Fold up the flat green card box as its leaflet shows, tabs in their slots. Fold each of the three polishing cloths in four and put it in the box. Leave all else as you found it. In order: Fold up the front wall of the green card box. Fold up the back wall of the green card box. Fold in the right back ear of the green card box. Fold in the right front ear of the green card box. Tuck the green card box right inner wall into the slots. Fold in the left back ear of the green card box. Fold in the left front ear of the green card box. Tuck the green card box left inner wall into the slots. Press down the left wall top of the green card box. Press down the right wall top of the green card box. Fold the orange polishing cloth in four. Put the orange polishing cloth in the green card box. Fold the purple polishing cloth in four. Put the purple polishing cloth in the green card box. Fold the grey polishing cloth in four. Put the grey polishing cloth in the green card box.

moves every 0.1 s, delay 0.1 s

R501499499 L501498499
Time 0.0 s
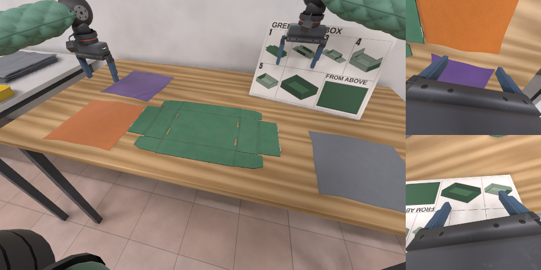C543 R586565417500600500404500528110e653528310 L404577414500600500404500528110e327540315 E516542

E510498
E534494
R500498498 E568489
E600484
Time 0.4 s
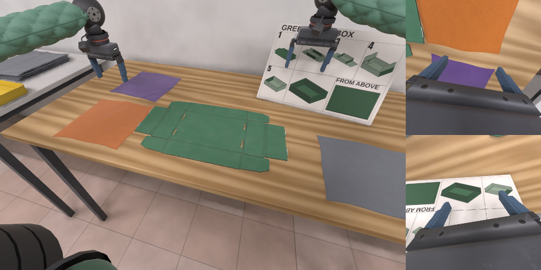C542 R607565406500600500408500539110e661529292 L426578423500600500408500539110e338541334 E523541

E621481
E626480
E613482
E585486
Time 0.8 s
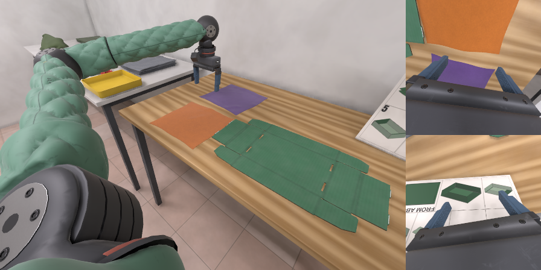C538 R680567331500600500438500579110e671530205 L530579434500600500439500579110e410543399 E552537

hold
hold
hold
L499498499
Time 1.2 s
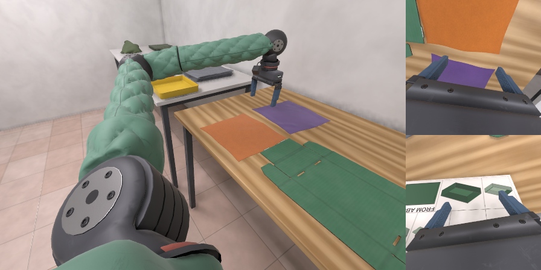C536 R695568298500600500453500588110e665531176 L565580426500600500453500588110e440543412 E562535

hold
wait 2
E495501
E477503
E447506
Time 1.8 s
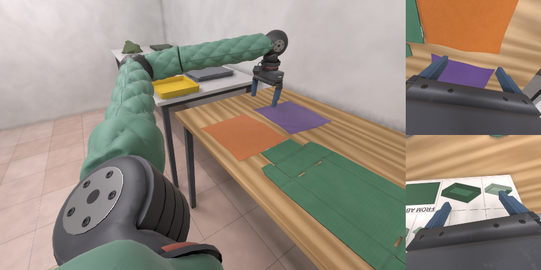C536 R694568300500600500452500588110e665531178 L563580427500600500452500588110e438543411 E561535

E413510
E382513
E362516
E355516
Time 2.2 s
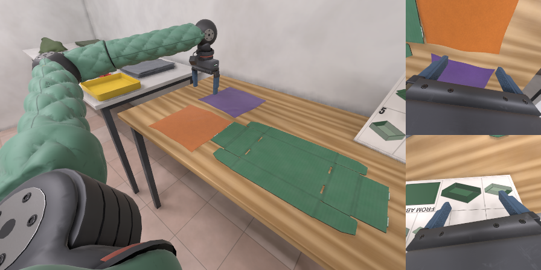C539 R655567365500600500424500565110e672530241 L487579436500600500424500565110e376542377 E540537

E362516
E381513
E411510
E447506
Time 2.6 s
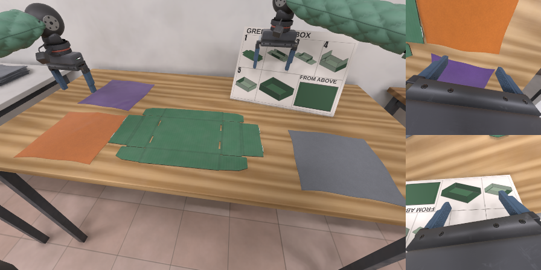C542 R548565430500600500400500509110e634528338 L369577391500600500400500509110e313541279 E505541

hold
hold
hold
hold
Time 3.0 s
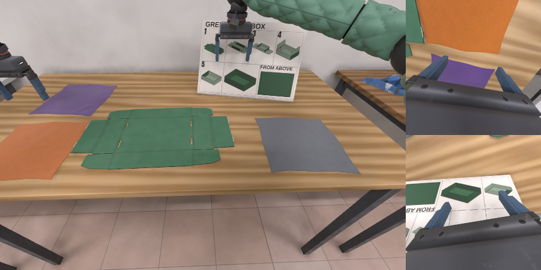C543 R530565433500600500400500500110e623528350 L356577379500600500400500500110e310541262 E500542

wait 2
B500501500
B498507500
B495518500
B493529500
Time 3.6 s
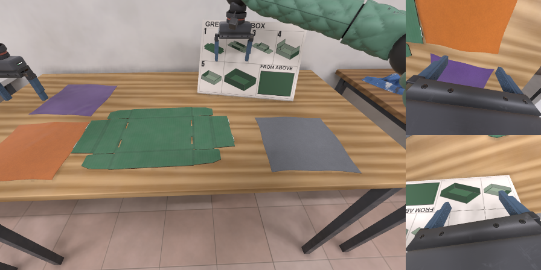C543 R529565433500600500400500500110e622528349 L355577379500600500400500500110e308541261 E500542

B491539500
B488546500
B488548500
B488548501
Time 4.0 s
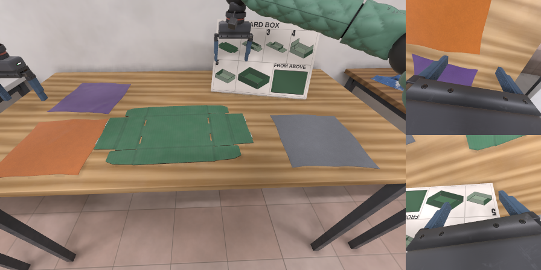C543 R529565433500600500400500500110e623528350 L355577379500600500400500500110e310541262 E500542

B489545501
B490540501
B492530500
B495519500
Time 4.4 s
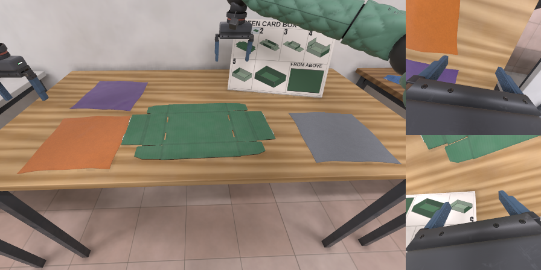C543 R530565433500600500400500500110e626528350 L356577379500600500400500500110e312540263 E500542

hold
hold
hold
hold
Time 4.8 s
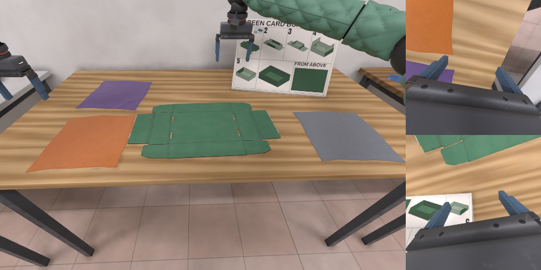C543 R531565434500600500400500500110e624529349 L356577379500600500400500500110e310540263 E500542

hold
R499500494500498500500 L506500498500502500500
R500502490500495500500 L515500499501505500496
R501504486500492500500 L523500499501507500500
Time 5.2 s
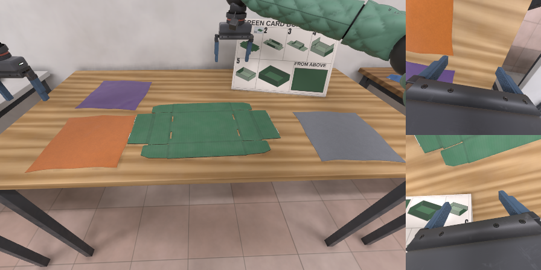C543 R530566432500600500400500496110e625529349 L359578379500600500400500503110e310540263 E500542

R499505482501490500500 L528502498501509499494
R497506479501489500500 L531504498501510499500
R496507477500488500500 L533504498501511499497
R496507477500488500500 L534503498501512499500
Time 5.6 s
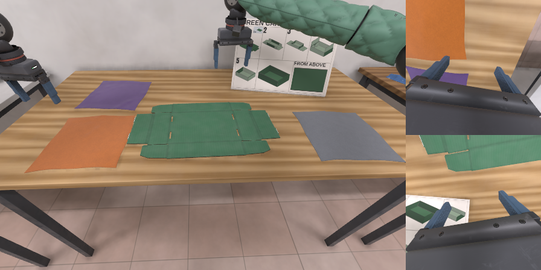C543 R528568425501600501401501483110e627530348 L369579379501600501401501515101e310540265 E500542

R497507477500488500500e504504499 L535504497501512498497e506494516
R497506477500487500500 L535504497501512498500
R497506477501487500500 L534503498501511499497
R497507478501488499500 L534503498501511499500
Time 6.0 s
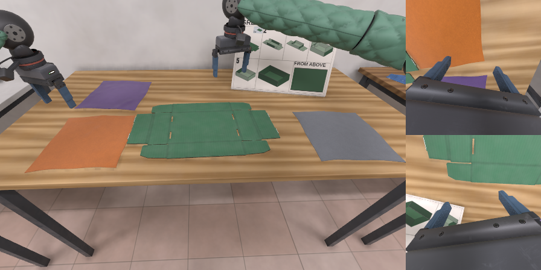C543 R527572415501600501406501465110e631532346 L383582378503600502405502533095e312538270 E500542

R497507477500488499500 L535504498501512499497
R496507477500488500500 L534504498501512499500
R497507477500487500500 L534503498501511499497e508495521
R497507477500487500500 L534503497501511499500e508494520
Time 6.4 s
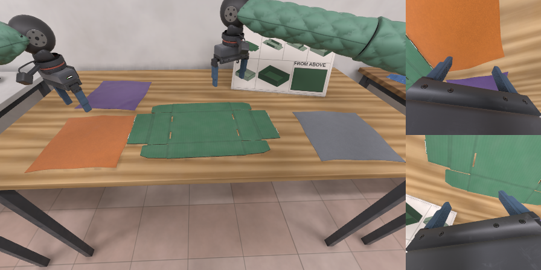C543 R525576405501600503416503446110e635535344 L399584377505600503413503550089e315537279 E500542

R497507477500488500500 L535503497502511498500e510495522
R497507477500488500500 L534504498501511498500e510498523
R496507478500488500500 L534504498501512499495e511496524
R496507478500488500500 L533504498501512499500
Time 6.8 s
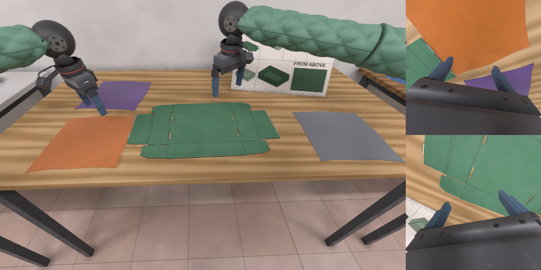C543 R523579397501600503425503434110e637536343 L412586377508600503422504562084e317535285 E500542

R497507477501487500500 L535503498502512499497
R497507477501487499500e501504500 L534504497501511499500
R497507477500488499500e501503500 L534504497501511499497
R496506477500488500500 L534504498501511499500
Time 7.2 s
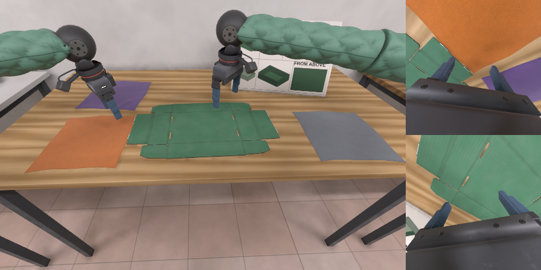C543 R521583387502600504439504421110e638538342 L426589376509600504434504575078e322534294 E500542

R496507477500488500500 L534504498501511499497
R497507477500488500500 L534503498501511498500e516497525
R497507477500487500500 L534504497501512498497e517497525
R497506477501487500500 L535504497502512499500e518497526
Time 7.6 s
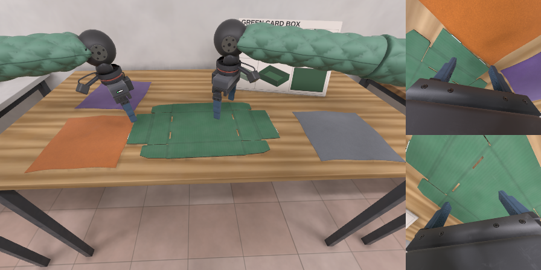C543 R519586378501600505454505411110e640539341 L440591376512599503447504585072e327532303 E500542

R496507477501488500500 L535503497502512499500
R496507476500488500500 L535503497501512499500
R496507477500487499500 L534504498501511499495
R496507477500487499500 L535504498501511499500
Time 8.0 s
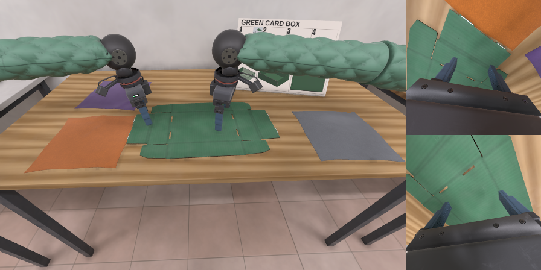C543 R517589368500600506472506404110e640541341 L454593375514599503463503593067e334531313 E500542

R497507477500488500500e499505501 L534504497501511499497e522501526
R497507477500488500500e500504500 L534504497501512498500e522502525
R497506478501488500500 L533503497501512498497e523502524
R496506478501488500500 L532504497501511499500
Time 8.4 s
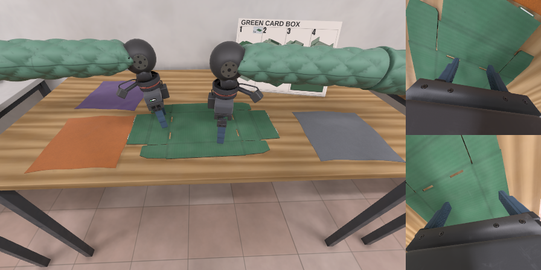C543 R515594358500600507492507401110e640542341 L470596374516599501482502598061e345531325 E500542

R497505480500489500500 L529503498502509499500
R497505484500491500500 L524502499501507499500
R498503488500494500500 L517501499501506499500
R499501493500497500500 L509500499
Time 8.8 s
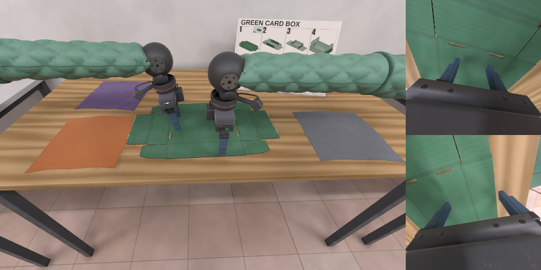C543 R514596351499600507506507400110e639544341 L480597374517598501493500600061e352532332 E500542

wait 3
L500499499
hold
R500498499 L500498498
hold
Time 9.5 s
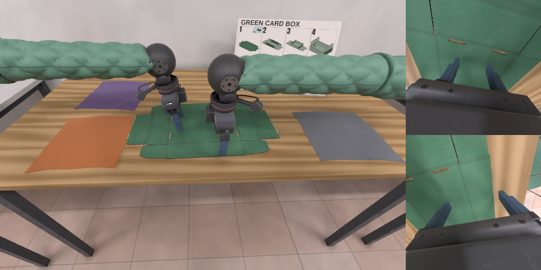C543 R514596351499600507506507400110e639544342 L481598373518598501494500600061e353532332 E500542

hold
hold
L500500499
R500501499 L500501499
R500503499 L500503499
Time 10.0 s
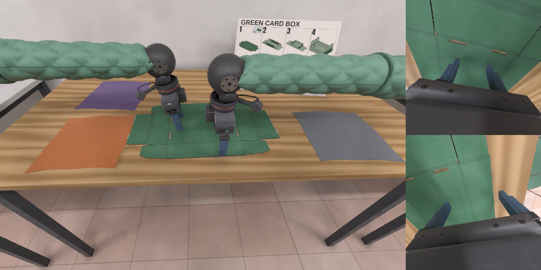C543 R514596351499600507506507400110e639544342 L481598373518598501494500600061e352532332 E500542

R500504499 L500504500
R500505500 L500505500
R500505500 L500505499
R500505500 L500505499
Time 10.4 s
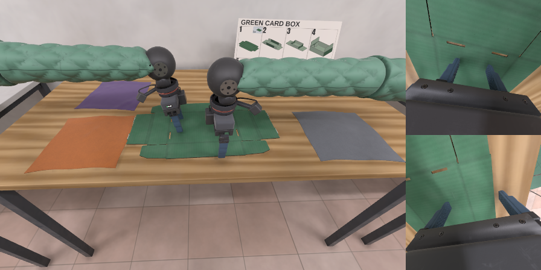C543 R514599351499600507506507400110e639546342 L481600373518598501494500600061e352534333 E500542

R500504499 L500504499e504502503
R500503499 L500503499
R500502500 L500502499
R500501500 L500503499
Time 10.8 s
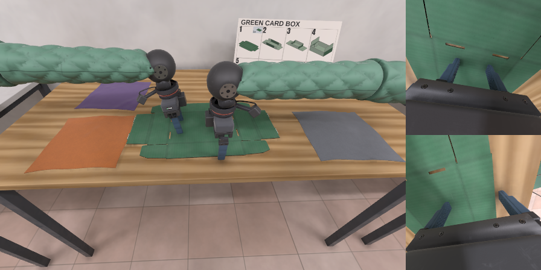C543 R513601351499600507506507400110e639547342 L481601374518598501494500600061e352533333 E500542

hold
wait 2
R501500500
R501501502
R501500503
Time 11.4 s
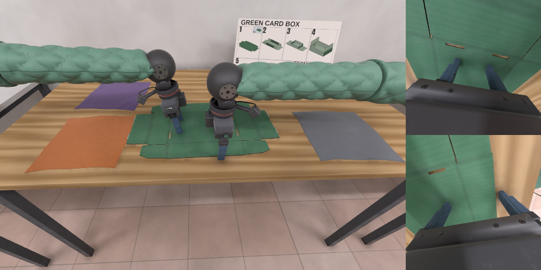C543 R514601351499600507506507400110e639547342 L481601374518598501494500600061e352533333 E500542

R500500504
R500500504
R500499503
R500499502
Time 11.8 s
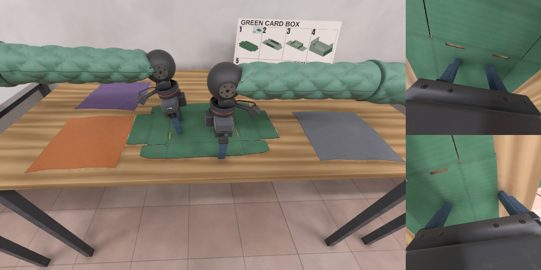C543 R514601353499600506506506400110e639548342 L481601374518598501494500600061e352533333 E500542

hold
R500497501
R500495501502500500500
R499494501
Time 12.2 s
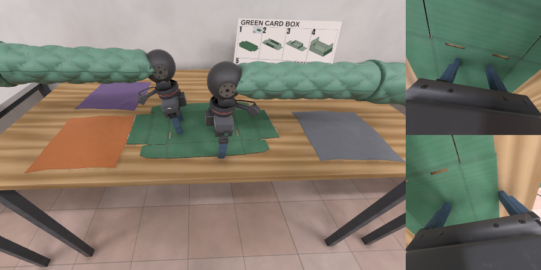C543 R514601353499600506507506400110e639548342 L481601374518598501493500600061e352533333 E500542

R499493500502500500500
R500492501502500500500
R500491501503501500500
R500491501
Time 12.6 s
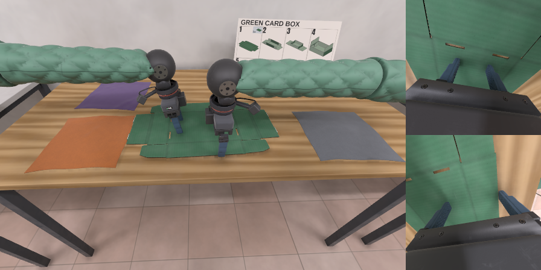C543 R514599354499600509507509401110e639546342 L481601374518598501493500600061e352533333 E500542

R500491501502500501500
R500490501502500501500
R500490501503500500500
R500489502503500500500e498493500
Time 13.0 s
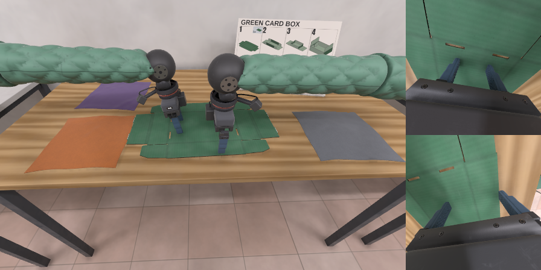C543 R514595354499599512506512401110e639544342 L481601374518598501493500600061e352533333 E500542

R500490503503500500500
R500490504
R500491504502500500500
R500491504503500500500
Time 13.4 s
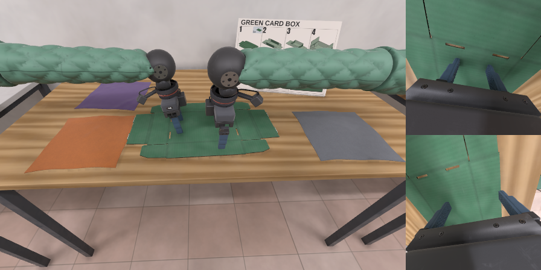C543 R514592356499599515506516401110e639541342 L481601374518598501493500600061e352533333 E500542

R500493504
R500495502
hold
hold
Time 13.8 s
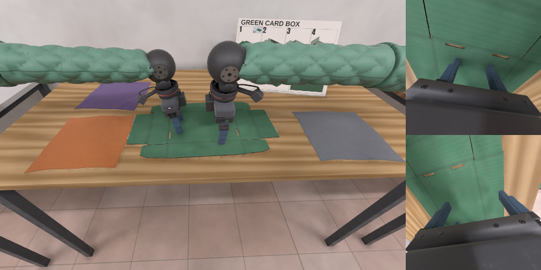C543 R513589358499598518506518402110e639540342 L481601374518598501493500600061e352533333 E500542

hold
R499501497
R498503495499500500500
R497506492497499500500
R497508490495499500500
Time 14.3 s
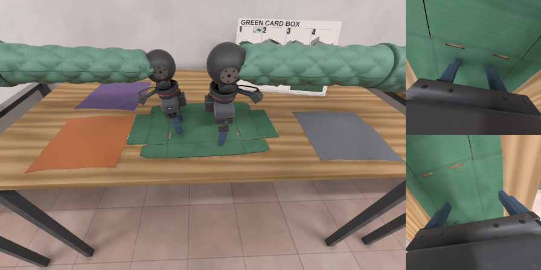C543 R513590357499599517506517402110e638541342 L481601374518598501493500600061e352533333 E500542

R498510490495500500500 L500504499
R498511491495500500500
R498512492494500500500
R499512494494500499500 L500505499
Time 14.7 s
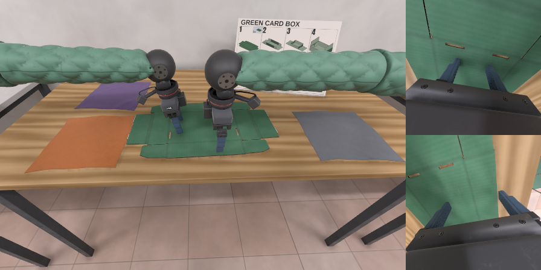C543 R512595353499600509507509401110e637544343 L480601374518598501493500600061e352533333 E500542

R499511497
R500510498498499500500
R500508499 L500506498
R500506500500500500500
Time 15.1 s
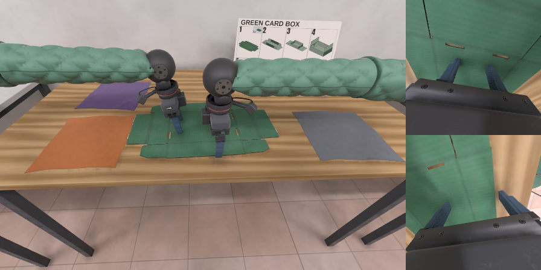C543 R512600352499600504508504400110e637548344 L481601374518598501493500600061e352533333 E500542

R500503502
R500501504
R500500505
R499499504
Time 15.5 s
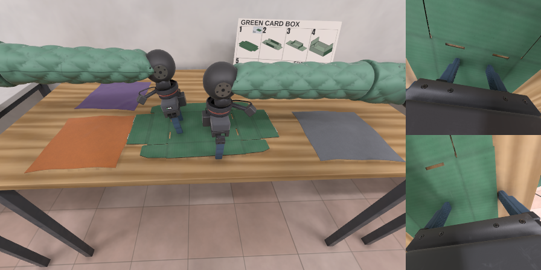C543 R511602353500600504508504400110e637548344 L480601374518598501493500600061e352533333 E500542

R499499504
R499499505
Re501498500 L501506498
hold
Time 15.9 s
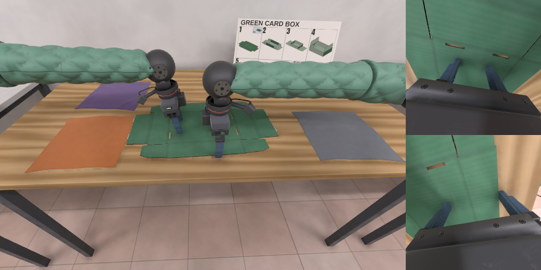C543 R511602354500600503508503400110e636548344 L480601374518598502493500600061e352533333 E500542

hold
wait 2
R499497503
hold
R499496502502501501500
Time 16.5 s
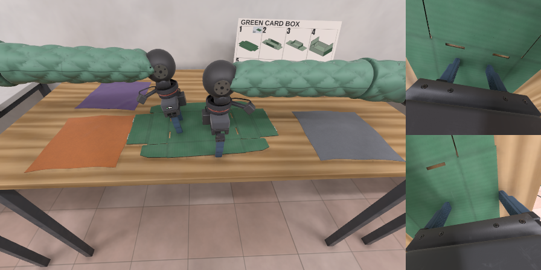C543 R511601354500600503508503400110e636547344 L480601374517598501493500600061e352533333 E500542

R499495502
R499495502502501501500
R499494502
R499494502502501501500
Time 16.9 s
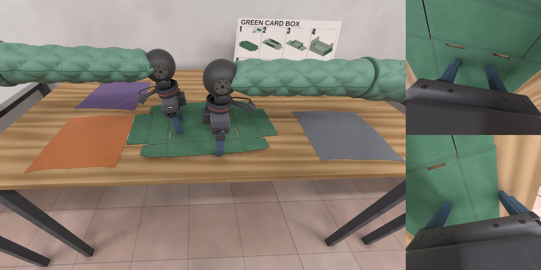C543 R512601354500600504508504400110e637546344 L480601374517598501493500600061e352533333 E500542

R499494502
R499493502
R499493502502501501500
R499493502
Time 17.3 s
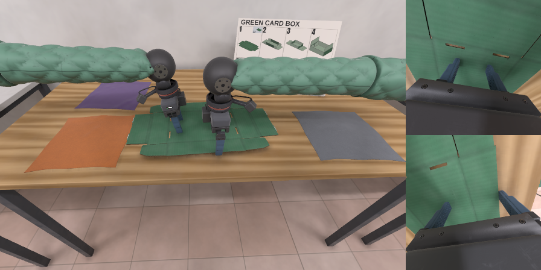C543 R512599355500600505508505400110e637546344 L480601374517598501493500600061e352533333 E500542

R499493503
R499493503502501500500
hold
hold
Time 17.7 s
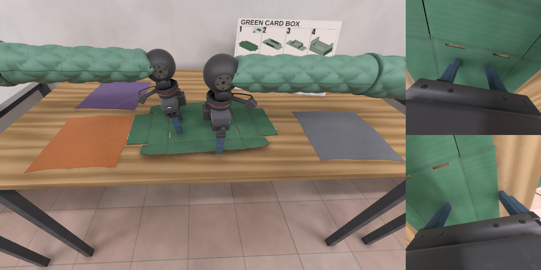C543 R512597355500600507508507401110e636544344 L480601374517598501493500600061e352533333 E500542

hold
R499494502502501501500
R499490503504501501500
R499487503506501502500
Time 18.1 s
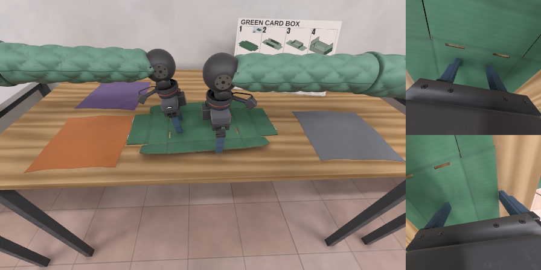C543 R512596355500600509508509401110e637543344 L480601374517598501493500600061e352533333 E500542

R498486504507501502500
R498486504508501501500
R498485505508501501500
R499486506508501501500
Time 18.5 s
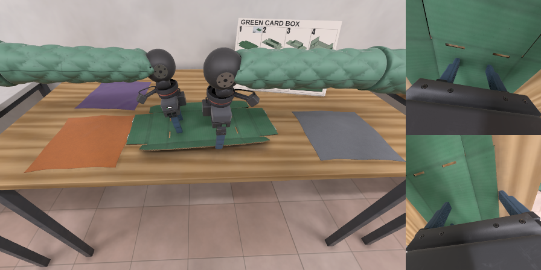C543 R511591357499598519508519402110e637540343 L480601374517598501493500600060e352533333 E500542

R499487506507501501500
R499490507505501501500
R499493507
R499496508
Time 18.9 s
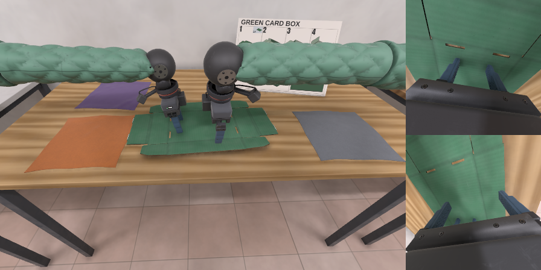C543 R511588360498597525507525404110e637538343 L480601374518598501493500600060e352533333 E500542

R500497509
R500498510
R500498512
R499499512
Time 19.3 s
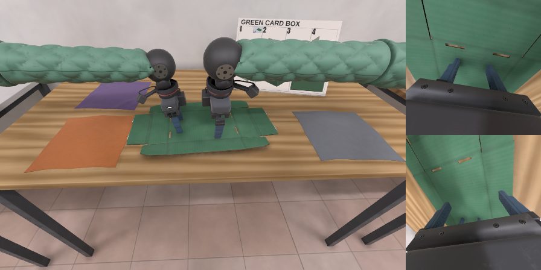C543 R511587364498597525507525404110e637539343 L480601374518598501493500600060e352533333 E500542

R499500512
R499500511e497501502
R500500510
R500499509
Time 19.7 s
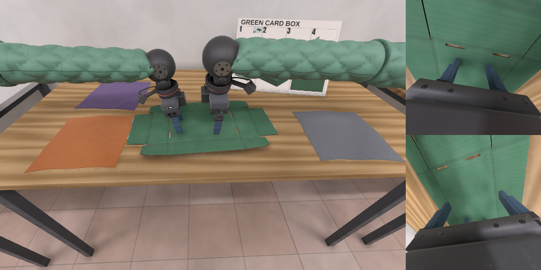C543 R510588369498597525507525404110e636539344 L480602374518598501493500600060e352533333 E500542

R500500508
R499499505
R500499503
R500499501
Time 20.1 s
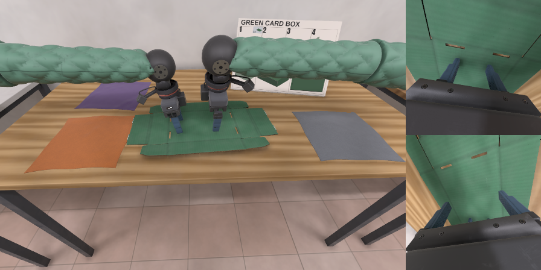C543 R510588372498597525507525404110e636539344 L480601374518598501493500600060e352533333 E500542

hold
hold
hold
R501499493498500500500
R501499488496500500500
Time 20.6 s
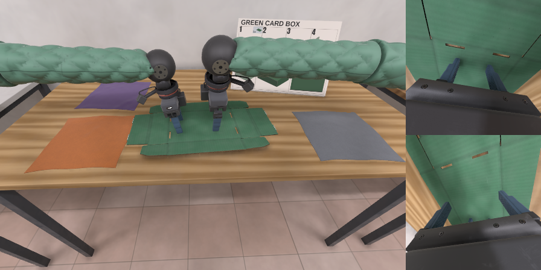C543 R510588372498597525507525404110e636539344 L480601374518598501493500600060e352533333 E500542

R502500485495500500500
R502500485494500500500
R501500485494500499500
R501500486495500499500
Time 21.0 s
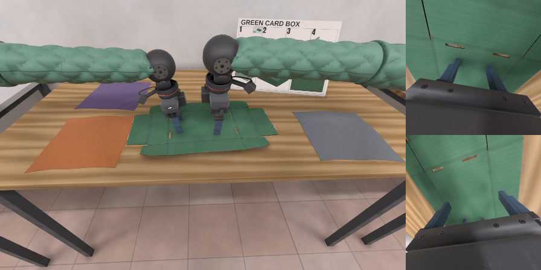C543 R511589366498598517507518402110e636540344 L480601374517598501493500600060e352533333 E500542

R501500491497500500500
R501499496
hold
hold
R500499496502499500500
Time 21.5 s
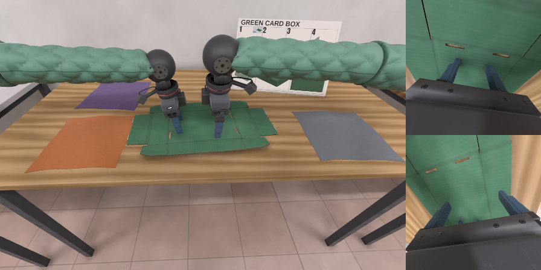C543 R511589364499599514507514401110e636540344 L480601374517598501493500600060e352533333 E500542

R501498493504499500500
R502498490506500501500
R502498488508500501500
R502498487510499501500e503497497
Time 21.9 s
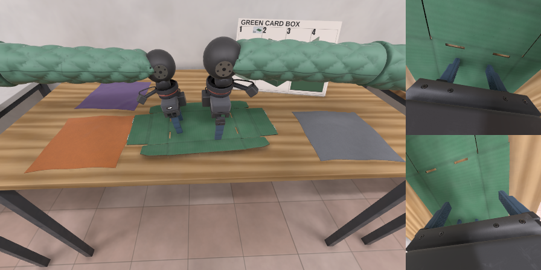C543 R511589361498598519508519402110e637540343 L480601374518598501493500600060e352533333 E500542

R502498486510499501500e503497497
R502498486510499501500e504498497
R502499486511499501500
R502501486511499501500
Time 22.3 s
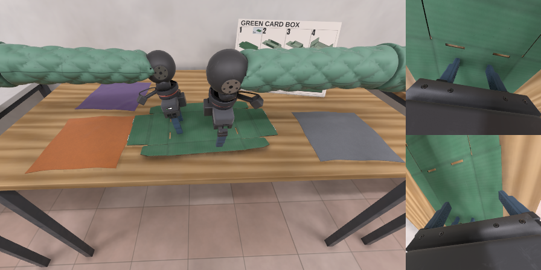C543 R512589356496594533509533406110e639538342 L480602374518598501493500600060e352534333 E500542

R502505487510500501500
R501509491509500500500
R500510497507500500500
R500509501
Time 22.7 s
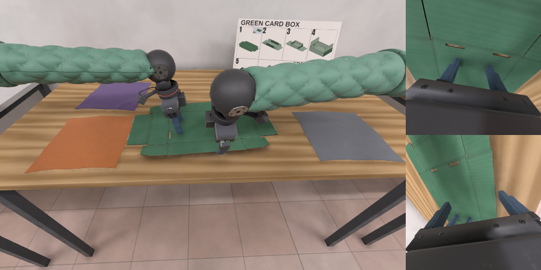C543 R512591351495588547509547412110e639539342 L480602374517598501493500600060e352533333 E500542

R500506503
R500503505
R500500506
R500498506
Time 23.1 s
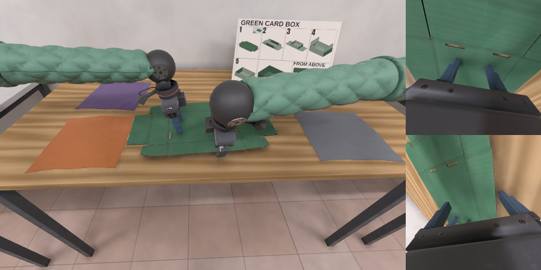C543 R512594353495587550509550414110e639541342 L480602374517598501493500600060e352533333 E500542

R499496504
R499494504
R500493505
R500493506
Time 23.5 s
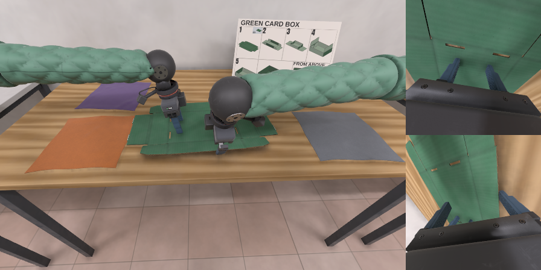C543 R512593354495587549509549413110e639541342 L480602374517598501493500600060e352533333 E500542

R499492506
R499492507
R499492509
R499493511500500501500
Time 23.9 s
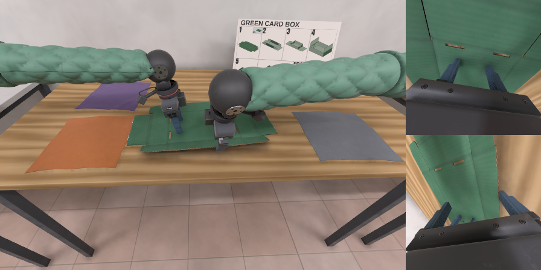C543 R512590356495587548509548413110e639539342 L480602374517598502493500600060e352533333 E500542

R498494512498500501500
R498495513496501500500
R497495515495501500500
R497496516493501500500
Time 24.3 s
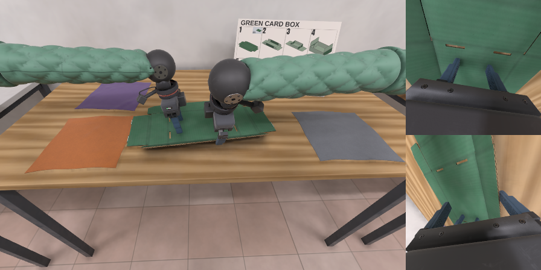C543 R512589361495590544510545411110e639539342 L480602374517598501493500600060e352533333 E500542

R498498516492501500500e497501502
R498499516493501500500
R499499516494501500500
R499500515494500499500
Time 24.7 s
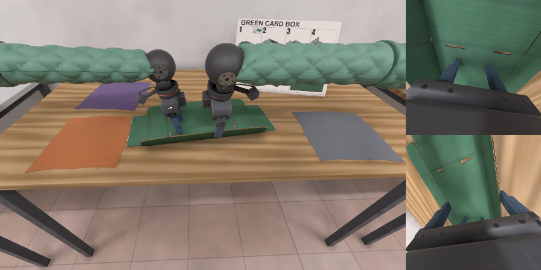C543 R511588367496594533510533406110e638538342 L480601374517598501493500600060e352533333 E500542

R499501513494500499500
R499501510
R499500508
R500500506
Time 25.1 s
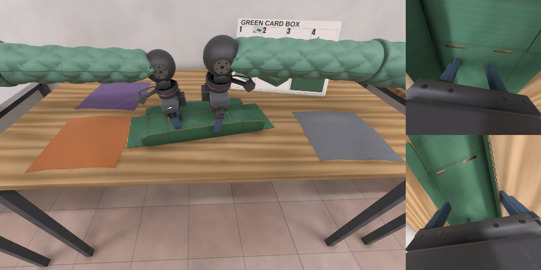C543 R510588372497597525510525404110e636539344 L480601374517598501493500600060e352533333 E500542

R500500505
hold
hold
hold
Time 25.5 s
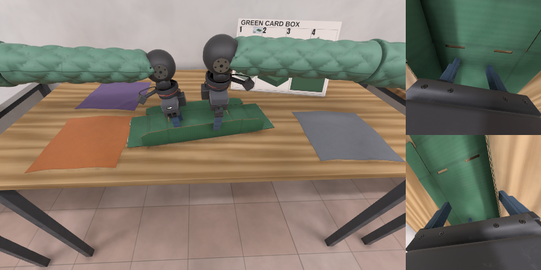C543 R510588373497597524510525404110e636539344 L480602374517598501493500600060e352533333 E500542

R496497499500494500500
R493495498500489500500 L501507497
R493493498499492500500 L501508497
R495492499499497500500
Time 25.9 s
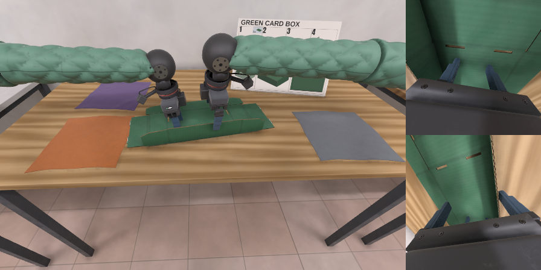C543 R508588373495597523520524405110e635539344 L480601374517598501493500600060e352533333 E500542

R496492502498499500500
R496494506498500500500
R497496508
R497497508
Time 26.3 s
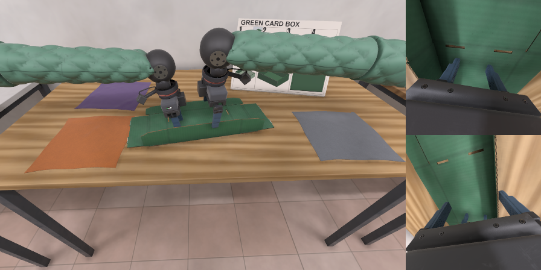C543 R507586374495598520521521404110e634539345 L480602374517598501493500600060e352533333 E500542

R498498508e497499502
R498499508
R498500507
R498500506
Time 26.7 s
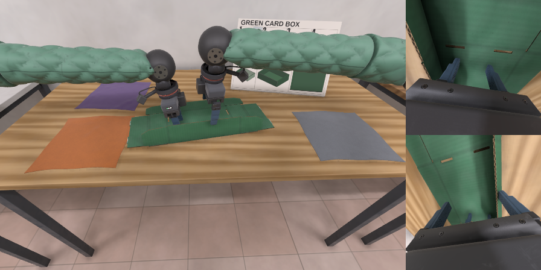C543 R506586377495598520521520404110e632538346 L480602374518598501493500600060e352533333 E500542

R499500506
R499500506
R499500504
R499499503
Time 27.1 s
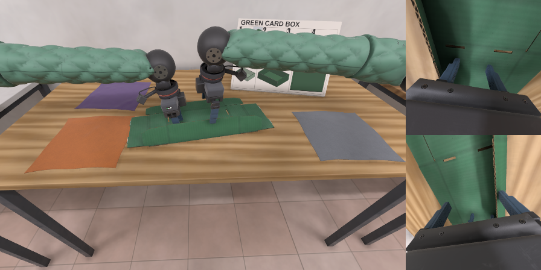C543 R506587379495598519521520404110e632539346 L480602374518598501493500600060e352533333 E500542

hold
hold
R500499500
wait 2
R501499496500500500500
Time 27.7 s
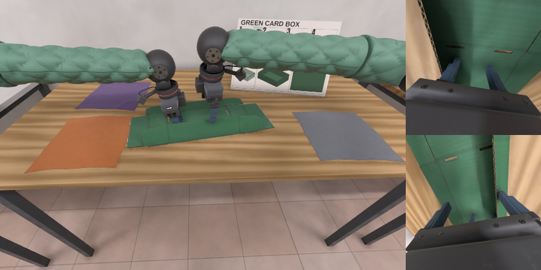C543 R505587380495598520521520404110e631539347 L480602374518598501493500600060e352533333 E500542

R502499491499500500500
R504499486497500499500
R505499483496500499500
R505501481496500499500
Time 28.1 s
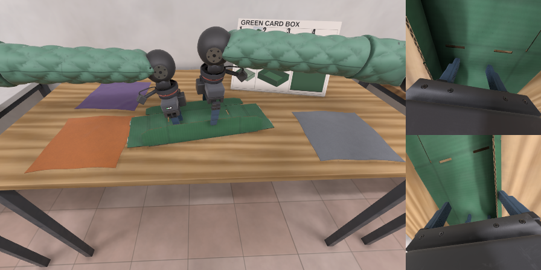C543 R507587376497599516521516404110e632539346 L480602374518598501493500600060e352533333 E500542

R505502481496500499500
R505502484497500500500
R504502489498500500500
R502501494
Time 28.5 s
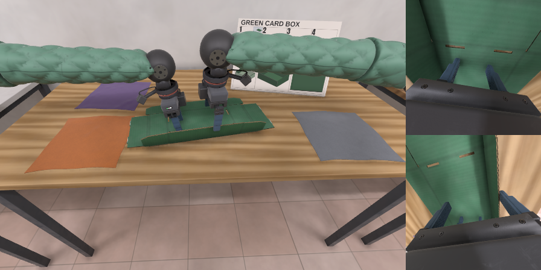C543 R509588369497599511521511403110e634540345 L480602374518598501493500600060e352533333 E500542

R501500497
hold
hold
R502499499 L500502498500497501500
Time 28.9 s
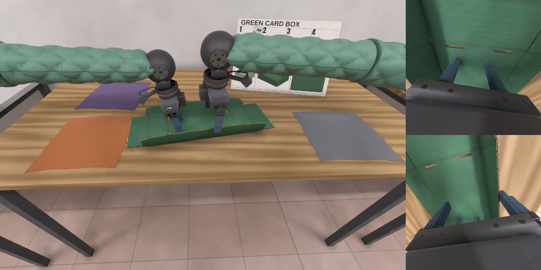C543 R509588368497599510521511403110e634540345 L480602374518598501493500600060e352533333 E500542

R504499499 L499497499500493501500
R506498499501500500500 L499494499500489501500
R508497499 L500491500499486502500
R509497498501501500500 L500492500498483502500
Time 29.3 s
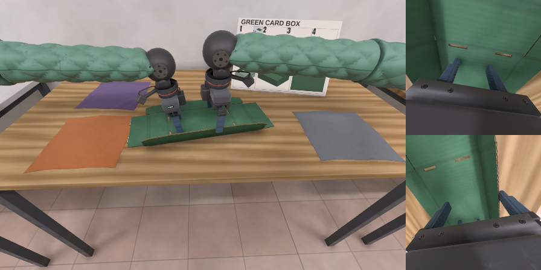C543 R511588368497599511521511403110e637540343 L480600374515599503479501598061e353531332 E500542

R510498498501501500500 L501495501498482502504e505494504
R509499499502500500500e508501495 L501497501498482501500e506495504
R508499499e508500495 L501498500498482501508
R507499499501500501500 L501498500498482502500
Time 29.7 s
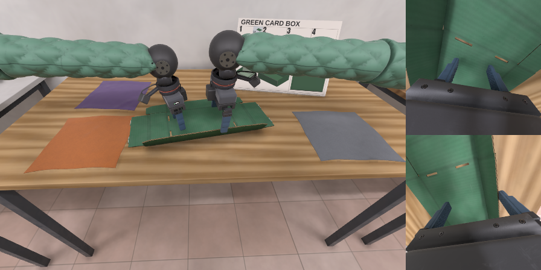C543 R514588368497599513520513403110e639539341 L480599375513599503456503590069e354529333 E500542

R505498499 L501498500498482502505
L501498500497482501500
L500498500497481501504
L500498500498481502500e507496505
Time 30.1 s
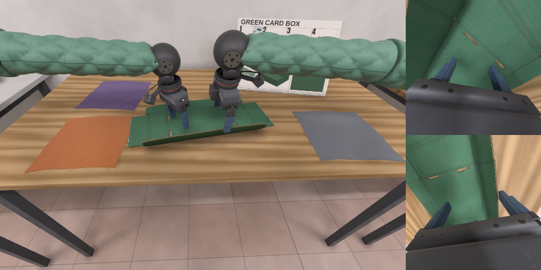C543 R516588368497599513520514403110e641539340 L480598375510599502434505575078e356527334 E500542

L501499500498482502505
L501499499498482501500
L501499500498482501507
L500499500499482501500
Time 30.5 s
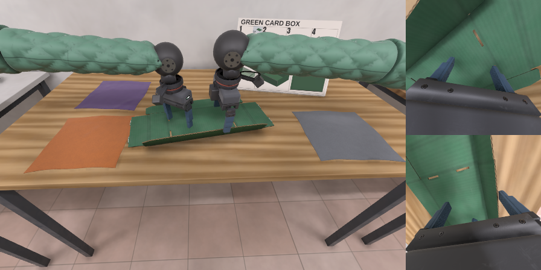C543 R516588368497599513520514403110e641539340 L480598375507600502416505554090e358525335 E500542

L501499500499482502507e507496505
L500499500499481502500
L501499500499481502507
L500501499499482501500
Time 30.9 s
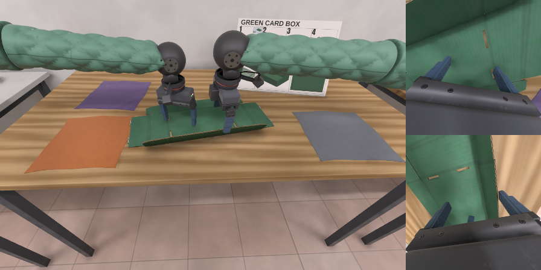C543 R516588368497599513520514403110e641539340 L480598376504600501404503529104e360523336 E500542

L500500499499482501505
L500501499499482502500e506496504
R500499499 L500501499499482502500
L501501499500483501500
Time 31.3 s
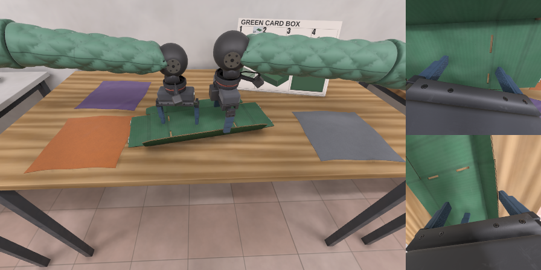C543 R516588368497599513520514403110e641539340 L480599376501600500400501502109e361522337 E500542

L500503499500485501500
L499508499499489501500
L499512499499493500500
L500509499500497500500
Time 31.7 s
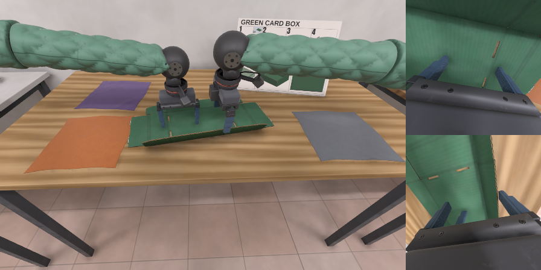C543 R516588368497599513520514403110e641539340 L480602376500600500402500482109e363522338 E500542

hold
hold
hold
hold
hold
L500506499500499500500
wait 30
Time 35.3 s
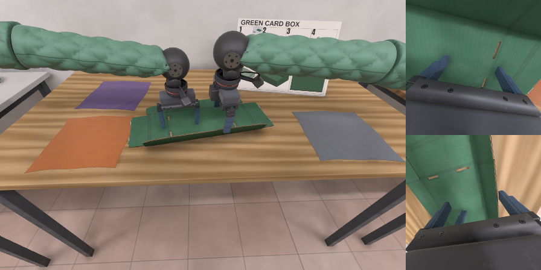C543 R516588368497599513520514403110e641539340 L480602376500600500402500481109e363522338 E500542

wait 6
R500499501502499500500
R499498504504497500500
R498496507505498501500
R498495510505499501500
R498495512
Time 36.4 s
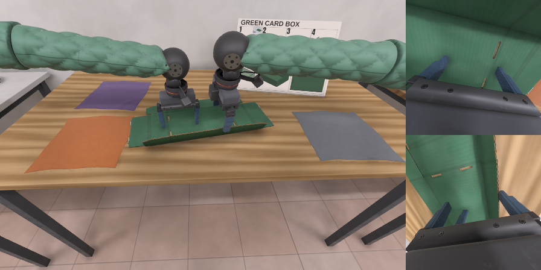C543 R515587370496598518522518404110e641539340 L480602376500600500402500481109e363522338 E500542

R497496513
R496497514
R496498516
R496499515
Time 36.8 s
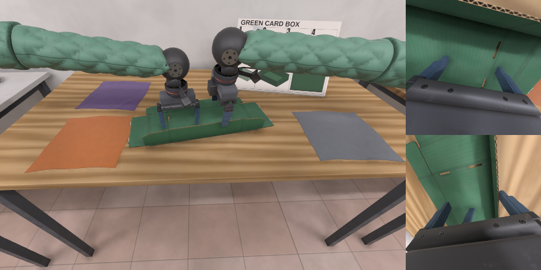C543 R514586376495598520523520405110e639539342 L480602376500600500402500481109e363522339 E500542

R496501514
R497503513
R497504512
R497506512
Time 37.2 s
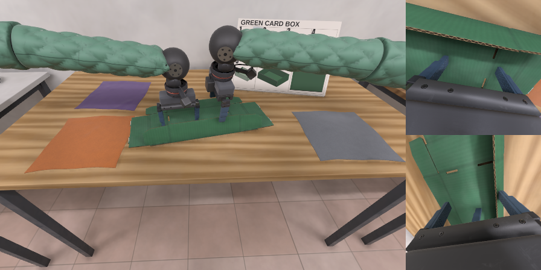C543 R513587382496598520523520405110e638540343 L480602376500600500402500481109e363522338 E500542

R497507511
R497508508e497505503
R498507507
R498506505
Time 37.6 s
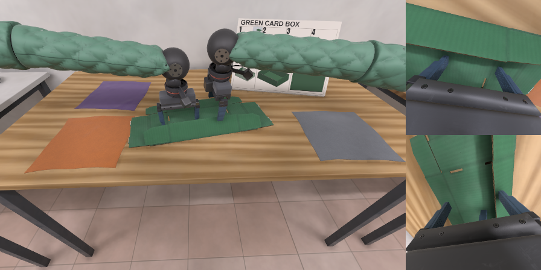C543 R512590386496598519523520405110e636541344 L480602376500600500402500480109e363522338 E500542

R499506504
R499506503
hold
R499504502
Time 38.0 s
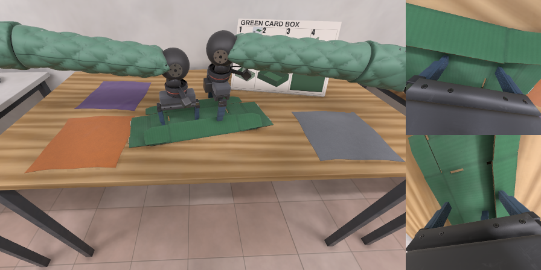C543 R512591387496598518523519404110e635542345 L480602377500600500402500480109e363522339 E500542

hold
hold
hold
hold
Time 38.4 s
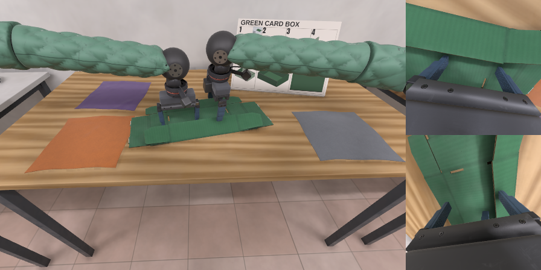C543 R512591388496598518523518404110e635542345 L480602377500600500402500480109e363522339 E500542

hold
hold
hold
hold
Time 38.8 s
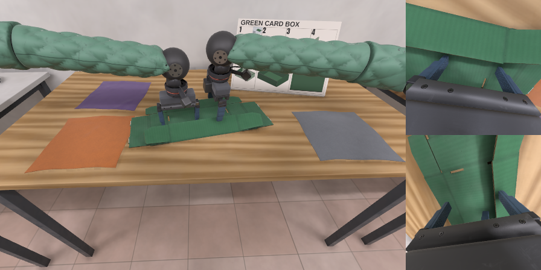C543 R512591388496598518523519404110e635542345 L480602377500600500402500480109e363522339 E500542

hold
hold
hold
hold
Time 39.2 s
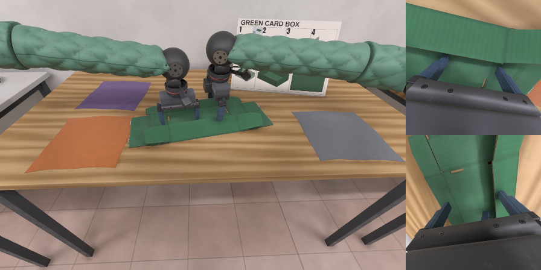C543 R512591388496598518523519405110e635542345 L480602377500600500402500480109e363522339 E500542

hold
hold
hold
hold
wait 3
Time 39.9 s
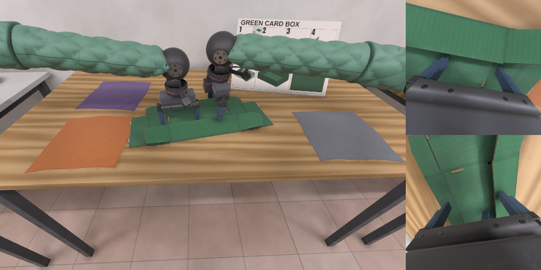C543 R512591388496598518523519405110e635542345 L480602377500600500402500480109e363522339 E500542

hold
hold
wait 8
R500498499
R501493497502500501500
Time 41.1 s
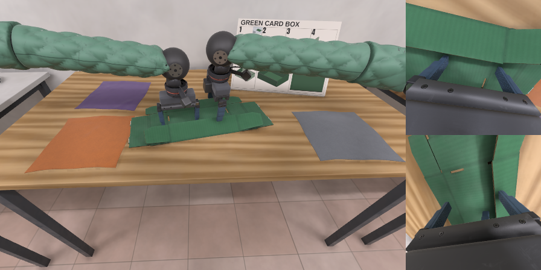C543 R512591388496598518523519405110e635542345 L480602376500600500402500480109e363522339 E500542

R501490494
R502490491
R503490487
R504491484
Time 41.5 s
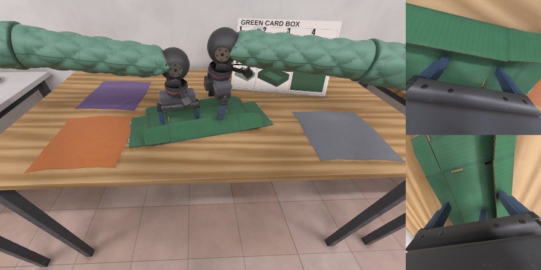C543 R512588385495598520523520405110e637540343 L480602376500600500402500480109e363522338 E500542

R504493483
R504494482
R505495478498500500500e505499496
R506495476496500499500e505497496
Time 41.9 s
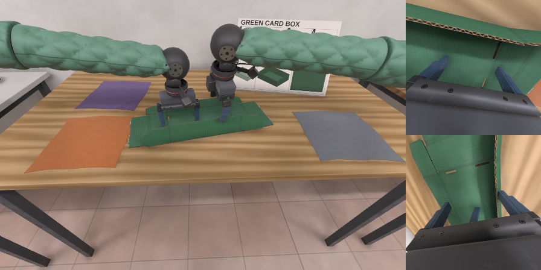C543 R514585379495598520523521405110e639539342 L480602376500600500402500480109e363522338 E500542

R505493479496500499500
R503492485496500499500
R501494492
R500497497
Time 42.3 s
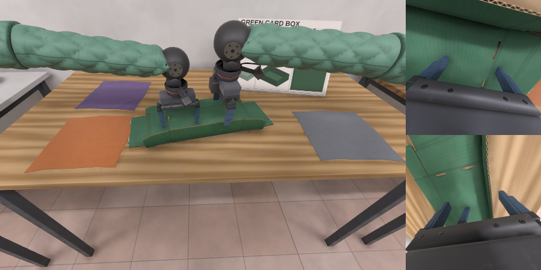C543 R516583370496599515523515404110e641537340 L480602376500600500402500480109e363522338 E500542

R500499499499500500500
R500499499
hold
R500499500
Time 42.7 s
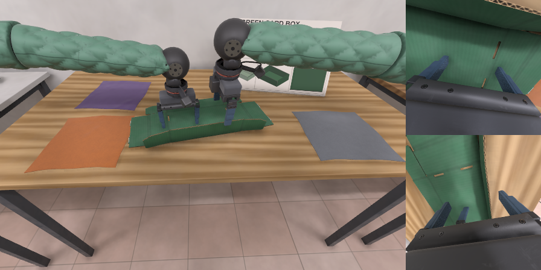C543 R516582370496599513523514404110e641537340 L480602376500600500402500480109e363522338 E500542

R499499505
R497499512498500499500
R495500519497500499500
R493500524496501499500
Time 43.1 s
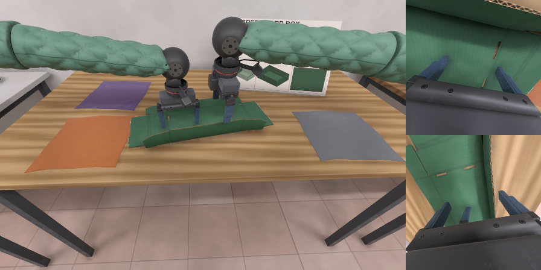C543 R515582375497599511523511403110e638537342 L480602376500600500402500480109e363522338 E500542

R493501528496501499500
R492501530495500499500e480502513
R493501531495500499500
R493502531495500499500
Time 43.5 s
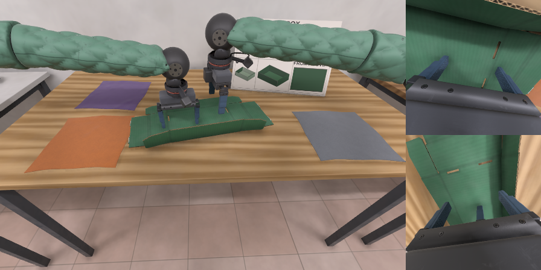C543 R512583386499600504523504403110e633538345 L480602376500600500402500480109e363522338 E500542

R493506531496500499500
R493509530497500499500
R494515529498500499500
R494520526498500499500e480510511
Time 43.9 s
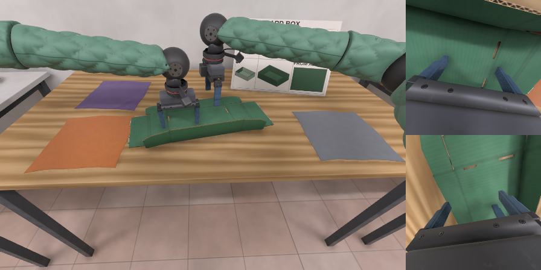C543 R509588401500600497523497403110e623541351 L480602376500600500402500480109e363522338 E500542

R495522522498500500500
R496519516499500500500
R498519510
R499514504
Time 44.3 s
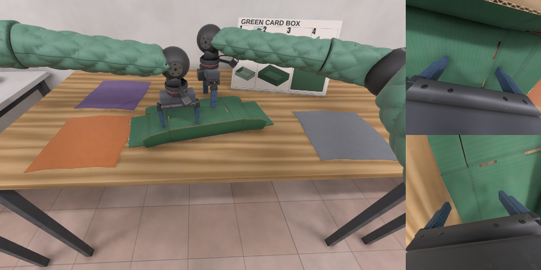C543 R507596408501600494523494403110e619543353 L480601376500600500402500480109e363522338 E500542

R500508501
hold
hold
hold
R500502499
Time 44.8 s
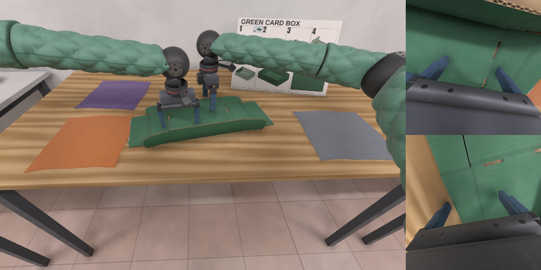C543 R507599409501600495523495403110e619546354 L480601376500600500402500480109e363522338 E500542

R500505499
R500505499
R500503498
R501501496
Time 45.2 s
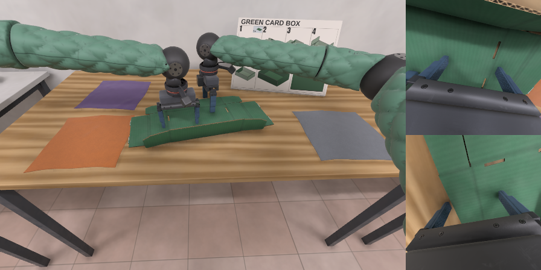C543 R507601409501600495523495403110e619547354 L480601376500600500402500480109e363522338 E500542

R502501494
R502500494
R501500494
R501500494
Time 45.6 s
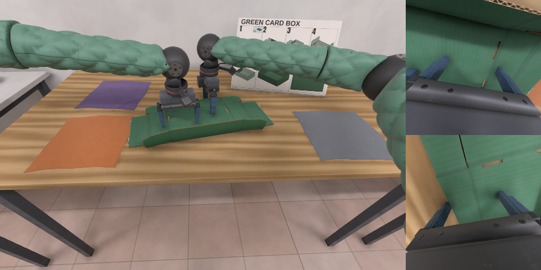C543 R507601407501600496523496403110e620547353 L480601376500600500402500480109e363522338 E500542

R501500493
hold
hold
R500499496
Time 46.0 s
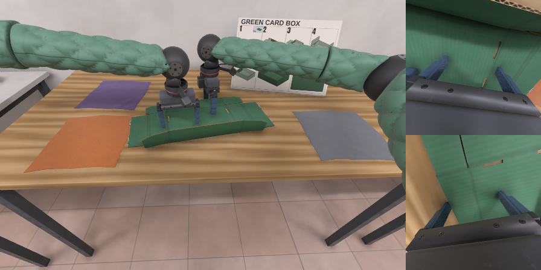C543 R507601406501600496522496403110e620547353 L480601376500600500402500481109e363522338 E500542

hold
R500498496
R500497496
R500496496
R500496496
R500496496
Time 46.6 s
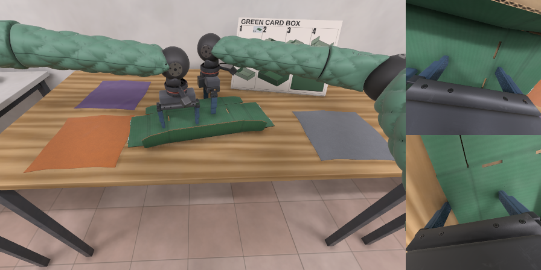C543 R508601406501600496522496403110e620547353 L480601376500600500402500481109e363522338 E500542

R500495496
R499494496
R499494496
R500494496
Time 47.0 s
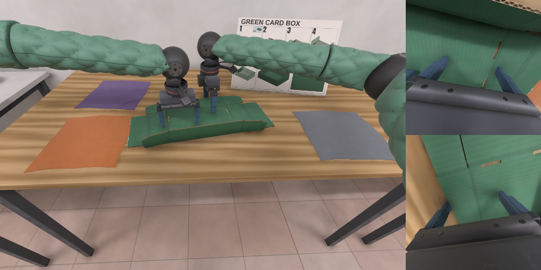C543 R508599406501600496522496402110e620546353 L480601376500600500402500481109e363522338 E500542

R500493496
R500493495e498499501
R500493495e498498501
R500492495
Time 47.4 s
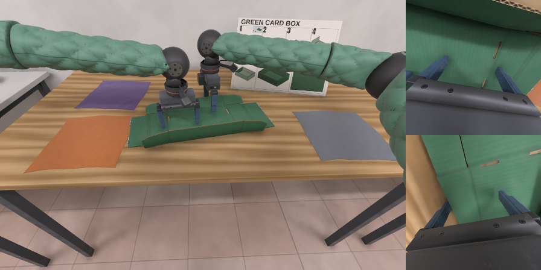C543 R508598406501600496522496402110e620546353 L480602375500600500402500481109e363522338 E500542

R500493495
R500495497
hold
hold
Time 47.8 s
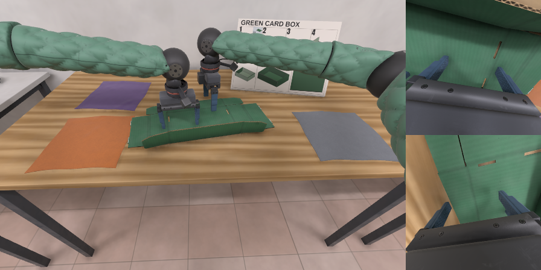C543 R508596405501600495523495403110e621545353 L480602376500600500402500481109e363522338 E500542

hold
R500502503500501500500 L500507500
R500505506500502500500
R500508506500502500500 L500508500
R500508504
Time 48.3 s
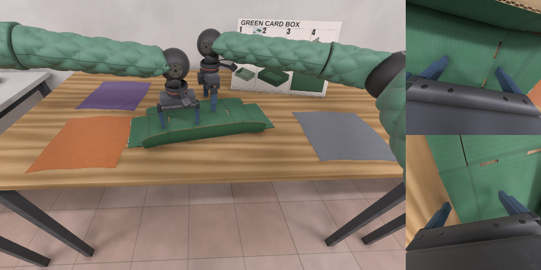C543 R507598407501600495521495402110e620546353 L480602376500600500402500481109e363522338 E500542

R500508502
R500507500 L500509500
R501504499
R501502498
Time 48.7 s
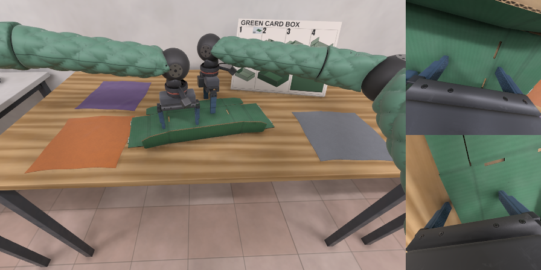C543 R507602407501600495520495402110e620548354 L480602376500600500402500481109e363522339 E500542

R501501496
R501500494
R501500493
R502500494
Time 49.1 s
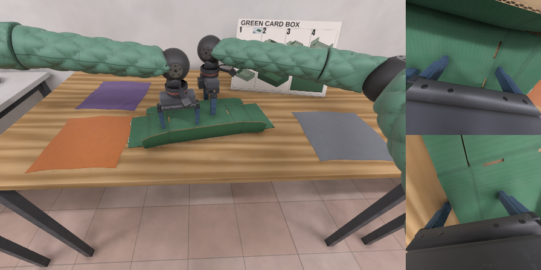C543 R507602407501600496520496402110e620548353 L480602376500600500402500481109e363522339 E500542

R502499494
R501498493
R501495493
R500493493
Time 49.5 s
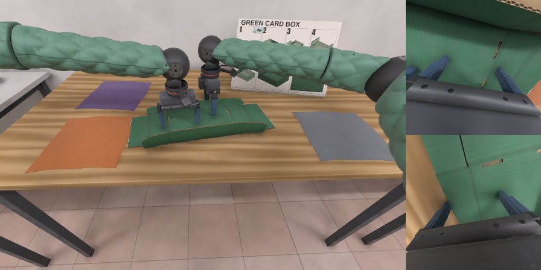C543 R508602406501600496520496402110e621548353 L481602376500600500402500482109e363522338 E500542

R500491493
R500490492
R500488491e500497500
R500487490e499494500
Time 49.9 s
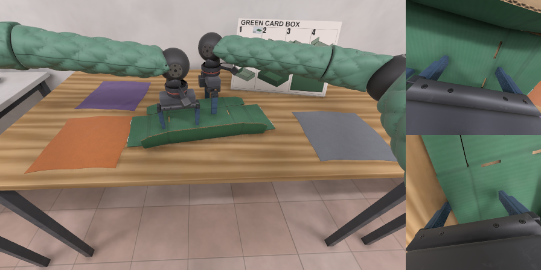C543 R509599404501600496519496402110e622546352 L480602375500600500402500482109e363522338 E500542

R500486489
R501488492
R501488493
R502489492
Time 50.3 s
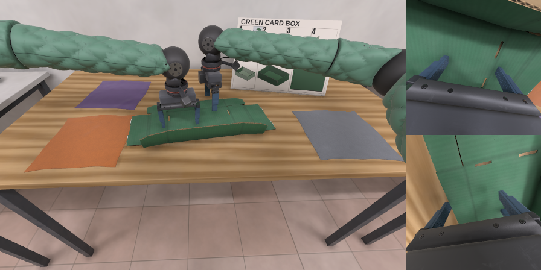C543 R509593401501600495520495402110e623543352 L481601376500600500402500481109e363522339 E500542

R502490492
R502492492
R501494494
hold
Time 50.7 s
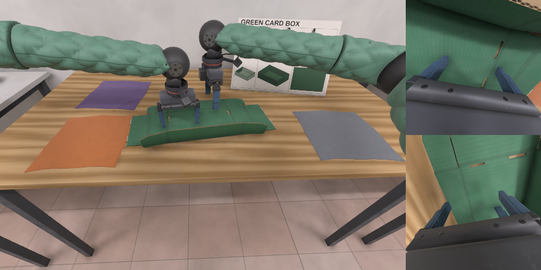C543 R509589398501600495520495402110e624541351 L481601376500600500402500481109e363522339 E500542

hold
hold
R502504507500501500500
R503509515500502500500
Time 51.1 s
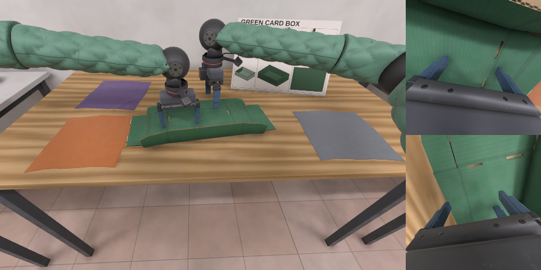C543 R509589398501600495520495402110e624541351 L481601376500600500402500481109e363522339 E500542

R502515518500500500500
R500518517500497500500
R500518511500495500500
R501515505501495500500e497507502
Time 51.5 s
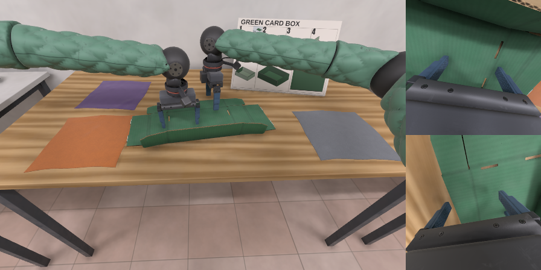C543 R510596405501600494522494403110e623545352 L481601376500600500402500481109e363522339 E500542

R501510501501497500500
R501506499
R501505498500499500500
R500502498
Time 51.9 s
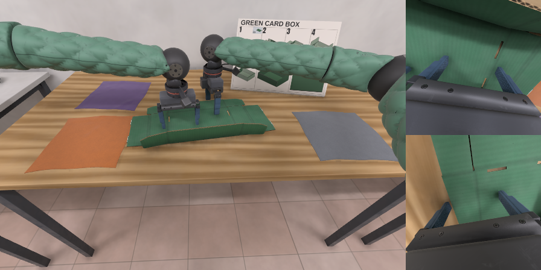C543 R510601406501600495526495403110e622547352 L481602376500600500402500481109e363522339 E500542

R500501497
R500500495
R501500493
R501500493
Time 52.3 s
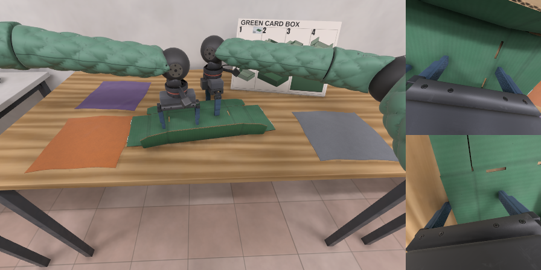C543 R510602405501600496526496403110e623547352 L481602376500600500402500481109e363522338 E500542

R501499493
R501498493
R501496493498499501500
R500495494497499503500
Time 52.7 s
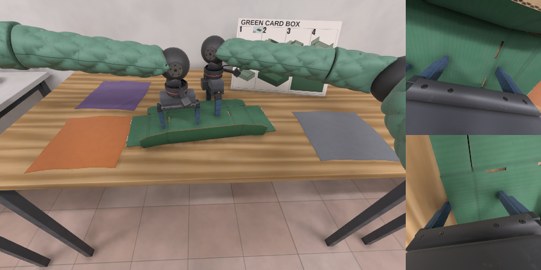C543 R511601404501600497525497403110e624547351 L481602375500600500402500482109e363522338 E500542

R500495494497499506500
R500495494496499508500
R500496493496499508500
R499496494496499509500
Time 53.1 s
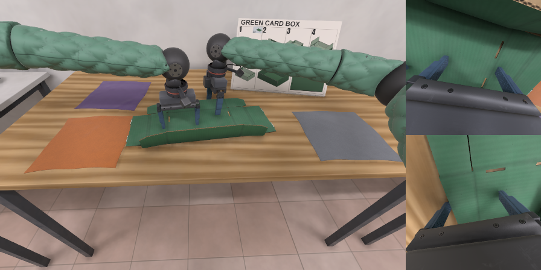C543 R511600404492600494525496403110e627549350 L480602375500600500402500482109e363522338 E500542

R499496494496499510500
R499497494496499510500
R499497493496499510500
R499497493496499511500
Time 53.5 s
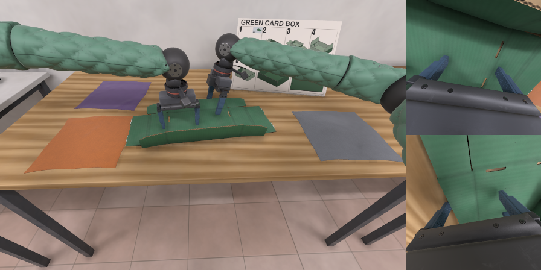C543 R511599403479597491525496403110e632554347 L480602375500600500402500482109e362522338 E500542

R498498494496499511500
R500498498496499509500e505513496
R500499500497500508500
R500499499498501507500
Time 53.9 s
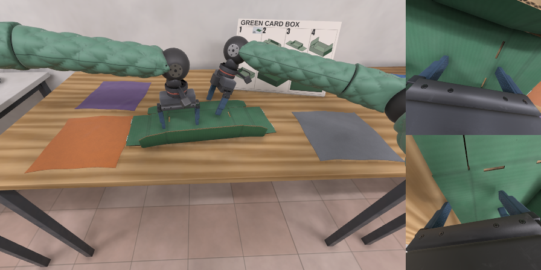C543 R511599402465593486526495404110e636560344 L480602376500600500402500482109e363522339 E500542

R498499498498505504500
R496498498498508501500
R495497498498509500500
R496497498497508500500
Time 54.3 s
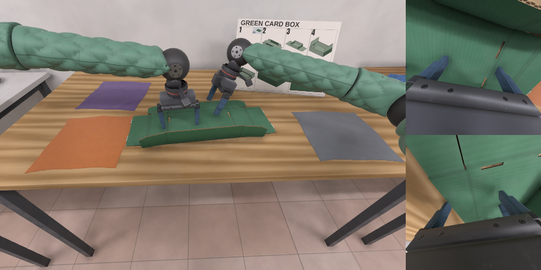C543 R509599401459590487517493402110e638562343 L480602376500600500402500482109e363522339 E500542

R497496498495507499500
R497495499494505499500
R498496500496503499500
hold
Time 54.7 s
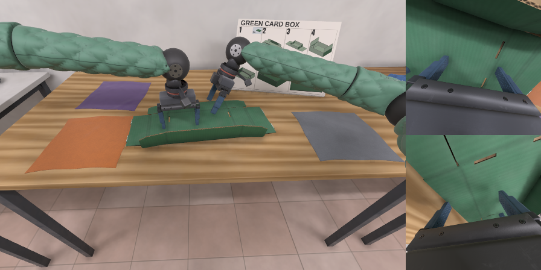C543 R508597401459590484509486401110e637561343 L480602376500600500402500482109e363522339 E500542

hold
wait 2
R500498501499500500500 L500504500500499500500
R500496503497500499500 L500498499500500500500
R501495504495500498500e490496507 L500489496501502500500
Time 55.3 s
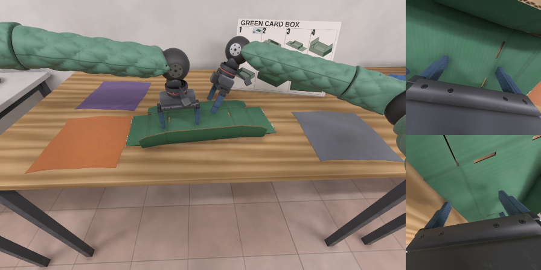C543 R508597401459590483509485401110e637561344 L480602376500600500402500482109e363522339 E500542

R501494505493500498500 L500480493501503500500e499491497
R501492505493500498500 L501474489501503500500
R501493505492499497500 L502473487500502500500
R501496505492498497500 L502475485
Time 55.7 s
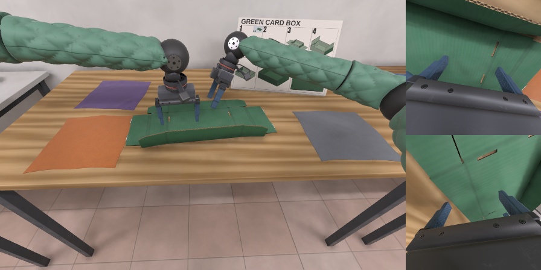C543 R509594404462589474508475404110e632558346 L481594372500600500401500486109e362517336 E500542

R501497505492498497500 L502475482
R501496505492498497500 L503481478
R500496504492498497500 L504486477e501493498
R500496504493498496500 L504492475e501495499
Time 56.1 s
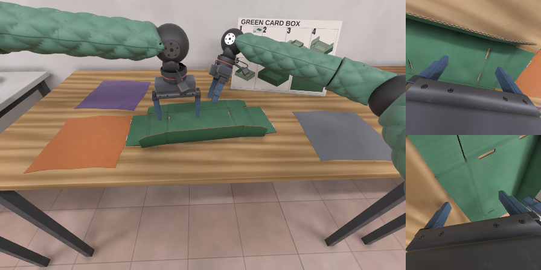C543 R509593406466586463510464407110e627558349 L482586366500600500401500486109e361514334 E500542

R500496503493498496500 L504497473e501500501
R500496504492498497500 L504499474e502501502
R500496503492498497500 L504500476e502501502
R500496503492498497500 L503503482e502504503
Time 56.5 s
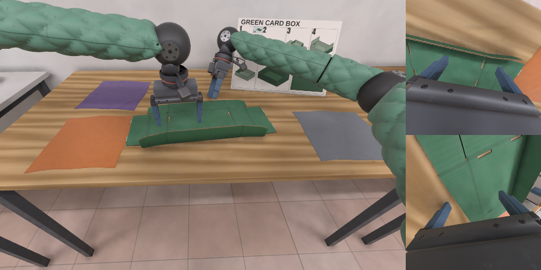C543 R509592408472582450510451413110e619557353 L483584354500600500401500486109e361510332 E500542

R501496503493498497500 L502506488e501507504
R500497502493497497500 L501506492e502507504
R500497501492497497500 L501504494e501505503
R499497500492498497500 L501502495e501504503
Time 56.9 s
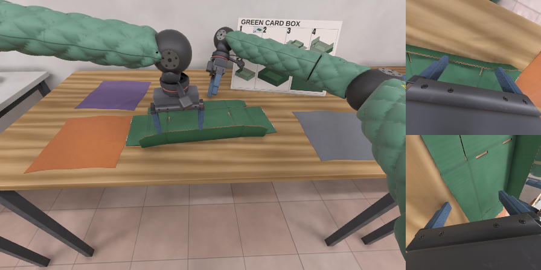C543 R509591410478577441511441420110e613556356 L484587349500600500401500486109e361511333 E500542

R500497500494498497500 L501501495
R500497500495499498500e483498507 L501502494
R500498499496499498500 L501502494
Re490496504 L501502494
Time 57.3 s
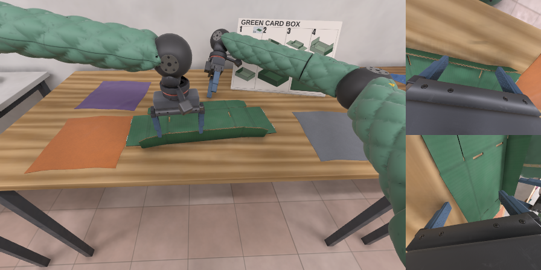C543 R509591410482572433510434426110e608556358 L484588347500600500401500486109e361512333 E500542

R501500499 L501503493
L501503494
L501503495
L501502497
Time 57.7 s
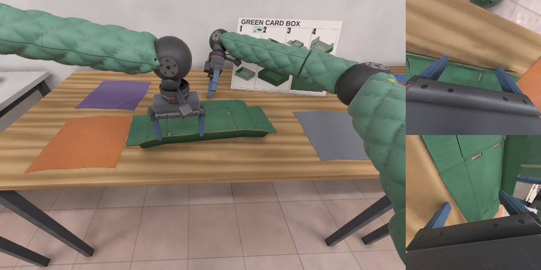C543 R509590410483572432510433427110e608554358 L485588345501600500401501486109e361512333 E500542

hold
hold
L501501498
L501501497
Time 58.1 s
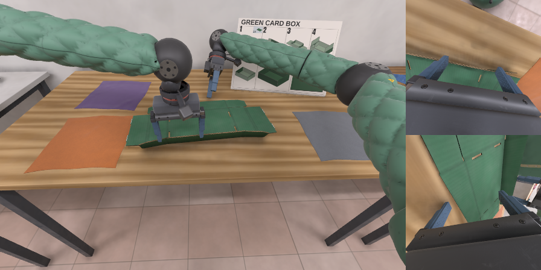C543 R509590410483572432510433426110e608554358 L485589345501600500401501486109e361512333 E500542

L501502496
L501503495
L501504495
L501504495
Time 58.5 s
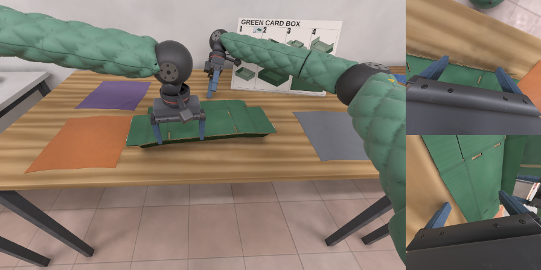C543 R509590410483572432510433426110e608554358 L485589343501600500401501486109e361512334 E500542

L501504496
L501503497
hold
hold
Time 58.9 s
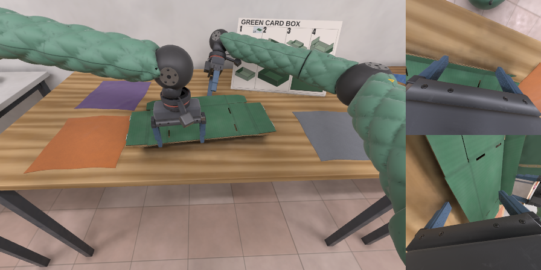C543 R509591410483572432510433426110e608554358 L485591342501600500401501486109e362513334 E500542

hold
R501499497
R501499494 L500500499
R502499491
R502498489
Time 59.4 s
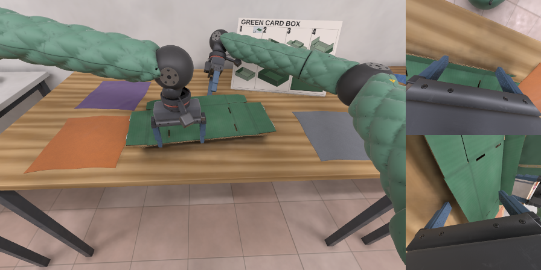C543 R509591409483572432510433426110e610554357 L485591342500600500401500486109e362513334 E500542

R502498488
R501499489
R501499491
R501499493 L500498500
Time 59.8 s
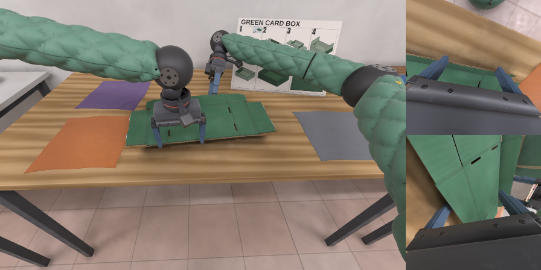C543 R510590405483572432510433426110e612555356 L485591342500600500401500486109e362513334 E500542

L500493502
R501499497 L500488504
R501498498 L499484510
L498483517e499496498
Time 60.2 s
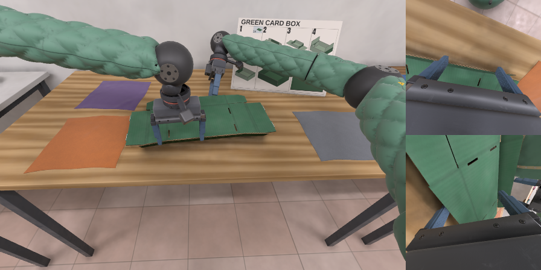C543 R510591403483572432510433426110e614555356 L485588343500600500401500486109e362511333 E500542

L497487524e499499499
L496492528e500503501
L496498532
L496501532
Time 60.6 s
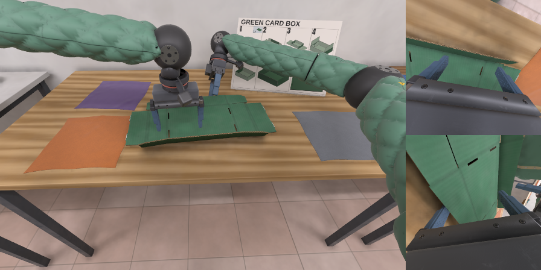C543 R510590403483572432510433426110e614555356 L484584353500600500401500486109e361510332 E500542

L496504530
L496506528
L497513527e504512508
L497520526e505513509
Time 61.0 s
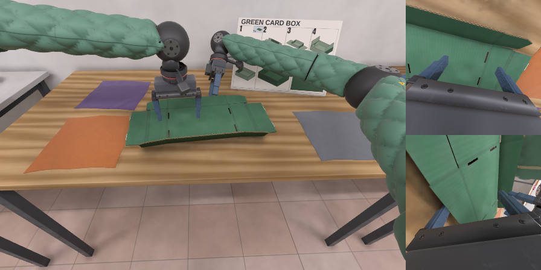C543 R510590403483572432510433426110e614555356 L482586366500600499401500486109e361514334 E500542

L498523519
L499523510
L500519504
L500514500
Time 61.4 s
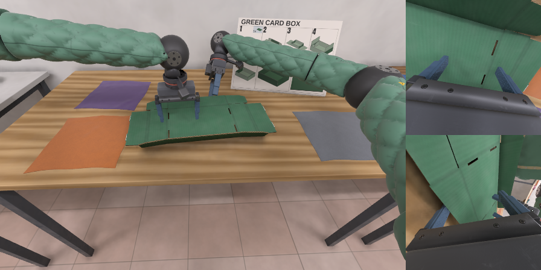C543 R510591403483572432510433426110e614555355 L481596374500600499401500486109e362518336 E500542

L500510499
L500508499
L501507499
L501508499500500500500
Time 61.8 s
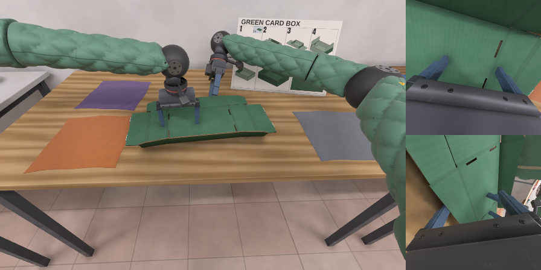C543 R510591403483572432510433427110e614555356 L480601375500600500401500486109e362522337 E500542

L500508498
L500508498
L500508498
hold
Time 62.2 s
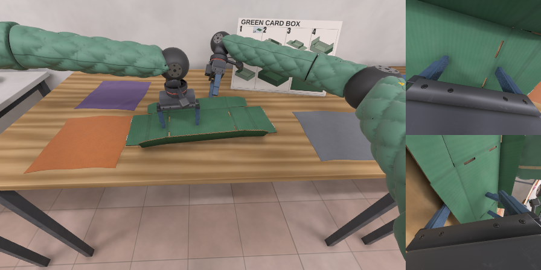C543 R510591403483572432510433427110e614555356 L481602375500600500401500487109e362522338 E500542

hold
R499496496501499499500
R499494493503498498500
R500493492506497497500
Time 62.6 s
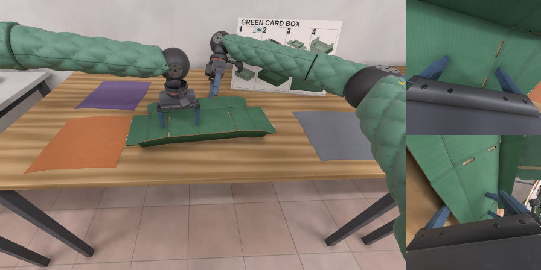C543 R510590403485573433510434426110e613555356 L480602375500600500401500487109e362522338 E500542

R501492491509496496500e498486501
R501492490510495496500e501476499 Le504506504
R501492489512495496500e502471498
R502492487513496496500e505472496
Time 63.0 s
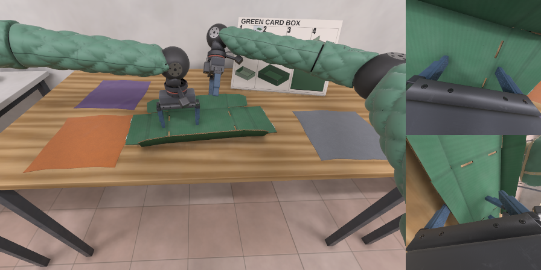C543 R510588399494583445510445417110e616544355 L480602375500600500401500487109e363522338 E500542

R502494487514496496500
R503495487515497497500
R502495486515497498500
R503496486515498498500
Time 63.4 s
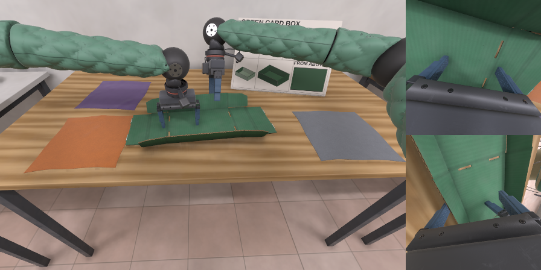C543 R511586394500593464512464408110e621536352 L481602375500600500401500487109e363522338 E500542

R502497486514499498500
R502497485511499498500
R502496483507499500500e508495495
R502497483
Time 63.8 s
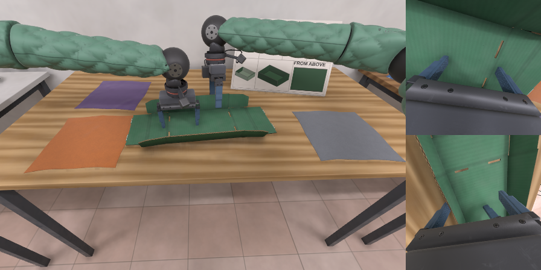C543 R512586389503597478512478403110e625533349 L481602375500600500401500487109e363522338 E500542

R502498484
R502500484
R502501485
R502503485
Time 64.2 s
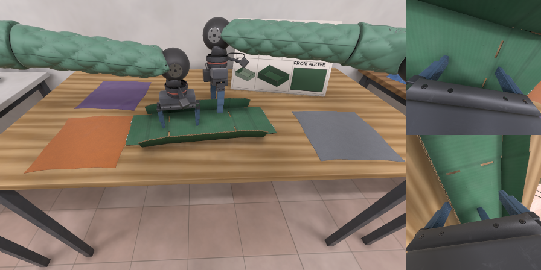C543 R513586383502598480513479403110e628532347 L481602375500600500401500487109e363522338 E500542

R502504486
R502506488
R502506490
R501507491
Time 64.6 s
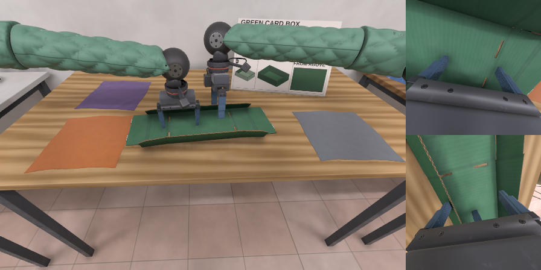C543 R514589378502598480513480403110e631534346 L481602375500600500401500487109e363522338 E500542

R501506492
R501505493
R501505494e497503502
hold
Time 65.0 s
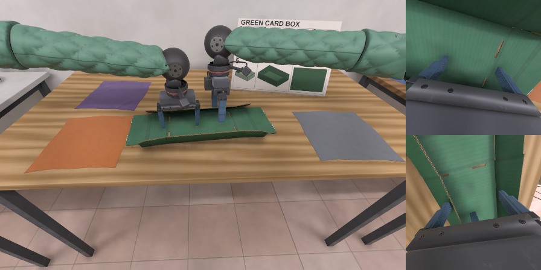C543 R514590377502598481513481403110e631535346 L481602375500600500401500487109e363522338 E500542

hold
hold
hold
hold
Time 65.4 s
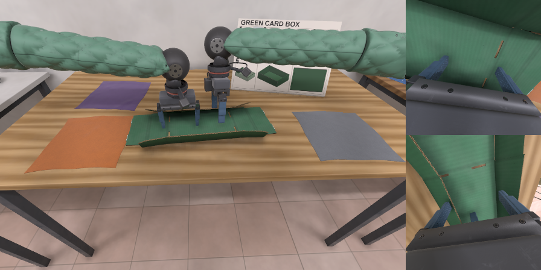C543 R514591377502598481513481403110e632534346 L481602375500600500401500487109e363522338 E500542

hold
hold
hold
hold
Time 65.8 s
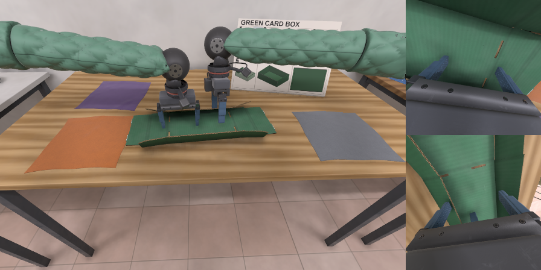C543 R514591377502598481513481403110e632534346 L480602375500600500401500487109e363522338 E500542

hold
hold
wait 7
R500499499
R500495501498501500500
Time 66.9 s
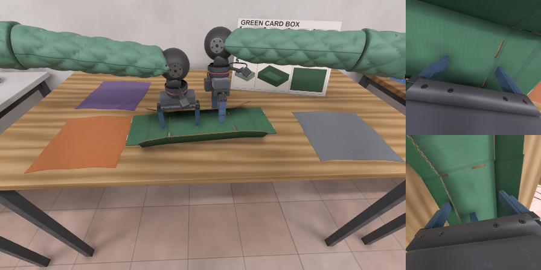C543 R514591377502598481513481403110e631534346 L480602375500600500401500487109e363522338 E500542

R500492504
R500491507
R499491511
R498491514
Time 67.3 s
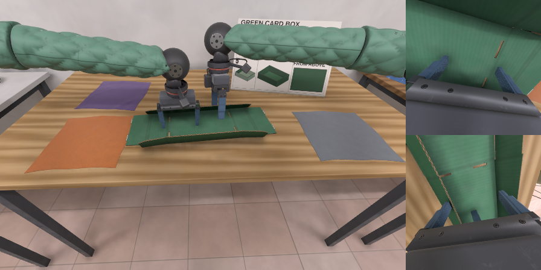C543 R514588379502598480512480403110e631533346 L481602375500600500401500487109e363522338 E500542

R498493516
R498495517
R498496519502500500500e489499506
R499495522504500500490e492497504
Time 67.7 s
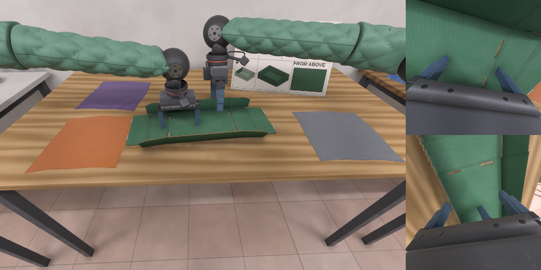C543 R513585387502598479512479403110e627532348 L481602375500600500401500487109e363522338 E500542

R506493524505500500500e497497501
R514492525506500501480
R519494525506500501500
R521497524506500501487
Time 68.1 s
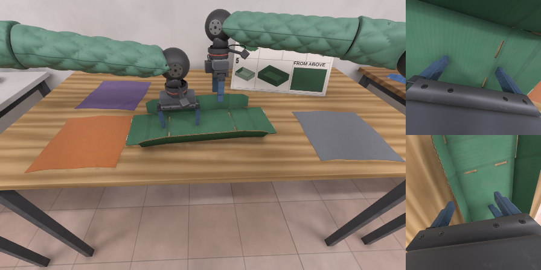C543 R515583396501599486512486402090e627530348 L481602375500600500401500487109e363522338 E500542

R521499524505500500500
R522499524504500500489
R522500523504500500500e506503497
R523500523505500501490e506503497
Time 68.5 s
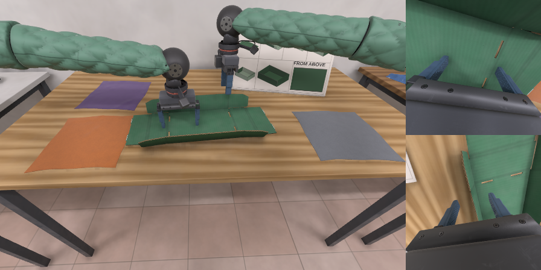C543 R525582408501600493512493401066e632531345 L480602375500600500401500487109e363522338 E500542

R522500523505500501500e506504497
R520502521504500500494
R518507522
R515511519501500500500
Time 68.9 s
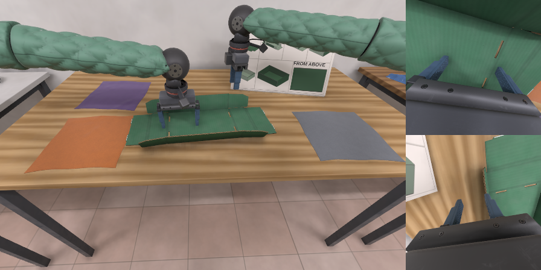C543 R533583417500600499512499401050e635532343 L480602375500600500401500487109e362522338 E500542

R509508511
R504502504
hold
hold
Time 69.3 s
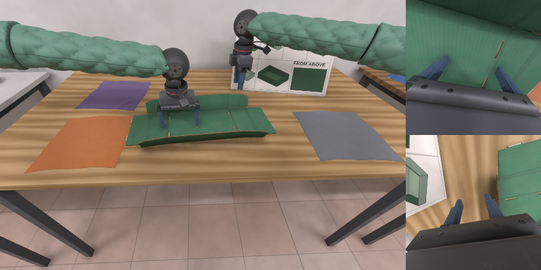C543 R537587422500600500512500401050e636534343 L480602375500600500401500487109e362522338 E500542

hold
hold
R499499499
hold
R499499499
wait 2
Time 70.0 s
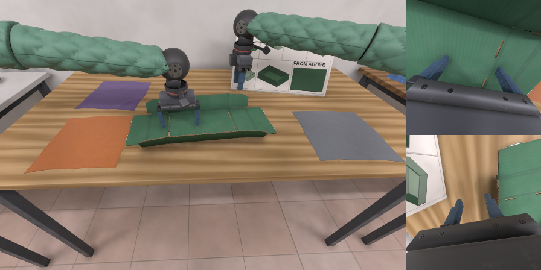C543 R537587422500600500512500401050e636534343 L480602375500600500401500487109e362522338 E500542

hold
R500502499
R500507498
R500513498
R500516497e497508503
R500519495
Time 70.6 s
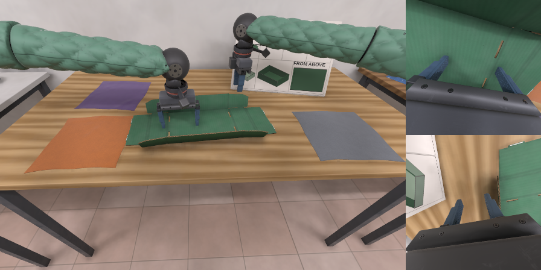C543 R537590422500600500512500401050e636536343 L480602375500600500401500487109e363522338 E500542

R500520494
R501516491
R502510487
R502505481
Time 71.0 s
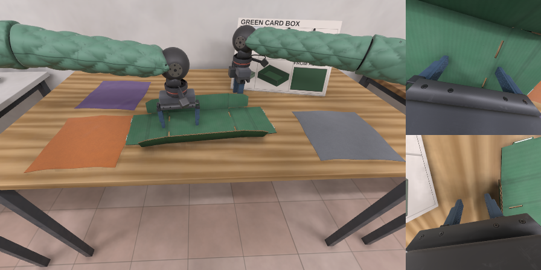C543 R537598420500600500512500401050e637539342 L480602375500600500401500487109e362522338 E500542

R502501478
R501499477e507500495
R499499477
R495499478
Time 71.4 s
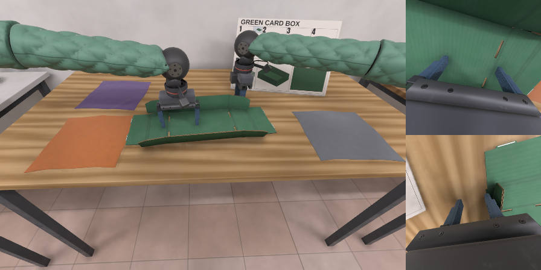C543 R538600410500600500512500401050e643539339 L480602375500600500401500487109e362522338 E500542

R491499480
R485499485
R481499490
R478499493
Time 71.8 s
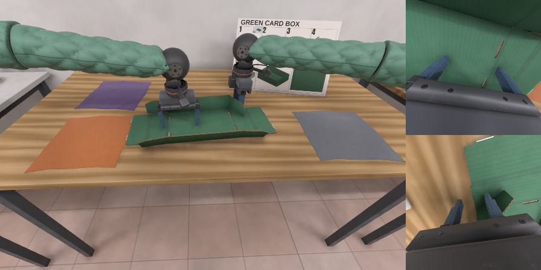C543 R533600403500600500513500401050e641539340 L480602375500600500401500487109e362522338 E500542

R479499495e483499512
R478499494
R479498493
R481499492
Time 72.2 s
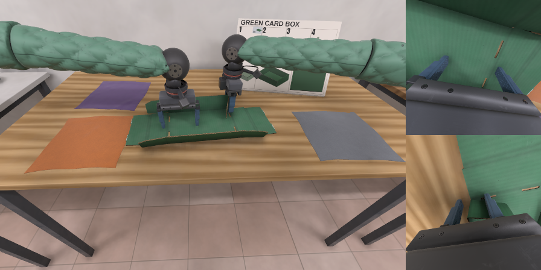C543 R526600401500600500513500401050e637538343 L480602375500600500401500487109e363522338 E500542

R482499492
R486499493
R490499495
R494499497
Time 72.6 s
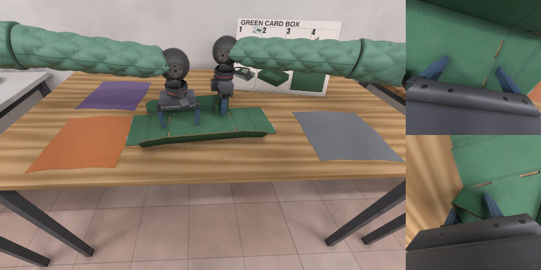C543 R519600398500600500512500401050e633539346 L480602375500600500401500487109e363522338 E500542

hold
hold
hold
R504494500
R509489501
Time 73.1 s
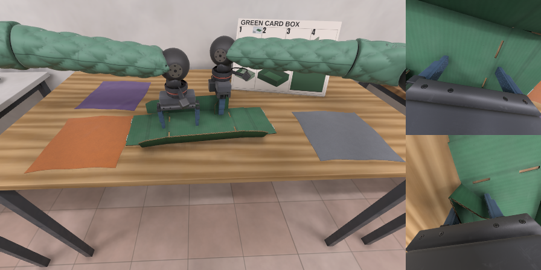C543 R517600398500600500513500401050e632539346 L480602375500600500401500487109e363522338 E500542

R514482502e506492495
R516478503
R518472502
R518471499
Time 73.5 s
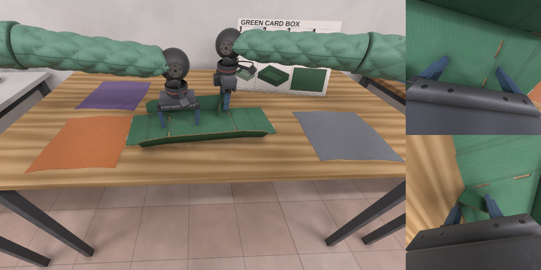C543 R522593399500600500513500401050e635535343 L480602375500600500401500487109e363522338 E500542

R517474495
R517479491
R517486484
R517492476e518499486
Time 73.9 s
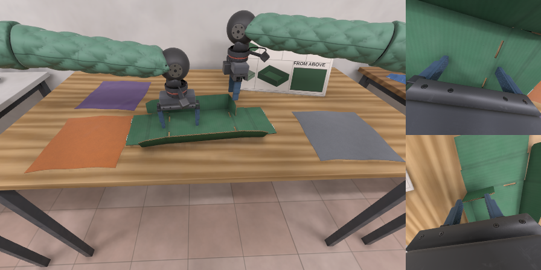C543 R530583397500600500513500401050e641531339 L480602375500600500401500487109e363522338 E500542

R516496469e520500484
R515496466e519501484
R513497465e517502485
R512498464e518502484
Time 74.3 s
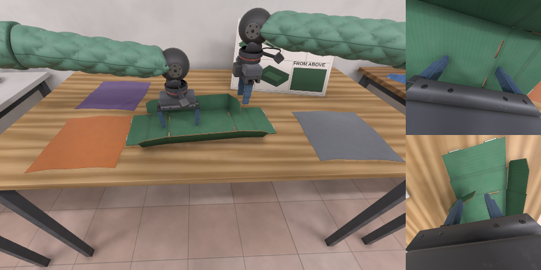C543 R537581385500600500513500401050e650531331 L480602376500600500401500487109e362522338 E500542

R510499466e515503486
R510500466e514502486
R509500466
R508500466
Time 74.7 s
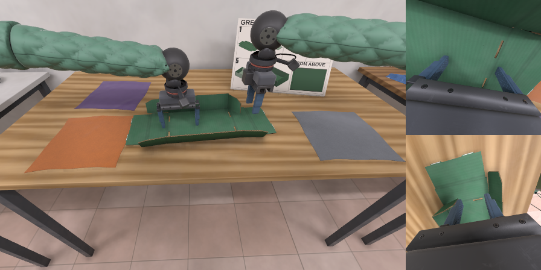C543 R542581369500600500513500401050e660531322 L480602376500600500401500487109e362522338 E500542

R507501467
R507501467
R506502468
R505503467e510501488
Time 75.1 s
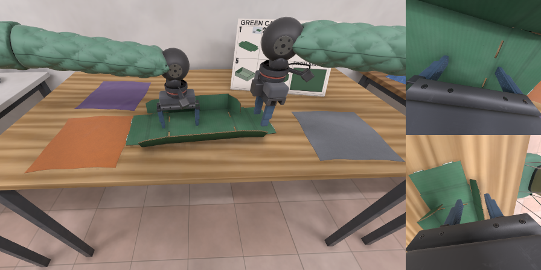C543 R545582355500600500512500401050e665532316 L480602376500600500401500487109e362522339 E500542

R503507470
R503509474
R502511479
R501508485
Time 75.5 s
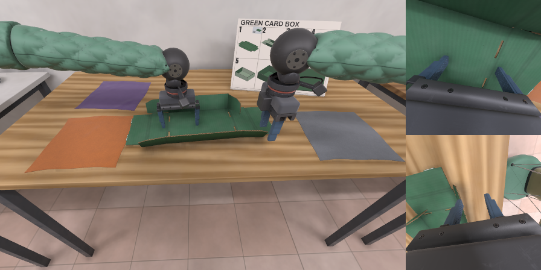C543 R547585345500600500512500401050e668533312 L480602376500600500401500487109e362522339 E500542

R500504491
hold
hold
hold
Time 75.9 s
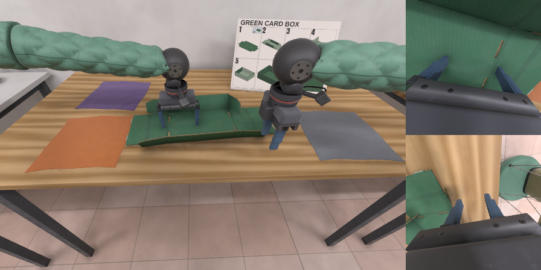C543 R547587341500600500512500401050e669534311 L480602376500600500401500487109e362522339 E500542

R499503499500500500506
R499507498500500500514
R499512497
R500515498
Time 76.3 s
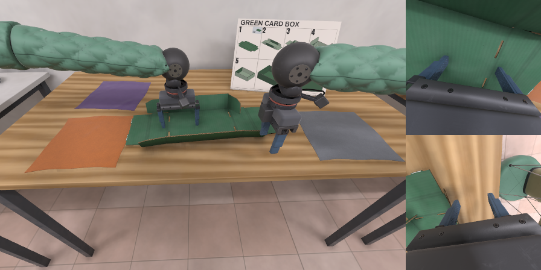C543 R547590340500600499512500401064e669536311 L480602376500600500401500487109e362522339 E500542

R500518501
R499519503
R498515507e496506506
R497509512
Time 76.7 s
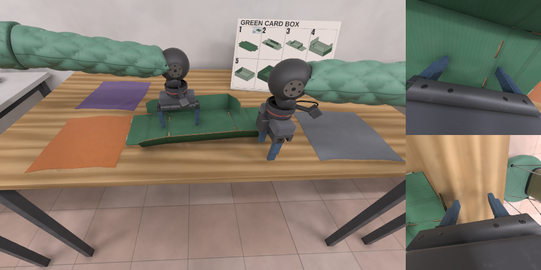C543 R547598341500600499512499401064e669539312 L480602376500600500401500487109e362522339 E500542

R497504517
R497502519
R497500520
R496499521
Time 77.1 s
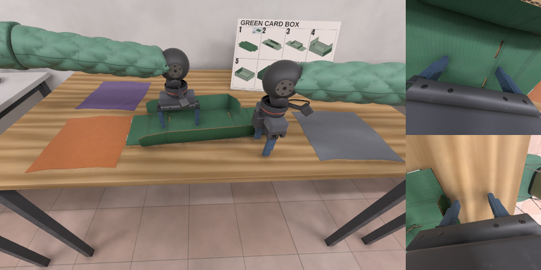C543 R546600350500600499512499401064e667540316 L480602376500600500401500487109e362522339 E500542

R495499520
R493498518
R488498516e487496515
R484498512e483496518
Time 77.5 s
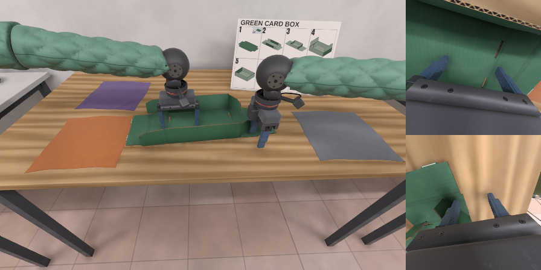C543 R543600358500600499513499401064e663539320 L480602376500600500401500487109e362522339 E500542

R481499507
R479499503
R479499500
R478499498500500500497
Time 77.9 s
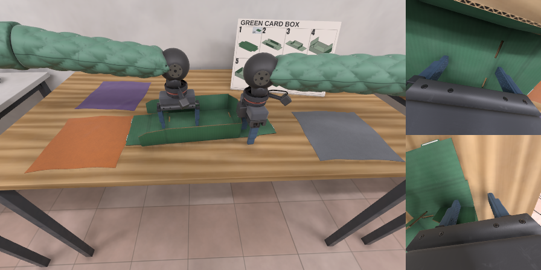C543 R536600360500600499512499401064e658539325 L480602376500600500401500487109e362522339 E500542

R479499499500500500496
R479499501500500500497
R478499503e481498517
R478499504501500500497
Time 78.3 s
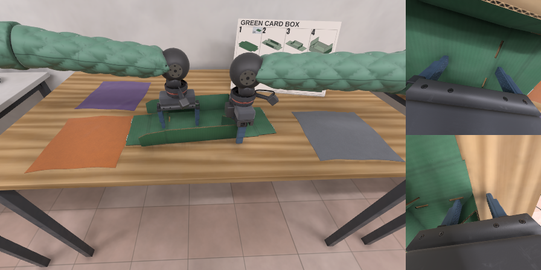C543 R527600360500600499512499401058e651539332 L480602376500600500401500487109e362522339 E500542

R483498501
R489499497500500501497
R495499495
R499499495500500500497
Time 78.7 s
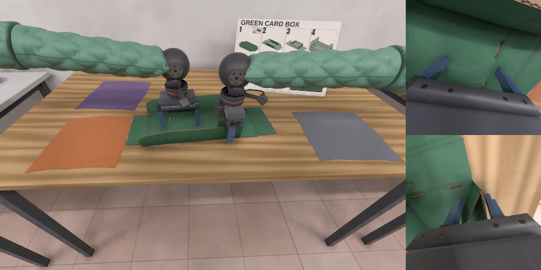C543 R521600360500600500512500401052e645537337 L480602376500600500401500487109e363522339 E500542

hold
R500499498500499500497
hold
R500499499500500500497
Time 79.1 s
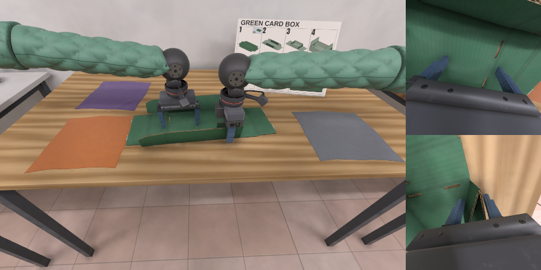C543 R521600359500600500513500401046e645537337 L480602376500600500401500487109e363522338 E500542

hold
R500499499500500500497
hold
R500499499500500500497
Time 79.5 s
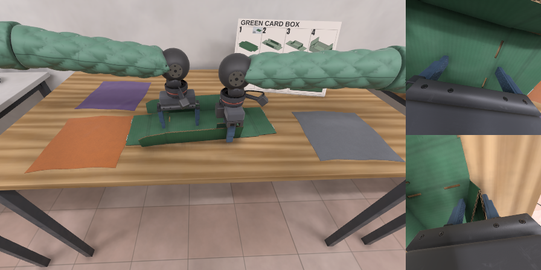C543 R521600359500600500513500401040e645537337 L480602376500600500401500487109e363522338 E500542

hold
R500498500500500500497
R500498501
R500499505500500500503
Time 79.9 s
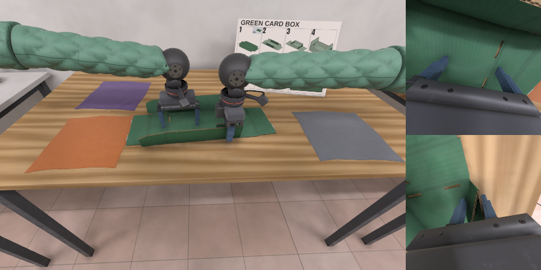C543 R521600360500600500513500401034e645537337 L480602376500600500401500487109e363522339 E500542

R500499508500500500519
R501498509
R505493508
R512485504
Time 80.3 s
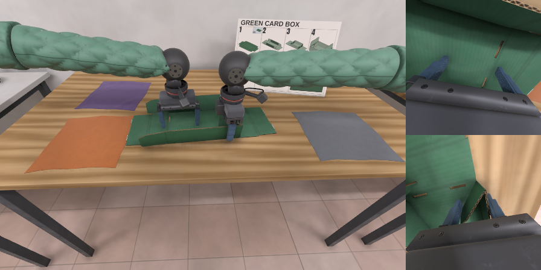C543 R522600363500600500513500401054e645538337 L480602376500600500401500487109e363522338 E500542

R517478501
R519474500e513491487
R518473500e513490487
R517470502e511490488
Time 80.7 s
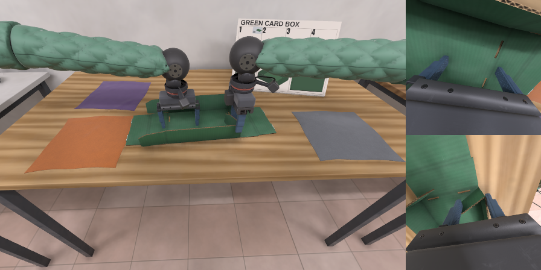C543 R529590364500600500513500401054e650535333 L480602376500600500401500487109e362522338 E500542

R516475504500502500500e508492490
R515483506500507500500
R514492506500511500500
R513496507500515499500
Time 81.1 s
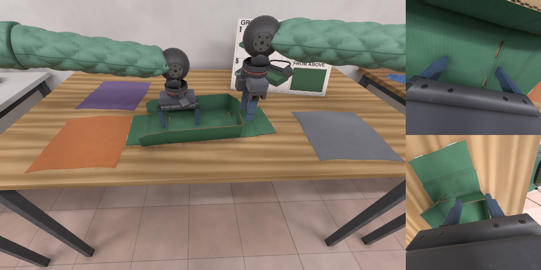C543 R536582366499600500506500400054e655530327 L480602376500600500401500487109e362522339 E500542

R512498507500517499503
R511498508500518500500
R511498508500518500504
R511498508500518500500e503498496
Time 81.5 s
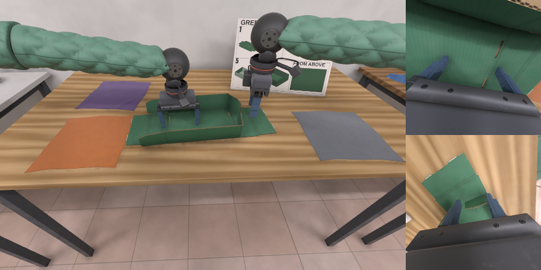C543 R541581370499600500481500402058e658530324 L480602376500600500401500487109e362522339 E500542

R510498508500518500500
R509498508500517500500
R509499508500517500503
R509499508500518500500
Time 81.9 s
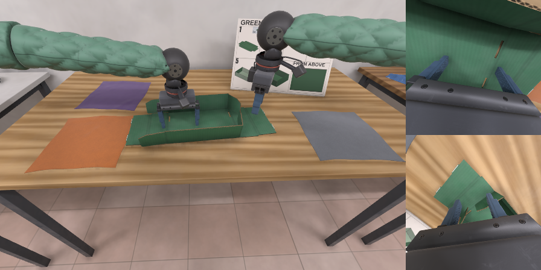C543 R545581373499600500456499410061e660530321 L480602376500600500401500487109e362522339 E500542

R509500507500518500503
R508501508500518500500
R508503508500517501503
R507505507500517501500e501502499
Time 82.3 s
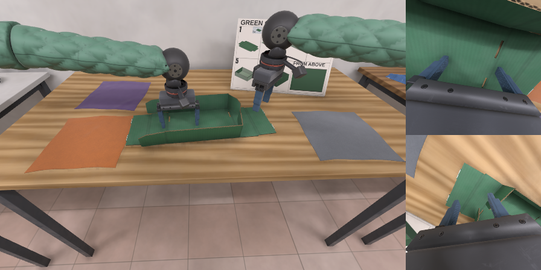C543 R550582377498600500432499427067e662531319 L480602376500600500401500487109e362522338 E500542

R507506507500518501500e501502499
R506506507500518501500e500502500
R506509507499517501503
R505509507499517501500
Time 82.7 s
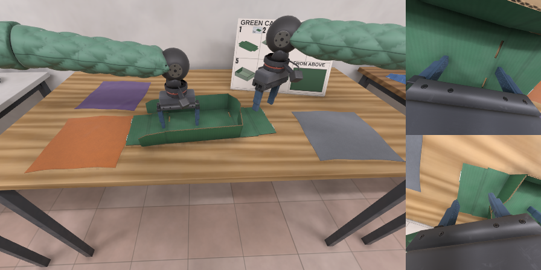C543 R553585380497600500417497445070e663531318 L480602376500600500401500487109e362522339 E500542

R505510506500518501500
R504511505500518501500
R503513505499517501500
R502514504499516501500
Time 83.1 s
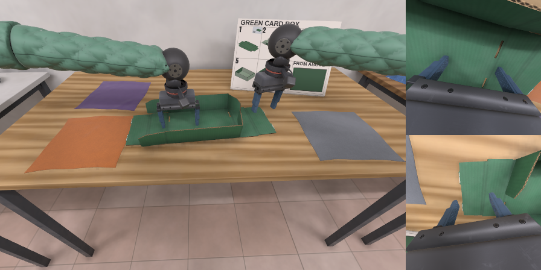C543 R555590383495600500405495468070e664533317 L480602376500600500401500487109e362522338 E500542

R502514503499513501500
R501512502500511501500
R500507501500507500500
R499503500500503500500
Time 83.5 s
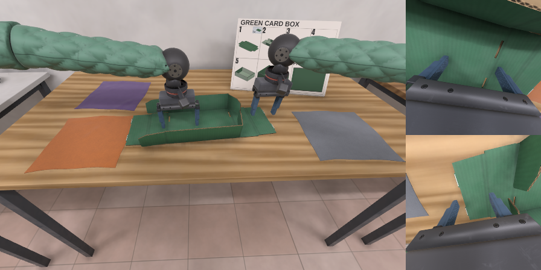C543 R556596385494600499401494486070e665536317 L480602376500600500401500487109e362522338 E500542

hold
hold
R496503493500500500515e497499503
R492508488
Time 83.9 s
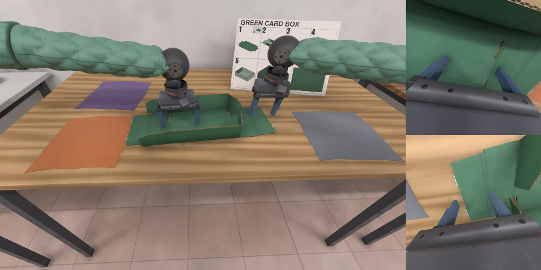C543 R555597385494600499401494487070e665537317 L480602376500600500401500487109e362522338 E500542

R493510490
R496509496
R497507499
R497505499
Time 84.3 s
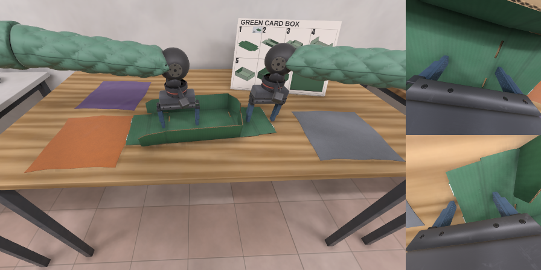C543 R553601382494600499401494487085e665537317 L480602376500600500401500487109e362522338 E500542

R497502499
R496501498
R494501498
R493501498
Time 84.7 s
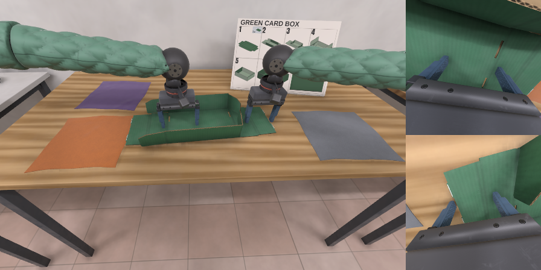C543 R552601381495600500401495487085e664537318 L480602376500600500401500487109e362522339 E500542

R494501499
R495500499
hold
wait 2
R496499499
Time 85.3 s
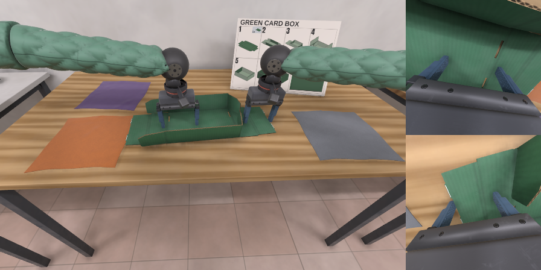C543 R551601381495600499401495488086e663537319 L480602376500600500401500487109e362522338 E500542

R496498499
R495497499
R495496499
R495495499
R495494498
R495493498
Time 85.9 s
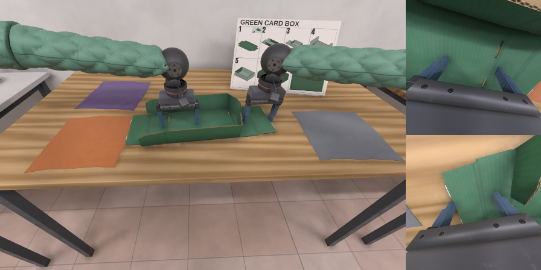C543 R551601381495600499401495488087e663537319 L480602376500600500401500487109e362522338 E500542

R495492498
R494492498
R494492498
R493492498
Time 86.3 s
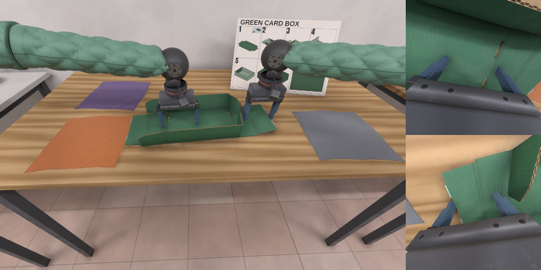C543 R551598381495600499401495488086e663536319 L480602376500600500401500487109e362522338 E500542

R493493498
R493493498
hold
hold
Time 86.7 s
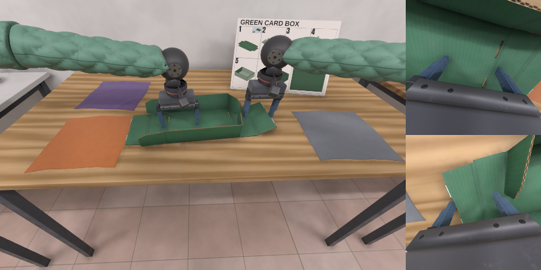C543 R550595381496600499401495488086e662535320 L480602376500600500401500487109e362522338 E500542

hold
R494496498500500505500
R493492498499500509500
R493491498499500512500e508507492
R494491498498500514500
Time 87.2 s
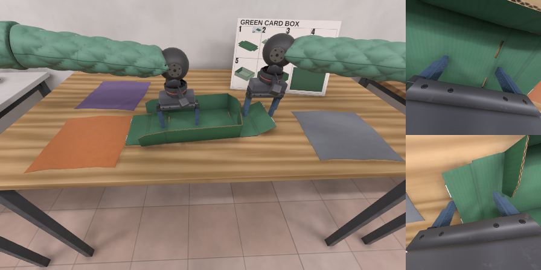C543 R550593381489599499401489488087e664536317 L480602376500600500401500487109e362522338 E500542

R494491498498500514500
R494493498498500514500
R494493499498500514500
R494493498498500514500
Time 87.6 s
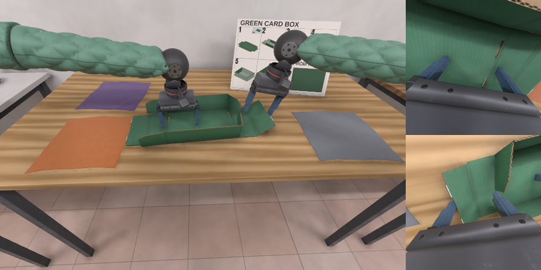C543 R549591381475597497404475488086e668539313 L480602376500600500401500487109e362522338 E500542

R495494498498500513500
R495495498499500512500
R495498498499500508500
hold
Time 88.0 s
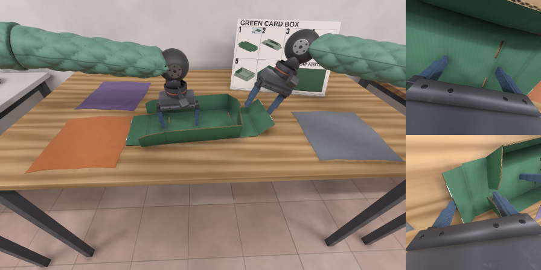C543 R549588381459591495410459489086e672543308 L480602376500600500401500487109e362522338 E500542

R495500498
hold
R496501498
R498503499
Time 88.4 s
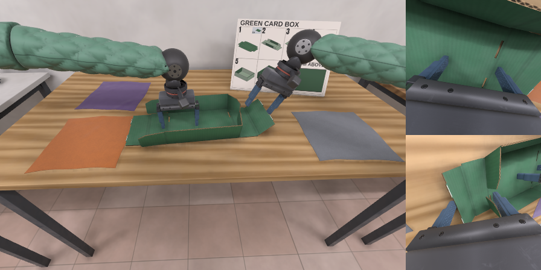C543 R549588381458591495410458489085e672543308 L480602376500600500401500487109e362522339 E500542

R501506499
R502508499
R503508499
R503508499500500503500
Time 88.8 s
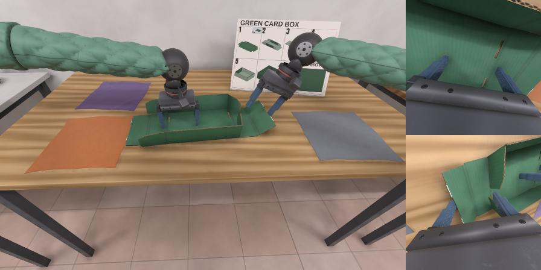C543 R551590381458591495410458489085e673545307 L480602376500600500401500487109e362522338 E500542

R504508500500500504496
R510506501499500505500e505505492
R516504503499500505500
R520504505499500506496
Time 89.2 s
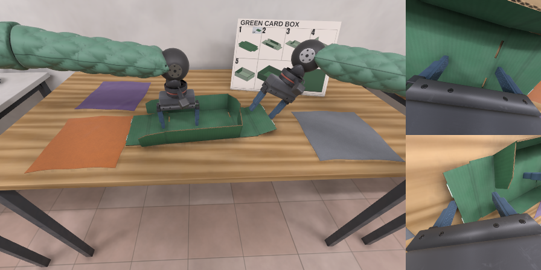C543 R554593382454588494412453489081e676546302 L480601376500600500401500487109e362522338 E500542

R523505506499500507500
R522507505500500506496
R520507505500500505500
R515508505499500504496
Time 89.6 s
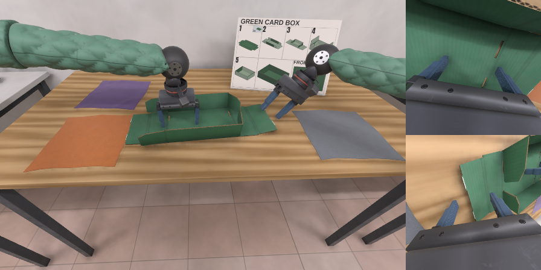C543 R564595384446584494417445489071e680550296 L480601376500600500401500487109e362522338 E500542

R514512506500500502496
R509513505500500500496
R506514505501501498496
R503514504501500498496
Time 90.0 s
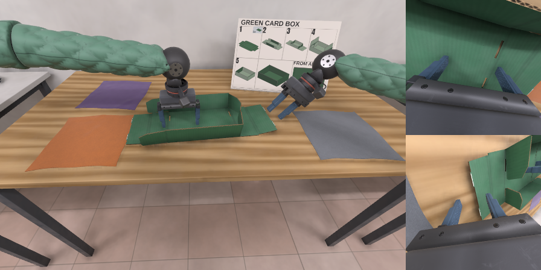C543 R567596386441581492420441490056e682551295 L481601377500600501401500487109e363522340 E500542

R501513504501500498496
R500512503501500498496
R499511503502500499496
R497509503502500500496
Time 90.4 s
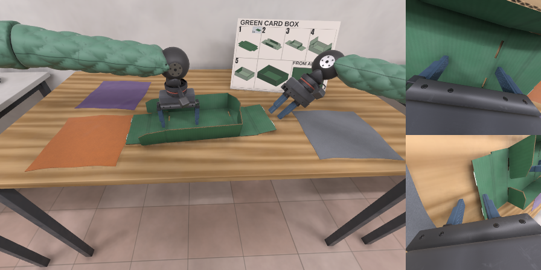C543 R568597386443582492419442491042e681552296 L480601377500600500401500487109e362522340 E500542

R497508503501500500496
R495508503501500500496
R495507502501499501496
R494506502502499501496
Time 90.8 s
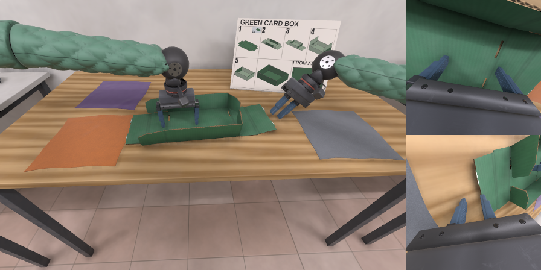C543 R568598387444582492418443491029e681552295 L480601377500600500401500487109e362522339 E500542

R494506501502500501496
R493505501501500501496
R493504500501499501496
R494504500501499501496
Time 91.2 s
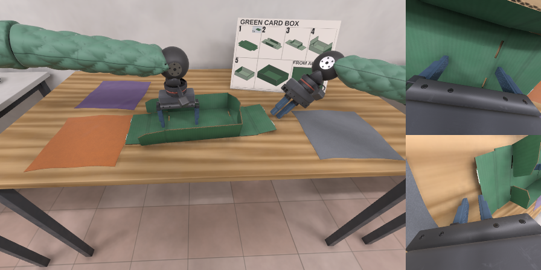C543 R568598387444582493418443491023e681552295 L480601376500600500401500487109e362522339 E500542

R495503499501500501496
R495503499500500501496
R495502499500500501496
R496501499500499501496
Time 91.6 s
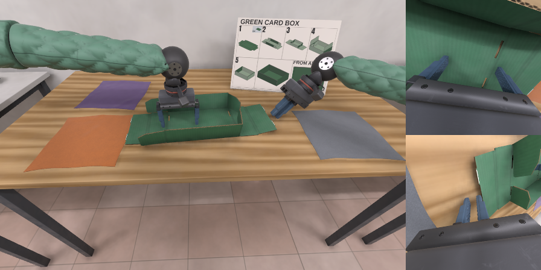C543 R568599387444582493418443490015e681552295 L480601376500600500401500487109e362522339 E500542

R497501499501499501497
R497500499501500501497
R497500499500500500500
R499496500500500497493
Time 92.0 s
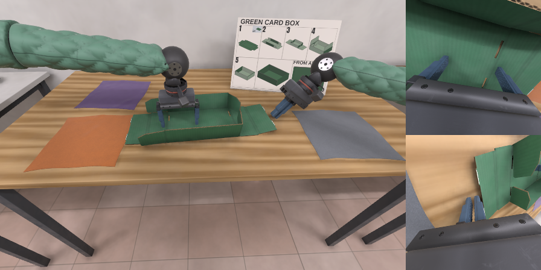C543 R567599386443582493419442490007e681552295 L480601376500600500401500487109e362522338 E500542

R502491500501500493500
R503489500502500489500
R500494499502500486500
R497501499502500484500
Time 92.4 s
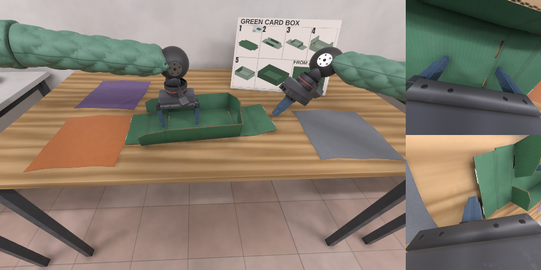C543 R568597386453588494413452489000e679549298 L480601376500600500401500487109e362522338 E500542

R495504499502500483500
R495506499502500483500e485487523
R495505499503500483500
R494504499502500487500
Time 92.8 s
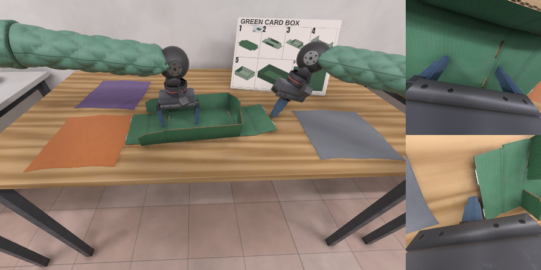C543 R566599386472596497405472488000e675545304 L480601376500600500401500487109e362522338 E500542

R492503498501500493500
R493501498500500498500
R495499498
R496497499500500501500
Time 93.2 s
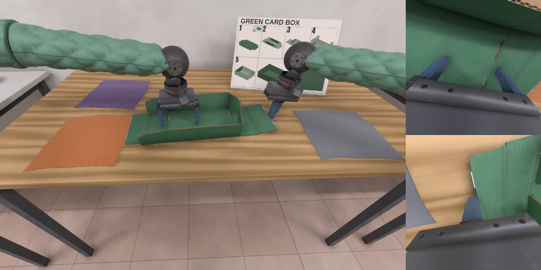C543 R564600386484599498402484488000e672542309 L480601376500600500401500487109e362521338 E500542

R496496499500500503500
R496495499499500506500
R495495499499500509500
R494494499499500513500
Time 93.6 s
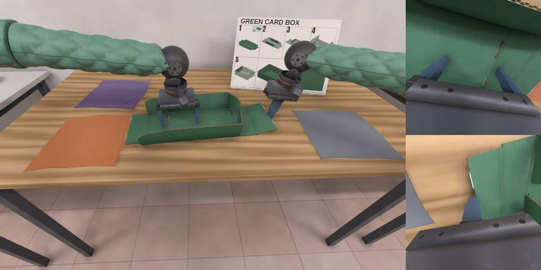C543 R563599386481598498403480488000e672543308 L480601376500600500401500487109e362521338 E500542

R493493499498500516500
R493493499498500517500
R492493498498500517500
R492494498498500517500
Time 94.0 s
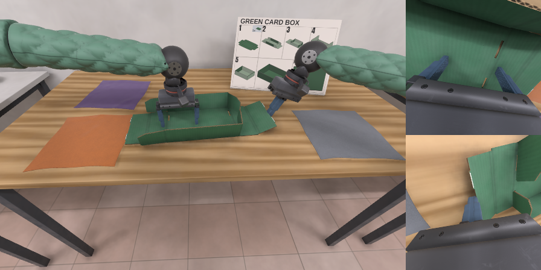C543 R561596386458591495410458488000e677548302 L480601376500600500401500487109e361522338 E500542

R491495498498500517500e505512492
R490495498498500516500e504511494
R490495498498500515500e503513495
R489494498498500515500e501513498
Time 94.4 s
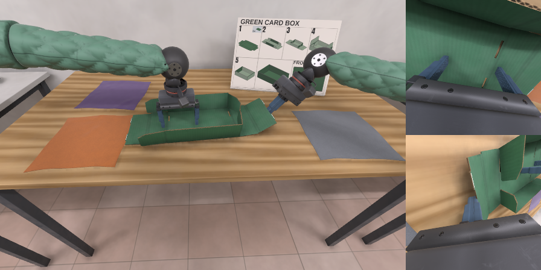C543 R559595385441580493420440490000e679552298 L480601376500600500401500487109e362522338 E500542

R489491498499500513500
R489488498499500511500
R489486498499500508500
R490488498
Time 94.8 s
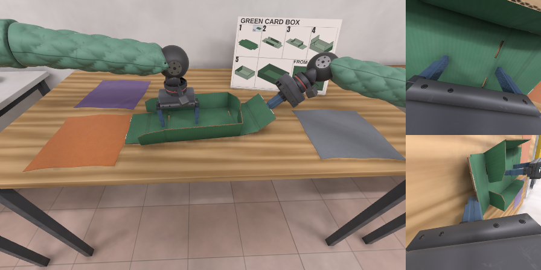C543 R555591385427567491433426491000e680555296 L480600376500600500401500487109e362521338 E500542

R494493499500500502500
hold
hold
hold
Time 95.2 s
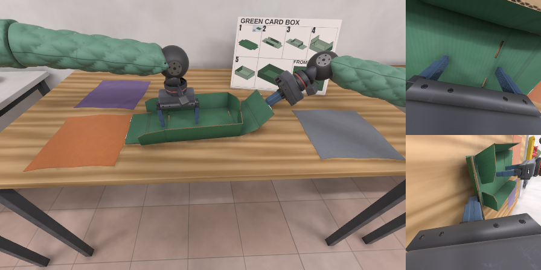C543 R552588384424564491437423492000e680555297 L480600376500600500401500487109e362521338 E500542

R497497499500500500510
R496495499500500500523
R494494499
R493494499500501500520
R491495499
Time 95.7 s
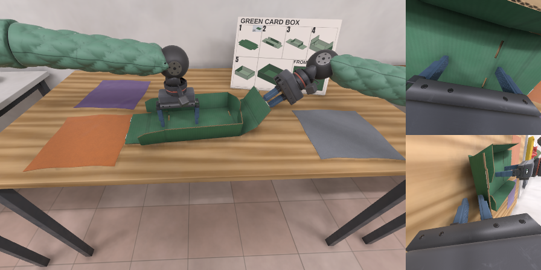C543 R551587384424564491437423492033e679555298 L480600376500600500401500487109e362521338 E500542

R491495498500500500510
R490495498
R488495498500500499505
R486496497
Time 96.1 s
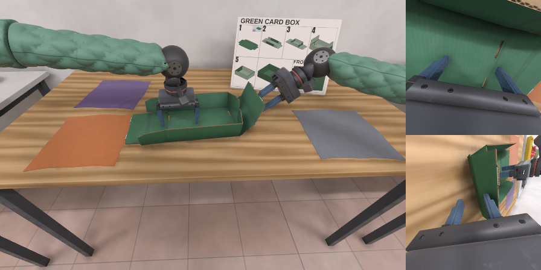C543 R548585384423564491437423492046e678555299 L480600376500600500401500487109e362521338 E500542

R485497497
R484497497e493497512
R483497497500500500503
R484498497
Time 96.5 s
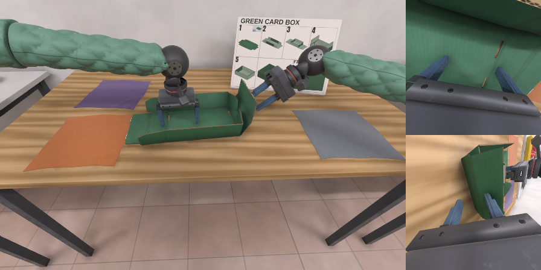C543 R542584383424564491436423492054e676553303 L480600376500600500401500487109e362521338 E500542

R487499497
R491500498
hold
hold
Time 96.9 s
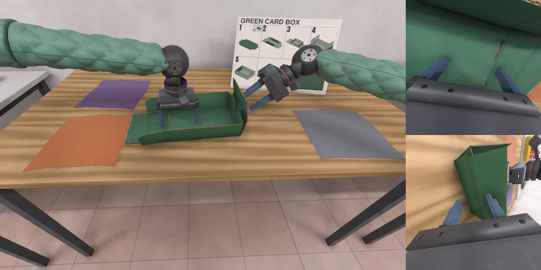C543 R538583383424564491437423492054e675553305 L480600376500600500401500487109e362521338 E500542

hold
R495498499
R490498498
R487498498
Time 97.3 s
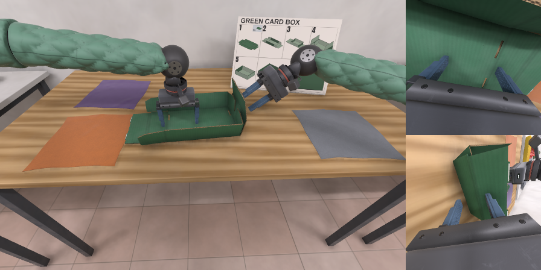C543 R536583382424564491436423492054e674553306 L480600376500600500401500487109e362521338 E500542

R486498498
R485499498
R484500497
R485500497
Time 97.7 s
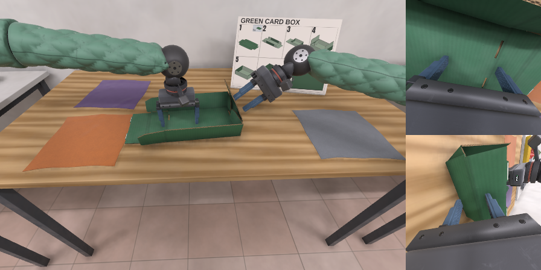C543 R531583382424564491436423492053e672553309 L480600376500600500401500487109e362521338 E500542

R487500497500500500503
R489500498500500498500e492497511
R490501498501500495500e491492512
R492501498502500491500e489487514
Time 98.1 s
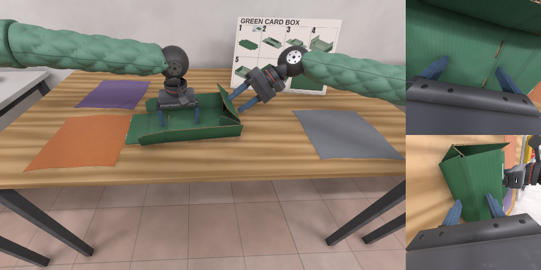C543 R527584381425566491435425492056e670553312 L480601376500600500401500487109e362522338 E500542

R493502498502500488500e487485516
R495503499501500486500
R495503499501500486500
R496503499502500485497
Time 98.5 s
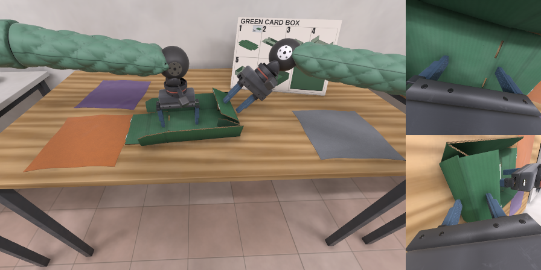C543 R525585381437578492423437491056e666546317 L480601376500600500401500487109e362521338 E500542

R497503499502500486500
R498503499501500490500
hold
hold
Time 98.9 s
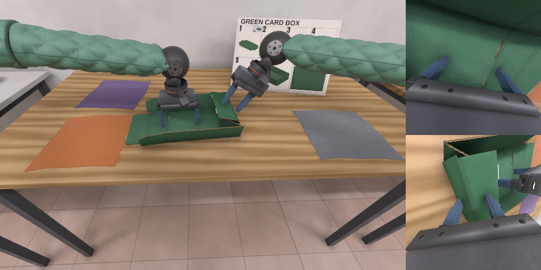C543 R524586381450586494414450489053e662540322 L480601376500600500401500487109e362521339 E500542

hold
hold
hold
hold
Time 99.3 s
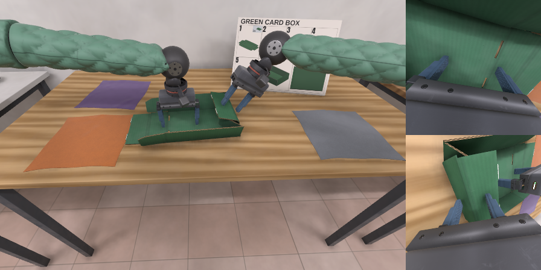C543 R524586381450586494414449490053e661540322 L480601376500600500401500487109e362522338 E500542

hold
hold
hold
hold
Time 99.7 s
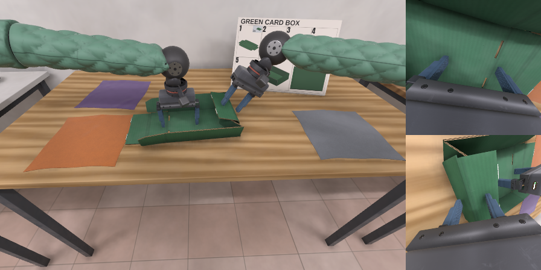C543 R524586381450586494414449490053e661540322 L480601376500600500401500487109e362522338 E500542

hold
hold
hold
R501498499500500504500
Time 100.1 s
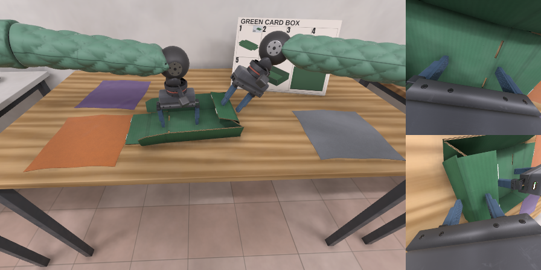C543 R524586381450586494414449490053e661540322 L480601376500600500401500487109e362522338 E500542

R502495499499500509500
R503495499498500512500
R503496500498500512497e510516490
R504496500499500512500e510515489
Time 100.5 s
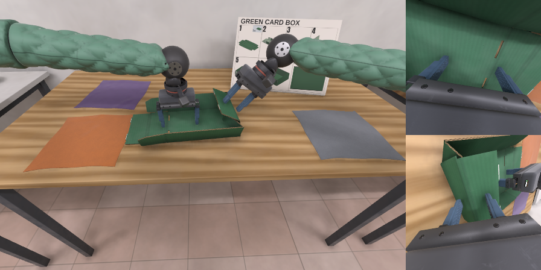C543 R525584381439579492422438491053e665544318 L480601376500600500401500487109e362521338 E500542

R504497500499500513493
R504499500499500513500
R504499500499500512500
R503500500499500507500
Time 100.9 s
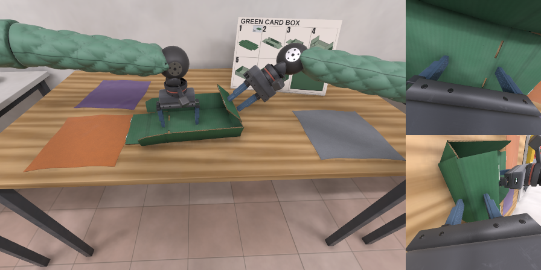C543 R527583381425566491435424492046e670551313 L480601376500600500401500487109e362521338 E500542

hold
hold
hold
L500501499500501500500
L500494498500504500497
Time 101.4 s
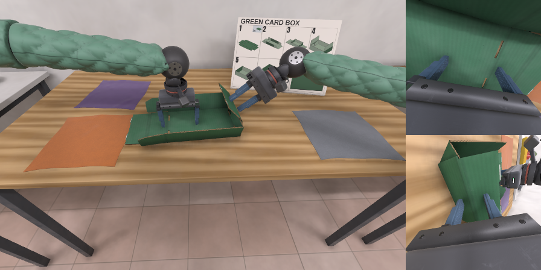C543 R528583381422562490438422492046e671554311 L480601376500600500401500487109e362521338 E500542

L500486498500508500500
L500479497500512500480
L501477497500516499500
L501479497500518500484e501494500
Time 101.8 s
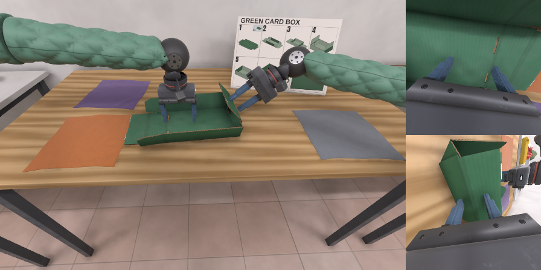C543 R528583381422562490438422492046e671553310 L481593375500600500400500504089e361519337 E500542

L500483497500518500500
L501484497500519500492
L501487496500519500500
L502488495500519500493
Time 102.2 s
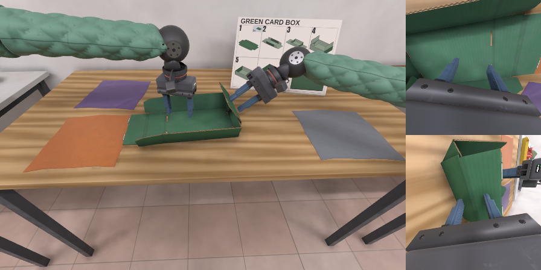C543 R528584381422562490438422492046e671554310 L481588374500600500404500528065e361518336 E500542

L502489493500519500500
L503490491500519500495e503499502
L503492490500518500500
L503492489500519500500
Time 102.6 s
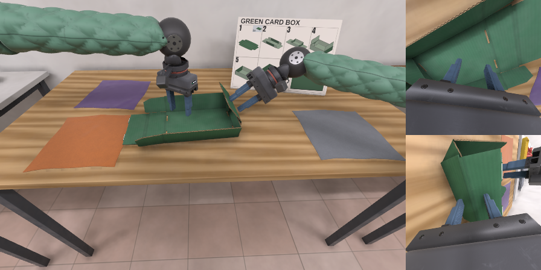C543 R528583381422562490438422492046e671553310 L483584371500600500416500554053e362517336 E500542

L503494488500519500500
L503495487500519500500
L504497486500519500500
L504498486500519500497e502502503
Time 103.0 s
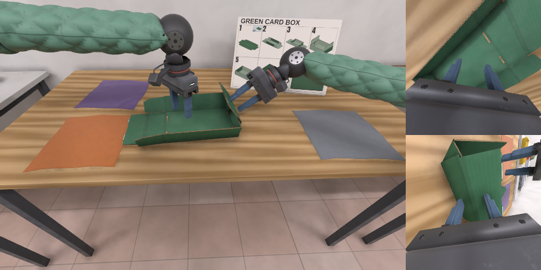C543 R528583381422562490438422492046e671554310 L484582366500600500434500575053e362517336 E500542

L504499486500519500500
L505499485500518500500
L505500484500518499500
L505501483500519499500
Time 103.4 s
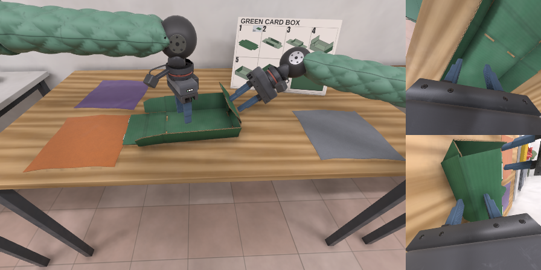C543 R528584381422562491438422492046e671554310 L487582360500600500457500590050e363517337 E500542

L505502483500518500500
L505501485500516500500e506503505
L504501486500513500500
L502501489500510500500
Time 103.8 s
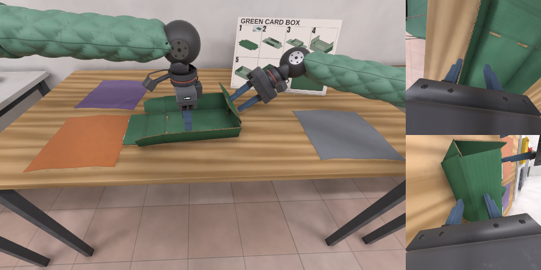C543 R528584381422562491438422492046e671554310 L489583353500600500483500599050e364519339 E500542

L501501494
hold
hold
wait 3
L498498499
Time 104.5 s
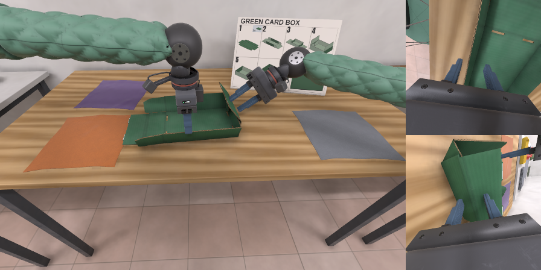C543 R528584381422562491438422492046e671554310 L490583352500600500488500599050e365519339 E500542

hold
hold
hold
L499510499
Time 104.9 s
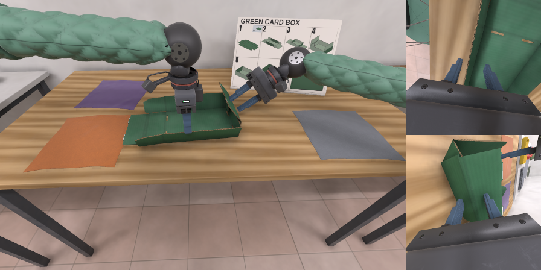C543 R528584381422562491438422492046e671554310 L489583352500600500488500599050e364519339 E500542

L499521499500500500496
L499526499
L499526500500500500484e503516506
L499522500e503513505
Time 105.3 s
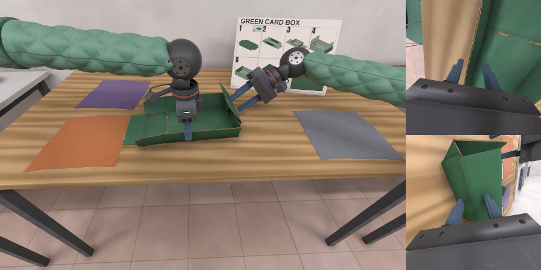C543 R528584381422562490438422492046e671554310 L489593352500600500488500599033e365524341 E500542

L499517500500500500485e502511504
L499510501
L499505503501500500490
L499501504
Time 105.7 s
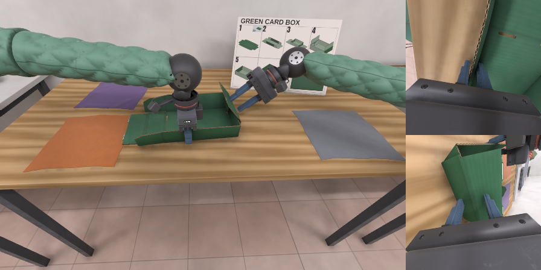C543 R528584381422562491438422492046e671554310 L489599353500600500488500599005e365527341 E500542

L499500502
L499498502
hold
hold
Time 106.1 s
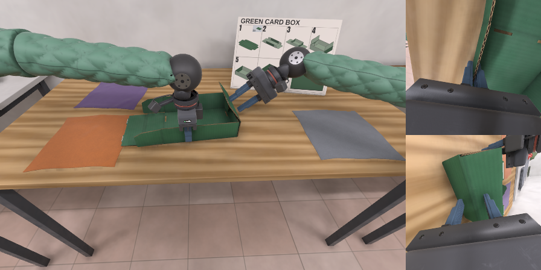C543 R528584381422562491438422492046e671554310 L489599354500600500488500599005e365527341 E500542

L499499499
hold
L499499499500500499520
L499498498
L499496497500500500531
L500491496
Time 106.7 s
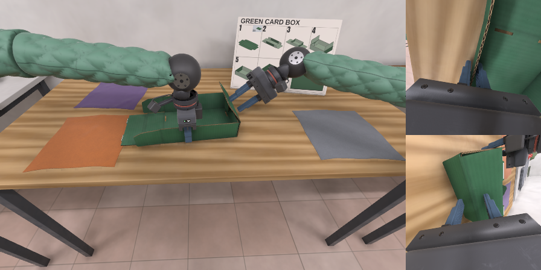C543 R528584381422562491438422492046e671553310 L489599354500600500488500599034e365527341 E500542

L500485496500500500505
L500475497
L499468500500500500503e500487497
L498468506e501486497
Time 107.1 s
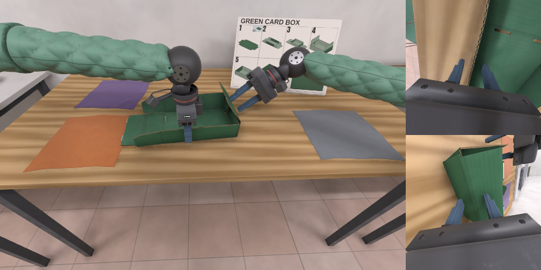C543 R528584381422562491438422492046e671553310 L489593353500600500488500599041e364524340 E500542

L497473512500500500503e502491498
L497481522e501498500
L496488530e502502502
L495494534e504504504
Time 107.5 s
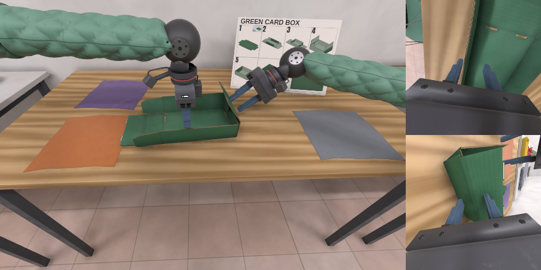C543 R528584381422562491438422492046e671554310 L488581360500600500488500599047e364519339 E500542

L495498533e504506505
L495499533e504507505
L495498533500500500503e506507506
L495498533e507508507
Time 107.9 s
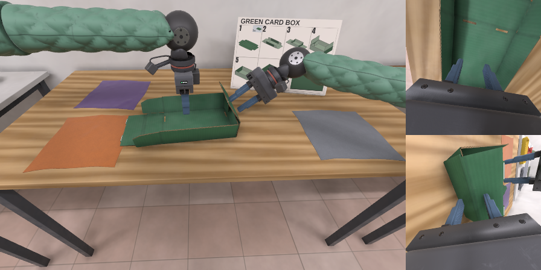C543 R528584381422562491438422492046e671554310 L486580375500600500488500599047e366520340 E500542

L495499533e507507507
L494500533e508506507
L495501532e510506508
L495504532e511508509
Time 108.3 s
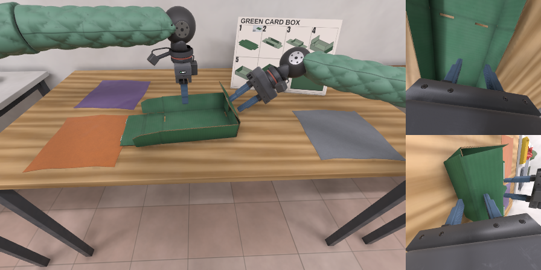C543 R528584381422562491438422492046e671554310 L484581389500600499488501599050e368522342 E500542

L496507530e510510509
L497505518
L498501505
hold
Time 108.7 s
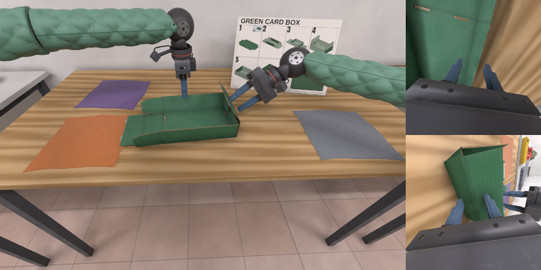C543 R528584381422562490438422492046e671553310 L483583399500600499488501599050e370524343 E500542

hold
hold
hold
L498510498
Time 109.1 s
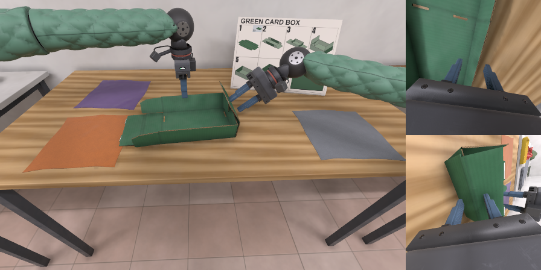C543 R528584381422562491438422492046e671553310 L483583399500600500488500599050e370524344 E500542

L498520497500500500496
L498526498
L498525499501500500482e502513504
L499522498
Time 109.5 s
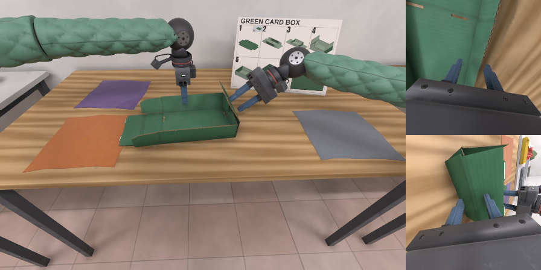C543 R528584381422562490438422492046e671554310 L483592399500600499488501599036e369529344 E500542

L500516497500500500485
L500509496
L500505495500500499490
L499502494
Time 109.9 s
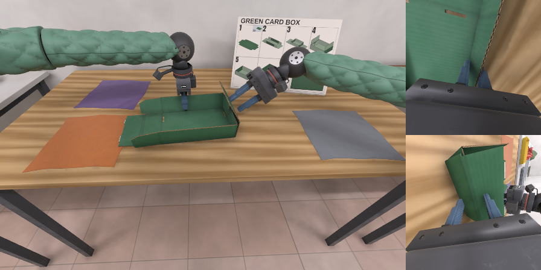C543 R528584381422562490438422492046e671553310 L483598398500600500488500599017e369531345 E500542

L499502495
hold
L500499497
hold
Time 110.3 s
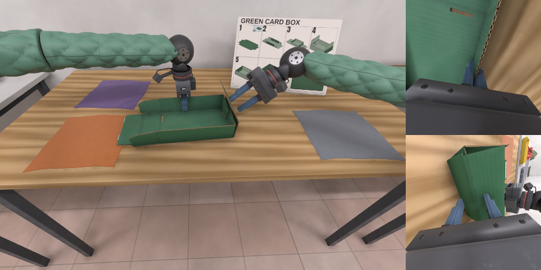C543 R528584381422562491438422492046e671553310 L483599397500600500488500599004e368531344 E500542

hold
L499501499
L499503499
L499504499
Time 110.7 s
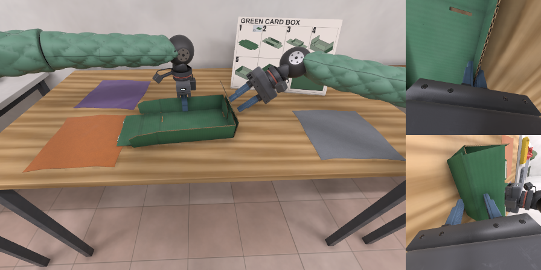C543 R528584381422562491438422492046e671553310 L483599396500600500488500599004e368532344 E500542

L499504499
L499503499
L499505499
hold
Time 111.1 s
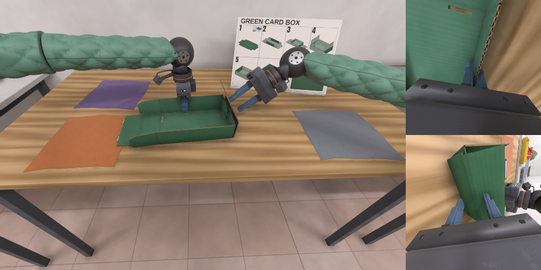C543 R528584381422562491438422492046e671553310 L483601397500600500488500599004e368532345 E500542

hold
R498496498500500502500
R496494497500500503503
R495494497499500503500
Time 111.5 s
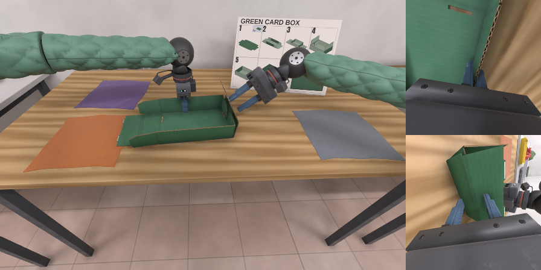C543 R527583381421561491440421492046e671554310 L483601397500600500488500599004e368533345 E500542

R494496497
R493498498
R492500498
R491502498501500498500
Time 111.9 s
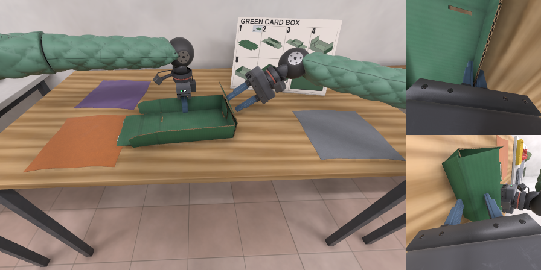C543 R525582380420559490441419493049e670555311 L483601397500600500488500599004e368533345 E500542

R492503498501500496495
R493503498501500491500
R494504499502500487493e487482516 Le503507503
R495504499502499486500e486480517
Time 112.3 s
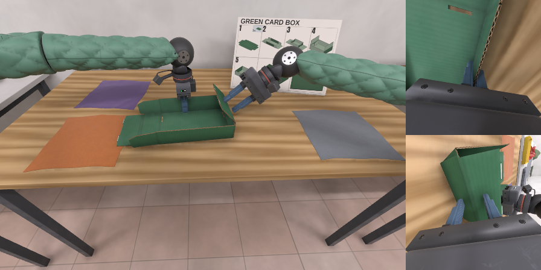C543 R522584380425566491434425492043e668553314 L483601397500600500488500599004e368533345 E500542

R497503499502499487500 Le505501503
R498503498501500488500
R498503498501500488497
R497504498502500487500
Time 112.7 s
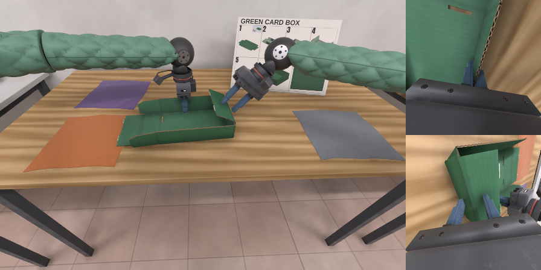C543 R521585380440580493421439490040e663542320 L483601397500600500488500599004e369531345 E500542

R497504499502500487497
R497503499501500487500
R498503499501500487500
R497503499502500487500
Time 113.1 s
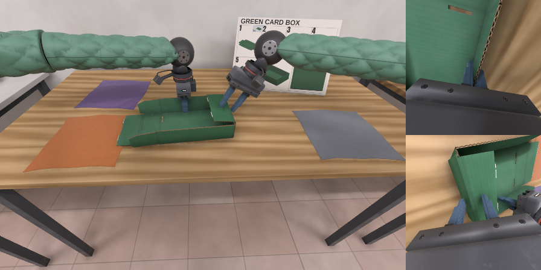C543 R521586380453588494413453489038e659537324 L483601397500600500488500599004e369531345 E500542

R497503498502500487500
R497504498501500488500e481484515
R498504499501500489497
R498502499501499491500
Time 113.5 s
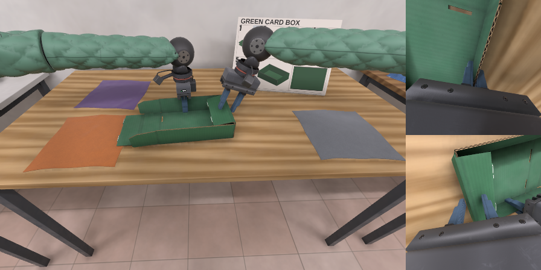C543 R520588379470595496405470488037e651529330 L483601397500600500488500599004e369531345 E500542

R499501499501500494500
R499501499
R500501499500500499500
hold
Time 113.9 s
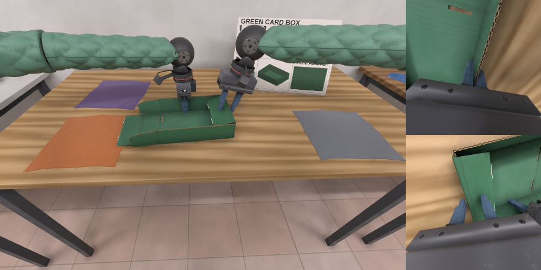C543 R520588379475597497404475488034e649527331 L483601397500600500488500599004e369531345 E500542

hold
hold
hold
R499502499500500497500
R500503499501500494497
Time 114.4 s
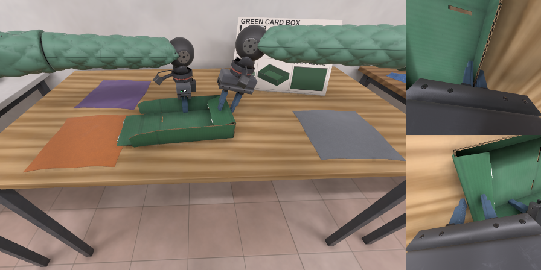C543 R520588379476597497404476488034e649527331 L483601397500600500488500599004e369531345 E500542

R500503499501500493497
R499503499501500493500
R499503499501500494500
R500503499501500494500
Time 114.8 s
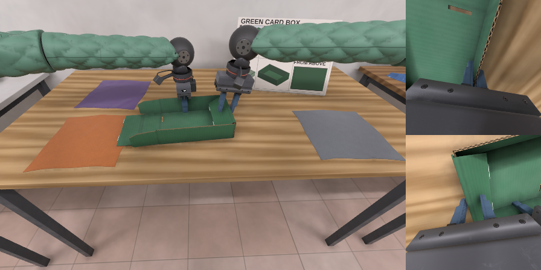C543 R520589379485599499402485488031e645524334 L483601397500600500488500599004e369531345 E500542

R501504499500500494500
R501504499500500493496
R501504499501500494500
R501504499501500495497
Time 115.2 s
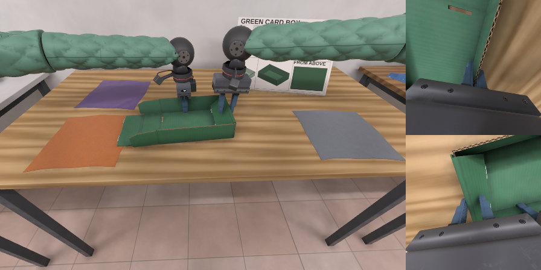C543 R521590379494600500401494488028e642521336 L483601397501600500488500599004e369531345 E500542

R501505499500500495500
R501505499500500495497
R501505499
R501505499500500499497
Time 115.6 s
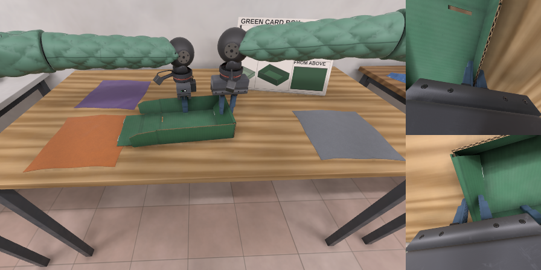C543 R521591380500600500401500488024e639520337 L483601397501600500488500599004e369531345 E500542

R501506499
R501506498500500500497
R501506498
R501507499
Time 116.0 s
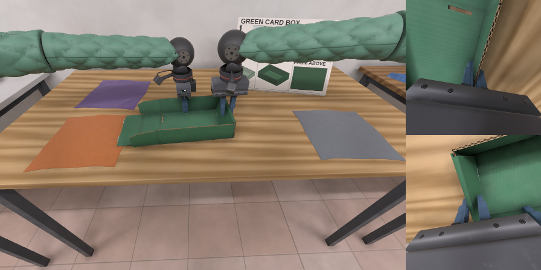C543 R522592380500600501401500488020e639520337 L483601397501600500488500599004e369531345 E500542

hold
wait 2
R501502499
R502500499500500499495
R502499499
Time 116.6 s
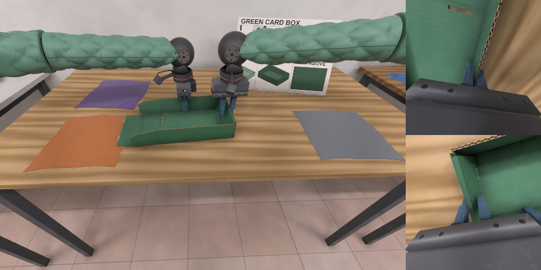C543 R522593380499600501401499487020e640521337 L484601397501600500488500599004e369531345 E500542

R503498499e499500501
R503497499500500499505e499499501
R504497499500500499500e498499501 L499505499
R504497499500500499505
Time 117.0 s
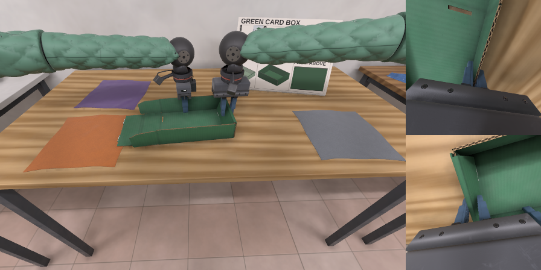C543 R522593379499600500401499487019e640521337 L484601397501600500488501599004e369531345 E500542

R504496499
R505496499500500498500
R505497499
hold
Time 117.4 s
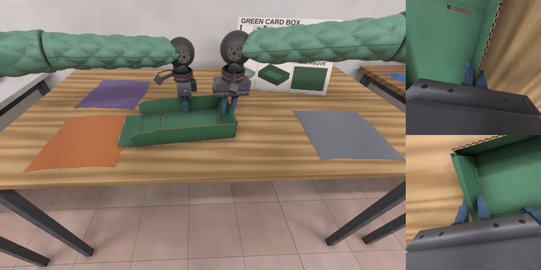C543 R523592379498600500401498487019e641520336 L484601396501600499487501599005e369531345 E500542

hold
hold
hold
R504497499500501498505
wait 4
R502497498
R501497498
R500497498
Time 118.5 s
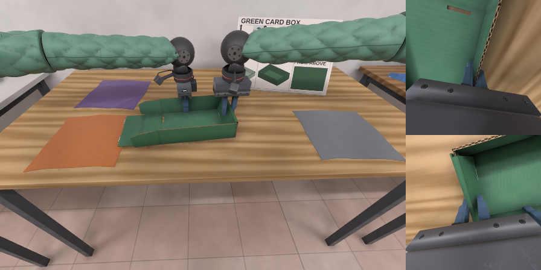C543 R523592379498600500401498487018e641520336 L484601396501600499488501599004e369532345 E500542

R499497499
hold
hold
hold
R500498499501500498510
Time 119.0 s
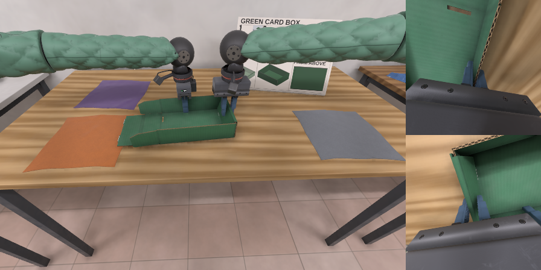C543 R522592379498600500401498487018e640520336 L484601396501600499488501599005e369532345 E500542

hold
R499499499500500498504
R499501499500500499500
R499504499
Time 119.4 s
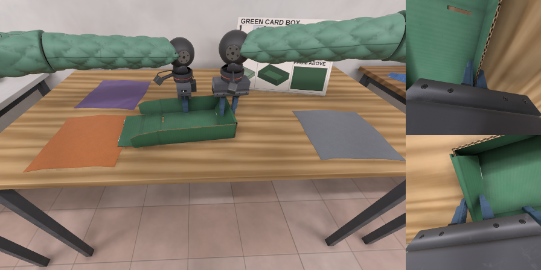C543 R522592379499600500401499487029e640520337 L484601397501600499488501599004e369532345 E500542

R498507499
R498508499500500499506
R498509499
R498509499500500500508
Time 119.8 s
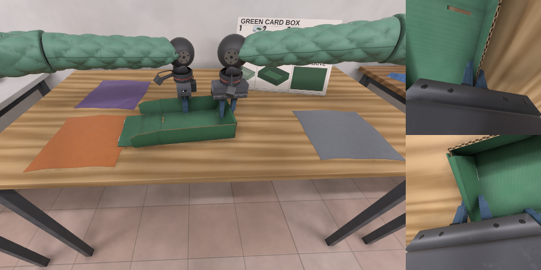C543 R522595379500600500401500487025e639521338 L484601397501600499488501599004e369532345 E500542

R498509499
R499508499
R499506499
R499504499
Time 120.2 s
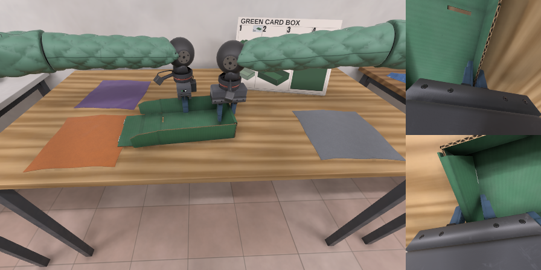C543 R521599379499600500401500487032e639523338 L484601397501600499488501599004e369532345 E500542

R500502499
R500500499500500500496
R501499499
R501499499500500499495
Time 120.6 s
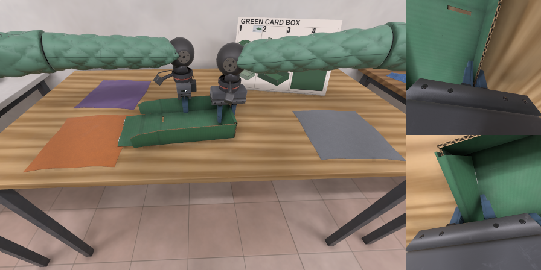C543 R521600379499600500401499487030e639524339 L484601396501600499488501599004e369532345 E500542

R502498499500500499495
hold
R503498499500500499495
R503498499
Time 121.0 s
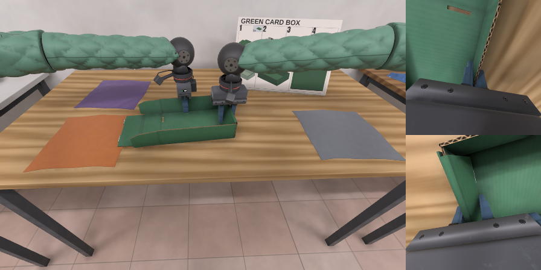C543 R521600379499600500401499487026e639524338 L484601396501600499488501599004e369532345 E500542

R503498499500500498495
R504498500
R504498500500500498495
R504498499
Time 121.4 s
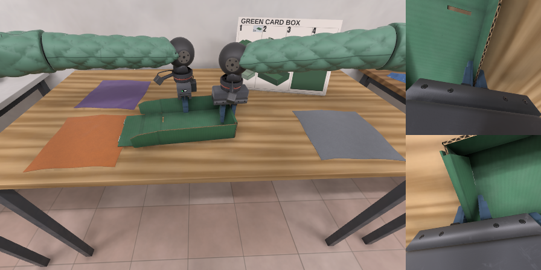C543 R522599379499600500401499487020e640524338 L484601396501600499488501599004e369532345 E500542

R504498499500500498495
R504498499
R504498499500501499495
Re498498501
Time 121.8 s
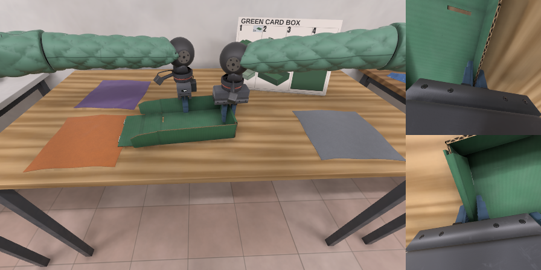C543 R523599379499600500401499487014e641524337 L484601396501600499488501599004e369532345 E500542

R503498499500500498496
hold
R501499499500500499500
hold
hold
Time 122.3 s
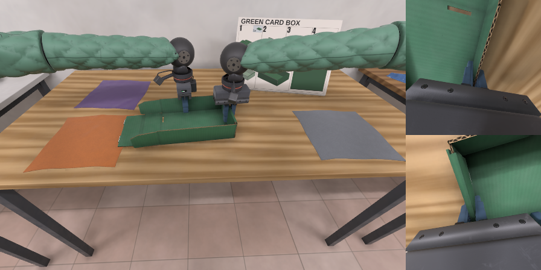C543 R524599380499600501401499487010e641523337 L484601396501600499488501599004e369532345 E500542

R501499499500500499497
hold
R501498499
hold
hold
R502498499500500500497
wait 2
R501499499
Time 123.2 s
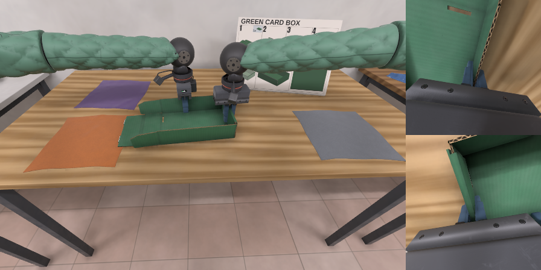C543 R524599380500600501401500487009e641523337 L484601397501600499488501599004e369532345 E500542

hold
R501500499
R501501499
R501502499
R501503499
R502504499
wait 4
R501505499
R501506499
R501507499
R501508499
R502509499
R502510499
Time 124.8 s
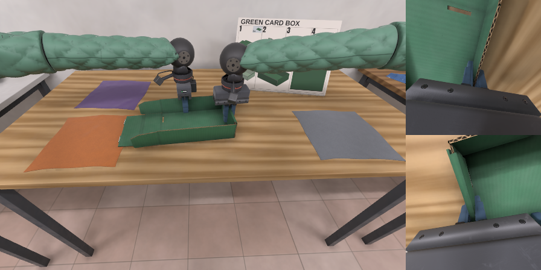C543 R524600380500600501401500487009e641524338 L484601397501600499488501599004e369532345 E500542

hold
R501511499500501500505
hold
hold
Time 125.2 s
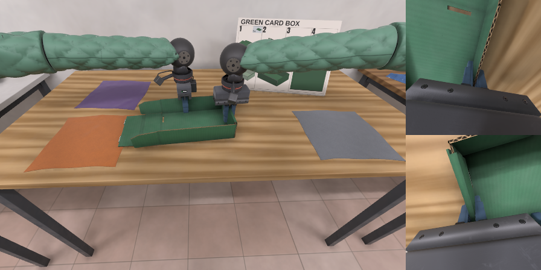C543 R524600380500600501401500487009e641524338 L484601397501600499488501599004e369532346 E500542

hold
hold
hold
hold
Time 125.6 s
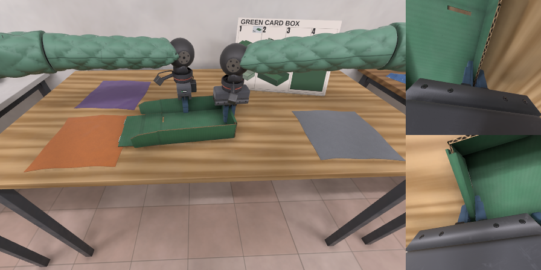C543 R524600380500600501401500487009e641524338 L484601397501600499488501599004e369532346 E500542

hold
R502510499499500500500
R501509499
R501506498
R500503498
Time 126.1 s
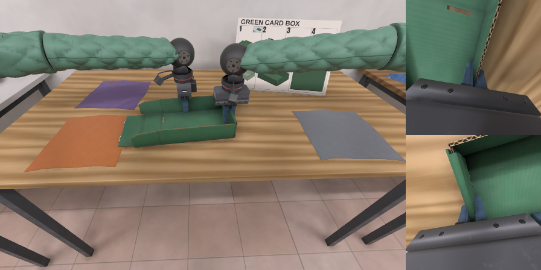C543 R524600380500600501401500487009e641524338 L484601397501600499488501599004e369532345 E500542

R500501498
R500499498500500500510
R500498498500500500507
hold
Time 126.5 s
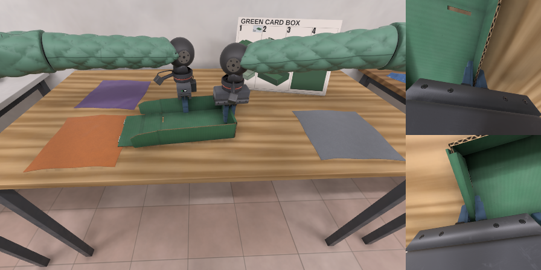C543 R524600380500600501401500487009e641524337 L484601396501600499488501599004e369532345 E500542

hold
hold
hold
hold
hold
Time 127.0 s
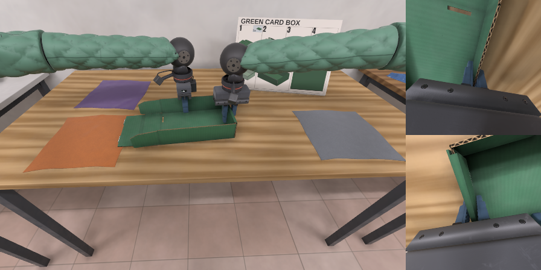C543 R524600379500600500401500487016e641524337 L484601396501600499488501599004e369532345 E500542

R499499500500500500514
R499498500
R499497499500500500521
R499494499
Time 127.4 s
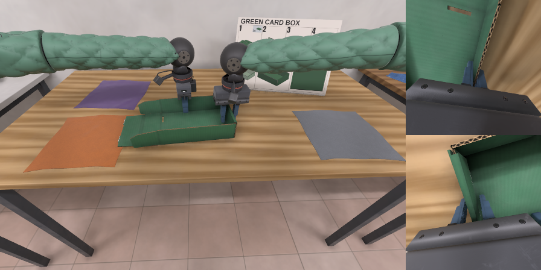C543 R524599379500600500401500487030e641524337 L484601396501600499488501599004e369532345 E500542

R500492499500500500505
R500489499
R499489499
R499492499
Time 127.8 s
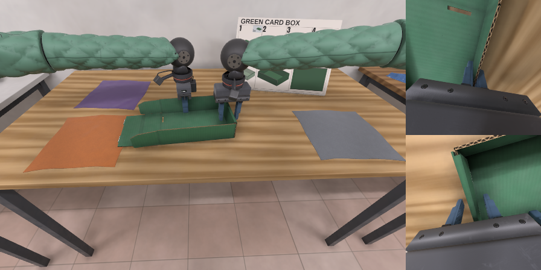C543 R524596379499600500401499487045e641522336 L484601396501600499488501599004e369532345 E500542

hold
hold
hold
R498499500500500501515 L498501500
R495500500500500501537 L499498499501500501521
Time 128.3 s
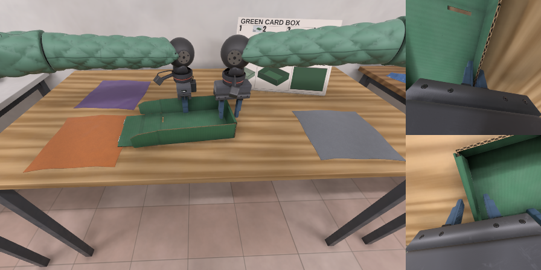C543 R524595379499600500401499487045e641522336 L484601396501600499488501599004e369532345 E500542

R491501498500500501500e492501506 L499496499
R486501497500500501540 L499494499500500500525
R483500496500500500527 L498491498500500500500
R482502496500500500516 L498488498500500500508
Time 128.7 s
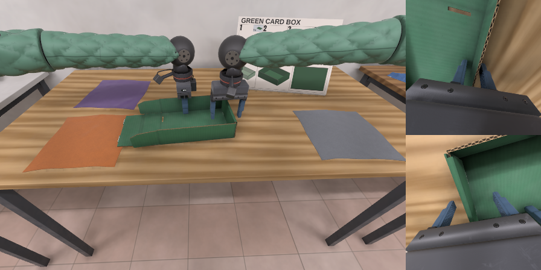C543 R520595379498600500401498487094e639521337 L483600396500600500488501599029e369531344 E500542

R483503497 L497485498
R485505497 L495481499501500500507
R490506498 L493478500
R493507498 L491476500500500500505
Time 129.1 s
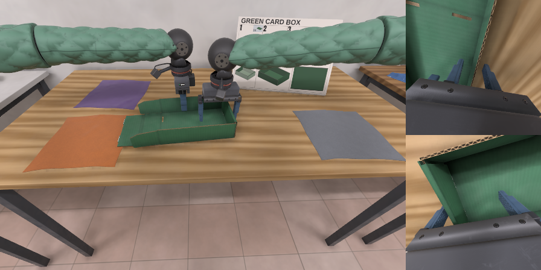C543 R513597378498600500401498487110e634522341 L482594396500600500488500599044e368529343 E500542

R496506499 L490475500
R499505499 L488477502
R500505499 L487483504e496495496
R500504499 L487491506
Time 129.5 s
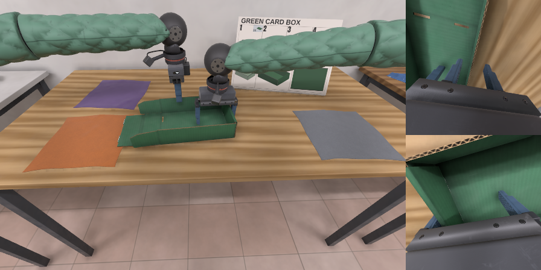C543 R511600378498600500401498487110e632523343 L478584397500600500488500599049e365525340 E500542

L487496509
R501502499 L486498514
R504502500 L486499517
R508502500e502502499 L487499518
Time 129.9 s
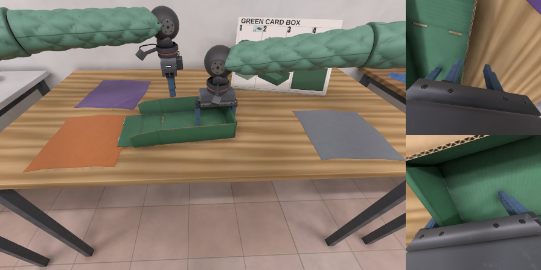C543 R511601378498600500401498487109e632524343 L472582401500600500488500599049e362525338 E500542

R513502501 L490499515
R516502501 L493499512
R519502501 L497499506
R520502501
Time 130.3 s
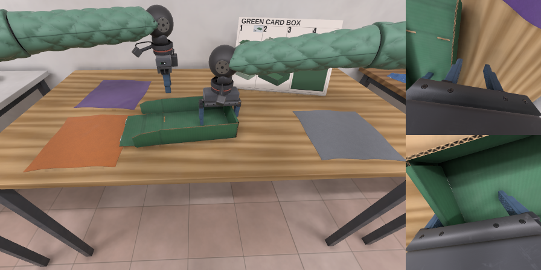C543 R515601378498600500401498487109e635524341 L467582408501600500488500599049e362526338 E500542

R520502501 L501498499
R520502501
R521502502
R520502502e512504492
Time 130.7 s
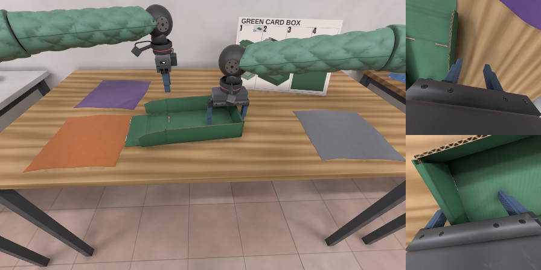C543 R523601379498600500401498487109e643525336 L467582409500600500488500599049e362526338 E500542

R519502501
R518502501
R515502501
R511502501
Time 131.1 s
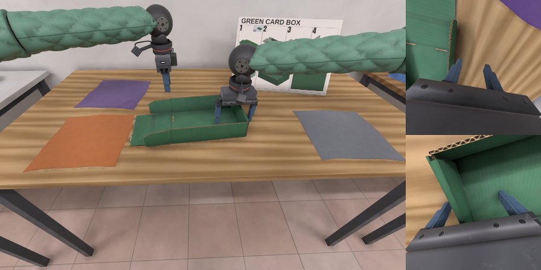C543 R530601380498600500401498487109e647526332 L467582409500600500488500599049e362526338 E500542

R506503500
R503504500
R502505500
R501506499
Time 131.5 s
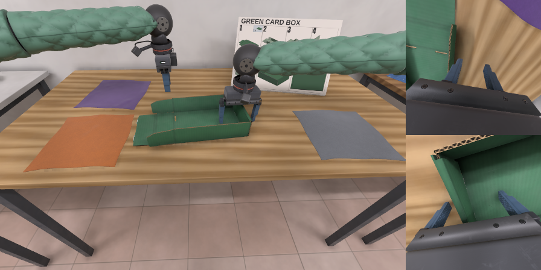C543 R532601380498600500401498487109e648526332 L467582409500600500488500599049e362526338 E500542

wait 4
L501498499
hold
hold
hold
R501503500500500499500
R500500500
R499497500500499498500
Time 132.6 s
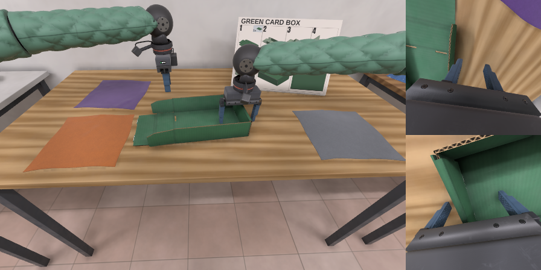C543 R532601381498600500401498487110e648526332 L467582409500600500488500599049e362526339 E500542

R496494499501499497500
R492493498501499497500
R489494497501500497500 L500498498
R487496497501500497500e483494512
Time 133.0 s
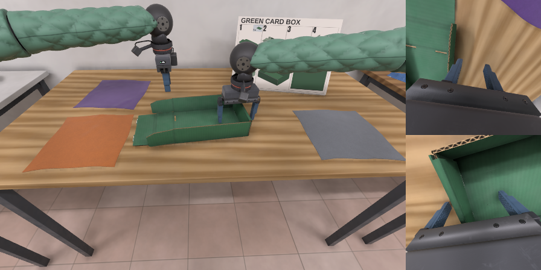C543 R530599380501600500401501486110e646524333 L467582408500600500488500599049e362526338 E500542

R486498497
R488500498500500498500
R492503498
R496505498
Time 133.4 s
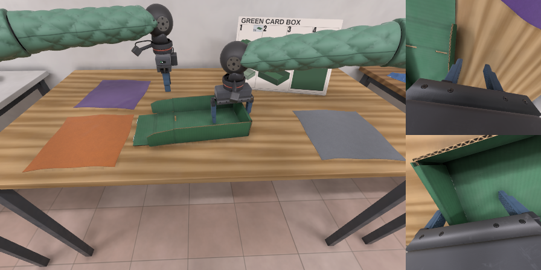C543 R525599380504600501401504486110e640522337 L467582408500600500488500599049e362526338 E500542

R500505498
R503505499
R504504499
R507504500
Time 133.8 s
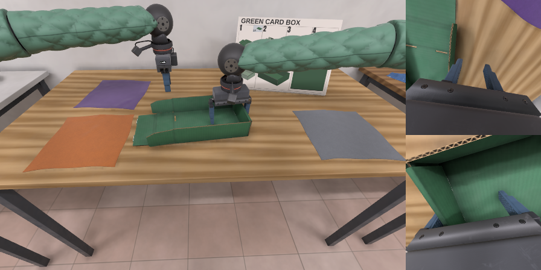C543 R524600380503600501401503486110e640522338 L467582408500600500488500599049e362526338 E500542

R510504500
R512504500
R512504500
R513503501
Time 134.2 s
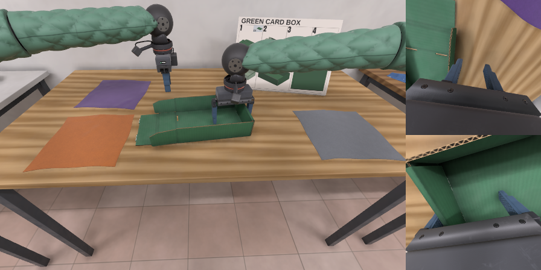C543 R527600380502600501401502486110e642523336 L467582409500600500488500599049e362526338 E500542

R513503501
R512503501
R512503500e500501500
R512503500e502501499
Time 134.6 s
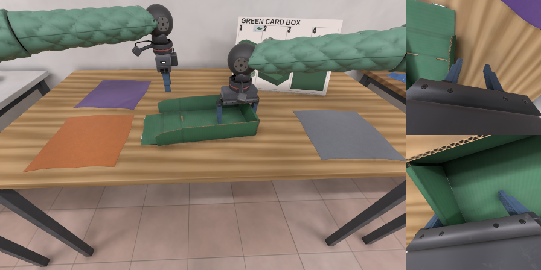C543 R532600381502600500401502486110e646524333 L467582409500600500488500599049e362526338 E500542

R511503500e501502500
R509503500
R507504500
R505505500
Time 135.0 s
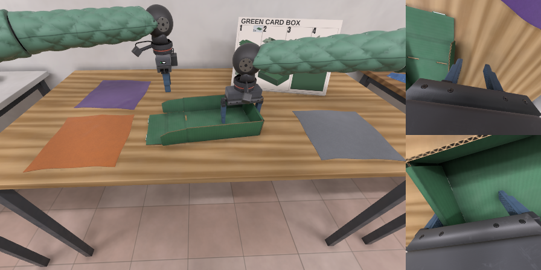C543 R535600381502600501401502486110e648524332 L467582409500600500488500599049e362526338 E500542

R504506499
R503507499
R503508499
hold
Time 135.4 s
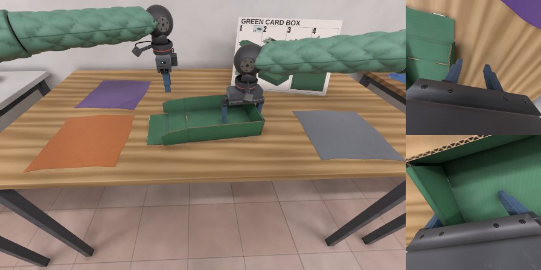C543 R535601381501600501401501486110e649525331 L467582409500600500488500599049e362526339 E500542

hold
L500503500
L501507499
L501512498
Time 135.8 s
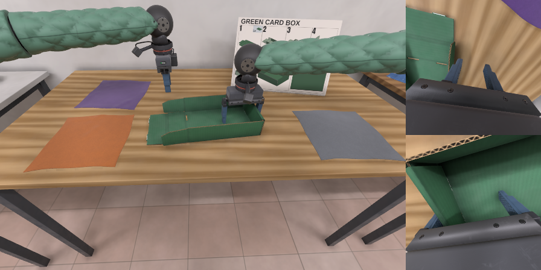C543 R535601381501600501401501486110e649525331 L467583409500600500488500599049e362526339 E500542

L501514498500499500500e504506504
L501517498
L502517497
L501520495
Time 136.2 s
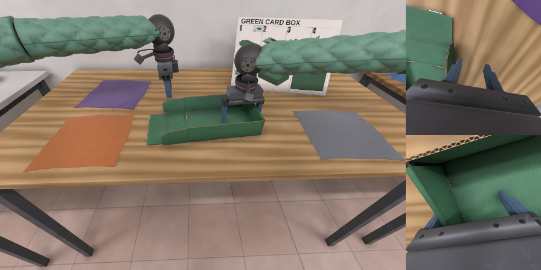C543 R535600381501600500401501486110e649525331 L468589408500600500487500599049e362528339 E500542

L501519494500499500500
L501515490
L502509485
L503504481e498502499
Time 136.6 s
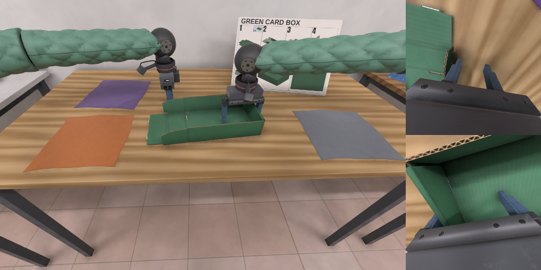C543 R535600381501600500401501486110e649525331 L468597406500600500486500599049e361532339 E500542

L505500480
L507498480
L510499481
L514499486
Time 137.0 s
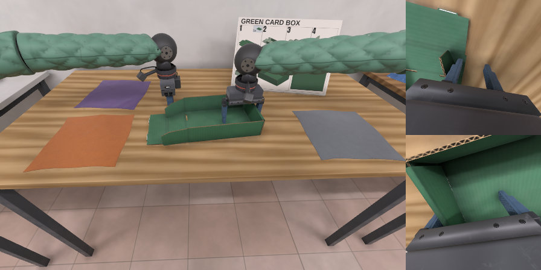C543 R535600381501600500401501486110e649525331 L470599398500600500486500599049e359532338 E500542

L518499491
L521499496
L521499498e519499513
L521499500
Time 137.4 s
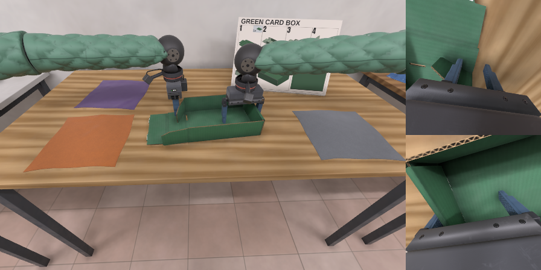C543 R535600381501600500401501486110e649525331 L477599394500600500486500599049e363532341 E500542

L521498500500500500497
L521498500
L520499499
L519499499
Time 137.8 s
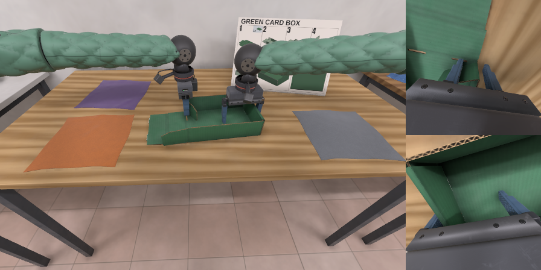C543 R535601381501600500401501486110e649525331 L486599394500600499486501599046e370531345 E500542

L517499499501500500497
L512499500e513500507
L507499501500500500497
L503498501
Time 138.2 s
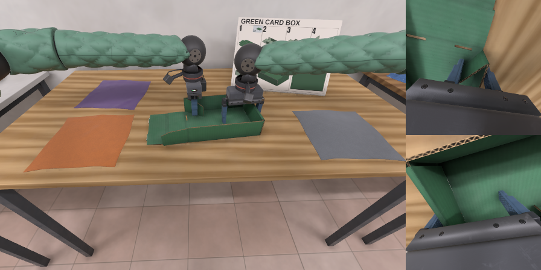C543 R535601381501600500401501486110e649525331 L493599394500600500486500599043e376531349 E500542

L500498500500500500497
hold
L499499499500500499497
L500499499
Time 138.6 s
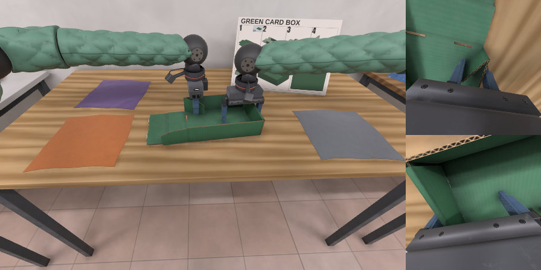C543 R535600381501600500401501486110e649525331 L493598395500600500486500599037e377530349 E500542

hold
L499498499500500500509
L496494500
L491489500500500500514
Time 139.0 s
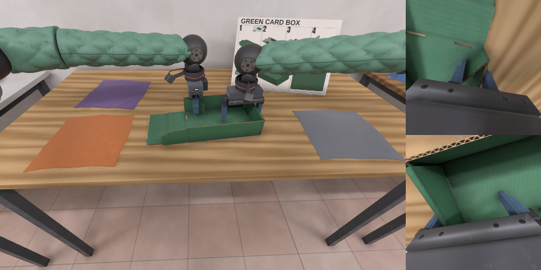C543 R535600381501600500401501486110e649525331 L493598395500600499486501599034e376530349 E500542

L486483499
L482478499
L480473499e487489490
L480471498
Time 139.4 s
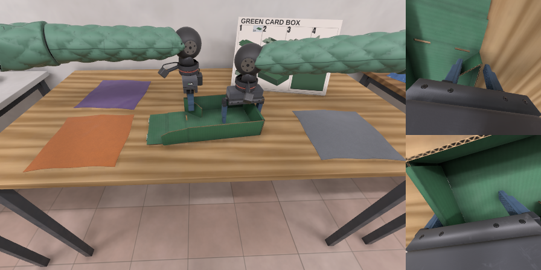C543 R535600381501600500401501486110e649525331 L487591395501600499486501599048e370526344 E500542

L481473497
L482476495
L486484487
L489491478
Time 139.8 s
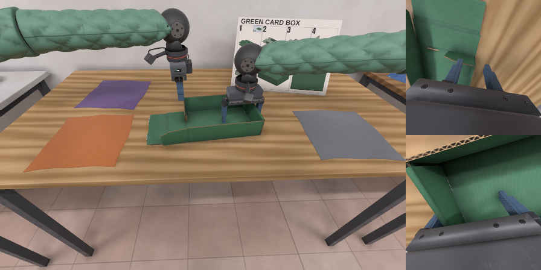C543 R535600381501600501401501486110e649525331 L480581394501600500486501599048e365523341 E500542

L491495468e487499490
L492495462e487498489
L495496459e488499490
L497498460e491500492
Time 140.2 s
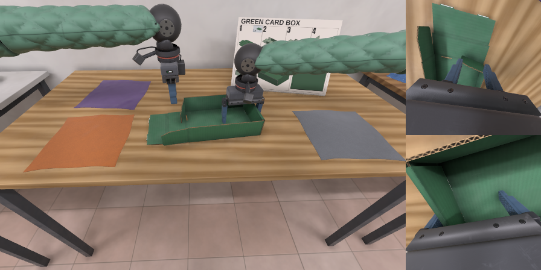C543 R535600381501600501401501486110e649525331 L475579379500600500486500599048e357522334 E500542

L500499462
L501499463
L503500462
L503501462e498498497
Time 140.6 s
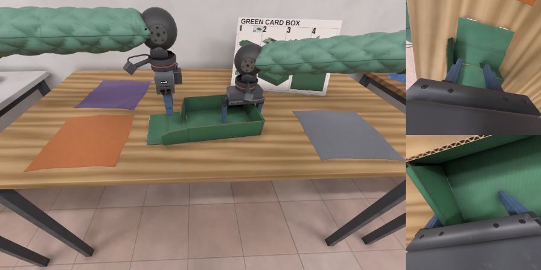C543 R535600381501600500401501486110e649525331 L475579365501600500486500599048e354521331 E500542

L504501462
L504501464
L504502467
L503504469
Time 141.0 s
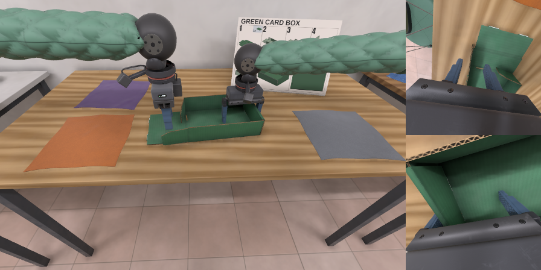C543 R535600382501600501401501486110e649525332 L477579350500600500486500599048e353520330 E500542

L503509472500500500500e502502502
L503516476
L502524487
L501530496
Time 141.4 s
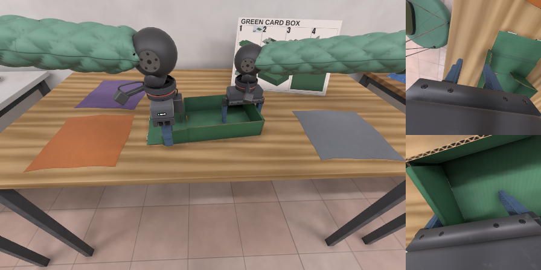C543 R535601382501600501401501486110e649525332 L478584338500600500486500599048e353520330 E500542

L500531503
L499527507e502516505
L498517511
L499506513
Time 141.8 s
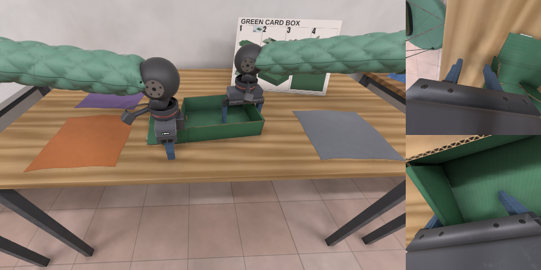C543 R535600381501600500401501486110e649525332 L478598340500600500486500599048e353528332 E500542

L499501515
L500499517500500500503
L501499517500500500503
L503498517500500500503
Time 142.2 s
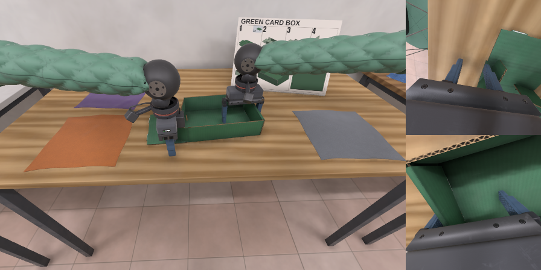C543 R535600382501600500401501486110e649525332 L477599346500600499486501599048e353529333 E500542

L507498515
L512499512
L516499509e517498513
L518499507
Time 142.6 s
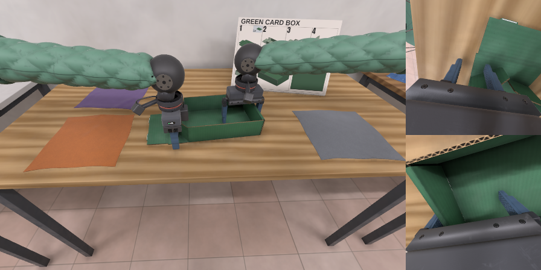C543 R535600382501600500401501486110e649525332 L480598352500600499486501599051e356529335 E500542

L519499504501500500497
L518499503
L518499503
L518499503500500500497
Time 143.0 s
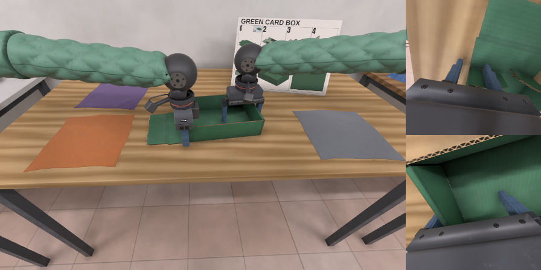C543 R535600381501600500401501486110e649525331 L488599354500600500486500599048e364528341 E500542

L518499504
L518499505500500500497
L517499504
L514499501500500500497e513498508
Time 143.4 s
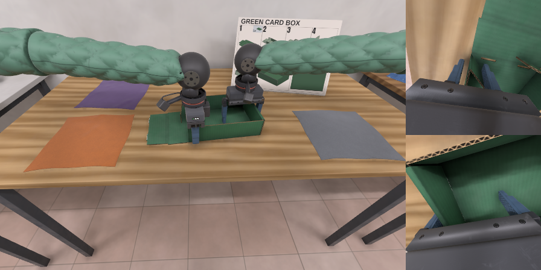C543 R535600381501600500401501486110e649525331 L496599357500600500486500599042e373528347 E500542

L508499500e509499505
L503498499500500500497
L500499499
hold
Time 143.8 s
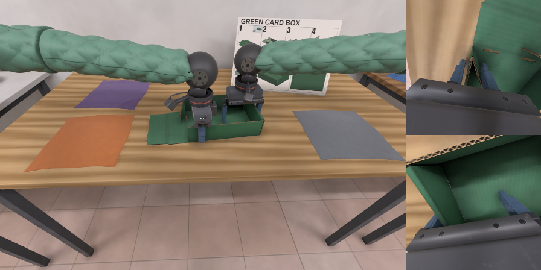C543 R535601381501600500401501486110e648525331 L499599357500600499486500599036e375527348 E500542

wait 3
L499500499
hold
L499499499
hold
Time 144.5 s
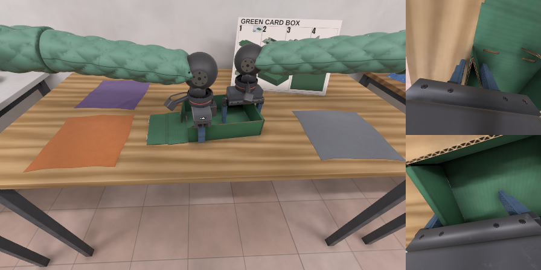C543 R535601381501600500401501486110e649525331 L499599357500600500486500599036e375527347 E500542

hold
L493491497500500500511
L486482495500500500512
L482478494
L482478495500500499510
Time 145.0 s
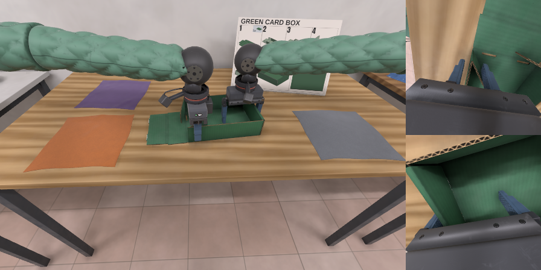C543 R535601381501600500401501486110e649525331 L494593356500600500486500599048e370525344 E500542

L483477496
L484478496
L486478496e488492489
L486479498500499501504e488490489
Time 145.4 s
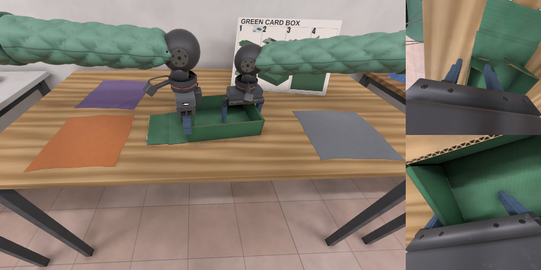C543 R535601381501600501401501486110e649525331 L488585354501600500486501599049e364522340 E500542

L485485501500492500500
L484494505500485500503
L485499506500481500500
L486500506500480500504
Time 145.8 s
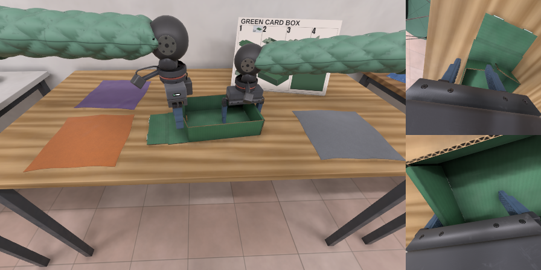C543 R535600382501600501401501486110e649525332 L482581356500600500472500596056e358519335 E500542

L487500506500481499500
L487500506500481499504e491501492
L487500506500481500500
L488499506500481500503
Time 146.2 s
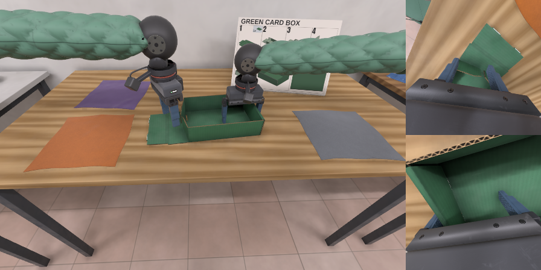C543 R535601381501600500401501486110e649525332 L476581358502600500446501584064e353520330 E500542

L489500506500481499500
L489501505500481499505
L490503505500481499500
L490504506500481499504e495502495
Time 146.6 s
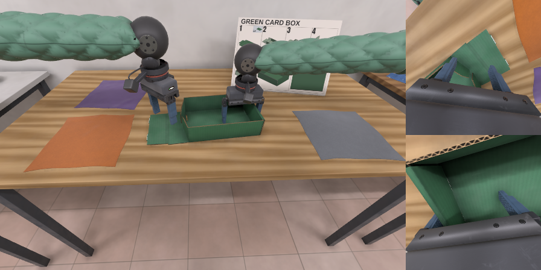C543 R535601382501600500401501486110e649525332 L471582361503600500424502566073e349520327 E500542

L490506506499480499500
L491506505499481499504
L491508505500481499500
L492509505500481499500
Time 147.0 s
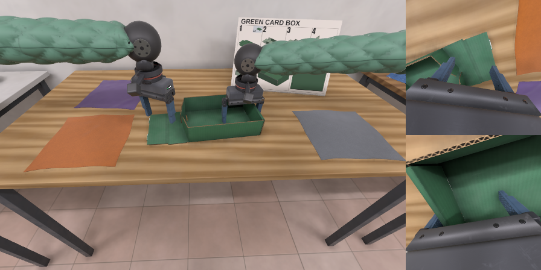C543 R535601382501600500401501486110e649525332 L467585364504600500409504541081e346521324 E500542

L493510505499481499500
L494510505499481499504e498504499
L495510504500481500500
L496511504500481500500
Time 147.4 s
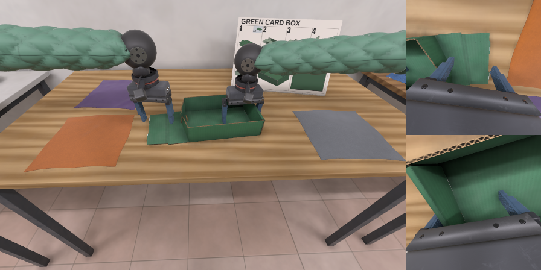C543 R535601381501600500401501486110e649525332 L464590366506600500401505514085e344523322 E500542

L497513504499481499500
L497513504499482499500
L498509502499489500500
L500502500500496500500
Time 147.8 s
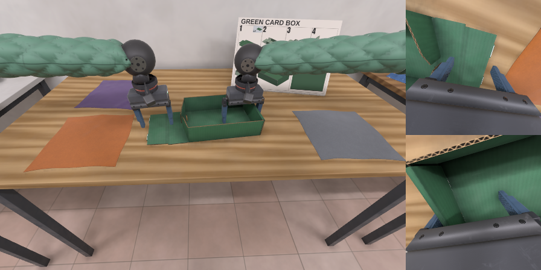C543 R535601382501600500401501486110e649525332 L462595368506600501401506487085e343525322 E500542

hold
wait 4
L501499500
hold
L501499499
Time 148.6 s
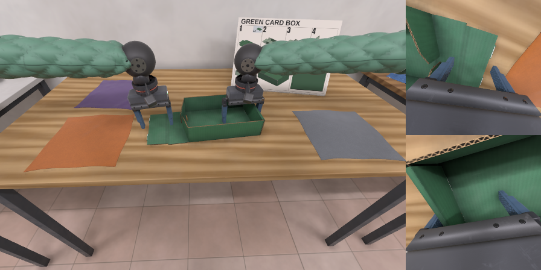C543 R535601382501600500401501486110e649525332 L462596368506600501401506486085e343526322 E500542

hold
hold
L501503499
L501507499
L501510500e504504505
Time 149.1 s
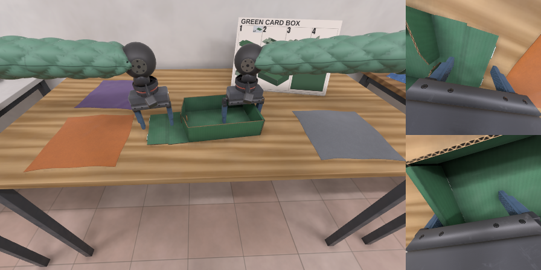C543 R535601382501600500401501486110e649525332 L463597368506600501401506486085e343527322 E500542

L502509500
L502507500
L502505499
L503502499
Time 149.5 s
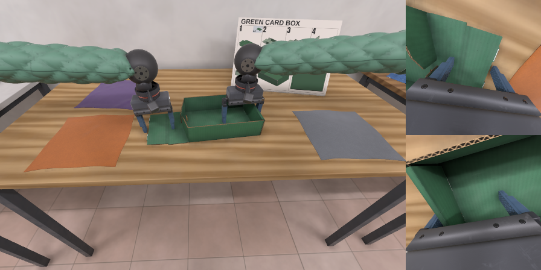C543 R535601382501600500401501486110e649525332 L463601368506600501401506486085e344527323 E500542

L504500499
L505500500
L506500500
L505500500
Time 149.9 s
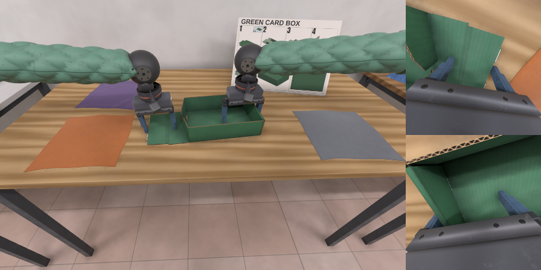C543 R535601382501600500401501486110e649525332 L464601369505600501401505486085e345527324 E500542

L505500499
hold
hold
hold
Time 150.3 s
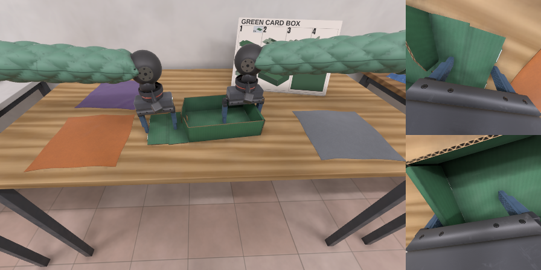C543 R535601382501600500401501486109e649525332 L465601369505600501401505486086e346527325 E500542

L504498499
hold
L503497499
R502508499 L503496499
L503495499
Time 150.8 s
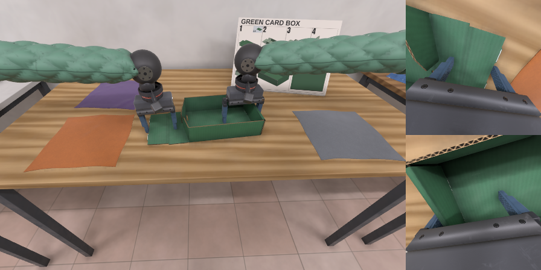C543 R535601382501600500401501486109e649525332 L465600369505600501401505486086e345527325 E500542

L503495499
L503495500
L504494500
L504493500
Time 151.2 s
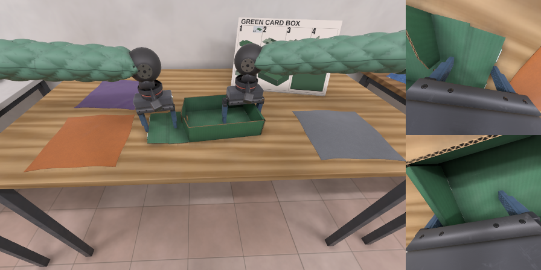C543 R535601382501600500401501486109e649525332 L465599369505600501401505486086e345527325 E500542

L504492500
L505492500
L505492500
L505492500
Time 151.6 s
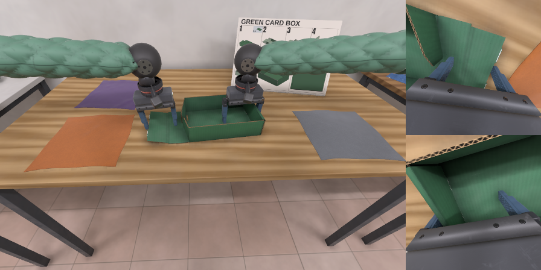C543 R535601382501600500401501486109e649525332 L465596369505600500401505486086e346525325 E500542

L506493500
L506493500
L506494500e502497502
hold
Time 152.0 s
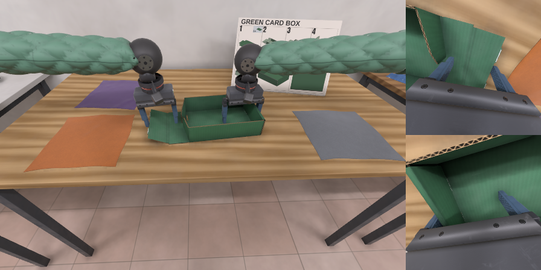C543 R535601382501600500401501486109e649525332 L466594369505600500401505486086e346524325 E500542

hold
L503499499
hold
L503500499
L501503499
L499506499
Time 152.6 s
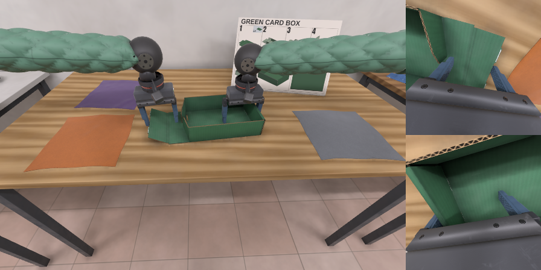C543 R535600382501600500401501486109e649525332 L466593369505600501401505486086e347523325 E500542

L497508499
L496507498500500498483
L491503499500500497500
L485498499501500497460
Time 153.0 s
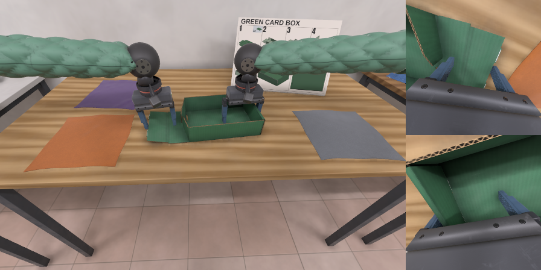C543 R535600382501600500401501486109e649525332 L464597369506600501401506486078e345525324 E500542

L482495499501501496500
L481495500501501496473
L480496501501500496500
L481497500501500496476e485506482
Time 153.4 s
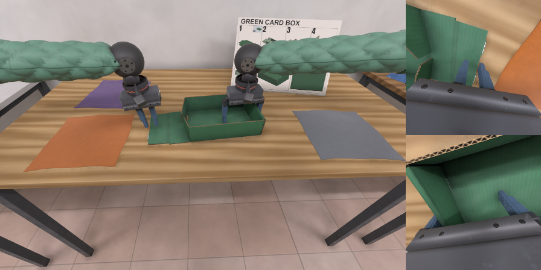C543 R535600382501600500401501486109e649525332 L455595369512599502402512486022e335529314 E500542

L482499500500500497500
L485501500500500498500
L492502501
L498502501
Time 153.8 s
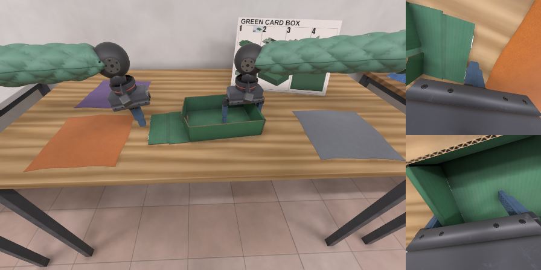C543 R535600382501600501401501486109e649525332 L449596369515599502402515486000e331531309 E500542

L501504500500500500500
L502507499
L502508499
L502507500
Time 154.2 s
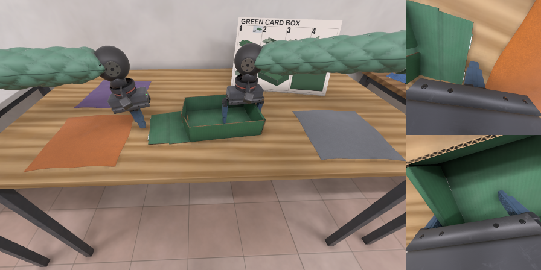C543 R535600382501600500401501486109e649525332 L449598369515599502402516486000e330532308 E500542

hold
L501500499
hold
hold
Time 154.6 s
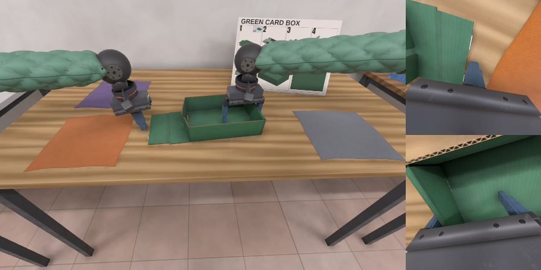C543 R535600382501600500401501486109e649525332 L450600369515599502402516486000e331533309 E500542

L506495499500500501522
L512491499500500502540
L517490498500500503540
L517493498500500503540e517490519
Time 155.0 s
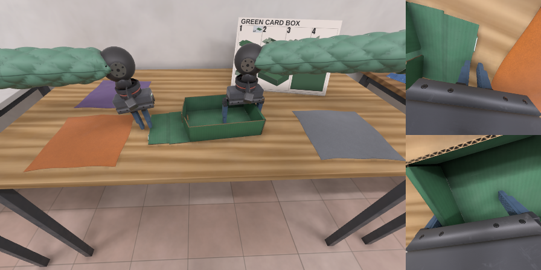C543 R535600382501600501401502486109e649525332 L453598369514599502402514486027e333532311 E500542

L518495498500500503532
L517497498499500503528
L516499498499500504500
L514501498500500504500
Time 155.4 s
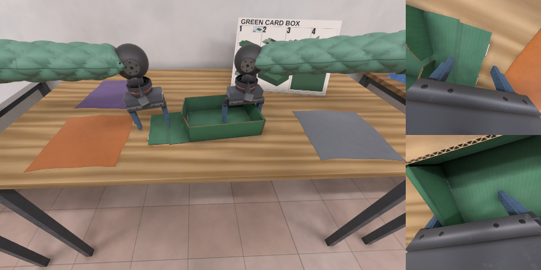C543 R535601382501600500401501486109e649525332 L461597369508600501401508486085e341527320 E500542

L509502498
L504504499
L501505500
L501506500
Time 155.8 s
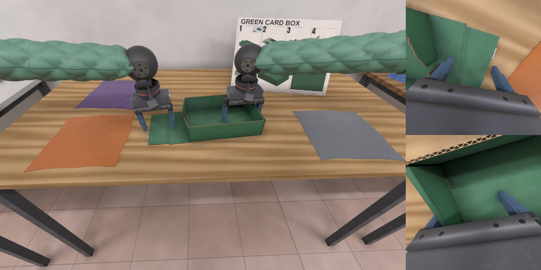C543 R535601382501600500401501486109e649525332 L463599368506600501401506486085e343527323 E500542

L502506499
L502505499
L502502499
L503500500
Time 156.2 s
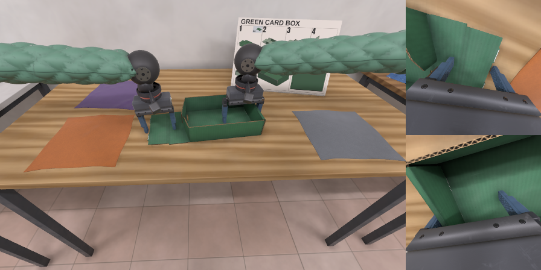C543 R535601382501600501401501486109e649525332 L464601368506600501401506486085e344528324 E500542

L505500500
L505500500
L504500500500500499500
L504499500
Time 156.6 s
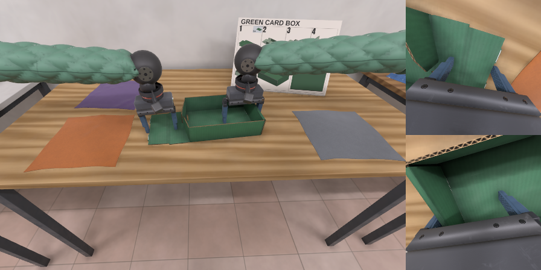C543 R535601382501600501401501486109e649525332 L465601369505600501401505486086e345528325 E500542

hold
L503498500
L503497500
L503496500
L503495500
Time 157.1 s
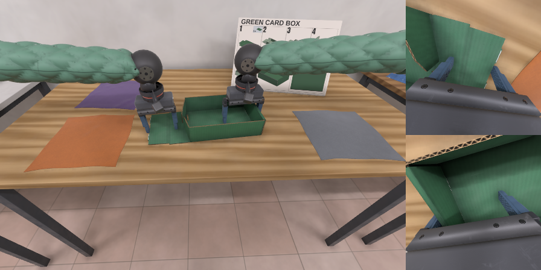C543 R535601382502600500401502486109e649525332 L465601369505600501401505486086e346528326 E500542

L503495500e503499502
L504495500e503498502
L504495500
L504494500
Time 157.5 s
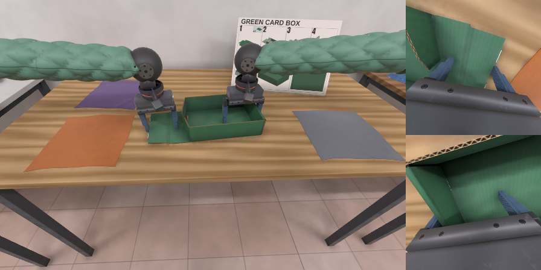C543 R535600382502600500401502486109e649525332 L465599369505600500401505486087e346526325 E500542

L504494500
L504495500
hold
L503498500
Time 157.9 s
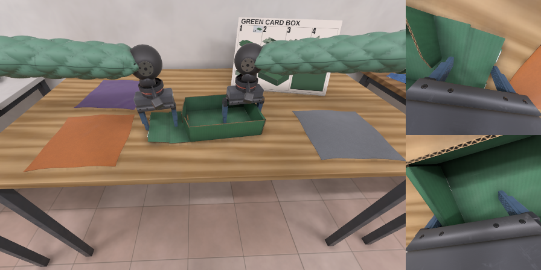C543 R535600382502600501401502486109e649525332 L466598369505600500401505486086e346525325 E500542

L502498500
L501498499
L500499499
L498499499
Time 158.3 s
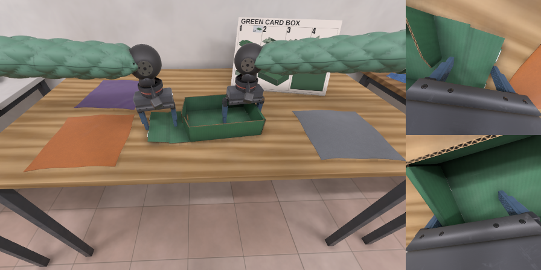C543 R535600382501600500401501486109e649525332 L465598369505600501401505486085e346525325 E500542

L497498499
L498498499
hold
hold
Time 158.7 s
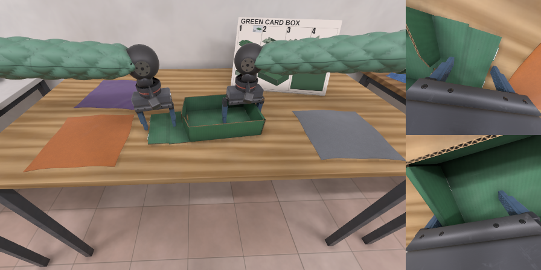C543 R535600382501600500401501486109e649525331 L464598368506600501401506486085e344526324 E500542

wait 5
L499502499
L499505499
L500506499
L501505500
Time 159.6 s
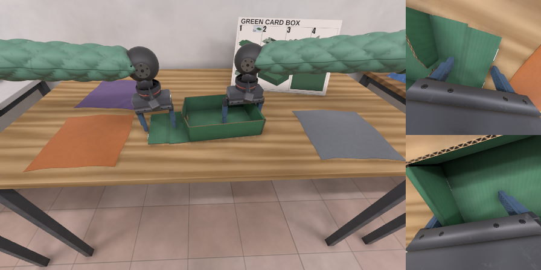C543 R535600382501600501401501486109e649525332 L464599368506600501401506486085e344527324 E500542

L503503500
L504501500
L504499499
L504499499
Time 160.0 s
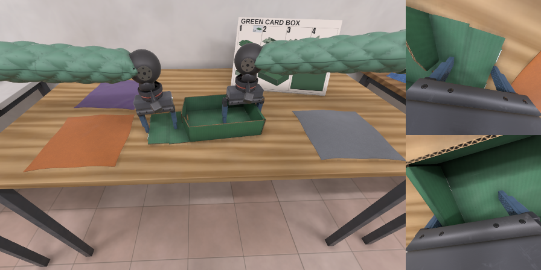C543 R535600382501600500401501486109e649525332 L465601369506600501401506486085e345527325 E500542

L504497499
L503496499
L503496499
L503496499
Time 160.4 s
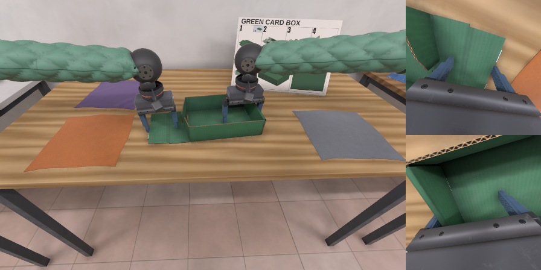C543 R535600382502600500401502486109e649525332 L465600369505600501401505486086e346527325 E500542

L504494499
L504493499
L505493499
L505493499
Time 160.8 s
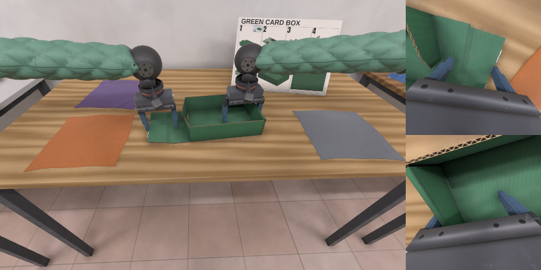C543 R536600382502600500401502486109e649525332 L466598369505600501401505486086e346526325 E500542

L505492499500500498500e501497501
L506492500501500496500
L506491500501500494500
L505491500501500491500
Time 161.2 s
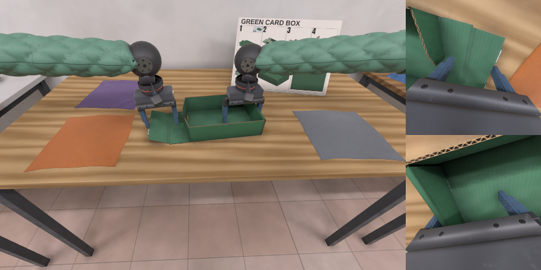C543 R535600382502600501401502486109e649525332 L466595369508600501401508486086e345525324 E500542

L506490499502500489500
L506489499502500487500
L506489499502500487500
L506490500502500486500
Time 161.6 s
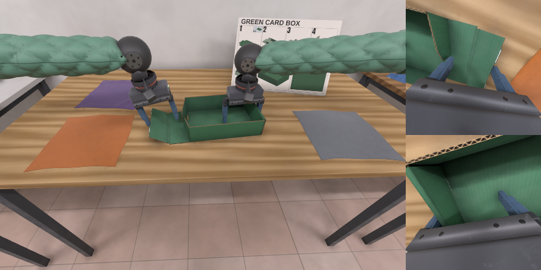C543 R535600382502600500401502486109e649525332 L467591369521598503403521486086e341527320 E500542

L506490500502500486500
L505490500501500487500
L505491499501500488500
L505492499502501489500
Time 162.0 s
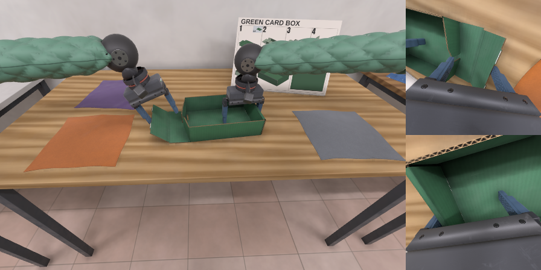C543 R535600382501600501401502486109e649525332 L469587369537593505408538487085e335532314 E500542

L505492500502501491500e495506494
L505492500501500493500
L506493500500500495500
L505495499500500497500
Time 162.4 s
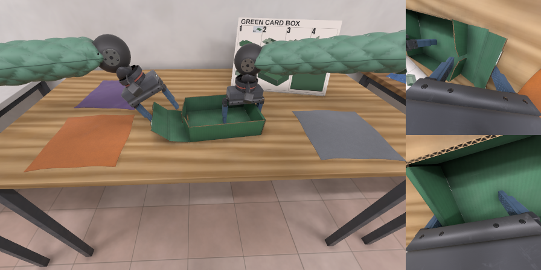C543 R535601382501600501401502486109e649525332 L470584369548587507414549488085e331535310 E500542

L504497500
L503498499501500499500
hold
L501499499
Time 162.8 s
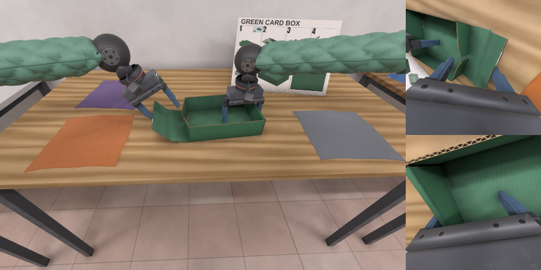C543 R535601382501600500401501486109e649525332 L471584370549587507414550488085e331535310 E500542

hold
hold
L498501499
L495504498
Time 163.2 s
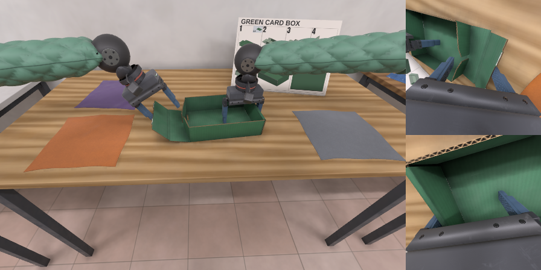C543 R535601382501600500401501486109e649525332 L471584369550587507414550488085e331535310 E500542

L493507498
L492508498
L493508499
L494507499
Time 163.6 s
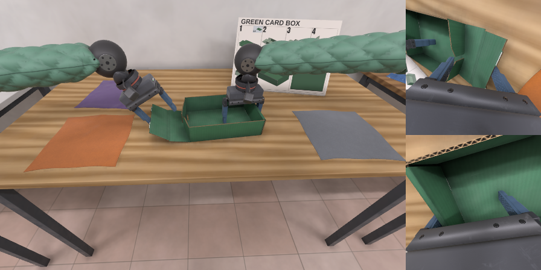C543 R535601382501600500401501486109e649525332 L468587369550586507414550488085e329537308 E500542

L495507498
L495507498
L496507499
L497506499
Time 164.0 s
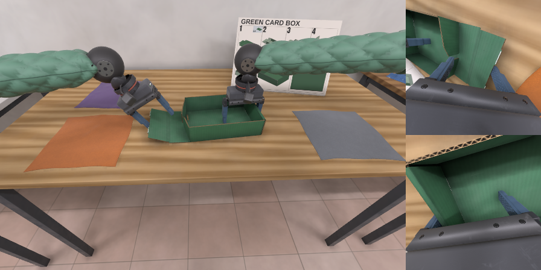C543 R535601382501600501401501486109e649525332 L466591369550586507414550488085e327539305 E500542

L497504499
L496503499
L495501498
L495500498
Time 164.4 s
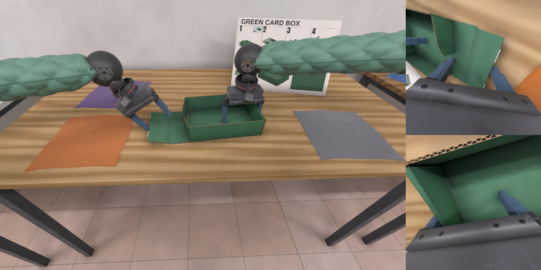C543 R535601382501600500401501486109e649525332 L463593368550586507414550488085e326541304 E500542

L497499498
L499499499
hold
hold
hold
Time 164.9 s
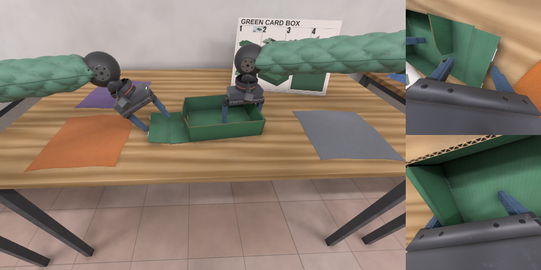C543 R535601382501600501401502486109e649525332 L462593368550586507414550488085e325541303 E500542

L493500500499500503477
L485502500499500506460e501495500
L481502500499500508461
L481501500499500509460
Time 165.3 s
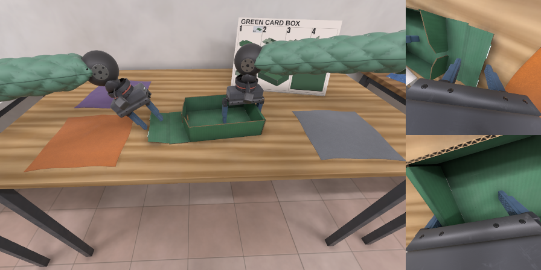C543 R535601382501600500401502486109e649525332 L458594368545589506412545488044e325540302 E500542

L482502500499500510500
L484503501499500510483
L488503501499500509500
L491503501498500509500
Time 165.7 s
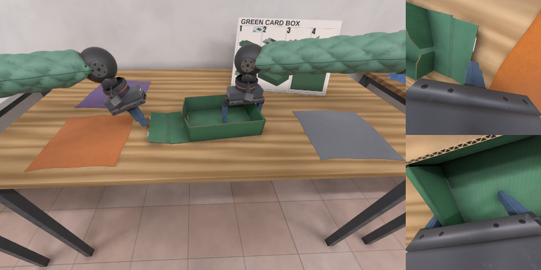C543 R535601382501600500401502486109e649525332 L450596369531595505406531487000e325538302 E500542

L496503500498500509500
L500504500499500508500
L503506500500500506500
L504507500500500503500
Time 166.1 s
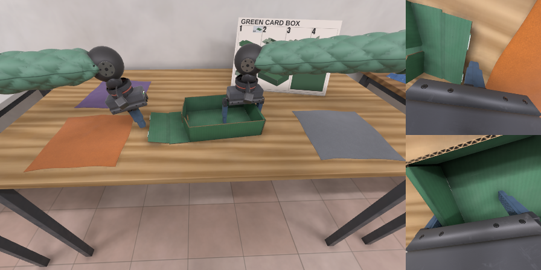C543 R535601382501600500401501486109e649525332 L449598369521598503403521486000e328536305 E500542

L507505500e508499511
L509502501500500501500e510497513
L508499501
L505498500500500500500
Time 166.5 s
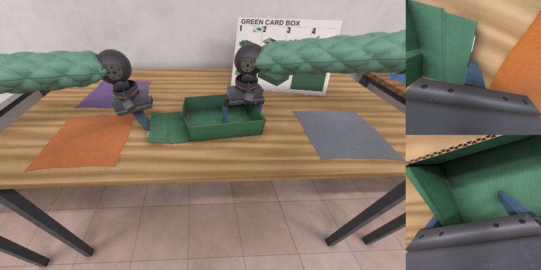C543 R535600382501600500401501486109e649525332 L452600370519598503403519486000e331535310 E500542

L503498499500500498500
L503497499501500495500
L504496500501500493500
L505495500501500491500
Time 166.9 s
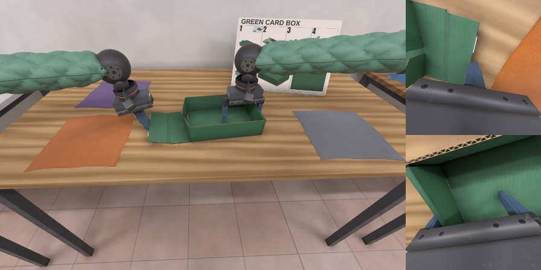C543 R536600382502600500401502486108e649525332 L453599370523597503404523486000e330535309 E500542

L505494500502500488500
L506494500503500486500
L507494500503501485500
L508493500502501483500
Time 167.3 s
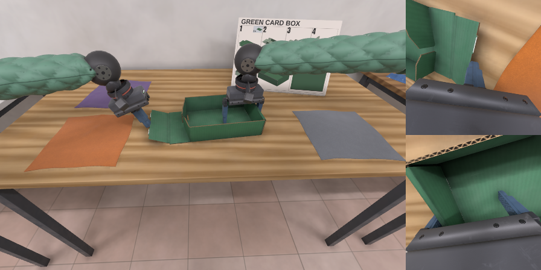C543 R536600382502600501401502486108e649525332 L454597370538592506409539487000e326539303 E500542

L509494500502500482500e491514485
L509495500502500483500
L509495500503500484500
L510494501503500485500
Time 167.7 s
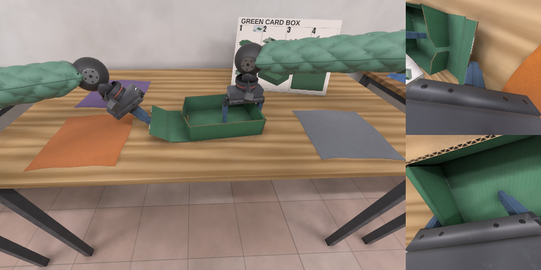C543 R535600382501600500401501486109e649525332 L458594371562578509423562489000e320546294 E500542

L511492501502500487500
L511489501502500488500
L512487500501500490500
L511487500501500494500
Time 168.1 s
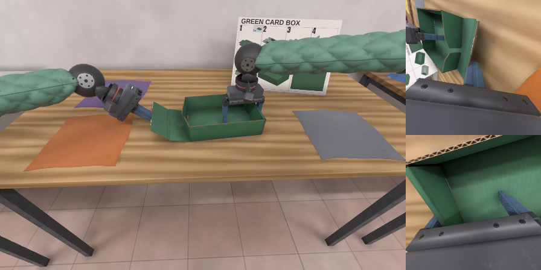C543 R536600382501600500401501486109e649525332 L461591371573567511433574491000e319549292 E500542

L508490500501500497500
hold
hold
L502499499
L502498499500500500510
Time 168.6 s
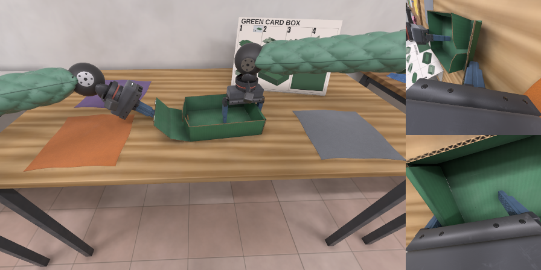C543 R536600382502600500401502486109e649525332 L463588372576564511436577491000e319550292 E500542

L503497499
L505495499500500500522
L506494500
L508494500500501500514
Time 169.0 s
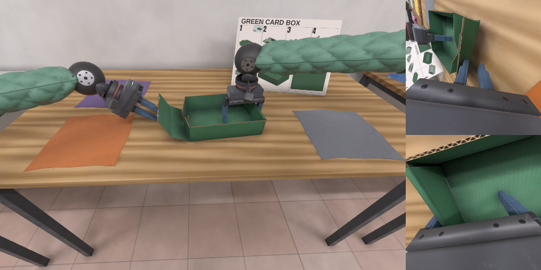C543 R536600382502600500401502486109e649525332 L464587372576564511437577491022e320549293 E500542

L509495500
L510496500500500501510e505495511
L511496500
L512495500500500500505
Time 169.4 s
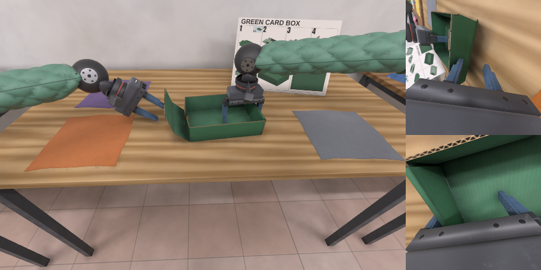C543 R536601382502600500401502486109e649525332 L467586372576564511437577491046e321549295 E500542

L513497501
L515496501
L516497501
L517498501500500501503
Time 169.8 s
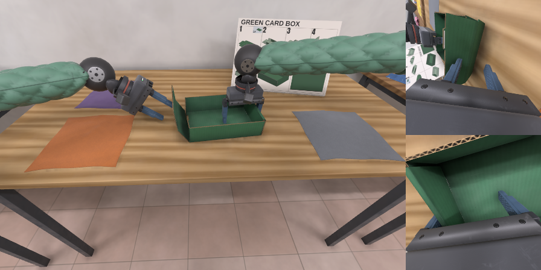C543 R535601382502600500401502486109e649525332 L473585373576564511437577491051e324548301 E500542

L516498501
L514499501
L508499500
hold
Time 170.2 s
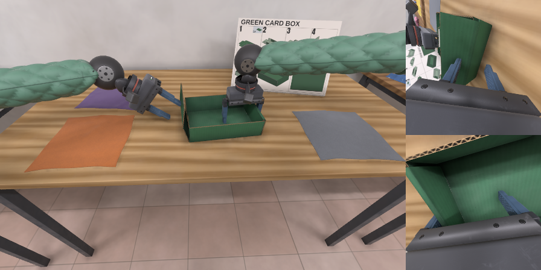C543 R535601382501600500401501486109e649525332 L478584374576564511437577491054e327547305 E500542

hold
L504495500500500499500e505498506
L507492500500500498497e504497506
L509491501501500498500
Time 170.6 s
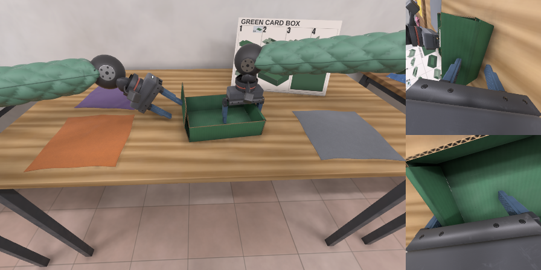C543 R535600382501600500401501486109e649525332 L479583374577563511437578491054e327546306 E500542

L510493501501500498495
L511497501500500497500
L511499500500500497500
L511501500
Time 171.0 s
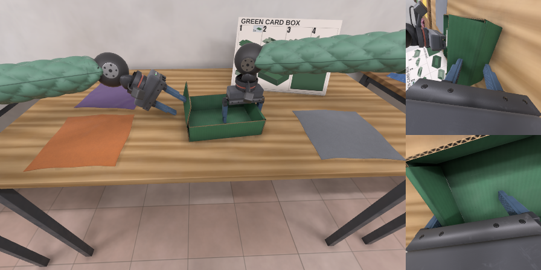C543 R535600382501600500401501486109e649525332 L483581374579560511440580491049e329545308 E500542

L510503500
L509505501500500501500
L507505500500500504495
L507506500499501509500
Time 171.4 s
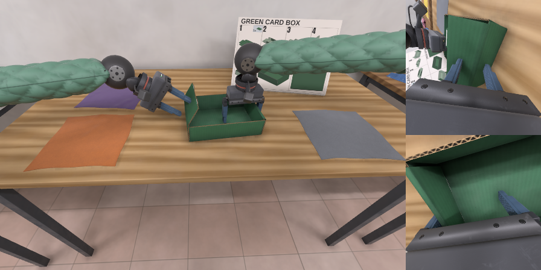C543 R535600382501600501401501486109e649525332 L487582375579560512440580491049e331546311 E500542

L506506500498500512500
L504504500499500510500
hold
hold
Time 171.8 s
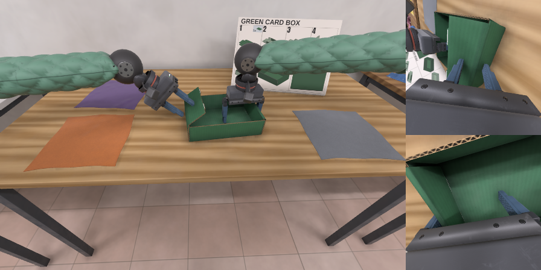C543 R535600382501600500401501486109e648525332 L488584375571570511431572491044e335541316 E500542

hold
L501502499499500505497
L502503499498500510500e513486514
L502503500498500512500
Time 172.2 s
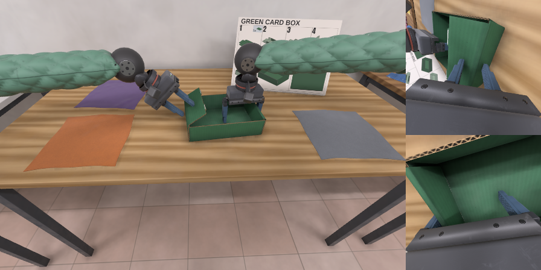C543 R535600382501600501401502486109e649525332 L489584375568572510428569490042e336540317 E500542

L502503500498500513500
L502504500498500513500
L502504500498500514496
L502503500498500514500e524480519
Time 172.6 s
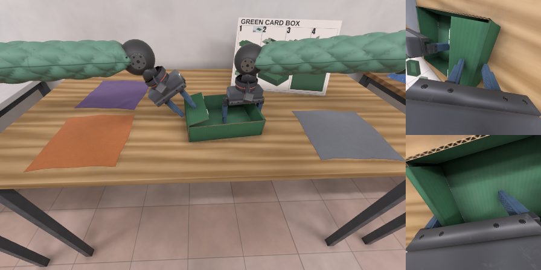C543 R535601382501600501401501486109e649525332 L489586375555583508417555488038e342533323 E500542

L501503499498500515500
L501503499498500515500
L501504499498500514497
L501504500498500514500
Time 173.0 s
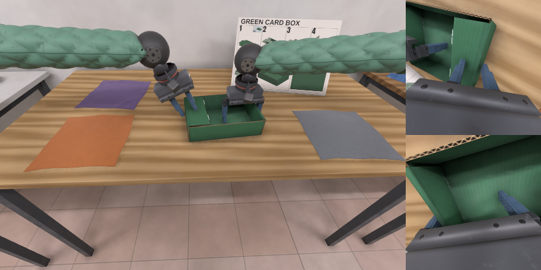C543 R535600382501600500401501486109e648525332 L490587375534594505407535487035e353522331 E500542

L501504500498500513500
L501504499499500512500
L500504499499500510500e521488512
L499504499499500509500
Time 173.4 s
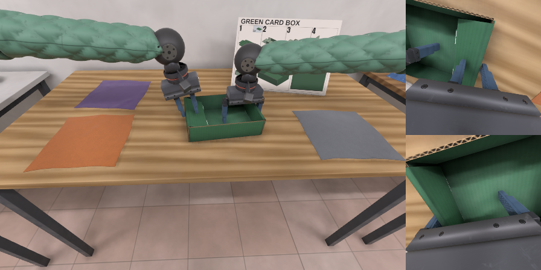C543 R535600382501600500401501486109e648525332 L490589375520598503403520486035e359518335 E500542

L499505499499500509500
L499508499499500510500
L500511500498500510497
L499513500499500508500
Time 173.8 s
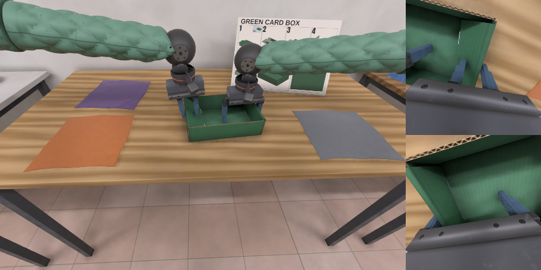C543 R535600382501600501401501486109e648525332 L490591375507600501401507486035e366513338 E500542

L499513499500500506500
L499514499
L499515499
L499514499
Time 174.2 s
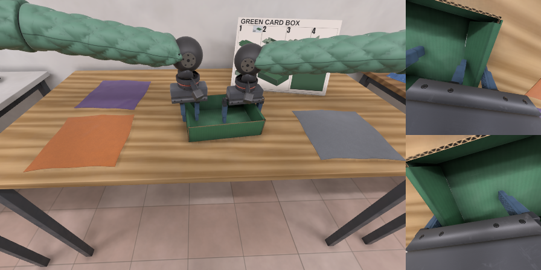C543 R535600382501600501401501486109e648525332 L490596375500600500401500486033e371513342 E500542

L499511499
L500507499
hold
hold
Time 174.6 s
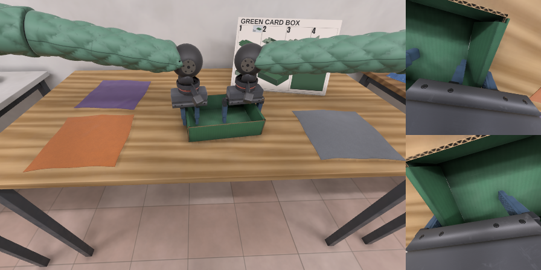C543 R535600382501600501401501486109e648525331 L490599375500600501401500486032e371515342 E500542

L500501499
L499502499499500500496
hold
L499501499500500500495
L498500499500500500495
hold
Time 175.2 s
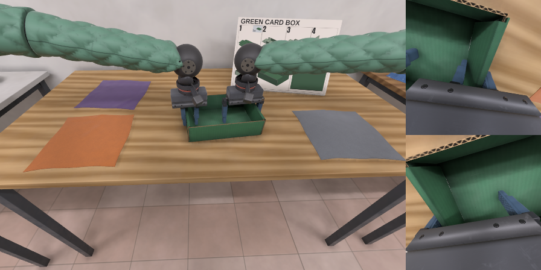C543 R535600382501600501401501486109e648525331 L490599375500600500401500486030e371515342 E500542

L497499499
L497499499500500500495e502500501
L496499499500500501495
L496499499
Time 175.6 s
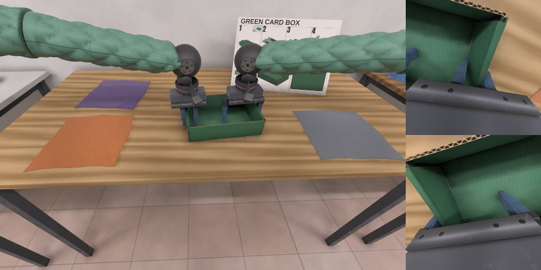C543 R535600382501600500401501486109e648525331 L489599375501600500401501486027e370515341 E500542

L496498499500500502495
L495498499500500501495
L495498499
L495498499500500502495
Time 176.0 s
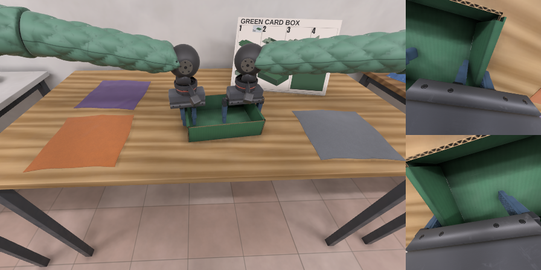C543 R535601381501600500401501486110e648525331 L488599375502600500401502486023e369515341 E500542

hold
L496499499500501502495
hold
L497499499500500501495
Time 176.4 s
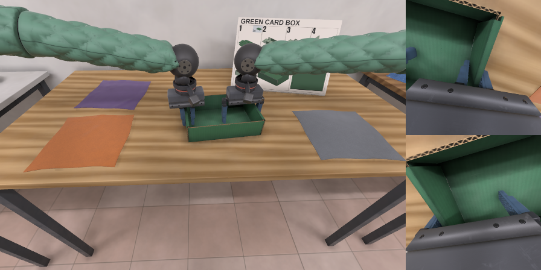C543 R535601381501600500401501486110e648525331 L488599375501600500401501486019e369515341 E500542

L497499499
L497499499500500502495
hold
L498499499500500501495
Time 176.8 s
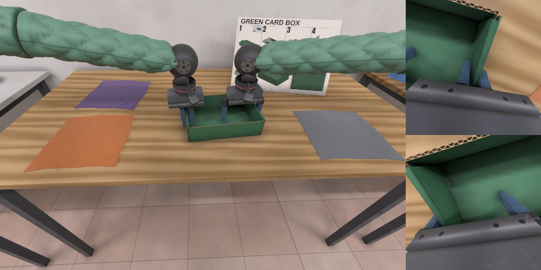C543 R535601381501600500401501486110e648525331 L487599375501600500401501486015e369515340 E500542

hold
L499500499500500501496
hold
hold
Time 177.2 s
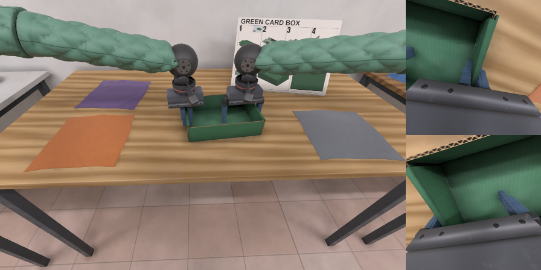C543 R535601382501600501401501486109e648525332 L487599375501600500401501486010e369515340 E500542

L500500499500500501497
hold
hold
hold
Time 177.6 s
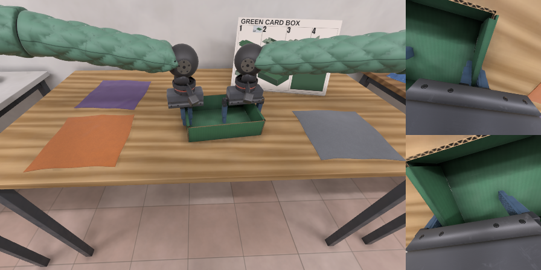C543 R535601382501600500401501486109e649525331 L487599375500600500401500486009e369514341 E500542

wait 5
L501502499
L501503499
L501504499
L501506499
L500507499
L500508499
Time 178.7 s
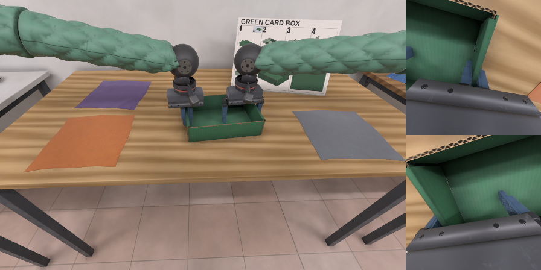C543 R535601382501600501401501486109e648525332 L487599375500600500401499486009e369515341 E500542

hold
L501509499
L501510499
hold
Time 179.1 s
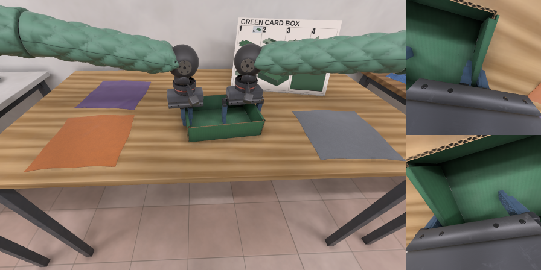C543 R535601382501600501401501486109e648525332 L487600375499600500401499486009e369515341 E500542

hold
hold
hold
hold
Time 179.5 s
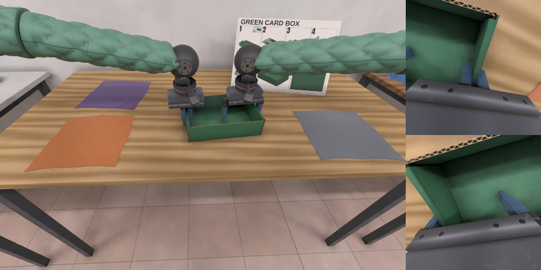C543 R535601382501600501401501486109e648525332 L487600375499600500401499486009e370515342 E500542

L501507499500501499497
L501504499
L501502499500500499506
L501500499500500499510
L501499499500500499507
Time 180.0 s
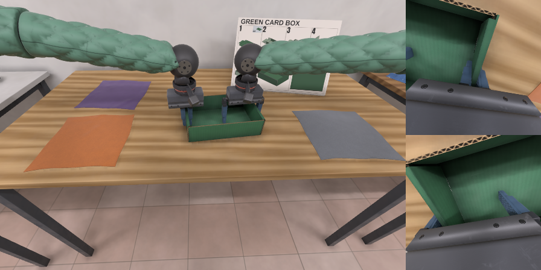C543 R535600382501600500401501486109e648525332 L487600375500600500401500486019e369515341 E500542

L500497499500500500511
L499496499
L500495499500500500520
L500491499
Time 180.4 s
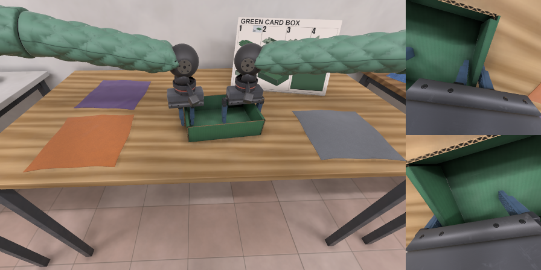C543 R535601381501600500401501486109e648525331 L487599374500600500401500486033e369515341 E500542

L500487499
L499481499e501492498
L499478499e501490497
L500475499e501491497
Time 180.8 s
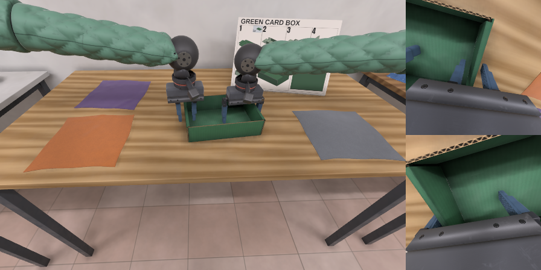C543 R535601381501600500401501486109e648525331 L487592374500600500401500486036e369511339 E500542

L500477500500500500497e501494498
L500479500
L499484499
L499490499500500500497
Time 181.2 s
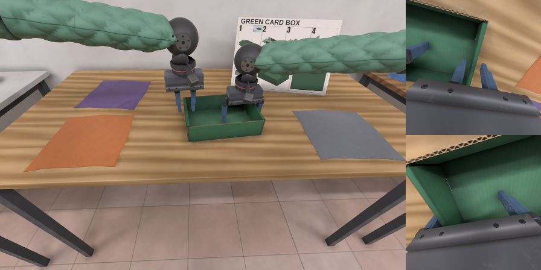C543 R535600382501600501401501486109e648525331 L487584374500600500401500486033e368508337 E500542

L500495499
hold
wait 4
L498499499
hold
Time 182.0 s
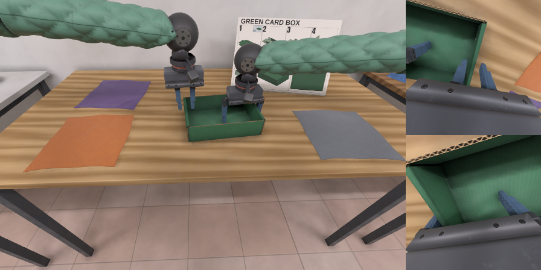C543 R535600382501600500401501486109e648525331 L487582374500600500401500486030e368507337 E500542

hold
hold
L500499500500500502482
L500500500500500504470
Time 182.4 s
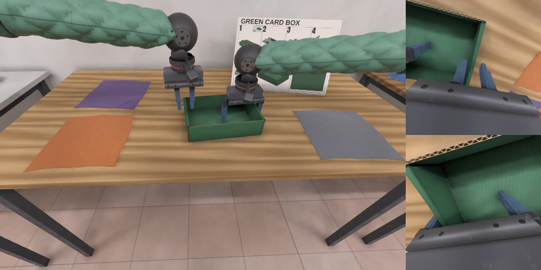C543 R535600382501600500401501486109e648525331 L487582374499600500401499486027e369506337 E500542

L499500499500500505500
L499501499499500504500
L499502499499500503500
L500504499500500503500
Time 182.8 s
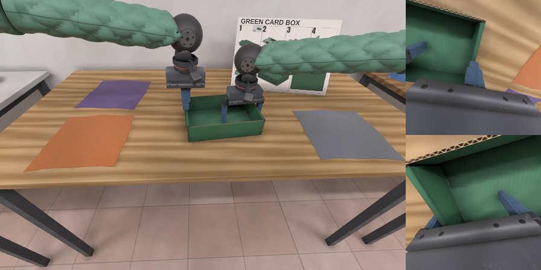C543 R535600382501600500401501486109e648525331 L486583374493600499401493486000e372505339 E500542

L500504500
L500503500
L499503499
L499503499
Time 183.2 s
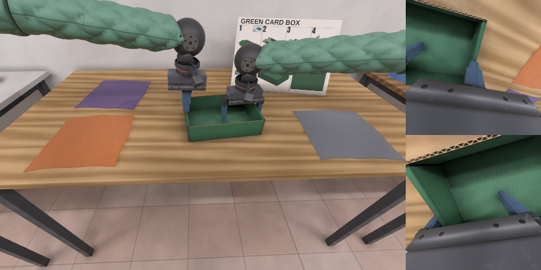C543 R535600382501600500401501486109e648525331 L487585375491600499401491486000e373505339 E500542

L499505499
L499506499
L499507499
hold
hold
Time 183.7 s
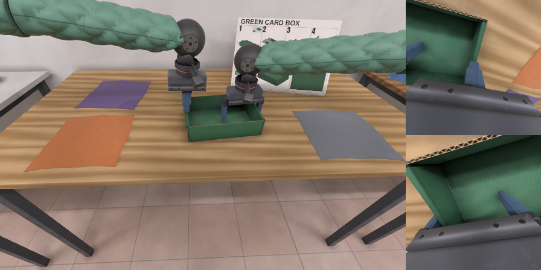C543 R535601382501600501401501486110e648525332 L487585375491600499401491486000e373506340 E500542

hold
hold
L499504499
L499501499e502501502
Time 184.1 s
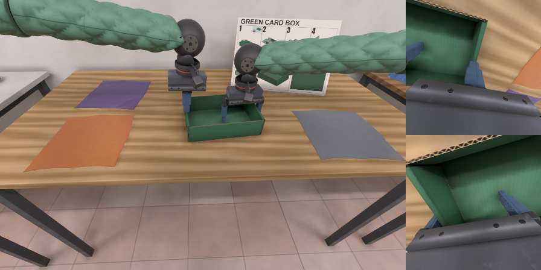C543 R535600382501600501401501486109e648525332 L487585375491600499401491486000e373506340 E500542

L499498499e502499501
L499494499
L498489499500500498500
L497487498500500496500
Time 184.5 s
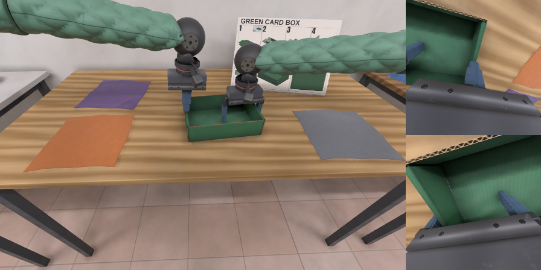C543 R535600381501600500401501486110e648525331 L486583375492600499401492486000e372504339 E500542

L498492498
hold
hold
hold
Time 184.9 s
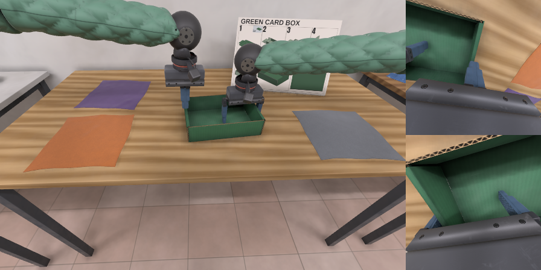C543 R535601382501600500401501486110e648525331 L486581374495600499401495486000e370505338 E500542

hold
R502503498
R502499498
R502493498501500497500
R502486498
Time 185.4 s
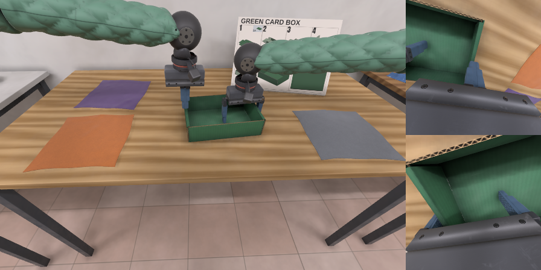C543 R535600381502600500401502486109e648524331 L486581374495600499401495486000e370505337 E500542

R502476499500500499500
R502470499e497488499
R502469500e498488498 L499499499
R504469500500500499475e499488497
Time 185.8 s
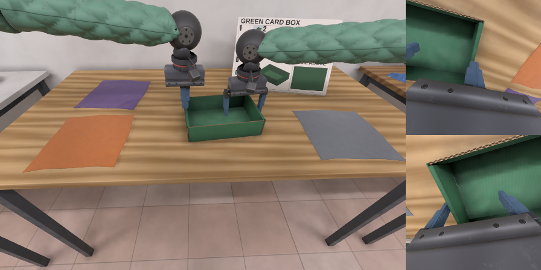C543 R536590381503600501401503486110e649521329 L486581374495600499401495486000e370505337 E500542

R508475500500500499500
R511482501501500498460
R513491501500500498460
R513495501500500498460
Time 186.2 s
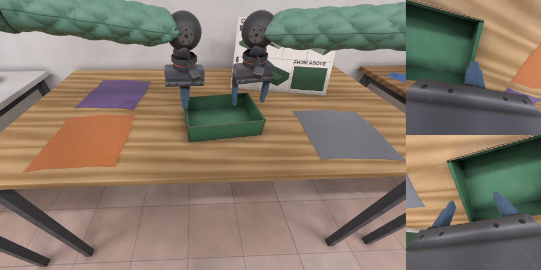C543 R541581382505600501401505486068e651516326 L486581374495600499401495486000e370505337 E500542

R513498501500500499462
R511499500500500499460
R508501500
R505502500501500498491
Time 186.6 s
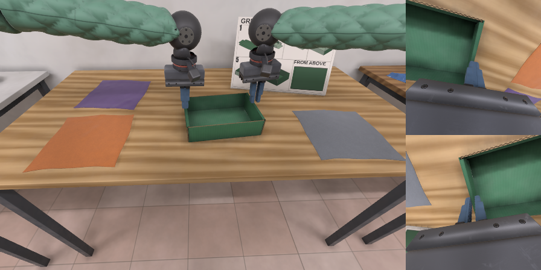C543 R546581382506600501401506486005e654517323 L486581374495600499401495486000e370505337 E500542

R503503500
R500503499
R499504499
R499504499
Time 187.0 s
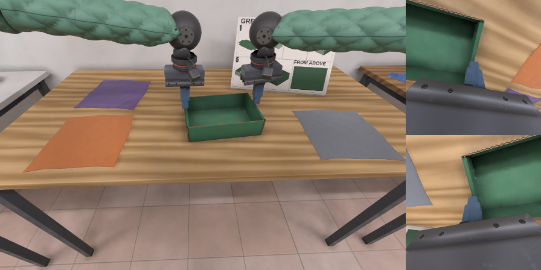C543 R547583382508600502401508486000e654517323 L486581374495600499401495486000e370505337 E500542

R499504499
R499503499
R499503499e496501504
R500503499
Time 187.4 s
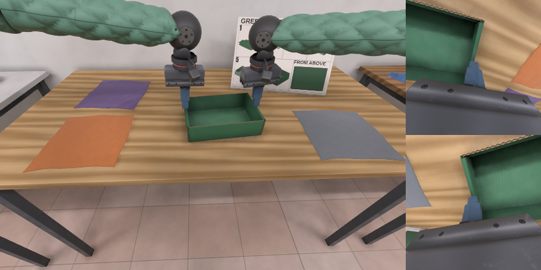C543 R547585382508600502401508486000e654518324 L486581374495600499401495486000e370505337 E500542

R500505499
R500506499
R500507499
R500508499
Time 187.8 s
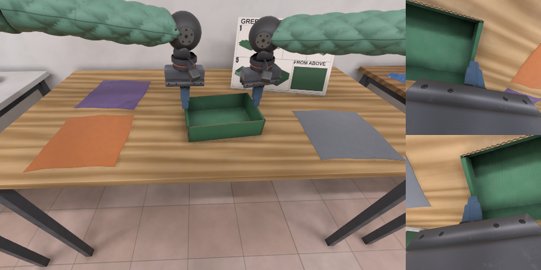C543 R547585383508600502401508486000e654518324 L486581374495600499401495486000e370505338 E500542

hold
hold
hold
hold
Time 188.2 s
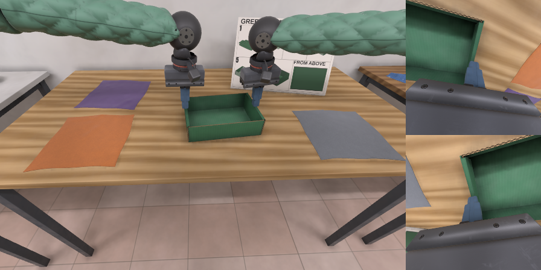C543 R547585383508600502401508486000e654518324 L486581374495600499401495486000e370505338 E500542

R500498499 L496496499500502500500
R498490499 L491494498500504500510
R491486497500497499500 L486493497500506499506
R482486494500493500510 L483492495500507499508
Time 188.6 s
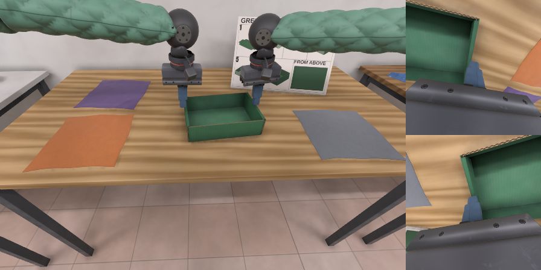C543 R546583382508600501401508485000e653517323 L484580374495600499401495490000e368505336 E500542

R471487492500490500508e480493516 L477492494500510500500e481503489
R464487492500487500510e475491520 L470492494500513500508e477505485
R459488491499485501500e471493523 L466493493500515500500e472509482
R457490490499484501504e469496523 L464494492500516500503e471513481
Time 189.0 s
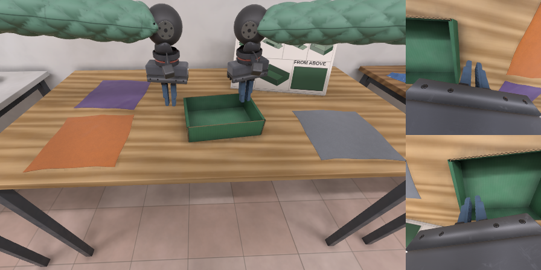C543 R534578380508600502405508469006e646513329 L473577372495600500400495506010e360506330 E500542

R455494490499484501500e466498525 L462496493500517500500e469514478
R456497490499484501503e466500524 L462498492499517499504e470515477
R458499490499484501500e466502523 L462499492499517499500
R459500490500484501504e466503522 L463499492500517500504
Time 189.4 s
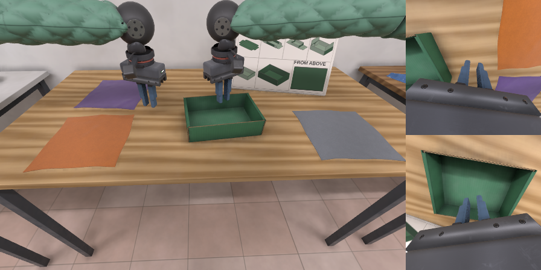C543 R513576375506600502417506445017e631510340 L455577369497600500406497534017e343512316 E500542

R459500491500485501500e465505522 L463499492500517500500
R459500491499485501504e464504521 L462500492500517500504
R459501490499484501500e464506520 L462501492500517500500
R459501490499484501504e463506519 L462500492499517500504
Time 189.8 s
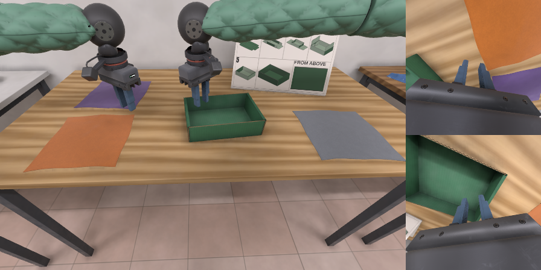C543 R497577372505600502429505429025e620510346 L441577366497600501416497554025e334517307 E500542

R460501490499484501500e463505517 L462500492499517500500
R460501490500484501504 L463501493500517500504
R460501490500485501500 L463501492500517500500
R459502490499485501504 L463501492500517500504
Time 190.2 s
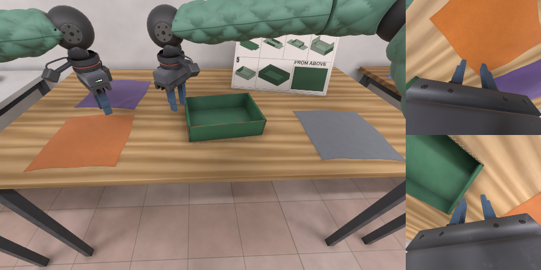C543 R480578368503600502448504415033e605511353 L425578363499600501432498574033e323524293 E500542

R460504490499484501500e460510514 L463503492500517500500
R459506491499484501504e459510513 L462506492499518500504
R460508490500485501500e459512512 L463508492499517500500
R459510490500485501504e458514511 L463511492500517500504
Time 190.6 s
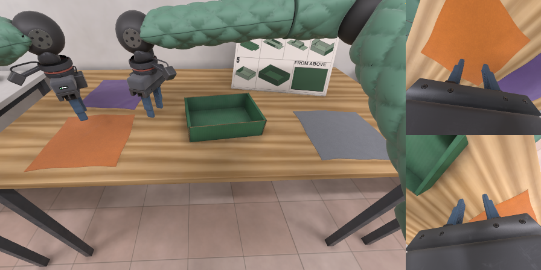C543 R460581364502600501472502404041e585515360 L406581360500600500456500590041e314534275 E500542

R459513490499484501500e457517510 L462513492500517500500
R459514490499484501503e458516508 L462514492500517500503
R462514491499485502500 L466513493500516500500
R465514491500487502500 L469513493500515500500
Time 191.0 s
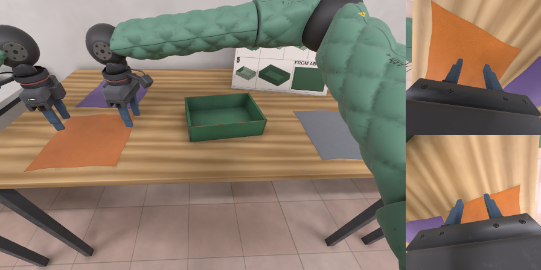C543 R443587361501600500495500400048e568519363 L391587357500600500480500598048e310542261 E500542

R472512493500489501500 L474511494500512501500
R481508494500492500500 L482507496500509501500
R490503497 L491503498
R498500499500499501503 L498500499500501500503
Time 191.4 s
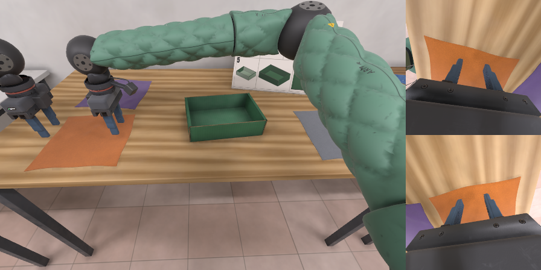C543 R433591359500600500507500400048e559524364 L382591356500600500494500600048e309545254 E500542

L501498499500500500500
hold
hold
hold
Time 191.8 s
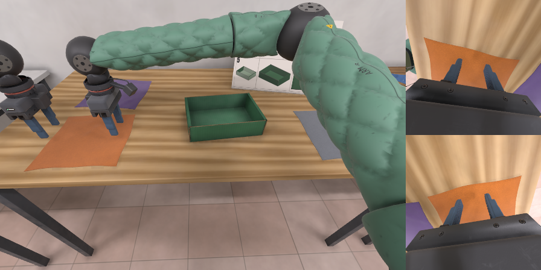C543 R433591359500600500507500400051e559524364 L382591355500600500494500600051e308545254 E500542

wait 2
L501498499
hold
R502498499 L502497499
R503498499
hold
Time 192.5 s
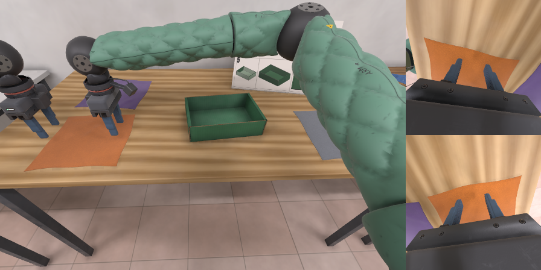C543 R433591359500600500507500400051e560524364 L382591355500600500494500600051e308545254 E500542

hold
hold
R502506500 L500505500
R503512501e498509502 L500512500
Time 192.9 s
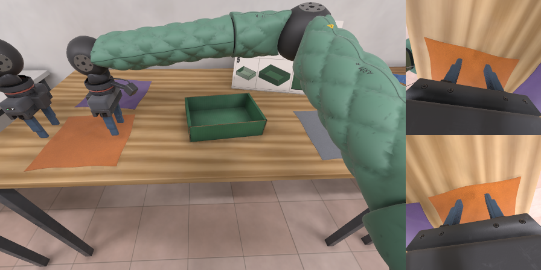C543 R434592359500600500507500400051e560525364 L382592356500600500494500600051e308546254 E500542

R503515501e497510502 L500515500
R502514499e496510502 L500514500
R501512498 L500512499
R501509499 L501508499
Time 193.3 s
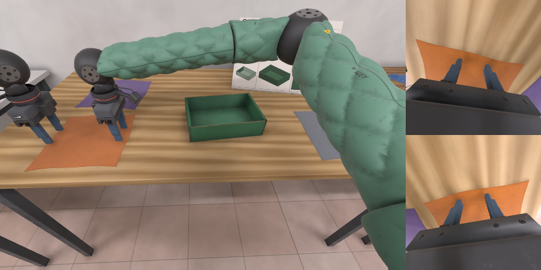C543 R435598359500600499507500400051e560527364 L382598356500600500494500600051e308547254 E500542

R501506499 L501506499
R501504499 L501504499
L501501499
R501501499500500500497 L501499499500500500497
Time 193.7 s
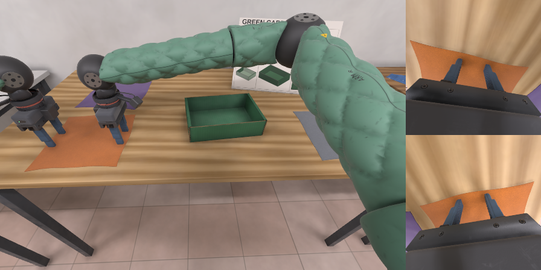C543 R435601359500600500507500400051e560529365 L382601356500600500494500600051e308547254 E500542

L501500499500500500496
L501500499500500500509
hold
hold
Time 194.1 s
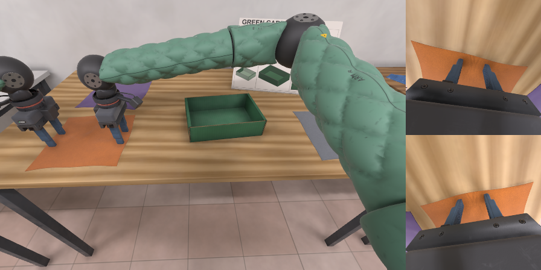C543 R434601359500600500507500400048e560529365 L382601356500600500494500600048e308547254 E500542

hold
hold
R500501499500500500496 L501500499500500500494
hold
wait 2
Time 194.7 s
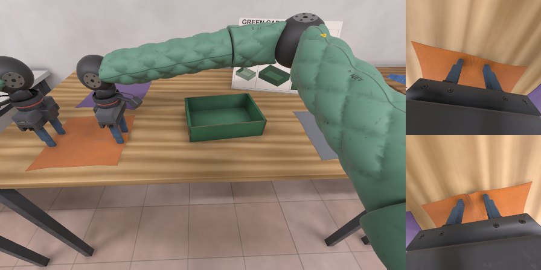C543 R434601359500600500507500400044e559529365 L382601356500600500494500600044e308547254 E500542

hold
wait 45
R501501499500500500493 L501500499500500500494
hold
hold
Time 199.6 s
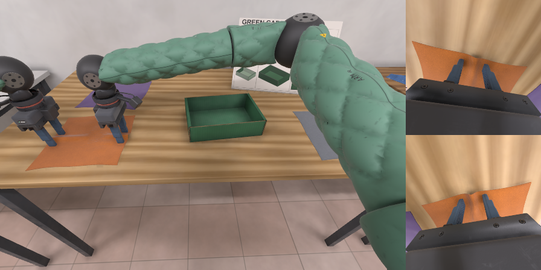C543 R434601359500600500507500400037e559529365 L382601356500600500494500600044e308547254 E500542

hold
hold
hold
R501501499500500500494 L501500500500500500494
hold
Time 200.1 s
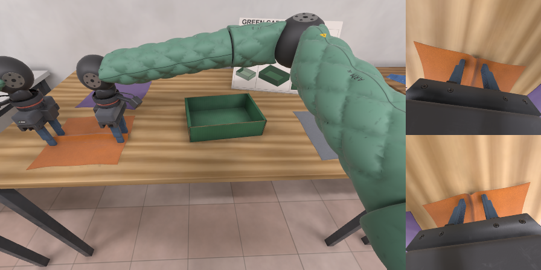C543 R434601359500600500507500400037e559529365 L382601356500600500494500600032e308547254 E500542

hold
hold
R501501499500500500494 L500500499500500500494
hold
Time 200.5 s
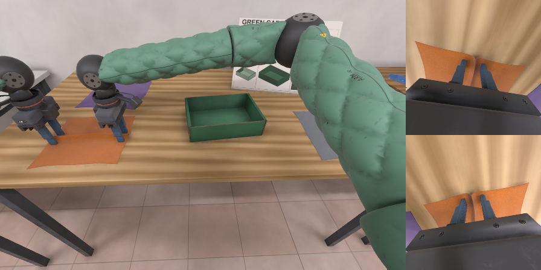C543 R434601359500600500507500400026e559529365 L382601356500600500494500600026e308547254 E500542

hold
hold
hold
L501500499
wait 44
R501501499500500500494 L501500499500500500494
hold
hold
hold
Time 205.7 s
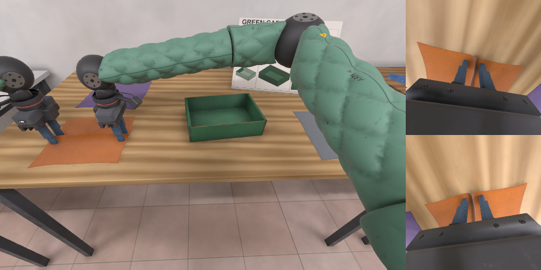C543 R434601359500600500507500400020e559529365 L382601356500600500494500600025e308547254 E500542

hold
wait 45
R501501499500500501494 L501500499500500500494
hold
L501500499500500500494
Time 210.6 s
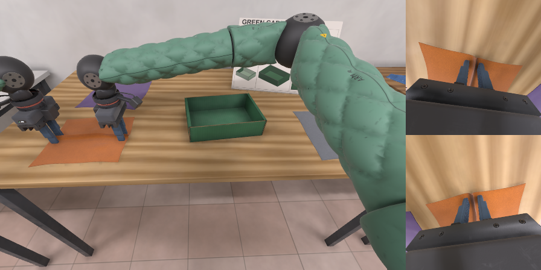C543 R434601359499600500507500400019e560529365 L382601356500600500494500600017e308547254 E500542

hold
L500500499500500500497
hold
hold
hold
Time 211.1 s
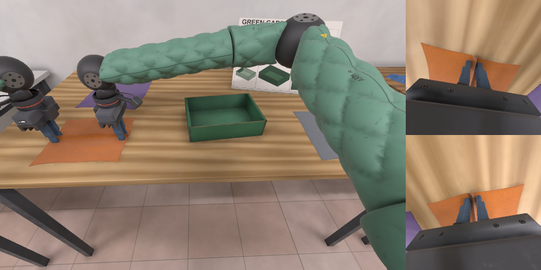C543 R434601359499600500507500400014e560529365 L382601356500600500494500600012e308547254 E500542

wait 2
R501501499500500500494 L501500499500500500497
L501500499500500500497
L501500499500500500497
hold
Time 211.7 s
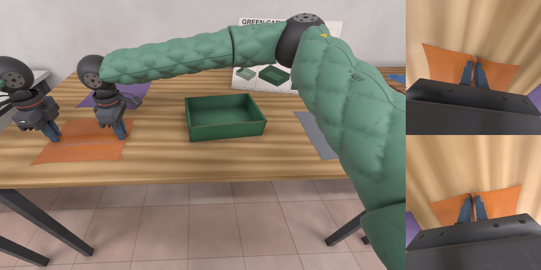C543 R434601359500600500507500400007e560529365 L382601356500600500494500600003e308547254 E500542

R501501499500500500495
hold
hold
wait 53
R501496499 L501495499
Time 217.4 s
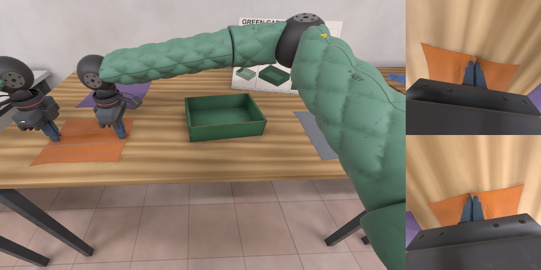C543 R434601359500600500507500400002e560529365 L382601356500600500494500600003e308547254 E500542

R501492499 L501491498
R501485498 L501485498
R501480497 L501480497
R501478496e496491498 L501477496
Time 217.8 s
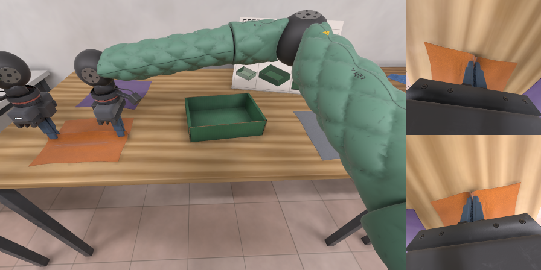C543 R435596359500600500507500400002e560526364 L382596355500600500494500600003e308547253 E500542

R501478495e497491498 L501477495
R501477494e496491498 L501477494
R501478493e496492498 L502478493
R501478492 L502478492
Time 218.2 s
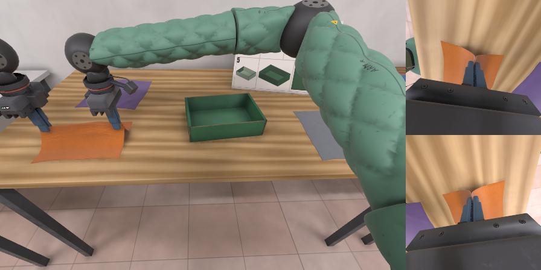C543 R435588357500600500507500400002e561522363 L382588354500600500494500600003e308546253 E500542

R502477491 L501478491
R502477491 L502477491
R501479491 L502478491
R501479490 L502478491e500495498
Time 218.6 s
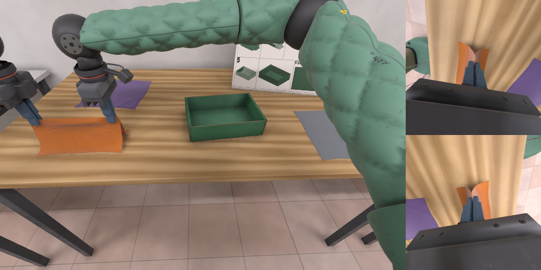C543 R435579354500600500507500400002e561517362 L382579350500600500494500600003e308545251 E500542

R502479490 L501478490
R502480490 L502480490
R501482490e495491497 L502482490
R501485492e495494498 L501485492
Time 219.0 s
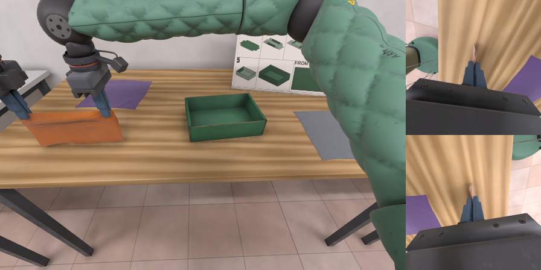C543 R435571350500600500507500400002e561513361 L383571347500600500494500600003e308544250 E500542

R501489494e496498499 L501489494
R501494497 L501494496
hold
R501498499 L501498499
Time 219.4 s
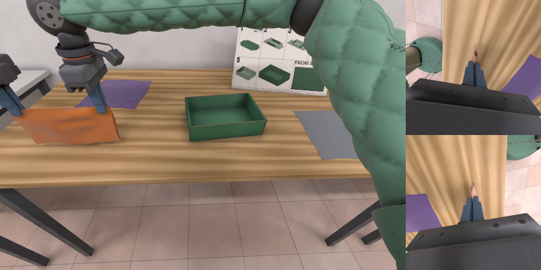C543 R435567348500600500507500400002e561509360 L383567345500600500494500600003e308544249 E500542

hold
hold
hold
hold
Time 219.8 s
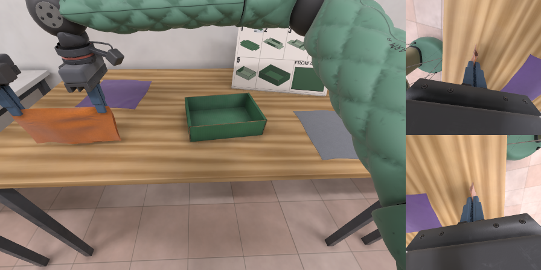C543 R435567348500600500507500400002e561509360 L383567345500600500494500600003e308544249 E500542

hold
hold
hold
hold
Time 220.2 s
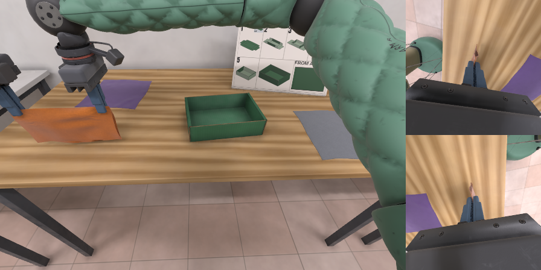C543 R435567348500600500507500400002e561509360 L383567345500600500494500600003e308544249 E500542

hold
hold
R501503500 L501503501
R501508502 L501508503
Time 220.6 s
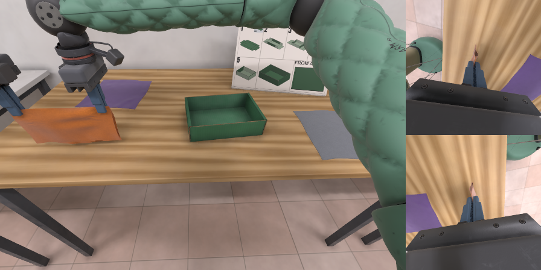C543 R435568348500600500507500400002e561510360 L383568345500600500494500600003e308544249 E500542

R501513506498500500500 L500512506498500500500
R500514510496500500500 L500513509496500500500
R500514513494500500500 L500514513493500500500
R500515515491500499500 L501514515491500499500
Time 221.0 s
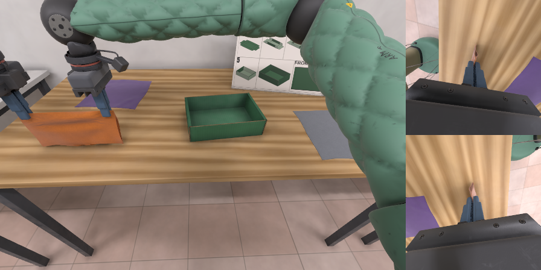C543 R435574353500600494507494400002e561516362 L382574349500600494494506600003e308543254 E500542

R500514516490500499500 L500514516491500499500
R500514516490500500500e493524506 L500513516491500500500e507490526
R500513516490500500500 L499513516490500500500
R500513516491500500500 L500512516491500500500
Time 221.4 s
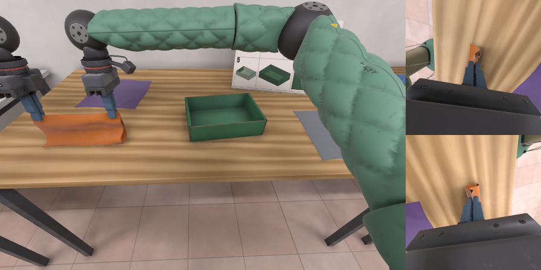C543 R434581360501598479507479402002e560526364 L382581356501598479494521598003e311539264 E500542

R500514516492500499500 L500513516491500499500
R500513515491500499500 L500513516491500499500
R499513515491500500500 L500513515491500500500
R500513516491500500500 L500513515492500500500
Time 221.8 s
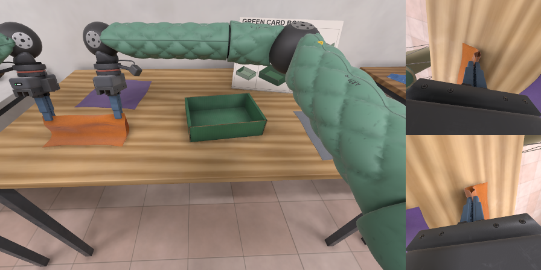C543 R434586366502595467506467406002e559533365 L381587363502594467494533594003e313538272 E500542

R500513516491500499500 L500512516492500500500
R500512516491500499500e484520501 L500512517491500500500
R499512516492500500500 L500511517491500499500
R500511517492500500500 L500511517491500499500
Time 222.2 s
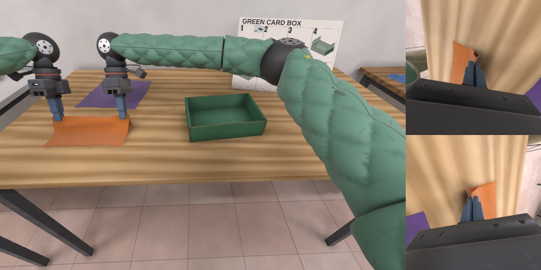C543 R433593373503589455506455411002e555542366 L381593370503589455494545589003e317537282 E500542

R500511517492500499500 L499510517492500500500e515499531
R500508515493500499500 L500508515493500500500e515498529
R500506512494500500500 L500505512495500500500
R500503509496500500500 L500503509496500500500
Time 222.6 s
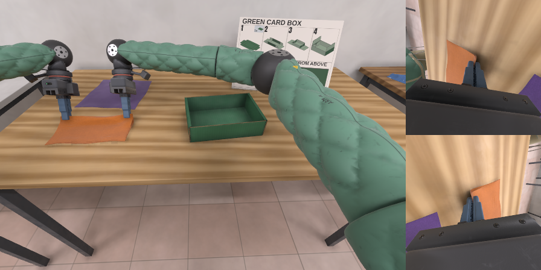C543 R433597380504583445506445417002e551548366 L380597377504583445495555583003e322536293 E500542

R500500504498500500500
hold
R501499499 L501498499
hold
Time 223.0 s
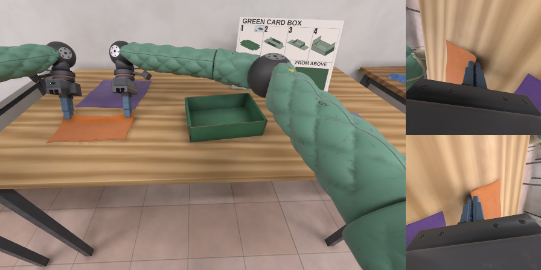C543 R433598382504582443506443418002e549550366 L380598379504582443495557582003e324536296 E500542

hold
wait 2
R501498498
R500498498
hold
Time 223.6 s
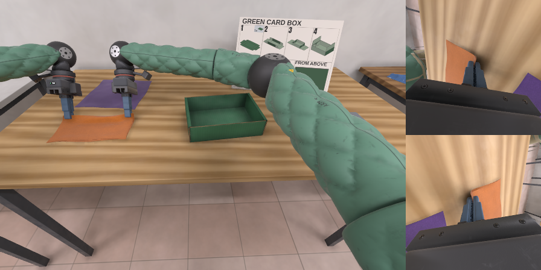C543 R433598382504582443506443418002e549551365 L380598379504582443495557582003e324536296 E500542

hold
hold
R501497499500500500511 L501497499500500500511
R501496500500500500516 L501496499500500500515
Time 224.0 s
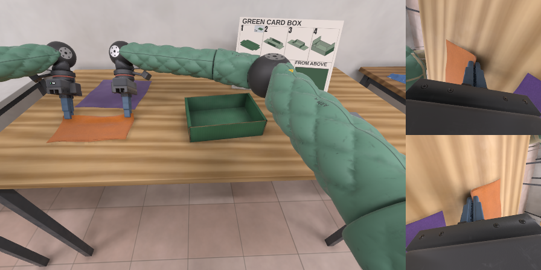C543 R433598382504582443506443418004e548550365 L380598379504582443495557582003e324536296 E500542

R501496500 L501496500
R501496500 L501496501500500500507
R501494502 L501493502
R501490504500500500505 L500490504500500500503
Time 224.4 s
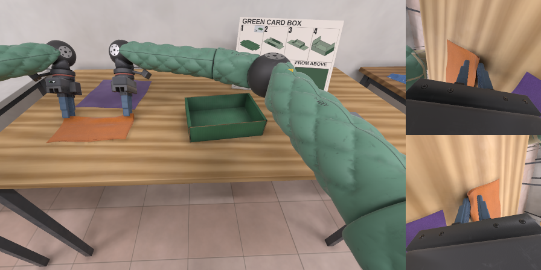C543 R433597383504582443506442418018e548550365 L380597380504582443495558582020e324536297 E500542

R500486507e487494498 L500486507
R500484509501499500503 L501484507501499500503
R499484511503494501500 L503483498503494500500e500496499
R497485511505488502503 L504484488506488501503
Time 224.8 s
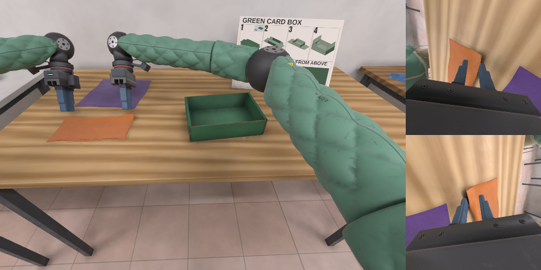C543 R432591387505583444509444418026e545545365 L380591382506583444492556582026e325533297 E500542

R495486509507484502500 L505486482507484501500
R494489507508484502503e474484494 L506488482507483501503
R494492505507484502500e474484494 L508492483507483502500
R493494503506485503500e479491494 L509494484506484503503
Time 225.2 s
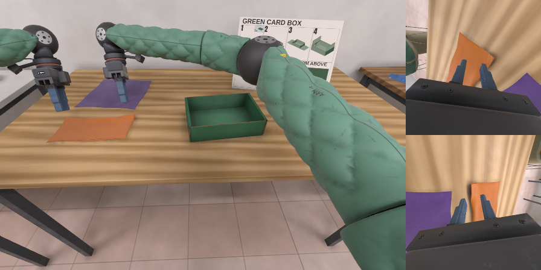C543 R430587391513588453527452417032e539540364 L382587376515588454474548584032e320534288 E500542

R492497501506484504500 L510495484506484503500
R490496500506484505505 L511496484506484503503
R489496498505484505500 L512497483506484503500
R489497498505484504503 L513496483505484504500
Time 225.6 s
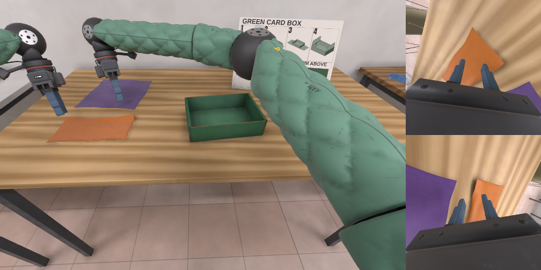C543 R425586391518592466551461423037e533535362 L387586368520593468449538578038e315537275 E500542

R488497498505484504500 L514496484505484504500
R488497497506484505503e483499496 L515497485505483503505
R489498497506484505500e486497496 L515498487506483503500
R489498497505484505503e486498496 L515498489506484504503
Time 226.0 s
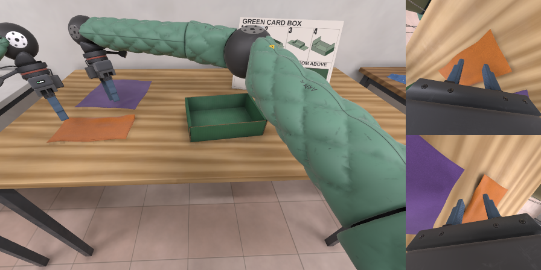C543 R420586391519595476568470433043e530534361 L392586363522595479432530567043e313538269 E500542

R489498497504484505500 L513498492505484504500
R490499497504484505500 L512498494504484504503
R490500495503484505500 L512499495503484505500
R490501494502484506505 L512500495502483505503e501495502
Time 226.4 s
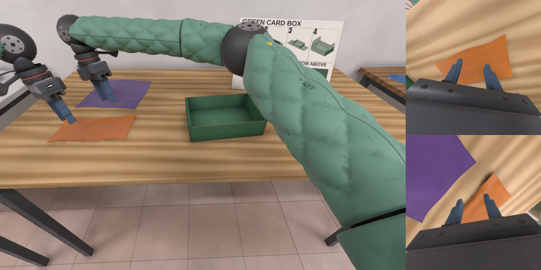C543 R416586390517598486584478450046e528532361 L397586360519598491416521551049e311539265 E500542

R491501493502484506500 L511501496502483505500e502494504
R492501493502484506503 L510502496502484505500e502496505
R491502491501483506500 L511503496502484506500e502499508
R491504491501484506503 L511503496502484506505e503499510
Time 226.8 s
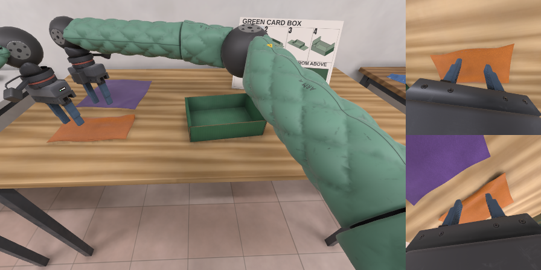C543 R411587388511599492595487472054e528533361 L401587359512599498405513529052e312537265 E500542

R492505490501484506500 L511504497501484505500e503496510
R492505489501483506500 L511505498501483505503e504495512
R493505489502483506500 L510505499502483506500
R493505489502485505500 L509505499502485505500
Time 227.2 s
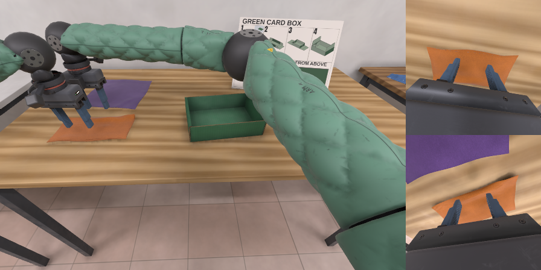C543 R407590383503600496600497499057e530537362 L406590358503600502400503502060e313535270 E500542

R496502493501491503500 L506503498501491503500
R499500497500497502503
R501498499 L501498499
R501498499500500500500
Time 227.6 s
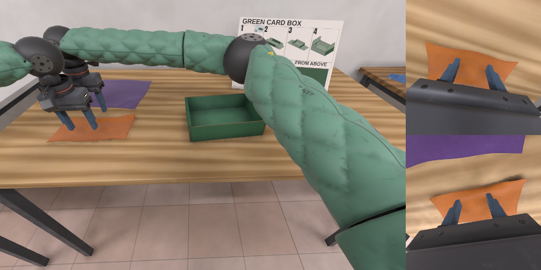C543 R405591381500600496600500507058e530538362 L407591358500600503400500494060e314534272 E500542

R501498499
hold
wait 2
R502505498500501500500e495503499 L501505498
R503512497 L502512497
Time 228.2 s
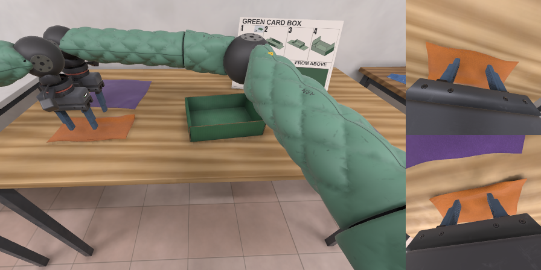C543 R405591381501600496600500507060e530538362 L407591358500600503400500494060e314534272 E500542

R502515498 L501515498500501500500
R501514499 L501514499
R501511499 L501511499
R501508498 L501508498
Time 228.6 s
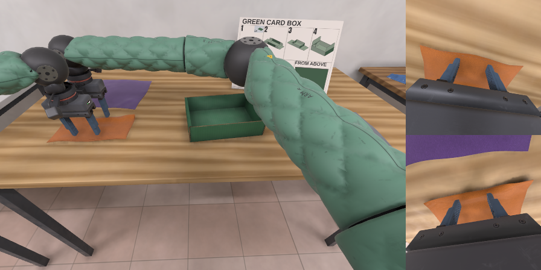C543 R406598381501600496600500506060e531541362 L407598358500600503400500495060e314537272 E500542

R501505499 L501505498
R501503499 L501503499
R501501499500500500497 L501501500
R501500499 L501500499
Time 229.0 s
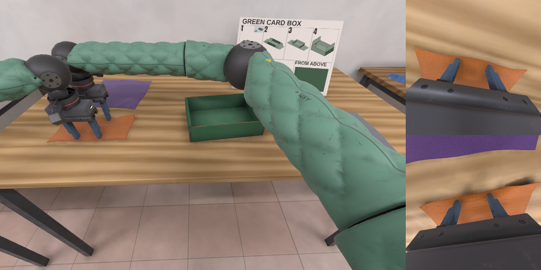C543 R406600381501600496600500506060e531543362 L407600357500600503400500495060e314537272 E500542

R501500499500500500493 L501499499500500500494
hold
hold
hold
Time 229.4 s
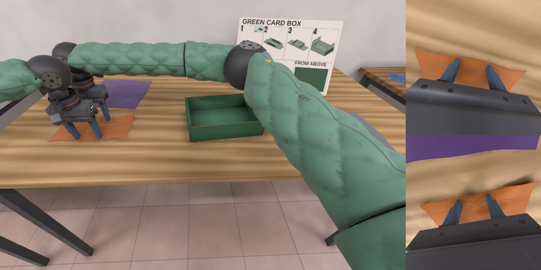C543 R406601381500600496600500506053e531543363 L407601358500600503400500495054e314537273 E500542

R501500499500500500494 L501500499500500500494
hold
R501500499500500500494 L501499499500500500494
hold
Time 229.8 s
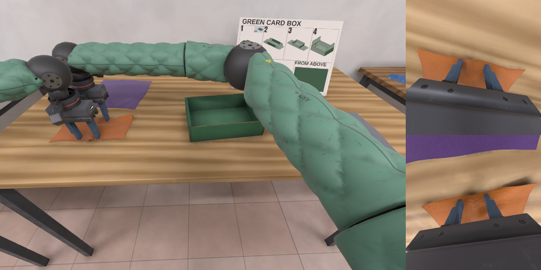C543 R406601381500600496600500506048e531543363 L407601358500600503400500495048e314537273 E500542

R501500499500500500494 L501500499501500500494
hold
hold
hold
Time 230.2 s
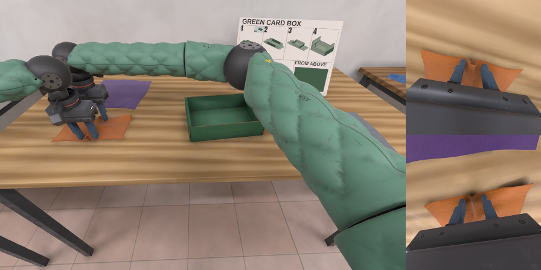C543 R406601381501600496600500506036e531543363 L407601358500600504400500495036e313538273 E500542

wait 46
R501500499500500500494 L501500499500500500494
hold
L501500499500500500494
L501500499500500500497
hold
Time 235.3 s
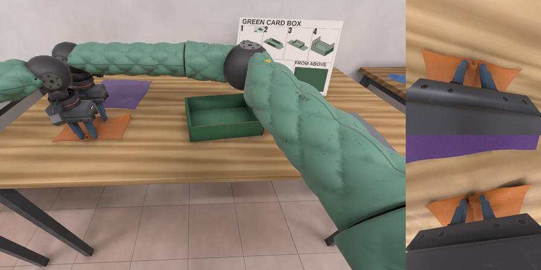C543 R406601381501600496600500506030e531543363 L407601358500600504400500495031e313538273 E500542

hold
hold
hold
R501500499500500500494 L501500499500500500496
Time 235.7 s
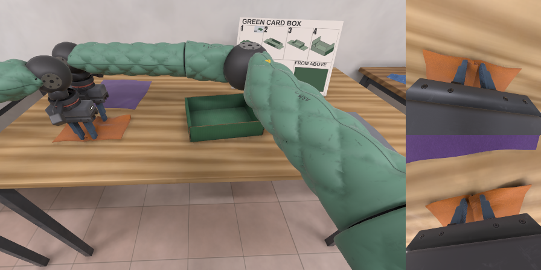C543 R406601381501600496600500506030e531543363 L407601358500600504400500495028e313538273 E500542

hold
hold
hold
R501500499500500500493 L501500499500500500494
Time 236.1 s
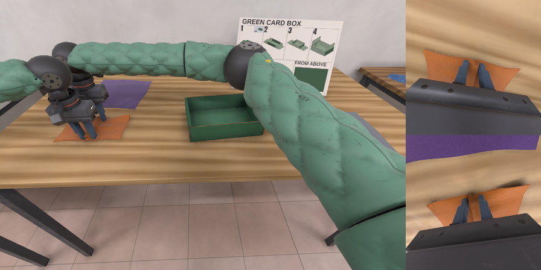C543 R406601381501600496600500506024e531543363 L407601358500600504400500495024e313537273 E500542

hold
R501500499500500500494 L501500499500500500494
hold
R501501499500500500494 L501500499500500500493
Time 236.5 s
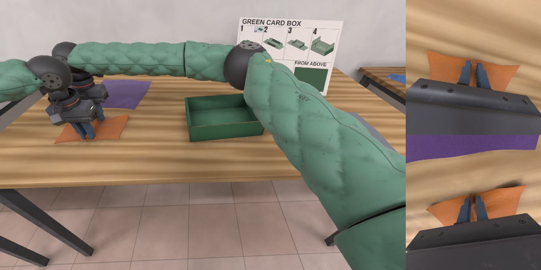C543 R406601381501600496600500506013e530543363 L407601358500600504400500495014e313538273 E500542

R501501499500500500494 L501500499500500500493
L501500499500500500494
L501500499500500500494
L501500499500500500494
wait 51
R501496499 L501496499
R501491499 L501491499
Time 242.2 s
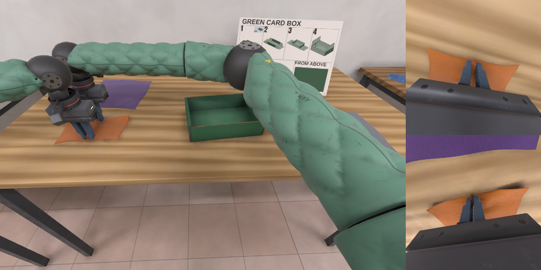C543 R406601381501600496600499506005e530543363 L407601358500600503400500495011e313537273 E500542

R502485499 L501484499
R503479499e497491498 L502479499
R503476499 L504476499e502492503
R504475499 L504476499e503489504
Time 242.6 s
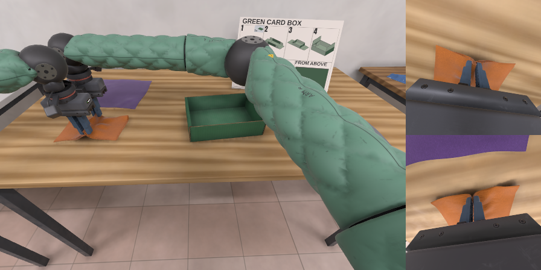C543 R406594381501600496600499506005e531539362 L408594357500600504400500495011e314536272 E500542

R505475500 L505475500e503490505
R505475500 L506475500e503493506
R506475499 L507475499
R507475499 L507475499
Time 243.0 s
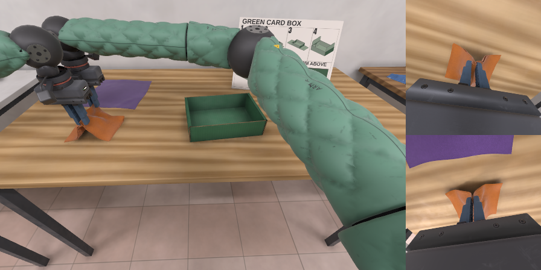C543 R408583381501600496600500506005e533533362 L410583358500600503400500495011e315531274 E500542

R508476499 L508476500
R509476499 L508476500
R510478500 L510477499
R511478500 L512478499
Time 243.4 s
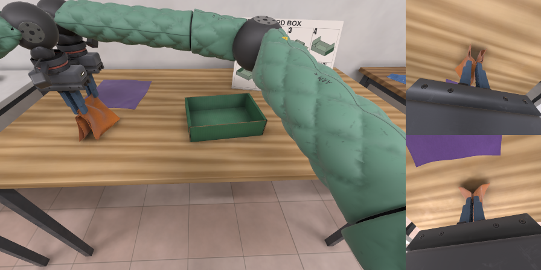C543 R411575381501600496600500506005e535530362 L412575358500600504400500495011e316529276 E500542

R512478500e504492499 L512479500
R512480499e504492499 L512481500
R510485499 L510485499
R508489499 L508488499
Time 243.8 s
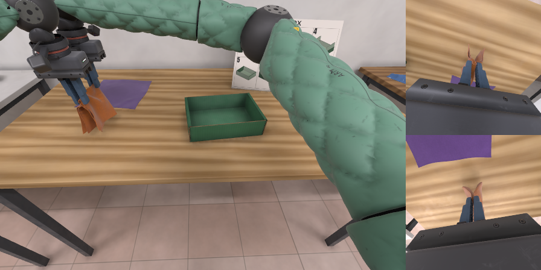C543 R416566382501600496600500506005e540524362 L417566358500600504400500495011e319523280 E500542

R505494499
R502497499 L502497500
hold
hold
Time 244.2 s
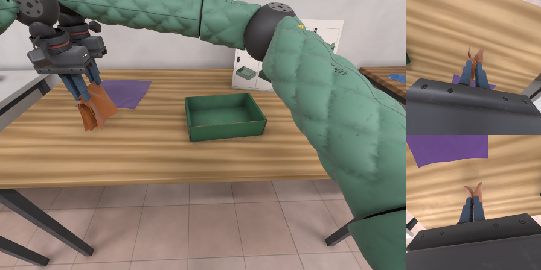C543 R417565382501600496600499506005e541524362 L418565358500600503400500495011e319523281 E500542

R501498499
hold
hold
hold
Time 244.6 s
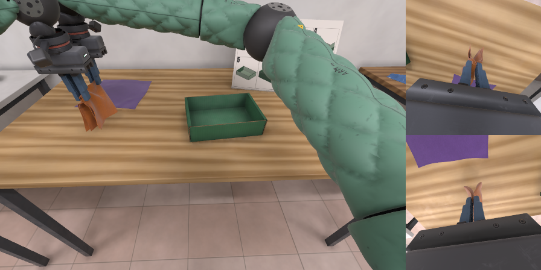C543 R417565382501600496600499506005e540524362 L418565358500600503400500495011e319523281 E500542

hold
hold
hold
hold
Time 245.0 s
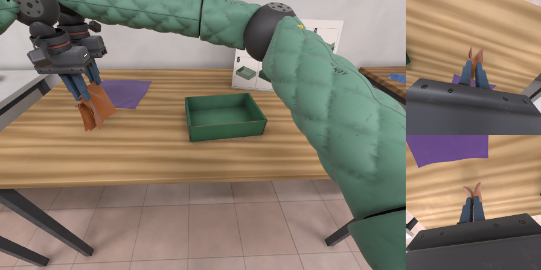C543 R417565382501600496600499506005e540524362 L418565358500600503400500495011e319523281 E500542

hold
hold
hold
hold
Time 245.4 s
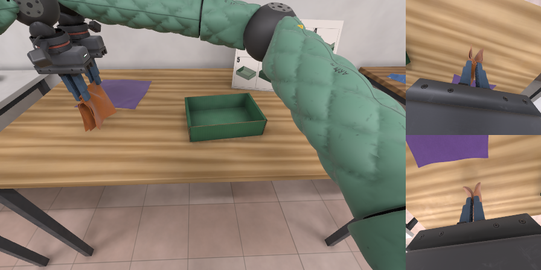C543 R417565382501600496600499506005e540524362 L418565358500600503400500495011e319523281 E500542

hold
hold
hold
hold
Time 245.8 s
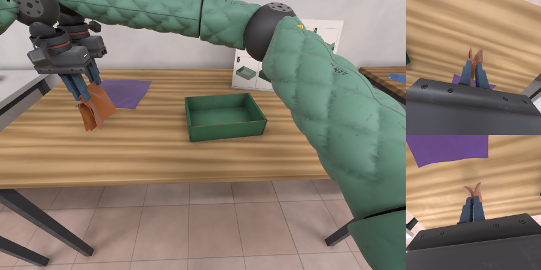C543 R417565382501600496600499506005e540524362 L418565358500600503400500495011e319523281 E500542

hold
hold
hold
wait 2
R507494499500500501500 L507494499e504495506
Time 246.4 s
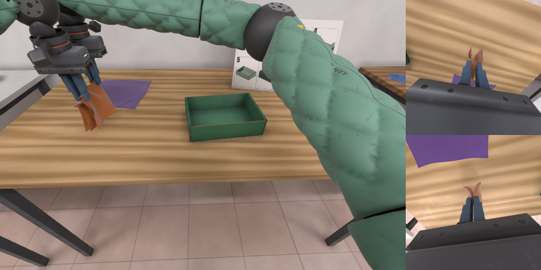C543 R417565382501600496600499506005e540524362 L418565358500600503400500495011e319523281 E500542

R514490500 L514490499500499501500e508489512
R522486501500499502500 L523486500500499502500e512485519
R527484501500499502500 L528484501500499502500e516482523
R530483501500499502500 L531483501500499502500
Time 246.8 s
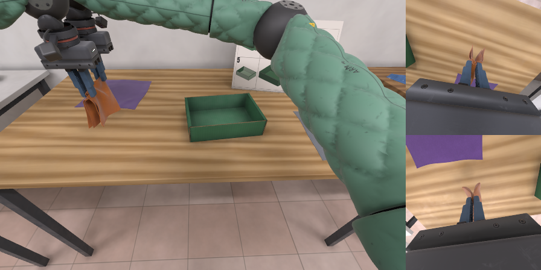C543 R423561382499600496600501507005e546523362 L425561358498600503400499494011e322518285 E500542

R532484500500499502500 L533484501500499502500
R533488500500499503500e530502502 L534488501500499503500
R534491501499499503500 L535491500500499503500
R535494501499499504500 L536493500500499504500
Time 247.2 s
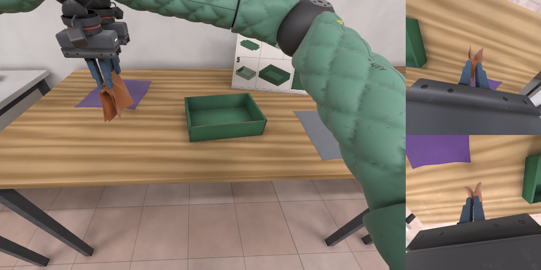C543 R436555383495600496600505508005e560521363 L438556359494600503400495492011e331509296 E500542

R534496500499498505500 L536495500499498504500e530481531
R535496500499498505500 L537496500499498505500e533480531
R535496499499498505495 L537496500500499505500e535481531
R535497499500499505500 L536497500500499505500e535484530
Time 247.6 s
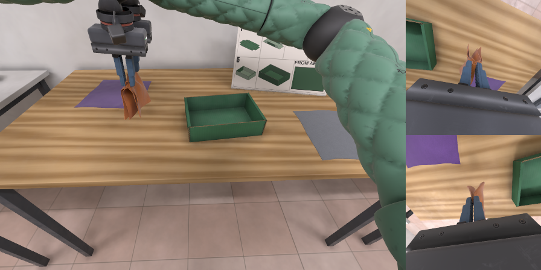C543 R451554383488599495599512511005e576525363 L453554360487599502401488490011e343499308 E500542

R535497499500499505500 L537497500499498505500e538484530
R535497500499498505500 L537498500499498505500e540486529
R536497501499498506500 L538498500500499505500e541487528
R536498501499499506500 L537498500500499505500e542488527
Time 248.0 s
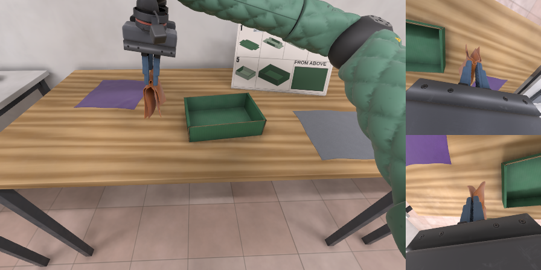C543 R465554383481598494597520513003e593529361 L468554360480598500403480488011e359491319 E500542

R537498501499499506500 L537498501499499506500e545489527
R538499502499499507500 L538499502499499507500e549489527
R538501503499500508500 L539501503499500507500e551492526
R538502504499500508500 L539502505499500508500e553494525
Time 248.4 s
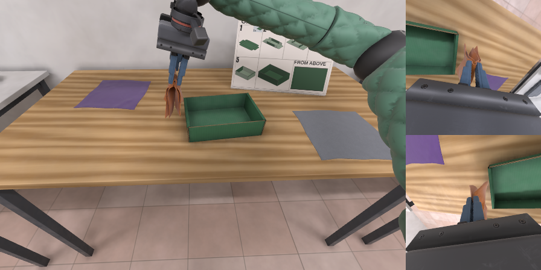C543 R480554385472596492595529514003e610535356 L484554361471596499405471487011e377484329 E500542

R536504505499500508500 L536504505499500508500e552496523
R530506504499500507500 L529506503500500507500
R523510502498500507500 L523510502500500506500
R515518501499500506500e519523490 L515518502499500506500
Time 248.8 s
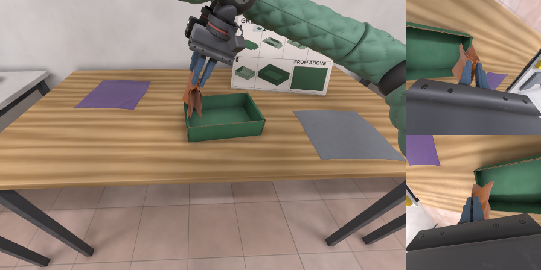C543 R495557387460591491590541513003e628546348 L499557364459591498410459487011e400480339 E500542

R511525501499500505500e517524491 L511525501499501505500
R507525500500500503500 L507525500500501503500
R504519500500500503500 L504519499500500502500
R501511499 L501512499
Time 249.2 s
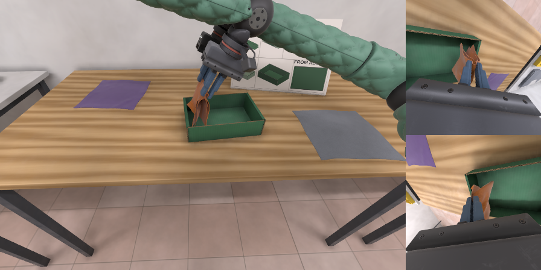C543 R499567387455589490588546512003e633552345 L502566364454589497412454488011e407483343 E500542

R499502499
hold
hold
hold
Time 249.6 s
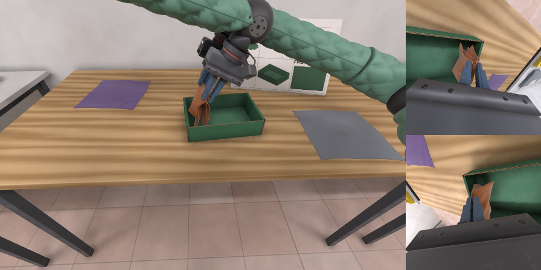C543 R499568387454588490587547513003e635555345 L503568364453588497412453488011e409484344 E500542

hold
hold
hold
R498498499 L497499499
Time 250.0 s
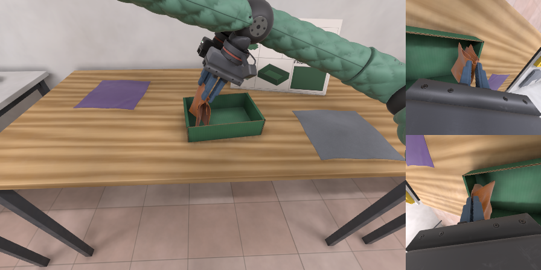C543 R499569387454588490587547513003e635555344 L503568364453588497412453488011e409484344 E500542

R497498499
hold
R499499499
L499499498
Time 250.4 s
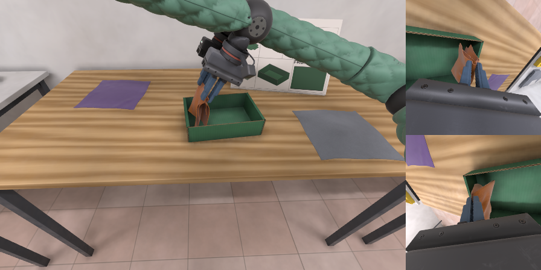C543 R499568388454588490587547513003e634555345 L502569364453588497412453488011e409485344 E500542

hold
hold
hold
hold
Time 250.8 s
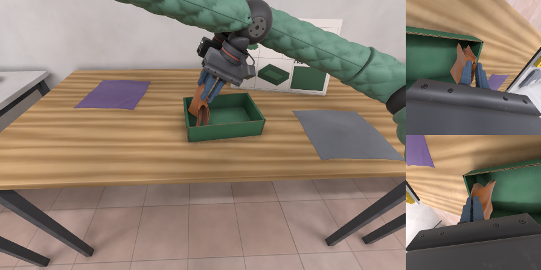C543 R499569387454588490587547513003e634555345 L502569364453588497412453488011e409485344 E500542

hold
hold
hold
hold
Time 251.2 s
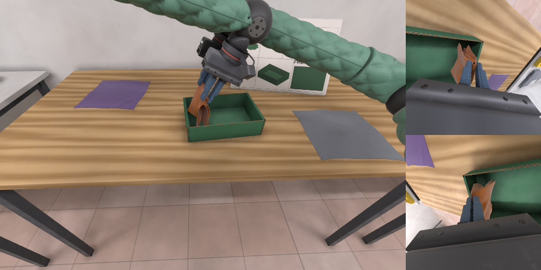C543 R499569387454588490587547513003e634555345 L502569364453588497412453488011e409485344 E500542

hold
hold
R495499499500500501500 L495499499500500501500
R491501498500500502500 L491500498500500502500
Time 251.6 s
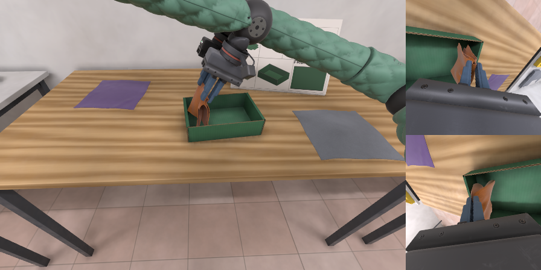C543 R499569388454588490587547513003e634555345 L502569364453588497413453488011e409485344 E500542

R489503498499500503500 L489503498500500503500
R490506497499500504500 L491506498500500504500
R494509498500500504500 L494509498499500504500
R499510499500500503500 L499510498499500503500
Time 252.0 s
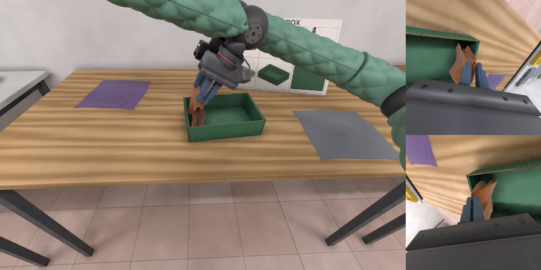C543 R495572387450586489585551512003e633559345 L498572364448585496415448488011e409485344 E500542

R506507500e506508496 L507508500e514506507
R513504501 L514505501
R516502501 L516502501
R516503501 L515503501
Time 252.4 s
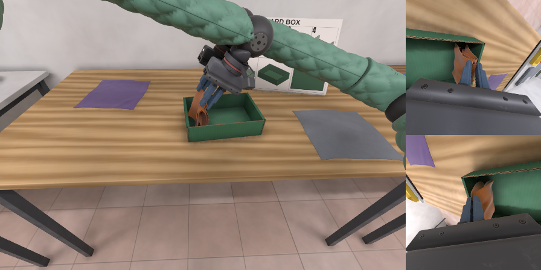C543 R499574387448585489584553512003e636560343 L502574364447585496416447489011e413486346 E500542

R514504502 L514504501
R513505502 L513505501
R511505501 L511505501
R510506500 L510506500
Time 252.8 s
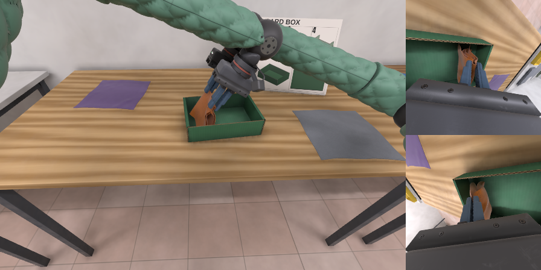C543 R505577389448585489584553512003e641562340 L508577365447585496416447489011e419487348 E500542

R507505500 L507505500
R505504500 L505504500
hold
L500500499
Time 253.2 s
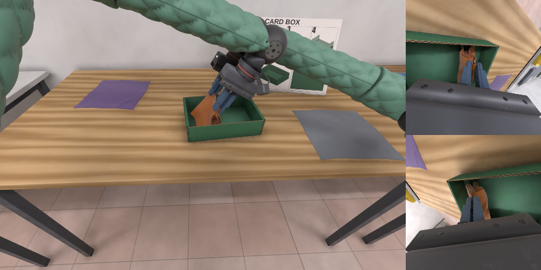C543 R508579389448585489584553512003e643564338 L511579365447585496416447489011e423489350 E500542

hold
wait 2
R502500499 L502500500
R505502500e502502498 L505502500
R508505500e506504495 L509505500
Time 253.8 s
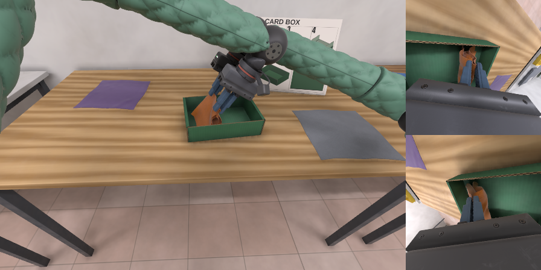C543 R509579389449585489584553512003e644564337 L512579366447585496416447489011e423490350 E500542

R511507501e505506495 L511507500
R512508501e506508494 L512508501
R512509501500500499500e506508494 L512508501501500499500
R512511500500500498500e505505495 L511510501501500497500
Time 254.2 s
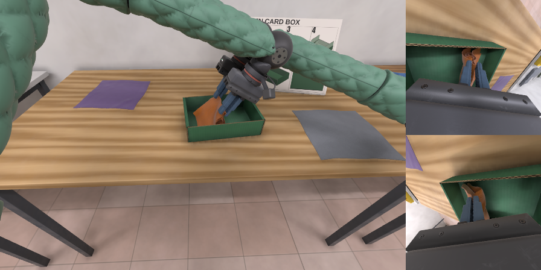C543 R513583390448585489584553512003e647565335 L517583366447585496416447489011e428492352 E500542

R512511500501500496500e504504496 L511512501501500496500
R511511501501500496500e503503497 L511512501501500495500
R511512501501500495500e502503498 L512511500501500495500
R512513501501500495500 L512513500501500494500
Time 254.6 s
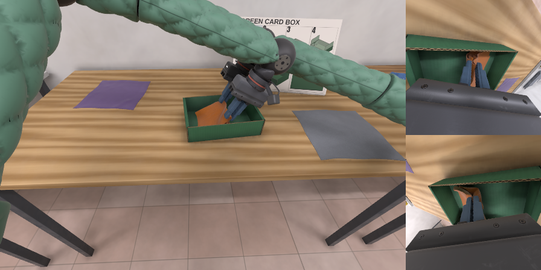C543 R518588390452587489586549512003e649566332 L522588367451587497414451488011e431495354 E500542

R511512501501500495500 L511513501501500494500
R510511501501500495500 L509512501501500495500
R508510501501500495500 L509510501500500496500e507511505
R506508500 L507508500500500497500e507510505
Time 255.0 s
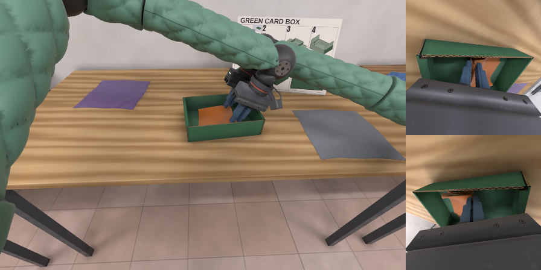C543 R524594391459591491590541513003e651566331 L527594368459591498410459487011e432500356 E500542

R505506499500500498500 L505506500501500498500
R503503499
L500500499500500499500
hold
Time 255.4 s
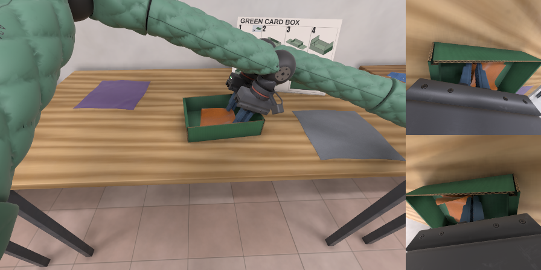C543 R526597391462592491591539513003e651566330 L529597368461592498409461487011e433502356 E500542

hold
R499498499500500499516 L499497499500500500512
R500497499500500499520 L500496499500500500515
R500496499 L500496499
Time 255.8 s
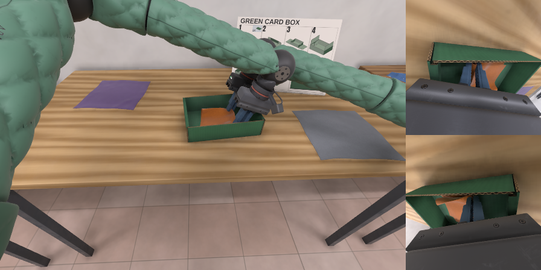C543 R526597391462592491591539513003e651566330 L529597368461592498409461487011e433502356 E500542

R501494500500500500514 L501495499500500500503
R502491500 L502491500500500499500
R503487500501500498505 L503486500501500498500
R504481499501500495500 L504482500501500496500
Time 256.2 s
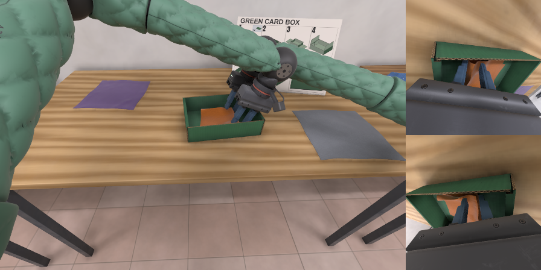C543 R527595392462592491591539513025e652565330 L530595368461592498409461487028e433501356 E500542

R504476499501500493500 L504477499501500494500
R502472500501500492500e491481510 L502473499501500492500e486495497
R499470499501500491500e488478512 L500470499501500491503e481493495
R495468498502500490500e482476516 L495468499502500489500
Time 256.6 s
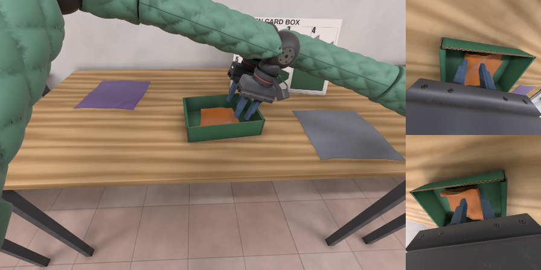C543 R529585392472596492595529513030e649556334 L532585368471596499405471487028e426496353 E500542

R491470498502500489500e479476517 L491470498502500489500
R489475498501500489500e478480517 L489476498501500489500
R490482498501500490500 L490482498501500491500
R494491499 L494491498501500495500
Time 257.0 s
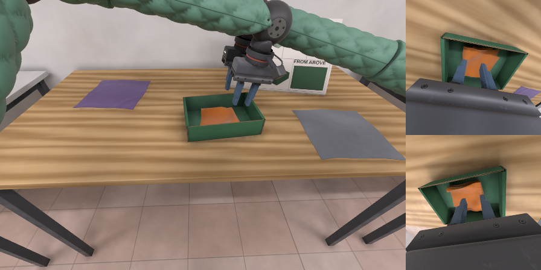C543 R525573391487599494598514514030e641546340 L529573368486599501402487486031e413494350 E500542

R498496499 L499496498500500498500
hold
hold
L498498499
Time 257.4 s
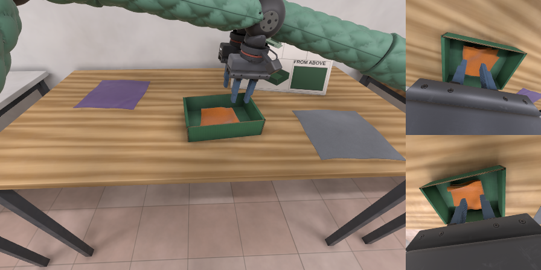C543 R525572391490599495598511514030e640545340 L528572368489599502401489486031e411494350 E500542

hold
hold
hold
L500499499
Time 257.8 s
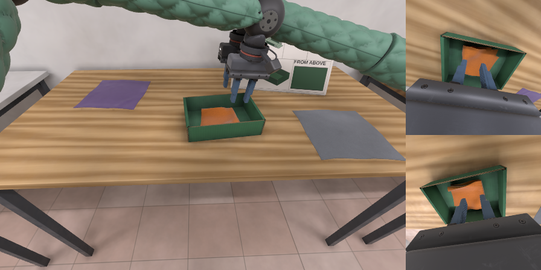C543 R525572391490599495598511514030e640545340 L528572368489599502401489486031e411494350 E500542

L500499499
hold
hold
R485498499501503498503 L483499497500503499503
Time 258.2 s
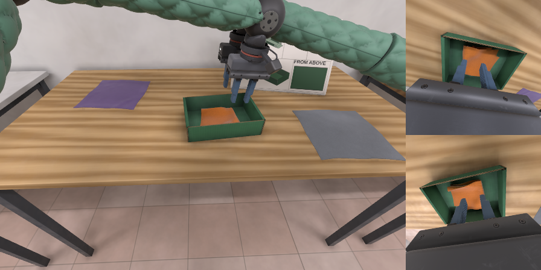C543 R525572391490599495598511514030e640545340 L528572368489599502401489486031e411494350 E500542

R472499499501506497507 L467499496500506497507
R464499499500507497500 L457498496500507496500
R466498500500507497504e471496517 L458498496500507497504e458511491
R468498500501507497500e471494516 L462499495499508498500e461510489
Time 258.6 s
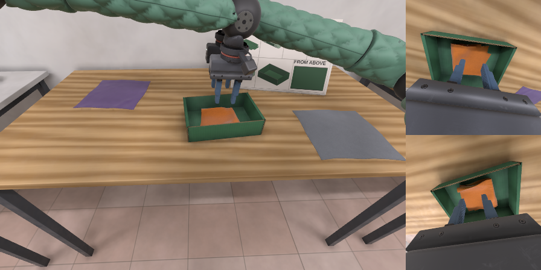C543 R514572391493600496600507506042e632543346 L515572367493600502400494495042e398497347 E500542

R469498499501508497504e470495516 L463499495499508498504
R469499499501508497500e468497516 L462499496500507497500
R467498499501507498504e468496515 L460498496500507497504
R466499499501507498500 L459499495499507497500
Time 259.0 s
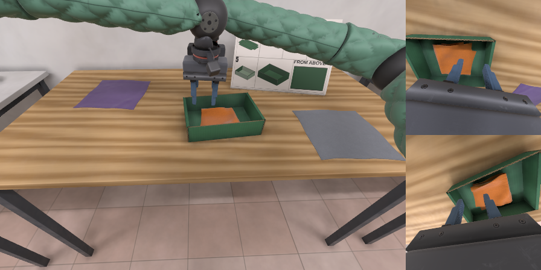C543 R501572392497600497600502494050e620540352 L499572365498600503400497506050e380500341 E500542

R469499499501507497500 L463499495499507498500
R481499499500505498500 L478499497
L492499498500502500500
hold
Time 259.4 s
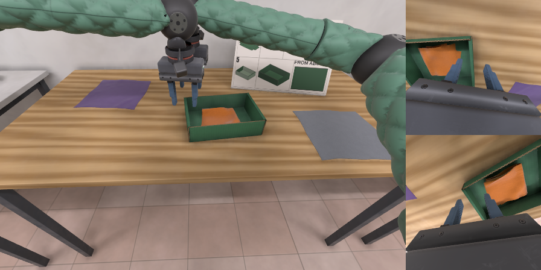C543 R491572392501600498599499486049e610537357 L487572364501600502401500514050e366505334 E500542

hold
hold
hold
hold
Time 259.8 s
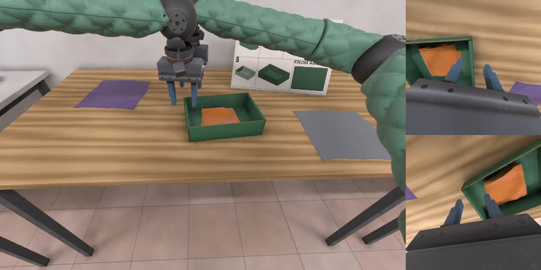C543 R490572392500600498599500486049e609538357 L487572364500600502401500514050e365506333 E500542

hold
R502499499 L502498500
R503498499 L503498500
R503498499
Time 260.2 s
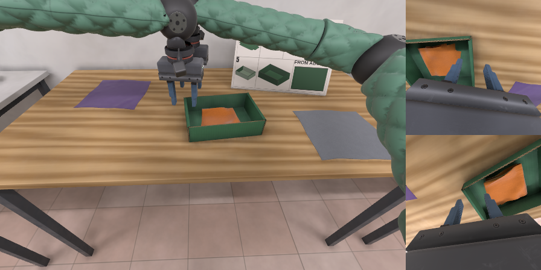C543 R491572392500600498599500486049e609538357 L487572364500600502401500514050e365506333 E500542

hold
hold
R496499502500503500500 L493499504500503500500
R491499505500506500500 L484499509500506500500
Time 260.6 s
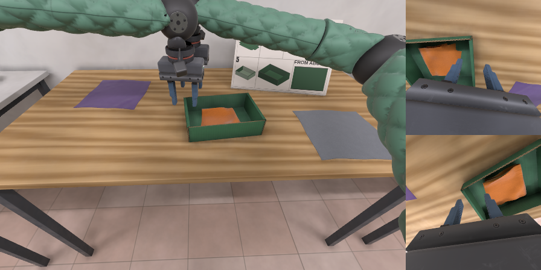C543 R490572392500600498599500485049e609538357 L486572365500600502401500516050e364506333 E500542

R485499508500510500500 L474499515500510500500
R482500510501512500500 L468499519500512500500e479513489
R479500512501514500500 L463500522500514500500e478514487
R478500513501516500500 L460500525500516501500e477517487
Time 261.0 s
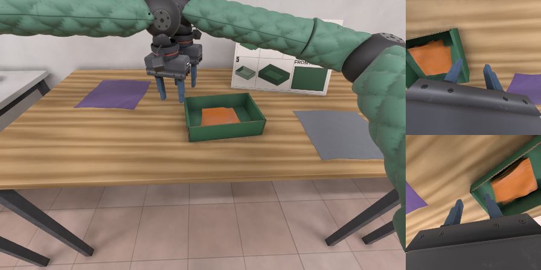C543 R484573396500600498596499471049e604537359 L475573372501600501404501530050e358509329 E500542

R477501513500516500500 L459501525500516501500e479518488
R478501513500516500500 L461502524500516501500e481517489
R478502513501516500500 L461502525500516500500e483515489
R478502513501516500500 L460502525501516500500
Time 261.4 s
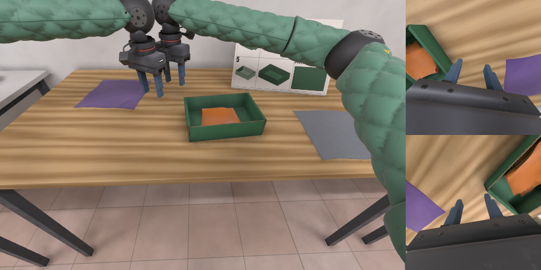C543 R475574402500600498586499449049e594536361 L458574383501600500414500552050e348515323 E500542

R478503513500516500500 L459502525501516501500
R478503513500516500500e472503505 L460503524500516501500
R478503513501516500500e470502505 L460504525500516501500
R478503513501516500500e470501504 L460503524501516501500
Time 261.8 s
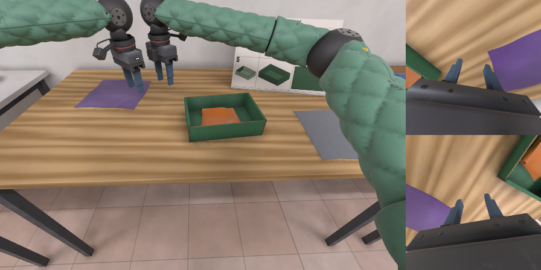C543 R464576409500600498569499428049e581536364 L439576395501600500431500572050e340522316 E500542

R478504513501516500500 L460503524501516500500
R479504513501516500497 L461504524500516500497
R478505513501516500500 L460505525500516501500e497509499
R477506513500515500500 L461506525500516501500e498507500
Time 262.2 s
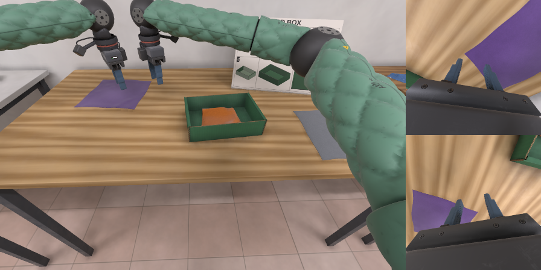C543 R455578414500600499553499415049e573535365 L423578405501600500447501585050e336526313 E500542

R478506513500515500500 L461507524501515501500e498508500
R479507513501515500500 L461507524501515501500
R479509512501516500500 L461509524500516501500
R479510513501516501500 L462510524500516500500
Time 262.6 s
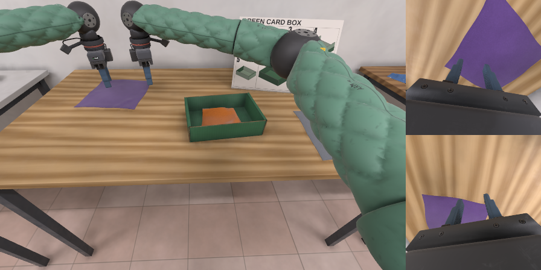C543 R445582421500600499530499405046e558537365 L404583417500600500471500596047e334529311 E500542

R478512513501516501500 L461510524500516500500
R478512513501515500500 L461511524501515501500e504508507
R480511511500514500500 L464510522501514501500
R483509510500513500500 L468509520501513501500
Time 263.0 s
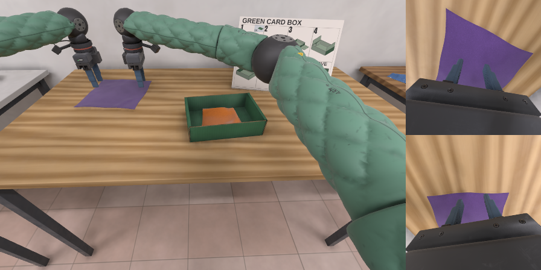C543 R435588426500600499507499400046e546540364 L388588427500600500493500600047e335532311 E500542

R486507508501511500500e470506495 L474508516500511501500
R489505505501508500500 L482505511500508500500
R496501503 L491500505501504500500
hold
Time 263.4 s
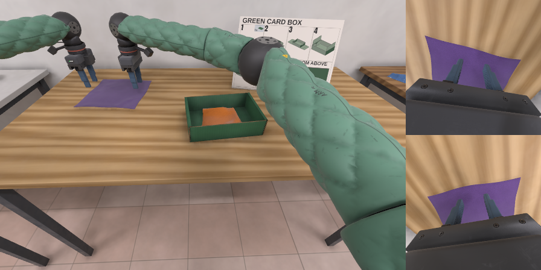C543 R430591429500600499495499400046e539541363 L379591432500600500505500600047e335534313 E500542

L501498499
hold
hold
hold
R501505499 L499505500
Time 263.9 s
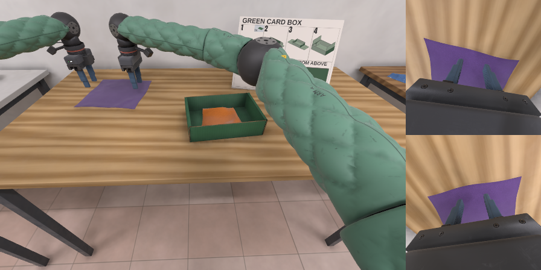C543 R430591430500600500495500400046e539541363 L379591432500600500505500600047e335535313 E500542

R502512499 L498511500
R502516499 L498515500
R501514499 L500514499e505506508
R500511499 L501511499
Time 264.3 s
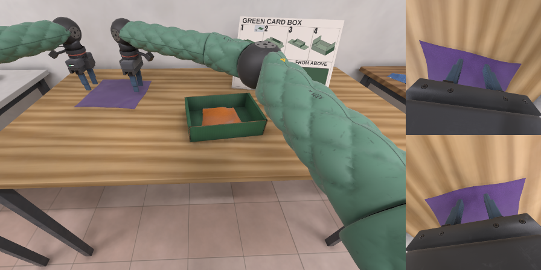C543 R431595430500600500495500400046e540543364 L378596433500600500505500600047e335537313 E500542

R501508499 L501507499
R501506498 L501505498
R501504498 L501503499
R501501499 L501502499
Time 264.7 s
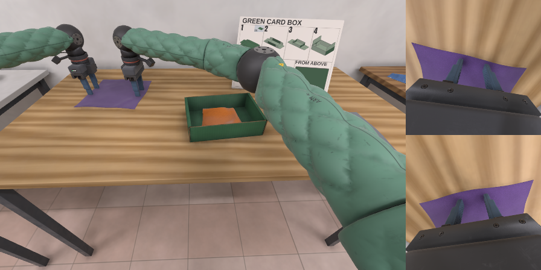C543 R431600430500600500495500400046e540546364 L378600433500600500505500600047e335537313 E500542

R501501499500500500493 L501500499500500500493
R501501498 L501500498
R501501498500501500490 L501500498500500500490
R501501497500500500494 L501500498500500500490
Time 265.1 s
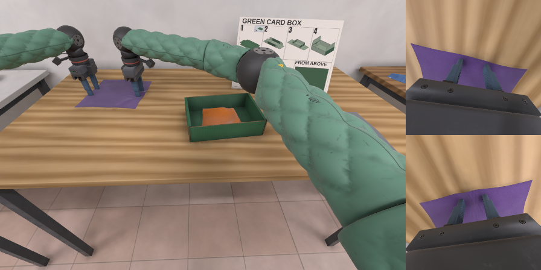C543 R430601430500600500495500400040e540547364 L378601433500600500505500600045e335538313 E500542

R501501497500500500490 L501500497500500500490
R501501497
R501501497500500500495 L500500497500500500495
R500501497
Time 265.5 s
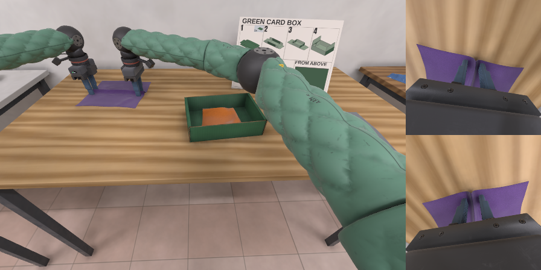C543 R430601429500600500495500400027e540547364 L378601432500600500505500600027e335538313 E500542

R500501497500500501494 L500500497500500500494
R501501497 L501500497
R501501497499500500494 L501500497500500500495
R501501497 L500500497
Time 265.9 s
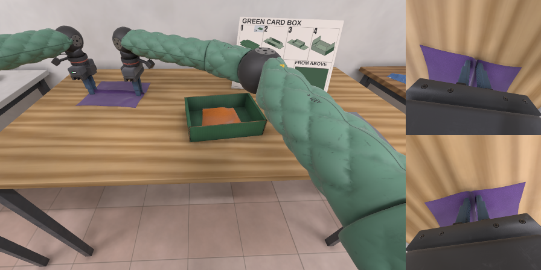C543 R430601429500600500495500400016e541547364 L378601432500600500505500600016e334538312 E500542

R500501496500500500495 L500500497500500500495
R501501496500500500495 L500500497500500501495
L500500497
R501501497 L500500497499500500500
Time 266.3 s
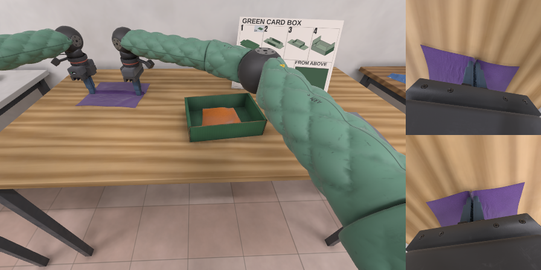C543 R430601428500600500495500400003e541547364 L378601431500600501506500600003e334538311 E500542

R501501496 L500500496
hold
R500501497 L500500497
R500501497
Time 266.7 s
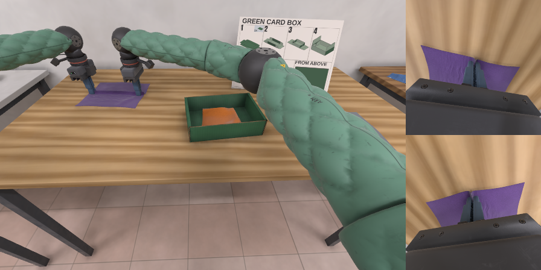C543 R430601427500600500495500400003e541547364 L378601430500600500506500600003e333538311 E500542

hold
L501500498
hold
hold
R501496498e492500498 L500495498500500500500
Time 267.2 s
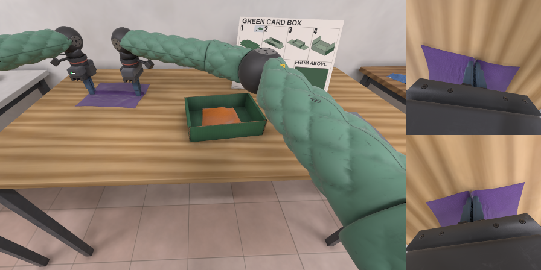C543 R430601427500600500495500400003e541547364 L378601430500600500506500600003e333538311 E500542

R501490498 L500490498
R501483497 L501483497
R501478497 L501478496
R502473497 L501473496
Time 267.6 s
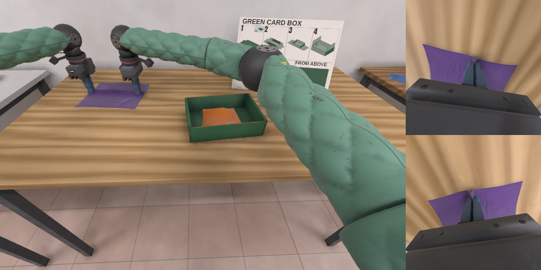C543 R430598426500600499495499400003e542545364 L378598429500600500506500600003e333537310 E500542

R502473496 L502472496
R503474496500499500500 L503472495500499500500e505492505
R504474496e494490497 L503474494
R504473495 L504473493500499500500
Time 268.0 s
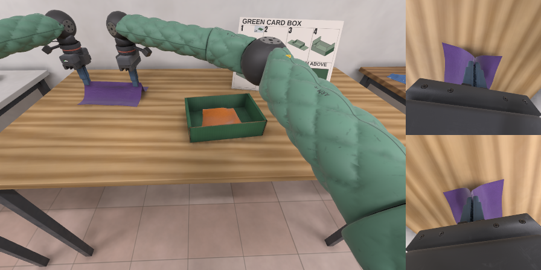C543 R431587425500600500496500400003e542540364 L378588428500600500505500600003e333534309 E500542

R505473493500499500500 L505473492500499500500
R505473492 L505472491500499500500
R507473492500499500500 L506472490500499500500
R507474491500498500500 L508474488500498500500e502493501
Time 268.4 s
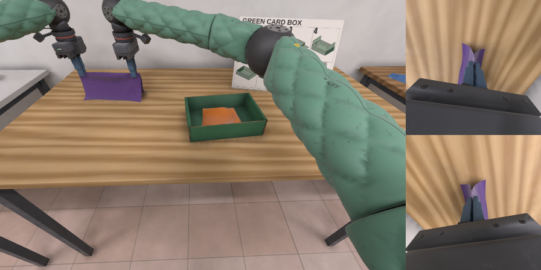C543 R433575423500600500497500400003e545532363 L380575425500600500503500600003e332529307 E500542

R509477489 L509478486e502492501
R510484488500498500500 L510484485500498500500
R513493488500498500500 L512491483500498500500
R515497486500497500500 L514496481500497500500
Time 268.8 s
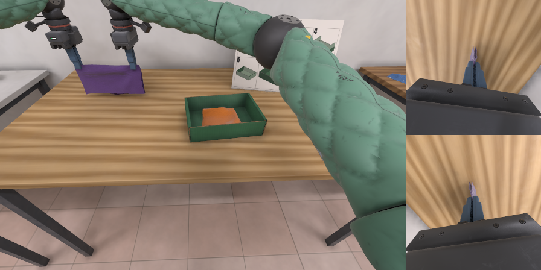C543 R436567419500600500500500400003e550529364 L383568419500600500501500600003e330527304 E500542

R517498484500497500500e514503502 L517498479500497500500
R518497483500497500500e517502501 L518498477500497500500
R517498482e515504501 L518498477499497500500
R515502482499498500500e513506501 L516501478
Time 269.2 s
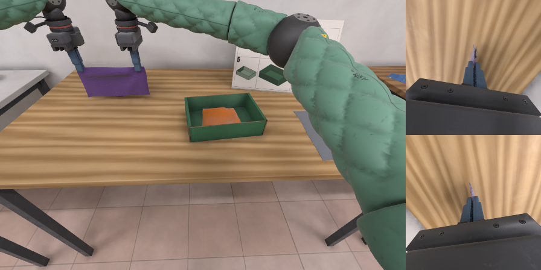C543 R442567413500600500504500400003e558529364 L389567412500600500497500600003e329527301 E500542

R513507484499498500500 L513506480500498500500
R509512484502498500500 L509511481503498500500
R506515483505499500500 L506515482505499500500
R503515483508499501500 L503515483508500501500
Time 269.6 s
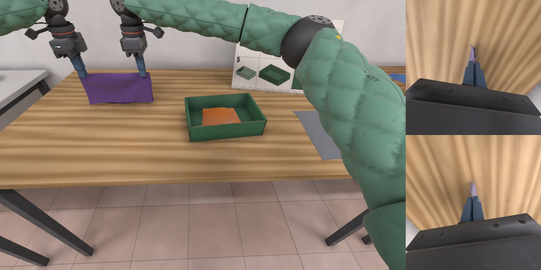C543 R447571406500600502507502400003e567530364 L394571402500600503493497600003e324530295 E500542

R502515483510500501500 L503515483510500501500
R503514483511500501500 L502514482511500501500
R502513482512500501500 L501514482512500501500
R502513482512500501500 L502513482512500501500e488509476
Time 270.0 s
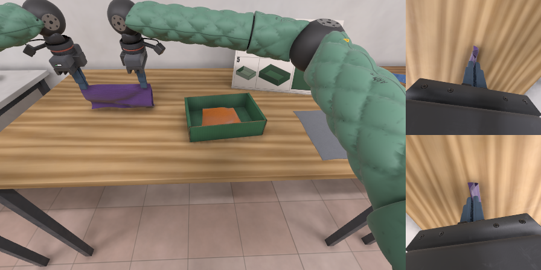C543 R448577400499599515507515401003e572531364 L395578396499599515494485599003e320534288 E500542

R502514482512500501500 L502514482512500500500e489510476
R502514482511500501500 L502513482511500500500
R502513482511500501500 L502513483511500501500
R502514482511500501500e499500500 L502513482511500501500
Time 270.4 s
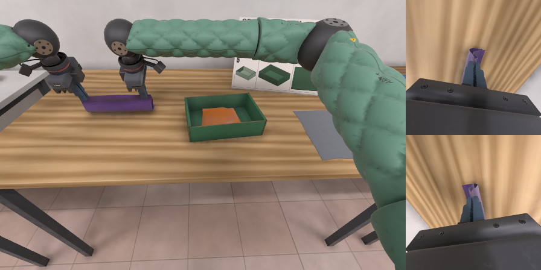C543 R448585392497594534506534406003e576531364 L396585389498594534494466594003e313540274 E500542

R502513482510500500500 L502513482511500501500
R502513481510500500500 L502514481511500501500
R502513481511500501500 L502513481511500501500
R503513481511500501500 L502512481510500500500
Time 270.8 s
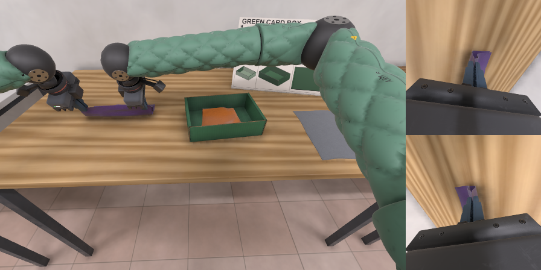C543 R449590385497589546506547412003e576530364 L396590382496588547494453588003e311544266 E500542

R502511481510500501500 L503512481510500500500
R502510481510500500500 L502510481510500501500
R502509482510500500500 L502509482510500501500
R502506485508500501500 L502505485508501501500
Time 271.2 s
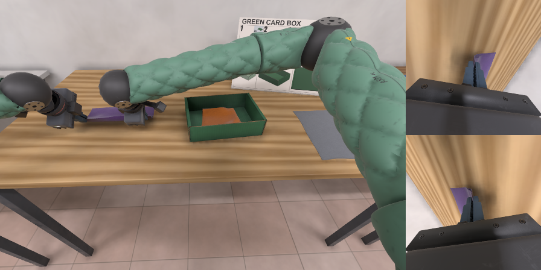C543 R449596378496580560506560420003e574530365 L397596375496580560494440580003e308549255 E500542

R502503489505500501500 L502503489505501500500
L501501494503500500500
R501500498501500500500
hold
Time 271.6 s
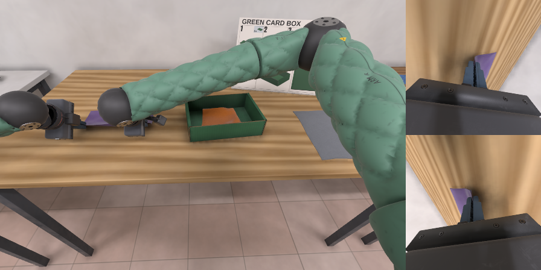C543 R450598373495575566505566425003e572531365 L397598370496574567495433574003e307551249 E500542

hold
hold
R501497498500500500511 L501497499500500500511
R501497498500500500515 L501496499500500500515
R501496498 L501496498
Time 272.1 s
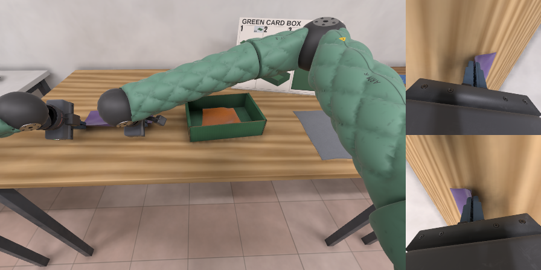C543 R450598373495575566505567426003e572531365 L397598370496574567495433574009e307551248 E500542

R501496498500500500507 L501496497
R501494495 L501493495
R501491493500500500503 L501491493500500500505
R501488490e496493499 L501488490
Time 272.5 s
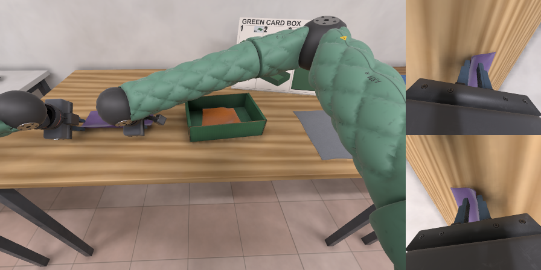C543 R450597372495575566505566425020e572530365 L397597369496574567495433574018e307551247 E500542

R501486490500499500503 L501485488499499500503
R496485498496494499500 L500484486496494500500
R491485508492488499500 L499485487492489499500
R488487514490486499500 L498487490490486498500
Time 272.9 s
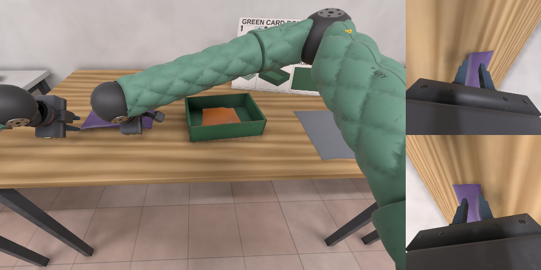C543 R448591371492577563510563423026e575526364 L397591364492577564491436576026e307550248 E500542

R486489514490485499503 L498489491490485497503
R484492513491484498500 L499492493492485497500
R483494512493484497500 L500494495493484496500
R482495512494484497500 L501495498493484496500e504490522
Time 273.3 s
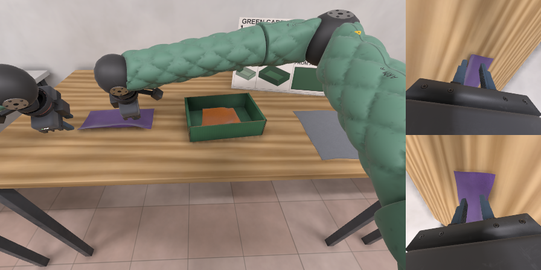C543 R443588376483585550527553420029e576527364 L396588361485584551473446580029e308548253 E500542

R481496513493484496500 L501496498493484495500e504491520
R480497513493484496500 L503496498494484495500e504493519
R478497512494484496500 L503497498494485495500e505493518
R478497512494484496500 L503497498494485496500
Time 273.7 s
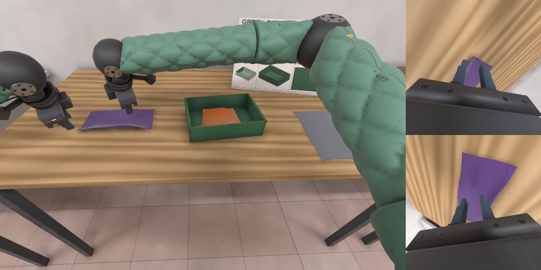C543 R433587382478591535551541425029e570530365 L396587360480591537448458575029e310544262 E500542

R477497511493483496503 L503497498494484495503
R478497509493483496500e473510502 L503498498494484495500
R478498507494484496500e471508501 L503498499494484495500
R479498506495484496500 L502498499494484495500
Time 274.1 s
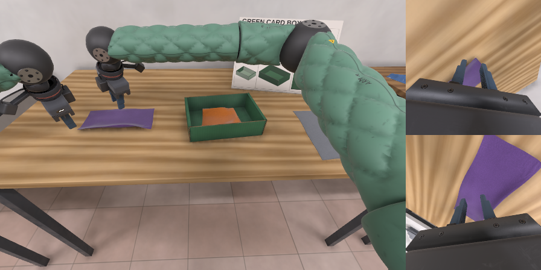C543 R423586387477595519571530436032e560532365 L397586359480595524430469564032e311541268 E500542

R479499506496484496500 L502499500495484494500
R480500506497483495500 L501500501497483494500
R481501505498483494500 L501501503498484494500
R480501504498483494503 L501501505499483494503
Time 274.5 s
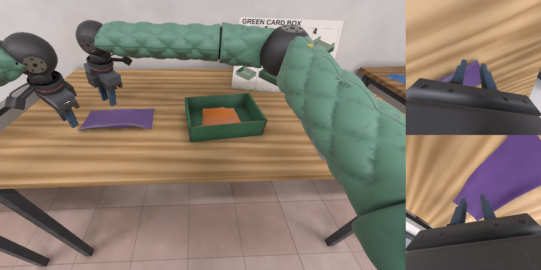C543 R415586390480598509585522451032e551535365 L397587360483598514415478549032e312541270 E500542

R480502504499483494500 L500502507499483494500
R480503504499483494500e460504493 L500503508499483494500
R480504504499484494500 L500504509498484494500
R481504503498484494500 L500504510498484494500
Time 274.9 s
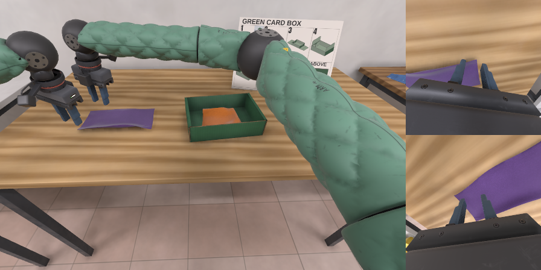C543 R406588392488599502596512474035e537536363 L397588363489599508404487526035e313541272 E500542

R481505502498483494500 L499505511499483494500
R480505501499483494500 L498505512499483494500e501500504
R481505500499485495500 L499505511499485494500
R489503499499491497500 L499502507500490496500
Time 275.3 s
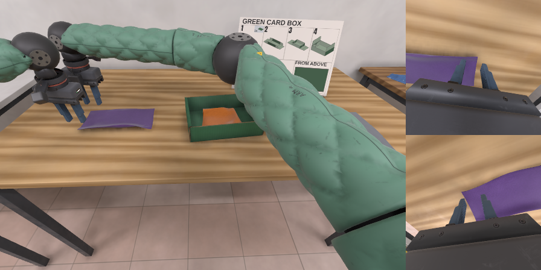C543 R398591393497600497600503499035e521537359 L397591368497600504400497502035e314542273 E500542

R497500500500496499500
hold
hold
hold
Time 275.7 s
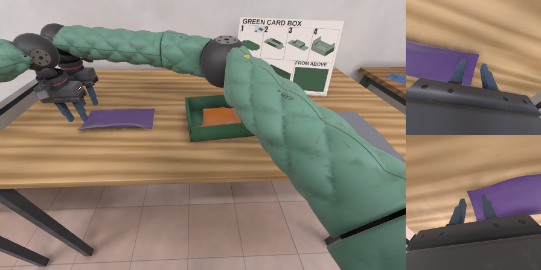C543 R395592394501600496600500507035e516538357 L396592370500600504400500493035e314542273 E500542

hold
L501499499
R502499498500501500505 L502499499500500500505
R507505498 L506504498500501500500
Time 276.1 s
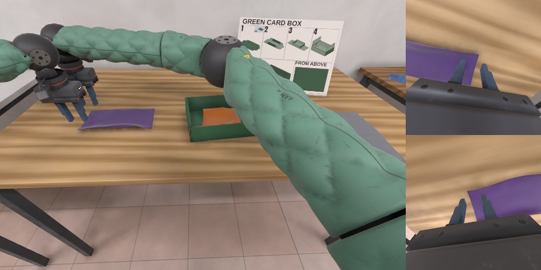C543 R395592394501600496600500507035e516538357 L396592370500600504400500493035e314542273 E500542

R511510498500502500500 L509510498500502500500
R510512498 L509512498
R507511499e498508500 L507511499
R503509499 L503509499
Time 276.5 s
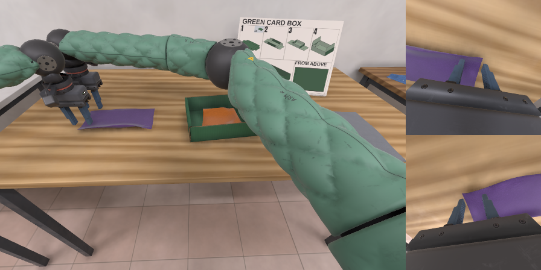C543 R398596393501600496600500505040e519541359 L399596370500600503400500495040e314542275 E500542

R501507499 L501508499
R501506498 L501506499
R501504499 L502504499
hold
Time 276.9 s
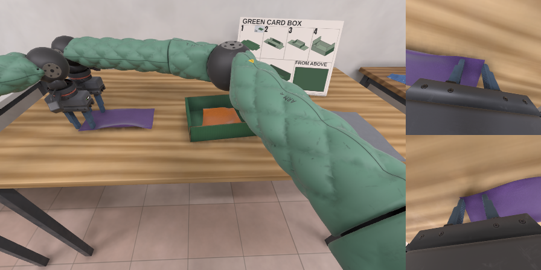C543 R398600393501600496600500505040e520542359 L400601370500600504400500495040e314544275 E500542

R502501499500500500494 L501500499500500500494
L501501499
R503501500500500500490 L502500499500500500490
L503500499
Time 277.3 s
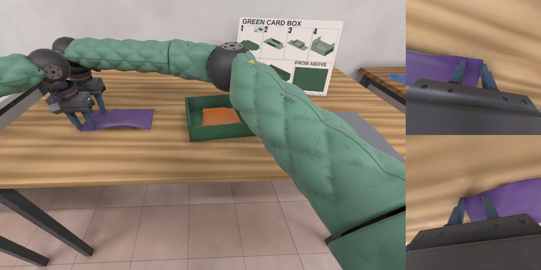C543 R398601393500600496600500505035e520542359 L399601370500600504400500495034e314544276 E500542

R503501499500500500492 L503500499500500500492
R503501499 L503500499
R503501499500500500494 L503500500500500500493
R503501499 L504500500
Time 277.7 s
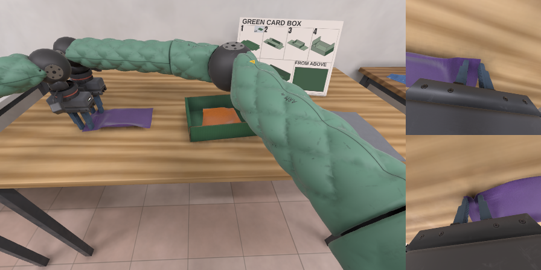C543 R399600393500600496600500505022e521542360 L400601370500600504400500495022e314544276 E500542

R503501499500500500494 L504500499500500500494
R504501500
R504501500500500500495 L503500499500500500495
R503501499500500500495 L503500499500500499495
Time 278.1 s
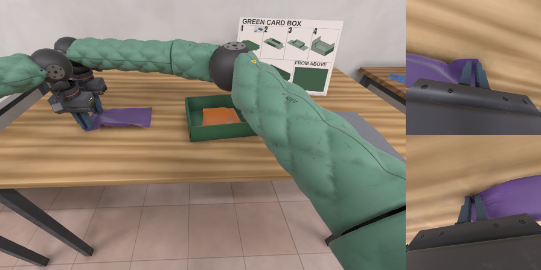C543 R400600394500600496600500505003e522542360 L401601370499600504400500495002e315543277 E500542

R503501499 L503501499
L503500499
R504501499 L504500499
hold
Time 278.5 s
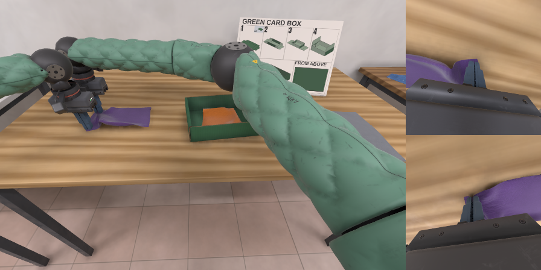C543 R400600394500600496600500505003e522542360 L402601370500600504400500495001e315544277 E500542

R504501499 L503500499
hold
hold
hold
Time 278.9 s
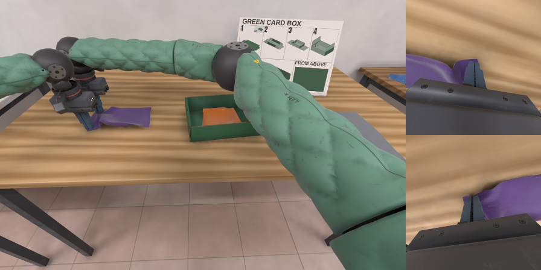C543 R401600393500600496600500505003e523542361 L402601370500600504400500495001e315543278 E500542

R500501500 L499500499
R497501499 L497500499
R495501499 L495501499
R492501499 L492501499
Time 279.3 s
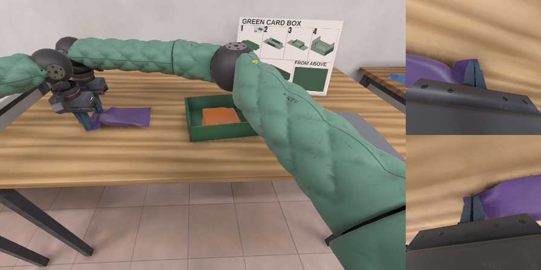C543 R400600394500600496600500505003e522542360 L401601370500600504400500495001e314544277 E500542

R491501498 L490500499
R490501498 L490500498
R490501498 L490501498
R490501498 L490500498
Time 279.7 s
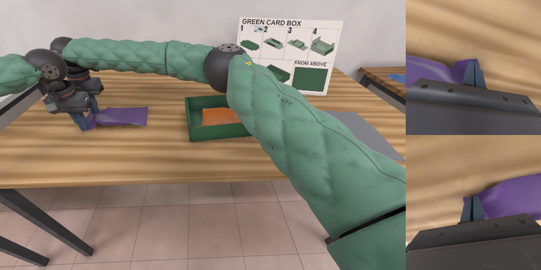C543 R396600393501600496600500505003e518543359 L397601370501600504400501495001e313544274 E500542

R489501498 L489500499e500499497
R489501498 L490501499
R491501499 L490501499
R492501498 L491500498
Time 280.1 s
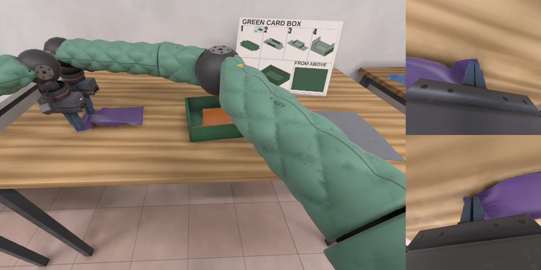C543 R391601393501600496600500505003e512544357 L393601370501600504400501495001e312545271 E500542

R493501499e484502493 L493500499
R495501499e486501494 L495500499
Re489506496 L497500499
R499501499
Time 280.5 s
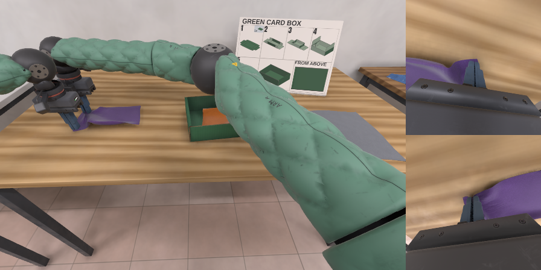C543 R389600393501600496600500505003e510542356 L390601369501600504400501495000e312545269 E500542

hold
hold
hold
R499500499501500500513 L499500499
R498499499501500500529 L498500499
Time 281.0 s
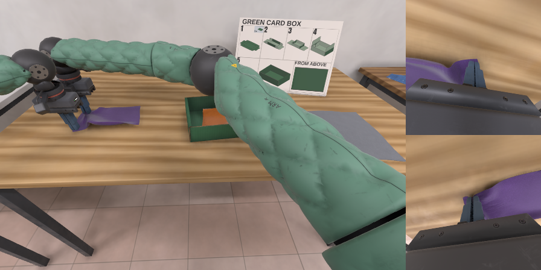C543 R389601393501600496600500505003e509543355 L390601369500600504400501495001e312545269 E500542

R497497498 L497500499
R497495498500500500520 L496500499
R498490498 L495500499
R499486499500500500512 L493500498
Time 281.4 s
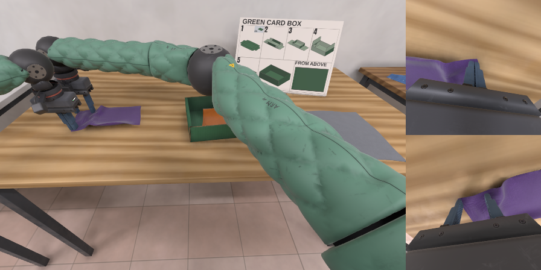C543 R387600393501600496600499505050e508542355 L389601369501600504400501495001e312545268 E500542

R499483499 L492500498
R500484499 L491501498
R501487499 L491500499
R502491499 L493500499
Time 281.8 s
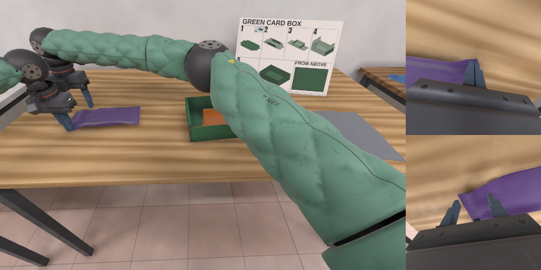C543 R387593393501600496600499505062e507539354 L385601369501600504400501495000e311546265 E500542

R503495499 L496496499
R505497500 L498491499500500501522
R505498500 L502486499
R505498499 L507482499500500500540
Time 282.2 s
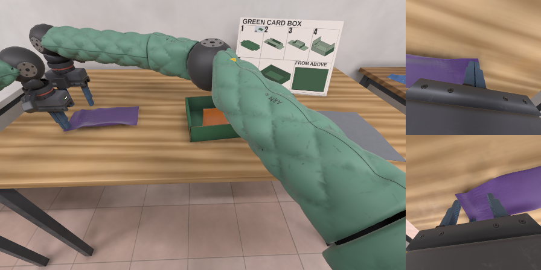C543 R388592393501600496600499505062e508539354 L383599369500600504400500495001e311546264 E500542

R504498498 L512482500500500500536
R503498498 L514485500500500500532
R503498499 L515491500
R503499499 L514495499
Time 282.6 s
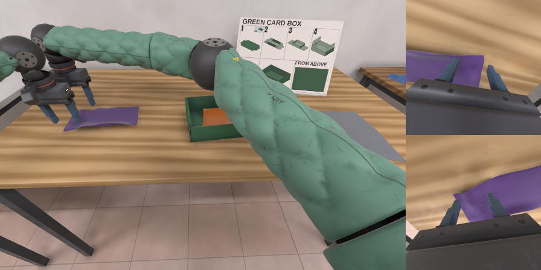C543 R389592393501600496600499505062e509539355 L388593369500600504400500495064e312544267 E500542

R504499499 L510497499
Re494502497 L506498500
R502499499
L501499499
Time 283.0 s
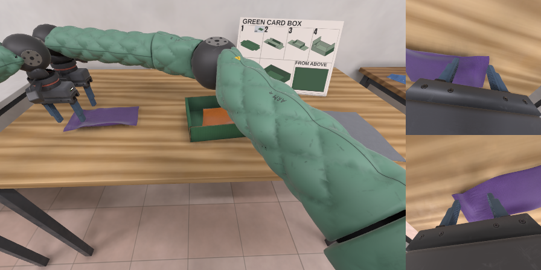C543 R390592393501600496600499505062e510538355 L391593369500600504400500495064e312544270 E500542

hold
hold
R502498499
hold
R501499499 L501499499500499500497
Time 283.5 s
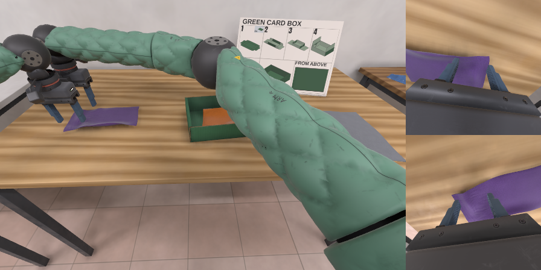C543 R390593393501600496600499505062e511538355 L391593369500600504400500495064e312544269 E500542

R496503498500495500500 L500502498500495500500
R492507496500491500500 L499507497500491500500
R492511494500491500500 L500511496500491500500
R494512494500492501500 L501512495500493501500e500500500
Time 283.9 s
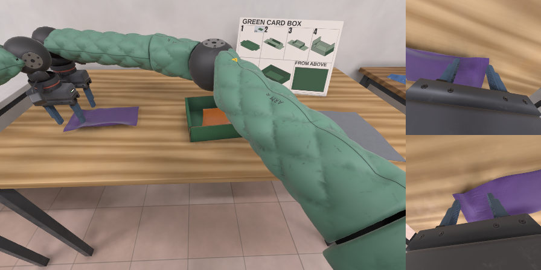C543 R388594392501600496599499512062e508540354 L391594369500600503401501488061e312544269 E500542

R498511496 L502511496500496501500
R501508498 L502508499
R501506499 L501506499
R501504499 L501504499
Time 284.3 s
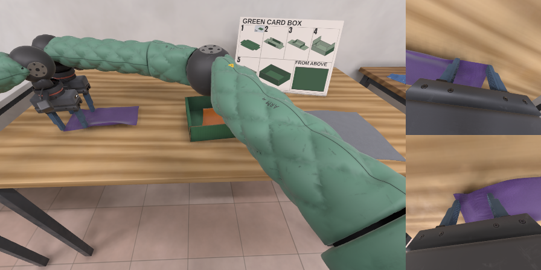C543 R386599391501600496598500519062e507543354 L391599368499600503402500482061e312544268 E500542

R501501499500500500497
R501502499500500500504 L501500499500500500496
hold
R502501499500500500490 L502500499500500500496
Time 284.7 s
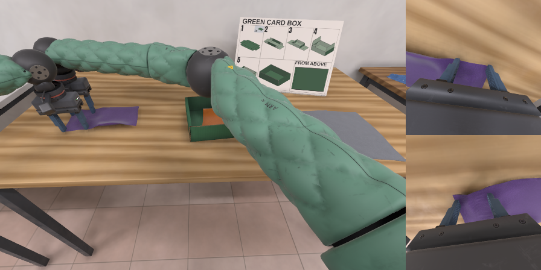C543 R386600391501600496598500519056e507544354 L391601368499600503402500482057e312545269 E500542

R503501499 L503500500
R503501499500500500497 L503500500500500500495
R503501499
R503501499500500500496e494502497 L503500499500500499496
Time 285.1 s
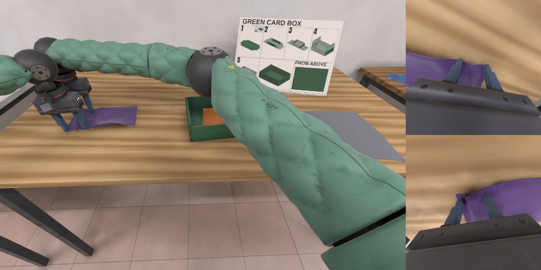C543 R387600391501600497598500519048e508543355 L391601368499600504402499482048e312544269 E500542

R503501500 L503500499
R503501500500500500496 L503500499500500500496
R503501499
R503501499500500500495 L503500500500500499495
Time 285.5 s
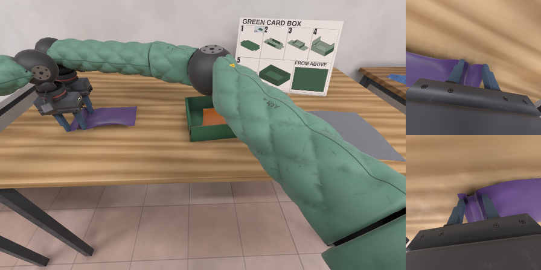C543 R387600392501600497598500519040e508543355 L392601368499600504402500482041e312544270 E500542

R503501499 L503500499
R503501499500500500496 L503500499500500500496
R503501499 L503500499
R503501499500500500496 L503500499500500500495
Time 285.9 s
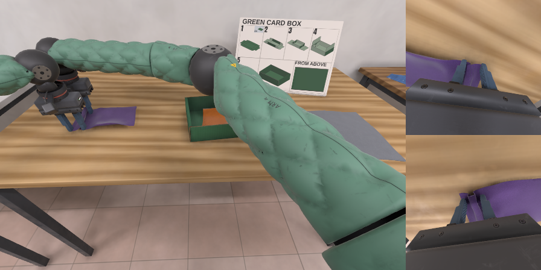C543 R388600392501600497598500519031e509543355 L393601368499600504402500482032e312544270 E500542

R504501499 L503500499
R503501499500500499496 L503500499500500499496
R503501499
R503501499499500500495 L502500499500500500496
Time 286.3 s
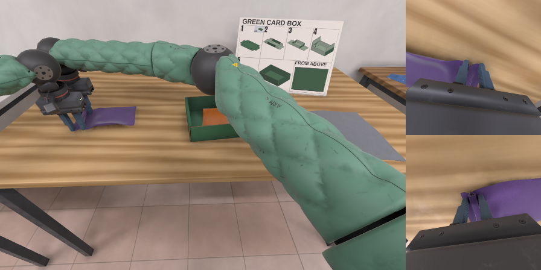C543 R389600392501600497598500519024e510542356 L393601368499600504402500481024e312544271 E500542

L503500500
R504501500500501500496 L503500500500500500495
L503500499
R503501499500500500495 L503500499500500499495
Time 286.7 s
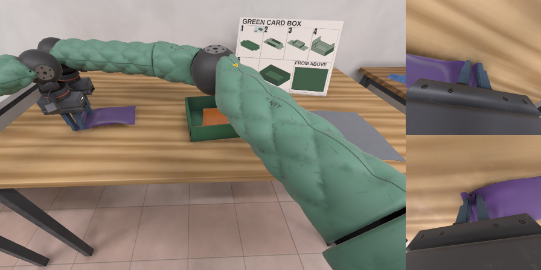C543 R389600392501600497598500519015e510543356 L394601369499600504402500481015e313544271 E500542

R503501499
R504501500500500500493 L502500499500500500495
R504501500500500500493 L503500499500500500495
R503501499500500500494 L503500499
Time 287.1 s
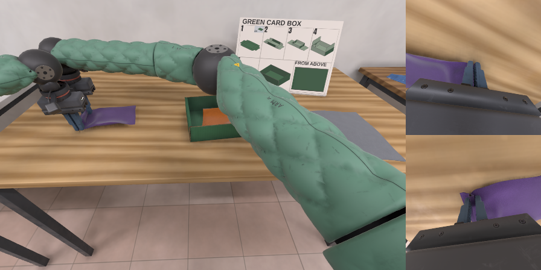C543 R390600392501600497598500519011e511543356 L394601369499600504402500481005e313544272 E500542

R503501499500500499494 L503500499
R503501499500500499495 L503500499
R504501499 L503500499
L503500500
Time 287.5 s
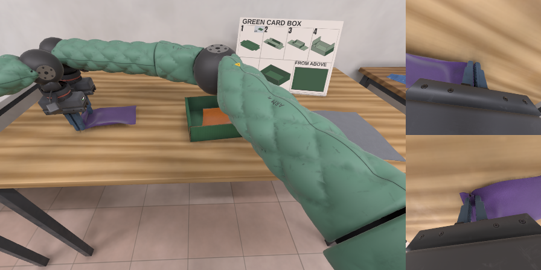C543 R390600392501600497598500519011e511543356 L395601369499600504402500481005e313544272 E500542

hold
L502500499
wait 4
R502498499 L502497499
R503494499 L502493499
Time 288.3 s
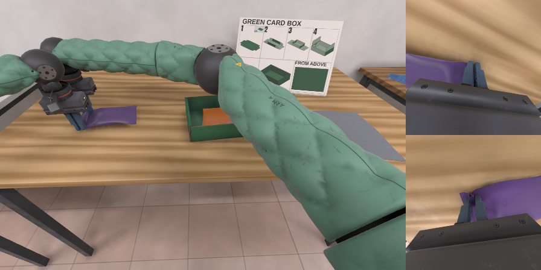C543 R391600392501600497598500519011e512543357 L395601369499600504402500481005e313544272 E500542

R504489499 L503488499
R504485499 L505485499
R505483499500500502500 L506483499499500502500
R506483500499500504500 L506483500499500503500
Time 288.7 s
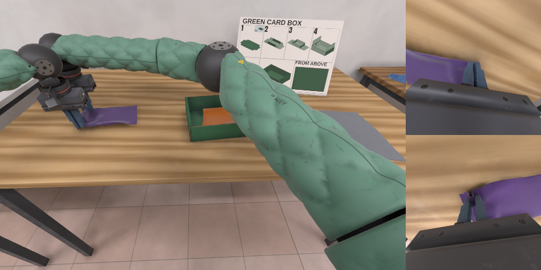C543 R392596392501600497598500519011e514540357 L397596369499600503402500481005e314542274 E500542

R508484501499500505500e507499503 L507483501499500504500
R509484501499500505500 L509484501499500505500
R509484501499500506500 L510485501499500507500
R511487501498500507500 L510487501499500507500
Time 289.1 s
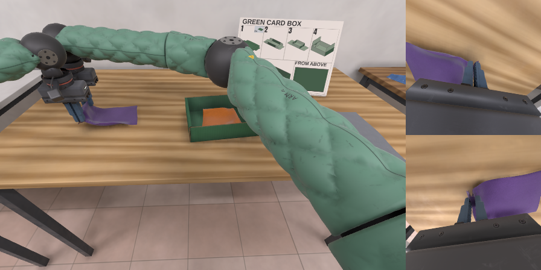C543 R395591392495600496598506519011e520539359 L399591369494600502402494481005e315540278 E500542

R512488501498500509500 L512487501499500508500
R513488501498500510500 L513488501498500510500
R513490501498500510500 L514490501498500511500
R514492501498500510500 L514492502498500511500
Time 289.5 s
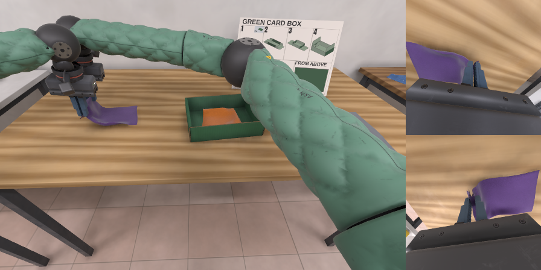C543 R399586393483598493596518519011e531541362 L404586370481598500403482482005e320536287 E500542

R514496501498500511500e525517506 L513496501498500511500e518488529
R513500502497500512500e527521505 L513499501497500512500
R513502502497500513500 L513502501497500512500e521485530
R513504502497500513500 L514504502498500513500e524480531
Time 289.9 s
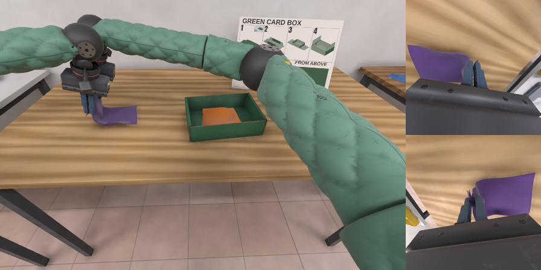C543 R404584394468594490592534518011e543546365 L409584371465594497408465482004e326530299 E500542

R513505501498500512500 L513505501498500512500e525477528
R511506500498500512500 L512505501498500511500e525477526
R510506500498500511500 L510506501498500510500e527476525
R509507500498500510500 L509507501498500510500e526476523
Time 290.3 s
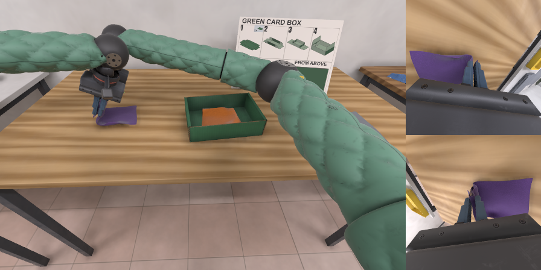C543 R409588395449585487583553516011e559560366 L414588372448585493416447484004e338517312 E500542

R507506500498500508500 L508506500499500508500e524481520
R505505501499500506500 L506504499499500506500e517488515
R502502499 L503501499e510496509
Le504500505
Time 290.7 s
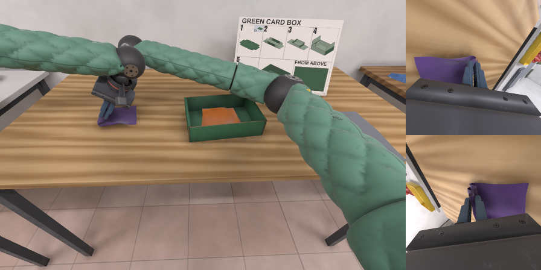C543 R412591395440579485578561515011e563566365 L416591372439579492423438485004e345510317 E500542

hold
hold
L501499499
hold
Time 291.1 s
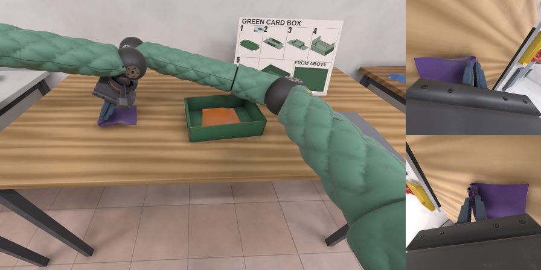C543 R412591395441579485578561515011e564566366 L416591372439579492422439485004e345510317 E500542

R502498499500500501500 L502499499500500501500
R503502499499500504500 L505502500499500504500
R505506500499500507500 L509506501499500507500
R507508501499500508500 L512508501499500508500e527492523
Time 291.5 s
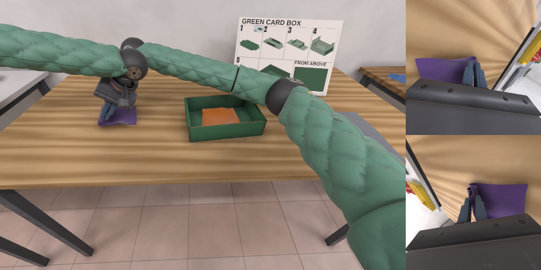C543 R413592396438577484575564515011e566571365 L418592373436577491425436486004e349510321 E500542

R506507501499500507500 L512508501499500508500e531484522
R505506499499500506500 L510505500499500506500e526488518
R505511498498500504511 L508505501499500503513
R500499501500500500500 L499498500500500499500
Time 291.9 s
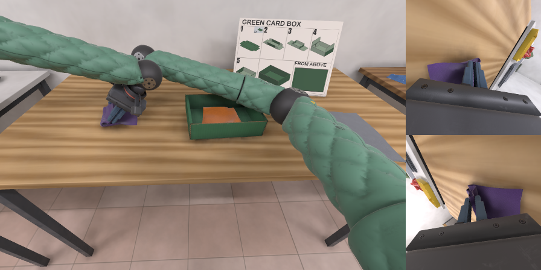C543 R414593396432571484570570515011e570575365 L421595373429570490431429486004e358505327 E500542

hold
hold
hold
hold
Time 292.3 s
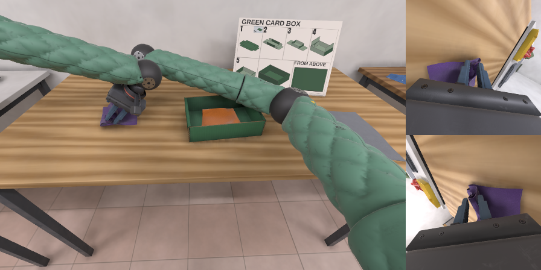C543 R414592397432571484570570515022e569575365 L421595374430571490430429486017e357505327 E500542

hold
hold
hold
hold
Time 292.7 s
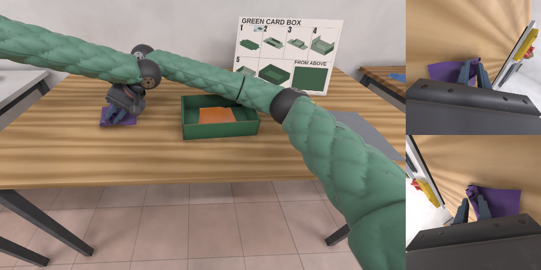C543 R414593396432571484570570515022e569574364 L421595373430571490431429487017e356504325 E500542

Re496499500
Re500485502
Re501472504
Re501466504
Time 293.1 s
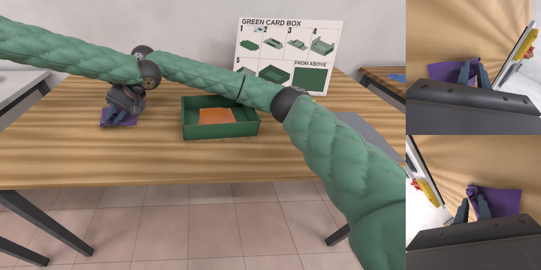C543 R414593396432572484570570515022e570567365 L421595373430571490431429487017e356505325 E500542

Re499466503
Re498466502
Re496468501 Le502505504
Re495470500
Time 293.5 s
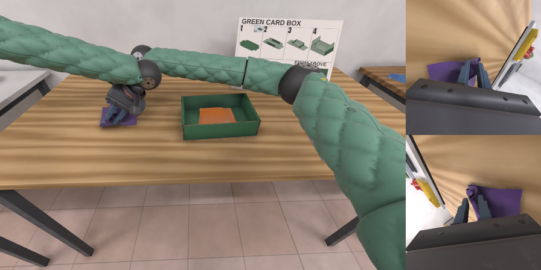C543 R414593396432571484570570515022e572550366 L420595373430571490431429487017e356504325 E500542

Re494470499
Re491472499
Re491473498
Re489475498
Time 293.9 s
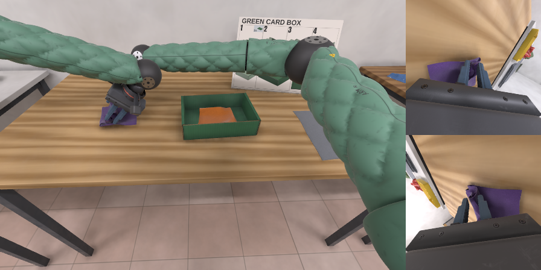C543 R414593396432571484570570515022e571539365 L420595373430571490431429487017e356505325 E500542

R501498499
Re494500500
hold
hold
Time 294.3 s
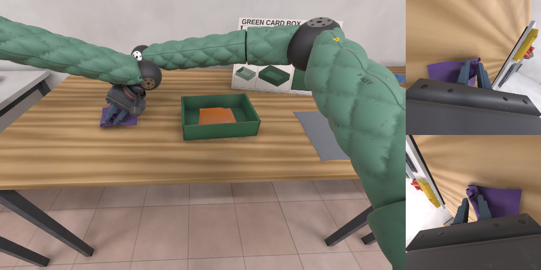C543 R414593396432571484570570515022e569530364 L421595373430571490431429487017e356505325 E500542

hold
R501498499500500500503 L501498499500500500506
R502499499500500499500 L504497500501500498500
R504500500500500497500 L508497502501500496500
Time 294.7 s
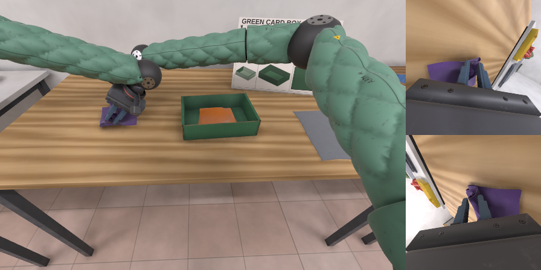C543 R414593396432572484570570514025e569529364 L421595373431572490430430486024e356505325 E500542

R509500501500500494500 L511497502501500494500
R514501501501500492500 L513498501502500492500
R518501502502500490500e492486498 L515500502502500490500
R519501502502500489500e491483497 L516501502502500489500
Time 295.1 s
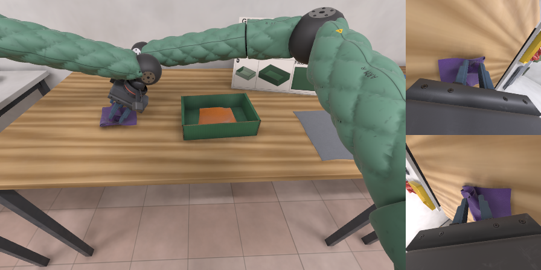C543 R419594397441579485578561515025e568523363 L426595374439579492422439485023e355506324 E500542

R519501503502500488500 L517501502502500488500
R519503503503500488500 L517500502503500488500
R519501503503500488500 L517500502503500488500
R519499502502500488500e487486496 L517498502502500489500
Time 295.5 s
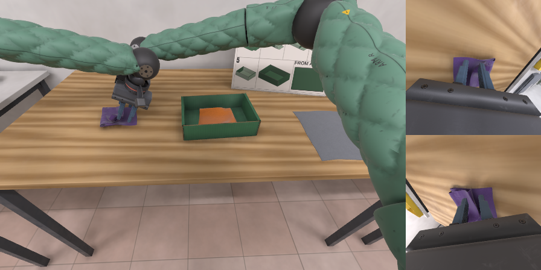C543 R426596399453587487586548517025e567516361 L432596376452588495414452483023e352509323 E500542

R517494502502500488500e486484495 L516494502502500489500
R516489502502500488500e485484495 L514489502502500488500
R513482501503500487500e481481493 L511483501503500487500
R509477500503500486500e475480492 L506478500503500486500
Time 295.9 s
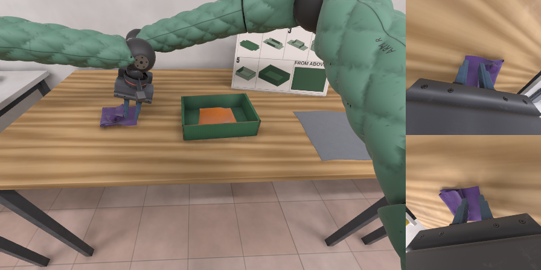C543 R433593400469595490593532518025e563507358 L438593377468595497407468482023e349511321 E500542

R502476499503500486500e468481491 L500476498503500486500
R497478499503500486500e464485491 L495477498503500486500
R493484498502500488500e463492493 L493484498502500488500
R493489498502500491500 L493489498502500491500
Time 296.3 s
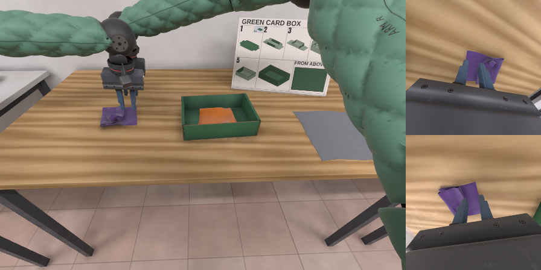C543 R432584400491599494598510519025e550494353 L437583377489599502402490481023e337514309 E500542

R497494499501500495500 L496495499501500495500
L500497499
L502498499
hold
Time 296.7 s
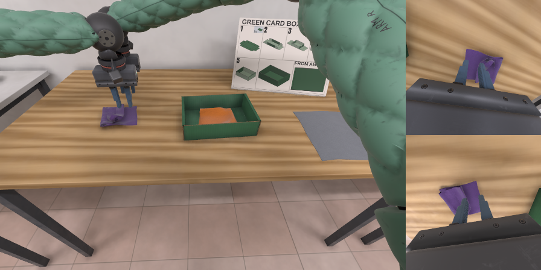C543 R432583400495600495598506519025e546493352 L436582377494600502402495481023e335516306 E500542

R500498498
hold
hold
hold
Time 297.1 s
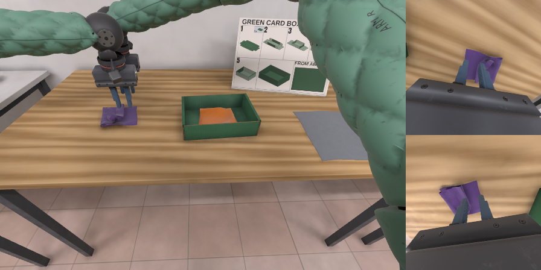C543 R431583400495600495598506519025e546493352 L436582376494600503402495481023e335516306 E500542

R490499499501500497494 L492499499501500497496
R478499498501500494489e459510497 L481499498501500495491
R471500495502500493500e452511495 L475500497501500493500
R474499496502501494485e457513496 L477500497501501493486
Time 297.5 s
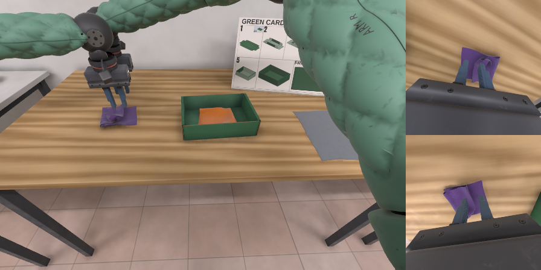C543 R424583399502600496598499519014e534493350 L429583376500600504402501481014e329520299 E500542

R477500497501501494500e459516496 L480500498501501494500
R477500497501500495497e462523499 L481501498501500496500
R475504495501500499500e469526501 L479505496501500500500
R472509494500500504495e474526502 L477508495500500503491
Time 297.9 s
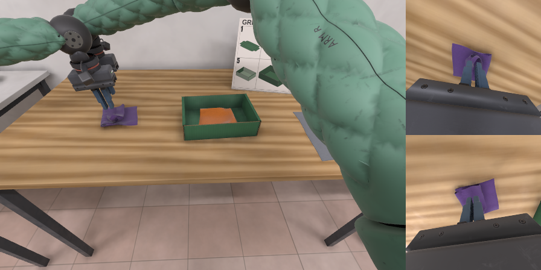C543 R414584399508600498598492518004e524497348 L422584376507600505402508482009e324524292 E500542

R475512495499500506500e479525503 L479511495499500505500
R480515495499500505500 L483515496499500506500
R489521496500500504500 L490521497
R495523497 L496523498e500506502
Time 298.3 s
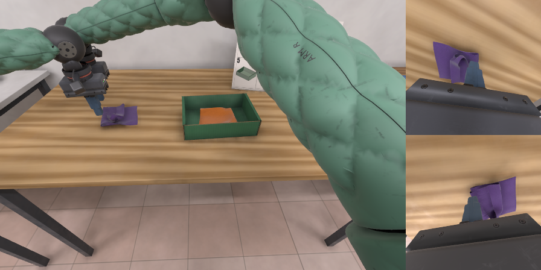C543 R404590397502600496598499518000e518503349 L413590374500600504402501482000e321528287 E500542

R500520499 L500519499500500501500e501504504
R500514498e493523506 L501513499
R501509499500500500500e496524507 L501509499
R501507499e495524506 L501507499
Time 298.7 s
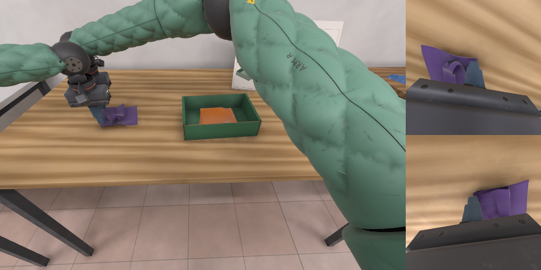C543 R404598396501600497598500518000e517509351 L412598374499600504402500482000e321529287 E500542

R501505500 L501505499
R502507499 L501504499
R502506499
R502506498500500499513 L501500500500500499513
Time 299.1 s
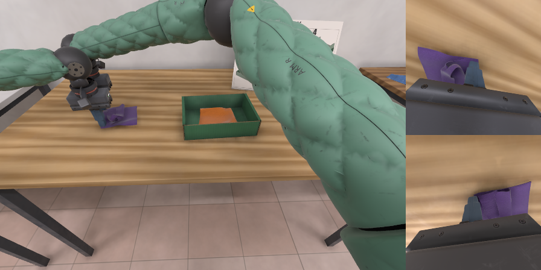C543 R404599397501600496598500518000e518513353 L412601374499600504402500482000e320530288 E500542

R503504498501500495500 L504499500501500495500
R506499499502500492519e482511497 L506498500502500491519
R506499500502500493500e487512498 L506498500
R507498501501500497507 L505499500500500497507
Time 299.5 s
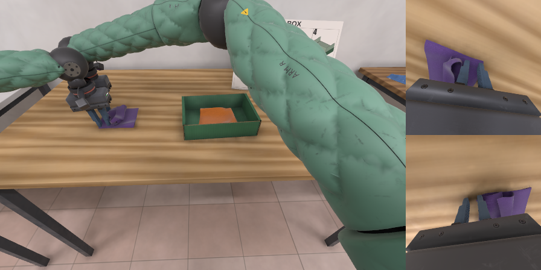C543 R405601397509600498598491518019e515514352 L414601374508600505402508482019e319532285 E500542

R507497501 L507499500
R507497501500500500507 L506499499500500500507
R505497500 L505499499
R504498499500500500507 L504499499500500500507
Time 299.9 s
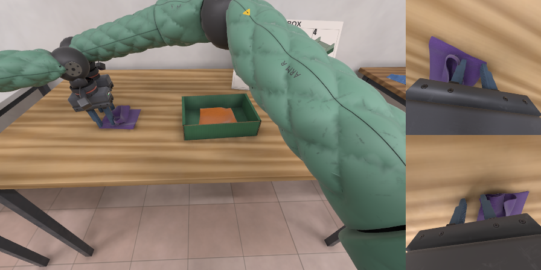C543 R407601397510599498598491518033e516514352 L416601374508600505402509482033e320532286 E500542

R504498499500500501500 L504499500500500501500
R505498500500500502507 L505499500500500502507
R506498500500500502500 L506499500
R506498500500500502507 L505499500500500501507
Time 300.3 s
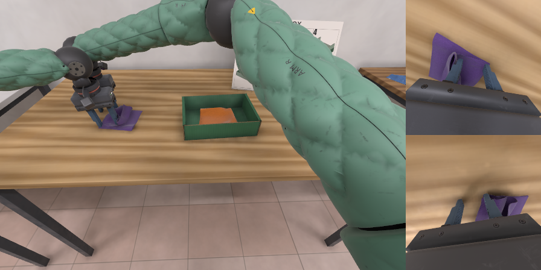C543 R409601398508600498598492518047e519514353 L417600375506600505402507482047e321531288 E500542

R505498500 L505499499500500501500
R504499499499500501507 L505499499500500501507
R504499499499500501500 L505499500500500501500
R505498500500500501507 L505499500500500501507
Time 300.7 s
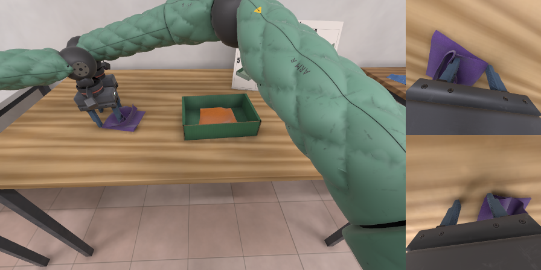C543 R410601398507600497598494518061e521513354 L419601375505600505402506482061e322531290 E500542

R506498500500500501500 L505498500500500501500
R505498499500500501507 L505498500500500501507
R505498500e498505500 L505498500
R505498500500500501507 L505498500500500501507
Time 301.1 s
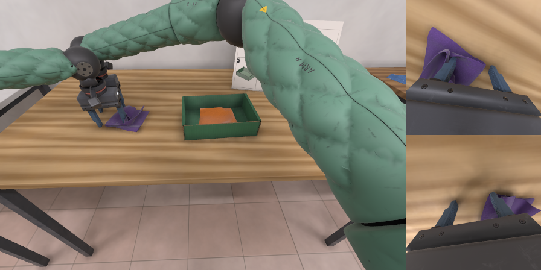C543 R412601398505600497598495518075e524513355 L421601375504600505402504482075e323530292 E500542

R505498500 L505498500
R505499500500500501507 L505498500500500501507
R505499499 L504499499
R505498499500500500507 L505499499500500500507
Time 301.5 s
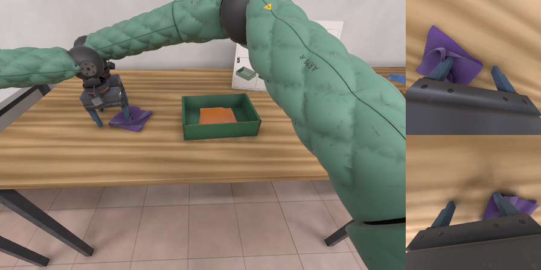C543 R414601398504600497598497518089e526512355 L422601376503600504402503482089e324529294 E500542

R505498500 L505498500
R505498500500500501507 L505498500500500500507
R505499500 L505498500
R505498500500500500505 L505498500500500501505
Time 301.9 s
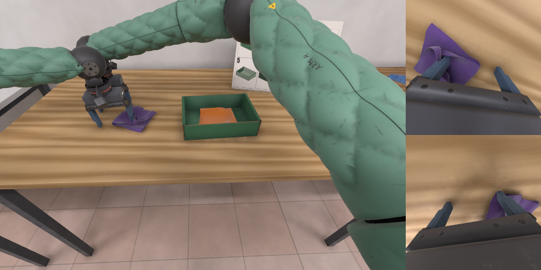C543 R416601399503600497598497518103e529512356 L424601376503600504402503482103e325529296 E500542

R504498499500500500500 L505498500
R504498499
L502498499
hold
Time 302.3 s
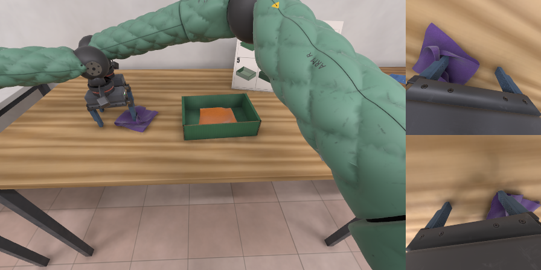C543 R417601399503600497598497518108e530512356 L425601376502600504402503482108e326528297 E500542

hold
hold
R499492500 L500492499
R498485500e491501498 L498485499e501495499
R499477499e492496496 L498477499
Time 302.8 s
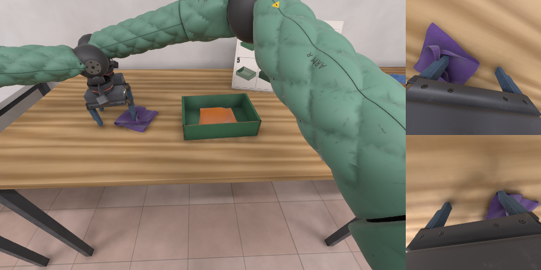C543 R416598399503600497598497518108e529511355 L425598376502600504402503482108e326527296 E500542

R501471498500500500495e495494496 L500471499500500500495
R505468499e499494497 L505468498
R509466499500500500487e503492498 L510466497500500500487
R514469499e507492499 L514469495
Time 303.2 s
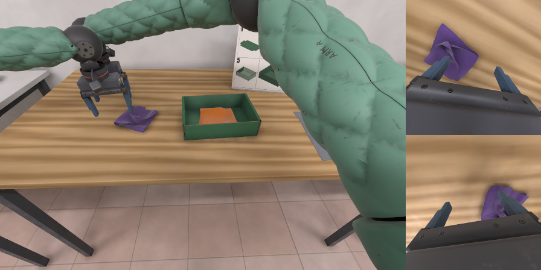C543 R418586399504600497598497518095e532504354 L426585376502600504402503482095e327522296 E500542

R517472499500500500495e509492499 L516472495500500500495
R516477499 L516477495
R513483499 L514483496
R508490499 L508491497
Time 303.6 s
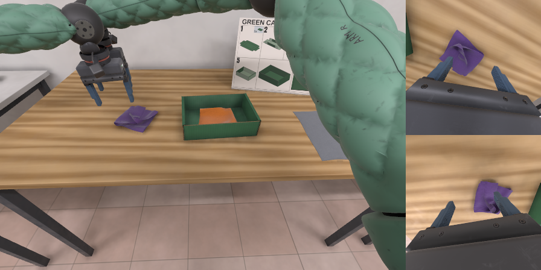C543 R423576399503600497598497518090e538498353 L432576374502600504402503482090e329518298 E500542

hold
hold
hold
hold
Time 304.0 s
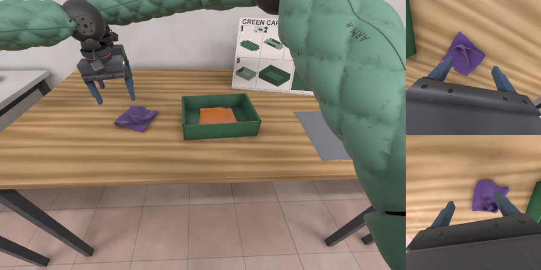C543 R424576399504600497598497518090e538498353 L433576374502600504402503482090e329517298 E500542

R502501497499503500486 L497501499501503500486
R503504494498507500465 L491504500502506500465
R504509491497510499500 L485509502504509500500
R504514490496512499460e494512504 L484514502505511499460
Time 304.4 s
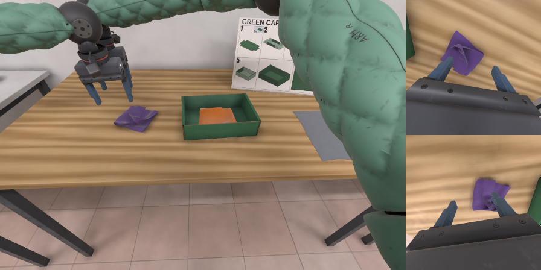C543 R425578397504600494599497510058e539499353 L429578374503600507401504490067e327520295 E500542

R504521490494514499481e494515505 L485521502505514499472
R504525491494515499495 L487525502505515499486
R503527493495515499500 L492527502506514499500
R502528495495513499500e492524507 L496527501505513499500
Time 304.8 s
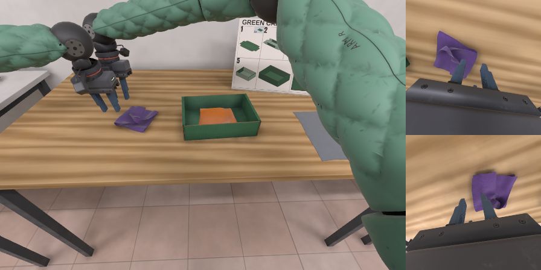C543 R426588394503599486600495492034e539502355 L424587376506599512401505508035e323526291 E500542

R502523497497509499500 L499524500503508499500e496512497
R501518498 L500518499502503499500e499507500
R501510498500501500500 L501510499501501500500
hold
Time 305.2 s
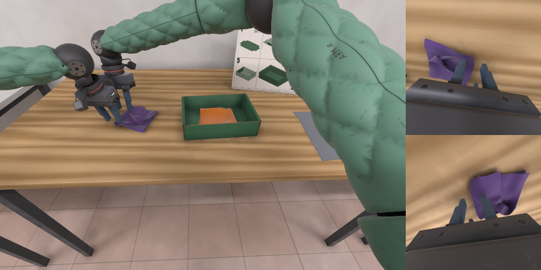C543 R426598393503598482598494481034e538507356 L423597376509598516402506519035e321531288 E500542

R501498499
hold
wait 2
R501502501 L501502500
R501505502 L501505501
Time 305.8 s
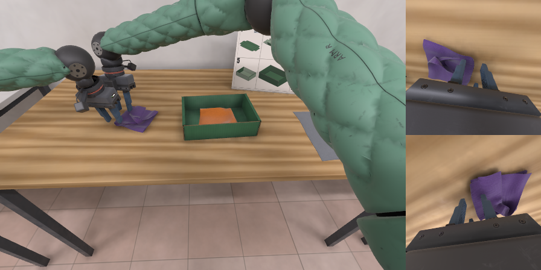C543 R426598393503598482598494481034e538508357 L423598376509598516402506519035e321531288 E500542

R501506501 L501506501
R501504500 L501504500
R501502499 L501502499
R501500498500500500494 L501500499500500500494
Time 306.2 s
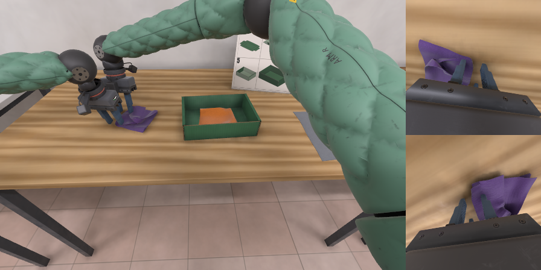C543 R426601394503598482598494481034e538510357 L423601377509598516402506519035e321532289 E500542

R502499498 L502499499
R504499499500500500489 L503498499500500500489
R504499499 L504498499
R504499498500500501496 L504498498500500500495
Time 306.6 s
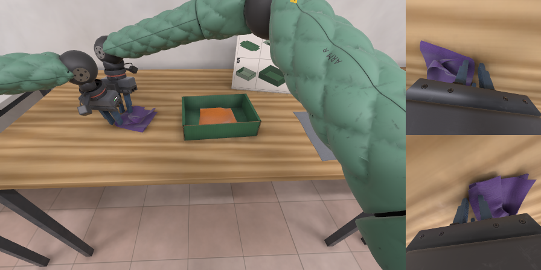C543 R427601394503598482598493481023e539510358 L424601377509598516402506519024e321532290 E500542

R504499498 L504498498
R504499499500500500494 L504498498500500500495
R504499499 L504498499
R504499499500500500493 L503498499500500500493
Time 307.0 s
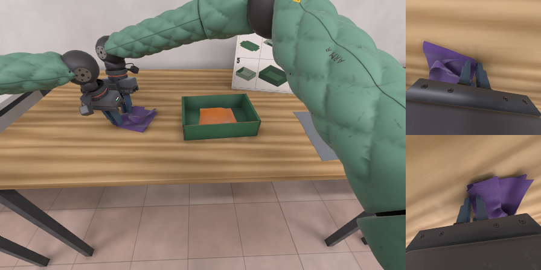C543 R428601393503598482598494481014e540510358 L425601376509598516402506519014e321532291 E500542

R504499499500500500493 L503498499500500500493
R503499499500500500495 L503499498
R503499499 L503499498
R503499499
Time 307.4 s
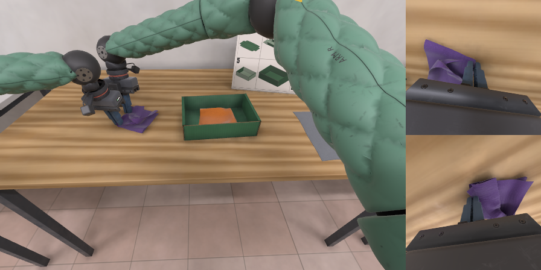C543 R429600393503598481598494481002e541510358 L426601376509598516402506519005e322532291 E500542

R503499499 L502498499
R503499499 L503498499
hold
hold
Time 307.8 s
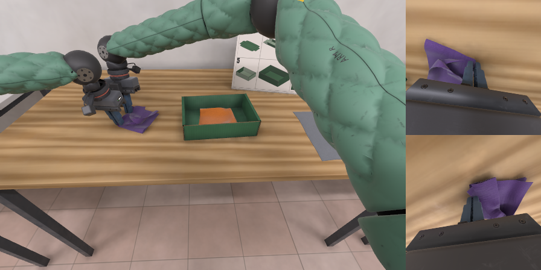C543 R429600393503598481598494481002e541510358 L426601376509598516402506519005e322532291 E500542

hold
R503494498501500503500e500502501 L502493498501500503500
R504488498501500505500e508498500 L503487498501500505500
R506481499501500505500 L506481498501500504500
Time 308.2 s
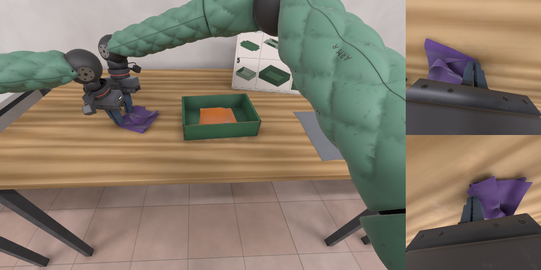C543 R430599393501598482598496481002e543509358 L427599376507598517402504519005e323531292 E500542

R508476498501500503500 L508476498501500503500e507488508
R509473497 L509473497e507487507
R510472497 L511471496e506487506
R512472497 L512471496e507491508
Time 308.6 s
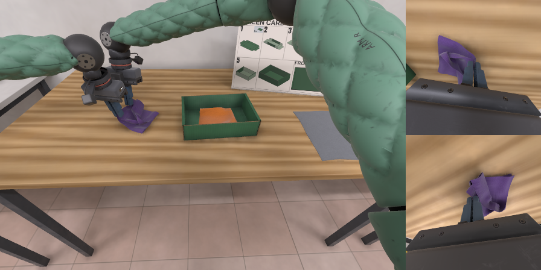C543 R433590392497598483598500481002e549503357 L430589375503598518402500519005e324526294 E500542

R513472497 L513472497e508490509
R514473497 L513474497
R514472497 L514472497
R513473496e507493497 L514472497
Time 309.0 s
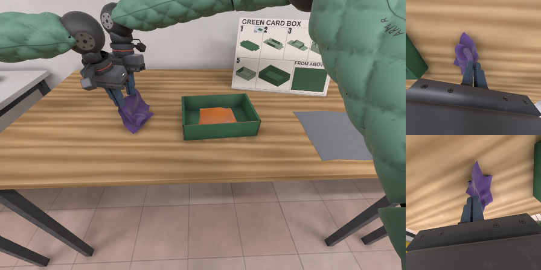C543 R438578391497598483598500481002e555497355 L435578374503598517402500519005e327520296 E500542

R513473497e506491496 L513473497
R512473497e506492496 L512474496
R510476497e505496498 L511476497
R509480498e503498499 L509480498
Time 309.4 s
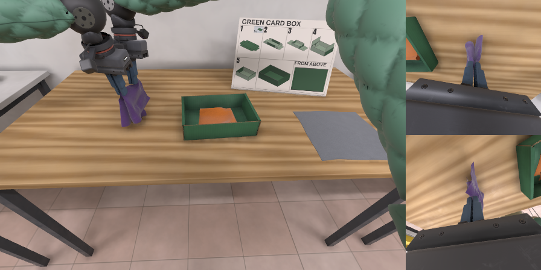C543 R443568390497598483598500481002e560491352 L440567373503598518402500519005e330515299 E500542

R507485498e501500500 L506485498
R504492498e498503501 L504491498
hold
hold
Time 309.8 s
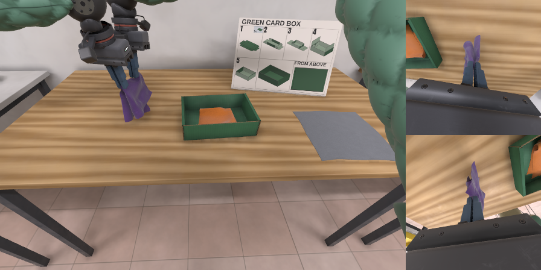C543 R445563390497598483598500481002e562488351 L442563373503598517402500519005e332512300 E500542

hold
hold
hold
hold
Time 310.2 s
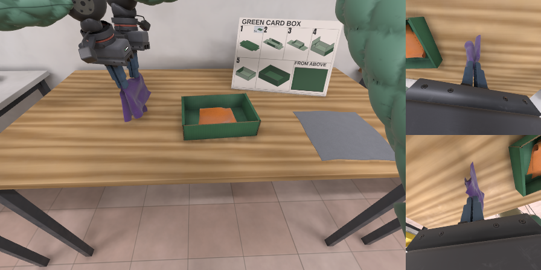C543 R445563390497598483598500481002e563488350 L442563373503598517402500519005e332512300 E500542

hold
hold
hold
hold
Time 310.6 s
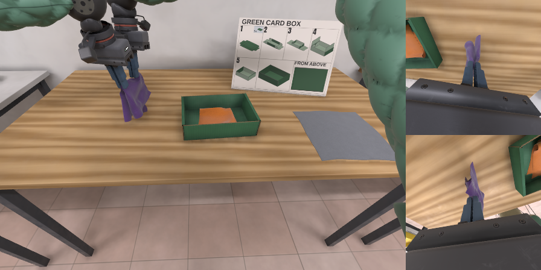C543 R445563390497598483598500481002e562488351 L442563373503598517402500519005e332512300 E500542

hold
hold
hold
hold
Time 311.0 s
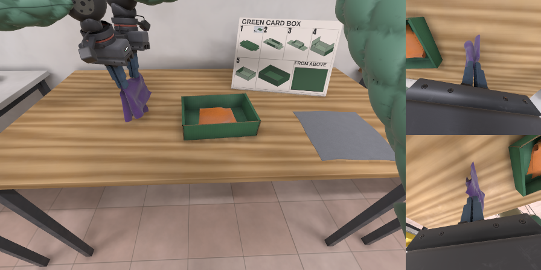C543 R445563390497598483598500481002e562488350 L442563373503598517402500519005e332512300 E500542

hold
hold
hold
hold
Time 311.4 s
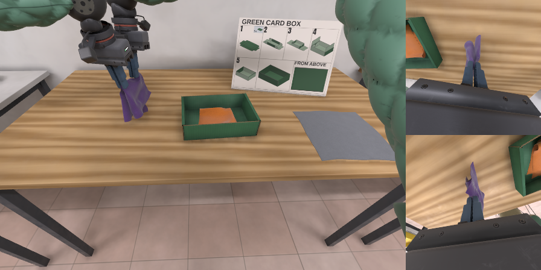C543 R445563390497598483598500481002e562488350 L442563373503598517402500519005e332512300 E500542

hold
R505492499 L506492499
R511485499500499500500 L512485499500498500500
R517477499500497501500e509498499 L519478499500497500500
R522474499500496501500e512495497 L524474498500496500500
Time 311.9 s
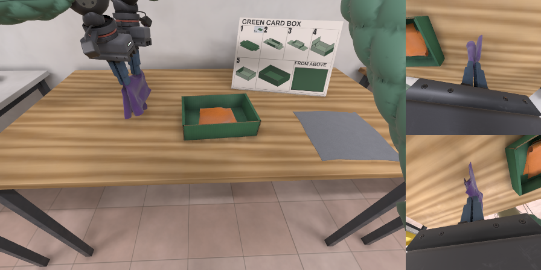C543 R449558390497598483599500483002e566486349 L446558373503598517401500517005e335508302 E500542

R526474499500496500500e516495496 L529474498500496501500
R529478498500496500500e518499498 L531478498500496500500
R531483497500495500500e521500498 L534484497500495500500e525482520
R534486497500495500500e524501498 L537487495500495500500e528481521
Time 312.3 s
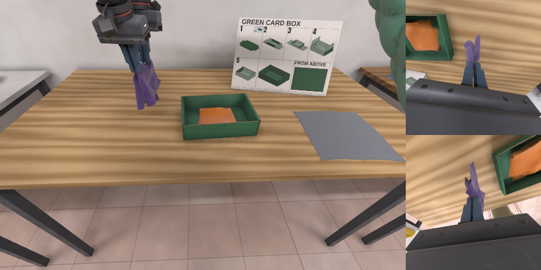C543 R458550390498598482599500489002e573483347 L456549373502598518401500511005e341502308 E500542

R535489495500495500500e525502498 L539488494500495500500e529482522
R536490493500494500500e527503497 L540489493500494500500e530484522
R538491492500494500500e529503496 L542491493500494500500e533484523
R539493493500495500500e529504495 L542493493500495500500e534486522
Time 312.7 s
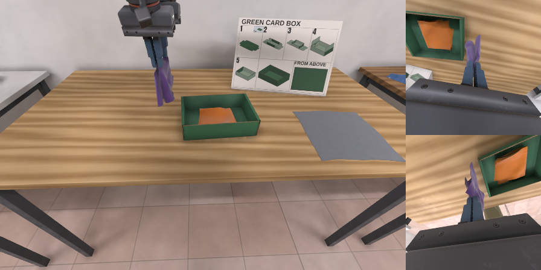C543 R473546388499598483600500497002e586482344 L473545370500598517400500503005e354492316 E500542

R539494495500495500500e528506495 L542494494500495499500e535487522
R539496496500495499500e528507496 L541496496500495499500
R538497498500496499500e527508496 L540497498500496500500
R538498500500497500500e528509495 L541498500500497500500
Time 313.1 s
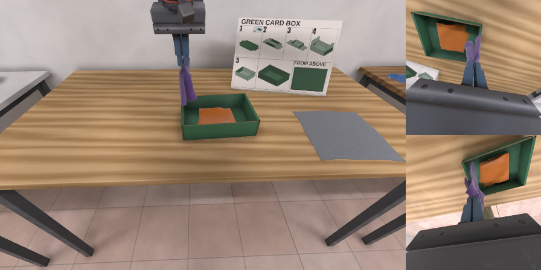C543 R491544386501598483600500505002e604482339 L492544369499599517400500495005e372483325 E500542

R539499501500497500500e528510494 L541499501
R540499502500498500500e528510493 L542499501501498500500
R541499502500498500500e528510492 L542499501501498500500
R540498502500498500500e527510492 L541498502500498500500
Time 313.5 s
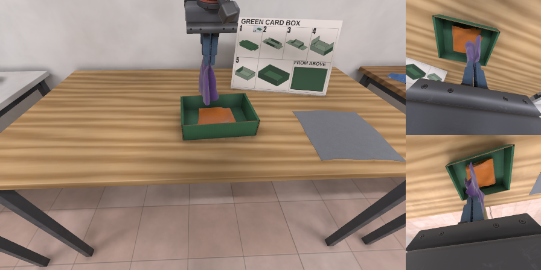C543 R508544387501598482600500508002e617484334 L509544370498598518400500492005e388479332 E500542

R539498502500498500500e526511492 L540498502500498499500
R538499502500498500500e525511492 L539499503500498499500
R539499503500498500500e524511492 L539499503
R539499503e523511492 L539500502500499500500
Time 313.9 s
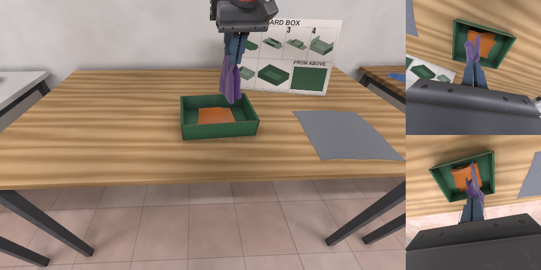C543 R524544389501598482599501511002e629487329 L526544371498599517401500489005e404477338 E500542

R540502503e524513491 L541502502
R540506503e524515491 L541505503
R539510504e522516492 L539509504
R536513504e520516493 L536513504
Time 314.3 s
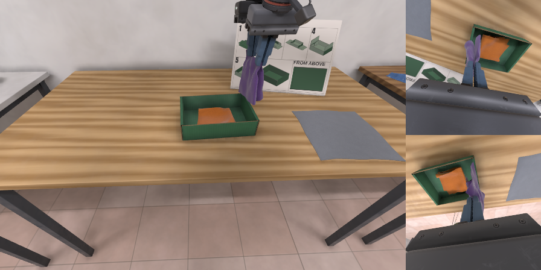C543 R541547391501598482599501511002e640492323 L544547373497599517401499488005e421477342 E500542

R532517503e518517495 L532518503
R529522503e517519496 L529522502
R522528502500499499500e512519500 L522528502501500499500
R513532500501499497500e506517504 L513533501501500498500
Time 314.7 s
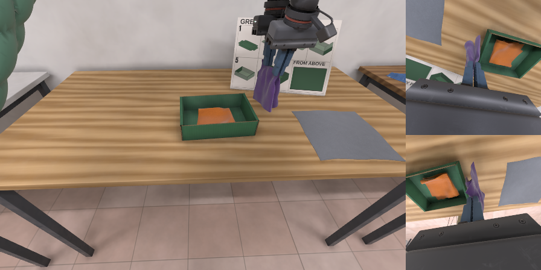C543 R554557392502598482599500512002e648498319 L556557375498598517401500488005e434481346 E500542

R496532498501500494500e492509513 L496532499501500494500
R480530497501500490500e478502522 L480529496501500490500
R470524496502500488500e467496527 L469523496501500488500
R467519495502500488500e462494528 L467519495502500487500
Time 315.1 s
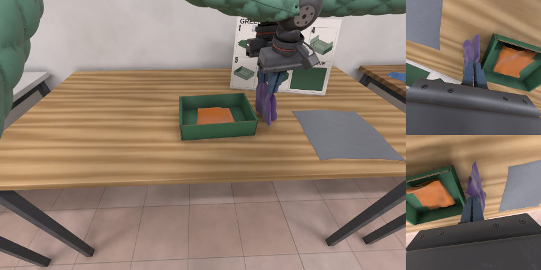C543 R550569391512598483599490512002e644499323 L552569374507598518401509488005e427487349 E500542

R469514495502500489500e462494526 L469515494502500488500
R472511496501500490500e463496525 L472511495501500490500
R476508496501500492500e466497521 L476508496500500493500
R480504497501500494500 L481504497500500495500
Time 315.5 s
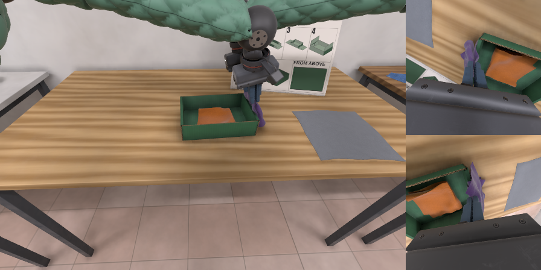C543 R537576390528595485596473511002e627494334 L539576373524595520404526489005e404494348 E500542

R489501498 L489501497500500497500
hold
hold
L500499499
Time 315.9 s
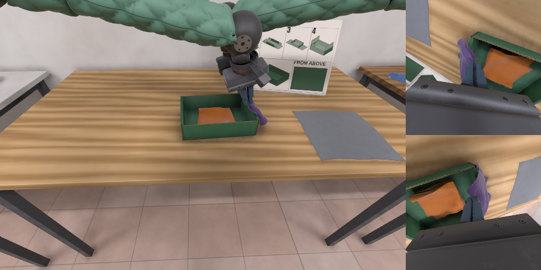C543 R534576390530594486595471511002e624494336 L537576372526594520405529489005e400496348 E500542

hold
hold
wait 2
R498498499 L498498499
hold
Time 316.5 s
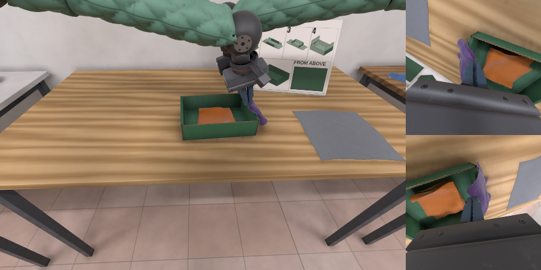C543 R534576390530594486595471511002e624494336 L537576372526594520405529489005e400496348 E500542

L498498499
hold
hold
R494500499500500499500 L495500498501500499500
R489501498500500498500 L490501497501500498500
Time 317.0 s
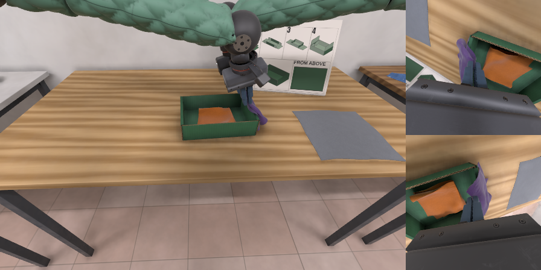C543 R534576390530594486595471511002e624494336 L536576372526594520405529489005e400496347 E500542

R484503497501500496500 L483503497500500496500
R481504496501500495500e474499514 L480504496500501495500
R478506496501500494500e469499515 L478506496501501495500
R477507496501501495500e469502516 L477507496501500495500
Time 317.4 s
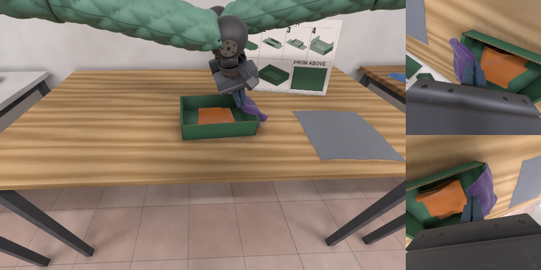C543 R527579389536592486593466511002e614492340 L529578371532592521407535490005e388501345 E500542

R477509495500501496500e470505516 L477509495500500496500
R477509496500500497500e471506515 L477509496500500497500
R478510497501500497500e472508514 L478510497500500497500
R478511497501500498500e473509514 L478511497
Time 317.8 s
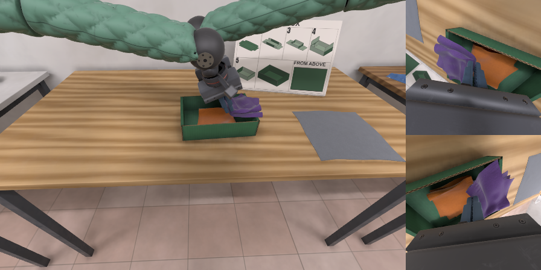C543 R518583387541590486591460510002e603493345 L520583370537590521409540490005e376506341 E500542

R478511497e474510514 L478511497500500498500
R478511496500500499500 L478512496
R478512496 L478512496
R478511497 L478511496e481512491
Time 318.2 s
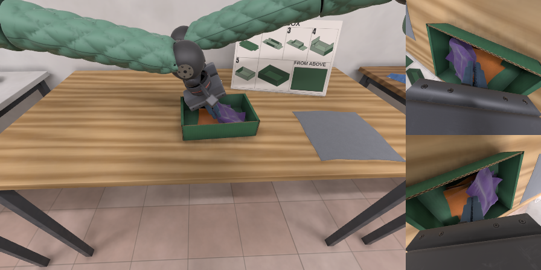C543 R509588386543589487590458510002e596494348 L511588369539589521410542490005e369510338 E500542

R480510497 L480509497e482510491
R481509497 L481508497e482510491
R484505498 L485506497
R488503498 L489504497
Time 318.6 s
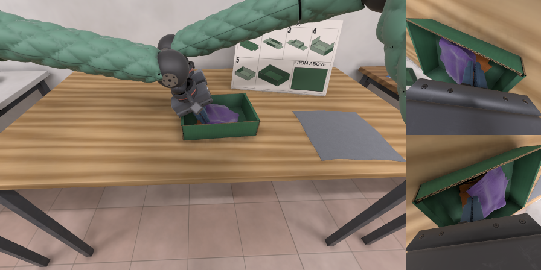C543 R500593385543589486590458510002e588497352 L502592368540589521410542490005e361513333 E500542

R495501498 L494501498
hold
R501499499
hold
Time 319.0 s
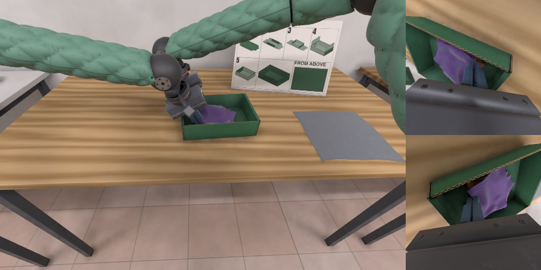C543 R497594385543589487590458509002e585498353 L499594368539589521410542490005e358515331 E500542

hold
hold
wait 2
R502498499 L503499499
R503498499
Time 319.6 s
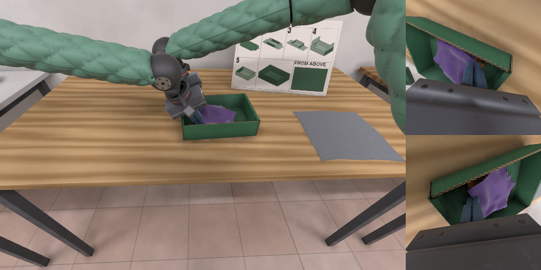C543 R497594385543589487590458509002e585499353 L499594368539589521410542490005e358515331 E500542

hold
L501499499501500500500
hold
hold
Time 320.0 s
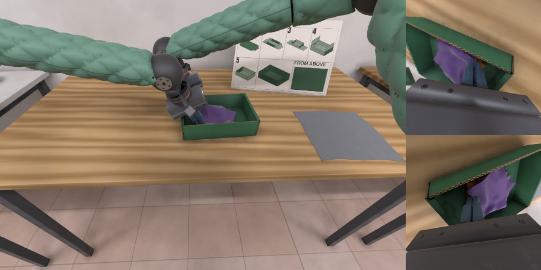C543 R497594385543589487590458510002e585499353 L499594368539589522410542490005e358515332 E500542

R503499500e496503502
R505498500499500501500 L501498500500500501500
R507497500498501501500 L501498500500500502500
R510497500497502502500 L501498500500500502500
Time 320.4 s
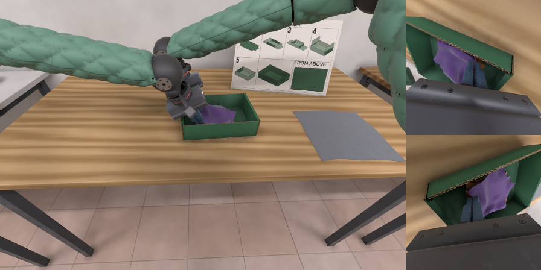C543 R498594385543589486590459510002e586498353 L499594368539589522410542490005e359515332 E500542

R511498500496502502500 L500499500499500502500
R511498499496501502500 L500499501499500503500
R510498499497501502500 L500499501500500503500
R510498498497501502500 L501498500500500502500
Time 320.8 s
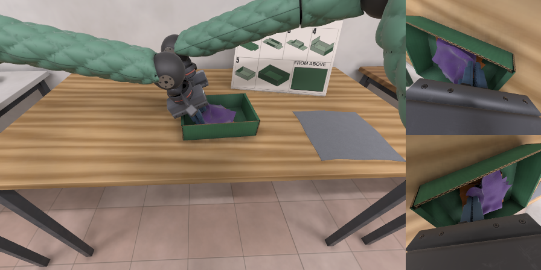C543 R502593386540590480592462510002e591500352 L499594368536591521408539490005e360513333 E500542

R508498498497501501500e504505501 L501498499500500502500
R507499499498501501500
L500499499500500501500
hold
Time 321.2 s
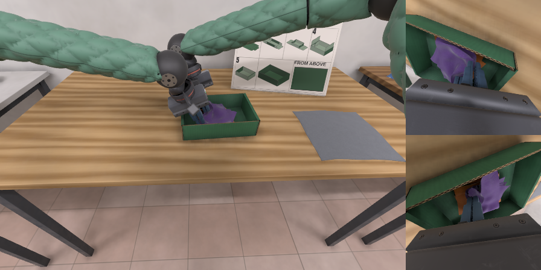C543 R505593385537590476593464510002e595501352 L499594369534592521407536490005e361512333 E500542

hold
hold
R502498499 L501498499
R503496500500499500500 L503493499500499501500
R505494501500498501500 L506488499499499502500
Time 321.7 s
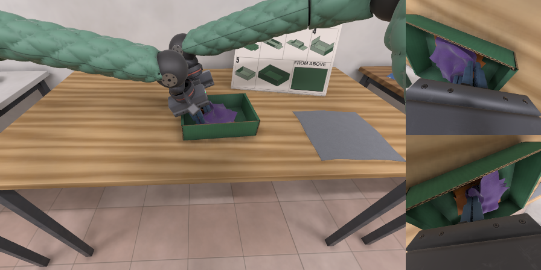C543 R506593385537590476593465510002e595501352 L499593369533592521407536490005e362512333 E500542

R507491501499498502500 L509482500499498502500
R509489501499498503500 L512478501498498503500e517486506
R511487502498497504500 L515476501498497504500
R512485502498497504500 L518474502498497505500
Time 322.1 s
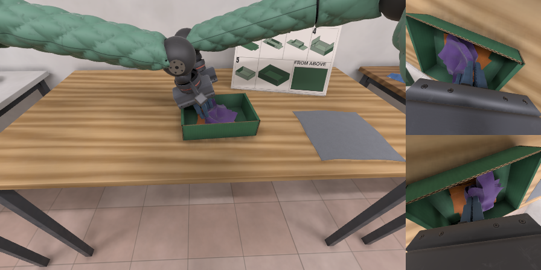C543 R508589386534591475594468513002e599501350 L503586370529594520406532487005e366507335 E500542

R512484502498497505500 L519475503498497506500
R511483502499497506500e514502496 L519476503498497506500
R511483502498497506500e515502496 L520477503498497506500
R512483502498497506500e515504496 L520477503498497506500
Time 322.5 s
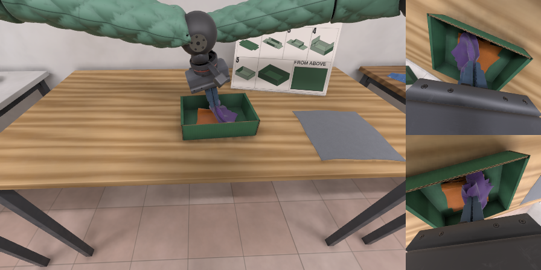C543 R513583387528592474595476518002e606500348 L511576371521596518405524482005e377498338 E500542

R513483503497497506500e516507496 L521477503498497507500
R513482503497498507500e516508496 L521479503498497507500
R513481503496498507500e516507496 L522478504498497507500
R514481502497497507500e517508496 L521478504498497507500
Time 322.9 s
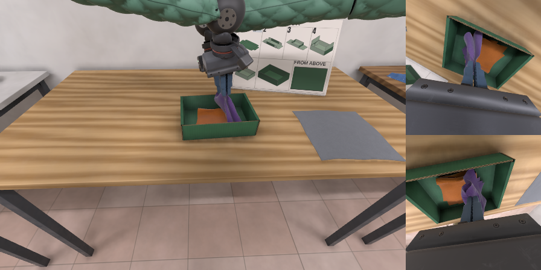C543 R518576389520593470597486522002e614500344 L520567373510598516404514477004e391490341 E500542

R513482502498497507500e516508496 L519480503498498507500
R513484503498497507500e515508495 L517482503498498507500
R510486502499498506500 L513485503499498506500
R507489502499499504500 L509488502499498504500
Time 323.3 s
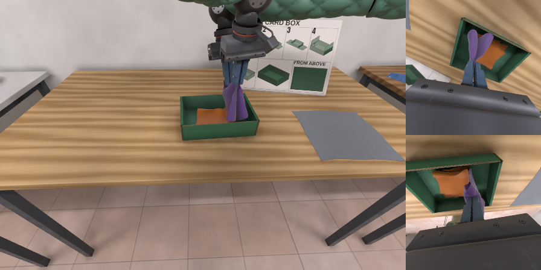C543 R524569390512594467596497527002e622502341 L528560375499599513404503473004e405483342 E500542

R503494501500499502500 L504493500
R500498500
hold
hold
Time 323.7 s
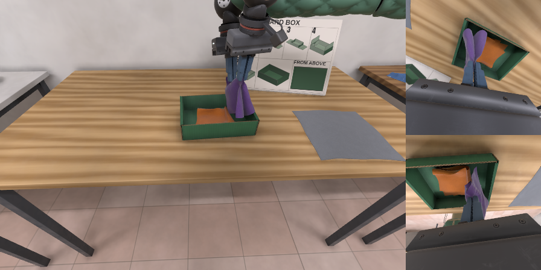C543 R525567391510594467596500528002e625502339 L529558376497599512404500472004e410482342 E500542

hold
hold
hold
hold
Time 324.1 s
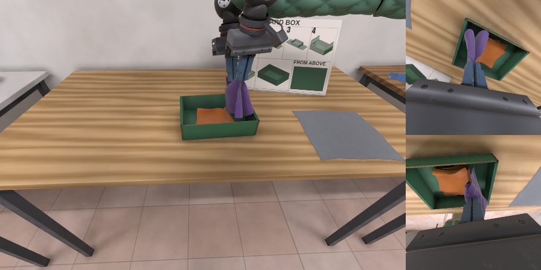C543 R525567391510594467596500528002e625502339 L529558376497599512404500472004e410482342 E500542

hold
hold
hold
hold
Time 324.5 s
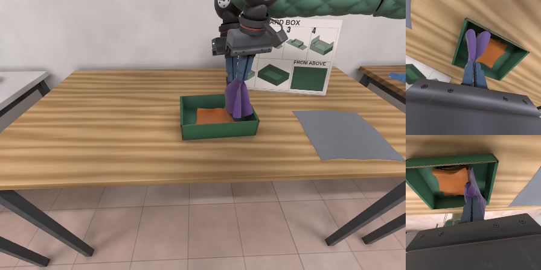C543 R525567391510594467596500528002e625502339 L529558376497599512404500472004e410482342 E500542

hold
hold
hold
hold
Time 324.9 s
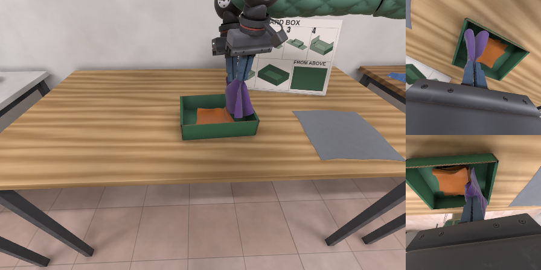C543 R525567391510594467596500528002e625502339 L529558376497599512404500472004e410482342 E500542

hold
R499499499500500500500 L500498499
R502499501499498500500 L503498502500499500500
R506501504498496499500 L508498506499497500500
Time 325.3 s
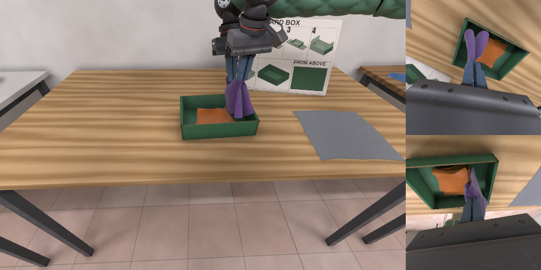C543 R525567391510594467596500528002e625502339 L530558376497599512404500472004e410482343 E500542

R509504507497494499500 L511499510499494500500e517504507
R509507509496493499500 L511500513499492500500e517505508
R506512510497493498500 L507505514499493499500e513509509
R501516509499494498500 L502511511500494498500
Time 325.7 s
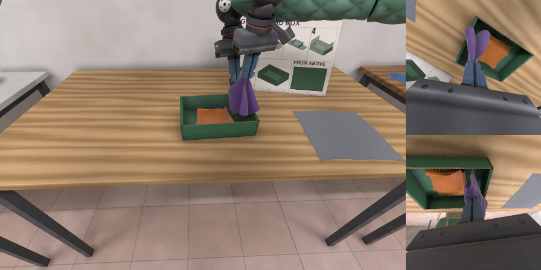C543 R529570394514592463593500536002e624505341 L534559381495599510407499463004e415482344 E500542

R492515502501496497500 L491512502501496497500
R485511495502498496500e481503511 L482510493502498496500
R482509491503499495500e479499510 L477509489503500495500
R484510491503500495500 L478510488503500494500
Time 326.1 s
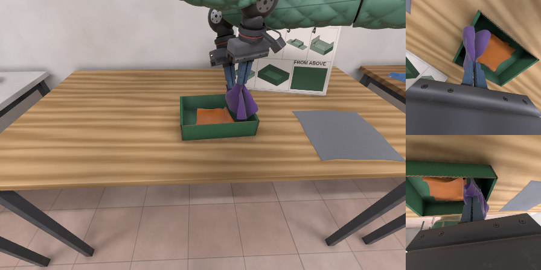C543 R525576394522591465591494541002e617506345 L529566381500599512409505459004e408485344 E500542

R486511493503500495500 L480511490502500494500
R487511494503500495500 L481512491502500494500
R487511494502500495500 L481512491502500495500e475512497
R487510494502500495500 L481512490502500496500e476511497
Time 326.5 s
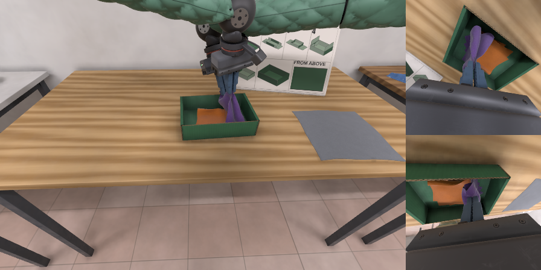C543 R519581392529590468590486540002e611505348 L521571378509598516410515459004e396488342 E500542

R488509494502500496500 L482512490502500496500e477513498
R488510494503500496500 L482514491502500496500e477515498
R489510494503500496500 L482515491502500496500e478516498
R489509494503499497500 L482515491502500497500e479514497
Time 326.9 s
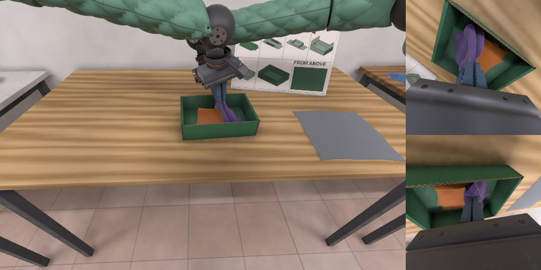C543 R515586390533589470590480540002e607505350 L515577375514597518411520460004e389491340 E500542

R489508495503499497500 L483515491502500497500
R490508495502500497500 L484516492502500498500
R488507494502500498500e484504507 L484517491502500499500
R488507494502500500500e486503506 L483516492502499500500
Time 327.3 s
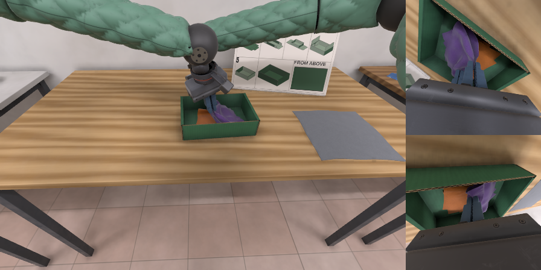C543 R511590388538589473588475539002e601505352 L507584372518596521412525461004e380495338 E500542

R488505493 L485516491
R489505493501499501500 L486515492
R491505495 L489512494
R493504496501500500500 L492508495
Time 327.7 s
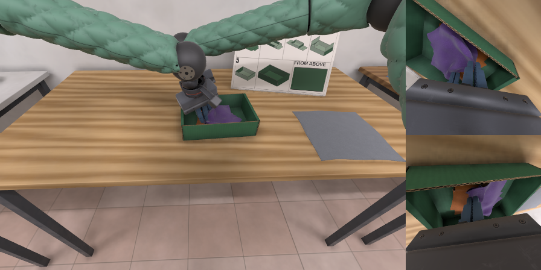C543 R505593385537589475588475540002e597506353 L501591369518596523412526460005e374499336 E500542

hold
L499500498
hold
hold
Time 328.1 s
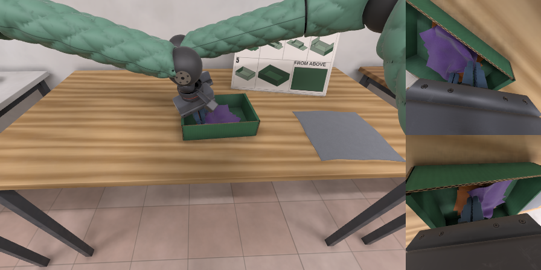C543 R504594385537590475588474539002e596506354 L499593368518596523412526460005e372500336 E500542

hold
L500498499501500500507
R501497500 L500496498501500500517
R501492499 L499488495e500496497
R502487499 L498479492499500501504e498491494
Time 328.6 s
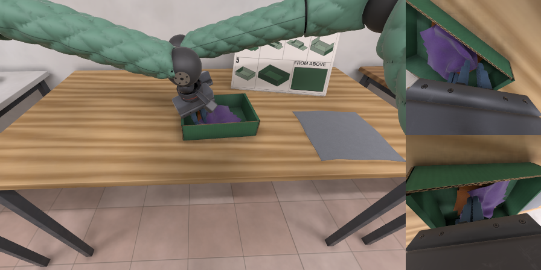C543 R504593385537590475588474539002e596506353 L499592367518596524412526461022e371499334 E500542

R503480498500500502500 L495468489499502502500e494488490
R504475498500501505500 L491462487498505504500e492487487
R506472497501503508500 L485460487497509507500
R507472496501504511500e526498490 L480463488496512510504
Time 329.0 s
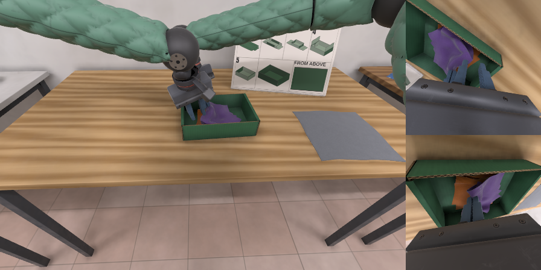C543 R505586384534591475589477539002e599503351 L496581364516596522410523463026e369493330 E500542

R507471495501504512500e528499489 L476466490496514511500
R506471494500504512500e528501489 L473468492496513511500
R504470495501504511500e525501490 L470470494495512509500
R502470496501504510500e519499491 L469472497496510508500
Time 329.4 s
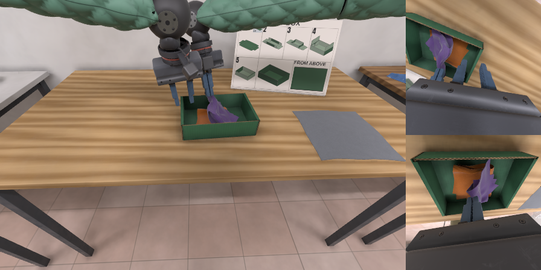C543 R507573383515596475594494532002e614500344 L484565360504599513402506482030e361487320 E500542

R501470497502503506500e511496493 L469474501497506505500
R501470498503503503500e504492494 L470474504497502502500
R500468499504503501500e501489494 L468474508497500500500
R500468499504503501500e500490495 L466474511498499500500
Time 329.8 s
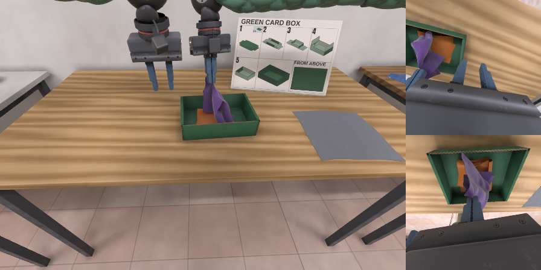C543 R508562382506597478596500528002e618497341 L473556360499600509401500490030e355488314 E500542

R500468498503503501500e499489495 L465476513498500500500
R501469499503504501500e499489495 L464477515497500500500
R501469499504504501500e499490495 L464479515
R502470499504503501500e499491495 L463481515498500501500
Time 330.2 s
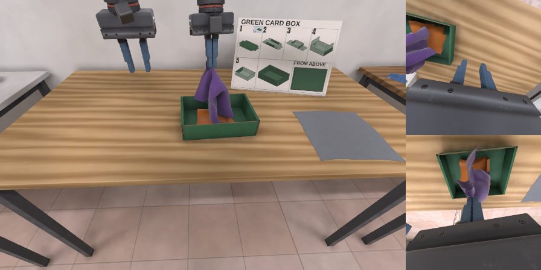C543 R508549382504598483597500524002e619491337 L458546366500600505401501490030e346491306 E500542

R502471499504503501500e498491495 L463485514498500501500
R501472500503504501500e497491496 L463489513498500500500
R499473501503504501500e495491497 L462493511498500500500
R496474502503503501500e491491499 L460496509499501501500
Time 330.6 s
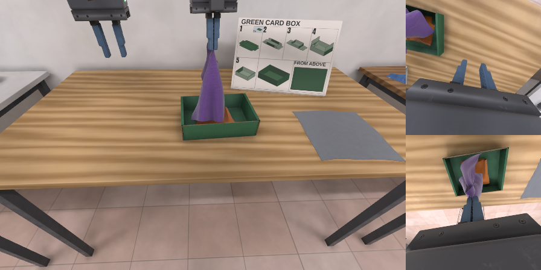C543 R508536382502599488598500518002e620484333 L439539373500600501401500490030e336497298 E500542

R488475505504502500500 L458498508500502501500
R479473508504503500500 L455498508500502500503
R470474511503503500500e466490510 L454499507500502500500e485516486
R465475515503503501500e460490511 L454499507500502501505e486514486
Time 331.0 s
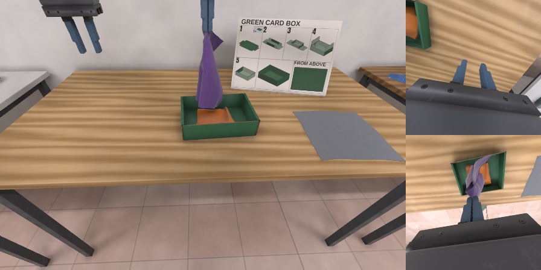C543 R502526385502600493599500515002e615480333 L423539377500600500400500492030e330502293 E500542

R462477517503502501500e456491512 L457498506500502501500e488513488
R461481517504502501500e454494513 L460498506e490514490
R462486517504503501500e455497513 L467498506500502500500e493511493
R463490517503503501500e455500513 L471498506e495509495
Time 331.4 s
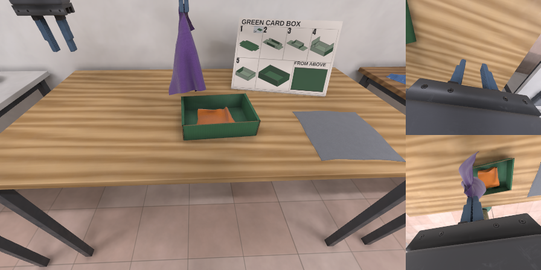C543 R486517392501600497599500511002e599475336 L405539380500600500400500495035e325508285 E500542

R464495516502502501500e455503513 L477499506501502501500
R465499515501502500500e455506513 L480500506501501501504
R466501515501503500500e455508513 L483501506
R466503515e455509513 L484502505500501500506
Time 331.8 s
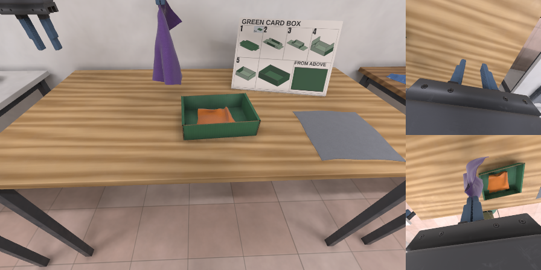C543 R468515400500600499600500507002e578474341 L392539383500600500400500497036e322512281 E500542

R466505515501502500500e454512512 L485504505
R464506516501502500500e451514512 L486505505500501500500
R464508516500503501500e450516511 L488506505
R464510516500503501500e449518510 L490506505500501501500
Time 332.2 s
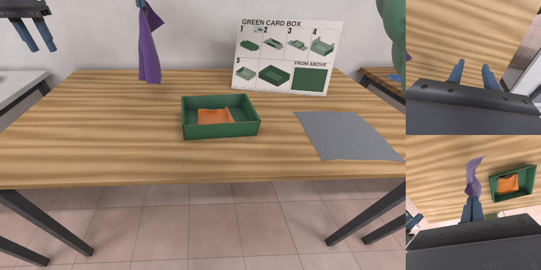C543 R455518407501600500600499504002e565476343 L387542386500600500400500498041e321513281 E500542

R467513516501502500500e450521509 L493506505
R468514515501502500500e451522508 L496505504500501500503
R475512511e459520506 L499504503
R483509507 L500503502
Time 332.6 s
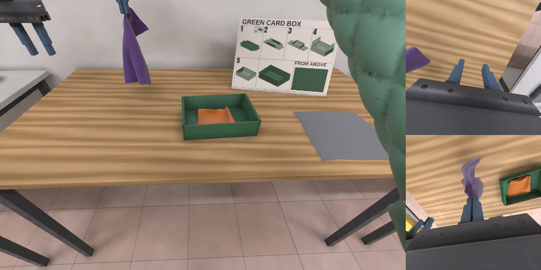C543 R440524414500600499600500501002e547482346 L383545388500600500400500500041e321515281 E500542

R491504503
hold
hold
R502499499
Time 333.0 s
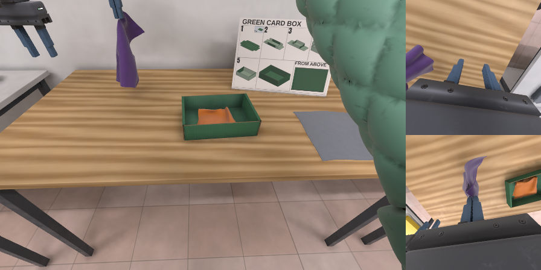C543 R435526416500600500600500500002e541485346 L383546389500600500400500500044e322515281 E500542

L501499499
hold
hold
hold
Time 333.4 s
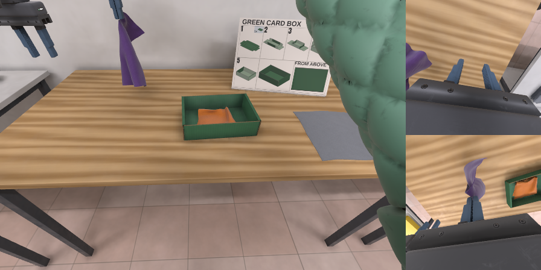C543 R435527417500600500600500500002e541485347 L383547389500600500400500500044e321515281 E500542

hold
hold
hold
hold
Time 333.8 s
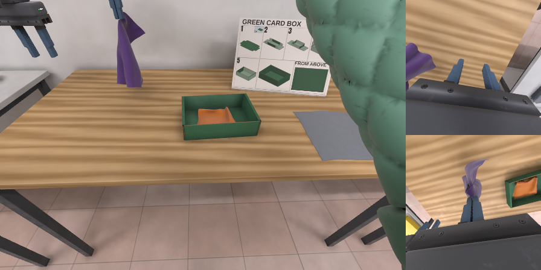C543 R435527417500600500600500500002e541485347 L383547389500600500400500500044e321515281 E500542

hold
hold
hold
hold
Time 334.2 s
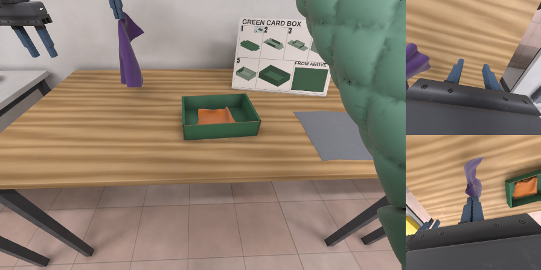C543 R435527417500600500600500500002e541485347 L383547389500600500400500500044e321515281 E500542

hold
hold
hold
hold
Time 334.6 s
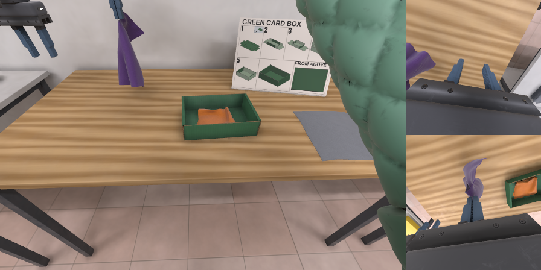C543 R435527417500600500600500500002e541485347 L383547389500600500400500500044e321515281 E500542

hold
hold
hold
hold
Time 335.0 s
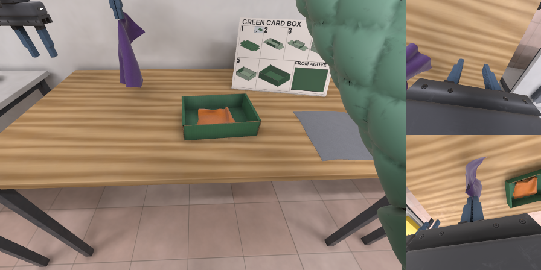C543 R435527417500600500600500500002e541485347 L383547389500600500400500500044e321515281 E500542

hold
hold
hold
hold
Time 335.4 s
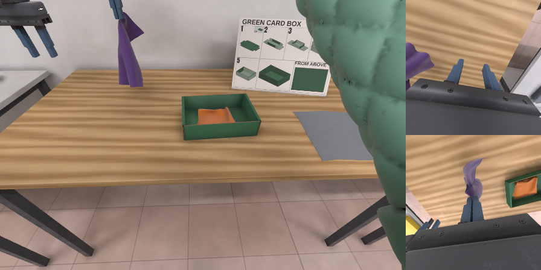C543 R435527417500600500600500500002e541485347 L383547389500600500400500500044e321515281 E500542

hold
hold
hold
hold
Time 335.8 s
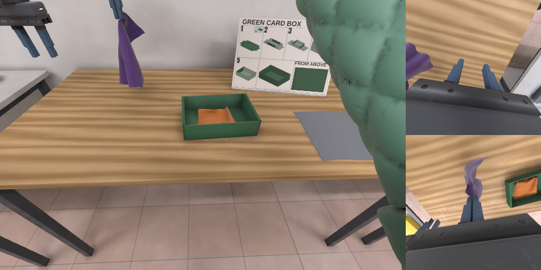C543 R435527417500600500600500500002e541485347 L383547389500600500400500500044e321515281 E500542

hold
hold
hold
hold
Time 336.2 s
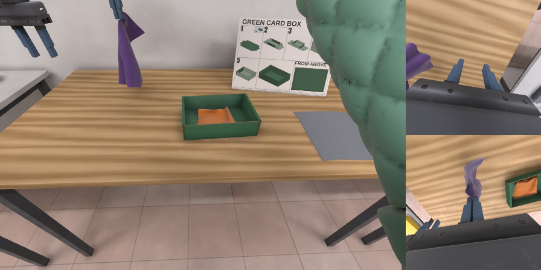C543 R435527417500600500600500500002e541485347 L383547389500600500400500500044e321515281 E500542

hold
hold
hold
hold
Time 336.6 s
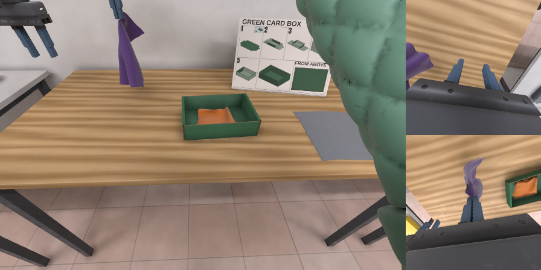C543 R435527417500600500600500500002e541485347 L383547389500600500400500500044e321515281 E500542

hold
hold
hold
hold
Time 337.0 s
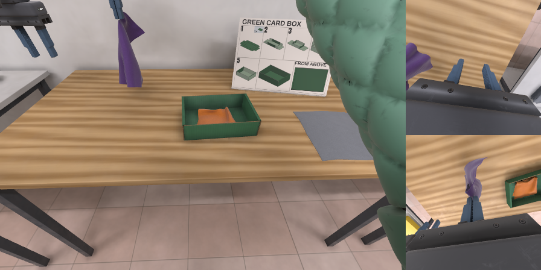C543 R435527417500600500600500500002e541485347 L383547389500600500400500500044e321515281 E500542

hold
hold
hold
hold
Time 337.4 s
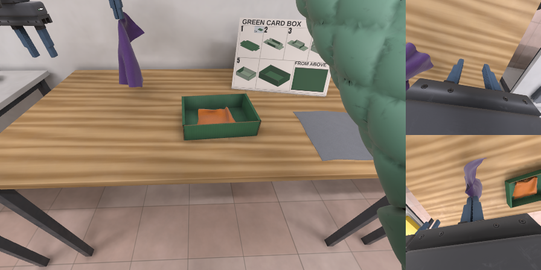C543 R435527417500600500600500500002e541485347 L383547389500600500400500500044e321515281 E500542

hold
R501505498500501500500
R501514497500502500500
R500522496500502500500e495514507
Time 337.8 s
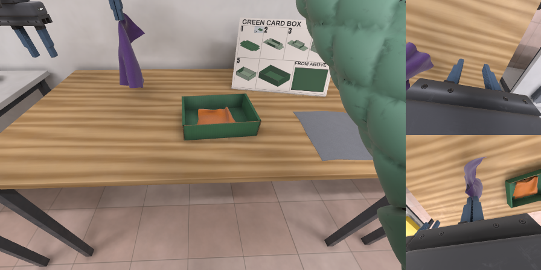C543 R435530416500600500600500499002e542486348 L383547389500600500400500500044e321515281 E500542

R500526495500502500500e495513506
R499526491501502500500
R499525487501503501500
R497522480501503501500
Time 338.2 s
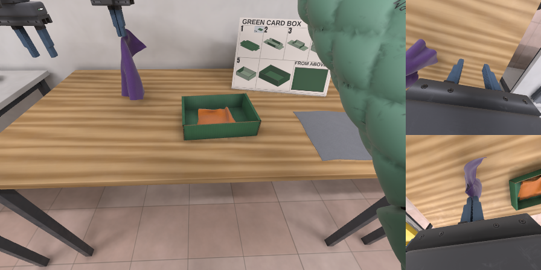C543 R434540414500600500600500497002e544488349 L383547389500600500400500500044e321515281 E500542

R496520474502503500500e500504502
R495517469502503500500e499499499
R495515467502503500500e499498499
R495513468503503500500e498499499
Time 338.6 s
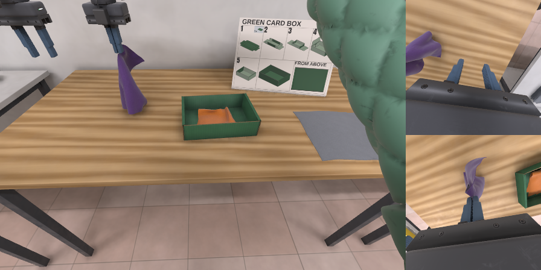C543 R432549403500600503600500492002e548487349 L383547389500600500400500500044e321515281 E500542

R495511469503503500500e496498498
R495510468503503501500e495498498
R494509467503502501500e494496497
R494510468503502500500e491497497
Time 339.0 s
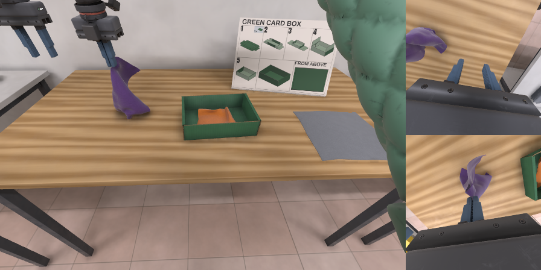C543 R429555388500600509599501488002e550481346 L383547389500600500400500500044e321515281 E500542

R494512469503502500500e490498498
R495515470503502500500e490499498
R496517472503502500500e489499498
R496520473504501500500e488501499
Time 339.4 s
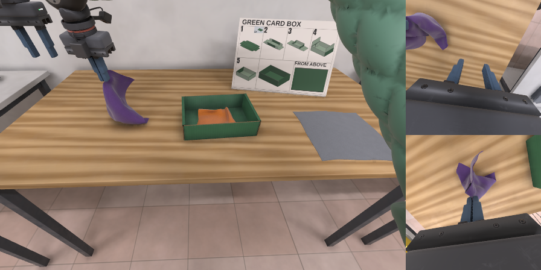C543 R427561377500599513599502485002e548479344 L383547389500600500400500500044e321515281 E500542

R496521474504501501500e487501499
R496521474504501501500
R496521475504502500500
R496522475504501500500
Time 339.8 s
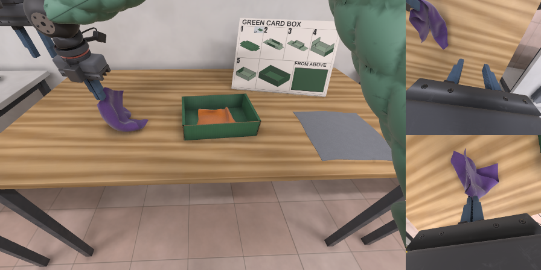C543 R424571366500598519599503484002e545476342 L383547389500600500400500500044e321515281 E500542

R496523475503501500500e481503498
R496523475503500500500e480502497
R495523475503500500500e478504498
R495520478503500500500e480505499
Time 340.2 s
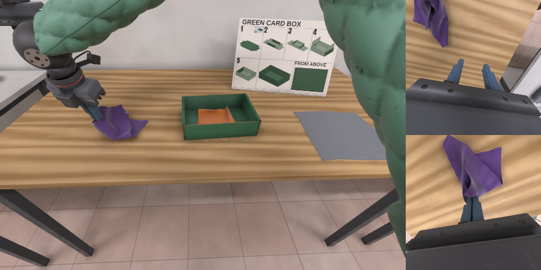C543 R422581356500597524599504483002e539475340 L383547389500600500400500500044e322515282 E500542

R496520480503500500500e480506499
R498516484e483506499
R498512488501500501500
R499504494
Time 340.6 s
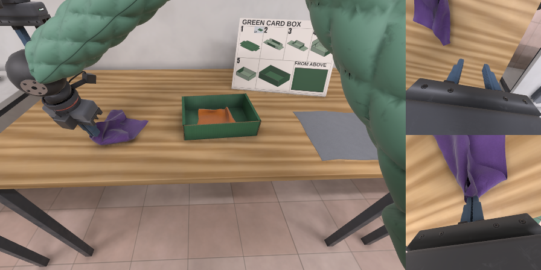C543 R420590349500596527599505483002e531475338 L383547389500600500400500500044e322515282 E500542

hold
hold
hold
R501498499501500500511 L501499499
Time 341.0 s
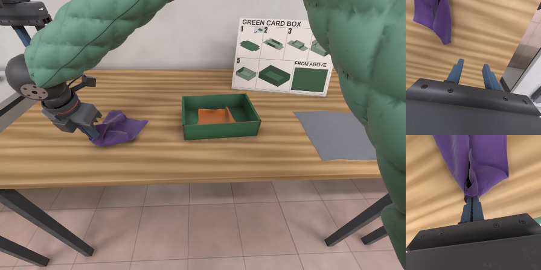C543 R420590348500596527598505483002e531475338 L383547389500600500400500500044e322515282 E500542

L503503500
R501497498500501500522 L506508500501500500497
R502493498499503500500 L511516501
R503487497498505501505 L516523502500501500500
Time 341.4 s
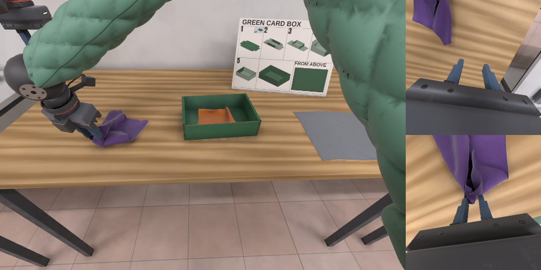C543 R420589348500596527598505482024e531474338 L385551390500600501400500500041e322516283 E500542

R506476497497508502500 L522532504
R510469497496510503503e515495500 L526535504500501500500e506504516
R513473497495513503500e515495500 L525532502
R514481498495514503500e513499502 L522524501501501500500
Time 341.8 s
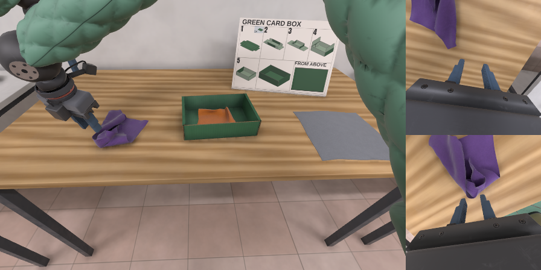C543 R424579347500598522594507467032e538470336 L394565392500600500400500501041e323517288 E500542

R517489501495516502500e513501504 L518520500500501500500
R520493504495517502504e514503505 L516516501500501500500
R523494506495517502500e517503506 L515513501500501500500
R525494507495517502500e519504506 L515512500500501500500
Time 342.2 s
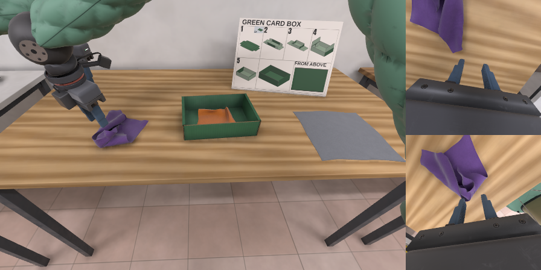C543 R430576348501599515585507448036e544469336 L401573392500600500400500503041e325518291 E500542

R525495508495517501500e519505506 L514510500500501500500
R525496509495517501503e519506506 L512510499
R523496510495517502500e519505506 L512509500500501500500
R521496511495516502500e517506506 L512510500
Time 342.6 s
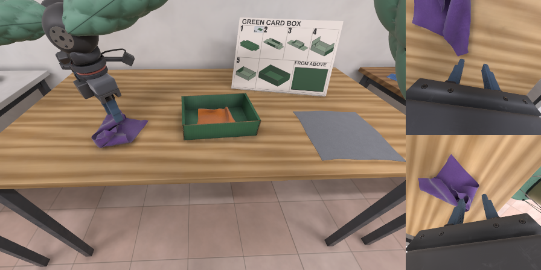C543 R440574352502600507569504428039e554468337 L406578392500600500400500504041e326518294 E500542

R519497510495516502500e514507506 L511510500501501500500
R516499510496517501503 L511511499
R513499510498518501500 L511511499500501500500
R511501510499518500500 L511511499
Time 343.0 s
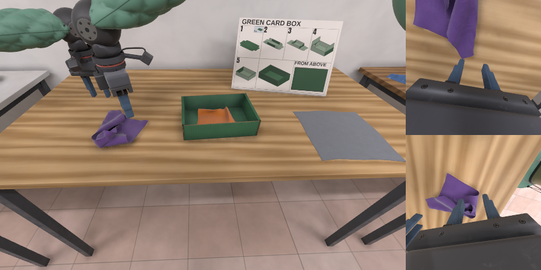C543 R448574357500600500546500411042e563468337 L411584393500600500400500505041e328519298 E500542

R510503510500517500500e498500501 L511511499
R509504511500517500503e495499500 L511512499
R508506511500518500500e494500500 L510512499
R508508511500518500500 L510511499500501500500
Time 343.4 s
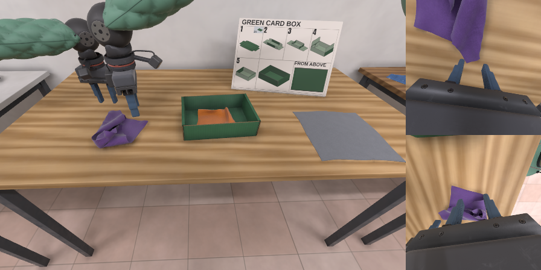C543 R451576362500600500524500403045e563467336 L414589393500600500400500506041e329520300 E500542

R506508511501516500500 L509510500
R505508510501515500500 L508510500
R503507508500512500500e491505504 L506508499
R502505505500509500500 L505504498
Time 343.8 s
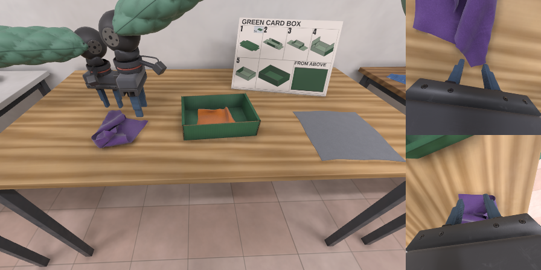C543 R453580367500600500501500400045e562466335 L418594393500600500400500507041e331521303 E500542

R501501502500505500500 L503501499
L502499499
hold
hold
R501499499
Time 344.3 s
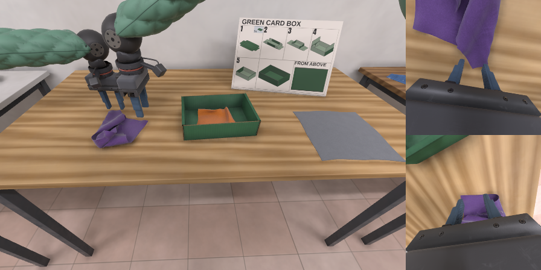C543 R453581368500600500495500400045e560466335 L418595393500600500400500507041e331522304 E500542

hold
L500499499500500500497
L500505498
L499510496
L499511497
L500508498e502503504
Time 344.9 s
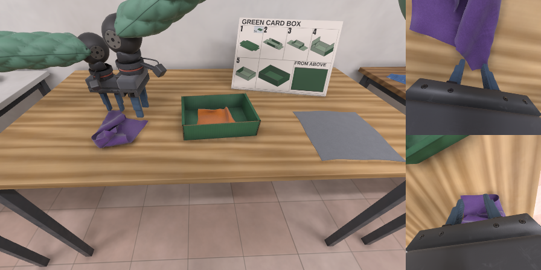C543 R453581368500600500495500400045e560466335 L418598392500600500400500507038e331523304 E500542

L501505499
L501503499
L501502499
L501500499501500500494
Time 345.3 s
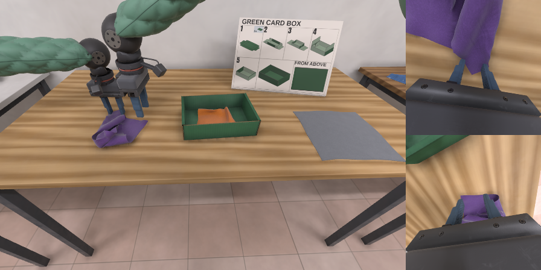C543 R453581368500600500495500400045e561466335 L418601392500600500400500507038e331523304 E500542

L501500500
L501500500500500500493
L501500501
L501500501500500500494
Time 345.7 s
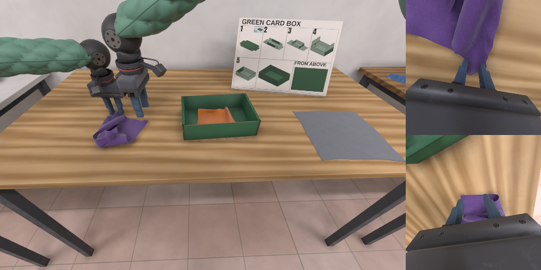C543 R453581368500600500495500400045e560466335 L418601392500600500400500507026e331523304 E500542

L501500501
L501499501500500500494
L501500501
L501500501500500500493
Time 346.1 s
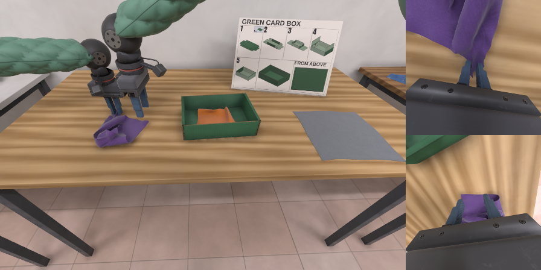C543 R453581368500600500495500400045e560466335 L418601393500600500400500507014e331523305 E500542

L501499501500500500493
L501500501500500500495
L501500501
hold
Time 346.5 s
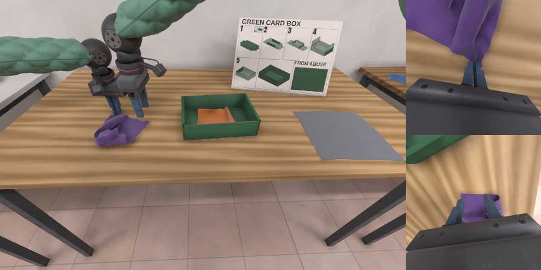C543 R453581368500600500495500400045e560466335 L418601394500600500400500507004e331523305 E500542

L501500501
L501498501
L499493501501498500500
L498487500501496500500
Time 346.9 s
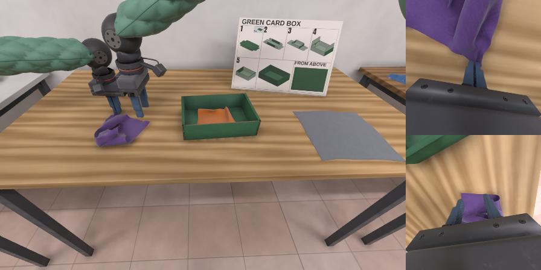C543 R453581368500600500495500400045e560466335 L418601395499600500400499506002e331523305 E500542

L496481499500492500500
L494479498500489500500e500495498
L491479498500487500500e498494495
L489481498500485500500e497496494
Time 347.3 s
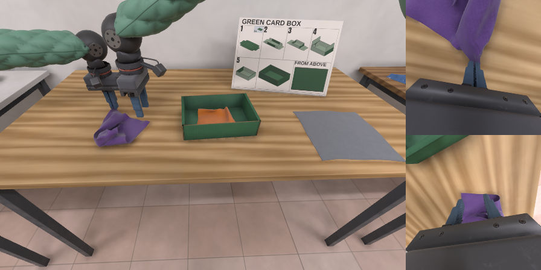C543 R453581368500600500495500400045e561466335 L416595394500600500400500496002e331522303 E500542

L488483497500484500500e497498494
L487486497500485500500
L486488497500486500500
L487491496500487500500
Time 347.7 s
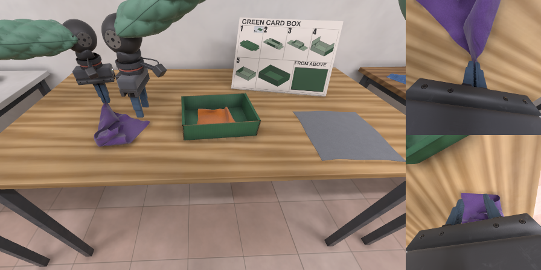C543 R453581368500600500495500400045e561466335 L410588394500600500403500474002e328520299 E500542

L489495496500489500500
L492497497500492501500
L496498498500496501500
hold
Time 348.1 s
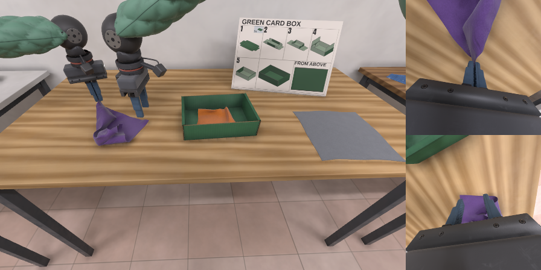C543 R453581368500600500495500400045e561466335 L406586393500600500409500459002e326521295 E500542

hold
hold
R498503502500503500500
R495508505500506500500
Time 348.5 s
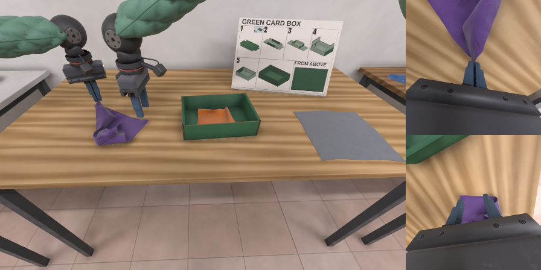C543 R453581368500600500494500400045e561466335 L405586393499600500409499458002e326521295 E500542

R491514509500509500500
R488517511501511500496e475513509
R488519512501513500500e473513508
R488518511500513501500e474515509
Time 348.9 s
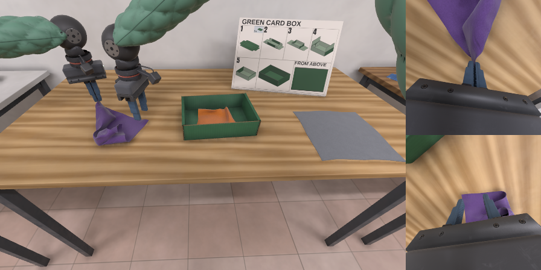C543 R448590373501600500478500403041e552469338 L405587393499600500409499458002e326521295 E500542

R491514509500510501500
R494511507501507500500
R497512503501504500500
R499514500
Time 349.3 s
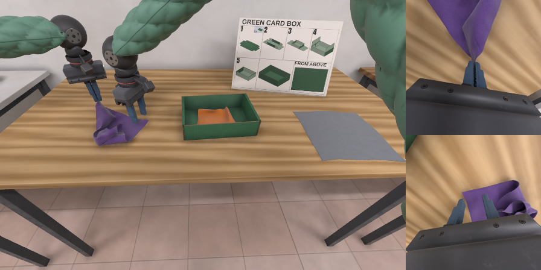C543 R445596376500600500467500406041e546472339 L405587393499600500409499458002e326521295 E500542

R501513499
R501509499e499518512
R501506499e503520514
R501503500e503519513
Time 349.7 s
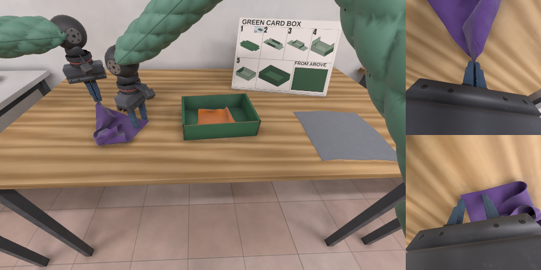C543 R445600376500600500467500406041e546475341 L405587393499600500409500458002e326521295 E500542

R501501499
R500500499500500500493
R500500499
R500500499500500500490
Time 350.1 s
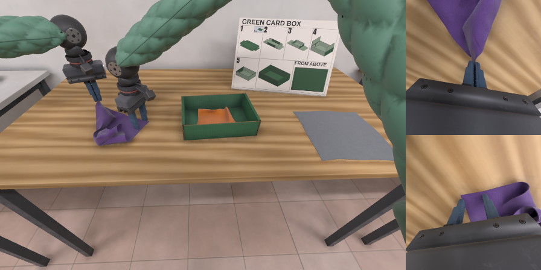C543 R445601376500600500467500406037e547478344 L405586393499600500409500458002e326521295 E500542

R499500499500500500490
R499500500500500500490
R499500500
R500500500500500500495
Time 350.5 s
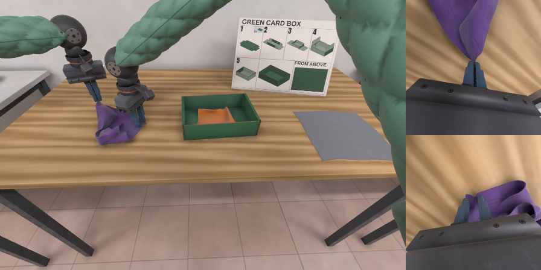C543 R444601377500600500467500406021e547479344 L405587393499600500409499458002e326521295 E500542

R500500499
R499500499500500500494
hold
R499500500500500500495
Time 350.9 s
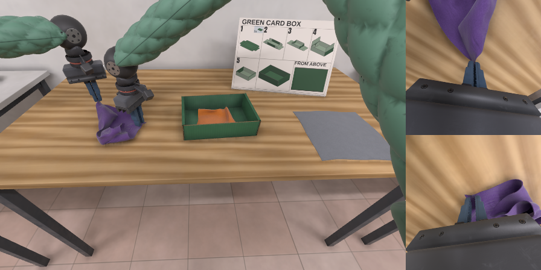C543 R444601377500600500466500406010e547479344 L405586393499600500409499458002e326521295 E500542

R499500500500500501495
hold
R500500499
R499500499
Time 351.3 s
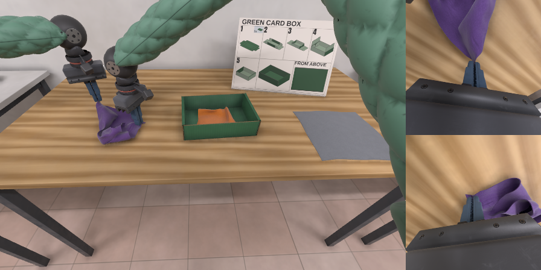C543 R443601377500600500466500406003e547479344 L405586393499600500409499458002e326521295 E500542

R499500500
R499500500
hold
hold
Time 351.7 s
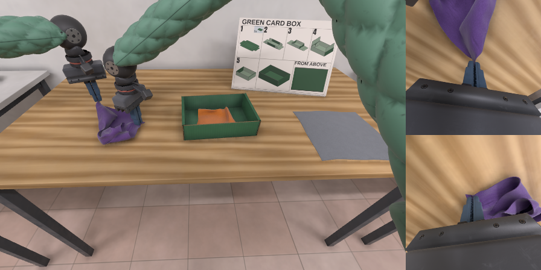C543 R442601377500600500466500406003e546480344 L405586393499600500409499458002e326521295 E500542

hold
R501493498500499500500 L498494497500496500500
R501486498500498500500e498500500 L496489495500492500500
R501476497501496500500 L494483491500488500500
R501469495501495500500 L493479488500485500500
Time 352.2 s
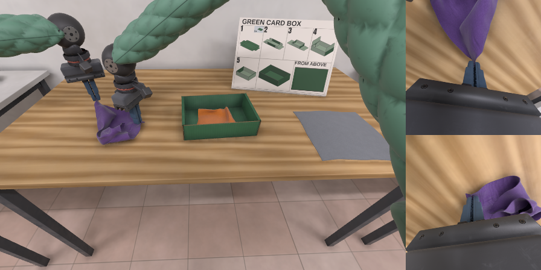C543 R442598377500600500468500405003e547477343 L404584391500600500413500451002e325520292 E500542

R502464493500495500500e508494497 L492475485500483500500e495496488
R504463493500494500500e508493496 L491473484500482500500e495495486
R505461492500494500500e510491495 L490471482500482500500e494497485
R506461490500494500500e510492495 L491471480500482500500e494499485
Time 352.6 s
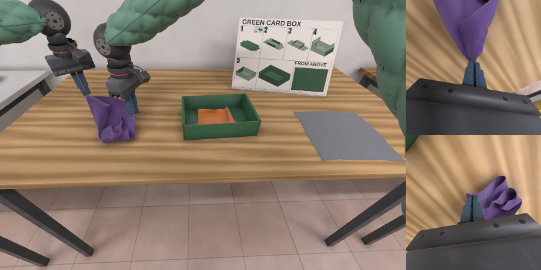C543 R443584375500600500477500403003e553471339 L400574386500600500427500431002e322519285 E500542

R505460490500494500500e510492494 L493470479500481500500
R505462489500494500500e508493495 L494471479499481500500
R504462488500494500500e506493495 L496471479499482501500
R503462488499495500500e505492494 L497470478500482501500
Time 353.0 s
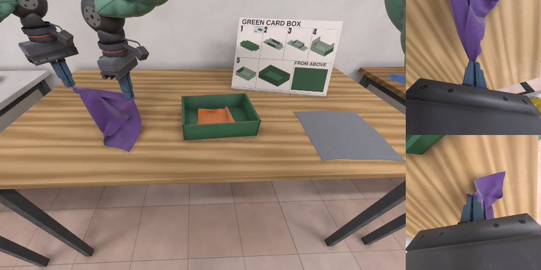C543 R445567371500600501485501401003e559465335 L397562377500600500448500414002e319518277 E500542

R503464486499495500500e503493494 L497469478500483501500
R503463486500495499500e503492493 L497469478500483500500
R503464484500496499500e502493493 L497469477500483501500
R502464483500496499500e502493493 L497468476500483501500
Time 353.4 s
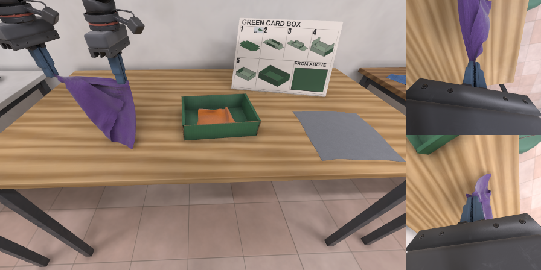C543 R445554366499600500492500400003e562461331 L396552369501600500468500405002e317517273 E500542

R502465483500496500500e502493493 L498469478499484501500
R503468484500496500500e501493494 L499472479499485501500
R503475487500497499500e499496496 L500478483500488501500
R503482490500498499500e497499499 L500483487500491501500
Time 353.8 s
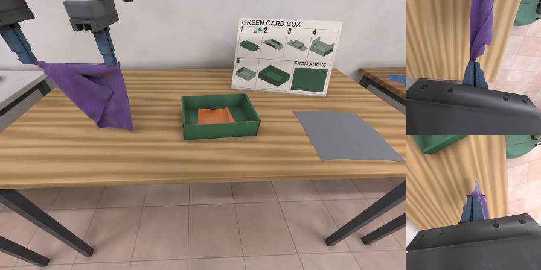C543 R445540359499600500498500400002e565455326 L395539360500600500492500400002e316516268 E500542

R502490495e495501502 L499491493500495501500
Re494503504
hold
hold
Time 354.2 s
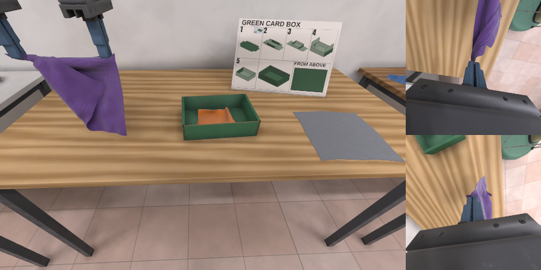C543 R445535357499600500500500400002e566454325 L395536357500600500500500400002e316515266 E500542

hold
L500498499500500501500
hold
hold
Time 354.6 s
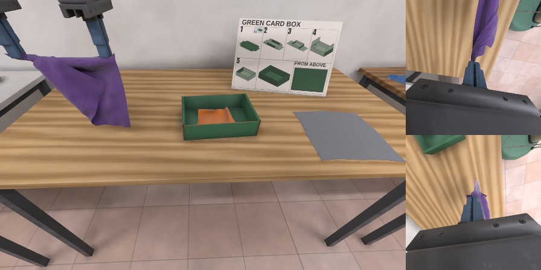C543 R445535357499600500500500400002e566454325 L395535357500600500500500400002e316515266 E500542

hold
hold
hold
hold
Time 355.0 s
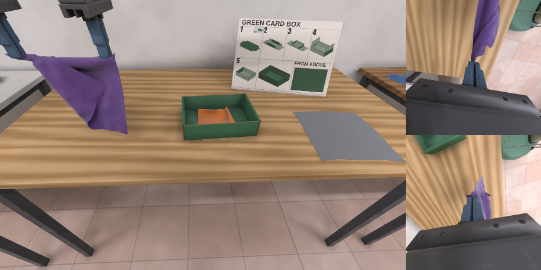C543 R445535357499600500500500400002e566454325 L395535357500600500500500400002e316515266 E500542

hold
hold
hold
hold
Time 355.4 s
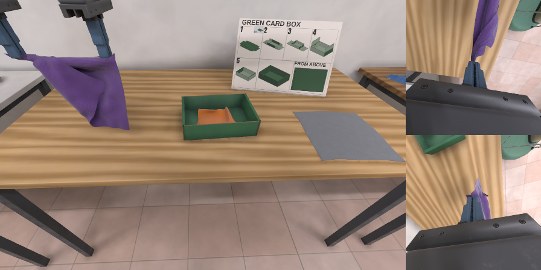C543 R445535357499600500500500400002e566454325 L395535357500600500500500400002e316515266 E500542

hold
hold
hold
hold
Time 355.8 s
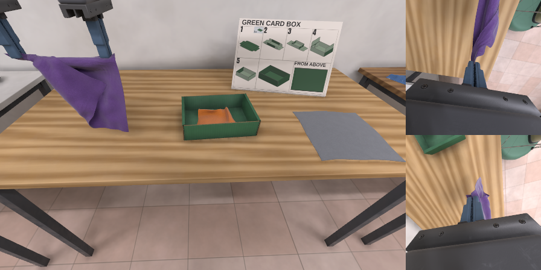C543 R445535357499600500500500400002e566454325 L395535357500600500500500400002e316515266 E500542

hold
hold
hold
hold
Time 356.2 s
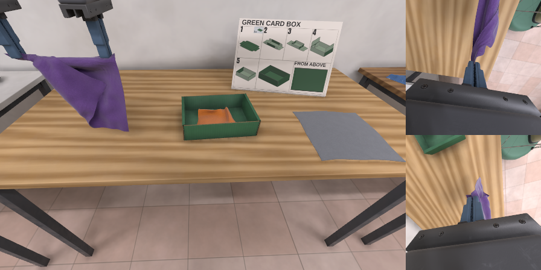C543 R445535357499600500500500400002e566454325 L395535357500600500500500400002e316515266 E500542

hold
hold
hold
hold
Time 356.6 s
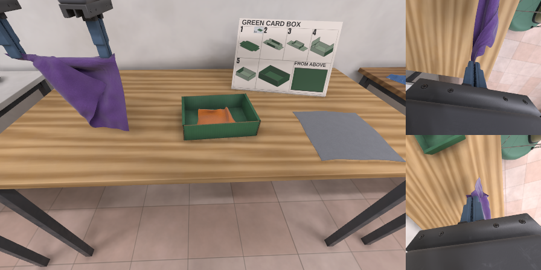C543 R445535357499600500500500400002e566454325 L395535357500600500500500400002e316515266 E500542

hold
hold
hold
hold
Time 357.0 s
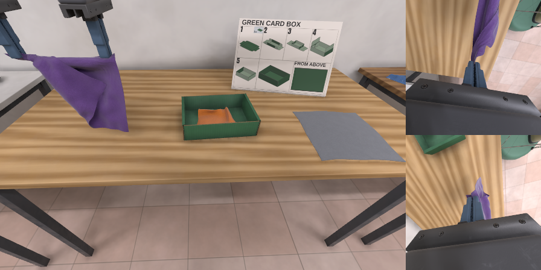C543 R445535357499600500500500400002e566454325 L395535357500600500500500400002e316515266 E500542

L500498500
R502500499 L503497500500503501500
R502501499 L506495499500506501500
R502502499 L509493499500510501500
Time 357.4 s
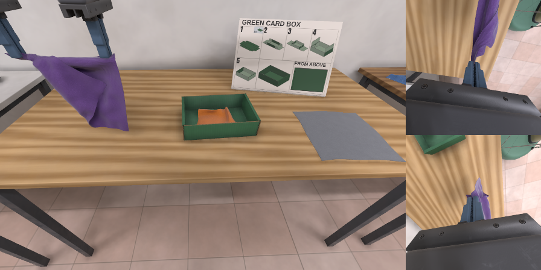C543 R445535357499600500500500400002e566454325 L395535357500600500499500400002e316515266 E500542

R501502500 L511492500500512501500
R500502500 L514492500500514500500
R499502499 L515491499500515500500
R499502499 L515491499500516500500
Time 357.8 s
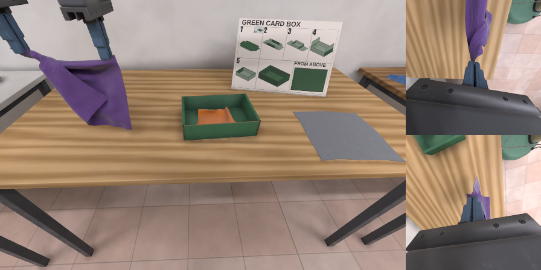C543 R445536357500600500500500400002e565454325 L399533357500600500482500402002e317512269 E500542

R500502499 L514491499500514500500
R500501499 L511493499500511500500
R500500499 L508494499500511500500e503496505
L505496499500524500500e501500504
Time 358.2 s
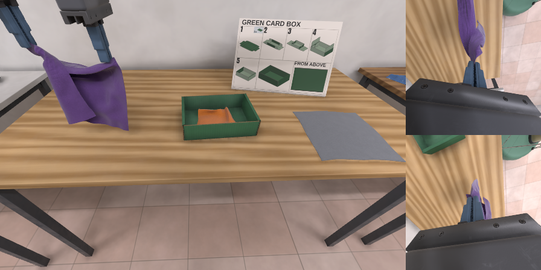C543 R444538357500600500500500400002e565455326 L404530357500600500463500407002e319509272 E500542

R501499499 L502497498500540500500e500504504
L501499499500548500500
L501499499500549500500
L501499499500549500500e499507505
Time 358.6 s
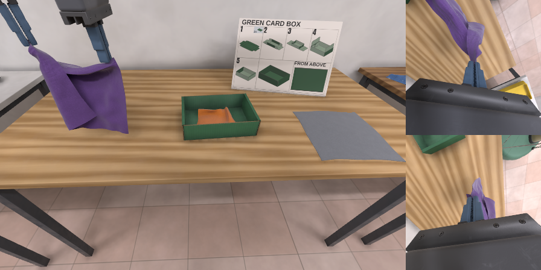C543 R444538357500600500500500400002e564455326 L405529357500600500423500437002e320510273 E500542

L501498499500548500500
L502498499500549500500
L502498499500549500500e500506505
L501498499500549500500
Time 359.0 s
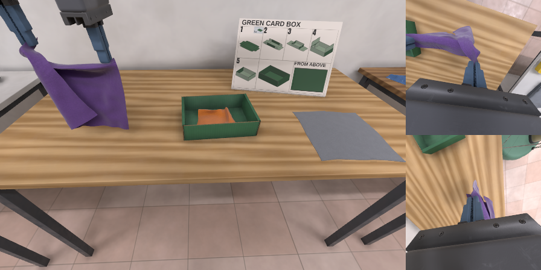C543 R444538357500600500500500400002e564455326 L405529357500600500400500503002e319513275 E500542

L501498498500550500500
L501499498500550500500e499507504
L501498499501549500500
L502498499501549500500
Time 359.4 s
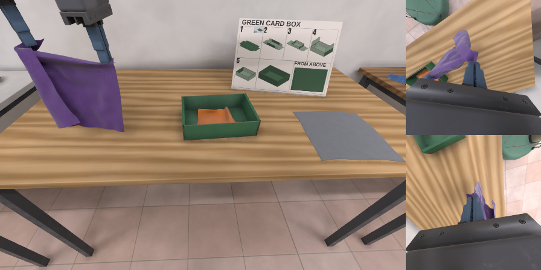C543 R444538357500600500500500400002e564455326 L405529357500600500427500568002e319515276 E500542

L501499499500549501500e500505504
L501498499500549501500
L501497499500549500500
L501498499500548500500e500505504
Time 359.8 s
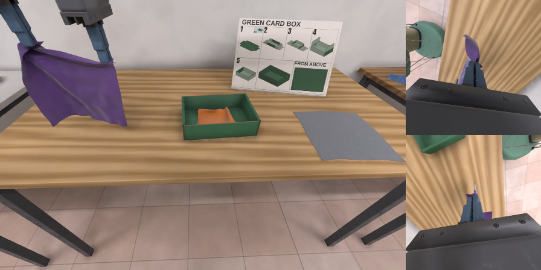C543 R444538357500600500500500400002e565455326 L405529357500600500491500600002e319517277 E500542

L501499499500545500500
L501498498501529500500
L501499499501510500500
hold
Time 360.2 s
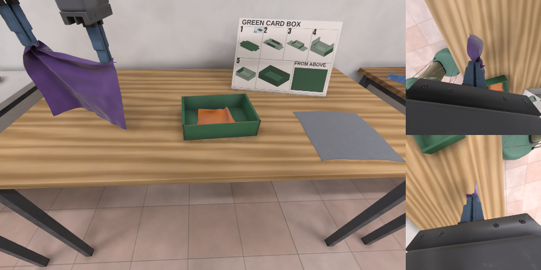C543 R444538357500600500500500400002e565455326 L405529357501600500548500587002e319518278 E500542

hold
hold
hold
hold
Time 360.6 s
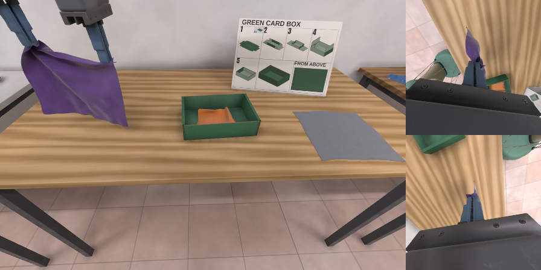C543 R444538357500600500500500400002e565455326 L405529357501600500550499587002e319519278 E500542

hold
hold
hold
hold
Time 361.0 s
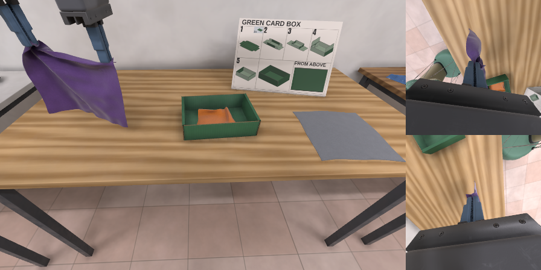C543 R444538357500600500500500400002e565455326 L405529357501600500550499587002e319519278 E500542

L501498498500501500500
hold
hold
hold
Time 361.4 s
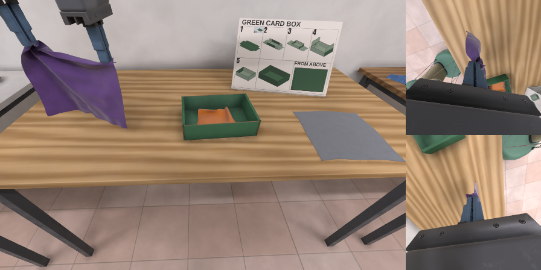C543 R444538357500600500500500400002e565455326 L405529357501600500550499586002e319519278 E500542

hold
hold
hold
hold
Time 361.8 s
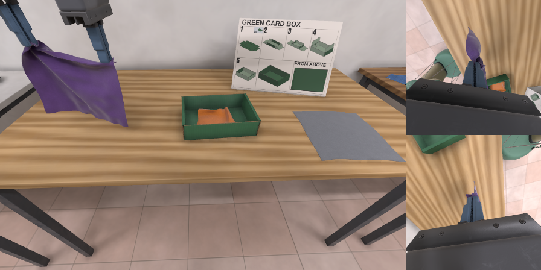C543 R444538357500600500500500400002e565455326 L405529357501600500550499586002e319519278 E500542

hold
hold
hold
hold
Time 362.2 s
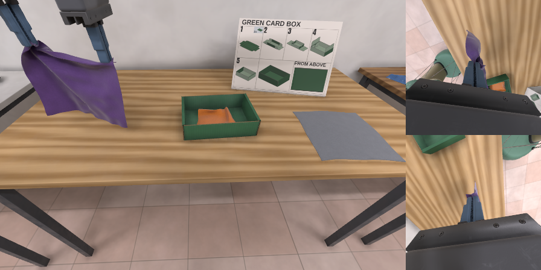C543 R444538357500600500500500400002e565455326 L405529357501600500550499586002e319519278 E500542

hold
hold
hold
hold
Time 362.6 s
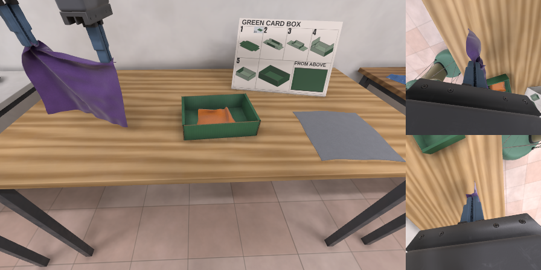C543 R444538357500600500500500400002e565455326 L405529357501600500550499586002e319519278 E500542

hold
hold
hold
hold
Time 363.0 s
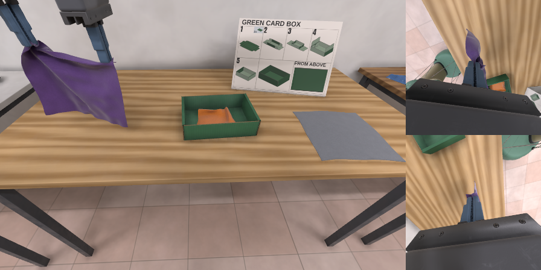C543 R444538357500600500500500400002e565455326 L405529357501600500550499586002e319519278 E500542

hold
hold
hold
hold
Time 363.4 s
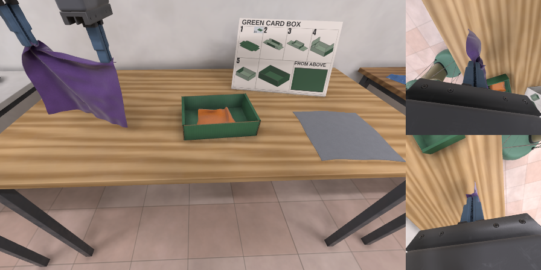C543 R444538357500600500500500400002e565455326 L405529357501600500550499586002e319519278 E500542

hold
hold
hold
hold
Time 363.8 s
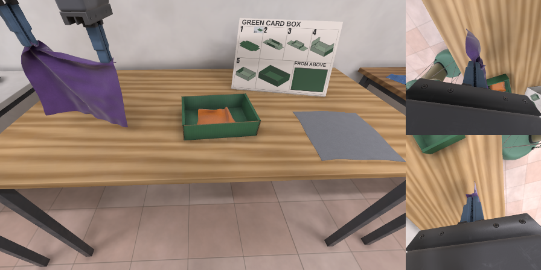C543 R444538357500600500500500400002e565455326 L405529357501600500550499586002e319519278 E500542

hold
hold
hold
R501500499 L500506499500498501500
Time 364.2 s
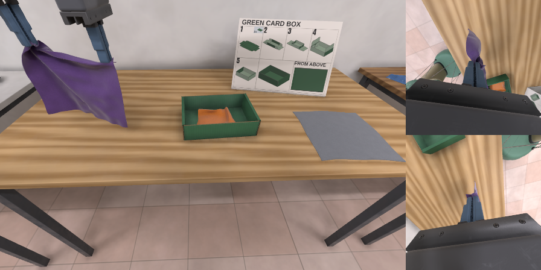C543 R444538357500600500500500400002e565455326 L405529357501600500550499586002e319519278 E500542

R501503499 L498514500500496501500
R501507500e493506506 L496522501500494500500
R501510502e492507507 L495527502500492499500
R501515505e492510510 L495531504500490500500
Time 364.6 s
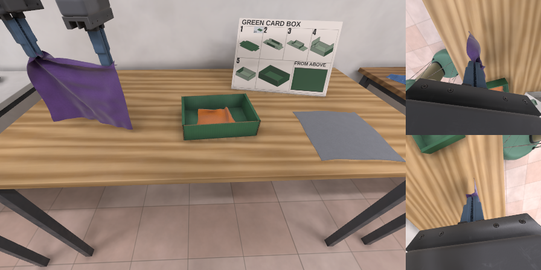C543 R444541358500600500500500400002e564456326 L403538358501600500542500591002e317523276 E500542

R501520509e491514514 L497532508500490500500
R502526516e490518517 L498530517500489500500
R502529523e489521519 L498529523500490500500
R502529526e488523520 L499527526501494500500
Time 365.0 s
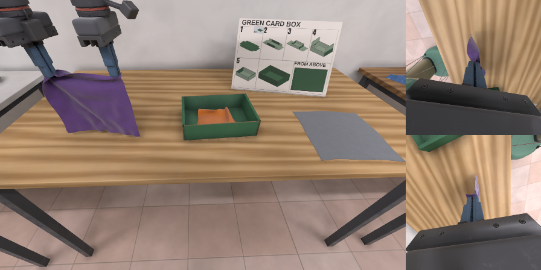C543 R444552365500600500500500400002e562461332 L402552364501600499528500596002e317526277 E500542

R501527526500500500500e488523520 L500526526
R501525525e488523519 L501524525
R501524525e488524519 L501524526
R502525526e488525518 L501524526
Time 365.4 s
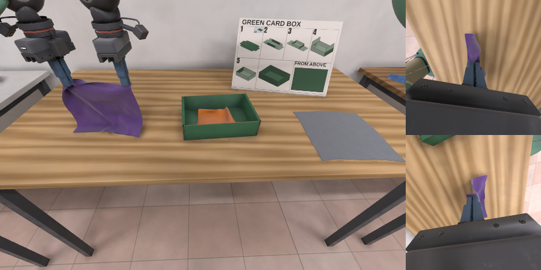C543 R444564376500600500500500400002e559469338 L402564376501600500527500596002e319528283 E500542

R502525527e488525518 L501525526
R501526527e487526518 L501525527
R501525527e487527518 L501525527
R501525526e487528517 L501525527
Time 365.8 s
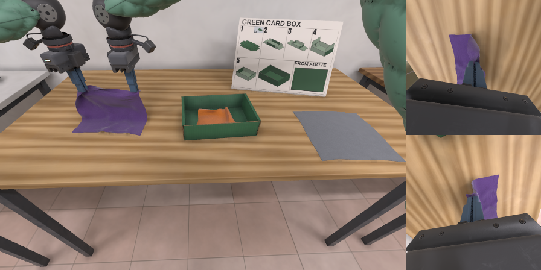C543 R444574386500600500500500400002e557475342 L402574386501600500526500596002e321529288 E500542

R502524526e487528516 L501524527
R501524527e487529516 L501524527
R501524527e486530516 L501523527
R501525528e486532516 L500523528
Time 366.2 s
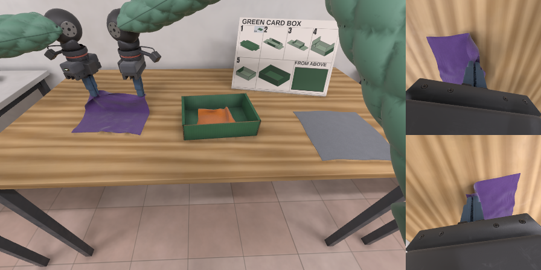C543 R444586399500600500500500400002e553487349 L402586399501600500527500596002e326531298 E500542

R501522528e486532515 L501522528
R502519528e486531514 L501520528
R502516526e486529512 L501516526
R501511521e487525510 L501510521
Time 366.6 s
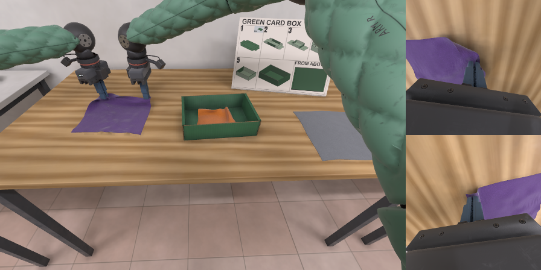C543 R444595410500600499500499400002e550494352 L402595410501600500527500596002e330533304 E500542

R501507516501500500513e488522508 L501506516500499501512
R501501509e490515505 L500501509
R501498503500500500522 L501498503501500500522
R501495501 L500495501501500500500
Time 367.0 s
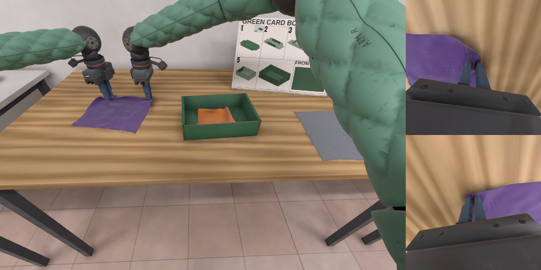C543 R444598416500600500500500400019e548499354 L402598416500600500526500597023e333533310 E500542

R501494501500500500506 L501494501500500500506
R501489502 L501488502
R501483501 L501482501
R502482497 L499481497500498500500e503495503
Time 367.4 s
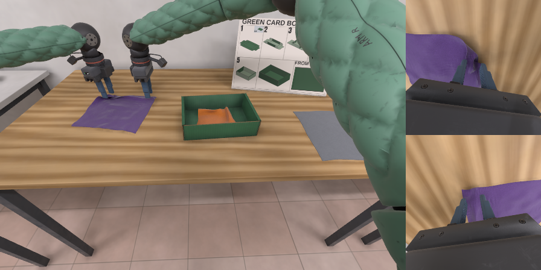C543 R444595417500600500500500400030e548499354 L402595417501600500526500597030e334533310 E500542

R503484493501500500507 L497484493500496500507e500496499
R503482489 L495483489500494501500e497497495
R503479487500500500504 L494480486500494501504e496497493
R504478485e500493497 L493477486500493500500
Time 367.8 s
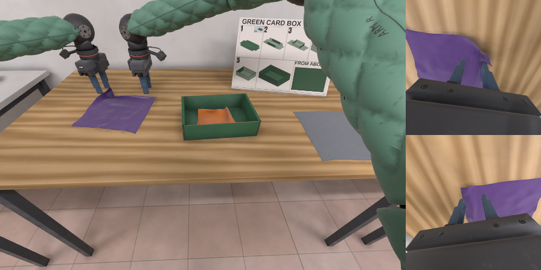C543 R445587414500600500500500400041e551493352 L400587413500600500519500598041e331529306 E500542

R504479485500500500503e500493497 L493478486500492500500
R503480488e499495498 L494480488500493500500
R503486491e498501500 L496486491500496500500
R502492496e496505502 L498492495500498500500
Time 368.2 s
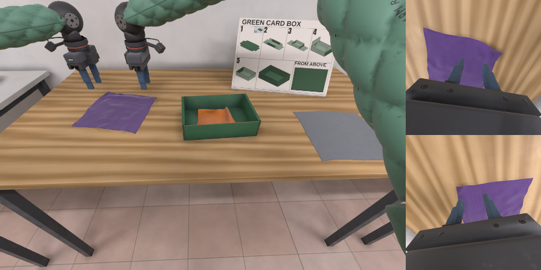C543 R446580409500600501500501400044e553488350 L397580409500600500510500600041e329528303 E500542

Re494508504 L500496498500499500503
R501499499
hold
hold
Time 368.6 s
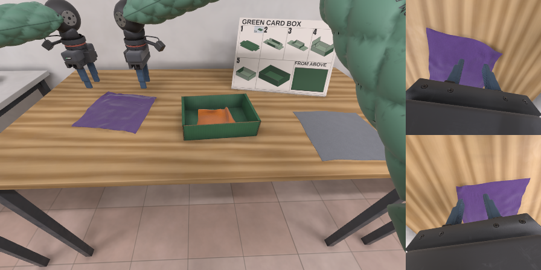C543 R446579409500600500500500400044e553487349 L396579409501600500509500600044e329527301 E500542

hold
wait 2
R500503496500501500500 L499502498
R499507492500502500500 L498507496500501500500
R497511487500504500500 L496511494500502500500
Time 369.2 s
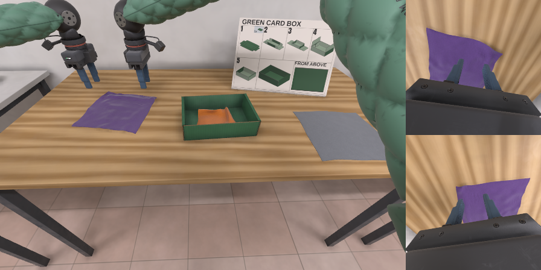C543 R446580408500600500499500400044e553487349 L396580409501600500509500600044e328527301 E500542

R496514485500505500500e490507502 L495514494500503500500
R495517482500506500500e488507502 L494517493500503500500
R495518481500506501500e489508503 L494519493500503500500
R496517482500506500500e489509504 L494517493500503500500
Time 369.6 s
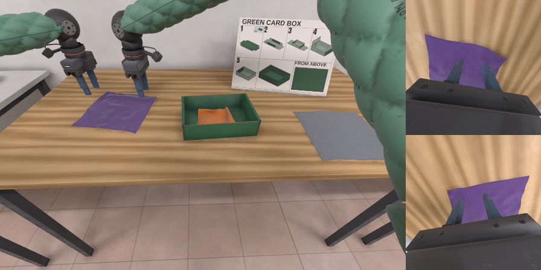C543 R444586402500600500492500400044e551487349 L394586406501600500513500599044e326531299 E500542

R496516484500505500500e488509504 L494516493
R496513487500504500500e489510504 L496512494500502500500
R498510490500503500500e490510504 L497510495
R500511494e492511505 L499511497
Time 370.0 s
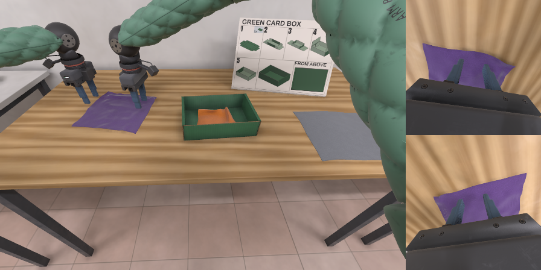C543 R442594396500600500485500401044e549487349 L391594404501600500516500599044e324534296 E500542

R501512497500501501500e492514507 L500512499
R501512499e493515507 L501511499
R501509499500500500500 L501509499
R501505499 L501505499
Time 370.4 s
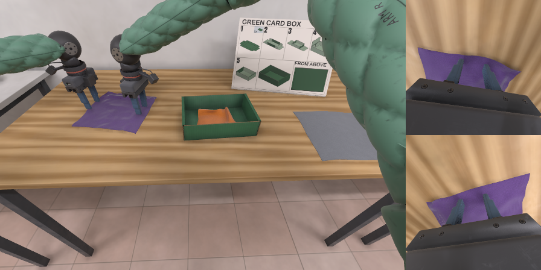C543 R442599395500600500483500401044e548489350 L391599403501600500516500599044e324535296 E500542

R501503499 L501503499
R501501499 L501501499
R501500499500500500496 L501500499500501501496
R501500500 L501499500
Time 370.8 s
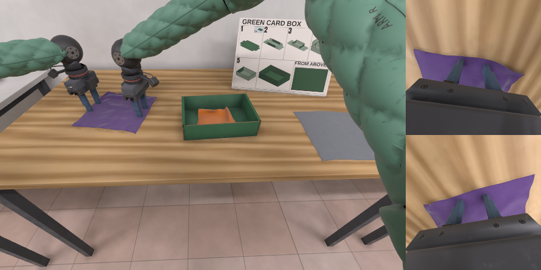C543 R442601395500600500483500401044e548490350 L391602403501600500516500599044e324536296 E500542

R501500501500500500490 L501499501500500500490
hold
R501500500500500500494 L501499501500500500494
R501500501 L501499501
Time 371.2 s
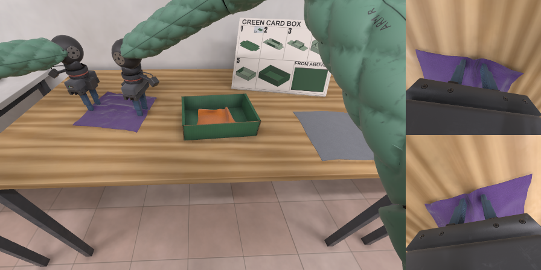C543 R442602395500600500483500401034e547490351 L391602404500600500517500599034e324536297 E500542

R501500501500500500494 L501499501500500500493
R501500501 L501499501
R501500501500500501494 L501499501501500500494
L501499501
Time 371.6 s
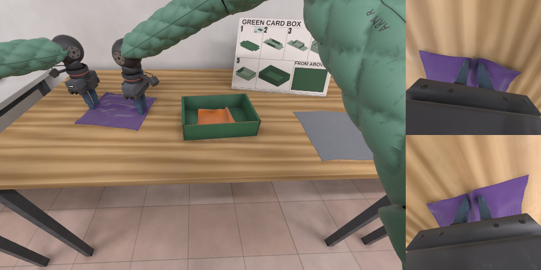C543 R442601396500600500483500401022e547491351 L391602405500600500517500599021e324536297 E500542

R501500501500500500494 L502499501500500500495
hold
R501500501501500500495 L501499501500500500495
R502500501501500500495 L501499501500500500495
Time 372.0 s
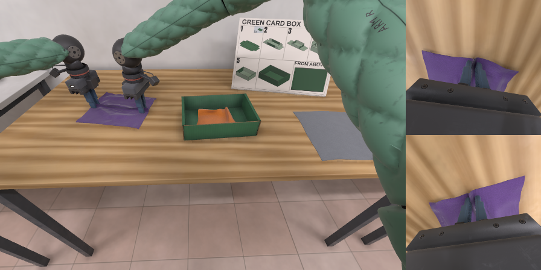C543 R442601397500600500483500402003e547491351 L391602406501600500517500599003e325536298 E500542

L502499501
R502500501 L502499501
hold
R501500501 L502499501
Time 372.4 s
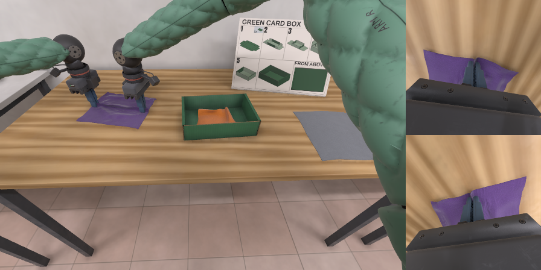C543 R442601397500600500483500402003e548491351 L391602406501600500517500599003e325536298 E500542

R501500501
R501499501
L501499500
hold
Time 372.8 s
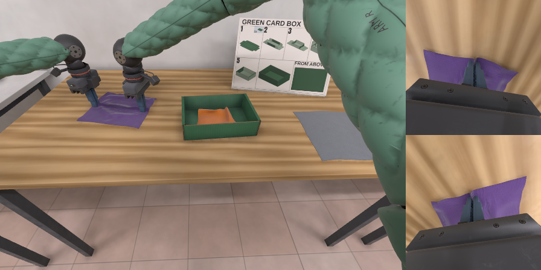C543 R442601398500600500483500402003e548491351 L391602407501600500517500599003e325536299 E500542

hold
hold
R501493500 L501493500
R501485500e497502500 L501485500
R502476501500499500500e498498499 L502476500500499500500e504493504
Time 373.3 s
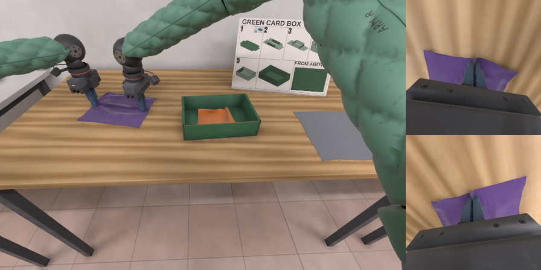C543 R442601398500600500483500401003e548491351 L391601407501600500517500599003e325536299 E500542

R503471502500498500500e500497499 L502470499501498500500e504490505
R505466505500496501500e503497499 L504466499500496500500
R507466507500495500500e504500500 L506465498500495500500
R507465509500494500500e503500500 L506465498500494500500
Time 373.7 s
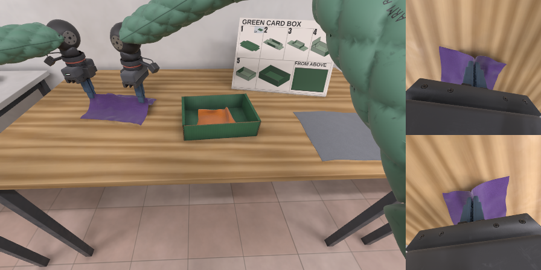C543 R443590399500600500486500401003e550486349 L392590407501600500514500599003e326532298 E500542

R506466509500494500500e501500500 L505465498500494500500
R505466509500494500500e500501501 L504466498500494500500
R504470508500494500500e498503502 L504469498500495501500
R504475507500495500500e496505503 L503475498500495501500
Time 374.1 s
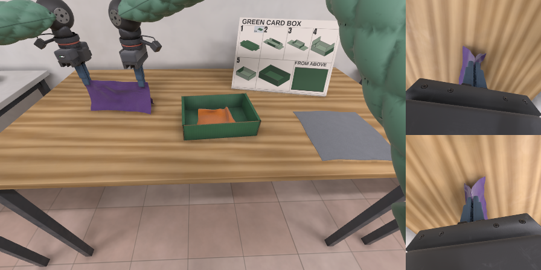C543 R445576403500600500494500400003e554483347 L393576407501600500505500600003e327527298 E500542

R503482505500497500500e495506503 L503482498500496500500
R501490503 L501489499
hold
hold
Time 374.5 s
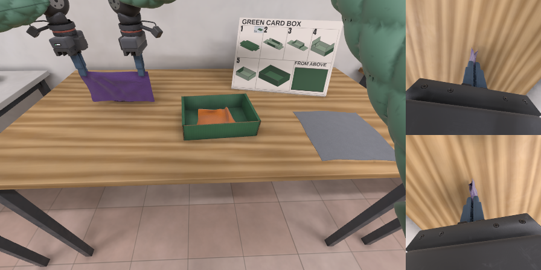C543 R446568406500600500499500400003e554482346 L394568406501600500500500600003e327524299 E500542

hold
hold
hold
R501498499500499500500
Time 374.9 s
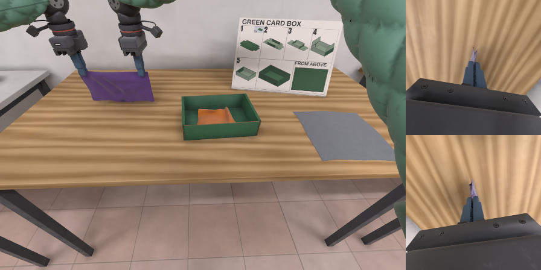C543 R446568406500600500499500400003e555482346 L394568406501600500500500600003e328524299 E500542

R501498499
hold
hold
hold
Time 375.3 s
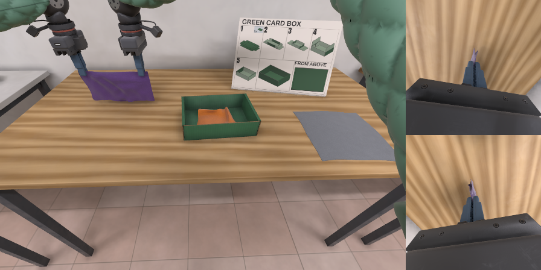C543 R446568406500600500500500400003e555482346 L394568406501600500500500600003e328524299 E500542

hold
hold
hold
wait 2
R501503496 L502503496
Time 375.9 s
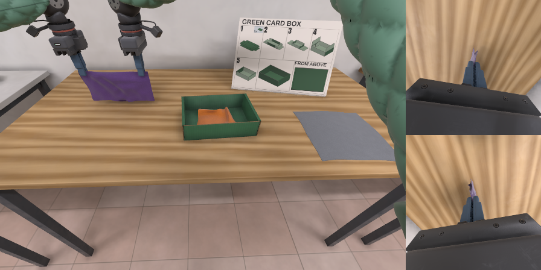C543 R446568406500600500500500400003e555482346 L394568406501600500500500600003e328524299 E500542

R501508493501500500500 L502508493
R501513490503500500500 L501512490503500500500
R501514487506500500500e495500499 L501514487506500500500
R501515483509500500500e494493495 L500515483509500500500
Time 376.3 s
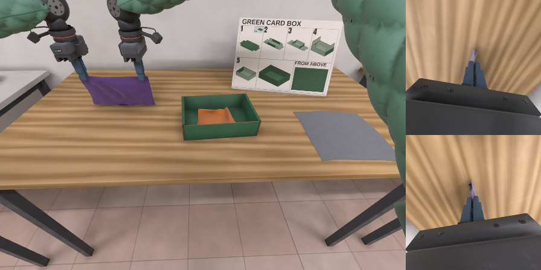C543 R446573403500600502500502400003e555482346 L394573403500600503500497600003e326526297 E500542

R501514480511500501500e493489493 L500515481510500500500
R501515480511500500500e490489492 L501515480511500500500
R501515481511500500500e487489491 L502515480511500500500
R501516481510500500500e484489490 L501515481511500500500
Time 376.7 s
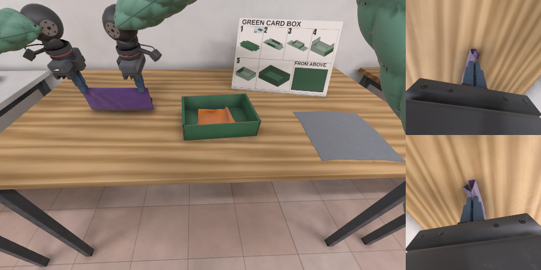C543 R446580396500598518500518402003e554475342 L394580396500598518500482598003e319532287 E500542

R501515480510500500500 L501516480511500500500
R501514480511500500500 L501515480510500500500
R501514480511500500500 L501514480510500500500
R501515480510500500500 L501514480510500500500
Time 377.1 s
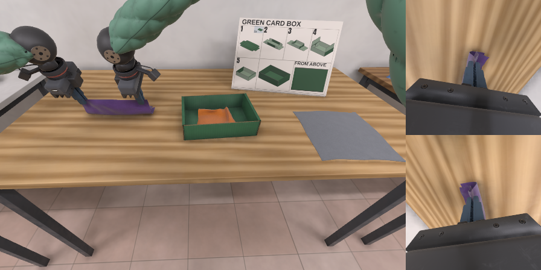C543 R446587388500594533500533406003e548467335 L394587388500594533500467594003e314538275 E500542

R501515479509500500500e477496492 L501515480510500500500
R501514479509500500500e484503499 L501514480509500499500
R502514479510500500500e487508505 L501513479509500500500
R501512480509500500500e490511508 L501511479509500500500
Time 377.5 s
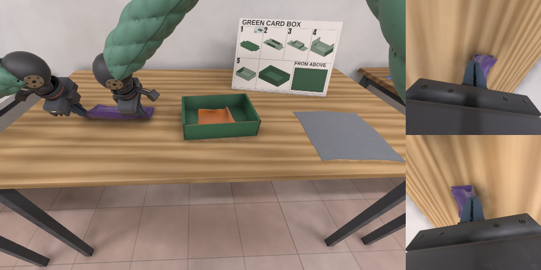C543 R446594380500589546500546411003e540462330 L394594380500589546500454589003e310544263 E500542

R500509481508500500500e492513510 L501509481509501500500
R501507484507500500500e494514510 L501507484507501500500
R501504488506500500511e495512509 L501504488505500500511
R501501493 L501500493
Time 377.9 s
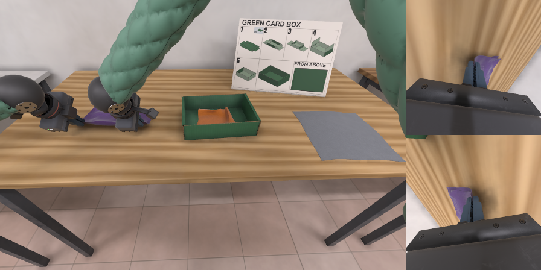C543 R446598373500583556500556417003e538465332 L394598373501583556500444583003e308549252 E500542

R501498496501500500510 L501498497501500500515
R501496498 L501496498
R501495498 L501495498
R501493496 L501493496
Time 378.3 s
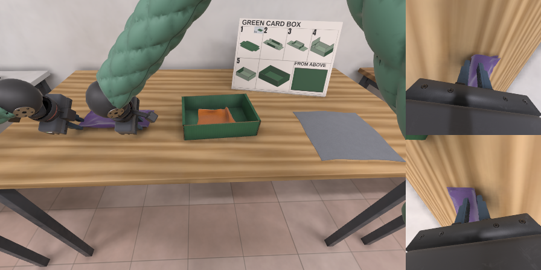C543 R446598372500582558500558418018e538465333 L394598372501582557500443582018e307550249 E500542

R501491494500500500505 L501491494500500500505
R501488491 L501487491
R500486490 L501485490
R500489493 L501489493
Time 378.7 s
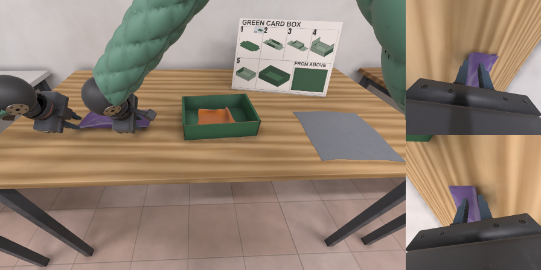C543 R446594369500582558500558418023e539464331 L394594369501582557500443582023e307550247 E500542

R501495497 L501495497
hold
hold
R501495503498498500503 L501495497498497500503
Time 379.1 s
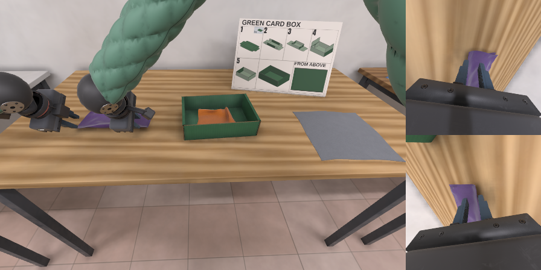C543 R446593368500582557500557418023e540462330 L394593368501582557500443582023e307550246 E500542

R500490506495495500506 L502490495495494499507
R500486510492491499500e520508511 L503486494492492499500
R498484512490489498505 L504484494490490498510
R497483514489487498500 L505483494489487498500
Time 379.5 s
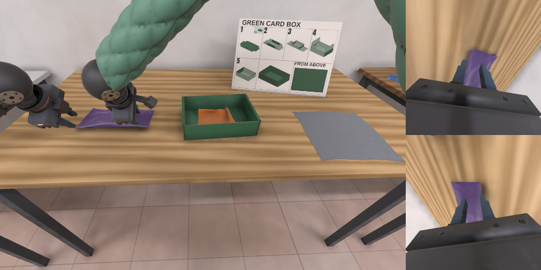C543 R446589372496586550509550414034e546463332 L395589366497587550492450586034e307548250 E500542

R496484515488487498504 L505484494488486498504
R495486516488486498500 L507485494487486498500
R494489515488486498504 L507487494488486498504e507484526
R494492515489485498500 L508491494489486497500
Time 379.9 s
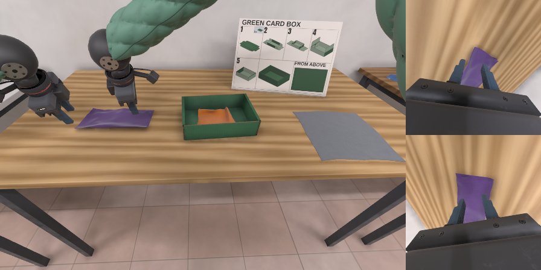C543 R443583378491594533527534410042e558471340 L397583364492594533472466590042e309543260 E500542

R494494515491484497504e503531521 L508493496491485497504
R492495517493483497500e497529518 L510496498493484496500
R490496519495483497503 L511496500495483496504
R489497520496483497500 L512497501496482496500
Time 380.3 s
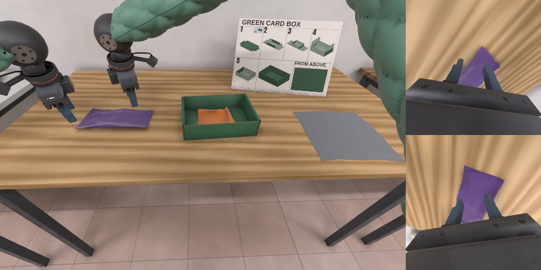C543 R440581385490598518549521416049e562482347 L400581363491598519451479584050e312538268 E500542

R488497519496482497503 L514497501496482496503
R488498516495482497500 L514497502496483496500
R488498514495482497503e479527512 L514497503496483496500
R488498509496483497500 L514498503496483496500
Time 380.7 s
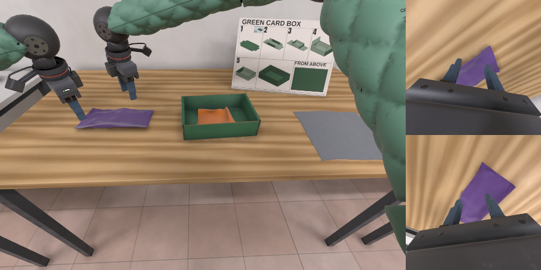C543 R434581394491599507573511433055e557495354 L406580364493599510427488567053e315535277 E500542

R488497505497483497500 L514498502496483496505
R489498503498482497500 L514498503498482497500e507494516
R489500501499482498505 L513499505500482498500e506493513
R490500500499482499500 L512500505500482498500
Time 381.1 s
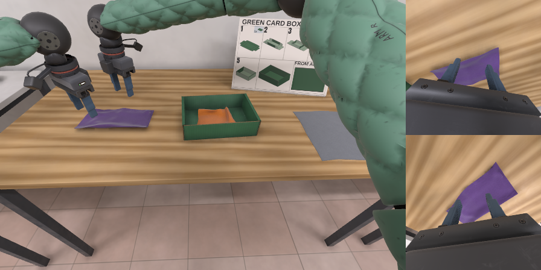C543 R428580396495600501589505454060e550501356 L412581366496600505411494546058e318532282 E500542

R490502500499482499500 L512502505500482497504
R489502500499481498500e478517504 L512502506500481497500
R489503499499481498503e477516503 L512503507500482498500
R491503499499483498500e479515502 L511503507500483498500
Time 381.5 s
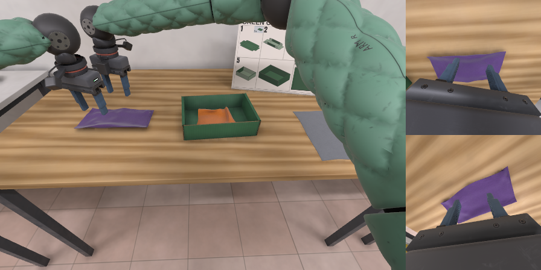C543 R424582396497600498597502477063e546506357 L416582368498600504403497523062e319531286 E500542

R492504499499485499500 L511503506500485498500
R494502499500488499500 L509502504500488499500
R496502499500491499500 L507501503500491499503
R498500499500495500500 L504500502500495499500
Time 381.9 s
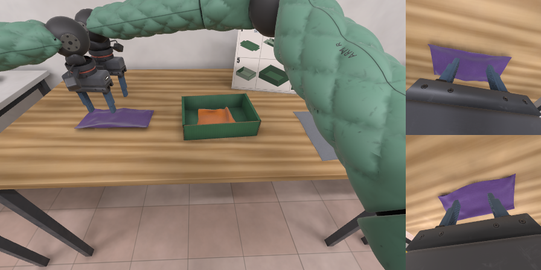C543 R420584396500600496600500498063e540510358 L420584371499600503400499502062e322530291 E500542

hold
hold
hold
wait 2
R502509498499501500500 L501509500501500500500
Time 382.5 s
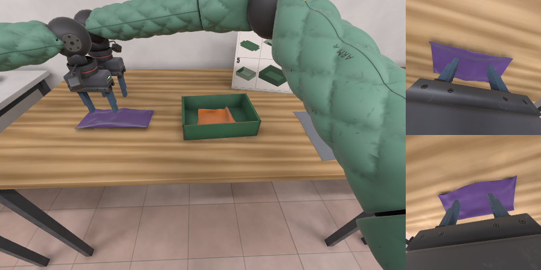C543 R420584396500600496600500500063e540510358 L420584372500600503400500500065e322530291 E500542

R503519496498501500503e494517504 L502519501502501500500
R504525496498501500500e494519505 L503524502503502500500
R504523496498501500500e495520505 L503522502
R503520497e494518504 L502520500
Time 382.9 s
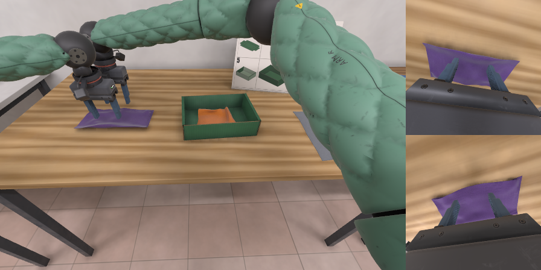C543 R421593395500600494600500499066e540513359 L421592373500600506400500502065e322533291 E500542

R502516498 L501516499501500500500
R501512499 L501512499
R501509499 L501509499
R501505499 L501505499
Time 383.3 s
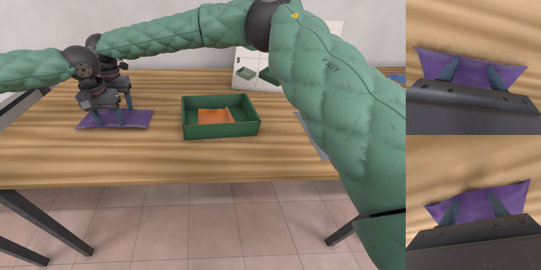C543 R421599395500600493600500498066e540518360 L421599373500600507400500502065e322535292 E500542

R501504499 L501504499
hold
R501500499500501500494 L501500499500500500496
L501500499
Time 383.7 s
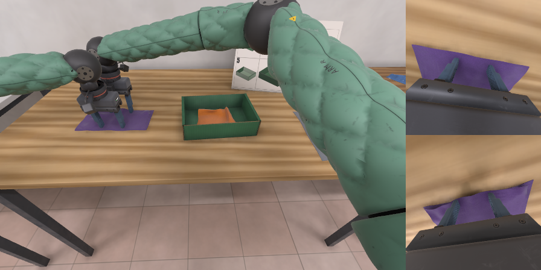C543 R421601395500600493600500498066e540519361 L421601373500600507400500502065e322536292 E500542

R501501498500500500490 L501500498500500500490
R501501497
R500500497500500500493 L501500497500500500494
R500500497
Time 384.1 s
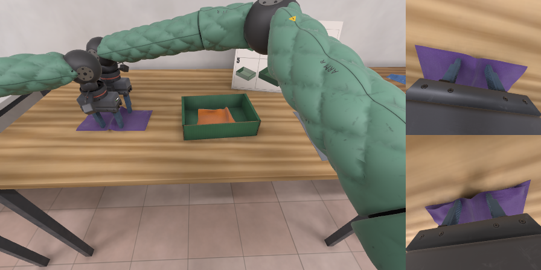C543 R421601395500600493600500498050e540519361 L421601372500600507400500502049e321537292 E500542

R501501497500500500494 L501500497500500500495
R501501497
R501500497500500500495 L501500497500500500494
R501500496
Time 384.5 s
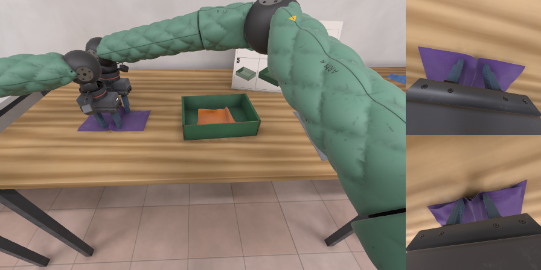C543 R421601394500600493600500498039e540519361 L421601372500600507400500502038e321537292 E500542

R501501497499500500494 L501500497500500500495
R501500497
R501500497500500500495 L500500498500500500494
R501501497 L500500497
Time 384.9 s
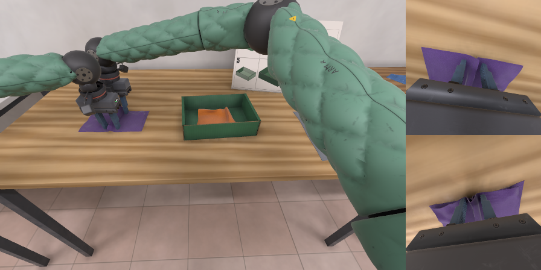C543 R421601393500600493600500498028e540519361 L421601371500600507400500502027e321537291 E500542

R501501497500500501494 L501500497500500500494
R501500497
R501500497500500500494 L501500498500500501495
R501501497 L501500497
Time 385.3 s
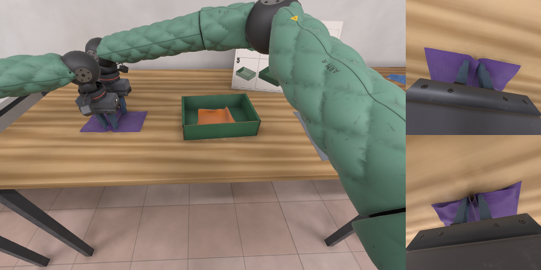C543 R421601393500600493600500498016e541519361 L421601371500600507400500502017e321537291 E500542

R501501497500500500492 L501500497500500500491e501498501
R501500497499500500492e493505500 L501500497500500500491
R501500497499500500495 L501500497500500500495
R501501497 L501500497500500500495
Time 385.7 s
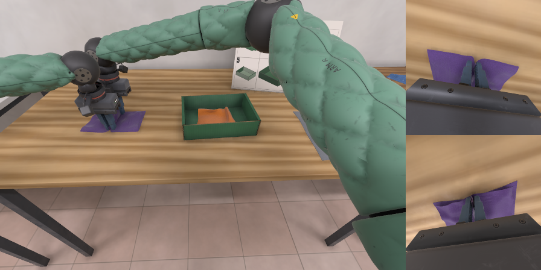C543 R421601392500600493600500498004e540518360 L421601370500600508400500502004e321536291 E500542

R501501497
L501500497
R501501497
L501500498499500500490
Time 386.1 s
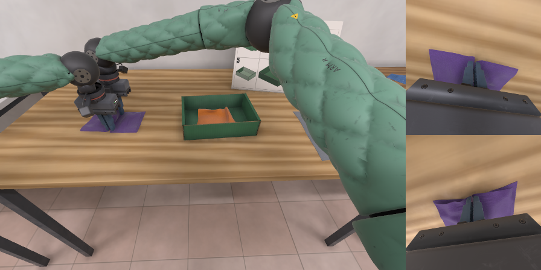C543 R421601392500600493600500498004e540518360 L421601369500600508400500502004e320536290 E500542

L501500498
hold
hold
R501494498 L501494498
R501487498 L501487498
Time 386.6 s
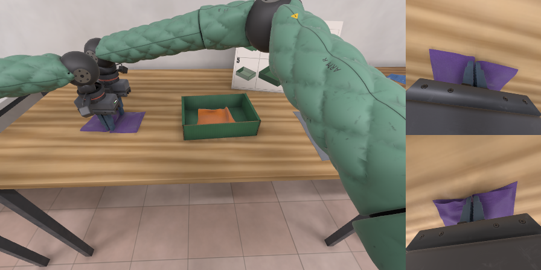C543 R421601391500600493600500498004e540518360 L421601369500600507400500502004e321536290 E500542

R501479499 L502478499
R502473499501499500500e495494498 L503472499500499500500
R504468499501498500500e498488496 L505468499
R507465498500498500500e501489497 L508466499500498500500
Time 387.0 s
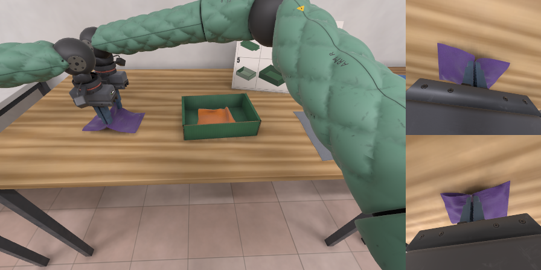C543 R422592391500600493600500499004e542515359 L421592369500600507400500501004e321534289 E500542

R509467498499498500500e503493498 L511468499500498500500
R511470499500498500500e505493498 L513470499500497500500
R515470498500497500500e508491498 L517470498500497500500
R518471496500497500500e512491498 L520471496500497501500
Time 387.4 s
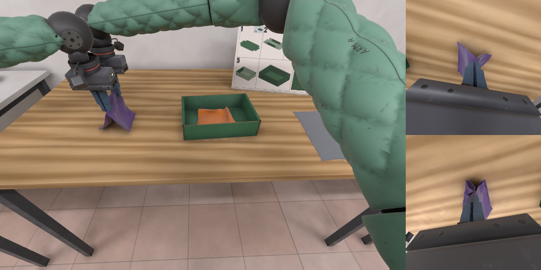C543 R426578391500600493600500502004e547506357 L427578369500600507400500497004e324527293 E500542

R522473495500497500500e516491498 L524474494500497500500
R525478493500497500500 L527478493500497500500
R526485494500497500500 L529485494500498500500
R527492494 L530492494500498500500
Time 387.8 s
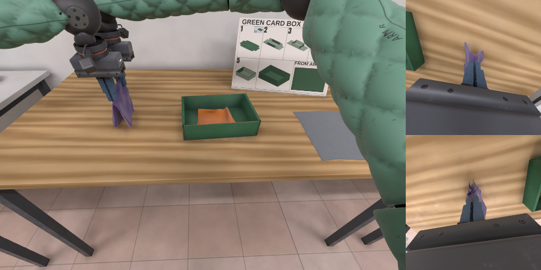C543 R436569389500600494600500507004e557501356 L437569367499600507400500494004e329520300 E500542

R528496495499498500500e522501501 L530495494500498500500
R530496494e523500500 L531496494500498500500
R530496494500498500500e524501500 L531496494500498500500e519490521
R529497494e522504500 L530497494e518492520
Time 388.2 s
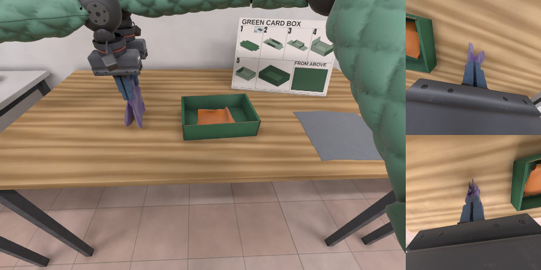C543 R446568387500600493600500508004e566499356 L448568365499600507400499491004e335517307 E500542

R524497495500499500500e517504501 L525498496500499499500e515495517
R518498496500499500500e512505501 L518499497
R510499498e504505502 L510498498
hold
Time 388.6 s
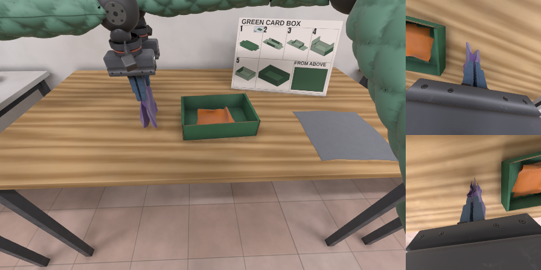C543 R455567385501600493599500510004e576498354 L457567363499600507401500490004e341513314 E500542

hold
hold
hold
hold
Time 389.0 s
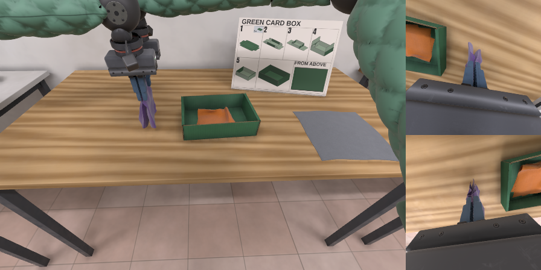C543 R455568385501600493599500510004e576498354 L458567363500600507401500490004e341513314 E500542

R501498499 L501499499
R501498499500499500500
hold
hold
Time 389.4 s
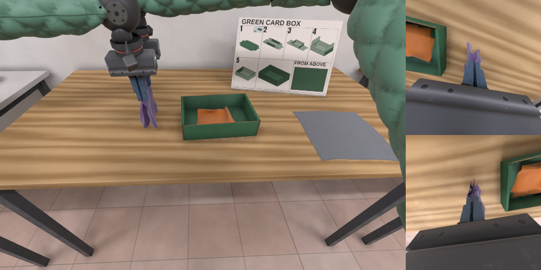C543 R455567385501600493599500511004e576498354 L457567363500600507401500490004e341513314 E500542

hold
hold
hold
hold
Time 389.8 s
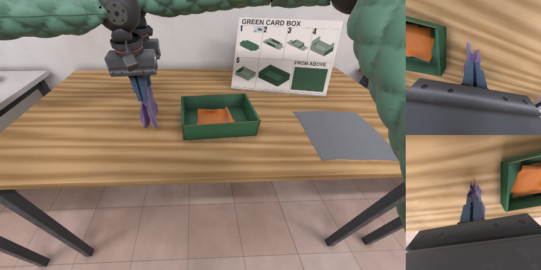C543 R455567385501600493599500511004e576498355 L457567363500600507401500490004e341513314 E500542

hold
hold
hold
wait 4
R506499500500500501500 L507499499500499501500
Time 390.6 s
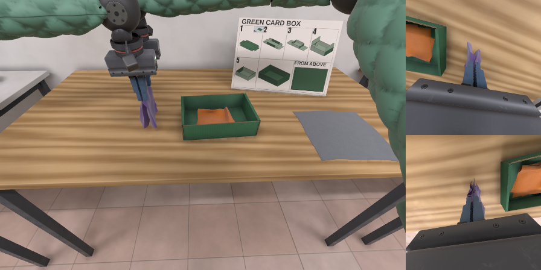C543 R455567385501600493599500511004e576498355 L457567363500600507401500490004e341513314 E500542

R512499500500500502500 L513499500500499502500
R520500501500500503500 L520500501500500503500
R525501501500500503500e523509500 L525501501500500504500
R528502502499500504500e527510499 L528502502500500504500
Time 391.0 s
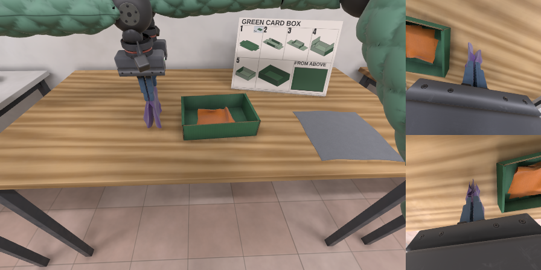C543 R462568386497600493599503510004e585500354 L465568364496600507401496489004e348510320 E500542

R529503502499500504500e529512499 L529503502500500504500
R528505502499500505500e530515499 L528504502499500504500
R528505502500500506500 L528505502499500505500
R529507502500500506500 L528507502500500506500
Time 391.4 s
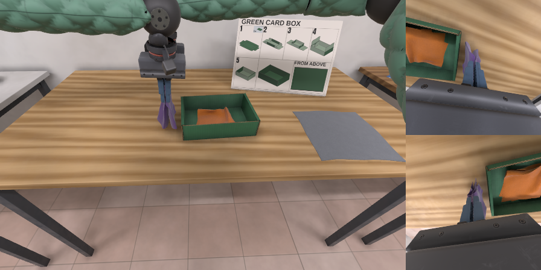C543 R474571387490599492599511510004e599504352 L476570365489599506401490490004e362506331 E500542

R527508501499500507500 L528509501500500507500e538494525
R527509502499500507500 L528510501499500508500e541494525
R527509502499500508500 L528509502499500508500e542496524
R527509502499500508500e532522493 L527509502500500507500e540499522
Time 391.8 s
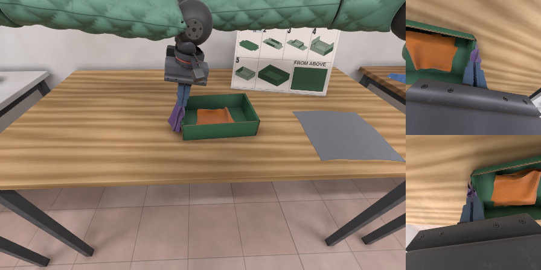C543 R484574388482598491598519510004e610509350 L486574366480598505403480490004e373503338 E500542

R527509501499500508500e533522492 L527509502500500507500e542499521
R527508501499500507500e531522491 L527509501499500507500
R527509501500500507500e531524490 L527509501499500507500
R527510502500500507500e529525490 L526510502500500507500
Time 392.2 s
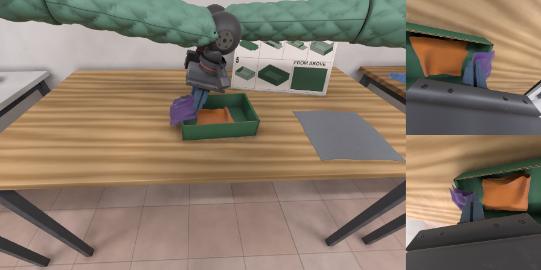C543 R495579389471595490595530510004e625517345 L497579367470595504405470490004e390501346 E500542

R527510502499500506500e526523490 L526510502500500506500
R525511502499500505500e523521490 L525510502500500505500
R525512502500500505500e521521490 L525511501500500505500
R524512502500500504500 L525513501500500504500
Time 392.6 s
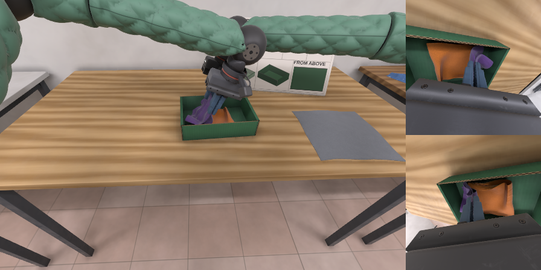C543 R506584390463592489592538509004e637525339 L508584369461592503408462490004e407501352 E500542

R525513502500500503500 L525514502500500503500
R523514501500500502500 L522514502
R519513501e512515493 L519512501500500501500
R515510501e508510495 L516511500
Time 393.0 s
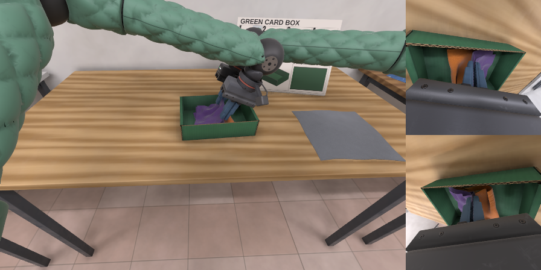C543 R516590391459590489590542509004e646532334 L518590370457590503410458491004e420504356 E500542

R511507501e505507497 L512508500
R506503500 L505503500
hold
hold
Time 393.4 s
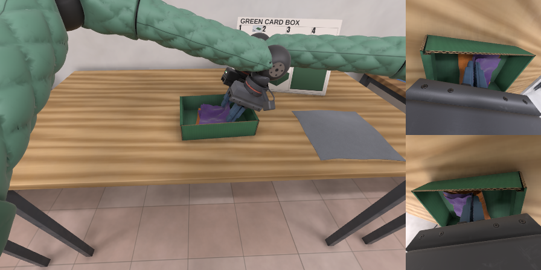C543 R521593392459590489590542509004e649533331 L523593370457590503410457491004e426506358 E500542

hold
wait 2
R499499499
R498499499
R497499499 L497498499
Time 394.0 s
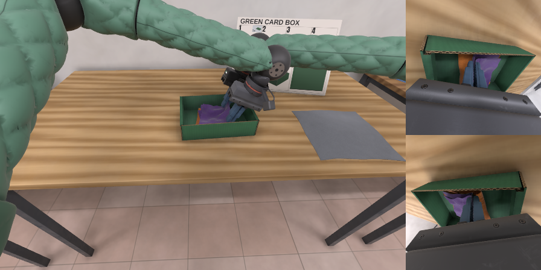C543 R520593392459591489590542509004e649533331 L523593370457590503410458491004e426506358 E500542

hold
hold
hold
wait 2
R499498499500500500510 L500498500500500500510
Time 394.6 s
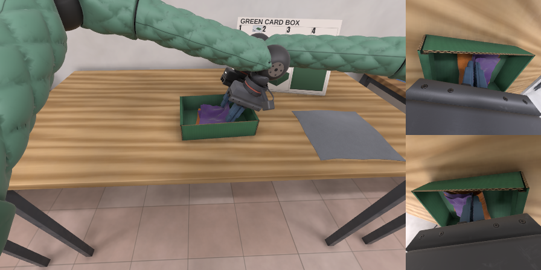C543 R520593392459591489590542509004e649533331 L522593370457590503410458491004e425506357 E500542

R500497499500500500515 L500497500500500500515
R501496500500500499500 L501496499500500499500
R502495500500500498506 L502495499500500498500
R504491499501500496500 L504492499501500496500
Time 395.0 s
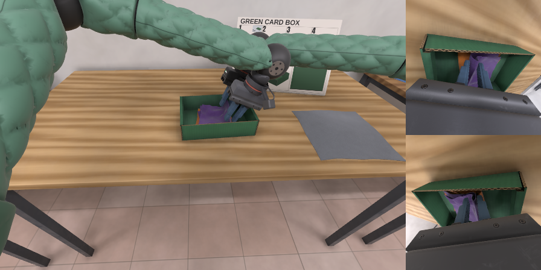C543 R521593392460591489591541509020e649533331 L523592370458591503410458491019e425506357 E500542

R507488499501500494500 L507489500501500494500
R509486500501500492500 L509487500501500492500
R511487501501500491500 L511486500501500490503
R511484501501500489500e490482504 L511484501501500489500
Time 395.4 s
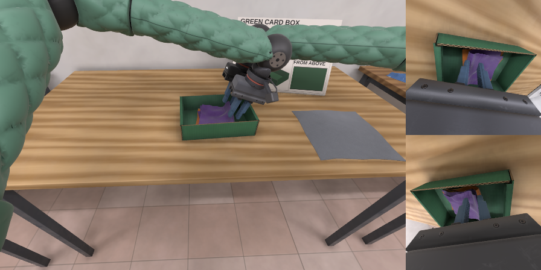C543 R525588393470595490595531510020e648527331 L527587371469595504405469490019e422506357 E500542

R511481500501500489504e489480504 L511481500501500489505
R509479501501502491500e492483502 L508480499501502492500
R510478502500504494508e494488501 L506478498500505494504
R513474504500507494500e496487499 L508474498500507494500
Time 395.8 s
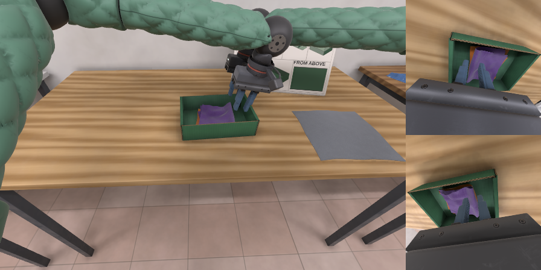C543 R529581393481598492598519508020e646520331 L531581371480598506402480492028e419505356 E500542

R518470505500510493510e499485496 L511471497500509493500
R524478502500512493500e504490493 L513478495500512494500
R526489500500513494500e508495491 L514489494499513495500
R518496499500509497500e505499495 L510496495499509497500
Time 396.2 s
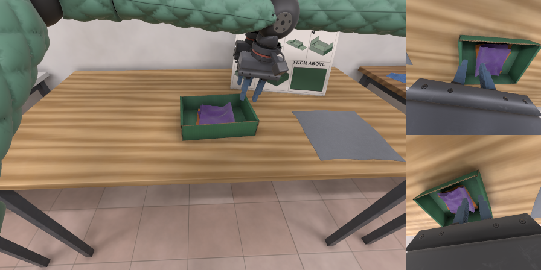C543 R538572395489599494599510493030e647514328 L536571370490599508401489507028e417504355 E500542

L503498498500503499503
R499499499
hold
hold
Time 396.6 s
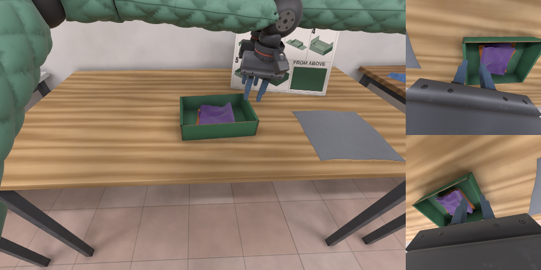C543 R541571395490599494599509488030e649513325 L538571369492599507401491512028e417505356 E500542

L499498498500500500503
hold
L499499499
hold
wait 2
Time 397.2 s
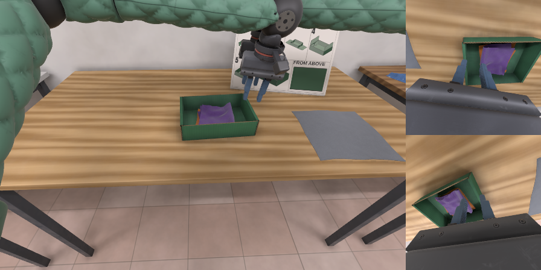C543 R541571395490599494599509488030e649513325 L538571369491599507401491512031e417505356 E500542

R516497498500506498503 L509497494499506499500
R533497497500513497500 L519497489498513497503
R543497496501516497500e521503479 L525497487498516497500e518509506
R545497495500516497500e521502478 L526497487499515497504
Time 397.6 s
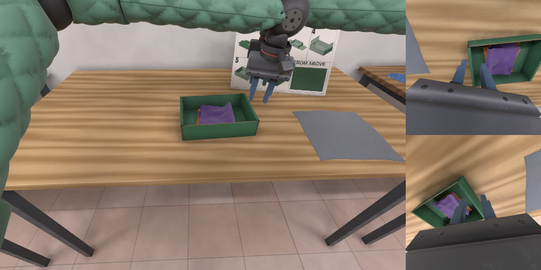C543 R550571395492600495597506476033e654513321 L543571366495600506403493524031e420506357 E500542

R545496494500515496500e521505478 L525497487499515497500
R545497494500515496504e520506478 L523498489498515497500
R544498494500515496500e520506477 L522499492498515497500
R542498494500515497500e518508479 L522499493498515498503
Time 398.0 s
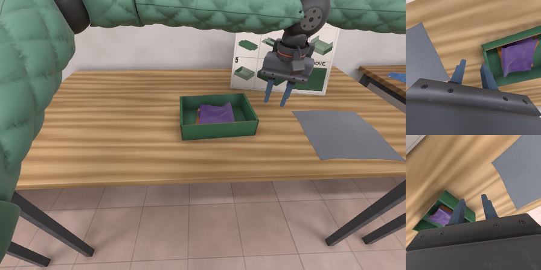C543 R572570392497600497588501452037e666514307 L555570362500600504412498548035e429509359 E500542

R542499492500516498500e518509478 L521500495499516499500
R540501491500516498503 L519500497499516500500
R540502489501516499500 L517501498500516500500
R539503489501515499500 L515503498500515500503
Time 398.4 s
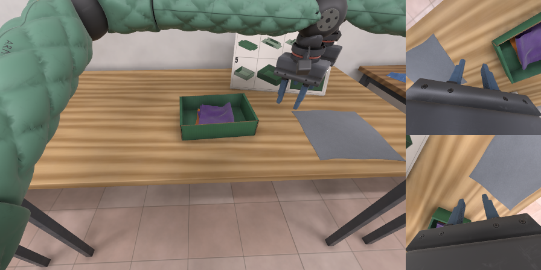C543 R590571389498600498574500433040e674519295 L564571361501600502426500567038e437513361 E500542

R539504487501515499500e517513474 L515505497499516501500
R539505486500516499503 L515506498499516501500
R540506485500516499500 L516507498500516500500
R538507485500516499500 L516507499500515500503
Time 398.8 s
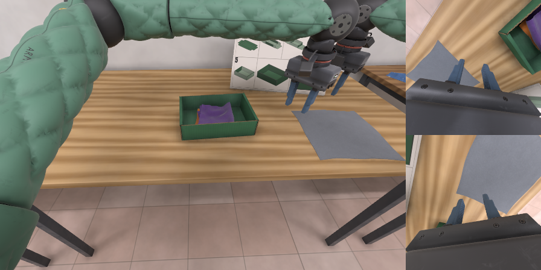C543 R605574384498600499559500419043e680523285 L570573360501600501441500581041e442516362 E500542

R536507484501516499500 L516508499500516500500
R537508483501516499500e513515473 L517508499500516500500e523512501
R536508483500516499500 L518509500500516500500e524512501
R535509483500517499504 L519510501500517500503e525514501
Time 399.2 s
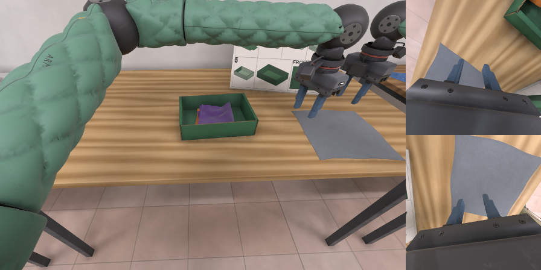C543 R621578378499600500538500408043e687530272 L577577360500600500462500592044e449520362 E500542

R533512483500517499500 L519513505500517500500
R533514481500517499504 L520514507500517500500
R530515481500515500500 L519514509500515500500
R527514482500514500500 L518514509500514500500
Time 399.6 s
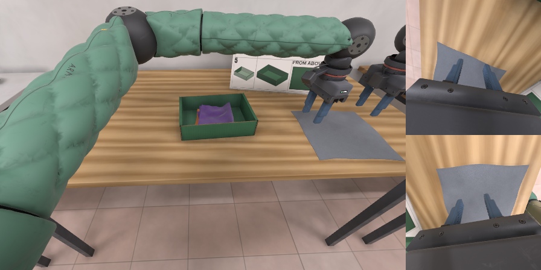C543 R636584371500600500514500401048e691538260 L586584363500600500486500599047e458525363 E500542

R521511485500511500500 L514512507501511500500
R515508489500509499500 L510509506501509499500
R506503494 L505503503
hold
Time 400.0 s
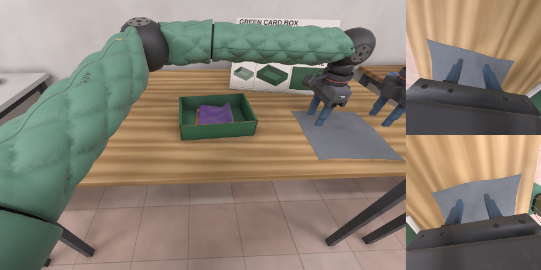C543 R644589366500600500498500400048e693545250 L591589366500600500501500600047e464530363 E500542

R499498499500500500500 L499498499500500500500
hold
R500498499
hold
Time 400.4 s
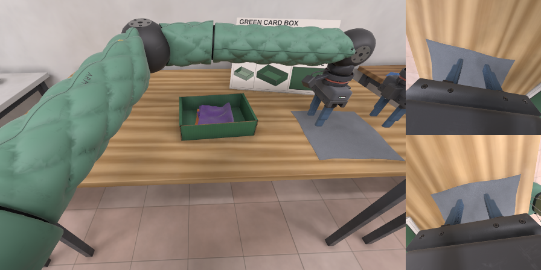C543 R644590365500600500498500400048e694545250 L592589366500600500502500600047e465531363 E500542

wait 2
R499497499
R499497500
R499497500
hold
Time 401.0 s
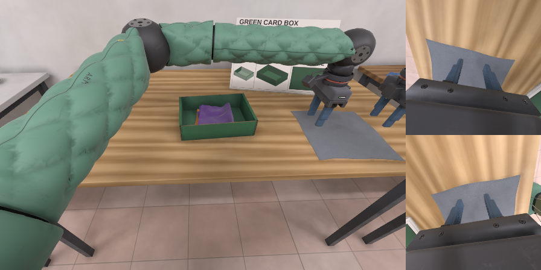C543 R644589366500600500498500400048e693545250 L592589366500600500502500600047e465531363 E500542

hold
R500510500 L501510499
R502520501 L502521499e509513500
R502522500500499500500 L501523500
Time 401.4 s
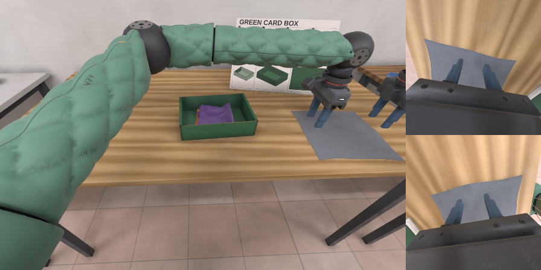C543 R645594366500600500498500400048e694546250 L592594366500600500502500600047e466533363 E500542

R500517499 L499516500
R499512498500500500500 L498511499
R499508499 L498508499
R499505499 L499506499
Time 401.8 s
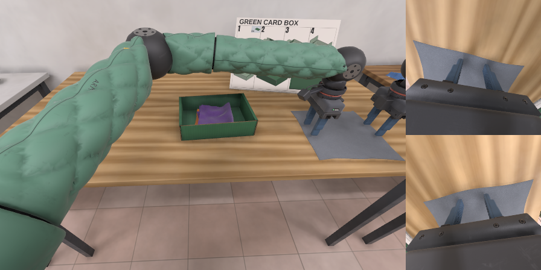C543 R645600366500600500499500400048e694547249 L592600367500600500502500600047e465535363 E500542

R499504499 L500504499
L499502499
R499499499500500500494 L499500499500499500495
R499499500 L499499500
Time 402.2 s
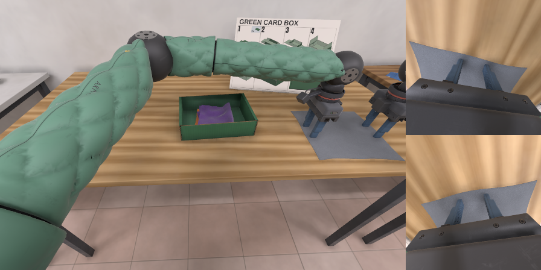C543 R645602366500600500499500400048e694547249 L592602367500600500502500600047e466537363 E500542

R499499501500500500494 L499499501500500500490
R499499501
R499499501500500500494 L499499501500500500493
L499499501
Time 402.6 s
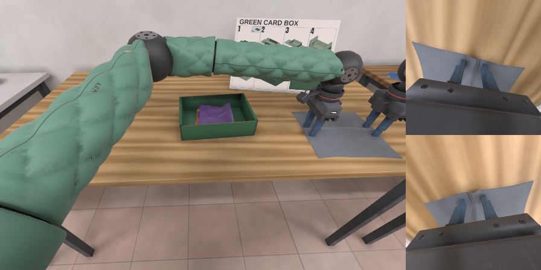C543 R645602367500600500499500400029e694547250 L592602367500600500501500600030e466537363 E500542

R499499501500500500494 L499499501501500500494
L499499501
R499499501500500500494 L499499501500500500494
R500499501 L499499501
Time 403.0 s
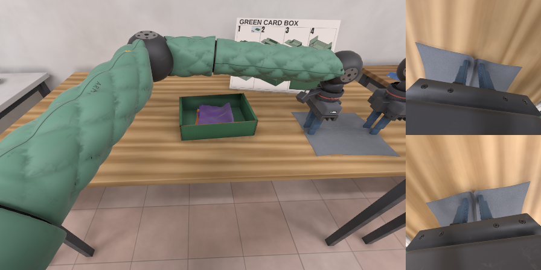C543 R645602367500600500499500400017e693547251 L592602368500600500501500600018e466537363 E500542

R500499501500500500494 L499499501500500500494
R499499501 L499499501
R499499501500500500494 L499499501500500500494
R499499501501500500494 L499499501500500500494
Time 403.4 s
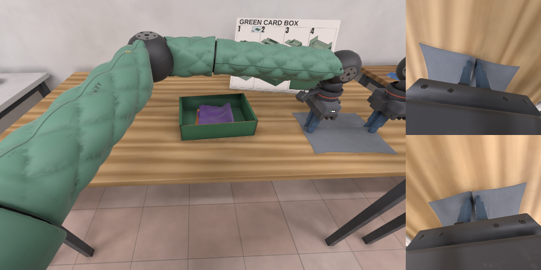C543 R645602368500600500499500400003e693546251 L592602369500600500501500600003e466537363 E500542

R499499501
R499499501 L499499500
L499499501
R499499501
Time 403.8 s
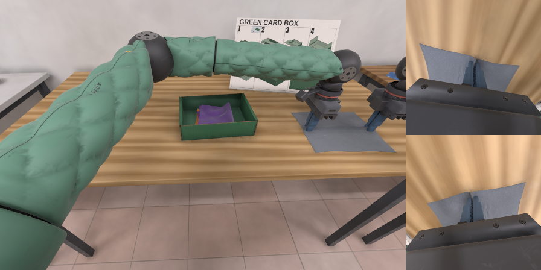C543 R645602369499600500499500400003e693546252 L592602369500600500501500600003e466538363 E500542

R500499501 L499499501
hold
R499499500
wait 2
R499493501 L499493501
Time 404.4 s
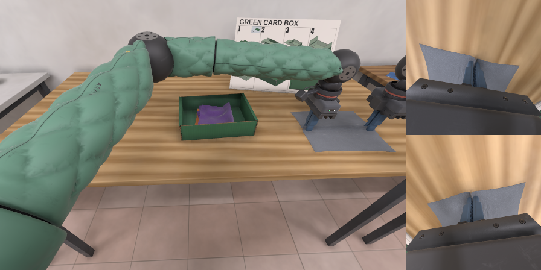C543 R645602369499600500499500400003e693546252 L592602370500600500501500600003e466538363 E500542

R499486502 L499485502
R499477504 L499477504e505492498
R498471506 L499472506e505488497
R497468509e496485517 L497468508e504488497
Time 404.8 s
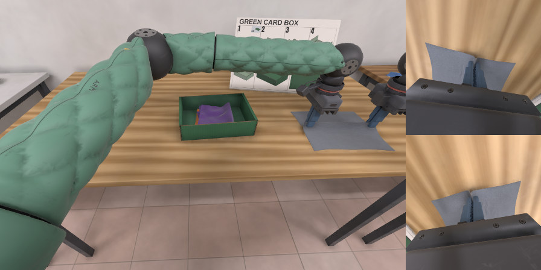C543 R645597370499600500499500400003e693545253 L592597371500600500501500600003e466535363 E500542

R496466512 L495467511e503488497
R494465515500499499500 L494467514500499500500
R492470516 L493470515
R491472518 L491471516
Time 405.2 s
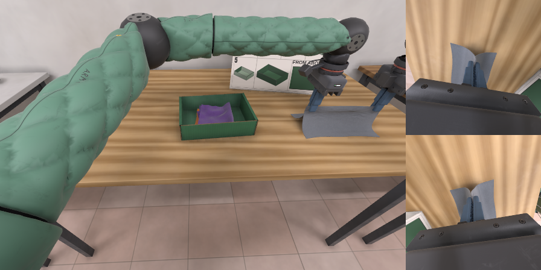C543 R643582377500600500500500400003e691537261 L591582377500600500500500600003e464526362 E500542

R490474520500499500500 L490474517500499500500
R488475522500498500500e489480529 L488476519
R486477524e487479532 L486477521501498500500
R486480526500499500500e486480532 L485481524
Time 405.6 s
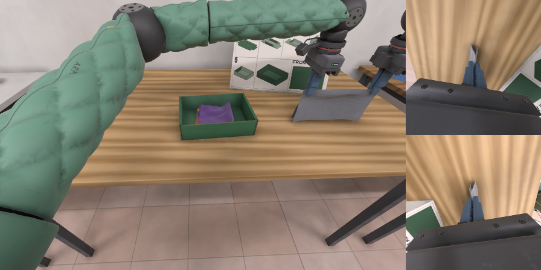C543 R640573384500600500501500400003e688532269 L587573384500600499499501600003e462523361 E500542

R486485528500498500500 L486485525500498500500
R489492527 L489492525
R492497526 L492497525e508505500
R495499521 L495500520501500500500e508504499
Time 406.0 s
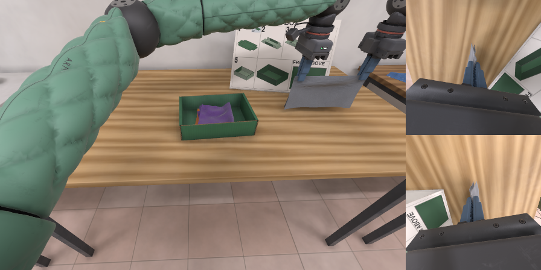C543 R634567398500600499503499400003e682523282 L582567396500600499497501600003e460522361 E500542

R496499515 L496500515
R497499507 L497499507
hold
R499498499 L499498499
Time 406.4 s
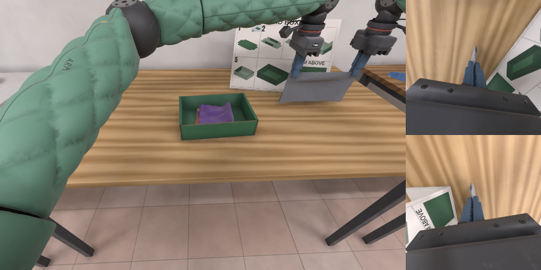C543 R633567403500600499503499400003e680522286 L580567401500600500497500600003e460521361 E500542

L499499499
hold
hold
hold
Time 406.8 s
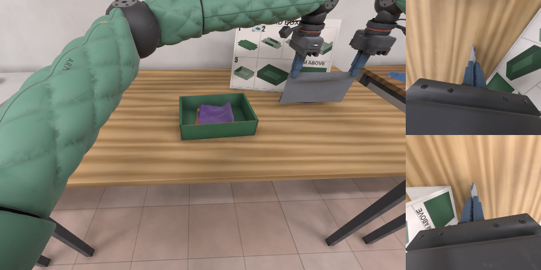C543 R633567403500600500503500400003e680522286 L580568402500600500497500600003e460522361 E500542

R500498498
hold
hold
hold
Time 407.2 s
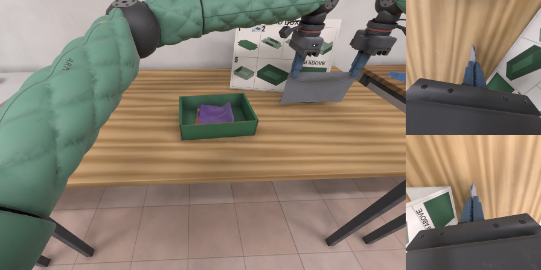C543 R633568403500600500503500400003e680522286 L580568402500600500497500600003e460522361 E500542

hold
hold
hold
hold
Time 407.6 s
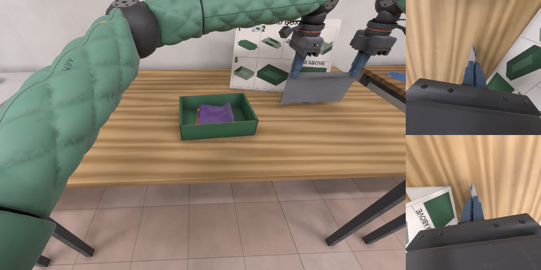C543 R633568403500600500503500400003e680522286 L580568402500600500497500600003e460522361 E500542

R499498499
hold
hold
hold
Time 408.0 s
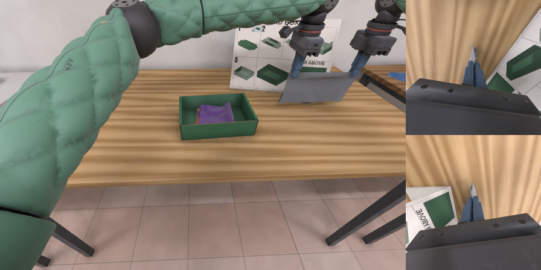C543 R633568403500600500503500400003e680522286 L580568402500600500497500600003e460522361 E500542

hold
R499503497 L499503497
R499508494501500500500 L499508494
R499513490503500500500 L499513490502500500500
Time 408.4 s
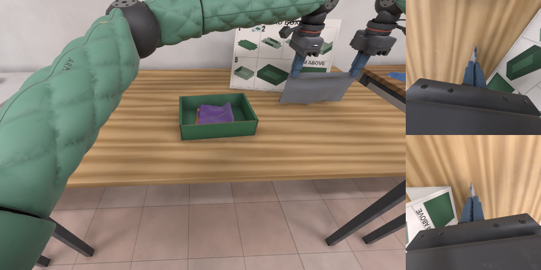C543 R633568403500600500503500400003e680523286 L581568401500600500497500600003e460522361 E500542

R499515487506500500500 L499515487505500500500
R500516483508500500500 L499516483509500500500
R500516481510500500500e512516475 L500515481511500500500e497498500
R500515481511500500500e512517474 L499515480511500500500
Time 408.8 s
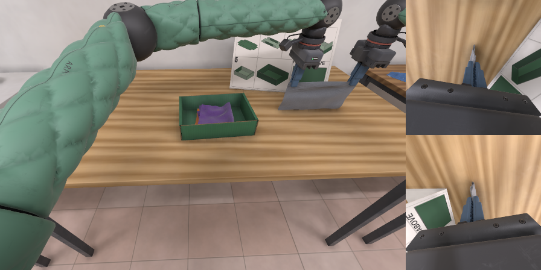C543 R634575398500600507503507400003e684528278 L581575396500600508497492600003e457523362 E500542

R500515480511500501500e512518471 L499515480511500500500
R500515480511500501500 L500516481510500501500
R500515480511500500500 L500515481510500501500
R500516480510500500500 L500515479510500500500
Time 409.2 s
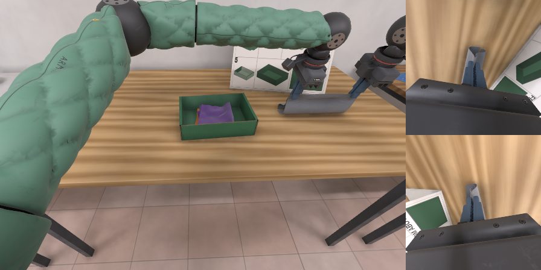C543 R634582391499597523503523403003e690536264 L581582389500597523497477597003e455520362 E500542

R499514480510500500500 L500514479510500500500
R499513480510500500500 L499514480510500500500
R500514480510500501500 L499514480510500500500
R500515479510500501500 L500515479510500501500e515497497
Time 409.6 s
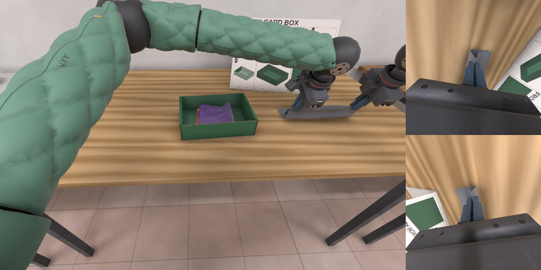C543 R634589382499593538503538408003e694545250 L581589381499593538497462592003e456518361 E500542

R500513479510500500500 L500514479510500501500e517495496
R500511479509500500500 L500512479509500501500
R500509481508499500500 L500509481508500500500
R499507484507499500500 L499506484507500500500
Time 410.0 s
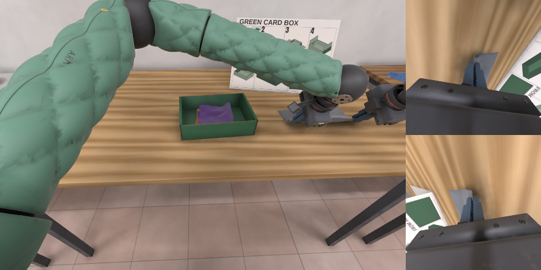C543 R634596374498586551503551414003e695555236 L581596372498586551497449586003e461515360 E500542

R499504488505500500511 L499504488505500500511
R499500493 L499501493
R500498497501500500515 L499498497501500500515
R499496498 L499496498
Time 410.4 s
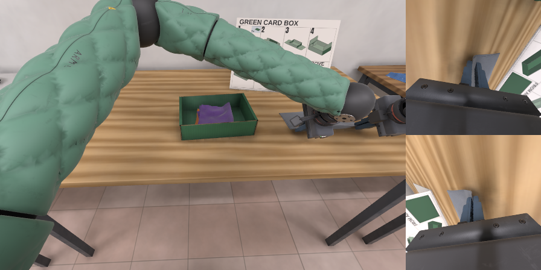C543 R634598369498582557503557418003e695559227 L581598368498582557497443582014e464515360 E500542

R499495497 L499495497
R499493496 L499493496
R499490494500500500505 L499490494500500500505
R499486491 L500487491
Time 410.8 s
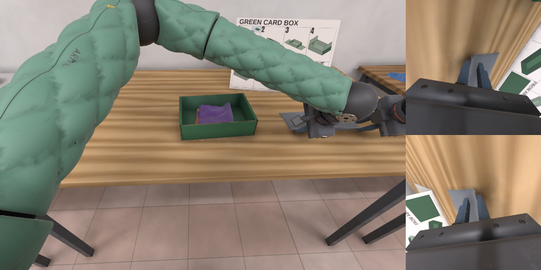C543 R634597368498582557503557418018e695560226 L581597367498582558497442582018e464514359 E500542

R499485490 L500485490
R500489493 L500489493
L499495497
hold
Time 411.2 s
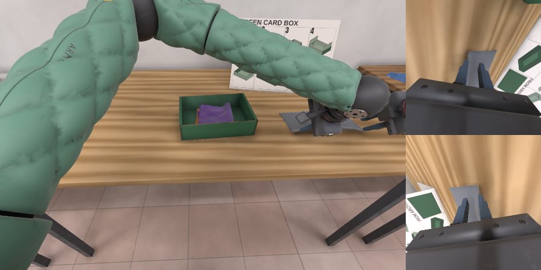C543 R635592365498582557503557418023e694561224 L582592364498582558497442582023e464511359 E500542

hold
R498495502498498500503 L500496497498497499503
R497491505496495499506 L500491495495495499506
R496487509493492498500 L501488494493492498500e505503500
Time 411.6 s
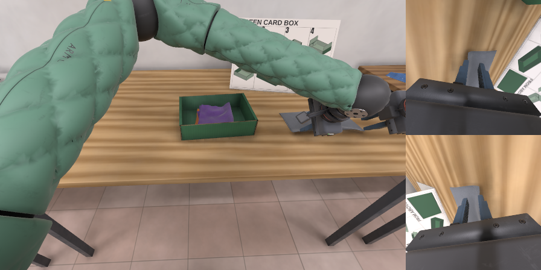C543 R634592366497583556504556418023e695560224 L582592363498582557496443582023e464511358 E500542

R495485511491490498507 L502485494491490498504
R495484513490489498500 L503484494490489498500
R494484513489488497504 L504484494489488497504
R493485513489487497500 L505486494489487497500
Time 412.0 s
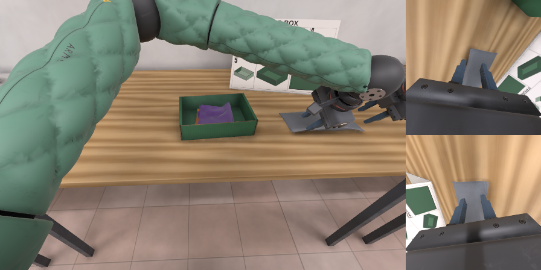C543 R633586371492590543519544412037e695552239 L583586361493590543481456588037e465513359 E500542

R492487514489487497504 L505487494489487497504
R492490513489488497500 L506491495490487498500
R491492514490487497503e493478538 L507493496490486497503
R491495515493485497500e492479535 L507495498493485496500
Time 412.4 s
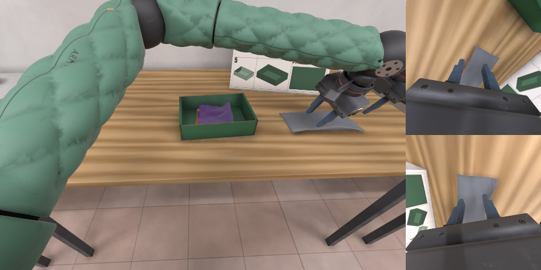C543 R630582377490595528535530411041e693545250 L586582359490595528464470588041e466516359 E500542

R490495516495484497504e492482532 L507496499495485496504
R488496517495484497500e490482535 L509497499496484496500
R487497518496484497503 L510497501497484496503
R487497517496484496500 L511497502497484496500
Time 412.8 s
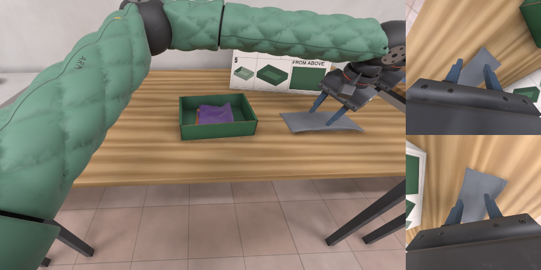C543 R626581384489598516556519420048e690537263 L589581358490598517443480580048e469520359 E500542

R486497515496484496503 L511497502496485496503
R485497513496484497500 L511497503496484496500e512509499
R486497510496484497500 L511498503497484496500e510509499
R488497505497484497500 L511498503498484496500e510509499
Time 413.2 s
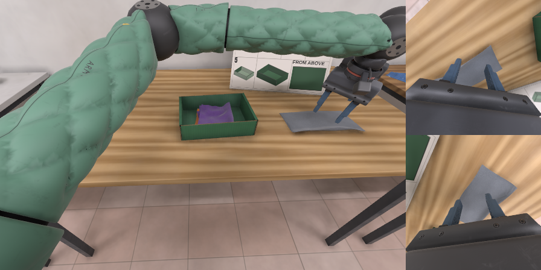C543 R621580391491599507575512435054e686531276 L594580360492599509425488565054e472522359 E500542

R488498501497483497504 L510499504498484496504e510509499
R488499498497483498500 L510499504500483497500
R488500498498483498500 L509500505501483497500
R489501499498483499500 L509501506501484497500
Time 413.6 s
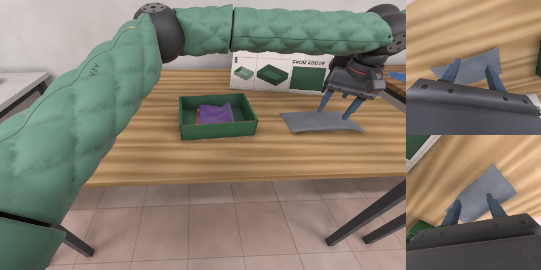C543 R616580392494600500589505455058e682528283 L599580362496600505411494545058e475523358 E500542

R488501499498483499504e493496514 L509502507501483497504
R488502499498484498500e493496514 L509502507501483498500
R489502498499484498500e494498512 L509502506501483498500
R490502498499484499500e493498513 L508503507501485498500
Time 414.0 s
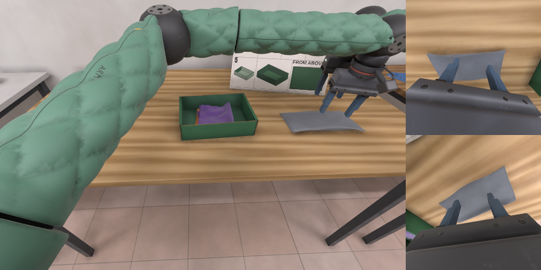C543 R611582392497600496598502478062e680526287 L604582365498600506402496521062e478524357 E500542

R499498499500500500500e498502505 L499498499500500500500
hold
R502497498501504500503 L497496496500503500503
hold
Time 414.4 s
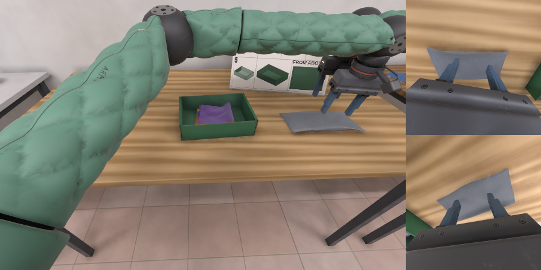C543 R610582392497600495599502484062e680526288 L605582366498600506401497515062e479524357 E500542

hold
R499499500 L499499500
R498501499500499500500 L499501500502499500500
R497505498499497500500 L500505500503497499500
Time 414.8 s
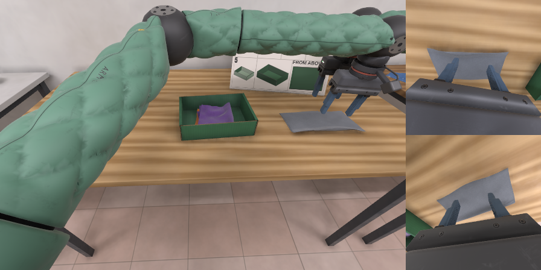C543 R610583392498600496599502484065e680526288 L605582366498600506401497515065e479524357 E500542

R496509497499495500500 L502508501504495499500
R495512497499493499500 L502511502505494499500
R494513496500492499500 L503513502507493499500
R494513496500492499500 L503514503507493499500
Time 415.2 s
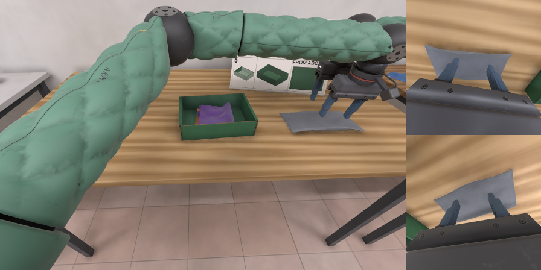C543 R609588391499600494600501493065e679528289 L606587367498599513400498507065e480525357 E500542

R495513496499492500500 L503513503507493498500
R495513497499493500500e497502507 L502513502506493498500
R495510497499494499500 L501510501505494499500
R496507498500496499500 L501507501504496499500
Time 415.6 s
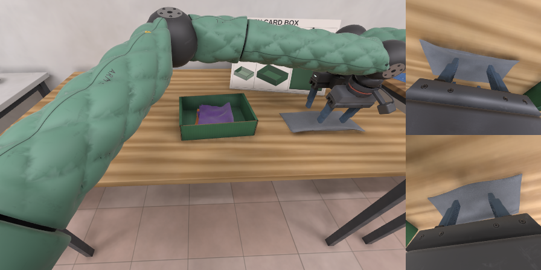C543 R607593390500600493600501503065e679529290 L607593368499598521400499497065e482525357 E500542

R497509498500498500500 L500509500e508507499
R499512499 L499512499e508508499
R499511499 L499511499e507511500
R499509499 L499509500
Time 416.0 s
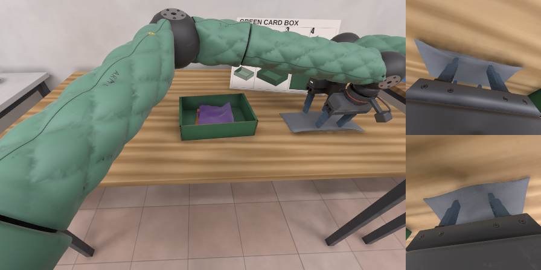C543 R606599390500600493600500507065e679530292 L608598369499597524400500494065e483526356 E500542

R499506499 L499506499
R499504499 L499504499
hold
R500502499500500500496 L499502499500500500497
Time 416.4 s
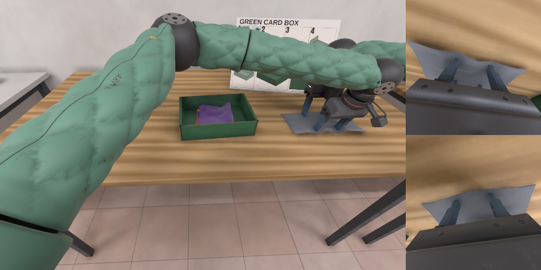C543 R606601390500600493600500507065e679531292 L608601369499597524400500494065e483528357 E500542

L499502498
R500502498500500500490 L499501498500500500492
R500502497 L500501497
R500502497499500500495 L500501497500500500495
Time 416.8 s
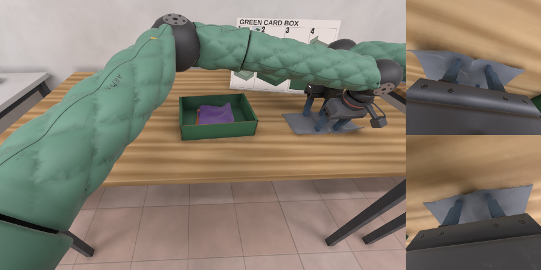C543 R606601390500600493600500507055e679531292 L608601369499597524400500493056e483528357 E500542

R499502497 L500501497
R499502497500500500494 L500501497500500500494
R500502496
R500502496499500500495 L499501497499500500495
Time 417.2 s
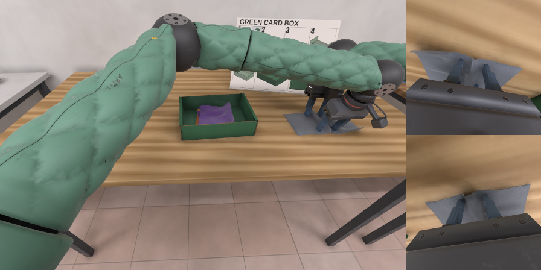C543 R606601389500600494600500507044e680531291 L608601368498597525400500493045e484528357 E500542

L499501496
R499502497499500499494 L499501497500500500494
L499500497
R500502497500500500495 L500501497500500500494
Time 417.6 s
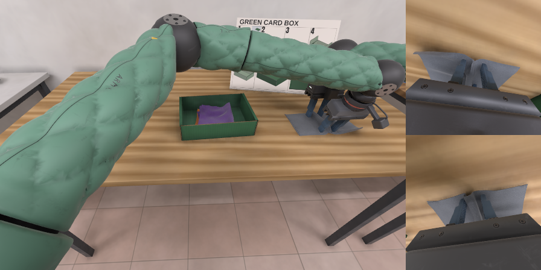C543 R606601389501600493600500507034e680531291 L608601368498597524400500493034e484528357 E500542

R500502496 L500501497
R500502496500500500494 L500501496500500500494
hold
R500502497499500500494 L499501497499500500495
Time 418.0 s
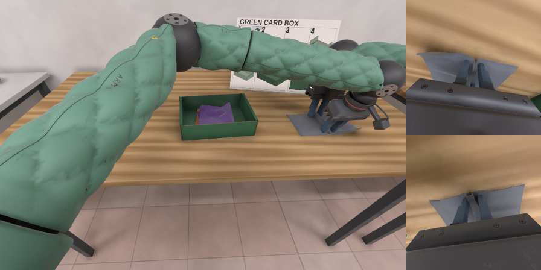C543 R607601388500600493600500507023e680532290 L608601367498597525400500493023e484528357 E500542

R499502496 L499501497
R499502496499500499494 L499501497500500500494
L499501496
R500502497500500500493 L499501496500500500493
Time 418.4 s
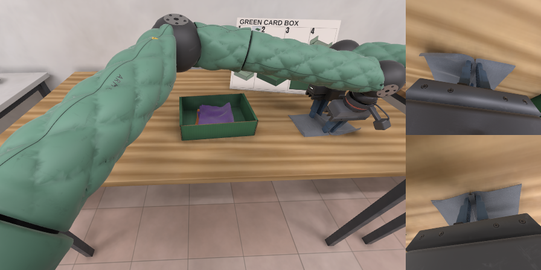C543 R607601387501600493600500507014e680532290 L608601366498597525400500493013e484528357 E500542

R500502496500500500493 L499501496500501500494
R500502497500500500494 L500501497
R499502497499500500494 L500501497499500500500
R499502497499500500494 L500501496
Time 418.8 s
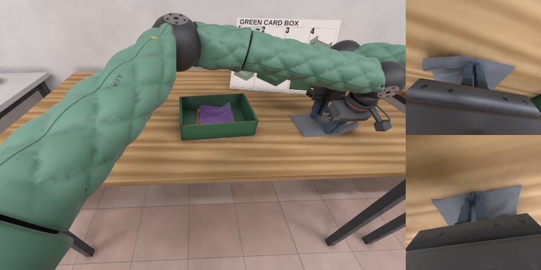C543 R607601387500600493600500507011e681532289 L608601366499597525400500494005e484528357 E500542

R499502497
R499502496 L499501496
hold
hold
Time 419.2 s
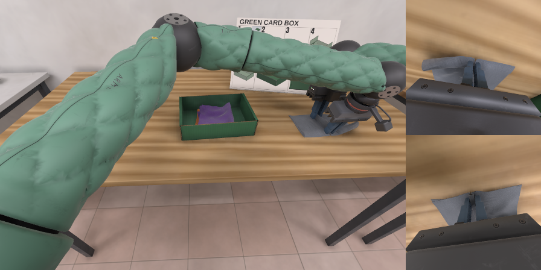C543 R607601386500600493600500507011e681532289 L608601365498597525400500493006e484528357 E500542

hold
R500495498 L500494498
R499487498 L499486498
R498477499e498493502 L498476498500500500495e503492497
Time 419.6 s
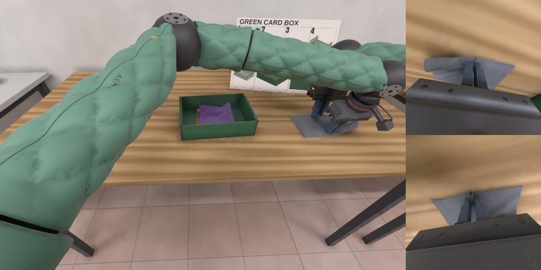C543 R607599385500600493600500507011e681532288 L608599365498597524400500493004e483527356 E500542

R497468499e497490503 L497468498e502486496
R494463498e497490503 L494463498
R491462498e495489506 L491462498
R489463499e494490508 L488464499
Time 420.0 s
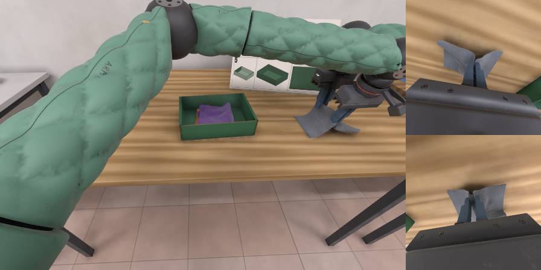C543 R605587385500600493600500507011e680528288 L606587364498597525400500493003e482520355 E500542

R486465500e493488509 L487465499
R482465501 L483466500
R478466501500499500500 L479465500500499500500
R474468501 L475468501
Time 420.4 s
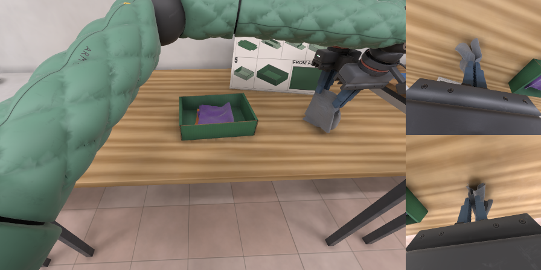C543 R599573386500600493600500507011e677522290 L600572365498597525400500493003e476513355 E500542

R472473502 L473473502
R471479504500499500500e484485520 L472480503499499501500
R471485505 L471486504
R469488506 L470489505499499500500e476498504
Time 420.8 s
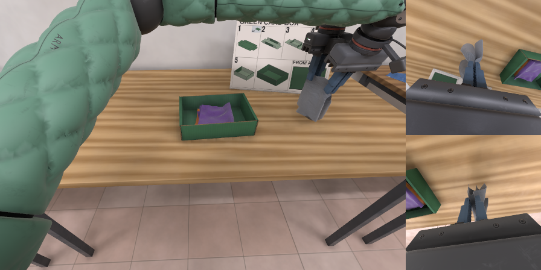C543 R586562387501600492600500509011e671514299 L588562366498597524400500492003e463507357 E500542

R467490507 L468490507
R465491509500499500500 L466492509499499500500
R464493510e476491528 L465494510498499500500
R465495511e475491527 L466495511
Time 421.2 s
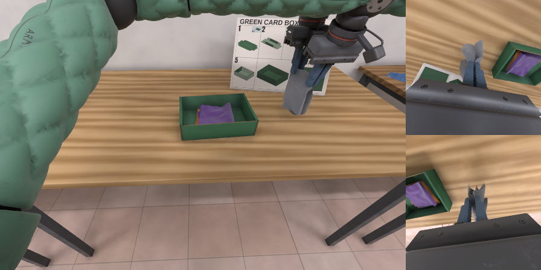C543 R574559391501600492600500510011e665511306 L576559370498597523400500491003e453506358 E500542

R467495511e476493526 L467496511
R473497509e480497522 L473497509499500500500
R480497507500499500500 L480497506
R489498503 L489498503
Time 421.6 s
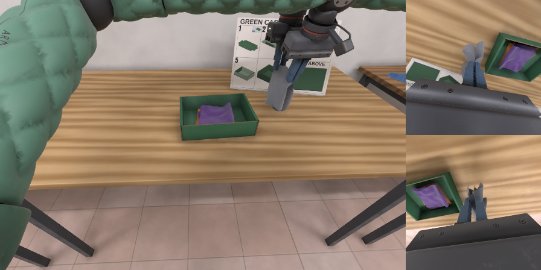C543 R562558395501600492600500510011e656506315 L564558374498598521400500490003e440506358 E500542

hold
hold
hold
hold
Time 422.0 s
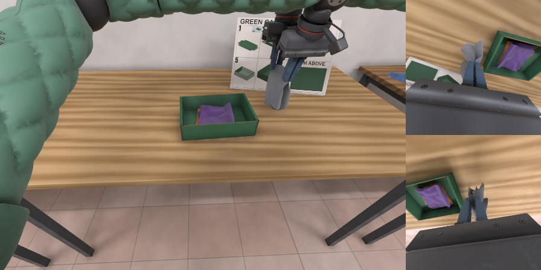C543 R560558396501600492599500511011e654506317 L563558375498598521400500490003e438507359 E500542

L498499499
hold
hold
hold
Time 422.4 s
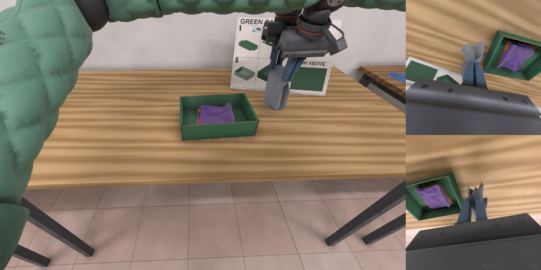C543 R560558396501600492599500511011e654506317 L562558375498598521400500490003e437507359 E500542

hold
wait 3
R494499499 L494498498
R488499498 L488499498
R481500497 L481500497499500500500
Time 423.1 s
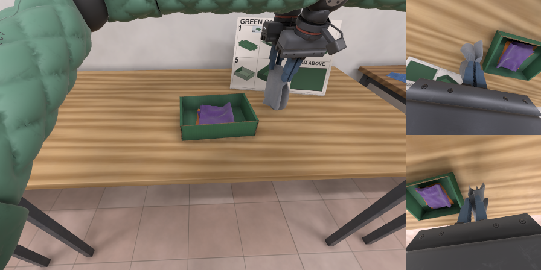C543 R558558396501600492599500511011e653506318 L560558375498598521400500490003e435507359 E500542

R477502497e486499514 L478502496498500500500e482507501
R475505496e484499515 L475504496498500500500e479507501
R475506496e484501516 L474506496498500499500
R475507497500500500500e484503517 L476507496
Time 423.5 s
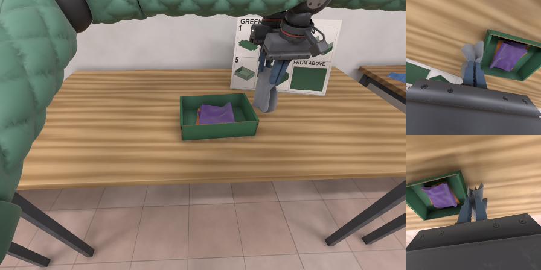C543 R550560395501600492599500511011e649504321 L552560374498598519400500490003e428508358 E500542

R476510497e483503517 L477509496498500500500
R478513497500500499500 L478513496498500500500
R479515497 L479516497499499499500
R478515497500500499500 L478515497499500498500
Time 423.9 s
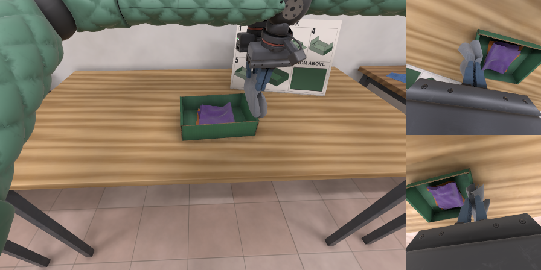C543 R539567394502600491599499511011e642504328 L541567373499599516401501490003e416513358 E500542

R478513496500500498500 L477513496499500497500
R476510496500500497500e477499517 L476510496500500497500
R475508497501500496500 L476508496501500496500
R475507497501500495500 L475507496501500495500
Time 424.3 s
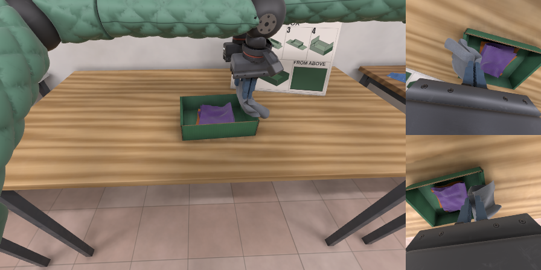C543 R530572393506599491599495511011e634503333 L532572372504599516401505490003e404518357 E500542

R475508496501500494500 L475508496500500494500e468517494
R476508497501500494500 L476508497500500494500e466515492
R477508497501500494500 L477508497501500494500e467518492
R477509497501500493500 L477509496501500493500e466522491
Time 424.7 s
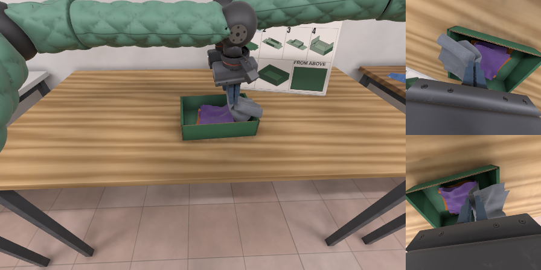C543 R521575392514599492599487510011e626501338 L523575371511598517401513490003e394521354 E500542

R477510497501500493500 L477510496500500493500e467522490
R478512496501500494500 L478512497500500494500
R478513496501500494500 L479513497501500494500
R479513497501500495500e467503515 L479514497501500494500
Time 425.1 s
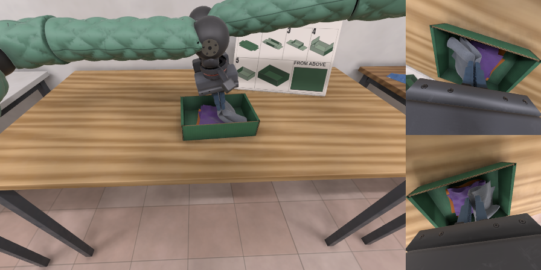C543 R512581391523597494597477510011e614500344 L514581370520596518403522490003e380529350 E500542

R479513497501500495500 L479513497501500495500
R480513497501500495500 L480514496500500495500
R480514497500500495500 L481514496500500495500
R481514497500500496500 L481513497500500496500
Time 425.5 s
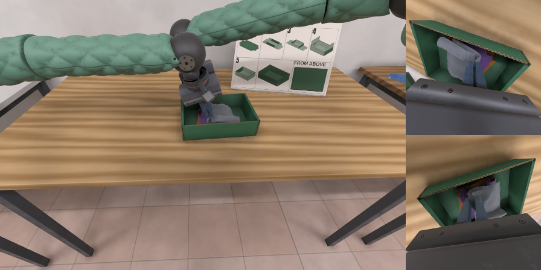C543 R503587390531595494595470510011e602500349 L505587369528594519405530491003e367536344 E500542

R483512498501500497500e473507510 L483512498500500497500
R488510498 L488510497501500498500e483510489
R492507498 L492509497
R498503498500500500500
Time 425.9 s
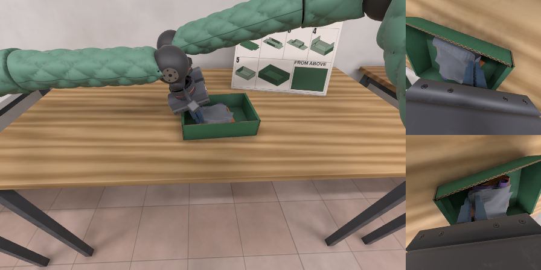C543 R496592389535594495594466510011e592501353 L498592368532593520406534491003e358542337 E500542

R500500499 L500501499499500500500
hold
hold
hold
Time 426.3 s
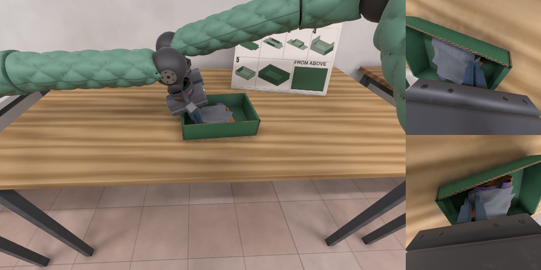C543 R496593389535594495594466510011e591502353 L498593368532593519406534491003e357542337 E500542

R501499499
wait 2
R502499499 L502499499
R503499499 L504499498
hold
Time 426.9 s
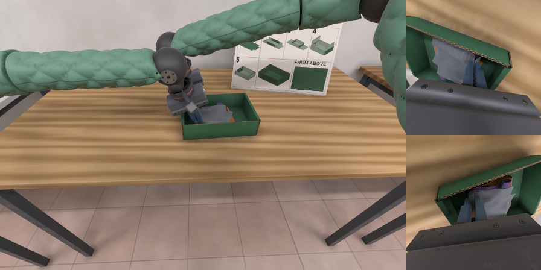C543 R496593389535594495594466510011e591502353 L498593368532593519406534491003e357542337 E500542

hold
hold
R504494499500500501500 L504494499500500501500
R507490500500500502500 L507489500500500502500
R512485500500500504500 L513485500500500504500
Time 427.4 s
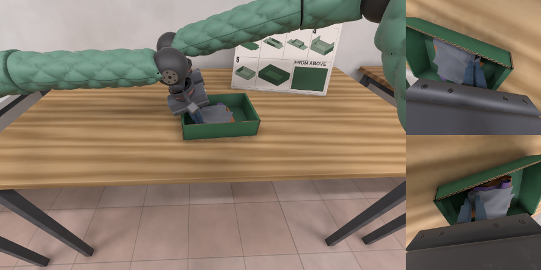C543 R497592389534594494594467510011e594501352 L500592368531593519406533490003e360541339 E500542

R516483501500500505500 L516483500500500505500
R520482501499500505500e524499493 L519482501500500505500
R522483501499500505500 L521483501500500505500
R522483502500500506500 L523483501499500505500
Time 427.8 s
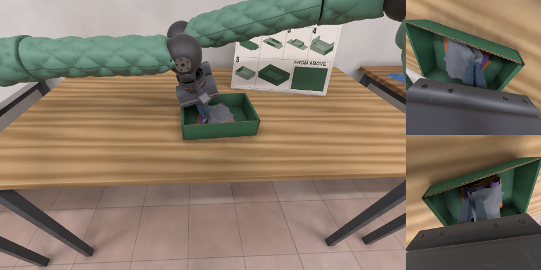C543 R504586390528596494596473510011e605500348 L506586369525595518404527490003e370534345 E500542

R523484502499500506500 L524484501499500506500
R524484502499500506500e528505490 L525484502500500506500
R524485501499500507500e528505489 L524485501500500507500
R524484501500500507500 L524484501499500507500
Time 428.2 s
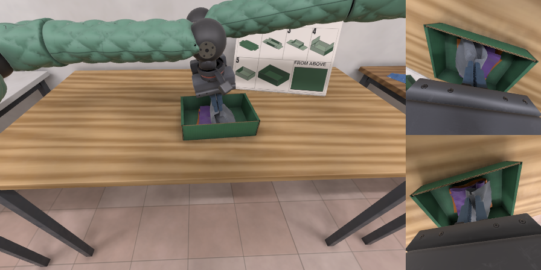C543 R513579391519598493598482511011e618501342 L516579370516597518402518490003e384527351 E500542

R524484502500500507500 L523484501499500507500e537485512
R523483502499500508500 L523483501499500508500e540483511
R522482502499500508500 L522483501500500508500e539482509
R514481501499500507500 L515481501500500507500
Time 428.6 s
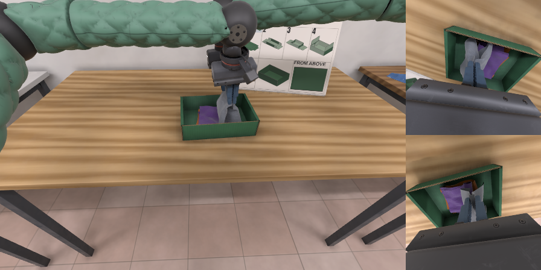C543 R523573392507599492599494511011e632503336 L526573371505599516401506490003e400518355 E500542

R503479499499500505500 L504479499500500505500
R492479498500500502500 L492479498
R485480498e488494505 L484480497
R482484498e484493507 L482483497
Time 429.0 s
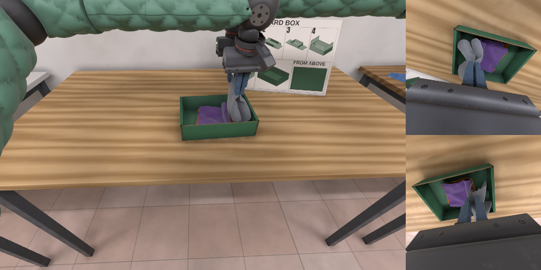C543 R524565392501600491599500511011e632502334 L526565371499599516401500490003e400513354 E500542

R483487497 L484486498
R491492498 L491493498499500501500
hold
L500499499
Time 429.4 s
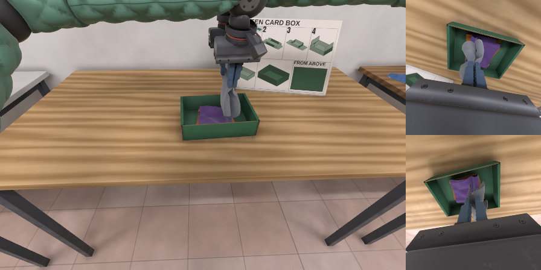C543 R520561391501600491599500511011e630499335 L522561370499599516400500490003e398511353 E500542

hold
R498498499
hold
hold
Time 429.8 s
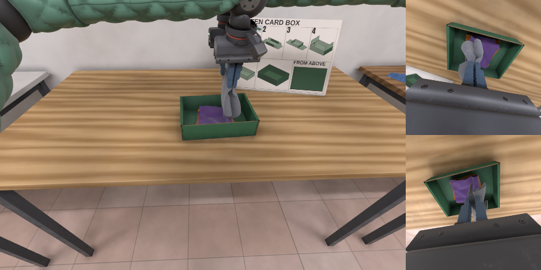C543 R519561391501600491599500511011e629499335 L521561370498599515400500490003e397511353 E500542

hold
R498498499 L498499499
hold
hold
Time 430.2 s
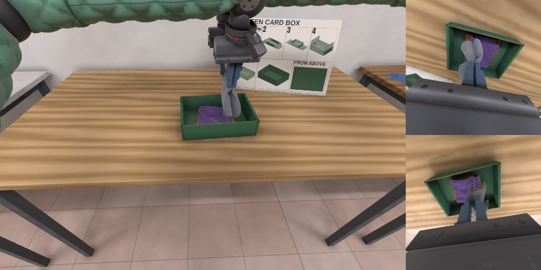C543 R519561391501600491599500511011e629499335 L521561370498599515400500490003e397511353 E500542

L498498498
hold
L499498499
hold
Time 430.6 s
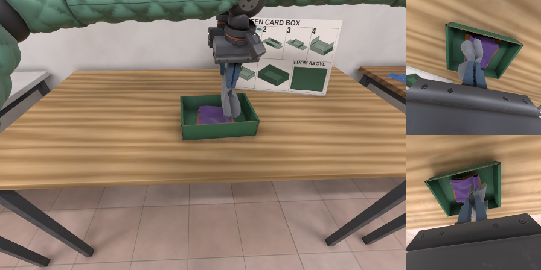C543 R519561391501600491599500511011e629499335 L521561370498599515400500490003e397511353 E500542

hold
hold
hold
hold
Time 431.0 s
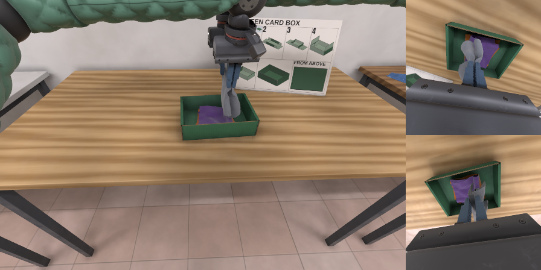C543 R519561391501600491599500511011e629499335 L521561370498599515400500490003e397511353 E500542

hold
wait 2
R498503499 L499503499
R498509499 L498508498
R497514499 L497514498
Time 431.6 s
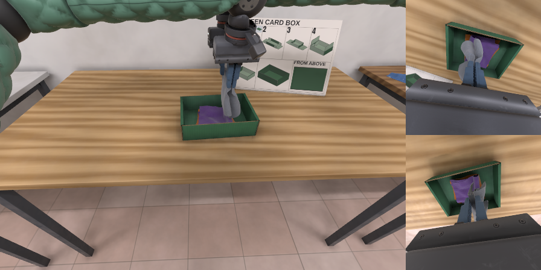C543 R519561391501600491599500511011e629499336 L521561370498599515400500490003e397512353 E500542

R495517499500500499500e492508509 L495517499500500498500
R492519498500500497500 L492519498501500496500
R488519498501500495500 L488519497501500495500e481518498
R486517497501500494500 L486517497501500495500
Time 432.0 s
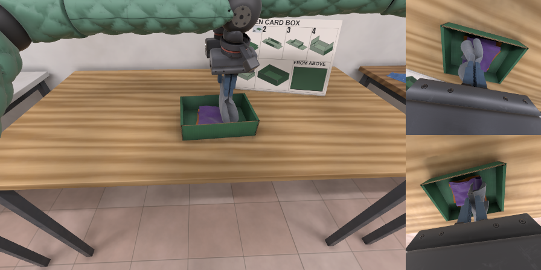C543 R517569391503600491599498511011e626501338 L519569370501599516401502490003e393517353 E500542

R485516497501500493500 L485516497501500494500
R484515498501500494500 L485516497500500494500
R483515498501500494500e472503515 L484515497500500494500
R483515497501500494500e471502514 L483514497500500494500
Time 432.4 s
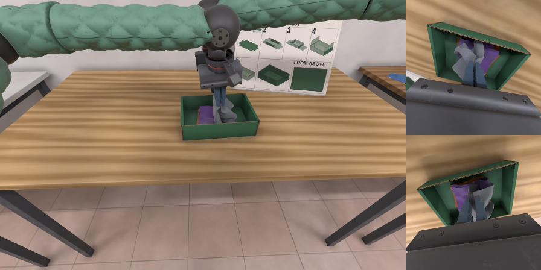C543 R511577391512599492599489511011e618502343 L514577369509598517401511490003e384524351 E500542

R483514497501500494500e472503514 L483515497501500494500
R483514497501500495500e472505514 L483515497501500494500
R484515498501500495500e472505513 L484515497501500495500
R484516498501500496500 L484515497500500496500
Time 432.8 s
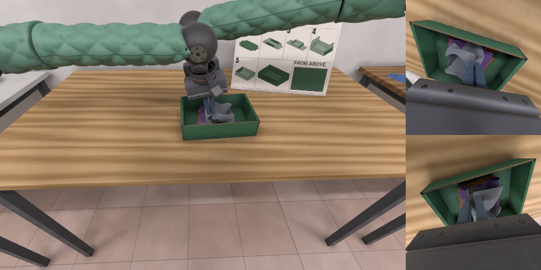C543 R503584390521597493597480510011e605501349 L505585369519597518403521490003e370533345 E500542

R484514497501500497500 L484515497500500497500
R485514497500500497500 L485515497500500497500
R488513498 L488513498
R491512498 L492511498500500499500
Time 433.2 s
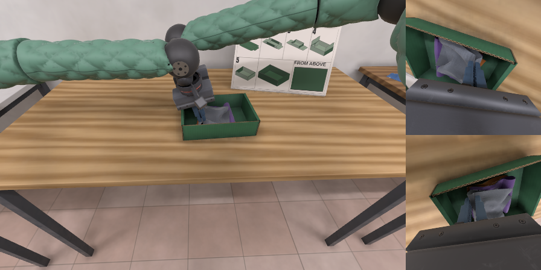C543 R497590389526596494596475510011e598502352 L499590368523596518404525490003e363538341 E500542

R496509499501500500500 L495509498
R498504499
hold
L501499499
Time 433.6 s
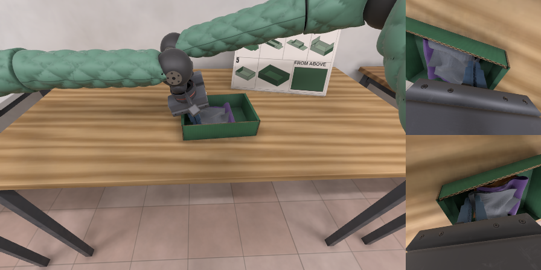C543 R495595389527596494596474510011e595505353 L497595367524595518404526490003e360541339 E500542

hold
hold
hold
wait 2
R503499499 L502498499
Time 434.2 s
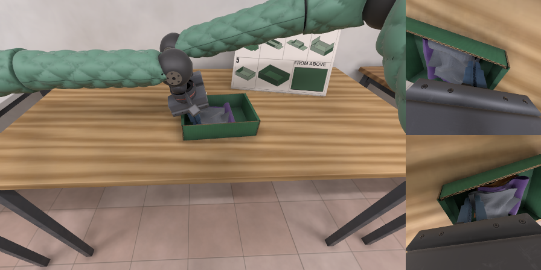C543 R494595389527596494596474510011e595505353 L497595368524595518404526490003e360541339 E500542

hold
L502499499
hold
hold
R500497499500500500510e495502502 L501498499500500500511
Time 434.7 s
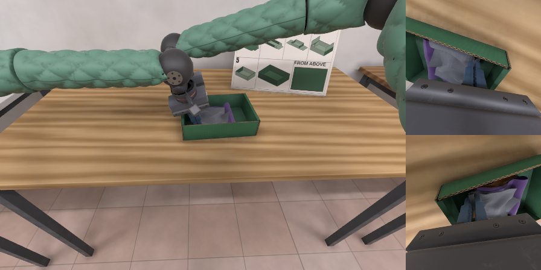C543 R495595389527596494596474510011e595505353 L497595368524595518404526490003e360541339 E500542

R500496499500500500509e495501502 L501497499500500500513e500499500
R500495499500500501500 L500496499500500501500
R500495499500500502500 L499494499500500502500
R499491499500500503500 L498490498500500503500
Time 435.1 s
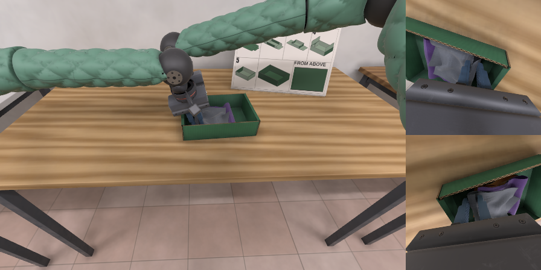C543 R495594389526596494596474510020e595504353 L497594368523596518404525490016e360540339 E500542

R496487499499500504500 L497486498500500504500
R494484498499500505500 L495484498500500505500
R493483498500500505500 L493483498499500505503
R494482498500500505503e502500499 L493481499499500505500
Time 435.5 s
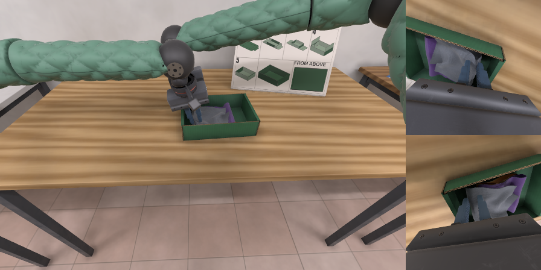C543 R493590388521598493597480510020e597504352 L495590367518597518403520490016e361536339 E500542

R494481499499500505505e501499499 L494481498500500505503
R497482501499500504500 L498483497499500504500
R501484502499500503505 L502485496498500504507
R504483504499500504500 L505483495498500504500
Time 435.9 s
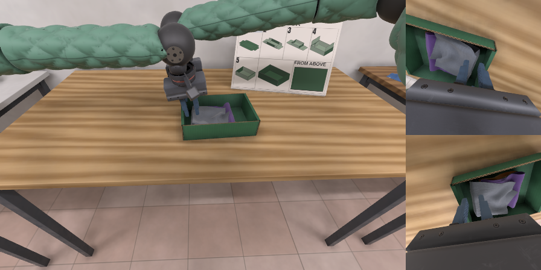C543 R490582389514599492599487511030e600502351 L493582367511598516401513490029e363529340 E500542

R506479506499500505507 L507479494497500504509
R508475506499501505500e511501497 L510475493497501505500e517483507
R510474506499501505509e511499496 L512474493497501505509e519482508
R511474506500500504500e511499496 L513474494497500504500e520485508
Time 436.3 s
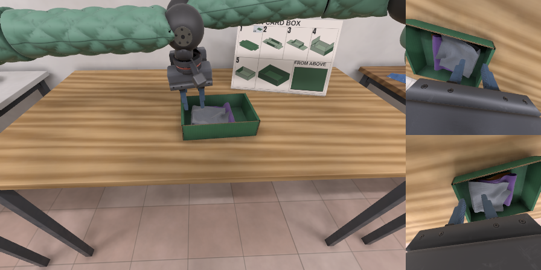C543 R493573391508599490599493510045e605500348 L495573364505599512401506490046e370521342 E500542

R513476506501500503509e512500495 L514476496497500503509e519488509
R514478505502500503500e512500495 L515478497498500502500
R515479504502500503505e513500495 L516479497498500502504
R513483503 L514483497499500502500
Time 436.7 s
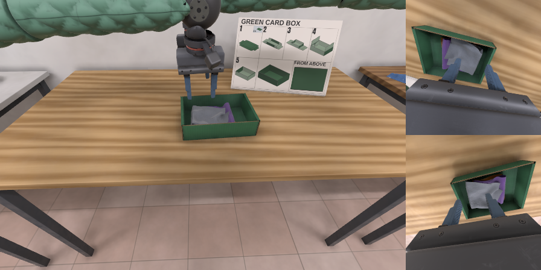C543 R497565394503600491599498510055e610499346 L500565363501600509401502490056e375516344 E500542

R510487501501500501500 L510487498
R505493500 L505494498499500501500
hold
hold
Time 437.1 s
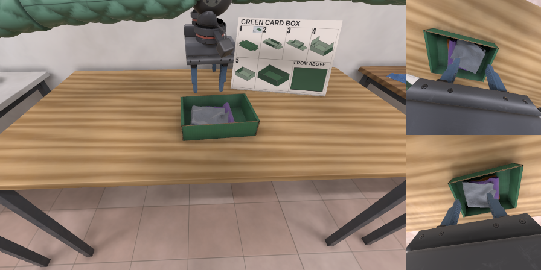C543 R501560395501600493600500510060e614498343 L505560363499600507400500490060e381513346 E500542

hold
hold
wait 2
R500499499 L499498499
R499499499
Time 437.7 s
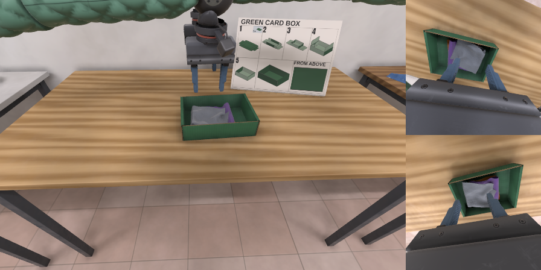C543 R501560395501600493600500510060e614498343 L505560363499600507400500490060e381513346 E500542

hold
L500499499
hold
hold
R508497497500501500503 L492497499500500500503
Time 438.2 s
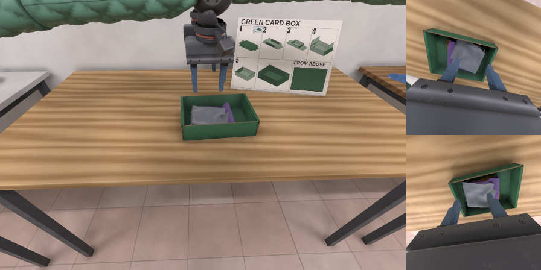C543 R501560395501600493600500510060e614498343 L504560363499600507400500490060e381513346 E500542

R517495495500503500506 L484495498500501500506
R527493494501504500500e521502490 L475493497
R533491493502506500505e526500486 L468492496499502500511
R539490491501507500500e530501483 L462491495498502500500
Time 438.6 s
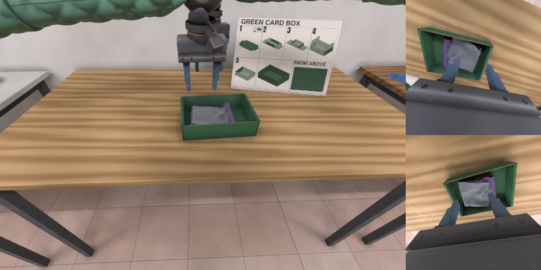C543 R509558393501600494600500505071e623497338 L496558362499600507400500491070e371514341 E500542

R541490491501507500504e531503482 L460490496498502500504
R542490491501507500500e532504480 L459490496499502500500
R542490491501507500505e530504480 L460490496499502500505
R543490491501508500500e530505479 L459490496498502500500
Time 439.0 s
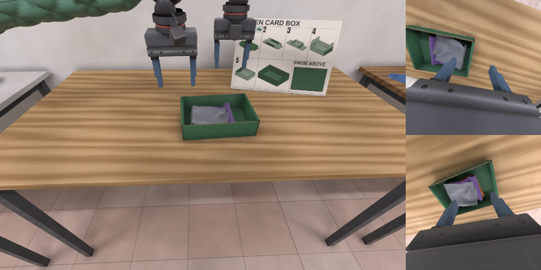C543 R527554390500600496600500495080e639497328 L479554361500600504400500495080e356516331 E500542

R542490491502508499504e529506479 L460490496498502500504
R542490491502507499500e527506478 L460490496499502500500
R541490491501507500504e526507478 L460490497499502501504
R541490492501507500500e525508478 L460490497499502501500
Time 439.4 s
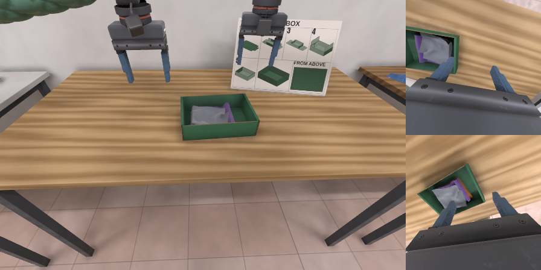C543 R545550387500600498599500484088e652499316 L462550360500600502400501498088e342519319 E500542

R537491492501506500500e521507481 L465491497499502500500
R529493493501505499500e515506486 L473493497499502500500
R522495495500504499500e510505491 L479495498
R511497498500502500500 L489497499
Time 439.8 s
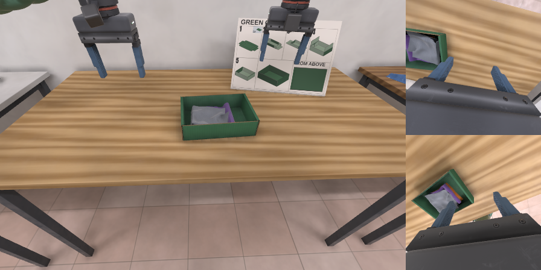C543 R559547384500600500597500475088e661501308 L448547359501600501400501500088e334522311 E500542

R504498499500501500503 L496498499499500501503
hold
L500499499500500500500
hold
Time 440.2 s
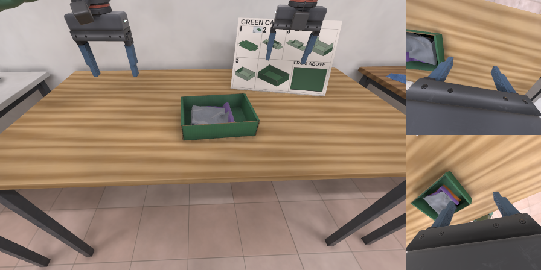C543 R561547384500600500596500474089e661501307 L446547359500600500400500501091e334522310 E500542

hold
hold
hold
hold
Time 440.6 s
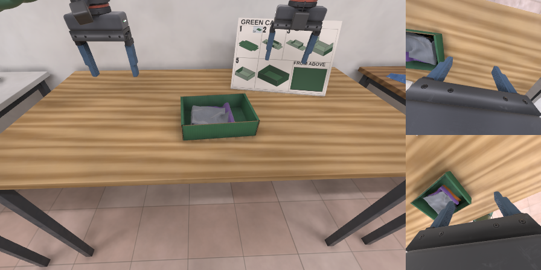C543 R561547384500600500596500474091e661501307 L446547359500600500400500501091e334522310 E500542

hold
hold
hold
hold
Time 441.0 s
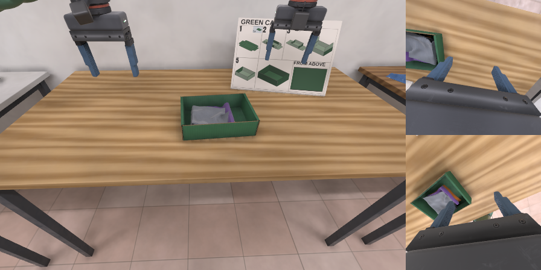C543 R561547384500600500596500474091e661501307 L446547359500600500400500501091e334522310 E500542

hold
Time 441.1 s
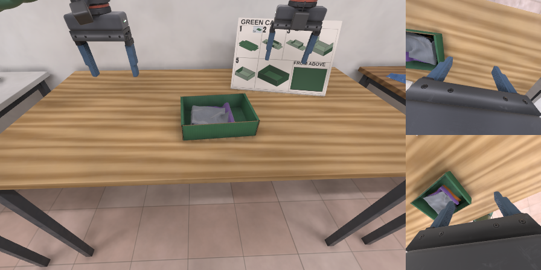C543 R561547384500600500596500474091e661501307 L446547359500600500400500501091e334522310 E500542

hold
hold
hold
hold
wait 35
done
